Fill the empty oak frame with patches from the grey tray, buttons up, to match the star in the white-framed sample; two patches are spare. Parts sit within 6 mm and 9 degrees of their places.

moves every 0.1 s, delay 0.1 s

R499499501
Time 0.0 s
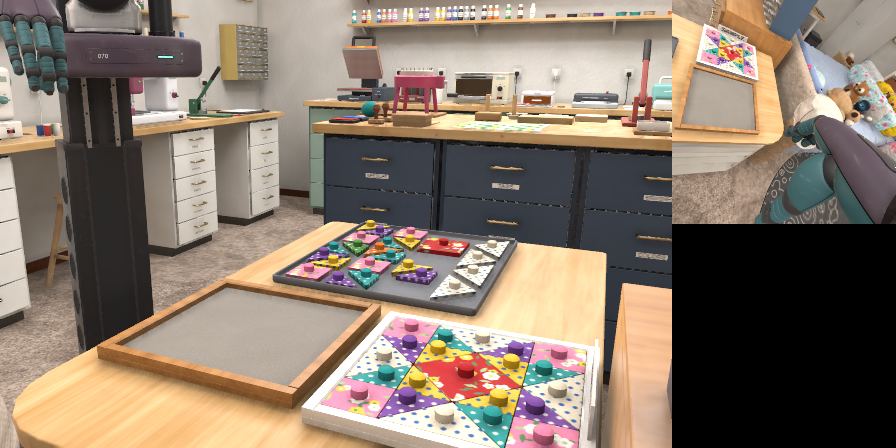C515 R401506463500600500555500416096t515488623i521606624m504606625r487607622l472604602e396380529

B501500504
B504499514
B508498528
R500500500 B512497542
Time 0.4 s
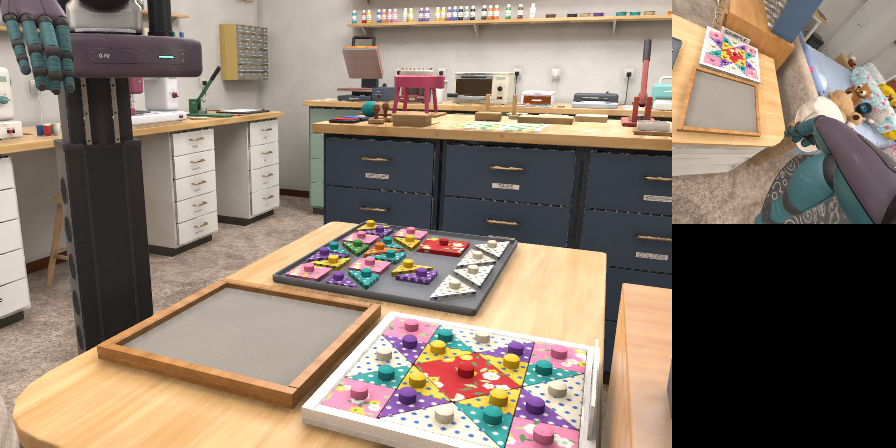C515 R406506463500600500558500419096t515488623i521606624m504606625r487607622l472604602e398380528

B516496554
B519495564
B521495571
B522495575
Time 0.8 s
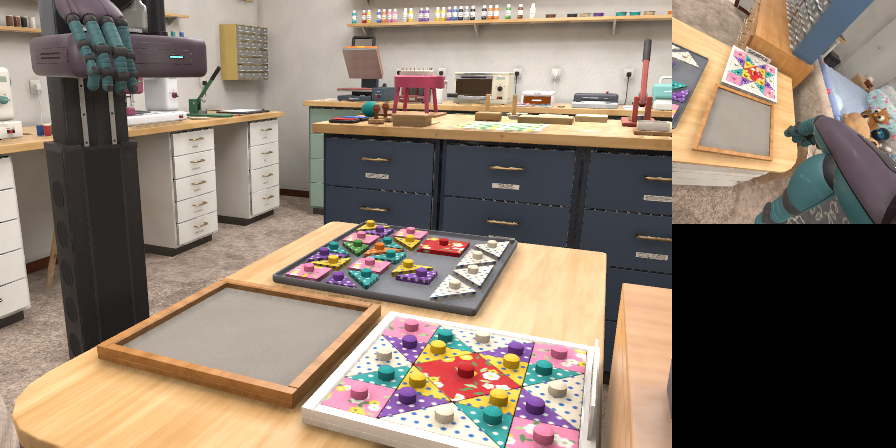C515 R429506462500600500572500430096t515488623i521606624m504606625r487607622l472604602e409380526

B522495576
B522496575
B520496571
B518496564
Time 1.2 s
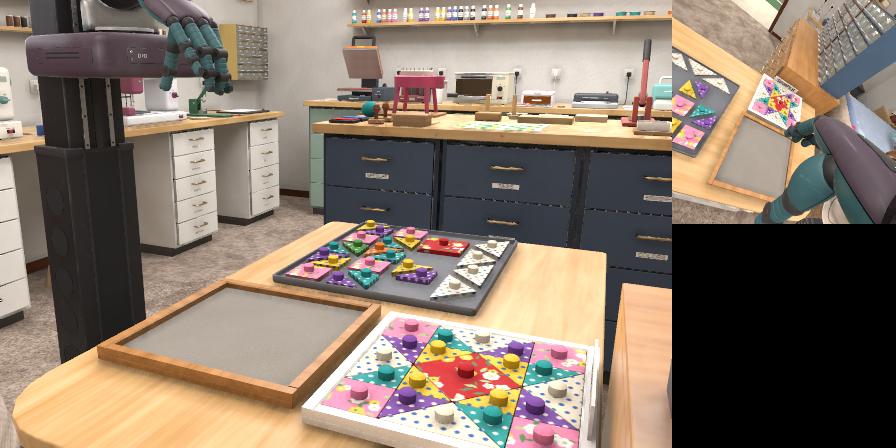C515 R457506468500600500585500448096t515488623i521606624m504606625r487607622l472604602e424380526

B515496554
B512497542
B508498528
B504499514
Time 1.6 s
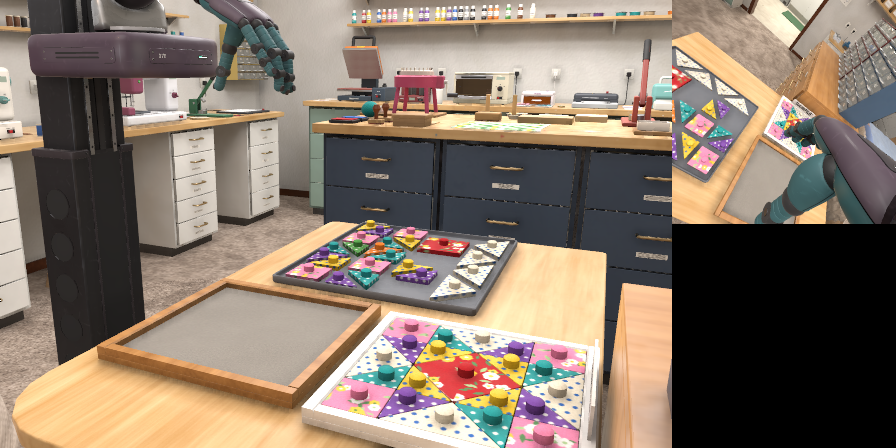C515 R473506474500600500591500459096t515488623i521606624m504606625r487607622l472604602e432380527

hold
hold
hold
hold
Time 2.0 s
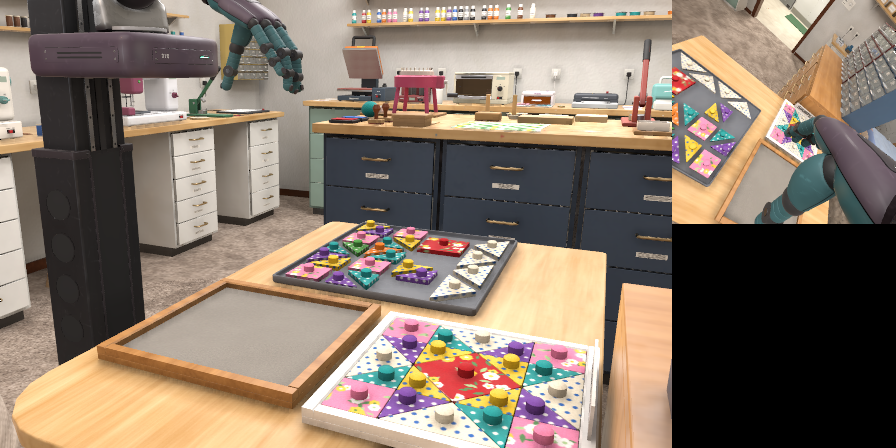C515 R473506475500600500591500460096t515488623i521606624m504606625r487607622l472604602e432380527

hold
Rm500497500
Ri498500500m500480498r500487501l500497502
Ri496500500m501453483r500460494l502476507
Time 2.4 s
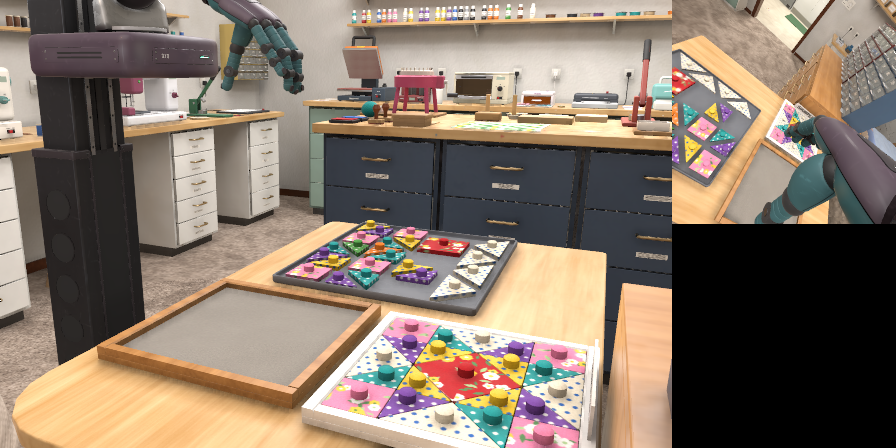C515 R473506475500600500591500460096t515488623i521606624m504601625r487604622l472604602e432380527

Ri495500500m502443459r502439468l506444494
Rm502459454r503448451l507438465
Ri498500500m501483466r502474452l505460454
Rr501494473l502489463
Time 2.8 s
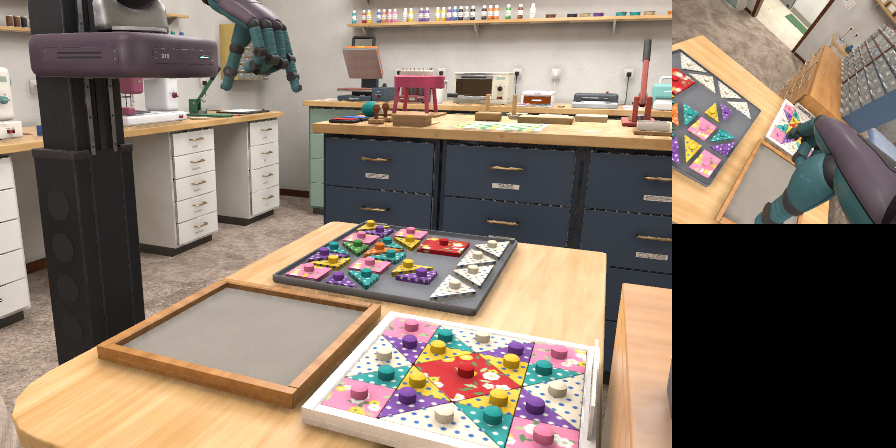C515 R473506475500600500591500460071t515488623i516604624m506544579r490540577l479538576e432380527

Rm500500495l500500487
Rt500502501i499498501r500500497l500501494
R500502502t500511501i499489501
R502505506t500511501i500489501
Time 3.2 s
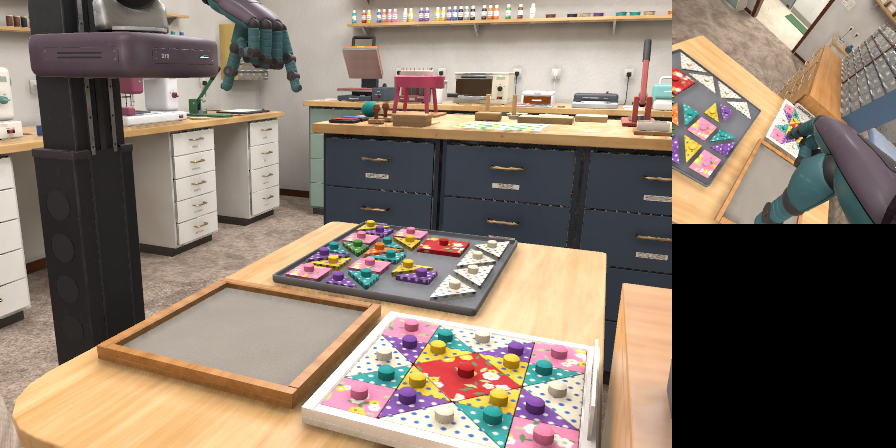C515 R473506475500600500591500460068t515490624i515601625m506544574r490540566l478539560e432380527

R506512513500501500500t500513501i500486501
R511519521500502500500i500487500
R518529530500503500500i500487500
R523538539t500503498i500489500
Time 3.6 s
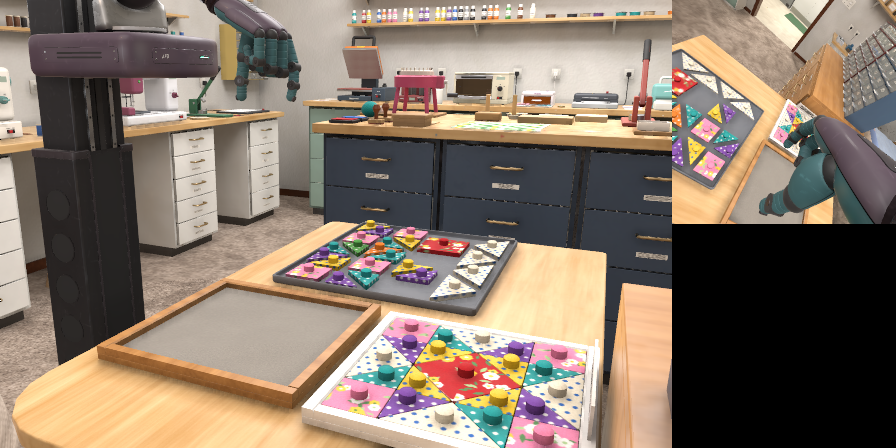C515 R477511480500600500591500458045t515504625i515584625m506544574r490540566l478539559e436381526

R526545545500503500500t500508499i500488500
R527548548t500510500i500488500
R528549549499503500500t500511500i500495500e568539528
R529550550499503500500t500511500i500494500e568544537
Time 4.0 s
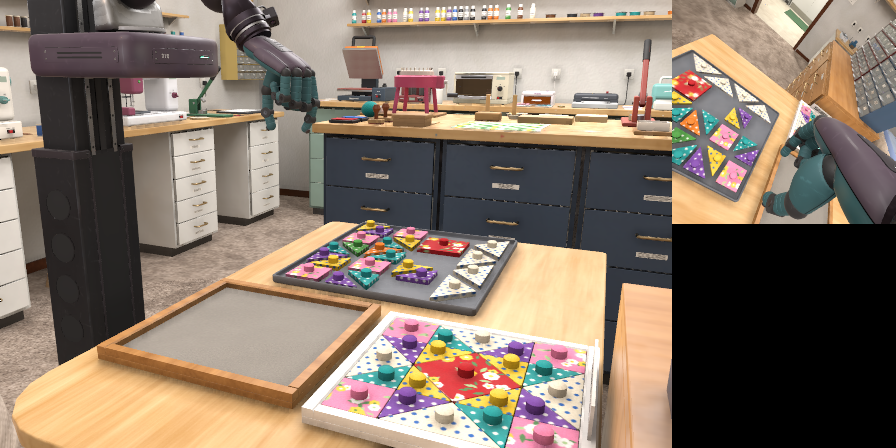C515 R485525494500600501590501456030t515513625i515571626m506544574r490540566l478539559e454390530

R529550550499503500500t500510500i500497500e564548543
R529550550499503500500t500510500e556550547
R529550550500503499500t500505499i500492498r500500499e549551550
R529550551500503499500t500501500i500499500r501500500e542552552
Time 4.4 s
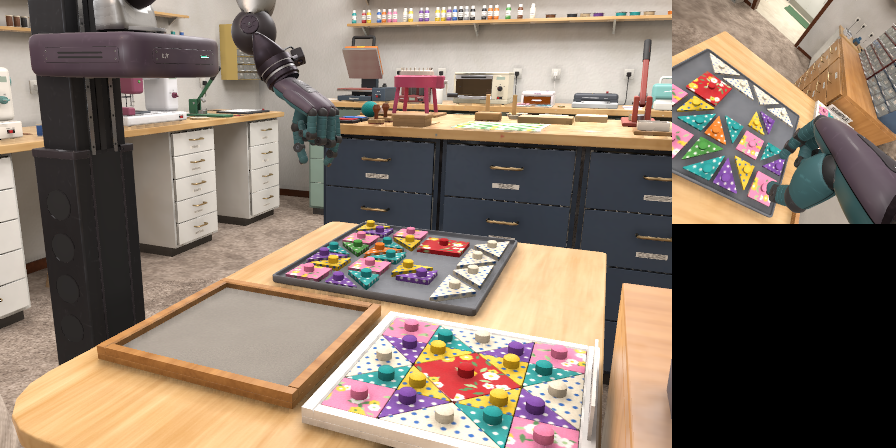C515 R495541510499600500588501453016t515524624i515567625m506544574r490540566l478539559e473405543

R529550551500503499500t500504499i500495499
R529550551500503500500t500499501i500503501
R529550550500503500500t500502500r499500500
R528549549500503500500r499500500
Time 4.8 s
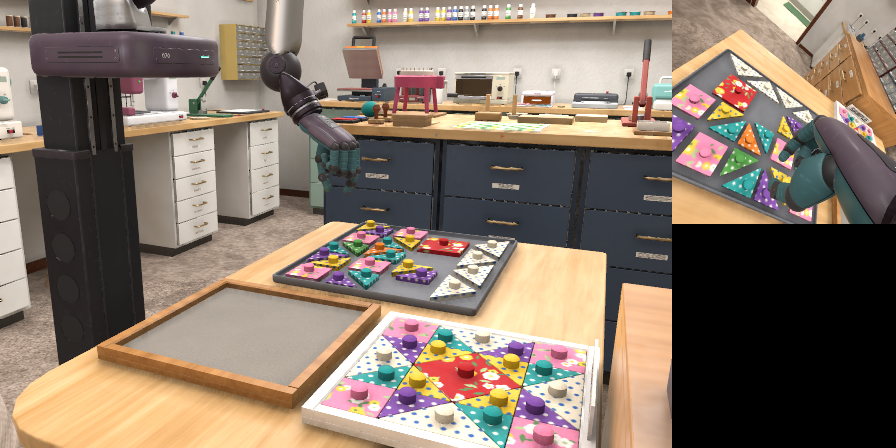C515 R505557525500600500587501450015t515525625i516567625m506544574r491540566l478539559e482421560

R526545545t500501500
R522539539500503499500
R517530530
R511521521
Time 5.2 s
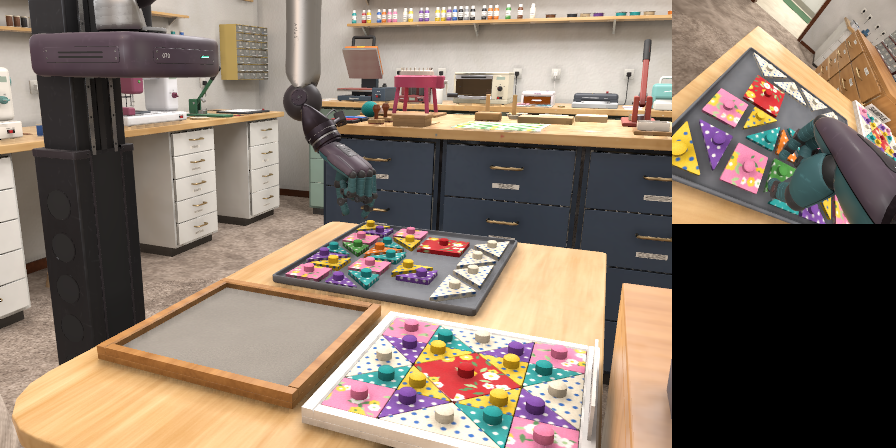C515 R512570538500600500585500448015t515526624i516567626m506544574r490540566l478539559e485434573

R506512513500501500500
hold
hold
hold
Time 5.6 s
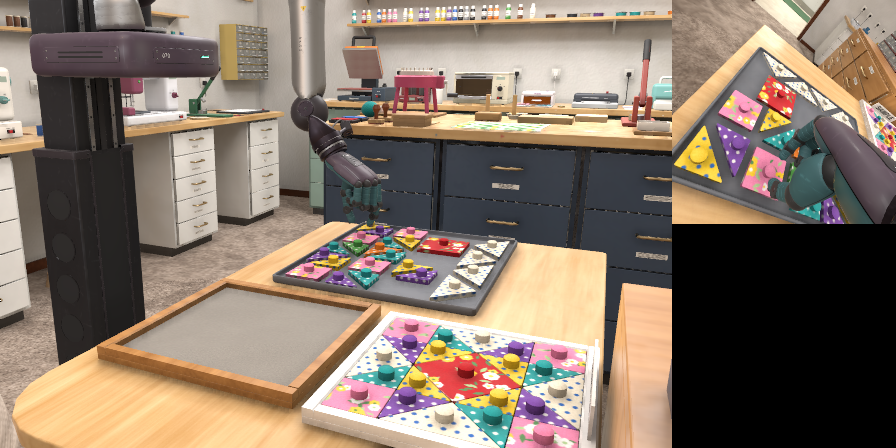C515 R514573542500600500585500447015t515526624i516567626m506544574r490540566l478539559e485437577

hold
hold
hold
R499499499
hold
R498498499
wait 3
R500505500
R501511500
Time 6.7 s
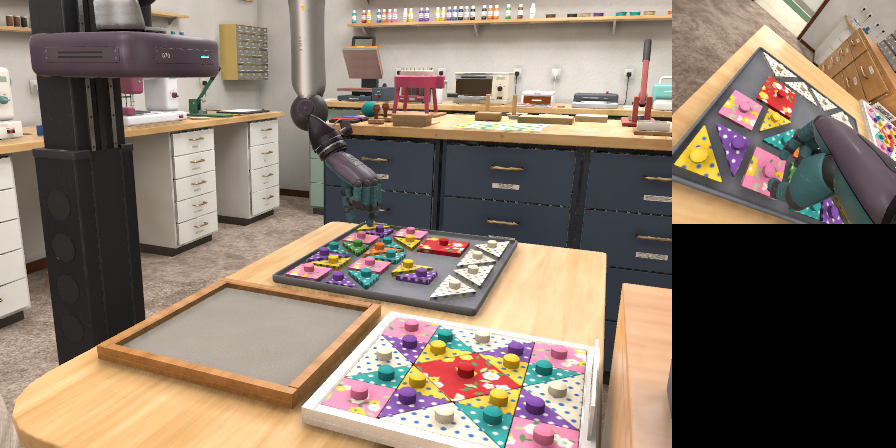C515 R514573542500600500585500447015t515526624i516567626m506544574r490540566l478539559e485437577

R501515500
R500515499
R500511499
R499507499
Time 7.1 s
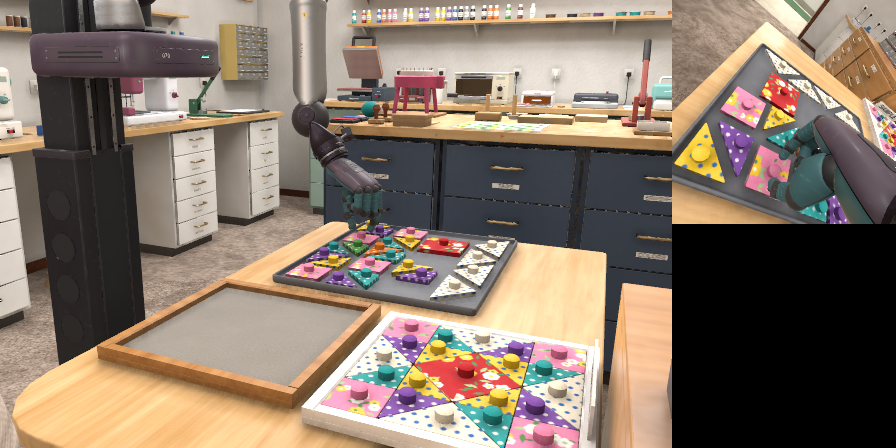C515 R515577542500600500585500447015t515526624i516567626m506544574r490540566l478539559e486442577

hold
R499501500
hold
hold
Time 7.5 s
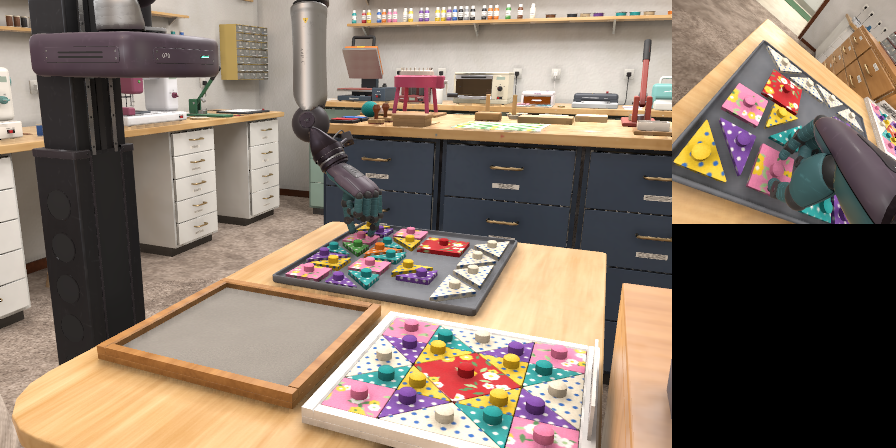C515 R515579542500600500585500447015t515526624i516567626m506544574r490540566l478539559e486443577

Rt500505500i500495500
hold
Rt500505500i500494500
Rt500505500i500494500
Rt499505500i500494500
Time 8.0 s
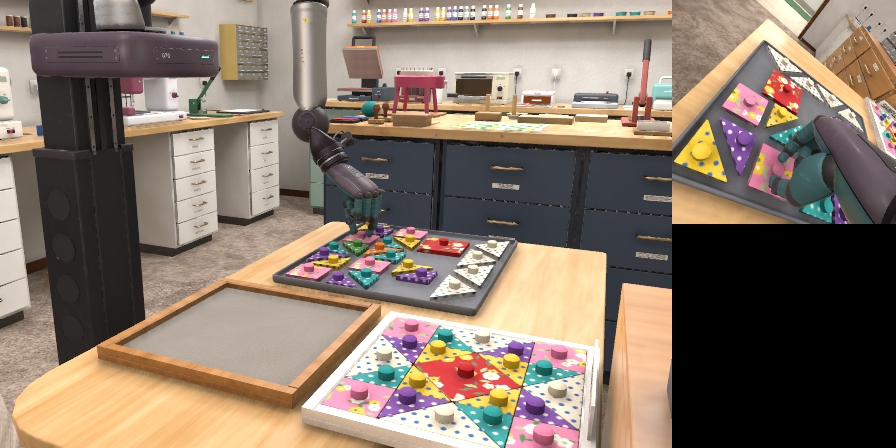C515 R515579542500600500585500447007t515531625i516562626m506544574r490540566l478539559e486443577

Rt500501499i500497499
Rt500505498i501494498m500500499r500500499
Rt501507497i502492497m500500497r500500497l501500497
R499495500t501508498i501493498
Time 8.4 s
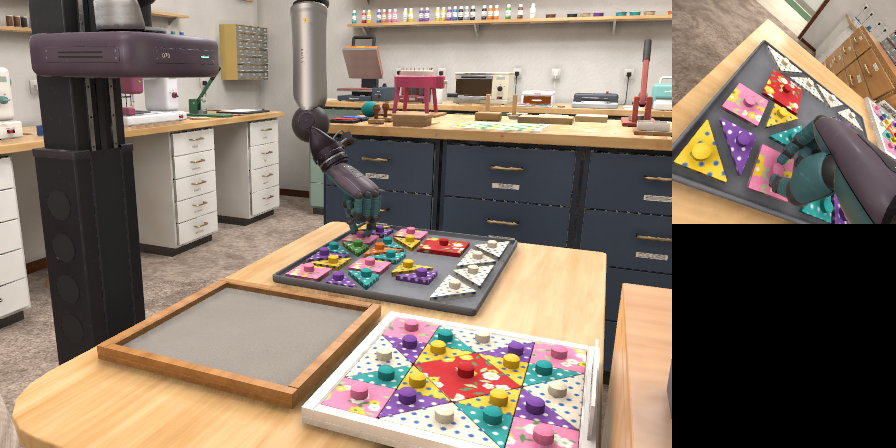C515 R515579542500600500585500447006t515531624i516560626m506544574r490540565l478539559e486443577

R499487500t501508498i501493498m500500497r500500497
R498479498m500500497r500500497l501501497
R496474494m500500497
R490473486m500500497r500500497
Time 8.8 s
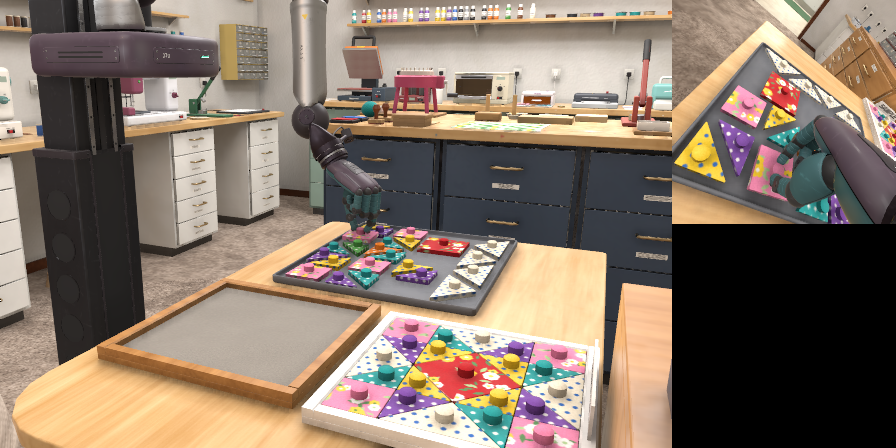C515 R515575542500600500585500447005t515532624i516560626m506544570r490540562l479539555e485438576

R485475477m500500497r500501497l500501498e498477483
R477480466e501482472
R470487456m500500497e505490460
R464492448e507496449
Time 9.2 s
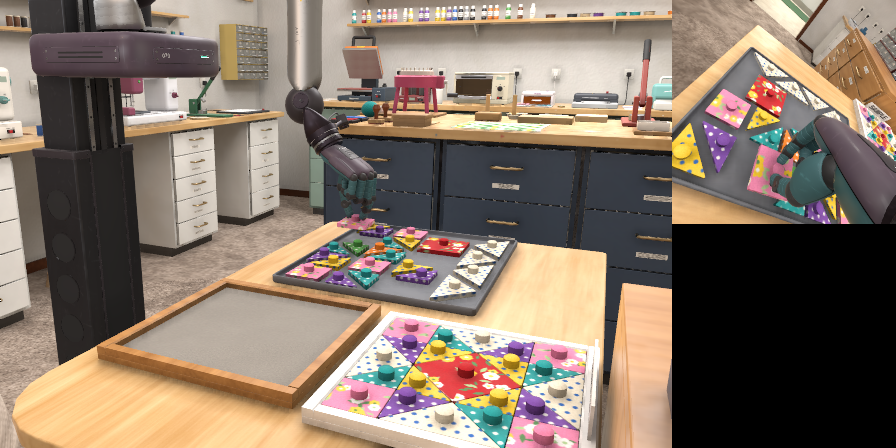C515 R510568534500600500585500447005t515532624i516560626m506544567r490540559l479541553e485432569

R461496443500500500500r500501499l500501499e507501442
R459498441
R459499441
R459499440
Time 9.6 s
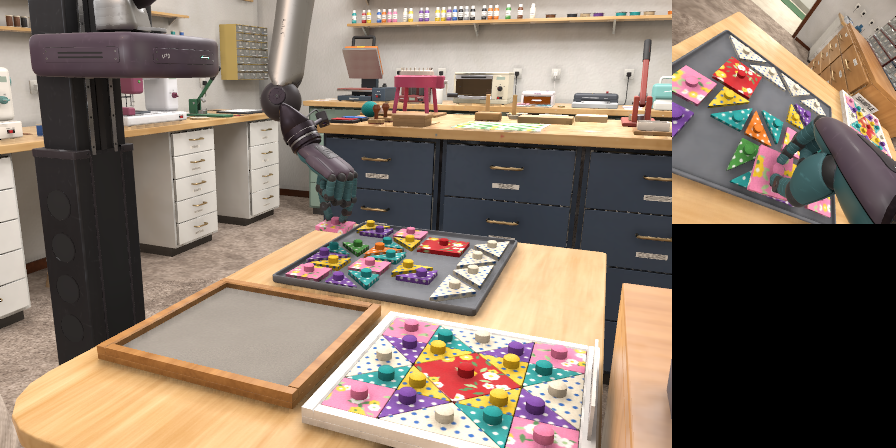C515 R499567517500600500585500447005t515532624i516560626m506544565r490541558l478541552e487432550

R458499440
R458500439e493511439
R458500439
R458500440
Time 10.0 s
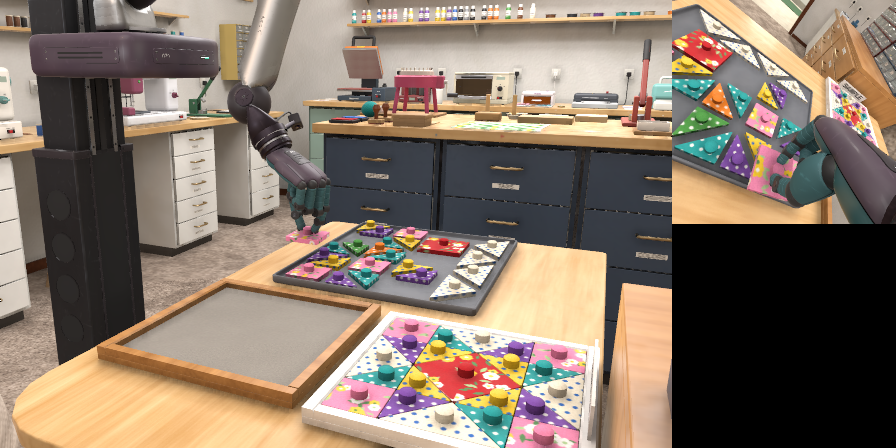C515 R486567498500600500585500447005t515532624i516560626m506544565r490541558l478542552e486435531

R458499440
R458500440e480512445
R459502441e479514449
R462506445500499500500
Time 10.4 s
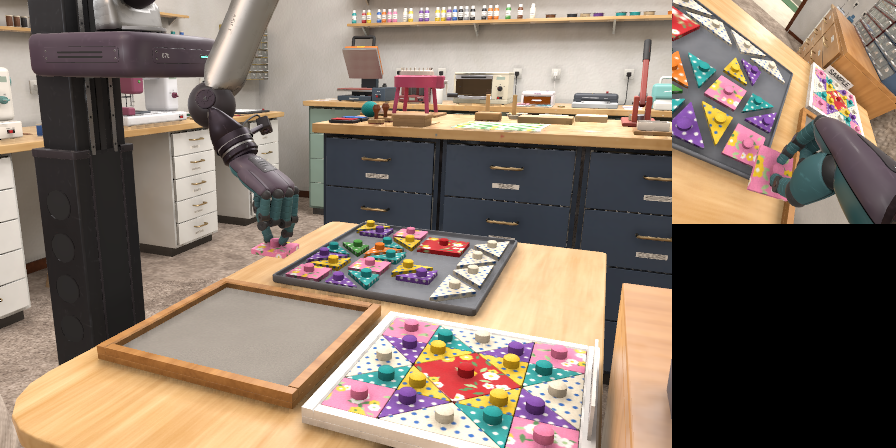C515 R474567479500600500585500447005t515532624i516560626m506544565r490541558l478542552e480438514

R467511452
R473512462
R481512473
R487508483
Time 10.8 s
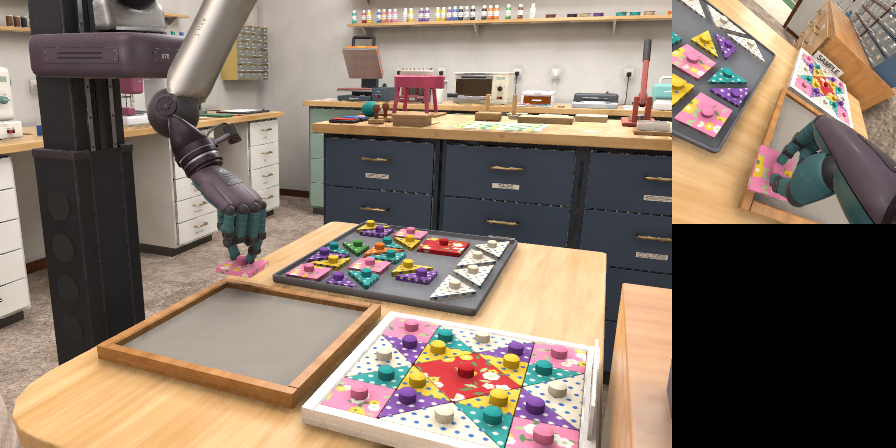C515 R464570465500600500585500448005t515532624i516560626m506544565r490541558l478542552e474444502

hold
hold
hold
R499500500499500500500
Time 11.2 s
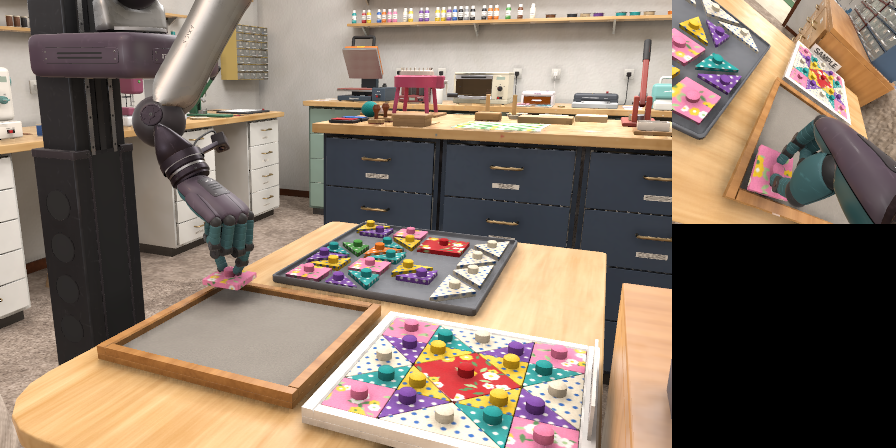C515 R462571461500600500585500448005t515532624i516560626m506544565r490541558l478542552e473445500

hold
hold
R500499501
R500500501500501499500t502508498r500501499
R501502500500504499500
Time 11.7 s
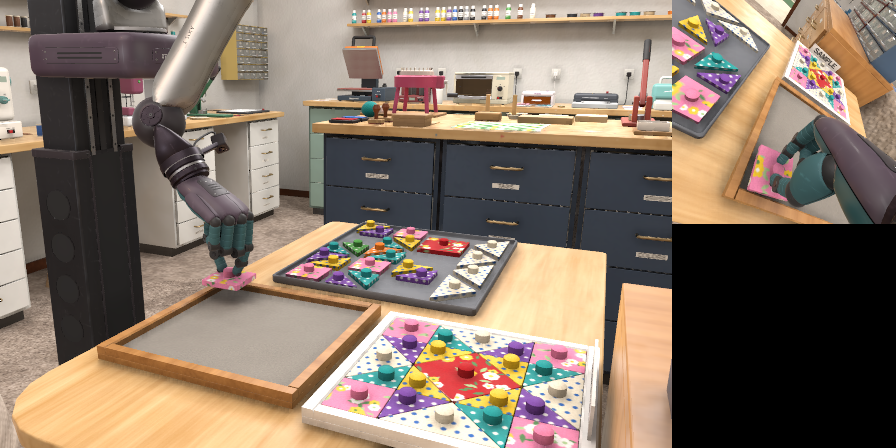C515 R462572461500600499585500448005t515532624i516560626m506544565r490541558l478542552e473446500

R502505500500506500500
R502506500
R501507500500504500500
R500507500500503500500
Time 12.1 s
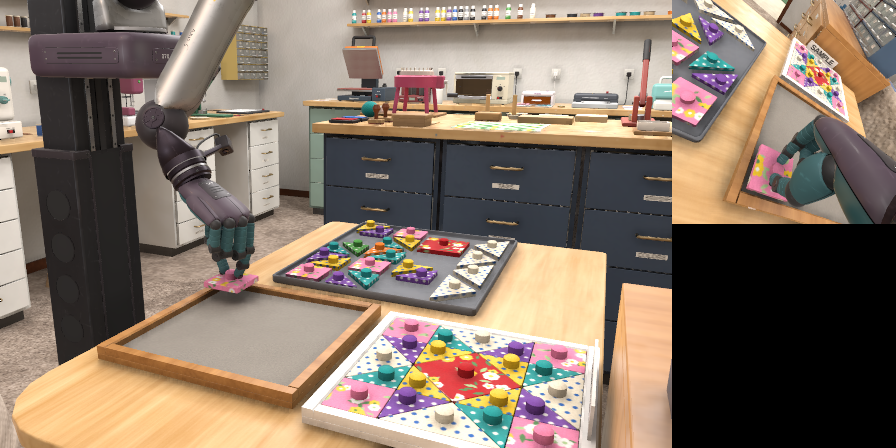C515 R462573461500600500583500444005t516532624i516560626m506544565r490542557l478542552e474447500

R500507500
R500507500
R499507502
R498507503
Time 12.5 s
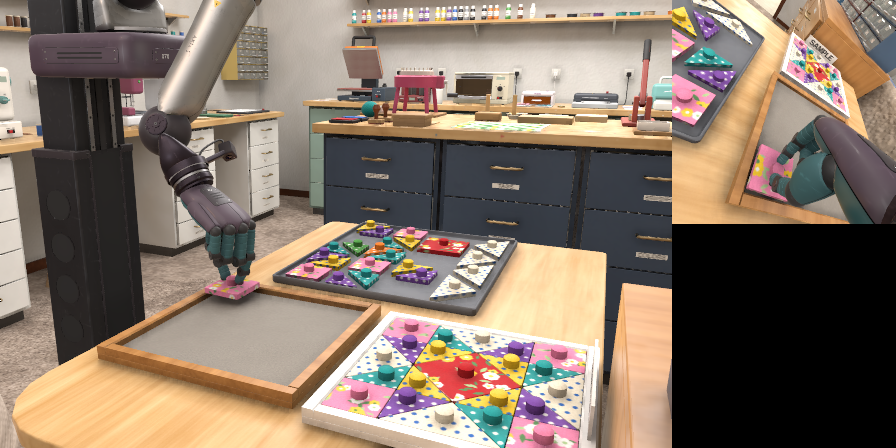C515 R463575461500600500582500442005t516532624i516560626m506544565r490542557l478542552e474449500

R498506504
R499505503
hold
R499499501
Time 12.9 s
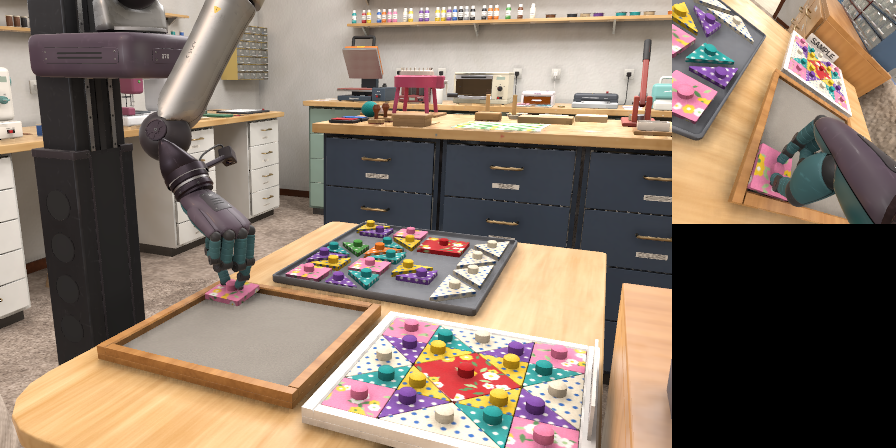C515 R462577461500600499581500442005t515533624i516561626m506544565r490542557l478542552e474450500

R499499502
hold
hold
Rt503506499
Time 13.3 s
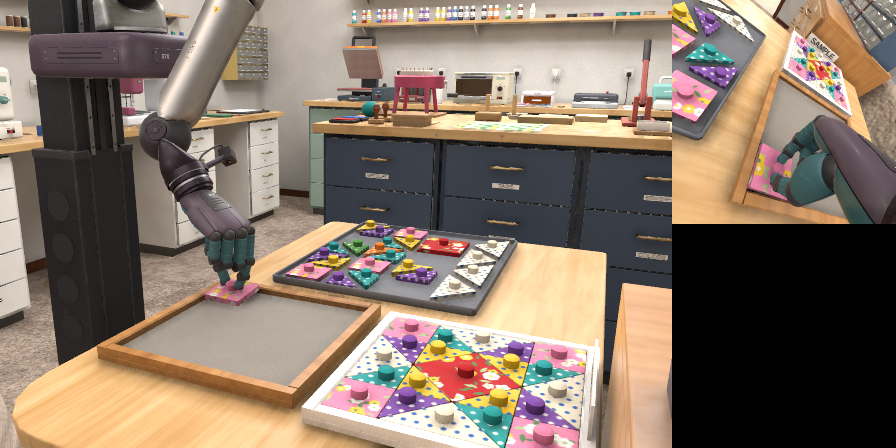C515 R462577461500600499581500442005t515533624i516561626m506544565r490542557l478542552e474450500

hold
hold
R500498503
R500496503
R500492503
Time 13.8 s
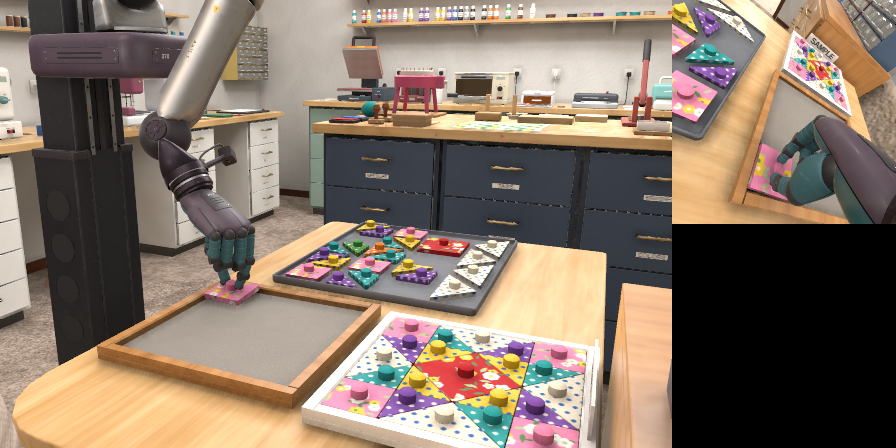C515 R462576462500600499581500442005t515532624i516561626m506544565r490542557l478542552e474449500

R499489502
R499489501
R499490500
hold
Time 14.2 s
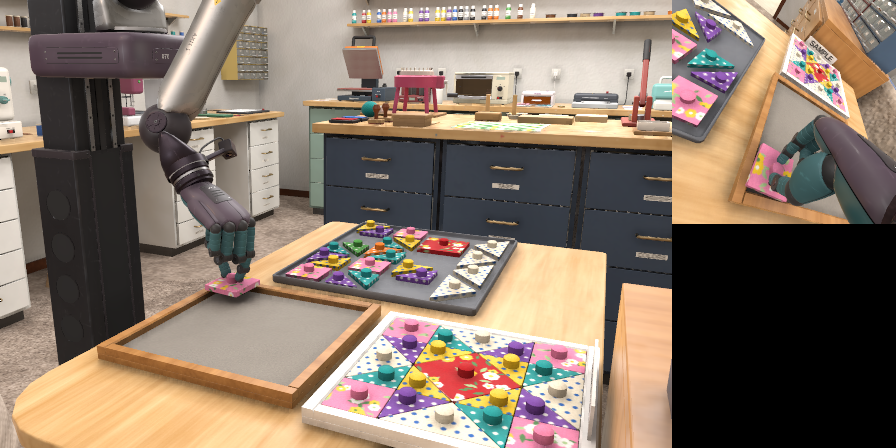C515 R462573462500600500582500442005t517532624i516560626m506544565r490542557l478542552e474446501

hold
hold
Rt500507498i501492497
hold
hold
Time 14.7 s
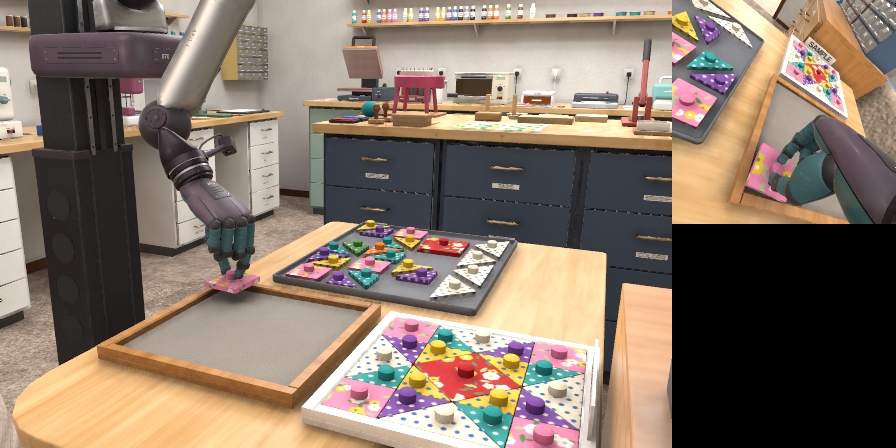C515 R462573462500600500581500442005t517532624i516560625m506544565r490542557l478542552e474446501

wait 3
R500500501
hold
hold
R500500500500498500500
R499501499500495500500
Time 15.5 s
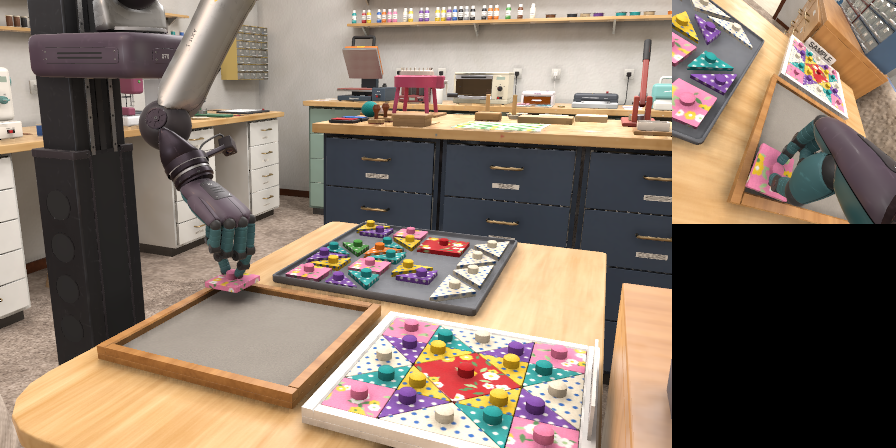C515 R462573462500600500582500442005t517531624i516560625m506544565r490542557l478542552e474446501

R499502497500493500500t499507498i501493498
R499504497500494500500
R500505498500495500500
R500506499
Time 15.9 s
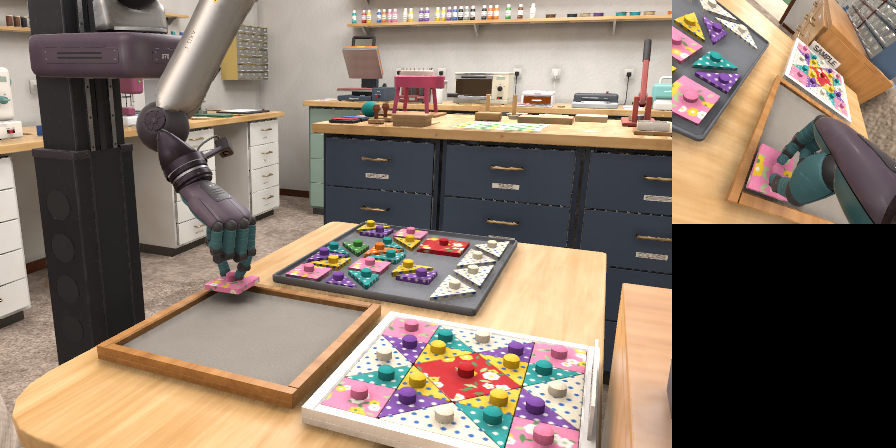C515 R462574461500600500585500447006t515531624i516560625m506544565r490542557l478542552e473447499

R500506499
R499507501
R498507503
R498506504
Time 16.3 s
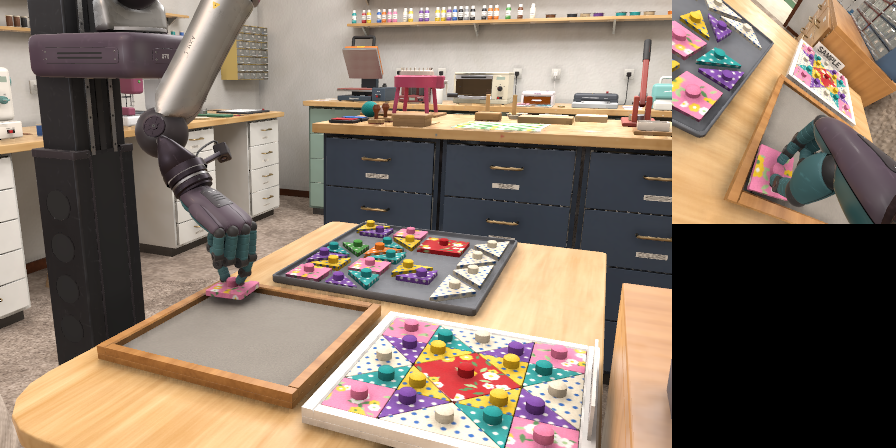C515 R463576461500600500586500449006t515531624i516560625m506544565r490542557l478542552e473449499

R498505503
Rt502508498
R499499501
hold
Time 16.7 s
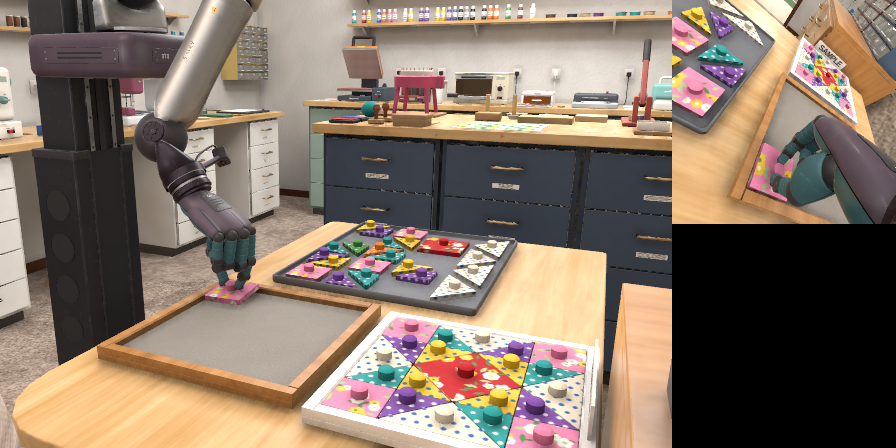C515 R462577462500600499586500449005t515532624i516560625m506544565r490542557l478542552e473450499

R500499501
hold
hold
hold
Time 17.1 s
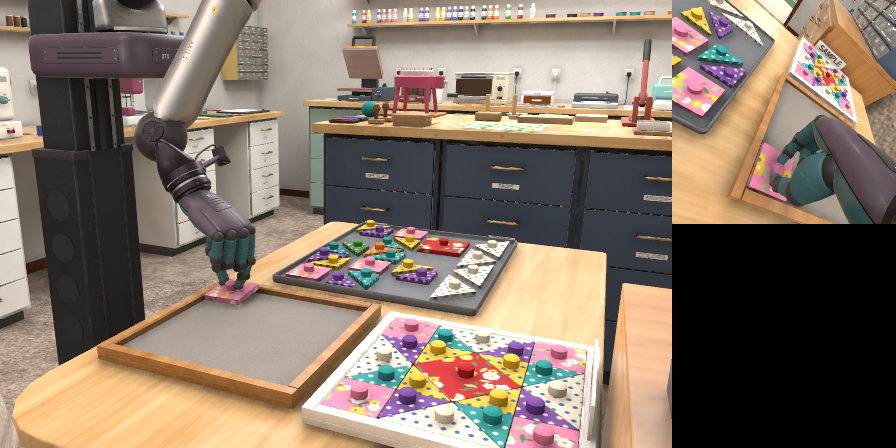C515 R462577462500600500586500449005t515532624i516560625m506544565r490542557l478542552e473450499

R500499502
R500497502
R500495502
R499491502
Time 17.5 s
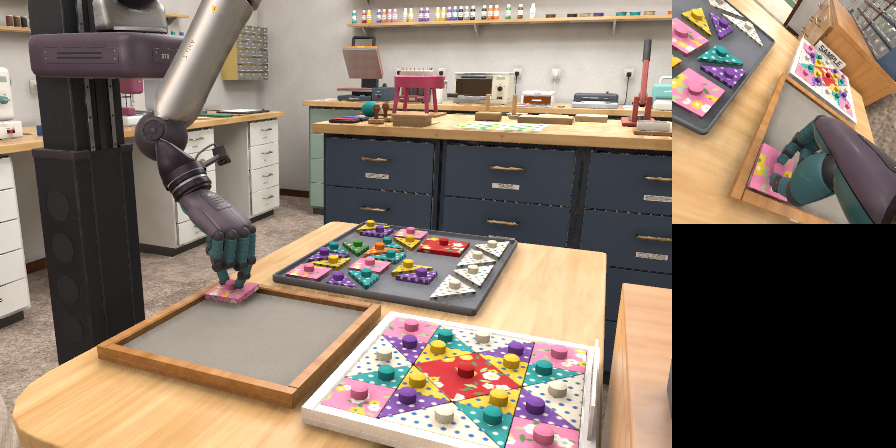C515 R462576462500600500586500449005t515532624i516560625m506544565r490542557l478542552e473449499

R499489501
R499489501
R499491500
hold
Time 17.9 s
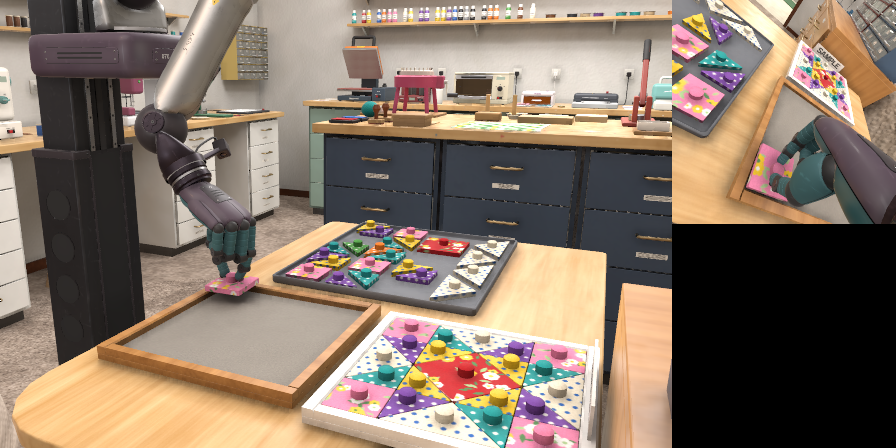C515 R462573462500600500586500449005t516532624i516560625m506544565r490542557l478542552e473447499

R499497500
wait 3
R499501499500501500500
R499503498500502500500
R500505497500503500500
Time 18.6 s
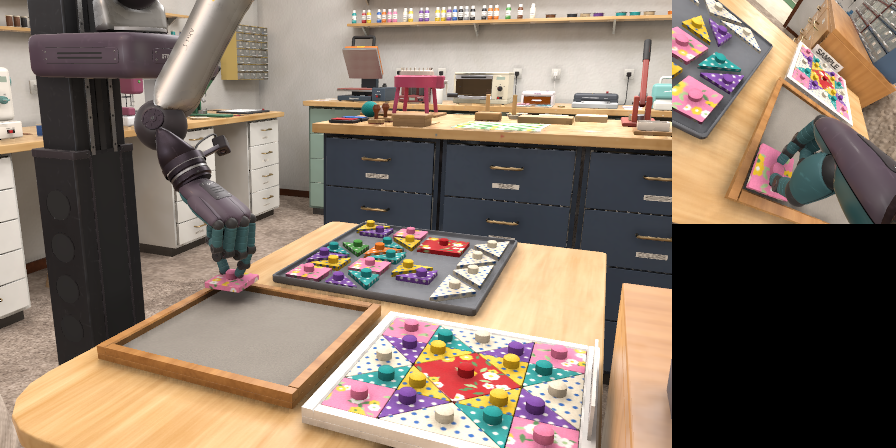C515 R462573462500600500586500449005t516532624i516560625m506544565r490542557l478542552e473446499

R500506497
R500507498
R500507499
R499507500
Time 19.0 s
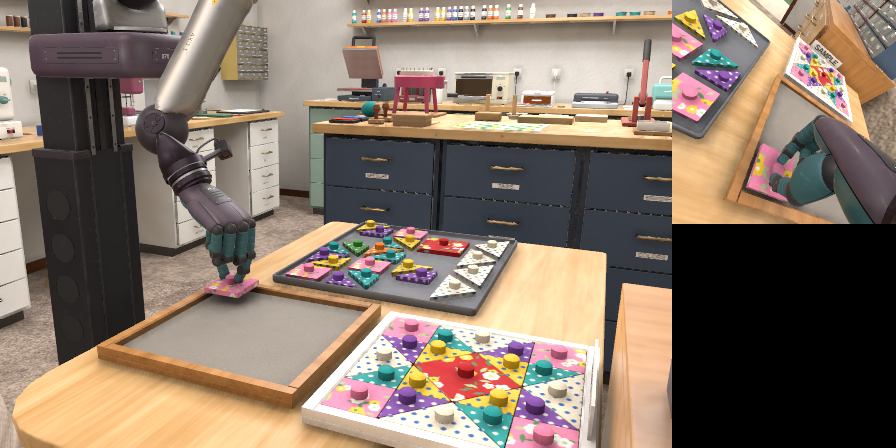C515 R462575461500600500585500447005t516532624i516560625m506544565r490542557l478542552e473448499

R499507500
R499506500
R500505500
R500503501
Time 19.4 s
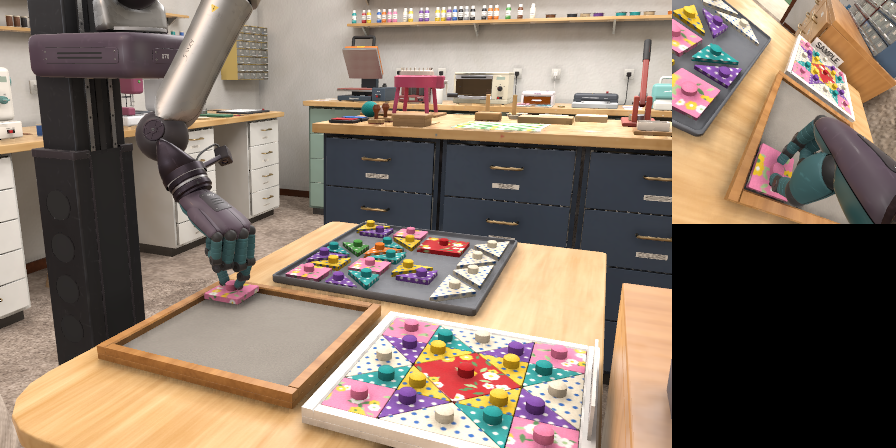C515 R462577461500600500584500446005t516532624i516560625m506544565r490542557l478542552e472450498

hold
hold
hold
hold
R499499502
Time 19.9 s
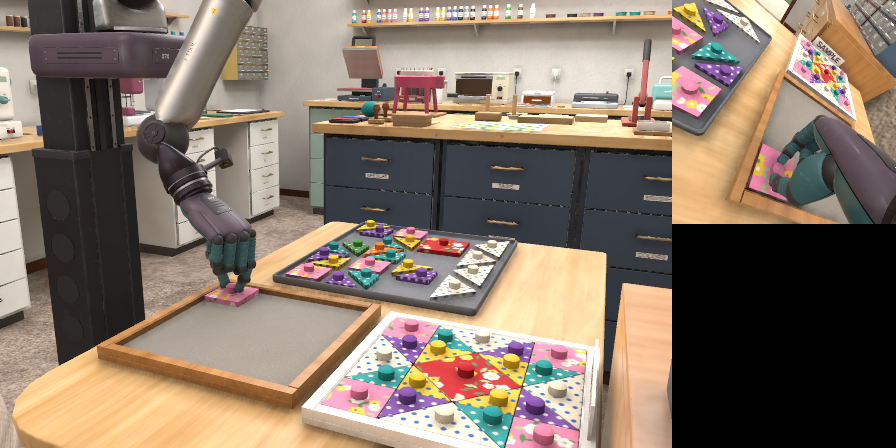C515 R462578461500600500584500447005t516532624i516560625m506544565r490542557l478542552e472450498

R498499503500501499500
R498499504
R498500504
hold
hold
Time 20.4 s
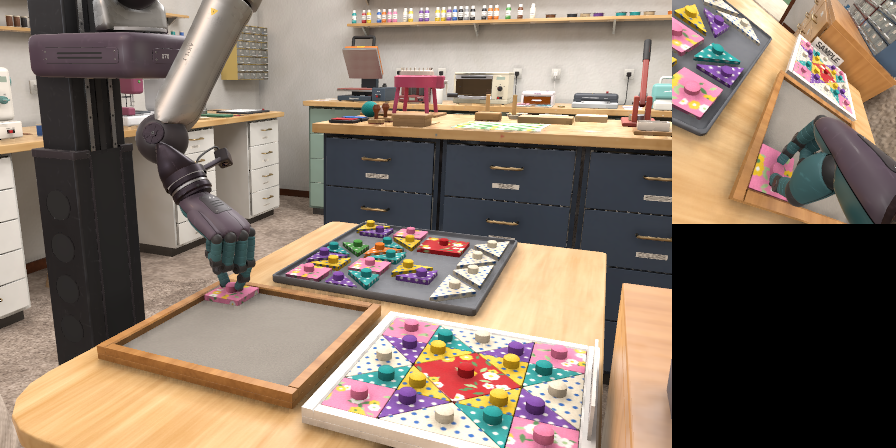C515 R462578462501600500584499446005t516532624i516560625m506544565r490542557l478542552e472450498

hold
Rt500504499i501495499
Rt500501500i500499500
Rt500498500i500502500
Rt500496500i499503500
Rt501494500i500506499m500500501r500499501l500499501
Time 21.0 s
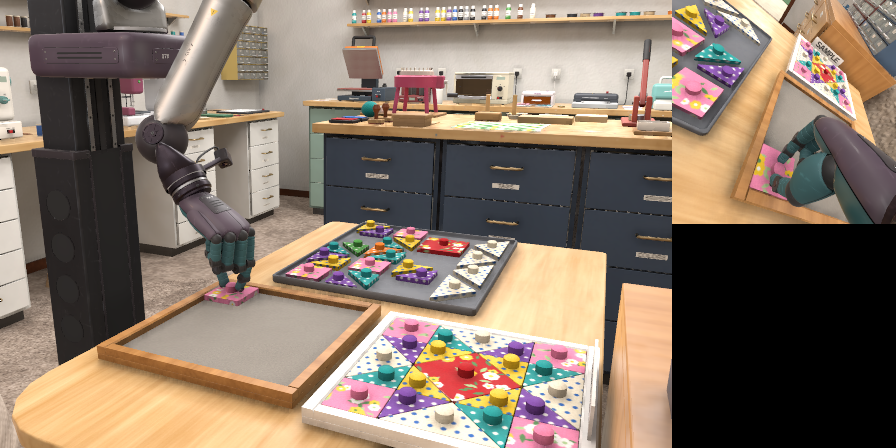C515 R462578462501600500584499446008t515530624i515563626m506544565r490542557l478542552e473451498

Rt500495500i499506499m500501503r500500503l500498503
Rt500497500i500504500m500501504r500499504l500499503
Rm500501504l501498503
R499496500m500498505r500497504l501498503
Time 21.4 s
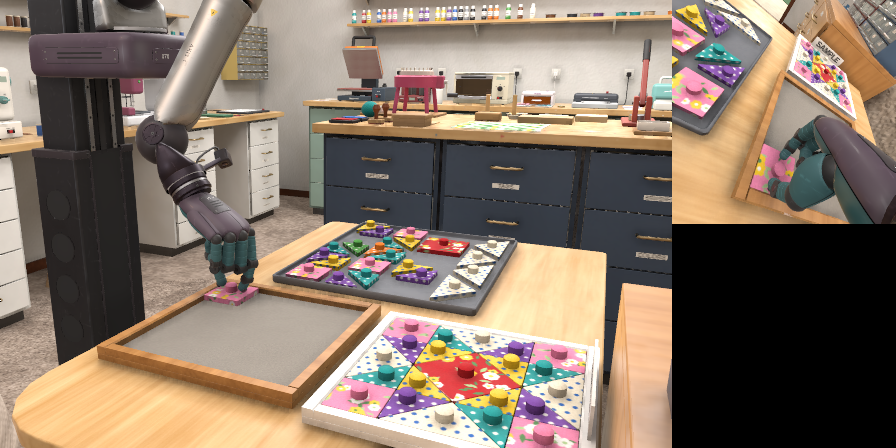C515 R462578462501600500584499446016t515526624i515569625m506545568r490541561l478540555e473451498

R499490500m500498505l501499503
R501484501m500499504r500499503
R504479505500501500500
R509478510500503500500l500500501
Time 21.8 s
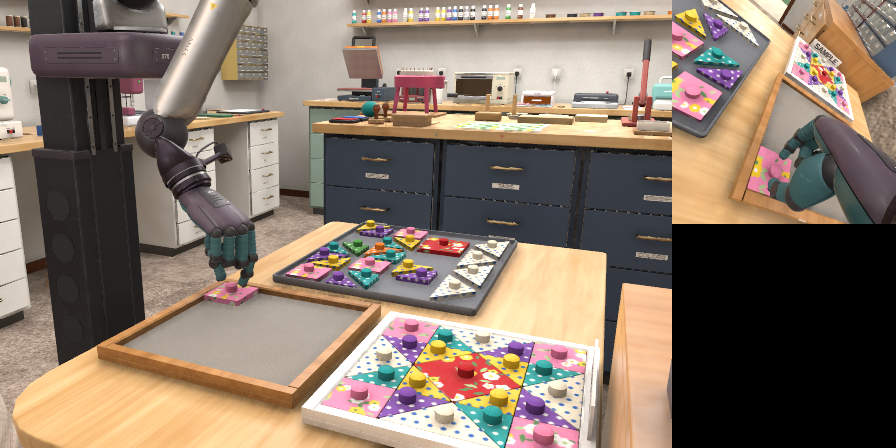C515 R462574462501600500584499446015t515526624i515568626m506543573r490539564l479539558e473447499

R516479518500505500500m500500501r500501501l500500501e512476524
R525482526500507500500r500501501l500500501e517477533
R534488536500509501500r500501501e522480544
R542493542500510501500l500500501e523483550
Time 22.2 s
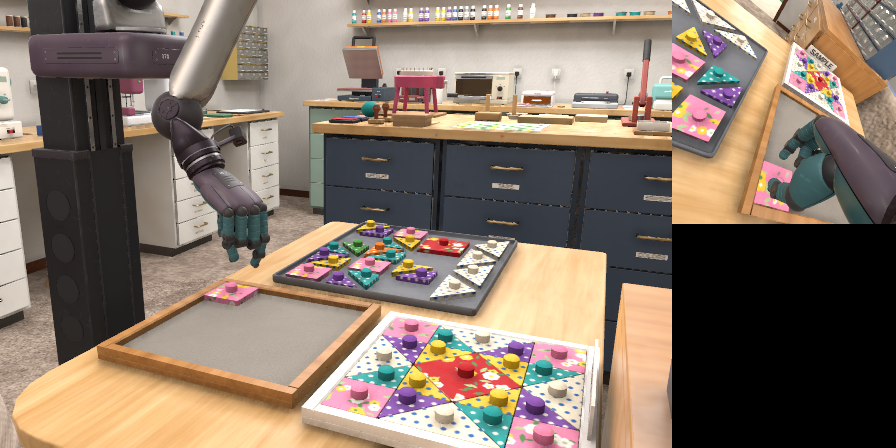C515 R469568469500600500580499440015t515526624i515568626m506543574r491540565l479539559e477440508

R546500547500510501500e524489555
R545506547500509500500e523496555
R540512543500509500500e520506551
R533515535500509500500e516510543
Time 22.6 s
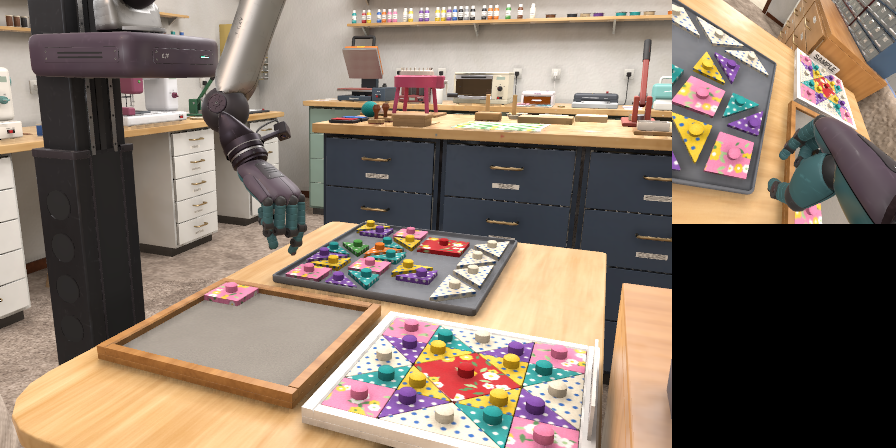C515 R483569483500600500574500432015t515526624i515568626m506543574r491540566l479539560e484437524

R524514526500507500500e512511534
R515511517500505500500e508509523
Re505506514
hold
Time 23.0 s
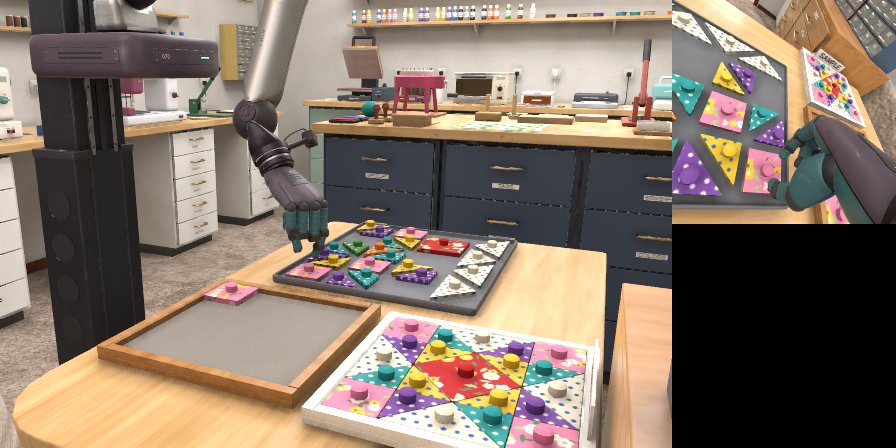C515 R489573490500600500569500427015t515526624i515568626m506543574r491540566l479539560e487440533

hold
R500500500
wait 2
R499504499
R500509498
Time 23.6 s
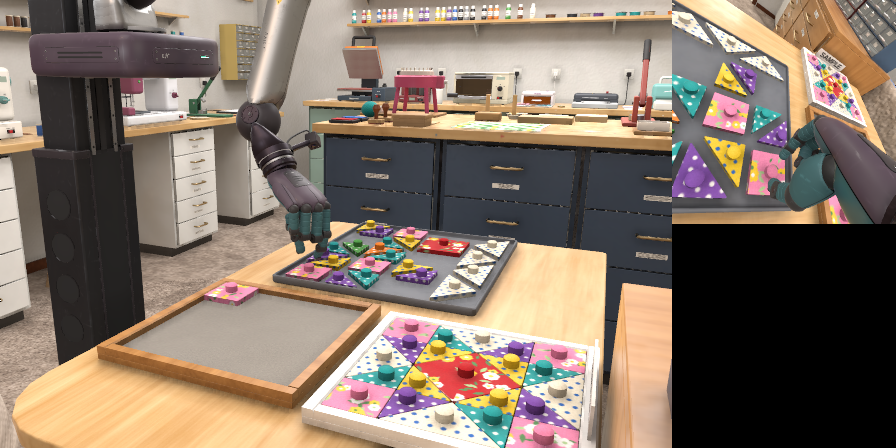C515 R490574490500600500569500427015t515526624i515568626m506543574r491540566l479539560e488441534

R500512498
R500513499
R499510499
hold
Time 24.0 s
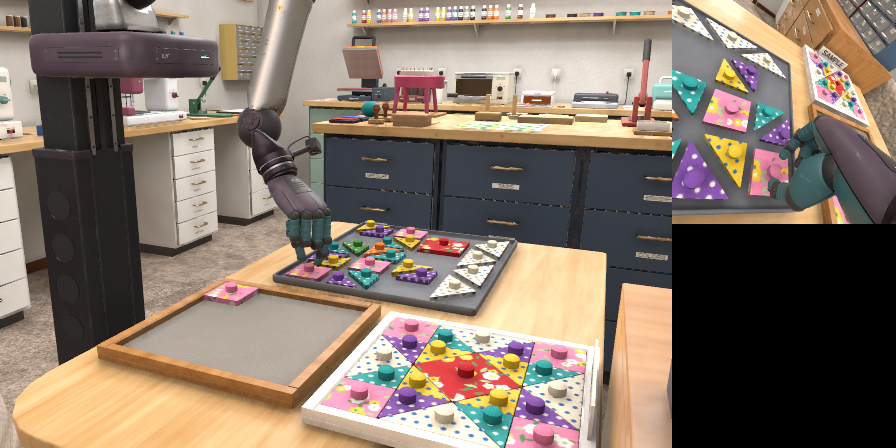C515 R490577490500600500569500427015t515526624i515568626m506543574r491540566l479539560e488445533

R499503499
hold
hold
hold
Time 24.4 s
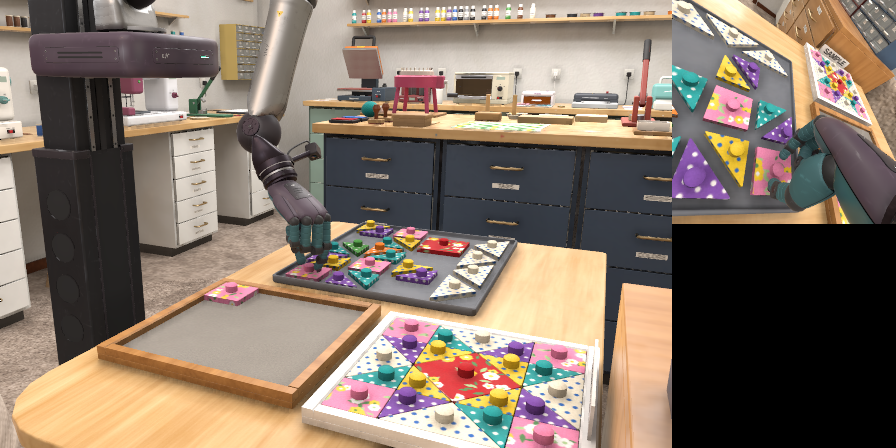C515 R490579489500600500569500427015t515526624i515568626m506543574r491540566l479539560e488446533

Rt500505500i500494500
hold
Ri500494500
Rt500504500i501494500
Rt500503500i501494500
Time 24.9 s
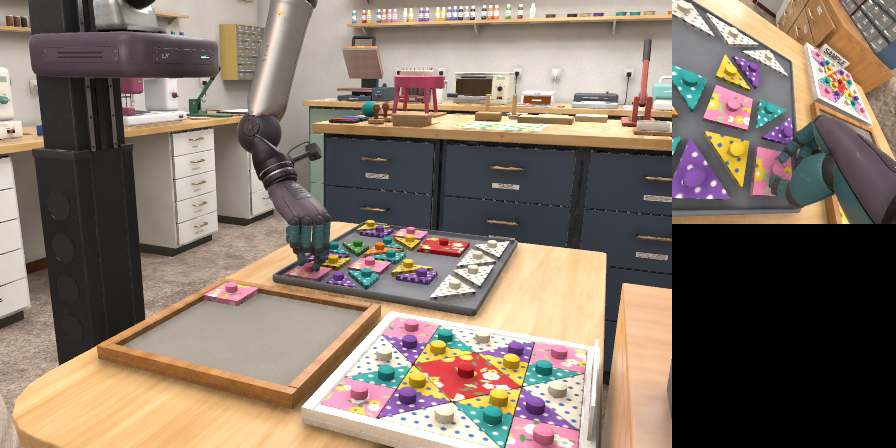C515 R490579489500600500569500427008t515530624i515562626m506543574r491540566l479539560e488446533

Rt499504500i500496500
Rt500503499i500495498
Rt500507498i501492497m500500497r499500498l500501498
R499498500r500500497l501500497
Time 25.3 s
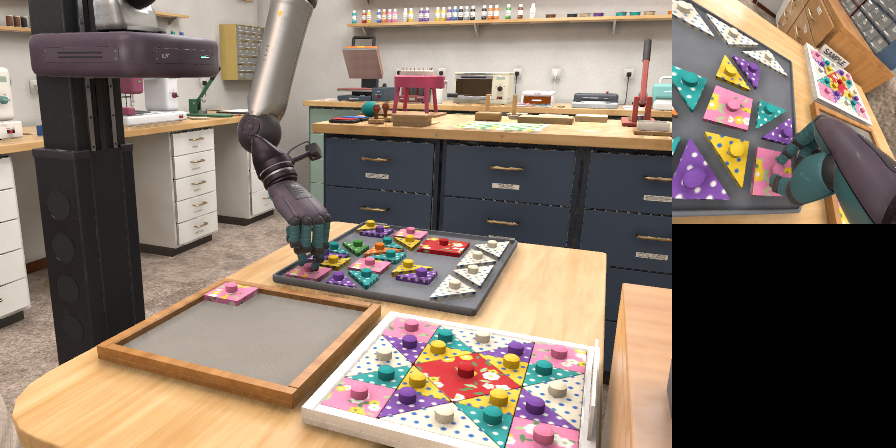C515 R490579489500600500569500427006t515531624i516560626m506544574r490540565l479539559e488446533

R499492500t501509498i501492498m500500497
R498483500m500500497r500500497l501501497
R496477497m500500497r500500497l500500498
R493474492
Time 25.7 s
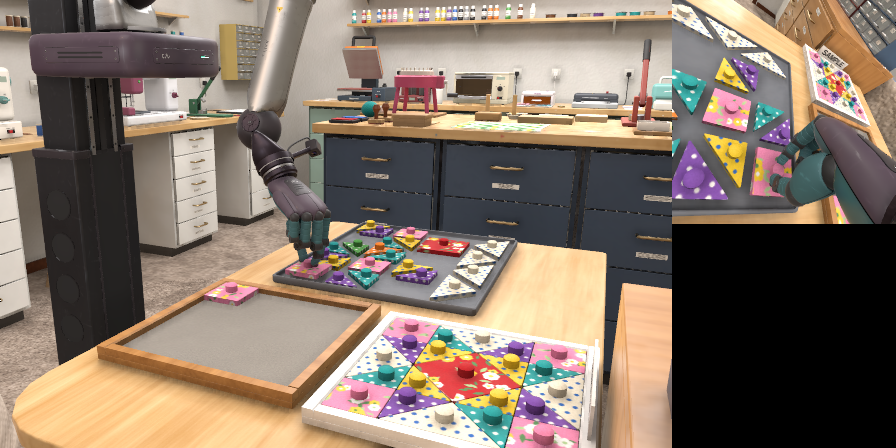C515 R490575489500600500569500427005t515532624i516560626m507544570r490540561l479540556e488442533

R488475483m500500497r500500497l500500498
R481478473
R474483462
R467489453m500500497r499501499l500501499e480493452
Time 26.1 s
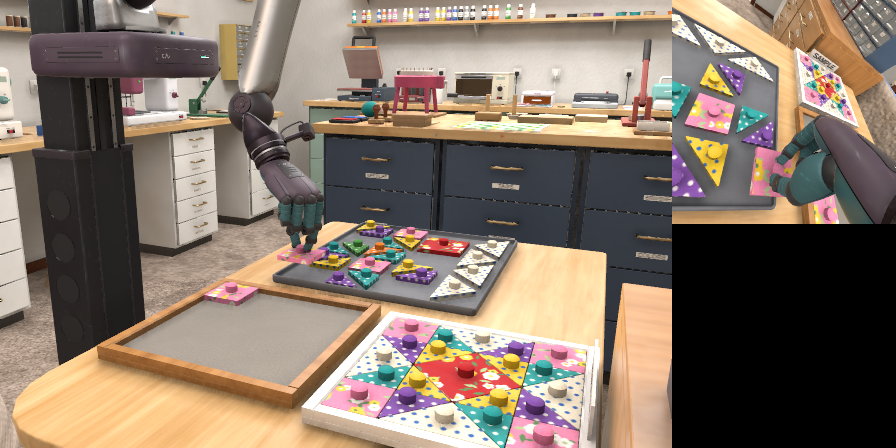C515 R485568482500600499569500427005t515532624i516560626m507544567r490540559l479540554e484435526

R462495447e478500448
R460498444e475503446
R459499443m500501499r500501499l500501499e472505447
R458499442e469505448
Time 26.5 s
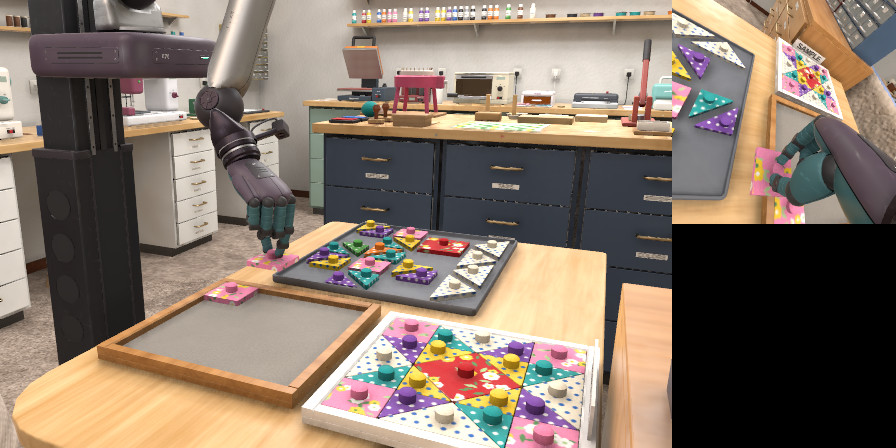C515 R474567466500600500569500427005t515532624i516560626m507544565r490541558l478541553e477435510

R458499442e466505450
R458499441e465506453
R459500442e464508456
R459500442e463509459
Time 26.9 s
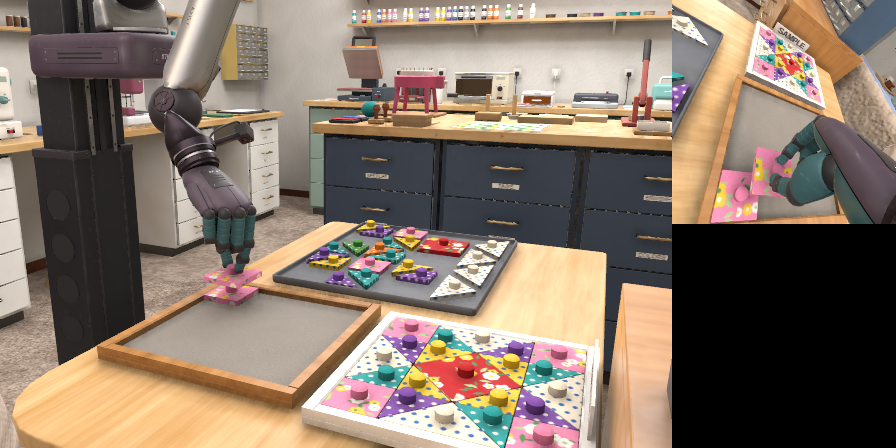C515 R461567447500600500569500427005t515532624i516560626m507545564r490542557l478541552e466437495

R459501443e462512461
R460504445500499500500e464515465
R464508451e467519469
R470512459e473522475
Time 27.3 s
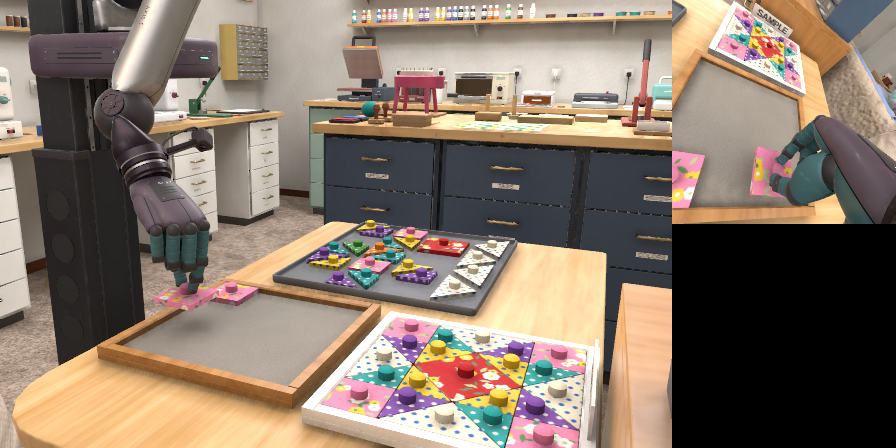C515 R449568430500600500569500428005t515532624i516560626m507545564r490542557l478541552e455441483

R478512470e479521481
R485510480e486515488
R491505489e492510493
R495502495
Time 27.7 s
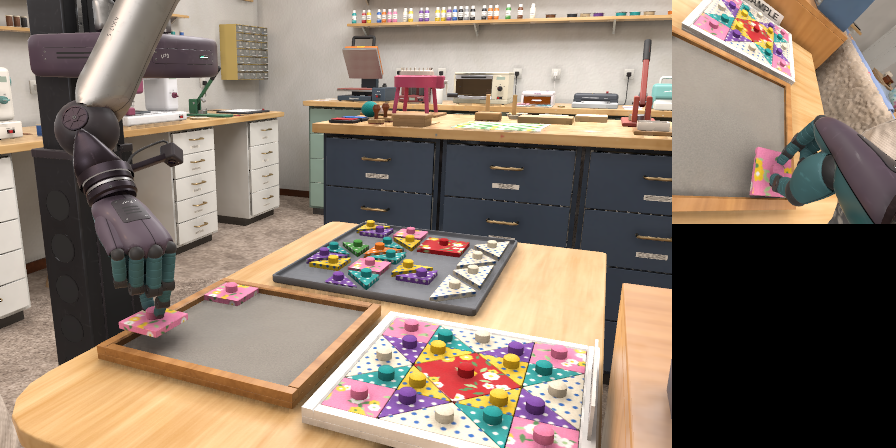C515 R444572422500600500569500428005t515532624i516560626m507545564r490542557l478541552e449446478

hold
hold
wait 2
R501501500500499499500
R502503500500498499500
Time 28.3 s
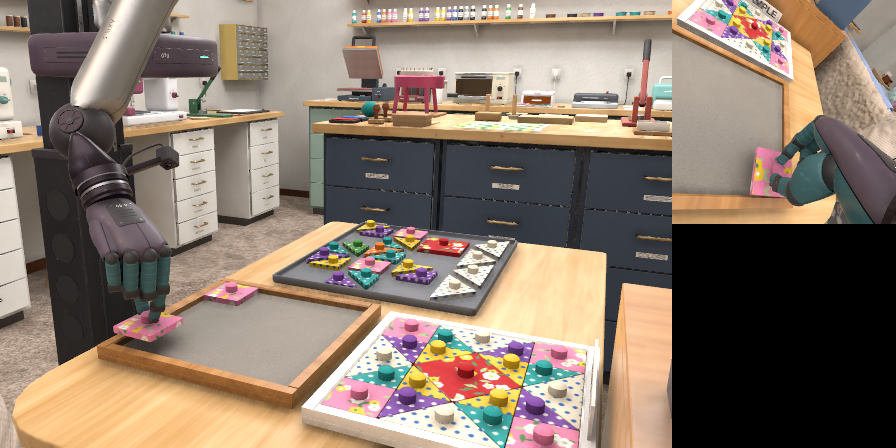C515 R443572421500600500569500428005t515532624i516560626m507545564r490542557l478541552e449447478

R502505500
R502506500500498500500
R501507500
R500507501
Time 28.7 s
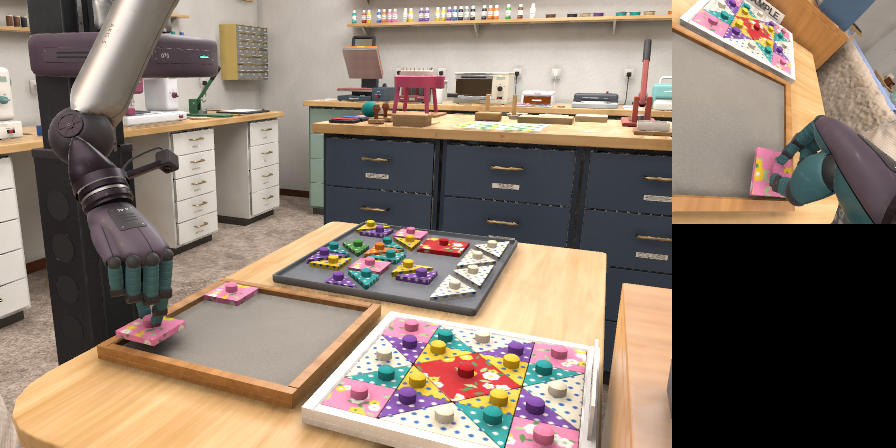C515 R444574421500600500571500430005t515532624i516560626m507545564r490542557l478541552e449449477

R499507501
R498507500
R497506500
R497505500
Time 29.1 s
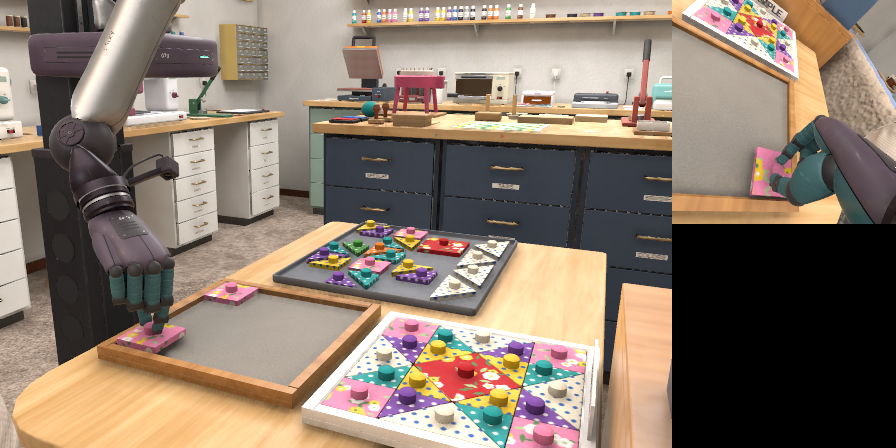C515 R444576421500600500571500430005t515532624i516560626m507545564r490542557l478541552e448451477

R498504501
hold
hold
hold
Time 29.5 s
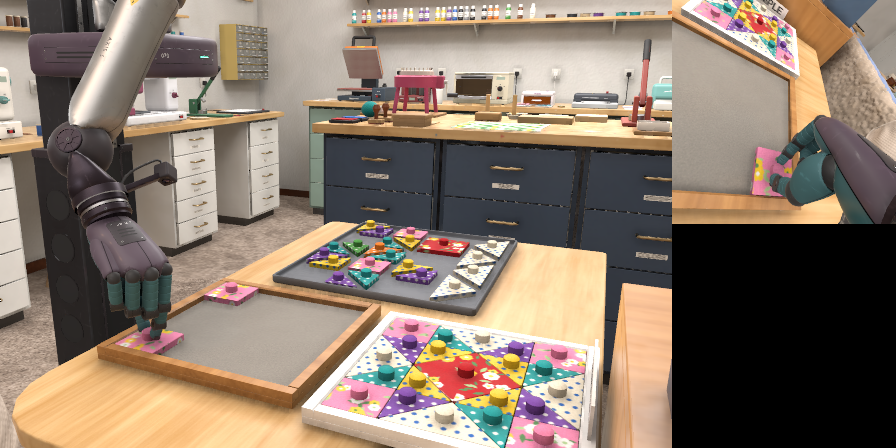C515 R443578421500600500571500430007t516531625i516560626m507545564r490542557l478541552e448452476

Rt501504499i501496499
Rt501500500i500499500
Rt500498500i500502500
Rt500496500i499504500
Rt500493500i499509499m500500502r500500502l500500502
Rm500499505r500498503l500499504
Rt500498500i500505500m500500504r500499506
Ri500501500m499499506l501498504
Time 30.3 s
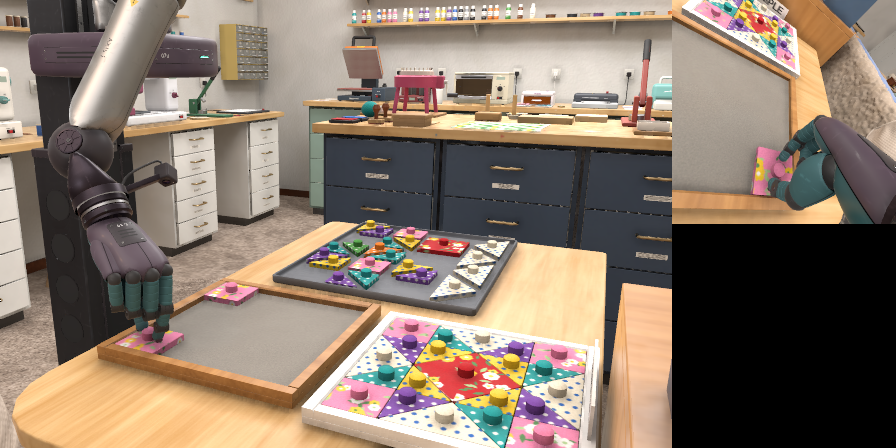C515 R443578421500600500571500430017t515524625i515568625m507544567r490541560l478541555e448452476

R499495501i500499500m499499505r500500504
R500489501l501499503
R501483503m500500502r500500502
R504479506m500501502r500500502
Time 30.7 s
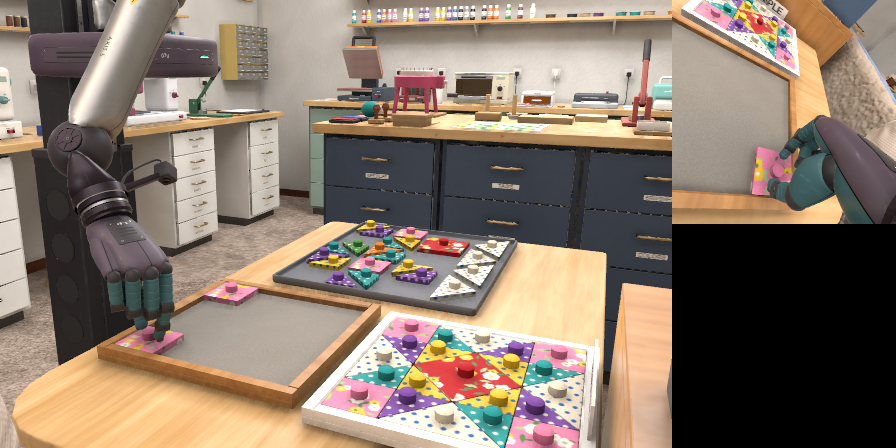C515 R443576421500600500571500430015t515525625i515569626m506543573r490540564l479539559e448450477

R509478514500499500500
R516479523500498500500
R525483535
R534488546500497500500e530481526
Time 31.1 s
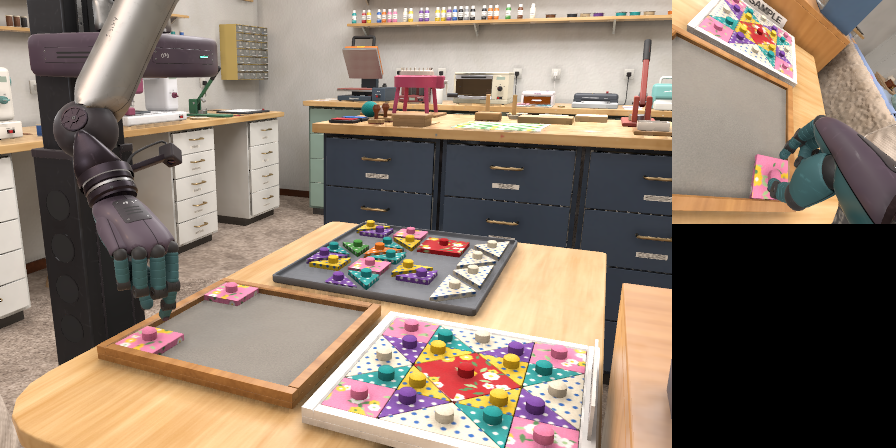C515 R447570425500600500572500431016t515525625i515569626m506544574r490540566l479539559e452443480

R540494554500497500500e535485531
R543497559500497500500e538488536
R544499561500497500500e538489539
R545499562500497500500e537490542
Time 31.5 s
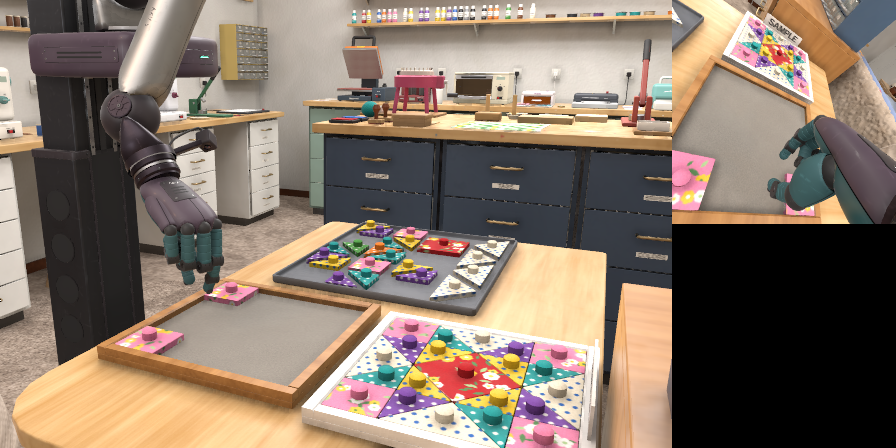C515 R459568441500600500574500433016t515525625i515569626m506544574r490540566l479539559e463439491

R545499563500497500500e536491545
R545500563500497500500e534492546
R545499563e533493550
R545500563500497500500e530494551
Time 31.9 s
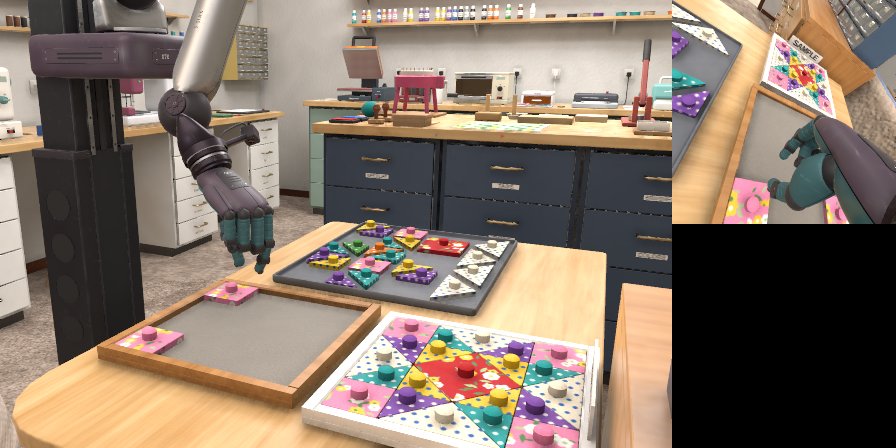C515 R473568460500600500576500435016t515525625i515569626m506544574r490540566l479539559e474436505

R545500563e528494555
R545500563500497500500e525495557
R546499562500497500500e522495559
R546499562500497500500e519495561
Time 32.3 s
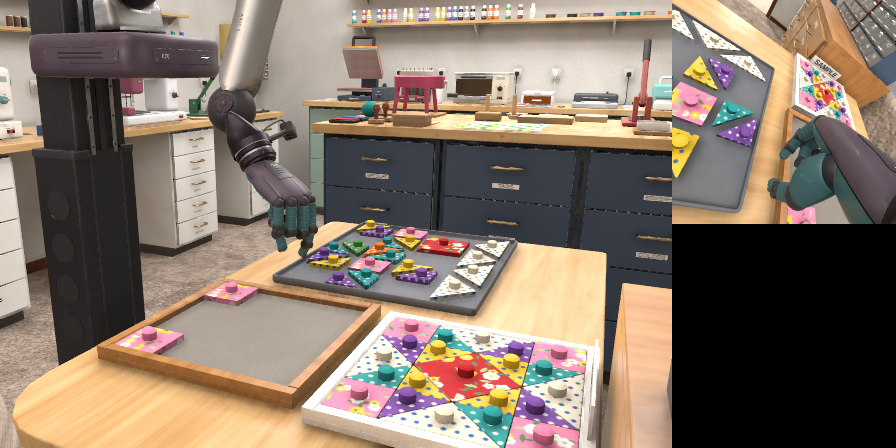C515 R488568479500600500578500437016t515525625i515569626m506544574r490540566l479539559e482434522

R546499562500497500500e516496563
R545500563501497500500e512497563
R545500563501497500500e509498564
R545500563500497500500e505499563
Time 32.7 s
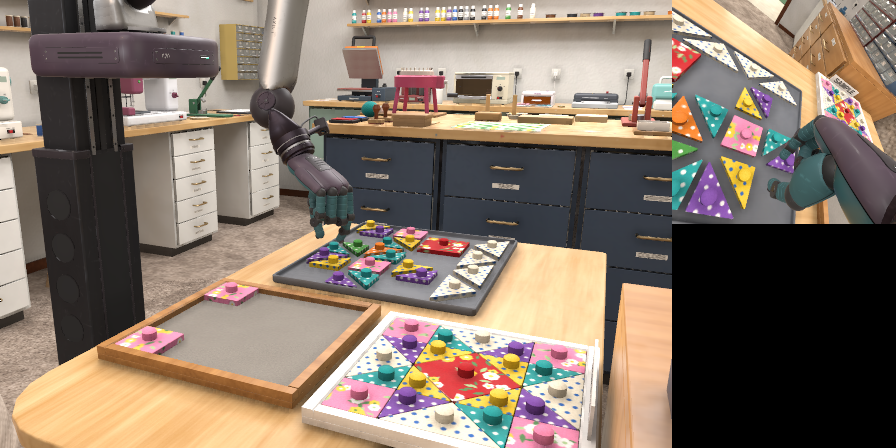C515 R502568498500600500580500440016t515525625i515569626m506544574r490540566l479539559e487433542

R545499562500497500500e502500564
R545499562e498501563
R545499562500497500500e495503564
R545500562
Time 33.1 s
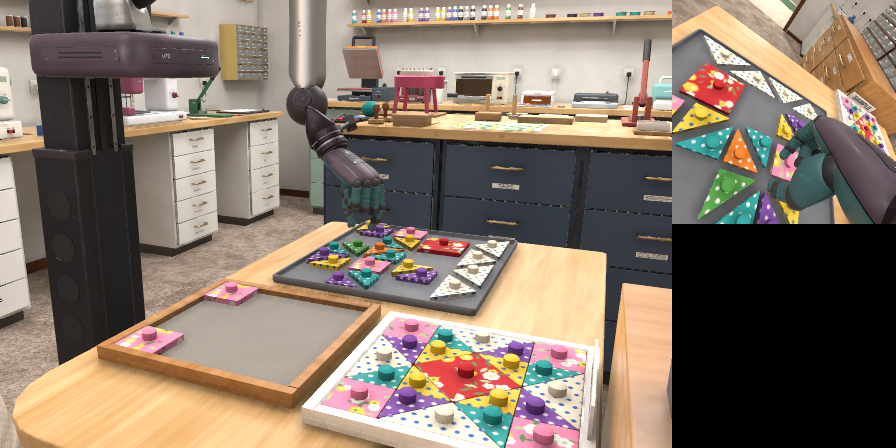C515 R517568518500600500581500442016t515525625i515569626m506544574r490540566l479539559e487433561

R545501562500497500500
R544503561500497499500
R541507557500497499500
R536512550500497500500
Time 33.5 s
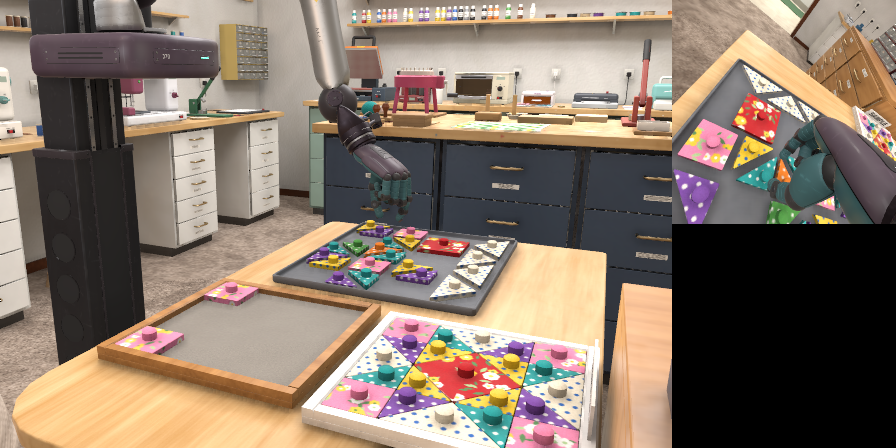C515 R531569537500600500583500444016t515525625i515569626m506544574r490540566l479539559e484437580

R528514540500497500500
R520513528
R512509517
R506505509
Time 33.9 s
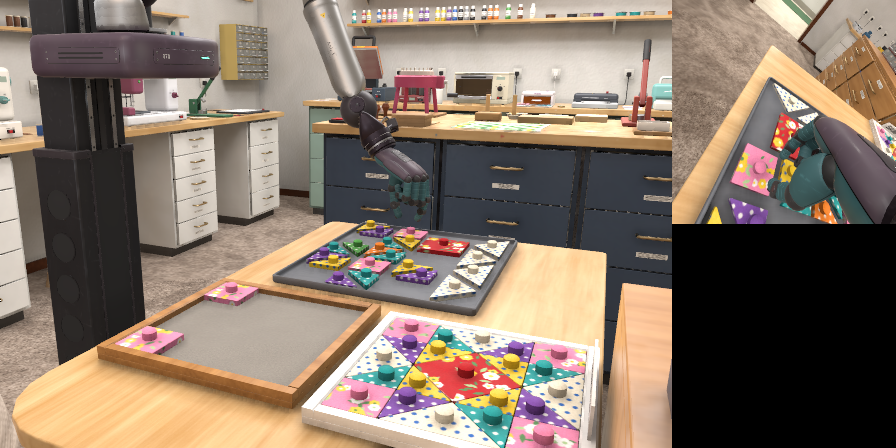C515 R540573549500600500585500447016t515525625i515569626m506544574r490540566l479539559e481445590

hold
hold
hold
hold
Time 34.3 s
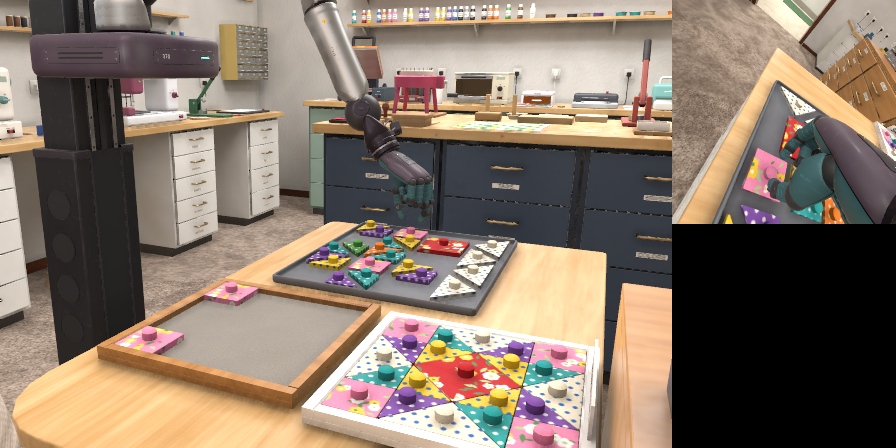C515 R541574551500600500585500447016t515525625i515569626m506544574r490540566l479539559e481446591

hold
hold
R498499498
hold
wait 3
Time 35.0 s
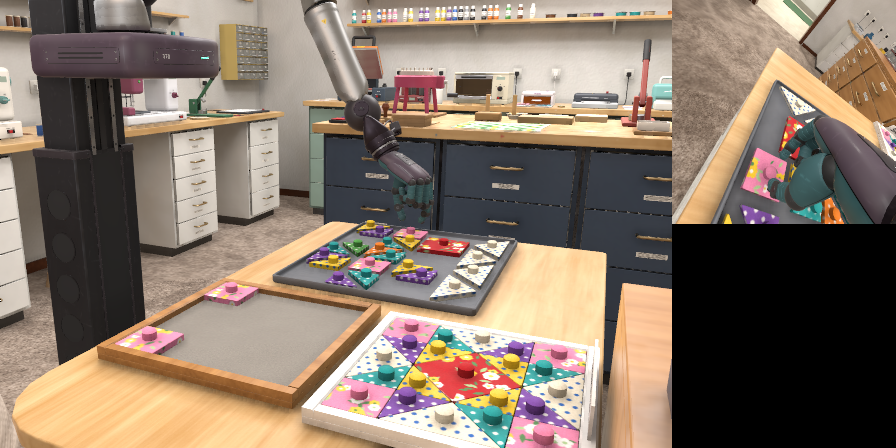C515 R541574550500600500585500447016t515525625i515569626m506544574r490540566l479539559e481446591

R499503500
R498508501
R498512501
R498512501
R499509500
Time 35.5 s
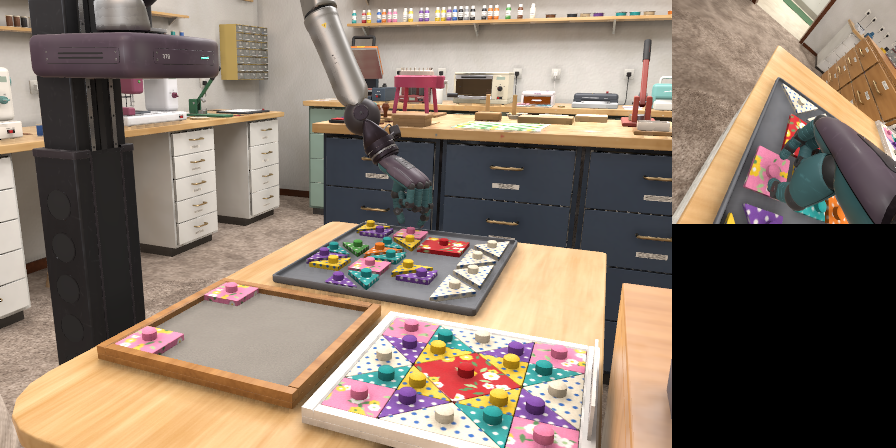C515 R541577551500600500585500447016t515525625i515569626m506544574r490540566l479539559e481449591

R499506499
hold
hold
hold
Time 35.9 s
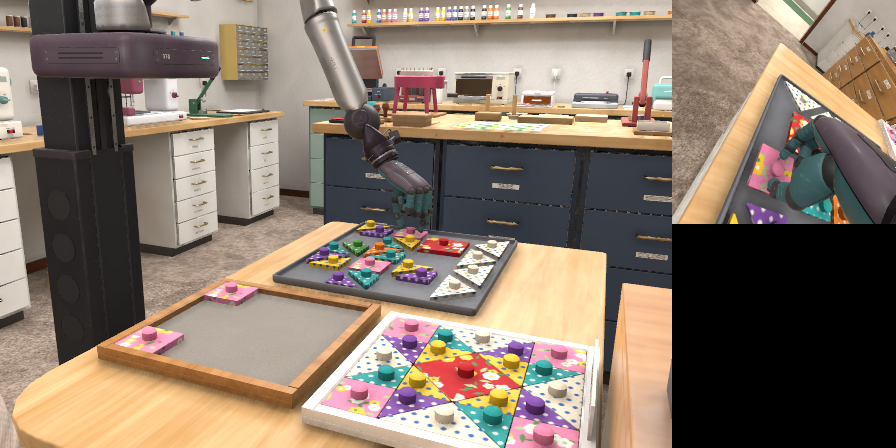C515 R541579550500600500585500447016t515525625i515569626m506544574r490540566l479539559e482451591

hold
Rt499505500i500494500
hold
Rt500505500
Rt500505500i500494500
Rt500505500i500494500
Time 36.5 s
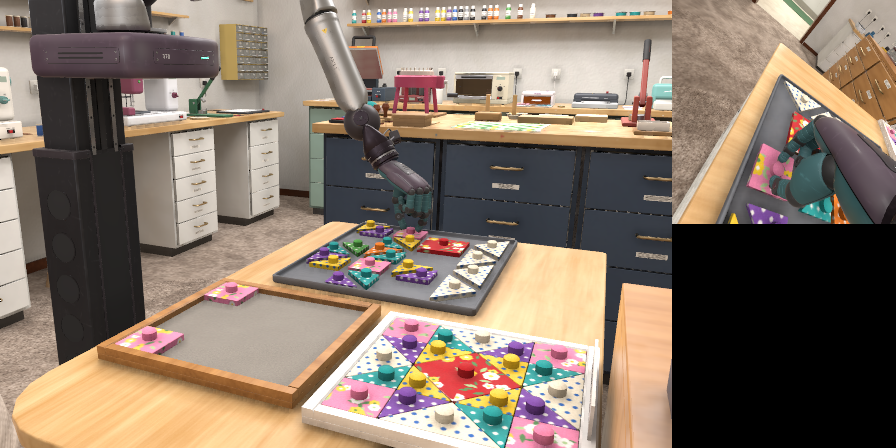C515 R541579551500600500585500447008t515530625i515563626m506544574r490540566l479539559e482451591

Rt500505500i500496500
Rt501504499i501496499
Rt501508497i502492497m500500497r500500497l500500498
R499495500t501507497l501500497
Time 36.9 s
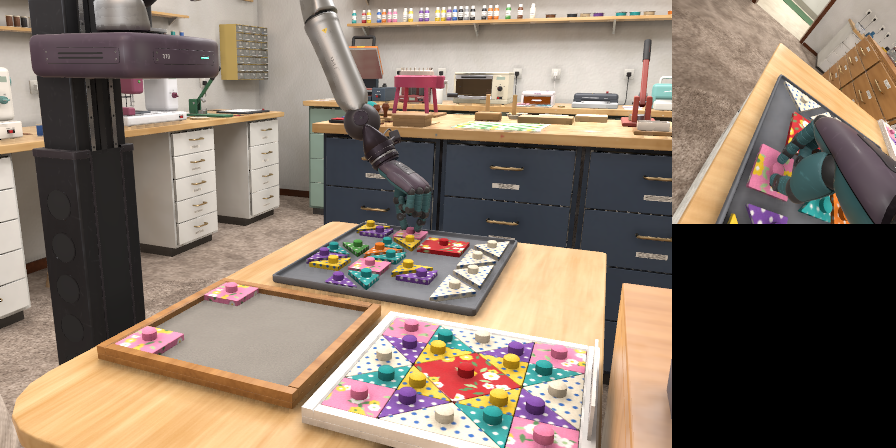C515 R541579550500600500585500447005t515532625i515561626m506544574r490540566l479539559e482451591

R499487500t500510497i501490497m500500497r500500497
R498479497m500500497r500500497l501501497
R496474493t501510498m500500497r500500497
R493474484
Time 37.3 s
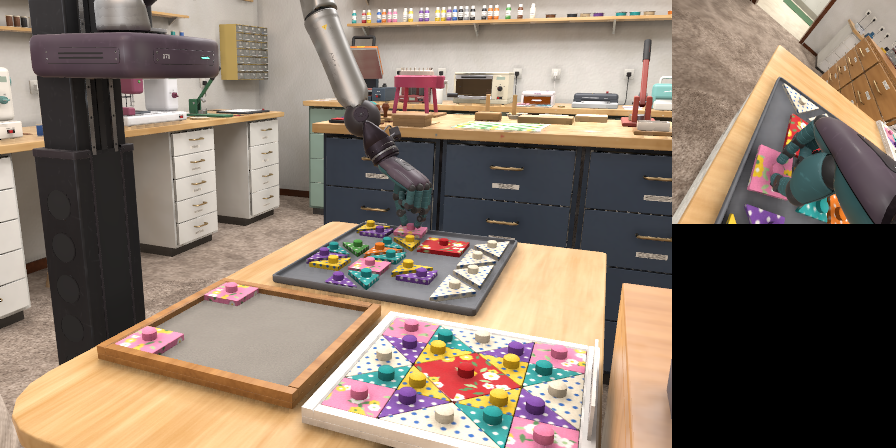C515 R541575550500600500585500447005t514532624i515560626m506544570r490540562l479540556e481446590

R489476473m500500497r500500497l500500498
R485481460
R480487447
R477492437m500500497r500501499l500501499
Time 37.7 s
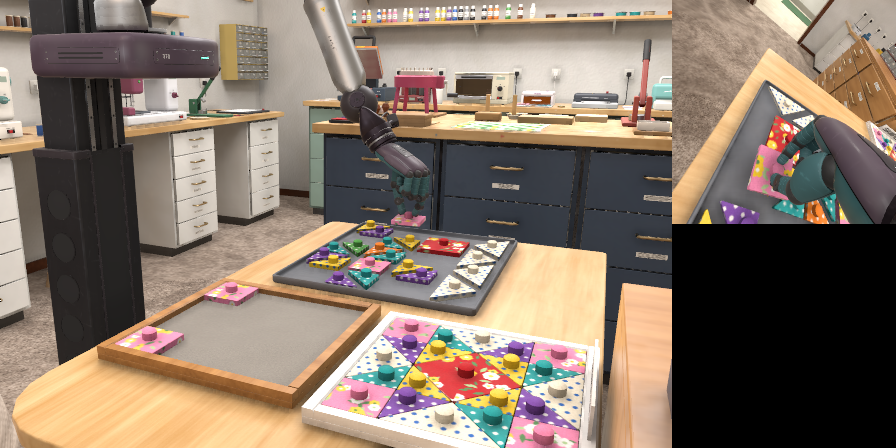C515 R538568542500600499585500447005t514532625i515560626m506544567r490540559l479540553e484437579

R474496431
R473498429
R472498428r499501499e504493423
R472499427501499499500e499495424
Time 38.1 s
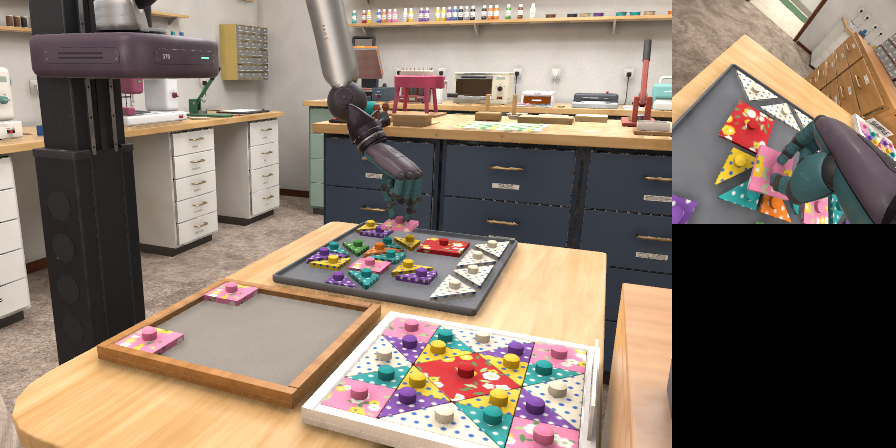C515 R530567521500600499585500447005t514532625i515560626m506545565r490541558l479541553e487433556

R472499427e494497424
R472500427e488498422
R472499427e483498423
R473499427e478499425
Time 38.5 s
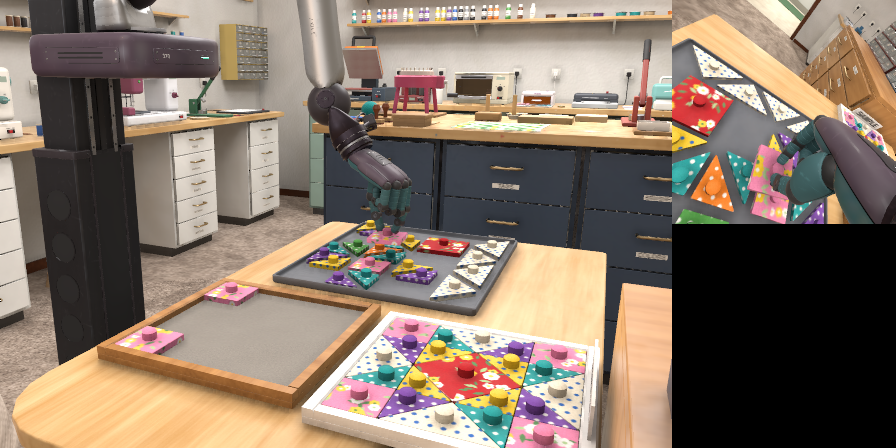C515 R522567498500600500585500448005t514532625i515560626m506545565r490541558l478541553e485432532

R473499427e473500427
R472499427
R472499427
R472500427
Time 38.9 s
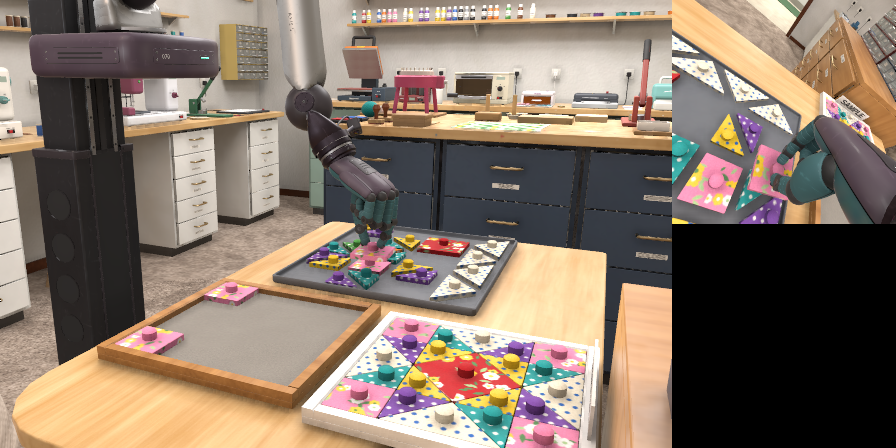C515 R514567476500600500585500448005t514532625i515560626m506545565r490541558l478541553e476432510

R473502428t503510498r500501499
R474506433
R478511441
R482512454
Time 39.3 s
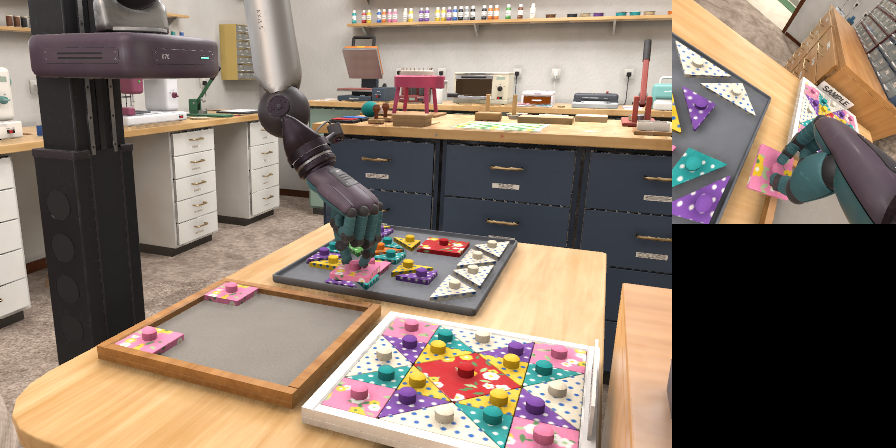C515 R506568454500600501585500448005t516532625i515560626m506545565r490542557l478541553e462435491

R487511467
R491507480
R495504489
hold
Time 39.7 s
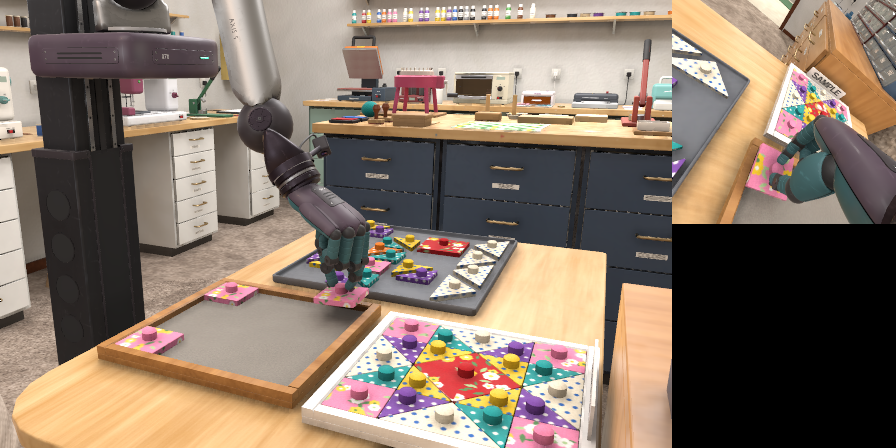C515 R502572443500600501585500448005t516532625i515560626m506545565r490542557l478541553e455440483

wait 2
R499499501
hold
R499500501499499500500t500510497
R499502501499498500500
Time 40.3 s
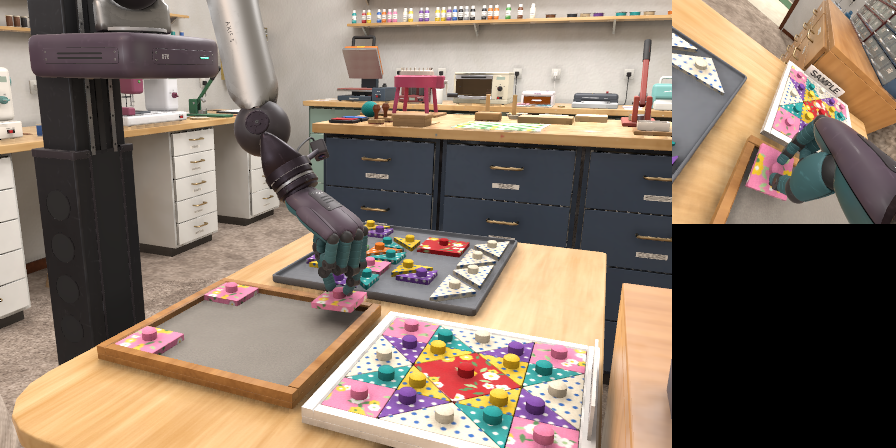C515 R502572443501600500585500448005t516532625i515560626m506545565r490542557l478541553e455440483

R499505502500498500500
R499507502500498500500
R499507501
R499507501
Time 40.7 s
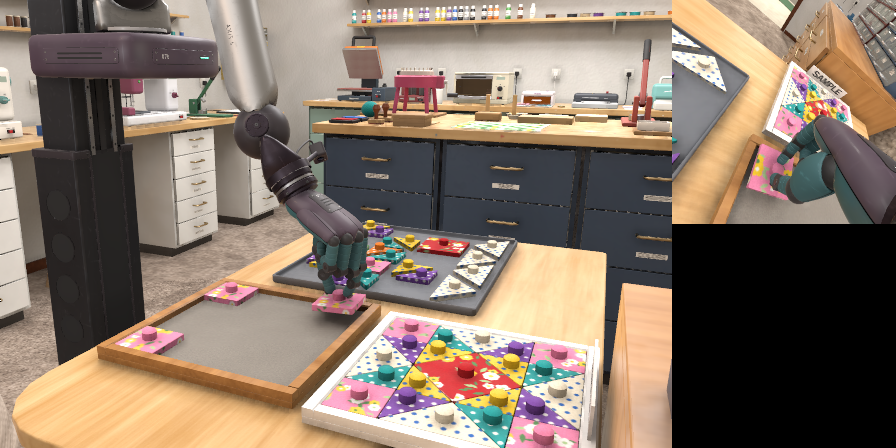C515 R502573443500600500586500449005t515532625i515560626m506545565r490542557l478541553e455442483

R499507501
R500507501
R501507501
R502506501
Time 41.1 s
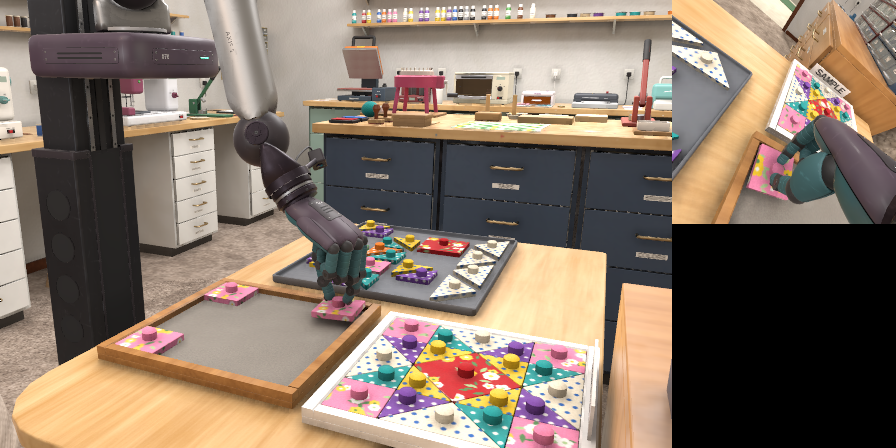C515 R502576443500600500586500450005t515532625i515560626m506545565r490542557l478541553e455444483

R501505501
hold
hold
hold
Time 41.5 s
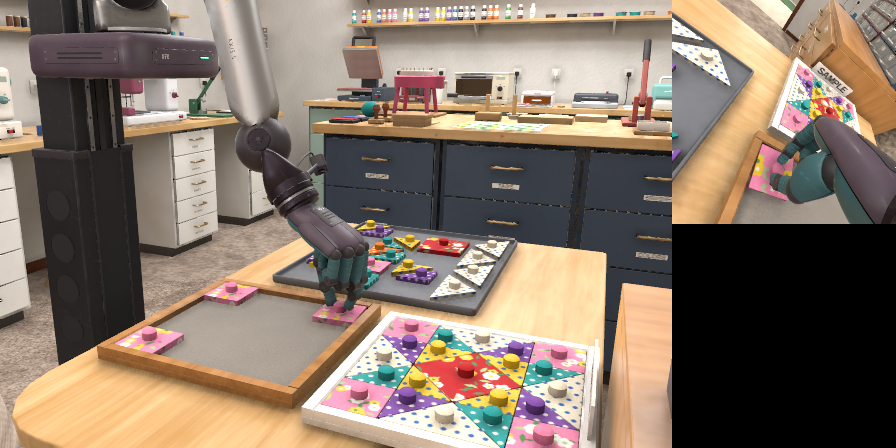C515 R503577443500600500586500450005t515533625i515560626m506545565r490542557l478541553e455445483

Rt501507498i501494498
Rt500502500i500498500
Rt500499500i500501500
Rt500497500i500503500
Rt500495499i499505499m500500501r500500501
Rt500492499i499508499m500501503r500500502l500500502
Rt500495500i499505500m500501504r500497504l500500503
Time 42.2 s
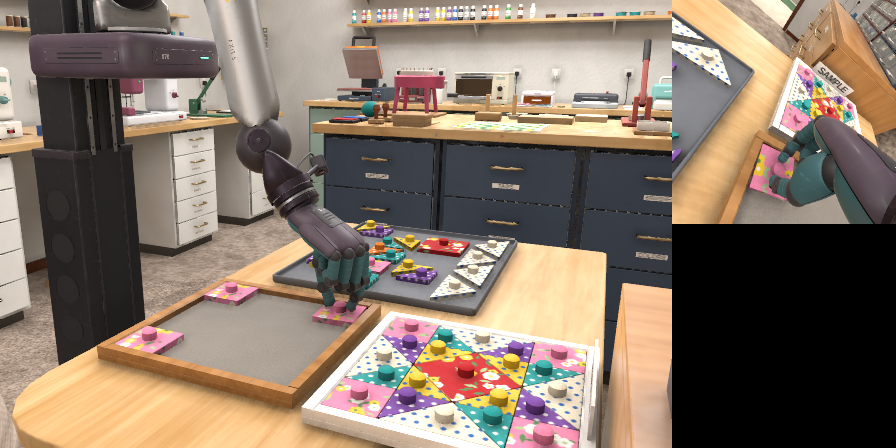C515 R503578443500600500586500450013t515527624i515566625m506545566r490542558l478541553e456446483

Rt500498500m500499507r500499506l500499503
R499498501m500498505r500500504l500500503
R499492501m500499504r500500504l500500502
R500486502m500500502r500500502l500500502
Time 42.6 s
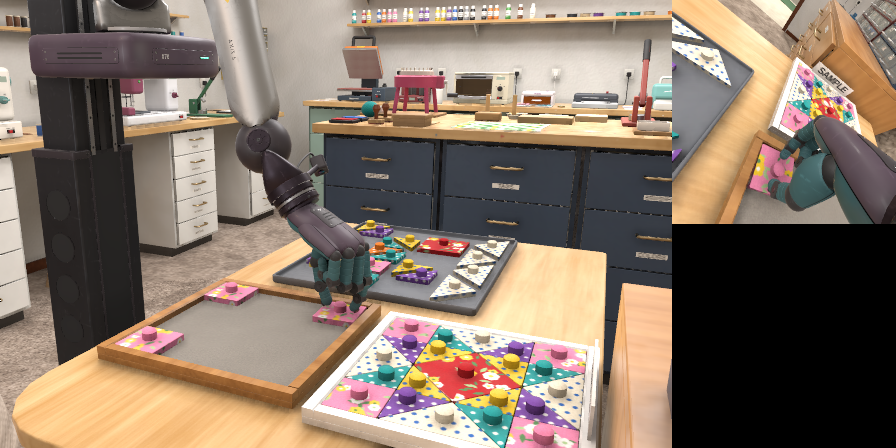C515 R503577443500600500586500450016t515525624i514569626m506543572r490541564l478541557e456445483

R501480505m500500502r500500502
R502478511500501500500r500500501
R504479520r500500501
R507482531500502500500l501499501e526478529
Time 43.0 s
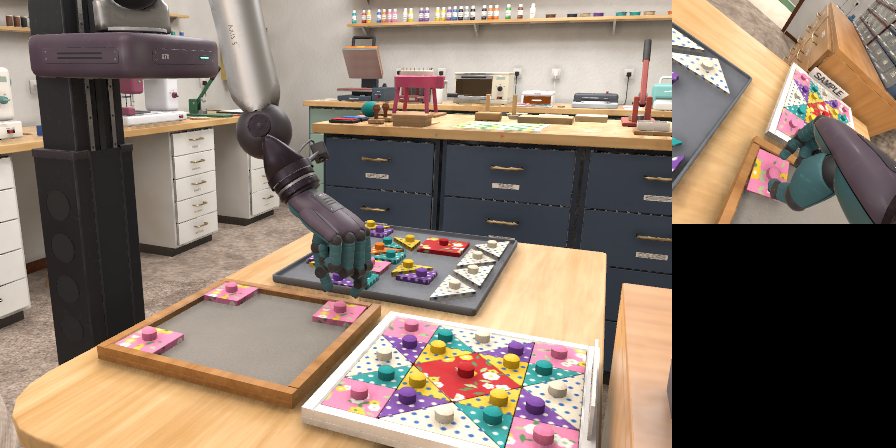C515 R503571445501600500586500449015t515525624i514569626m507543574r490540565l478540558e457439485

R510487543500503500500e536481540
R512491553500503500500e542485549
R514495560500503500500l500499501
R514497563500503501500
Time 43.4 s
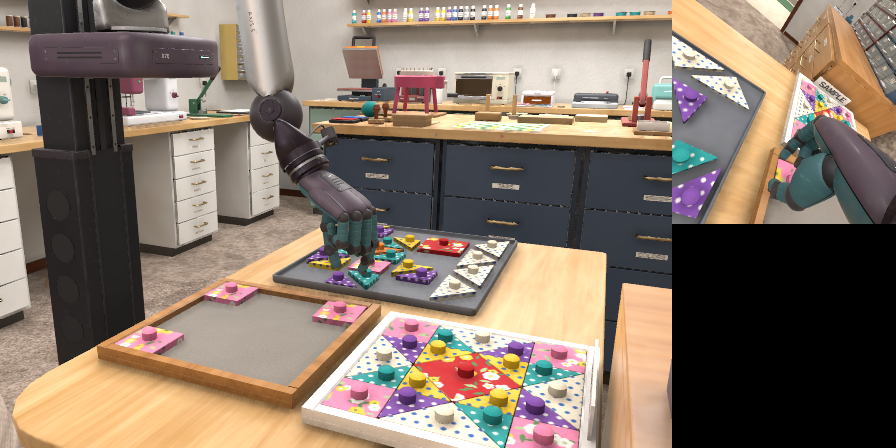C515 R507568460501600500585500447015t515525624i514569626m507543574r490540566l479539559e468434498

R514499564500504501500
R514500564
R514502564500503500500
R514505561500503500500
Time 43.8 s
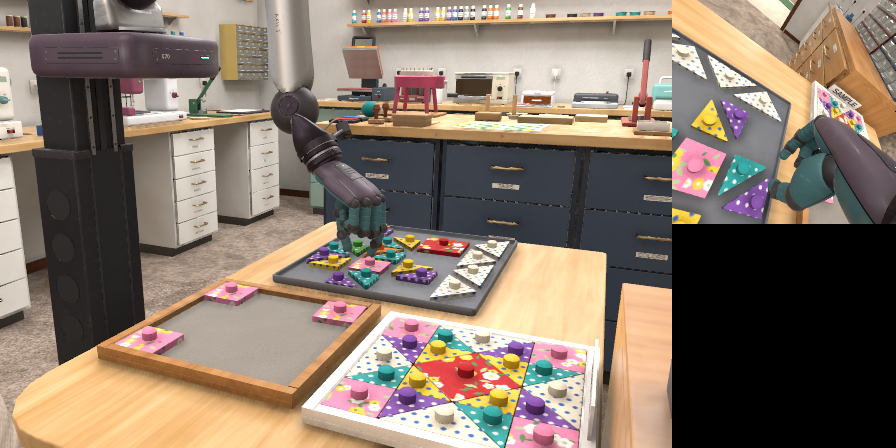C515 R512568480500600500583500444015t515525624i514569626m507543574r490540566l478539560e479432517

R512511555500503500500
R510515546500503500500
R507515534500503500500
R504511522
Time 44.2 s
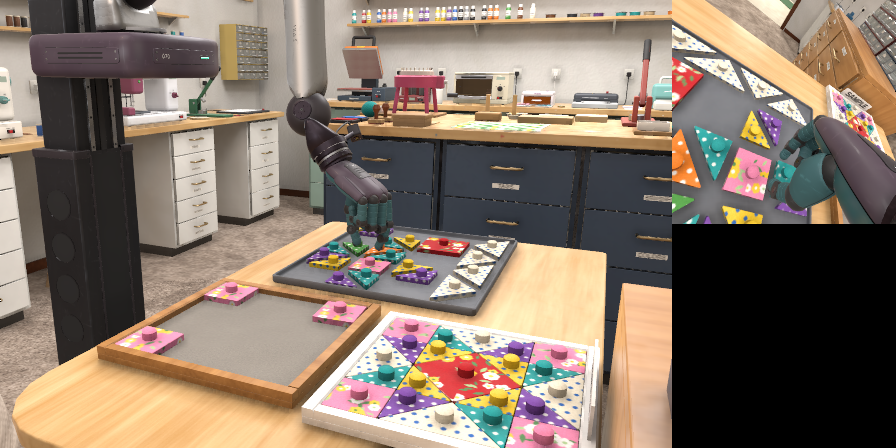C515 R516572496500600500581500441015t515525624i514569626m507543574r490540566l478539560e486436532

R502507512
hold
hold
hold
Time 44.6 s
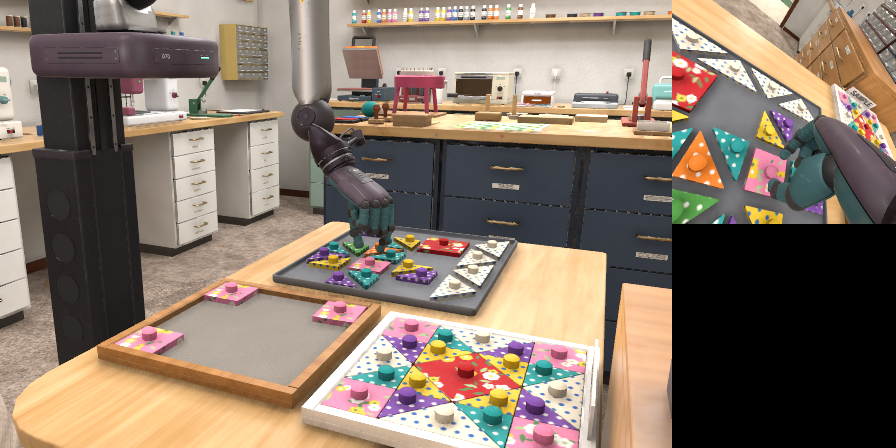C515 R516574499500600500580500440015t515525624i514569626m507543574r490540566l478539560e487438536

hold
R499504499
R499509499
R499512499
R498513499
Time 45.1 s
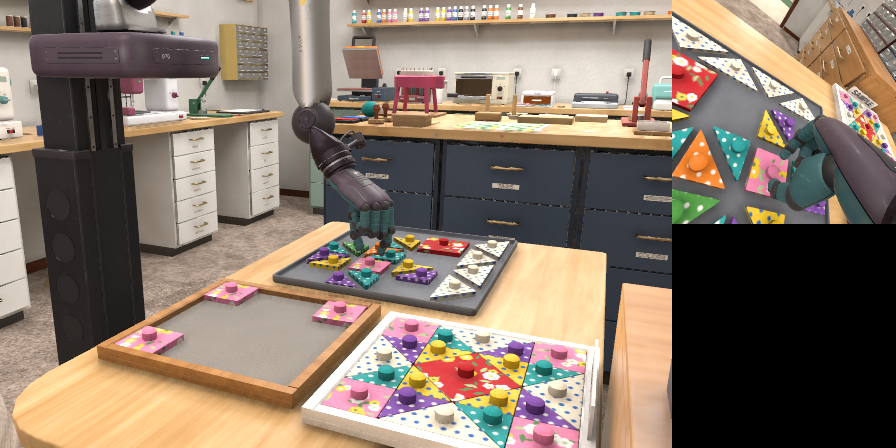C515 R516576499500600500580500440015t515525624i514569626m507543574r490540566l478539560e488440535

R499509499
R499506499
R499503500
hold
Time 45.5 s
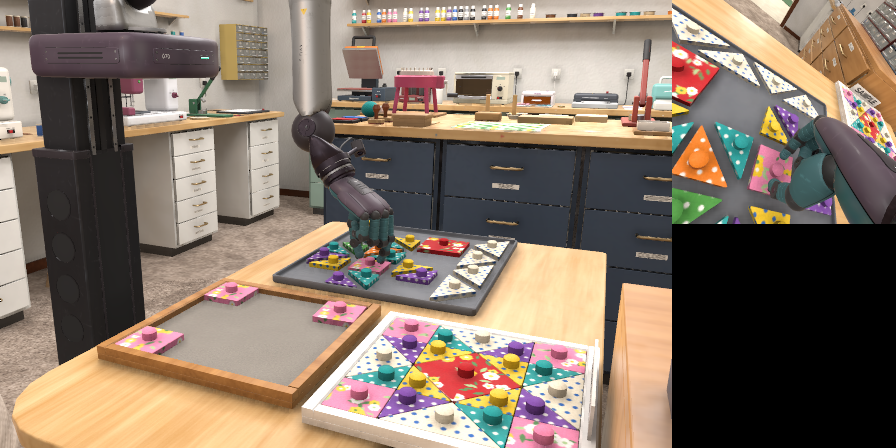C515 R516579498500600500580500440015t515525624i514569626m507543574r490540566l478539560e488442535

hold
hold
Rt500505500i501493500
hold
Rt500505500i501493500
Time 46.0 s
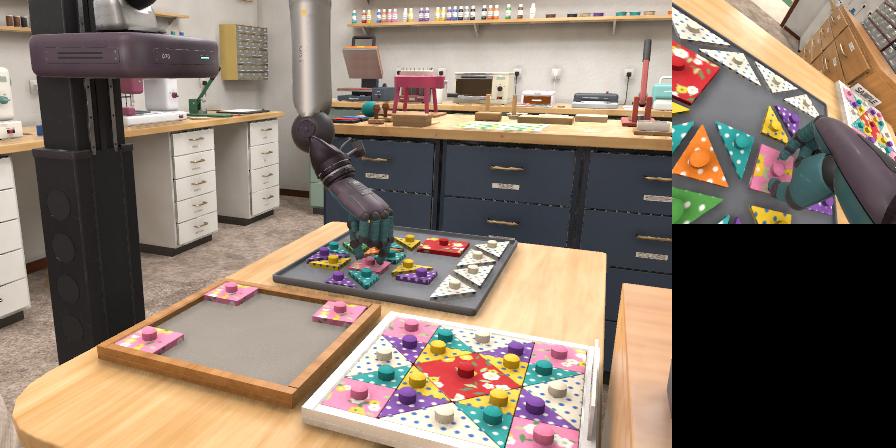C515 R516579498500600500580500440010t515529624i515564626m506543574r490540566l478539560e488442535

Rt500504500i501493500
Rt500504500i501493500
Rt500500499i500497499
Rt501505499i501494498r500500499l501500499
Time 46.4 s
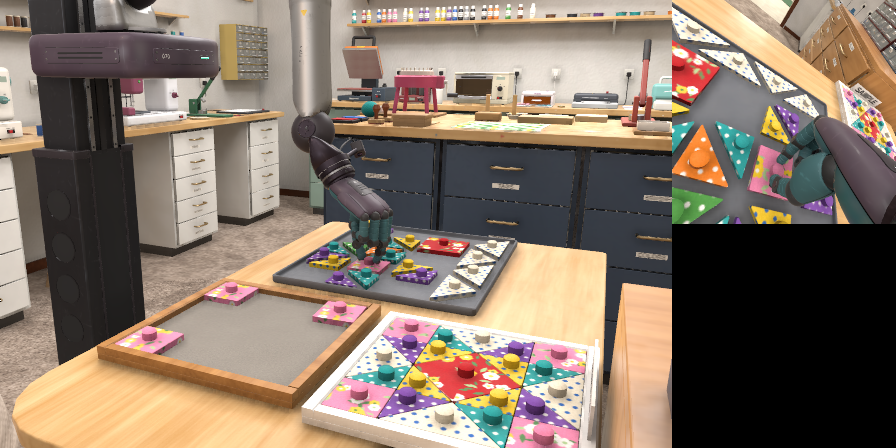C515 R516579498500600500580500440006t515530625i516560627m506543574r490540566l478539560e488442535

Rt501508498i501492497m500500497r500500497l501501497
R499498500t501509498
R499491499t501509498i501492498m500500497r500500497
R499483499m500500497r500500497l500500498
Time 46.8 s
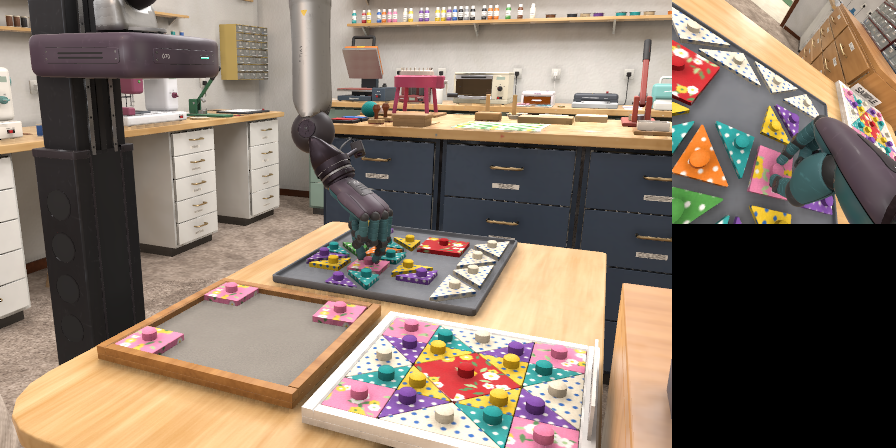C515 R516578498500600500580500440005t515531624i516559626m507543571r490540563l479540557e488442535

R498477495m500500497l500500498
R496474490m500500497r500500497l500501498
R492474479m500500497r500500497l501501498
R488477467e487480473
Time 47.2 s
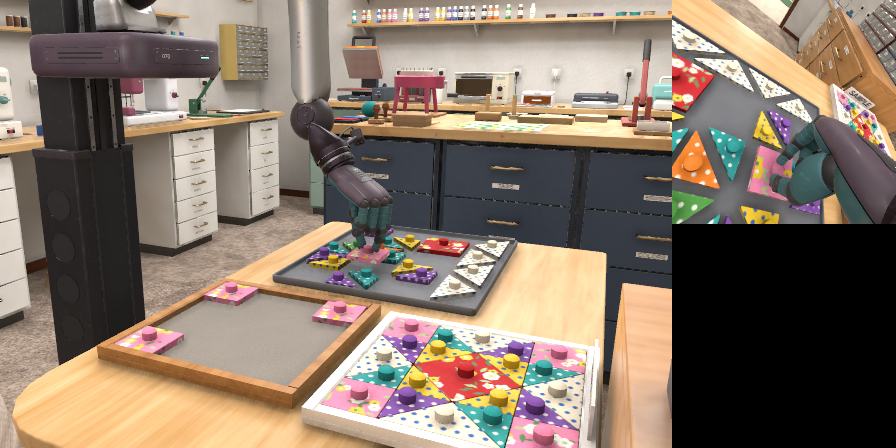C515 R516571496500600500580500440005t515531625i516559626m507544568r490540560l479540554e486435533

R482483453m500500497r500501498l500501498e483486459
R479489442e479492448
R476494434e474497439
R475497430m500501499r500501499e469500436
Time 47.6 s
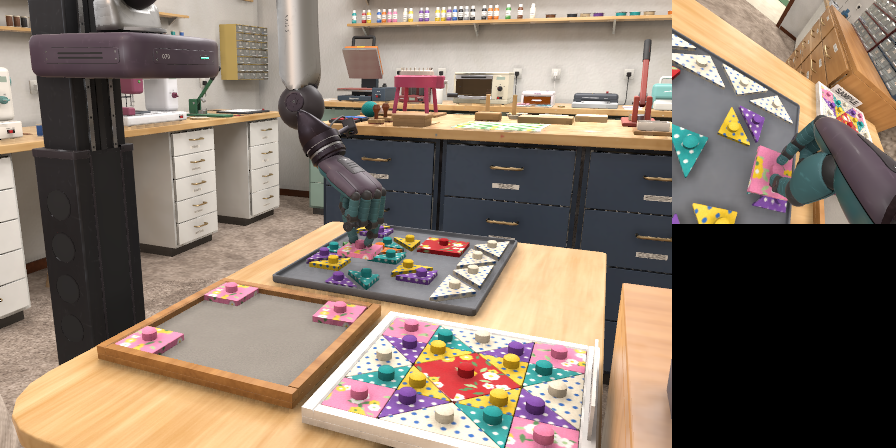C515 R510567480500600500580500440005t515531625i516559626m507544565r490541558l478541552e480431519

R474499428e464503435
R474499428e459505436
R474499427e453506437
R474498428e448507439
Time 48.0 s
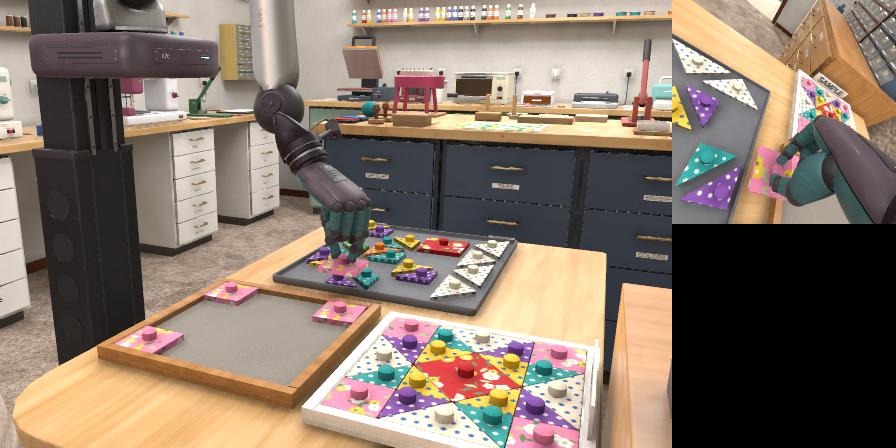C515 R503567458500600501580500440005t515531625i516559626m507545564r490542557l478541552e468432499

R474499428499499500500e442510441
R474498429e436513443
R477499437e437516450
R480498447e439516458
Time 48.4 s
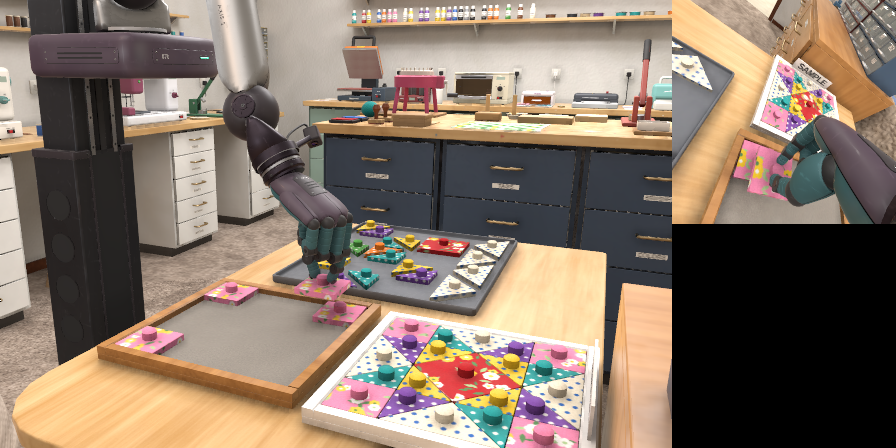C515 R495567436500600500581500441005t515531625i516559626m507545564r490542557l478541552e450435481

R483498455e442518465
R485498458e452518474
R485499457e476519485
R484501456
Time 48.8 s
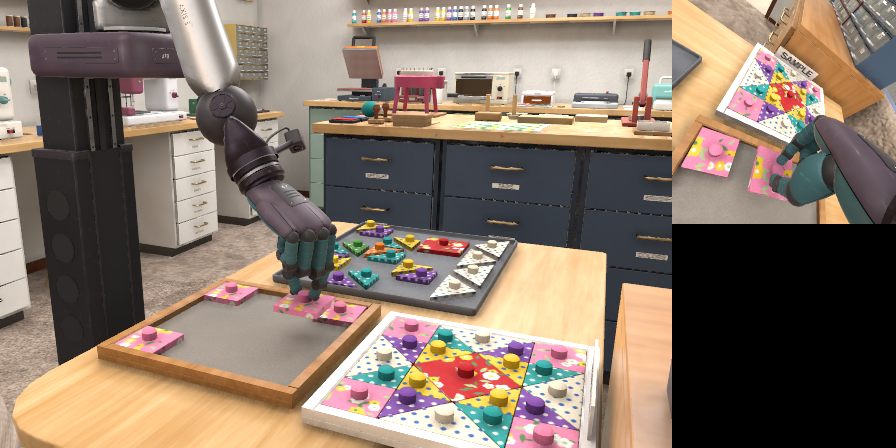C515 R490567422500600500581500441005t515531625i516559626m507545564r490542557l478541552e435441472

R484504457
R485508458
R485511461
R488511469
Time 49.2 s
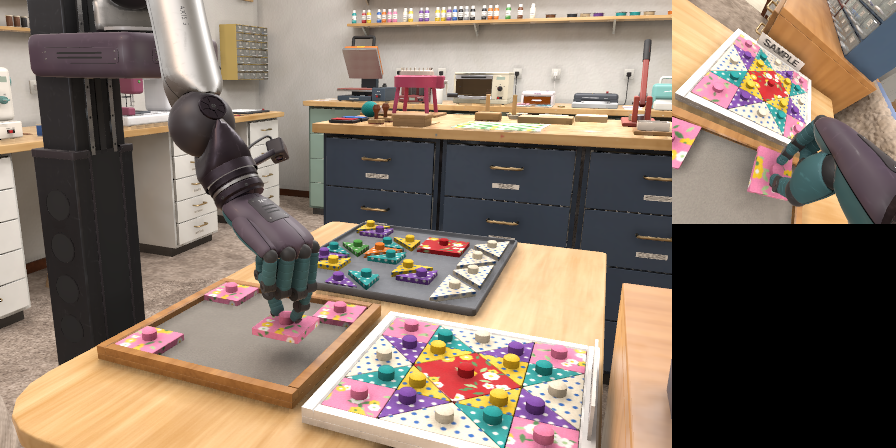C515 R486569408500600500581500441005t515531625i516559626m507545564r490542557l478541552e439448473

R492508478
R496504489
hold
R499500499
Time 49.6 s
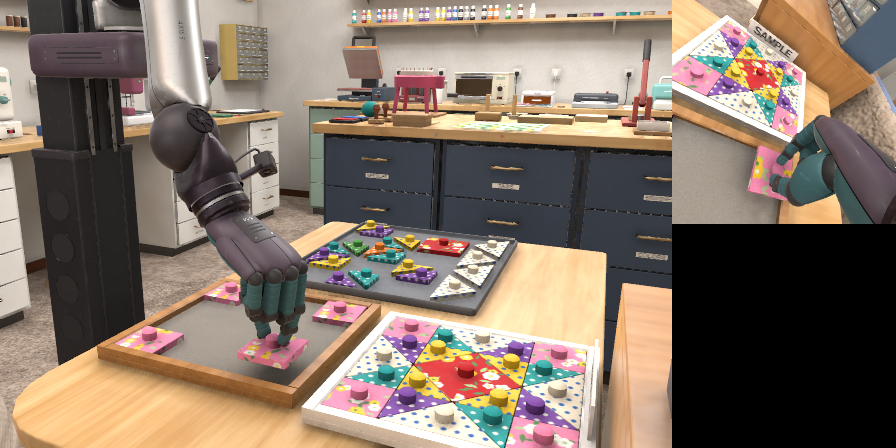C515 R484571403500600500581500441005t515531625i516559626m507545564r490542557l478541552e440454473

hold
hold
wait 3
R500499503
hold
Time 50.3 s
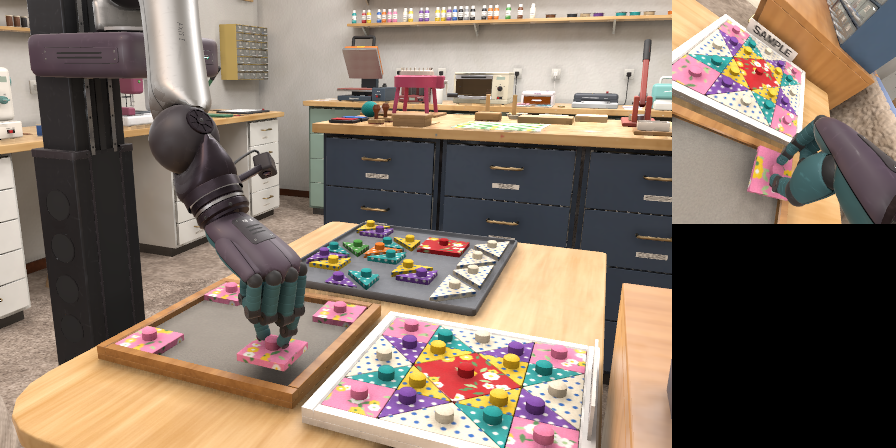C515 R484572402500600500581500441005t515531625i516559626m507545564r490542557l478541552e440455472

R500498503
hold
hold
hold
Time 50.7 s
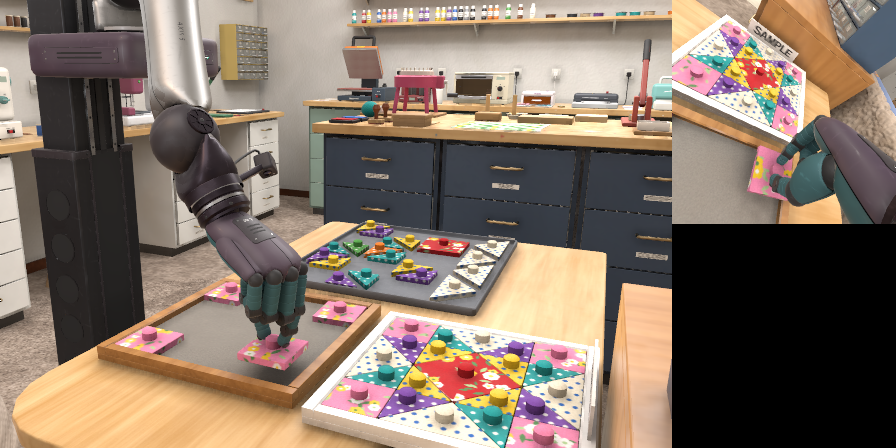C515 R484571403500600500581500441005t515531625i516559626m507545564r490542557l478541552e440454473

R500500501
R500501500
R501504500500501500500
R501505500
R501507500
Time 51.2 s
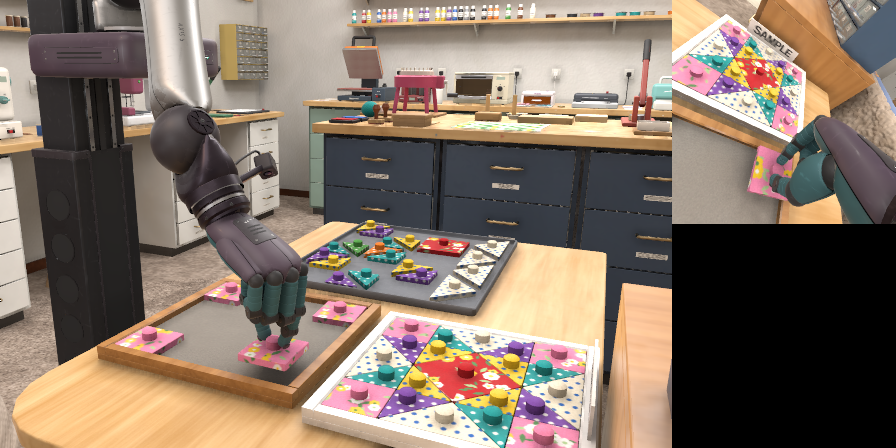C515 R484572403500600500581500441005t515531625i516559626m507545564r490542557l478541552e441455473

R501506500
R500506500
R500507501
R499507501
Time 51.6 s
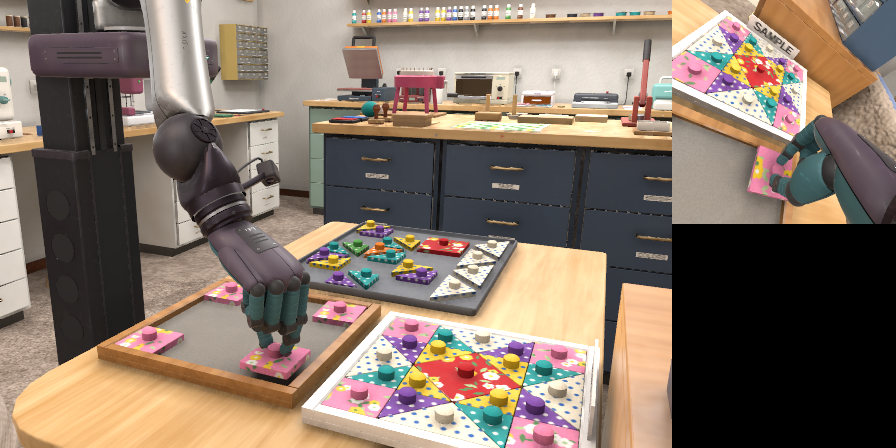C515 R484575402500600500580500440005t515531625i516559626m507545564r490542557l478541552e441458473

R500507499
R501505498
R501505499
hold
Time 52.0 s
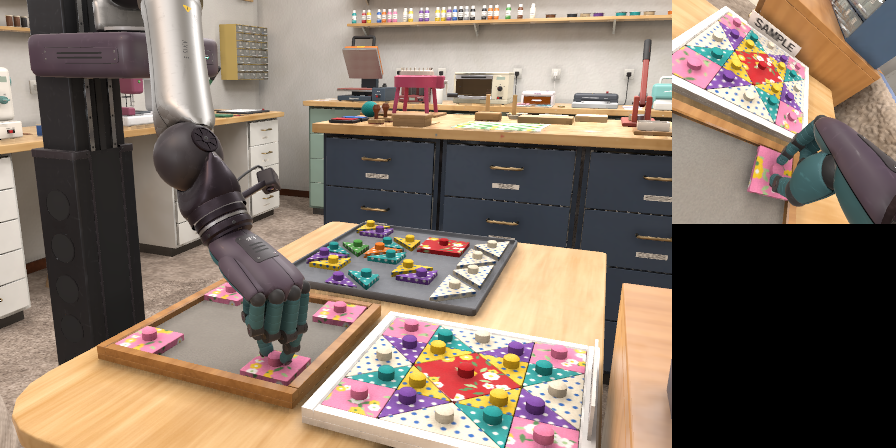C515 R485577402500600500580500440005t515531625i516559626m507545564r490542557l478541552e441461473

R499501500499501500500
hold
hold
hold
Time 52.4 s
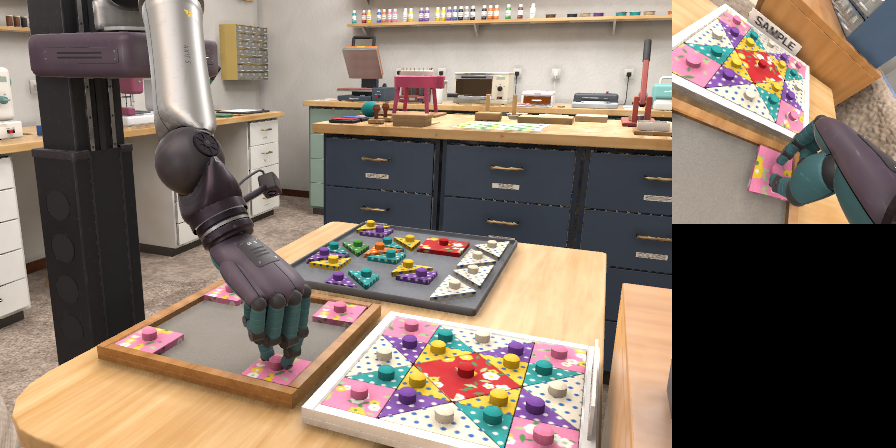C515 R485578402500600500580500440006t515531625i516559626m507545564r490542557l478541552e441461473

Rt500507498
Rt500503499i500497499
Rt500499500i500501500
Rt500497500i500503500
Rt500496500i500505500
Rt500492500i499510499m500499503r500500502l500499502
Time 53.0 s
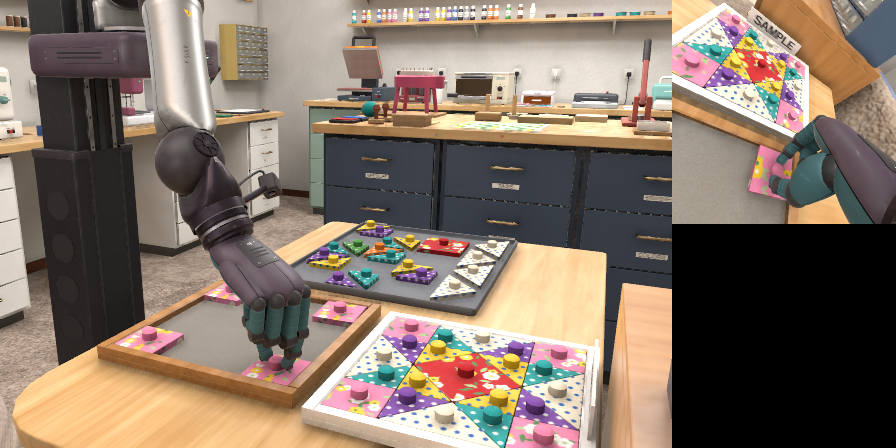C515 R484578402500600499580500440010t515528625i516562626m507545564r490542557l478541552e441461473

R500499501t500496500i499508499m500499505l500499504
Rt500499500i499504500r500499506
Rl500500503
R500494501i500499500m500500502r500500504
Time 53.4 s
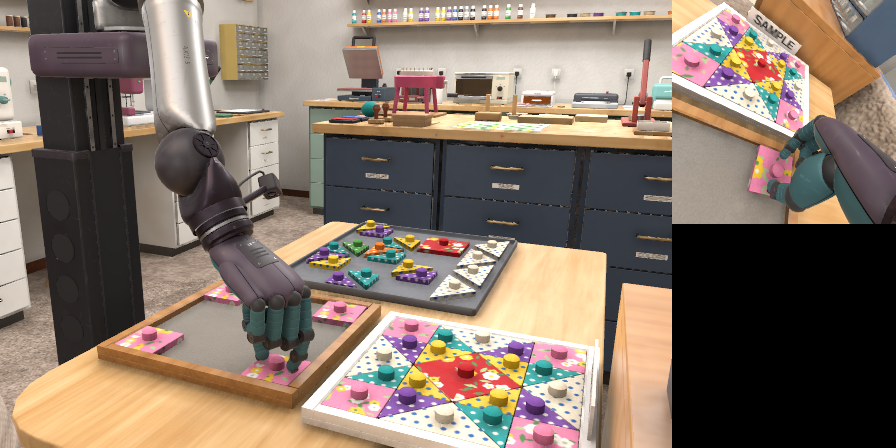C515 R485578402500600499580500440016t515525625i515569626m507543569r490541562l478540556e441462473

R500488501t500501500m500500502r500500502l500500502
R501481504500498500500r500500502
R504478508500497500500m499500502e500478500
R510478516500494500500m499500502e500476500
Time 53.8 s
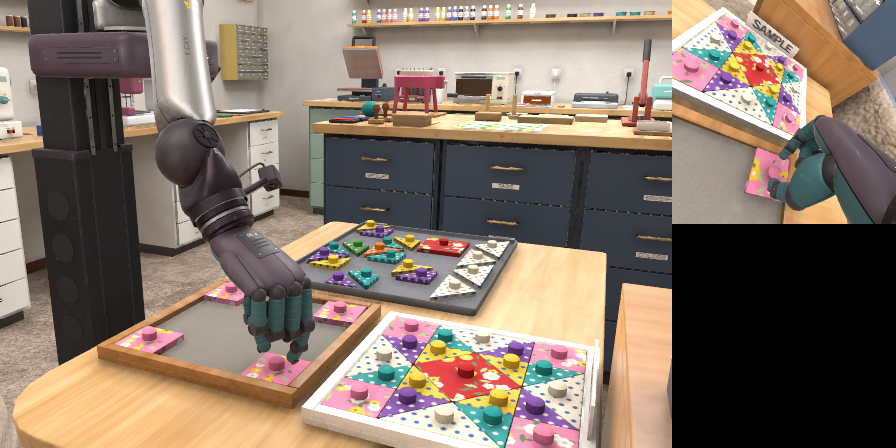C515 R485574402500600499581500441015t515526625i515568625m507543571r490541565l478540558e442457473

R517479524500491500500m500500502r500499501l501499502
R526483535500488500500m500500502
R534489546501487500500m500500502l501499501
R539494554501486500500
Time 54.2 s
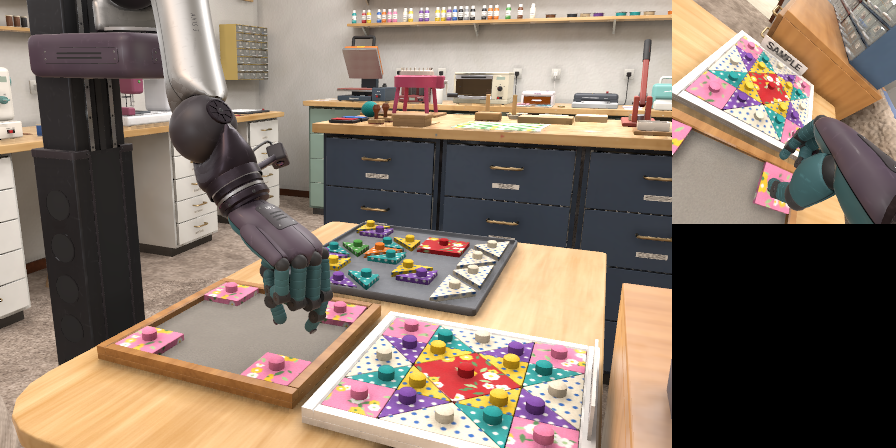C515 R492568411500600499586500450015t515526625i515569625m506543573r490540566l479539560e443449474

R543496558500486500500e514485509
R544498560500486500500e512487509
R545498561500486500500
R544499561500486500500
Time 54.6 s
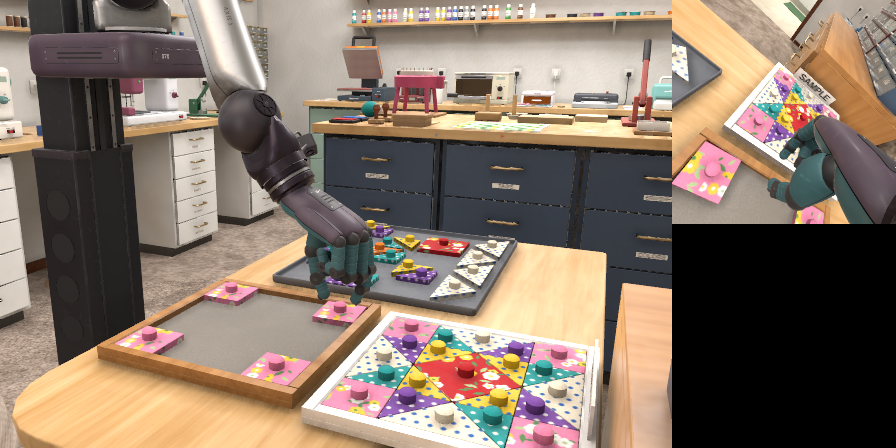C515 R505568429500600500593500463015t515526625i515569625m506543574r490540566l479539560e447445477

R545498560500486500500
R544499561501486500500
R544499560501486500500e524497518
R544499561501486500500
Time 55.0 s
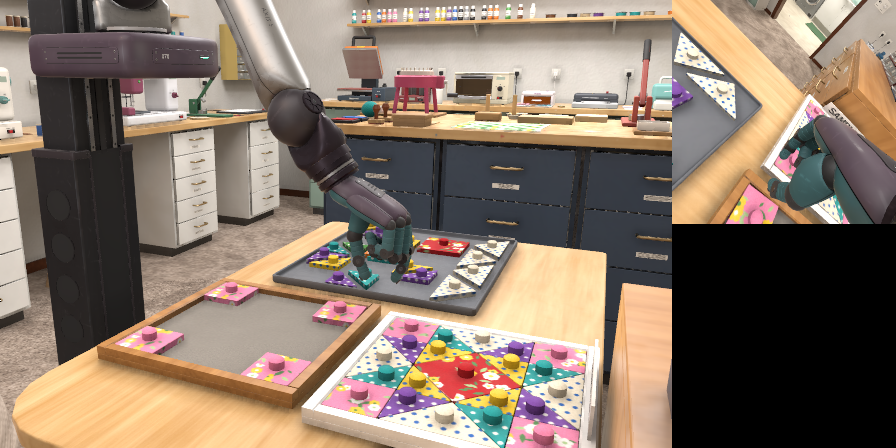C515 R520568447500600500597500478015t515526625i515569625m506543574r490540566l479539560e454443482

R545499560500486499500
R545499560500486499500
R544499560500486499500
R544499560500486500500e533503532
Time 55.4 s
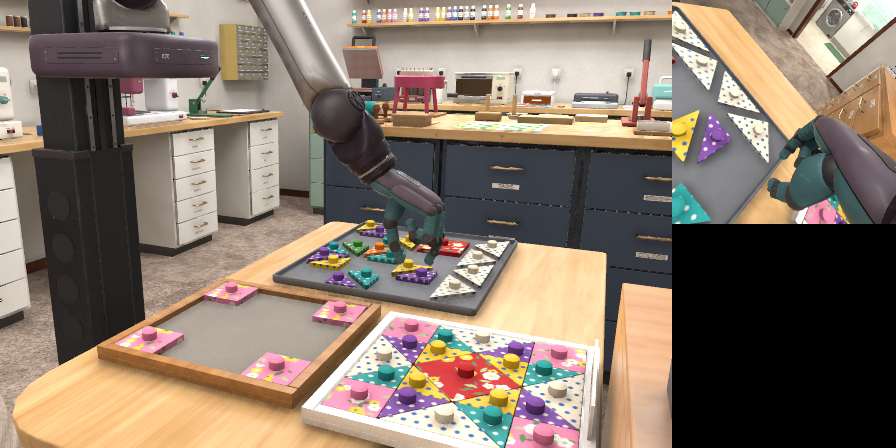C515 R534568466500600500600500492015t515526625i515569625m506543574r490540566l479539560e462443489

R544499560500486500500
R544499560500486500500
R544499560500486500500
R544500559500486500500
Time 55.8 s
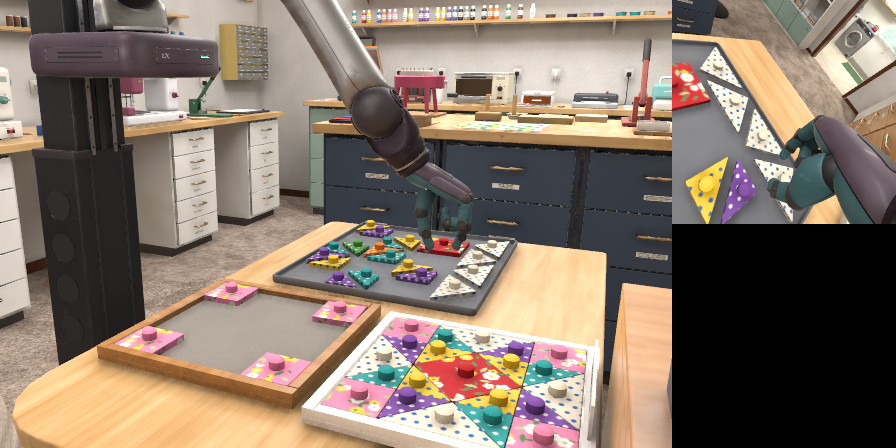C515 R548568484500600500600500508015t515526625i515569625m506543574r490540566l479539560e473444500

R543503559500486500500e529517542
R539508554500486499500e525523539
R533513546500486499500e521530533
R526514535500488499500e515530525
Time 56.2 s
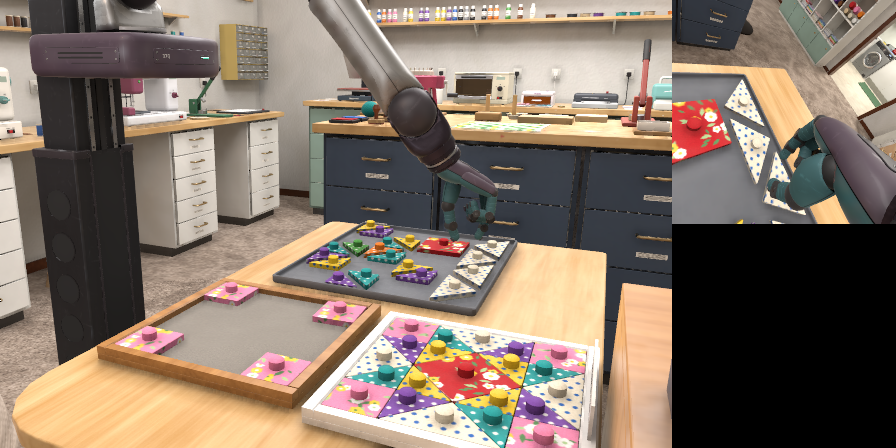C515 R561570501500600500597500523015t515526625i515569625m506543574r490540566l479539560e482450513

R518512525500491500500
R510508515500494500500
hold
R501501503
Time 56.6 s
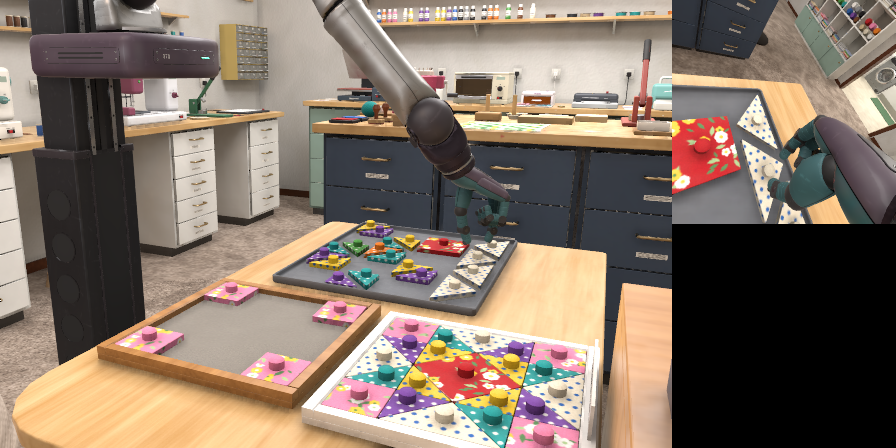C515 R566573508500600500595500531015t515526625i515569625m506543574r490540566l479539560e484456518

hold
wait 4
R498499499
R498499498
hold
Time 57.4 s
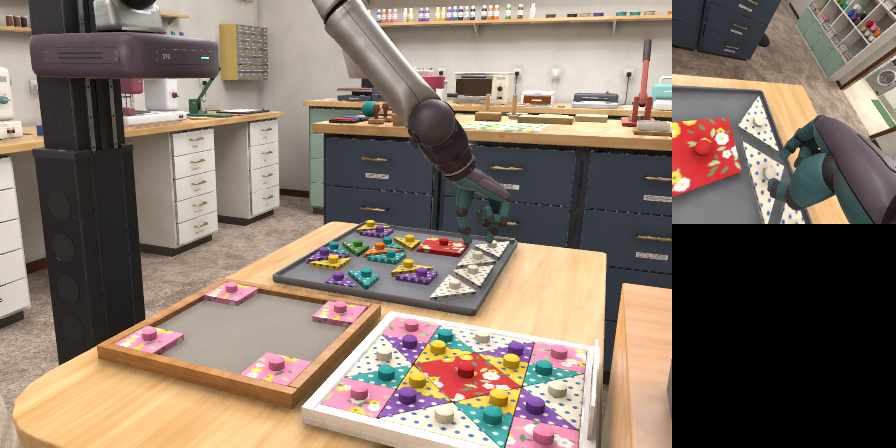C515 R566573508500600500595500531015t515526625i515569625m506543574r490540566l479539560e484457518

hold
hold
R498505500
R498510500
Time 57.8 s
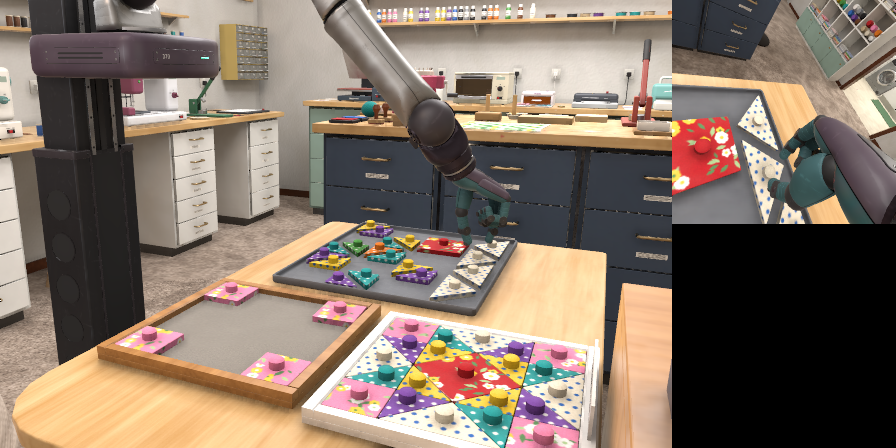C515 R566573508500600500595500531015t515526625i515569625m506543574r490540566l479539560e484457518

R498514500
R498514500
R499510500
R498507500
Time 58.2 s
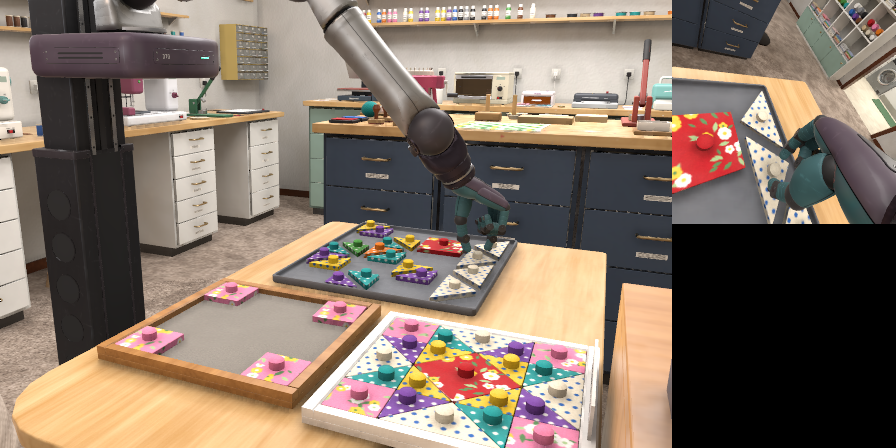C515 R565578508500600500595500531015t515526625i515569625m506543574r490540566l479539560e484461518

R499503500
hold
hold
hold
Rt500506500i500495500
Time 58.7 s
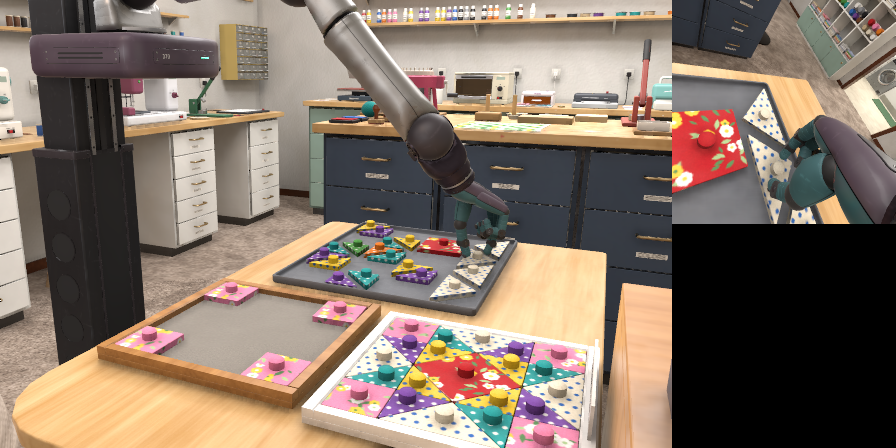C515 R565579508500600500595500531015t515526625i515569625m506543574r490540566l479539560e484462518

hold
Ri500495500
Rt499505500i500495500
Rt499505500i500495500
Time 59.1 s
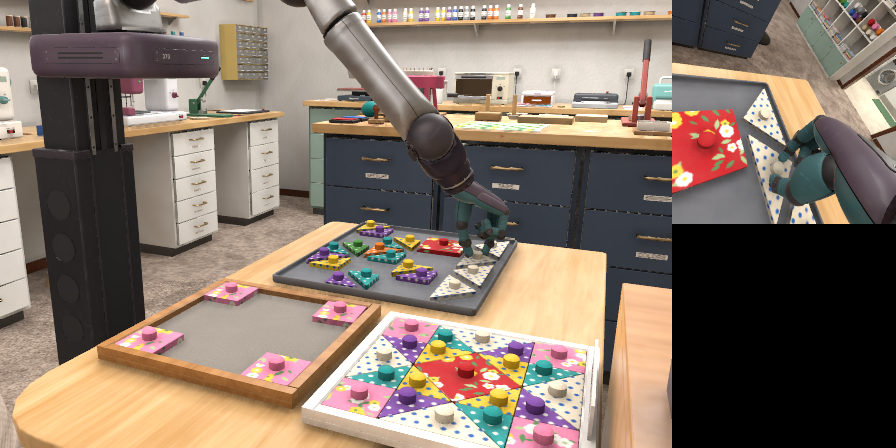C515 R565579508500600500595500531006t515532625i515563626m506543574r490540566l479539560e484462518

Rt500505500i501494500
Rt501503499i501496499
Rt501507497i501492497m500500498r500500498l500500498
R499498500m500500497r500500497
R499491500t500510497i501491497l501500497
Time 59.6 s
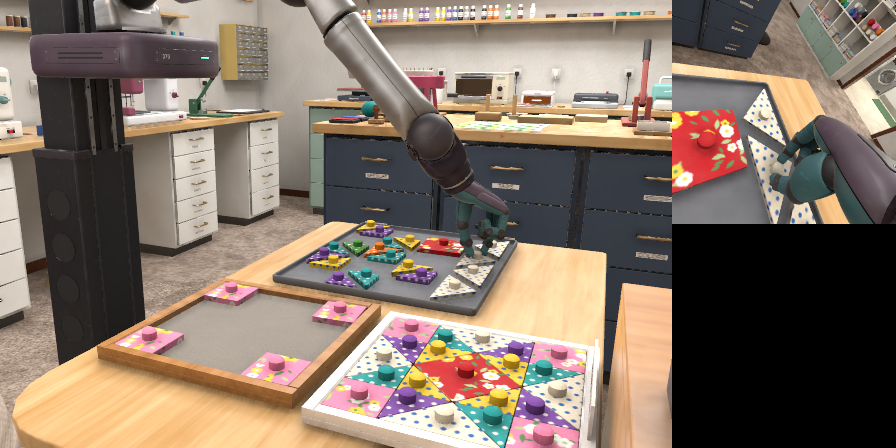C515 R565579508500600500595500531004t515533624i515561625m506543573r490540564l479539558e484462518

R498483499i501492498m500500497r500500497
R495476497500503500500m500500497r500500497l501500498
R491473494500507500500t501509498m500500497l500500498
R483474489500514500500i501491498m500500497r500500497l500500498
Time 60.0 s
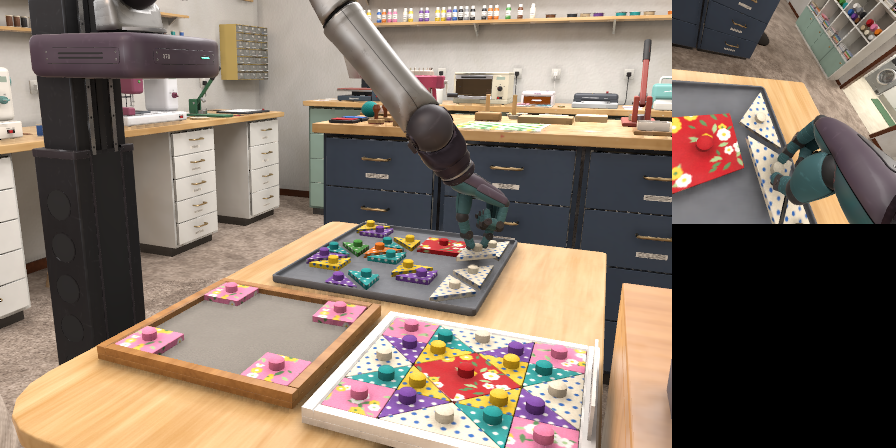C515 R565573507500600500596500529004t515534624i515561626m506543569r491540561l479539556e484456517

R475477484500519500500e484462474
R468484480500521500500m500500497r499501498l500501498e476468462
R465490479501520500500e466480448
R462496479501518501500
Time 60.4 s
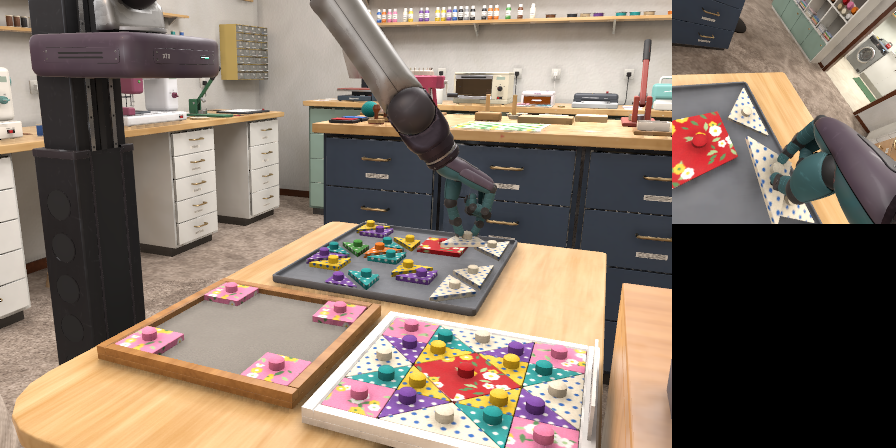C515 R557568501500600500600500508004t515533625i515561626m506544566r490540559l479540553e478445507

R459498477501519501500m500501498r500501499l500501499e434518418
R456498474500520501500e423529418
R453496470500522500500e421535428
R452494467499523499500r500501499e427530446
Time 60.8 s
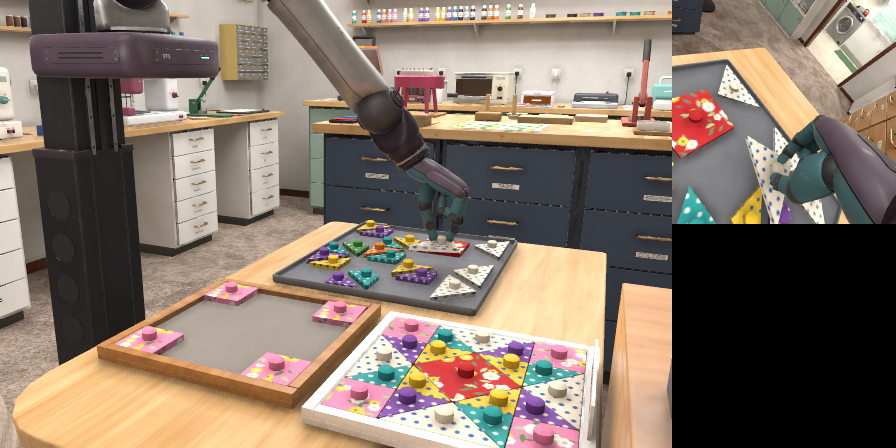C515 R543568494499600501599501487004t515533625i515561626m506545564r490541558l478541552e456451482

R449495465499525499500e433524459
R447497464500526499500e438519468
R445498464500527499500e443513474
R444499464500527499500
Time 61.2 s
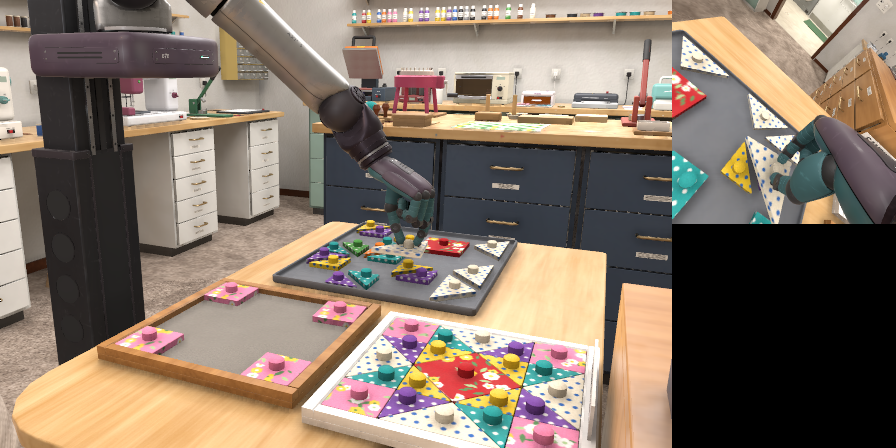C515 R527567483500600501592500461004t515533625i515561626m506545564r490542557l478541552e436458470

R444499464500527500500
R443499464500527500500
R443499464500527501500
R443500464500527501500
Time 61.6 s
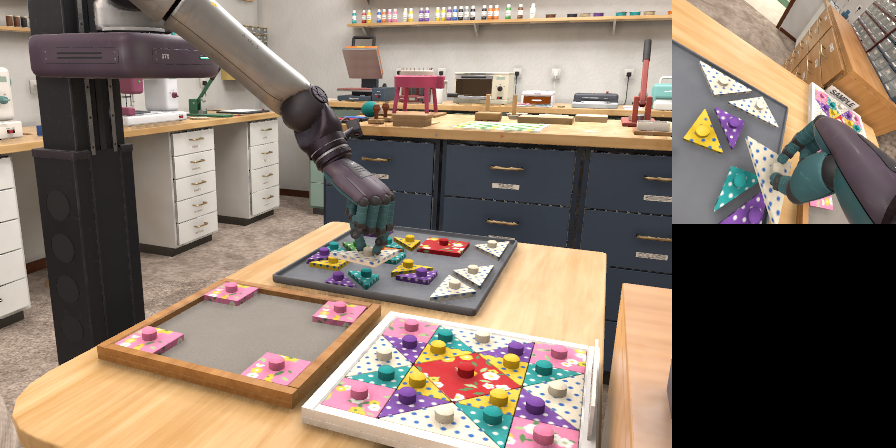C515 R510567471500600501577500436004t515533625i515561626m506545564r490542557l478541552e420460466

R444501465500527501500
R445503465500527500500
R449507468499526500500
R455511472499526500500
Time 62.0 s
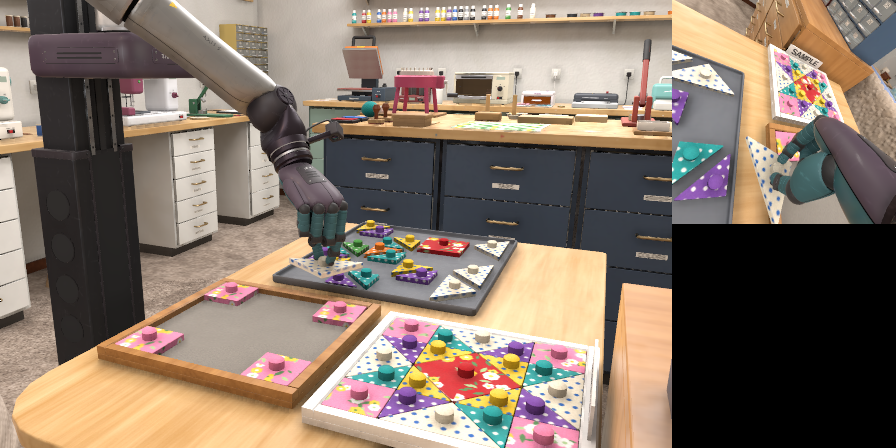C515 R493568460501600501555500417004t515533625i515561626m506545564r490542557l478541552e407462464

R464513478500523501500
R474512484500519501500
R483508490500513501500
hold
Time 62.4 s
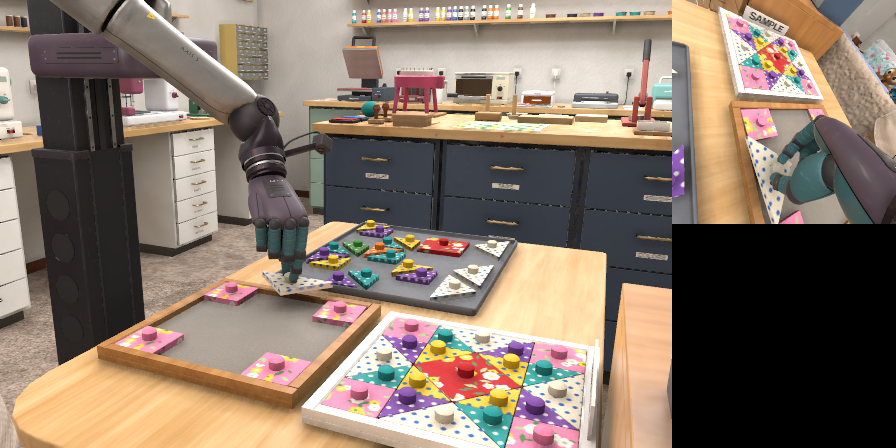C515 R483572454500600501535501406004t515533625i515561626m506545564r490542557l478541552e403465465

R495501499500504500500
R498500501
hold
hold
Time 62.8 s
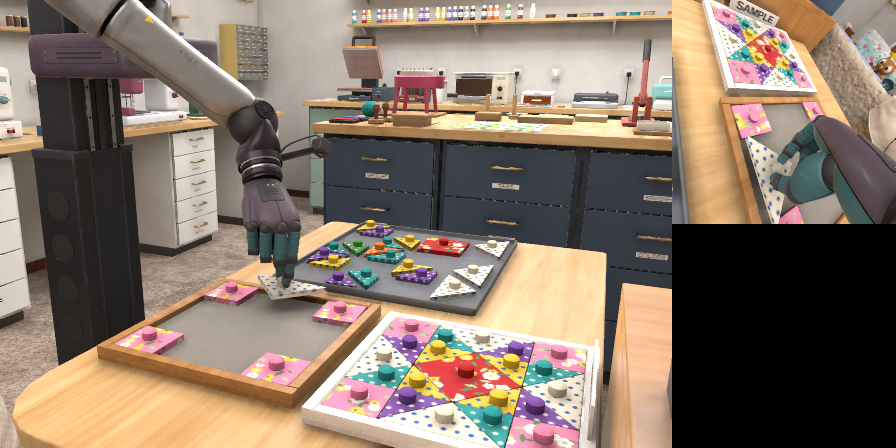C515 R482572453500600501532501405004t515533625i515561626m506545564r490542557l478541552e402466465

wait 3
R500499502
hold
hold
Rt502509498
hold
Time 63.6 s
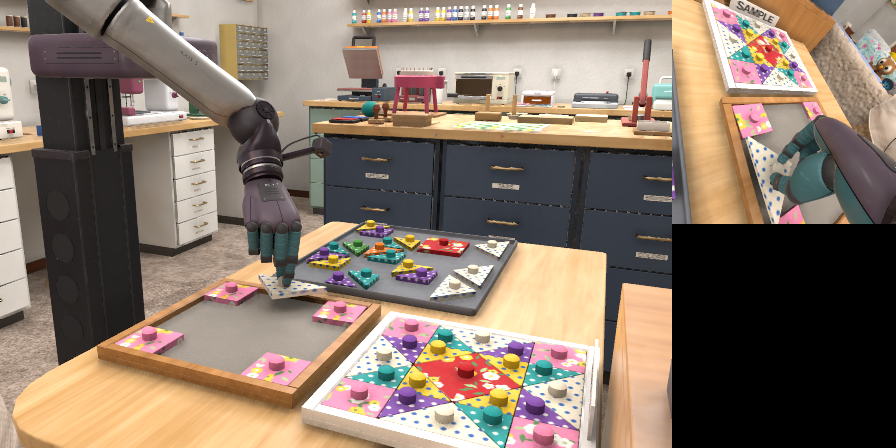C515 R482572454500600501532501405004t515533625i515561626m506545564r490542557l478541552e402466465

hold
R500501501
R500503500
R500505500499501500500
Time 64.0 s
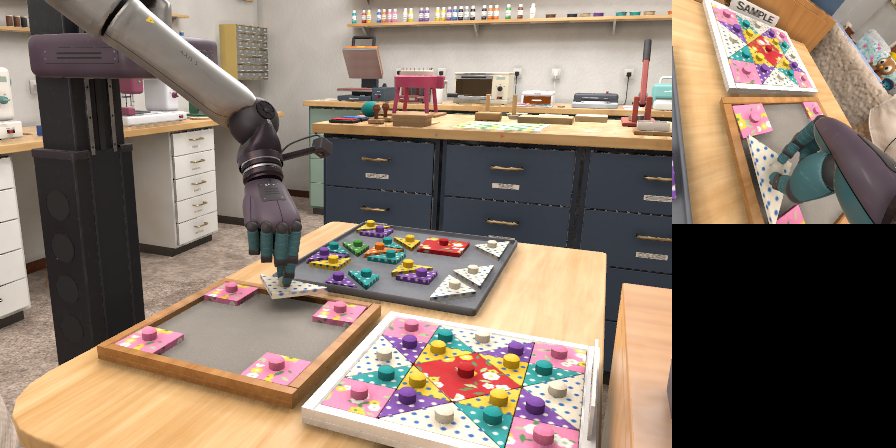C515 R482572454500600501532501405004t516533625i515561626m506545564r490542557l478541552e403466465

R500506500
R500506500
R500507500
R500507501
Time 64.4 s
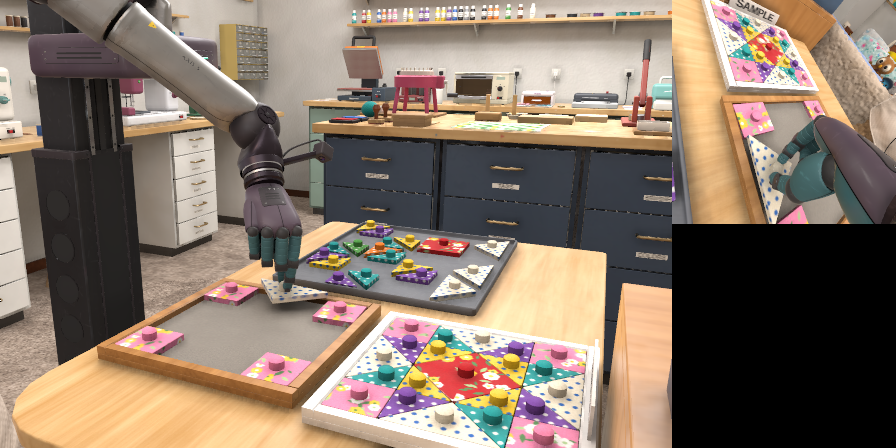C515 R483574453500600500531500405004t516533625i515561626m506545564r490542557l478541552e403468465

R500507501e499509501
R501506502
R500505501
R500504501
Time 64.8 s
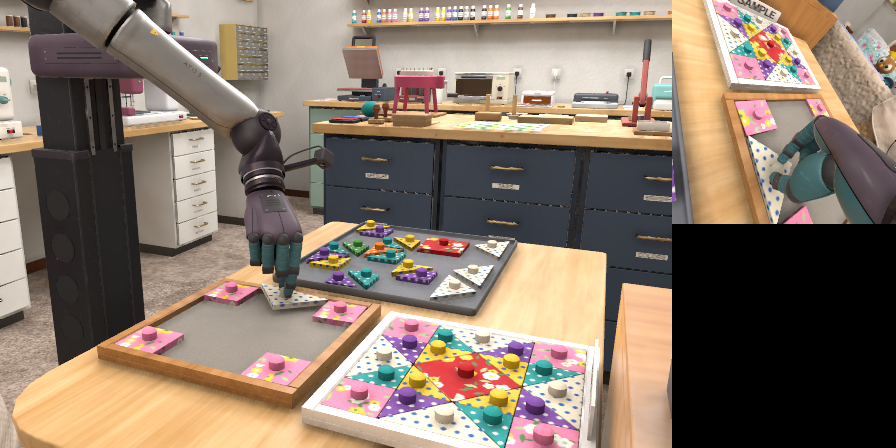C515 R483577453500600500531500405004t516534625i515561626m506545564r490542557l478541552e404470465

R500503501
hold
hold
Rt501507498i501492497
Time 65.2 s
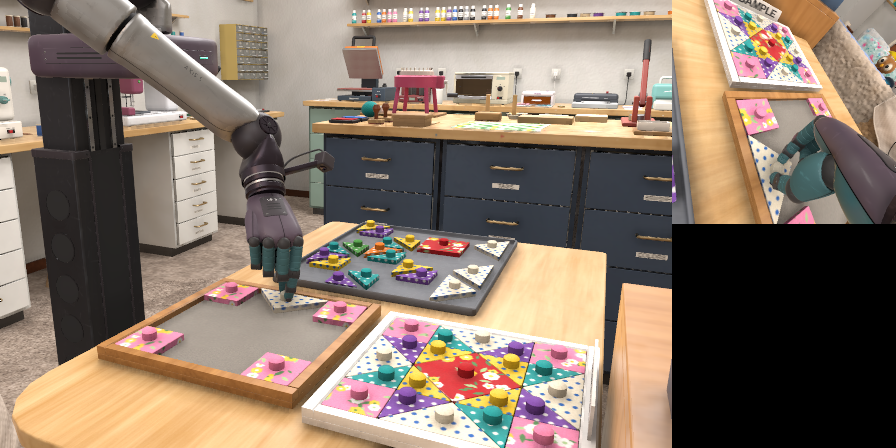C515 R483578453500600500531500405004t515533625i515561626m506545564r490542557l478541552e404471465

Rt500503499i500497499
Rt500499500i500501500
Rt500497500i499503500
Rt500496500i499505500
Rt500492500i499508500m500500502r500500502l500499502
Rt500494500i500505500m500501504r500500504l501498503
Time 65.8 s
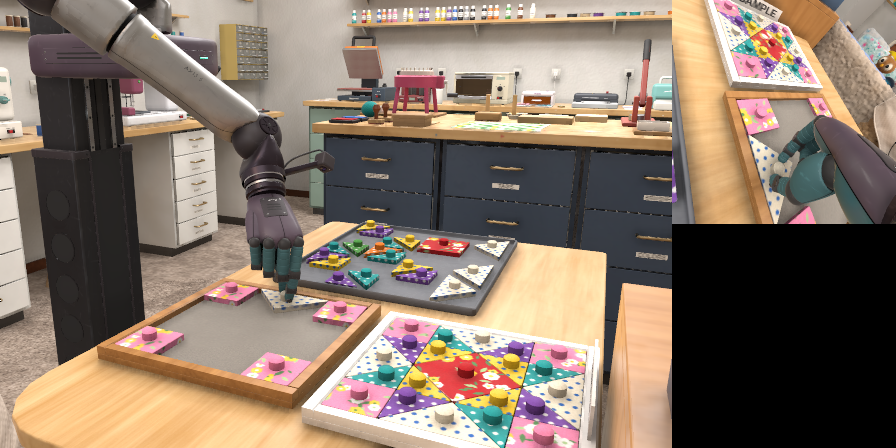C515 R483578454500600500531500405010t515530625i515565626m506545564r490542557l478541552e404471465

Rt500497500m500500505r500499503l501498503
Ri500499499m500500504r500497504l501498503
Rm500498505r500498504l500499503
Rm500498504l500500502
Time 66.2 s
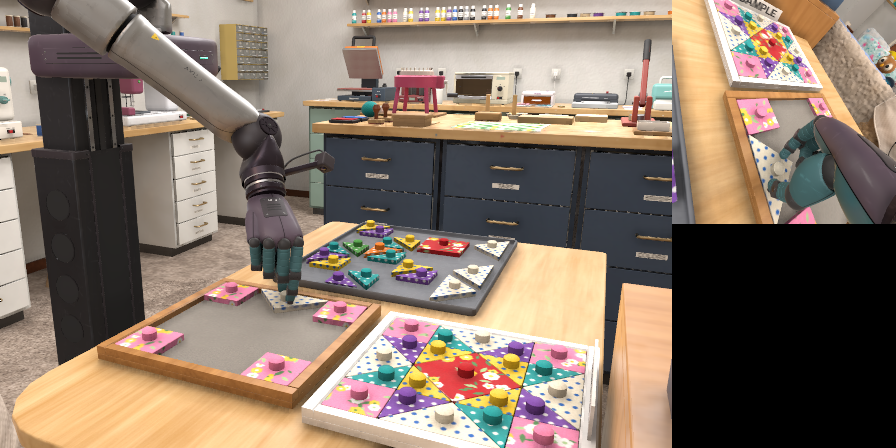C515 R483578454500600500531500405016t515525625i515569625m507544569r490540562l479538556e404471465

R499494501m500499504l500500502
R500488501r500501502
R502481503500498500500l500500501
R506478506500495500500l500501501
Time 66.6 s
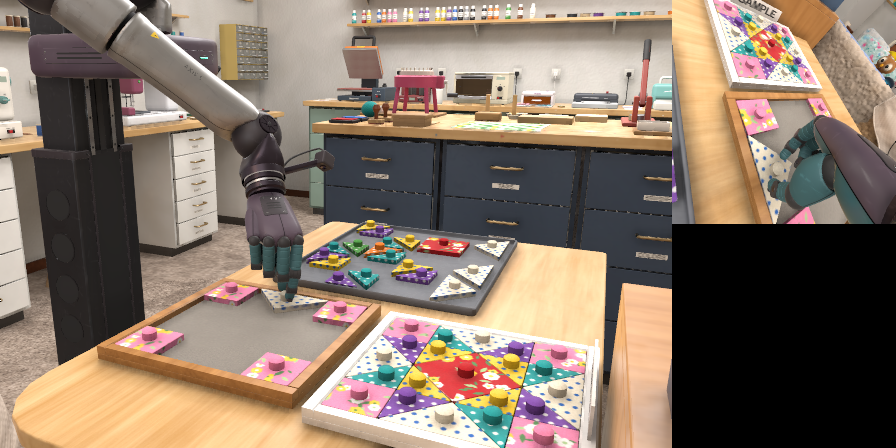C515 R483576454500600500531500405015t515525625i515568625m507543573r490540565l479538559e403469465

R514478512500490500500
R523480519500485500500
R535485527500481500500
R544490535500479500500
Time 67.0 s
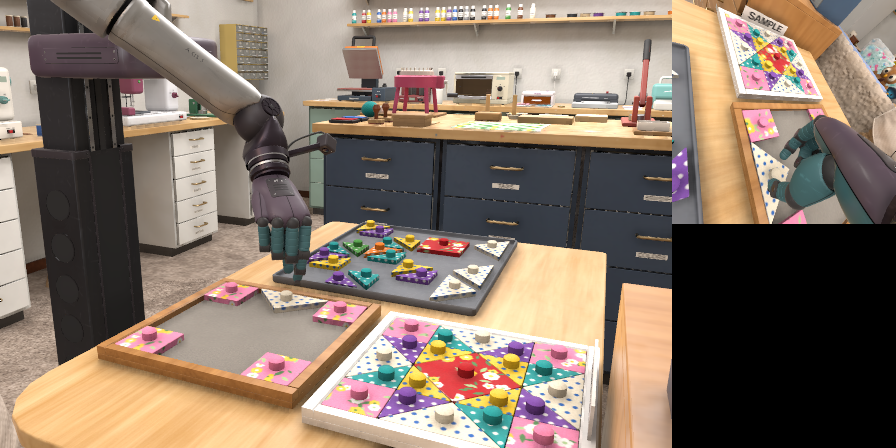C515 R488570457500600500541500409015t515525625i515568625m507543574r490540566l479539559e406464465

R551494540500478499500
R554497543500478499500e541502505
R555498545500478499500e542506507
R556499546500478500500
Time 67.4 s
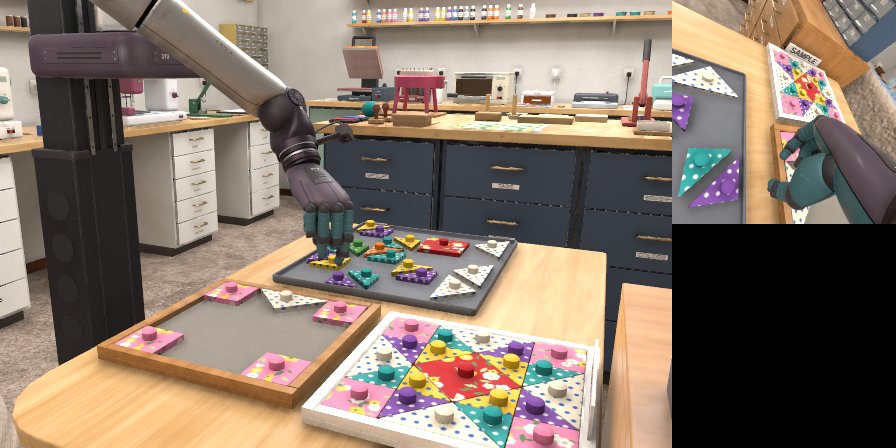C515 R503568469500600500561500421015t515525625i515568625m507543574r490540566l479539559e419464466

R557499545500478500500
R557499545500478500500
R557499545500478500500
R556498545500478499500
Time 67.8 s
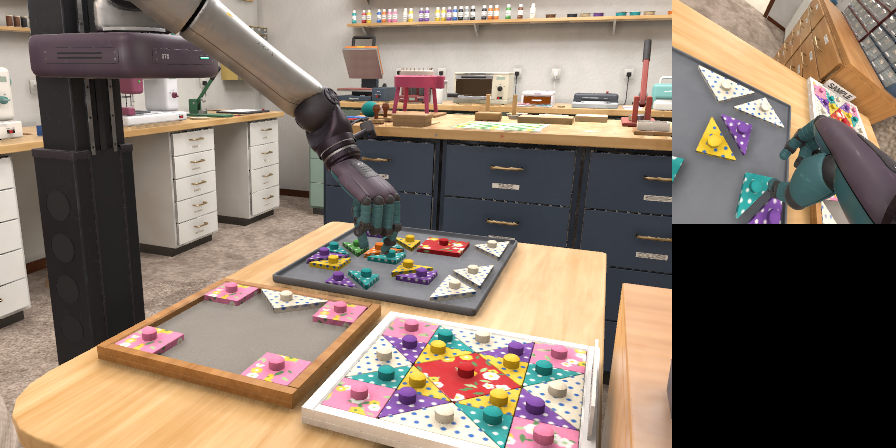C515 R521568483500600500578500438015t515525625i515568625m507543574r490540566l479539559e434464470

R556498545500478499500
R556498545500479499500
R557498545500479499500
R557499545500478499500e547501531
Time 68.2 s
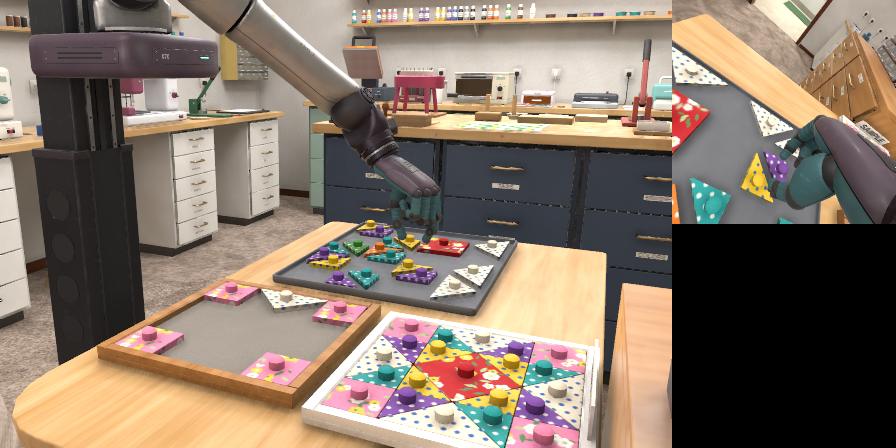C515 R539568497500600500591500458015t515525625i515568625m507543574r490540566l479539559e449464477

R557499545500478499500e547500535
R557499545500478499500e547502539
R556500544500478499500e545504542
R555502543500478499500e542512544
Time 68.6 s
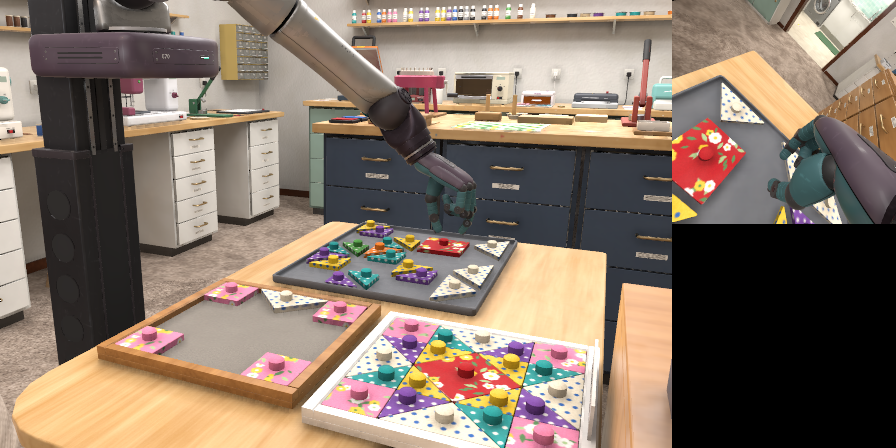C515 R557568510500600500598500480015t515525625i515568625m507543574r490540566l479539559e464464489

R550507539500478499500e532524540
R543512534500479499500
R532514525500482499500
R522512517500486499500
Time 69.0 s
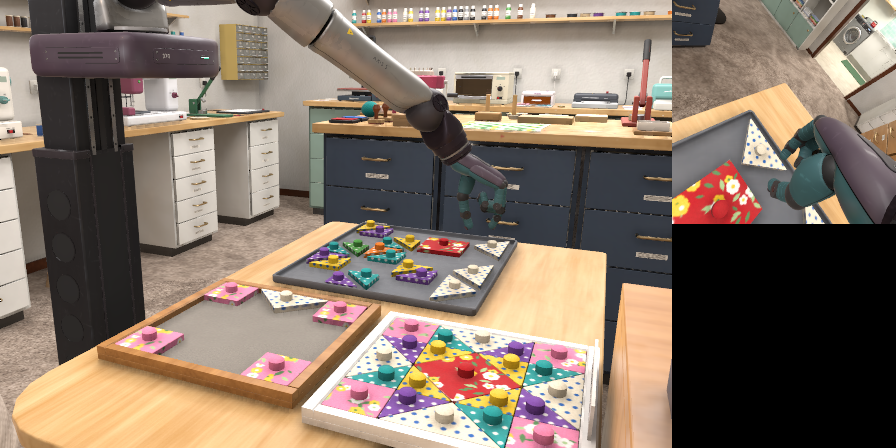C515 R573571523499600500600501503015t515525625i515568625m507543574r490540566l479539559e473473501

R512508509500491499500
hold
hold
hold
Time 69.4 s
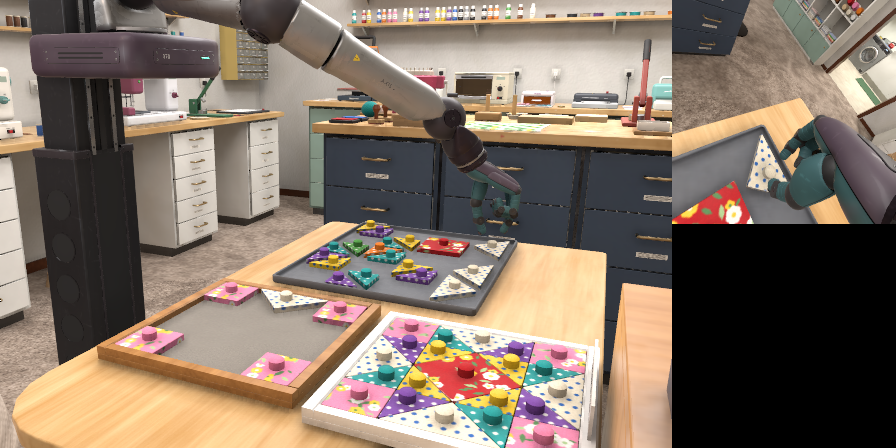C515 R577573526500600500599500513015t515525625i515568625m507543574r490540566l479539559e474478504

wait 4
R498499500
R497499500
hold
R498499499500499500500
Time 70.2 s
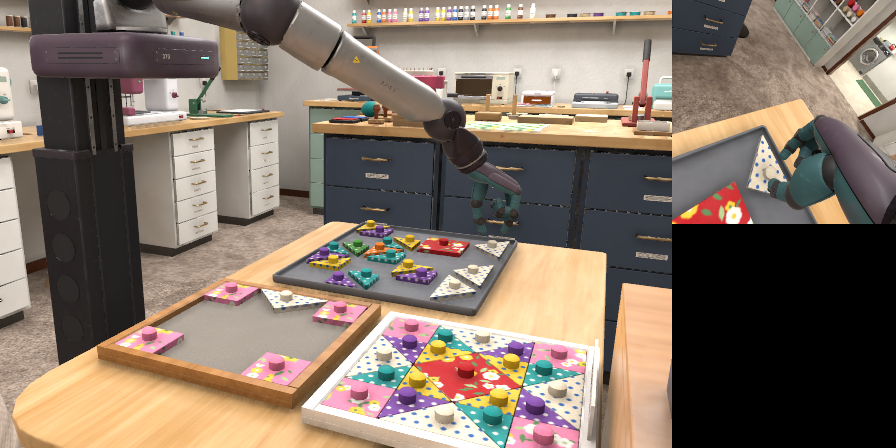C515 R577574526500600500599500513015t515525625i515568625m507543574r490540566l479539559e474478503

hold
hold
hold
hold
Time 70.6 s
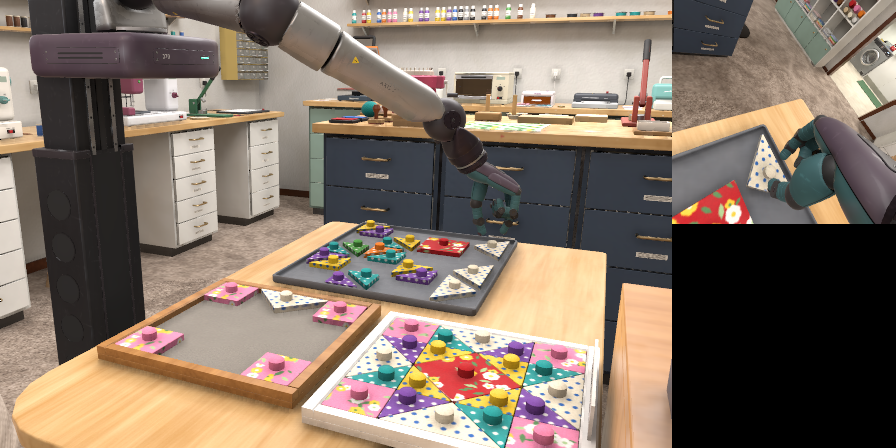C515 R577574525500600500599500514015t515525625i515568625m507543574r490540566l479539559e474479503

R498503501
R498508502
R498512502
R498513501
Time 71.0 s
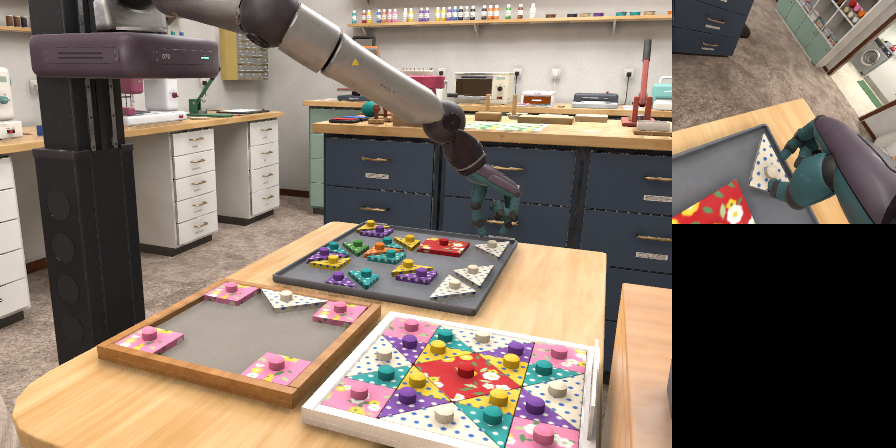C515 R577576526500600500599500515015t515525625i515568625m507543574r490540566l479539559e474480504

R499510500
hold
R499503500
hold
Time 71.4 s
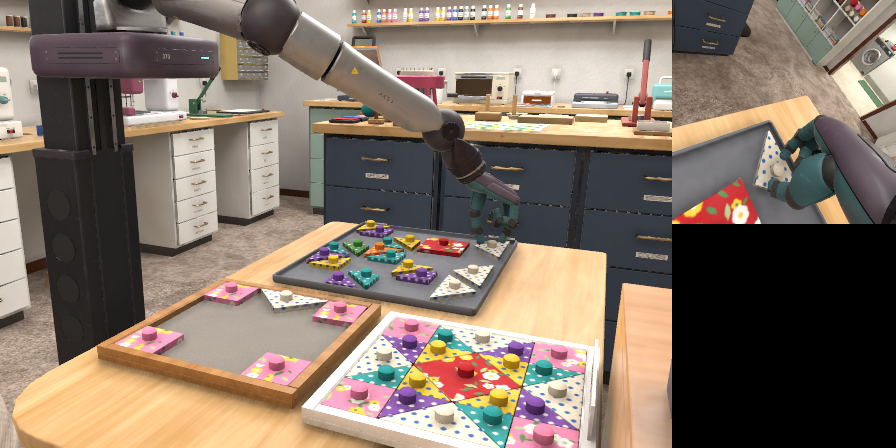C515 R577578526500600500599500514015t515525625i515568625m507543574r490540566l479539559e474482505

hold
hold
Rt500507499i500496500
hold
Ri500496500
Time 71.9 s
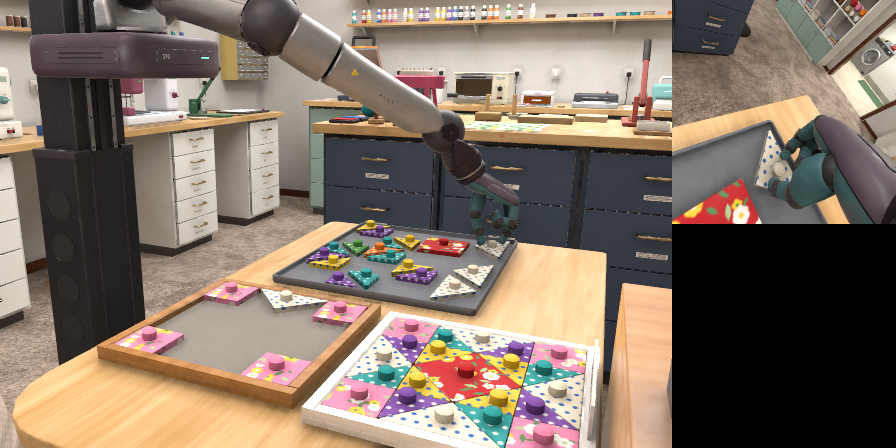C515 R577579526500600500599500514009t515530624i515566625m507543574r490540566l479539559e474483506

Rt500504500i501496500
Ri501496500
Rt500503500i501496500
Rt500501500i500498500
Rt500504499i500496499m500500498r500500498l500500498
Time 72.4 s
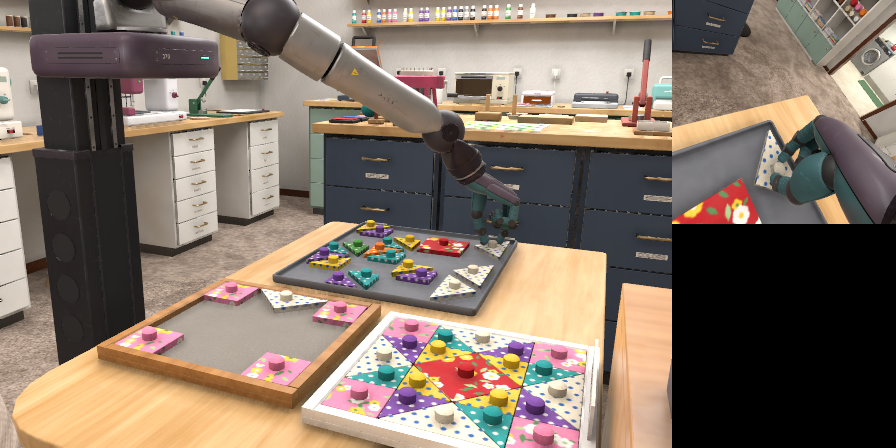C515 R577579526500600500599500514005t515533625i516563626m507543573r490540566l478539559e474483506

R498498500m500500497r500500497
R498491500t500506498i500494498m500500497l501500497
R498483499500501500500m500500497r500500497
R496475496500503500500m500500497r500500497l501501498
R491473492500505500500m500500497l500501498e497471485
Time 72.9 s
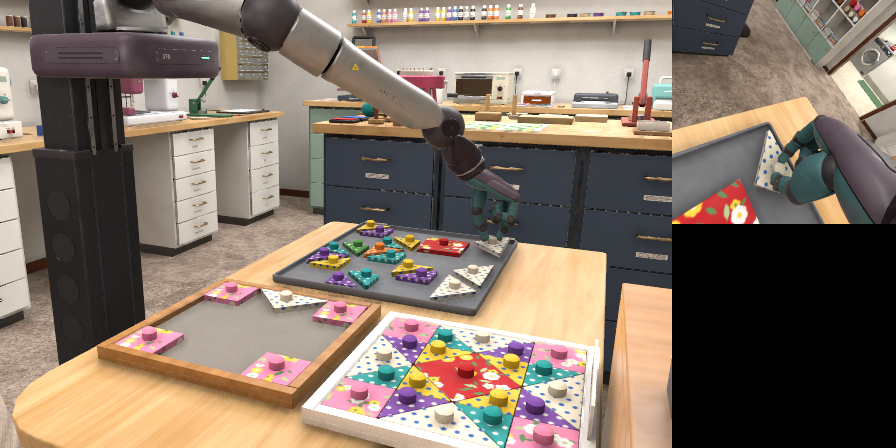C515 R577575526500600500599500514004t515533624i515562625m507543570r490540562l479539556e474479504

R483474484500510500500t501506499i501494499m500500497r500501498e494461481
R474477475500514500500m500501498l500501498e491457478
R464483464500517500500t501507498r499501498e485456474
R455489456500519500500i501493498m500501499e477464469
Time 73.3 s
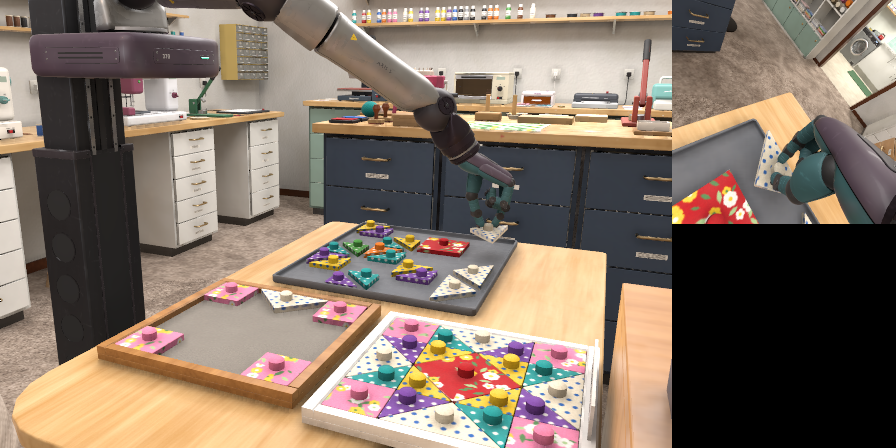C515 R571568519500600500600500501004t515534624i516562626m507544567r490541560l479541554e472466497

R448495450501520500500m500500498r499501498l500500499
R445498448501520500500
R444499447501520500500t501507498l500500499
R445499446500519500500
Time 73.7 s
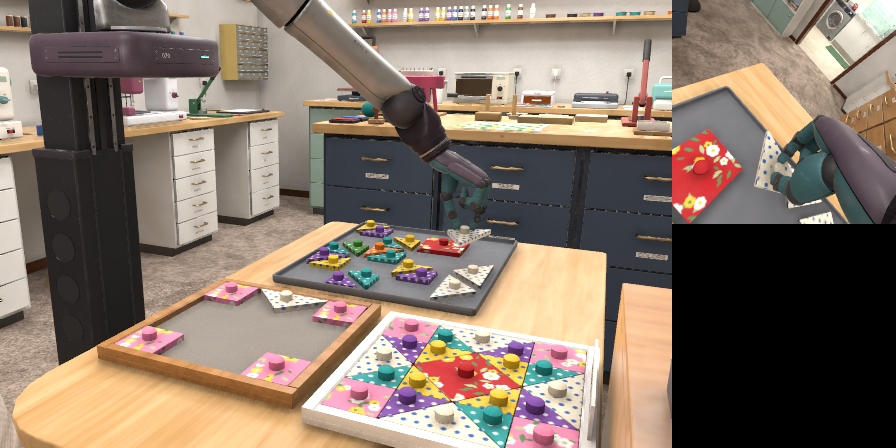C515 R555567504500600500598500480004t515534624i516562625m507544565r490542558l478541553e461459485

R445499446500519500500
R445499446500519500500
R445500446500520500500
R445500446500520501500
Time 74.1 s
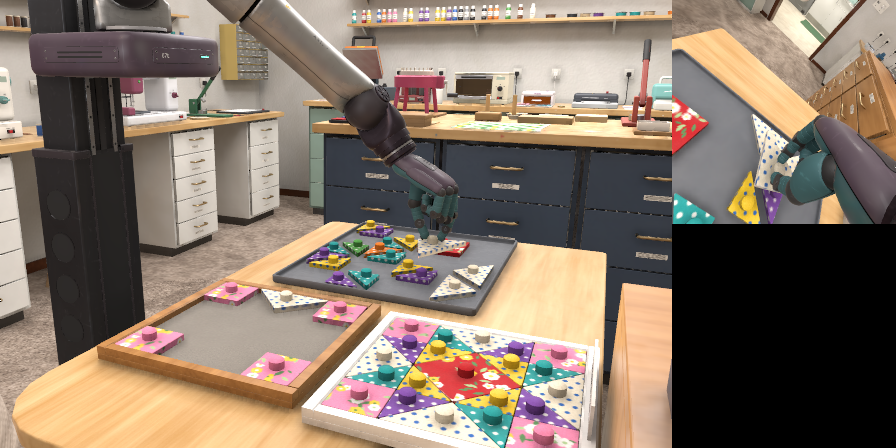C515 R538567487501600500592499460004t515534624i516562625m507544565r490542558l478541552e445459475

R445500446500520501500
R445499446500519501500
R445499446500519500500
R445500446500519500500
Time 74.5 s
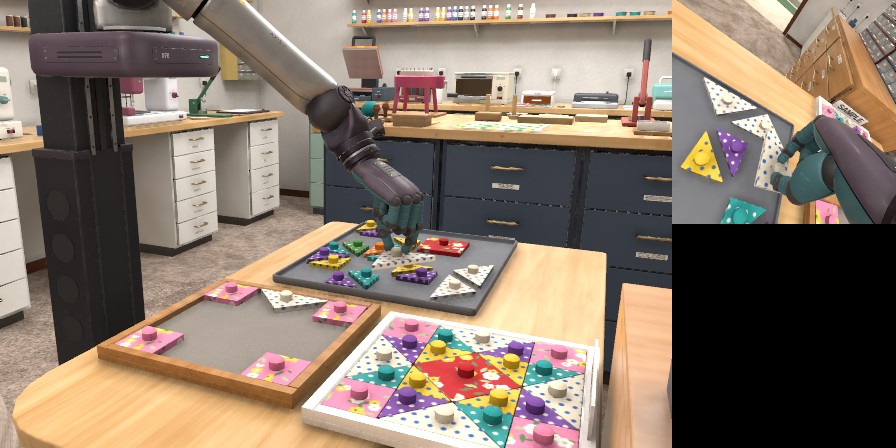C515 R521567470500600500581500442004t515534624i516562625m507544565r490542558l478541552e430458468

R445500446500520500500
R445500446500520500500
R445499446499520500500
R445499446499519500500
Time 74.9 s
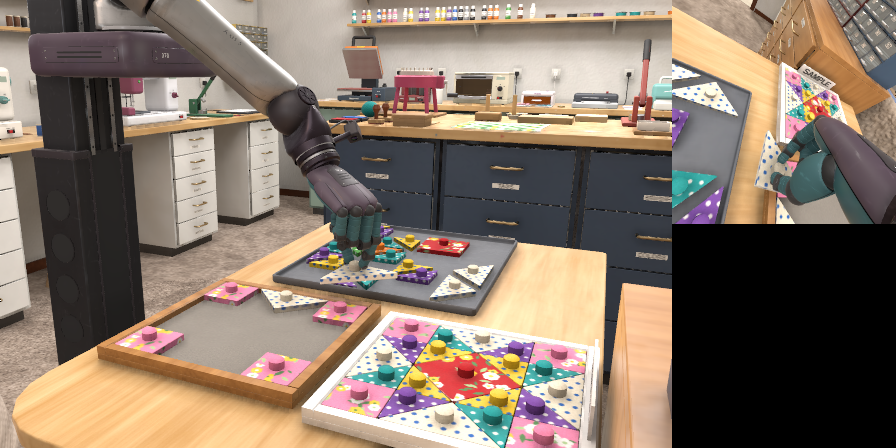C515 R504567452501600500567500426004t515534624i516562625m507544565r490542558l478541552e416458465

R445499446500519501500e461498497
R445499446500519501500e464499498
R445500446500520501500e467498500
R445500447500520500500
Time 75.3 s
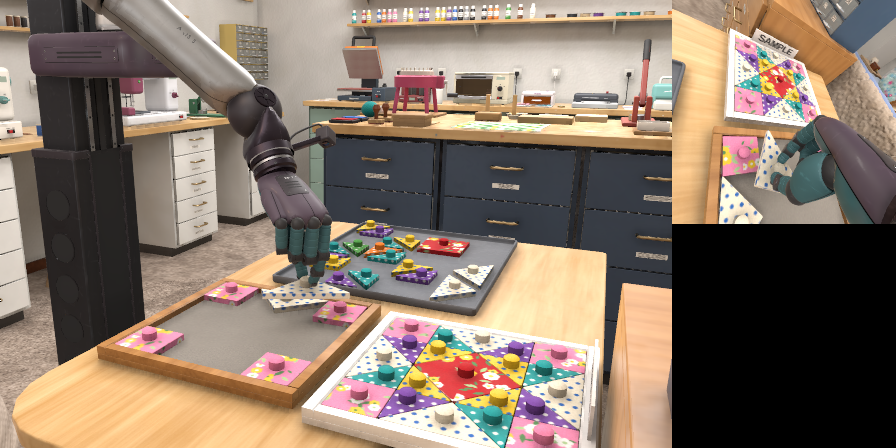C515 R487567435500600500550500414004t515534624i516562625m507544565r490542558l478541552e404457464

R445502448500520500500
R447503449499520500500
R453507455499519500500
R460512461499519500500
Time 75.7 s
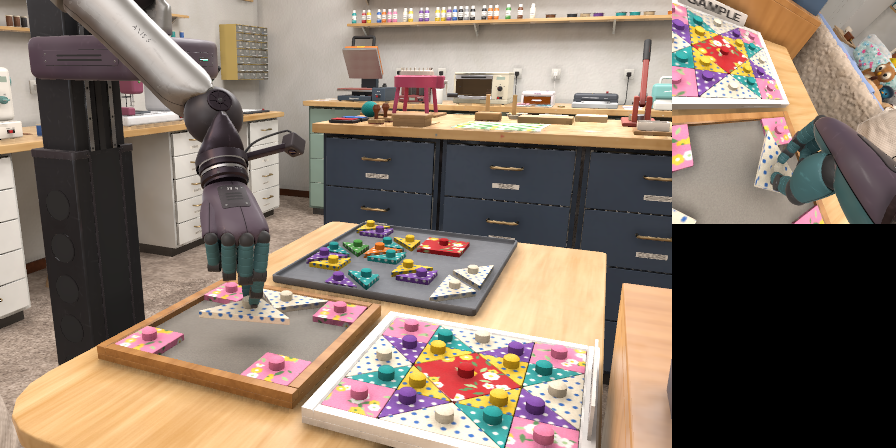C515 R471568419500600500531500405004t515534624i516562625m507544565r490542558l478541552e397457465

R471512472500516500500
R479510481500512500500
R488505490
hold
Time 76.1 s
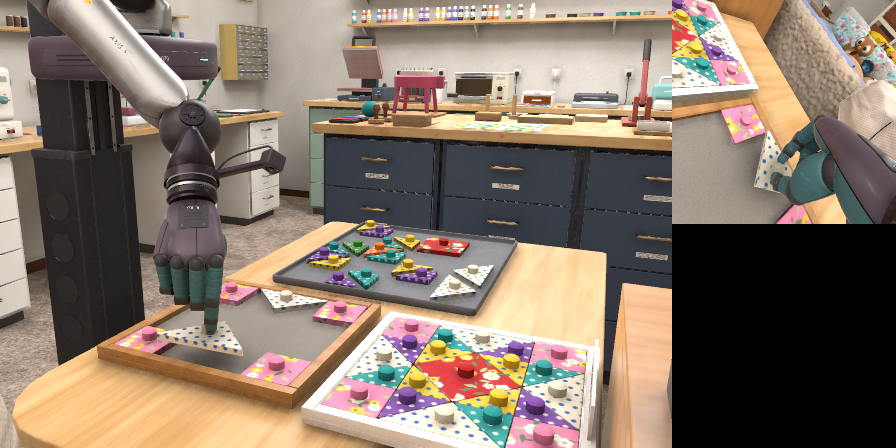C515 R463572411501600500517500401004t515534624i516562625m507544565r490542558l478541552e395461465

hold
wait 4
R501499502
hold
hold
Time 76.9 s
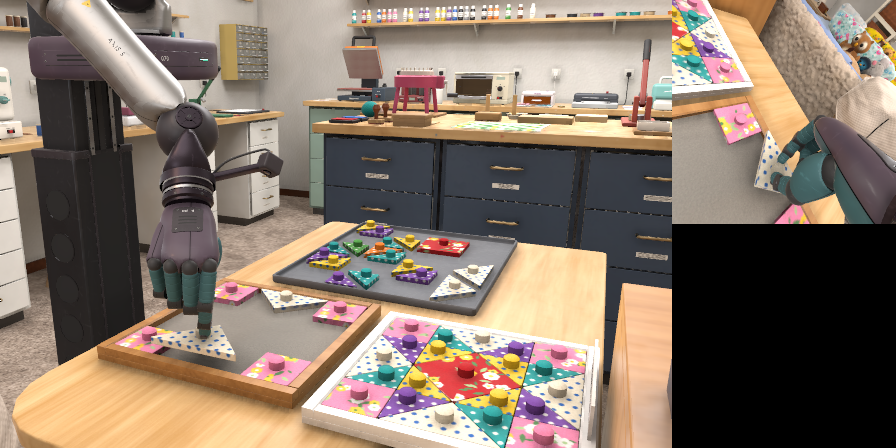C515 R463572411500600500516500401004t515534624i516562625m507544565r490542558l478541552e396461465

R500499502
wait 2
R500500501500501500500
R501502501500502500500
R502504500500503500500
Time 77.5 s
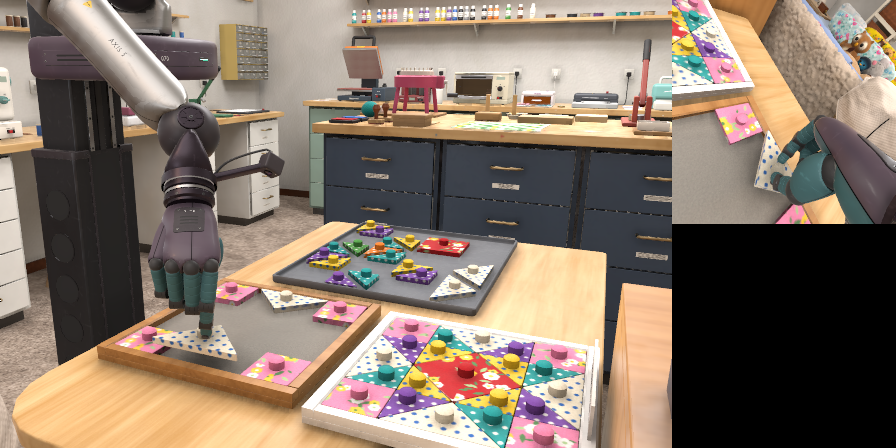C515 R463572411500600500515500401004t515534624i516562625m507544565r490542558l478541552e396461465

R502506500500503500500
R501506500
R500506500
R500506501
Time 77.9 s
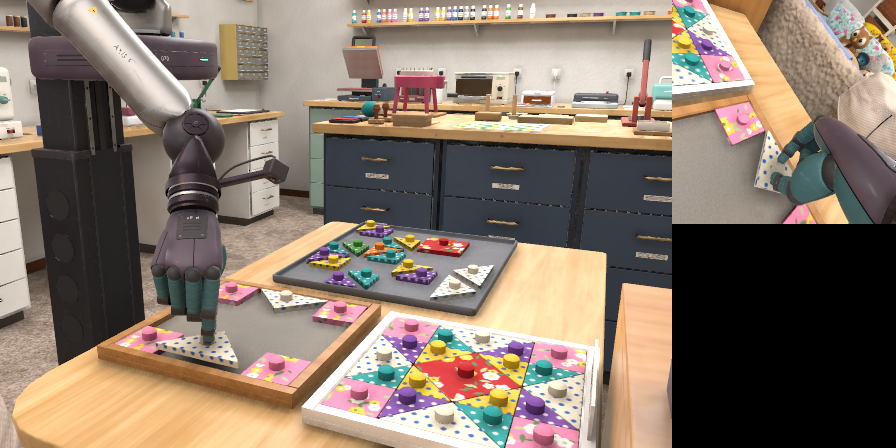C515 R464574411500600500513500401004t515534624i516562625m507544565r490542558l478541552e397463465

R500507501
R499507500
R499506499
R499504499
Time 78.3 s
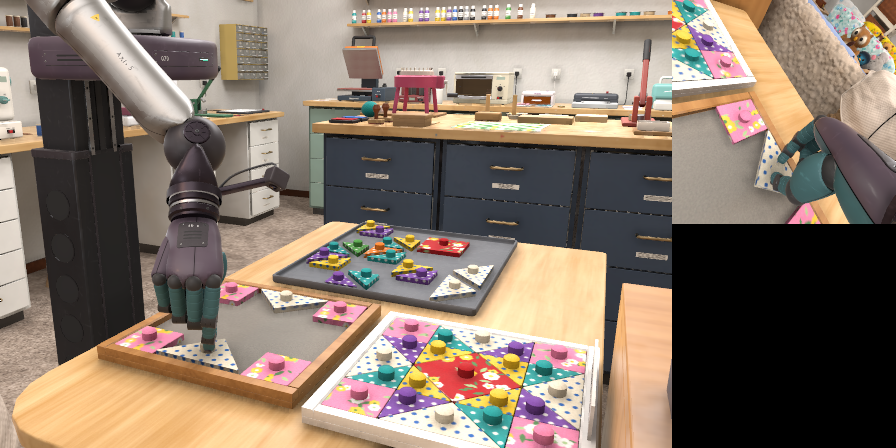C515 R464577410500600500513500401004t515534624i516562625m507544565r490542558l478541552e398465465

R499503500
hold
hold
Rt502506498i501494498
Rt501503499i500497499
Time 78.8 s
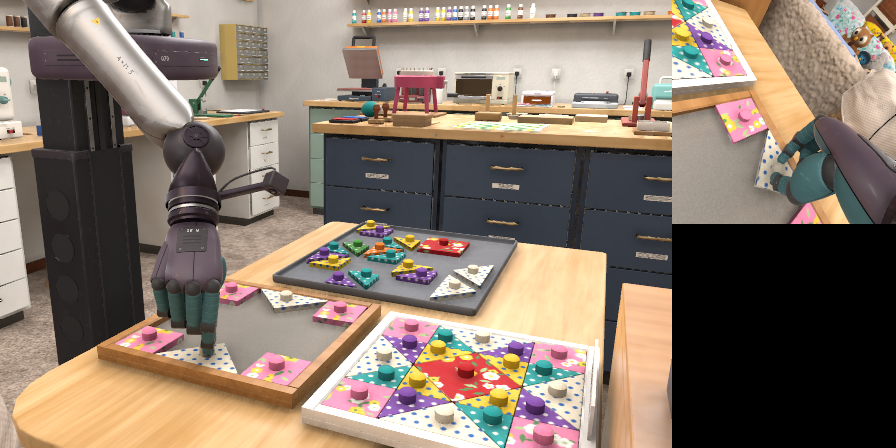C515 R464578410500600500513500401005t515533624i516562625m507544565r490542558l478541552e398466465

Rt500499500i500501500
Rt500498500i500503500
Rt500496500i500505500
Rt500494500i500506500m500500502r500500502l500500502
Rr500500504l500500503
Ri500502500m499500506r500499504l500500503
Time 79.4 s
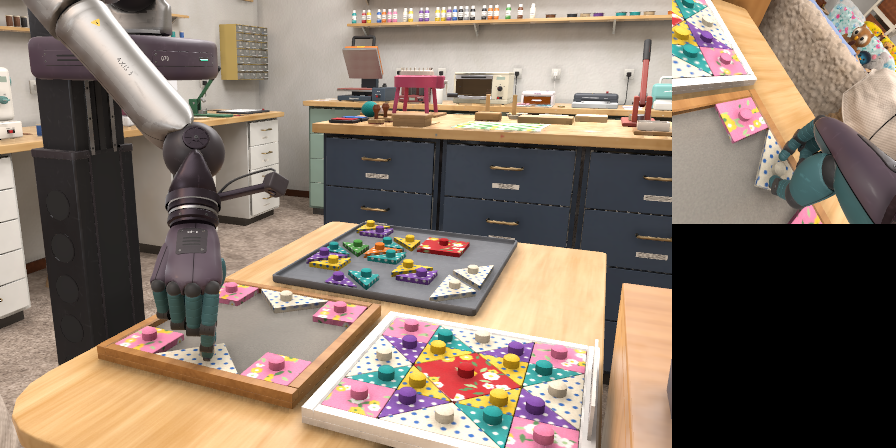C515 R463578410500600500513500401014t515527624i516568625m507544566r490542560l478541554e398466465

Rm499500506r500500504l501498504
R500494501m499500506r500500502
R500488501m500499503r500500502l501499503
R502481503m500500502r500500502
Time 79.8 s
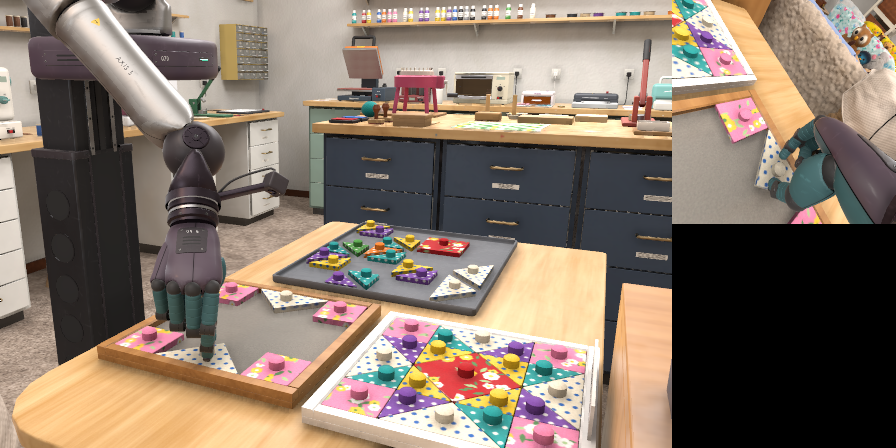C515 R464577410500600500513500401015t515526624i516568625m506543573r490541563l478539558e398465465

R506478506499499500500m500500502
R514478513500498500500r500499501l500500501
R523480520500496500500r500499501
R534484529500495500500e514493499
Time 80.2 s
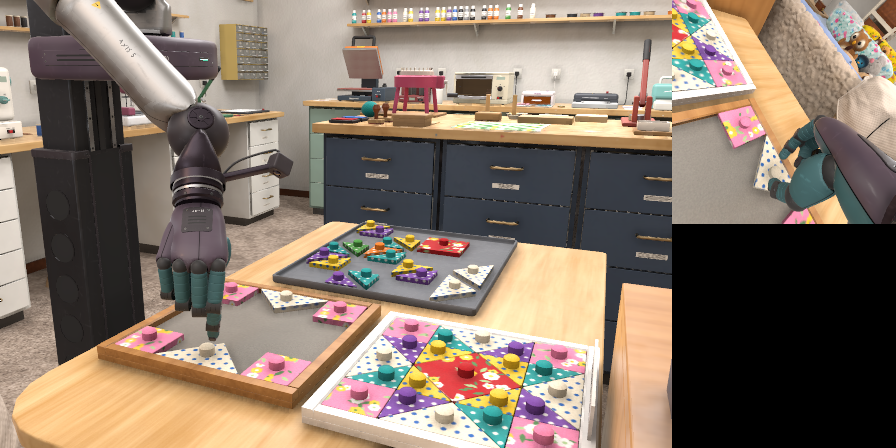C515 R467571413500600500514500401015t515526624i516568625m506543574r490541565l478539559e399460465

R543489537500495500500
R550494543500495500500r500500501
R555497546500494500500
R557499548500494500500e540508502
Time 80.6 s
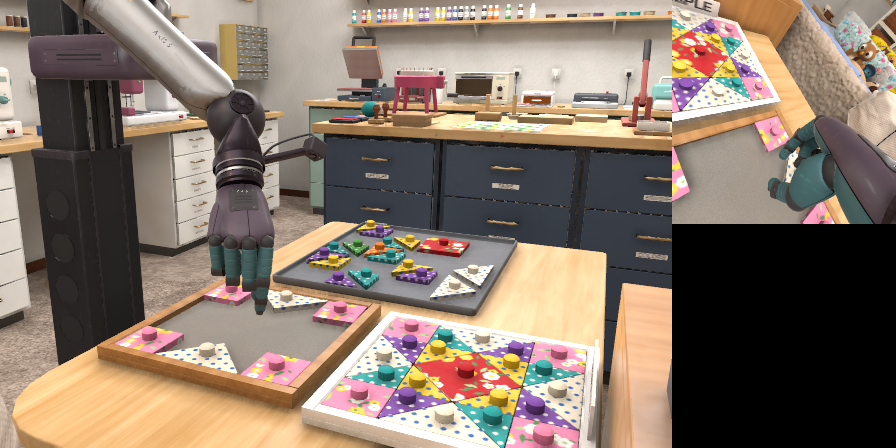C515 R481568425500600500520500402015t515526624i516568625m506543574r490540566l478539560e406459464

R558499548499494500500e543508504
R558499549500494500500e545509506
R558499549500494500500e546509508
R558499549500494500500e546512510
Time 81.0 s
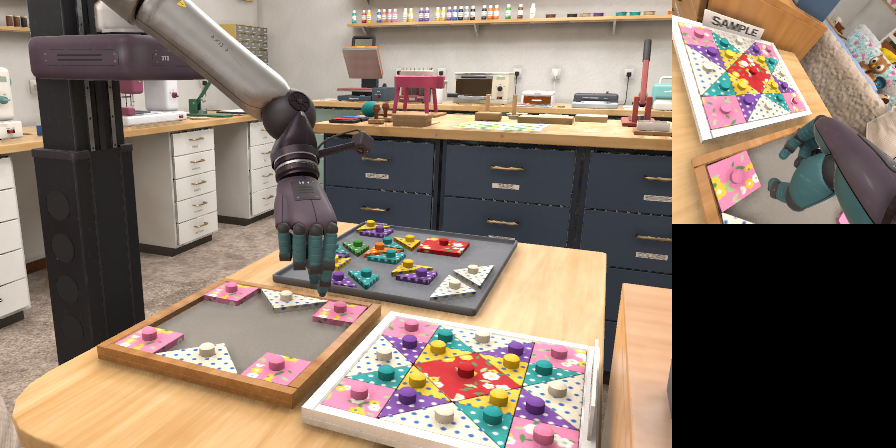C515 R500568439500600500526500404015t515526624i516568625m506543574r490540566l478539560e420462466

R558499548500494500500
R558499548500494500500
R558499548500494500500
R558500549500495500500e551511522
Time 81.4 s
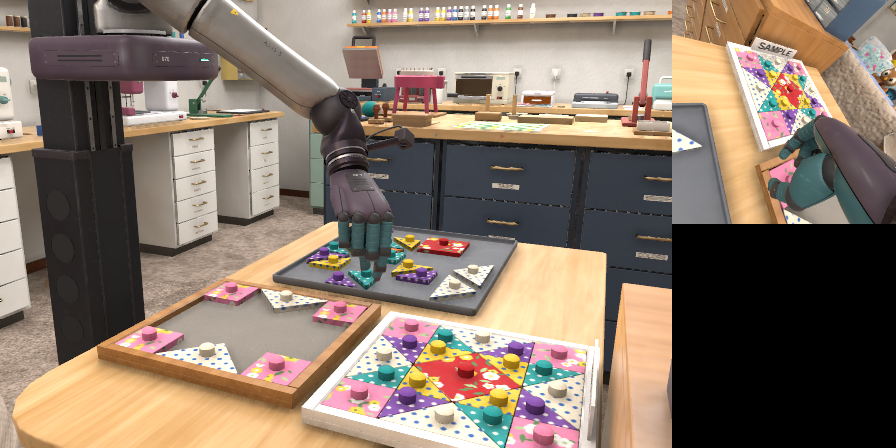C515 R518568454500600500532500405015t515526624i516568625m506543574r490540566l478539560e435465470

R558499548499495500500e548514524
R558499549500494500500
R557500548500494500500
R557501548500494499500
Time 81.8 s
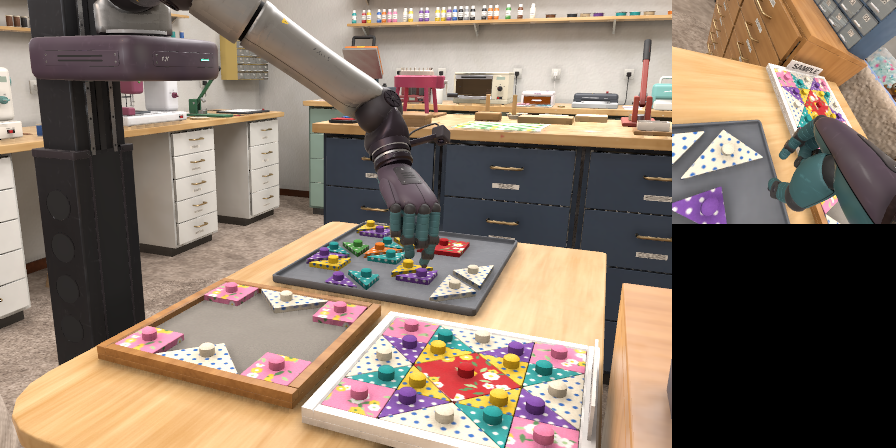C515 R536568469500600500538500408015t515526624i516568625m506543574r490540566l478539560e450469478

R556504547500494499500e548515538
R551509543500494499500e542519538
R544513537500494500500e535522537
R533514528
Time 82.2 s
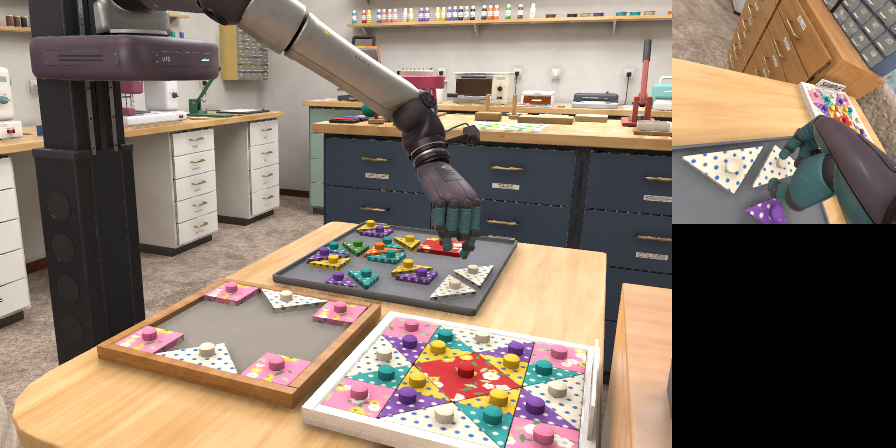C515 R553571482500600500544500410015t515526624i516568625m506543574r490540566l478539560e464474489

R523512520499496500500
R513508512
R506504506
hold
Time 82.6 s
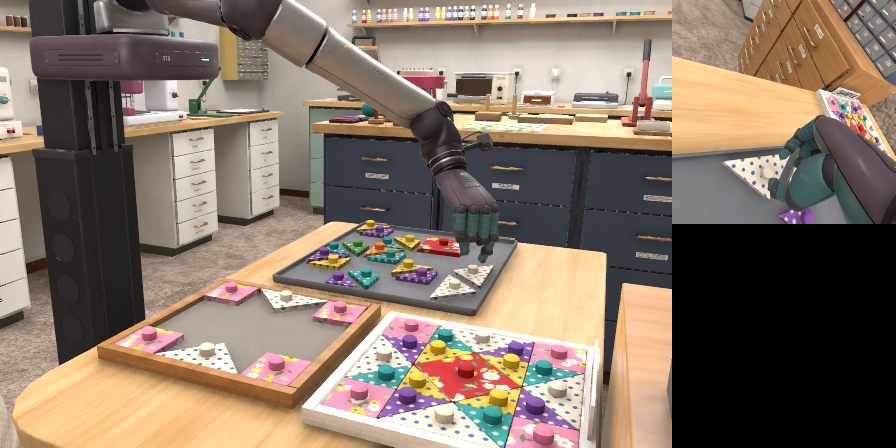C515 R559574487499600499547500412015t515526624i516568625m506543574r490540566l478539560e469477496

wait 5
R499499499
hold
hold
R499504500
R498508500
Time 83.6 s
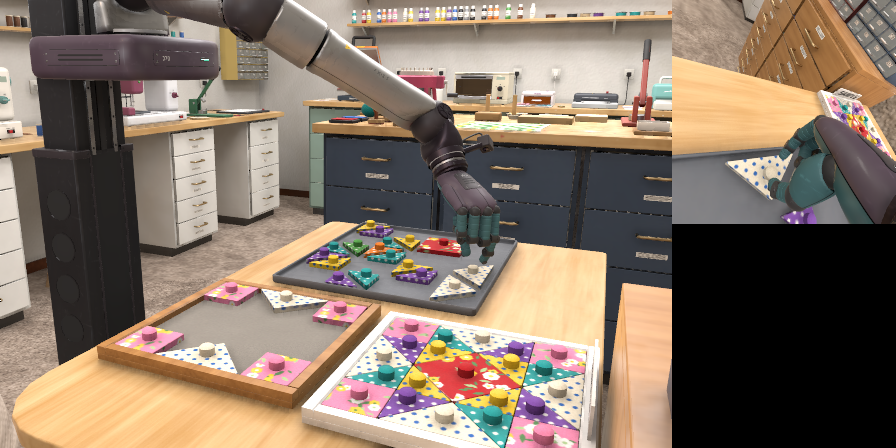C515 R559574487500600499547500412015t515526624i516568625m506543574r490540566l478539560e469478496

R498511501
R499511501
R499508501
R499506500
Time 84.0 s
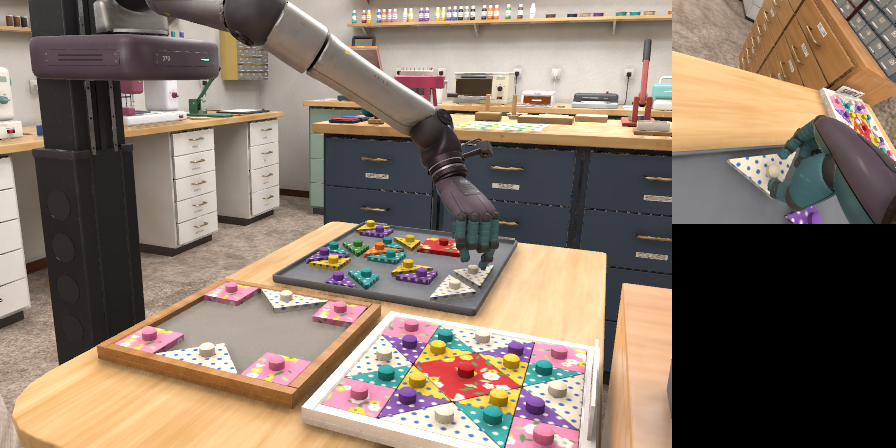C515 R559578487500600499547500412015t515526624i516568625m506543574r490540566l478539560e469480497

hold
hold
hold
hold
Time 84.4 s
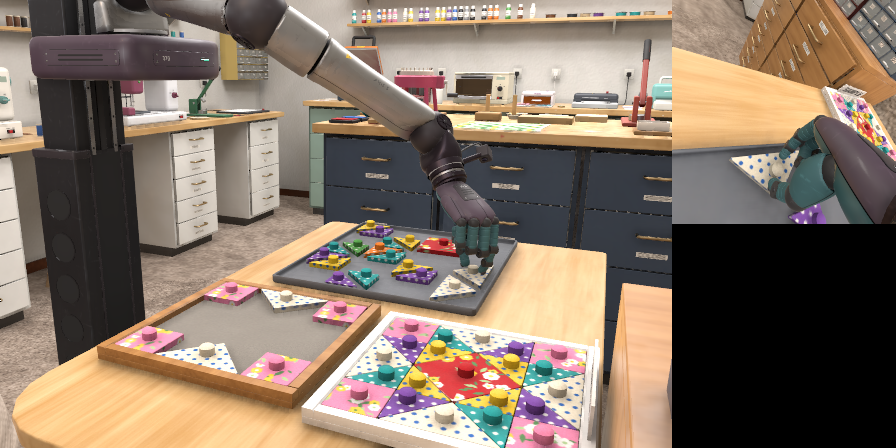C515 R559579487500600499547500412015t515526624i516568625m506543574r490540566l478539560e469480498

Rt500504500i500496500
hold
Rt500504500
Rt500504500i500496500
Ri500496500
Rt500503500i500496500
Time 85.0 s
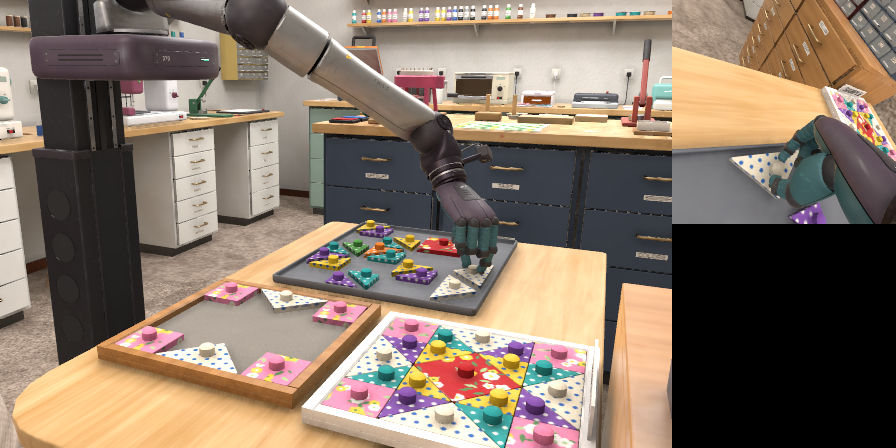C515 R559579487500600499547500412007t515531624i516564625m506543574r490540566l478539560e469480498

Rt500504500
Rt500502499i500497499m500500499r500500499
Rt500506498i500493498m500500497r500500497l501500498
Ri501493498
R499495500t500507498i501493498m500500497r500500497l501500497
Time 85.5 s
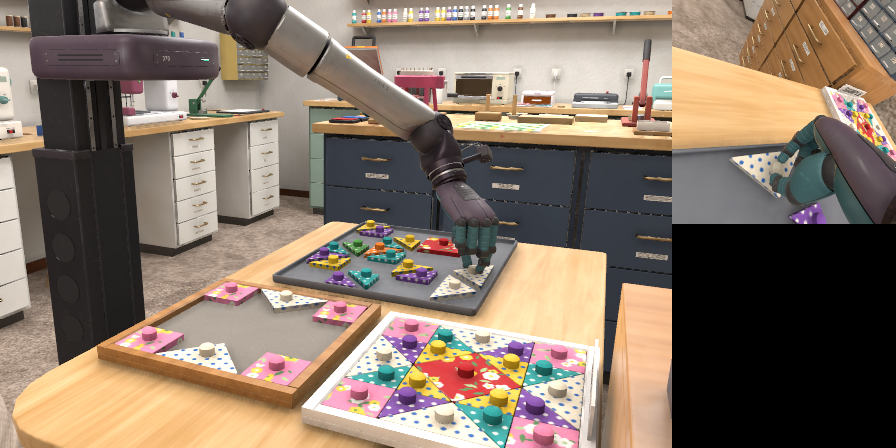C515 R559579487500600499547500412005t515532624i515561625m506544573r490540565l479539559e469480498

R499487500m500500497r500500497
R497479498m500500497l501500498
R494474495m500500497r500500497l500500498e492486486
R487473488
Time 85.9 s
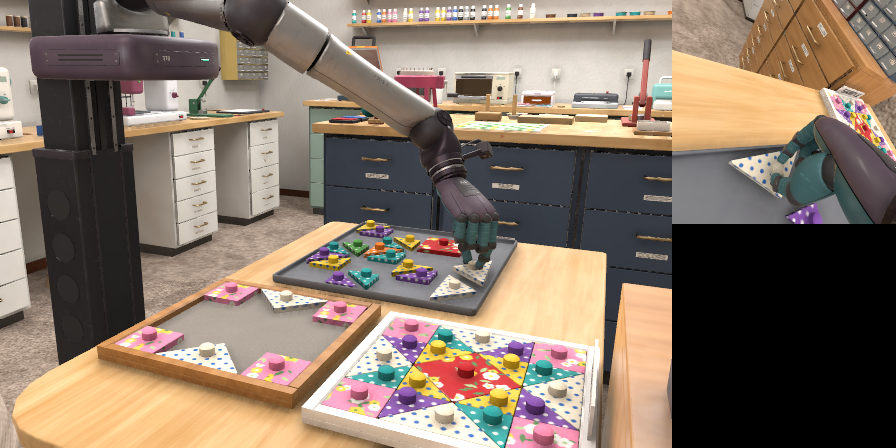C515 R559575487500600499547499412005t515533624i516561625m506544569r490540562l479539556e468477495

R479475480m500500497r500501497l500500498
R469480469
R459487460501500500500e462483464
R451493452t502507498m500501498r500501499l500501499e455486462
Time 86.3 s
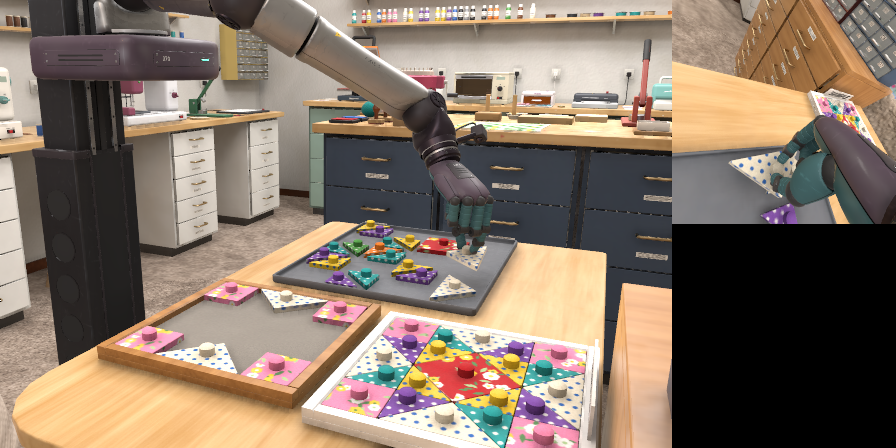C515 R553568481500600499547499412005t515533624i516561625m506544566r490541559l479539554e461471486

R446497448e450487463
R444498445e449488466
R443499445e449488470
R443500445500499500500e447490473
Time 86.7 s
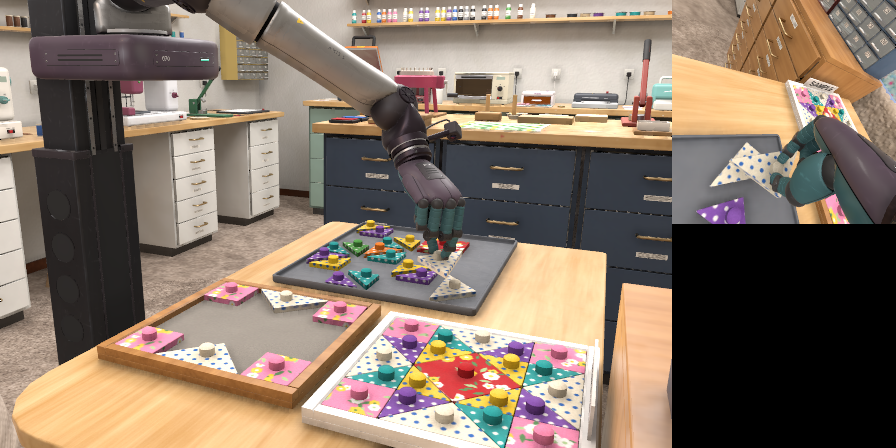C515 R537567465500600500547500412005t516533624i516561625m506545565r490542558l478540553e445467475

R443500445
R443500445
R443499445
R444500445e454492487
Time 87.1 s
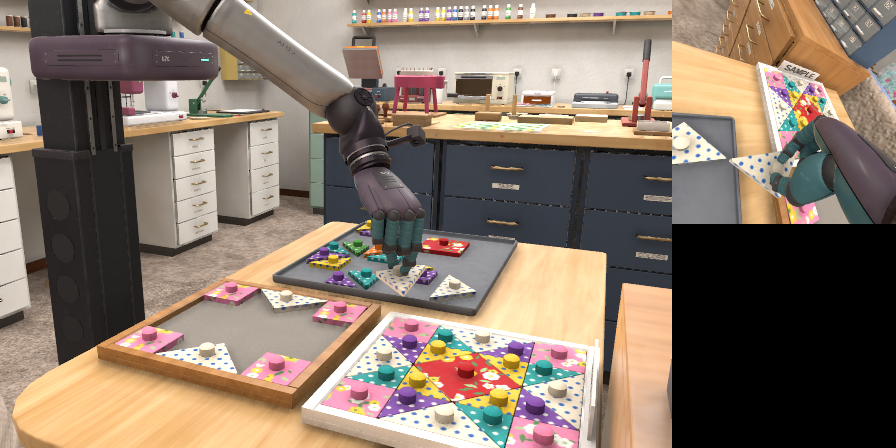C515 R519567447500600500548500412005t516533624i516561625m506545565r490542558l478540553e429463468

R445503446e455496489
R449507450
R455511456
R464511466
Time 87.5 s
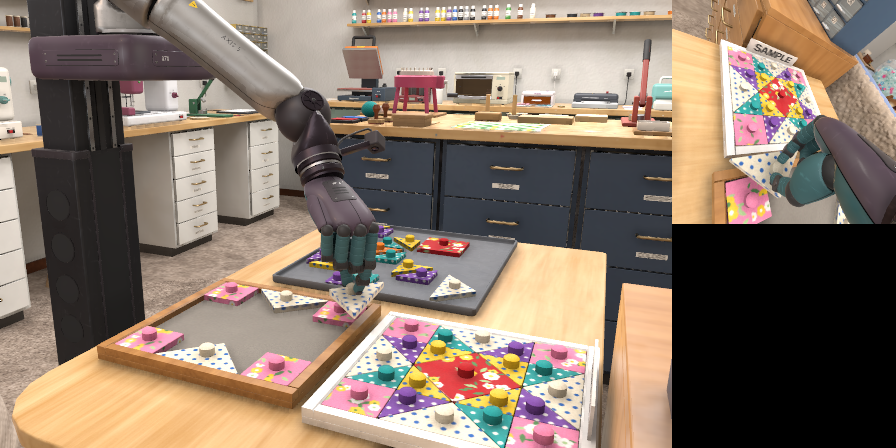C515 R503569430500600500548500412005t516533624i516561625m506545565r490542558l478540553e417463465

R474511476
R483508485
hold
hold
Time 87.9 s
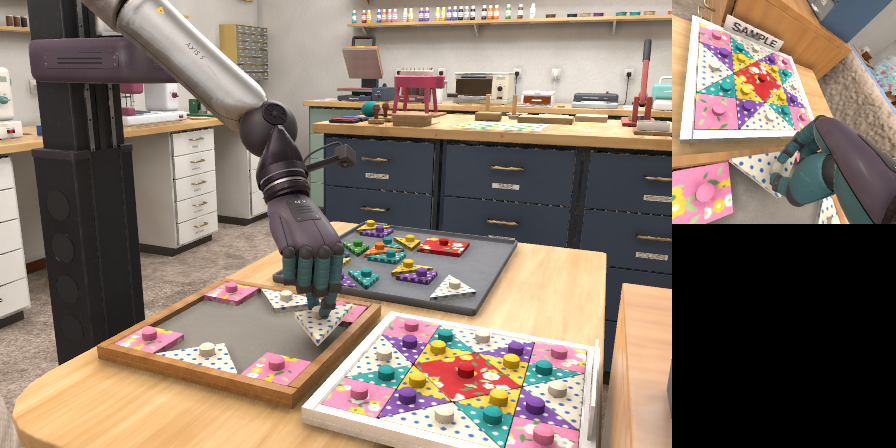C515 R495572422500600500548500412005t516533624i516561625m506545565r490542558l478540553e413464465

hold
hold
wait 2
Rt500506499r500501499l500501499
R500499502
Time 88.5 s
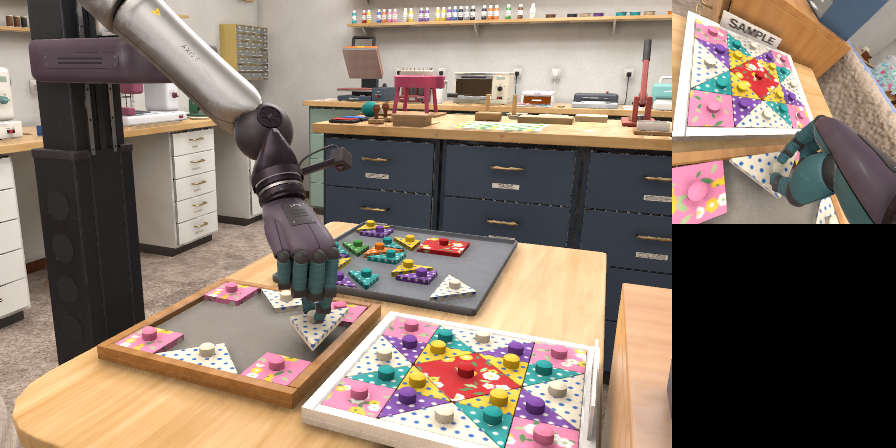C515 R494572422500600500548500412005t516533624i516561625m506545565r490542558l478540553e413464465

hold
hold
hold
hold
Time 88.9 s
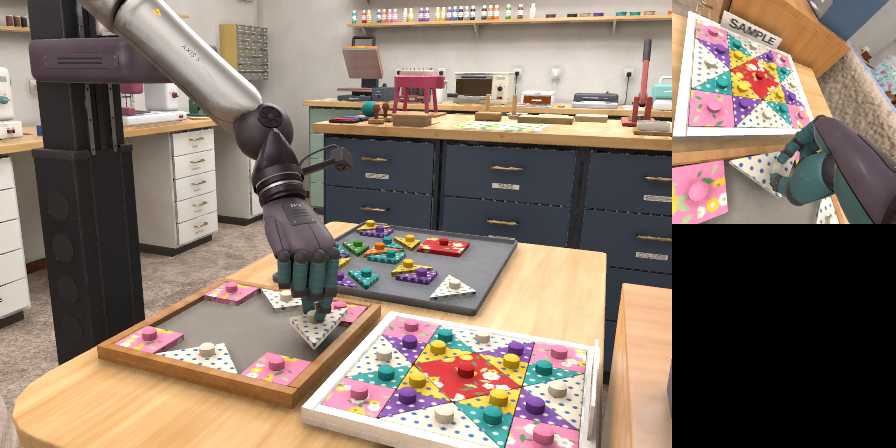C515 R494572422500600500548500412005t515532624i516561625m506545565r490543557l478541552e413464465

R500500501500501499500
R500502501500503499500
R500504501500505500500
R499506501500505500500
R500507502
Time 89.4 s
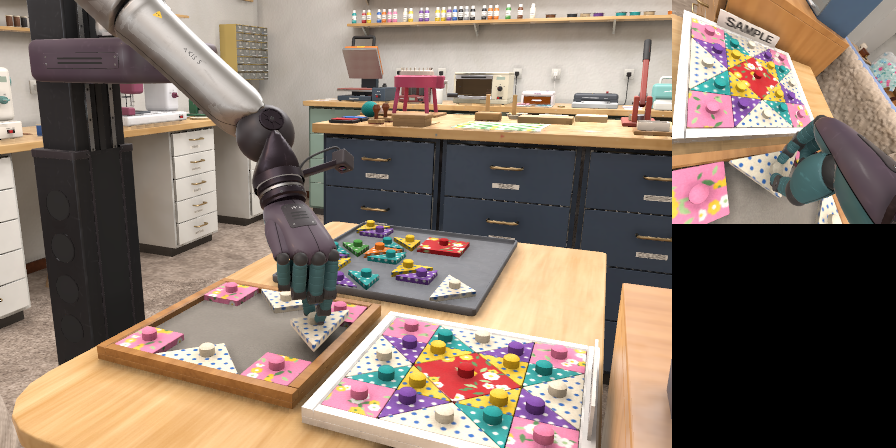C515 R494573422500600500544500410005t515532624i516561625m506545565r490543557l478541552e414465465

R499507502
R500507501
R500506500
R502506500
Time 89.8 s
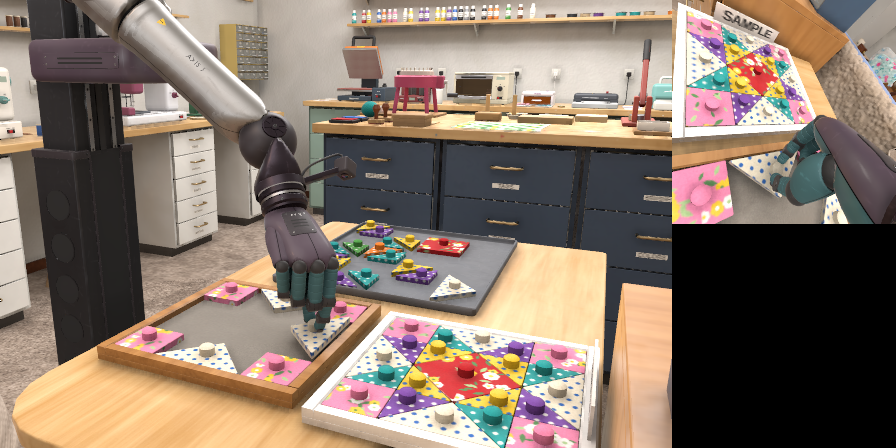C515 R494576422500600500543500410005t515532624i516561625m506545565r490543557l478541552e414467465

R502505500
R501504501
R500503501
Rt502507498
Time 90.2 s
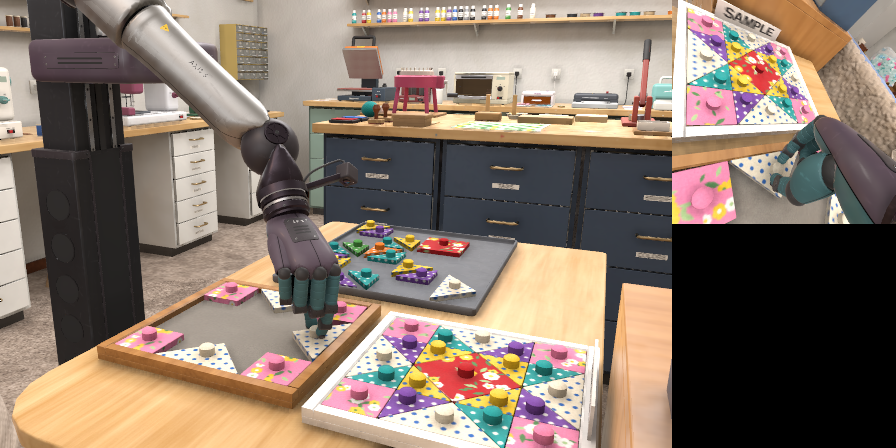C515 R495578422500600500543500410005t515532624i516561625m506545565r490543557l478541552e415469465

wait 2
Rt501504499i501497499
Rt500501500i500499500
Rt500498500i500502500
Rt500496500i500504500
Rt500494500i499506500m500500502r500499502l500499501
Rm500501503r500500503
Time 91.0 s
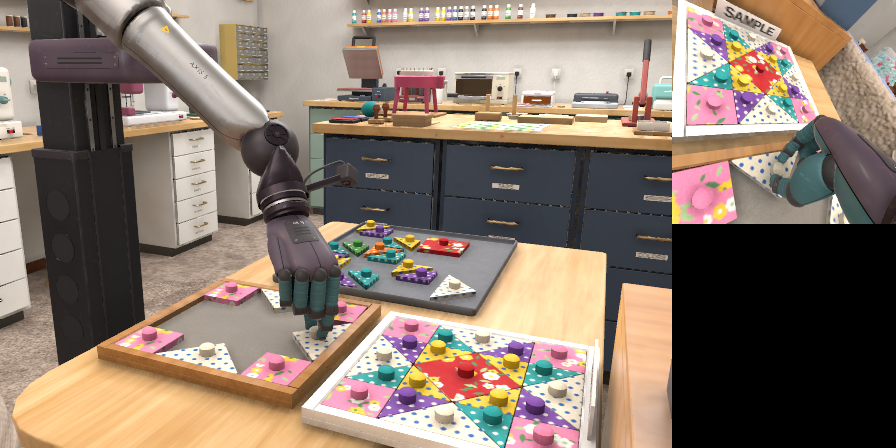C515 R495578422500600500543500410010t515530624i516563625m506545565r490543557l478541552e415469466

Rm500499506r500500504l501498503
Rt500499500r500499503l501498504
R499493501r500499502l501499505
R499482501m500500502r500500502
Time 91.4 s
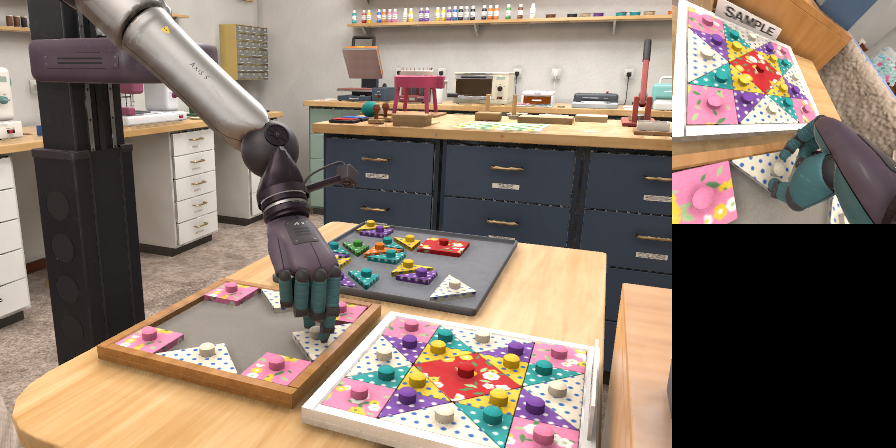C515 R495578422500600500543500410015t515526624i515568625m506544570r490542561l479539556e415469465

R501471502m500500502r500500502l500501503
R504463505m500500502l500500502
R510461510m500500502r500500502
R518464518500501500500m500500502r500500502e506476501
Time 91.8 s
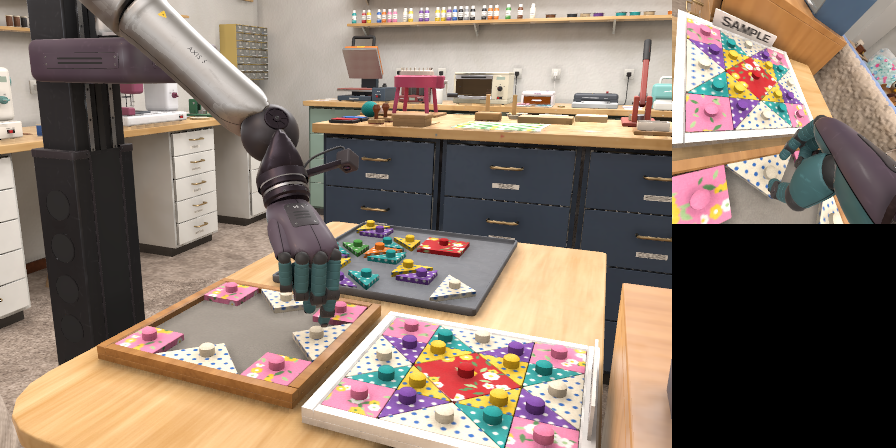C515 R495570423501600500543500410015t515525624i515568625m506544572r490541564l478539559e414461465

R527471526e515485502
R537480535r500499501e524493504
R544488541500501500500e532500506
R549494546r500499501
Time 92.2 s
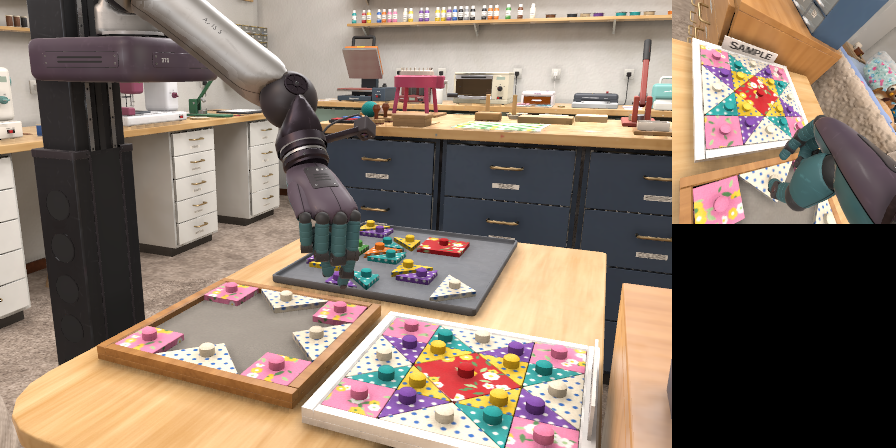C515 R504561430501600500542500409015t515525624i515568625m506543574r490541565l478539560e420458466

R551496547500501500500
R551498548
R552498548500501500500e547509516
R552499548e549510519
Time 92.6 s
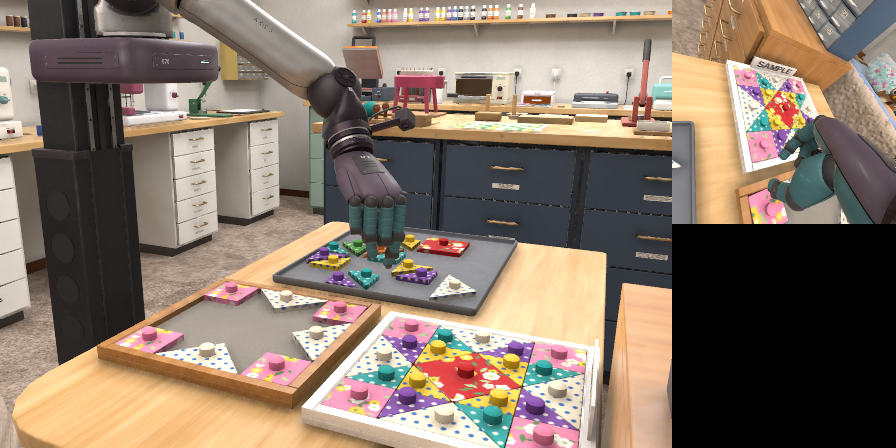C515 R520560444501600500541500409015t515525624i515568625m506543574r490540566l479539560e434459470

R551502548500501500500e549515522
R551507548e548518525
R547516545500501500500
R541528539500501500500
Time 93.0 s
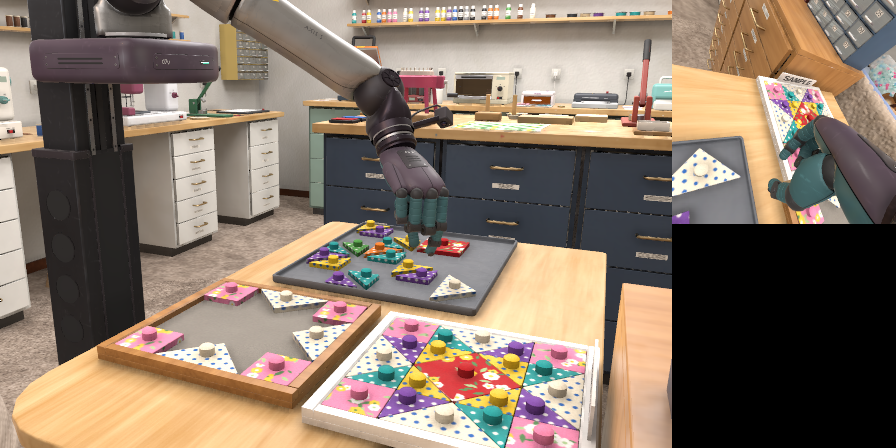C515 R536561459500600500540500408015t515525624i515568625m506543574r490540566l479539560e449464477

R533534532500501500500
R523532523
R515523515
R507513508
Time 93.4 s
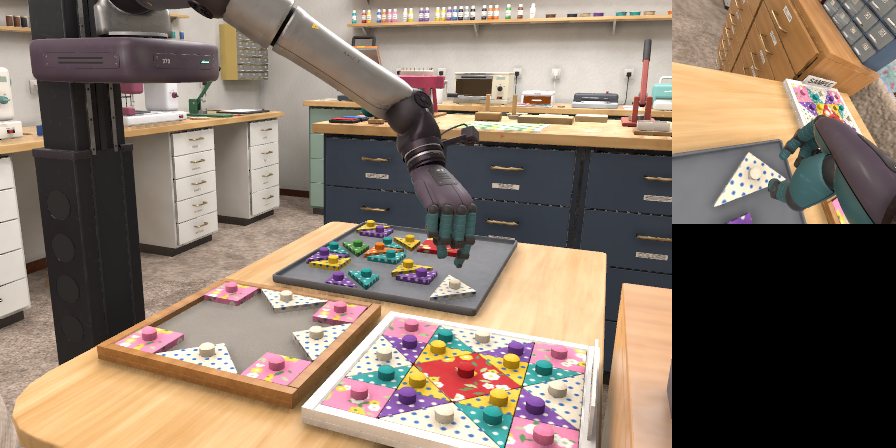C515 R547571469500600501539501408015t515525624i515568625m506543574r490540566l479539560e459472485

hold
hold
hold
hold
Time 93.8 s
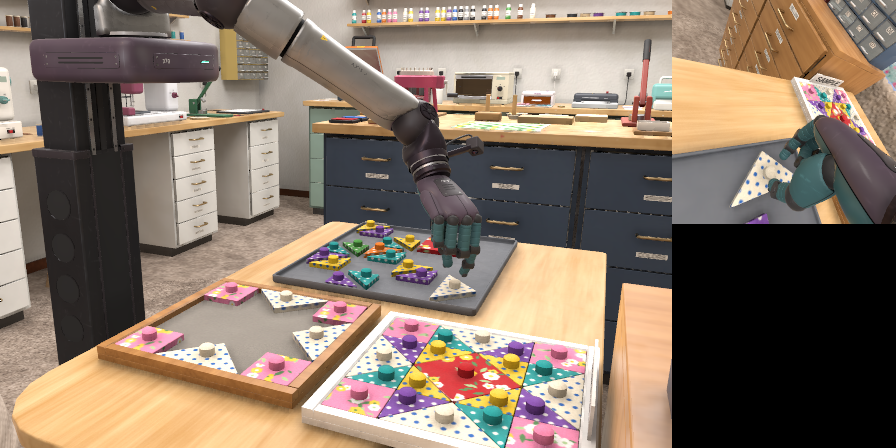C515 R548573470500600500539500408015t515525624i515568625m506543574r490540566l479539560e460473486

hold
hold
hold
R499499499
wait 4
R499505501
R499510501
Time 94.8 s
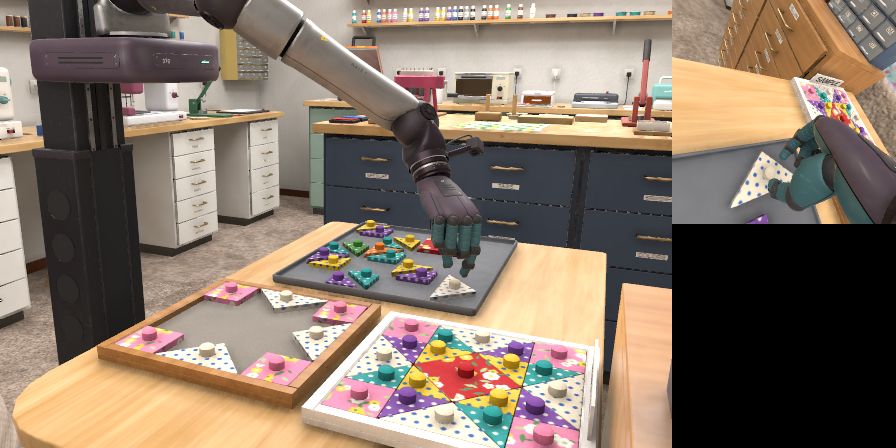C515 R548574470500600500539500408015t515525624i515568625m506543574r490540566l479539560e460474486

R499513501e502513504
R499513501
R499510501
R499507501
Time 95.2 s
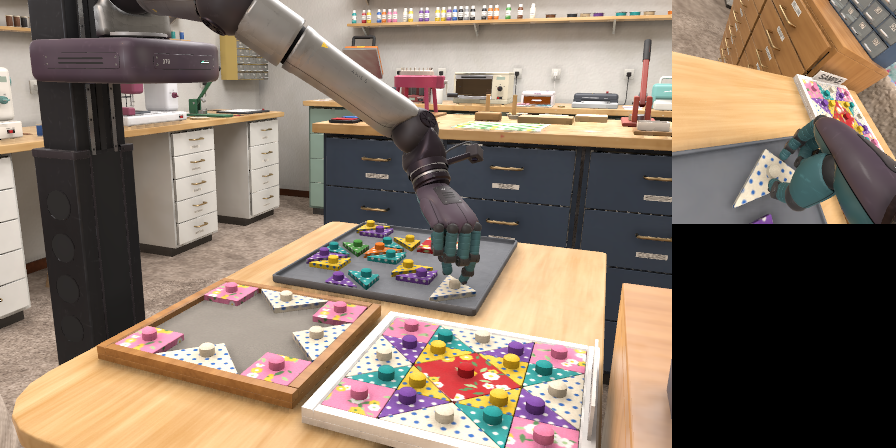C515 R548577470500600500539500408015t515525624i515568625m506543574r490540566l479539560e460477487

R499503500
hold
hold
hold
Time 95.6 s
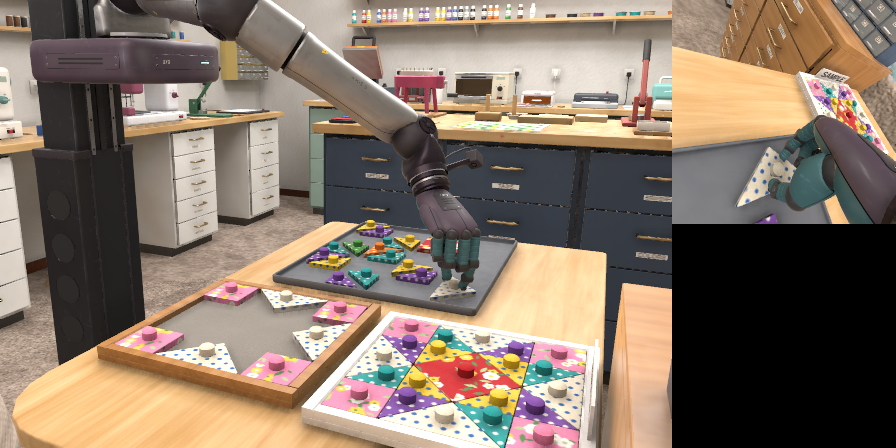C515 R548579470500600500539500408015t515525624i515568625m506543574r490540566l479539560e461478487

Rt500505500i500495500
hold
Rt500505500i500495500
Rt500504500i500494500
Rt500504500i501495500
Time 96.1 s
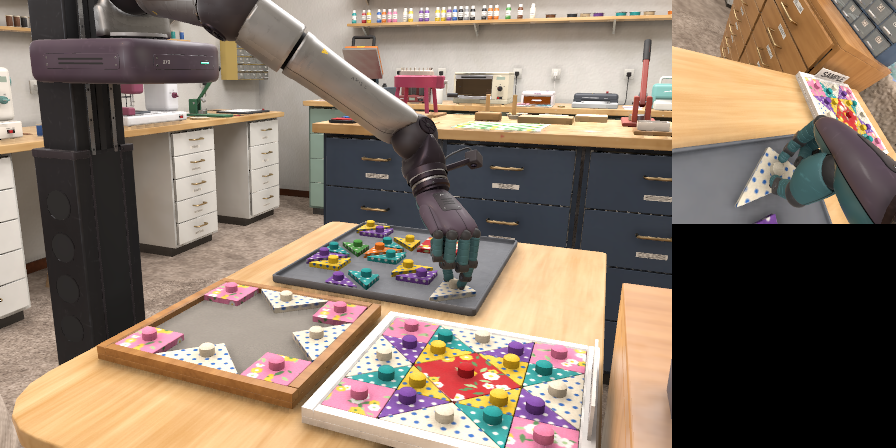C515 R548579470500600500539500408007t515531624i515562626m506543574r490540566l479539560e461478487

Rt500504500i501494500
Rt501503499i501496499
Rt501507498i501492497m500500497r500500497l500500498
R499495501l501500497
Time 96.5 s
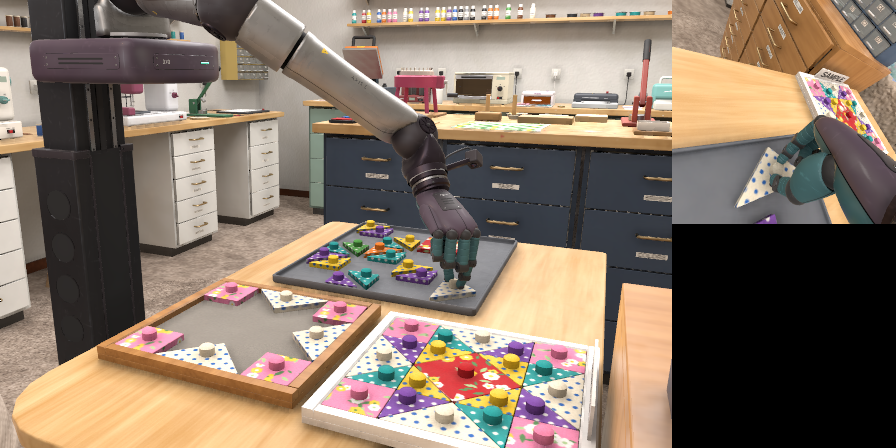C515 R548579470500600500539500408005t515531625i516560626m506544573r490540566l478539559e461478487

R499487500t500510498i501491498m500500497
R497479499i501492498m500500497r500500497l501501497
R492474498m500500497
R483474496
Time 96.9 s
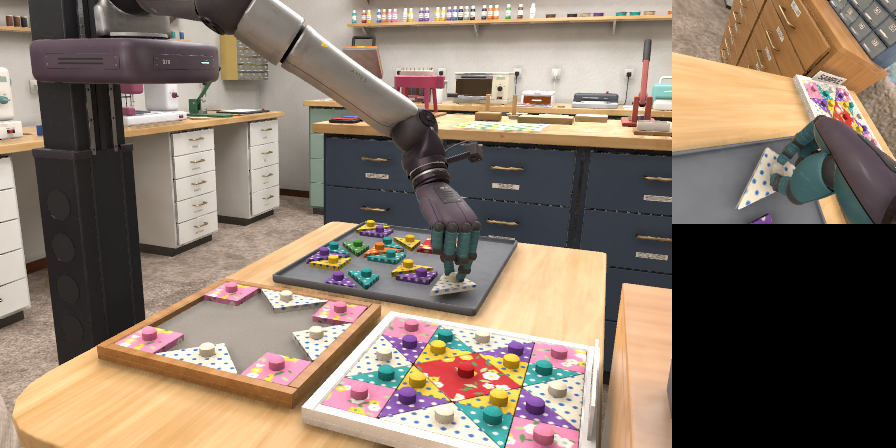C515 R547574470500600500539500408005t514532625i515560626m507544569r491540562l479540555e460474486

R473475492t501509497m500500497r500500497l500500498e477478479
R459481488e467478474
R447487485e458479471
R437492482t502508498m500500497r499501498l500501499e451481470
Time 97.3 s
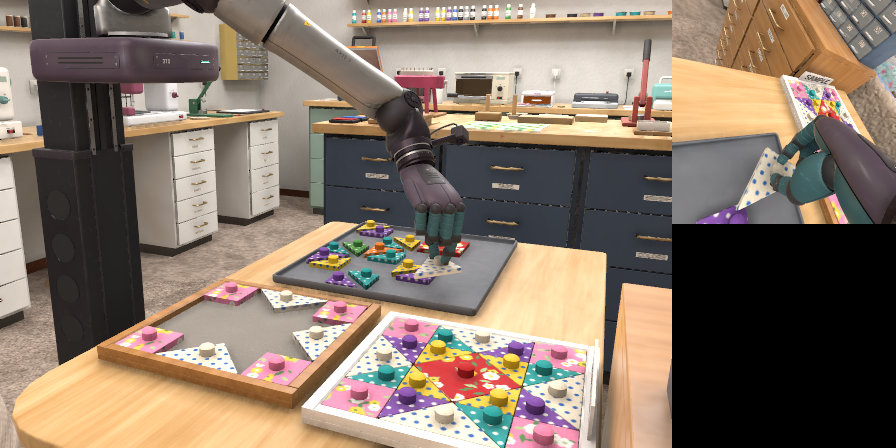C515 R537568466500600500539500408005t514532624i515560626m507544567r491540559l479540554e451466478

R431496481e446482471
R428498480e443483474
R426500480e443483478
R426499480t501509498r500502499l500500499e440484481
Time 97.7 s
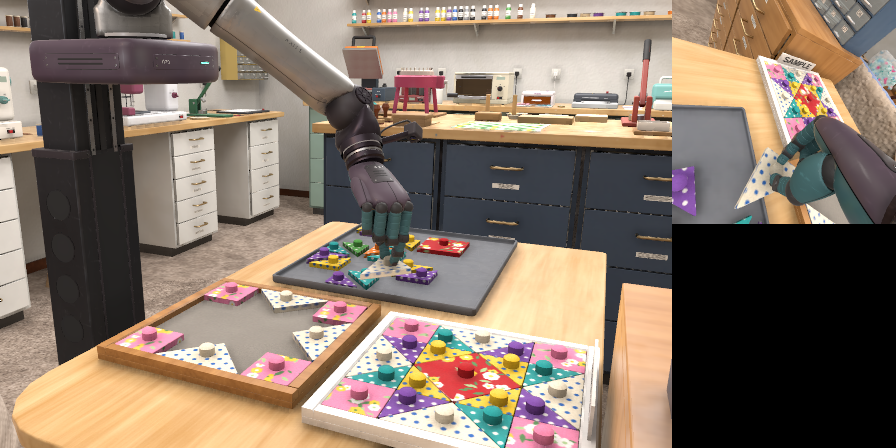C515 R516567460501600500539500408005t515532625i516560626m507544564r490541558l478541553e433461469

R426500480
R426500480
R426500480
R427499480
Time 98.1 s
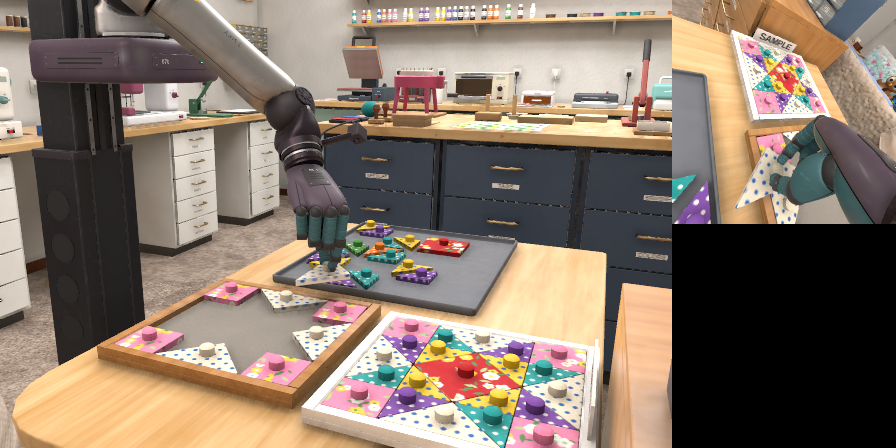C515 R493567453500600500539500408005t515532625i515560626m507544564r490543557l478541552e415456465

R427500480
R427500480
R428503481500499500500
R433506482
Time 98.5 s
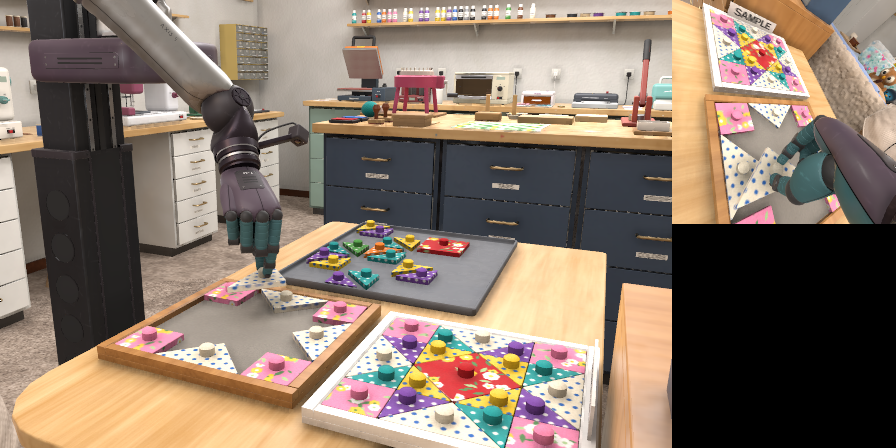C515 R470567447500600500540500408005t515532625i515560626m507544564r490543557l478541552e396452465

R441511485
R453513489
R467512492
R479508495
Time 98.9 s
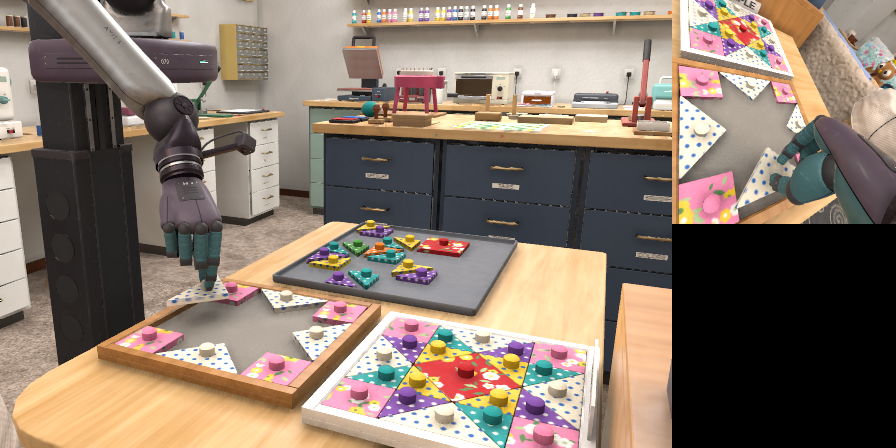C515 R454571443500600500540500408005t515532625i515560626m507544564r490543557l478541552e382452467

hold
hold
hold
hold
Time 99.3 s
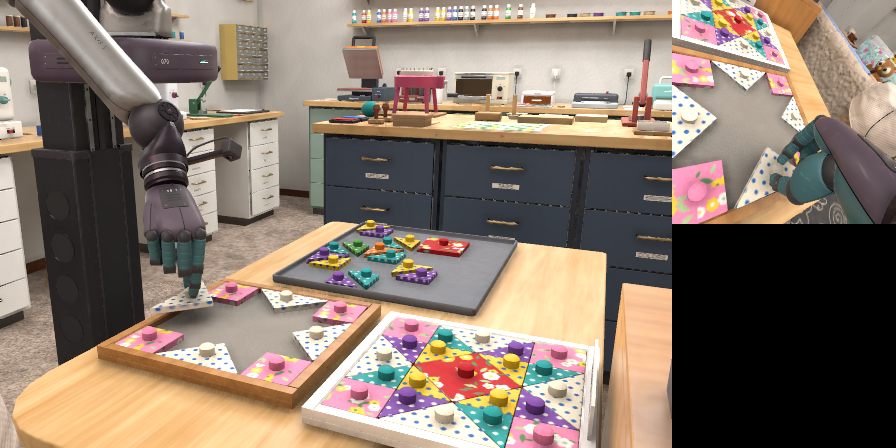C515 R452572442500600500540500408005t515532625i515560626m507544564r490543557l478541552e380453468

R499500501
R500502500
R500504500500501500500
R500506499
R500507500
R500507500
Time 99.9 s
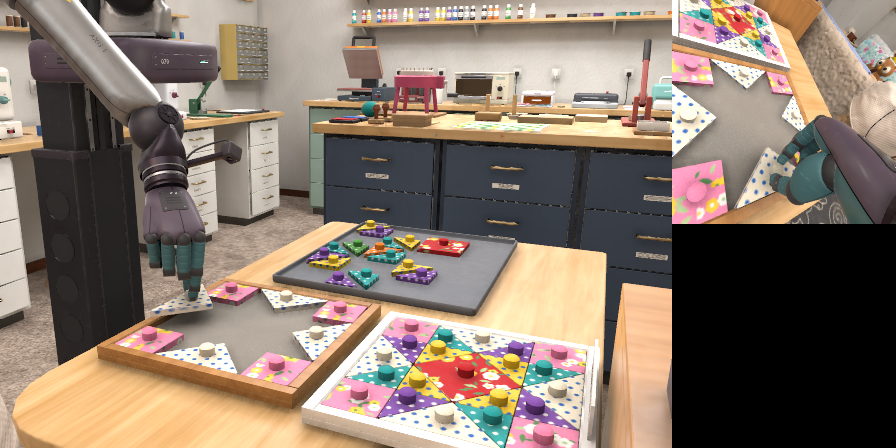C515 R452573441500600500540500408005t515532625i515560626m507544564r490543557l478541552e381455468

R500507501
R499507501
R499507501
R498506502
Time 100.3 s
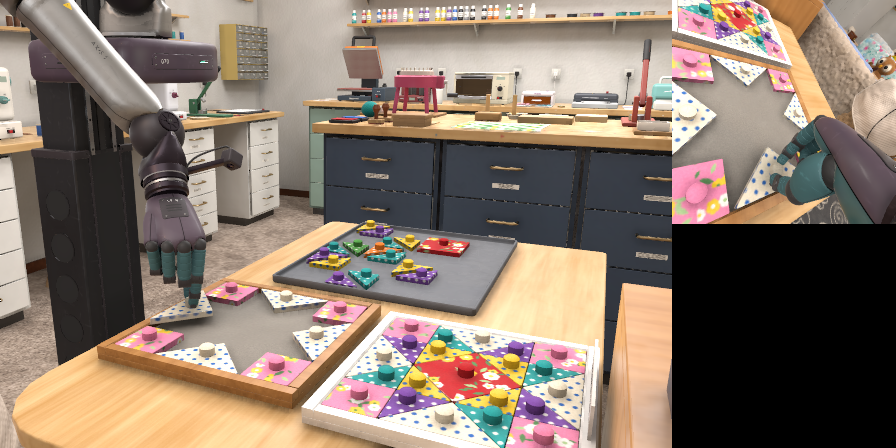C515 R452576441500600500540500408005t515532625i515560626m507544564r490543557l478541552e381457468

R498505502
R498504501
hold
hold
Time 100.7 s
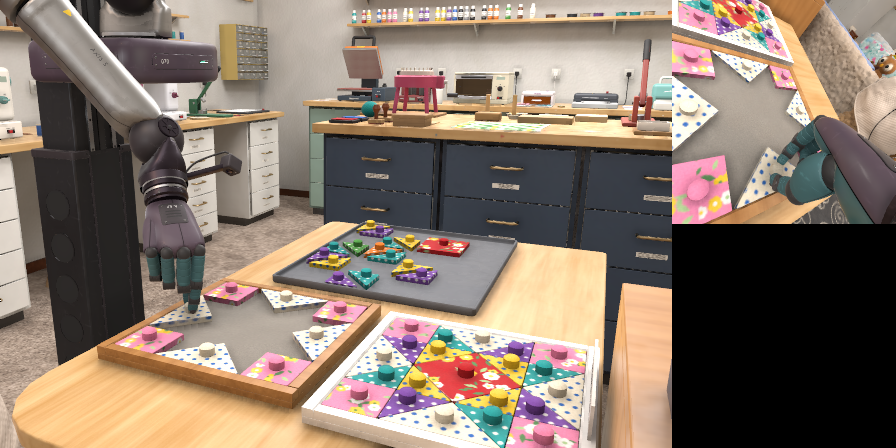C515 R451578441500600500540500408005t515532625i515560626m507544564r490543557l478541552e380459468

hold
Rt500504499i501496499
Rt499500500i500500501
Rt500498500i500502500
Rt500496500i499504500
Rt500492500i499508499m500500502r500500502l500500502
Ri499508499m500500504r500498503l500500503
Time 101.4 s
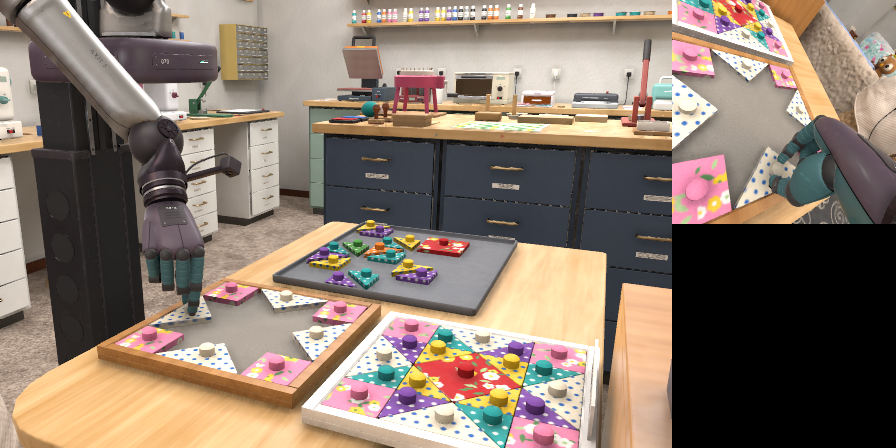C515 R451578441500600500539500408011t515528625i515564626m507544564r490543557l478541552e380459468

Rt500497499i500504499r500499503l500499503
Rt500501500m500498505r500497504l501498503
Rt500502500m500498504r500498504l501498503
Rt500501500m500499504l501499503
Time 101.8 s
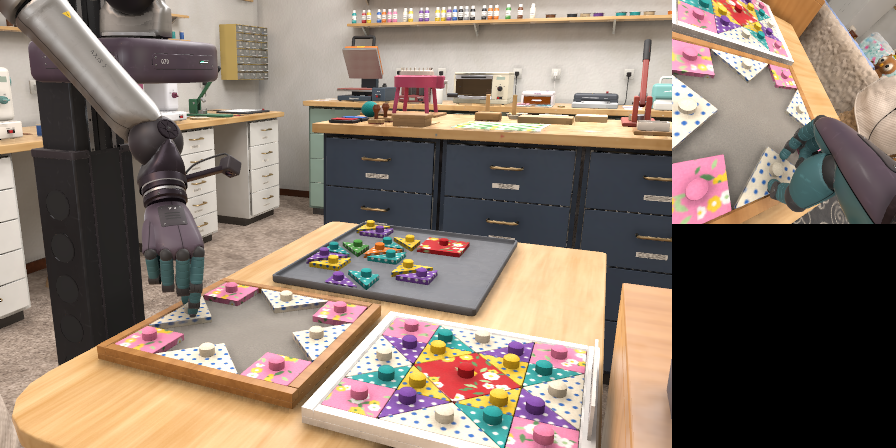C515 R451578441500600500539500408015t515525625i515568625m507542570r490540562l478539556e380459468

R500496501r500500502
R500490501r500500502l500500502
R501483503m499501502
R503479507500499500500r500501502
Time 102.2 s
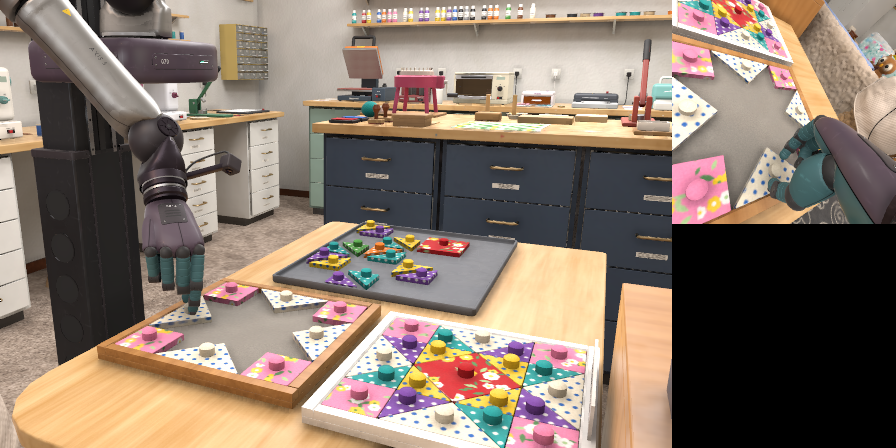C515 R451576441500600500539500408015t515526624i515568625m507542572r490539565l478539559e380457468

R508478514500497500500
R514479523500496500500m500501501
R522484534500494500500
R528489545500493500500
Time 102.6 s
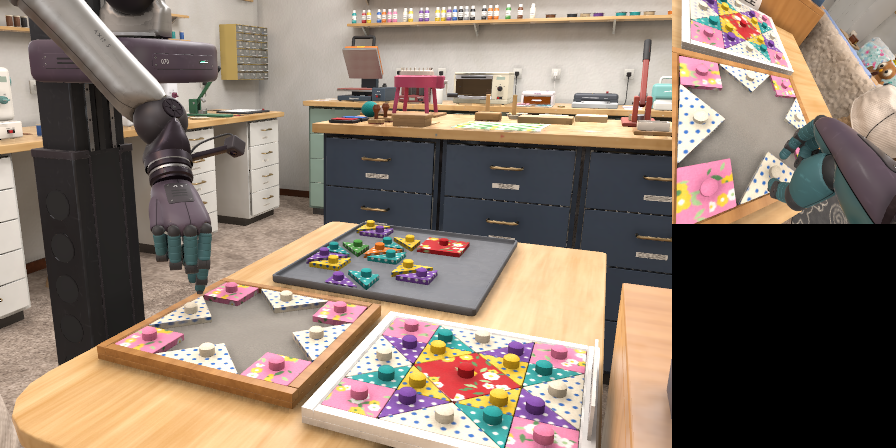C515 R455569447500600500543500410015t515526624i515569625m506543574r490540566l478539559e381452468

R533494553500493500500
R536497558500493500500e530513493
R538498560499493500500
R538499562500492500500
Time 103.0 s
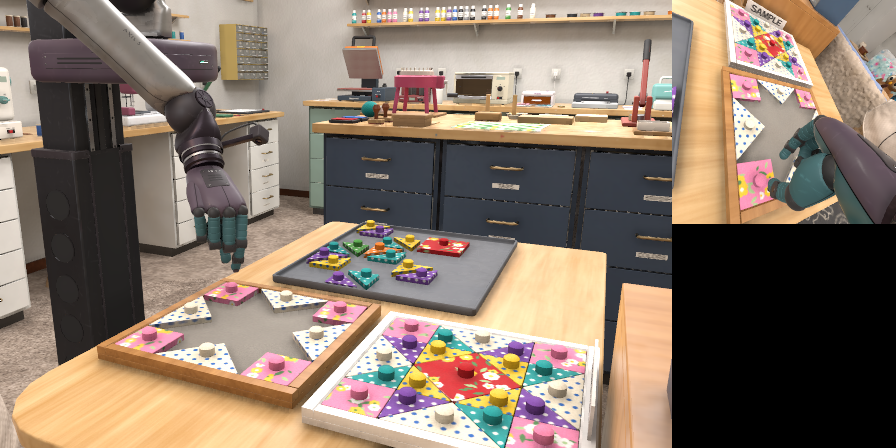C515 R465568464500600500550500413015t515526624i515569625m506543574r490540566l478539559e389455466

R538500562500493500500
R538500562500493500500
R538500562500493500500
R538500562500492500500
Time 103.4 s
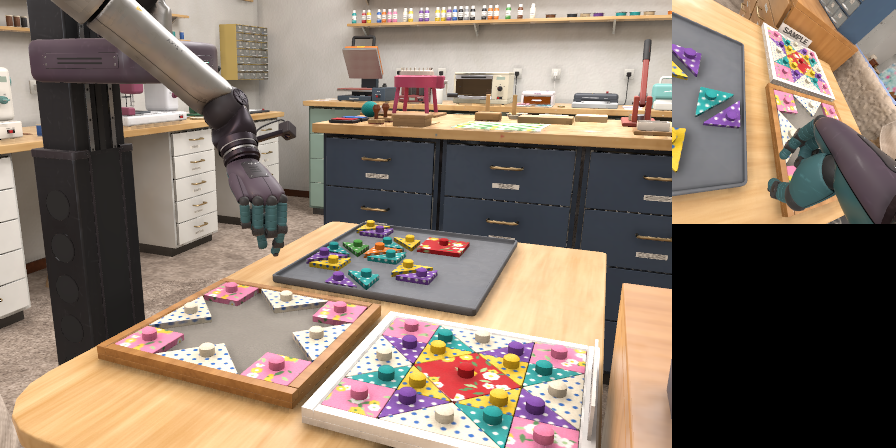C515 R477568482500600500556500417015t515526624i515569625m506543574r490540566l478539559e402462464

R538501562500492500500
R537503561500492500500
R534508556500493500500
R530513549500493500500
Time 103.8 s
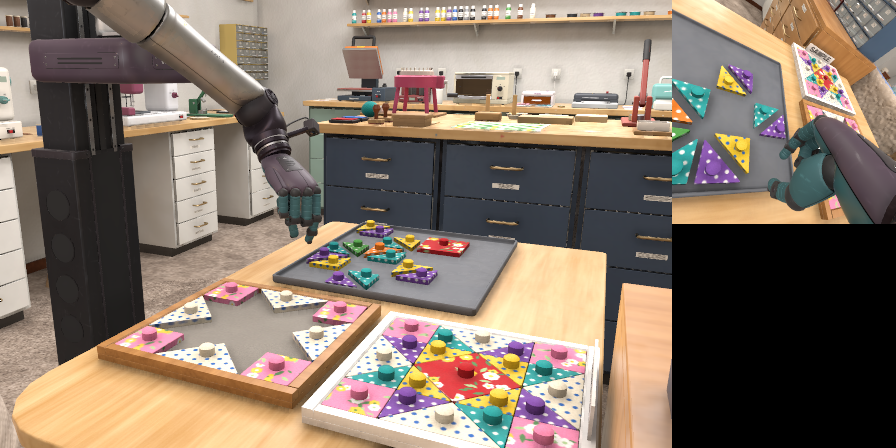C515 R489569501500600500563500422015t515526624i515569625m506543574r490540566l478539559e419470466

R523515539500494500500
R516514528500495500500
R510510518500496500500
hold
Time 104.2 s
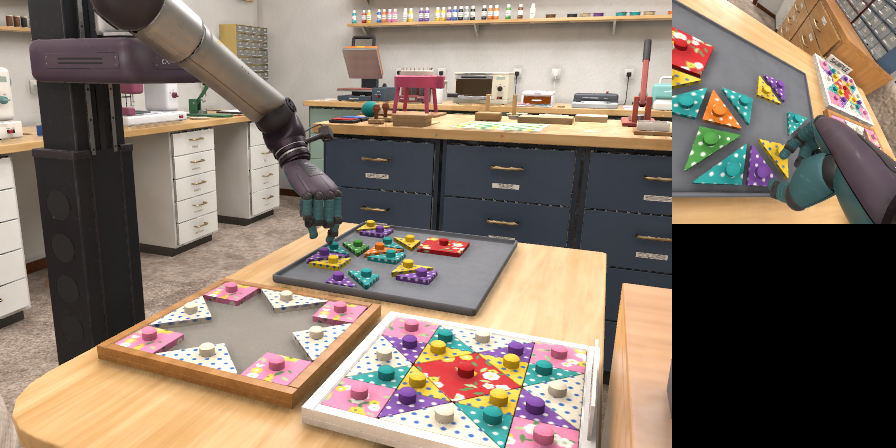C515 R496574511500600500567500426015t515526624i515569625m506543574r490540566l478539559e430476470

hold
R500500502
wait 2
R499504501
R499508502
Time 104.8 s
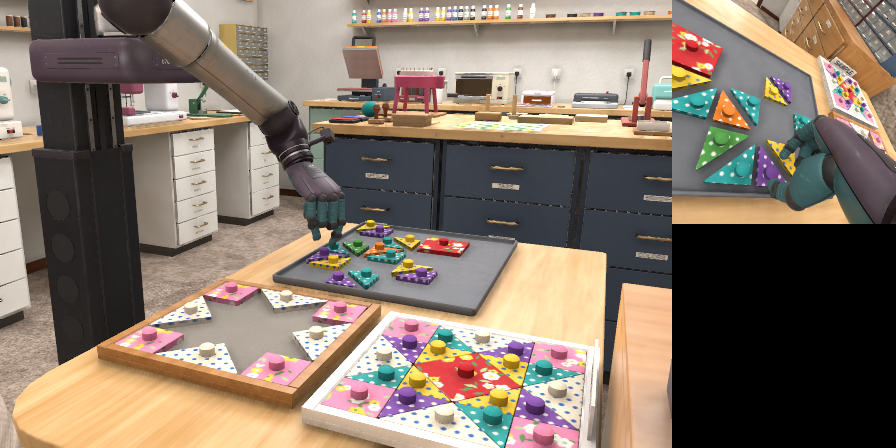C515 R496574512500600500568500427015t515526624i515569625m506543574r490540566l478539559e431477470

R499512501
R499512501
R499509500
R499506501
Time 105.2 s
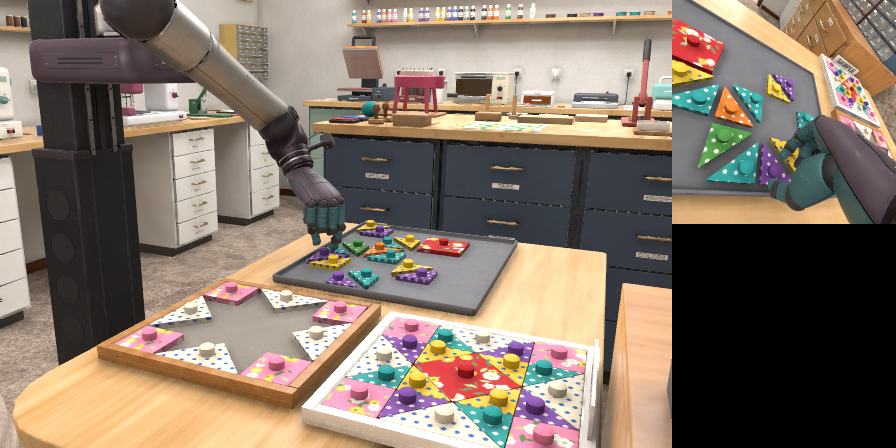C515 R496578513500600500568500427015t515526624i515569625m506543574r490540566l478539559e431479471

hold
hold
hold
hold
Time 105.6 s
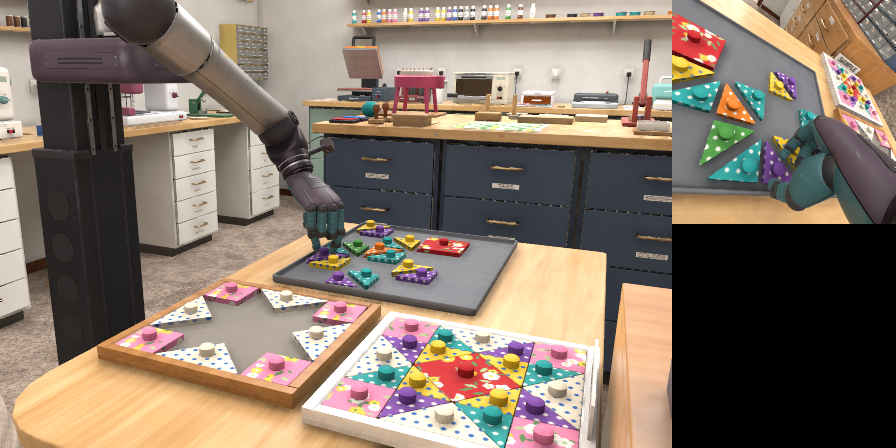C515 R496579513500600500568500427015t515526624i515569625m506543574r490540566l478539559e431480471

Rt500505500i500496500
hold
Rt500505500i500496500
Rt500504500i500496500
Rt500504500i500496500
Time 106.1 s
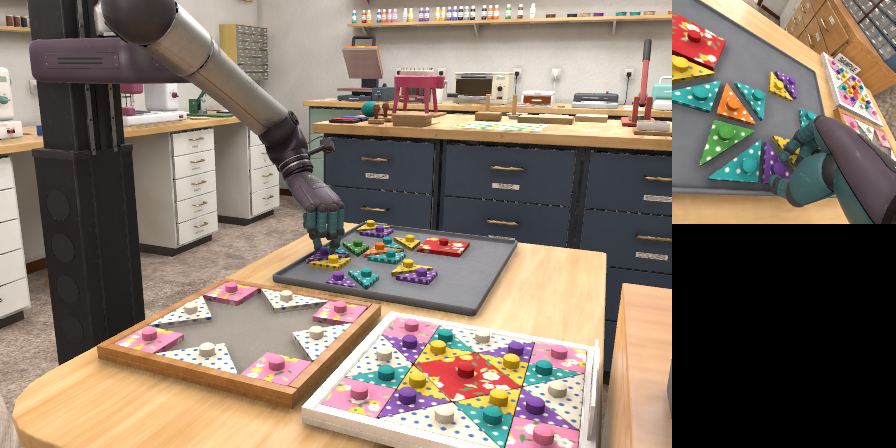C515 R496579513500600500568500427008t515531624i515564625m506544574r490540566l478539559e431480471

Rt500504500i500496500
Rt500502500
Rt500504499i500496499r500500499
Rt500507498i501493498m500500497r500500497l501501498
hold
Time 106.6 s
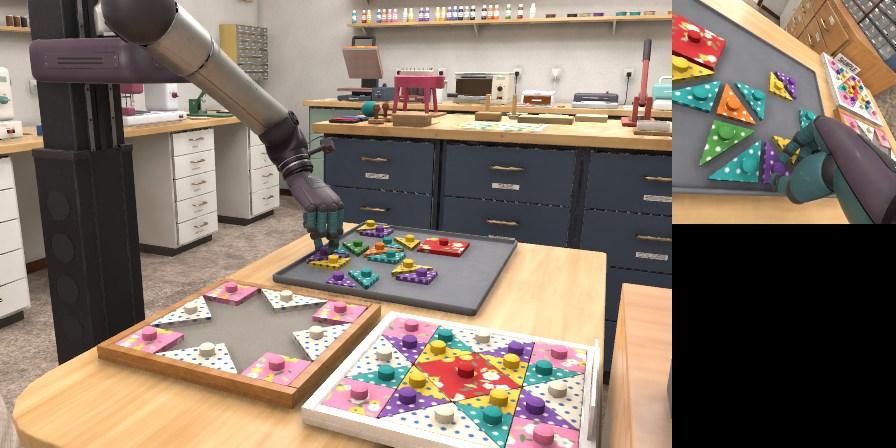C515 R496579513500600500568500427005t515533625i515562626m506544574r490540566l478539559e431480471

R499495500t500508498i501492498m500500497r500500497l501501497
R499487500m500500497r500500497
R498480498m500500497l500500498
R497475494m500500497r500500497l500500498e490484494
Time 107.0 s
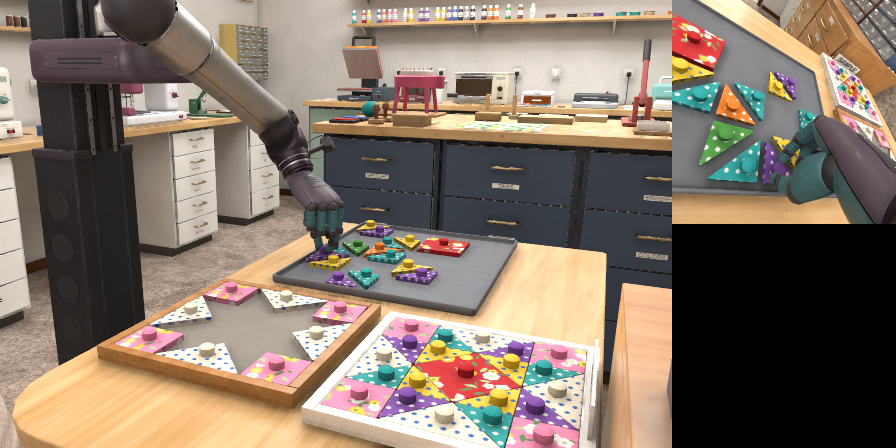C515 R496577513500600500568500427004t515533625i515562626m506544570r490540562l479540556e431478470

R493474485
R488475475m500500497r500500497l500501498
R483480462
R477486450
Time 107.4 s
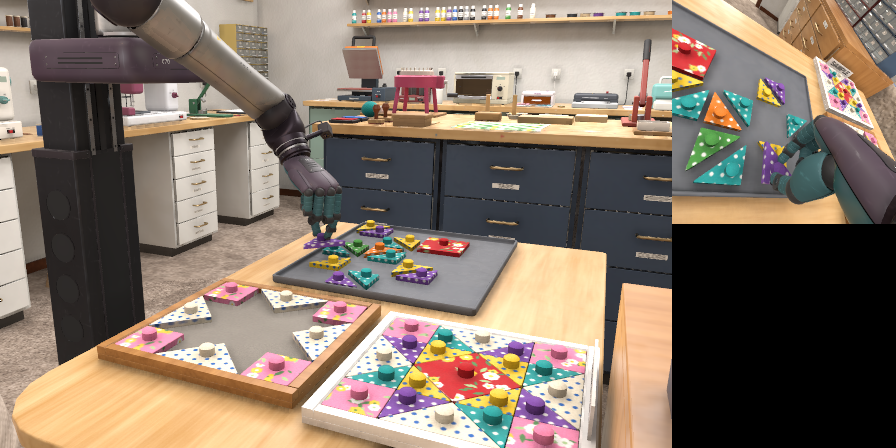C515 R494569508500600500568500427004t515533625i515562626m506544567r490540559l479540554e424470467

R473492439t501508498m500501498r500501499l500501499
R470496434
R469498431
R468499430r499502499
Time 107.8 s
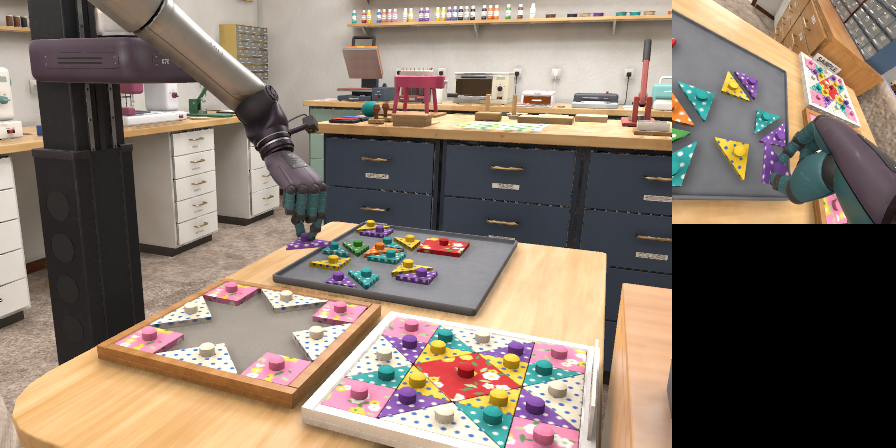C515 R486567489500600500568500427005t515533625i515562626m506545565r490541558l478541552e409460464

R468499429
R468499430
R468499430
R468498430
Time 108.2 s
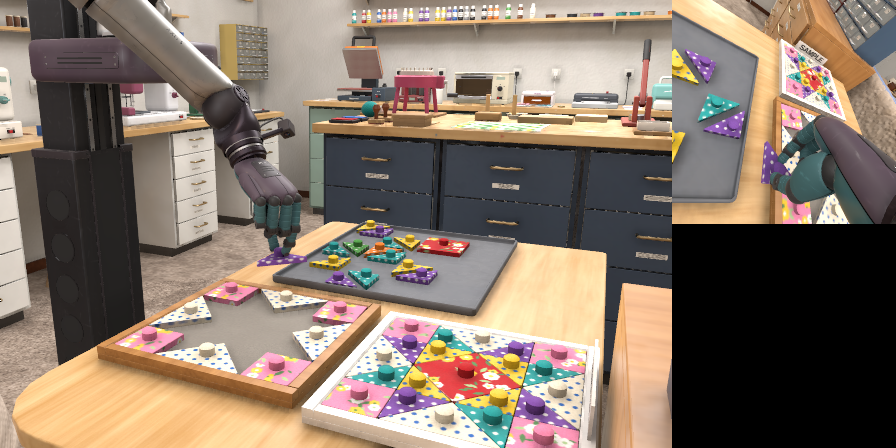C515 R477567467500600500568500427005t515533625i515562626m506545565r490543557l478541552e396452465

R468498429e468489506
R468498430e467497506
R469499430499499500500e471504505
R469501432e479503504
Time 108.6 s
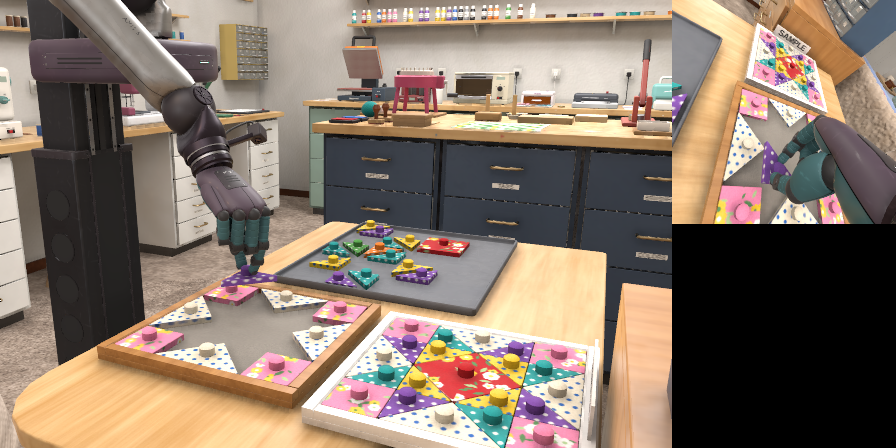C515 R467567445499600500568501427005t515533625i515562626m506545565r490543557l478541552e386450467

R472505437e494502501
R475510444
R481511456
R486510469500500499500
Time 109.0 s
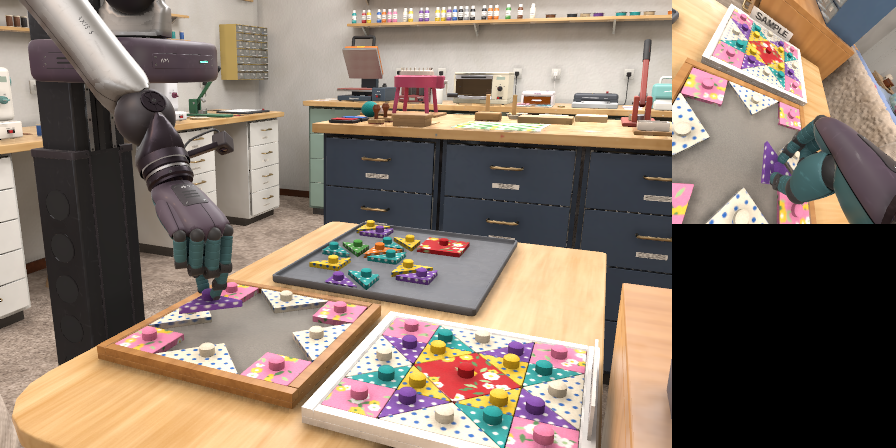C515 R459569426499600500569500428005t515533625i515562626m506545565r490543557l478541552e386450467

R491507481e501508499
hold
R498501497
R499500499499500500500
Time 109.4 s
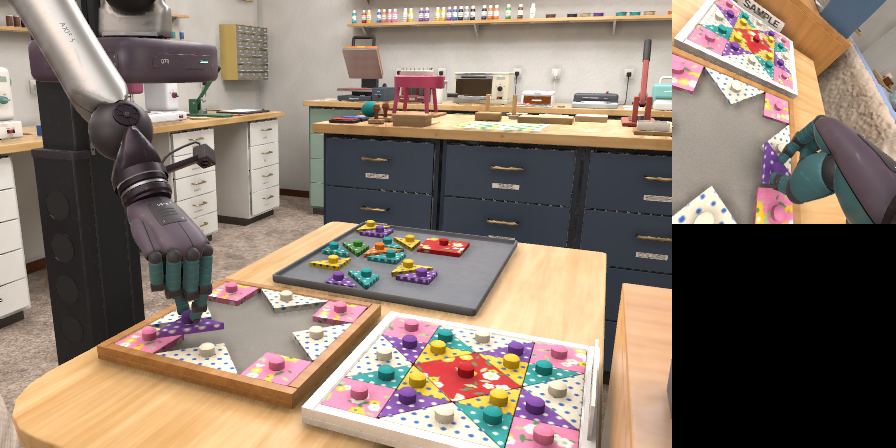C515 R456572419500600500569500428005t515533625i515562626m506545565r490543557l478541552e386452467

R499499500
hold
hold
R500500501
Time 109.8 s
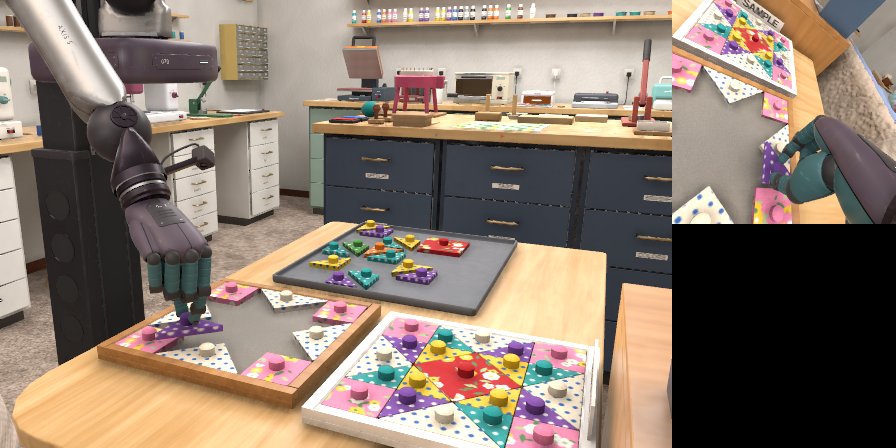C515 R456572419500600500569500428005t515533625i515562626m506545565r490543557l478541552e385453467

R500503502500499500500
R501505502500498500500
R501507502
R501507502
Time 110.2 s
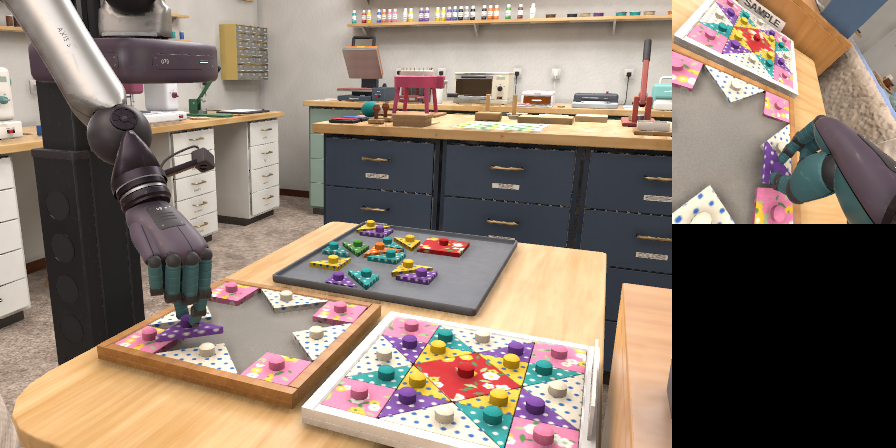C515 R456573419500600500570500429005t515533625i515562626m506545565r490543557l478541552e386454467

R500507502500499500500
R500507502
R499507501
R498506500
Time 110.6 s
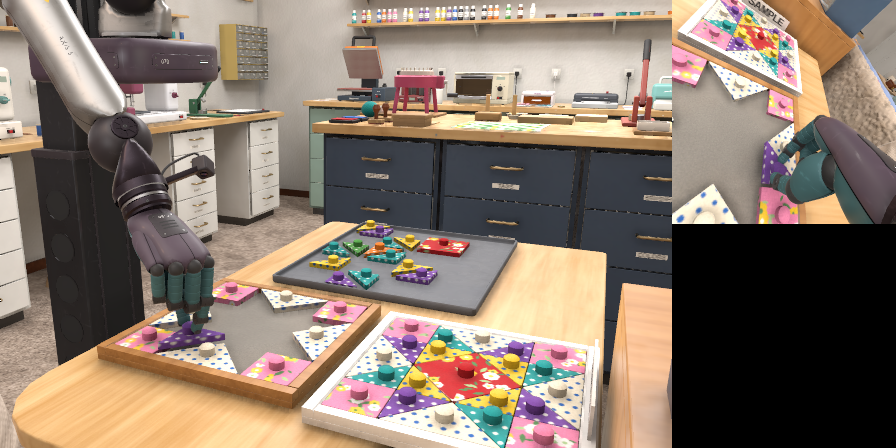C515 R456576419500600500571500429005t515533625i515562626m506545565r490543557l478541552e386456466

R496505498
R496505498
R496504499
R498503500
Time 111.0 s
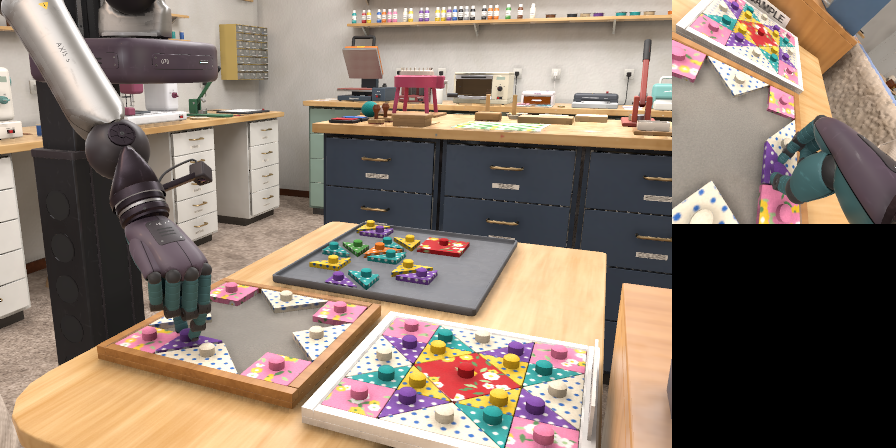C515 R455577419500600500571500429005t515533625i515562626m506545565r490543557l478541552e386458466

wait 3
Rt500504499i500497499
Rt500499500i500501500
Rt500497500i500502500
Rt500496500i500504500
Rt500493500i500507500m500500502r500500502l500500502
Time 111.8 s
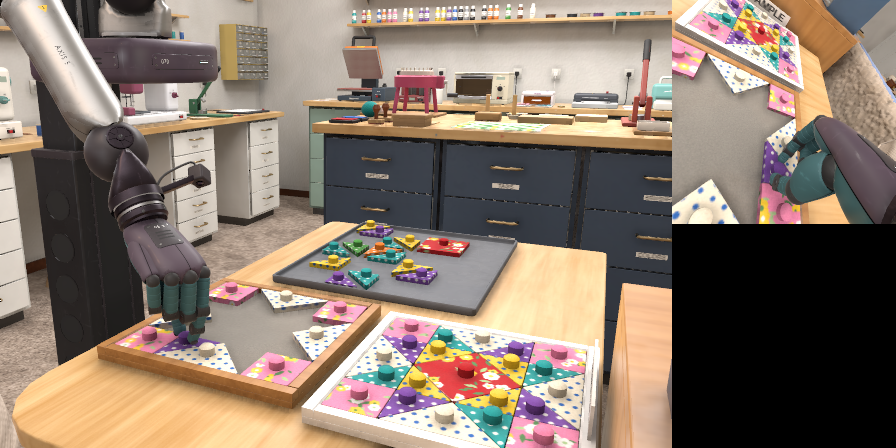C515 R455578418500600500571500429008t515531625i515563626m506545565r490543557l478541552e385459466

Ri500505500m500501504l500500503
Rt500496500i500502500m500499506r501497504l501498505
Rt500499500m500500504r500499503l500499503
R499495501
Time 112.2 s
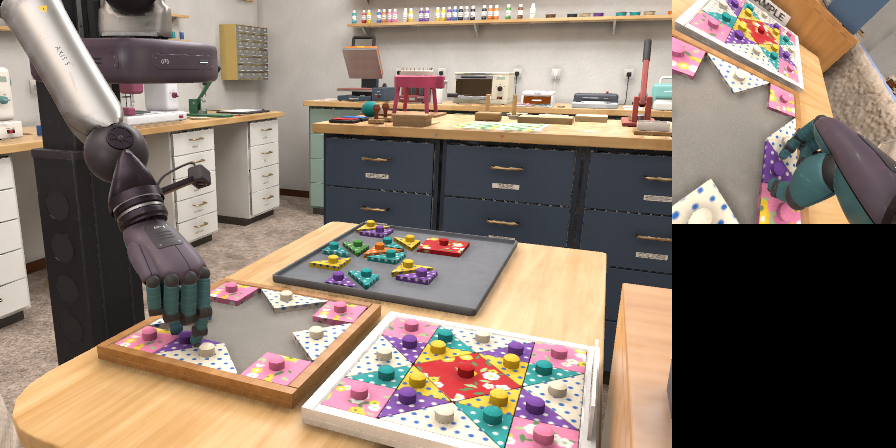C515 R455578418500600500571500429016t515525625i515569626m506545569r490541560l478540556e385459466

R499489501m500500502r500500502l500500502
R501482503r500500502
R503478508m500500502r500500502
R507478517m500500502r500500502
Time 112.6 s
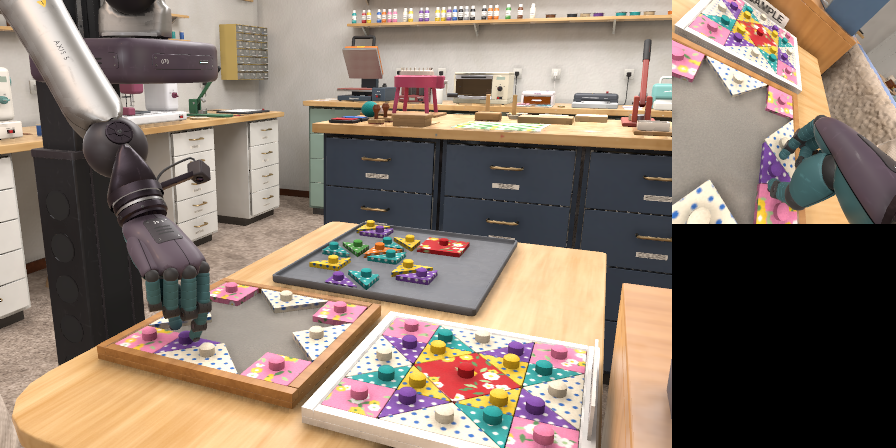C515 R455575419500600500571500429016t515525625i515568626m507544572r490541563l478540558e385455467

R511480527r500500502l501499501e492487503
R517484541500499500500
R523489553m500499501r500499501
R527494562r500499501
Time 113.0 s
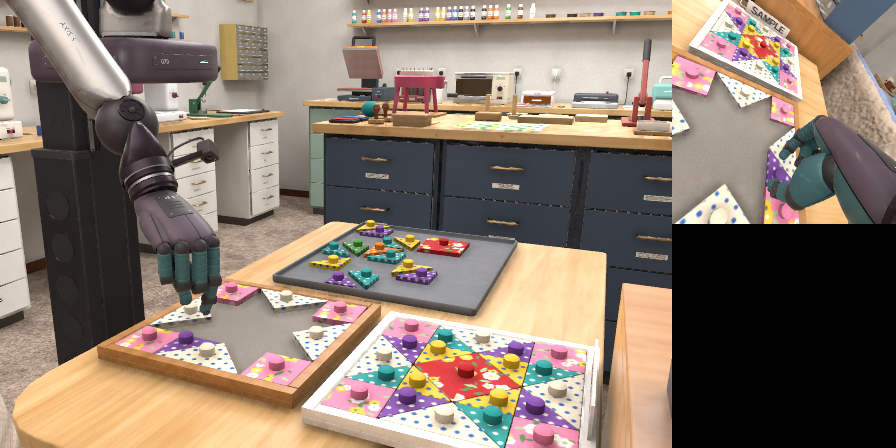C515 R459569427500600500571500429016t515525625i515568626m507544573r490541565l479539559e381452468

R529497567500499500500e491521501
R530498569e499521499
R530498570500499500500e505522497
R531499571500498500500
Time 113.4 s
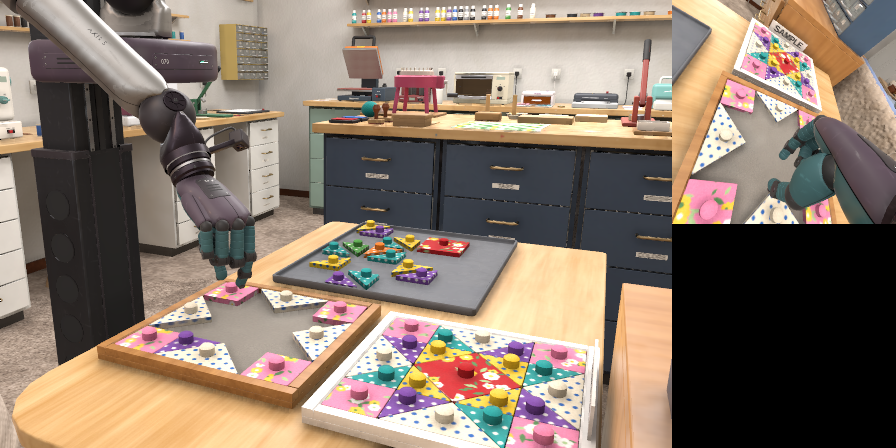C515 R468568447500600500571500430015t515525625i515568626m507543574r490540566l479539560e380459468

R531499571
R531499571
R531499572
R530499571500499500500
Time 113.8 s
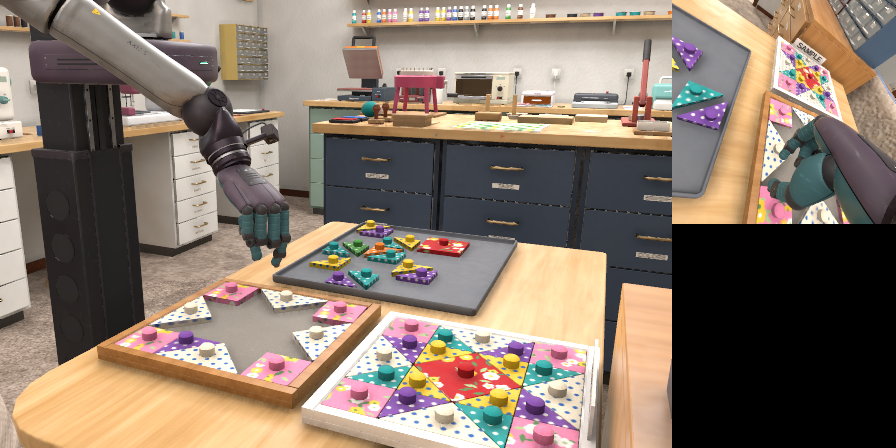C515 R477568469500600500572500431015t515525625i515568626m507543574r490540566l479539560e386468466

R530499571
R530500571500499500500
R530500571500499500500
R530501571
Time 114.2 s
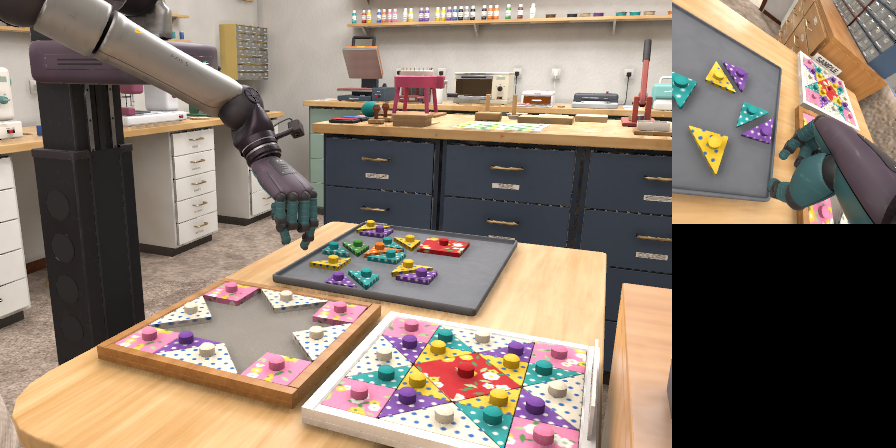C515 R487568491500600500573500432015t515525625i515568626m507543574r490540566l479539560e400479466

R529504569500499500500e556537512
R526508564e555536516
R523513556500499500500e556524516
R517515544500499500500e552510513
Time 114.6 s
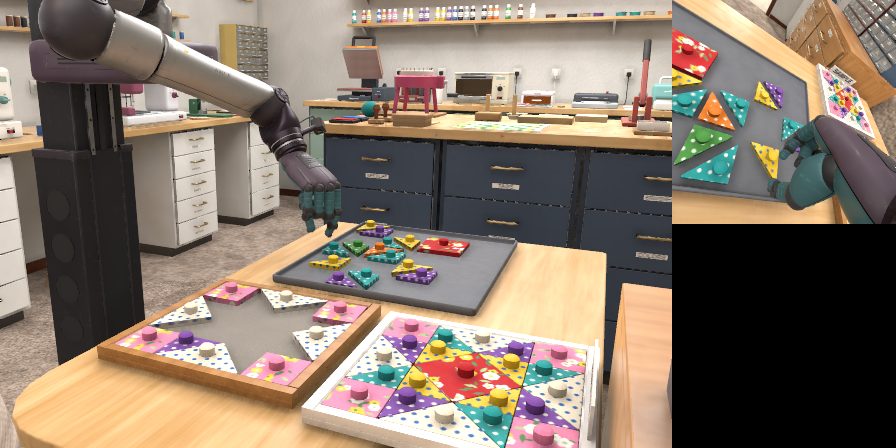C515 R496570512500600500574500432015t515525625i515568626m507543574r490540566l479539560e417489470

R512513531e543501510
R507509519e529498507
R503505510
hold
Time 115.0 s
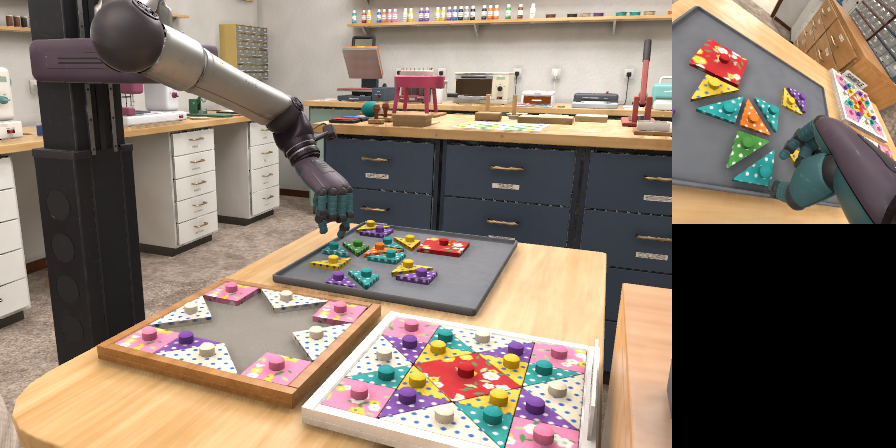C515 R500574521500600500574500433015t515525625i515568626m507543574r490540566l479539560e428489473

hold
hold
hold
R500504501e505498501
R500509501e508496501
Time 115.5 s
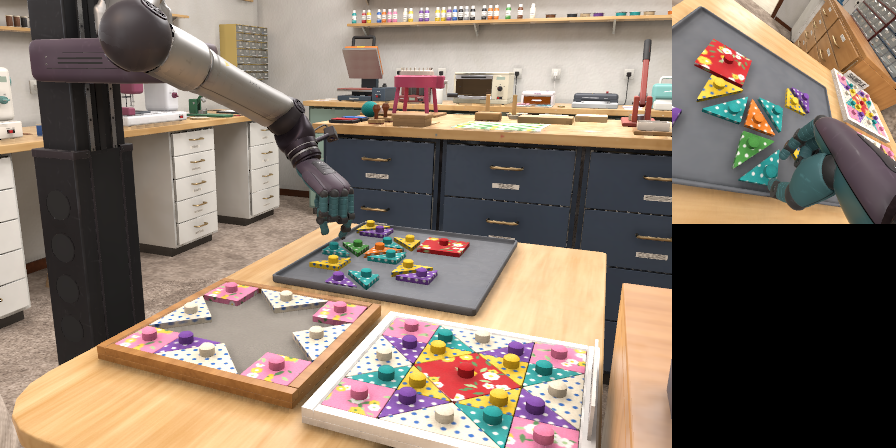C515 R500574522500600500574500433015t515525625i515568626m507543574r490540566l479539560e429489473

R500512501e511495502
R500512500e511495502
R500509500e509497502
R500506500e505498501
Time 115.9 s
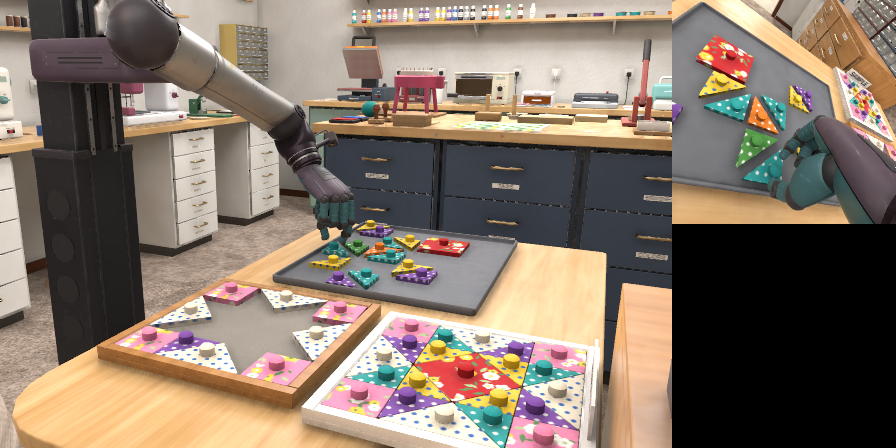C515 R501578522500600500574500433015t515525625i515568626m507543574r490540566l479539560e433488474

hold
hold
hold
hold
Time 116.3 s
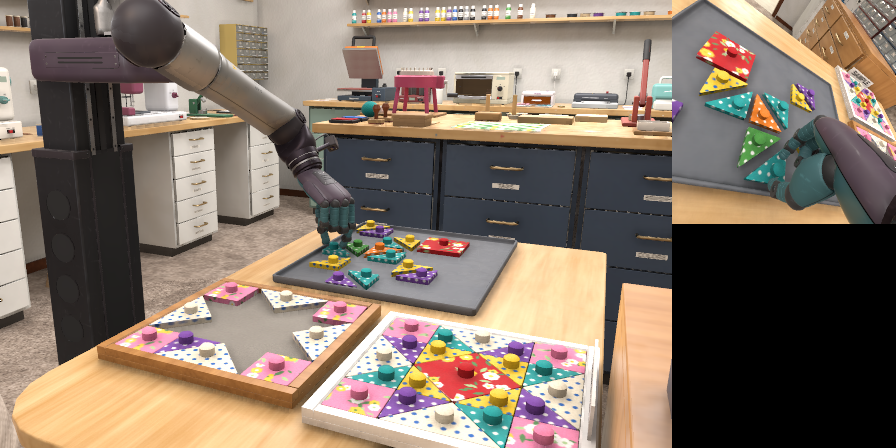C515 R501579522500600500574500433015t515525625i515568626m507543574r490540566l479539560e433488474

Rt500506500i500495500
hold
Rt500506500i500494500
Rt500506500i500494500
Rt500505500i500494500
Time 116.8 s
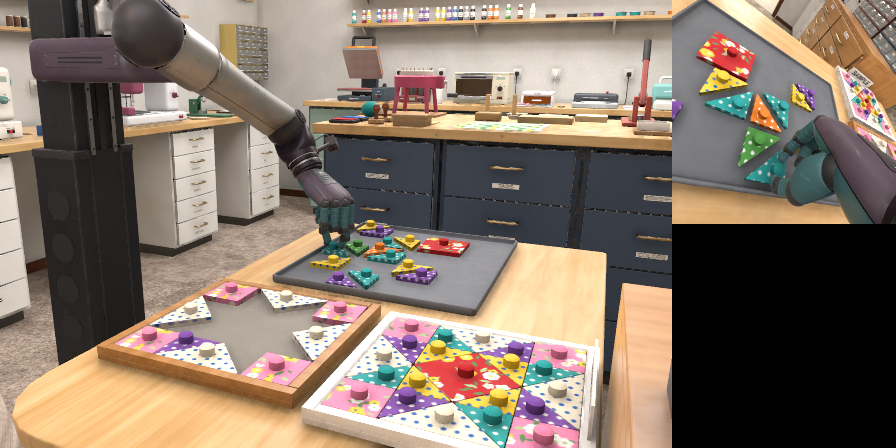C515 R501579522500600500574500433007t515531625i516563626m507543574r490540566l479539560e433488474

Rt500502499i500498499
Rt500506498i501494498m500500499r500500499l500500499
Rt500508497i501492497m500500497r500500497l500500497
R499498500l501500497
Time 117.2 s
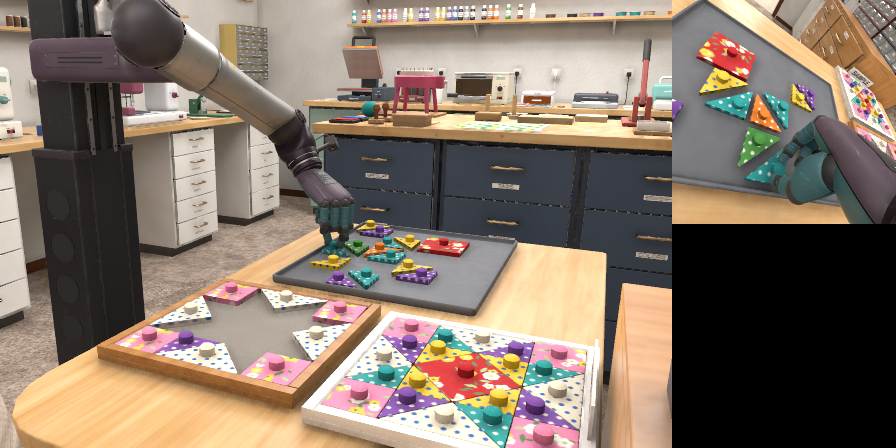C515 R501579522500600500574500433004t515533625i515561626m507544573r490540565l479539559e433488474

R499492500t501508498m500500497r500500497
R499484500i501492498m500500497r500500497l501501497
R497477496m500500497
R495474491m500500497r500500497
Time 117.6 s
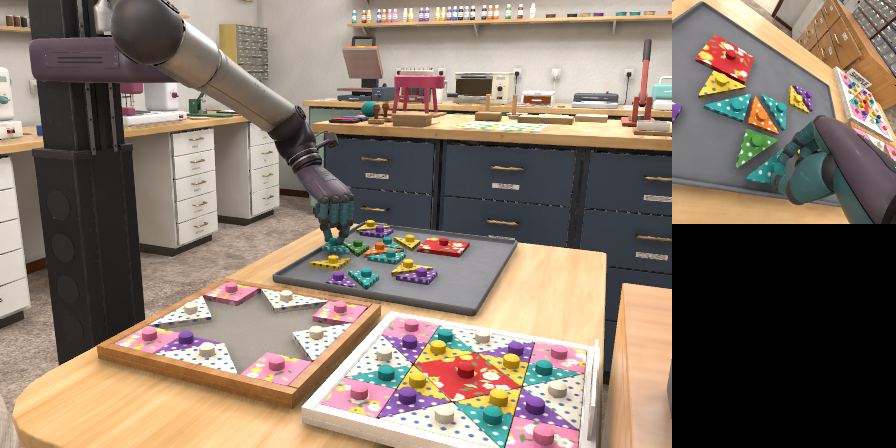C515 R501575522500600500574500433004t515533624i515561626m507544569r490540561l479540555e433486473

R491474481m500500497r500501498l500501498
R486477470
R481483456m500500497r500501498
R476490446500499500500e449469483
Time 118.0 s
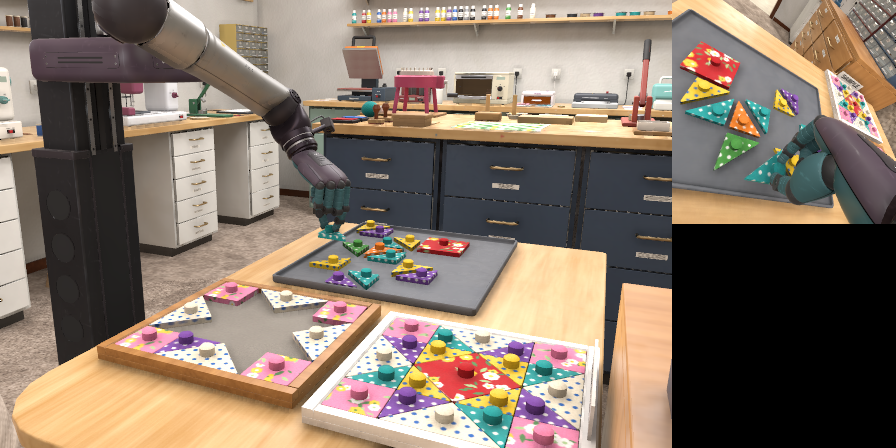C515 R497568514500600500574500433004t515533625i515561626m507544566r490541559l479541553e426477469

R472495438
R470498435m500501499r499501499l500500499
R470499433
R470499432
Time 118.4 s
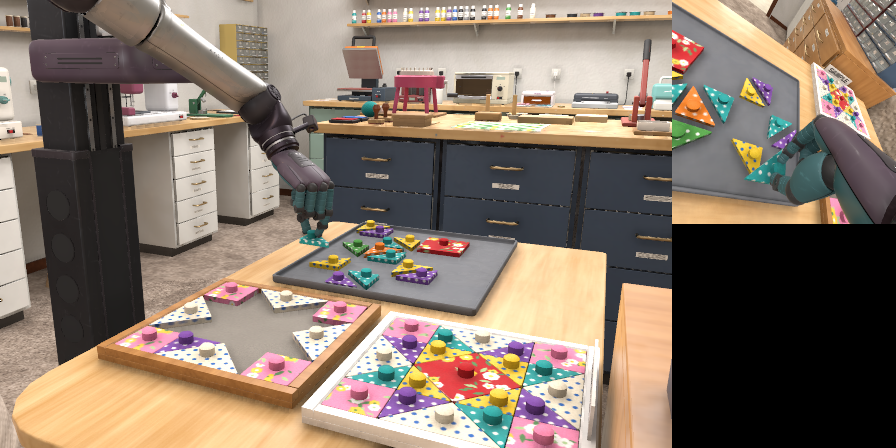C515 R489567494500600500575500434005t515533625i515561626m507545564r490541557l478541552e408467465

R470499431
R469499431
R469501433
R471504435
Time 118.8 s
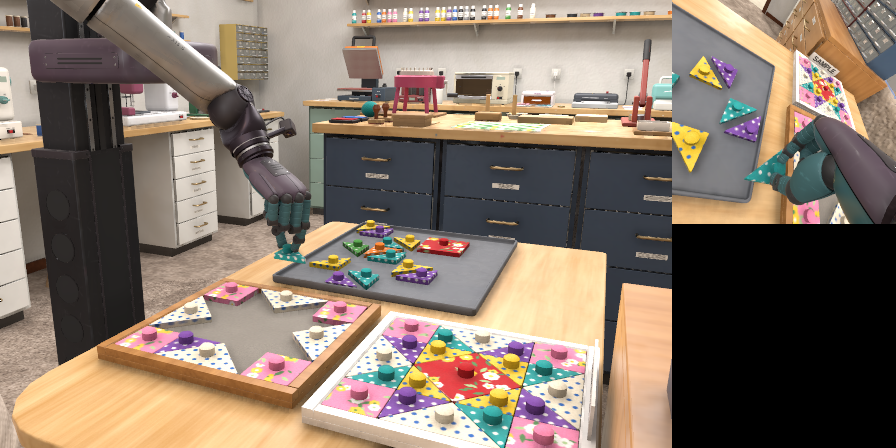C515 R480567473500600500575500434005t515533625i515561626m507545564r490542557l478541552e395458465

R474508442
R478512451500500499500e475504504
R483512464e477513504
R488510476e482514503
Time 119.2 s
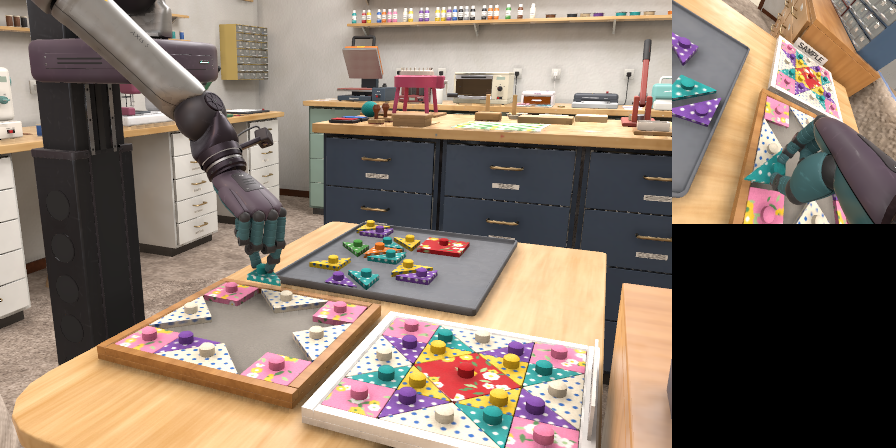C515 R473570456500600500575500434005t515533625i515561626m507545564r490542557l478541552e387457466

R493506487e489510502
Re494504501
hold
hold
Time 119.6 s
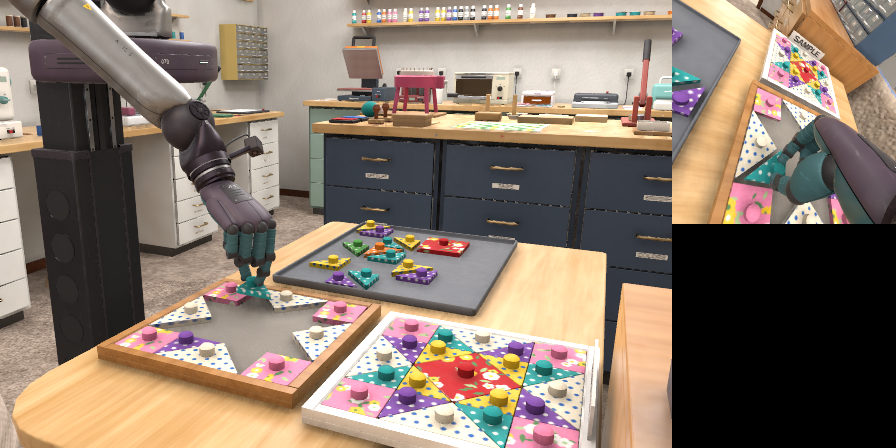C515 R471572453500600500575500434005t515533625i515561626m507545564r490542557l478541552e384460467

R500499501
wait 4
R501499502
hold
hold
hold
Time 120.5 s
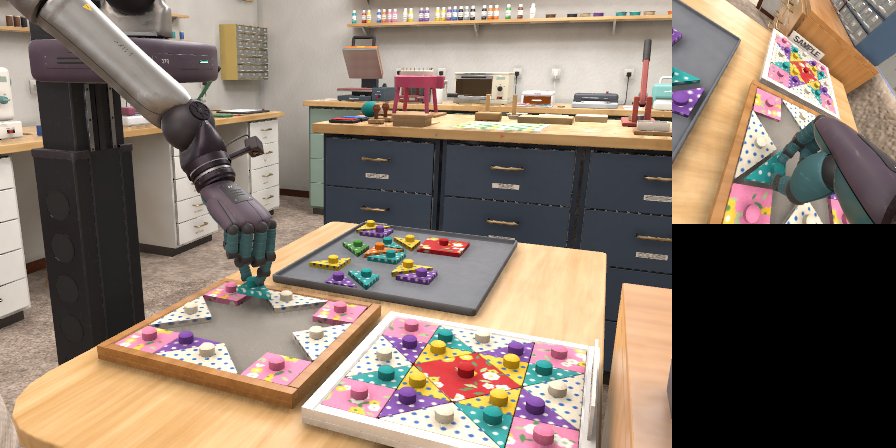C515 R471572453500600500575500434005t515533625i515561626m507545564r490542557l478541552e384460467

hold
R499501501
R499503501500499500500
R499505501
R499506501
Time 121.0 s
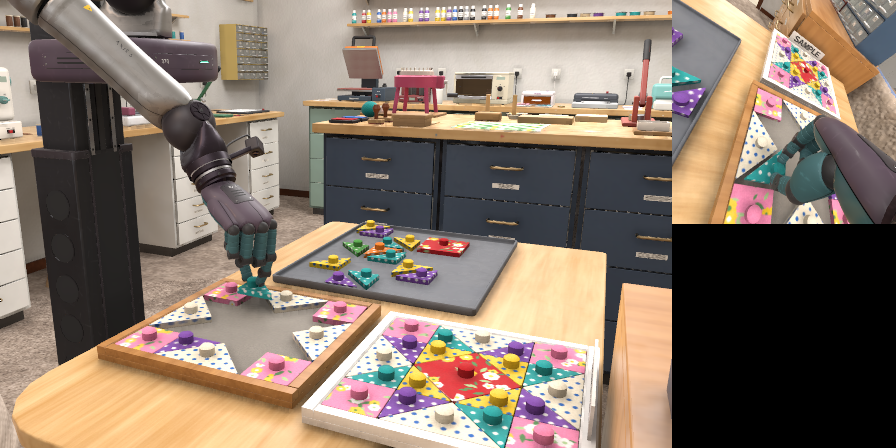C515 R471573453500600500575500434005t515533625i515561626m507545564r490542557l478541552e384460467

R499507501
R499507501
R499507501
R500507502
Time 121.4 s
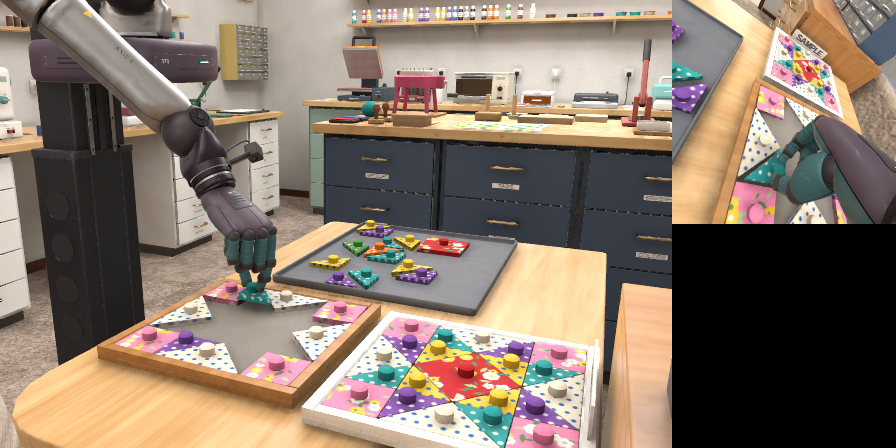C515 R471575453500600500576500435005t515533625i515561626m507545564r490542557l478541552e384463467

R500506504
R500505506
R500504506
R500503505e495511502
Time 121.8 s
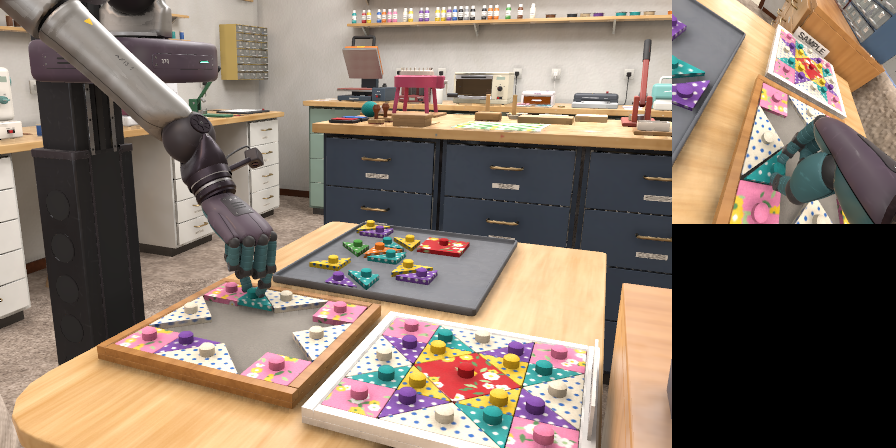C515 R471577454500600500576500434005t515533625i515561626m507545564r490542557l478541552e384465467

R499503503e495510502
Re494508502
hold
hold
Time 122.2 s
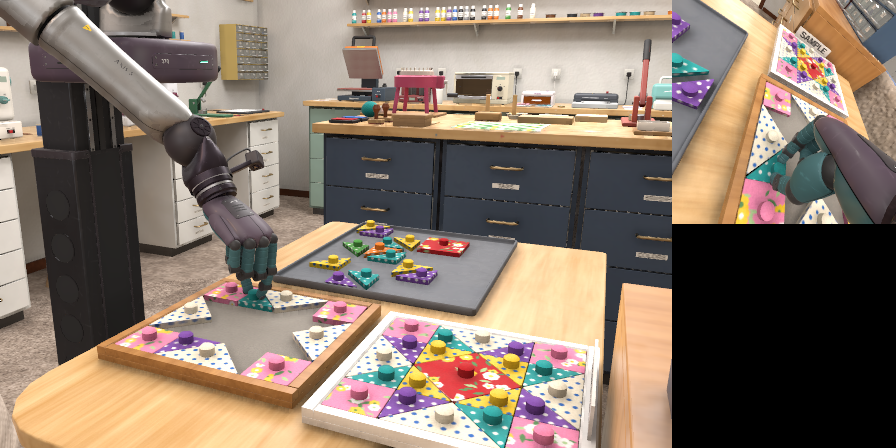C515 R471578455500600500576500435005t515533624i515561626m507545564r490542557l478541552e382467467

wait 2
Rt500504499i500496499
Rt500499500i500499500
Rt500498500i500502500
Rt500496500i500504500
Rt500493500i500507500m500500502r500500502l500500502
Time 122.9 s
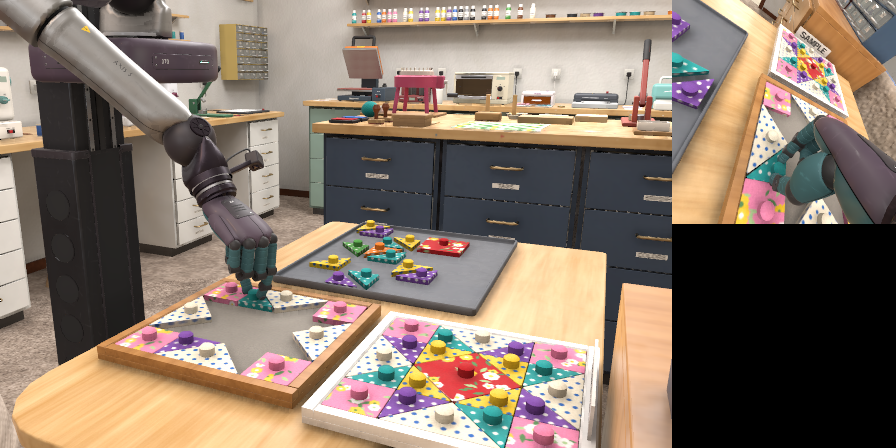C515 R471578455500600500576500434007t515531625i515563626m507545564r490542557l478541552e382468467

Rt500494500i500506499m500498504r500498503
Ri500503500m500499503r500499506l500499505
Rt500499500m499499507l500499503
R500495501m499500506r500500504l500500503
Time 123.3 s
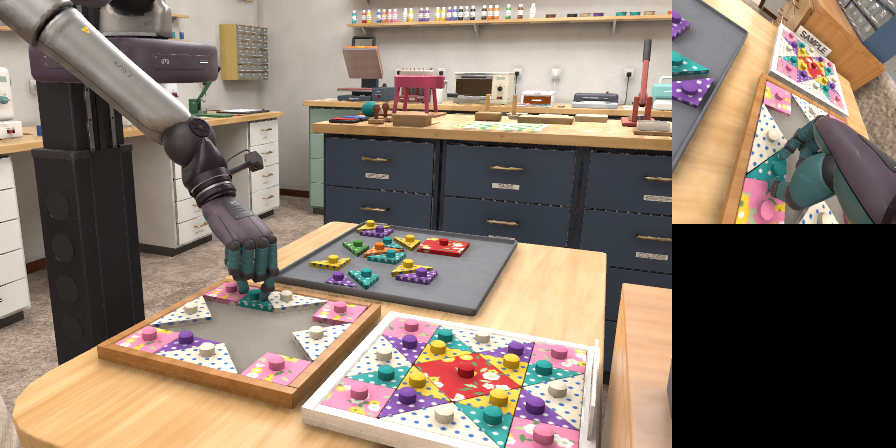C515 R471578455500600500576500434015t515525625i515569626m507543567r490540562l478540556e382468467

R500489501m500500503l501500502
R501482503500501500500m500500502r500500502
R503478506500502500500m500500502r500500502
R508477515500504500500l500500501
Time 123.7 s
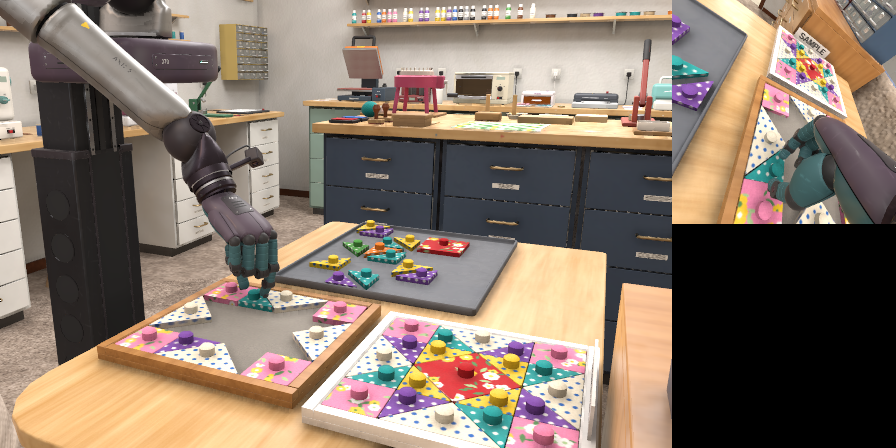C515 R471575455500600500575500434015t515525625i515569626m506543572r490540565l479540558e382464467

R513479525500506500500l500499501
R520483537500507500500
R526489549500508500500e524517496
R531494558500509500500
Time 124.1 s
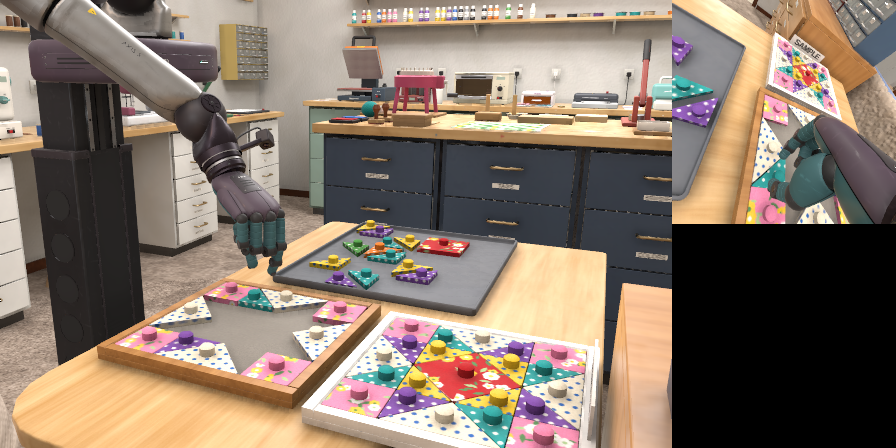C515 R476569463501600500571500430015t515525625i515569626m506543574r490540566l478539559e385465466

R534497564500509500500
R535498566500509501500
R535499567500509501500
R536499567500509500500
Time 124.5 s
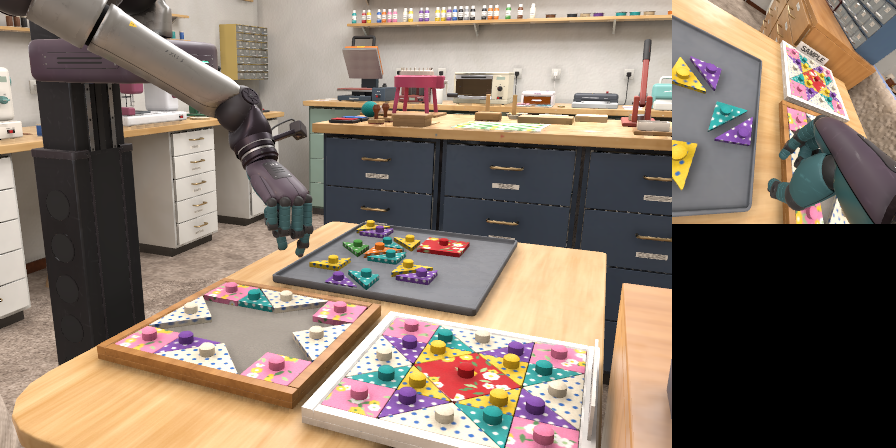C515 R486568482500600501564500423015t515525625i515569626m506543574r490540566l478539559e399475466

R536500567499510500500e565540511
R535500568499510500500e574531516
R535500568500510500500e585514520
R535499568500509500500e592501526
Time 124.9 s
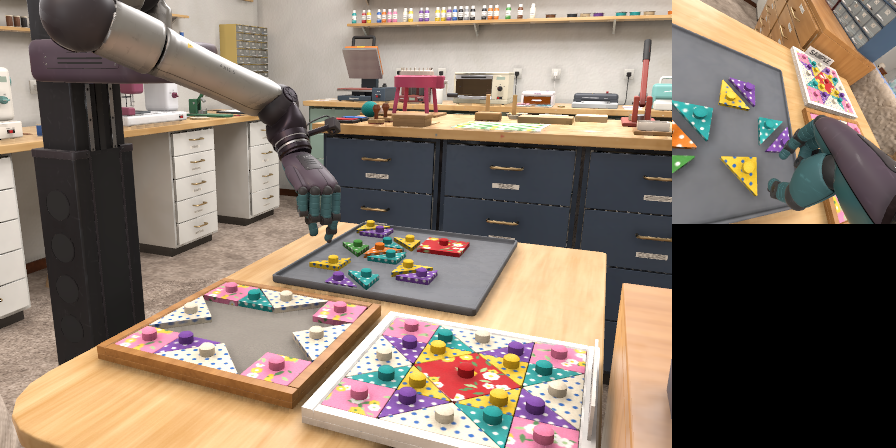C515 R498568502500600500555500417015t515525625i515569626m506543574r490540566l478539559e421485470

R535499567500509500500e593494533
R536499567500509500500e585502541
R535499568500509500500e580502548
R535501567500509500500e573504553
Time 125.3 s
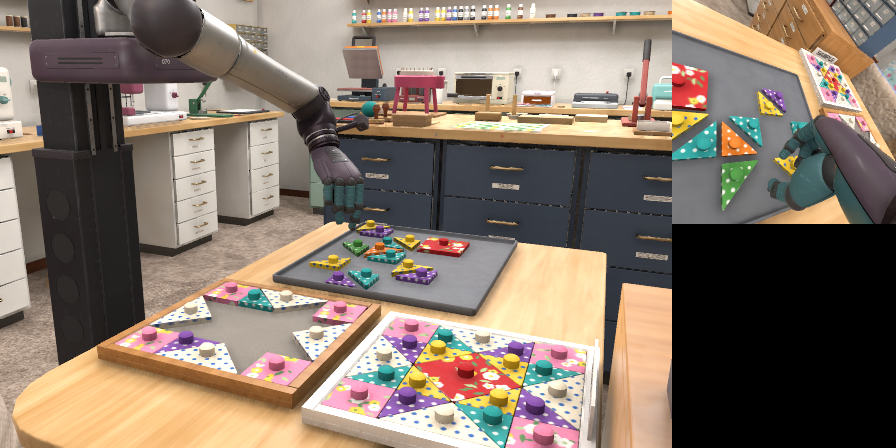C515 R509568523500600500547500412015t515525625i515569626m506543574r490540566l478539559e449485481

R534503566500509500500e565508557
R532507561500509500500e553514556
R528512554500509500500e541519554
R521514543500508500500e529519545
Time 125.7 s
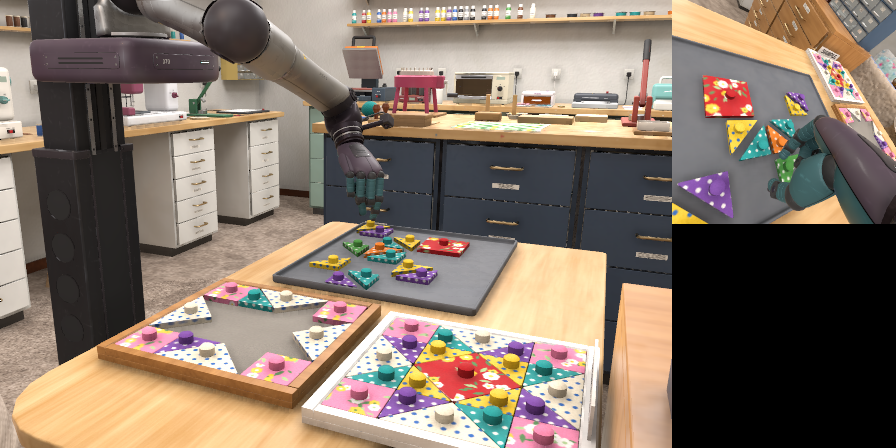C515 R520569543500600500538500407015t515525625i515569626m506543574r490540566l478539559e467488498

R514513530500507500500
R508510519
hold
hold
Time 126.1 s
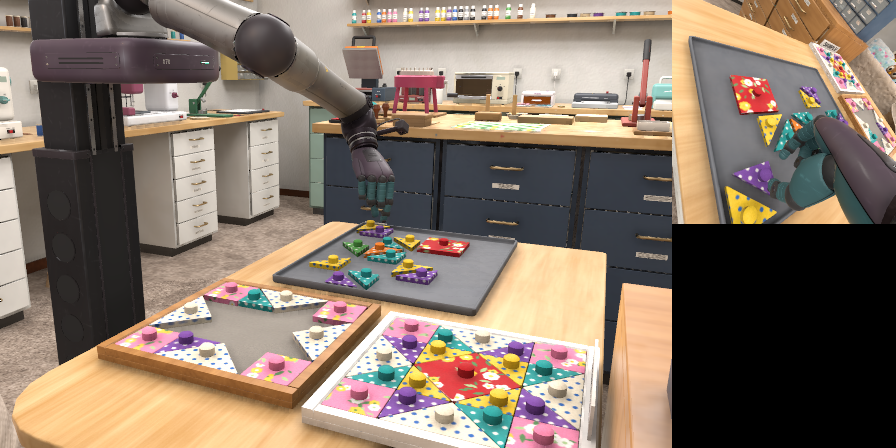C515 R525573553500600500531500405015t515525625i515569626m506543574r490540566l478539559e472492507

hold
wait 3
R499499499
R499499498
hold
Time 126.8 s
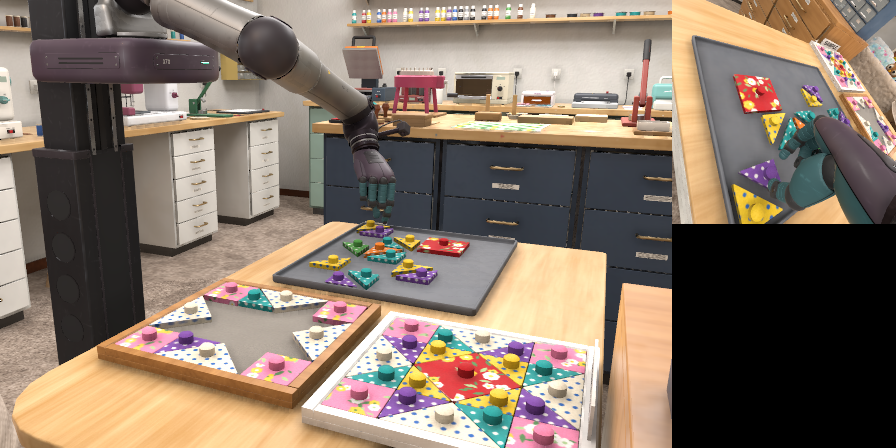C515 R525574553500600500531500405015t515525625i515569626m506543574r490540566l478539559e472492507

hold
hold
R499504500
R498509501
R498512501
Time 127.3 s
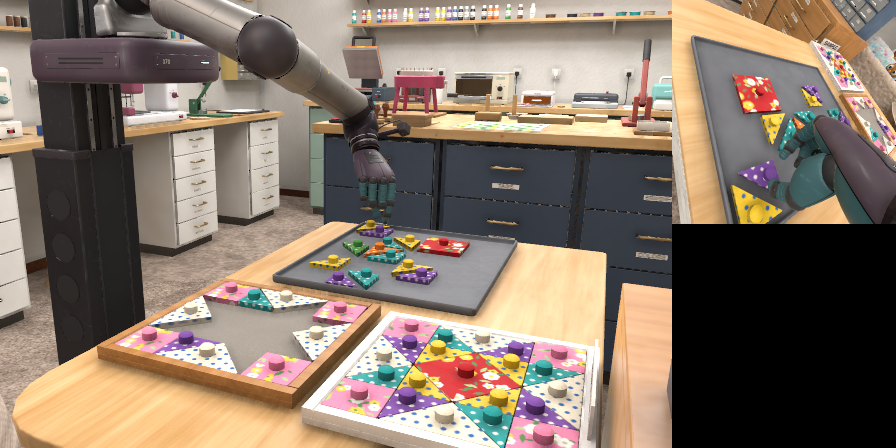C515 R525574553500600500531500405015t515525625i515569626m506543574r490540566l478539559e472492507

R498512501
R499509500
R499506499
hold
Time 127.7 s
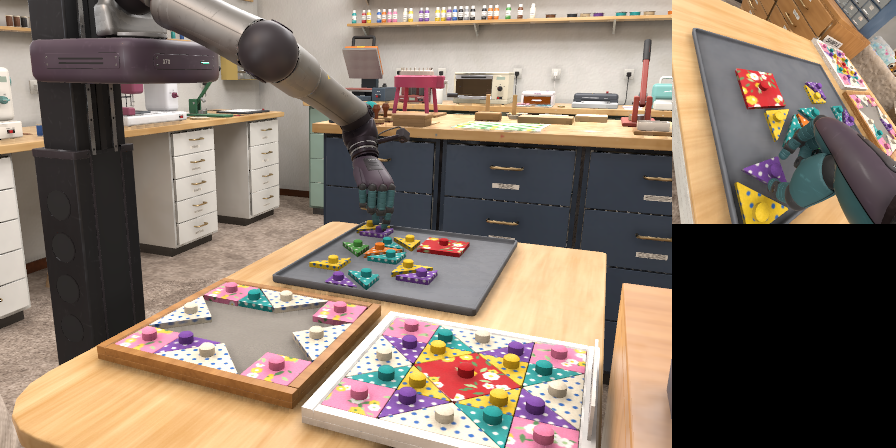C515 R525578553500600500531500405015t515525625i515569626m506543574r490540566l478539559e472494508

hold
hold
hold
Rt500506500i500493500
hold
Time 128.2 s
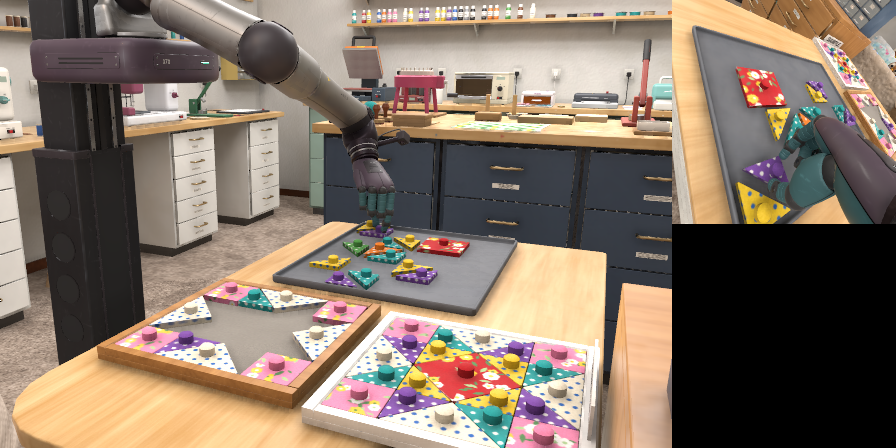C515 R525579553500600500531500405014t515526625i515568626m506543574r490540566l478539559e472494508

Ri500493500
Rt500505500i501492500
Rt500505500i501493500
Rt500502500i500496499
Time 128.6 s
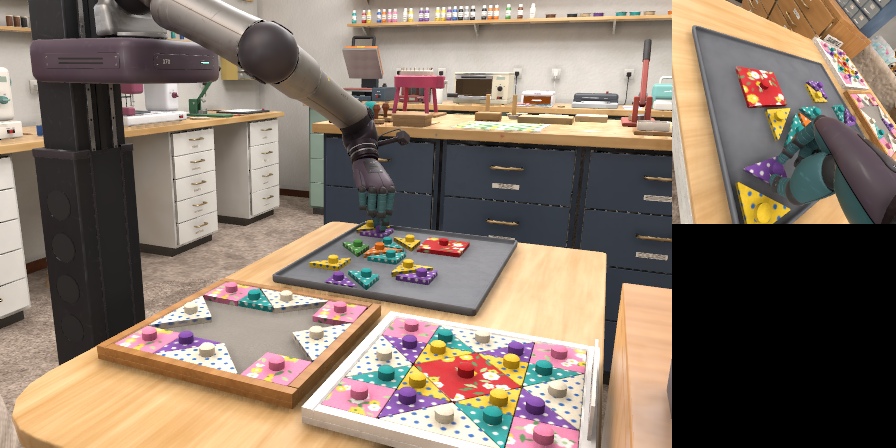C515 R525579553500600500531500405005t515531625i516560627m506543574r490540566l478539559e472494508

Rt501506498i501493497m500500499r500500499l501500499
Rt500508497i501491496m500500497r500500497l501500497
R499496500t501511497i502490497
R499488500m500500497r500500497e499497497
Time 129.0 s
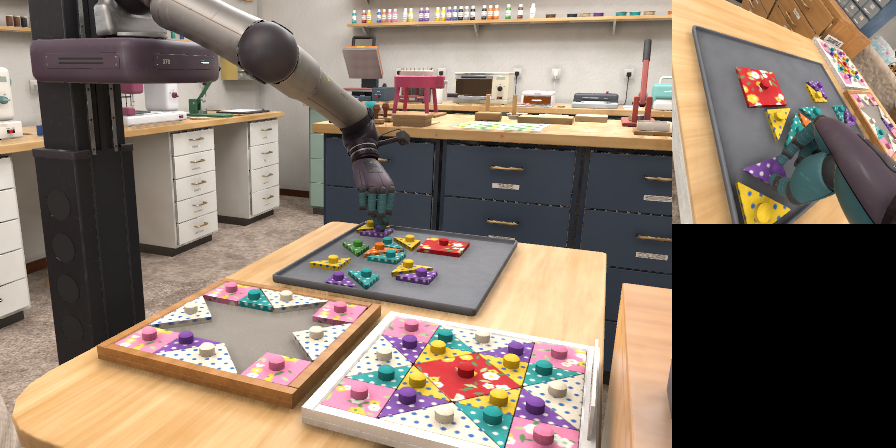C515 R525579553500600500531500405005t515531625i516559626m506543572r490540564l479539557e472494508

R498479498500499500500t501510498m500500497r500500497l501501498e500489493
R496474494500496500500i501490497m500500497l501501498e502475487
R491473486500491500500e498468478
R485476476500485500500m500500497r500500497l500500498
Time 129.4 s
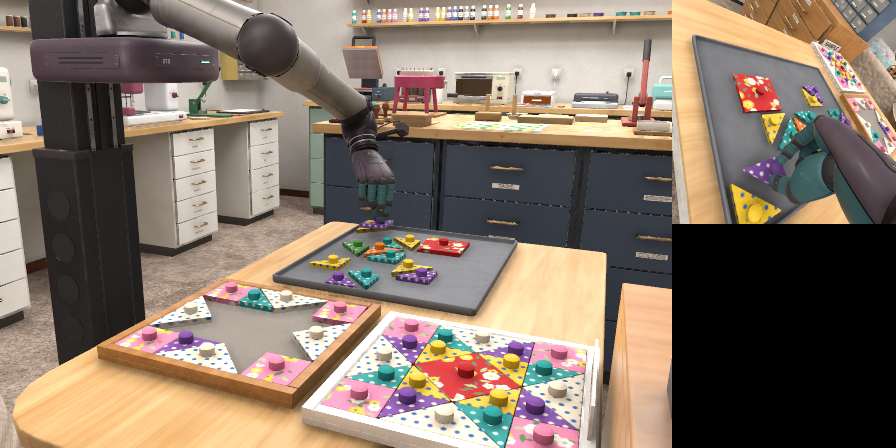C515 R524572552500600500534500406005t515532625i516559626m506543569r490540561l479540555e473488505

R477480464500480500500
R470486453500477500500
R464492445500475500500m500501498r500501499l500501499e452464442
R461496440500475500500e443466443
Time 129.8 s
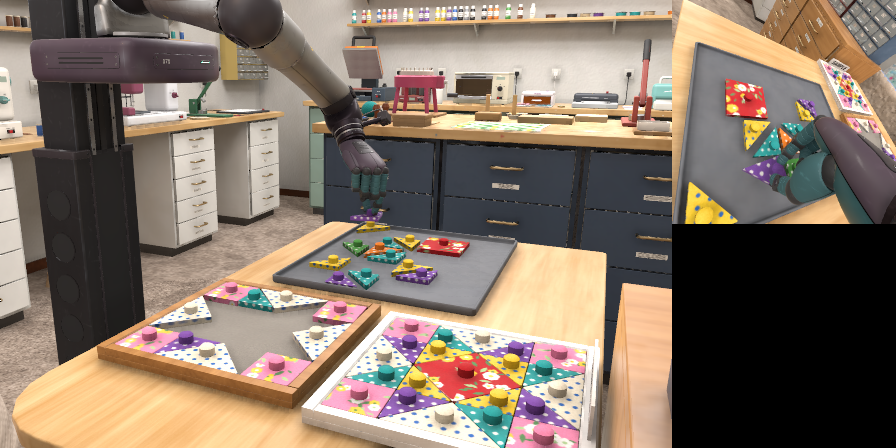C515 R517567539500600500555500416005t515532625i516559626m506544566r490540559l479540553e464477490

R459499438500475501500
R458499437500475501500m500500499r500501499
R458500437500475501500
R457499437501475500500
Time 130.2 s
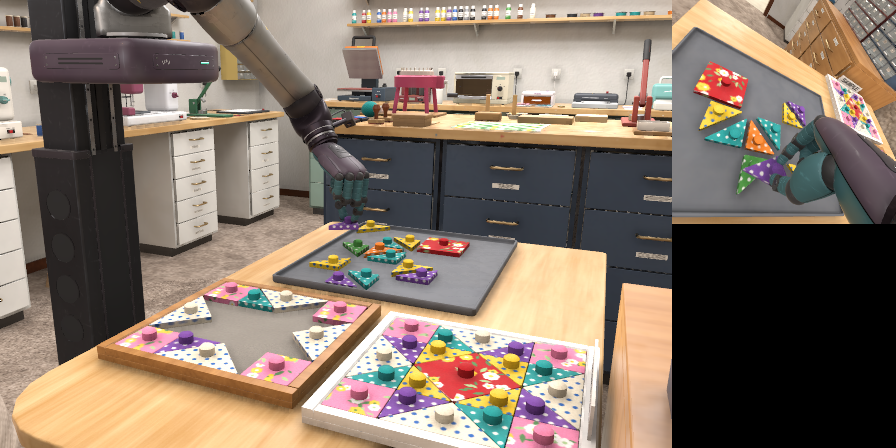C515 R505567519500600500575500434005t515532625i516559626m506545565r490541558l479541553e444465474

R458500438501476500500
R459500441501477500500e410479475
R461500443500477500500e400497481
R460499442500477500500e395502488
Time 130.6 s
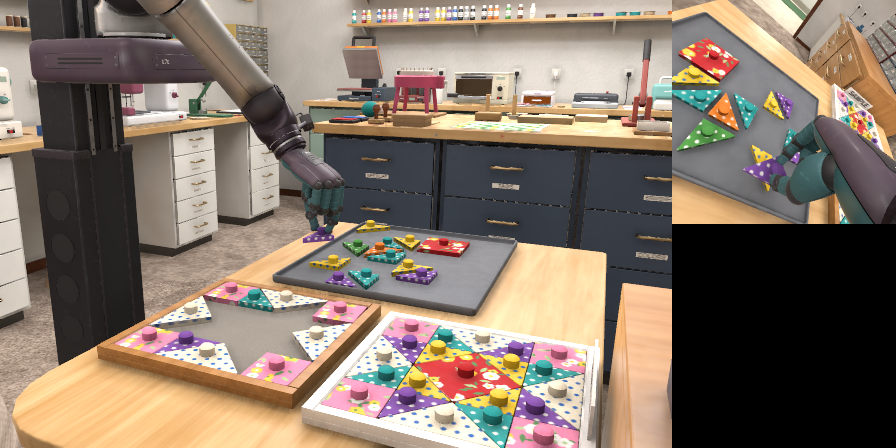C515 R492567501499600500589501455005t515532625i516559626m506545565r490541558l479541552e418456466

R460499439500476500500e407495497
R460499437500476500500e428486504
R460499437500475499500e450476507
R460499437500475499500e474466507
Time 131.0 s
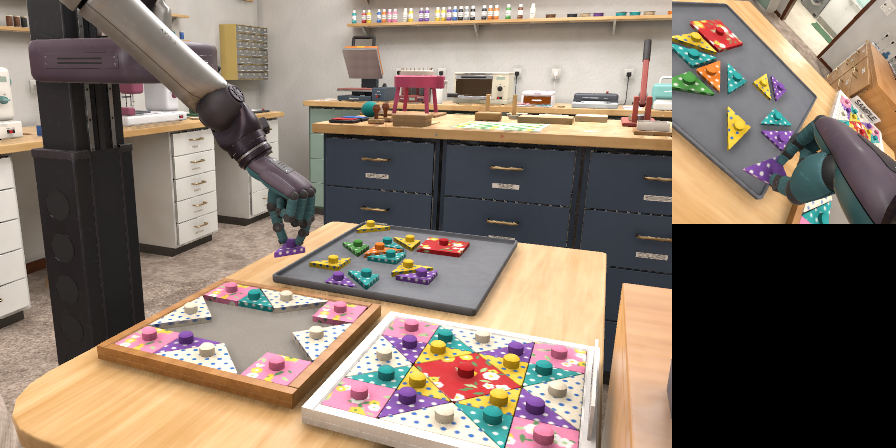C515 R480567481499600500598501480005t515532625i516559626m506545565r490541558l479541552e393453465

R460499438500475499500e498460506
R461501438500475499500e520462504
R463503441500475499500e536468503
R468507447500475499500e544482501
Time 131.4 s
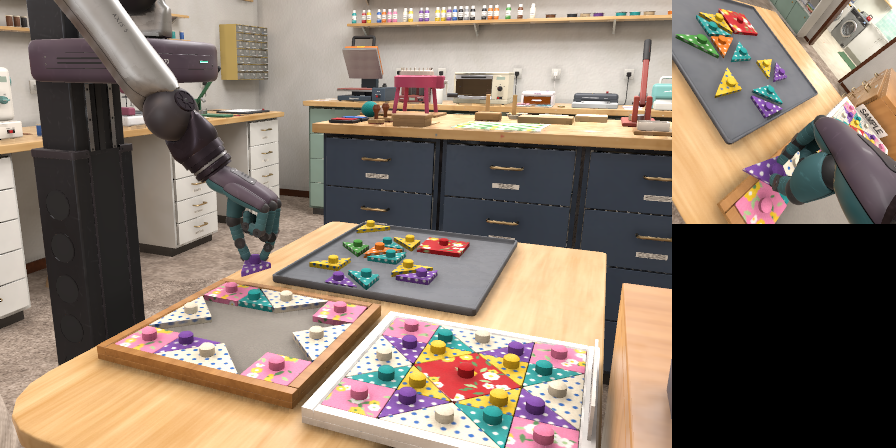C515 R468568462499600500600501507005t515532625i516559626m506545565r490541558l479541552e395442467

R474509456500477499500e544494500
R481509468500481500500e537503499
R487507479500486500500e526506499
hold
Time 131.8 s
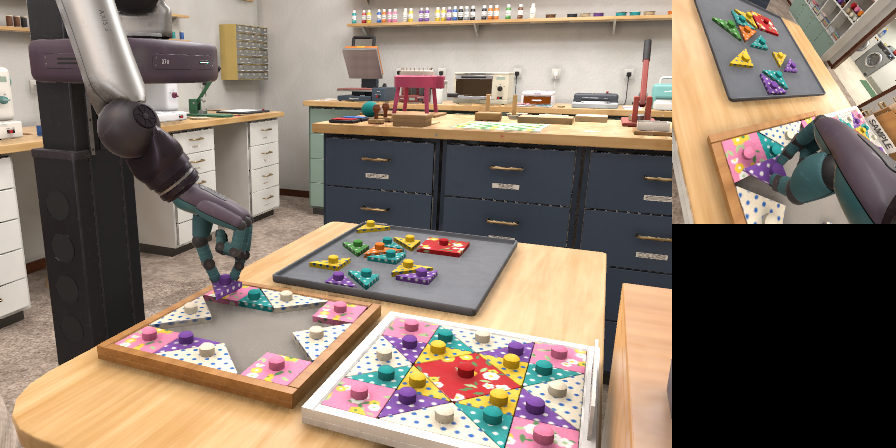C515 R461571450500600500596500528005t515532625i516559626m506545565r490541558l479541552e407441467

hold
R498500500500498500500
R499500501
hold
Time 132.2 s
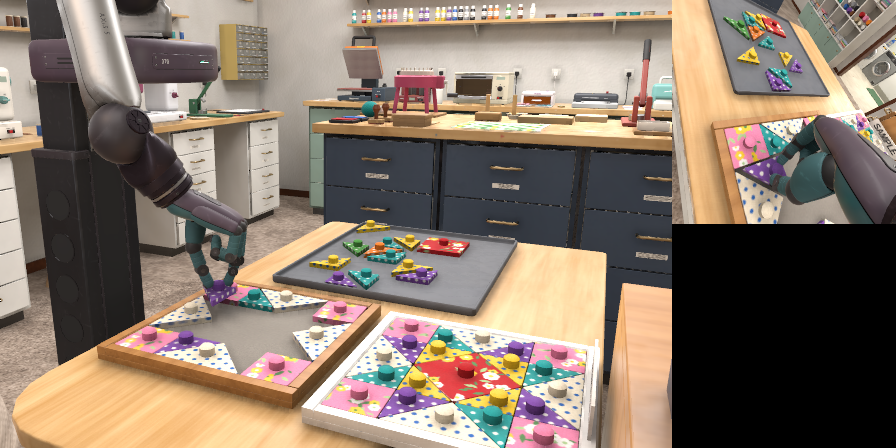C515 R460572449500600500595500532005t515532625i516559626m506545565r490541558l479541552e409442467

hold
R500500501
R501502501
R502504502e507502500
R501506502e508503500
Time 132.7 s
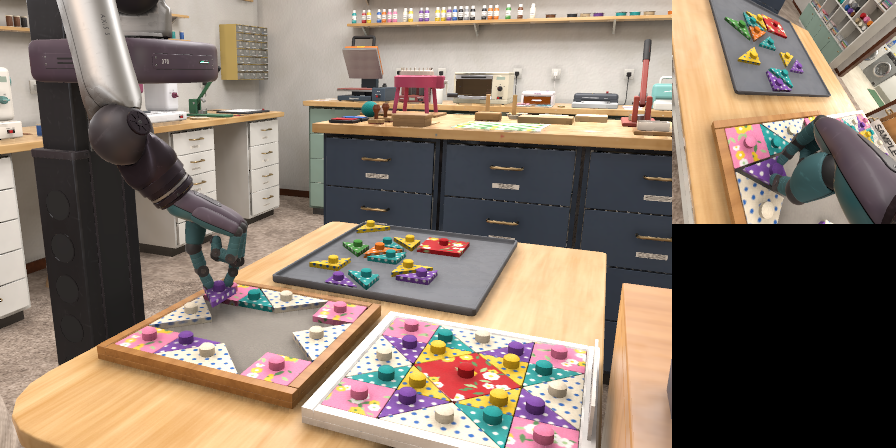C515 R460572449500600500595500532005t515532625i516559626m506545565r490541558l479541552e409443466

R501506502e510504500
R500507501
R500507501
R499507502
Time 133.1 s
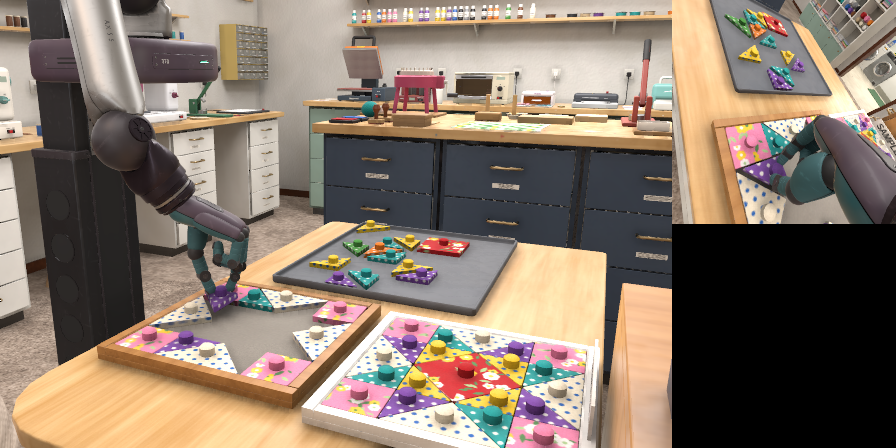C515 R461575449500600500595500532005t515532625i516559626m506545565r490541558l479541552e412444466

R499506503
R498505504
R497504504
R497504504
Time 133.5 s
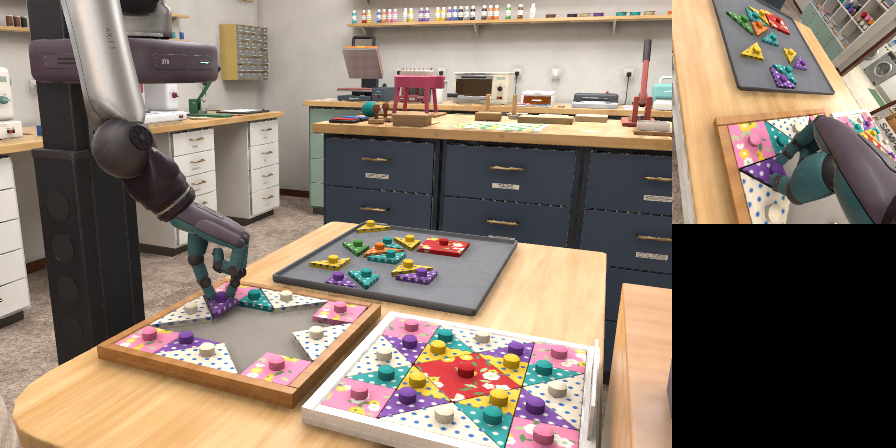C515 R460577449500600500595500532005t515532625i516559626m506545565r490541558l479541552e412446466

R498503503
hold
hold
Rt501508498i501492498r500501499
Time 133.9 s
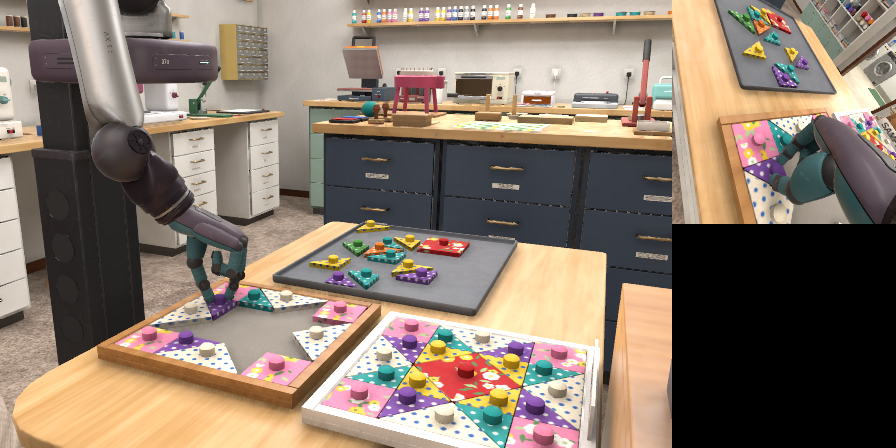C515 R460578450500600500595500532006t515531625i516560626m506545565r490542557l478541552e411446466

Rt501504499i501497499
Rt500499500i500501500r500499500
Rt500497500i500503500r500499500
Rt500495500i499504500
Rt500492499i499509499m500499503r500500502l500499502
Rt500496499i499507499m500498504l501498503
Ri500504500m500498505r500499506l500499505
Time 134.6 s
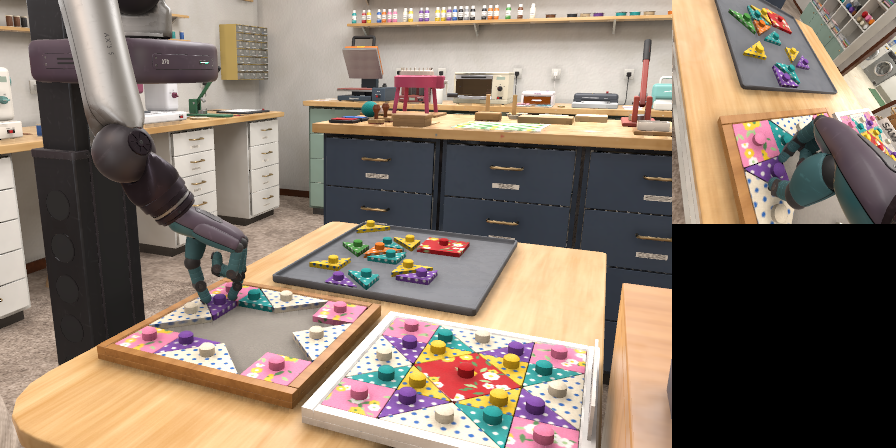C515 R460578450500600500595500532016t515525624i515568625m507543567r490541559l479540554e411446466

Rt500501500m500498504
R500494501i500499500m500500502r500500503l500500503
R500487501m500500502r500500502
R502481504m500500502r500500502l500500502
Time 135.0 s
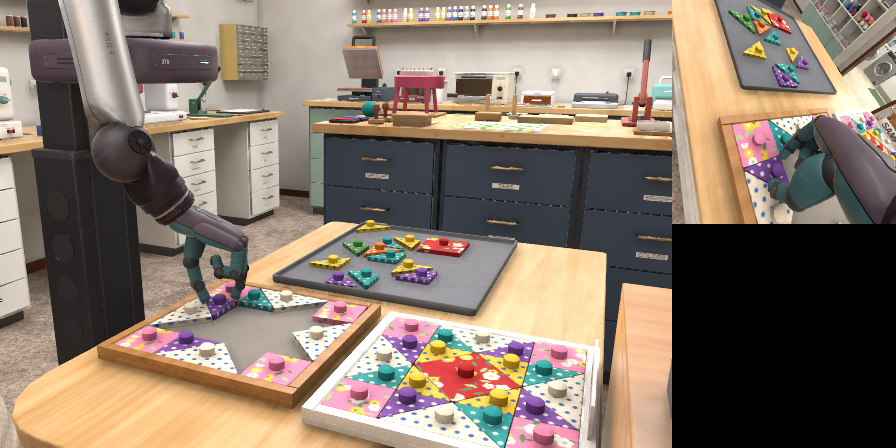C515 R460577450500600500595500532015t515525624i515568626m507542571r490540564l479539558e411445466

R505478508m500500502
R513478517m500501502r500500502
R521480526e504481505
R530485538l501500500
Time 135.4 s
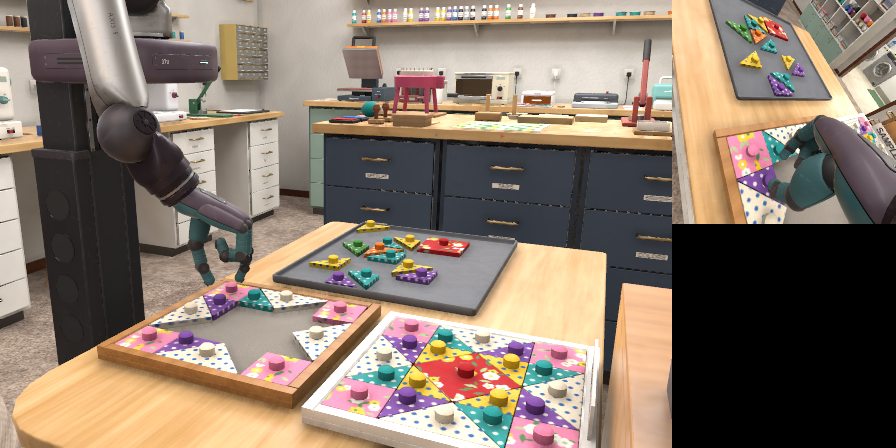C515 R463570454500600500595500532015t515525624i515568625m507542573r490540566l478539560e413439468

R538490547m500501501
R544495556
R548497560e513503501
R549498562500501500500e513508500
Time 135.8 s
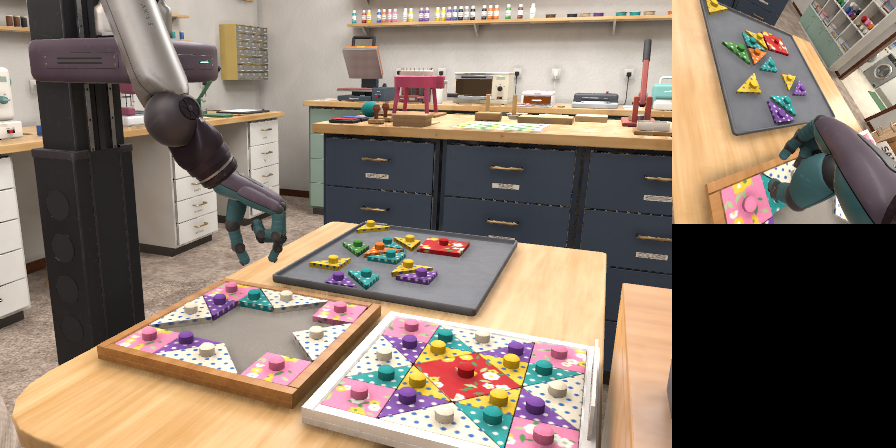C515 R476568469500600500595500532015t515525624i515568625m507543574r490540566l479539560e417437469

R549498562e511514498
R549498562
R550499563
R550499562
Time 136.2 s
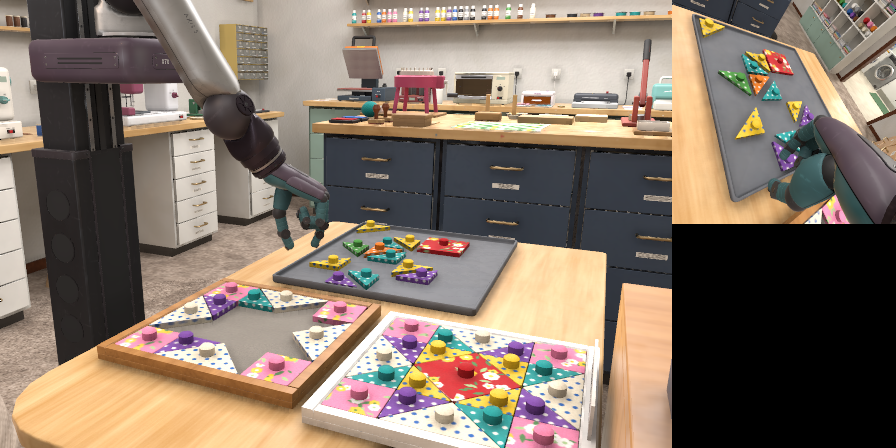C515 R492568488500600500595500531015t515525624i515568625m507543574r490540566l479539560e421442468

R550499563
R550498562e520540499
R549498562e527541503
R549500561
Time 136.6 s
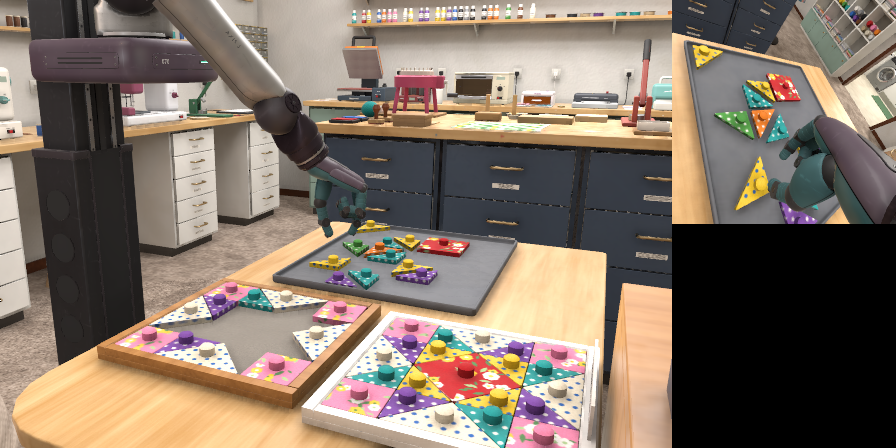C515 R507568507499600500595501531015t515525624i515568625m507543574r490540566l479539560e427453468

R548504559
R544509554
R538514547
R528514536
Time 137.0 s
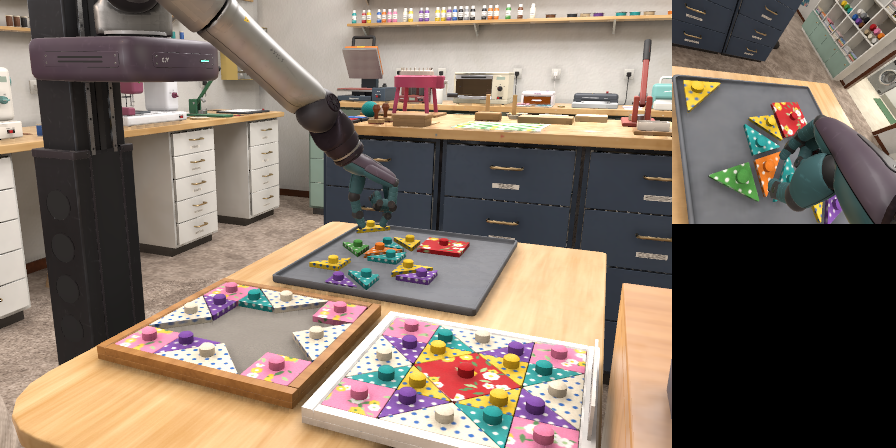C515 R522570524499600500595501531015t515525624i515568625m507543574r490540566l479539560e439466472

R519513526
R511508515
hold
hold
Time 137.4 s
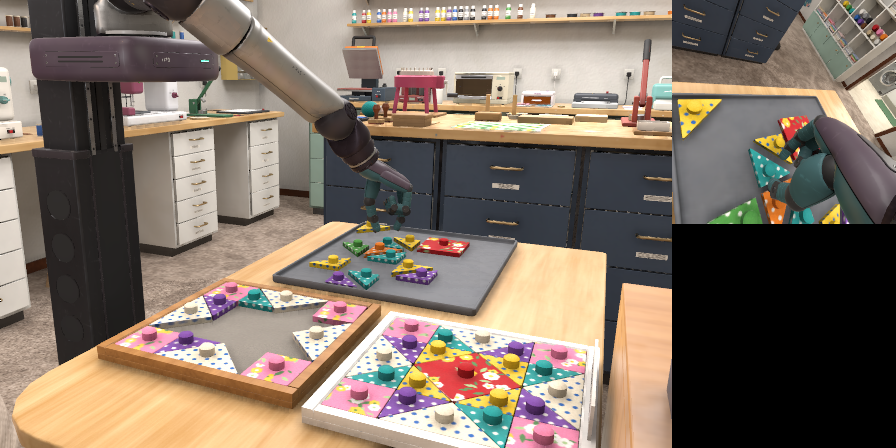C515 R527574531500600500595500531015t515525624i515568625m507543574r490540566l479539560e444472475

hold
hold
R498504500
R498509500
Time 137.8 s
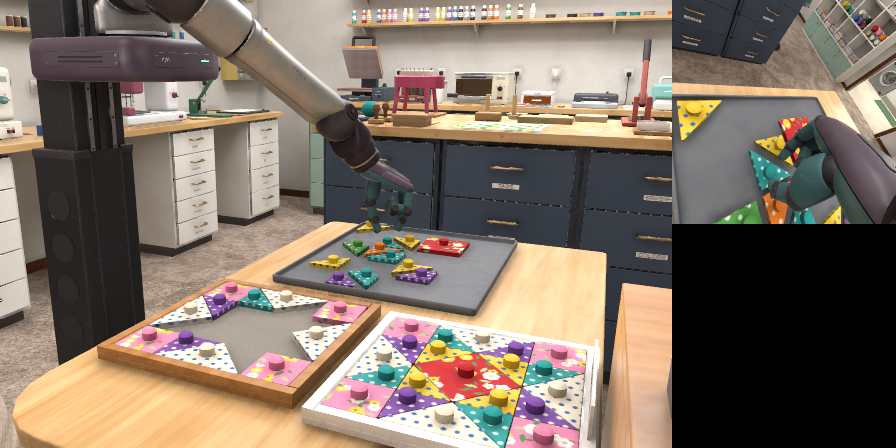C515 R527574531500600500595500531015t515525624i515568625m507543574r490540566l479539560e444473475

R498512500
R498513500
R499510500
hold
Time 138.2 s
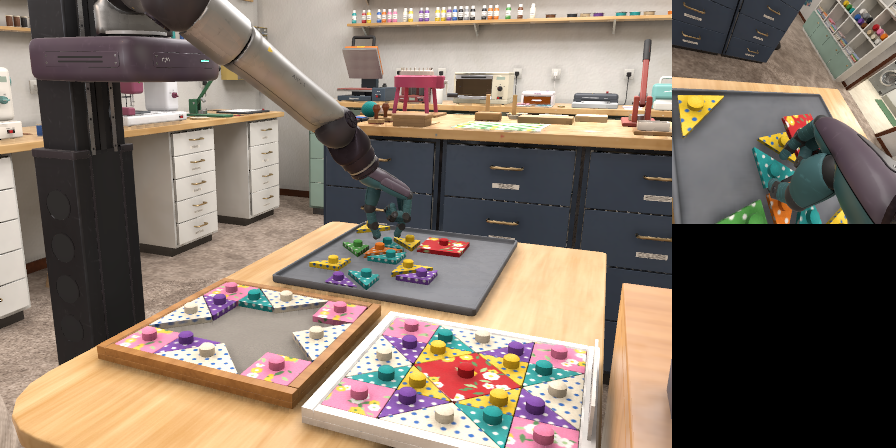C515 R527578531500600500595500531015t515525624i515568625m507543574r490540566l479539560e443476475

R499503500
R499501500
hold
hold
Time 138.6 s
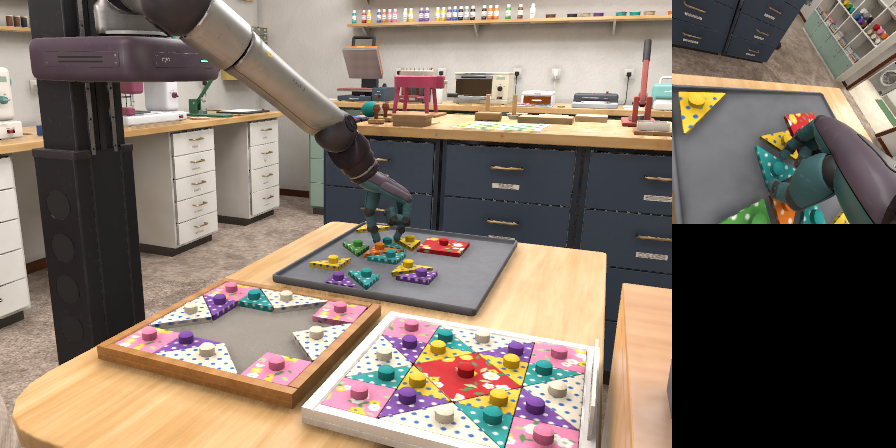C515 R527579531500600500595500531015t515525624i515568625m507543574r490540566l479539560e443477476

hold
Rt500505500i500495500
hold
Ri500495500
Rt500504500i501494500
Rt500504500i501494500
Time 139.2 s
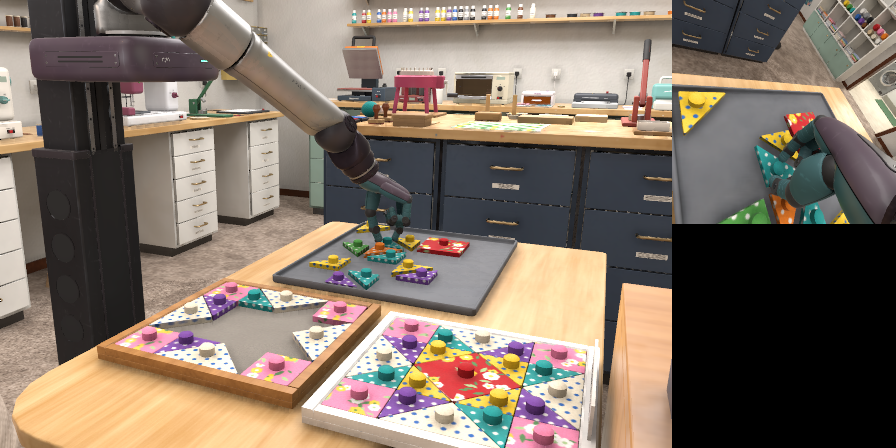C515 R527579531500600500595500531008t515530624i515563626m507543574r490540566l479539560e443477476

Rt500504500i501494500
Rt500502499i500497499
Rt501506498i501493497m500500498r500500498l500500498
R499495500t501507498i501493497m500500497r500500497
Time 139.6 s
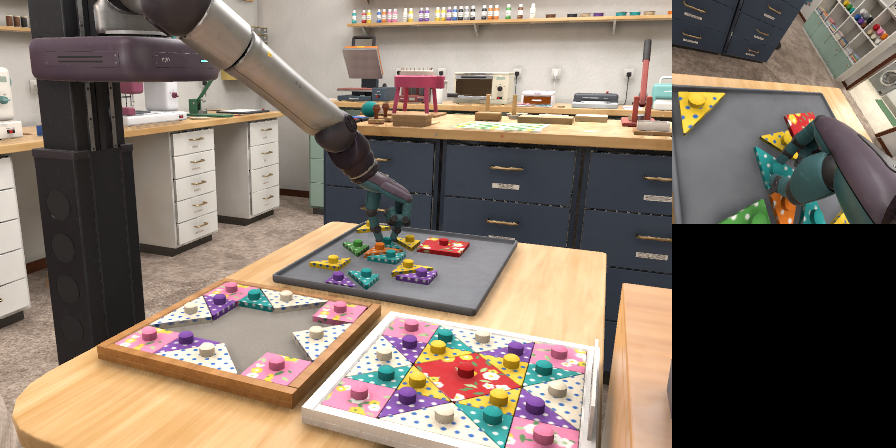C515 R527579531500600500595500531006t515531624i516560626m507543574r490540566l479539559e443477476

R499487500t501509498i501492498m500500497l500500497
R499479498500502500500m500500497r500500497
R497474495500505500500m500500497r500500497l500500498
R494474487500511500500m500500497l500500498
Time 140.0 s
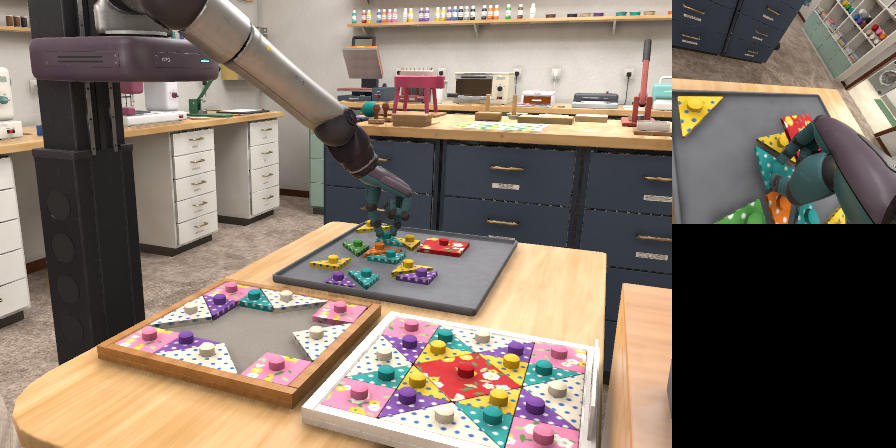C515 R527574530500600500596500530005t515532624i515560626m507544570r491540562l479540556e442474474

R491475477500517500500m500500497r499500497l500501498
R486481464500522500500
R483487453500525500500m500500497r500501498l500501498
R480492444500526500500
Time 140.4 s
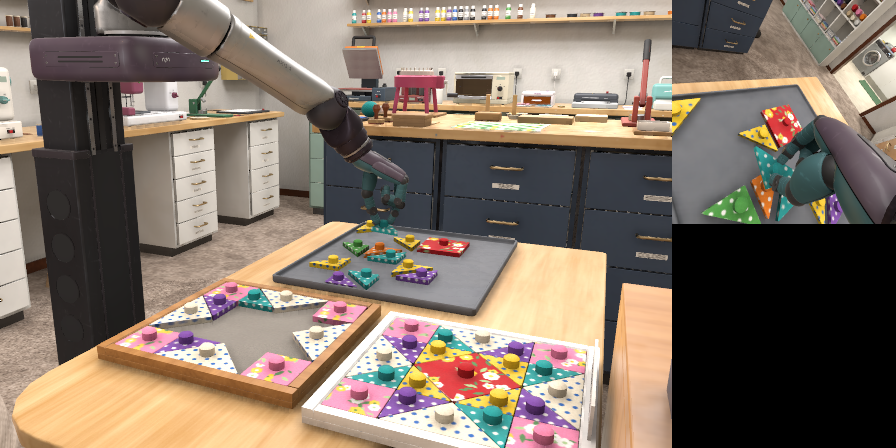C515 R523568521500600500600500509005t515532624i515560626m507544567r490540559l478541554e432475470

R478496438500526500500
R477498436500526500500m500501499r500501499l500501499
R476499435499527500500
R476500435499527500500
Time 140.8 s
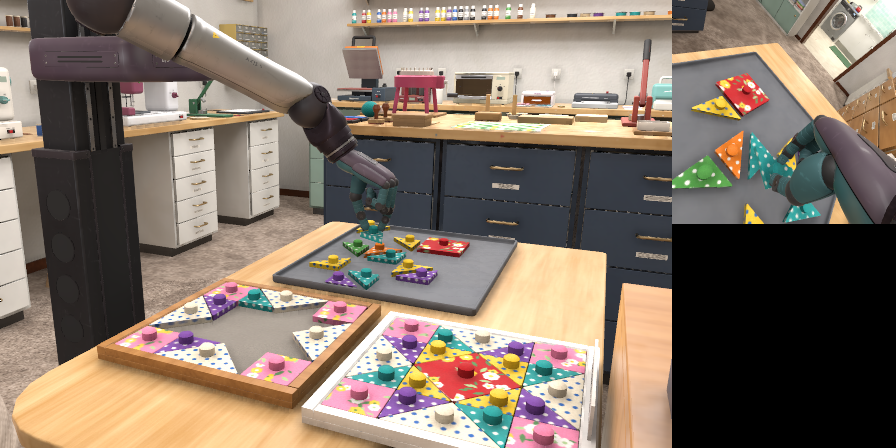C515 R517567502500600501598500481005t515532624i515560626m507544565r490541558l478542553e418477467

R476500434499527500500t500507498r499501499
R476500434500527500500
R476499434500527500500
R476499434500527500500
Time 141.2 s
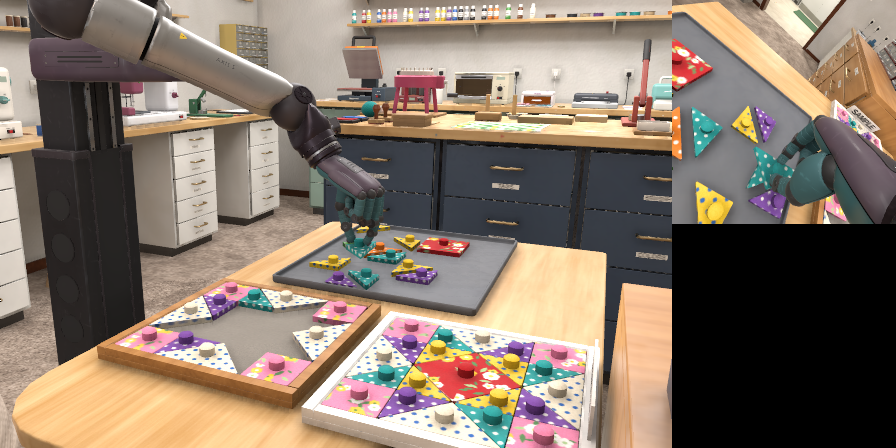C515 R509567481500600500589500454005t515532624i516560626m507545565r490542557l478542552e407478466

R476499435500527500500
R476500435499527500500e479506501
R476499435499527500500e482505501
R476500435499527500500e486507502
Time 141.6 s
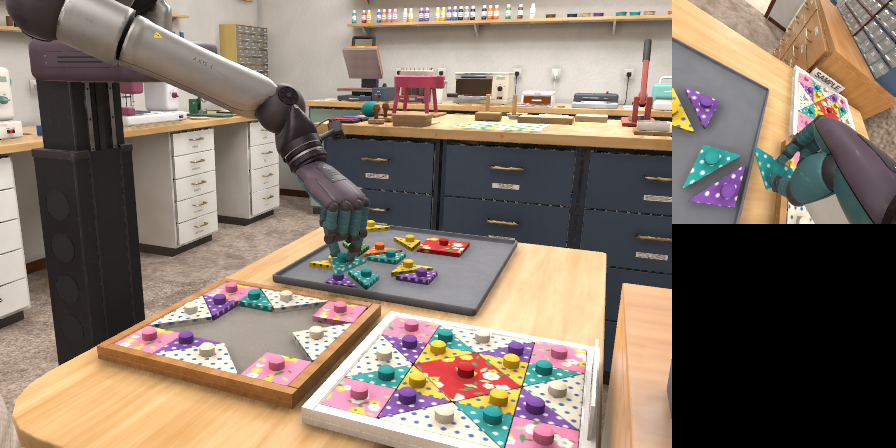C515 R502567460500600501572500430005t515532624i516560626m507545565r490542557l478542552e400480466

R477502436499527500500e491506502
R478506441500526500500e498508502
R481511449500526500500e502512503
R485512460500524500500
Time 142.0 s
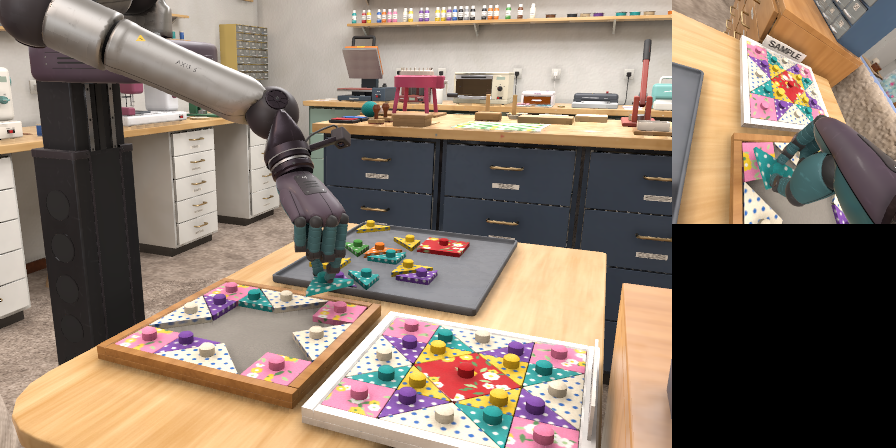C515 R495569441500600501549500413005t515532624i516560626m507545565r490542557l478542552e398482467

R489511472499519500500
R493507482499513500500
hold
hold
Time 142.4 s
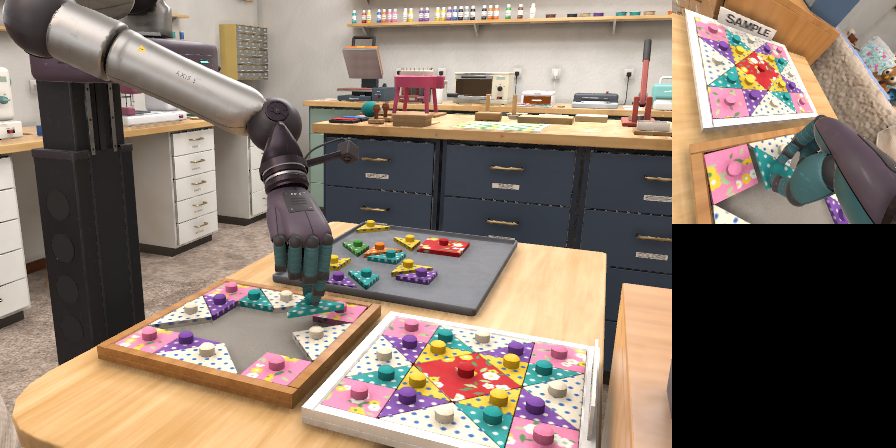C515 R493572434500600500533500406005t515532624i516560626m507545565r490542557l478542552e400485468

R499500500
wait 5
R500499502
hold
hold
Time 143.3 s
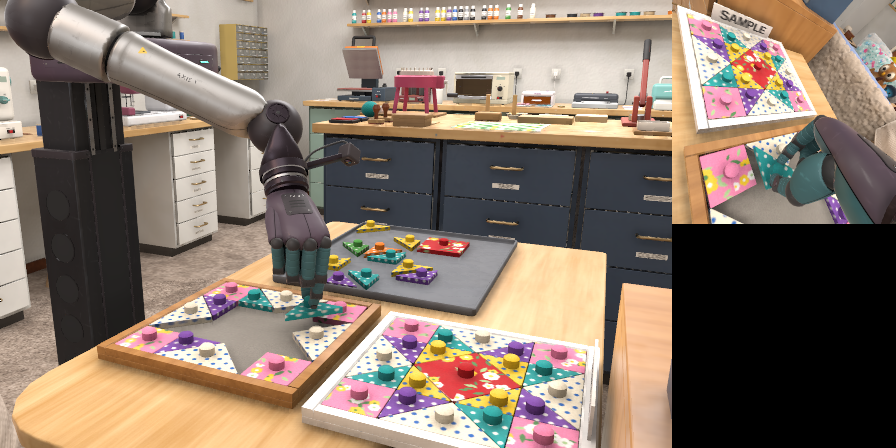C515 R493572433500600500533500405005t515532624i516560626m507545565r490542557l478542552e400485468

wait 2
R500500500500501500500
R500502499
R501504499
R501506499500501500500
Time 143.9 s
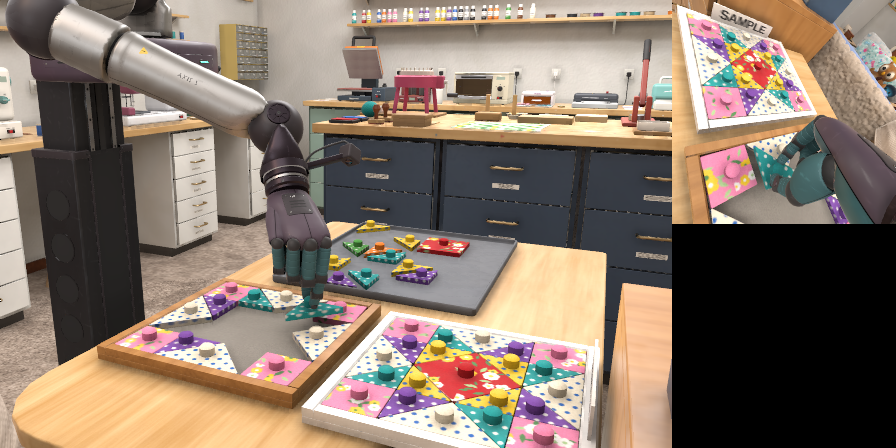C515 R493572433500600500532500405005t515532624i516560626m507545565r490542557l478542552e401485468

R501507500
R500507500
R500507500
R500507500
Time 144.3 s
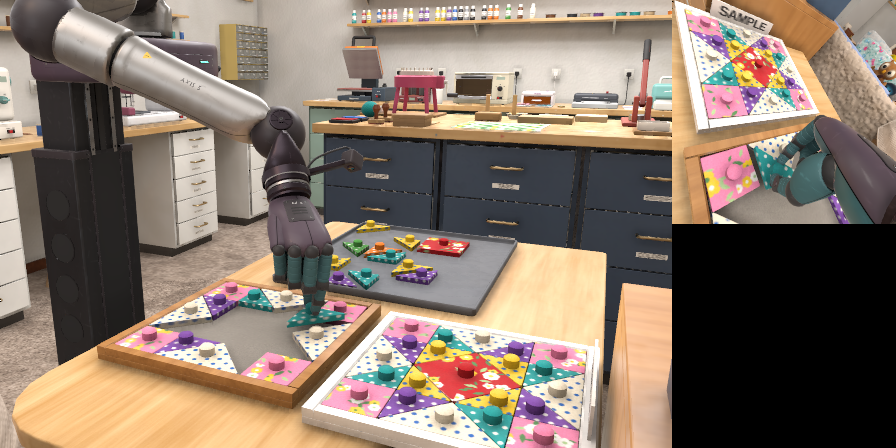C515 R493575433500600500531500405005t515532624i516560626m507545565r490542557l478542552e402486468

R502506501
R504505501
R506503501
R506502501
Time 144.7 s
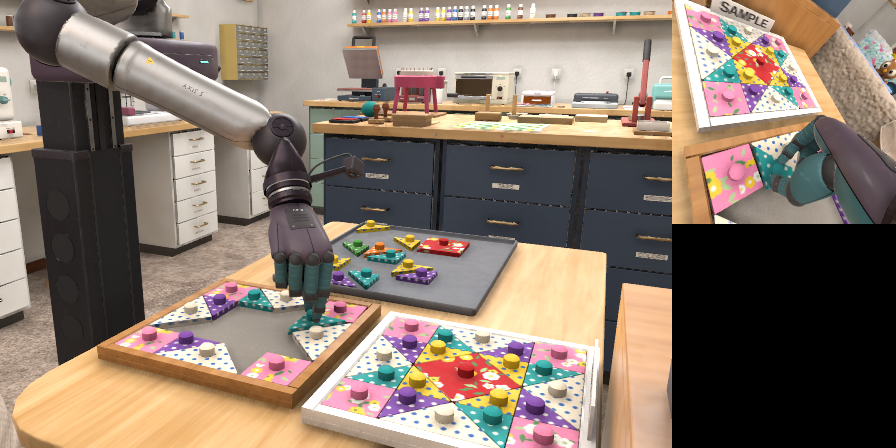C515 R494577433500600500531500405005t515532624i516560626m507545565r490542557l478542552e403488469

R505501501
R503501501
hold
hold
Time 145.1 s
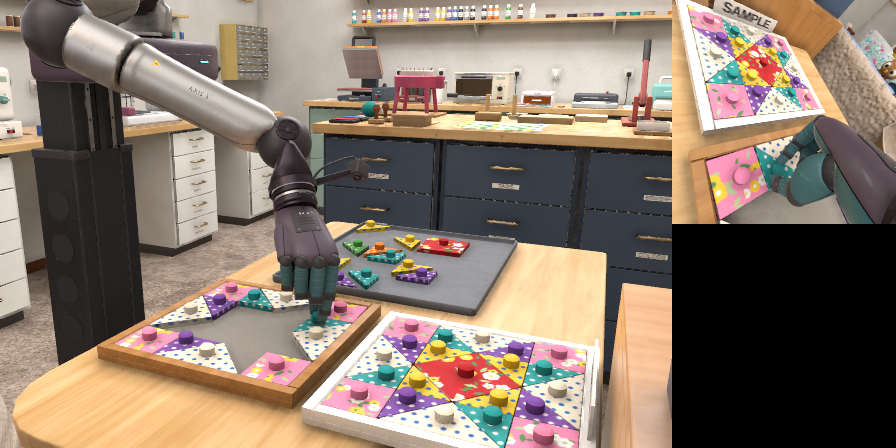C515 R495578433500600500531500405006t514531624i516559626m507545565r490542557l478542552e405488469

hold
Rt502507498i501494498
Rt501503499i501498499
Rt500499500i500501500
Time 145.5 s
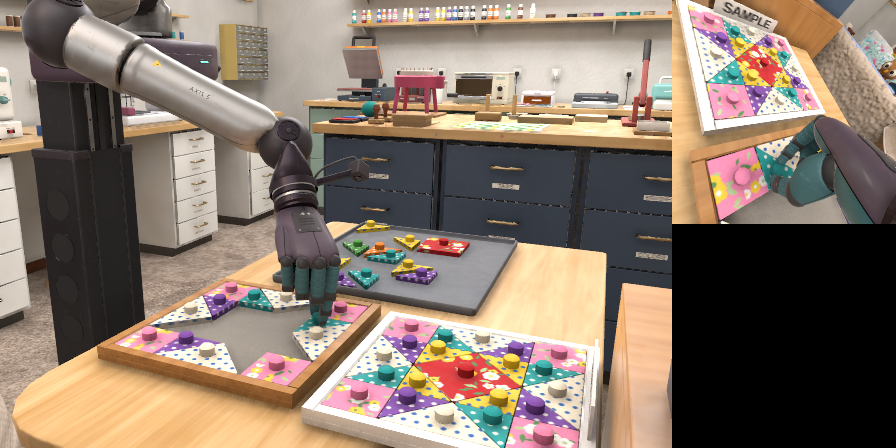C515 R496578433500600500531500405006t515531624i516559626m507545565r490542557l478542552e405488469

Rt500497500i500503500
Rt500496500i499505500
Rt500493500i499509500m500499503r500499502l500500502
Rt500496500i499507500m500498504r501497504l501497503
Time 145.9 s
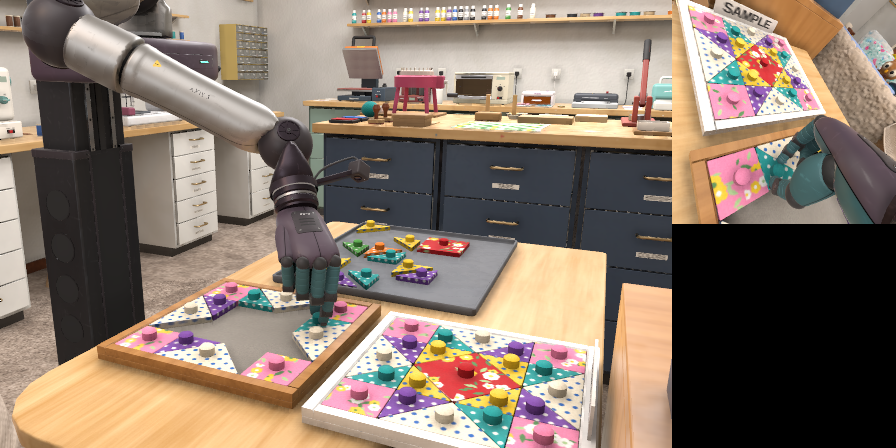C515 R496578433500600500531500405011t515527624i515563626m507545565r490542557l478542552e405488469

Rt500499500m499500503r500498507l501498504
Ri500501500m499500502l500500503
R499494501i500499500m500500502l500500503e498501500
R499488501m500500502r500500502
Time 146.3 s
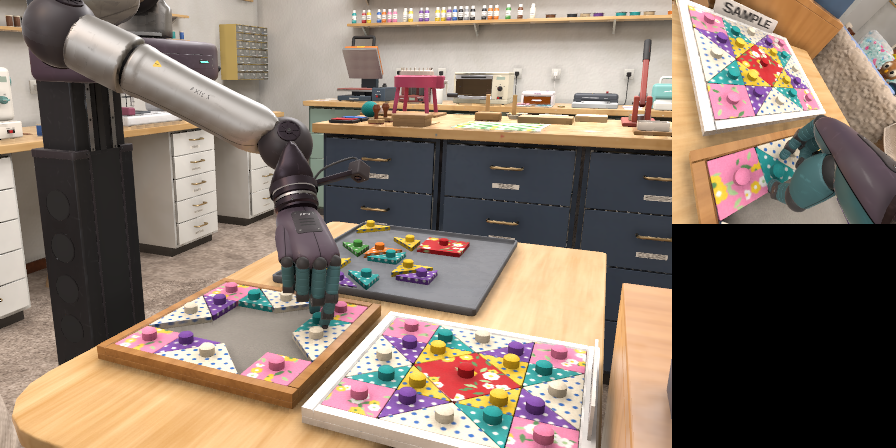C515 R496578433500600500531500405016t515525624i515569626m506544568r490540564l478540557e405488469

R501481504500499500500m500500502
R502478509500497500500m500500502r500500501l500500501
R506478519500494500500m500500502
R510481531500490500500m500500502e498490497
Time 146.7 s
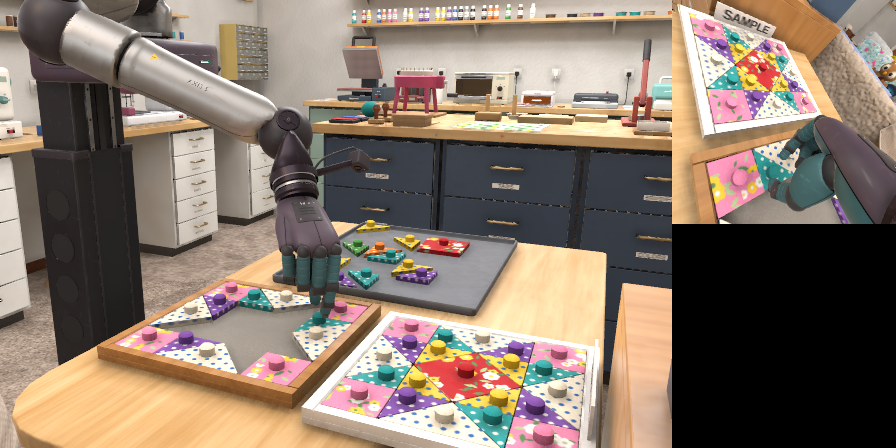C515 R496573434500600500533500405015t515525624i515568626m506543571r490540566l478540558e403485468

R516485544500488500500m500500502e501496499
R520491556499487500500m500500502
R523495565500486500500m500500502
R524498570500486500500e518503501
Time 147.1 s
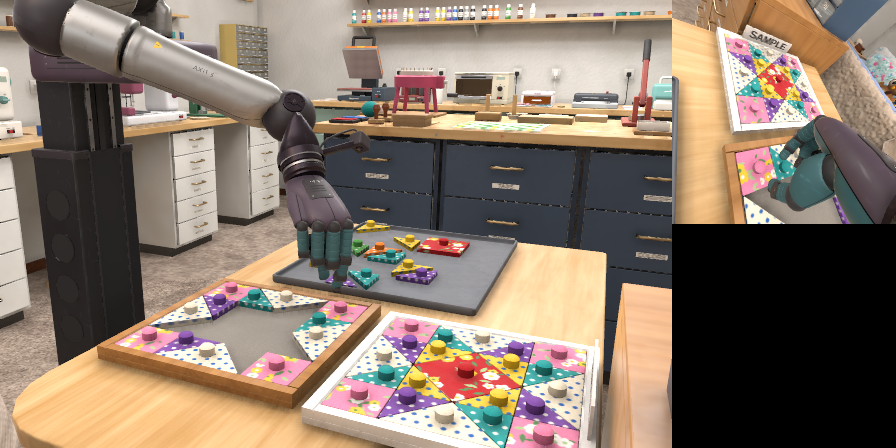C515 R501568447500600500544500410015t515525624i515568626m507543573r490540566l478540559e404484468

R524501570500486500500e521508503
R524504570500486500500e525512505
R522509563500486500500
R519514555500486500500l501499501
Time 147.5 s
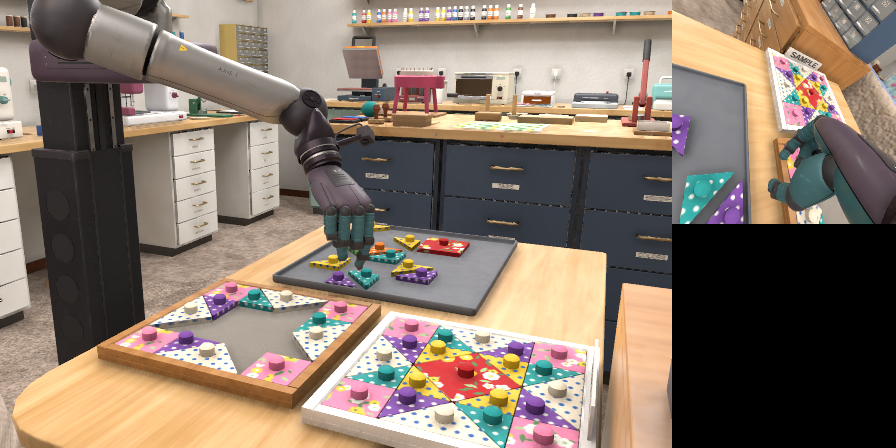C515 R509569469500600500557500418015t515525624i515568626m507543574r490540566l478540559e411487469

R514515542500488500500
R510513529500491500500
R506508517500494500500
hold
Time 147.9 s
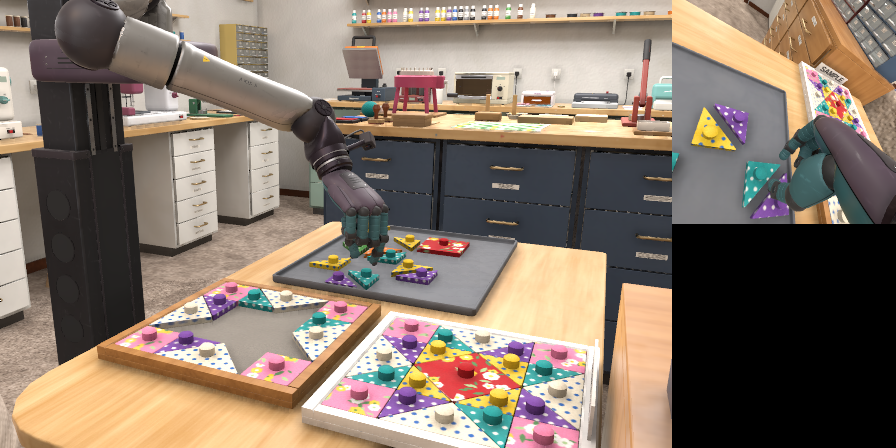C515 R514573481500600499567500426015t515525624i515568626m507543574r490540566l479539560e417489470

R500501504
hold
hold
hold
R499504500
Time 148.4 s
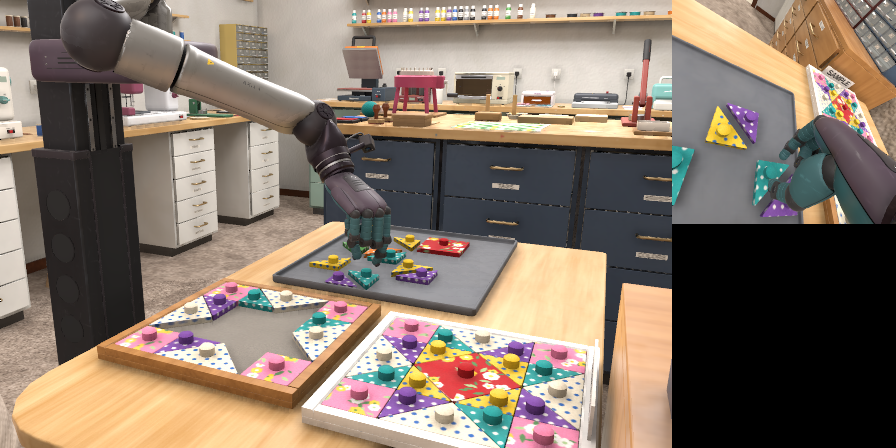C515 R514574483500600500568500427015t515525624i515568626m507543574r490540566l479539560e417489470

R499509501
R499512501
R499512501
R499509501
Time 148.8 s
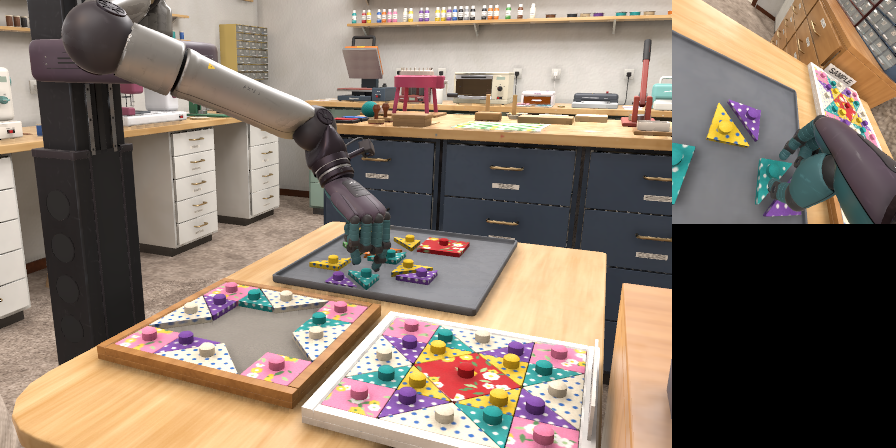C515 R514577483500600500568500427015t515525624i515568626m507543574r490540566l479539560e417491471

R499506500e503499500
Re503496499
hold
hold
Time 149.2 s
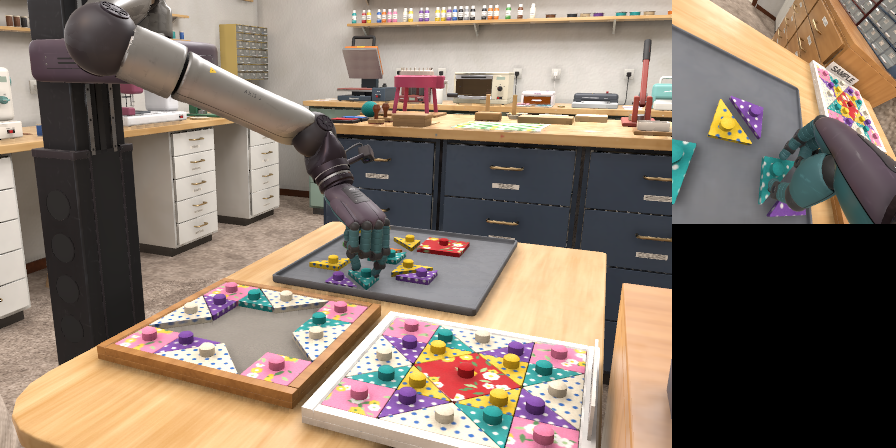C515 R514579483500600500568500427015t515525624i515568626m507543574r490540566l479539560e418490471

hold
Rt500505500i500494500
hold
Rt500505500i500494500
Rt500505500i501493500
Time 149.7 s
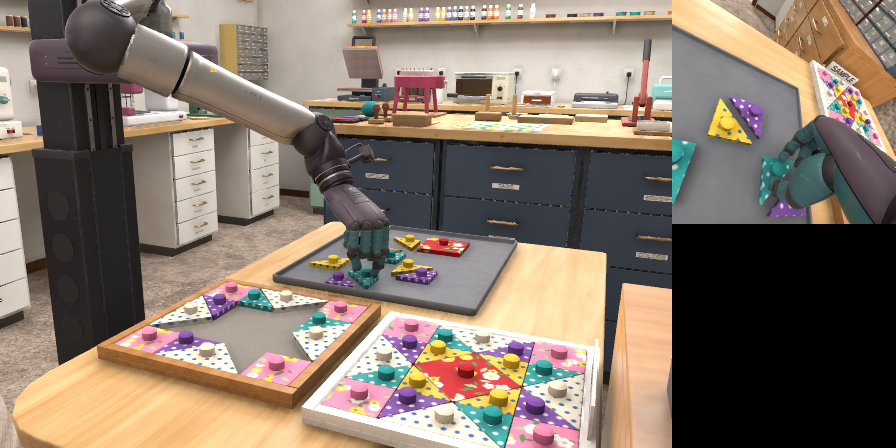C515 R514579483500600500568500427009t515529624i515563626m507543574r490540566l479539560e418490471

Rt500504500i501494500
Rt501500500i500497500
Rt501504499i501494498m500500499l500500499
Rt501508498i501492497m500500497r500500497l500500497
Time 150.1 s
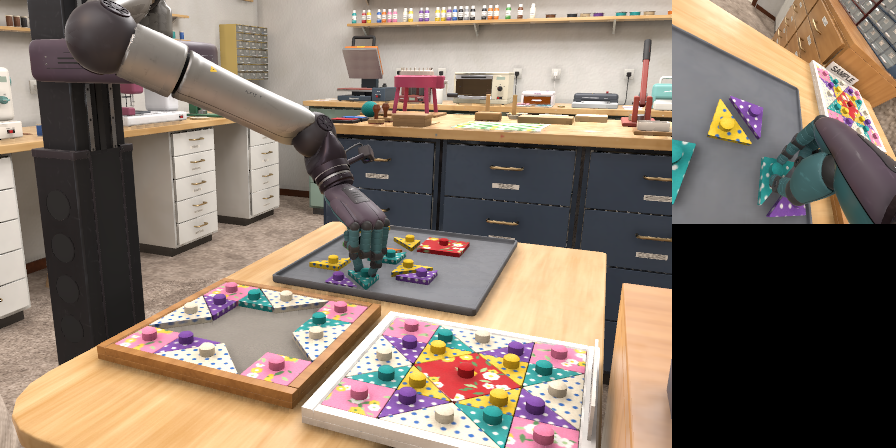C515 R514579483500600500568500427006t515530625i515560627m507543574r490540566l479539560e418490471

R500499501l501500497
R500492501t500510497i501492497m500500497r500500497
R499484500m500500497r500500497l501501497
R497476497t500509498m500500497
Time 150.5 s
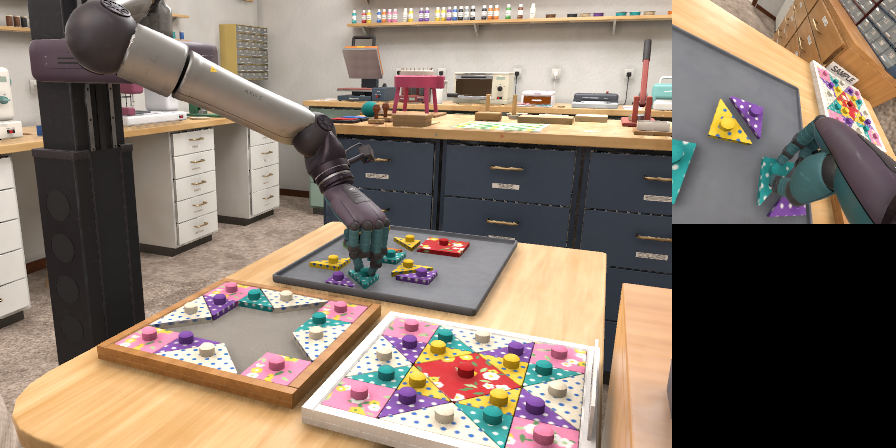C515 R514578483500600500568500427005t515531624i516559626m507543571r490540563l479539557e418489470

R494473492m500500497r500500497
R490474483m500500497r500501497l500501498
R485477473e476482492
R478483461m500500497l500501498
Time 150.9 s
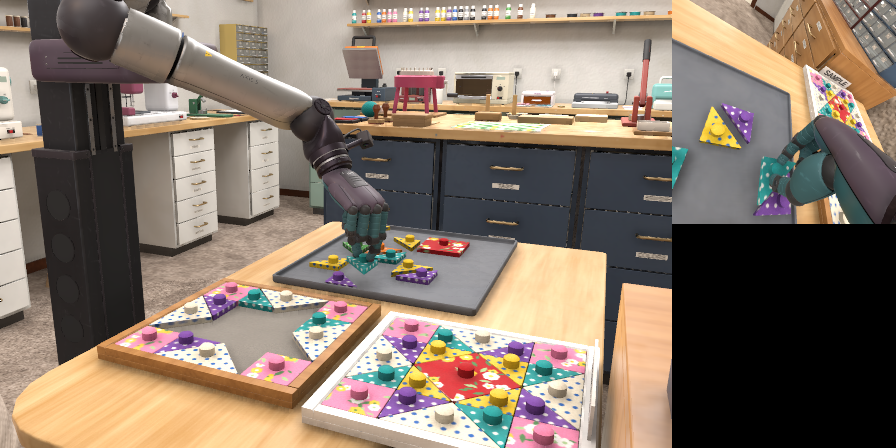C515 R512570480500600500568500427005t515531625i516559626m507544567r490540559l479540554e414483468

R472490451
R469495445m500501498r500501499
R467497441
R466498439e464484498
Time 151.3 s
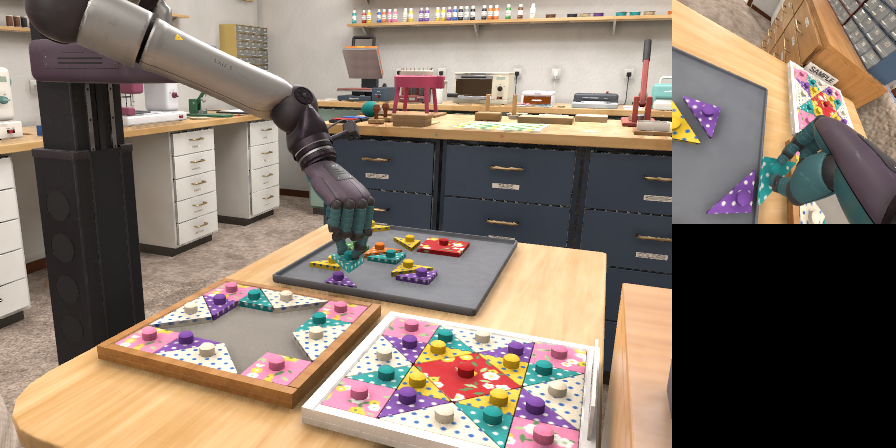C515 R504567465500600500568500427005t515531625i516559626m507544565r490541558l479541552e403477466

R465499439e468484499
R465499439
R466499439500499499500
R466499439
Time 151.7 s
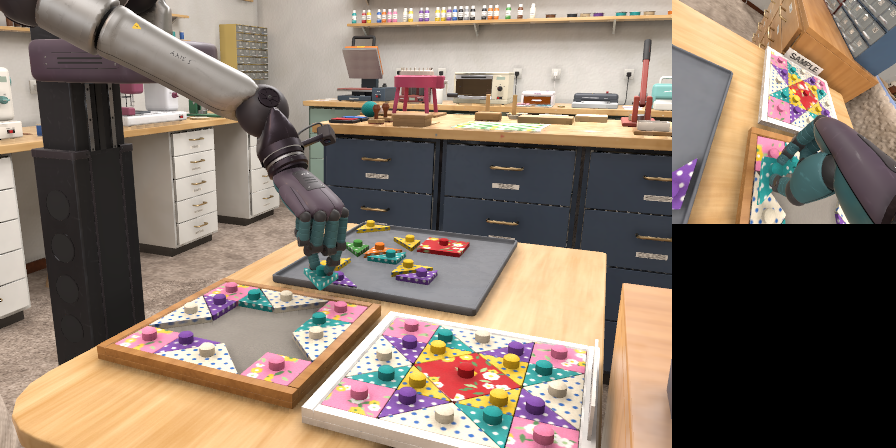C515 R494567446500600500568500427005t515531625i516559626m507545564r490541558l479541552e394472466

R466499439
R466500440e494483499
R467502441e498487499
R471507448
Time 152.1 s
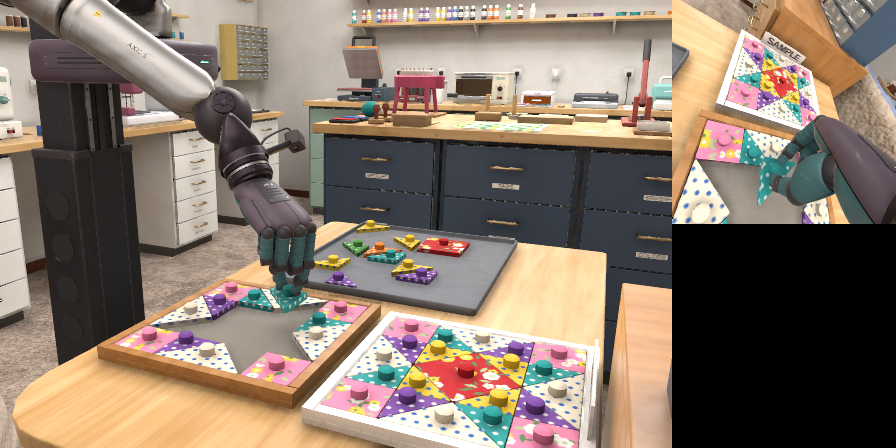C515 R483568427500600500569500428005t515531625i516559626m507545564r490541558l479541552e391466465

R475510455
R482511468
R487509478
R492505488
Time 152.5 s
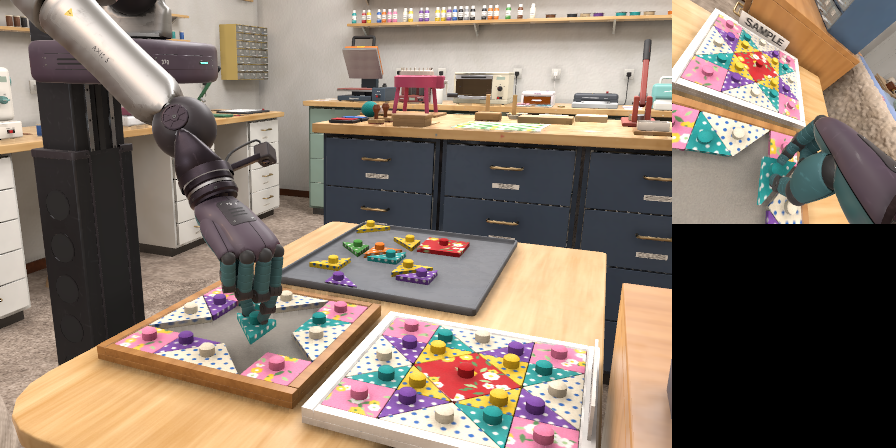C515 R476571413500600500569500428005t515531625i516559626m507545564r490541558l479541552e393465465

hold
hold
hold
hold
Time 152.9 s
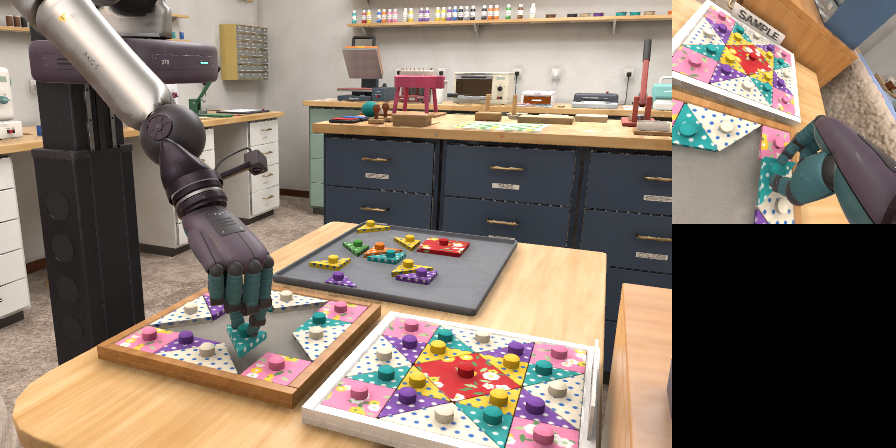C515 R475572411500600500569500428005t515531625i516559626m507545564r490541558l479541552e394466465

hold
R500501501500499500500
R500504500500498500500
R500506500500497500500
R499507500
R499506501
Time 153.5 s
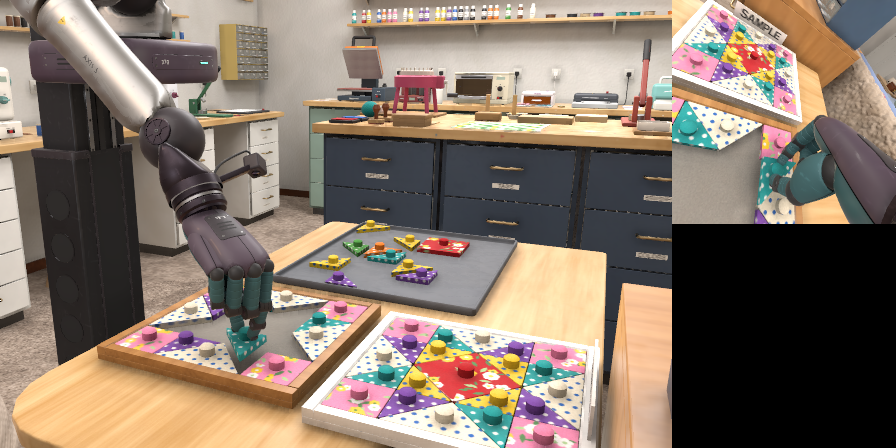C515 R475574410500600500570500429005t515531625i516559626m507545564r490541558l479541552e395467465

R499507501
R500507501
R500506499
R500505497
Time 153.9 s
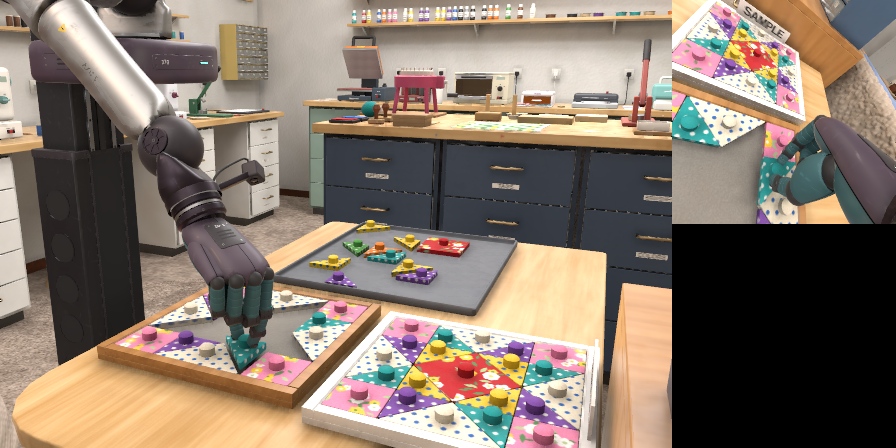C515 R475576410500600500571500430005t515531625i516559626m507545564r490541558l479541552e396469465

R499503496
R499503497t501509497i501492498r500501499
R499502498
hold
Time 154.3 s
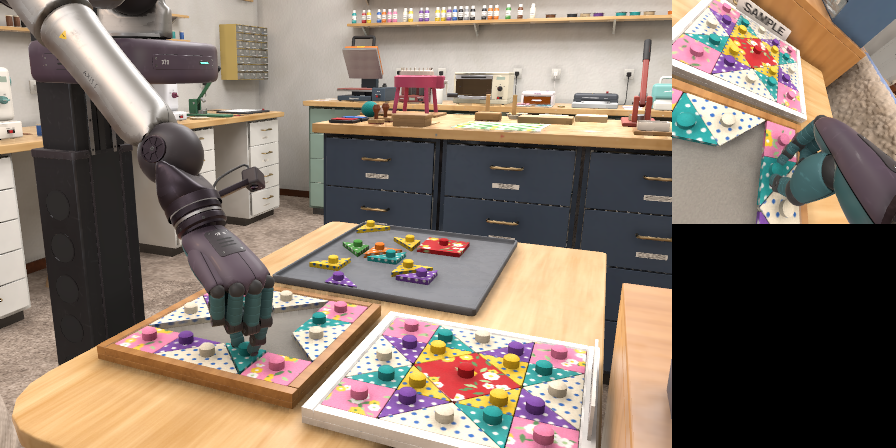C515 R475578409500600500571500430005t515532624i516560626m507545564r490542557l479541552e396470465

hold
R500500501
hold
hold
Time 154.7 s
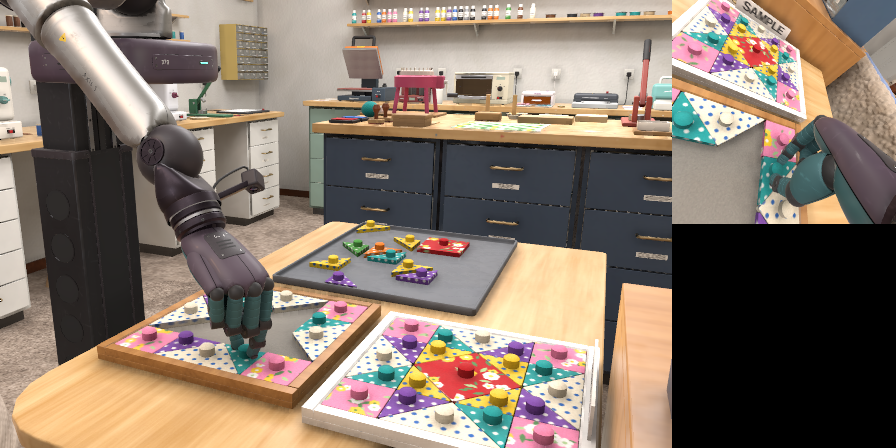C515 R475578409500600500571500430007t515530625i516560626m507545564r490542557l479541552e396470465

Rt501505499i501495499
Rt500501500i500499500
Rt500498500i500502500
Rt500496500i499504500
Rt500493499i499509499m500500502r500499502l500499501
Rt500493500m500501504r500499504l500499504
Rt500498500i500505499m500500504l500499503
Ri500501500m499501504
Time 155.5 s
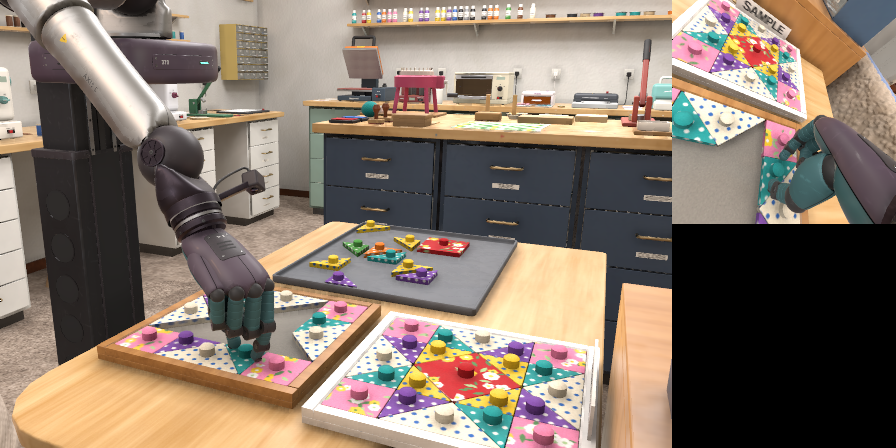C515 R475578409500600500571500430018t515524624i515569625m507545568r490541561l478540555e397470465

R499496501m499498505r500500502l500500502
R499490501
R500483503i500499500m500499504r500500502
R502478507r500500502l500500502
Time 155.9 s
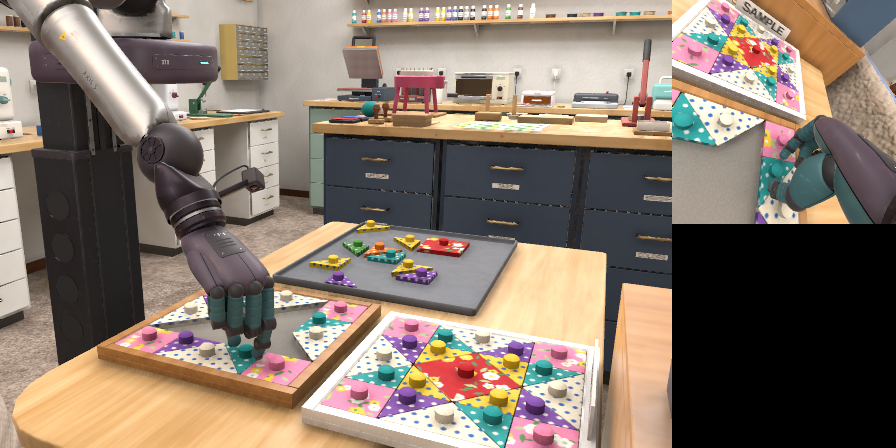C515 R475576409500600500571500430015t515525624i515569625m506543572r490541563l478540557e396469465

R505477515e495482499
R509479526r500500502e493482500
R514483538m500500501l501500501
R519489550500501500500r500500502
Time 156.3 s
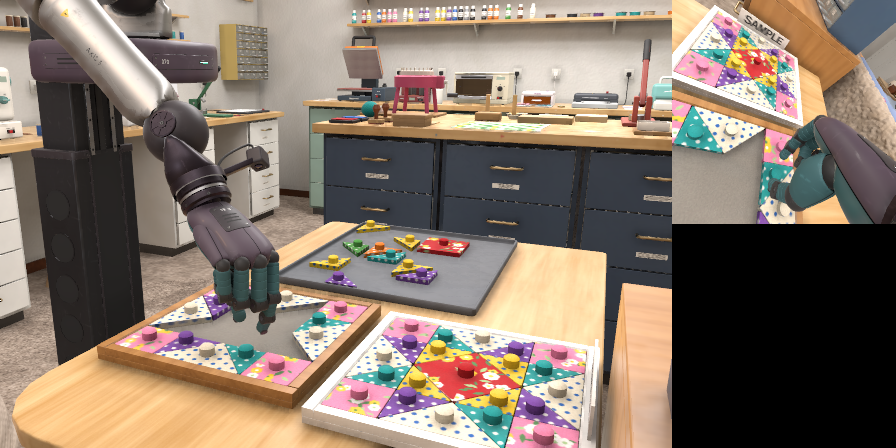C515 R477570415500600500571500430015t515525624i515568625m506543574r490541565l478540558e394463465

R523493559r500499501
R525496565l500499501e491520502
R526496568e496522502
R527497569500501500500e500523502
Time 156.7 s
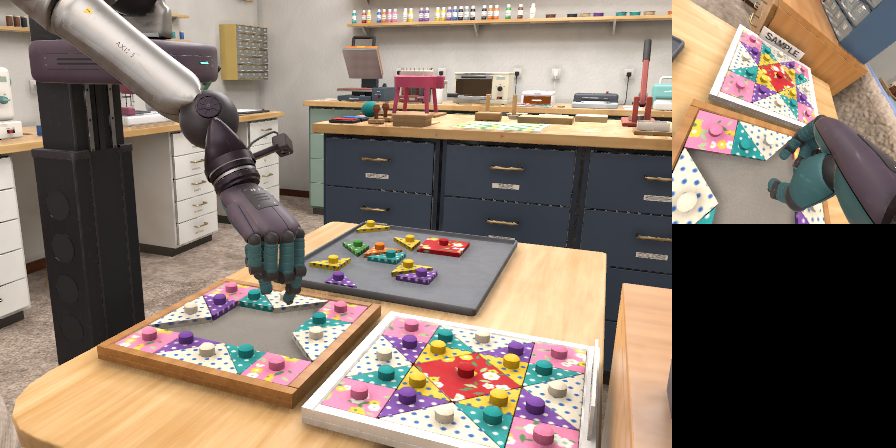C515 R484568434500600500570500429015t515525624i515568625m506543574r490540566l479539560e391467466

R527498569e506525502
R527499570500501500500e514523501
R527500570e519523501
R526502569e525525502
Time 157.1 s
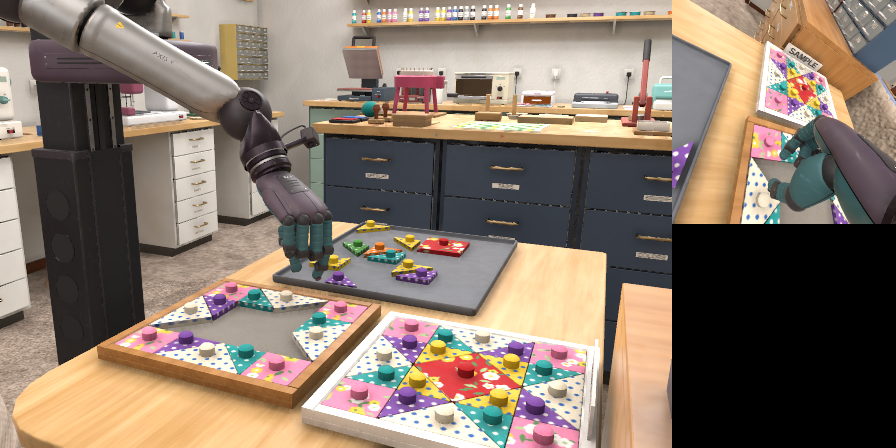C515 R493568455500600500570500428015t515525624i515568625m506543574r490540566l479539560e394475466

R524506565500501500500
R521512557
R516515546
R512514533500501500500
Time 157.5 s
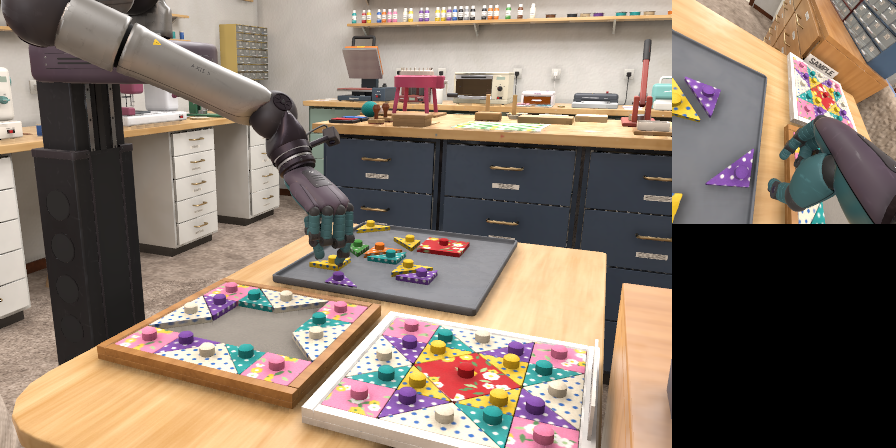C515 R500571473500600500569500428015t515525624i515568625m506543574r490540566l479539560e402483467

R507510522
hold
R501502505
hold
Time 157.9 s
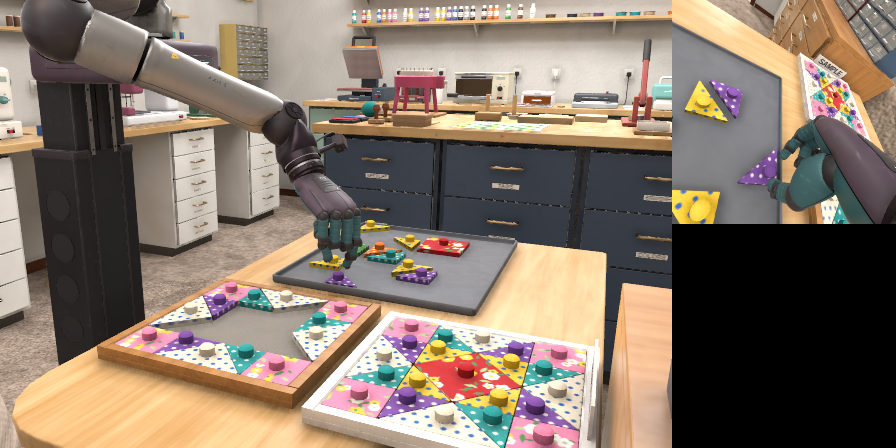C515 R502574479500600500568500427015t515525624i515568625m506543574r490540566l479539560e405486468

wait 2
R500504501
R501509501
R501513501
R500513501
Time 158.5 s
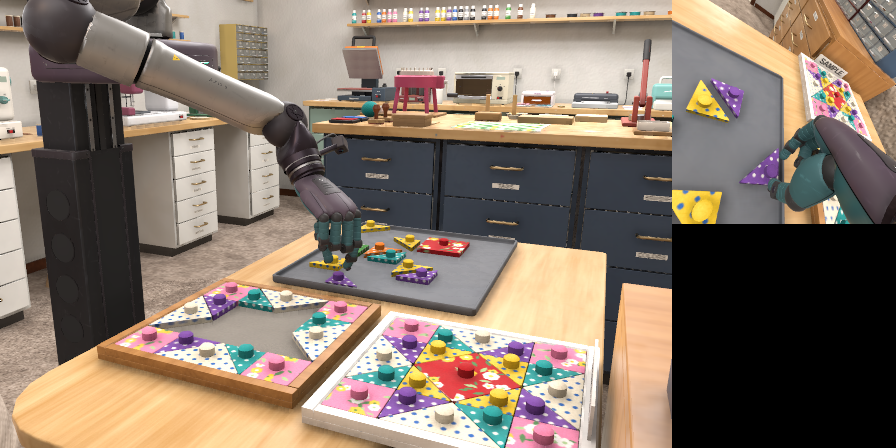C515 R502575479500600501568500427015t515525624i515568625m506543574r490540566l479539560e406487468

R500510501
R499506501
hold
R499501500
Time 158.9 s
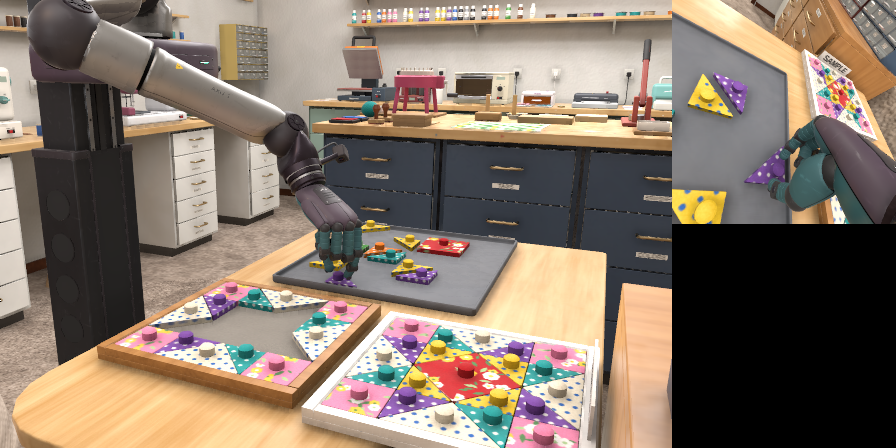C515 R502579479500600500569500427015t515525624i515568625m506543574r490540566l479539560e406489469

hold
hold
hold
Rt500505500i500495500
hold
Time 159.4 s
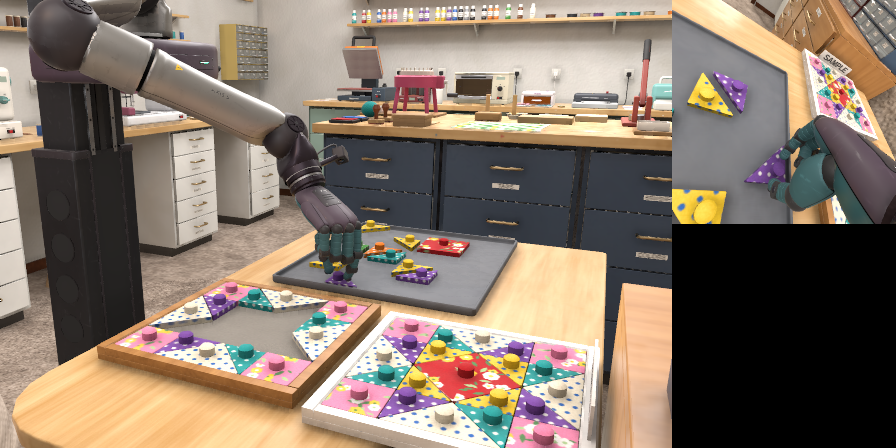C515 R502579479500600500568500427014t515526624i515568625m506543574r490540566l479539560e406489469

Ri500495500
Rt500504500i501495500
Rt500504500i501495500
Ri501495500
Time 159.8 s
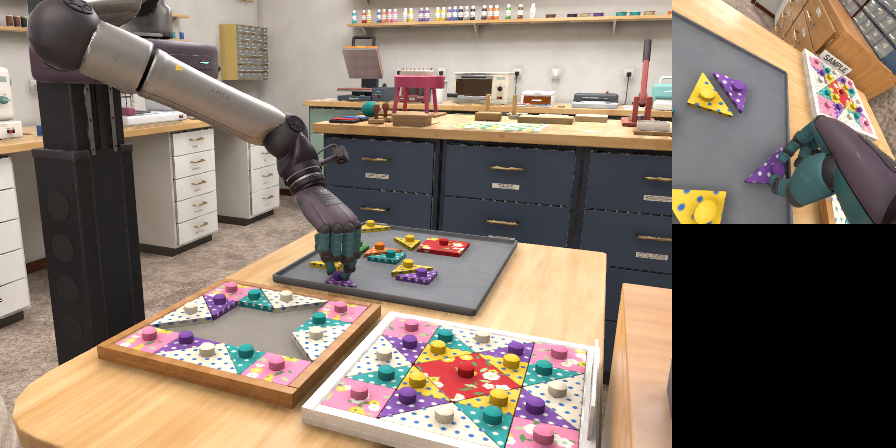C515 R502579479500600500568500427006t515531624i516562626m506543574r490540566l479539560e406489469

Rt500501499i500497499
Rt500505498i500493497m500500498r500500498l500501498
R500498501t501507498i501493497m500500497r500500497l501500497
R500492501t501508498
R499484500m500500497r500500497l501501497e497493498
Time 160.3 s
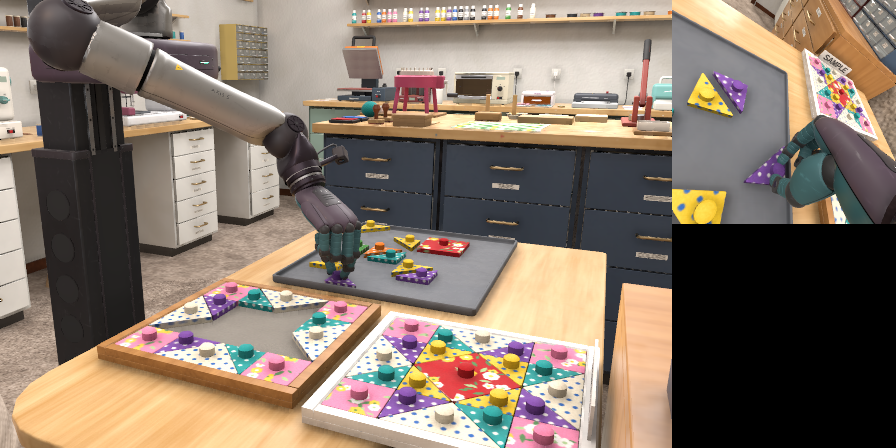C515 R502579479500600500568500427005t515531624i516560625m506544572r490540564l479539558e406489469

R498477496m500500497r500500497l500500498e494487496
R496473490m500500497l500500498e491483495
R494474479m500500497r500500497l500500498e488478494
R490477468e484476494
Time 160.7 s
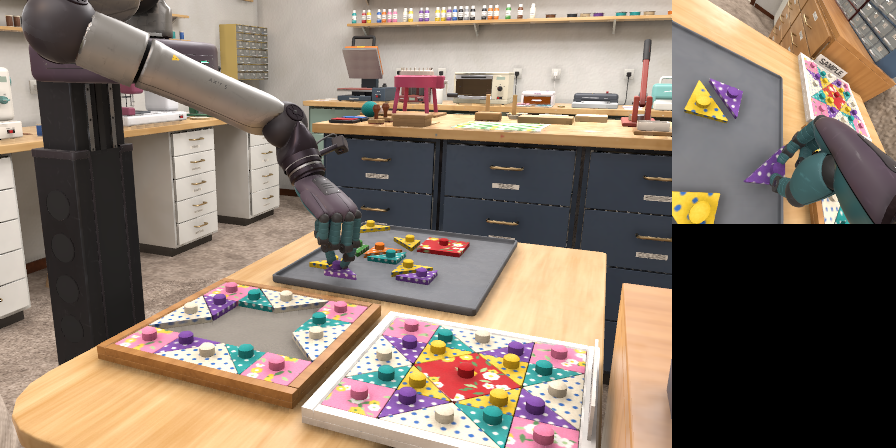C515 R502572477500600500568500427005t515532624i516560625m506544569r491540561l479539555e404484467

R487483453m500500497r499501498l500501498e481476495
R484489442500499500500e478476496
R482494433e479477497
R480496429m500501498r500501499l500501499e481479498
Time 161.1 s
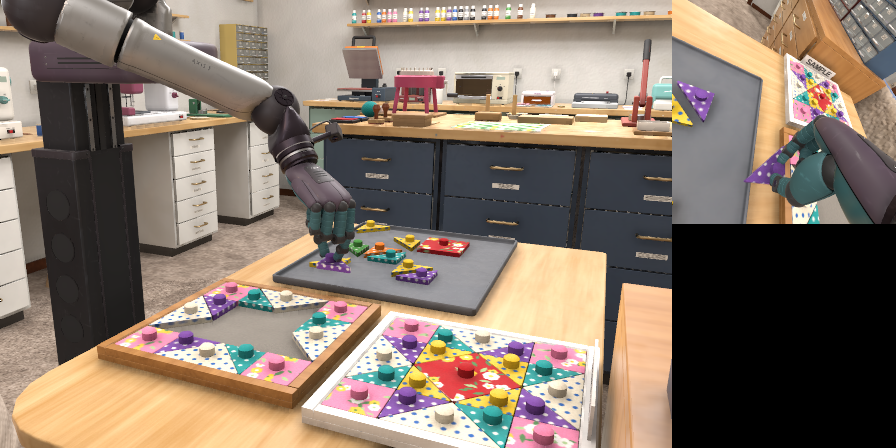C515 R498567463500600500569501427005t515532624i516560625m507544566r490541558l478540553e398477466

R480497426e487479498
R479498426
R479500426
R480503429
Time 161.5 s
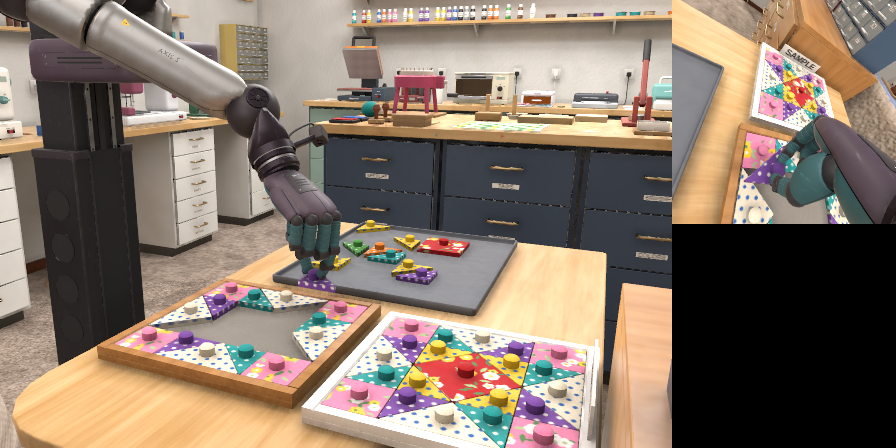C515 R492567440499600501569501428005t515532624i516560625m507545564r490541558l478541552e395470465

R483507437499500499500
R486510446
R489510460
R492508473
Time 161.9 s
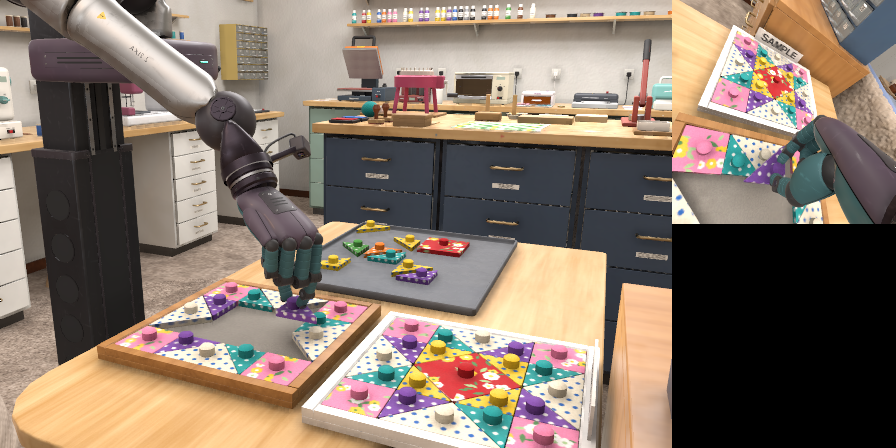C515 R487570420500600501569501428005t515532624i516560625m507545564r490541558l478541552e398468465

R495504485499500500500
hold
hold
hold
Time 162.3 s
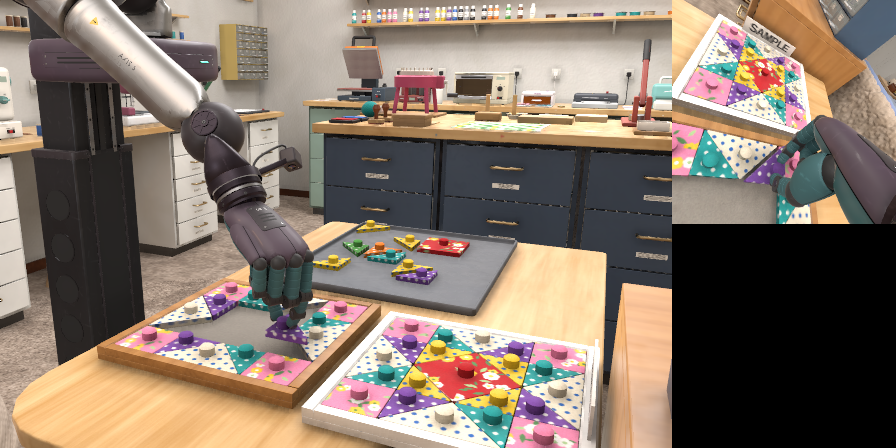C515 R485572415500600500569500428005t515532624i516560625m507545564r490541558l478541552e400468465

hold
R500500501
R500502501499499500500
R500504501
R500506501500499500500e500507501
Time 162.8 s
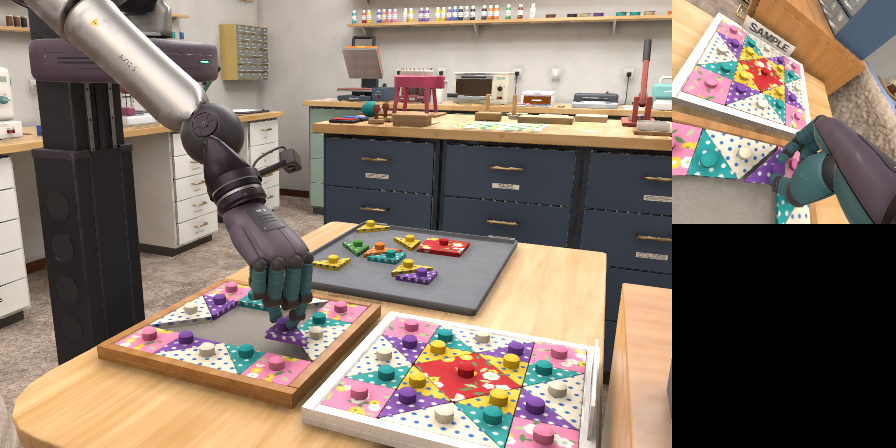C515 R485572415500600499570500428005t515532624i516560625m507545564r490541558l478541552e400469465

R500506501
R500507501
R500507501
R500507501
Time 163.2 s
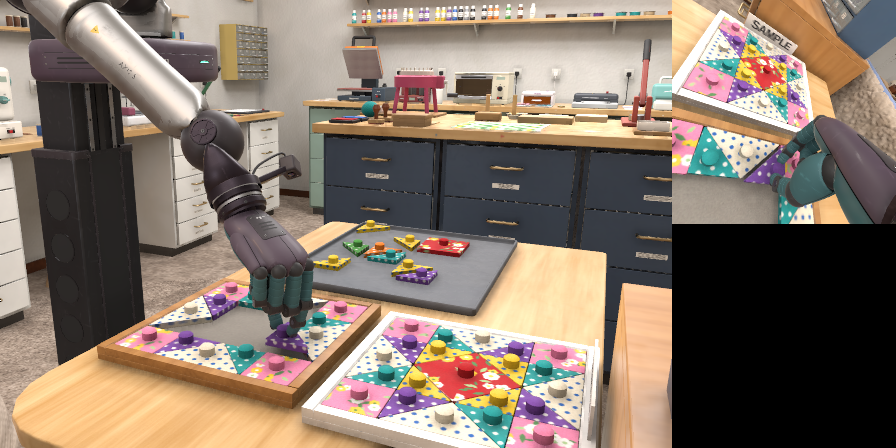C515 R486575415500600500570500429005t515532624i516560625m507545564r490541558l478541552e400471465

R500507500
R501505499
R502504498
R503503497
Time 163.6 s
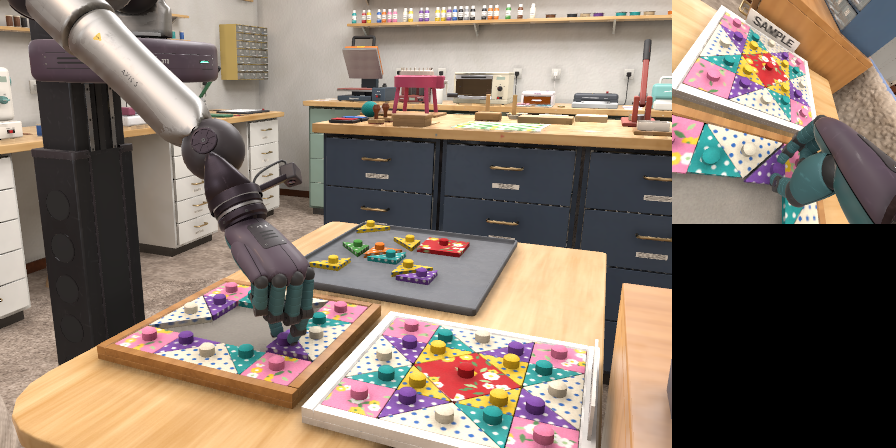C515 R486577414500600500570500429005t515532624i516560625m507545564r490541558l478541552e401473465

R502503498
R501503499
hold
hold
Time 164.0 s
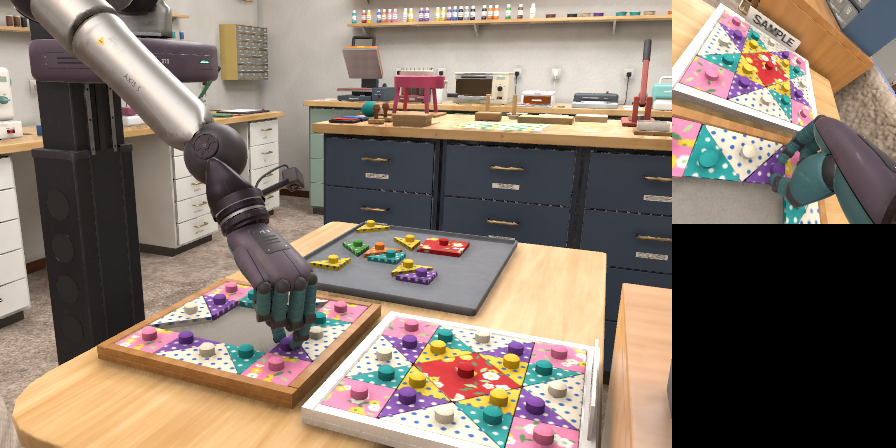C515 R487578413500600500570500429005t515532624i516560625m507545564r490541558l478541552e403474465

hold
Rt500504499i500496499r500501500
Rt500501500i500499500r500501500
Rt500498500i500502500r500499500
Rt500496500i500504500r500499500
Rt500496500i500504500
hold
Rt500498500i500503500m500500502r500500502l500500502
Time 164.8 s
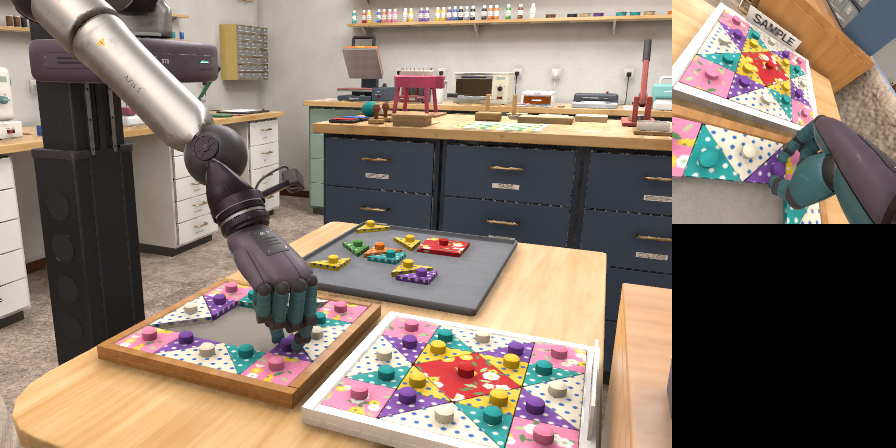C515 R487578413500600500570500429011t515528624i516564625m507545564r490541558l478541552e403474465

Ri499503500m500497505r500499506l500500503
R500496501t500499500l500499504
R500490501m500498505l501498505
R501483503t500499500r500500502
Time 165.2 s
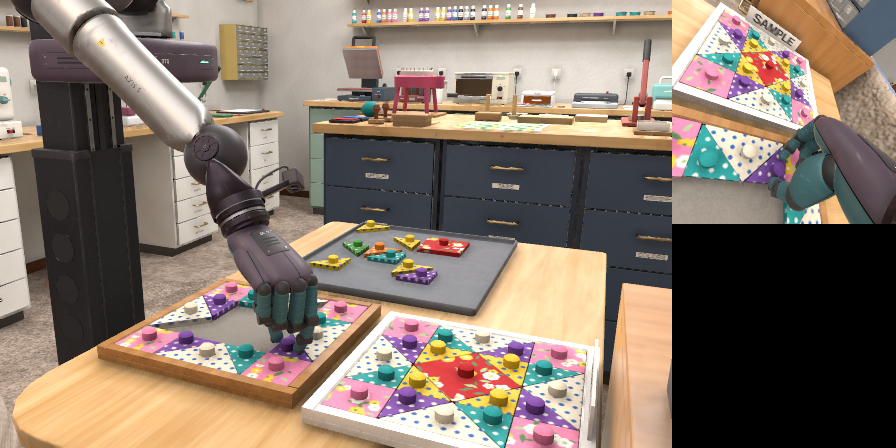C515 R487578413500600500570500429013t515527624i515567625m507542569r490540563l478541556e403473465

R503478506500499500500r500500502l501499503
R507477512m500500502
R513478521r500500502l500500501e497487499
R521482532500499500500m500501502e501494499
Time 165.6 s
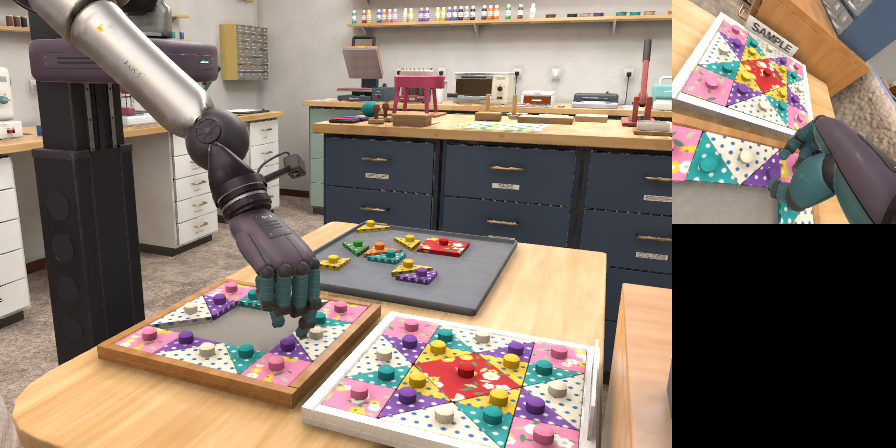C515 R488572415500600500571500429014t515526624i515568625m507542572r490540565l479539559e402468465

R529487543
R535492551500498500500
R539496557m499501501
R541498560e520513502
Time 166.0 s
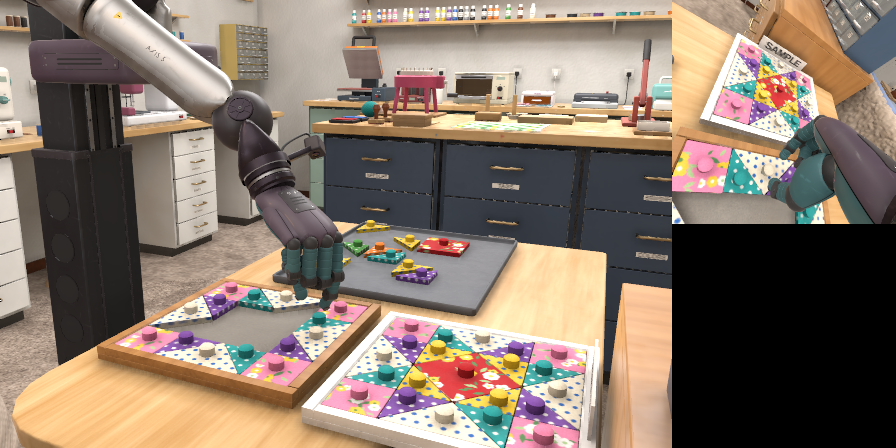C515 R497568428500600500571500430014t515526624i515568625m507543573r490540566l479539559e404468465

R542499561500499500500m500501501
R542499561500499499500
R542499561499498499500
R543499562
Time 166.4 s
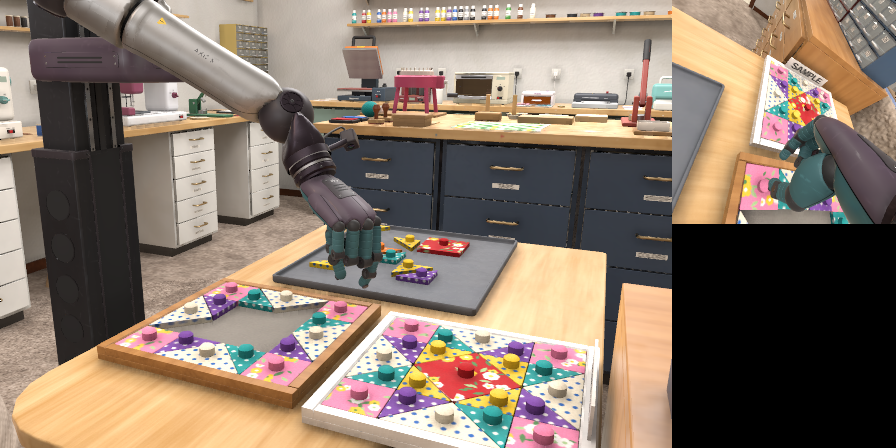C515 R510568446500600500572500431014t515526624i515568625m507543574r490540566l479539559e412473466

R543499562500498500500e540513508
R542500561e541513510
R541502560e544515513
R538506557500499500500e543515515
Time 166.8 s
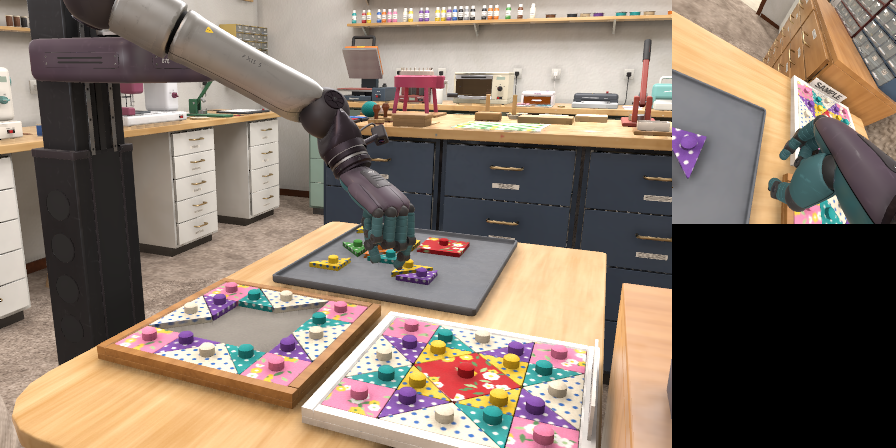C515 R523568465500600500573500432014t515526624i515568625m507543574r490540566l479539559e425477468

R534512551e541517517
R528515542500498500500e534517516
R520514530
R513510520
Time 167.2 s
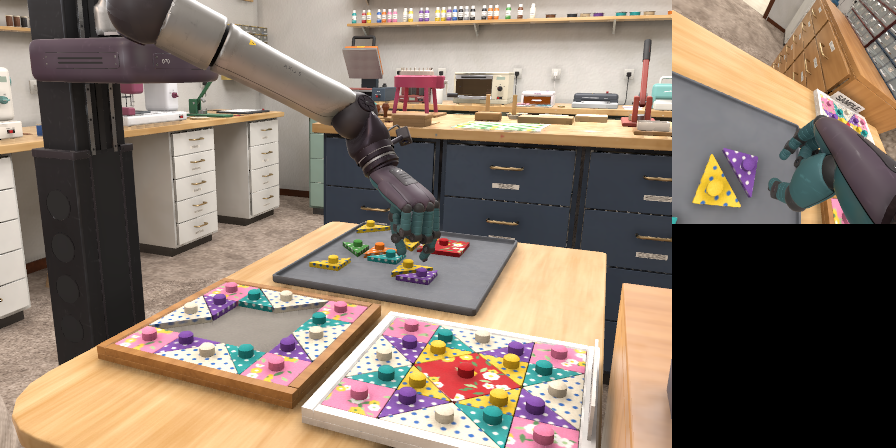C515 R534572480500600500574500433014t515526624i515568625m507543574r490540566l479539559e436482473

hold
hold
hold
hold
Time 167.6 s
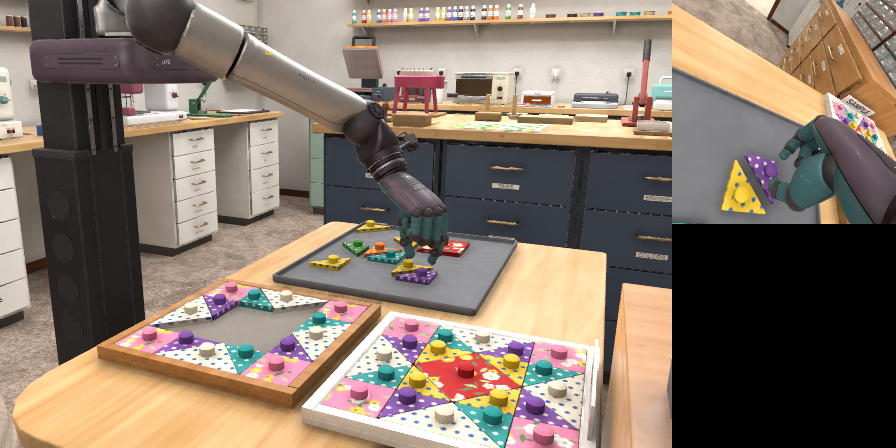C515 R536574484500600500575500434014t515526624i515568625m507543574r490540566l479539559e438483474

R501505500
R501509499
R501513500
R500513500
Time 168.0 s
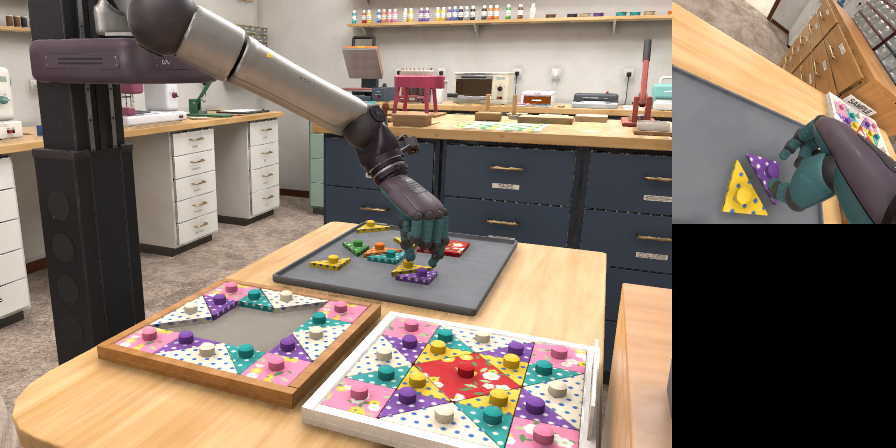C515 R537576484500600500575500434014t515526624i515568625m507543574r490540566l479539559e439484475

R500510501
R499507500
hold
hold
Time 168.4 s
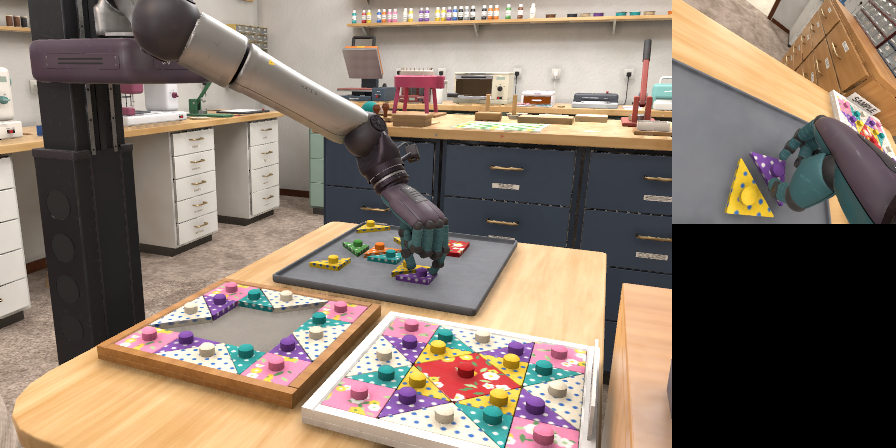C515 R537579484500600500575500434014t515526624i515568625m507543574r490540566l479539559e440486476

hold
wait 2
Rt500504500i500496500
hold
Ri500495500
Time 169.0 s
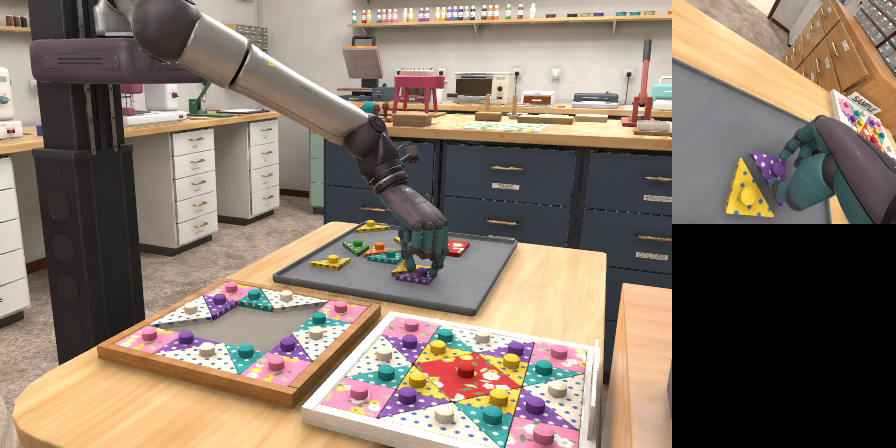C515 R537579484500600500575500434011t515529624i515565625m507543574r490540566l479539559e440486476

Rt500503500i500495500
Rt500503500i500495500
Ri501495500
Rt500499500i500499500
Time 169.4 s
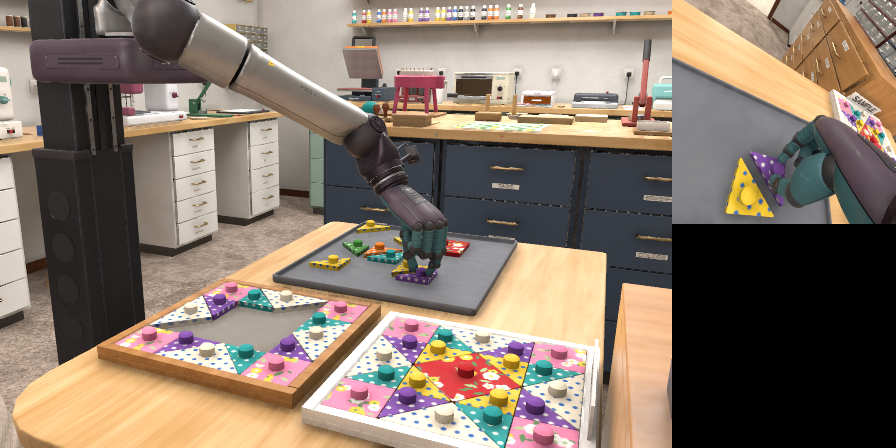C515 R537579484500600500575500434006t515531624i515561626m507544574r490540566l479539559e440486476

Rt500503499i501495498m500500499r500501499l500500499
R500498501t501506498i501493497m500500497r500500497l500500497
R499491501t501507498i501494498l501500497
R499483500t501507499m500500497r500500497
R496476497m500500497r500500497l501501498
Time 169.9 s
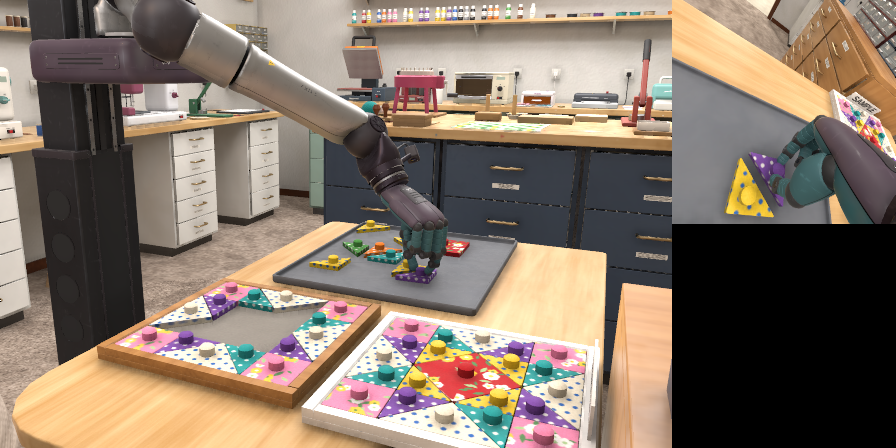C515 R537578484500600500575500434005t515531624i516560625m507544572r490540564l479539557e439484475

R491474494m500500497r500500497l500500498e488486491
R483474487t500506498i501494498m500500497r500500497l500500498
R474477480m500500497r500500497l500500498
R464483470
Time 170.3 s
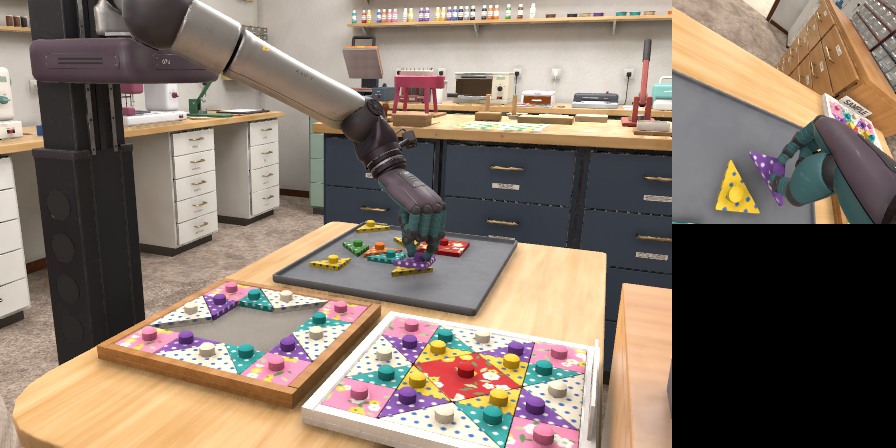C515 R534570481500600500575500434005t515532624i516560625m507544568r490540560l479539554e434479472

R455490463m500500497r500501498l500501498
R449495458e448489485
R445497456500499500500
R444499455t501506499m500501499r499502499l500501500
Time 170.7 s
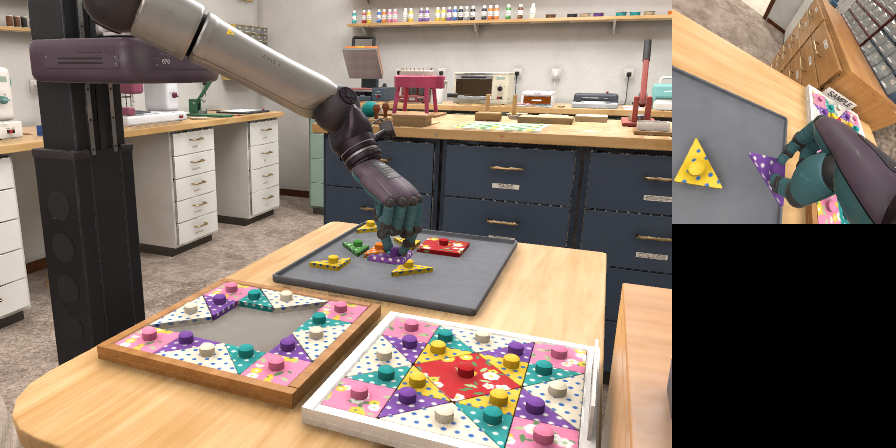C515 R521567470500600500575500434005t515531624i516560625m507544565r491541558l479540552e419475467

R443500454
R445502454
R446504457
R452508461
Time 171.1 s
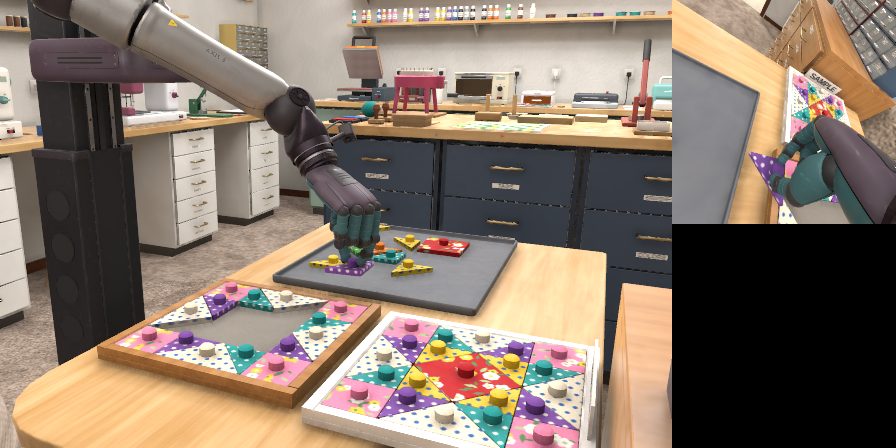C515 R504567456500600500575500434006t515531624i516560625m507545564r490542557l478541552e403470465

R458512467
R469512476
R479509484
R488506491
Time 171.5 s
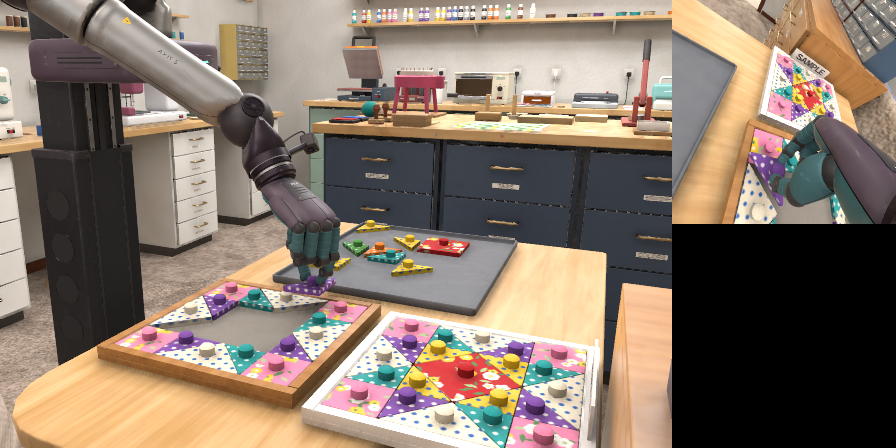C515 R491571445500600500575500434006t515531624i516560625m507545564r490542557l478541552e395469465

hold
hold
hold
hold
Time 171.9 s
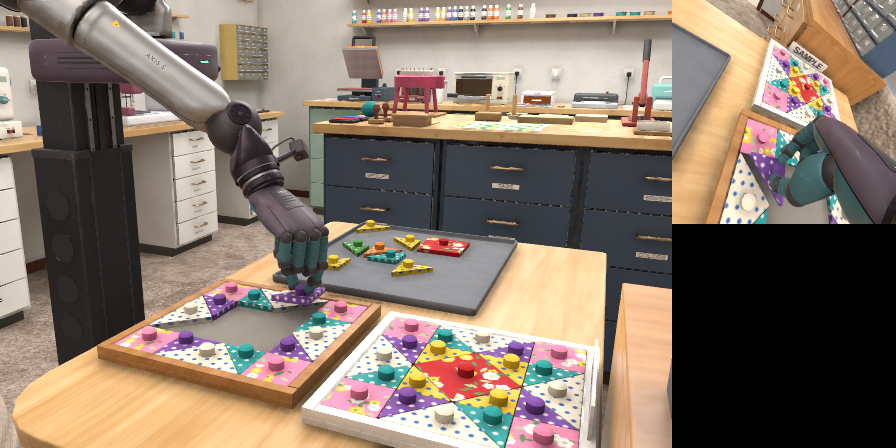C515 R489572444500600500575500434006t515531624i516560625m507545564r490542557l478541552e394470465

R499500501
R500502501
R500504500
R500506500
R500507500
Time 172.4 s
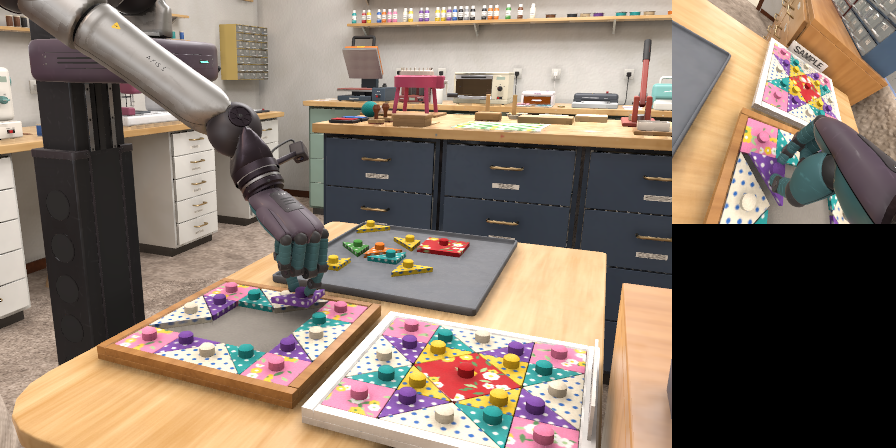C515 R489573443500600500575500434006t515531624i516560625m507545564r490542557l478541552e395470465

R500507501
R500507501
R500507502t501507498i500495499
R501506503
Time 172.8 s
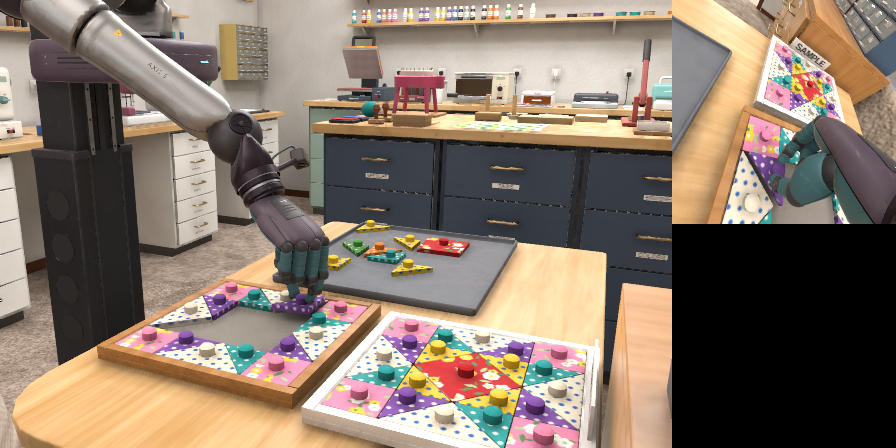C515 R490576443500600500575500434006t515531624i516560625m507545564r490542557l478541552e395473466

R503505504
R504503504
R504502505
R503502504
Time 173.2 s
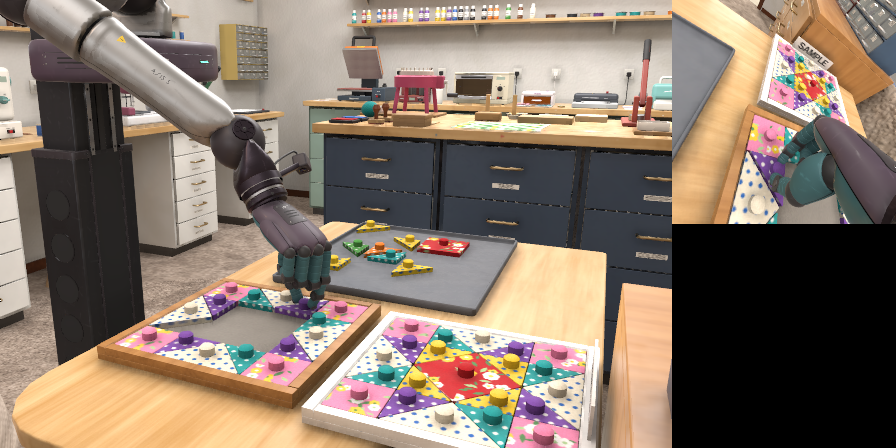C515 R491578444500600500575500434005t516532624i515561625m507545564r490542557l478541552e396474466

hold
hold
hold
R500500501t501504499i501495499
Rt500501500i500498500
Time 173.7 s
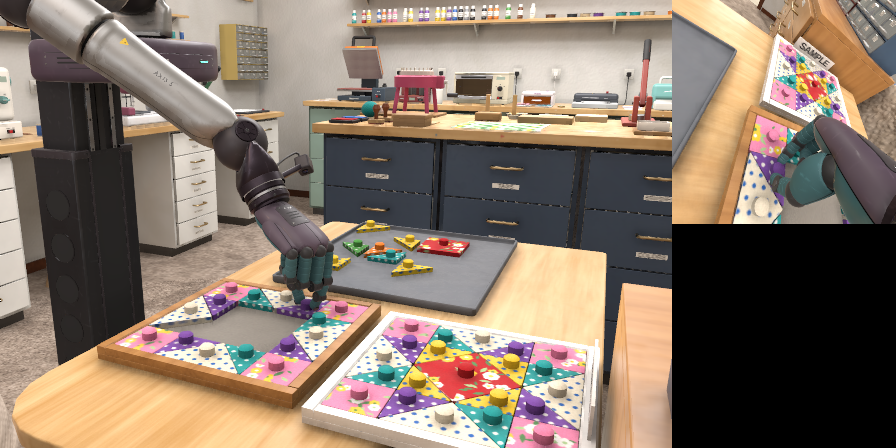C515 R491578445500600500575500434005t515532624i515561625m507545564r490542557l478541552e396475466

Rt500499500i500501500
Rt500497500i499504500
Rt500495500i499506500
Rt500494500i499507500m500500502r500498503l500498502
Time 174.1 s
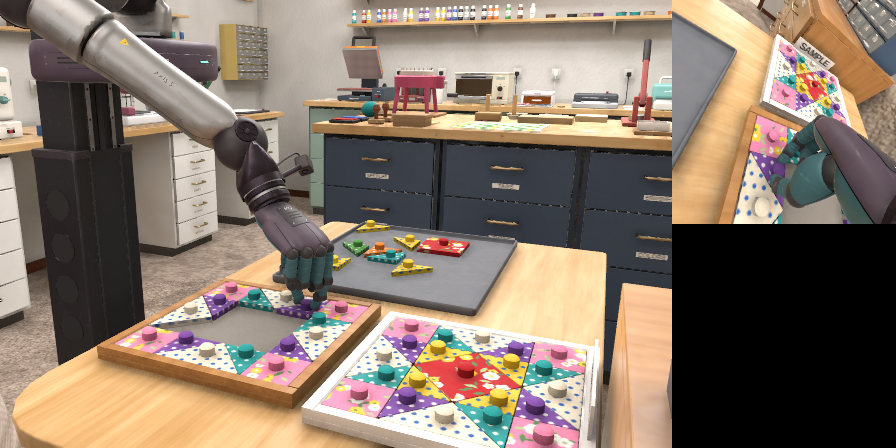C515 R491578445500600500575500434009t515530624i515563626m507545564r490542557l478541552e396475466

Rt500497500i500504500m500497505r500497504l500499504
Rm500499504r500499507
R499498501r500500505l500500503
R500492501m499500502
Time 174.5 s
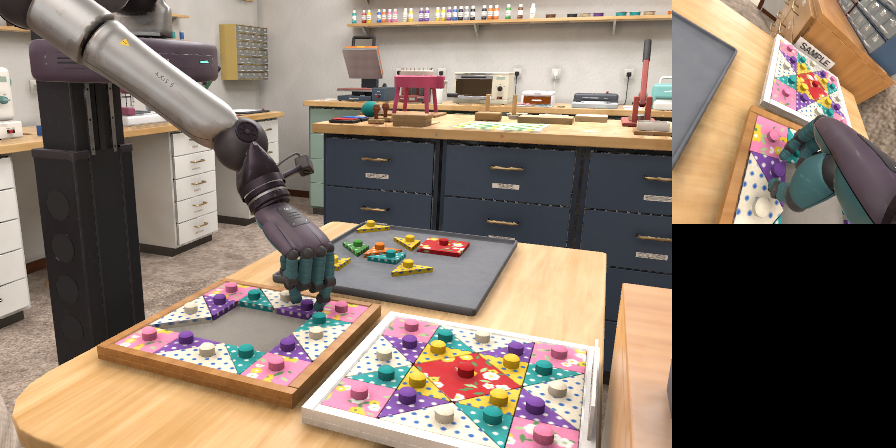C515 R491578445500600500575500434015t515526624i515568626m507543568r490540563l478540556e396475466

R500486502m499500502r500500502l500500502
R502480505
R504477510m500500502l501500501
R509478520500501500500m500500502
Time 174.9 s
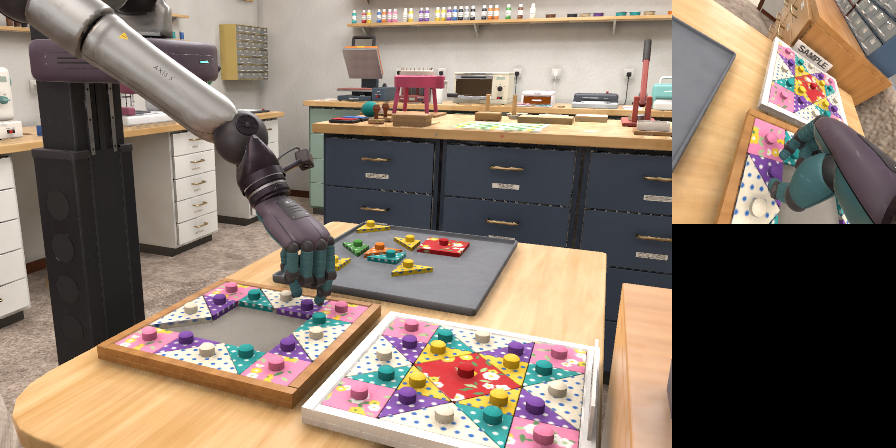C515 R492574445500600500575500434015t515526624i515568626m506543570r490540566l478540558e396472465

R515481529m500500502l501499501
R522486542m500500502
R528491552m500500502e520516501
R532495559e526521502
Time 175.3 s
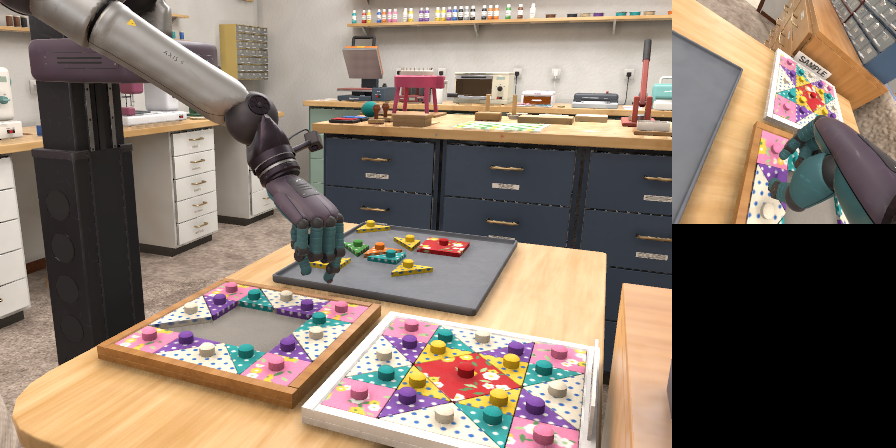C515 R496569454500600500575500434014t515526624i515568626m506543572r490540566l479539559e399472465

R534498563m500501502e532523503
R534499564
R534499565
R534499565
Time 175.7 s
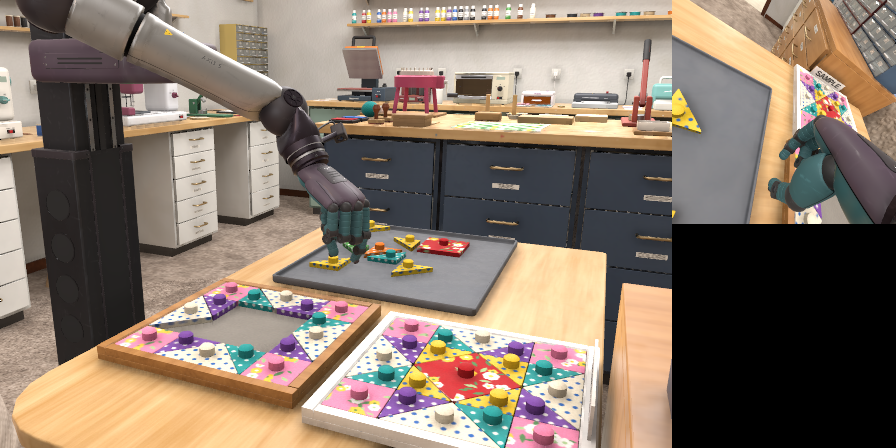C515 R507568473500600500575500434015t515526624i515568626m506543574r490540566l479539559e410479466

R535499565e549520512
R534502564500501500500
R533505562
R529511556
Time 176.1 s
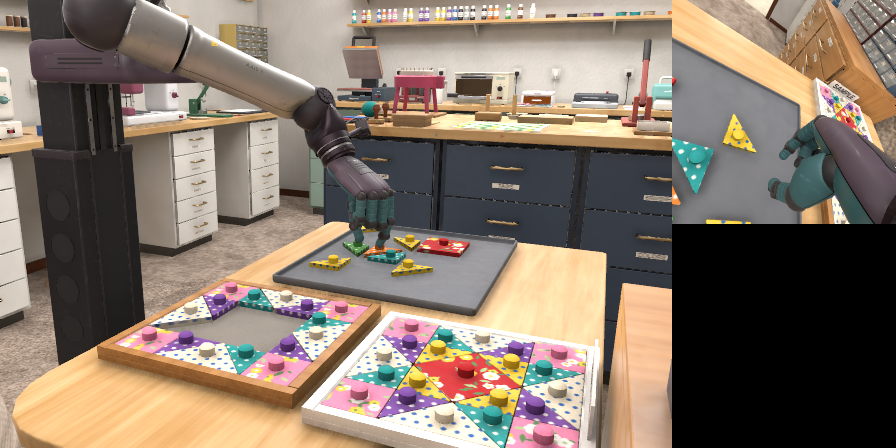C515 R518568493500600500575500433015t515526624i515568626m506544574r490540566l479539559e425485470

R524515548
R518515535e536507516
R512512524e528500512
R507507513e519496507
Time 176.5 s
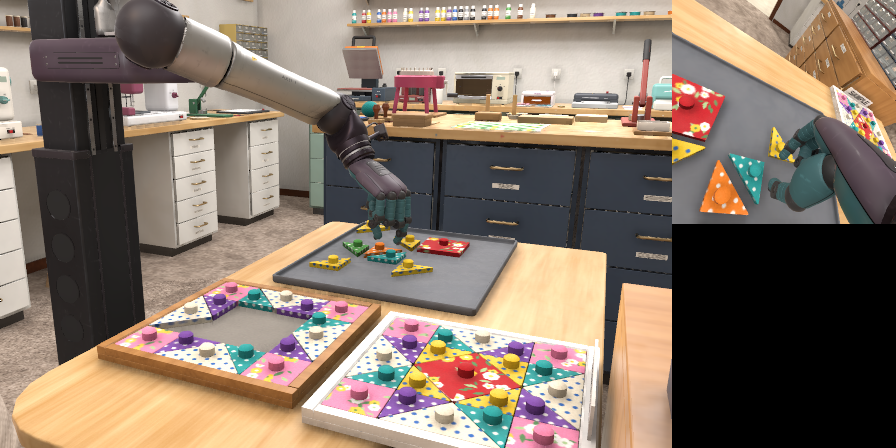C515 R526573507500600500574500433015t515526624i515568626m506544574r490540566l479539559e438488476

hold
hold
R499499501
hold
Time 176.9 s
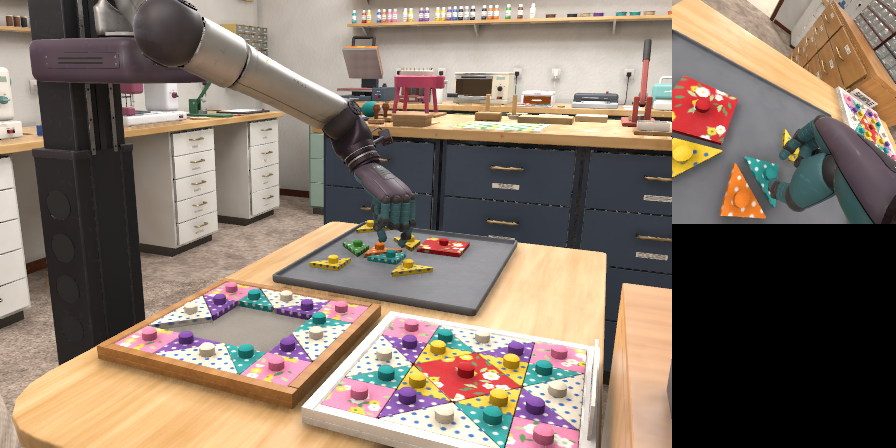C515 R527574510500600500574500433015t515526624i515568626m506544574r490540566l479539559e440487477

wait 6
R498504500
R498509500
R498512500
R498512500
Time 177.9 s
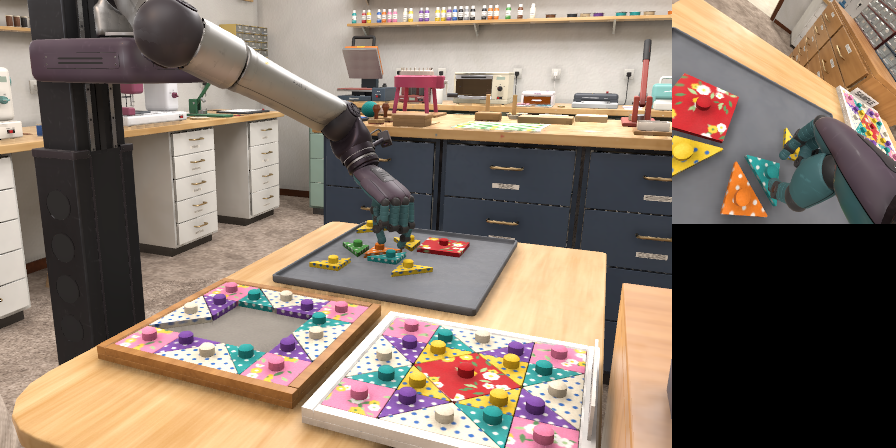C515 R527576510500600500574500433015t515526624i515568626m506544574r490540566l479539559e440488477

R499509500
R499507500
hold
hold
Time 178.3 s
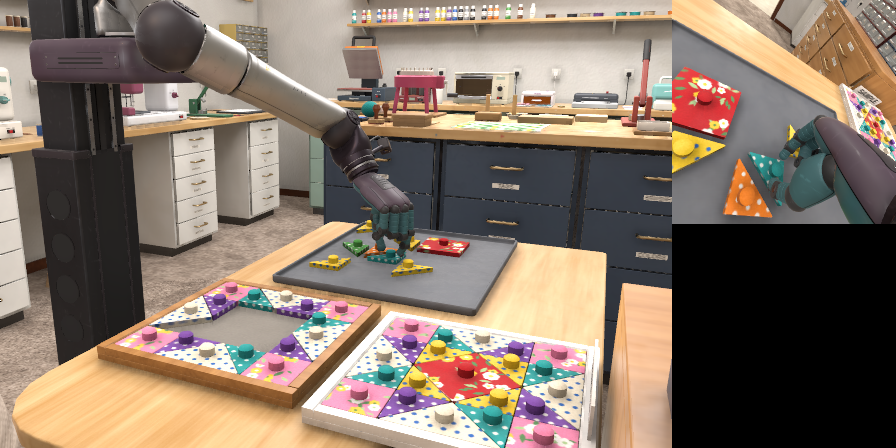C515 R527579510500600500574500433015t515526624i515568626m506544574r490540566l479539559e440489478

hold
hold
Rt500504501i500494500
hold
Rt500504500i500493500
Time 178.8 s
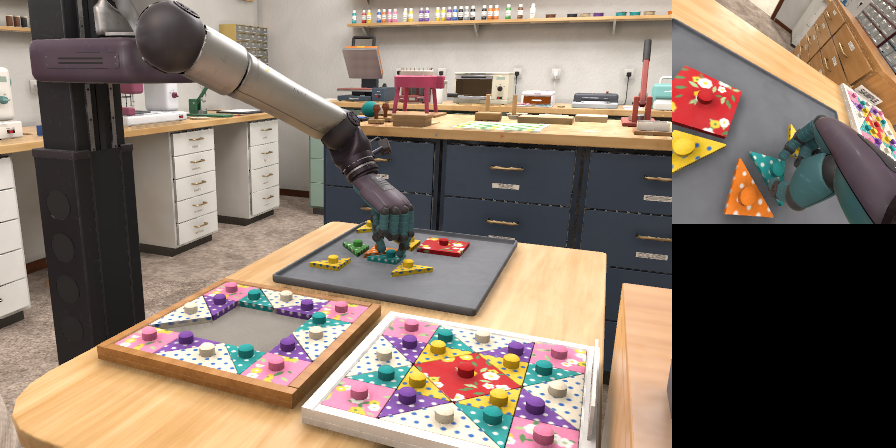C515 R527579510500600500574500433011t515528625i515564626m506544574r490540566l479539559e440490478

Rt500506500i501493500
Rt500506500i501493500
Rt500501500i501496500
Rt501504498i501494498m500500499
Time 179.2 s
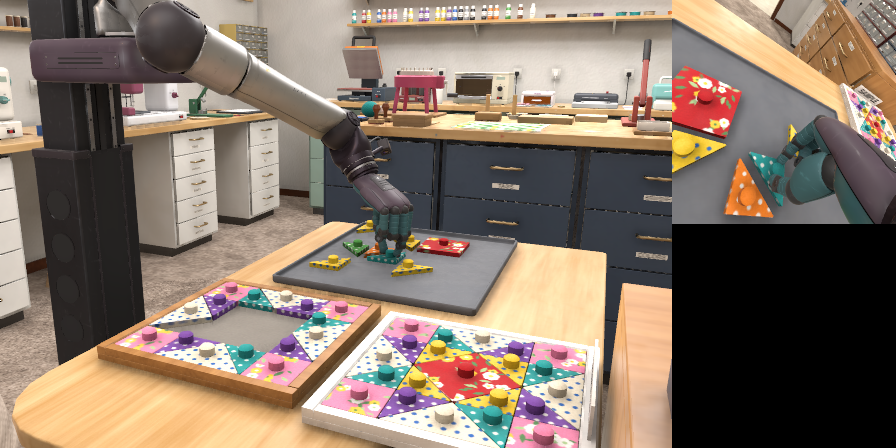C515 R527579510500600500574500433006t515531625i516560627m506544574r490540566l479539559e440490478

Rt501508497i501491496m500500497r500500497l500500497
R499495500i501492497l501500497
R499487500t500511498i501491498m500500497r500500497
R497479498t500510498m500500497r500500497l501501498
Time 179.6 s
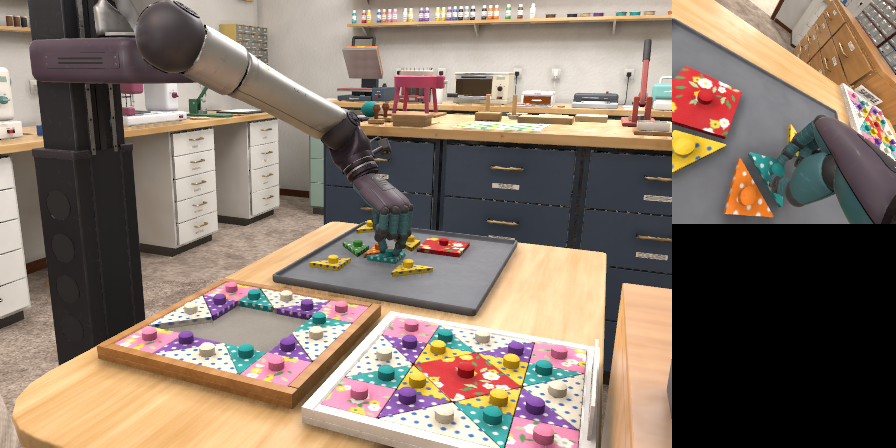C515 R527578510500600500574500433005t515531624i516559626m506544572r490540563l479539556e440489477

R494475496m500500497l500500498
R488474489i502490497m500500497r500500497l500500498e484485488
R481476481t501509498m500500497r500500497l500500498
R472480471
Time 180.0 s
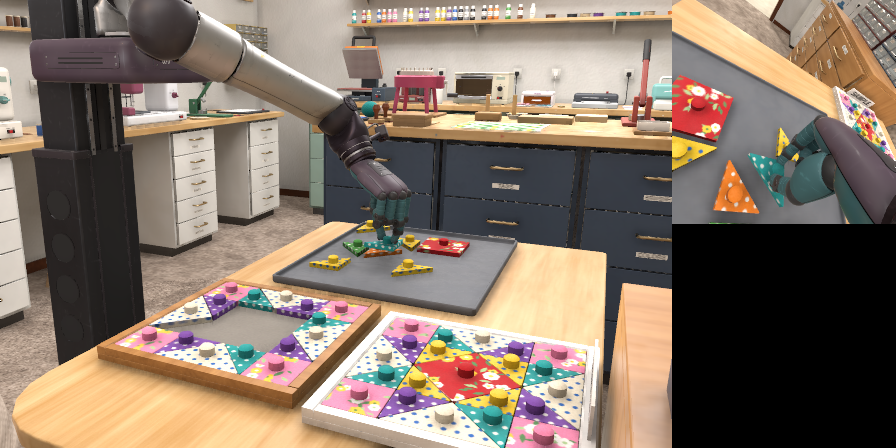C515 R524570507500600500574500433005t515531625i516559626m506544568r490540560l479540554e436484474

R463486461m500500497r500501498l500501498
R456492454e445482480
R451497450
R450499448t502510497i501491497r500502499l500501500
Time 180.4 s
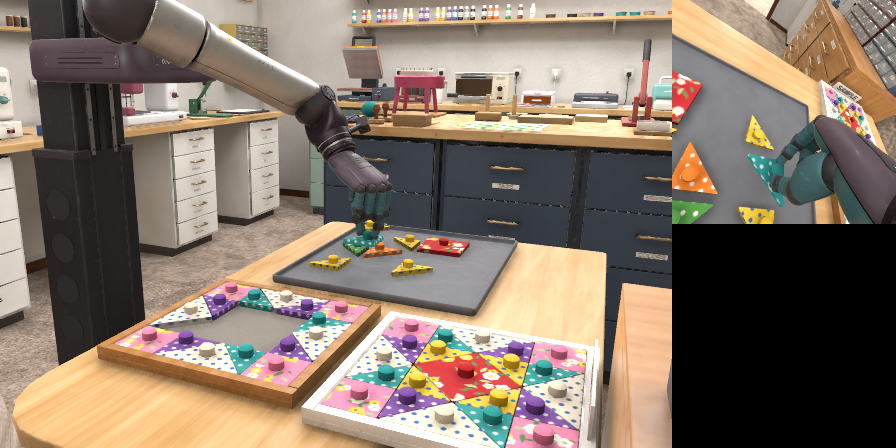C515 R512567494500600500574500433005t515531625i516559626m506544565r490541558l478541552e421478468

R448500447
R449499447
R448499447
R448499447500499500500
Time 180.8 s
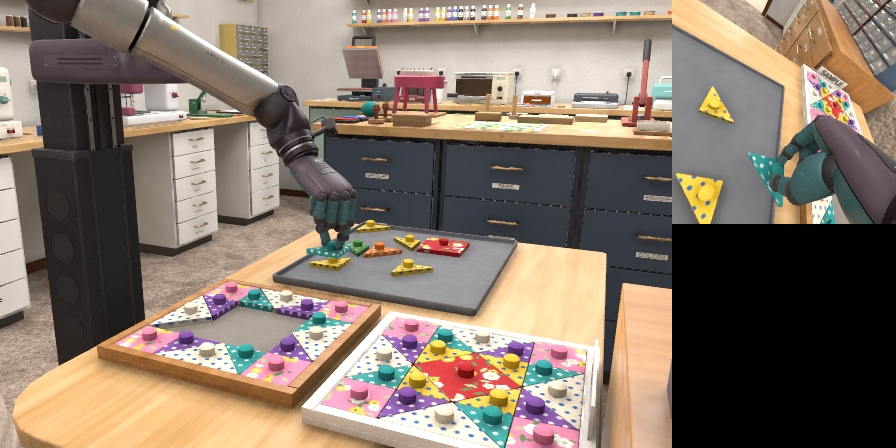C515 R496567477500600500574500433005t516531625i516559626m506544565r490542557l478541552e402471465

R448499447
R448500447
R449500447
R449499447
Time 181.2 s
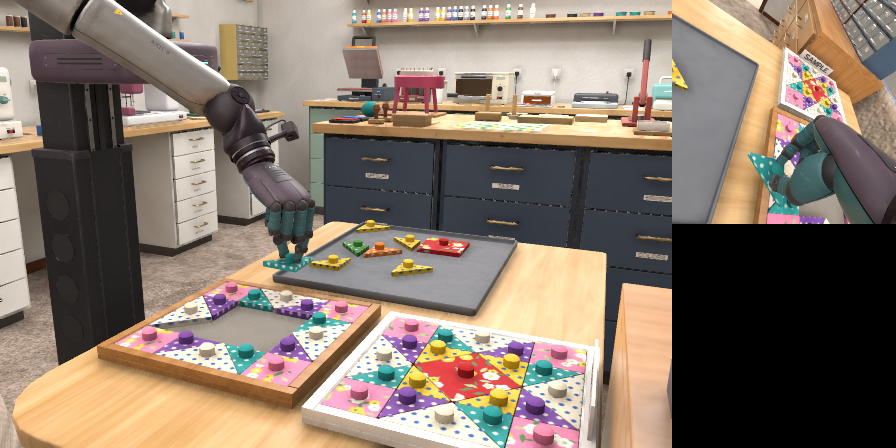C515 R480567461500600500575500434005t516531625i516559626m506544565r490542557l478541552e387464466

R448499447
R449500447
R450503448
R454506452
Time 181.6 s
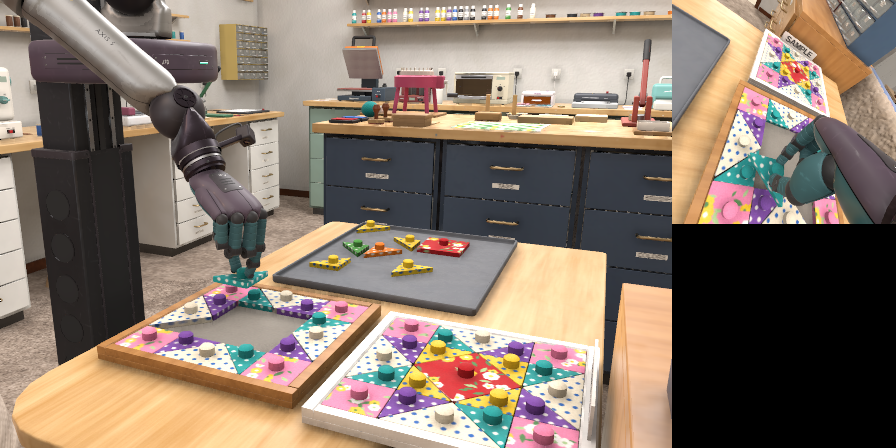C515 R465568444500600500575500434005t516531625i516559626m506544565r490542557l478541552e377457469

R459510458e486497505
R467512467
R476511476
R485508485
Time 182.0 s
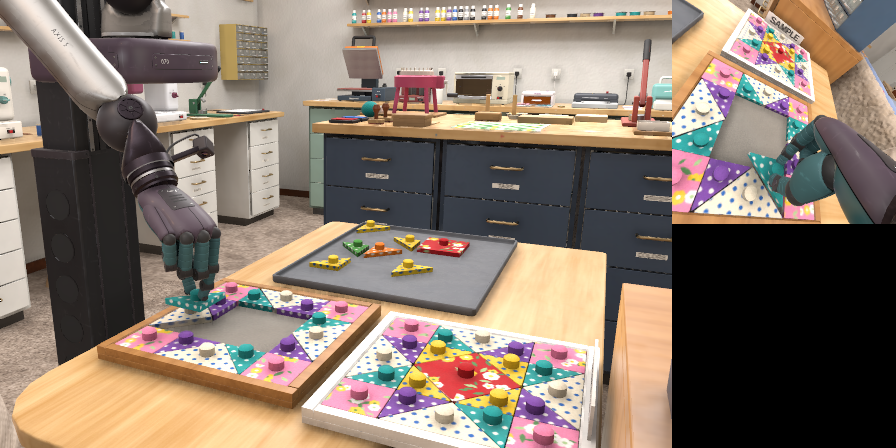C515 R453571432500600500575500434005t516531625i516559626m506544565r490542557l478541552e374456470

hold
hold
hold
hold
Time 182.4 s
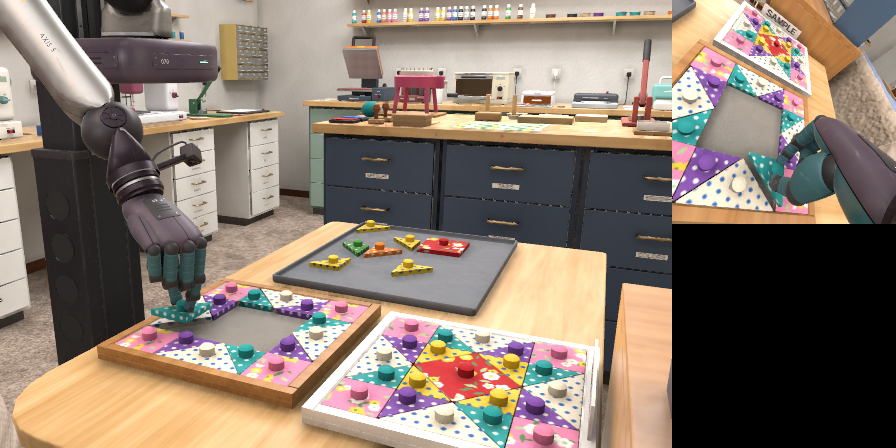C515 R452572430500600500575500434005t516531625i516559626m506544565r490542557l478541552e374456470

hold
hold
R501499502
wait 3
R500500502
R501501501
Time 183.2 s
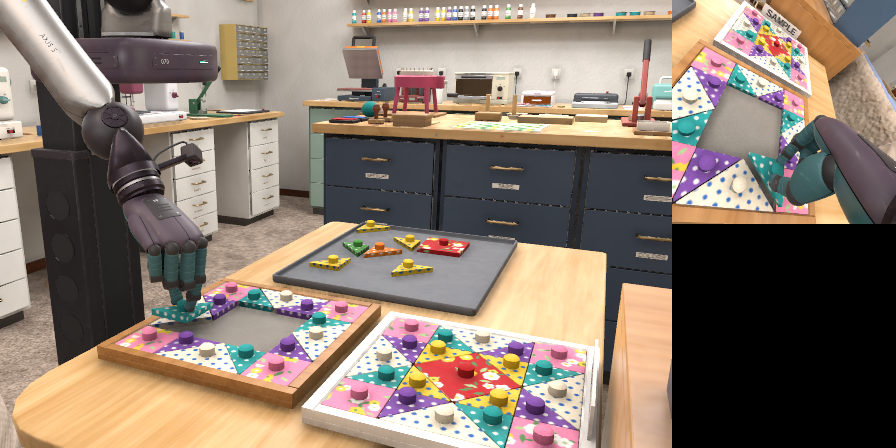C515 R452572430500600500575500434005t516531625i516559626m506544565r490542557l478541552e374456470

R501504501
R501505500
R501507500
R501507500
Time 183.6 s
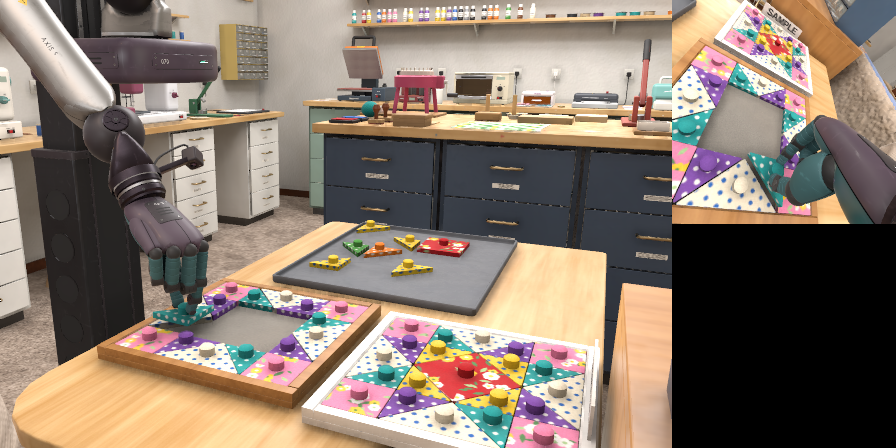C515 R452574430500600500575500434005t516531625i516559626m506544565r490542557l478541552e374458470

R500507501
R499507501
R497506501
R496505501
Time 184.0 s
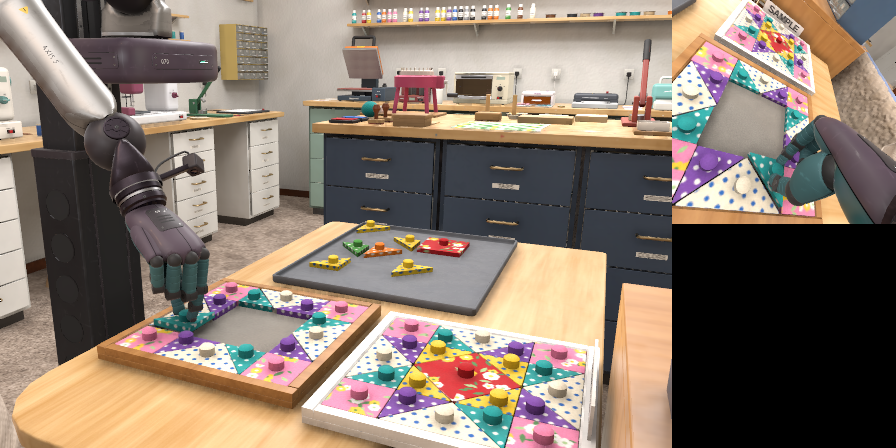C515 R452576430500600500575500434005t516531625i516559626m506544565r490542557l478541552e374460470

R495504501
R496503501
hold
R499501501
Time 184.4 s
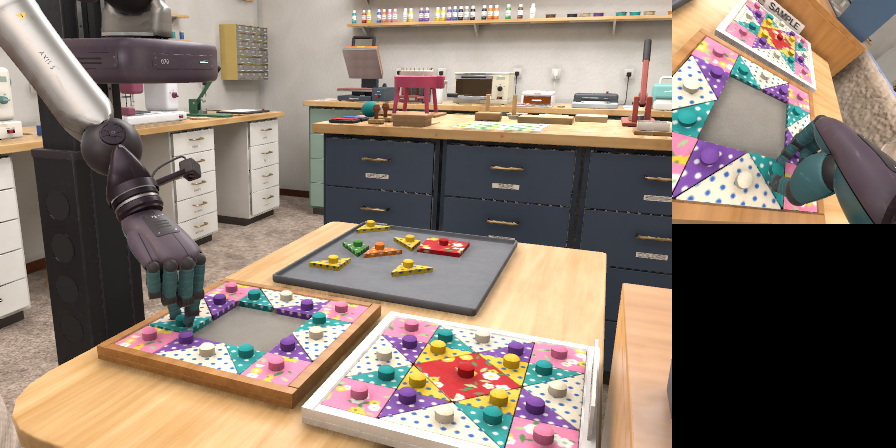C515 R451578430500600500575500434005t516531625i516559626m506544565r490542557l478541552e373462470

hold
hold
Rt501506499i501494499
Rt500501500i500499500
Rt500498500i500502500
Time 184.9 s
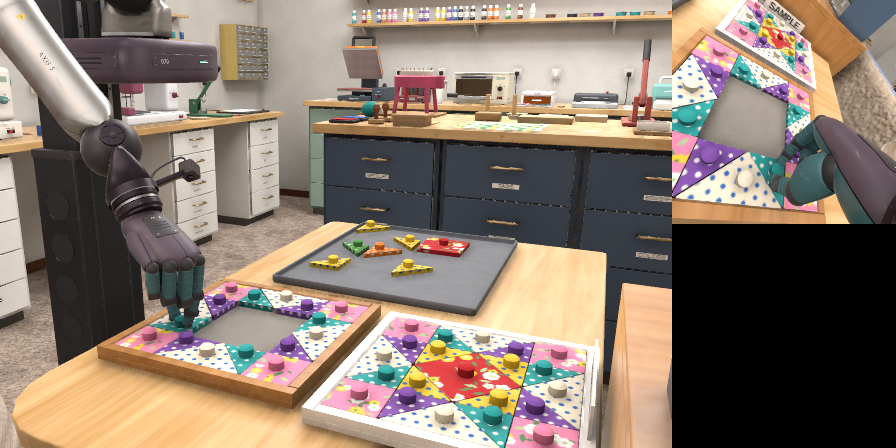C515 R451578430500600500575500434006t516531625i516559627m506544565r490542557l478541552e372462470

Rt500496500i499504500
Rt500493499i499510499m500500502r500499501l500499501
Rt500493500i499510499m500499505r500500503l500499504
Rt500498500i500506499m500500504r500500504
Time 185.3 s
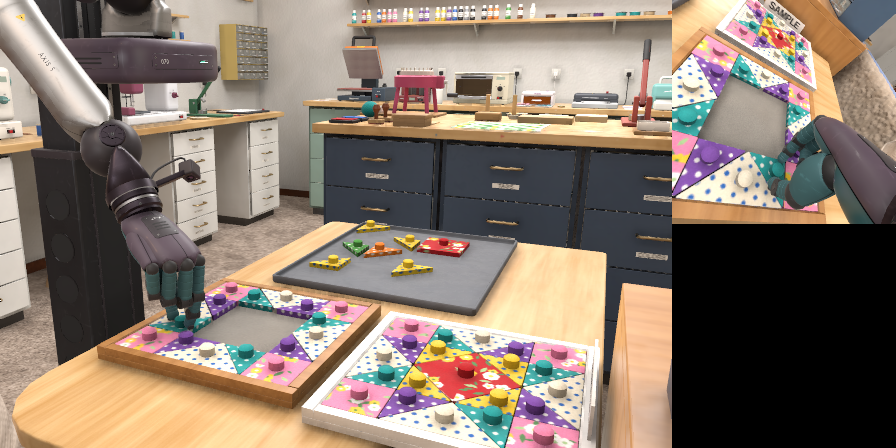C515 R451578430500600500575500434016t515524624i515567626m507544567r490542559l478541553e373462470

Ri500501500m500501504r500499503
R500497501t500502500m500501504r500499502l500500502
R500491501m500500502r500500502
R501484502500499499500m500500502r500500502l500500502
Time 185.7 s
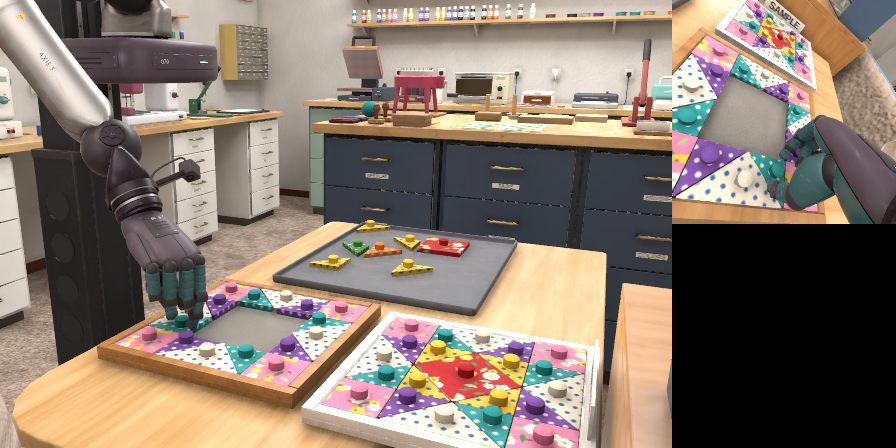C515 R451577430500600500575500434016t515525625i515569626m507544572r490541562l478540557e373461470

R503479506500496499500m500500502
R507478512500493500500r500500502l501500501
R513479521500488500500
R521483532500484500500r500500502l501499501
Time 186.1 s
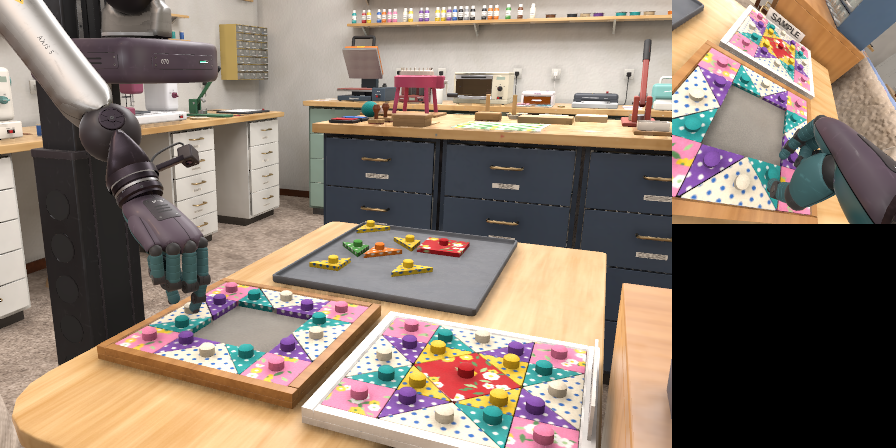C515 R453571433501600500579500438016t515525625i515569626m507544574r490541564l478540558e373455470

R529488543500482500500r500499501e507491498
R535493552500481500500e509499497
R539496557500480500500r500499501
R540498561500480500500
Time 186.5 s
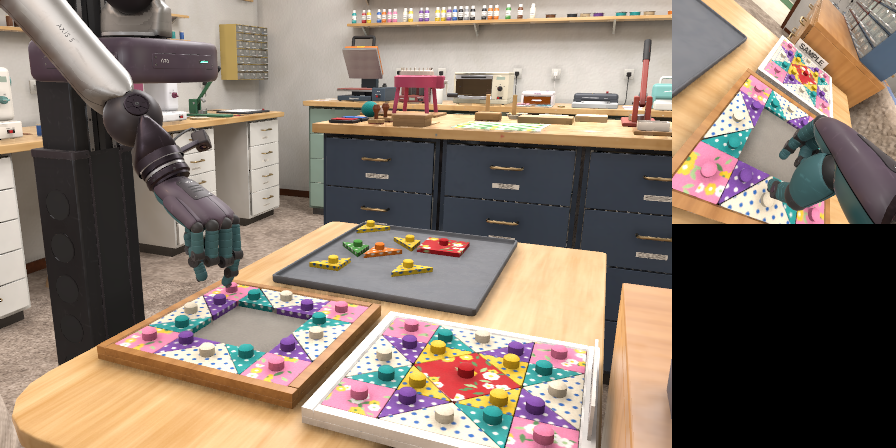C515 R462568447500600500589500455016t515525625i515569626m507544574r490540566l479539559e376453469

R542498562500479500500
R542499562500480500500
R542499562500480500500
R541499562500480500500
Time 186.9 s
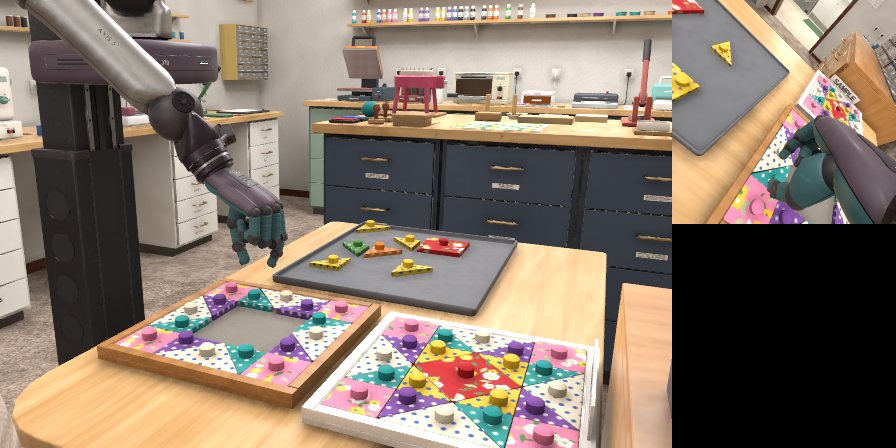C515 R476568465500600500597500476016t515525625i515569626m507544574r490540566l479539559e384455467

R541499563500480500500
R541500562500480500500
R541503561500480500500
R538507558500479500500
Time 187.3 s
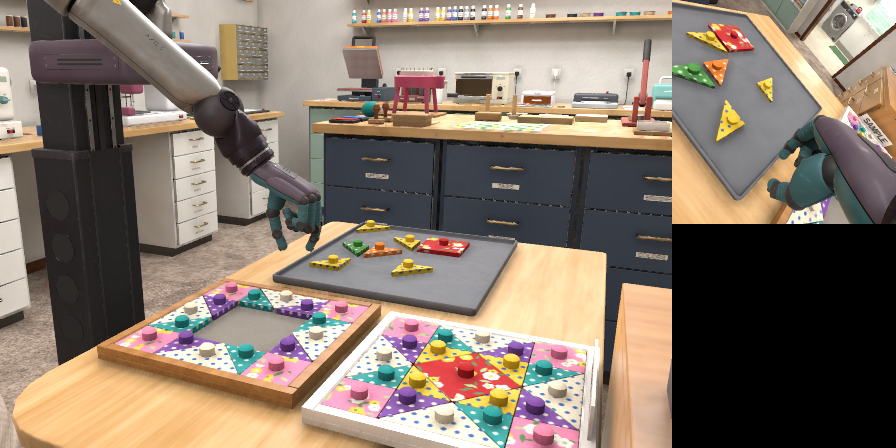C515 R489568484500600500600500497016t515525625i515569626m507544574r490540566l479539559e397458465

R533512551500480500500
R527514542500481500500
R519513530500485499500
R513510521500489499500
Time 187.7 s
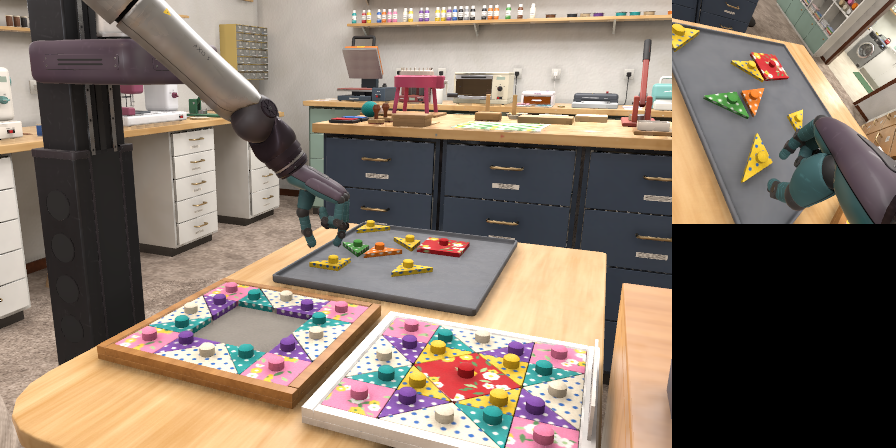C515 R498572498500600500598500518016t515525625i515569626m507544574r490540566l479539559e413460465

hold
R502503506500497500500
R500500502
hold
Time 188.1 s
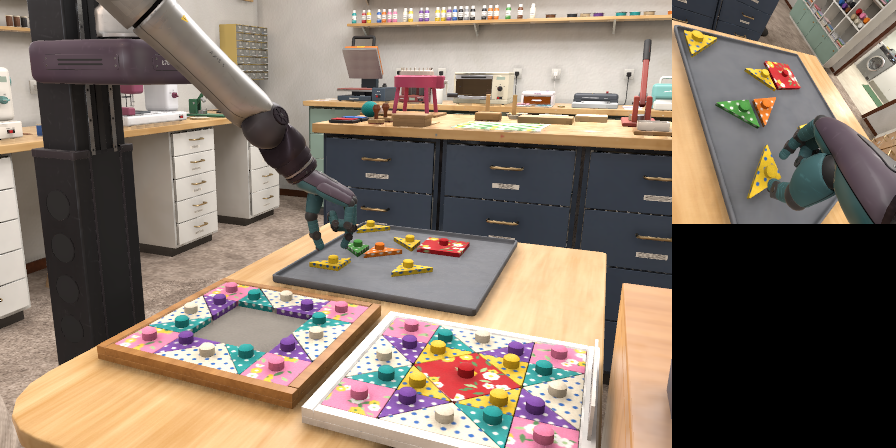C515 R500574501500600500597500523016t515525625i515569626m507544574r490540566l479539559e416461465

hold
hold
R500505500
R501510500
R500513500
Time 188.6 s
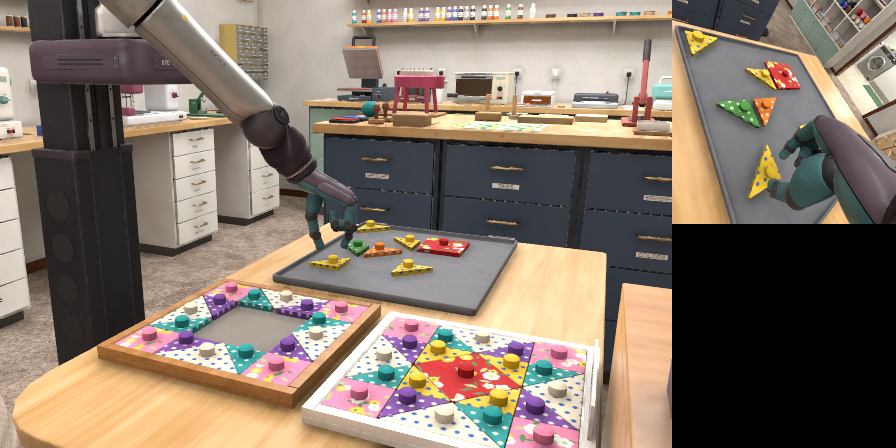C515 R500574501500600500597500523016t515525625i515569626m507544574r490540566l479539559e416462465

R500513500
R499510501
R500507501
hold
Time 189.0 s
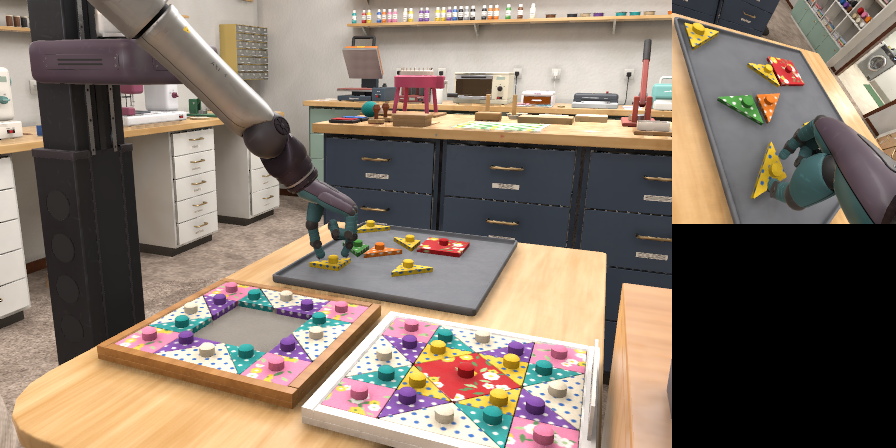C515 R500578501500600500597500523016t515525625i515569626m507544574r490540566l479539559e416465465

hold
hold
hold
Rt500506500i500493500
hold
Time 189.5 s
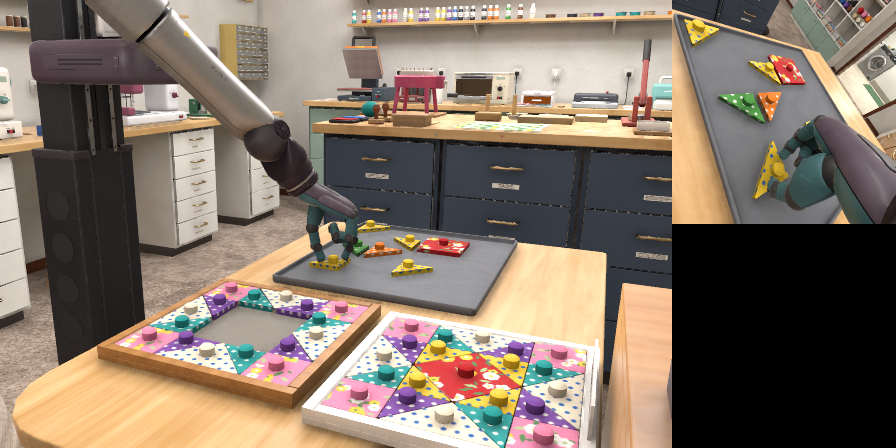C515 R500579501500600500597500523016t515525625i515569626m507544574r490540566l479539559e417466465

Rt499506500i500493500
Rt500506500i501493500
Rt500505500i501493500
Rt500503499i500496499
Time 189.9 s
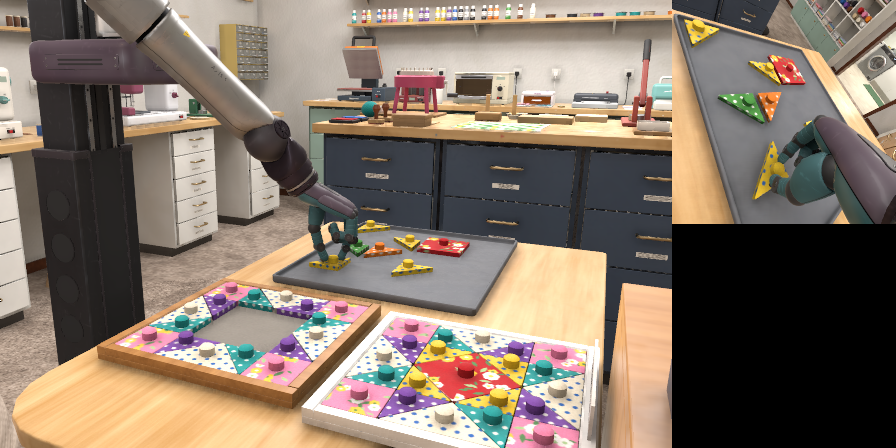C515 R500579501500600500597500523006t515531625i516561627m507544574r490540566l479539559e417466465

Rt500507498i501492497m500499498r500500498l500500499
R499500500t500508497i501491496m500500497r500500497l500500497
R499495500t501511497i502490497
R499487500m500500497r500500497
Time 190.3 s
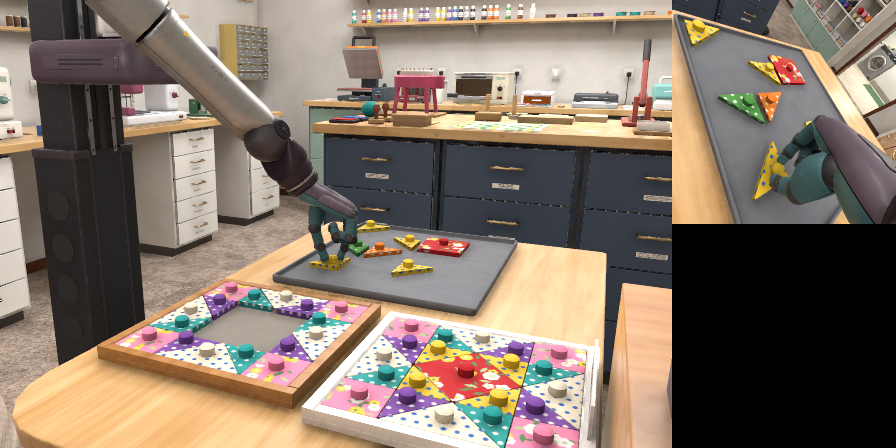C515 R500579501500600500597500523005t515532625i516560626m507544572r491540564l479539557e417466465

R498479499500502500500t501510498m500500497r500500497l501501498
R497474496500505500500
R493474490500510500500m500500497r500500497l501501498e481486498
R489476482500516500500m500500497l500500498e467495497
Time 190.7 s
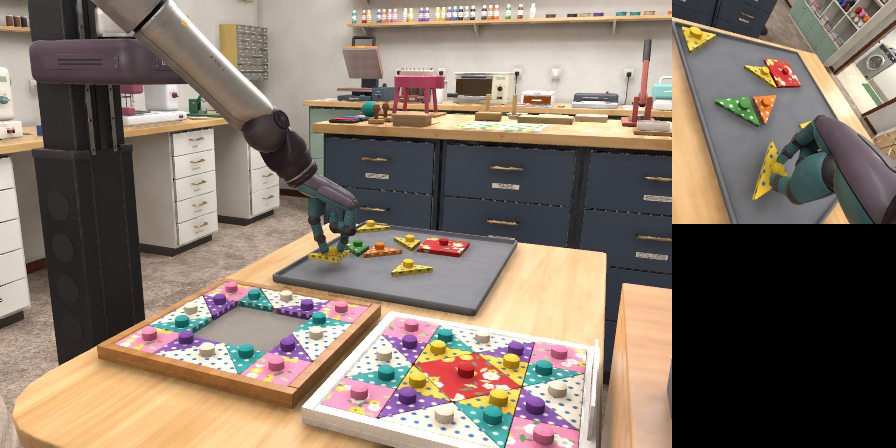C515 R500573500500600500598500520005t515532625i516560626m507544569r491540561l479540555e414461465

R484480473500521500500e458504498
R479487464500525500500m500500497r499501498l500501498e450511499
R476492458500526500500e450516502
R474496454500527500500e451516504
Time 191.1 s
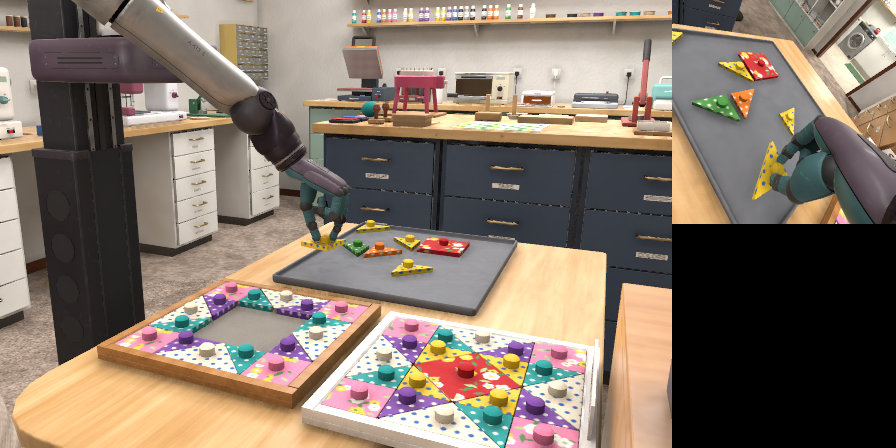C515 R495568492500600500600500498005t515532625i516560626m507544565r490540558l479541553e400463464

R472498452500527500500e454515506
R472500451500527500500r500502499
R471500450500527500500
R472499450499527500500
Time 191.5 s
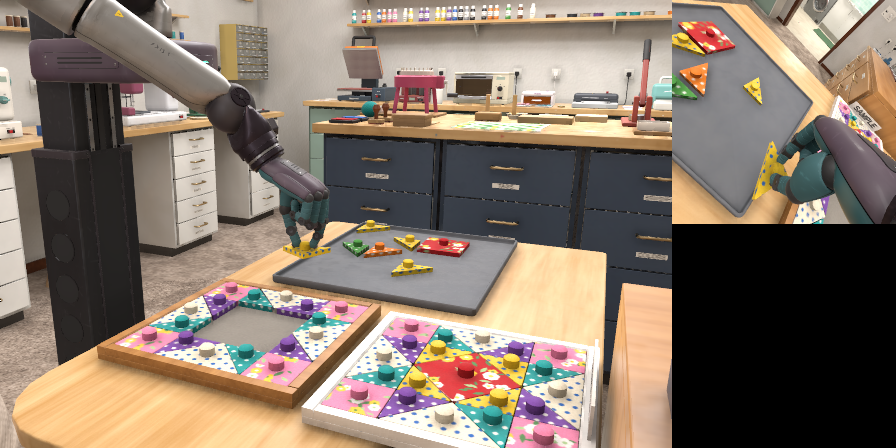C515 R487567477500600501595500470005t515532625i516560626m507544564r490542557l479541552e386467466

R472499450499527500500
R472499451499527500500
R472499451500527500500
R471500451500526500500
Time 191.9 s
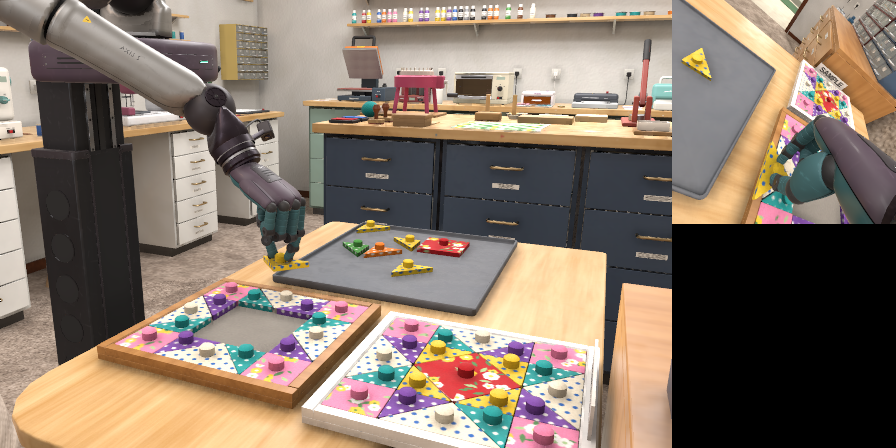C515 R478567461500600500583500444005t515532625i516560626m507544564r490543557l479541552e377471469

R471500451500526500500
R471499450499527500500
R472500451499527500500
R473502452500527500500
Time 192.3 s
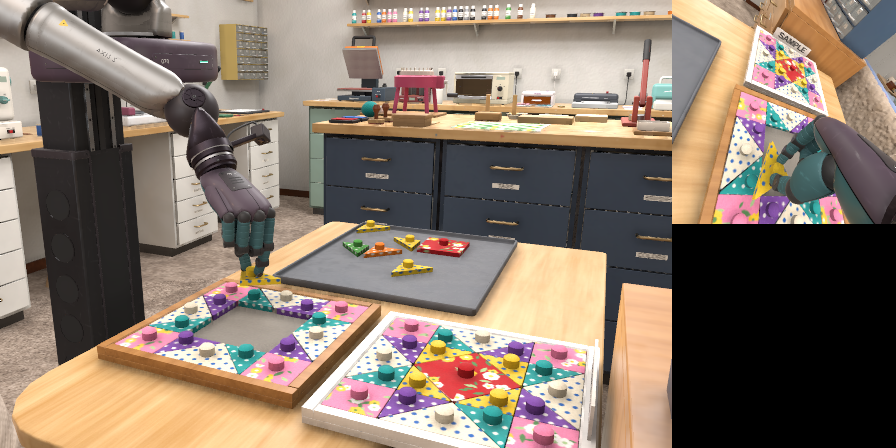C515 R469567445500600500563500422005t515532625i516560626m507544564r490543557l479541552e372473472

R475506456500527500500
R478511461500526500500t502510497i501490497
R482512469499524501500
R487512479499519501500
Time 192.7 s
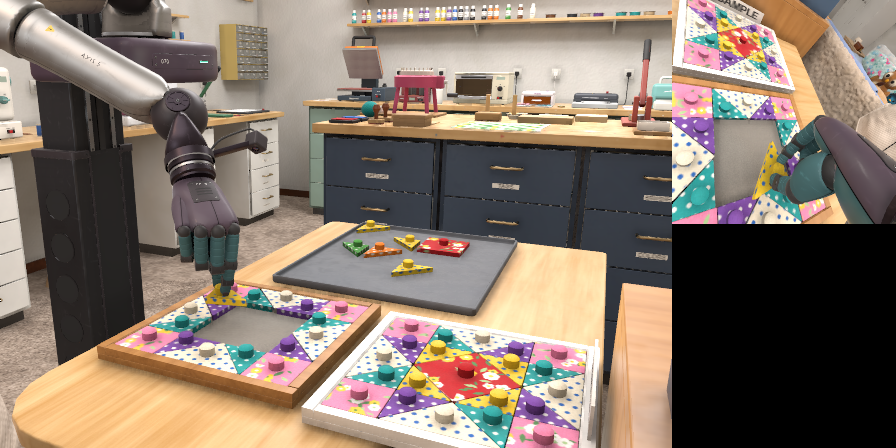C515 R462569431501600501539500408005t516532625i516560626m507544564r490543557l479541552e371478472

R492508487499513501500
hold
hold
hold
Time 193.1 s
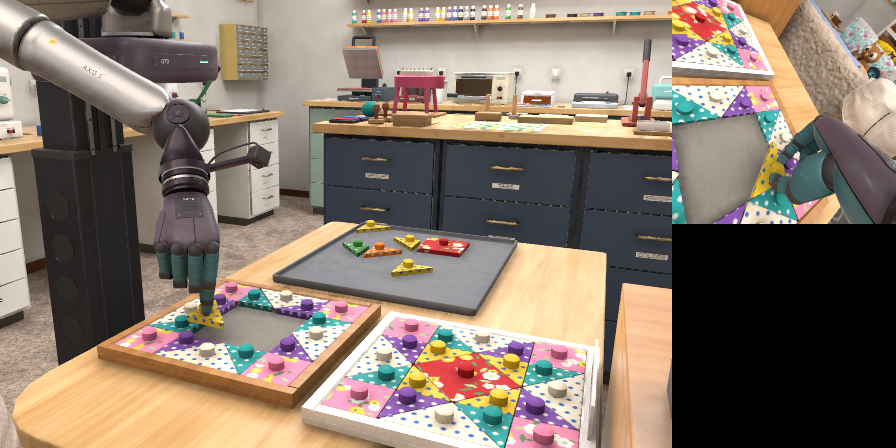C515 R459572427500600500525500403005t516532625i516560626m507544564r490543557l479541552e373480472

R500499501500501500500
hold
hold
R500500501500499500500
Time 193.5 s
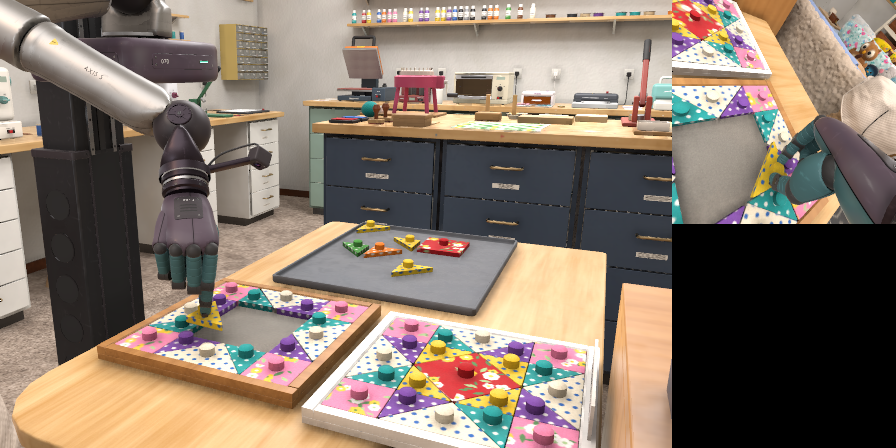C515 R459572427500600500524500403005t516532625i516560626m507544564r490543557l479541552e373480472

R500502501500496500500
R500505500500494500500
R499506500
R499507500500496499500
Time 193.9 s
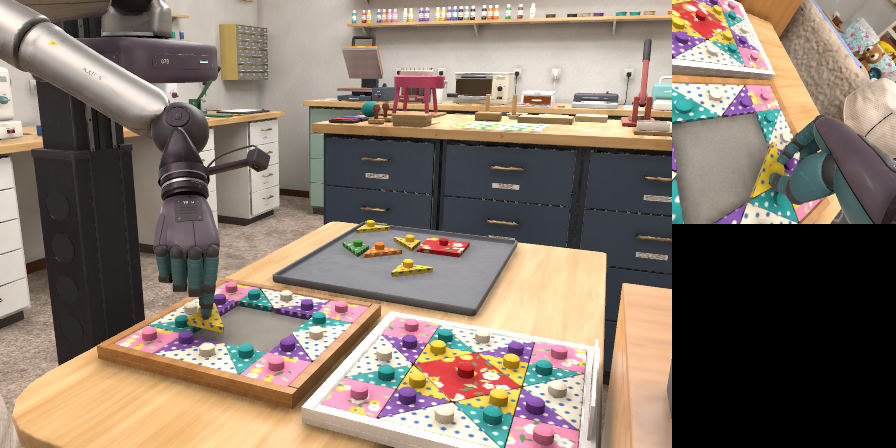C515 R459573426500600500529500404005t516532625i516560626m507544564r490543557l479541552e373480472

R499507501
R500508501
R499507501
R498507501
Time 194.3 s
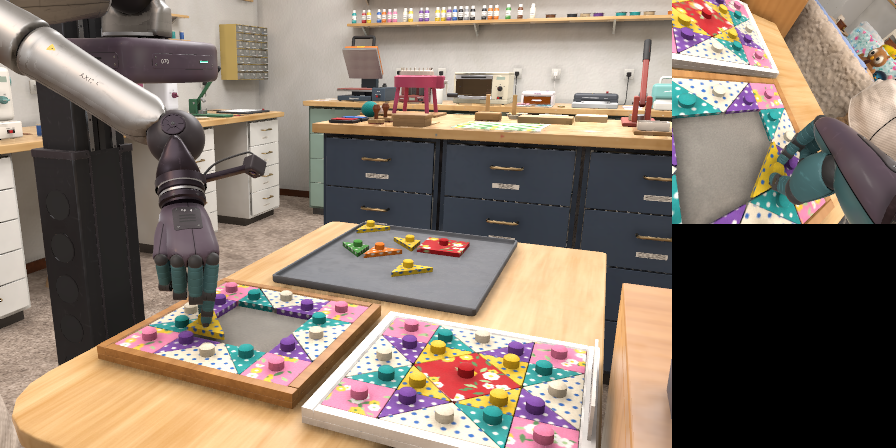C515 R459576426500600500530500405005t516532625i516560626m507544564r490543557l479541552e373481473

R497506500t500509497
R497505500
hold
hold
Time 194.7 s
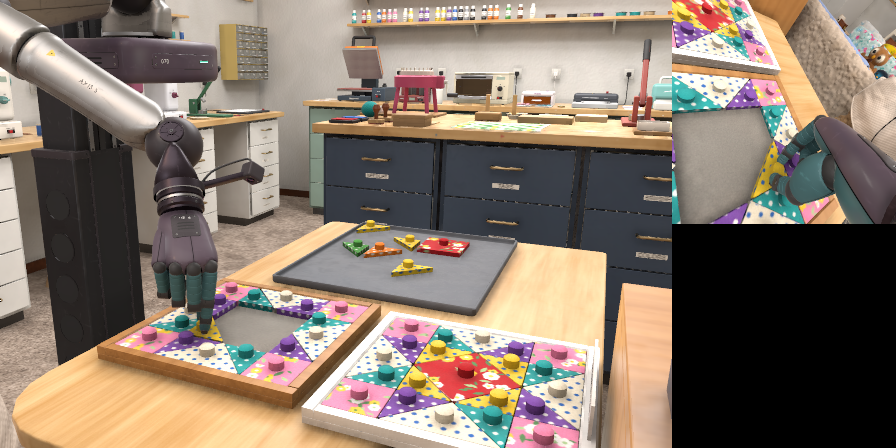C515 R459578426501600500530500405005t516532624i516560626m507544564r490543557l479541552e373483473

R500500501
hold
hold
Rt500505499i501495499
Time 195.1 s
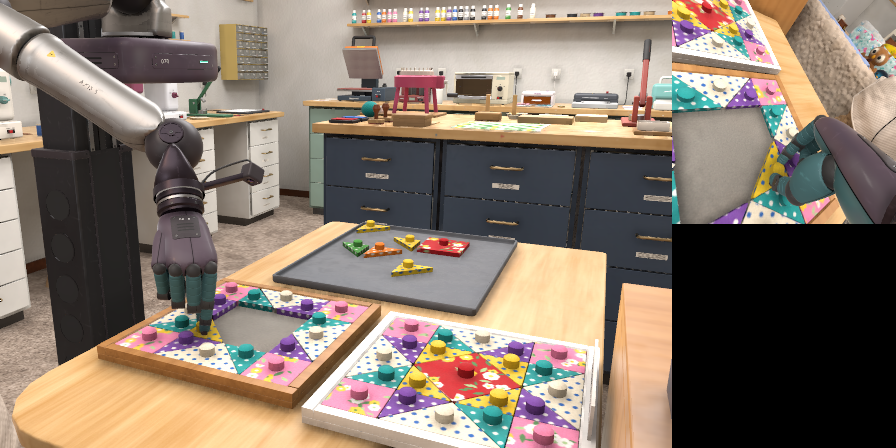C515 R459578426501600500530500405005t516532624i516560626m507544564r490543557l479541552e373483473

Rt500501500i500499500
Rt500498500i500502500
Rt500496500i499504500
Rt500492499i499509499m500500502r500499502l500499501
Rm500499505r500500503l500498503
Rt500498500i500505499m500500504r500500504l501498503
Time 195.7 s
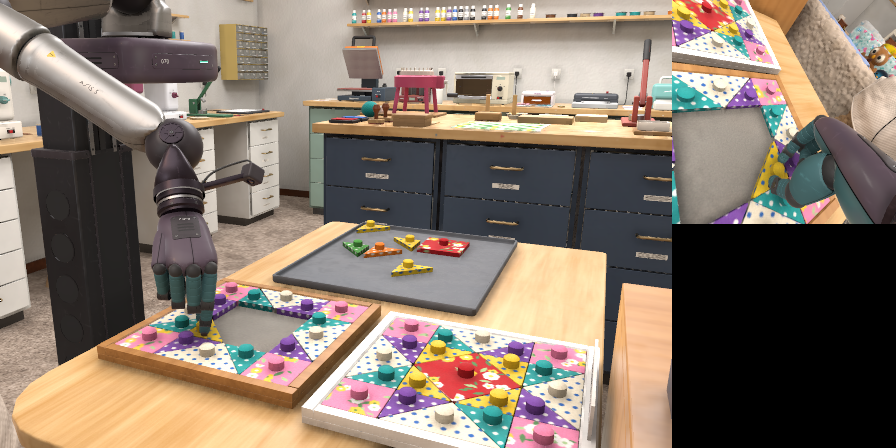C515 R459578426501600500530500405014t516526624i515566626m507544565r490542558l479541553e373483473

Rt499501500i500501500r500499503l500499505
R500496501i500499500m500499504r500499502
R500490501r500500502l500500504
R501483502499499500500r500500502l500500502
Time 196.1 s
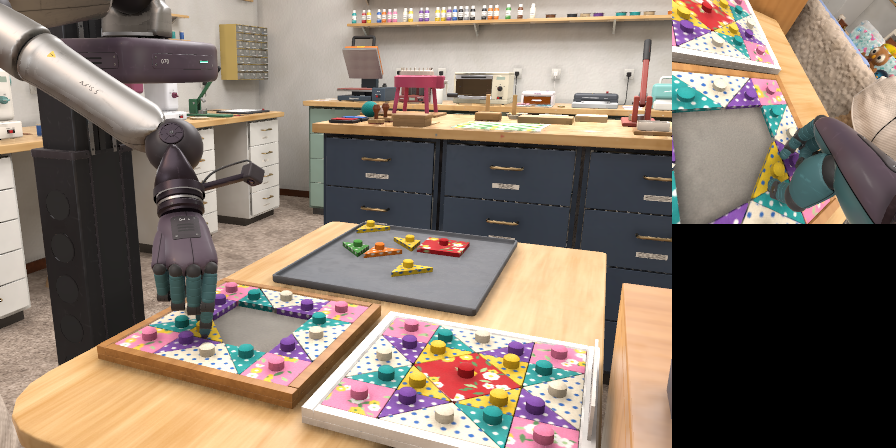C515 R459578426501600500530500405015t515526624i515569625m507543570r490541562l478539558e373482473

R503478506499496500500m499500502r500500502e495487499
R508477513500492500500r500500502e495487499
R515479523500487500500r500500502e497485498
R524483533500483500500m500501501e502486496
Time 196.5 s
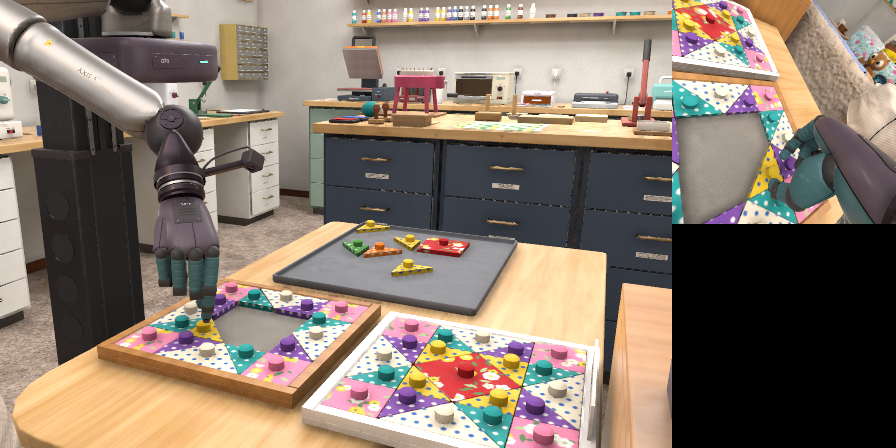C515 R460572428500600500535500406015t515526624i515569625m506542573r490541564l478539559e371478472

R532489544500480501500m500501501r500499501e508492495
R537493552500479501500e513496494
R541497558500478500500m500501501
R543499561500478500500
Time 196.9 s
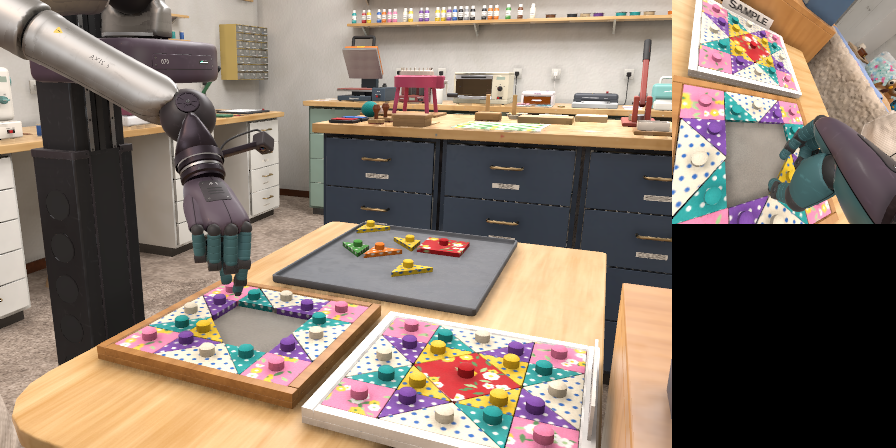C515 R470568441500600500553500415015t515526624i515569625m506543573r490541566l478539559e375476471

R544500562500478500500
R544500562500478500500
R544500562500478500500
R544500562500479500500
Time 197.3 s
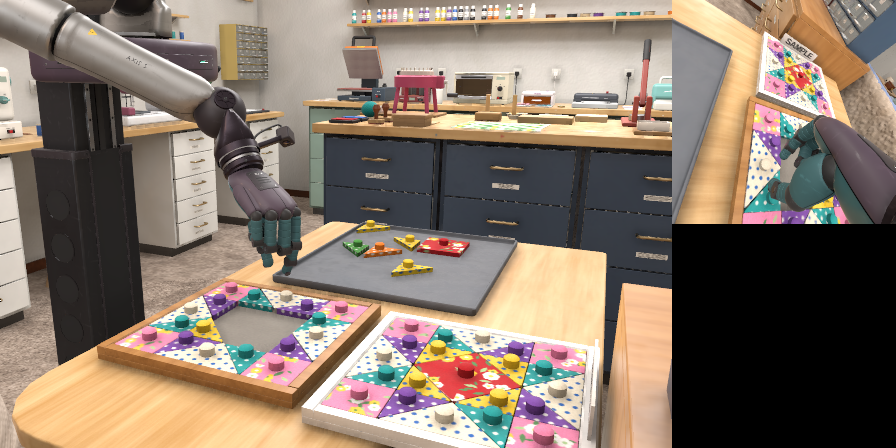C515 R483568460500600499572500430015t515526624i515569625m506543574r490540566l478539559e384477468

R544499562500479500500
R544500562500479500500
R544500563500478500500e546506497
R544500563501478500500
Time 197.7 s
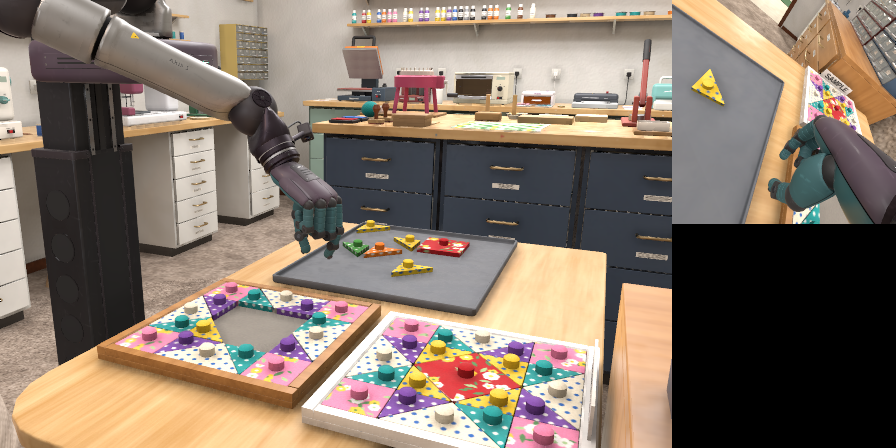C515 R497568479499600499586500449015t515526624i515569625m506543574r490540566l478539559e398478466

R544500562501478500500
R544499562500478500500
R543499562500479500500
R543499562500479499500
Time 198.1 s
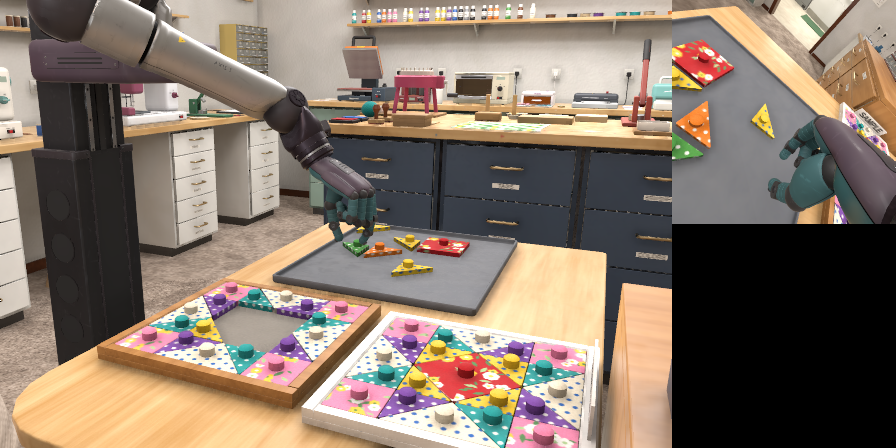C515 R511569498499600499595501470015t515526624i515569625m506544574r490540566l478539559e415479467

R543499562500479499500
R543501561500478500500
R543503560500478500500
R540507556500478500500
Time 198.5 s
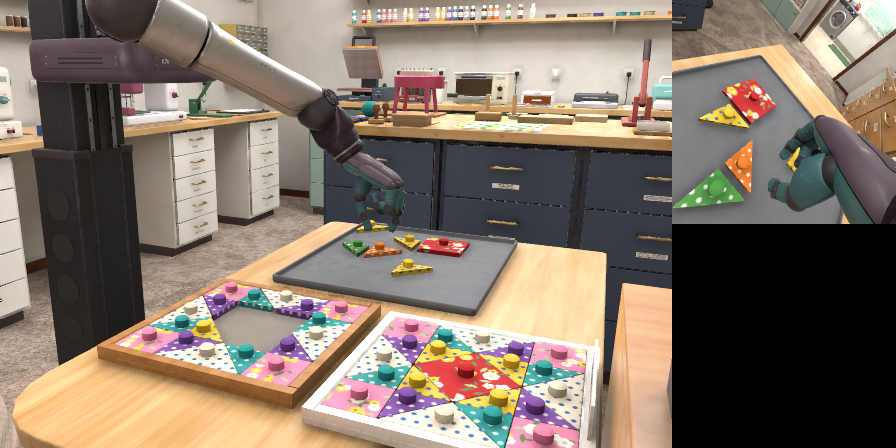C515 R525569517499600499600501493015t515526624i515569625m506544574r490540566l478539559e434478472

R535512550500479499500e552500525
R528515540500481499500e541500522
R520514529501484500500e531500518
R513509518501489500500e521499513
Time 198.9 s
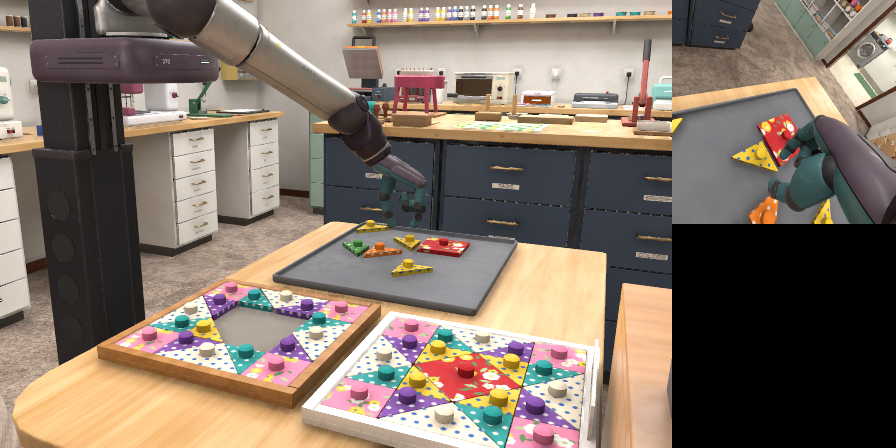C515 R536573532499600499599501515015t515526624i515569625m506544574r490540566l478539559e449477479

Re513498508
R502501504500497499500
hold
hold
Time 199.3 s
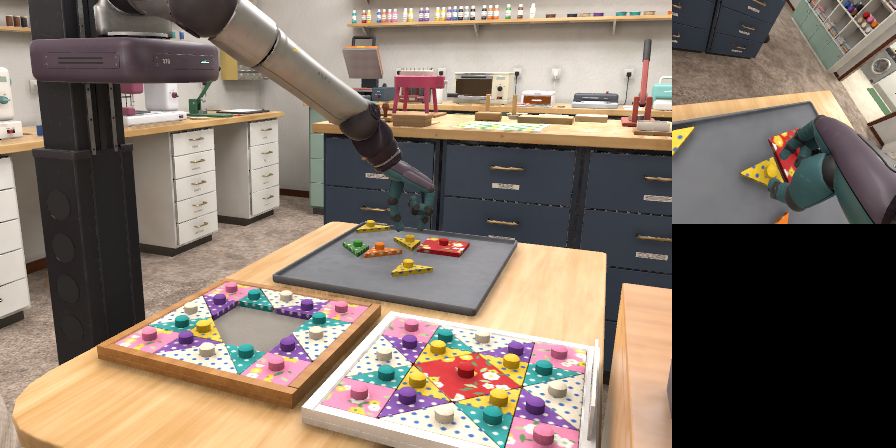C515 R538575535499600499597501523015t515526624i515569625m506544574r490540566l478539559e452477481

hold
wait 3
R498500499
hold
hold
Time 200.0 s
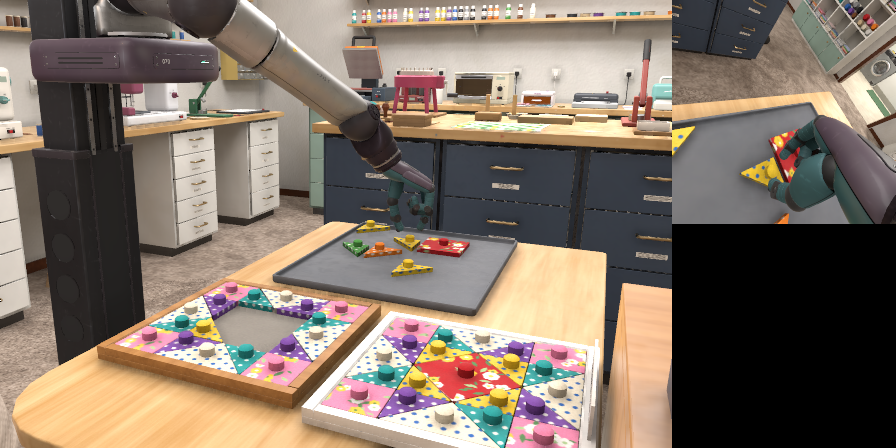C515 R538575535500600499597500523015t515526624i515569625m506544574r490540566l478539559e452477480

hold
R499499500
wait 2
R499503500
R499507501
R499510501
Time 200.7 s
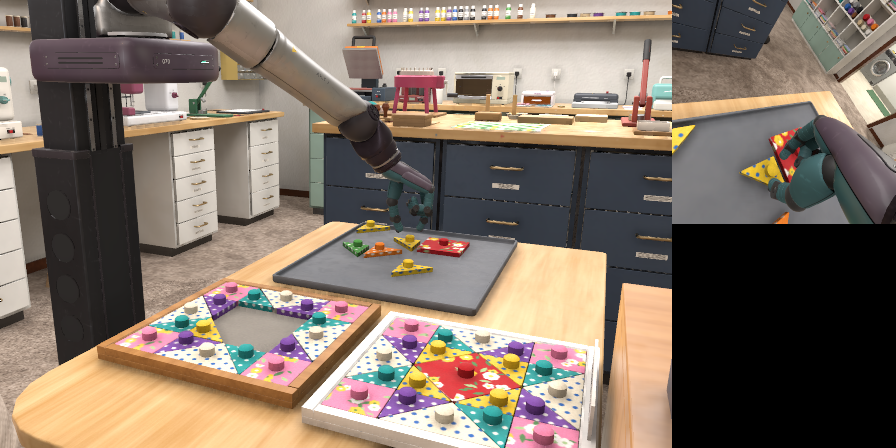C515 R538576535500600499597500523015t515526624i515569625m506544574r490540566l478539559e452478480

R500510501
R499508501
R499505500
hold
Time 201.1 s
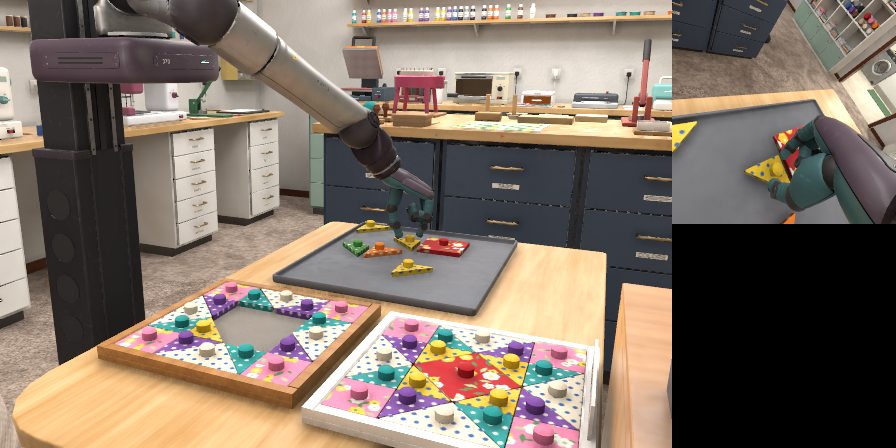C515 R538579535500600499597501523015t515526624i515569625m506544574r490540566l478539559e452480481

hold
hold
Rt500504500i500495500
hold
Rt500504500i500495500
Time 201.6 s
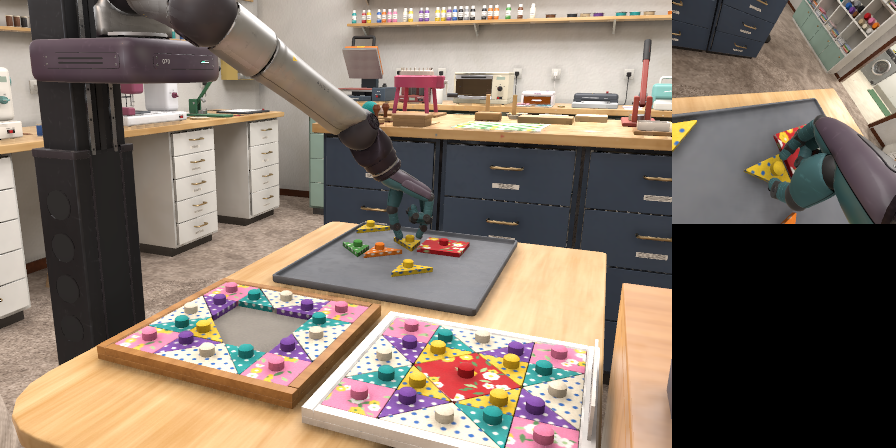C515 R538579535500600499597500523011t515528624i515565626m506544574r490540566l478539559e452480481

Rt500504500i500494500
Ri501494500
Rt500503500i501494500
Rt500501500i500497499
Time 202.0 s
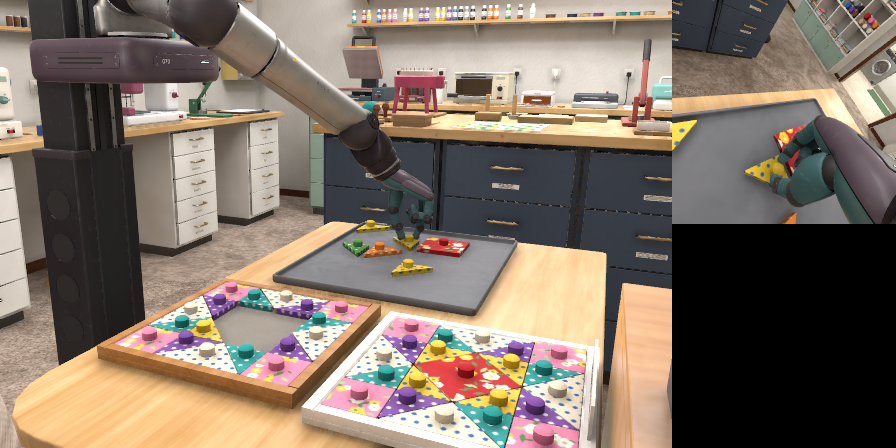C515 R538579535500600499597500523006t515531624i516561626m506544574r490540566l478539559e452480481

Rt501505499i501494498m500500498r500500499l501500499
R499498500t501507498i501493497m500500497r500500497l501500497
R499492500t501509498i501492498
R499484500m500500497r500500497
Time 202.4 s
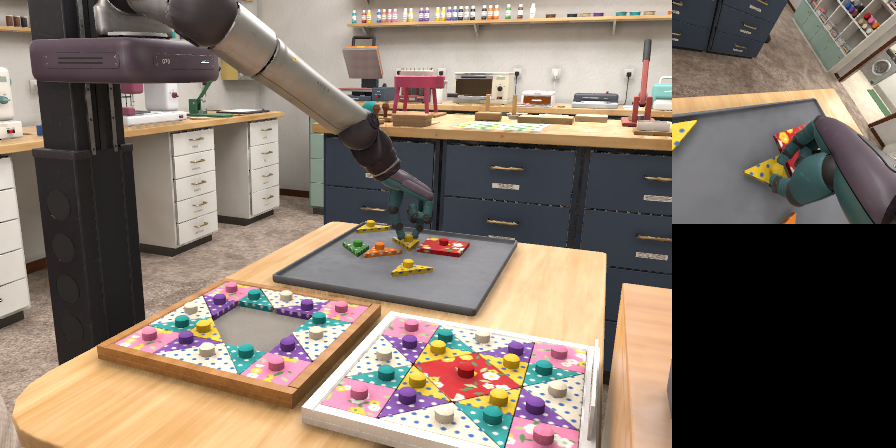C515 R538578535500600499597501523005t515531624i516559625m506544572r490540563l479539557e452480481

R498476496500503500500m500500497r500500497l500500498
R495473492500506500500m500500497l500501498
R489474482500512500500t500507498m500500497r500500497l500501498
R484478471500516500500
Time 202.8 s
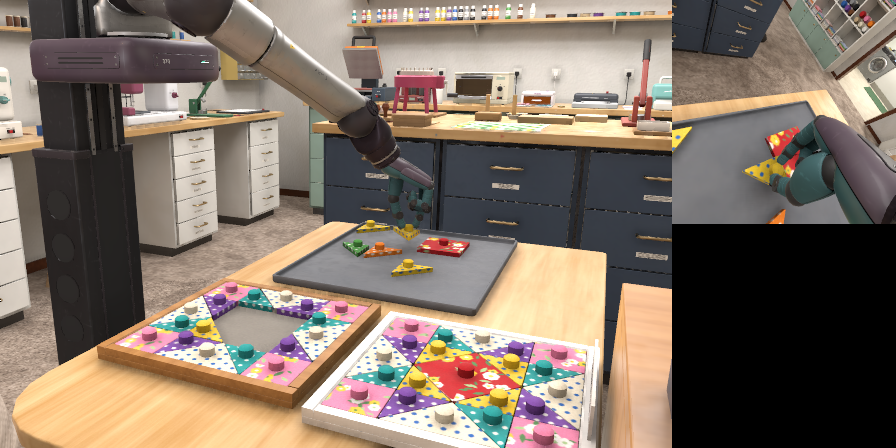C515 R537571533500600499598500518005t515532624i516560626m506544568r490540560l479540555e449476478

R477484458500520500500m500500497r500501498l500501498
R472490448500522500500
R468494441500522500500
R467497437500522500500m500500498r499501499
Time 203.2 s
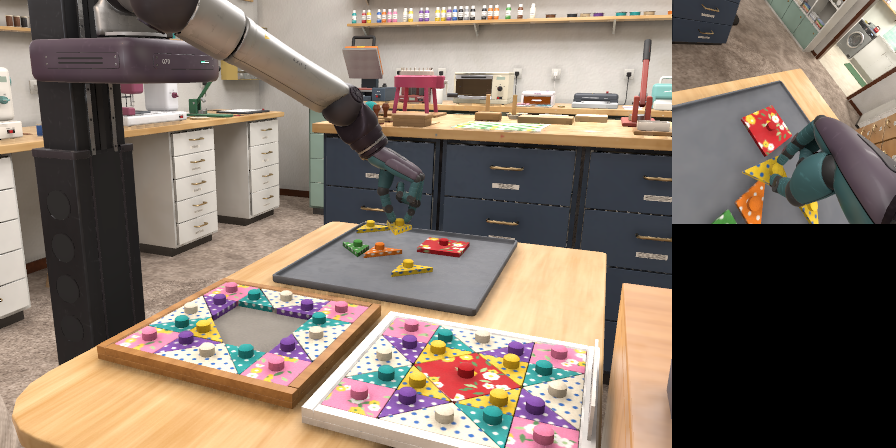C515 R530567518500600499600500496005t515531624i516559626m506544566r490541558l478541553e436476472

R466499436500522500500
R466500435500523500500e449504487
R465500436500523500500e450505490
R465499435500523500500e451503492
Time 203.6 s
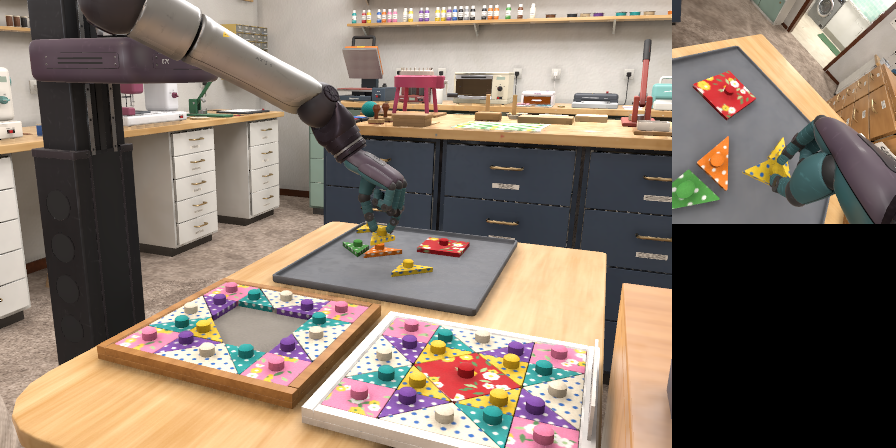C515 R519567498500600500596500472005t515531624i516559626m507544564r490542558l478541553e420477467

R465499435500522500500
R466499435499522500500
R466499435499522500500
R466499435499523500500
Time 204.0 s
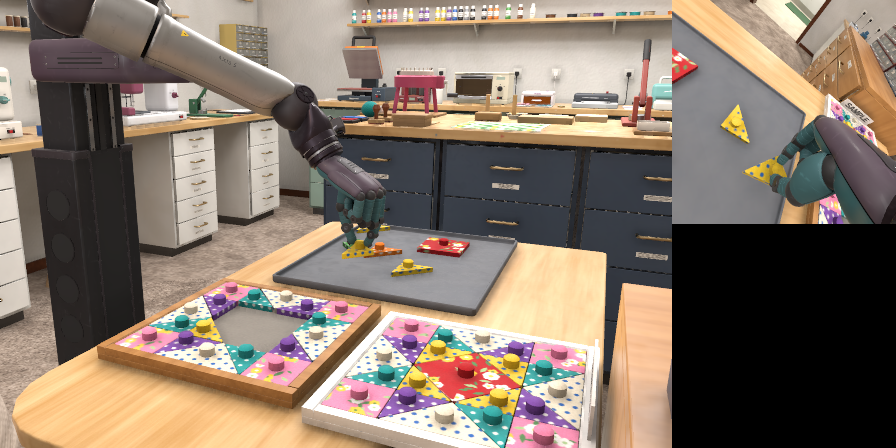C515 R509567478500600500586500450005t515531624i516559626m507544564r490542558l478541553e407477466

R465499435500523500500e467499500
R465500435500523500500e470500501
R465499436500523500500e473501502
R465499436500523500500e477499502
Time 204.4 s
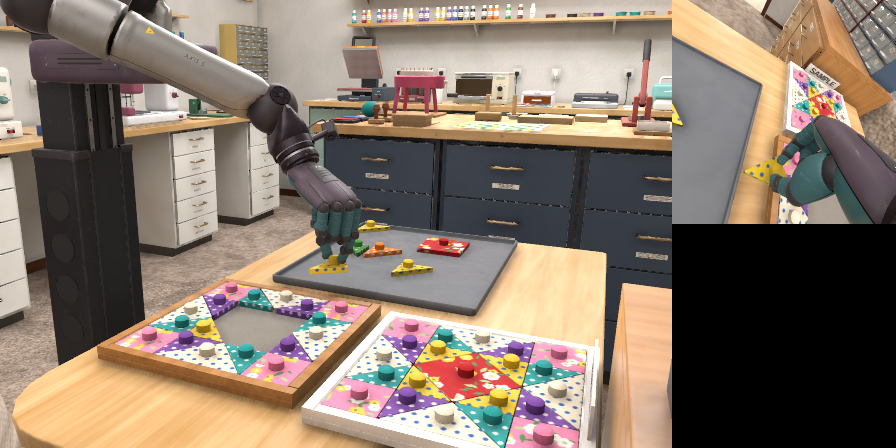C515 R498567457500600500571500430005t515531624i516559626m507544564r490542558l478541553e397477466

R465499436500523500500e481499502
R465500436500522500500e484500502
R466501436499522500500e488502502
R467504439499522500500e492504502
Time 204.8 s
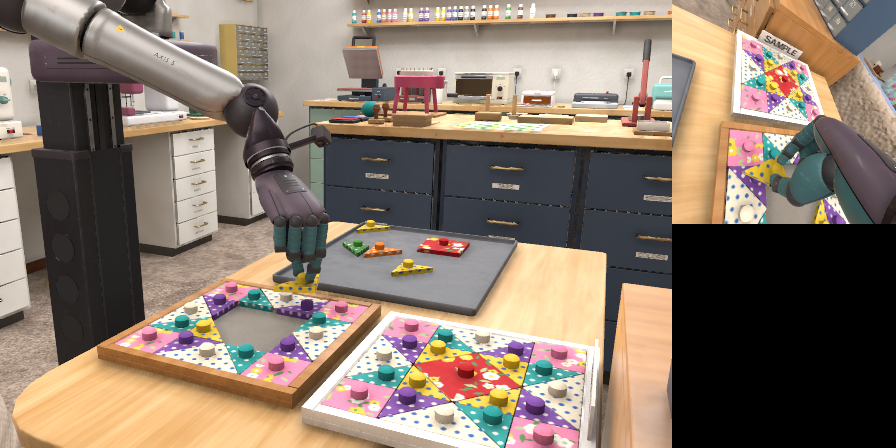C515 R488567437500600501552500415005t515531624i516559626m507544564r490542558l478541553e391476467

R471508445499523500500e498508502
R475512454500522500500e503511502
R481512466500518500500e504512502
R487509477500514500500
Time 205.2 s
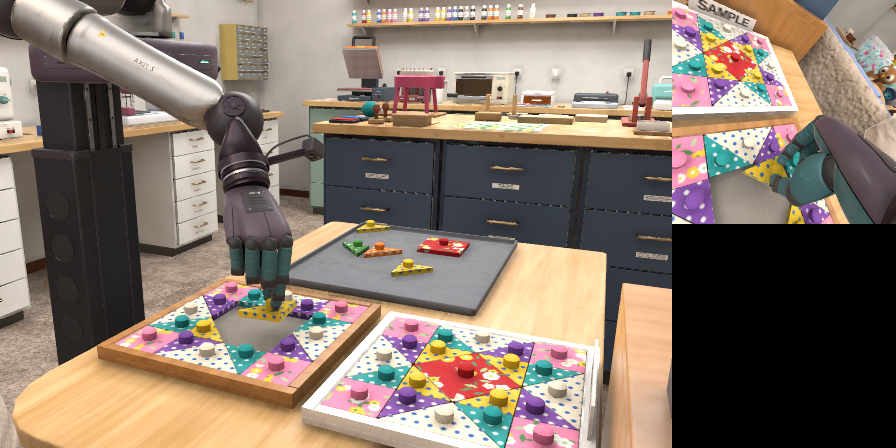C515 R480570421500600501531501405005t515531624i516559626m507544564r490542558l478541553e391479467

R492505488
hold
R498500499499502501500
hold
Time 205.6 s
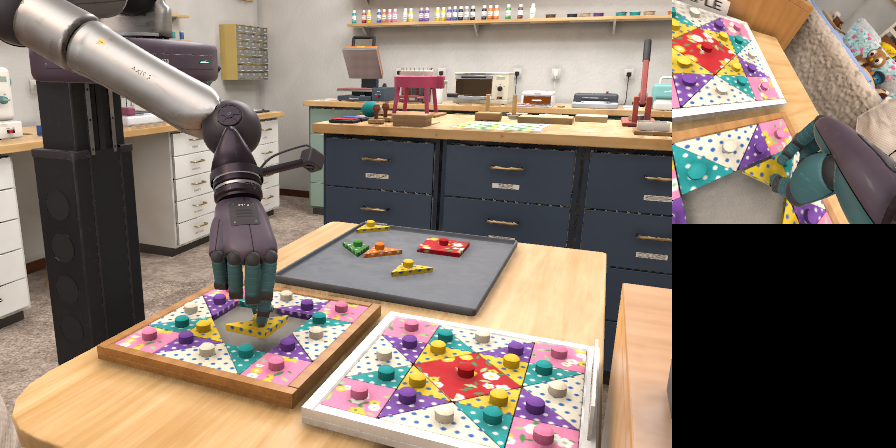C515 R478572418500600501524501403005t515531624i516559626m507544564r490542558l478541553e392481467

hold
hold
R500499501
R500501500500499499500
R501504500500498499500
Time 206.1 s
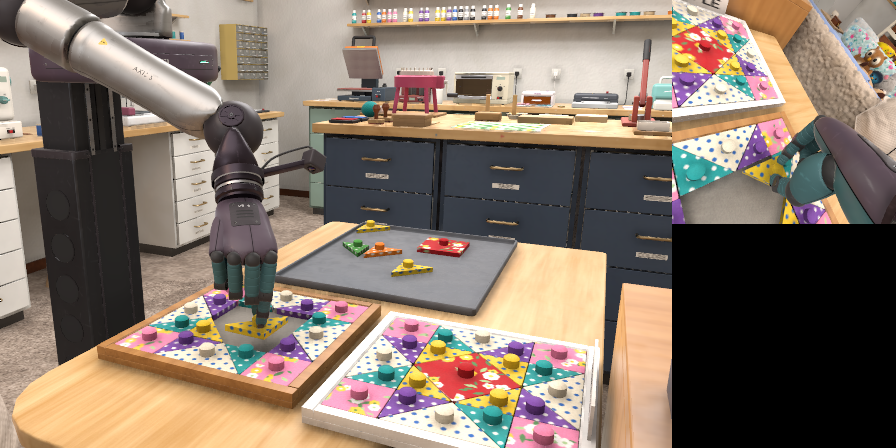C515 R478572418499600500524500403005t515531624i516559626m507544564r490542558l478541553e393481467

R501506500500497500500
R501507501
R500507501
R500507501
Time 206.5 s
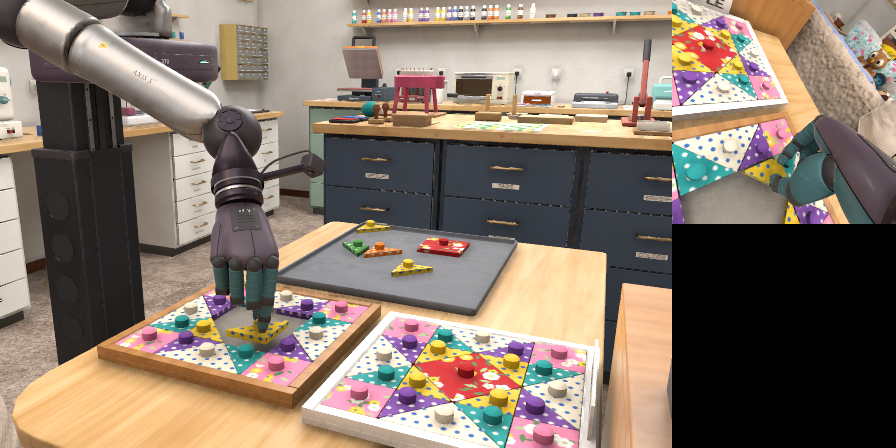C515 R478574418500600500526500404005t515531624i516559626m507544564r490542558l478541553e393482468

R499507500
R500506500
R500506499
R501505499
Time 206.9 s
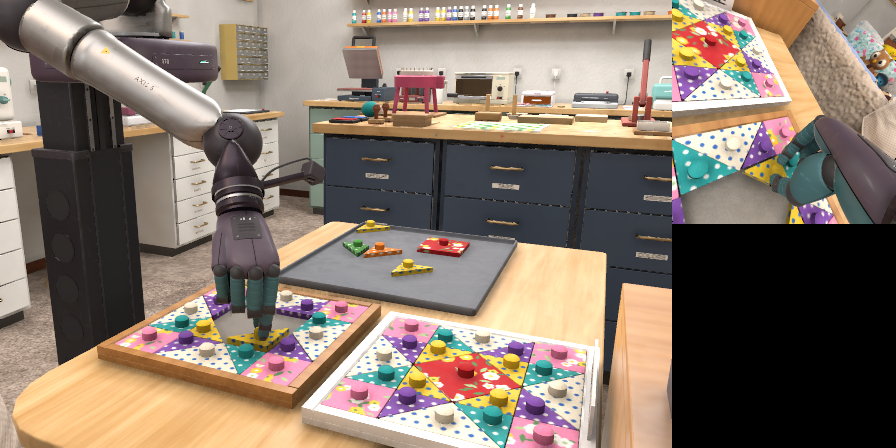C515 R478576417500600500527500404005t515531624i516559626m507544564r490542558l478541553e394483468

R500504499
hold
hold
hold
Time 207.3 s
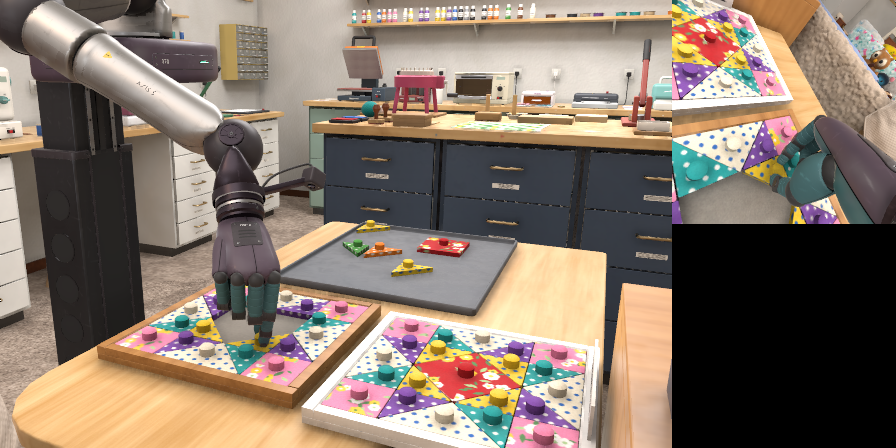C515 R478578417499600500527500404006t515531625i516560626m507544564r490542558l478541553e395484468

Rt501504499i501496499
Rt500500501i500500501
Rt500498500i500502500
Rt500496500i499504500
Rt500493499i499509499m500500502r500500502l500500502
Rm500500504r500499505
Rt500498500i500505499r500500504l501497503
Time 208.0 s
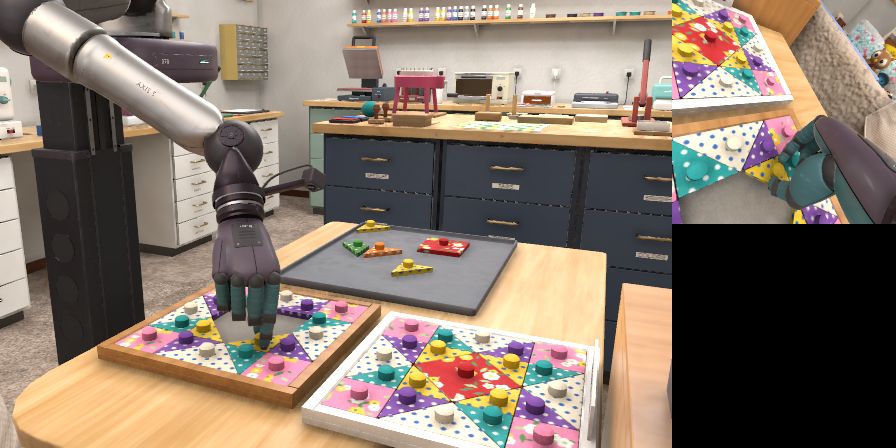C515 R478578417499600500527500404016t515525624i515567626m507544566r490541560l478541554e395484468

Rt500501500i500501500m500497505r500500503l501498503
R500495501i500499500m500498504r500500502l500500503
R500489501m500499504r500500502l500501503
R501483503r500500502l500500502
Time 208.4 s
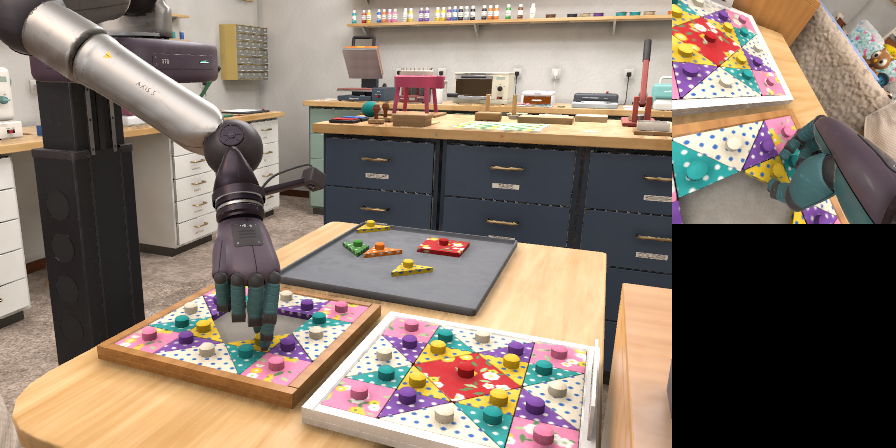C515 R479577417500600500527500404015t515525624i515568626m507542571r490541564l478540558e395483468

R503479506500499499500e495490498
R508478513500498500500m500501502r500499501e497490498
R514479522500497500500r500499501l501500501e500491498
R522483533500497500500e507495498
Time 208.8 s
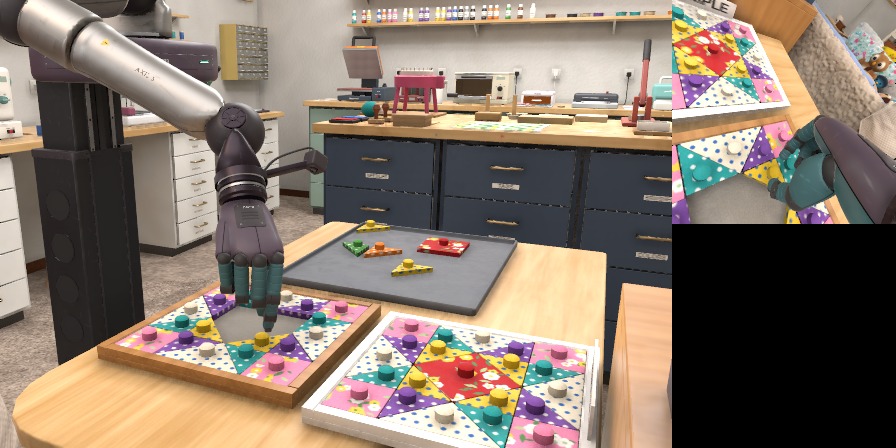C515 R481571420500600500528500404015t515525624i515568626m507543573r490541565l478539559e393480467

R529488544500496500500e513498498
R534493552500496500500e519503499
R538497557500496500500e524507500
R539498559500496500500
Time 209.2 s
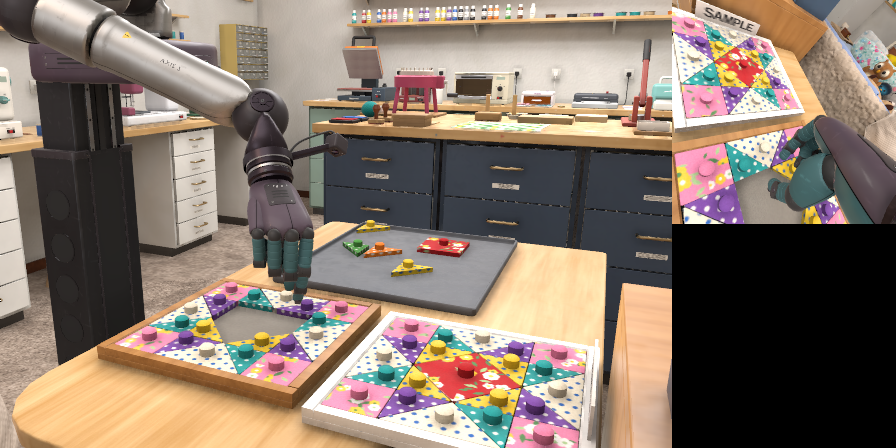C515 R490568434500600500532500405015t515526624i515568626m507543574r490540566l479539560e398480467

R540499561500496500500
R540499561500495500500e536510503
R541499561500495500500
R541499561500496499500
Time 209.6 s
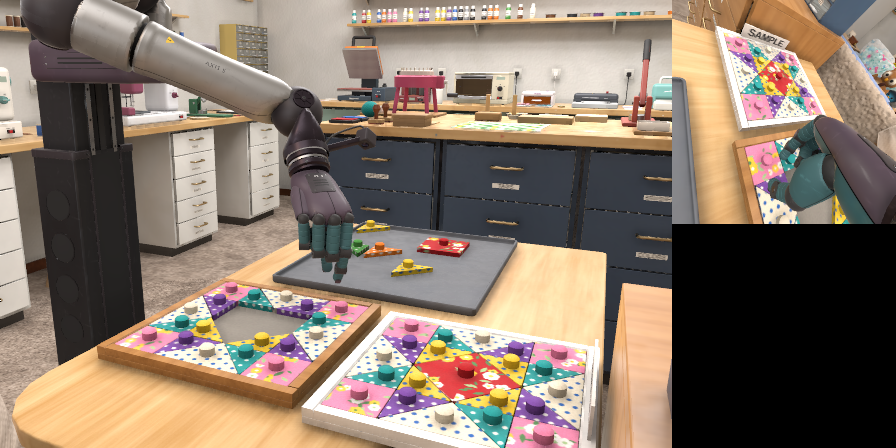C515 R503568453500600500536500407015t515525624i515568626m507543574r490540566l479539560e409483467

R541499560500496499500e543510508
R540499561500496499500e545512511
R540500560500496500500e547511513
R540500559500496500500e548511516
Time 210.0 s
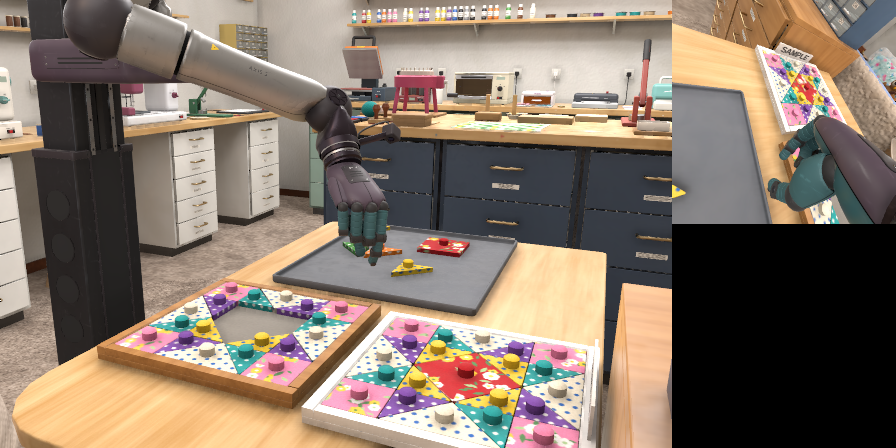C515 R516568471500600500540500409015t515525624i515568626m507543574r490540566l479539560e422486470

R539503558500496500500e550510519
R536508555500495500500e549505520
R531513549500495500500e547498519
R525514538
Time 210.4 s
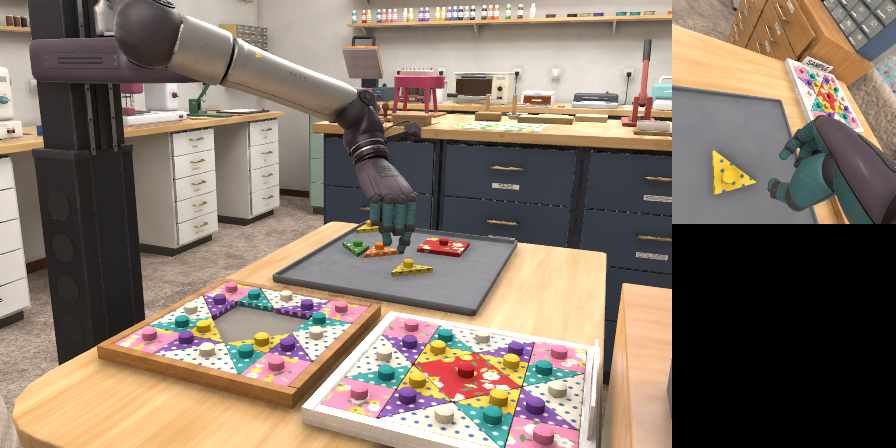C515 R528570488500600500545500411015t515526624i515568626m507543574r490540566l479539560e438488476

R518513527500497499500
R511509517
hold
R501501504500499500500
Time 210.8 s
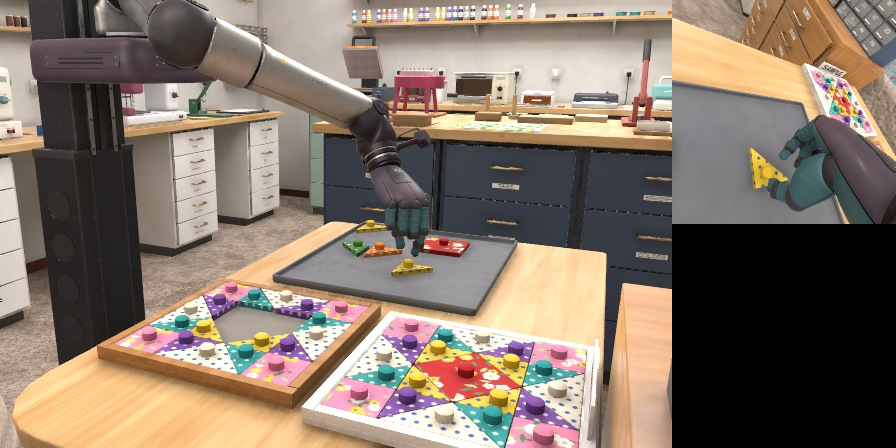C515 R533574495501600500547500412015t515525624i515568626m507543574r490540566l479539560e445488479

hold
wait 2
R500505500
R500510500
R500513500
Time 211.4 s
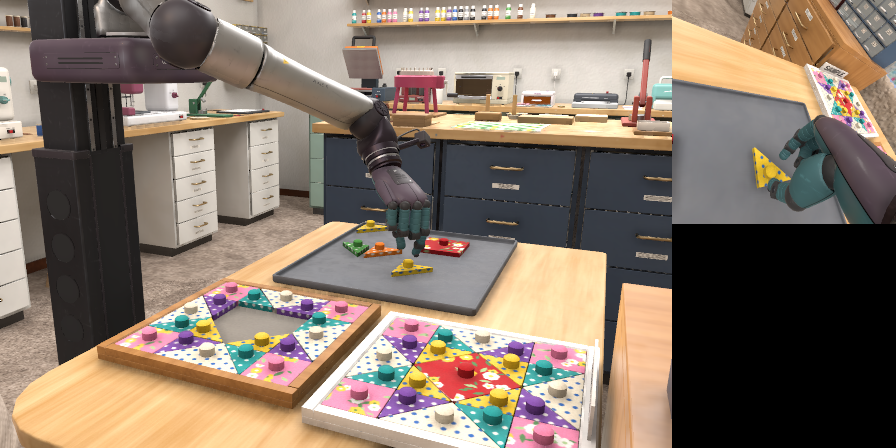C515 R533574495500600500547500412015t515526624i515568626m507543574r490540566l479539560e445488480

R499513500e506501504
R499510500e507496503
Re508492502
R499503500
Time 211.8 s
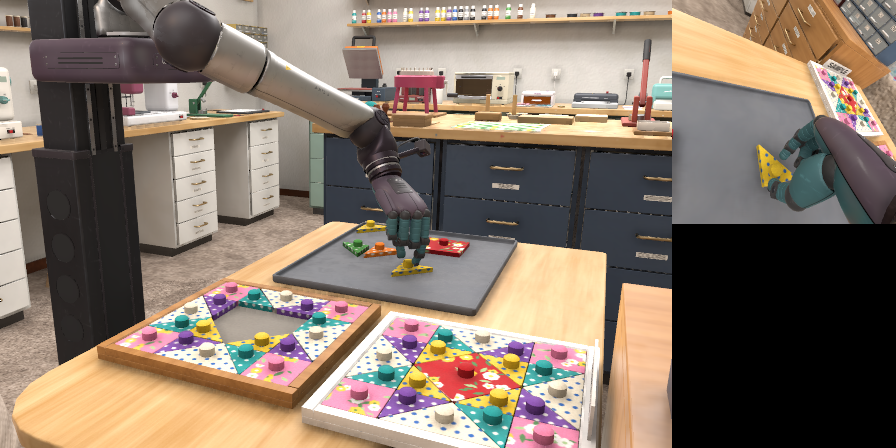C515 R533578496500600500547500412015t515525624i515568626m507543574r490540566l479539560e447488481

hold
hold
hold
Rt500505500i500494500
hold
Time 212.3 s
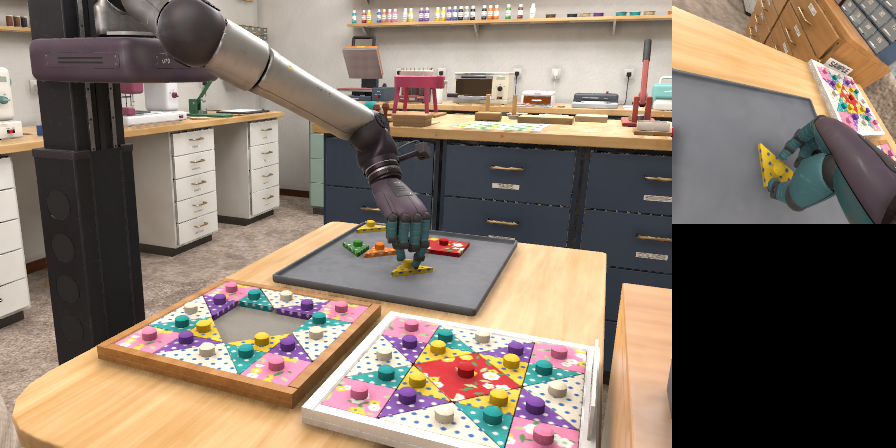C515 R533579495500600500547500412015t515526624i515568626m507543574r490540566l479539560e447487481

Ri501494500
Rt500504500i501494500
Rt500504500i501494500
Rt500501500i500498500
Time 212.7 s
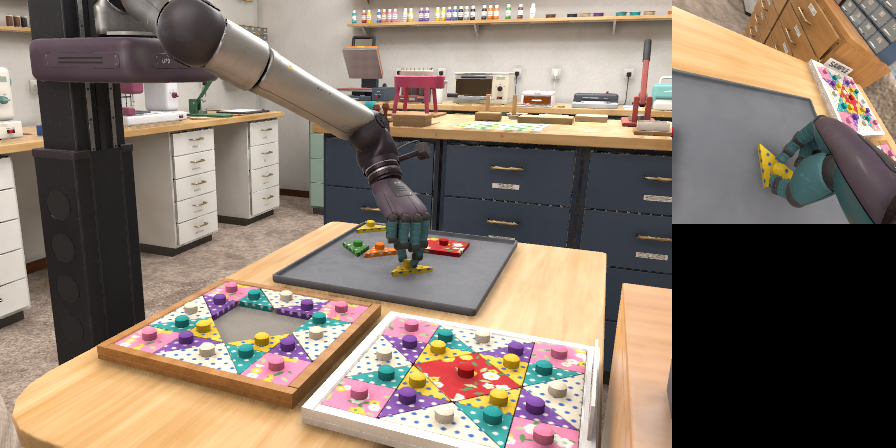C515 R533579495500600500547500412006t515531624i516561626m507543574r490540566l479539560e447487481

Rt500503499i500495498l500500499
Rt500507498i501492497m500500497r500500497l500500497
R499498500
R499491500t500509498i501492498m500500497r500500497
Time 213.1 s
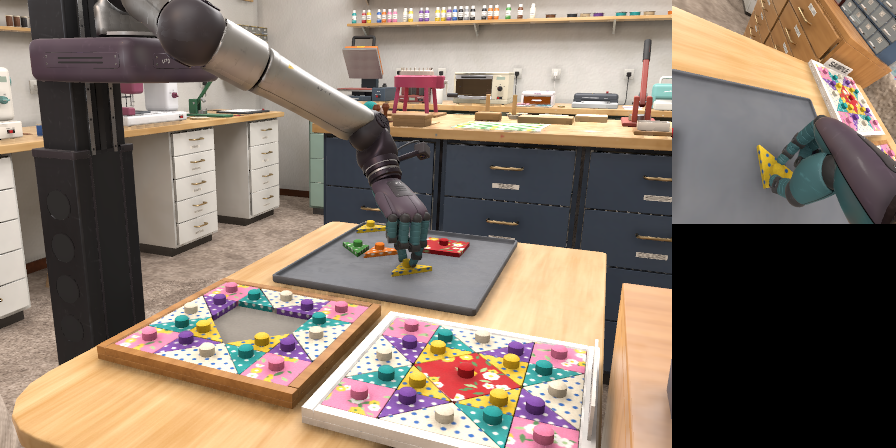C515 R533579495500600500547500412005t515531624i516559625m507543572r490540564l479539558e447487481

R499483500t501509498m500500497r500500497l501501498
R496477498m500500497l501501498
R491474494t501508498m500500497r500500497l501501498
R483474487m500500497r500501497l500500498
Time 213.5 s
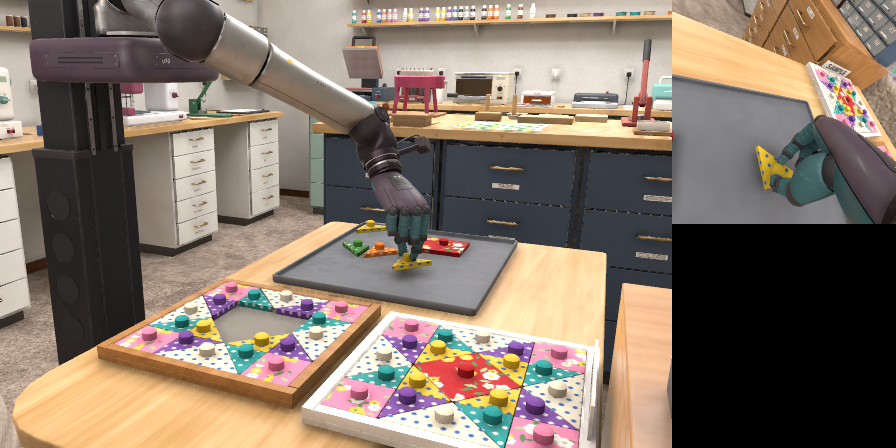C515 R532574495500600500547500412005t515531624i516559626m507543569r490540561l479540555e446483479

R474477481e472484481
R464483473m500500497l500501498e461486478
R455490467e452488477
R449494461t502508498m500501498r500501499e447487478
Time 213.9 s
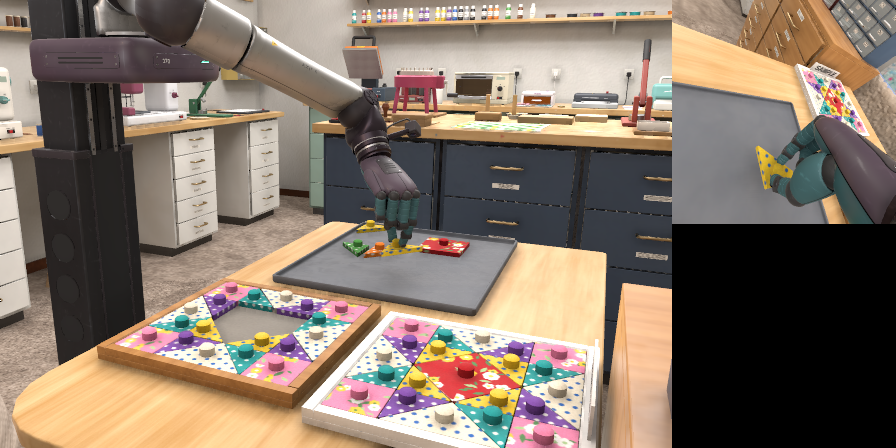C515 R524568489501600500547500412005t515531624i516559626m507544566r490541558l478541553e436479472

R445498459e443486480
R444499458e442485483
R443500458e440484486
R443500458e442484490
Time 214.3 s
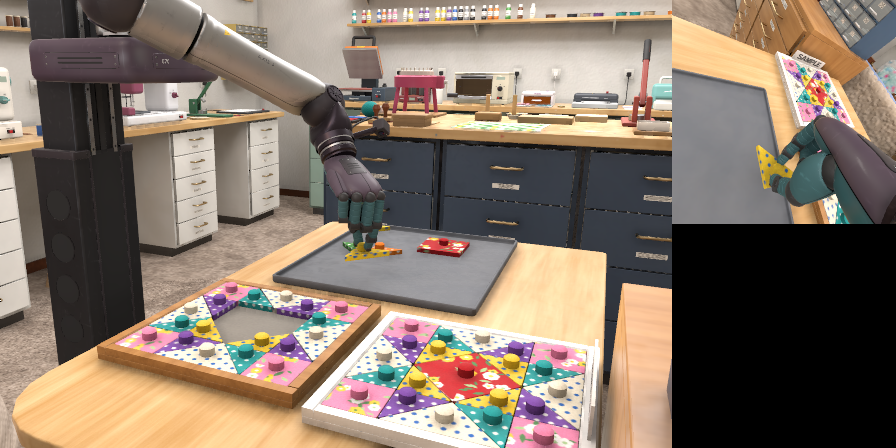C515 R508567476501600500547500412006t515531624i516559626m507544564r490542558l479541552e418474467

R443499458e440483493
R443499458e443484497
R444499458
R444502459
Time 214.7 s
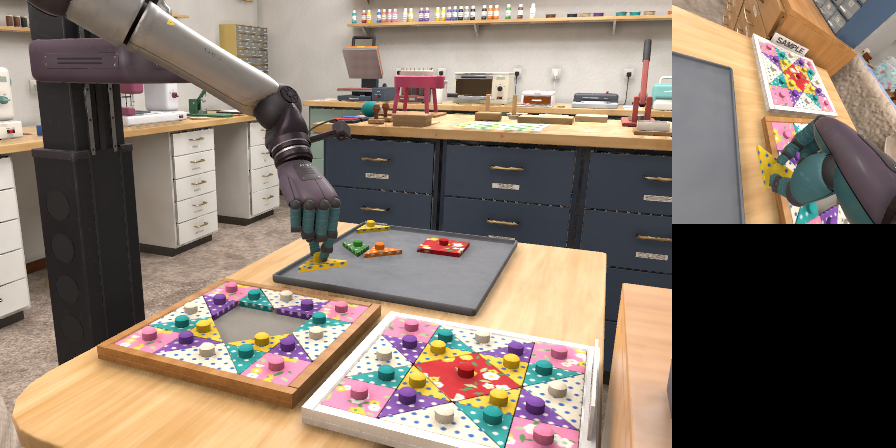C515 R491567463500600500547500412006t515531624i516559626m507544564r490542558l479541552e400469465

R446504460500499500500
R452509465
R459512470
R469512478
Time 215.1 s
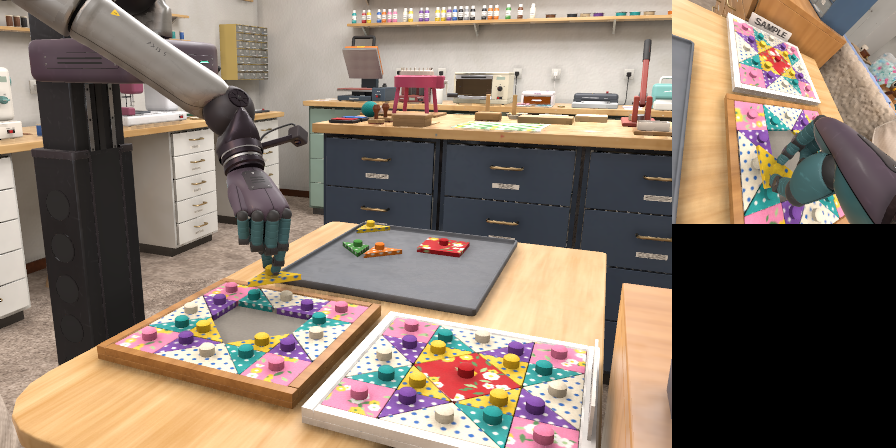C515 R475569450500600500548500412006t515531624i516559626m507544564r490542558l479541552e386465466

R478510485
R488506493499500500500
hold
hold
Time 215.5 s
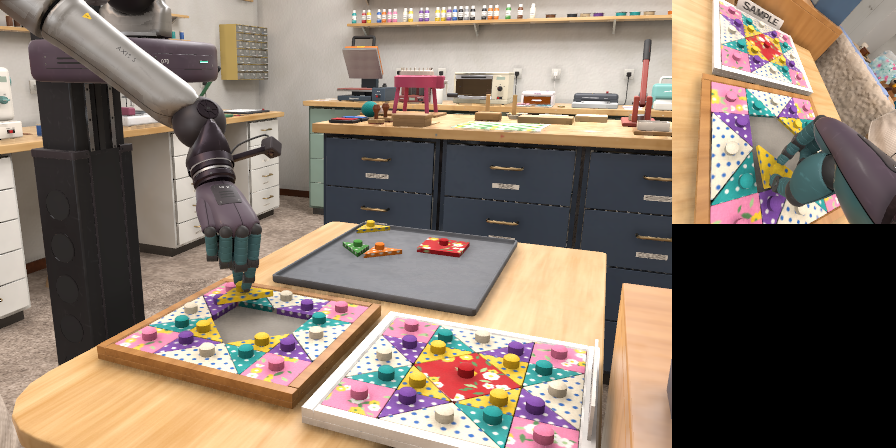C515 R468572446500600500548500412006t515531624i516559626m507544564r490542558l479541552e382466467

R499499500
hold
hold
R500500500500501500500
R500503500500503500500
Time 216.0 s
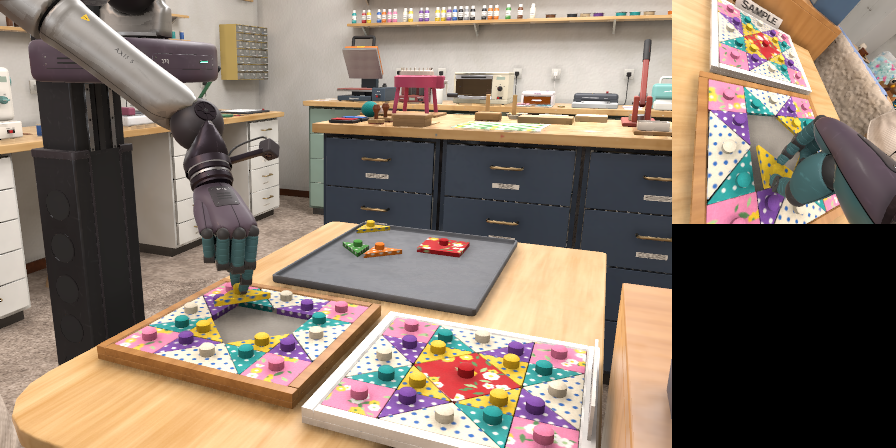C515 R468572445500600500548499412006t515531624i516559626m507544564r490542558l479541552e382466467

R500505500500504500500
R500507500500504500500
R500507501
R500507501
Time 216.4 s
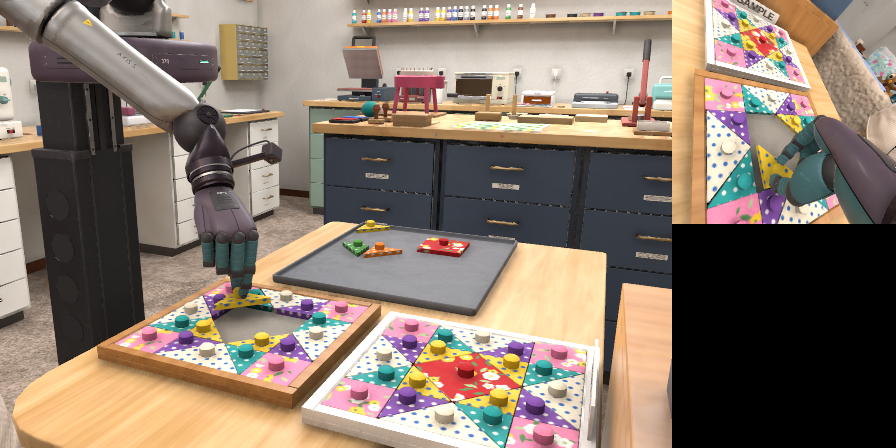C515 R468574445500600500545500411006t515531624i516559626m507544564r490542558l479541552e383468467

R500507501
R499507502
R499507503
R499506504
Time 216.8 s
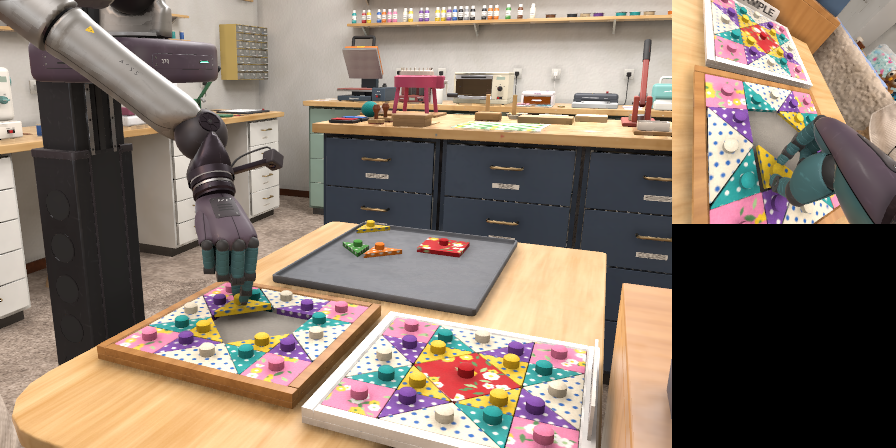C515 R468576445500600500544500410006t515531624i516559626m507544564r490542558l479541552e383470467

R499505503
hold
hold
hold
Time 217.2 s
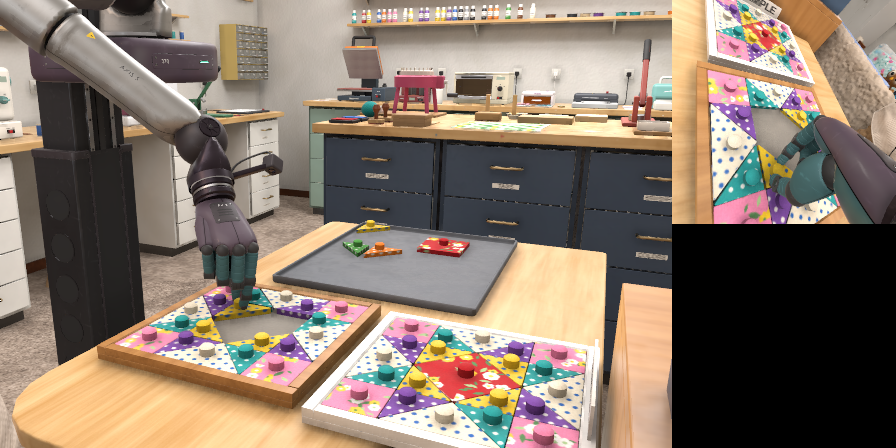C515 R468578446500600500544500410005t515531624i516559626m507544564r490542558l479541552e383471467

hold
R500500501
hold
R500501502
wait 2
Rt501507498i501493498
Rt500503499i500497499
Rt500499500i500501500
Rt500497500i500503500
Rt500495500i499504500
R500500501t500492500i499508499m500500502r500500502l500499502
Rt500496500m500500504l500499504
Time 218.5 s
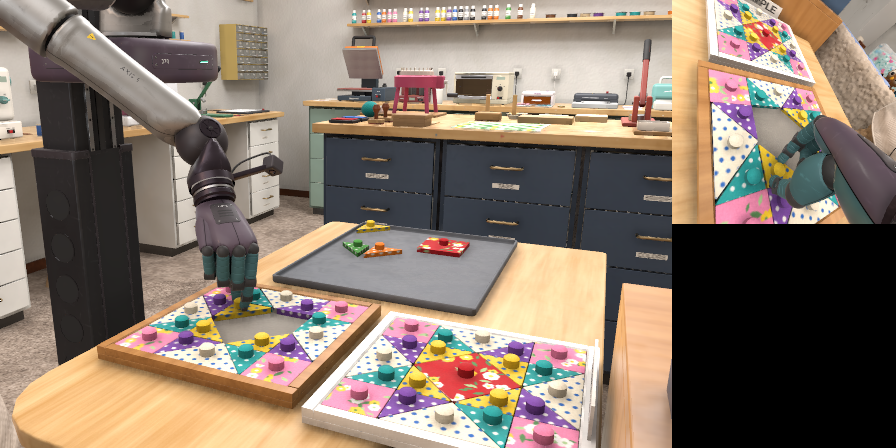C515 R468578446500600500544500410011t515528624i515563626m507544564r490542558l479541552e383472468

Rt500499500i500504500r500499506
Rl500500503
R500494501m499498505r500499505l500500502
R500487501i500499500r500499503l500500502
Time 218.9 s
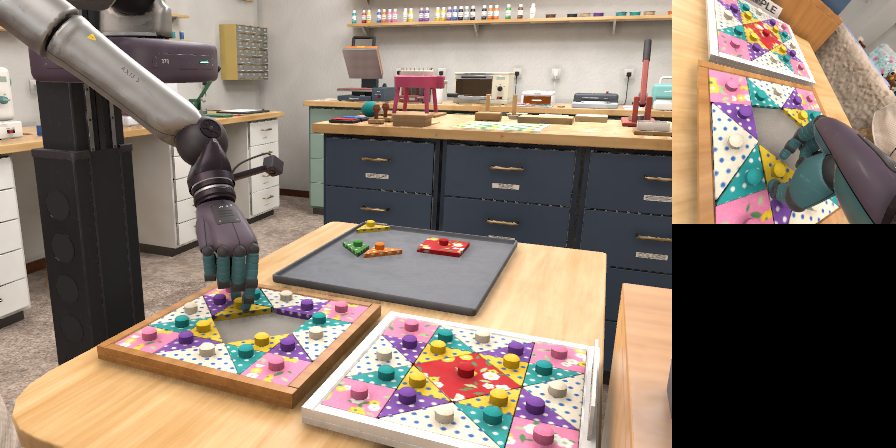C515 R468578446500600500544500410016t515525624i515569626m507544568r490541563l478540557e383472467

R501480504500498500500r500500502
R503477509500495500500m500500502r500500501
R507478518500490500500l500499501
R512480528500485500500
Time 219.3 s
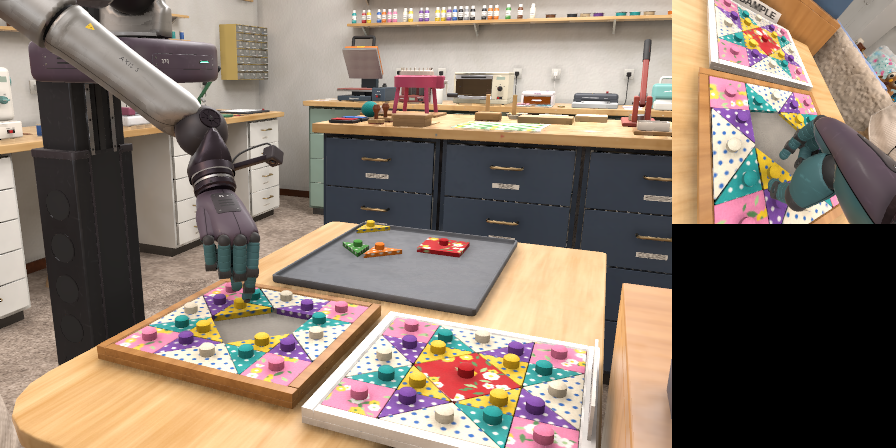C515 R468573447500600500547500412015t515525624i515569626m506542572r490540566l478540558e383466467

R518486541500482500500m500501501l501499501
R523491552500479500500m500501501
R526495560500478500500
R528497564500478500500m500501501
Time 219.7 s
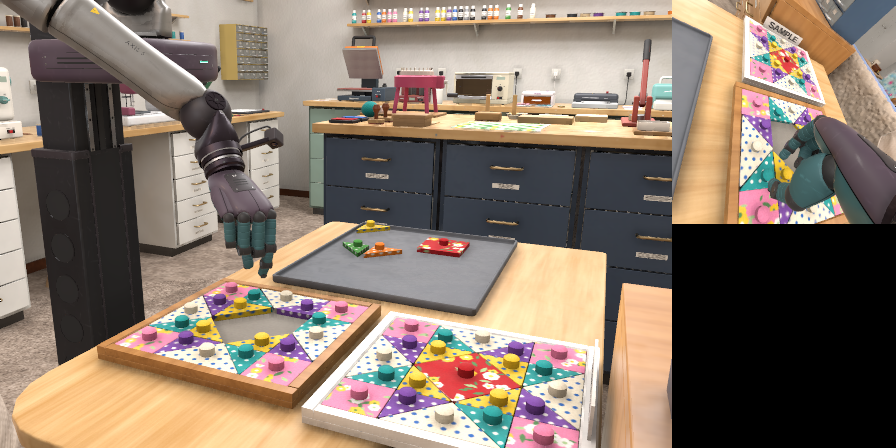C515 R474568459500600500563500422015t515525624i515569626m506543574r490540566l479539559e386464466

R528499566500478500500
R529499567500478500500
R529500568500478500500
R529499568500478500500
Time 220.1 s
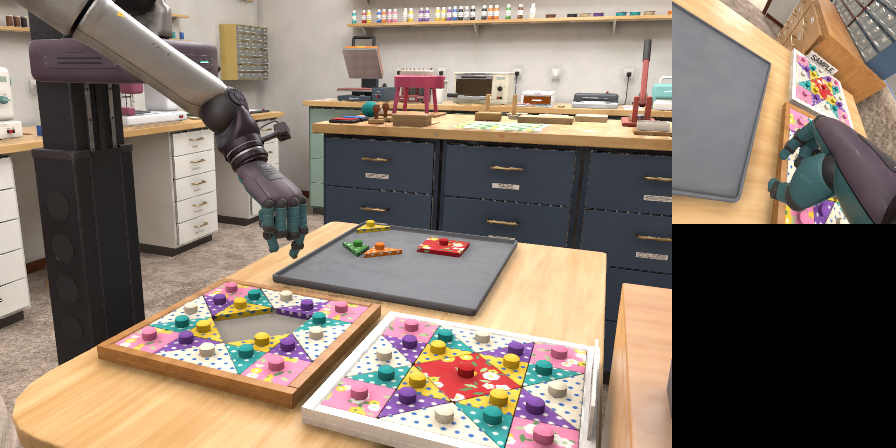C515 R483568480500600500579500439015t515525624i515568626m506544574r490540566l479539559e394466465

R529499567500478500500
R529499567500478500500
R529499567500478500500
R529499568501478500500
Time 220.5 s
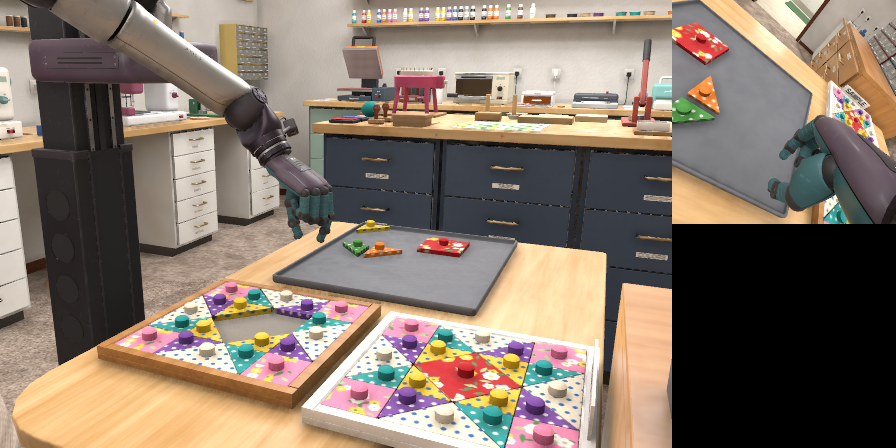C515 R492568500500600499592500460015t515525624i515568626m506544574r490540566l479539559e408470465

R529500567501478500500
R529500567501478500500
R529500567500478500500
R529499567500478500500e560502517
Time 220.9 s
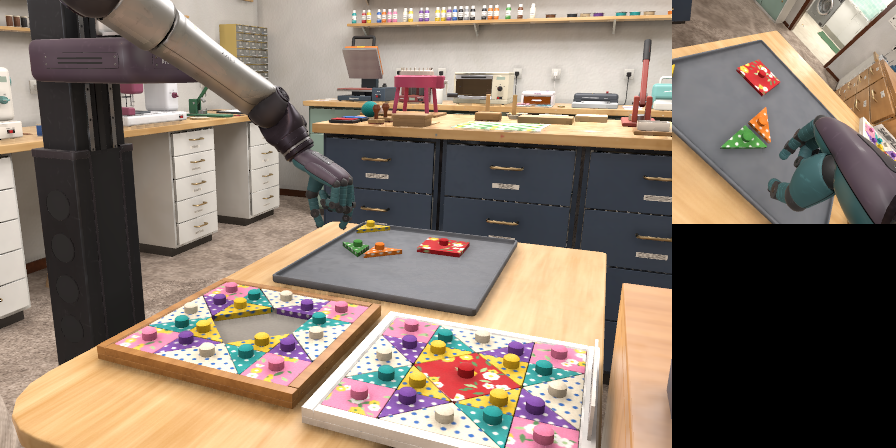C515 R502568521500600500598500482015t515525624i515568626m506544574r490540566l479539559e424472468

R529499567500478500500e561501521
R529499567500478499500e561499525
R528501567500478499500e559499528
R527504565500478499500e556501531
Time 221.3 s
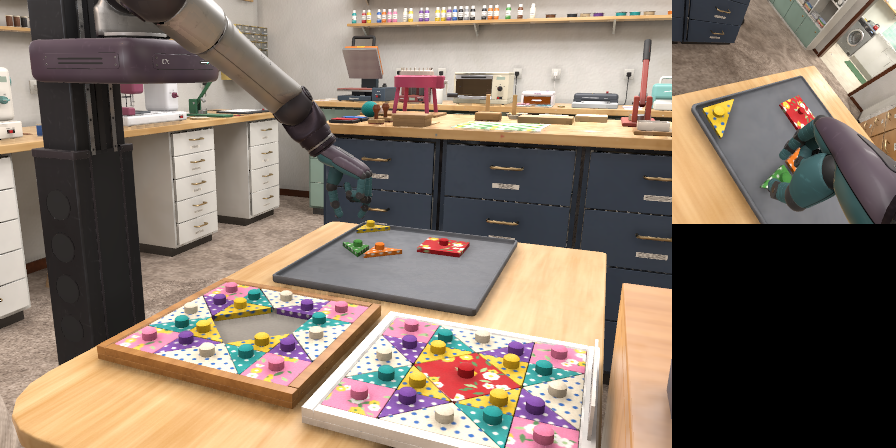C515 R511568542500600500600500506015t515525624i515568626m506544574r490540566l479539559e443472475

R524509559501478500500
R521514551501479500500
R516514538501482500500
R511512527500486500500
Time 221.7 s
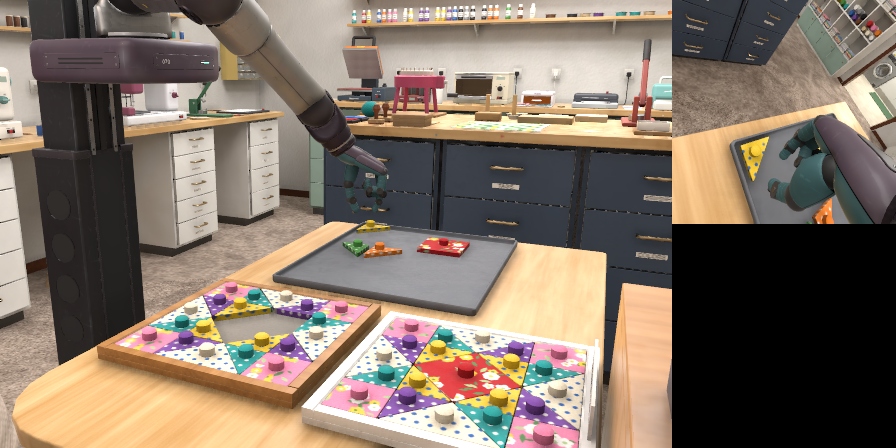C515 R519571560500600500596501529015t515525624i515568626m506544574r490540566l479539559e458473484

R506507515500491499500
hold
hold
hold
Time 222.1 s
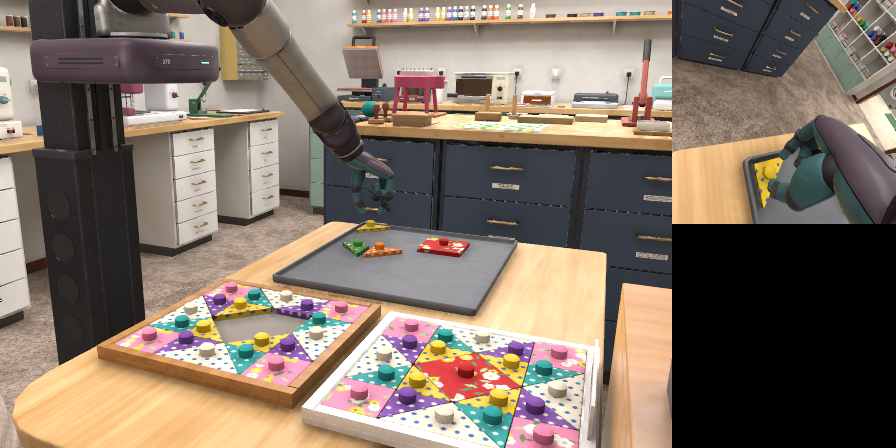C515 R521574565500600500592500539015t515525624i515568626m506544574r490540566l479539559e461473487

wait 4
R498499499
hold
hold
hold
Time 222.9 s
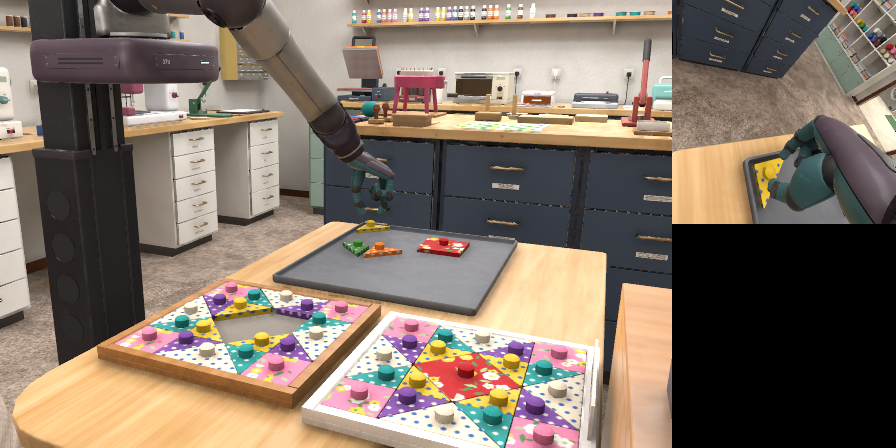C515 R521574565500600500592500539015t515525624i515568626m506544574r490540566l479539559e461473487

hold
R498504500
R498509501
R497512501
R498512501
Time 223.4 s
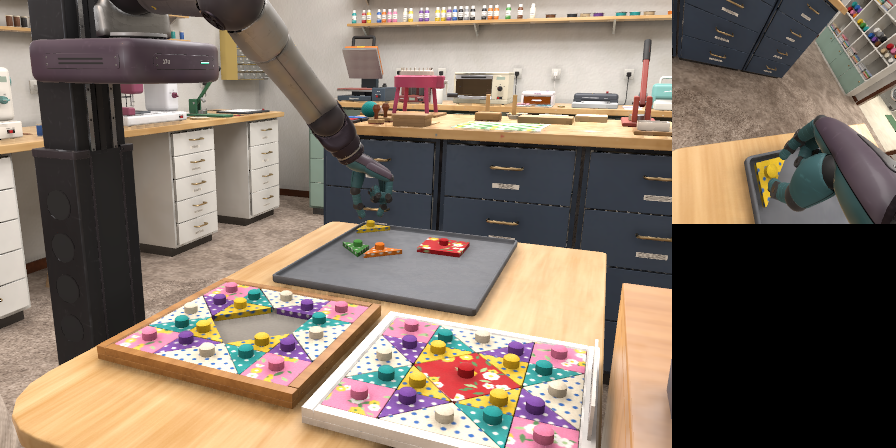C515 R521576565500600500592500539015t515525624i515568626m506544574r490540566l479539559e461475487

R498509500
R499507500
hold
hold
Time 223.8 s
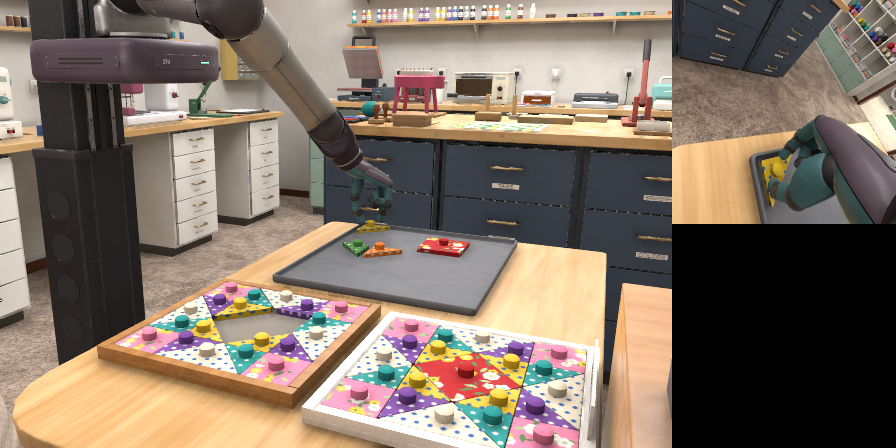C515 R521579565500600500592500539015t515525624i515568626m506544574r490540566l479539559e461478487

hold
hold
Rt500505500i500494500
hold
Ri500494500
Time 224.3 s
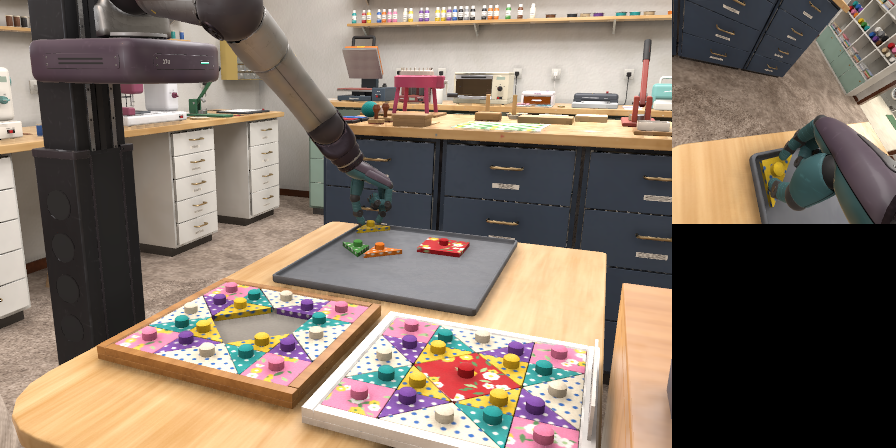C515 R521579565500600500592500539010t515529624i515564626m506544574r490540566l479539559e461478487

Rt500504500i501493500
Rt500504500i501494500
Rt500504500
Rt500503499i500495498
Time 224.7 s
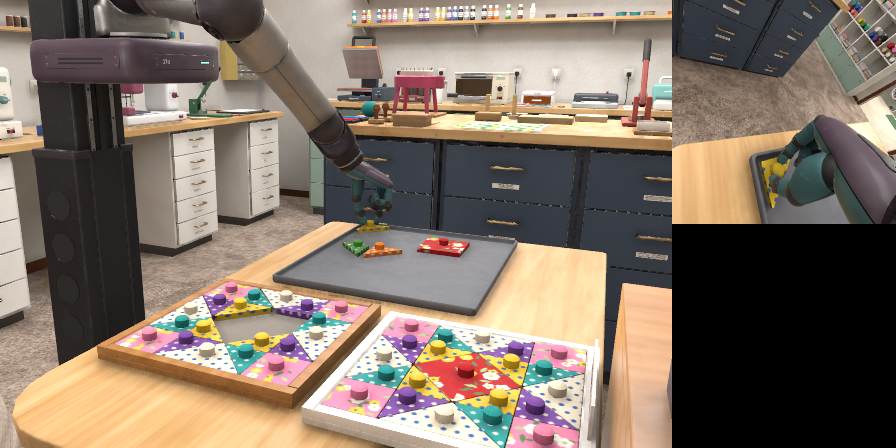C515 R521579565500600500592500539006t515531625i516560627m506544574r490540566l479539559e461478487

Rt500507498i501491497m500500497r500500497l500500498
R499498499
R499491499t501509498i502491498m500500497l501500497
R499483499m500500497r500500497
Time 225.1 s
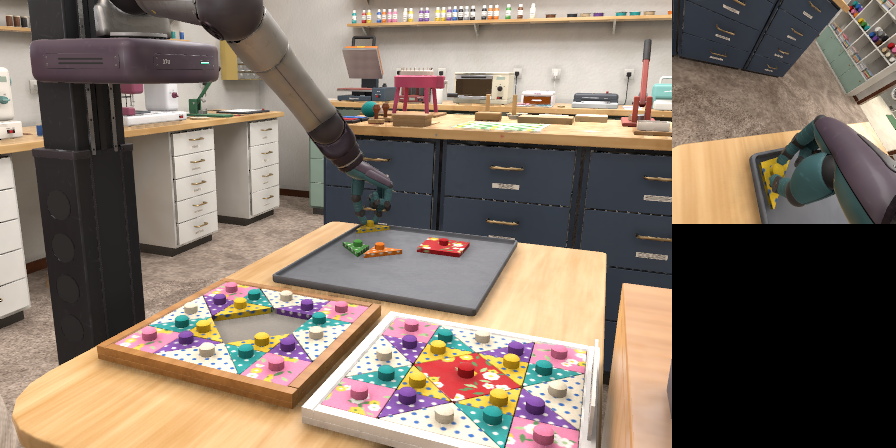C515 R521578565500600500592500539005t515531625i516559626m506544572r490540563l479539557e460477487

R498477496500502500500m500500497l501500498
R496474490500506500500m500500497r500500497l500500498
R494474479500511500500
R491477468500516500500m500500497r500500497l500500498
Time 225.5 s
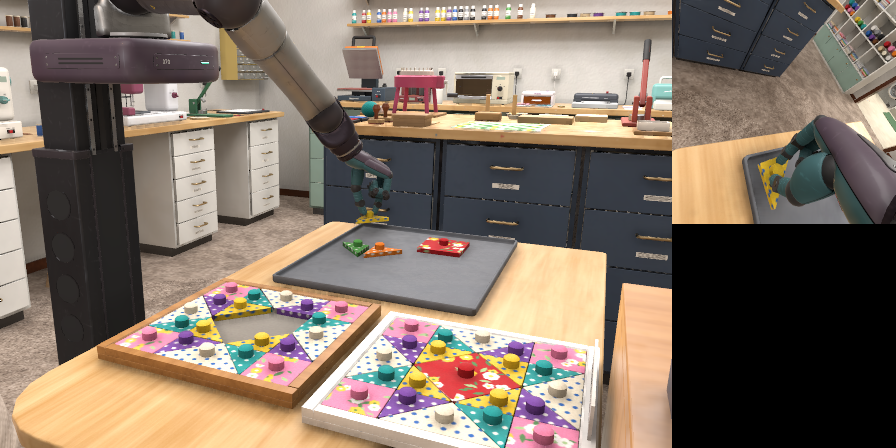C515 R520571562500600500594500534005t515531625i517559626m506544568r491540560l479539555e459472485

R487483454500520500500e467491475
R484489443500522500500e459496473
R482494435500523500500m500500498r499501499l500501499e453497472
R480498431500523500500
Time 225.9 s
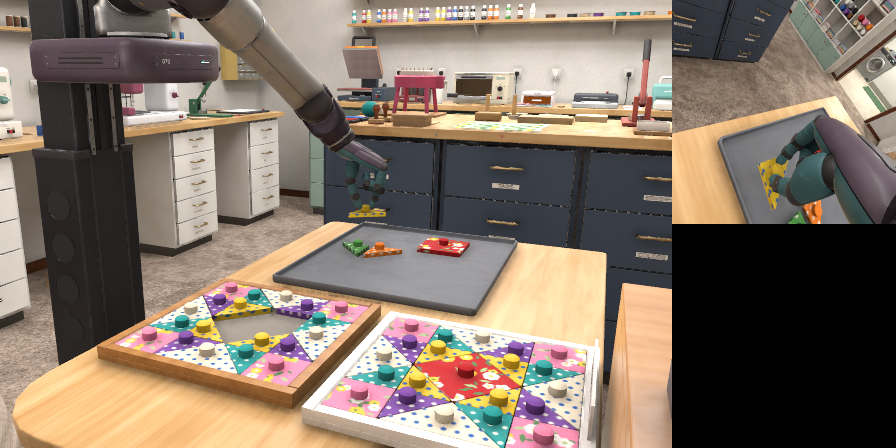C515 R516567547500600500599500513005t515531625i517559626m507544566r490540558l479540553e447470476

R480499429500522500500
R480500429500522501500
R480500429500522501500t502509498i500492497r500502499l500501499
R480500429500523500500
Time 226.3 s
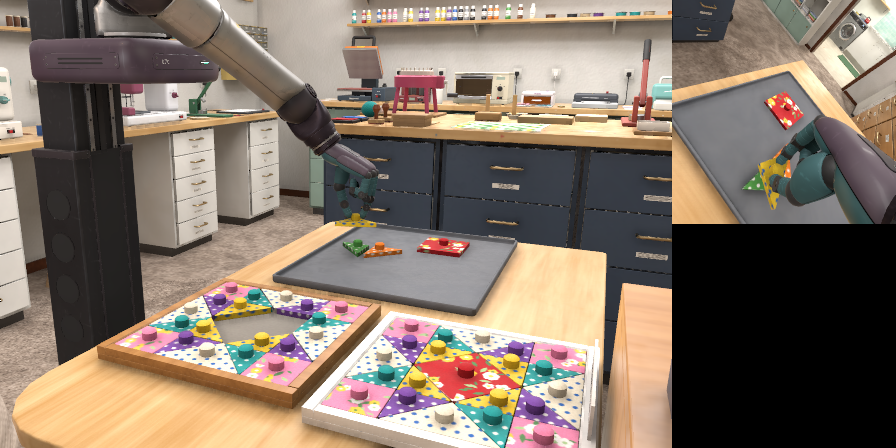C515 R510567524500600500599500489005t515531625i516559626m507544565r490541558l478541553e431469469

R480499428499523500500
R480499428499523500500
R480499428499523500500
R480500429500523500500
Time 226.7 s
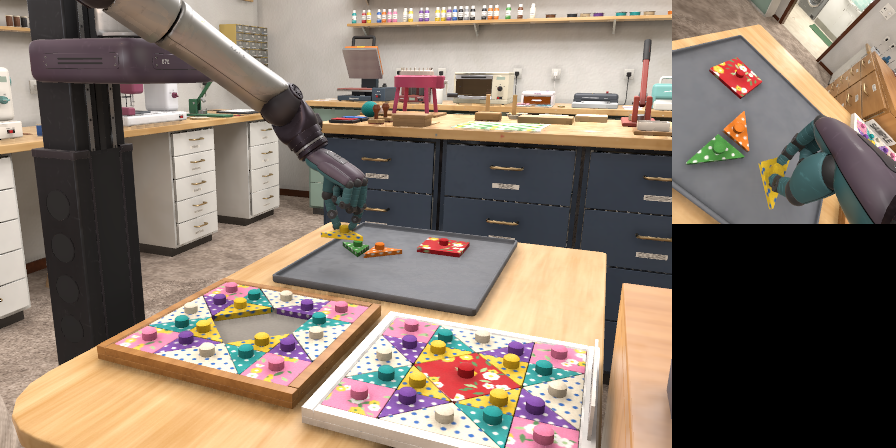C515 R504567502500600500594500465005t516531625i516559626m507544565r490542557l478541552e416468466

R480500429500522500500
R480499429500522500500
R481499428499522500500
R481499429499523500500
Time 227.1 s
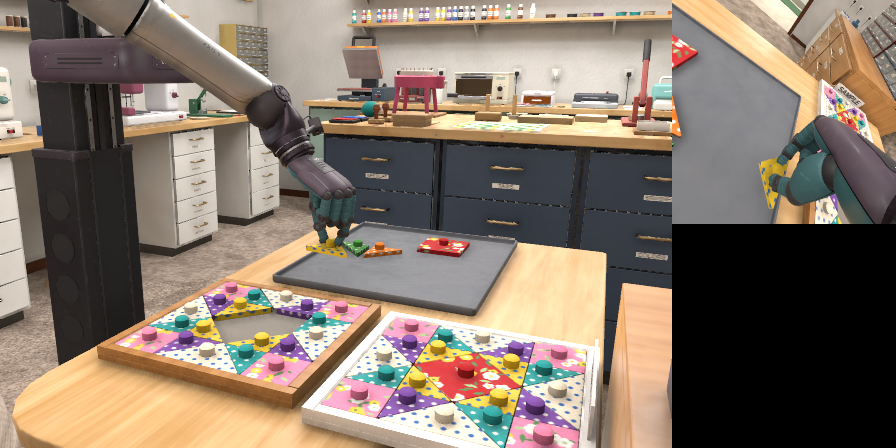C515 R498567480500600500582500443005t516531625i516559626m507544565r490542557l478541552e406466465

R480499429499523500500
R480499430500523500500
R480501430500523500500
R481504432500522500500
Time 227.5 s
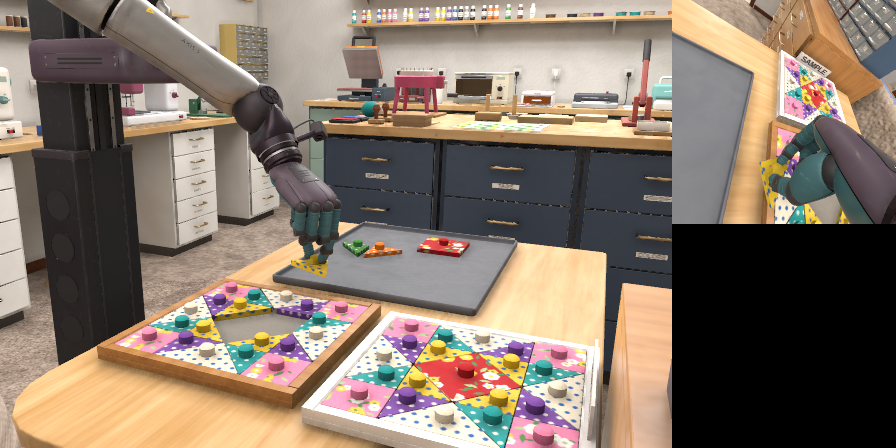C515 R492567457500600500566500425005t516531625i516559626m507544565r490542557l478541552e400464465

R483508440500522500500
R486511449499521500500
R489511463499518500500
R492510475499514500500
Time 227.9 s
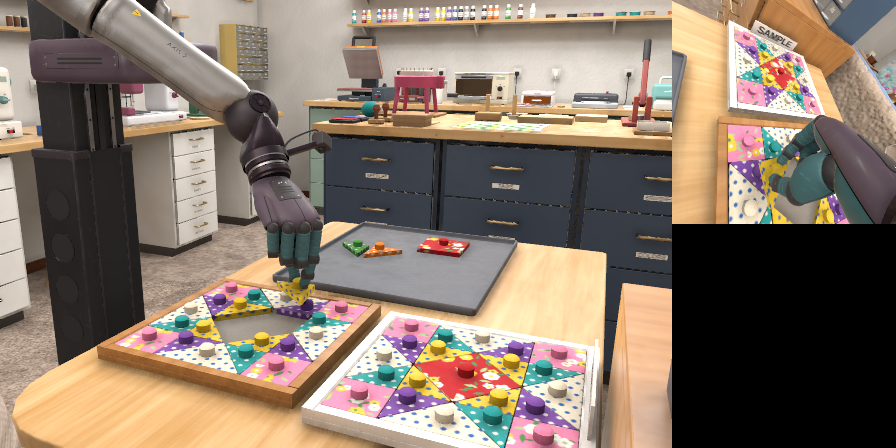C515 R488570440500600501547501412005t516531625i516559626m507544565r490543557l478541552e400467465

R495506486499509500500
hold
hold
hold
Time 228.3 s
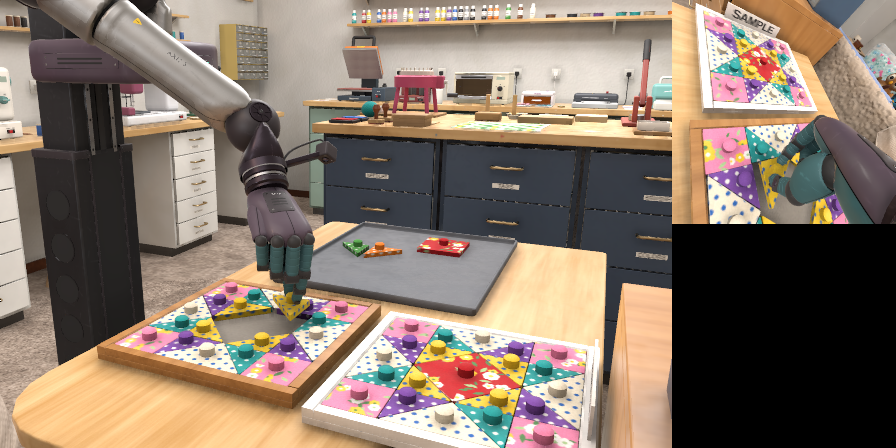C515 R487572436500600500540500408005t516531625i516559626m507544565r490542557l478541552e401469465

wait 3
R500498501
hold
hold
R500500502
R500503502
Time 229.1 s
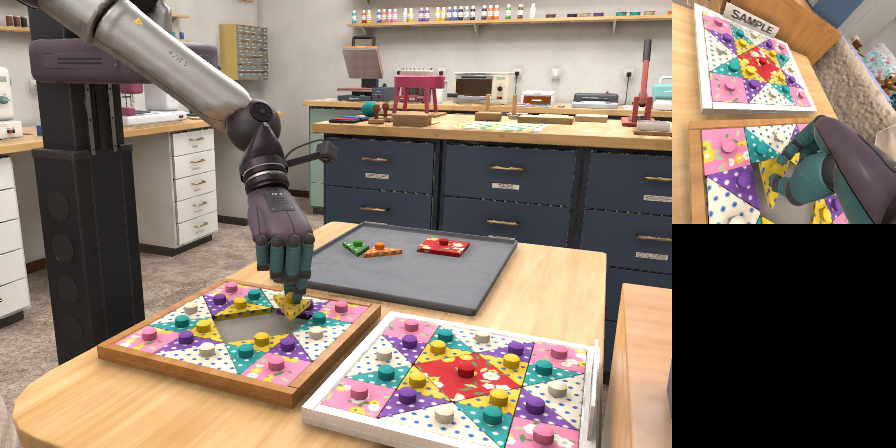C515 R487572436500600500540500408005t516531625i516559626m507544565r490542557l478541552e401469465

R500505501
R499506501
R499507500500501500500
R499507501
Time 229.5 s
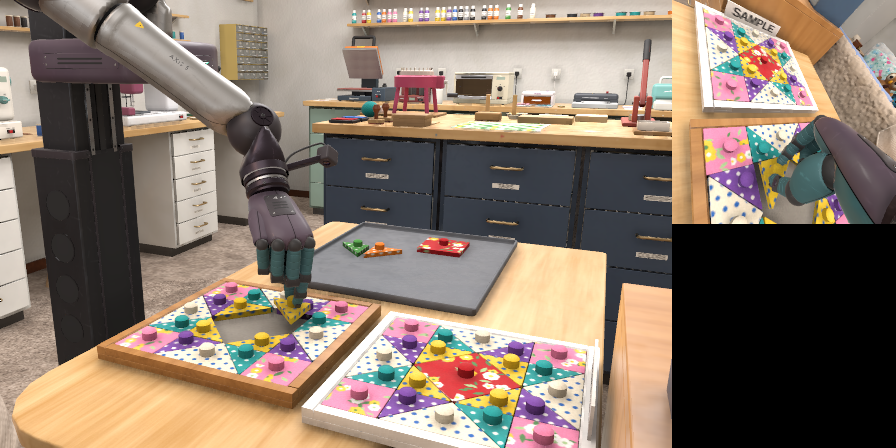C515 R487574436500600500540500408005t516531625i516559626m507544565r490542557l478541552e402470465

R500507501
R500507502
R502507502
R502506503
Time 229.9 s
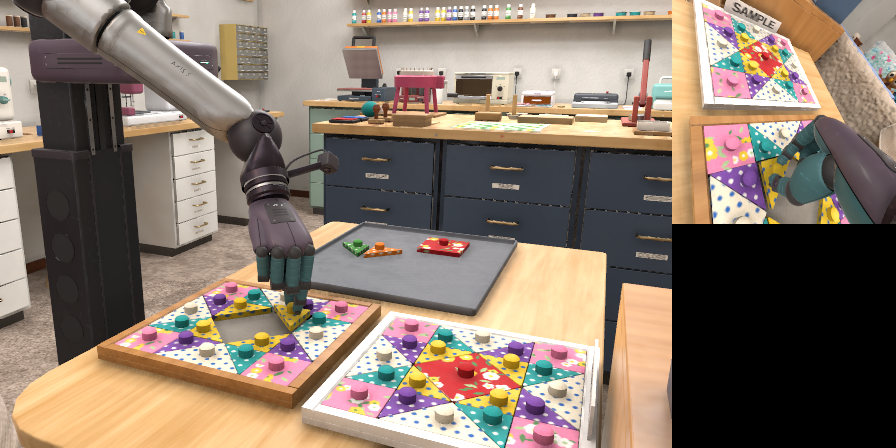C515 R487576436500600500539500408005t516531625i516559626m507544565r490543557l478541552e402472465

R502504502
R501503502
hold
hold
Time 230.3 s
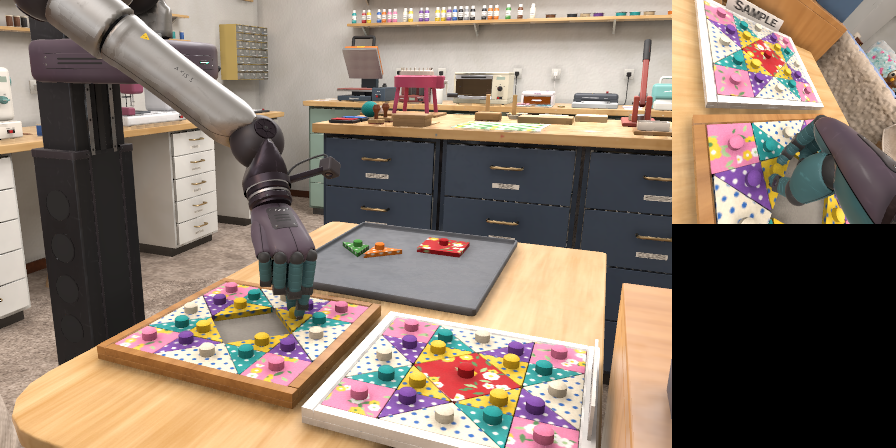C515 R488578437500600500539500408005t516531625i516559626m507544565r490542557l478541552e403473465

hold
Rt500507498i501493498
Rt500503499i500497499
Rt500499500i500501500
Rt500497500i499503500
Rt500495500i499505500
Rt500492500i499509499m500499503r500500502l500499502
Rt500497500i500507500m500498504r500500504l500500503
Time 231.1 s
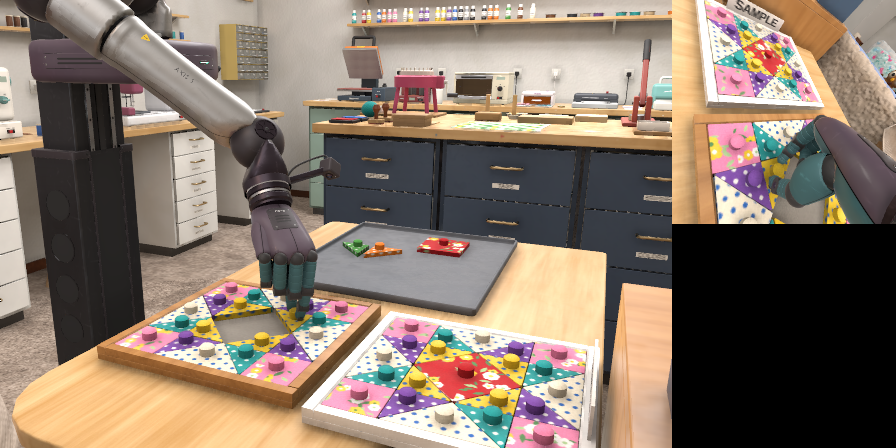C515 R488578437500600500539500408011t515527625i515563626m507544565r490543557l478541552e403473465

Ri500504500m500500507r500499504l500499503
Rm500500505
R499494500m500501504r500497504l501498504
R500487501r500498504
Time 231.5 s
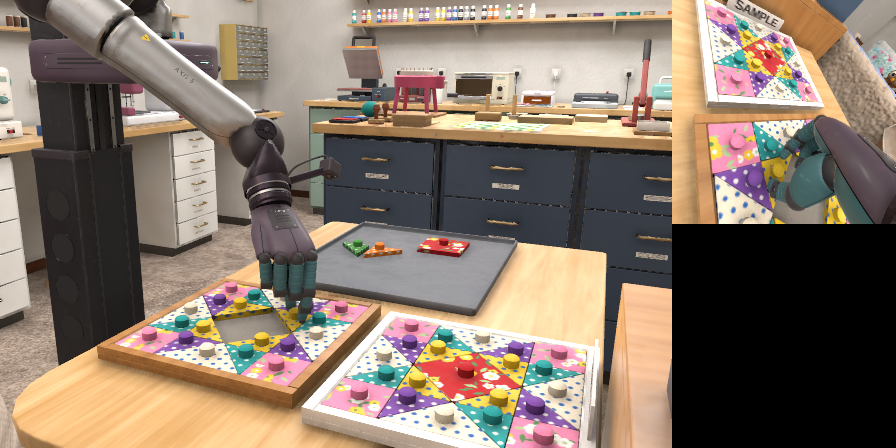C515 R488578437500600500539500408016t515525625i515569626m507543571r490542561l478540555e403473465

R502481503500498500500m500500502
R505477508500496500500r500500502l500500502
R511478517500493500500
R518480527500490500500
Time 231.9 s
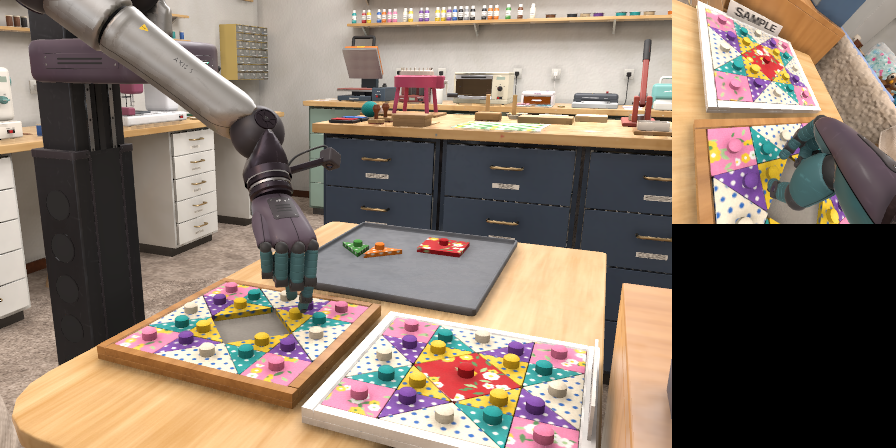C515 R489573438500600500542500409015t515525625i515569626m507543573r490540565l478539559e403468465

R526485539500487500500
R534490549500486500500e520497500
R539494556500485500500e529504502
R543497561500485500500e533508503
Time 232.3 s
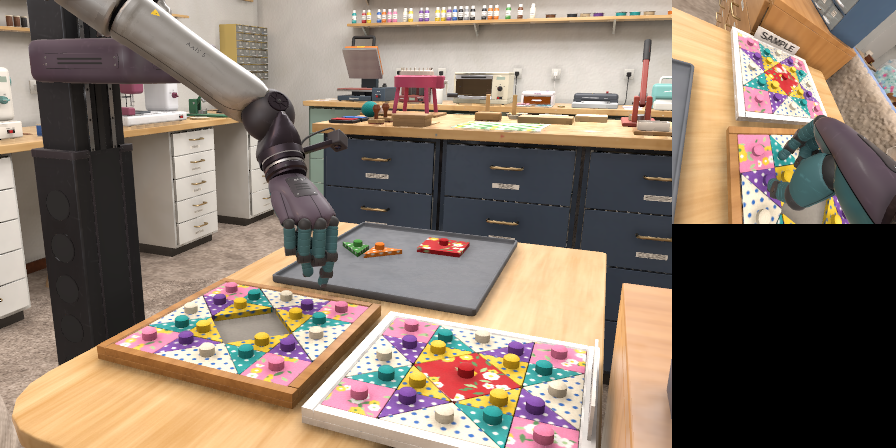C515 R497568449500600500553500415015t515525625i515569626m507543574r490540566l478539559e408466465

R543498562500485500500
R544500563500485500500
R544499564500485500500
R544499564500485500500
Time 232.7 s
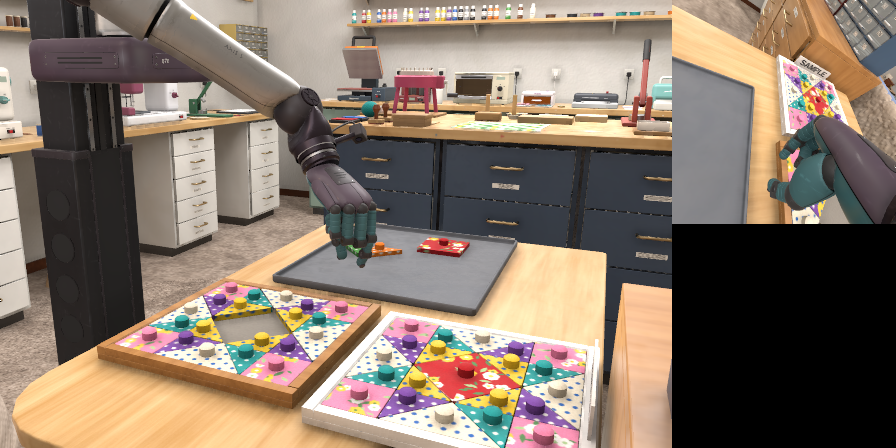C515 R511568468500600500566500425015t515525625i515569626m507543574r490540566l478539559e421468466

R544499564500485500500e546508513
R544499563500485500500e545509515
R544499563500485500500
R544499563500485499500
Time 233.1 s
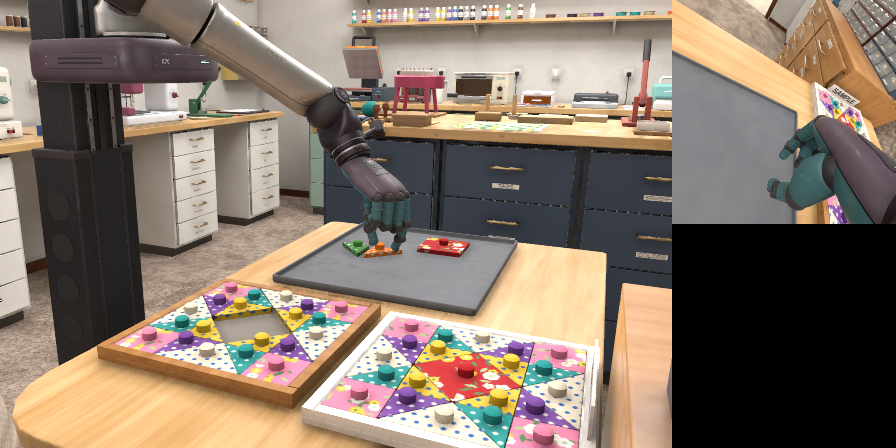C515 R524568488499600500577500437015t515525625i515569626m507543574r490540566l478539559e435471471

R544499564500485499500
R544500564501485499500e548508527
R543501563501485500500e546509529
R542504561500485500500e545511532
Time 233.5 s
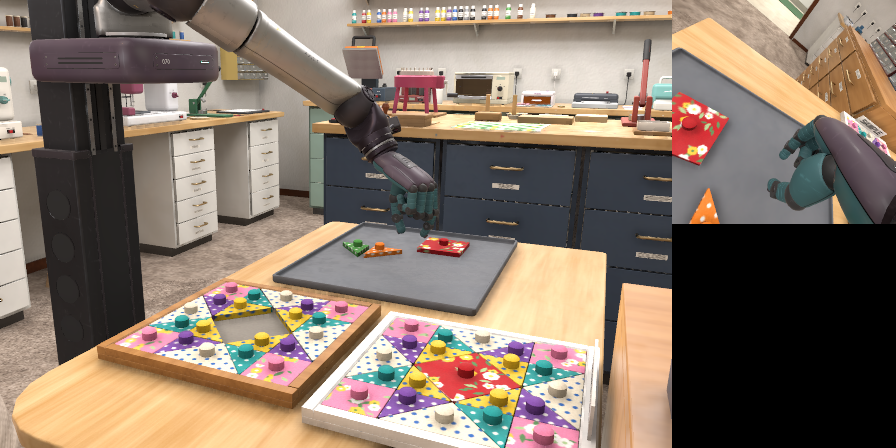C515 R539568507500600500587500450015t515525625i515569626m507543574r490540566l478539559e450473478

R538509555500485500500
R533514548500486499500
R525514536500488499500
R517512525500490499500
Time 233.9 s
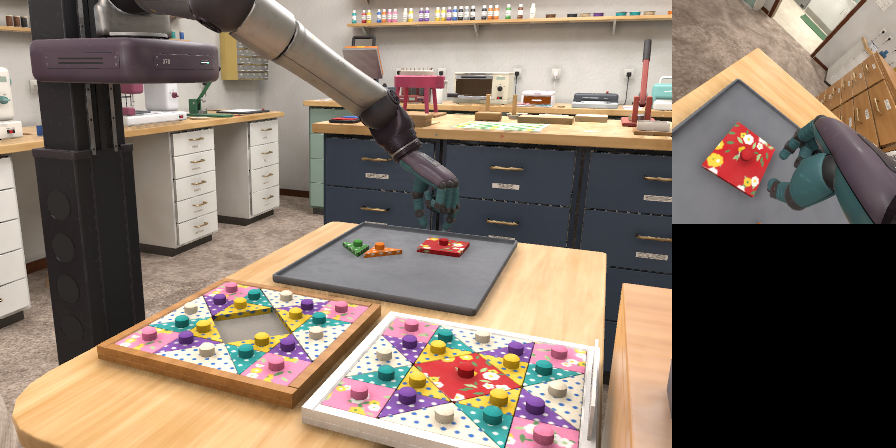C515 R551571524499600500593501464015t515525625i515569626m507543574r490540566l478539559e462476488

R509507515
hold
hold
hold
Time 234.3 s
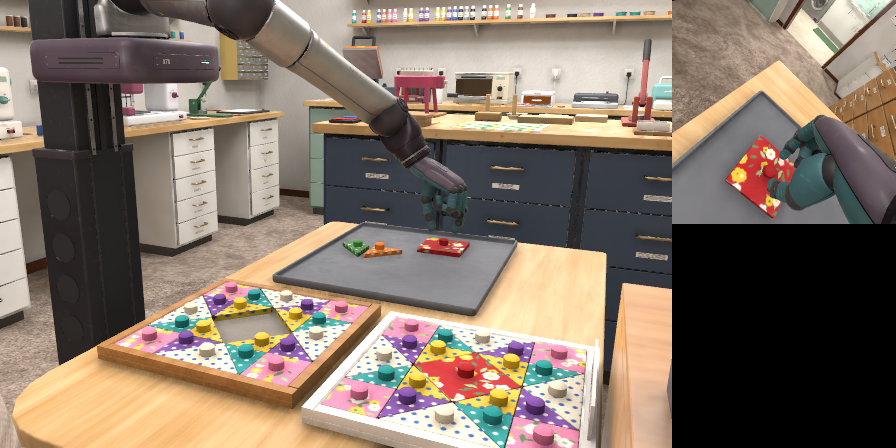C515 R554573529500600500596500471015t515525625i515569626m507543574r490540566l478539559e464477490

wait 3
R499500499
hold
hold
R499499499
hold
hold
R499504500
R499509500
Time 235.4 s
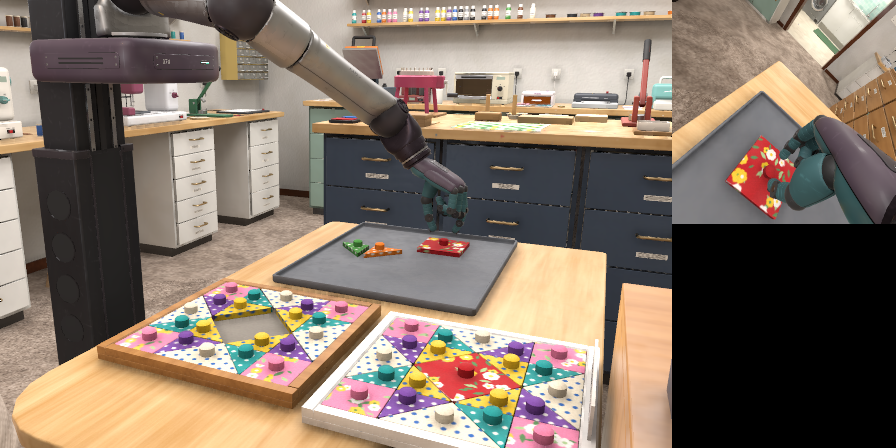C515 R554574529500600500596500471015t515525625i515569626m507543574r490540566l478539559e464477490

R499513500
R499513500
R499510500
R499507500
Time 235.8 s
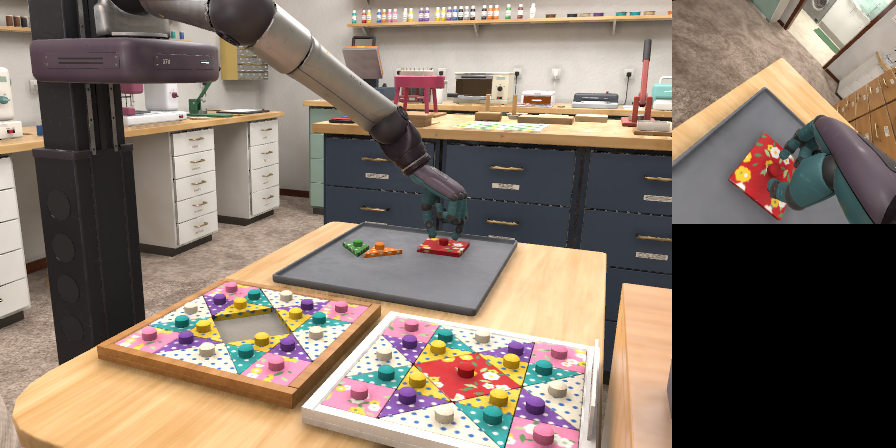C515 R554578529500600500596500471015t515525625i515569626m507543574r490540566l478539559e464480492

hold
hold
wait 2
Rt499506500i500493500
hold
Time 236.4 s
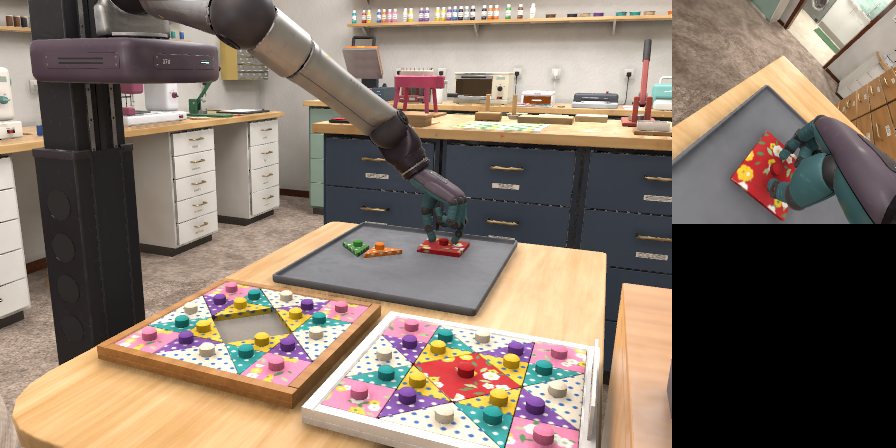C515 R554579529500600500596500471015t515525625i515569626m507543574r490540566l478539559e464480492

Rt500506500i501493500
Rt500506500i501492500
Rt500505500i501493500
Rt500503499i500496499
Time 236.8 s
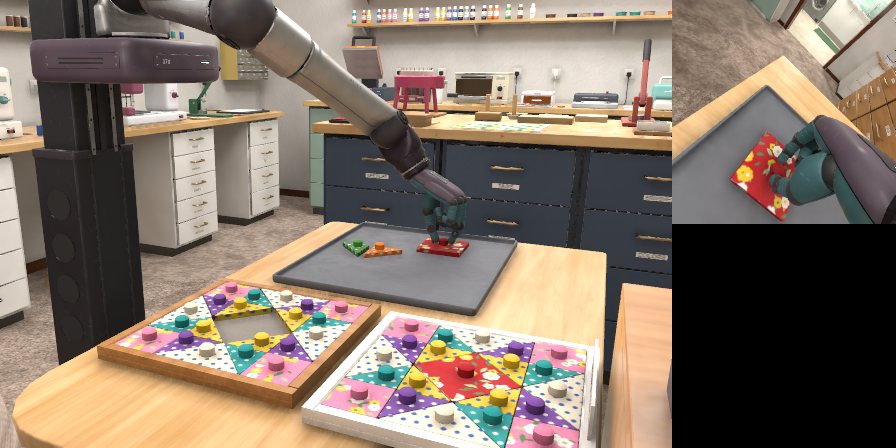C515 R554579529500600500596500471005t515532625i516561627m507543574r490540566l478539559e464480492

Rt501507498i501492497m500501499r500501499l501500499
Rt501508497i501491496m500500497r500500497l501500497
R499495500t501511497i502490497
R499487500m500500497r500500497
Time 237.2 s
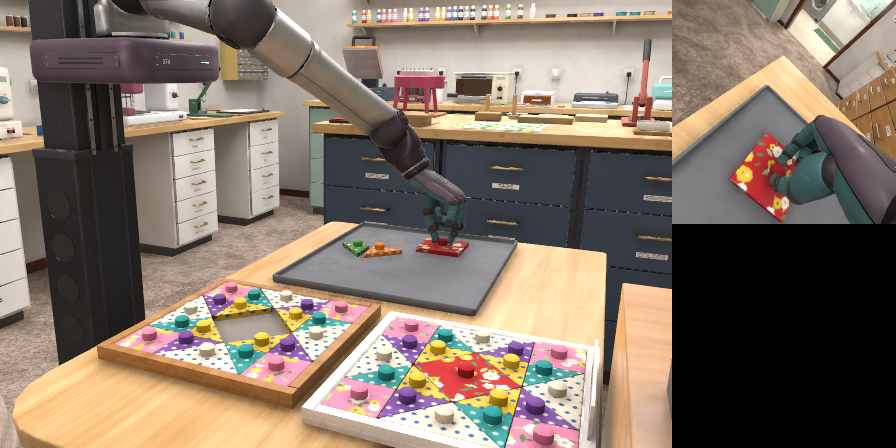C515 R554579529500600500596500471005t515532625i516560626m507544572r490540564l479539558e464480492

R498479497t501510498m500500497r500500497l501500498e496489493
R495474494500502500500
R488473487500504500500m500500497r500500497l500501498
R481475479500508500500
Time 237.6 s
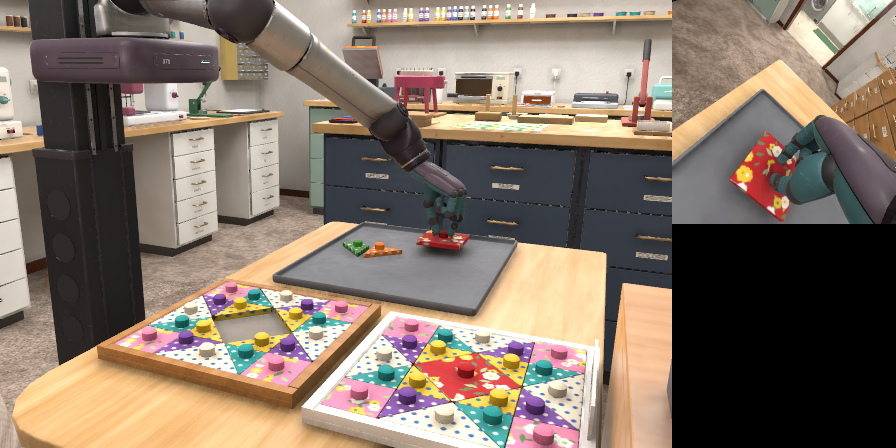C515 R554573528500600500595500470004t515532625i516560626m507543569r490540561l479539555e463476489

R472480467500510500500m500500497r500501498l500501498
R463487457500511500500e465491471
R456492448500512500500
R452497444500512500500m500501498r499501499l500501499
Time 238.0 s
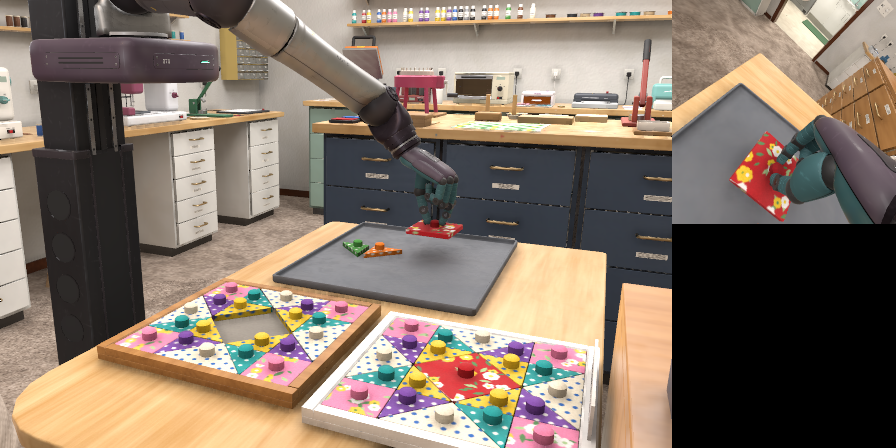C515 R545567518500600500592500460004t515532625i516560626m507544566r490540559l479540553e453472480

R450498442500512500500
R450499441500512500500
R450499441500512501500r500501499e448492476
R449500441500512501500
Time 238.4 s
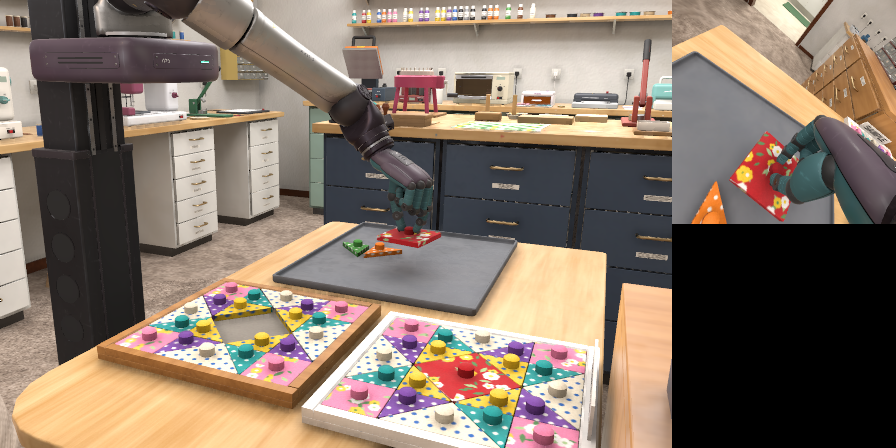C515 R530567500501600500586499449005t515532625i516560626m507545564r490541558l478541553e437470471

R449500441500512501500
R449500440500512500500
R449500441500512500500
R450500441500513500500
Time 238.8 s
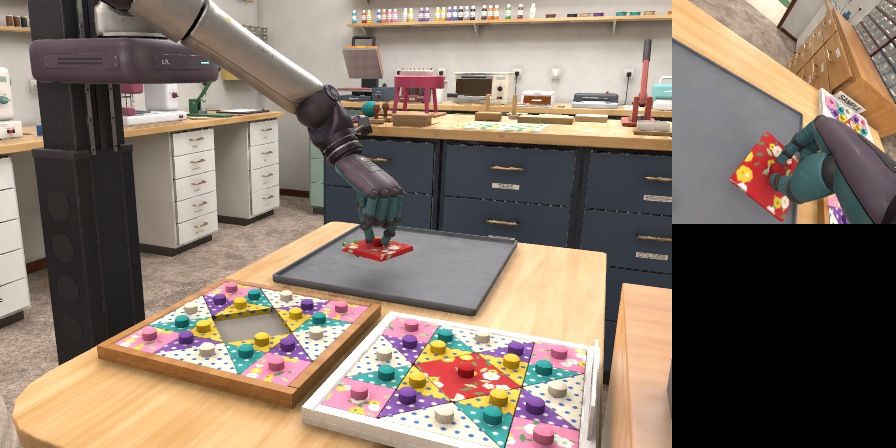C515 R515567481500600500579500438005t515532625i516560626m507545564r490542557l478541552e421467466

R450499442500513500500e451492494
R449499441500512500500
R449499441500512500500
R449500441500512500500
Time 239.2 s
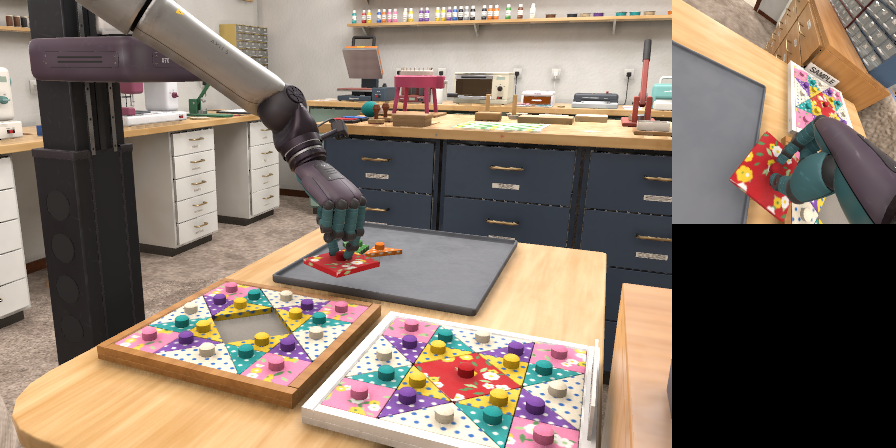C515 R499567463500600500570500428005t515532625i516560626m507545564r490542557l478541552e405464465

R450501441500512500500
R451503442500512500500
R454506447500512500500
R460510453499512500500
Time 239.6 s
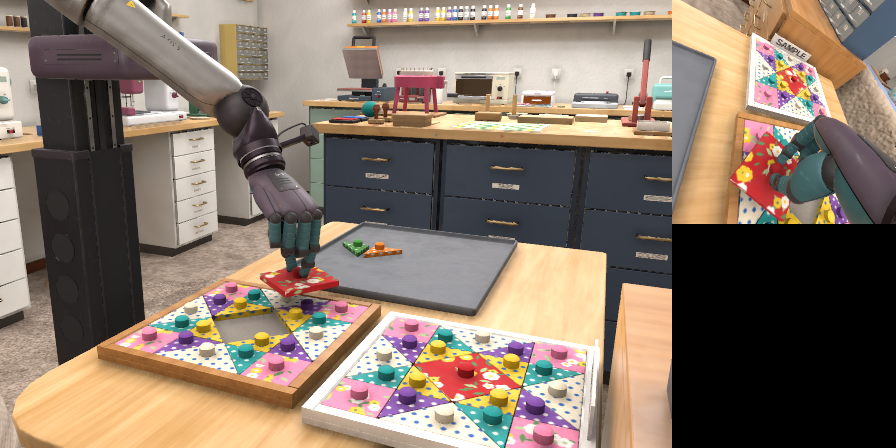C515 R484568444500600501560500420005t515532625i516560626m507545564r490542557l478541552e394461465

R468512464499511500500
R477511474500509500500
R485507484500506500500
R492504492
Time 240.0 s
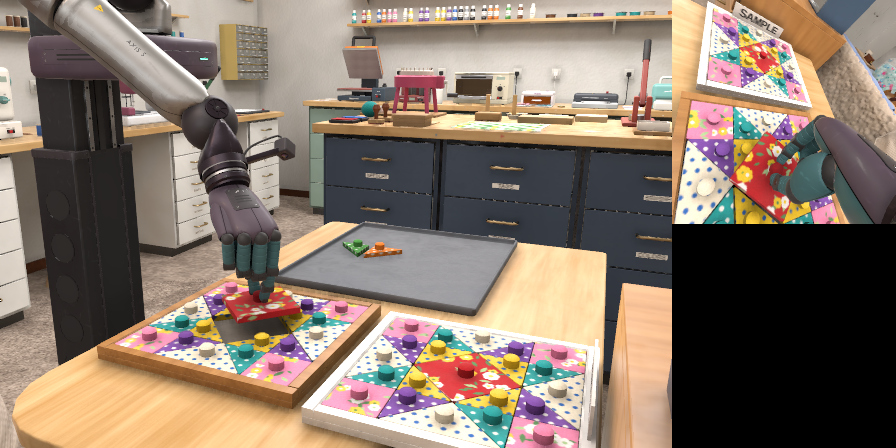C515 R474571433500600500550500414005t515532625i516560626m507545564r490542557l478541552e390463466

hold
hold
R499499501
hold
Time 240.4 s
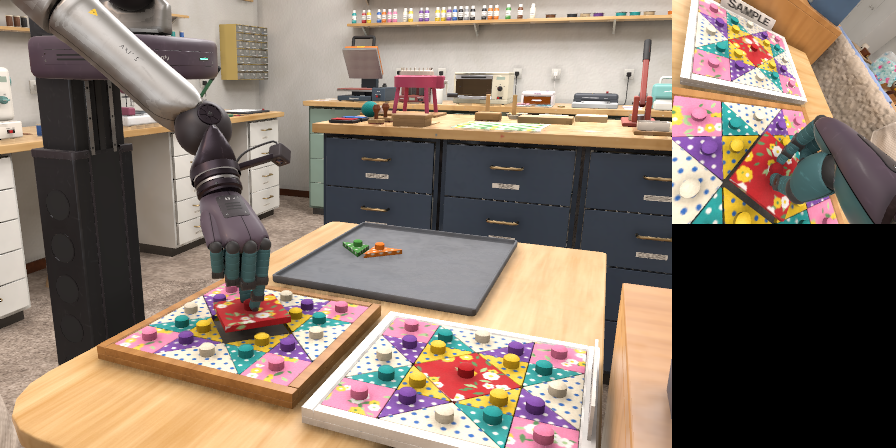C515 R473572431500600500549500413005t515532625i516560626m507545564r490542557l478541552e390464466

Rt502510497i501490497
hold
hold
R500499502
hold
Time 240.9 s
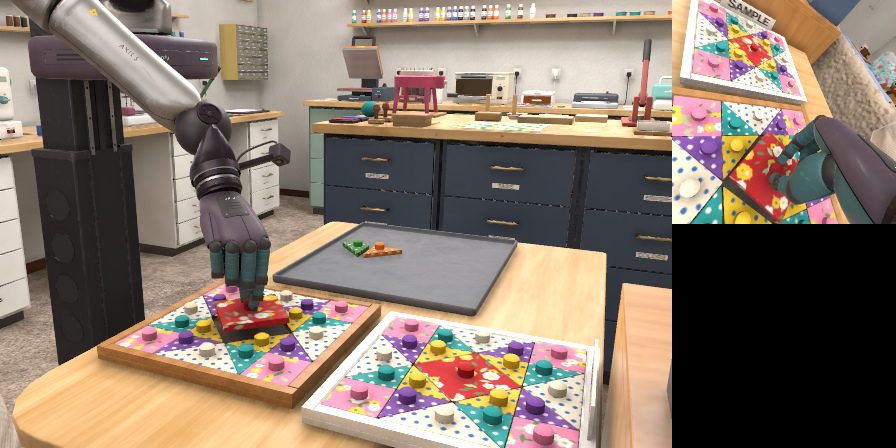C515 R473572431500600500549500413005t516532625i516560626m507545564r490542557l478541552e390464466

hold
R500500502500499500500
R499502502500497500500
R499504502500495500500
R498506502500495500500
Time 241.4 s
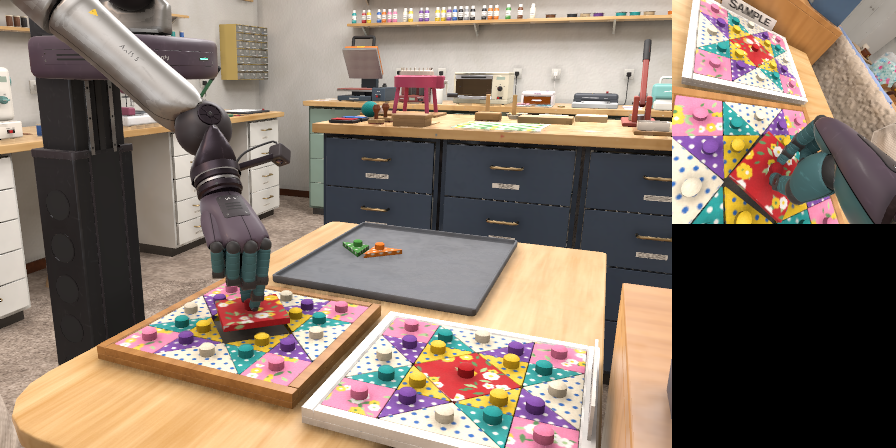C515 R473573432500600500550500413005t516532625i516560626m507545564r490542557l478541552e390464466

R499506502
R499507501
R499507501
R499507501
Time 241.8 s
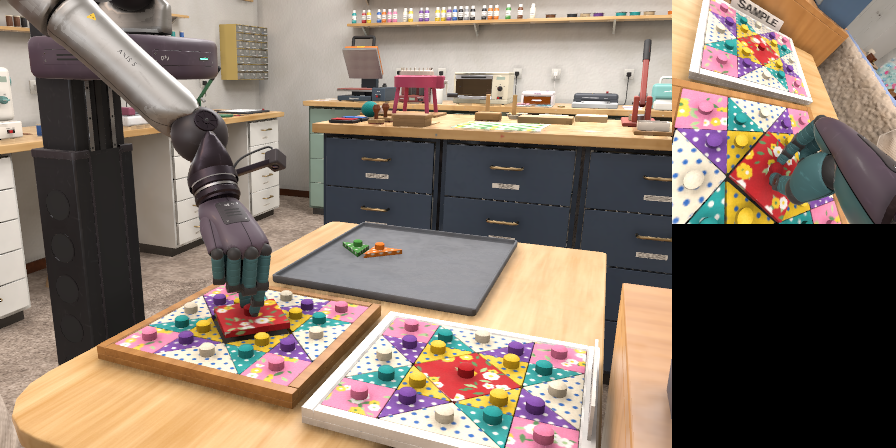C515 R473575432500600501553500415005t516532625i516560626m507545564r490542557l478541552e390465466

R500506501
R500505501
R500504501
Rt500509497
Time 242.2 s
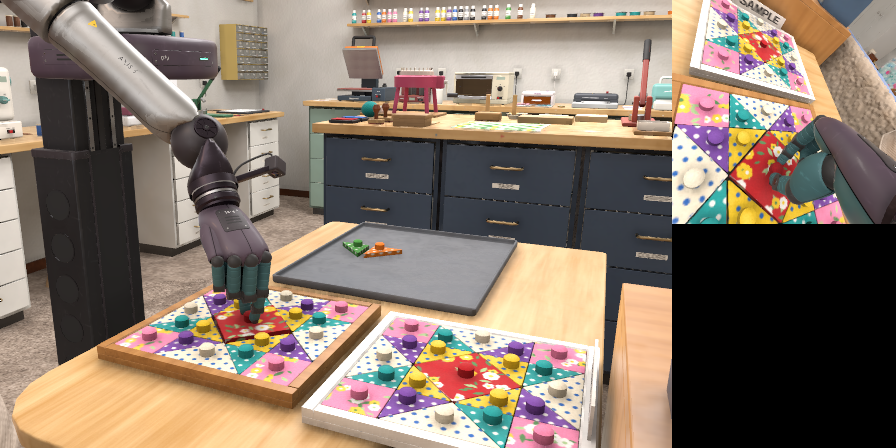C515 R473577432500600501553500415005t516532625i516560626m507545564r490542557l478541552e390467466

R499501501
hold
hold
Rt500509498i501491497
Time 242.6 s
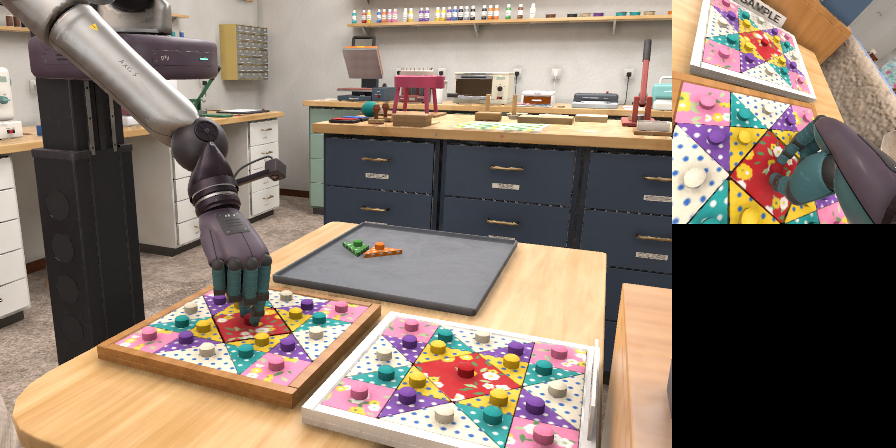C515 R473578432500600501553500415005t516532625i516560626m507545564r490542557l478541552e390468466

Rt500504499i501496499
Rt500499500i500501500
Rt500498500i500503500
Rt500496500i499505500
Rt500487499i499514499m500499503r500500502l500500502
Rt500486499i500515499m500498504l500500503
Rt500490500m500498505r500499506l500500503
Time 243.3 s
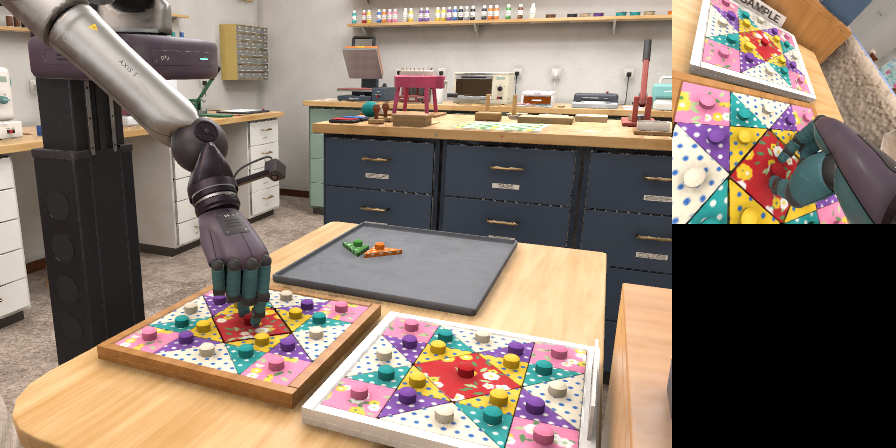C515 R473578432500600501553500415018t515524624i515569626m507544565r490542558l478541553e390468466

Ri500504500m499500506l501498505
Rm499501506r500500504l501498503
Rr500500502l501499503
R500490501r500500502
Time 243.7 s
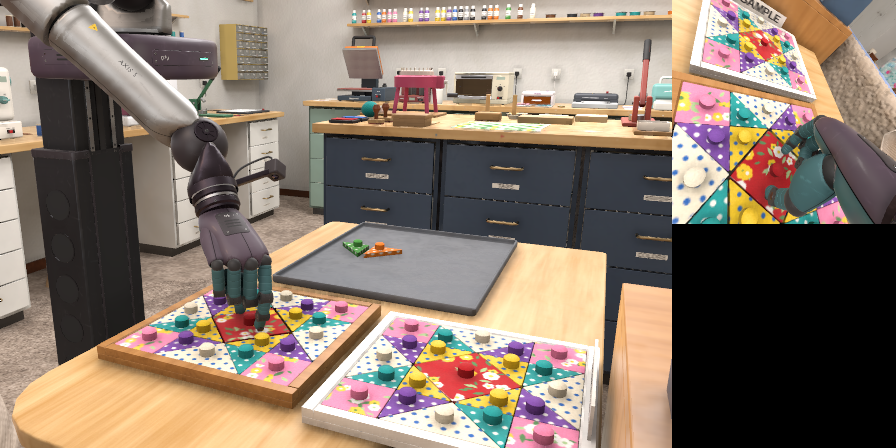C515 R473578432500600501553500415028t515517625i515577625m506543573r490541564l479539558e390468466

R500477501l500500501
R497463501
R494455502r500499501
R486451503
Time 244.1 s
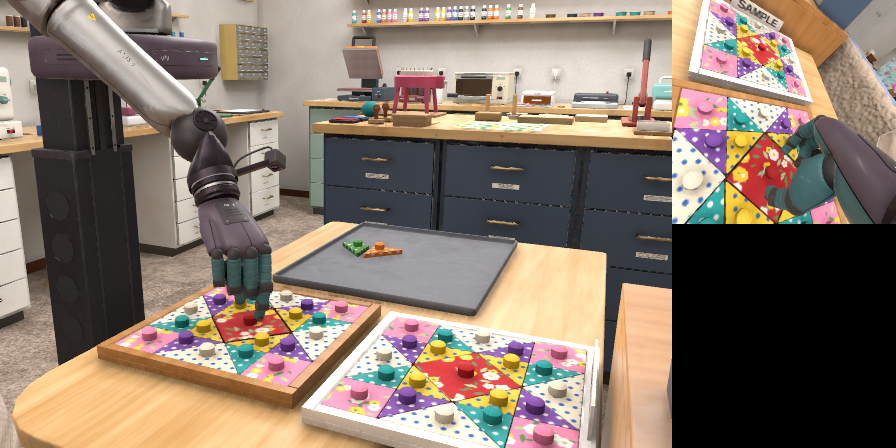C515 R472571432500600500553500415028t515517625i515577625m506544574r490541565l479539559e388460466

R478449505
R466450506
R457451508
R451454509
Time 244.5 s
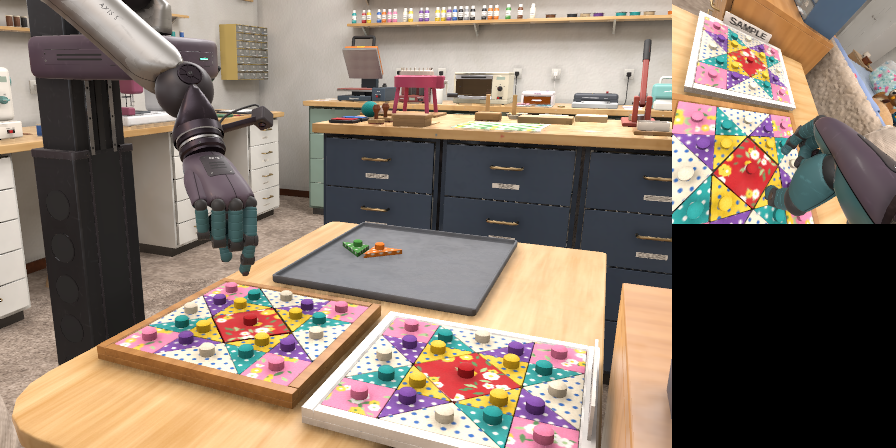C515 R466556433500600500553500415028t515517625i515577625m506544574r490540566l479539559e380445469

R448458509
R451465509500499501500
R457471508
R467479506
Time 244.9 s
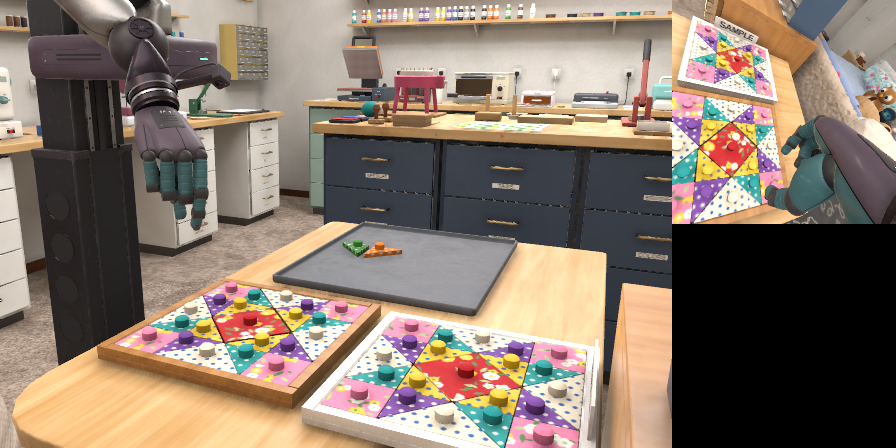C515 R450543435500600500553500415028t515517625i515577625m506544574r490540566l479539559e368431477

R476487504500500500500
R485493503
hold
hold
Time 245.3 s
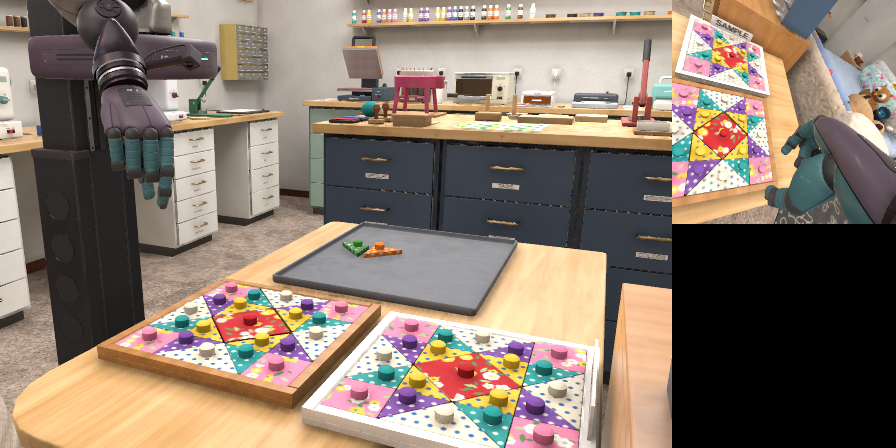C515 R443539436500600500554500416028t515517625i515577625m506544574r490540566l479539559e364427481

hold
hold
hold
hold
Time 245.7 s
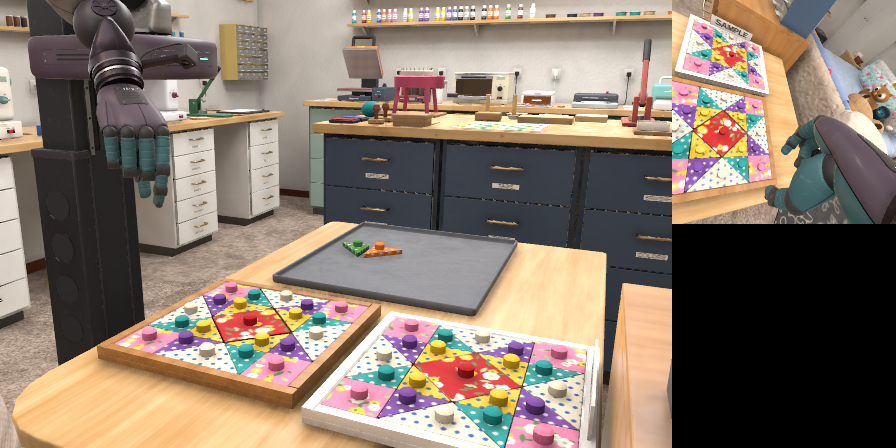C515 R442539436500600500554500416028t515517625i515577625m506544574r490540566l479539559e364427481

hold
hold
hold
hold
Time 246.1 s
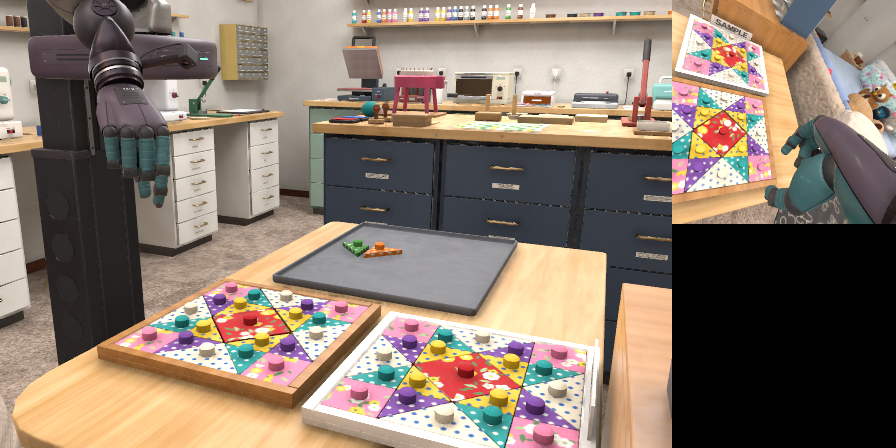C515 R442539436500600500554500416028t515517625i515577625m506544574r490540566l479539559e364427481

done
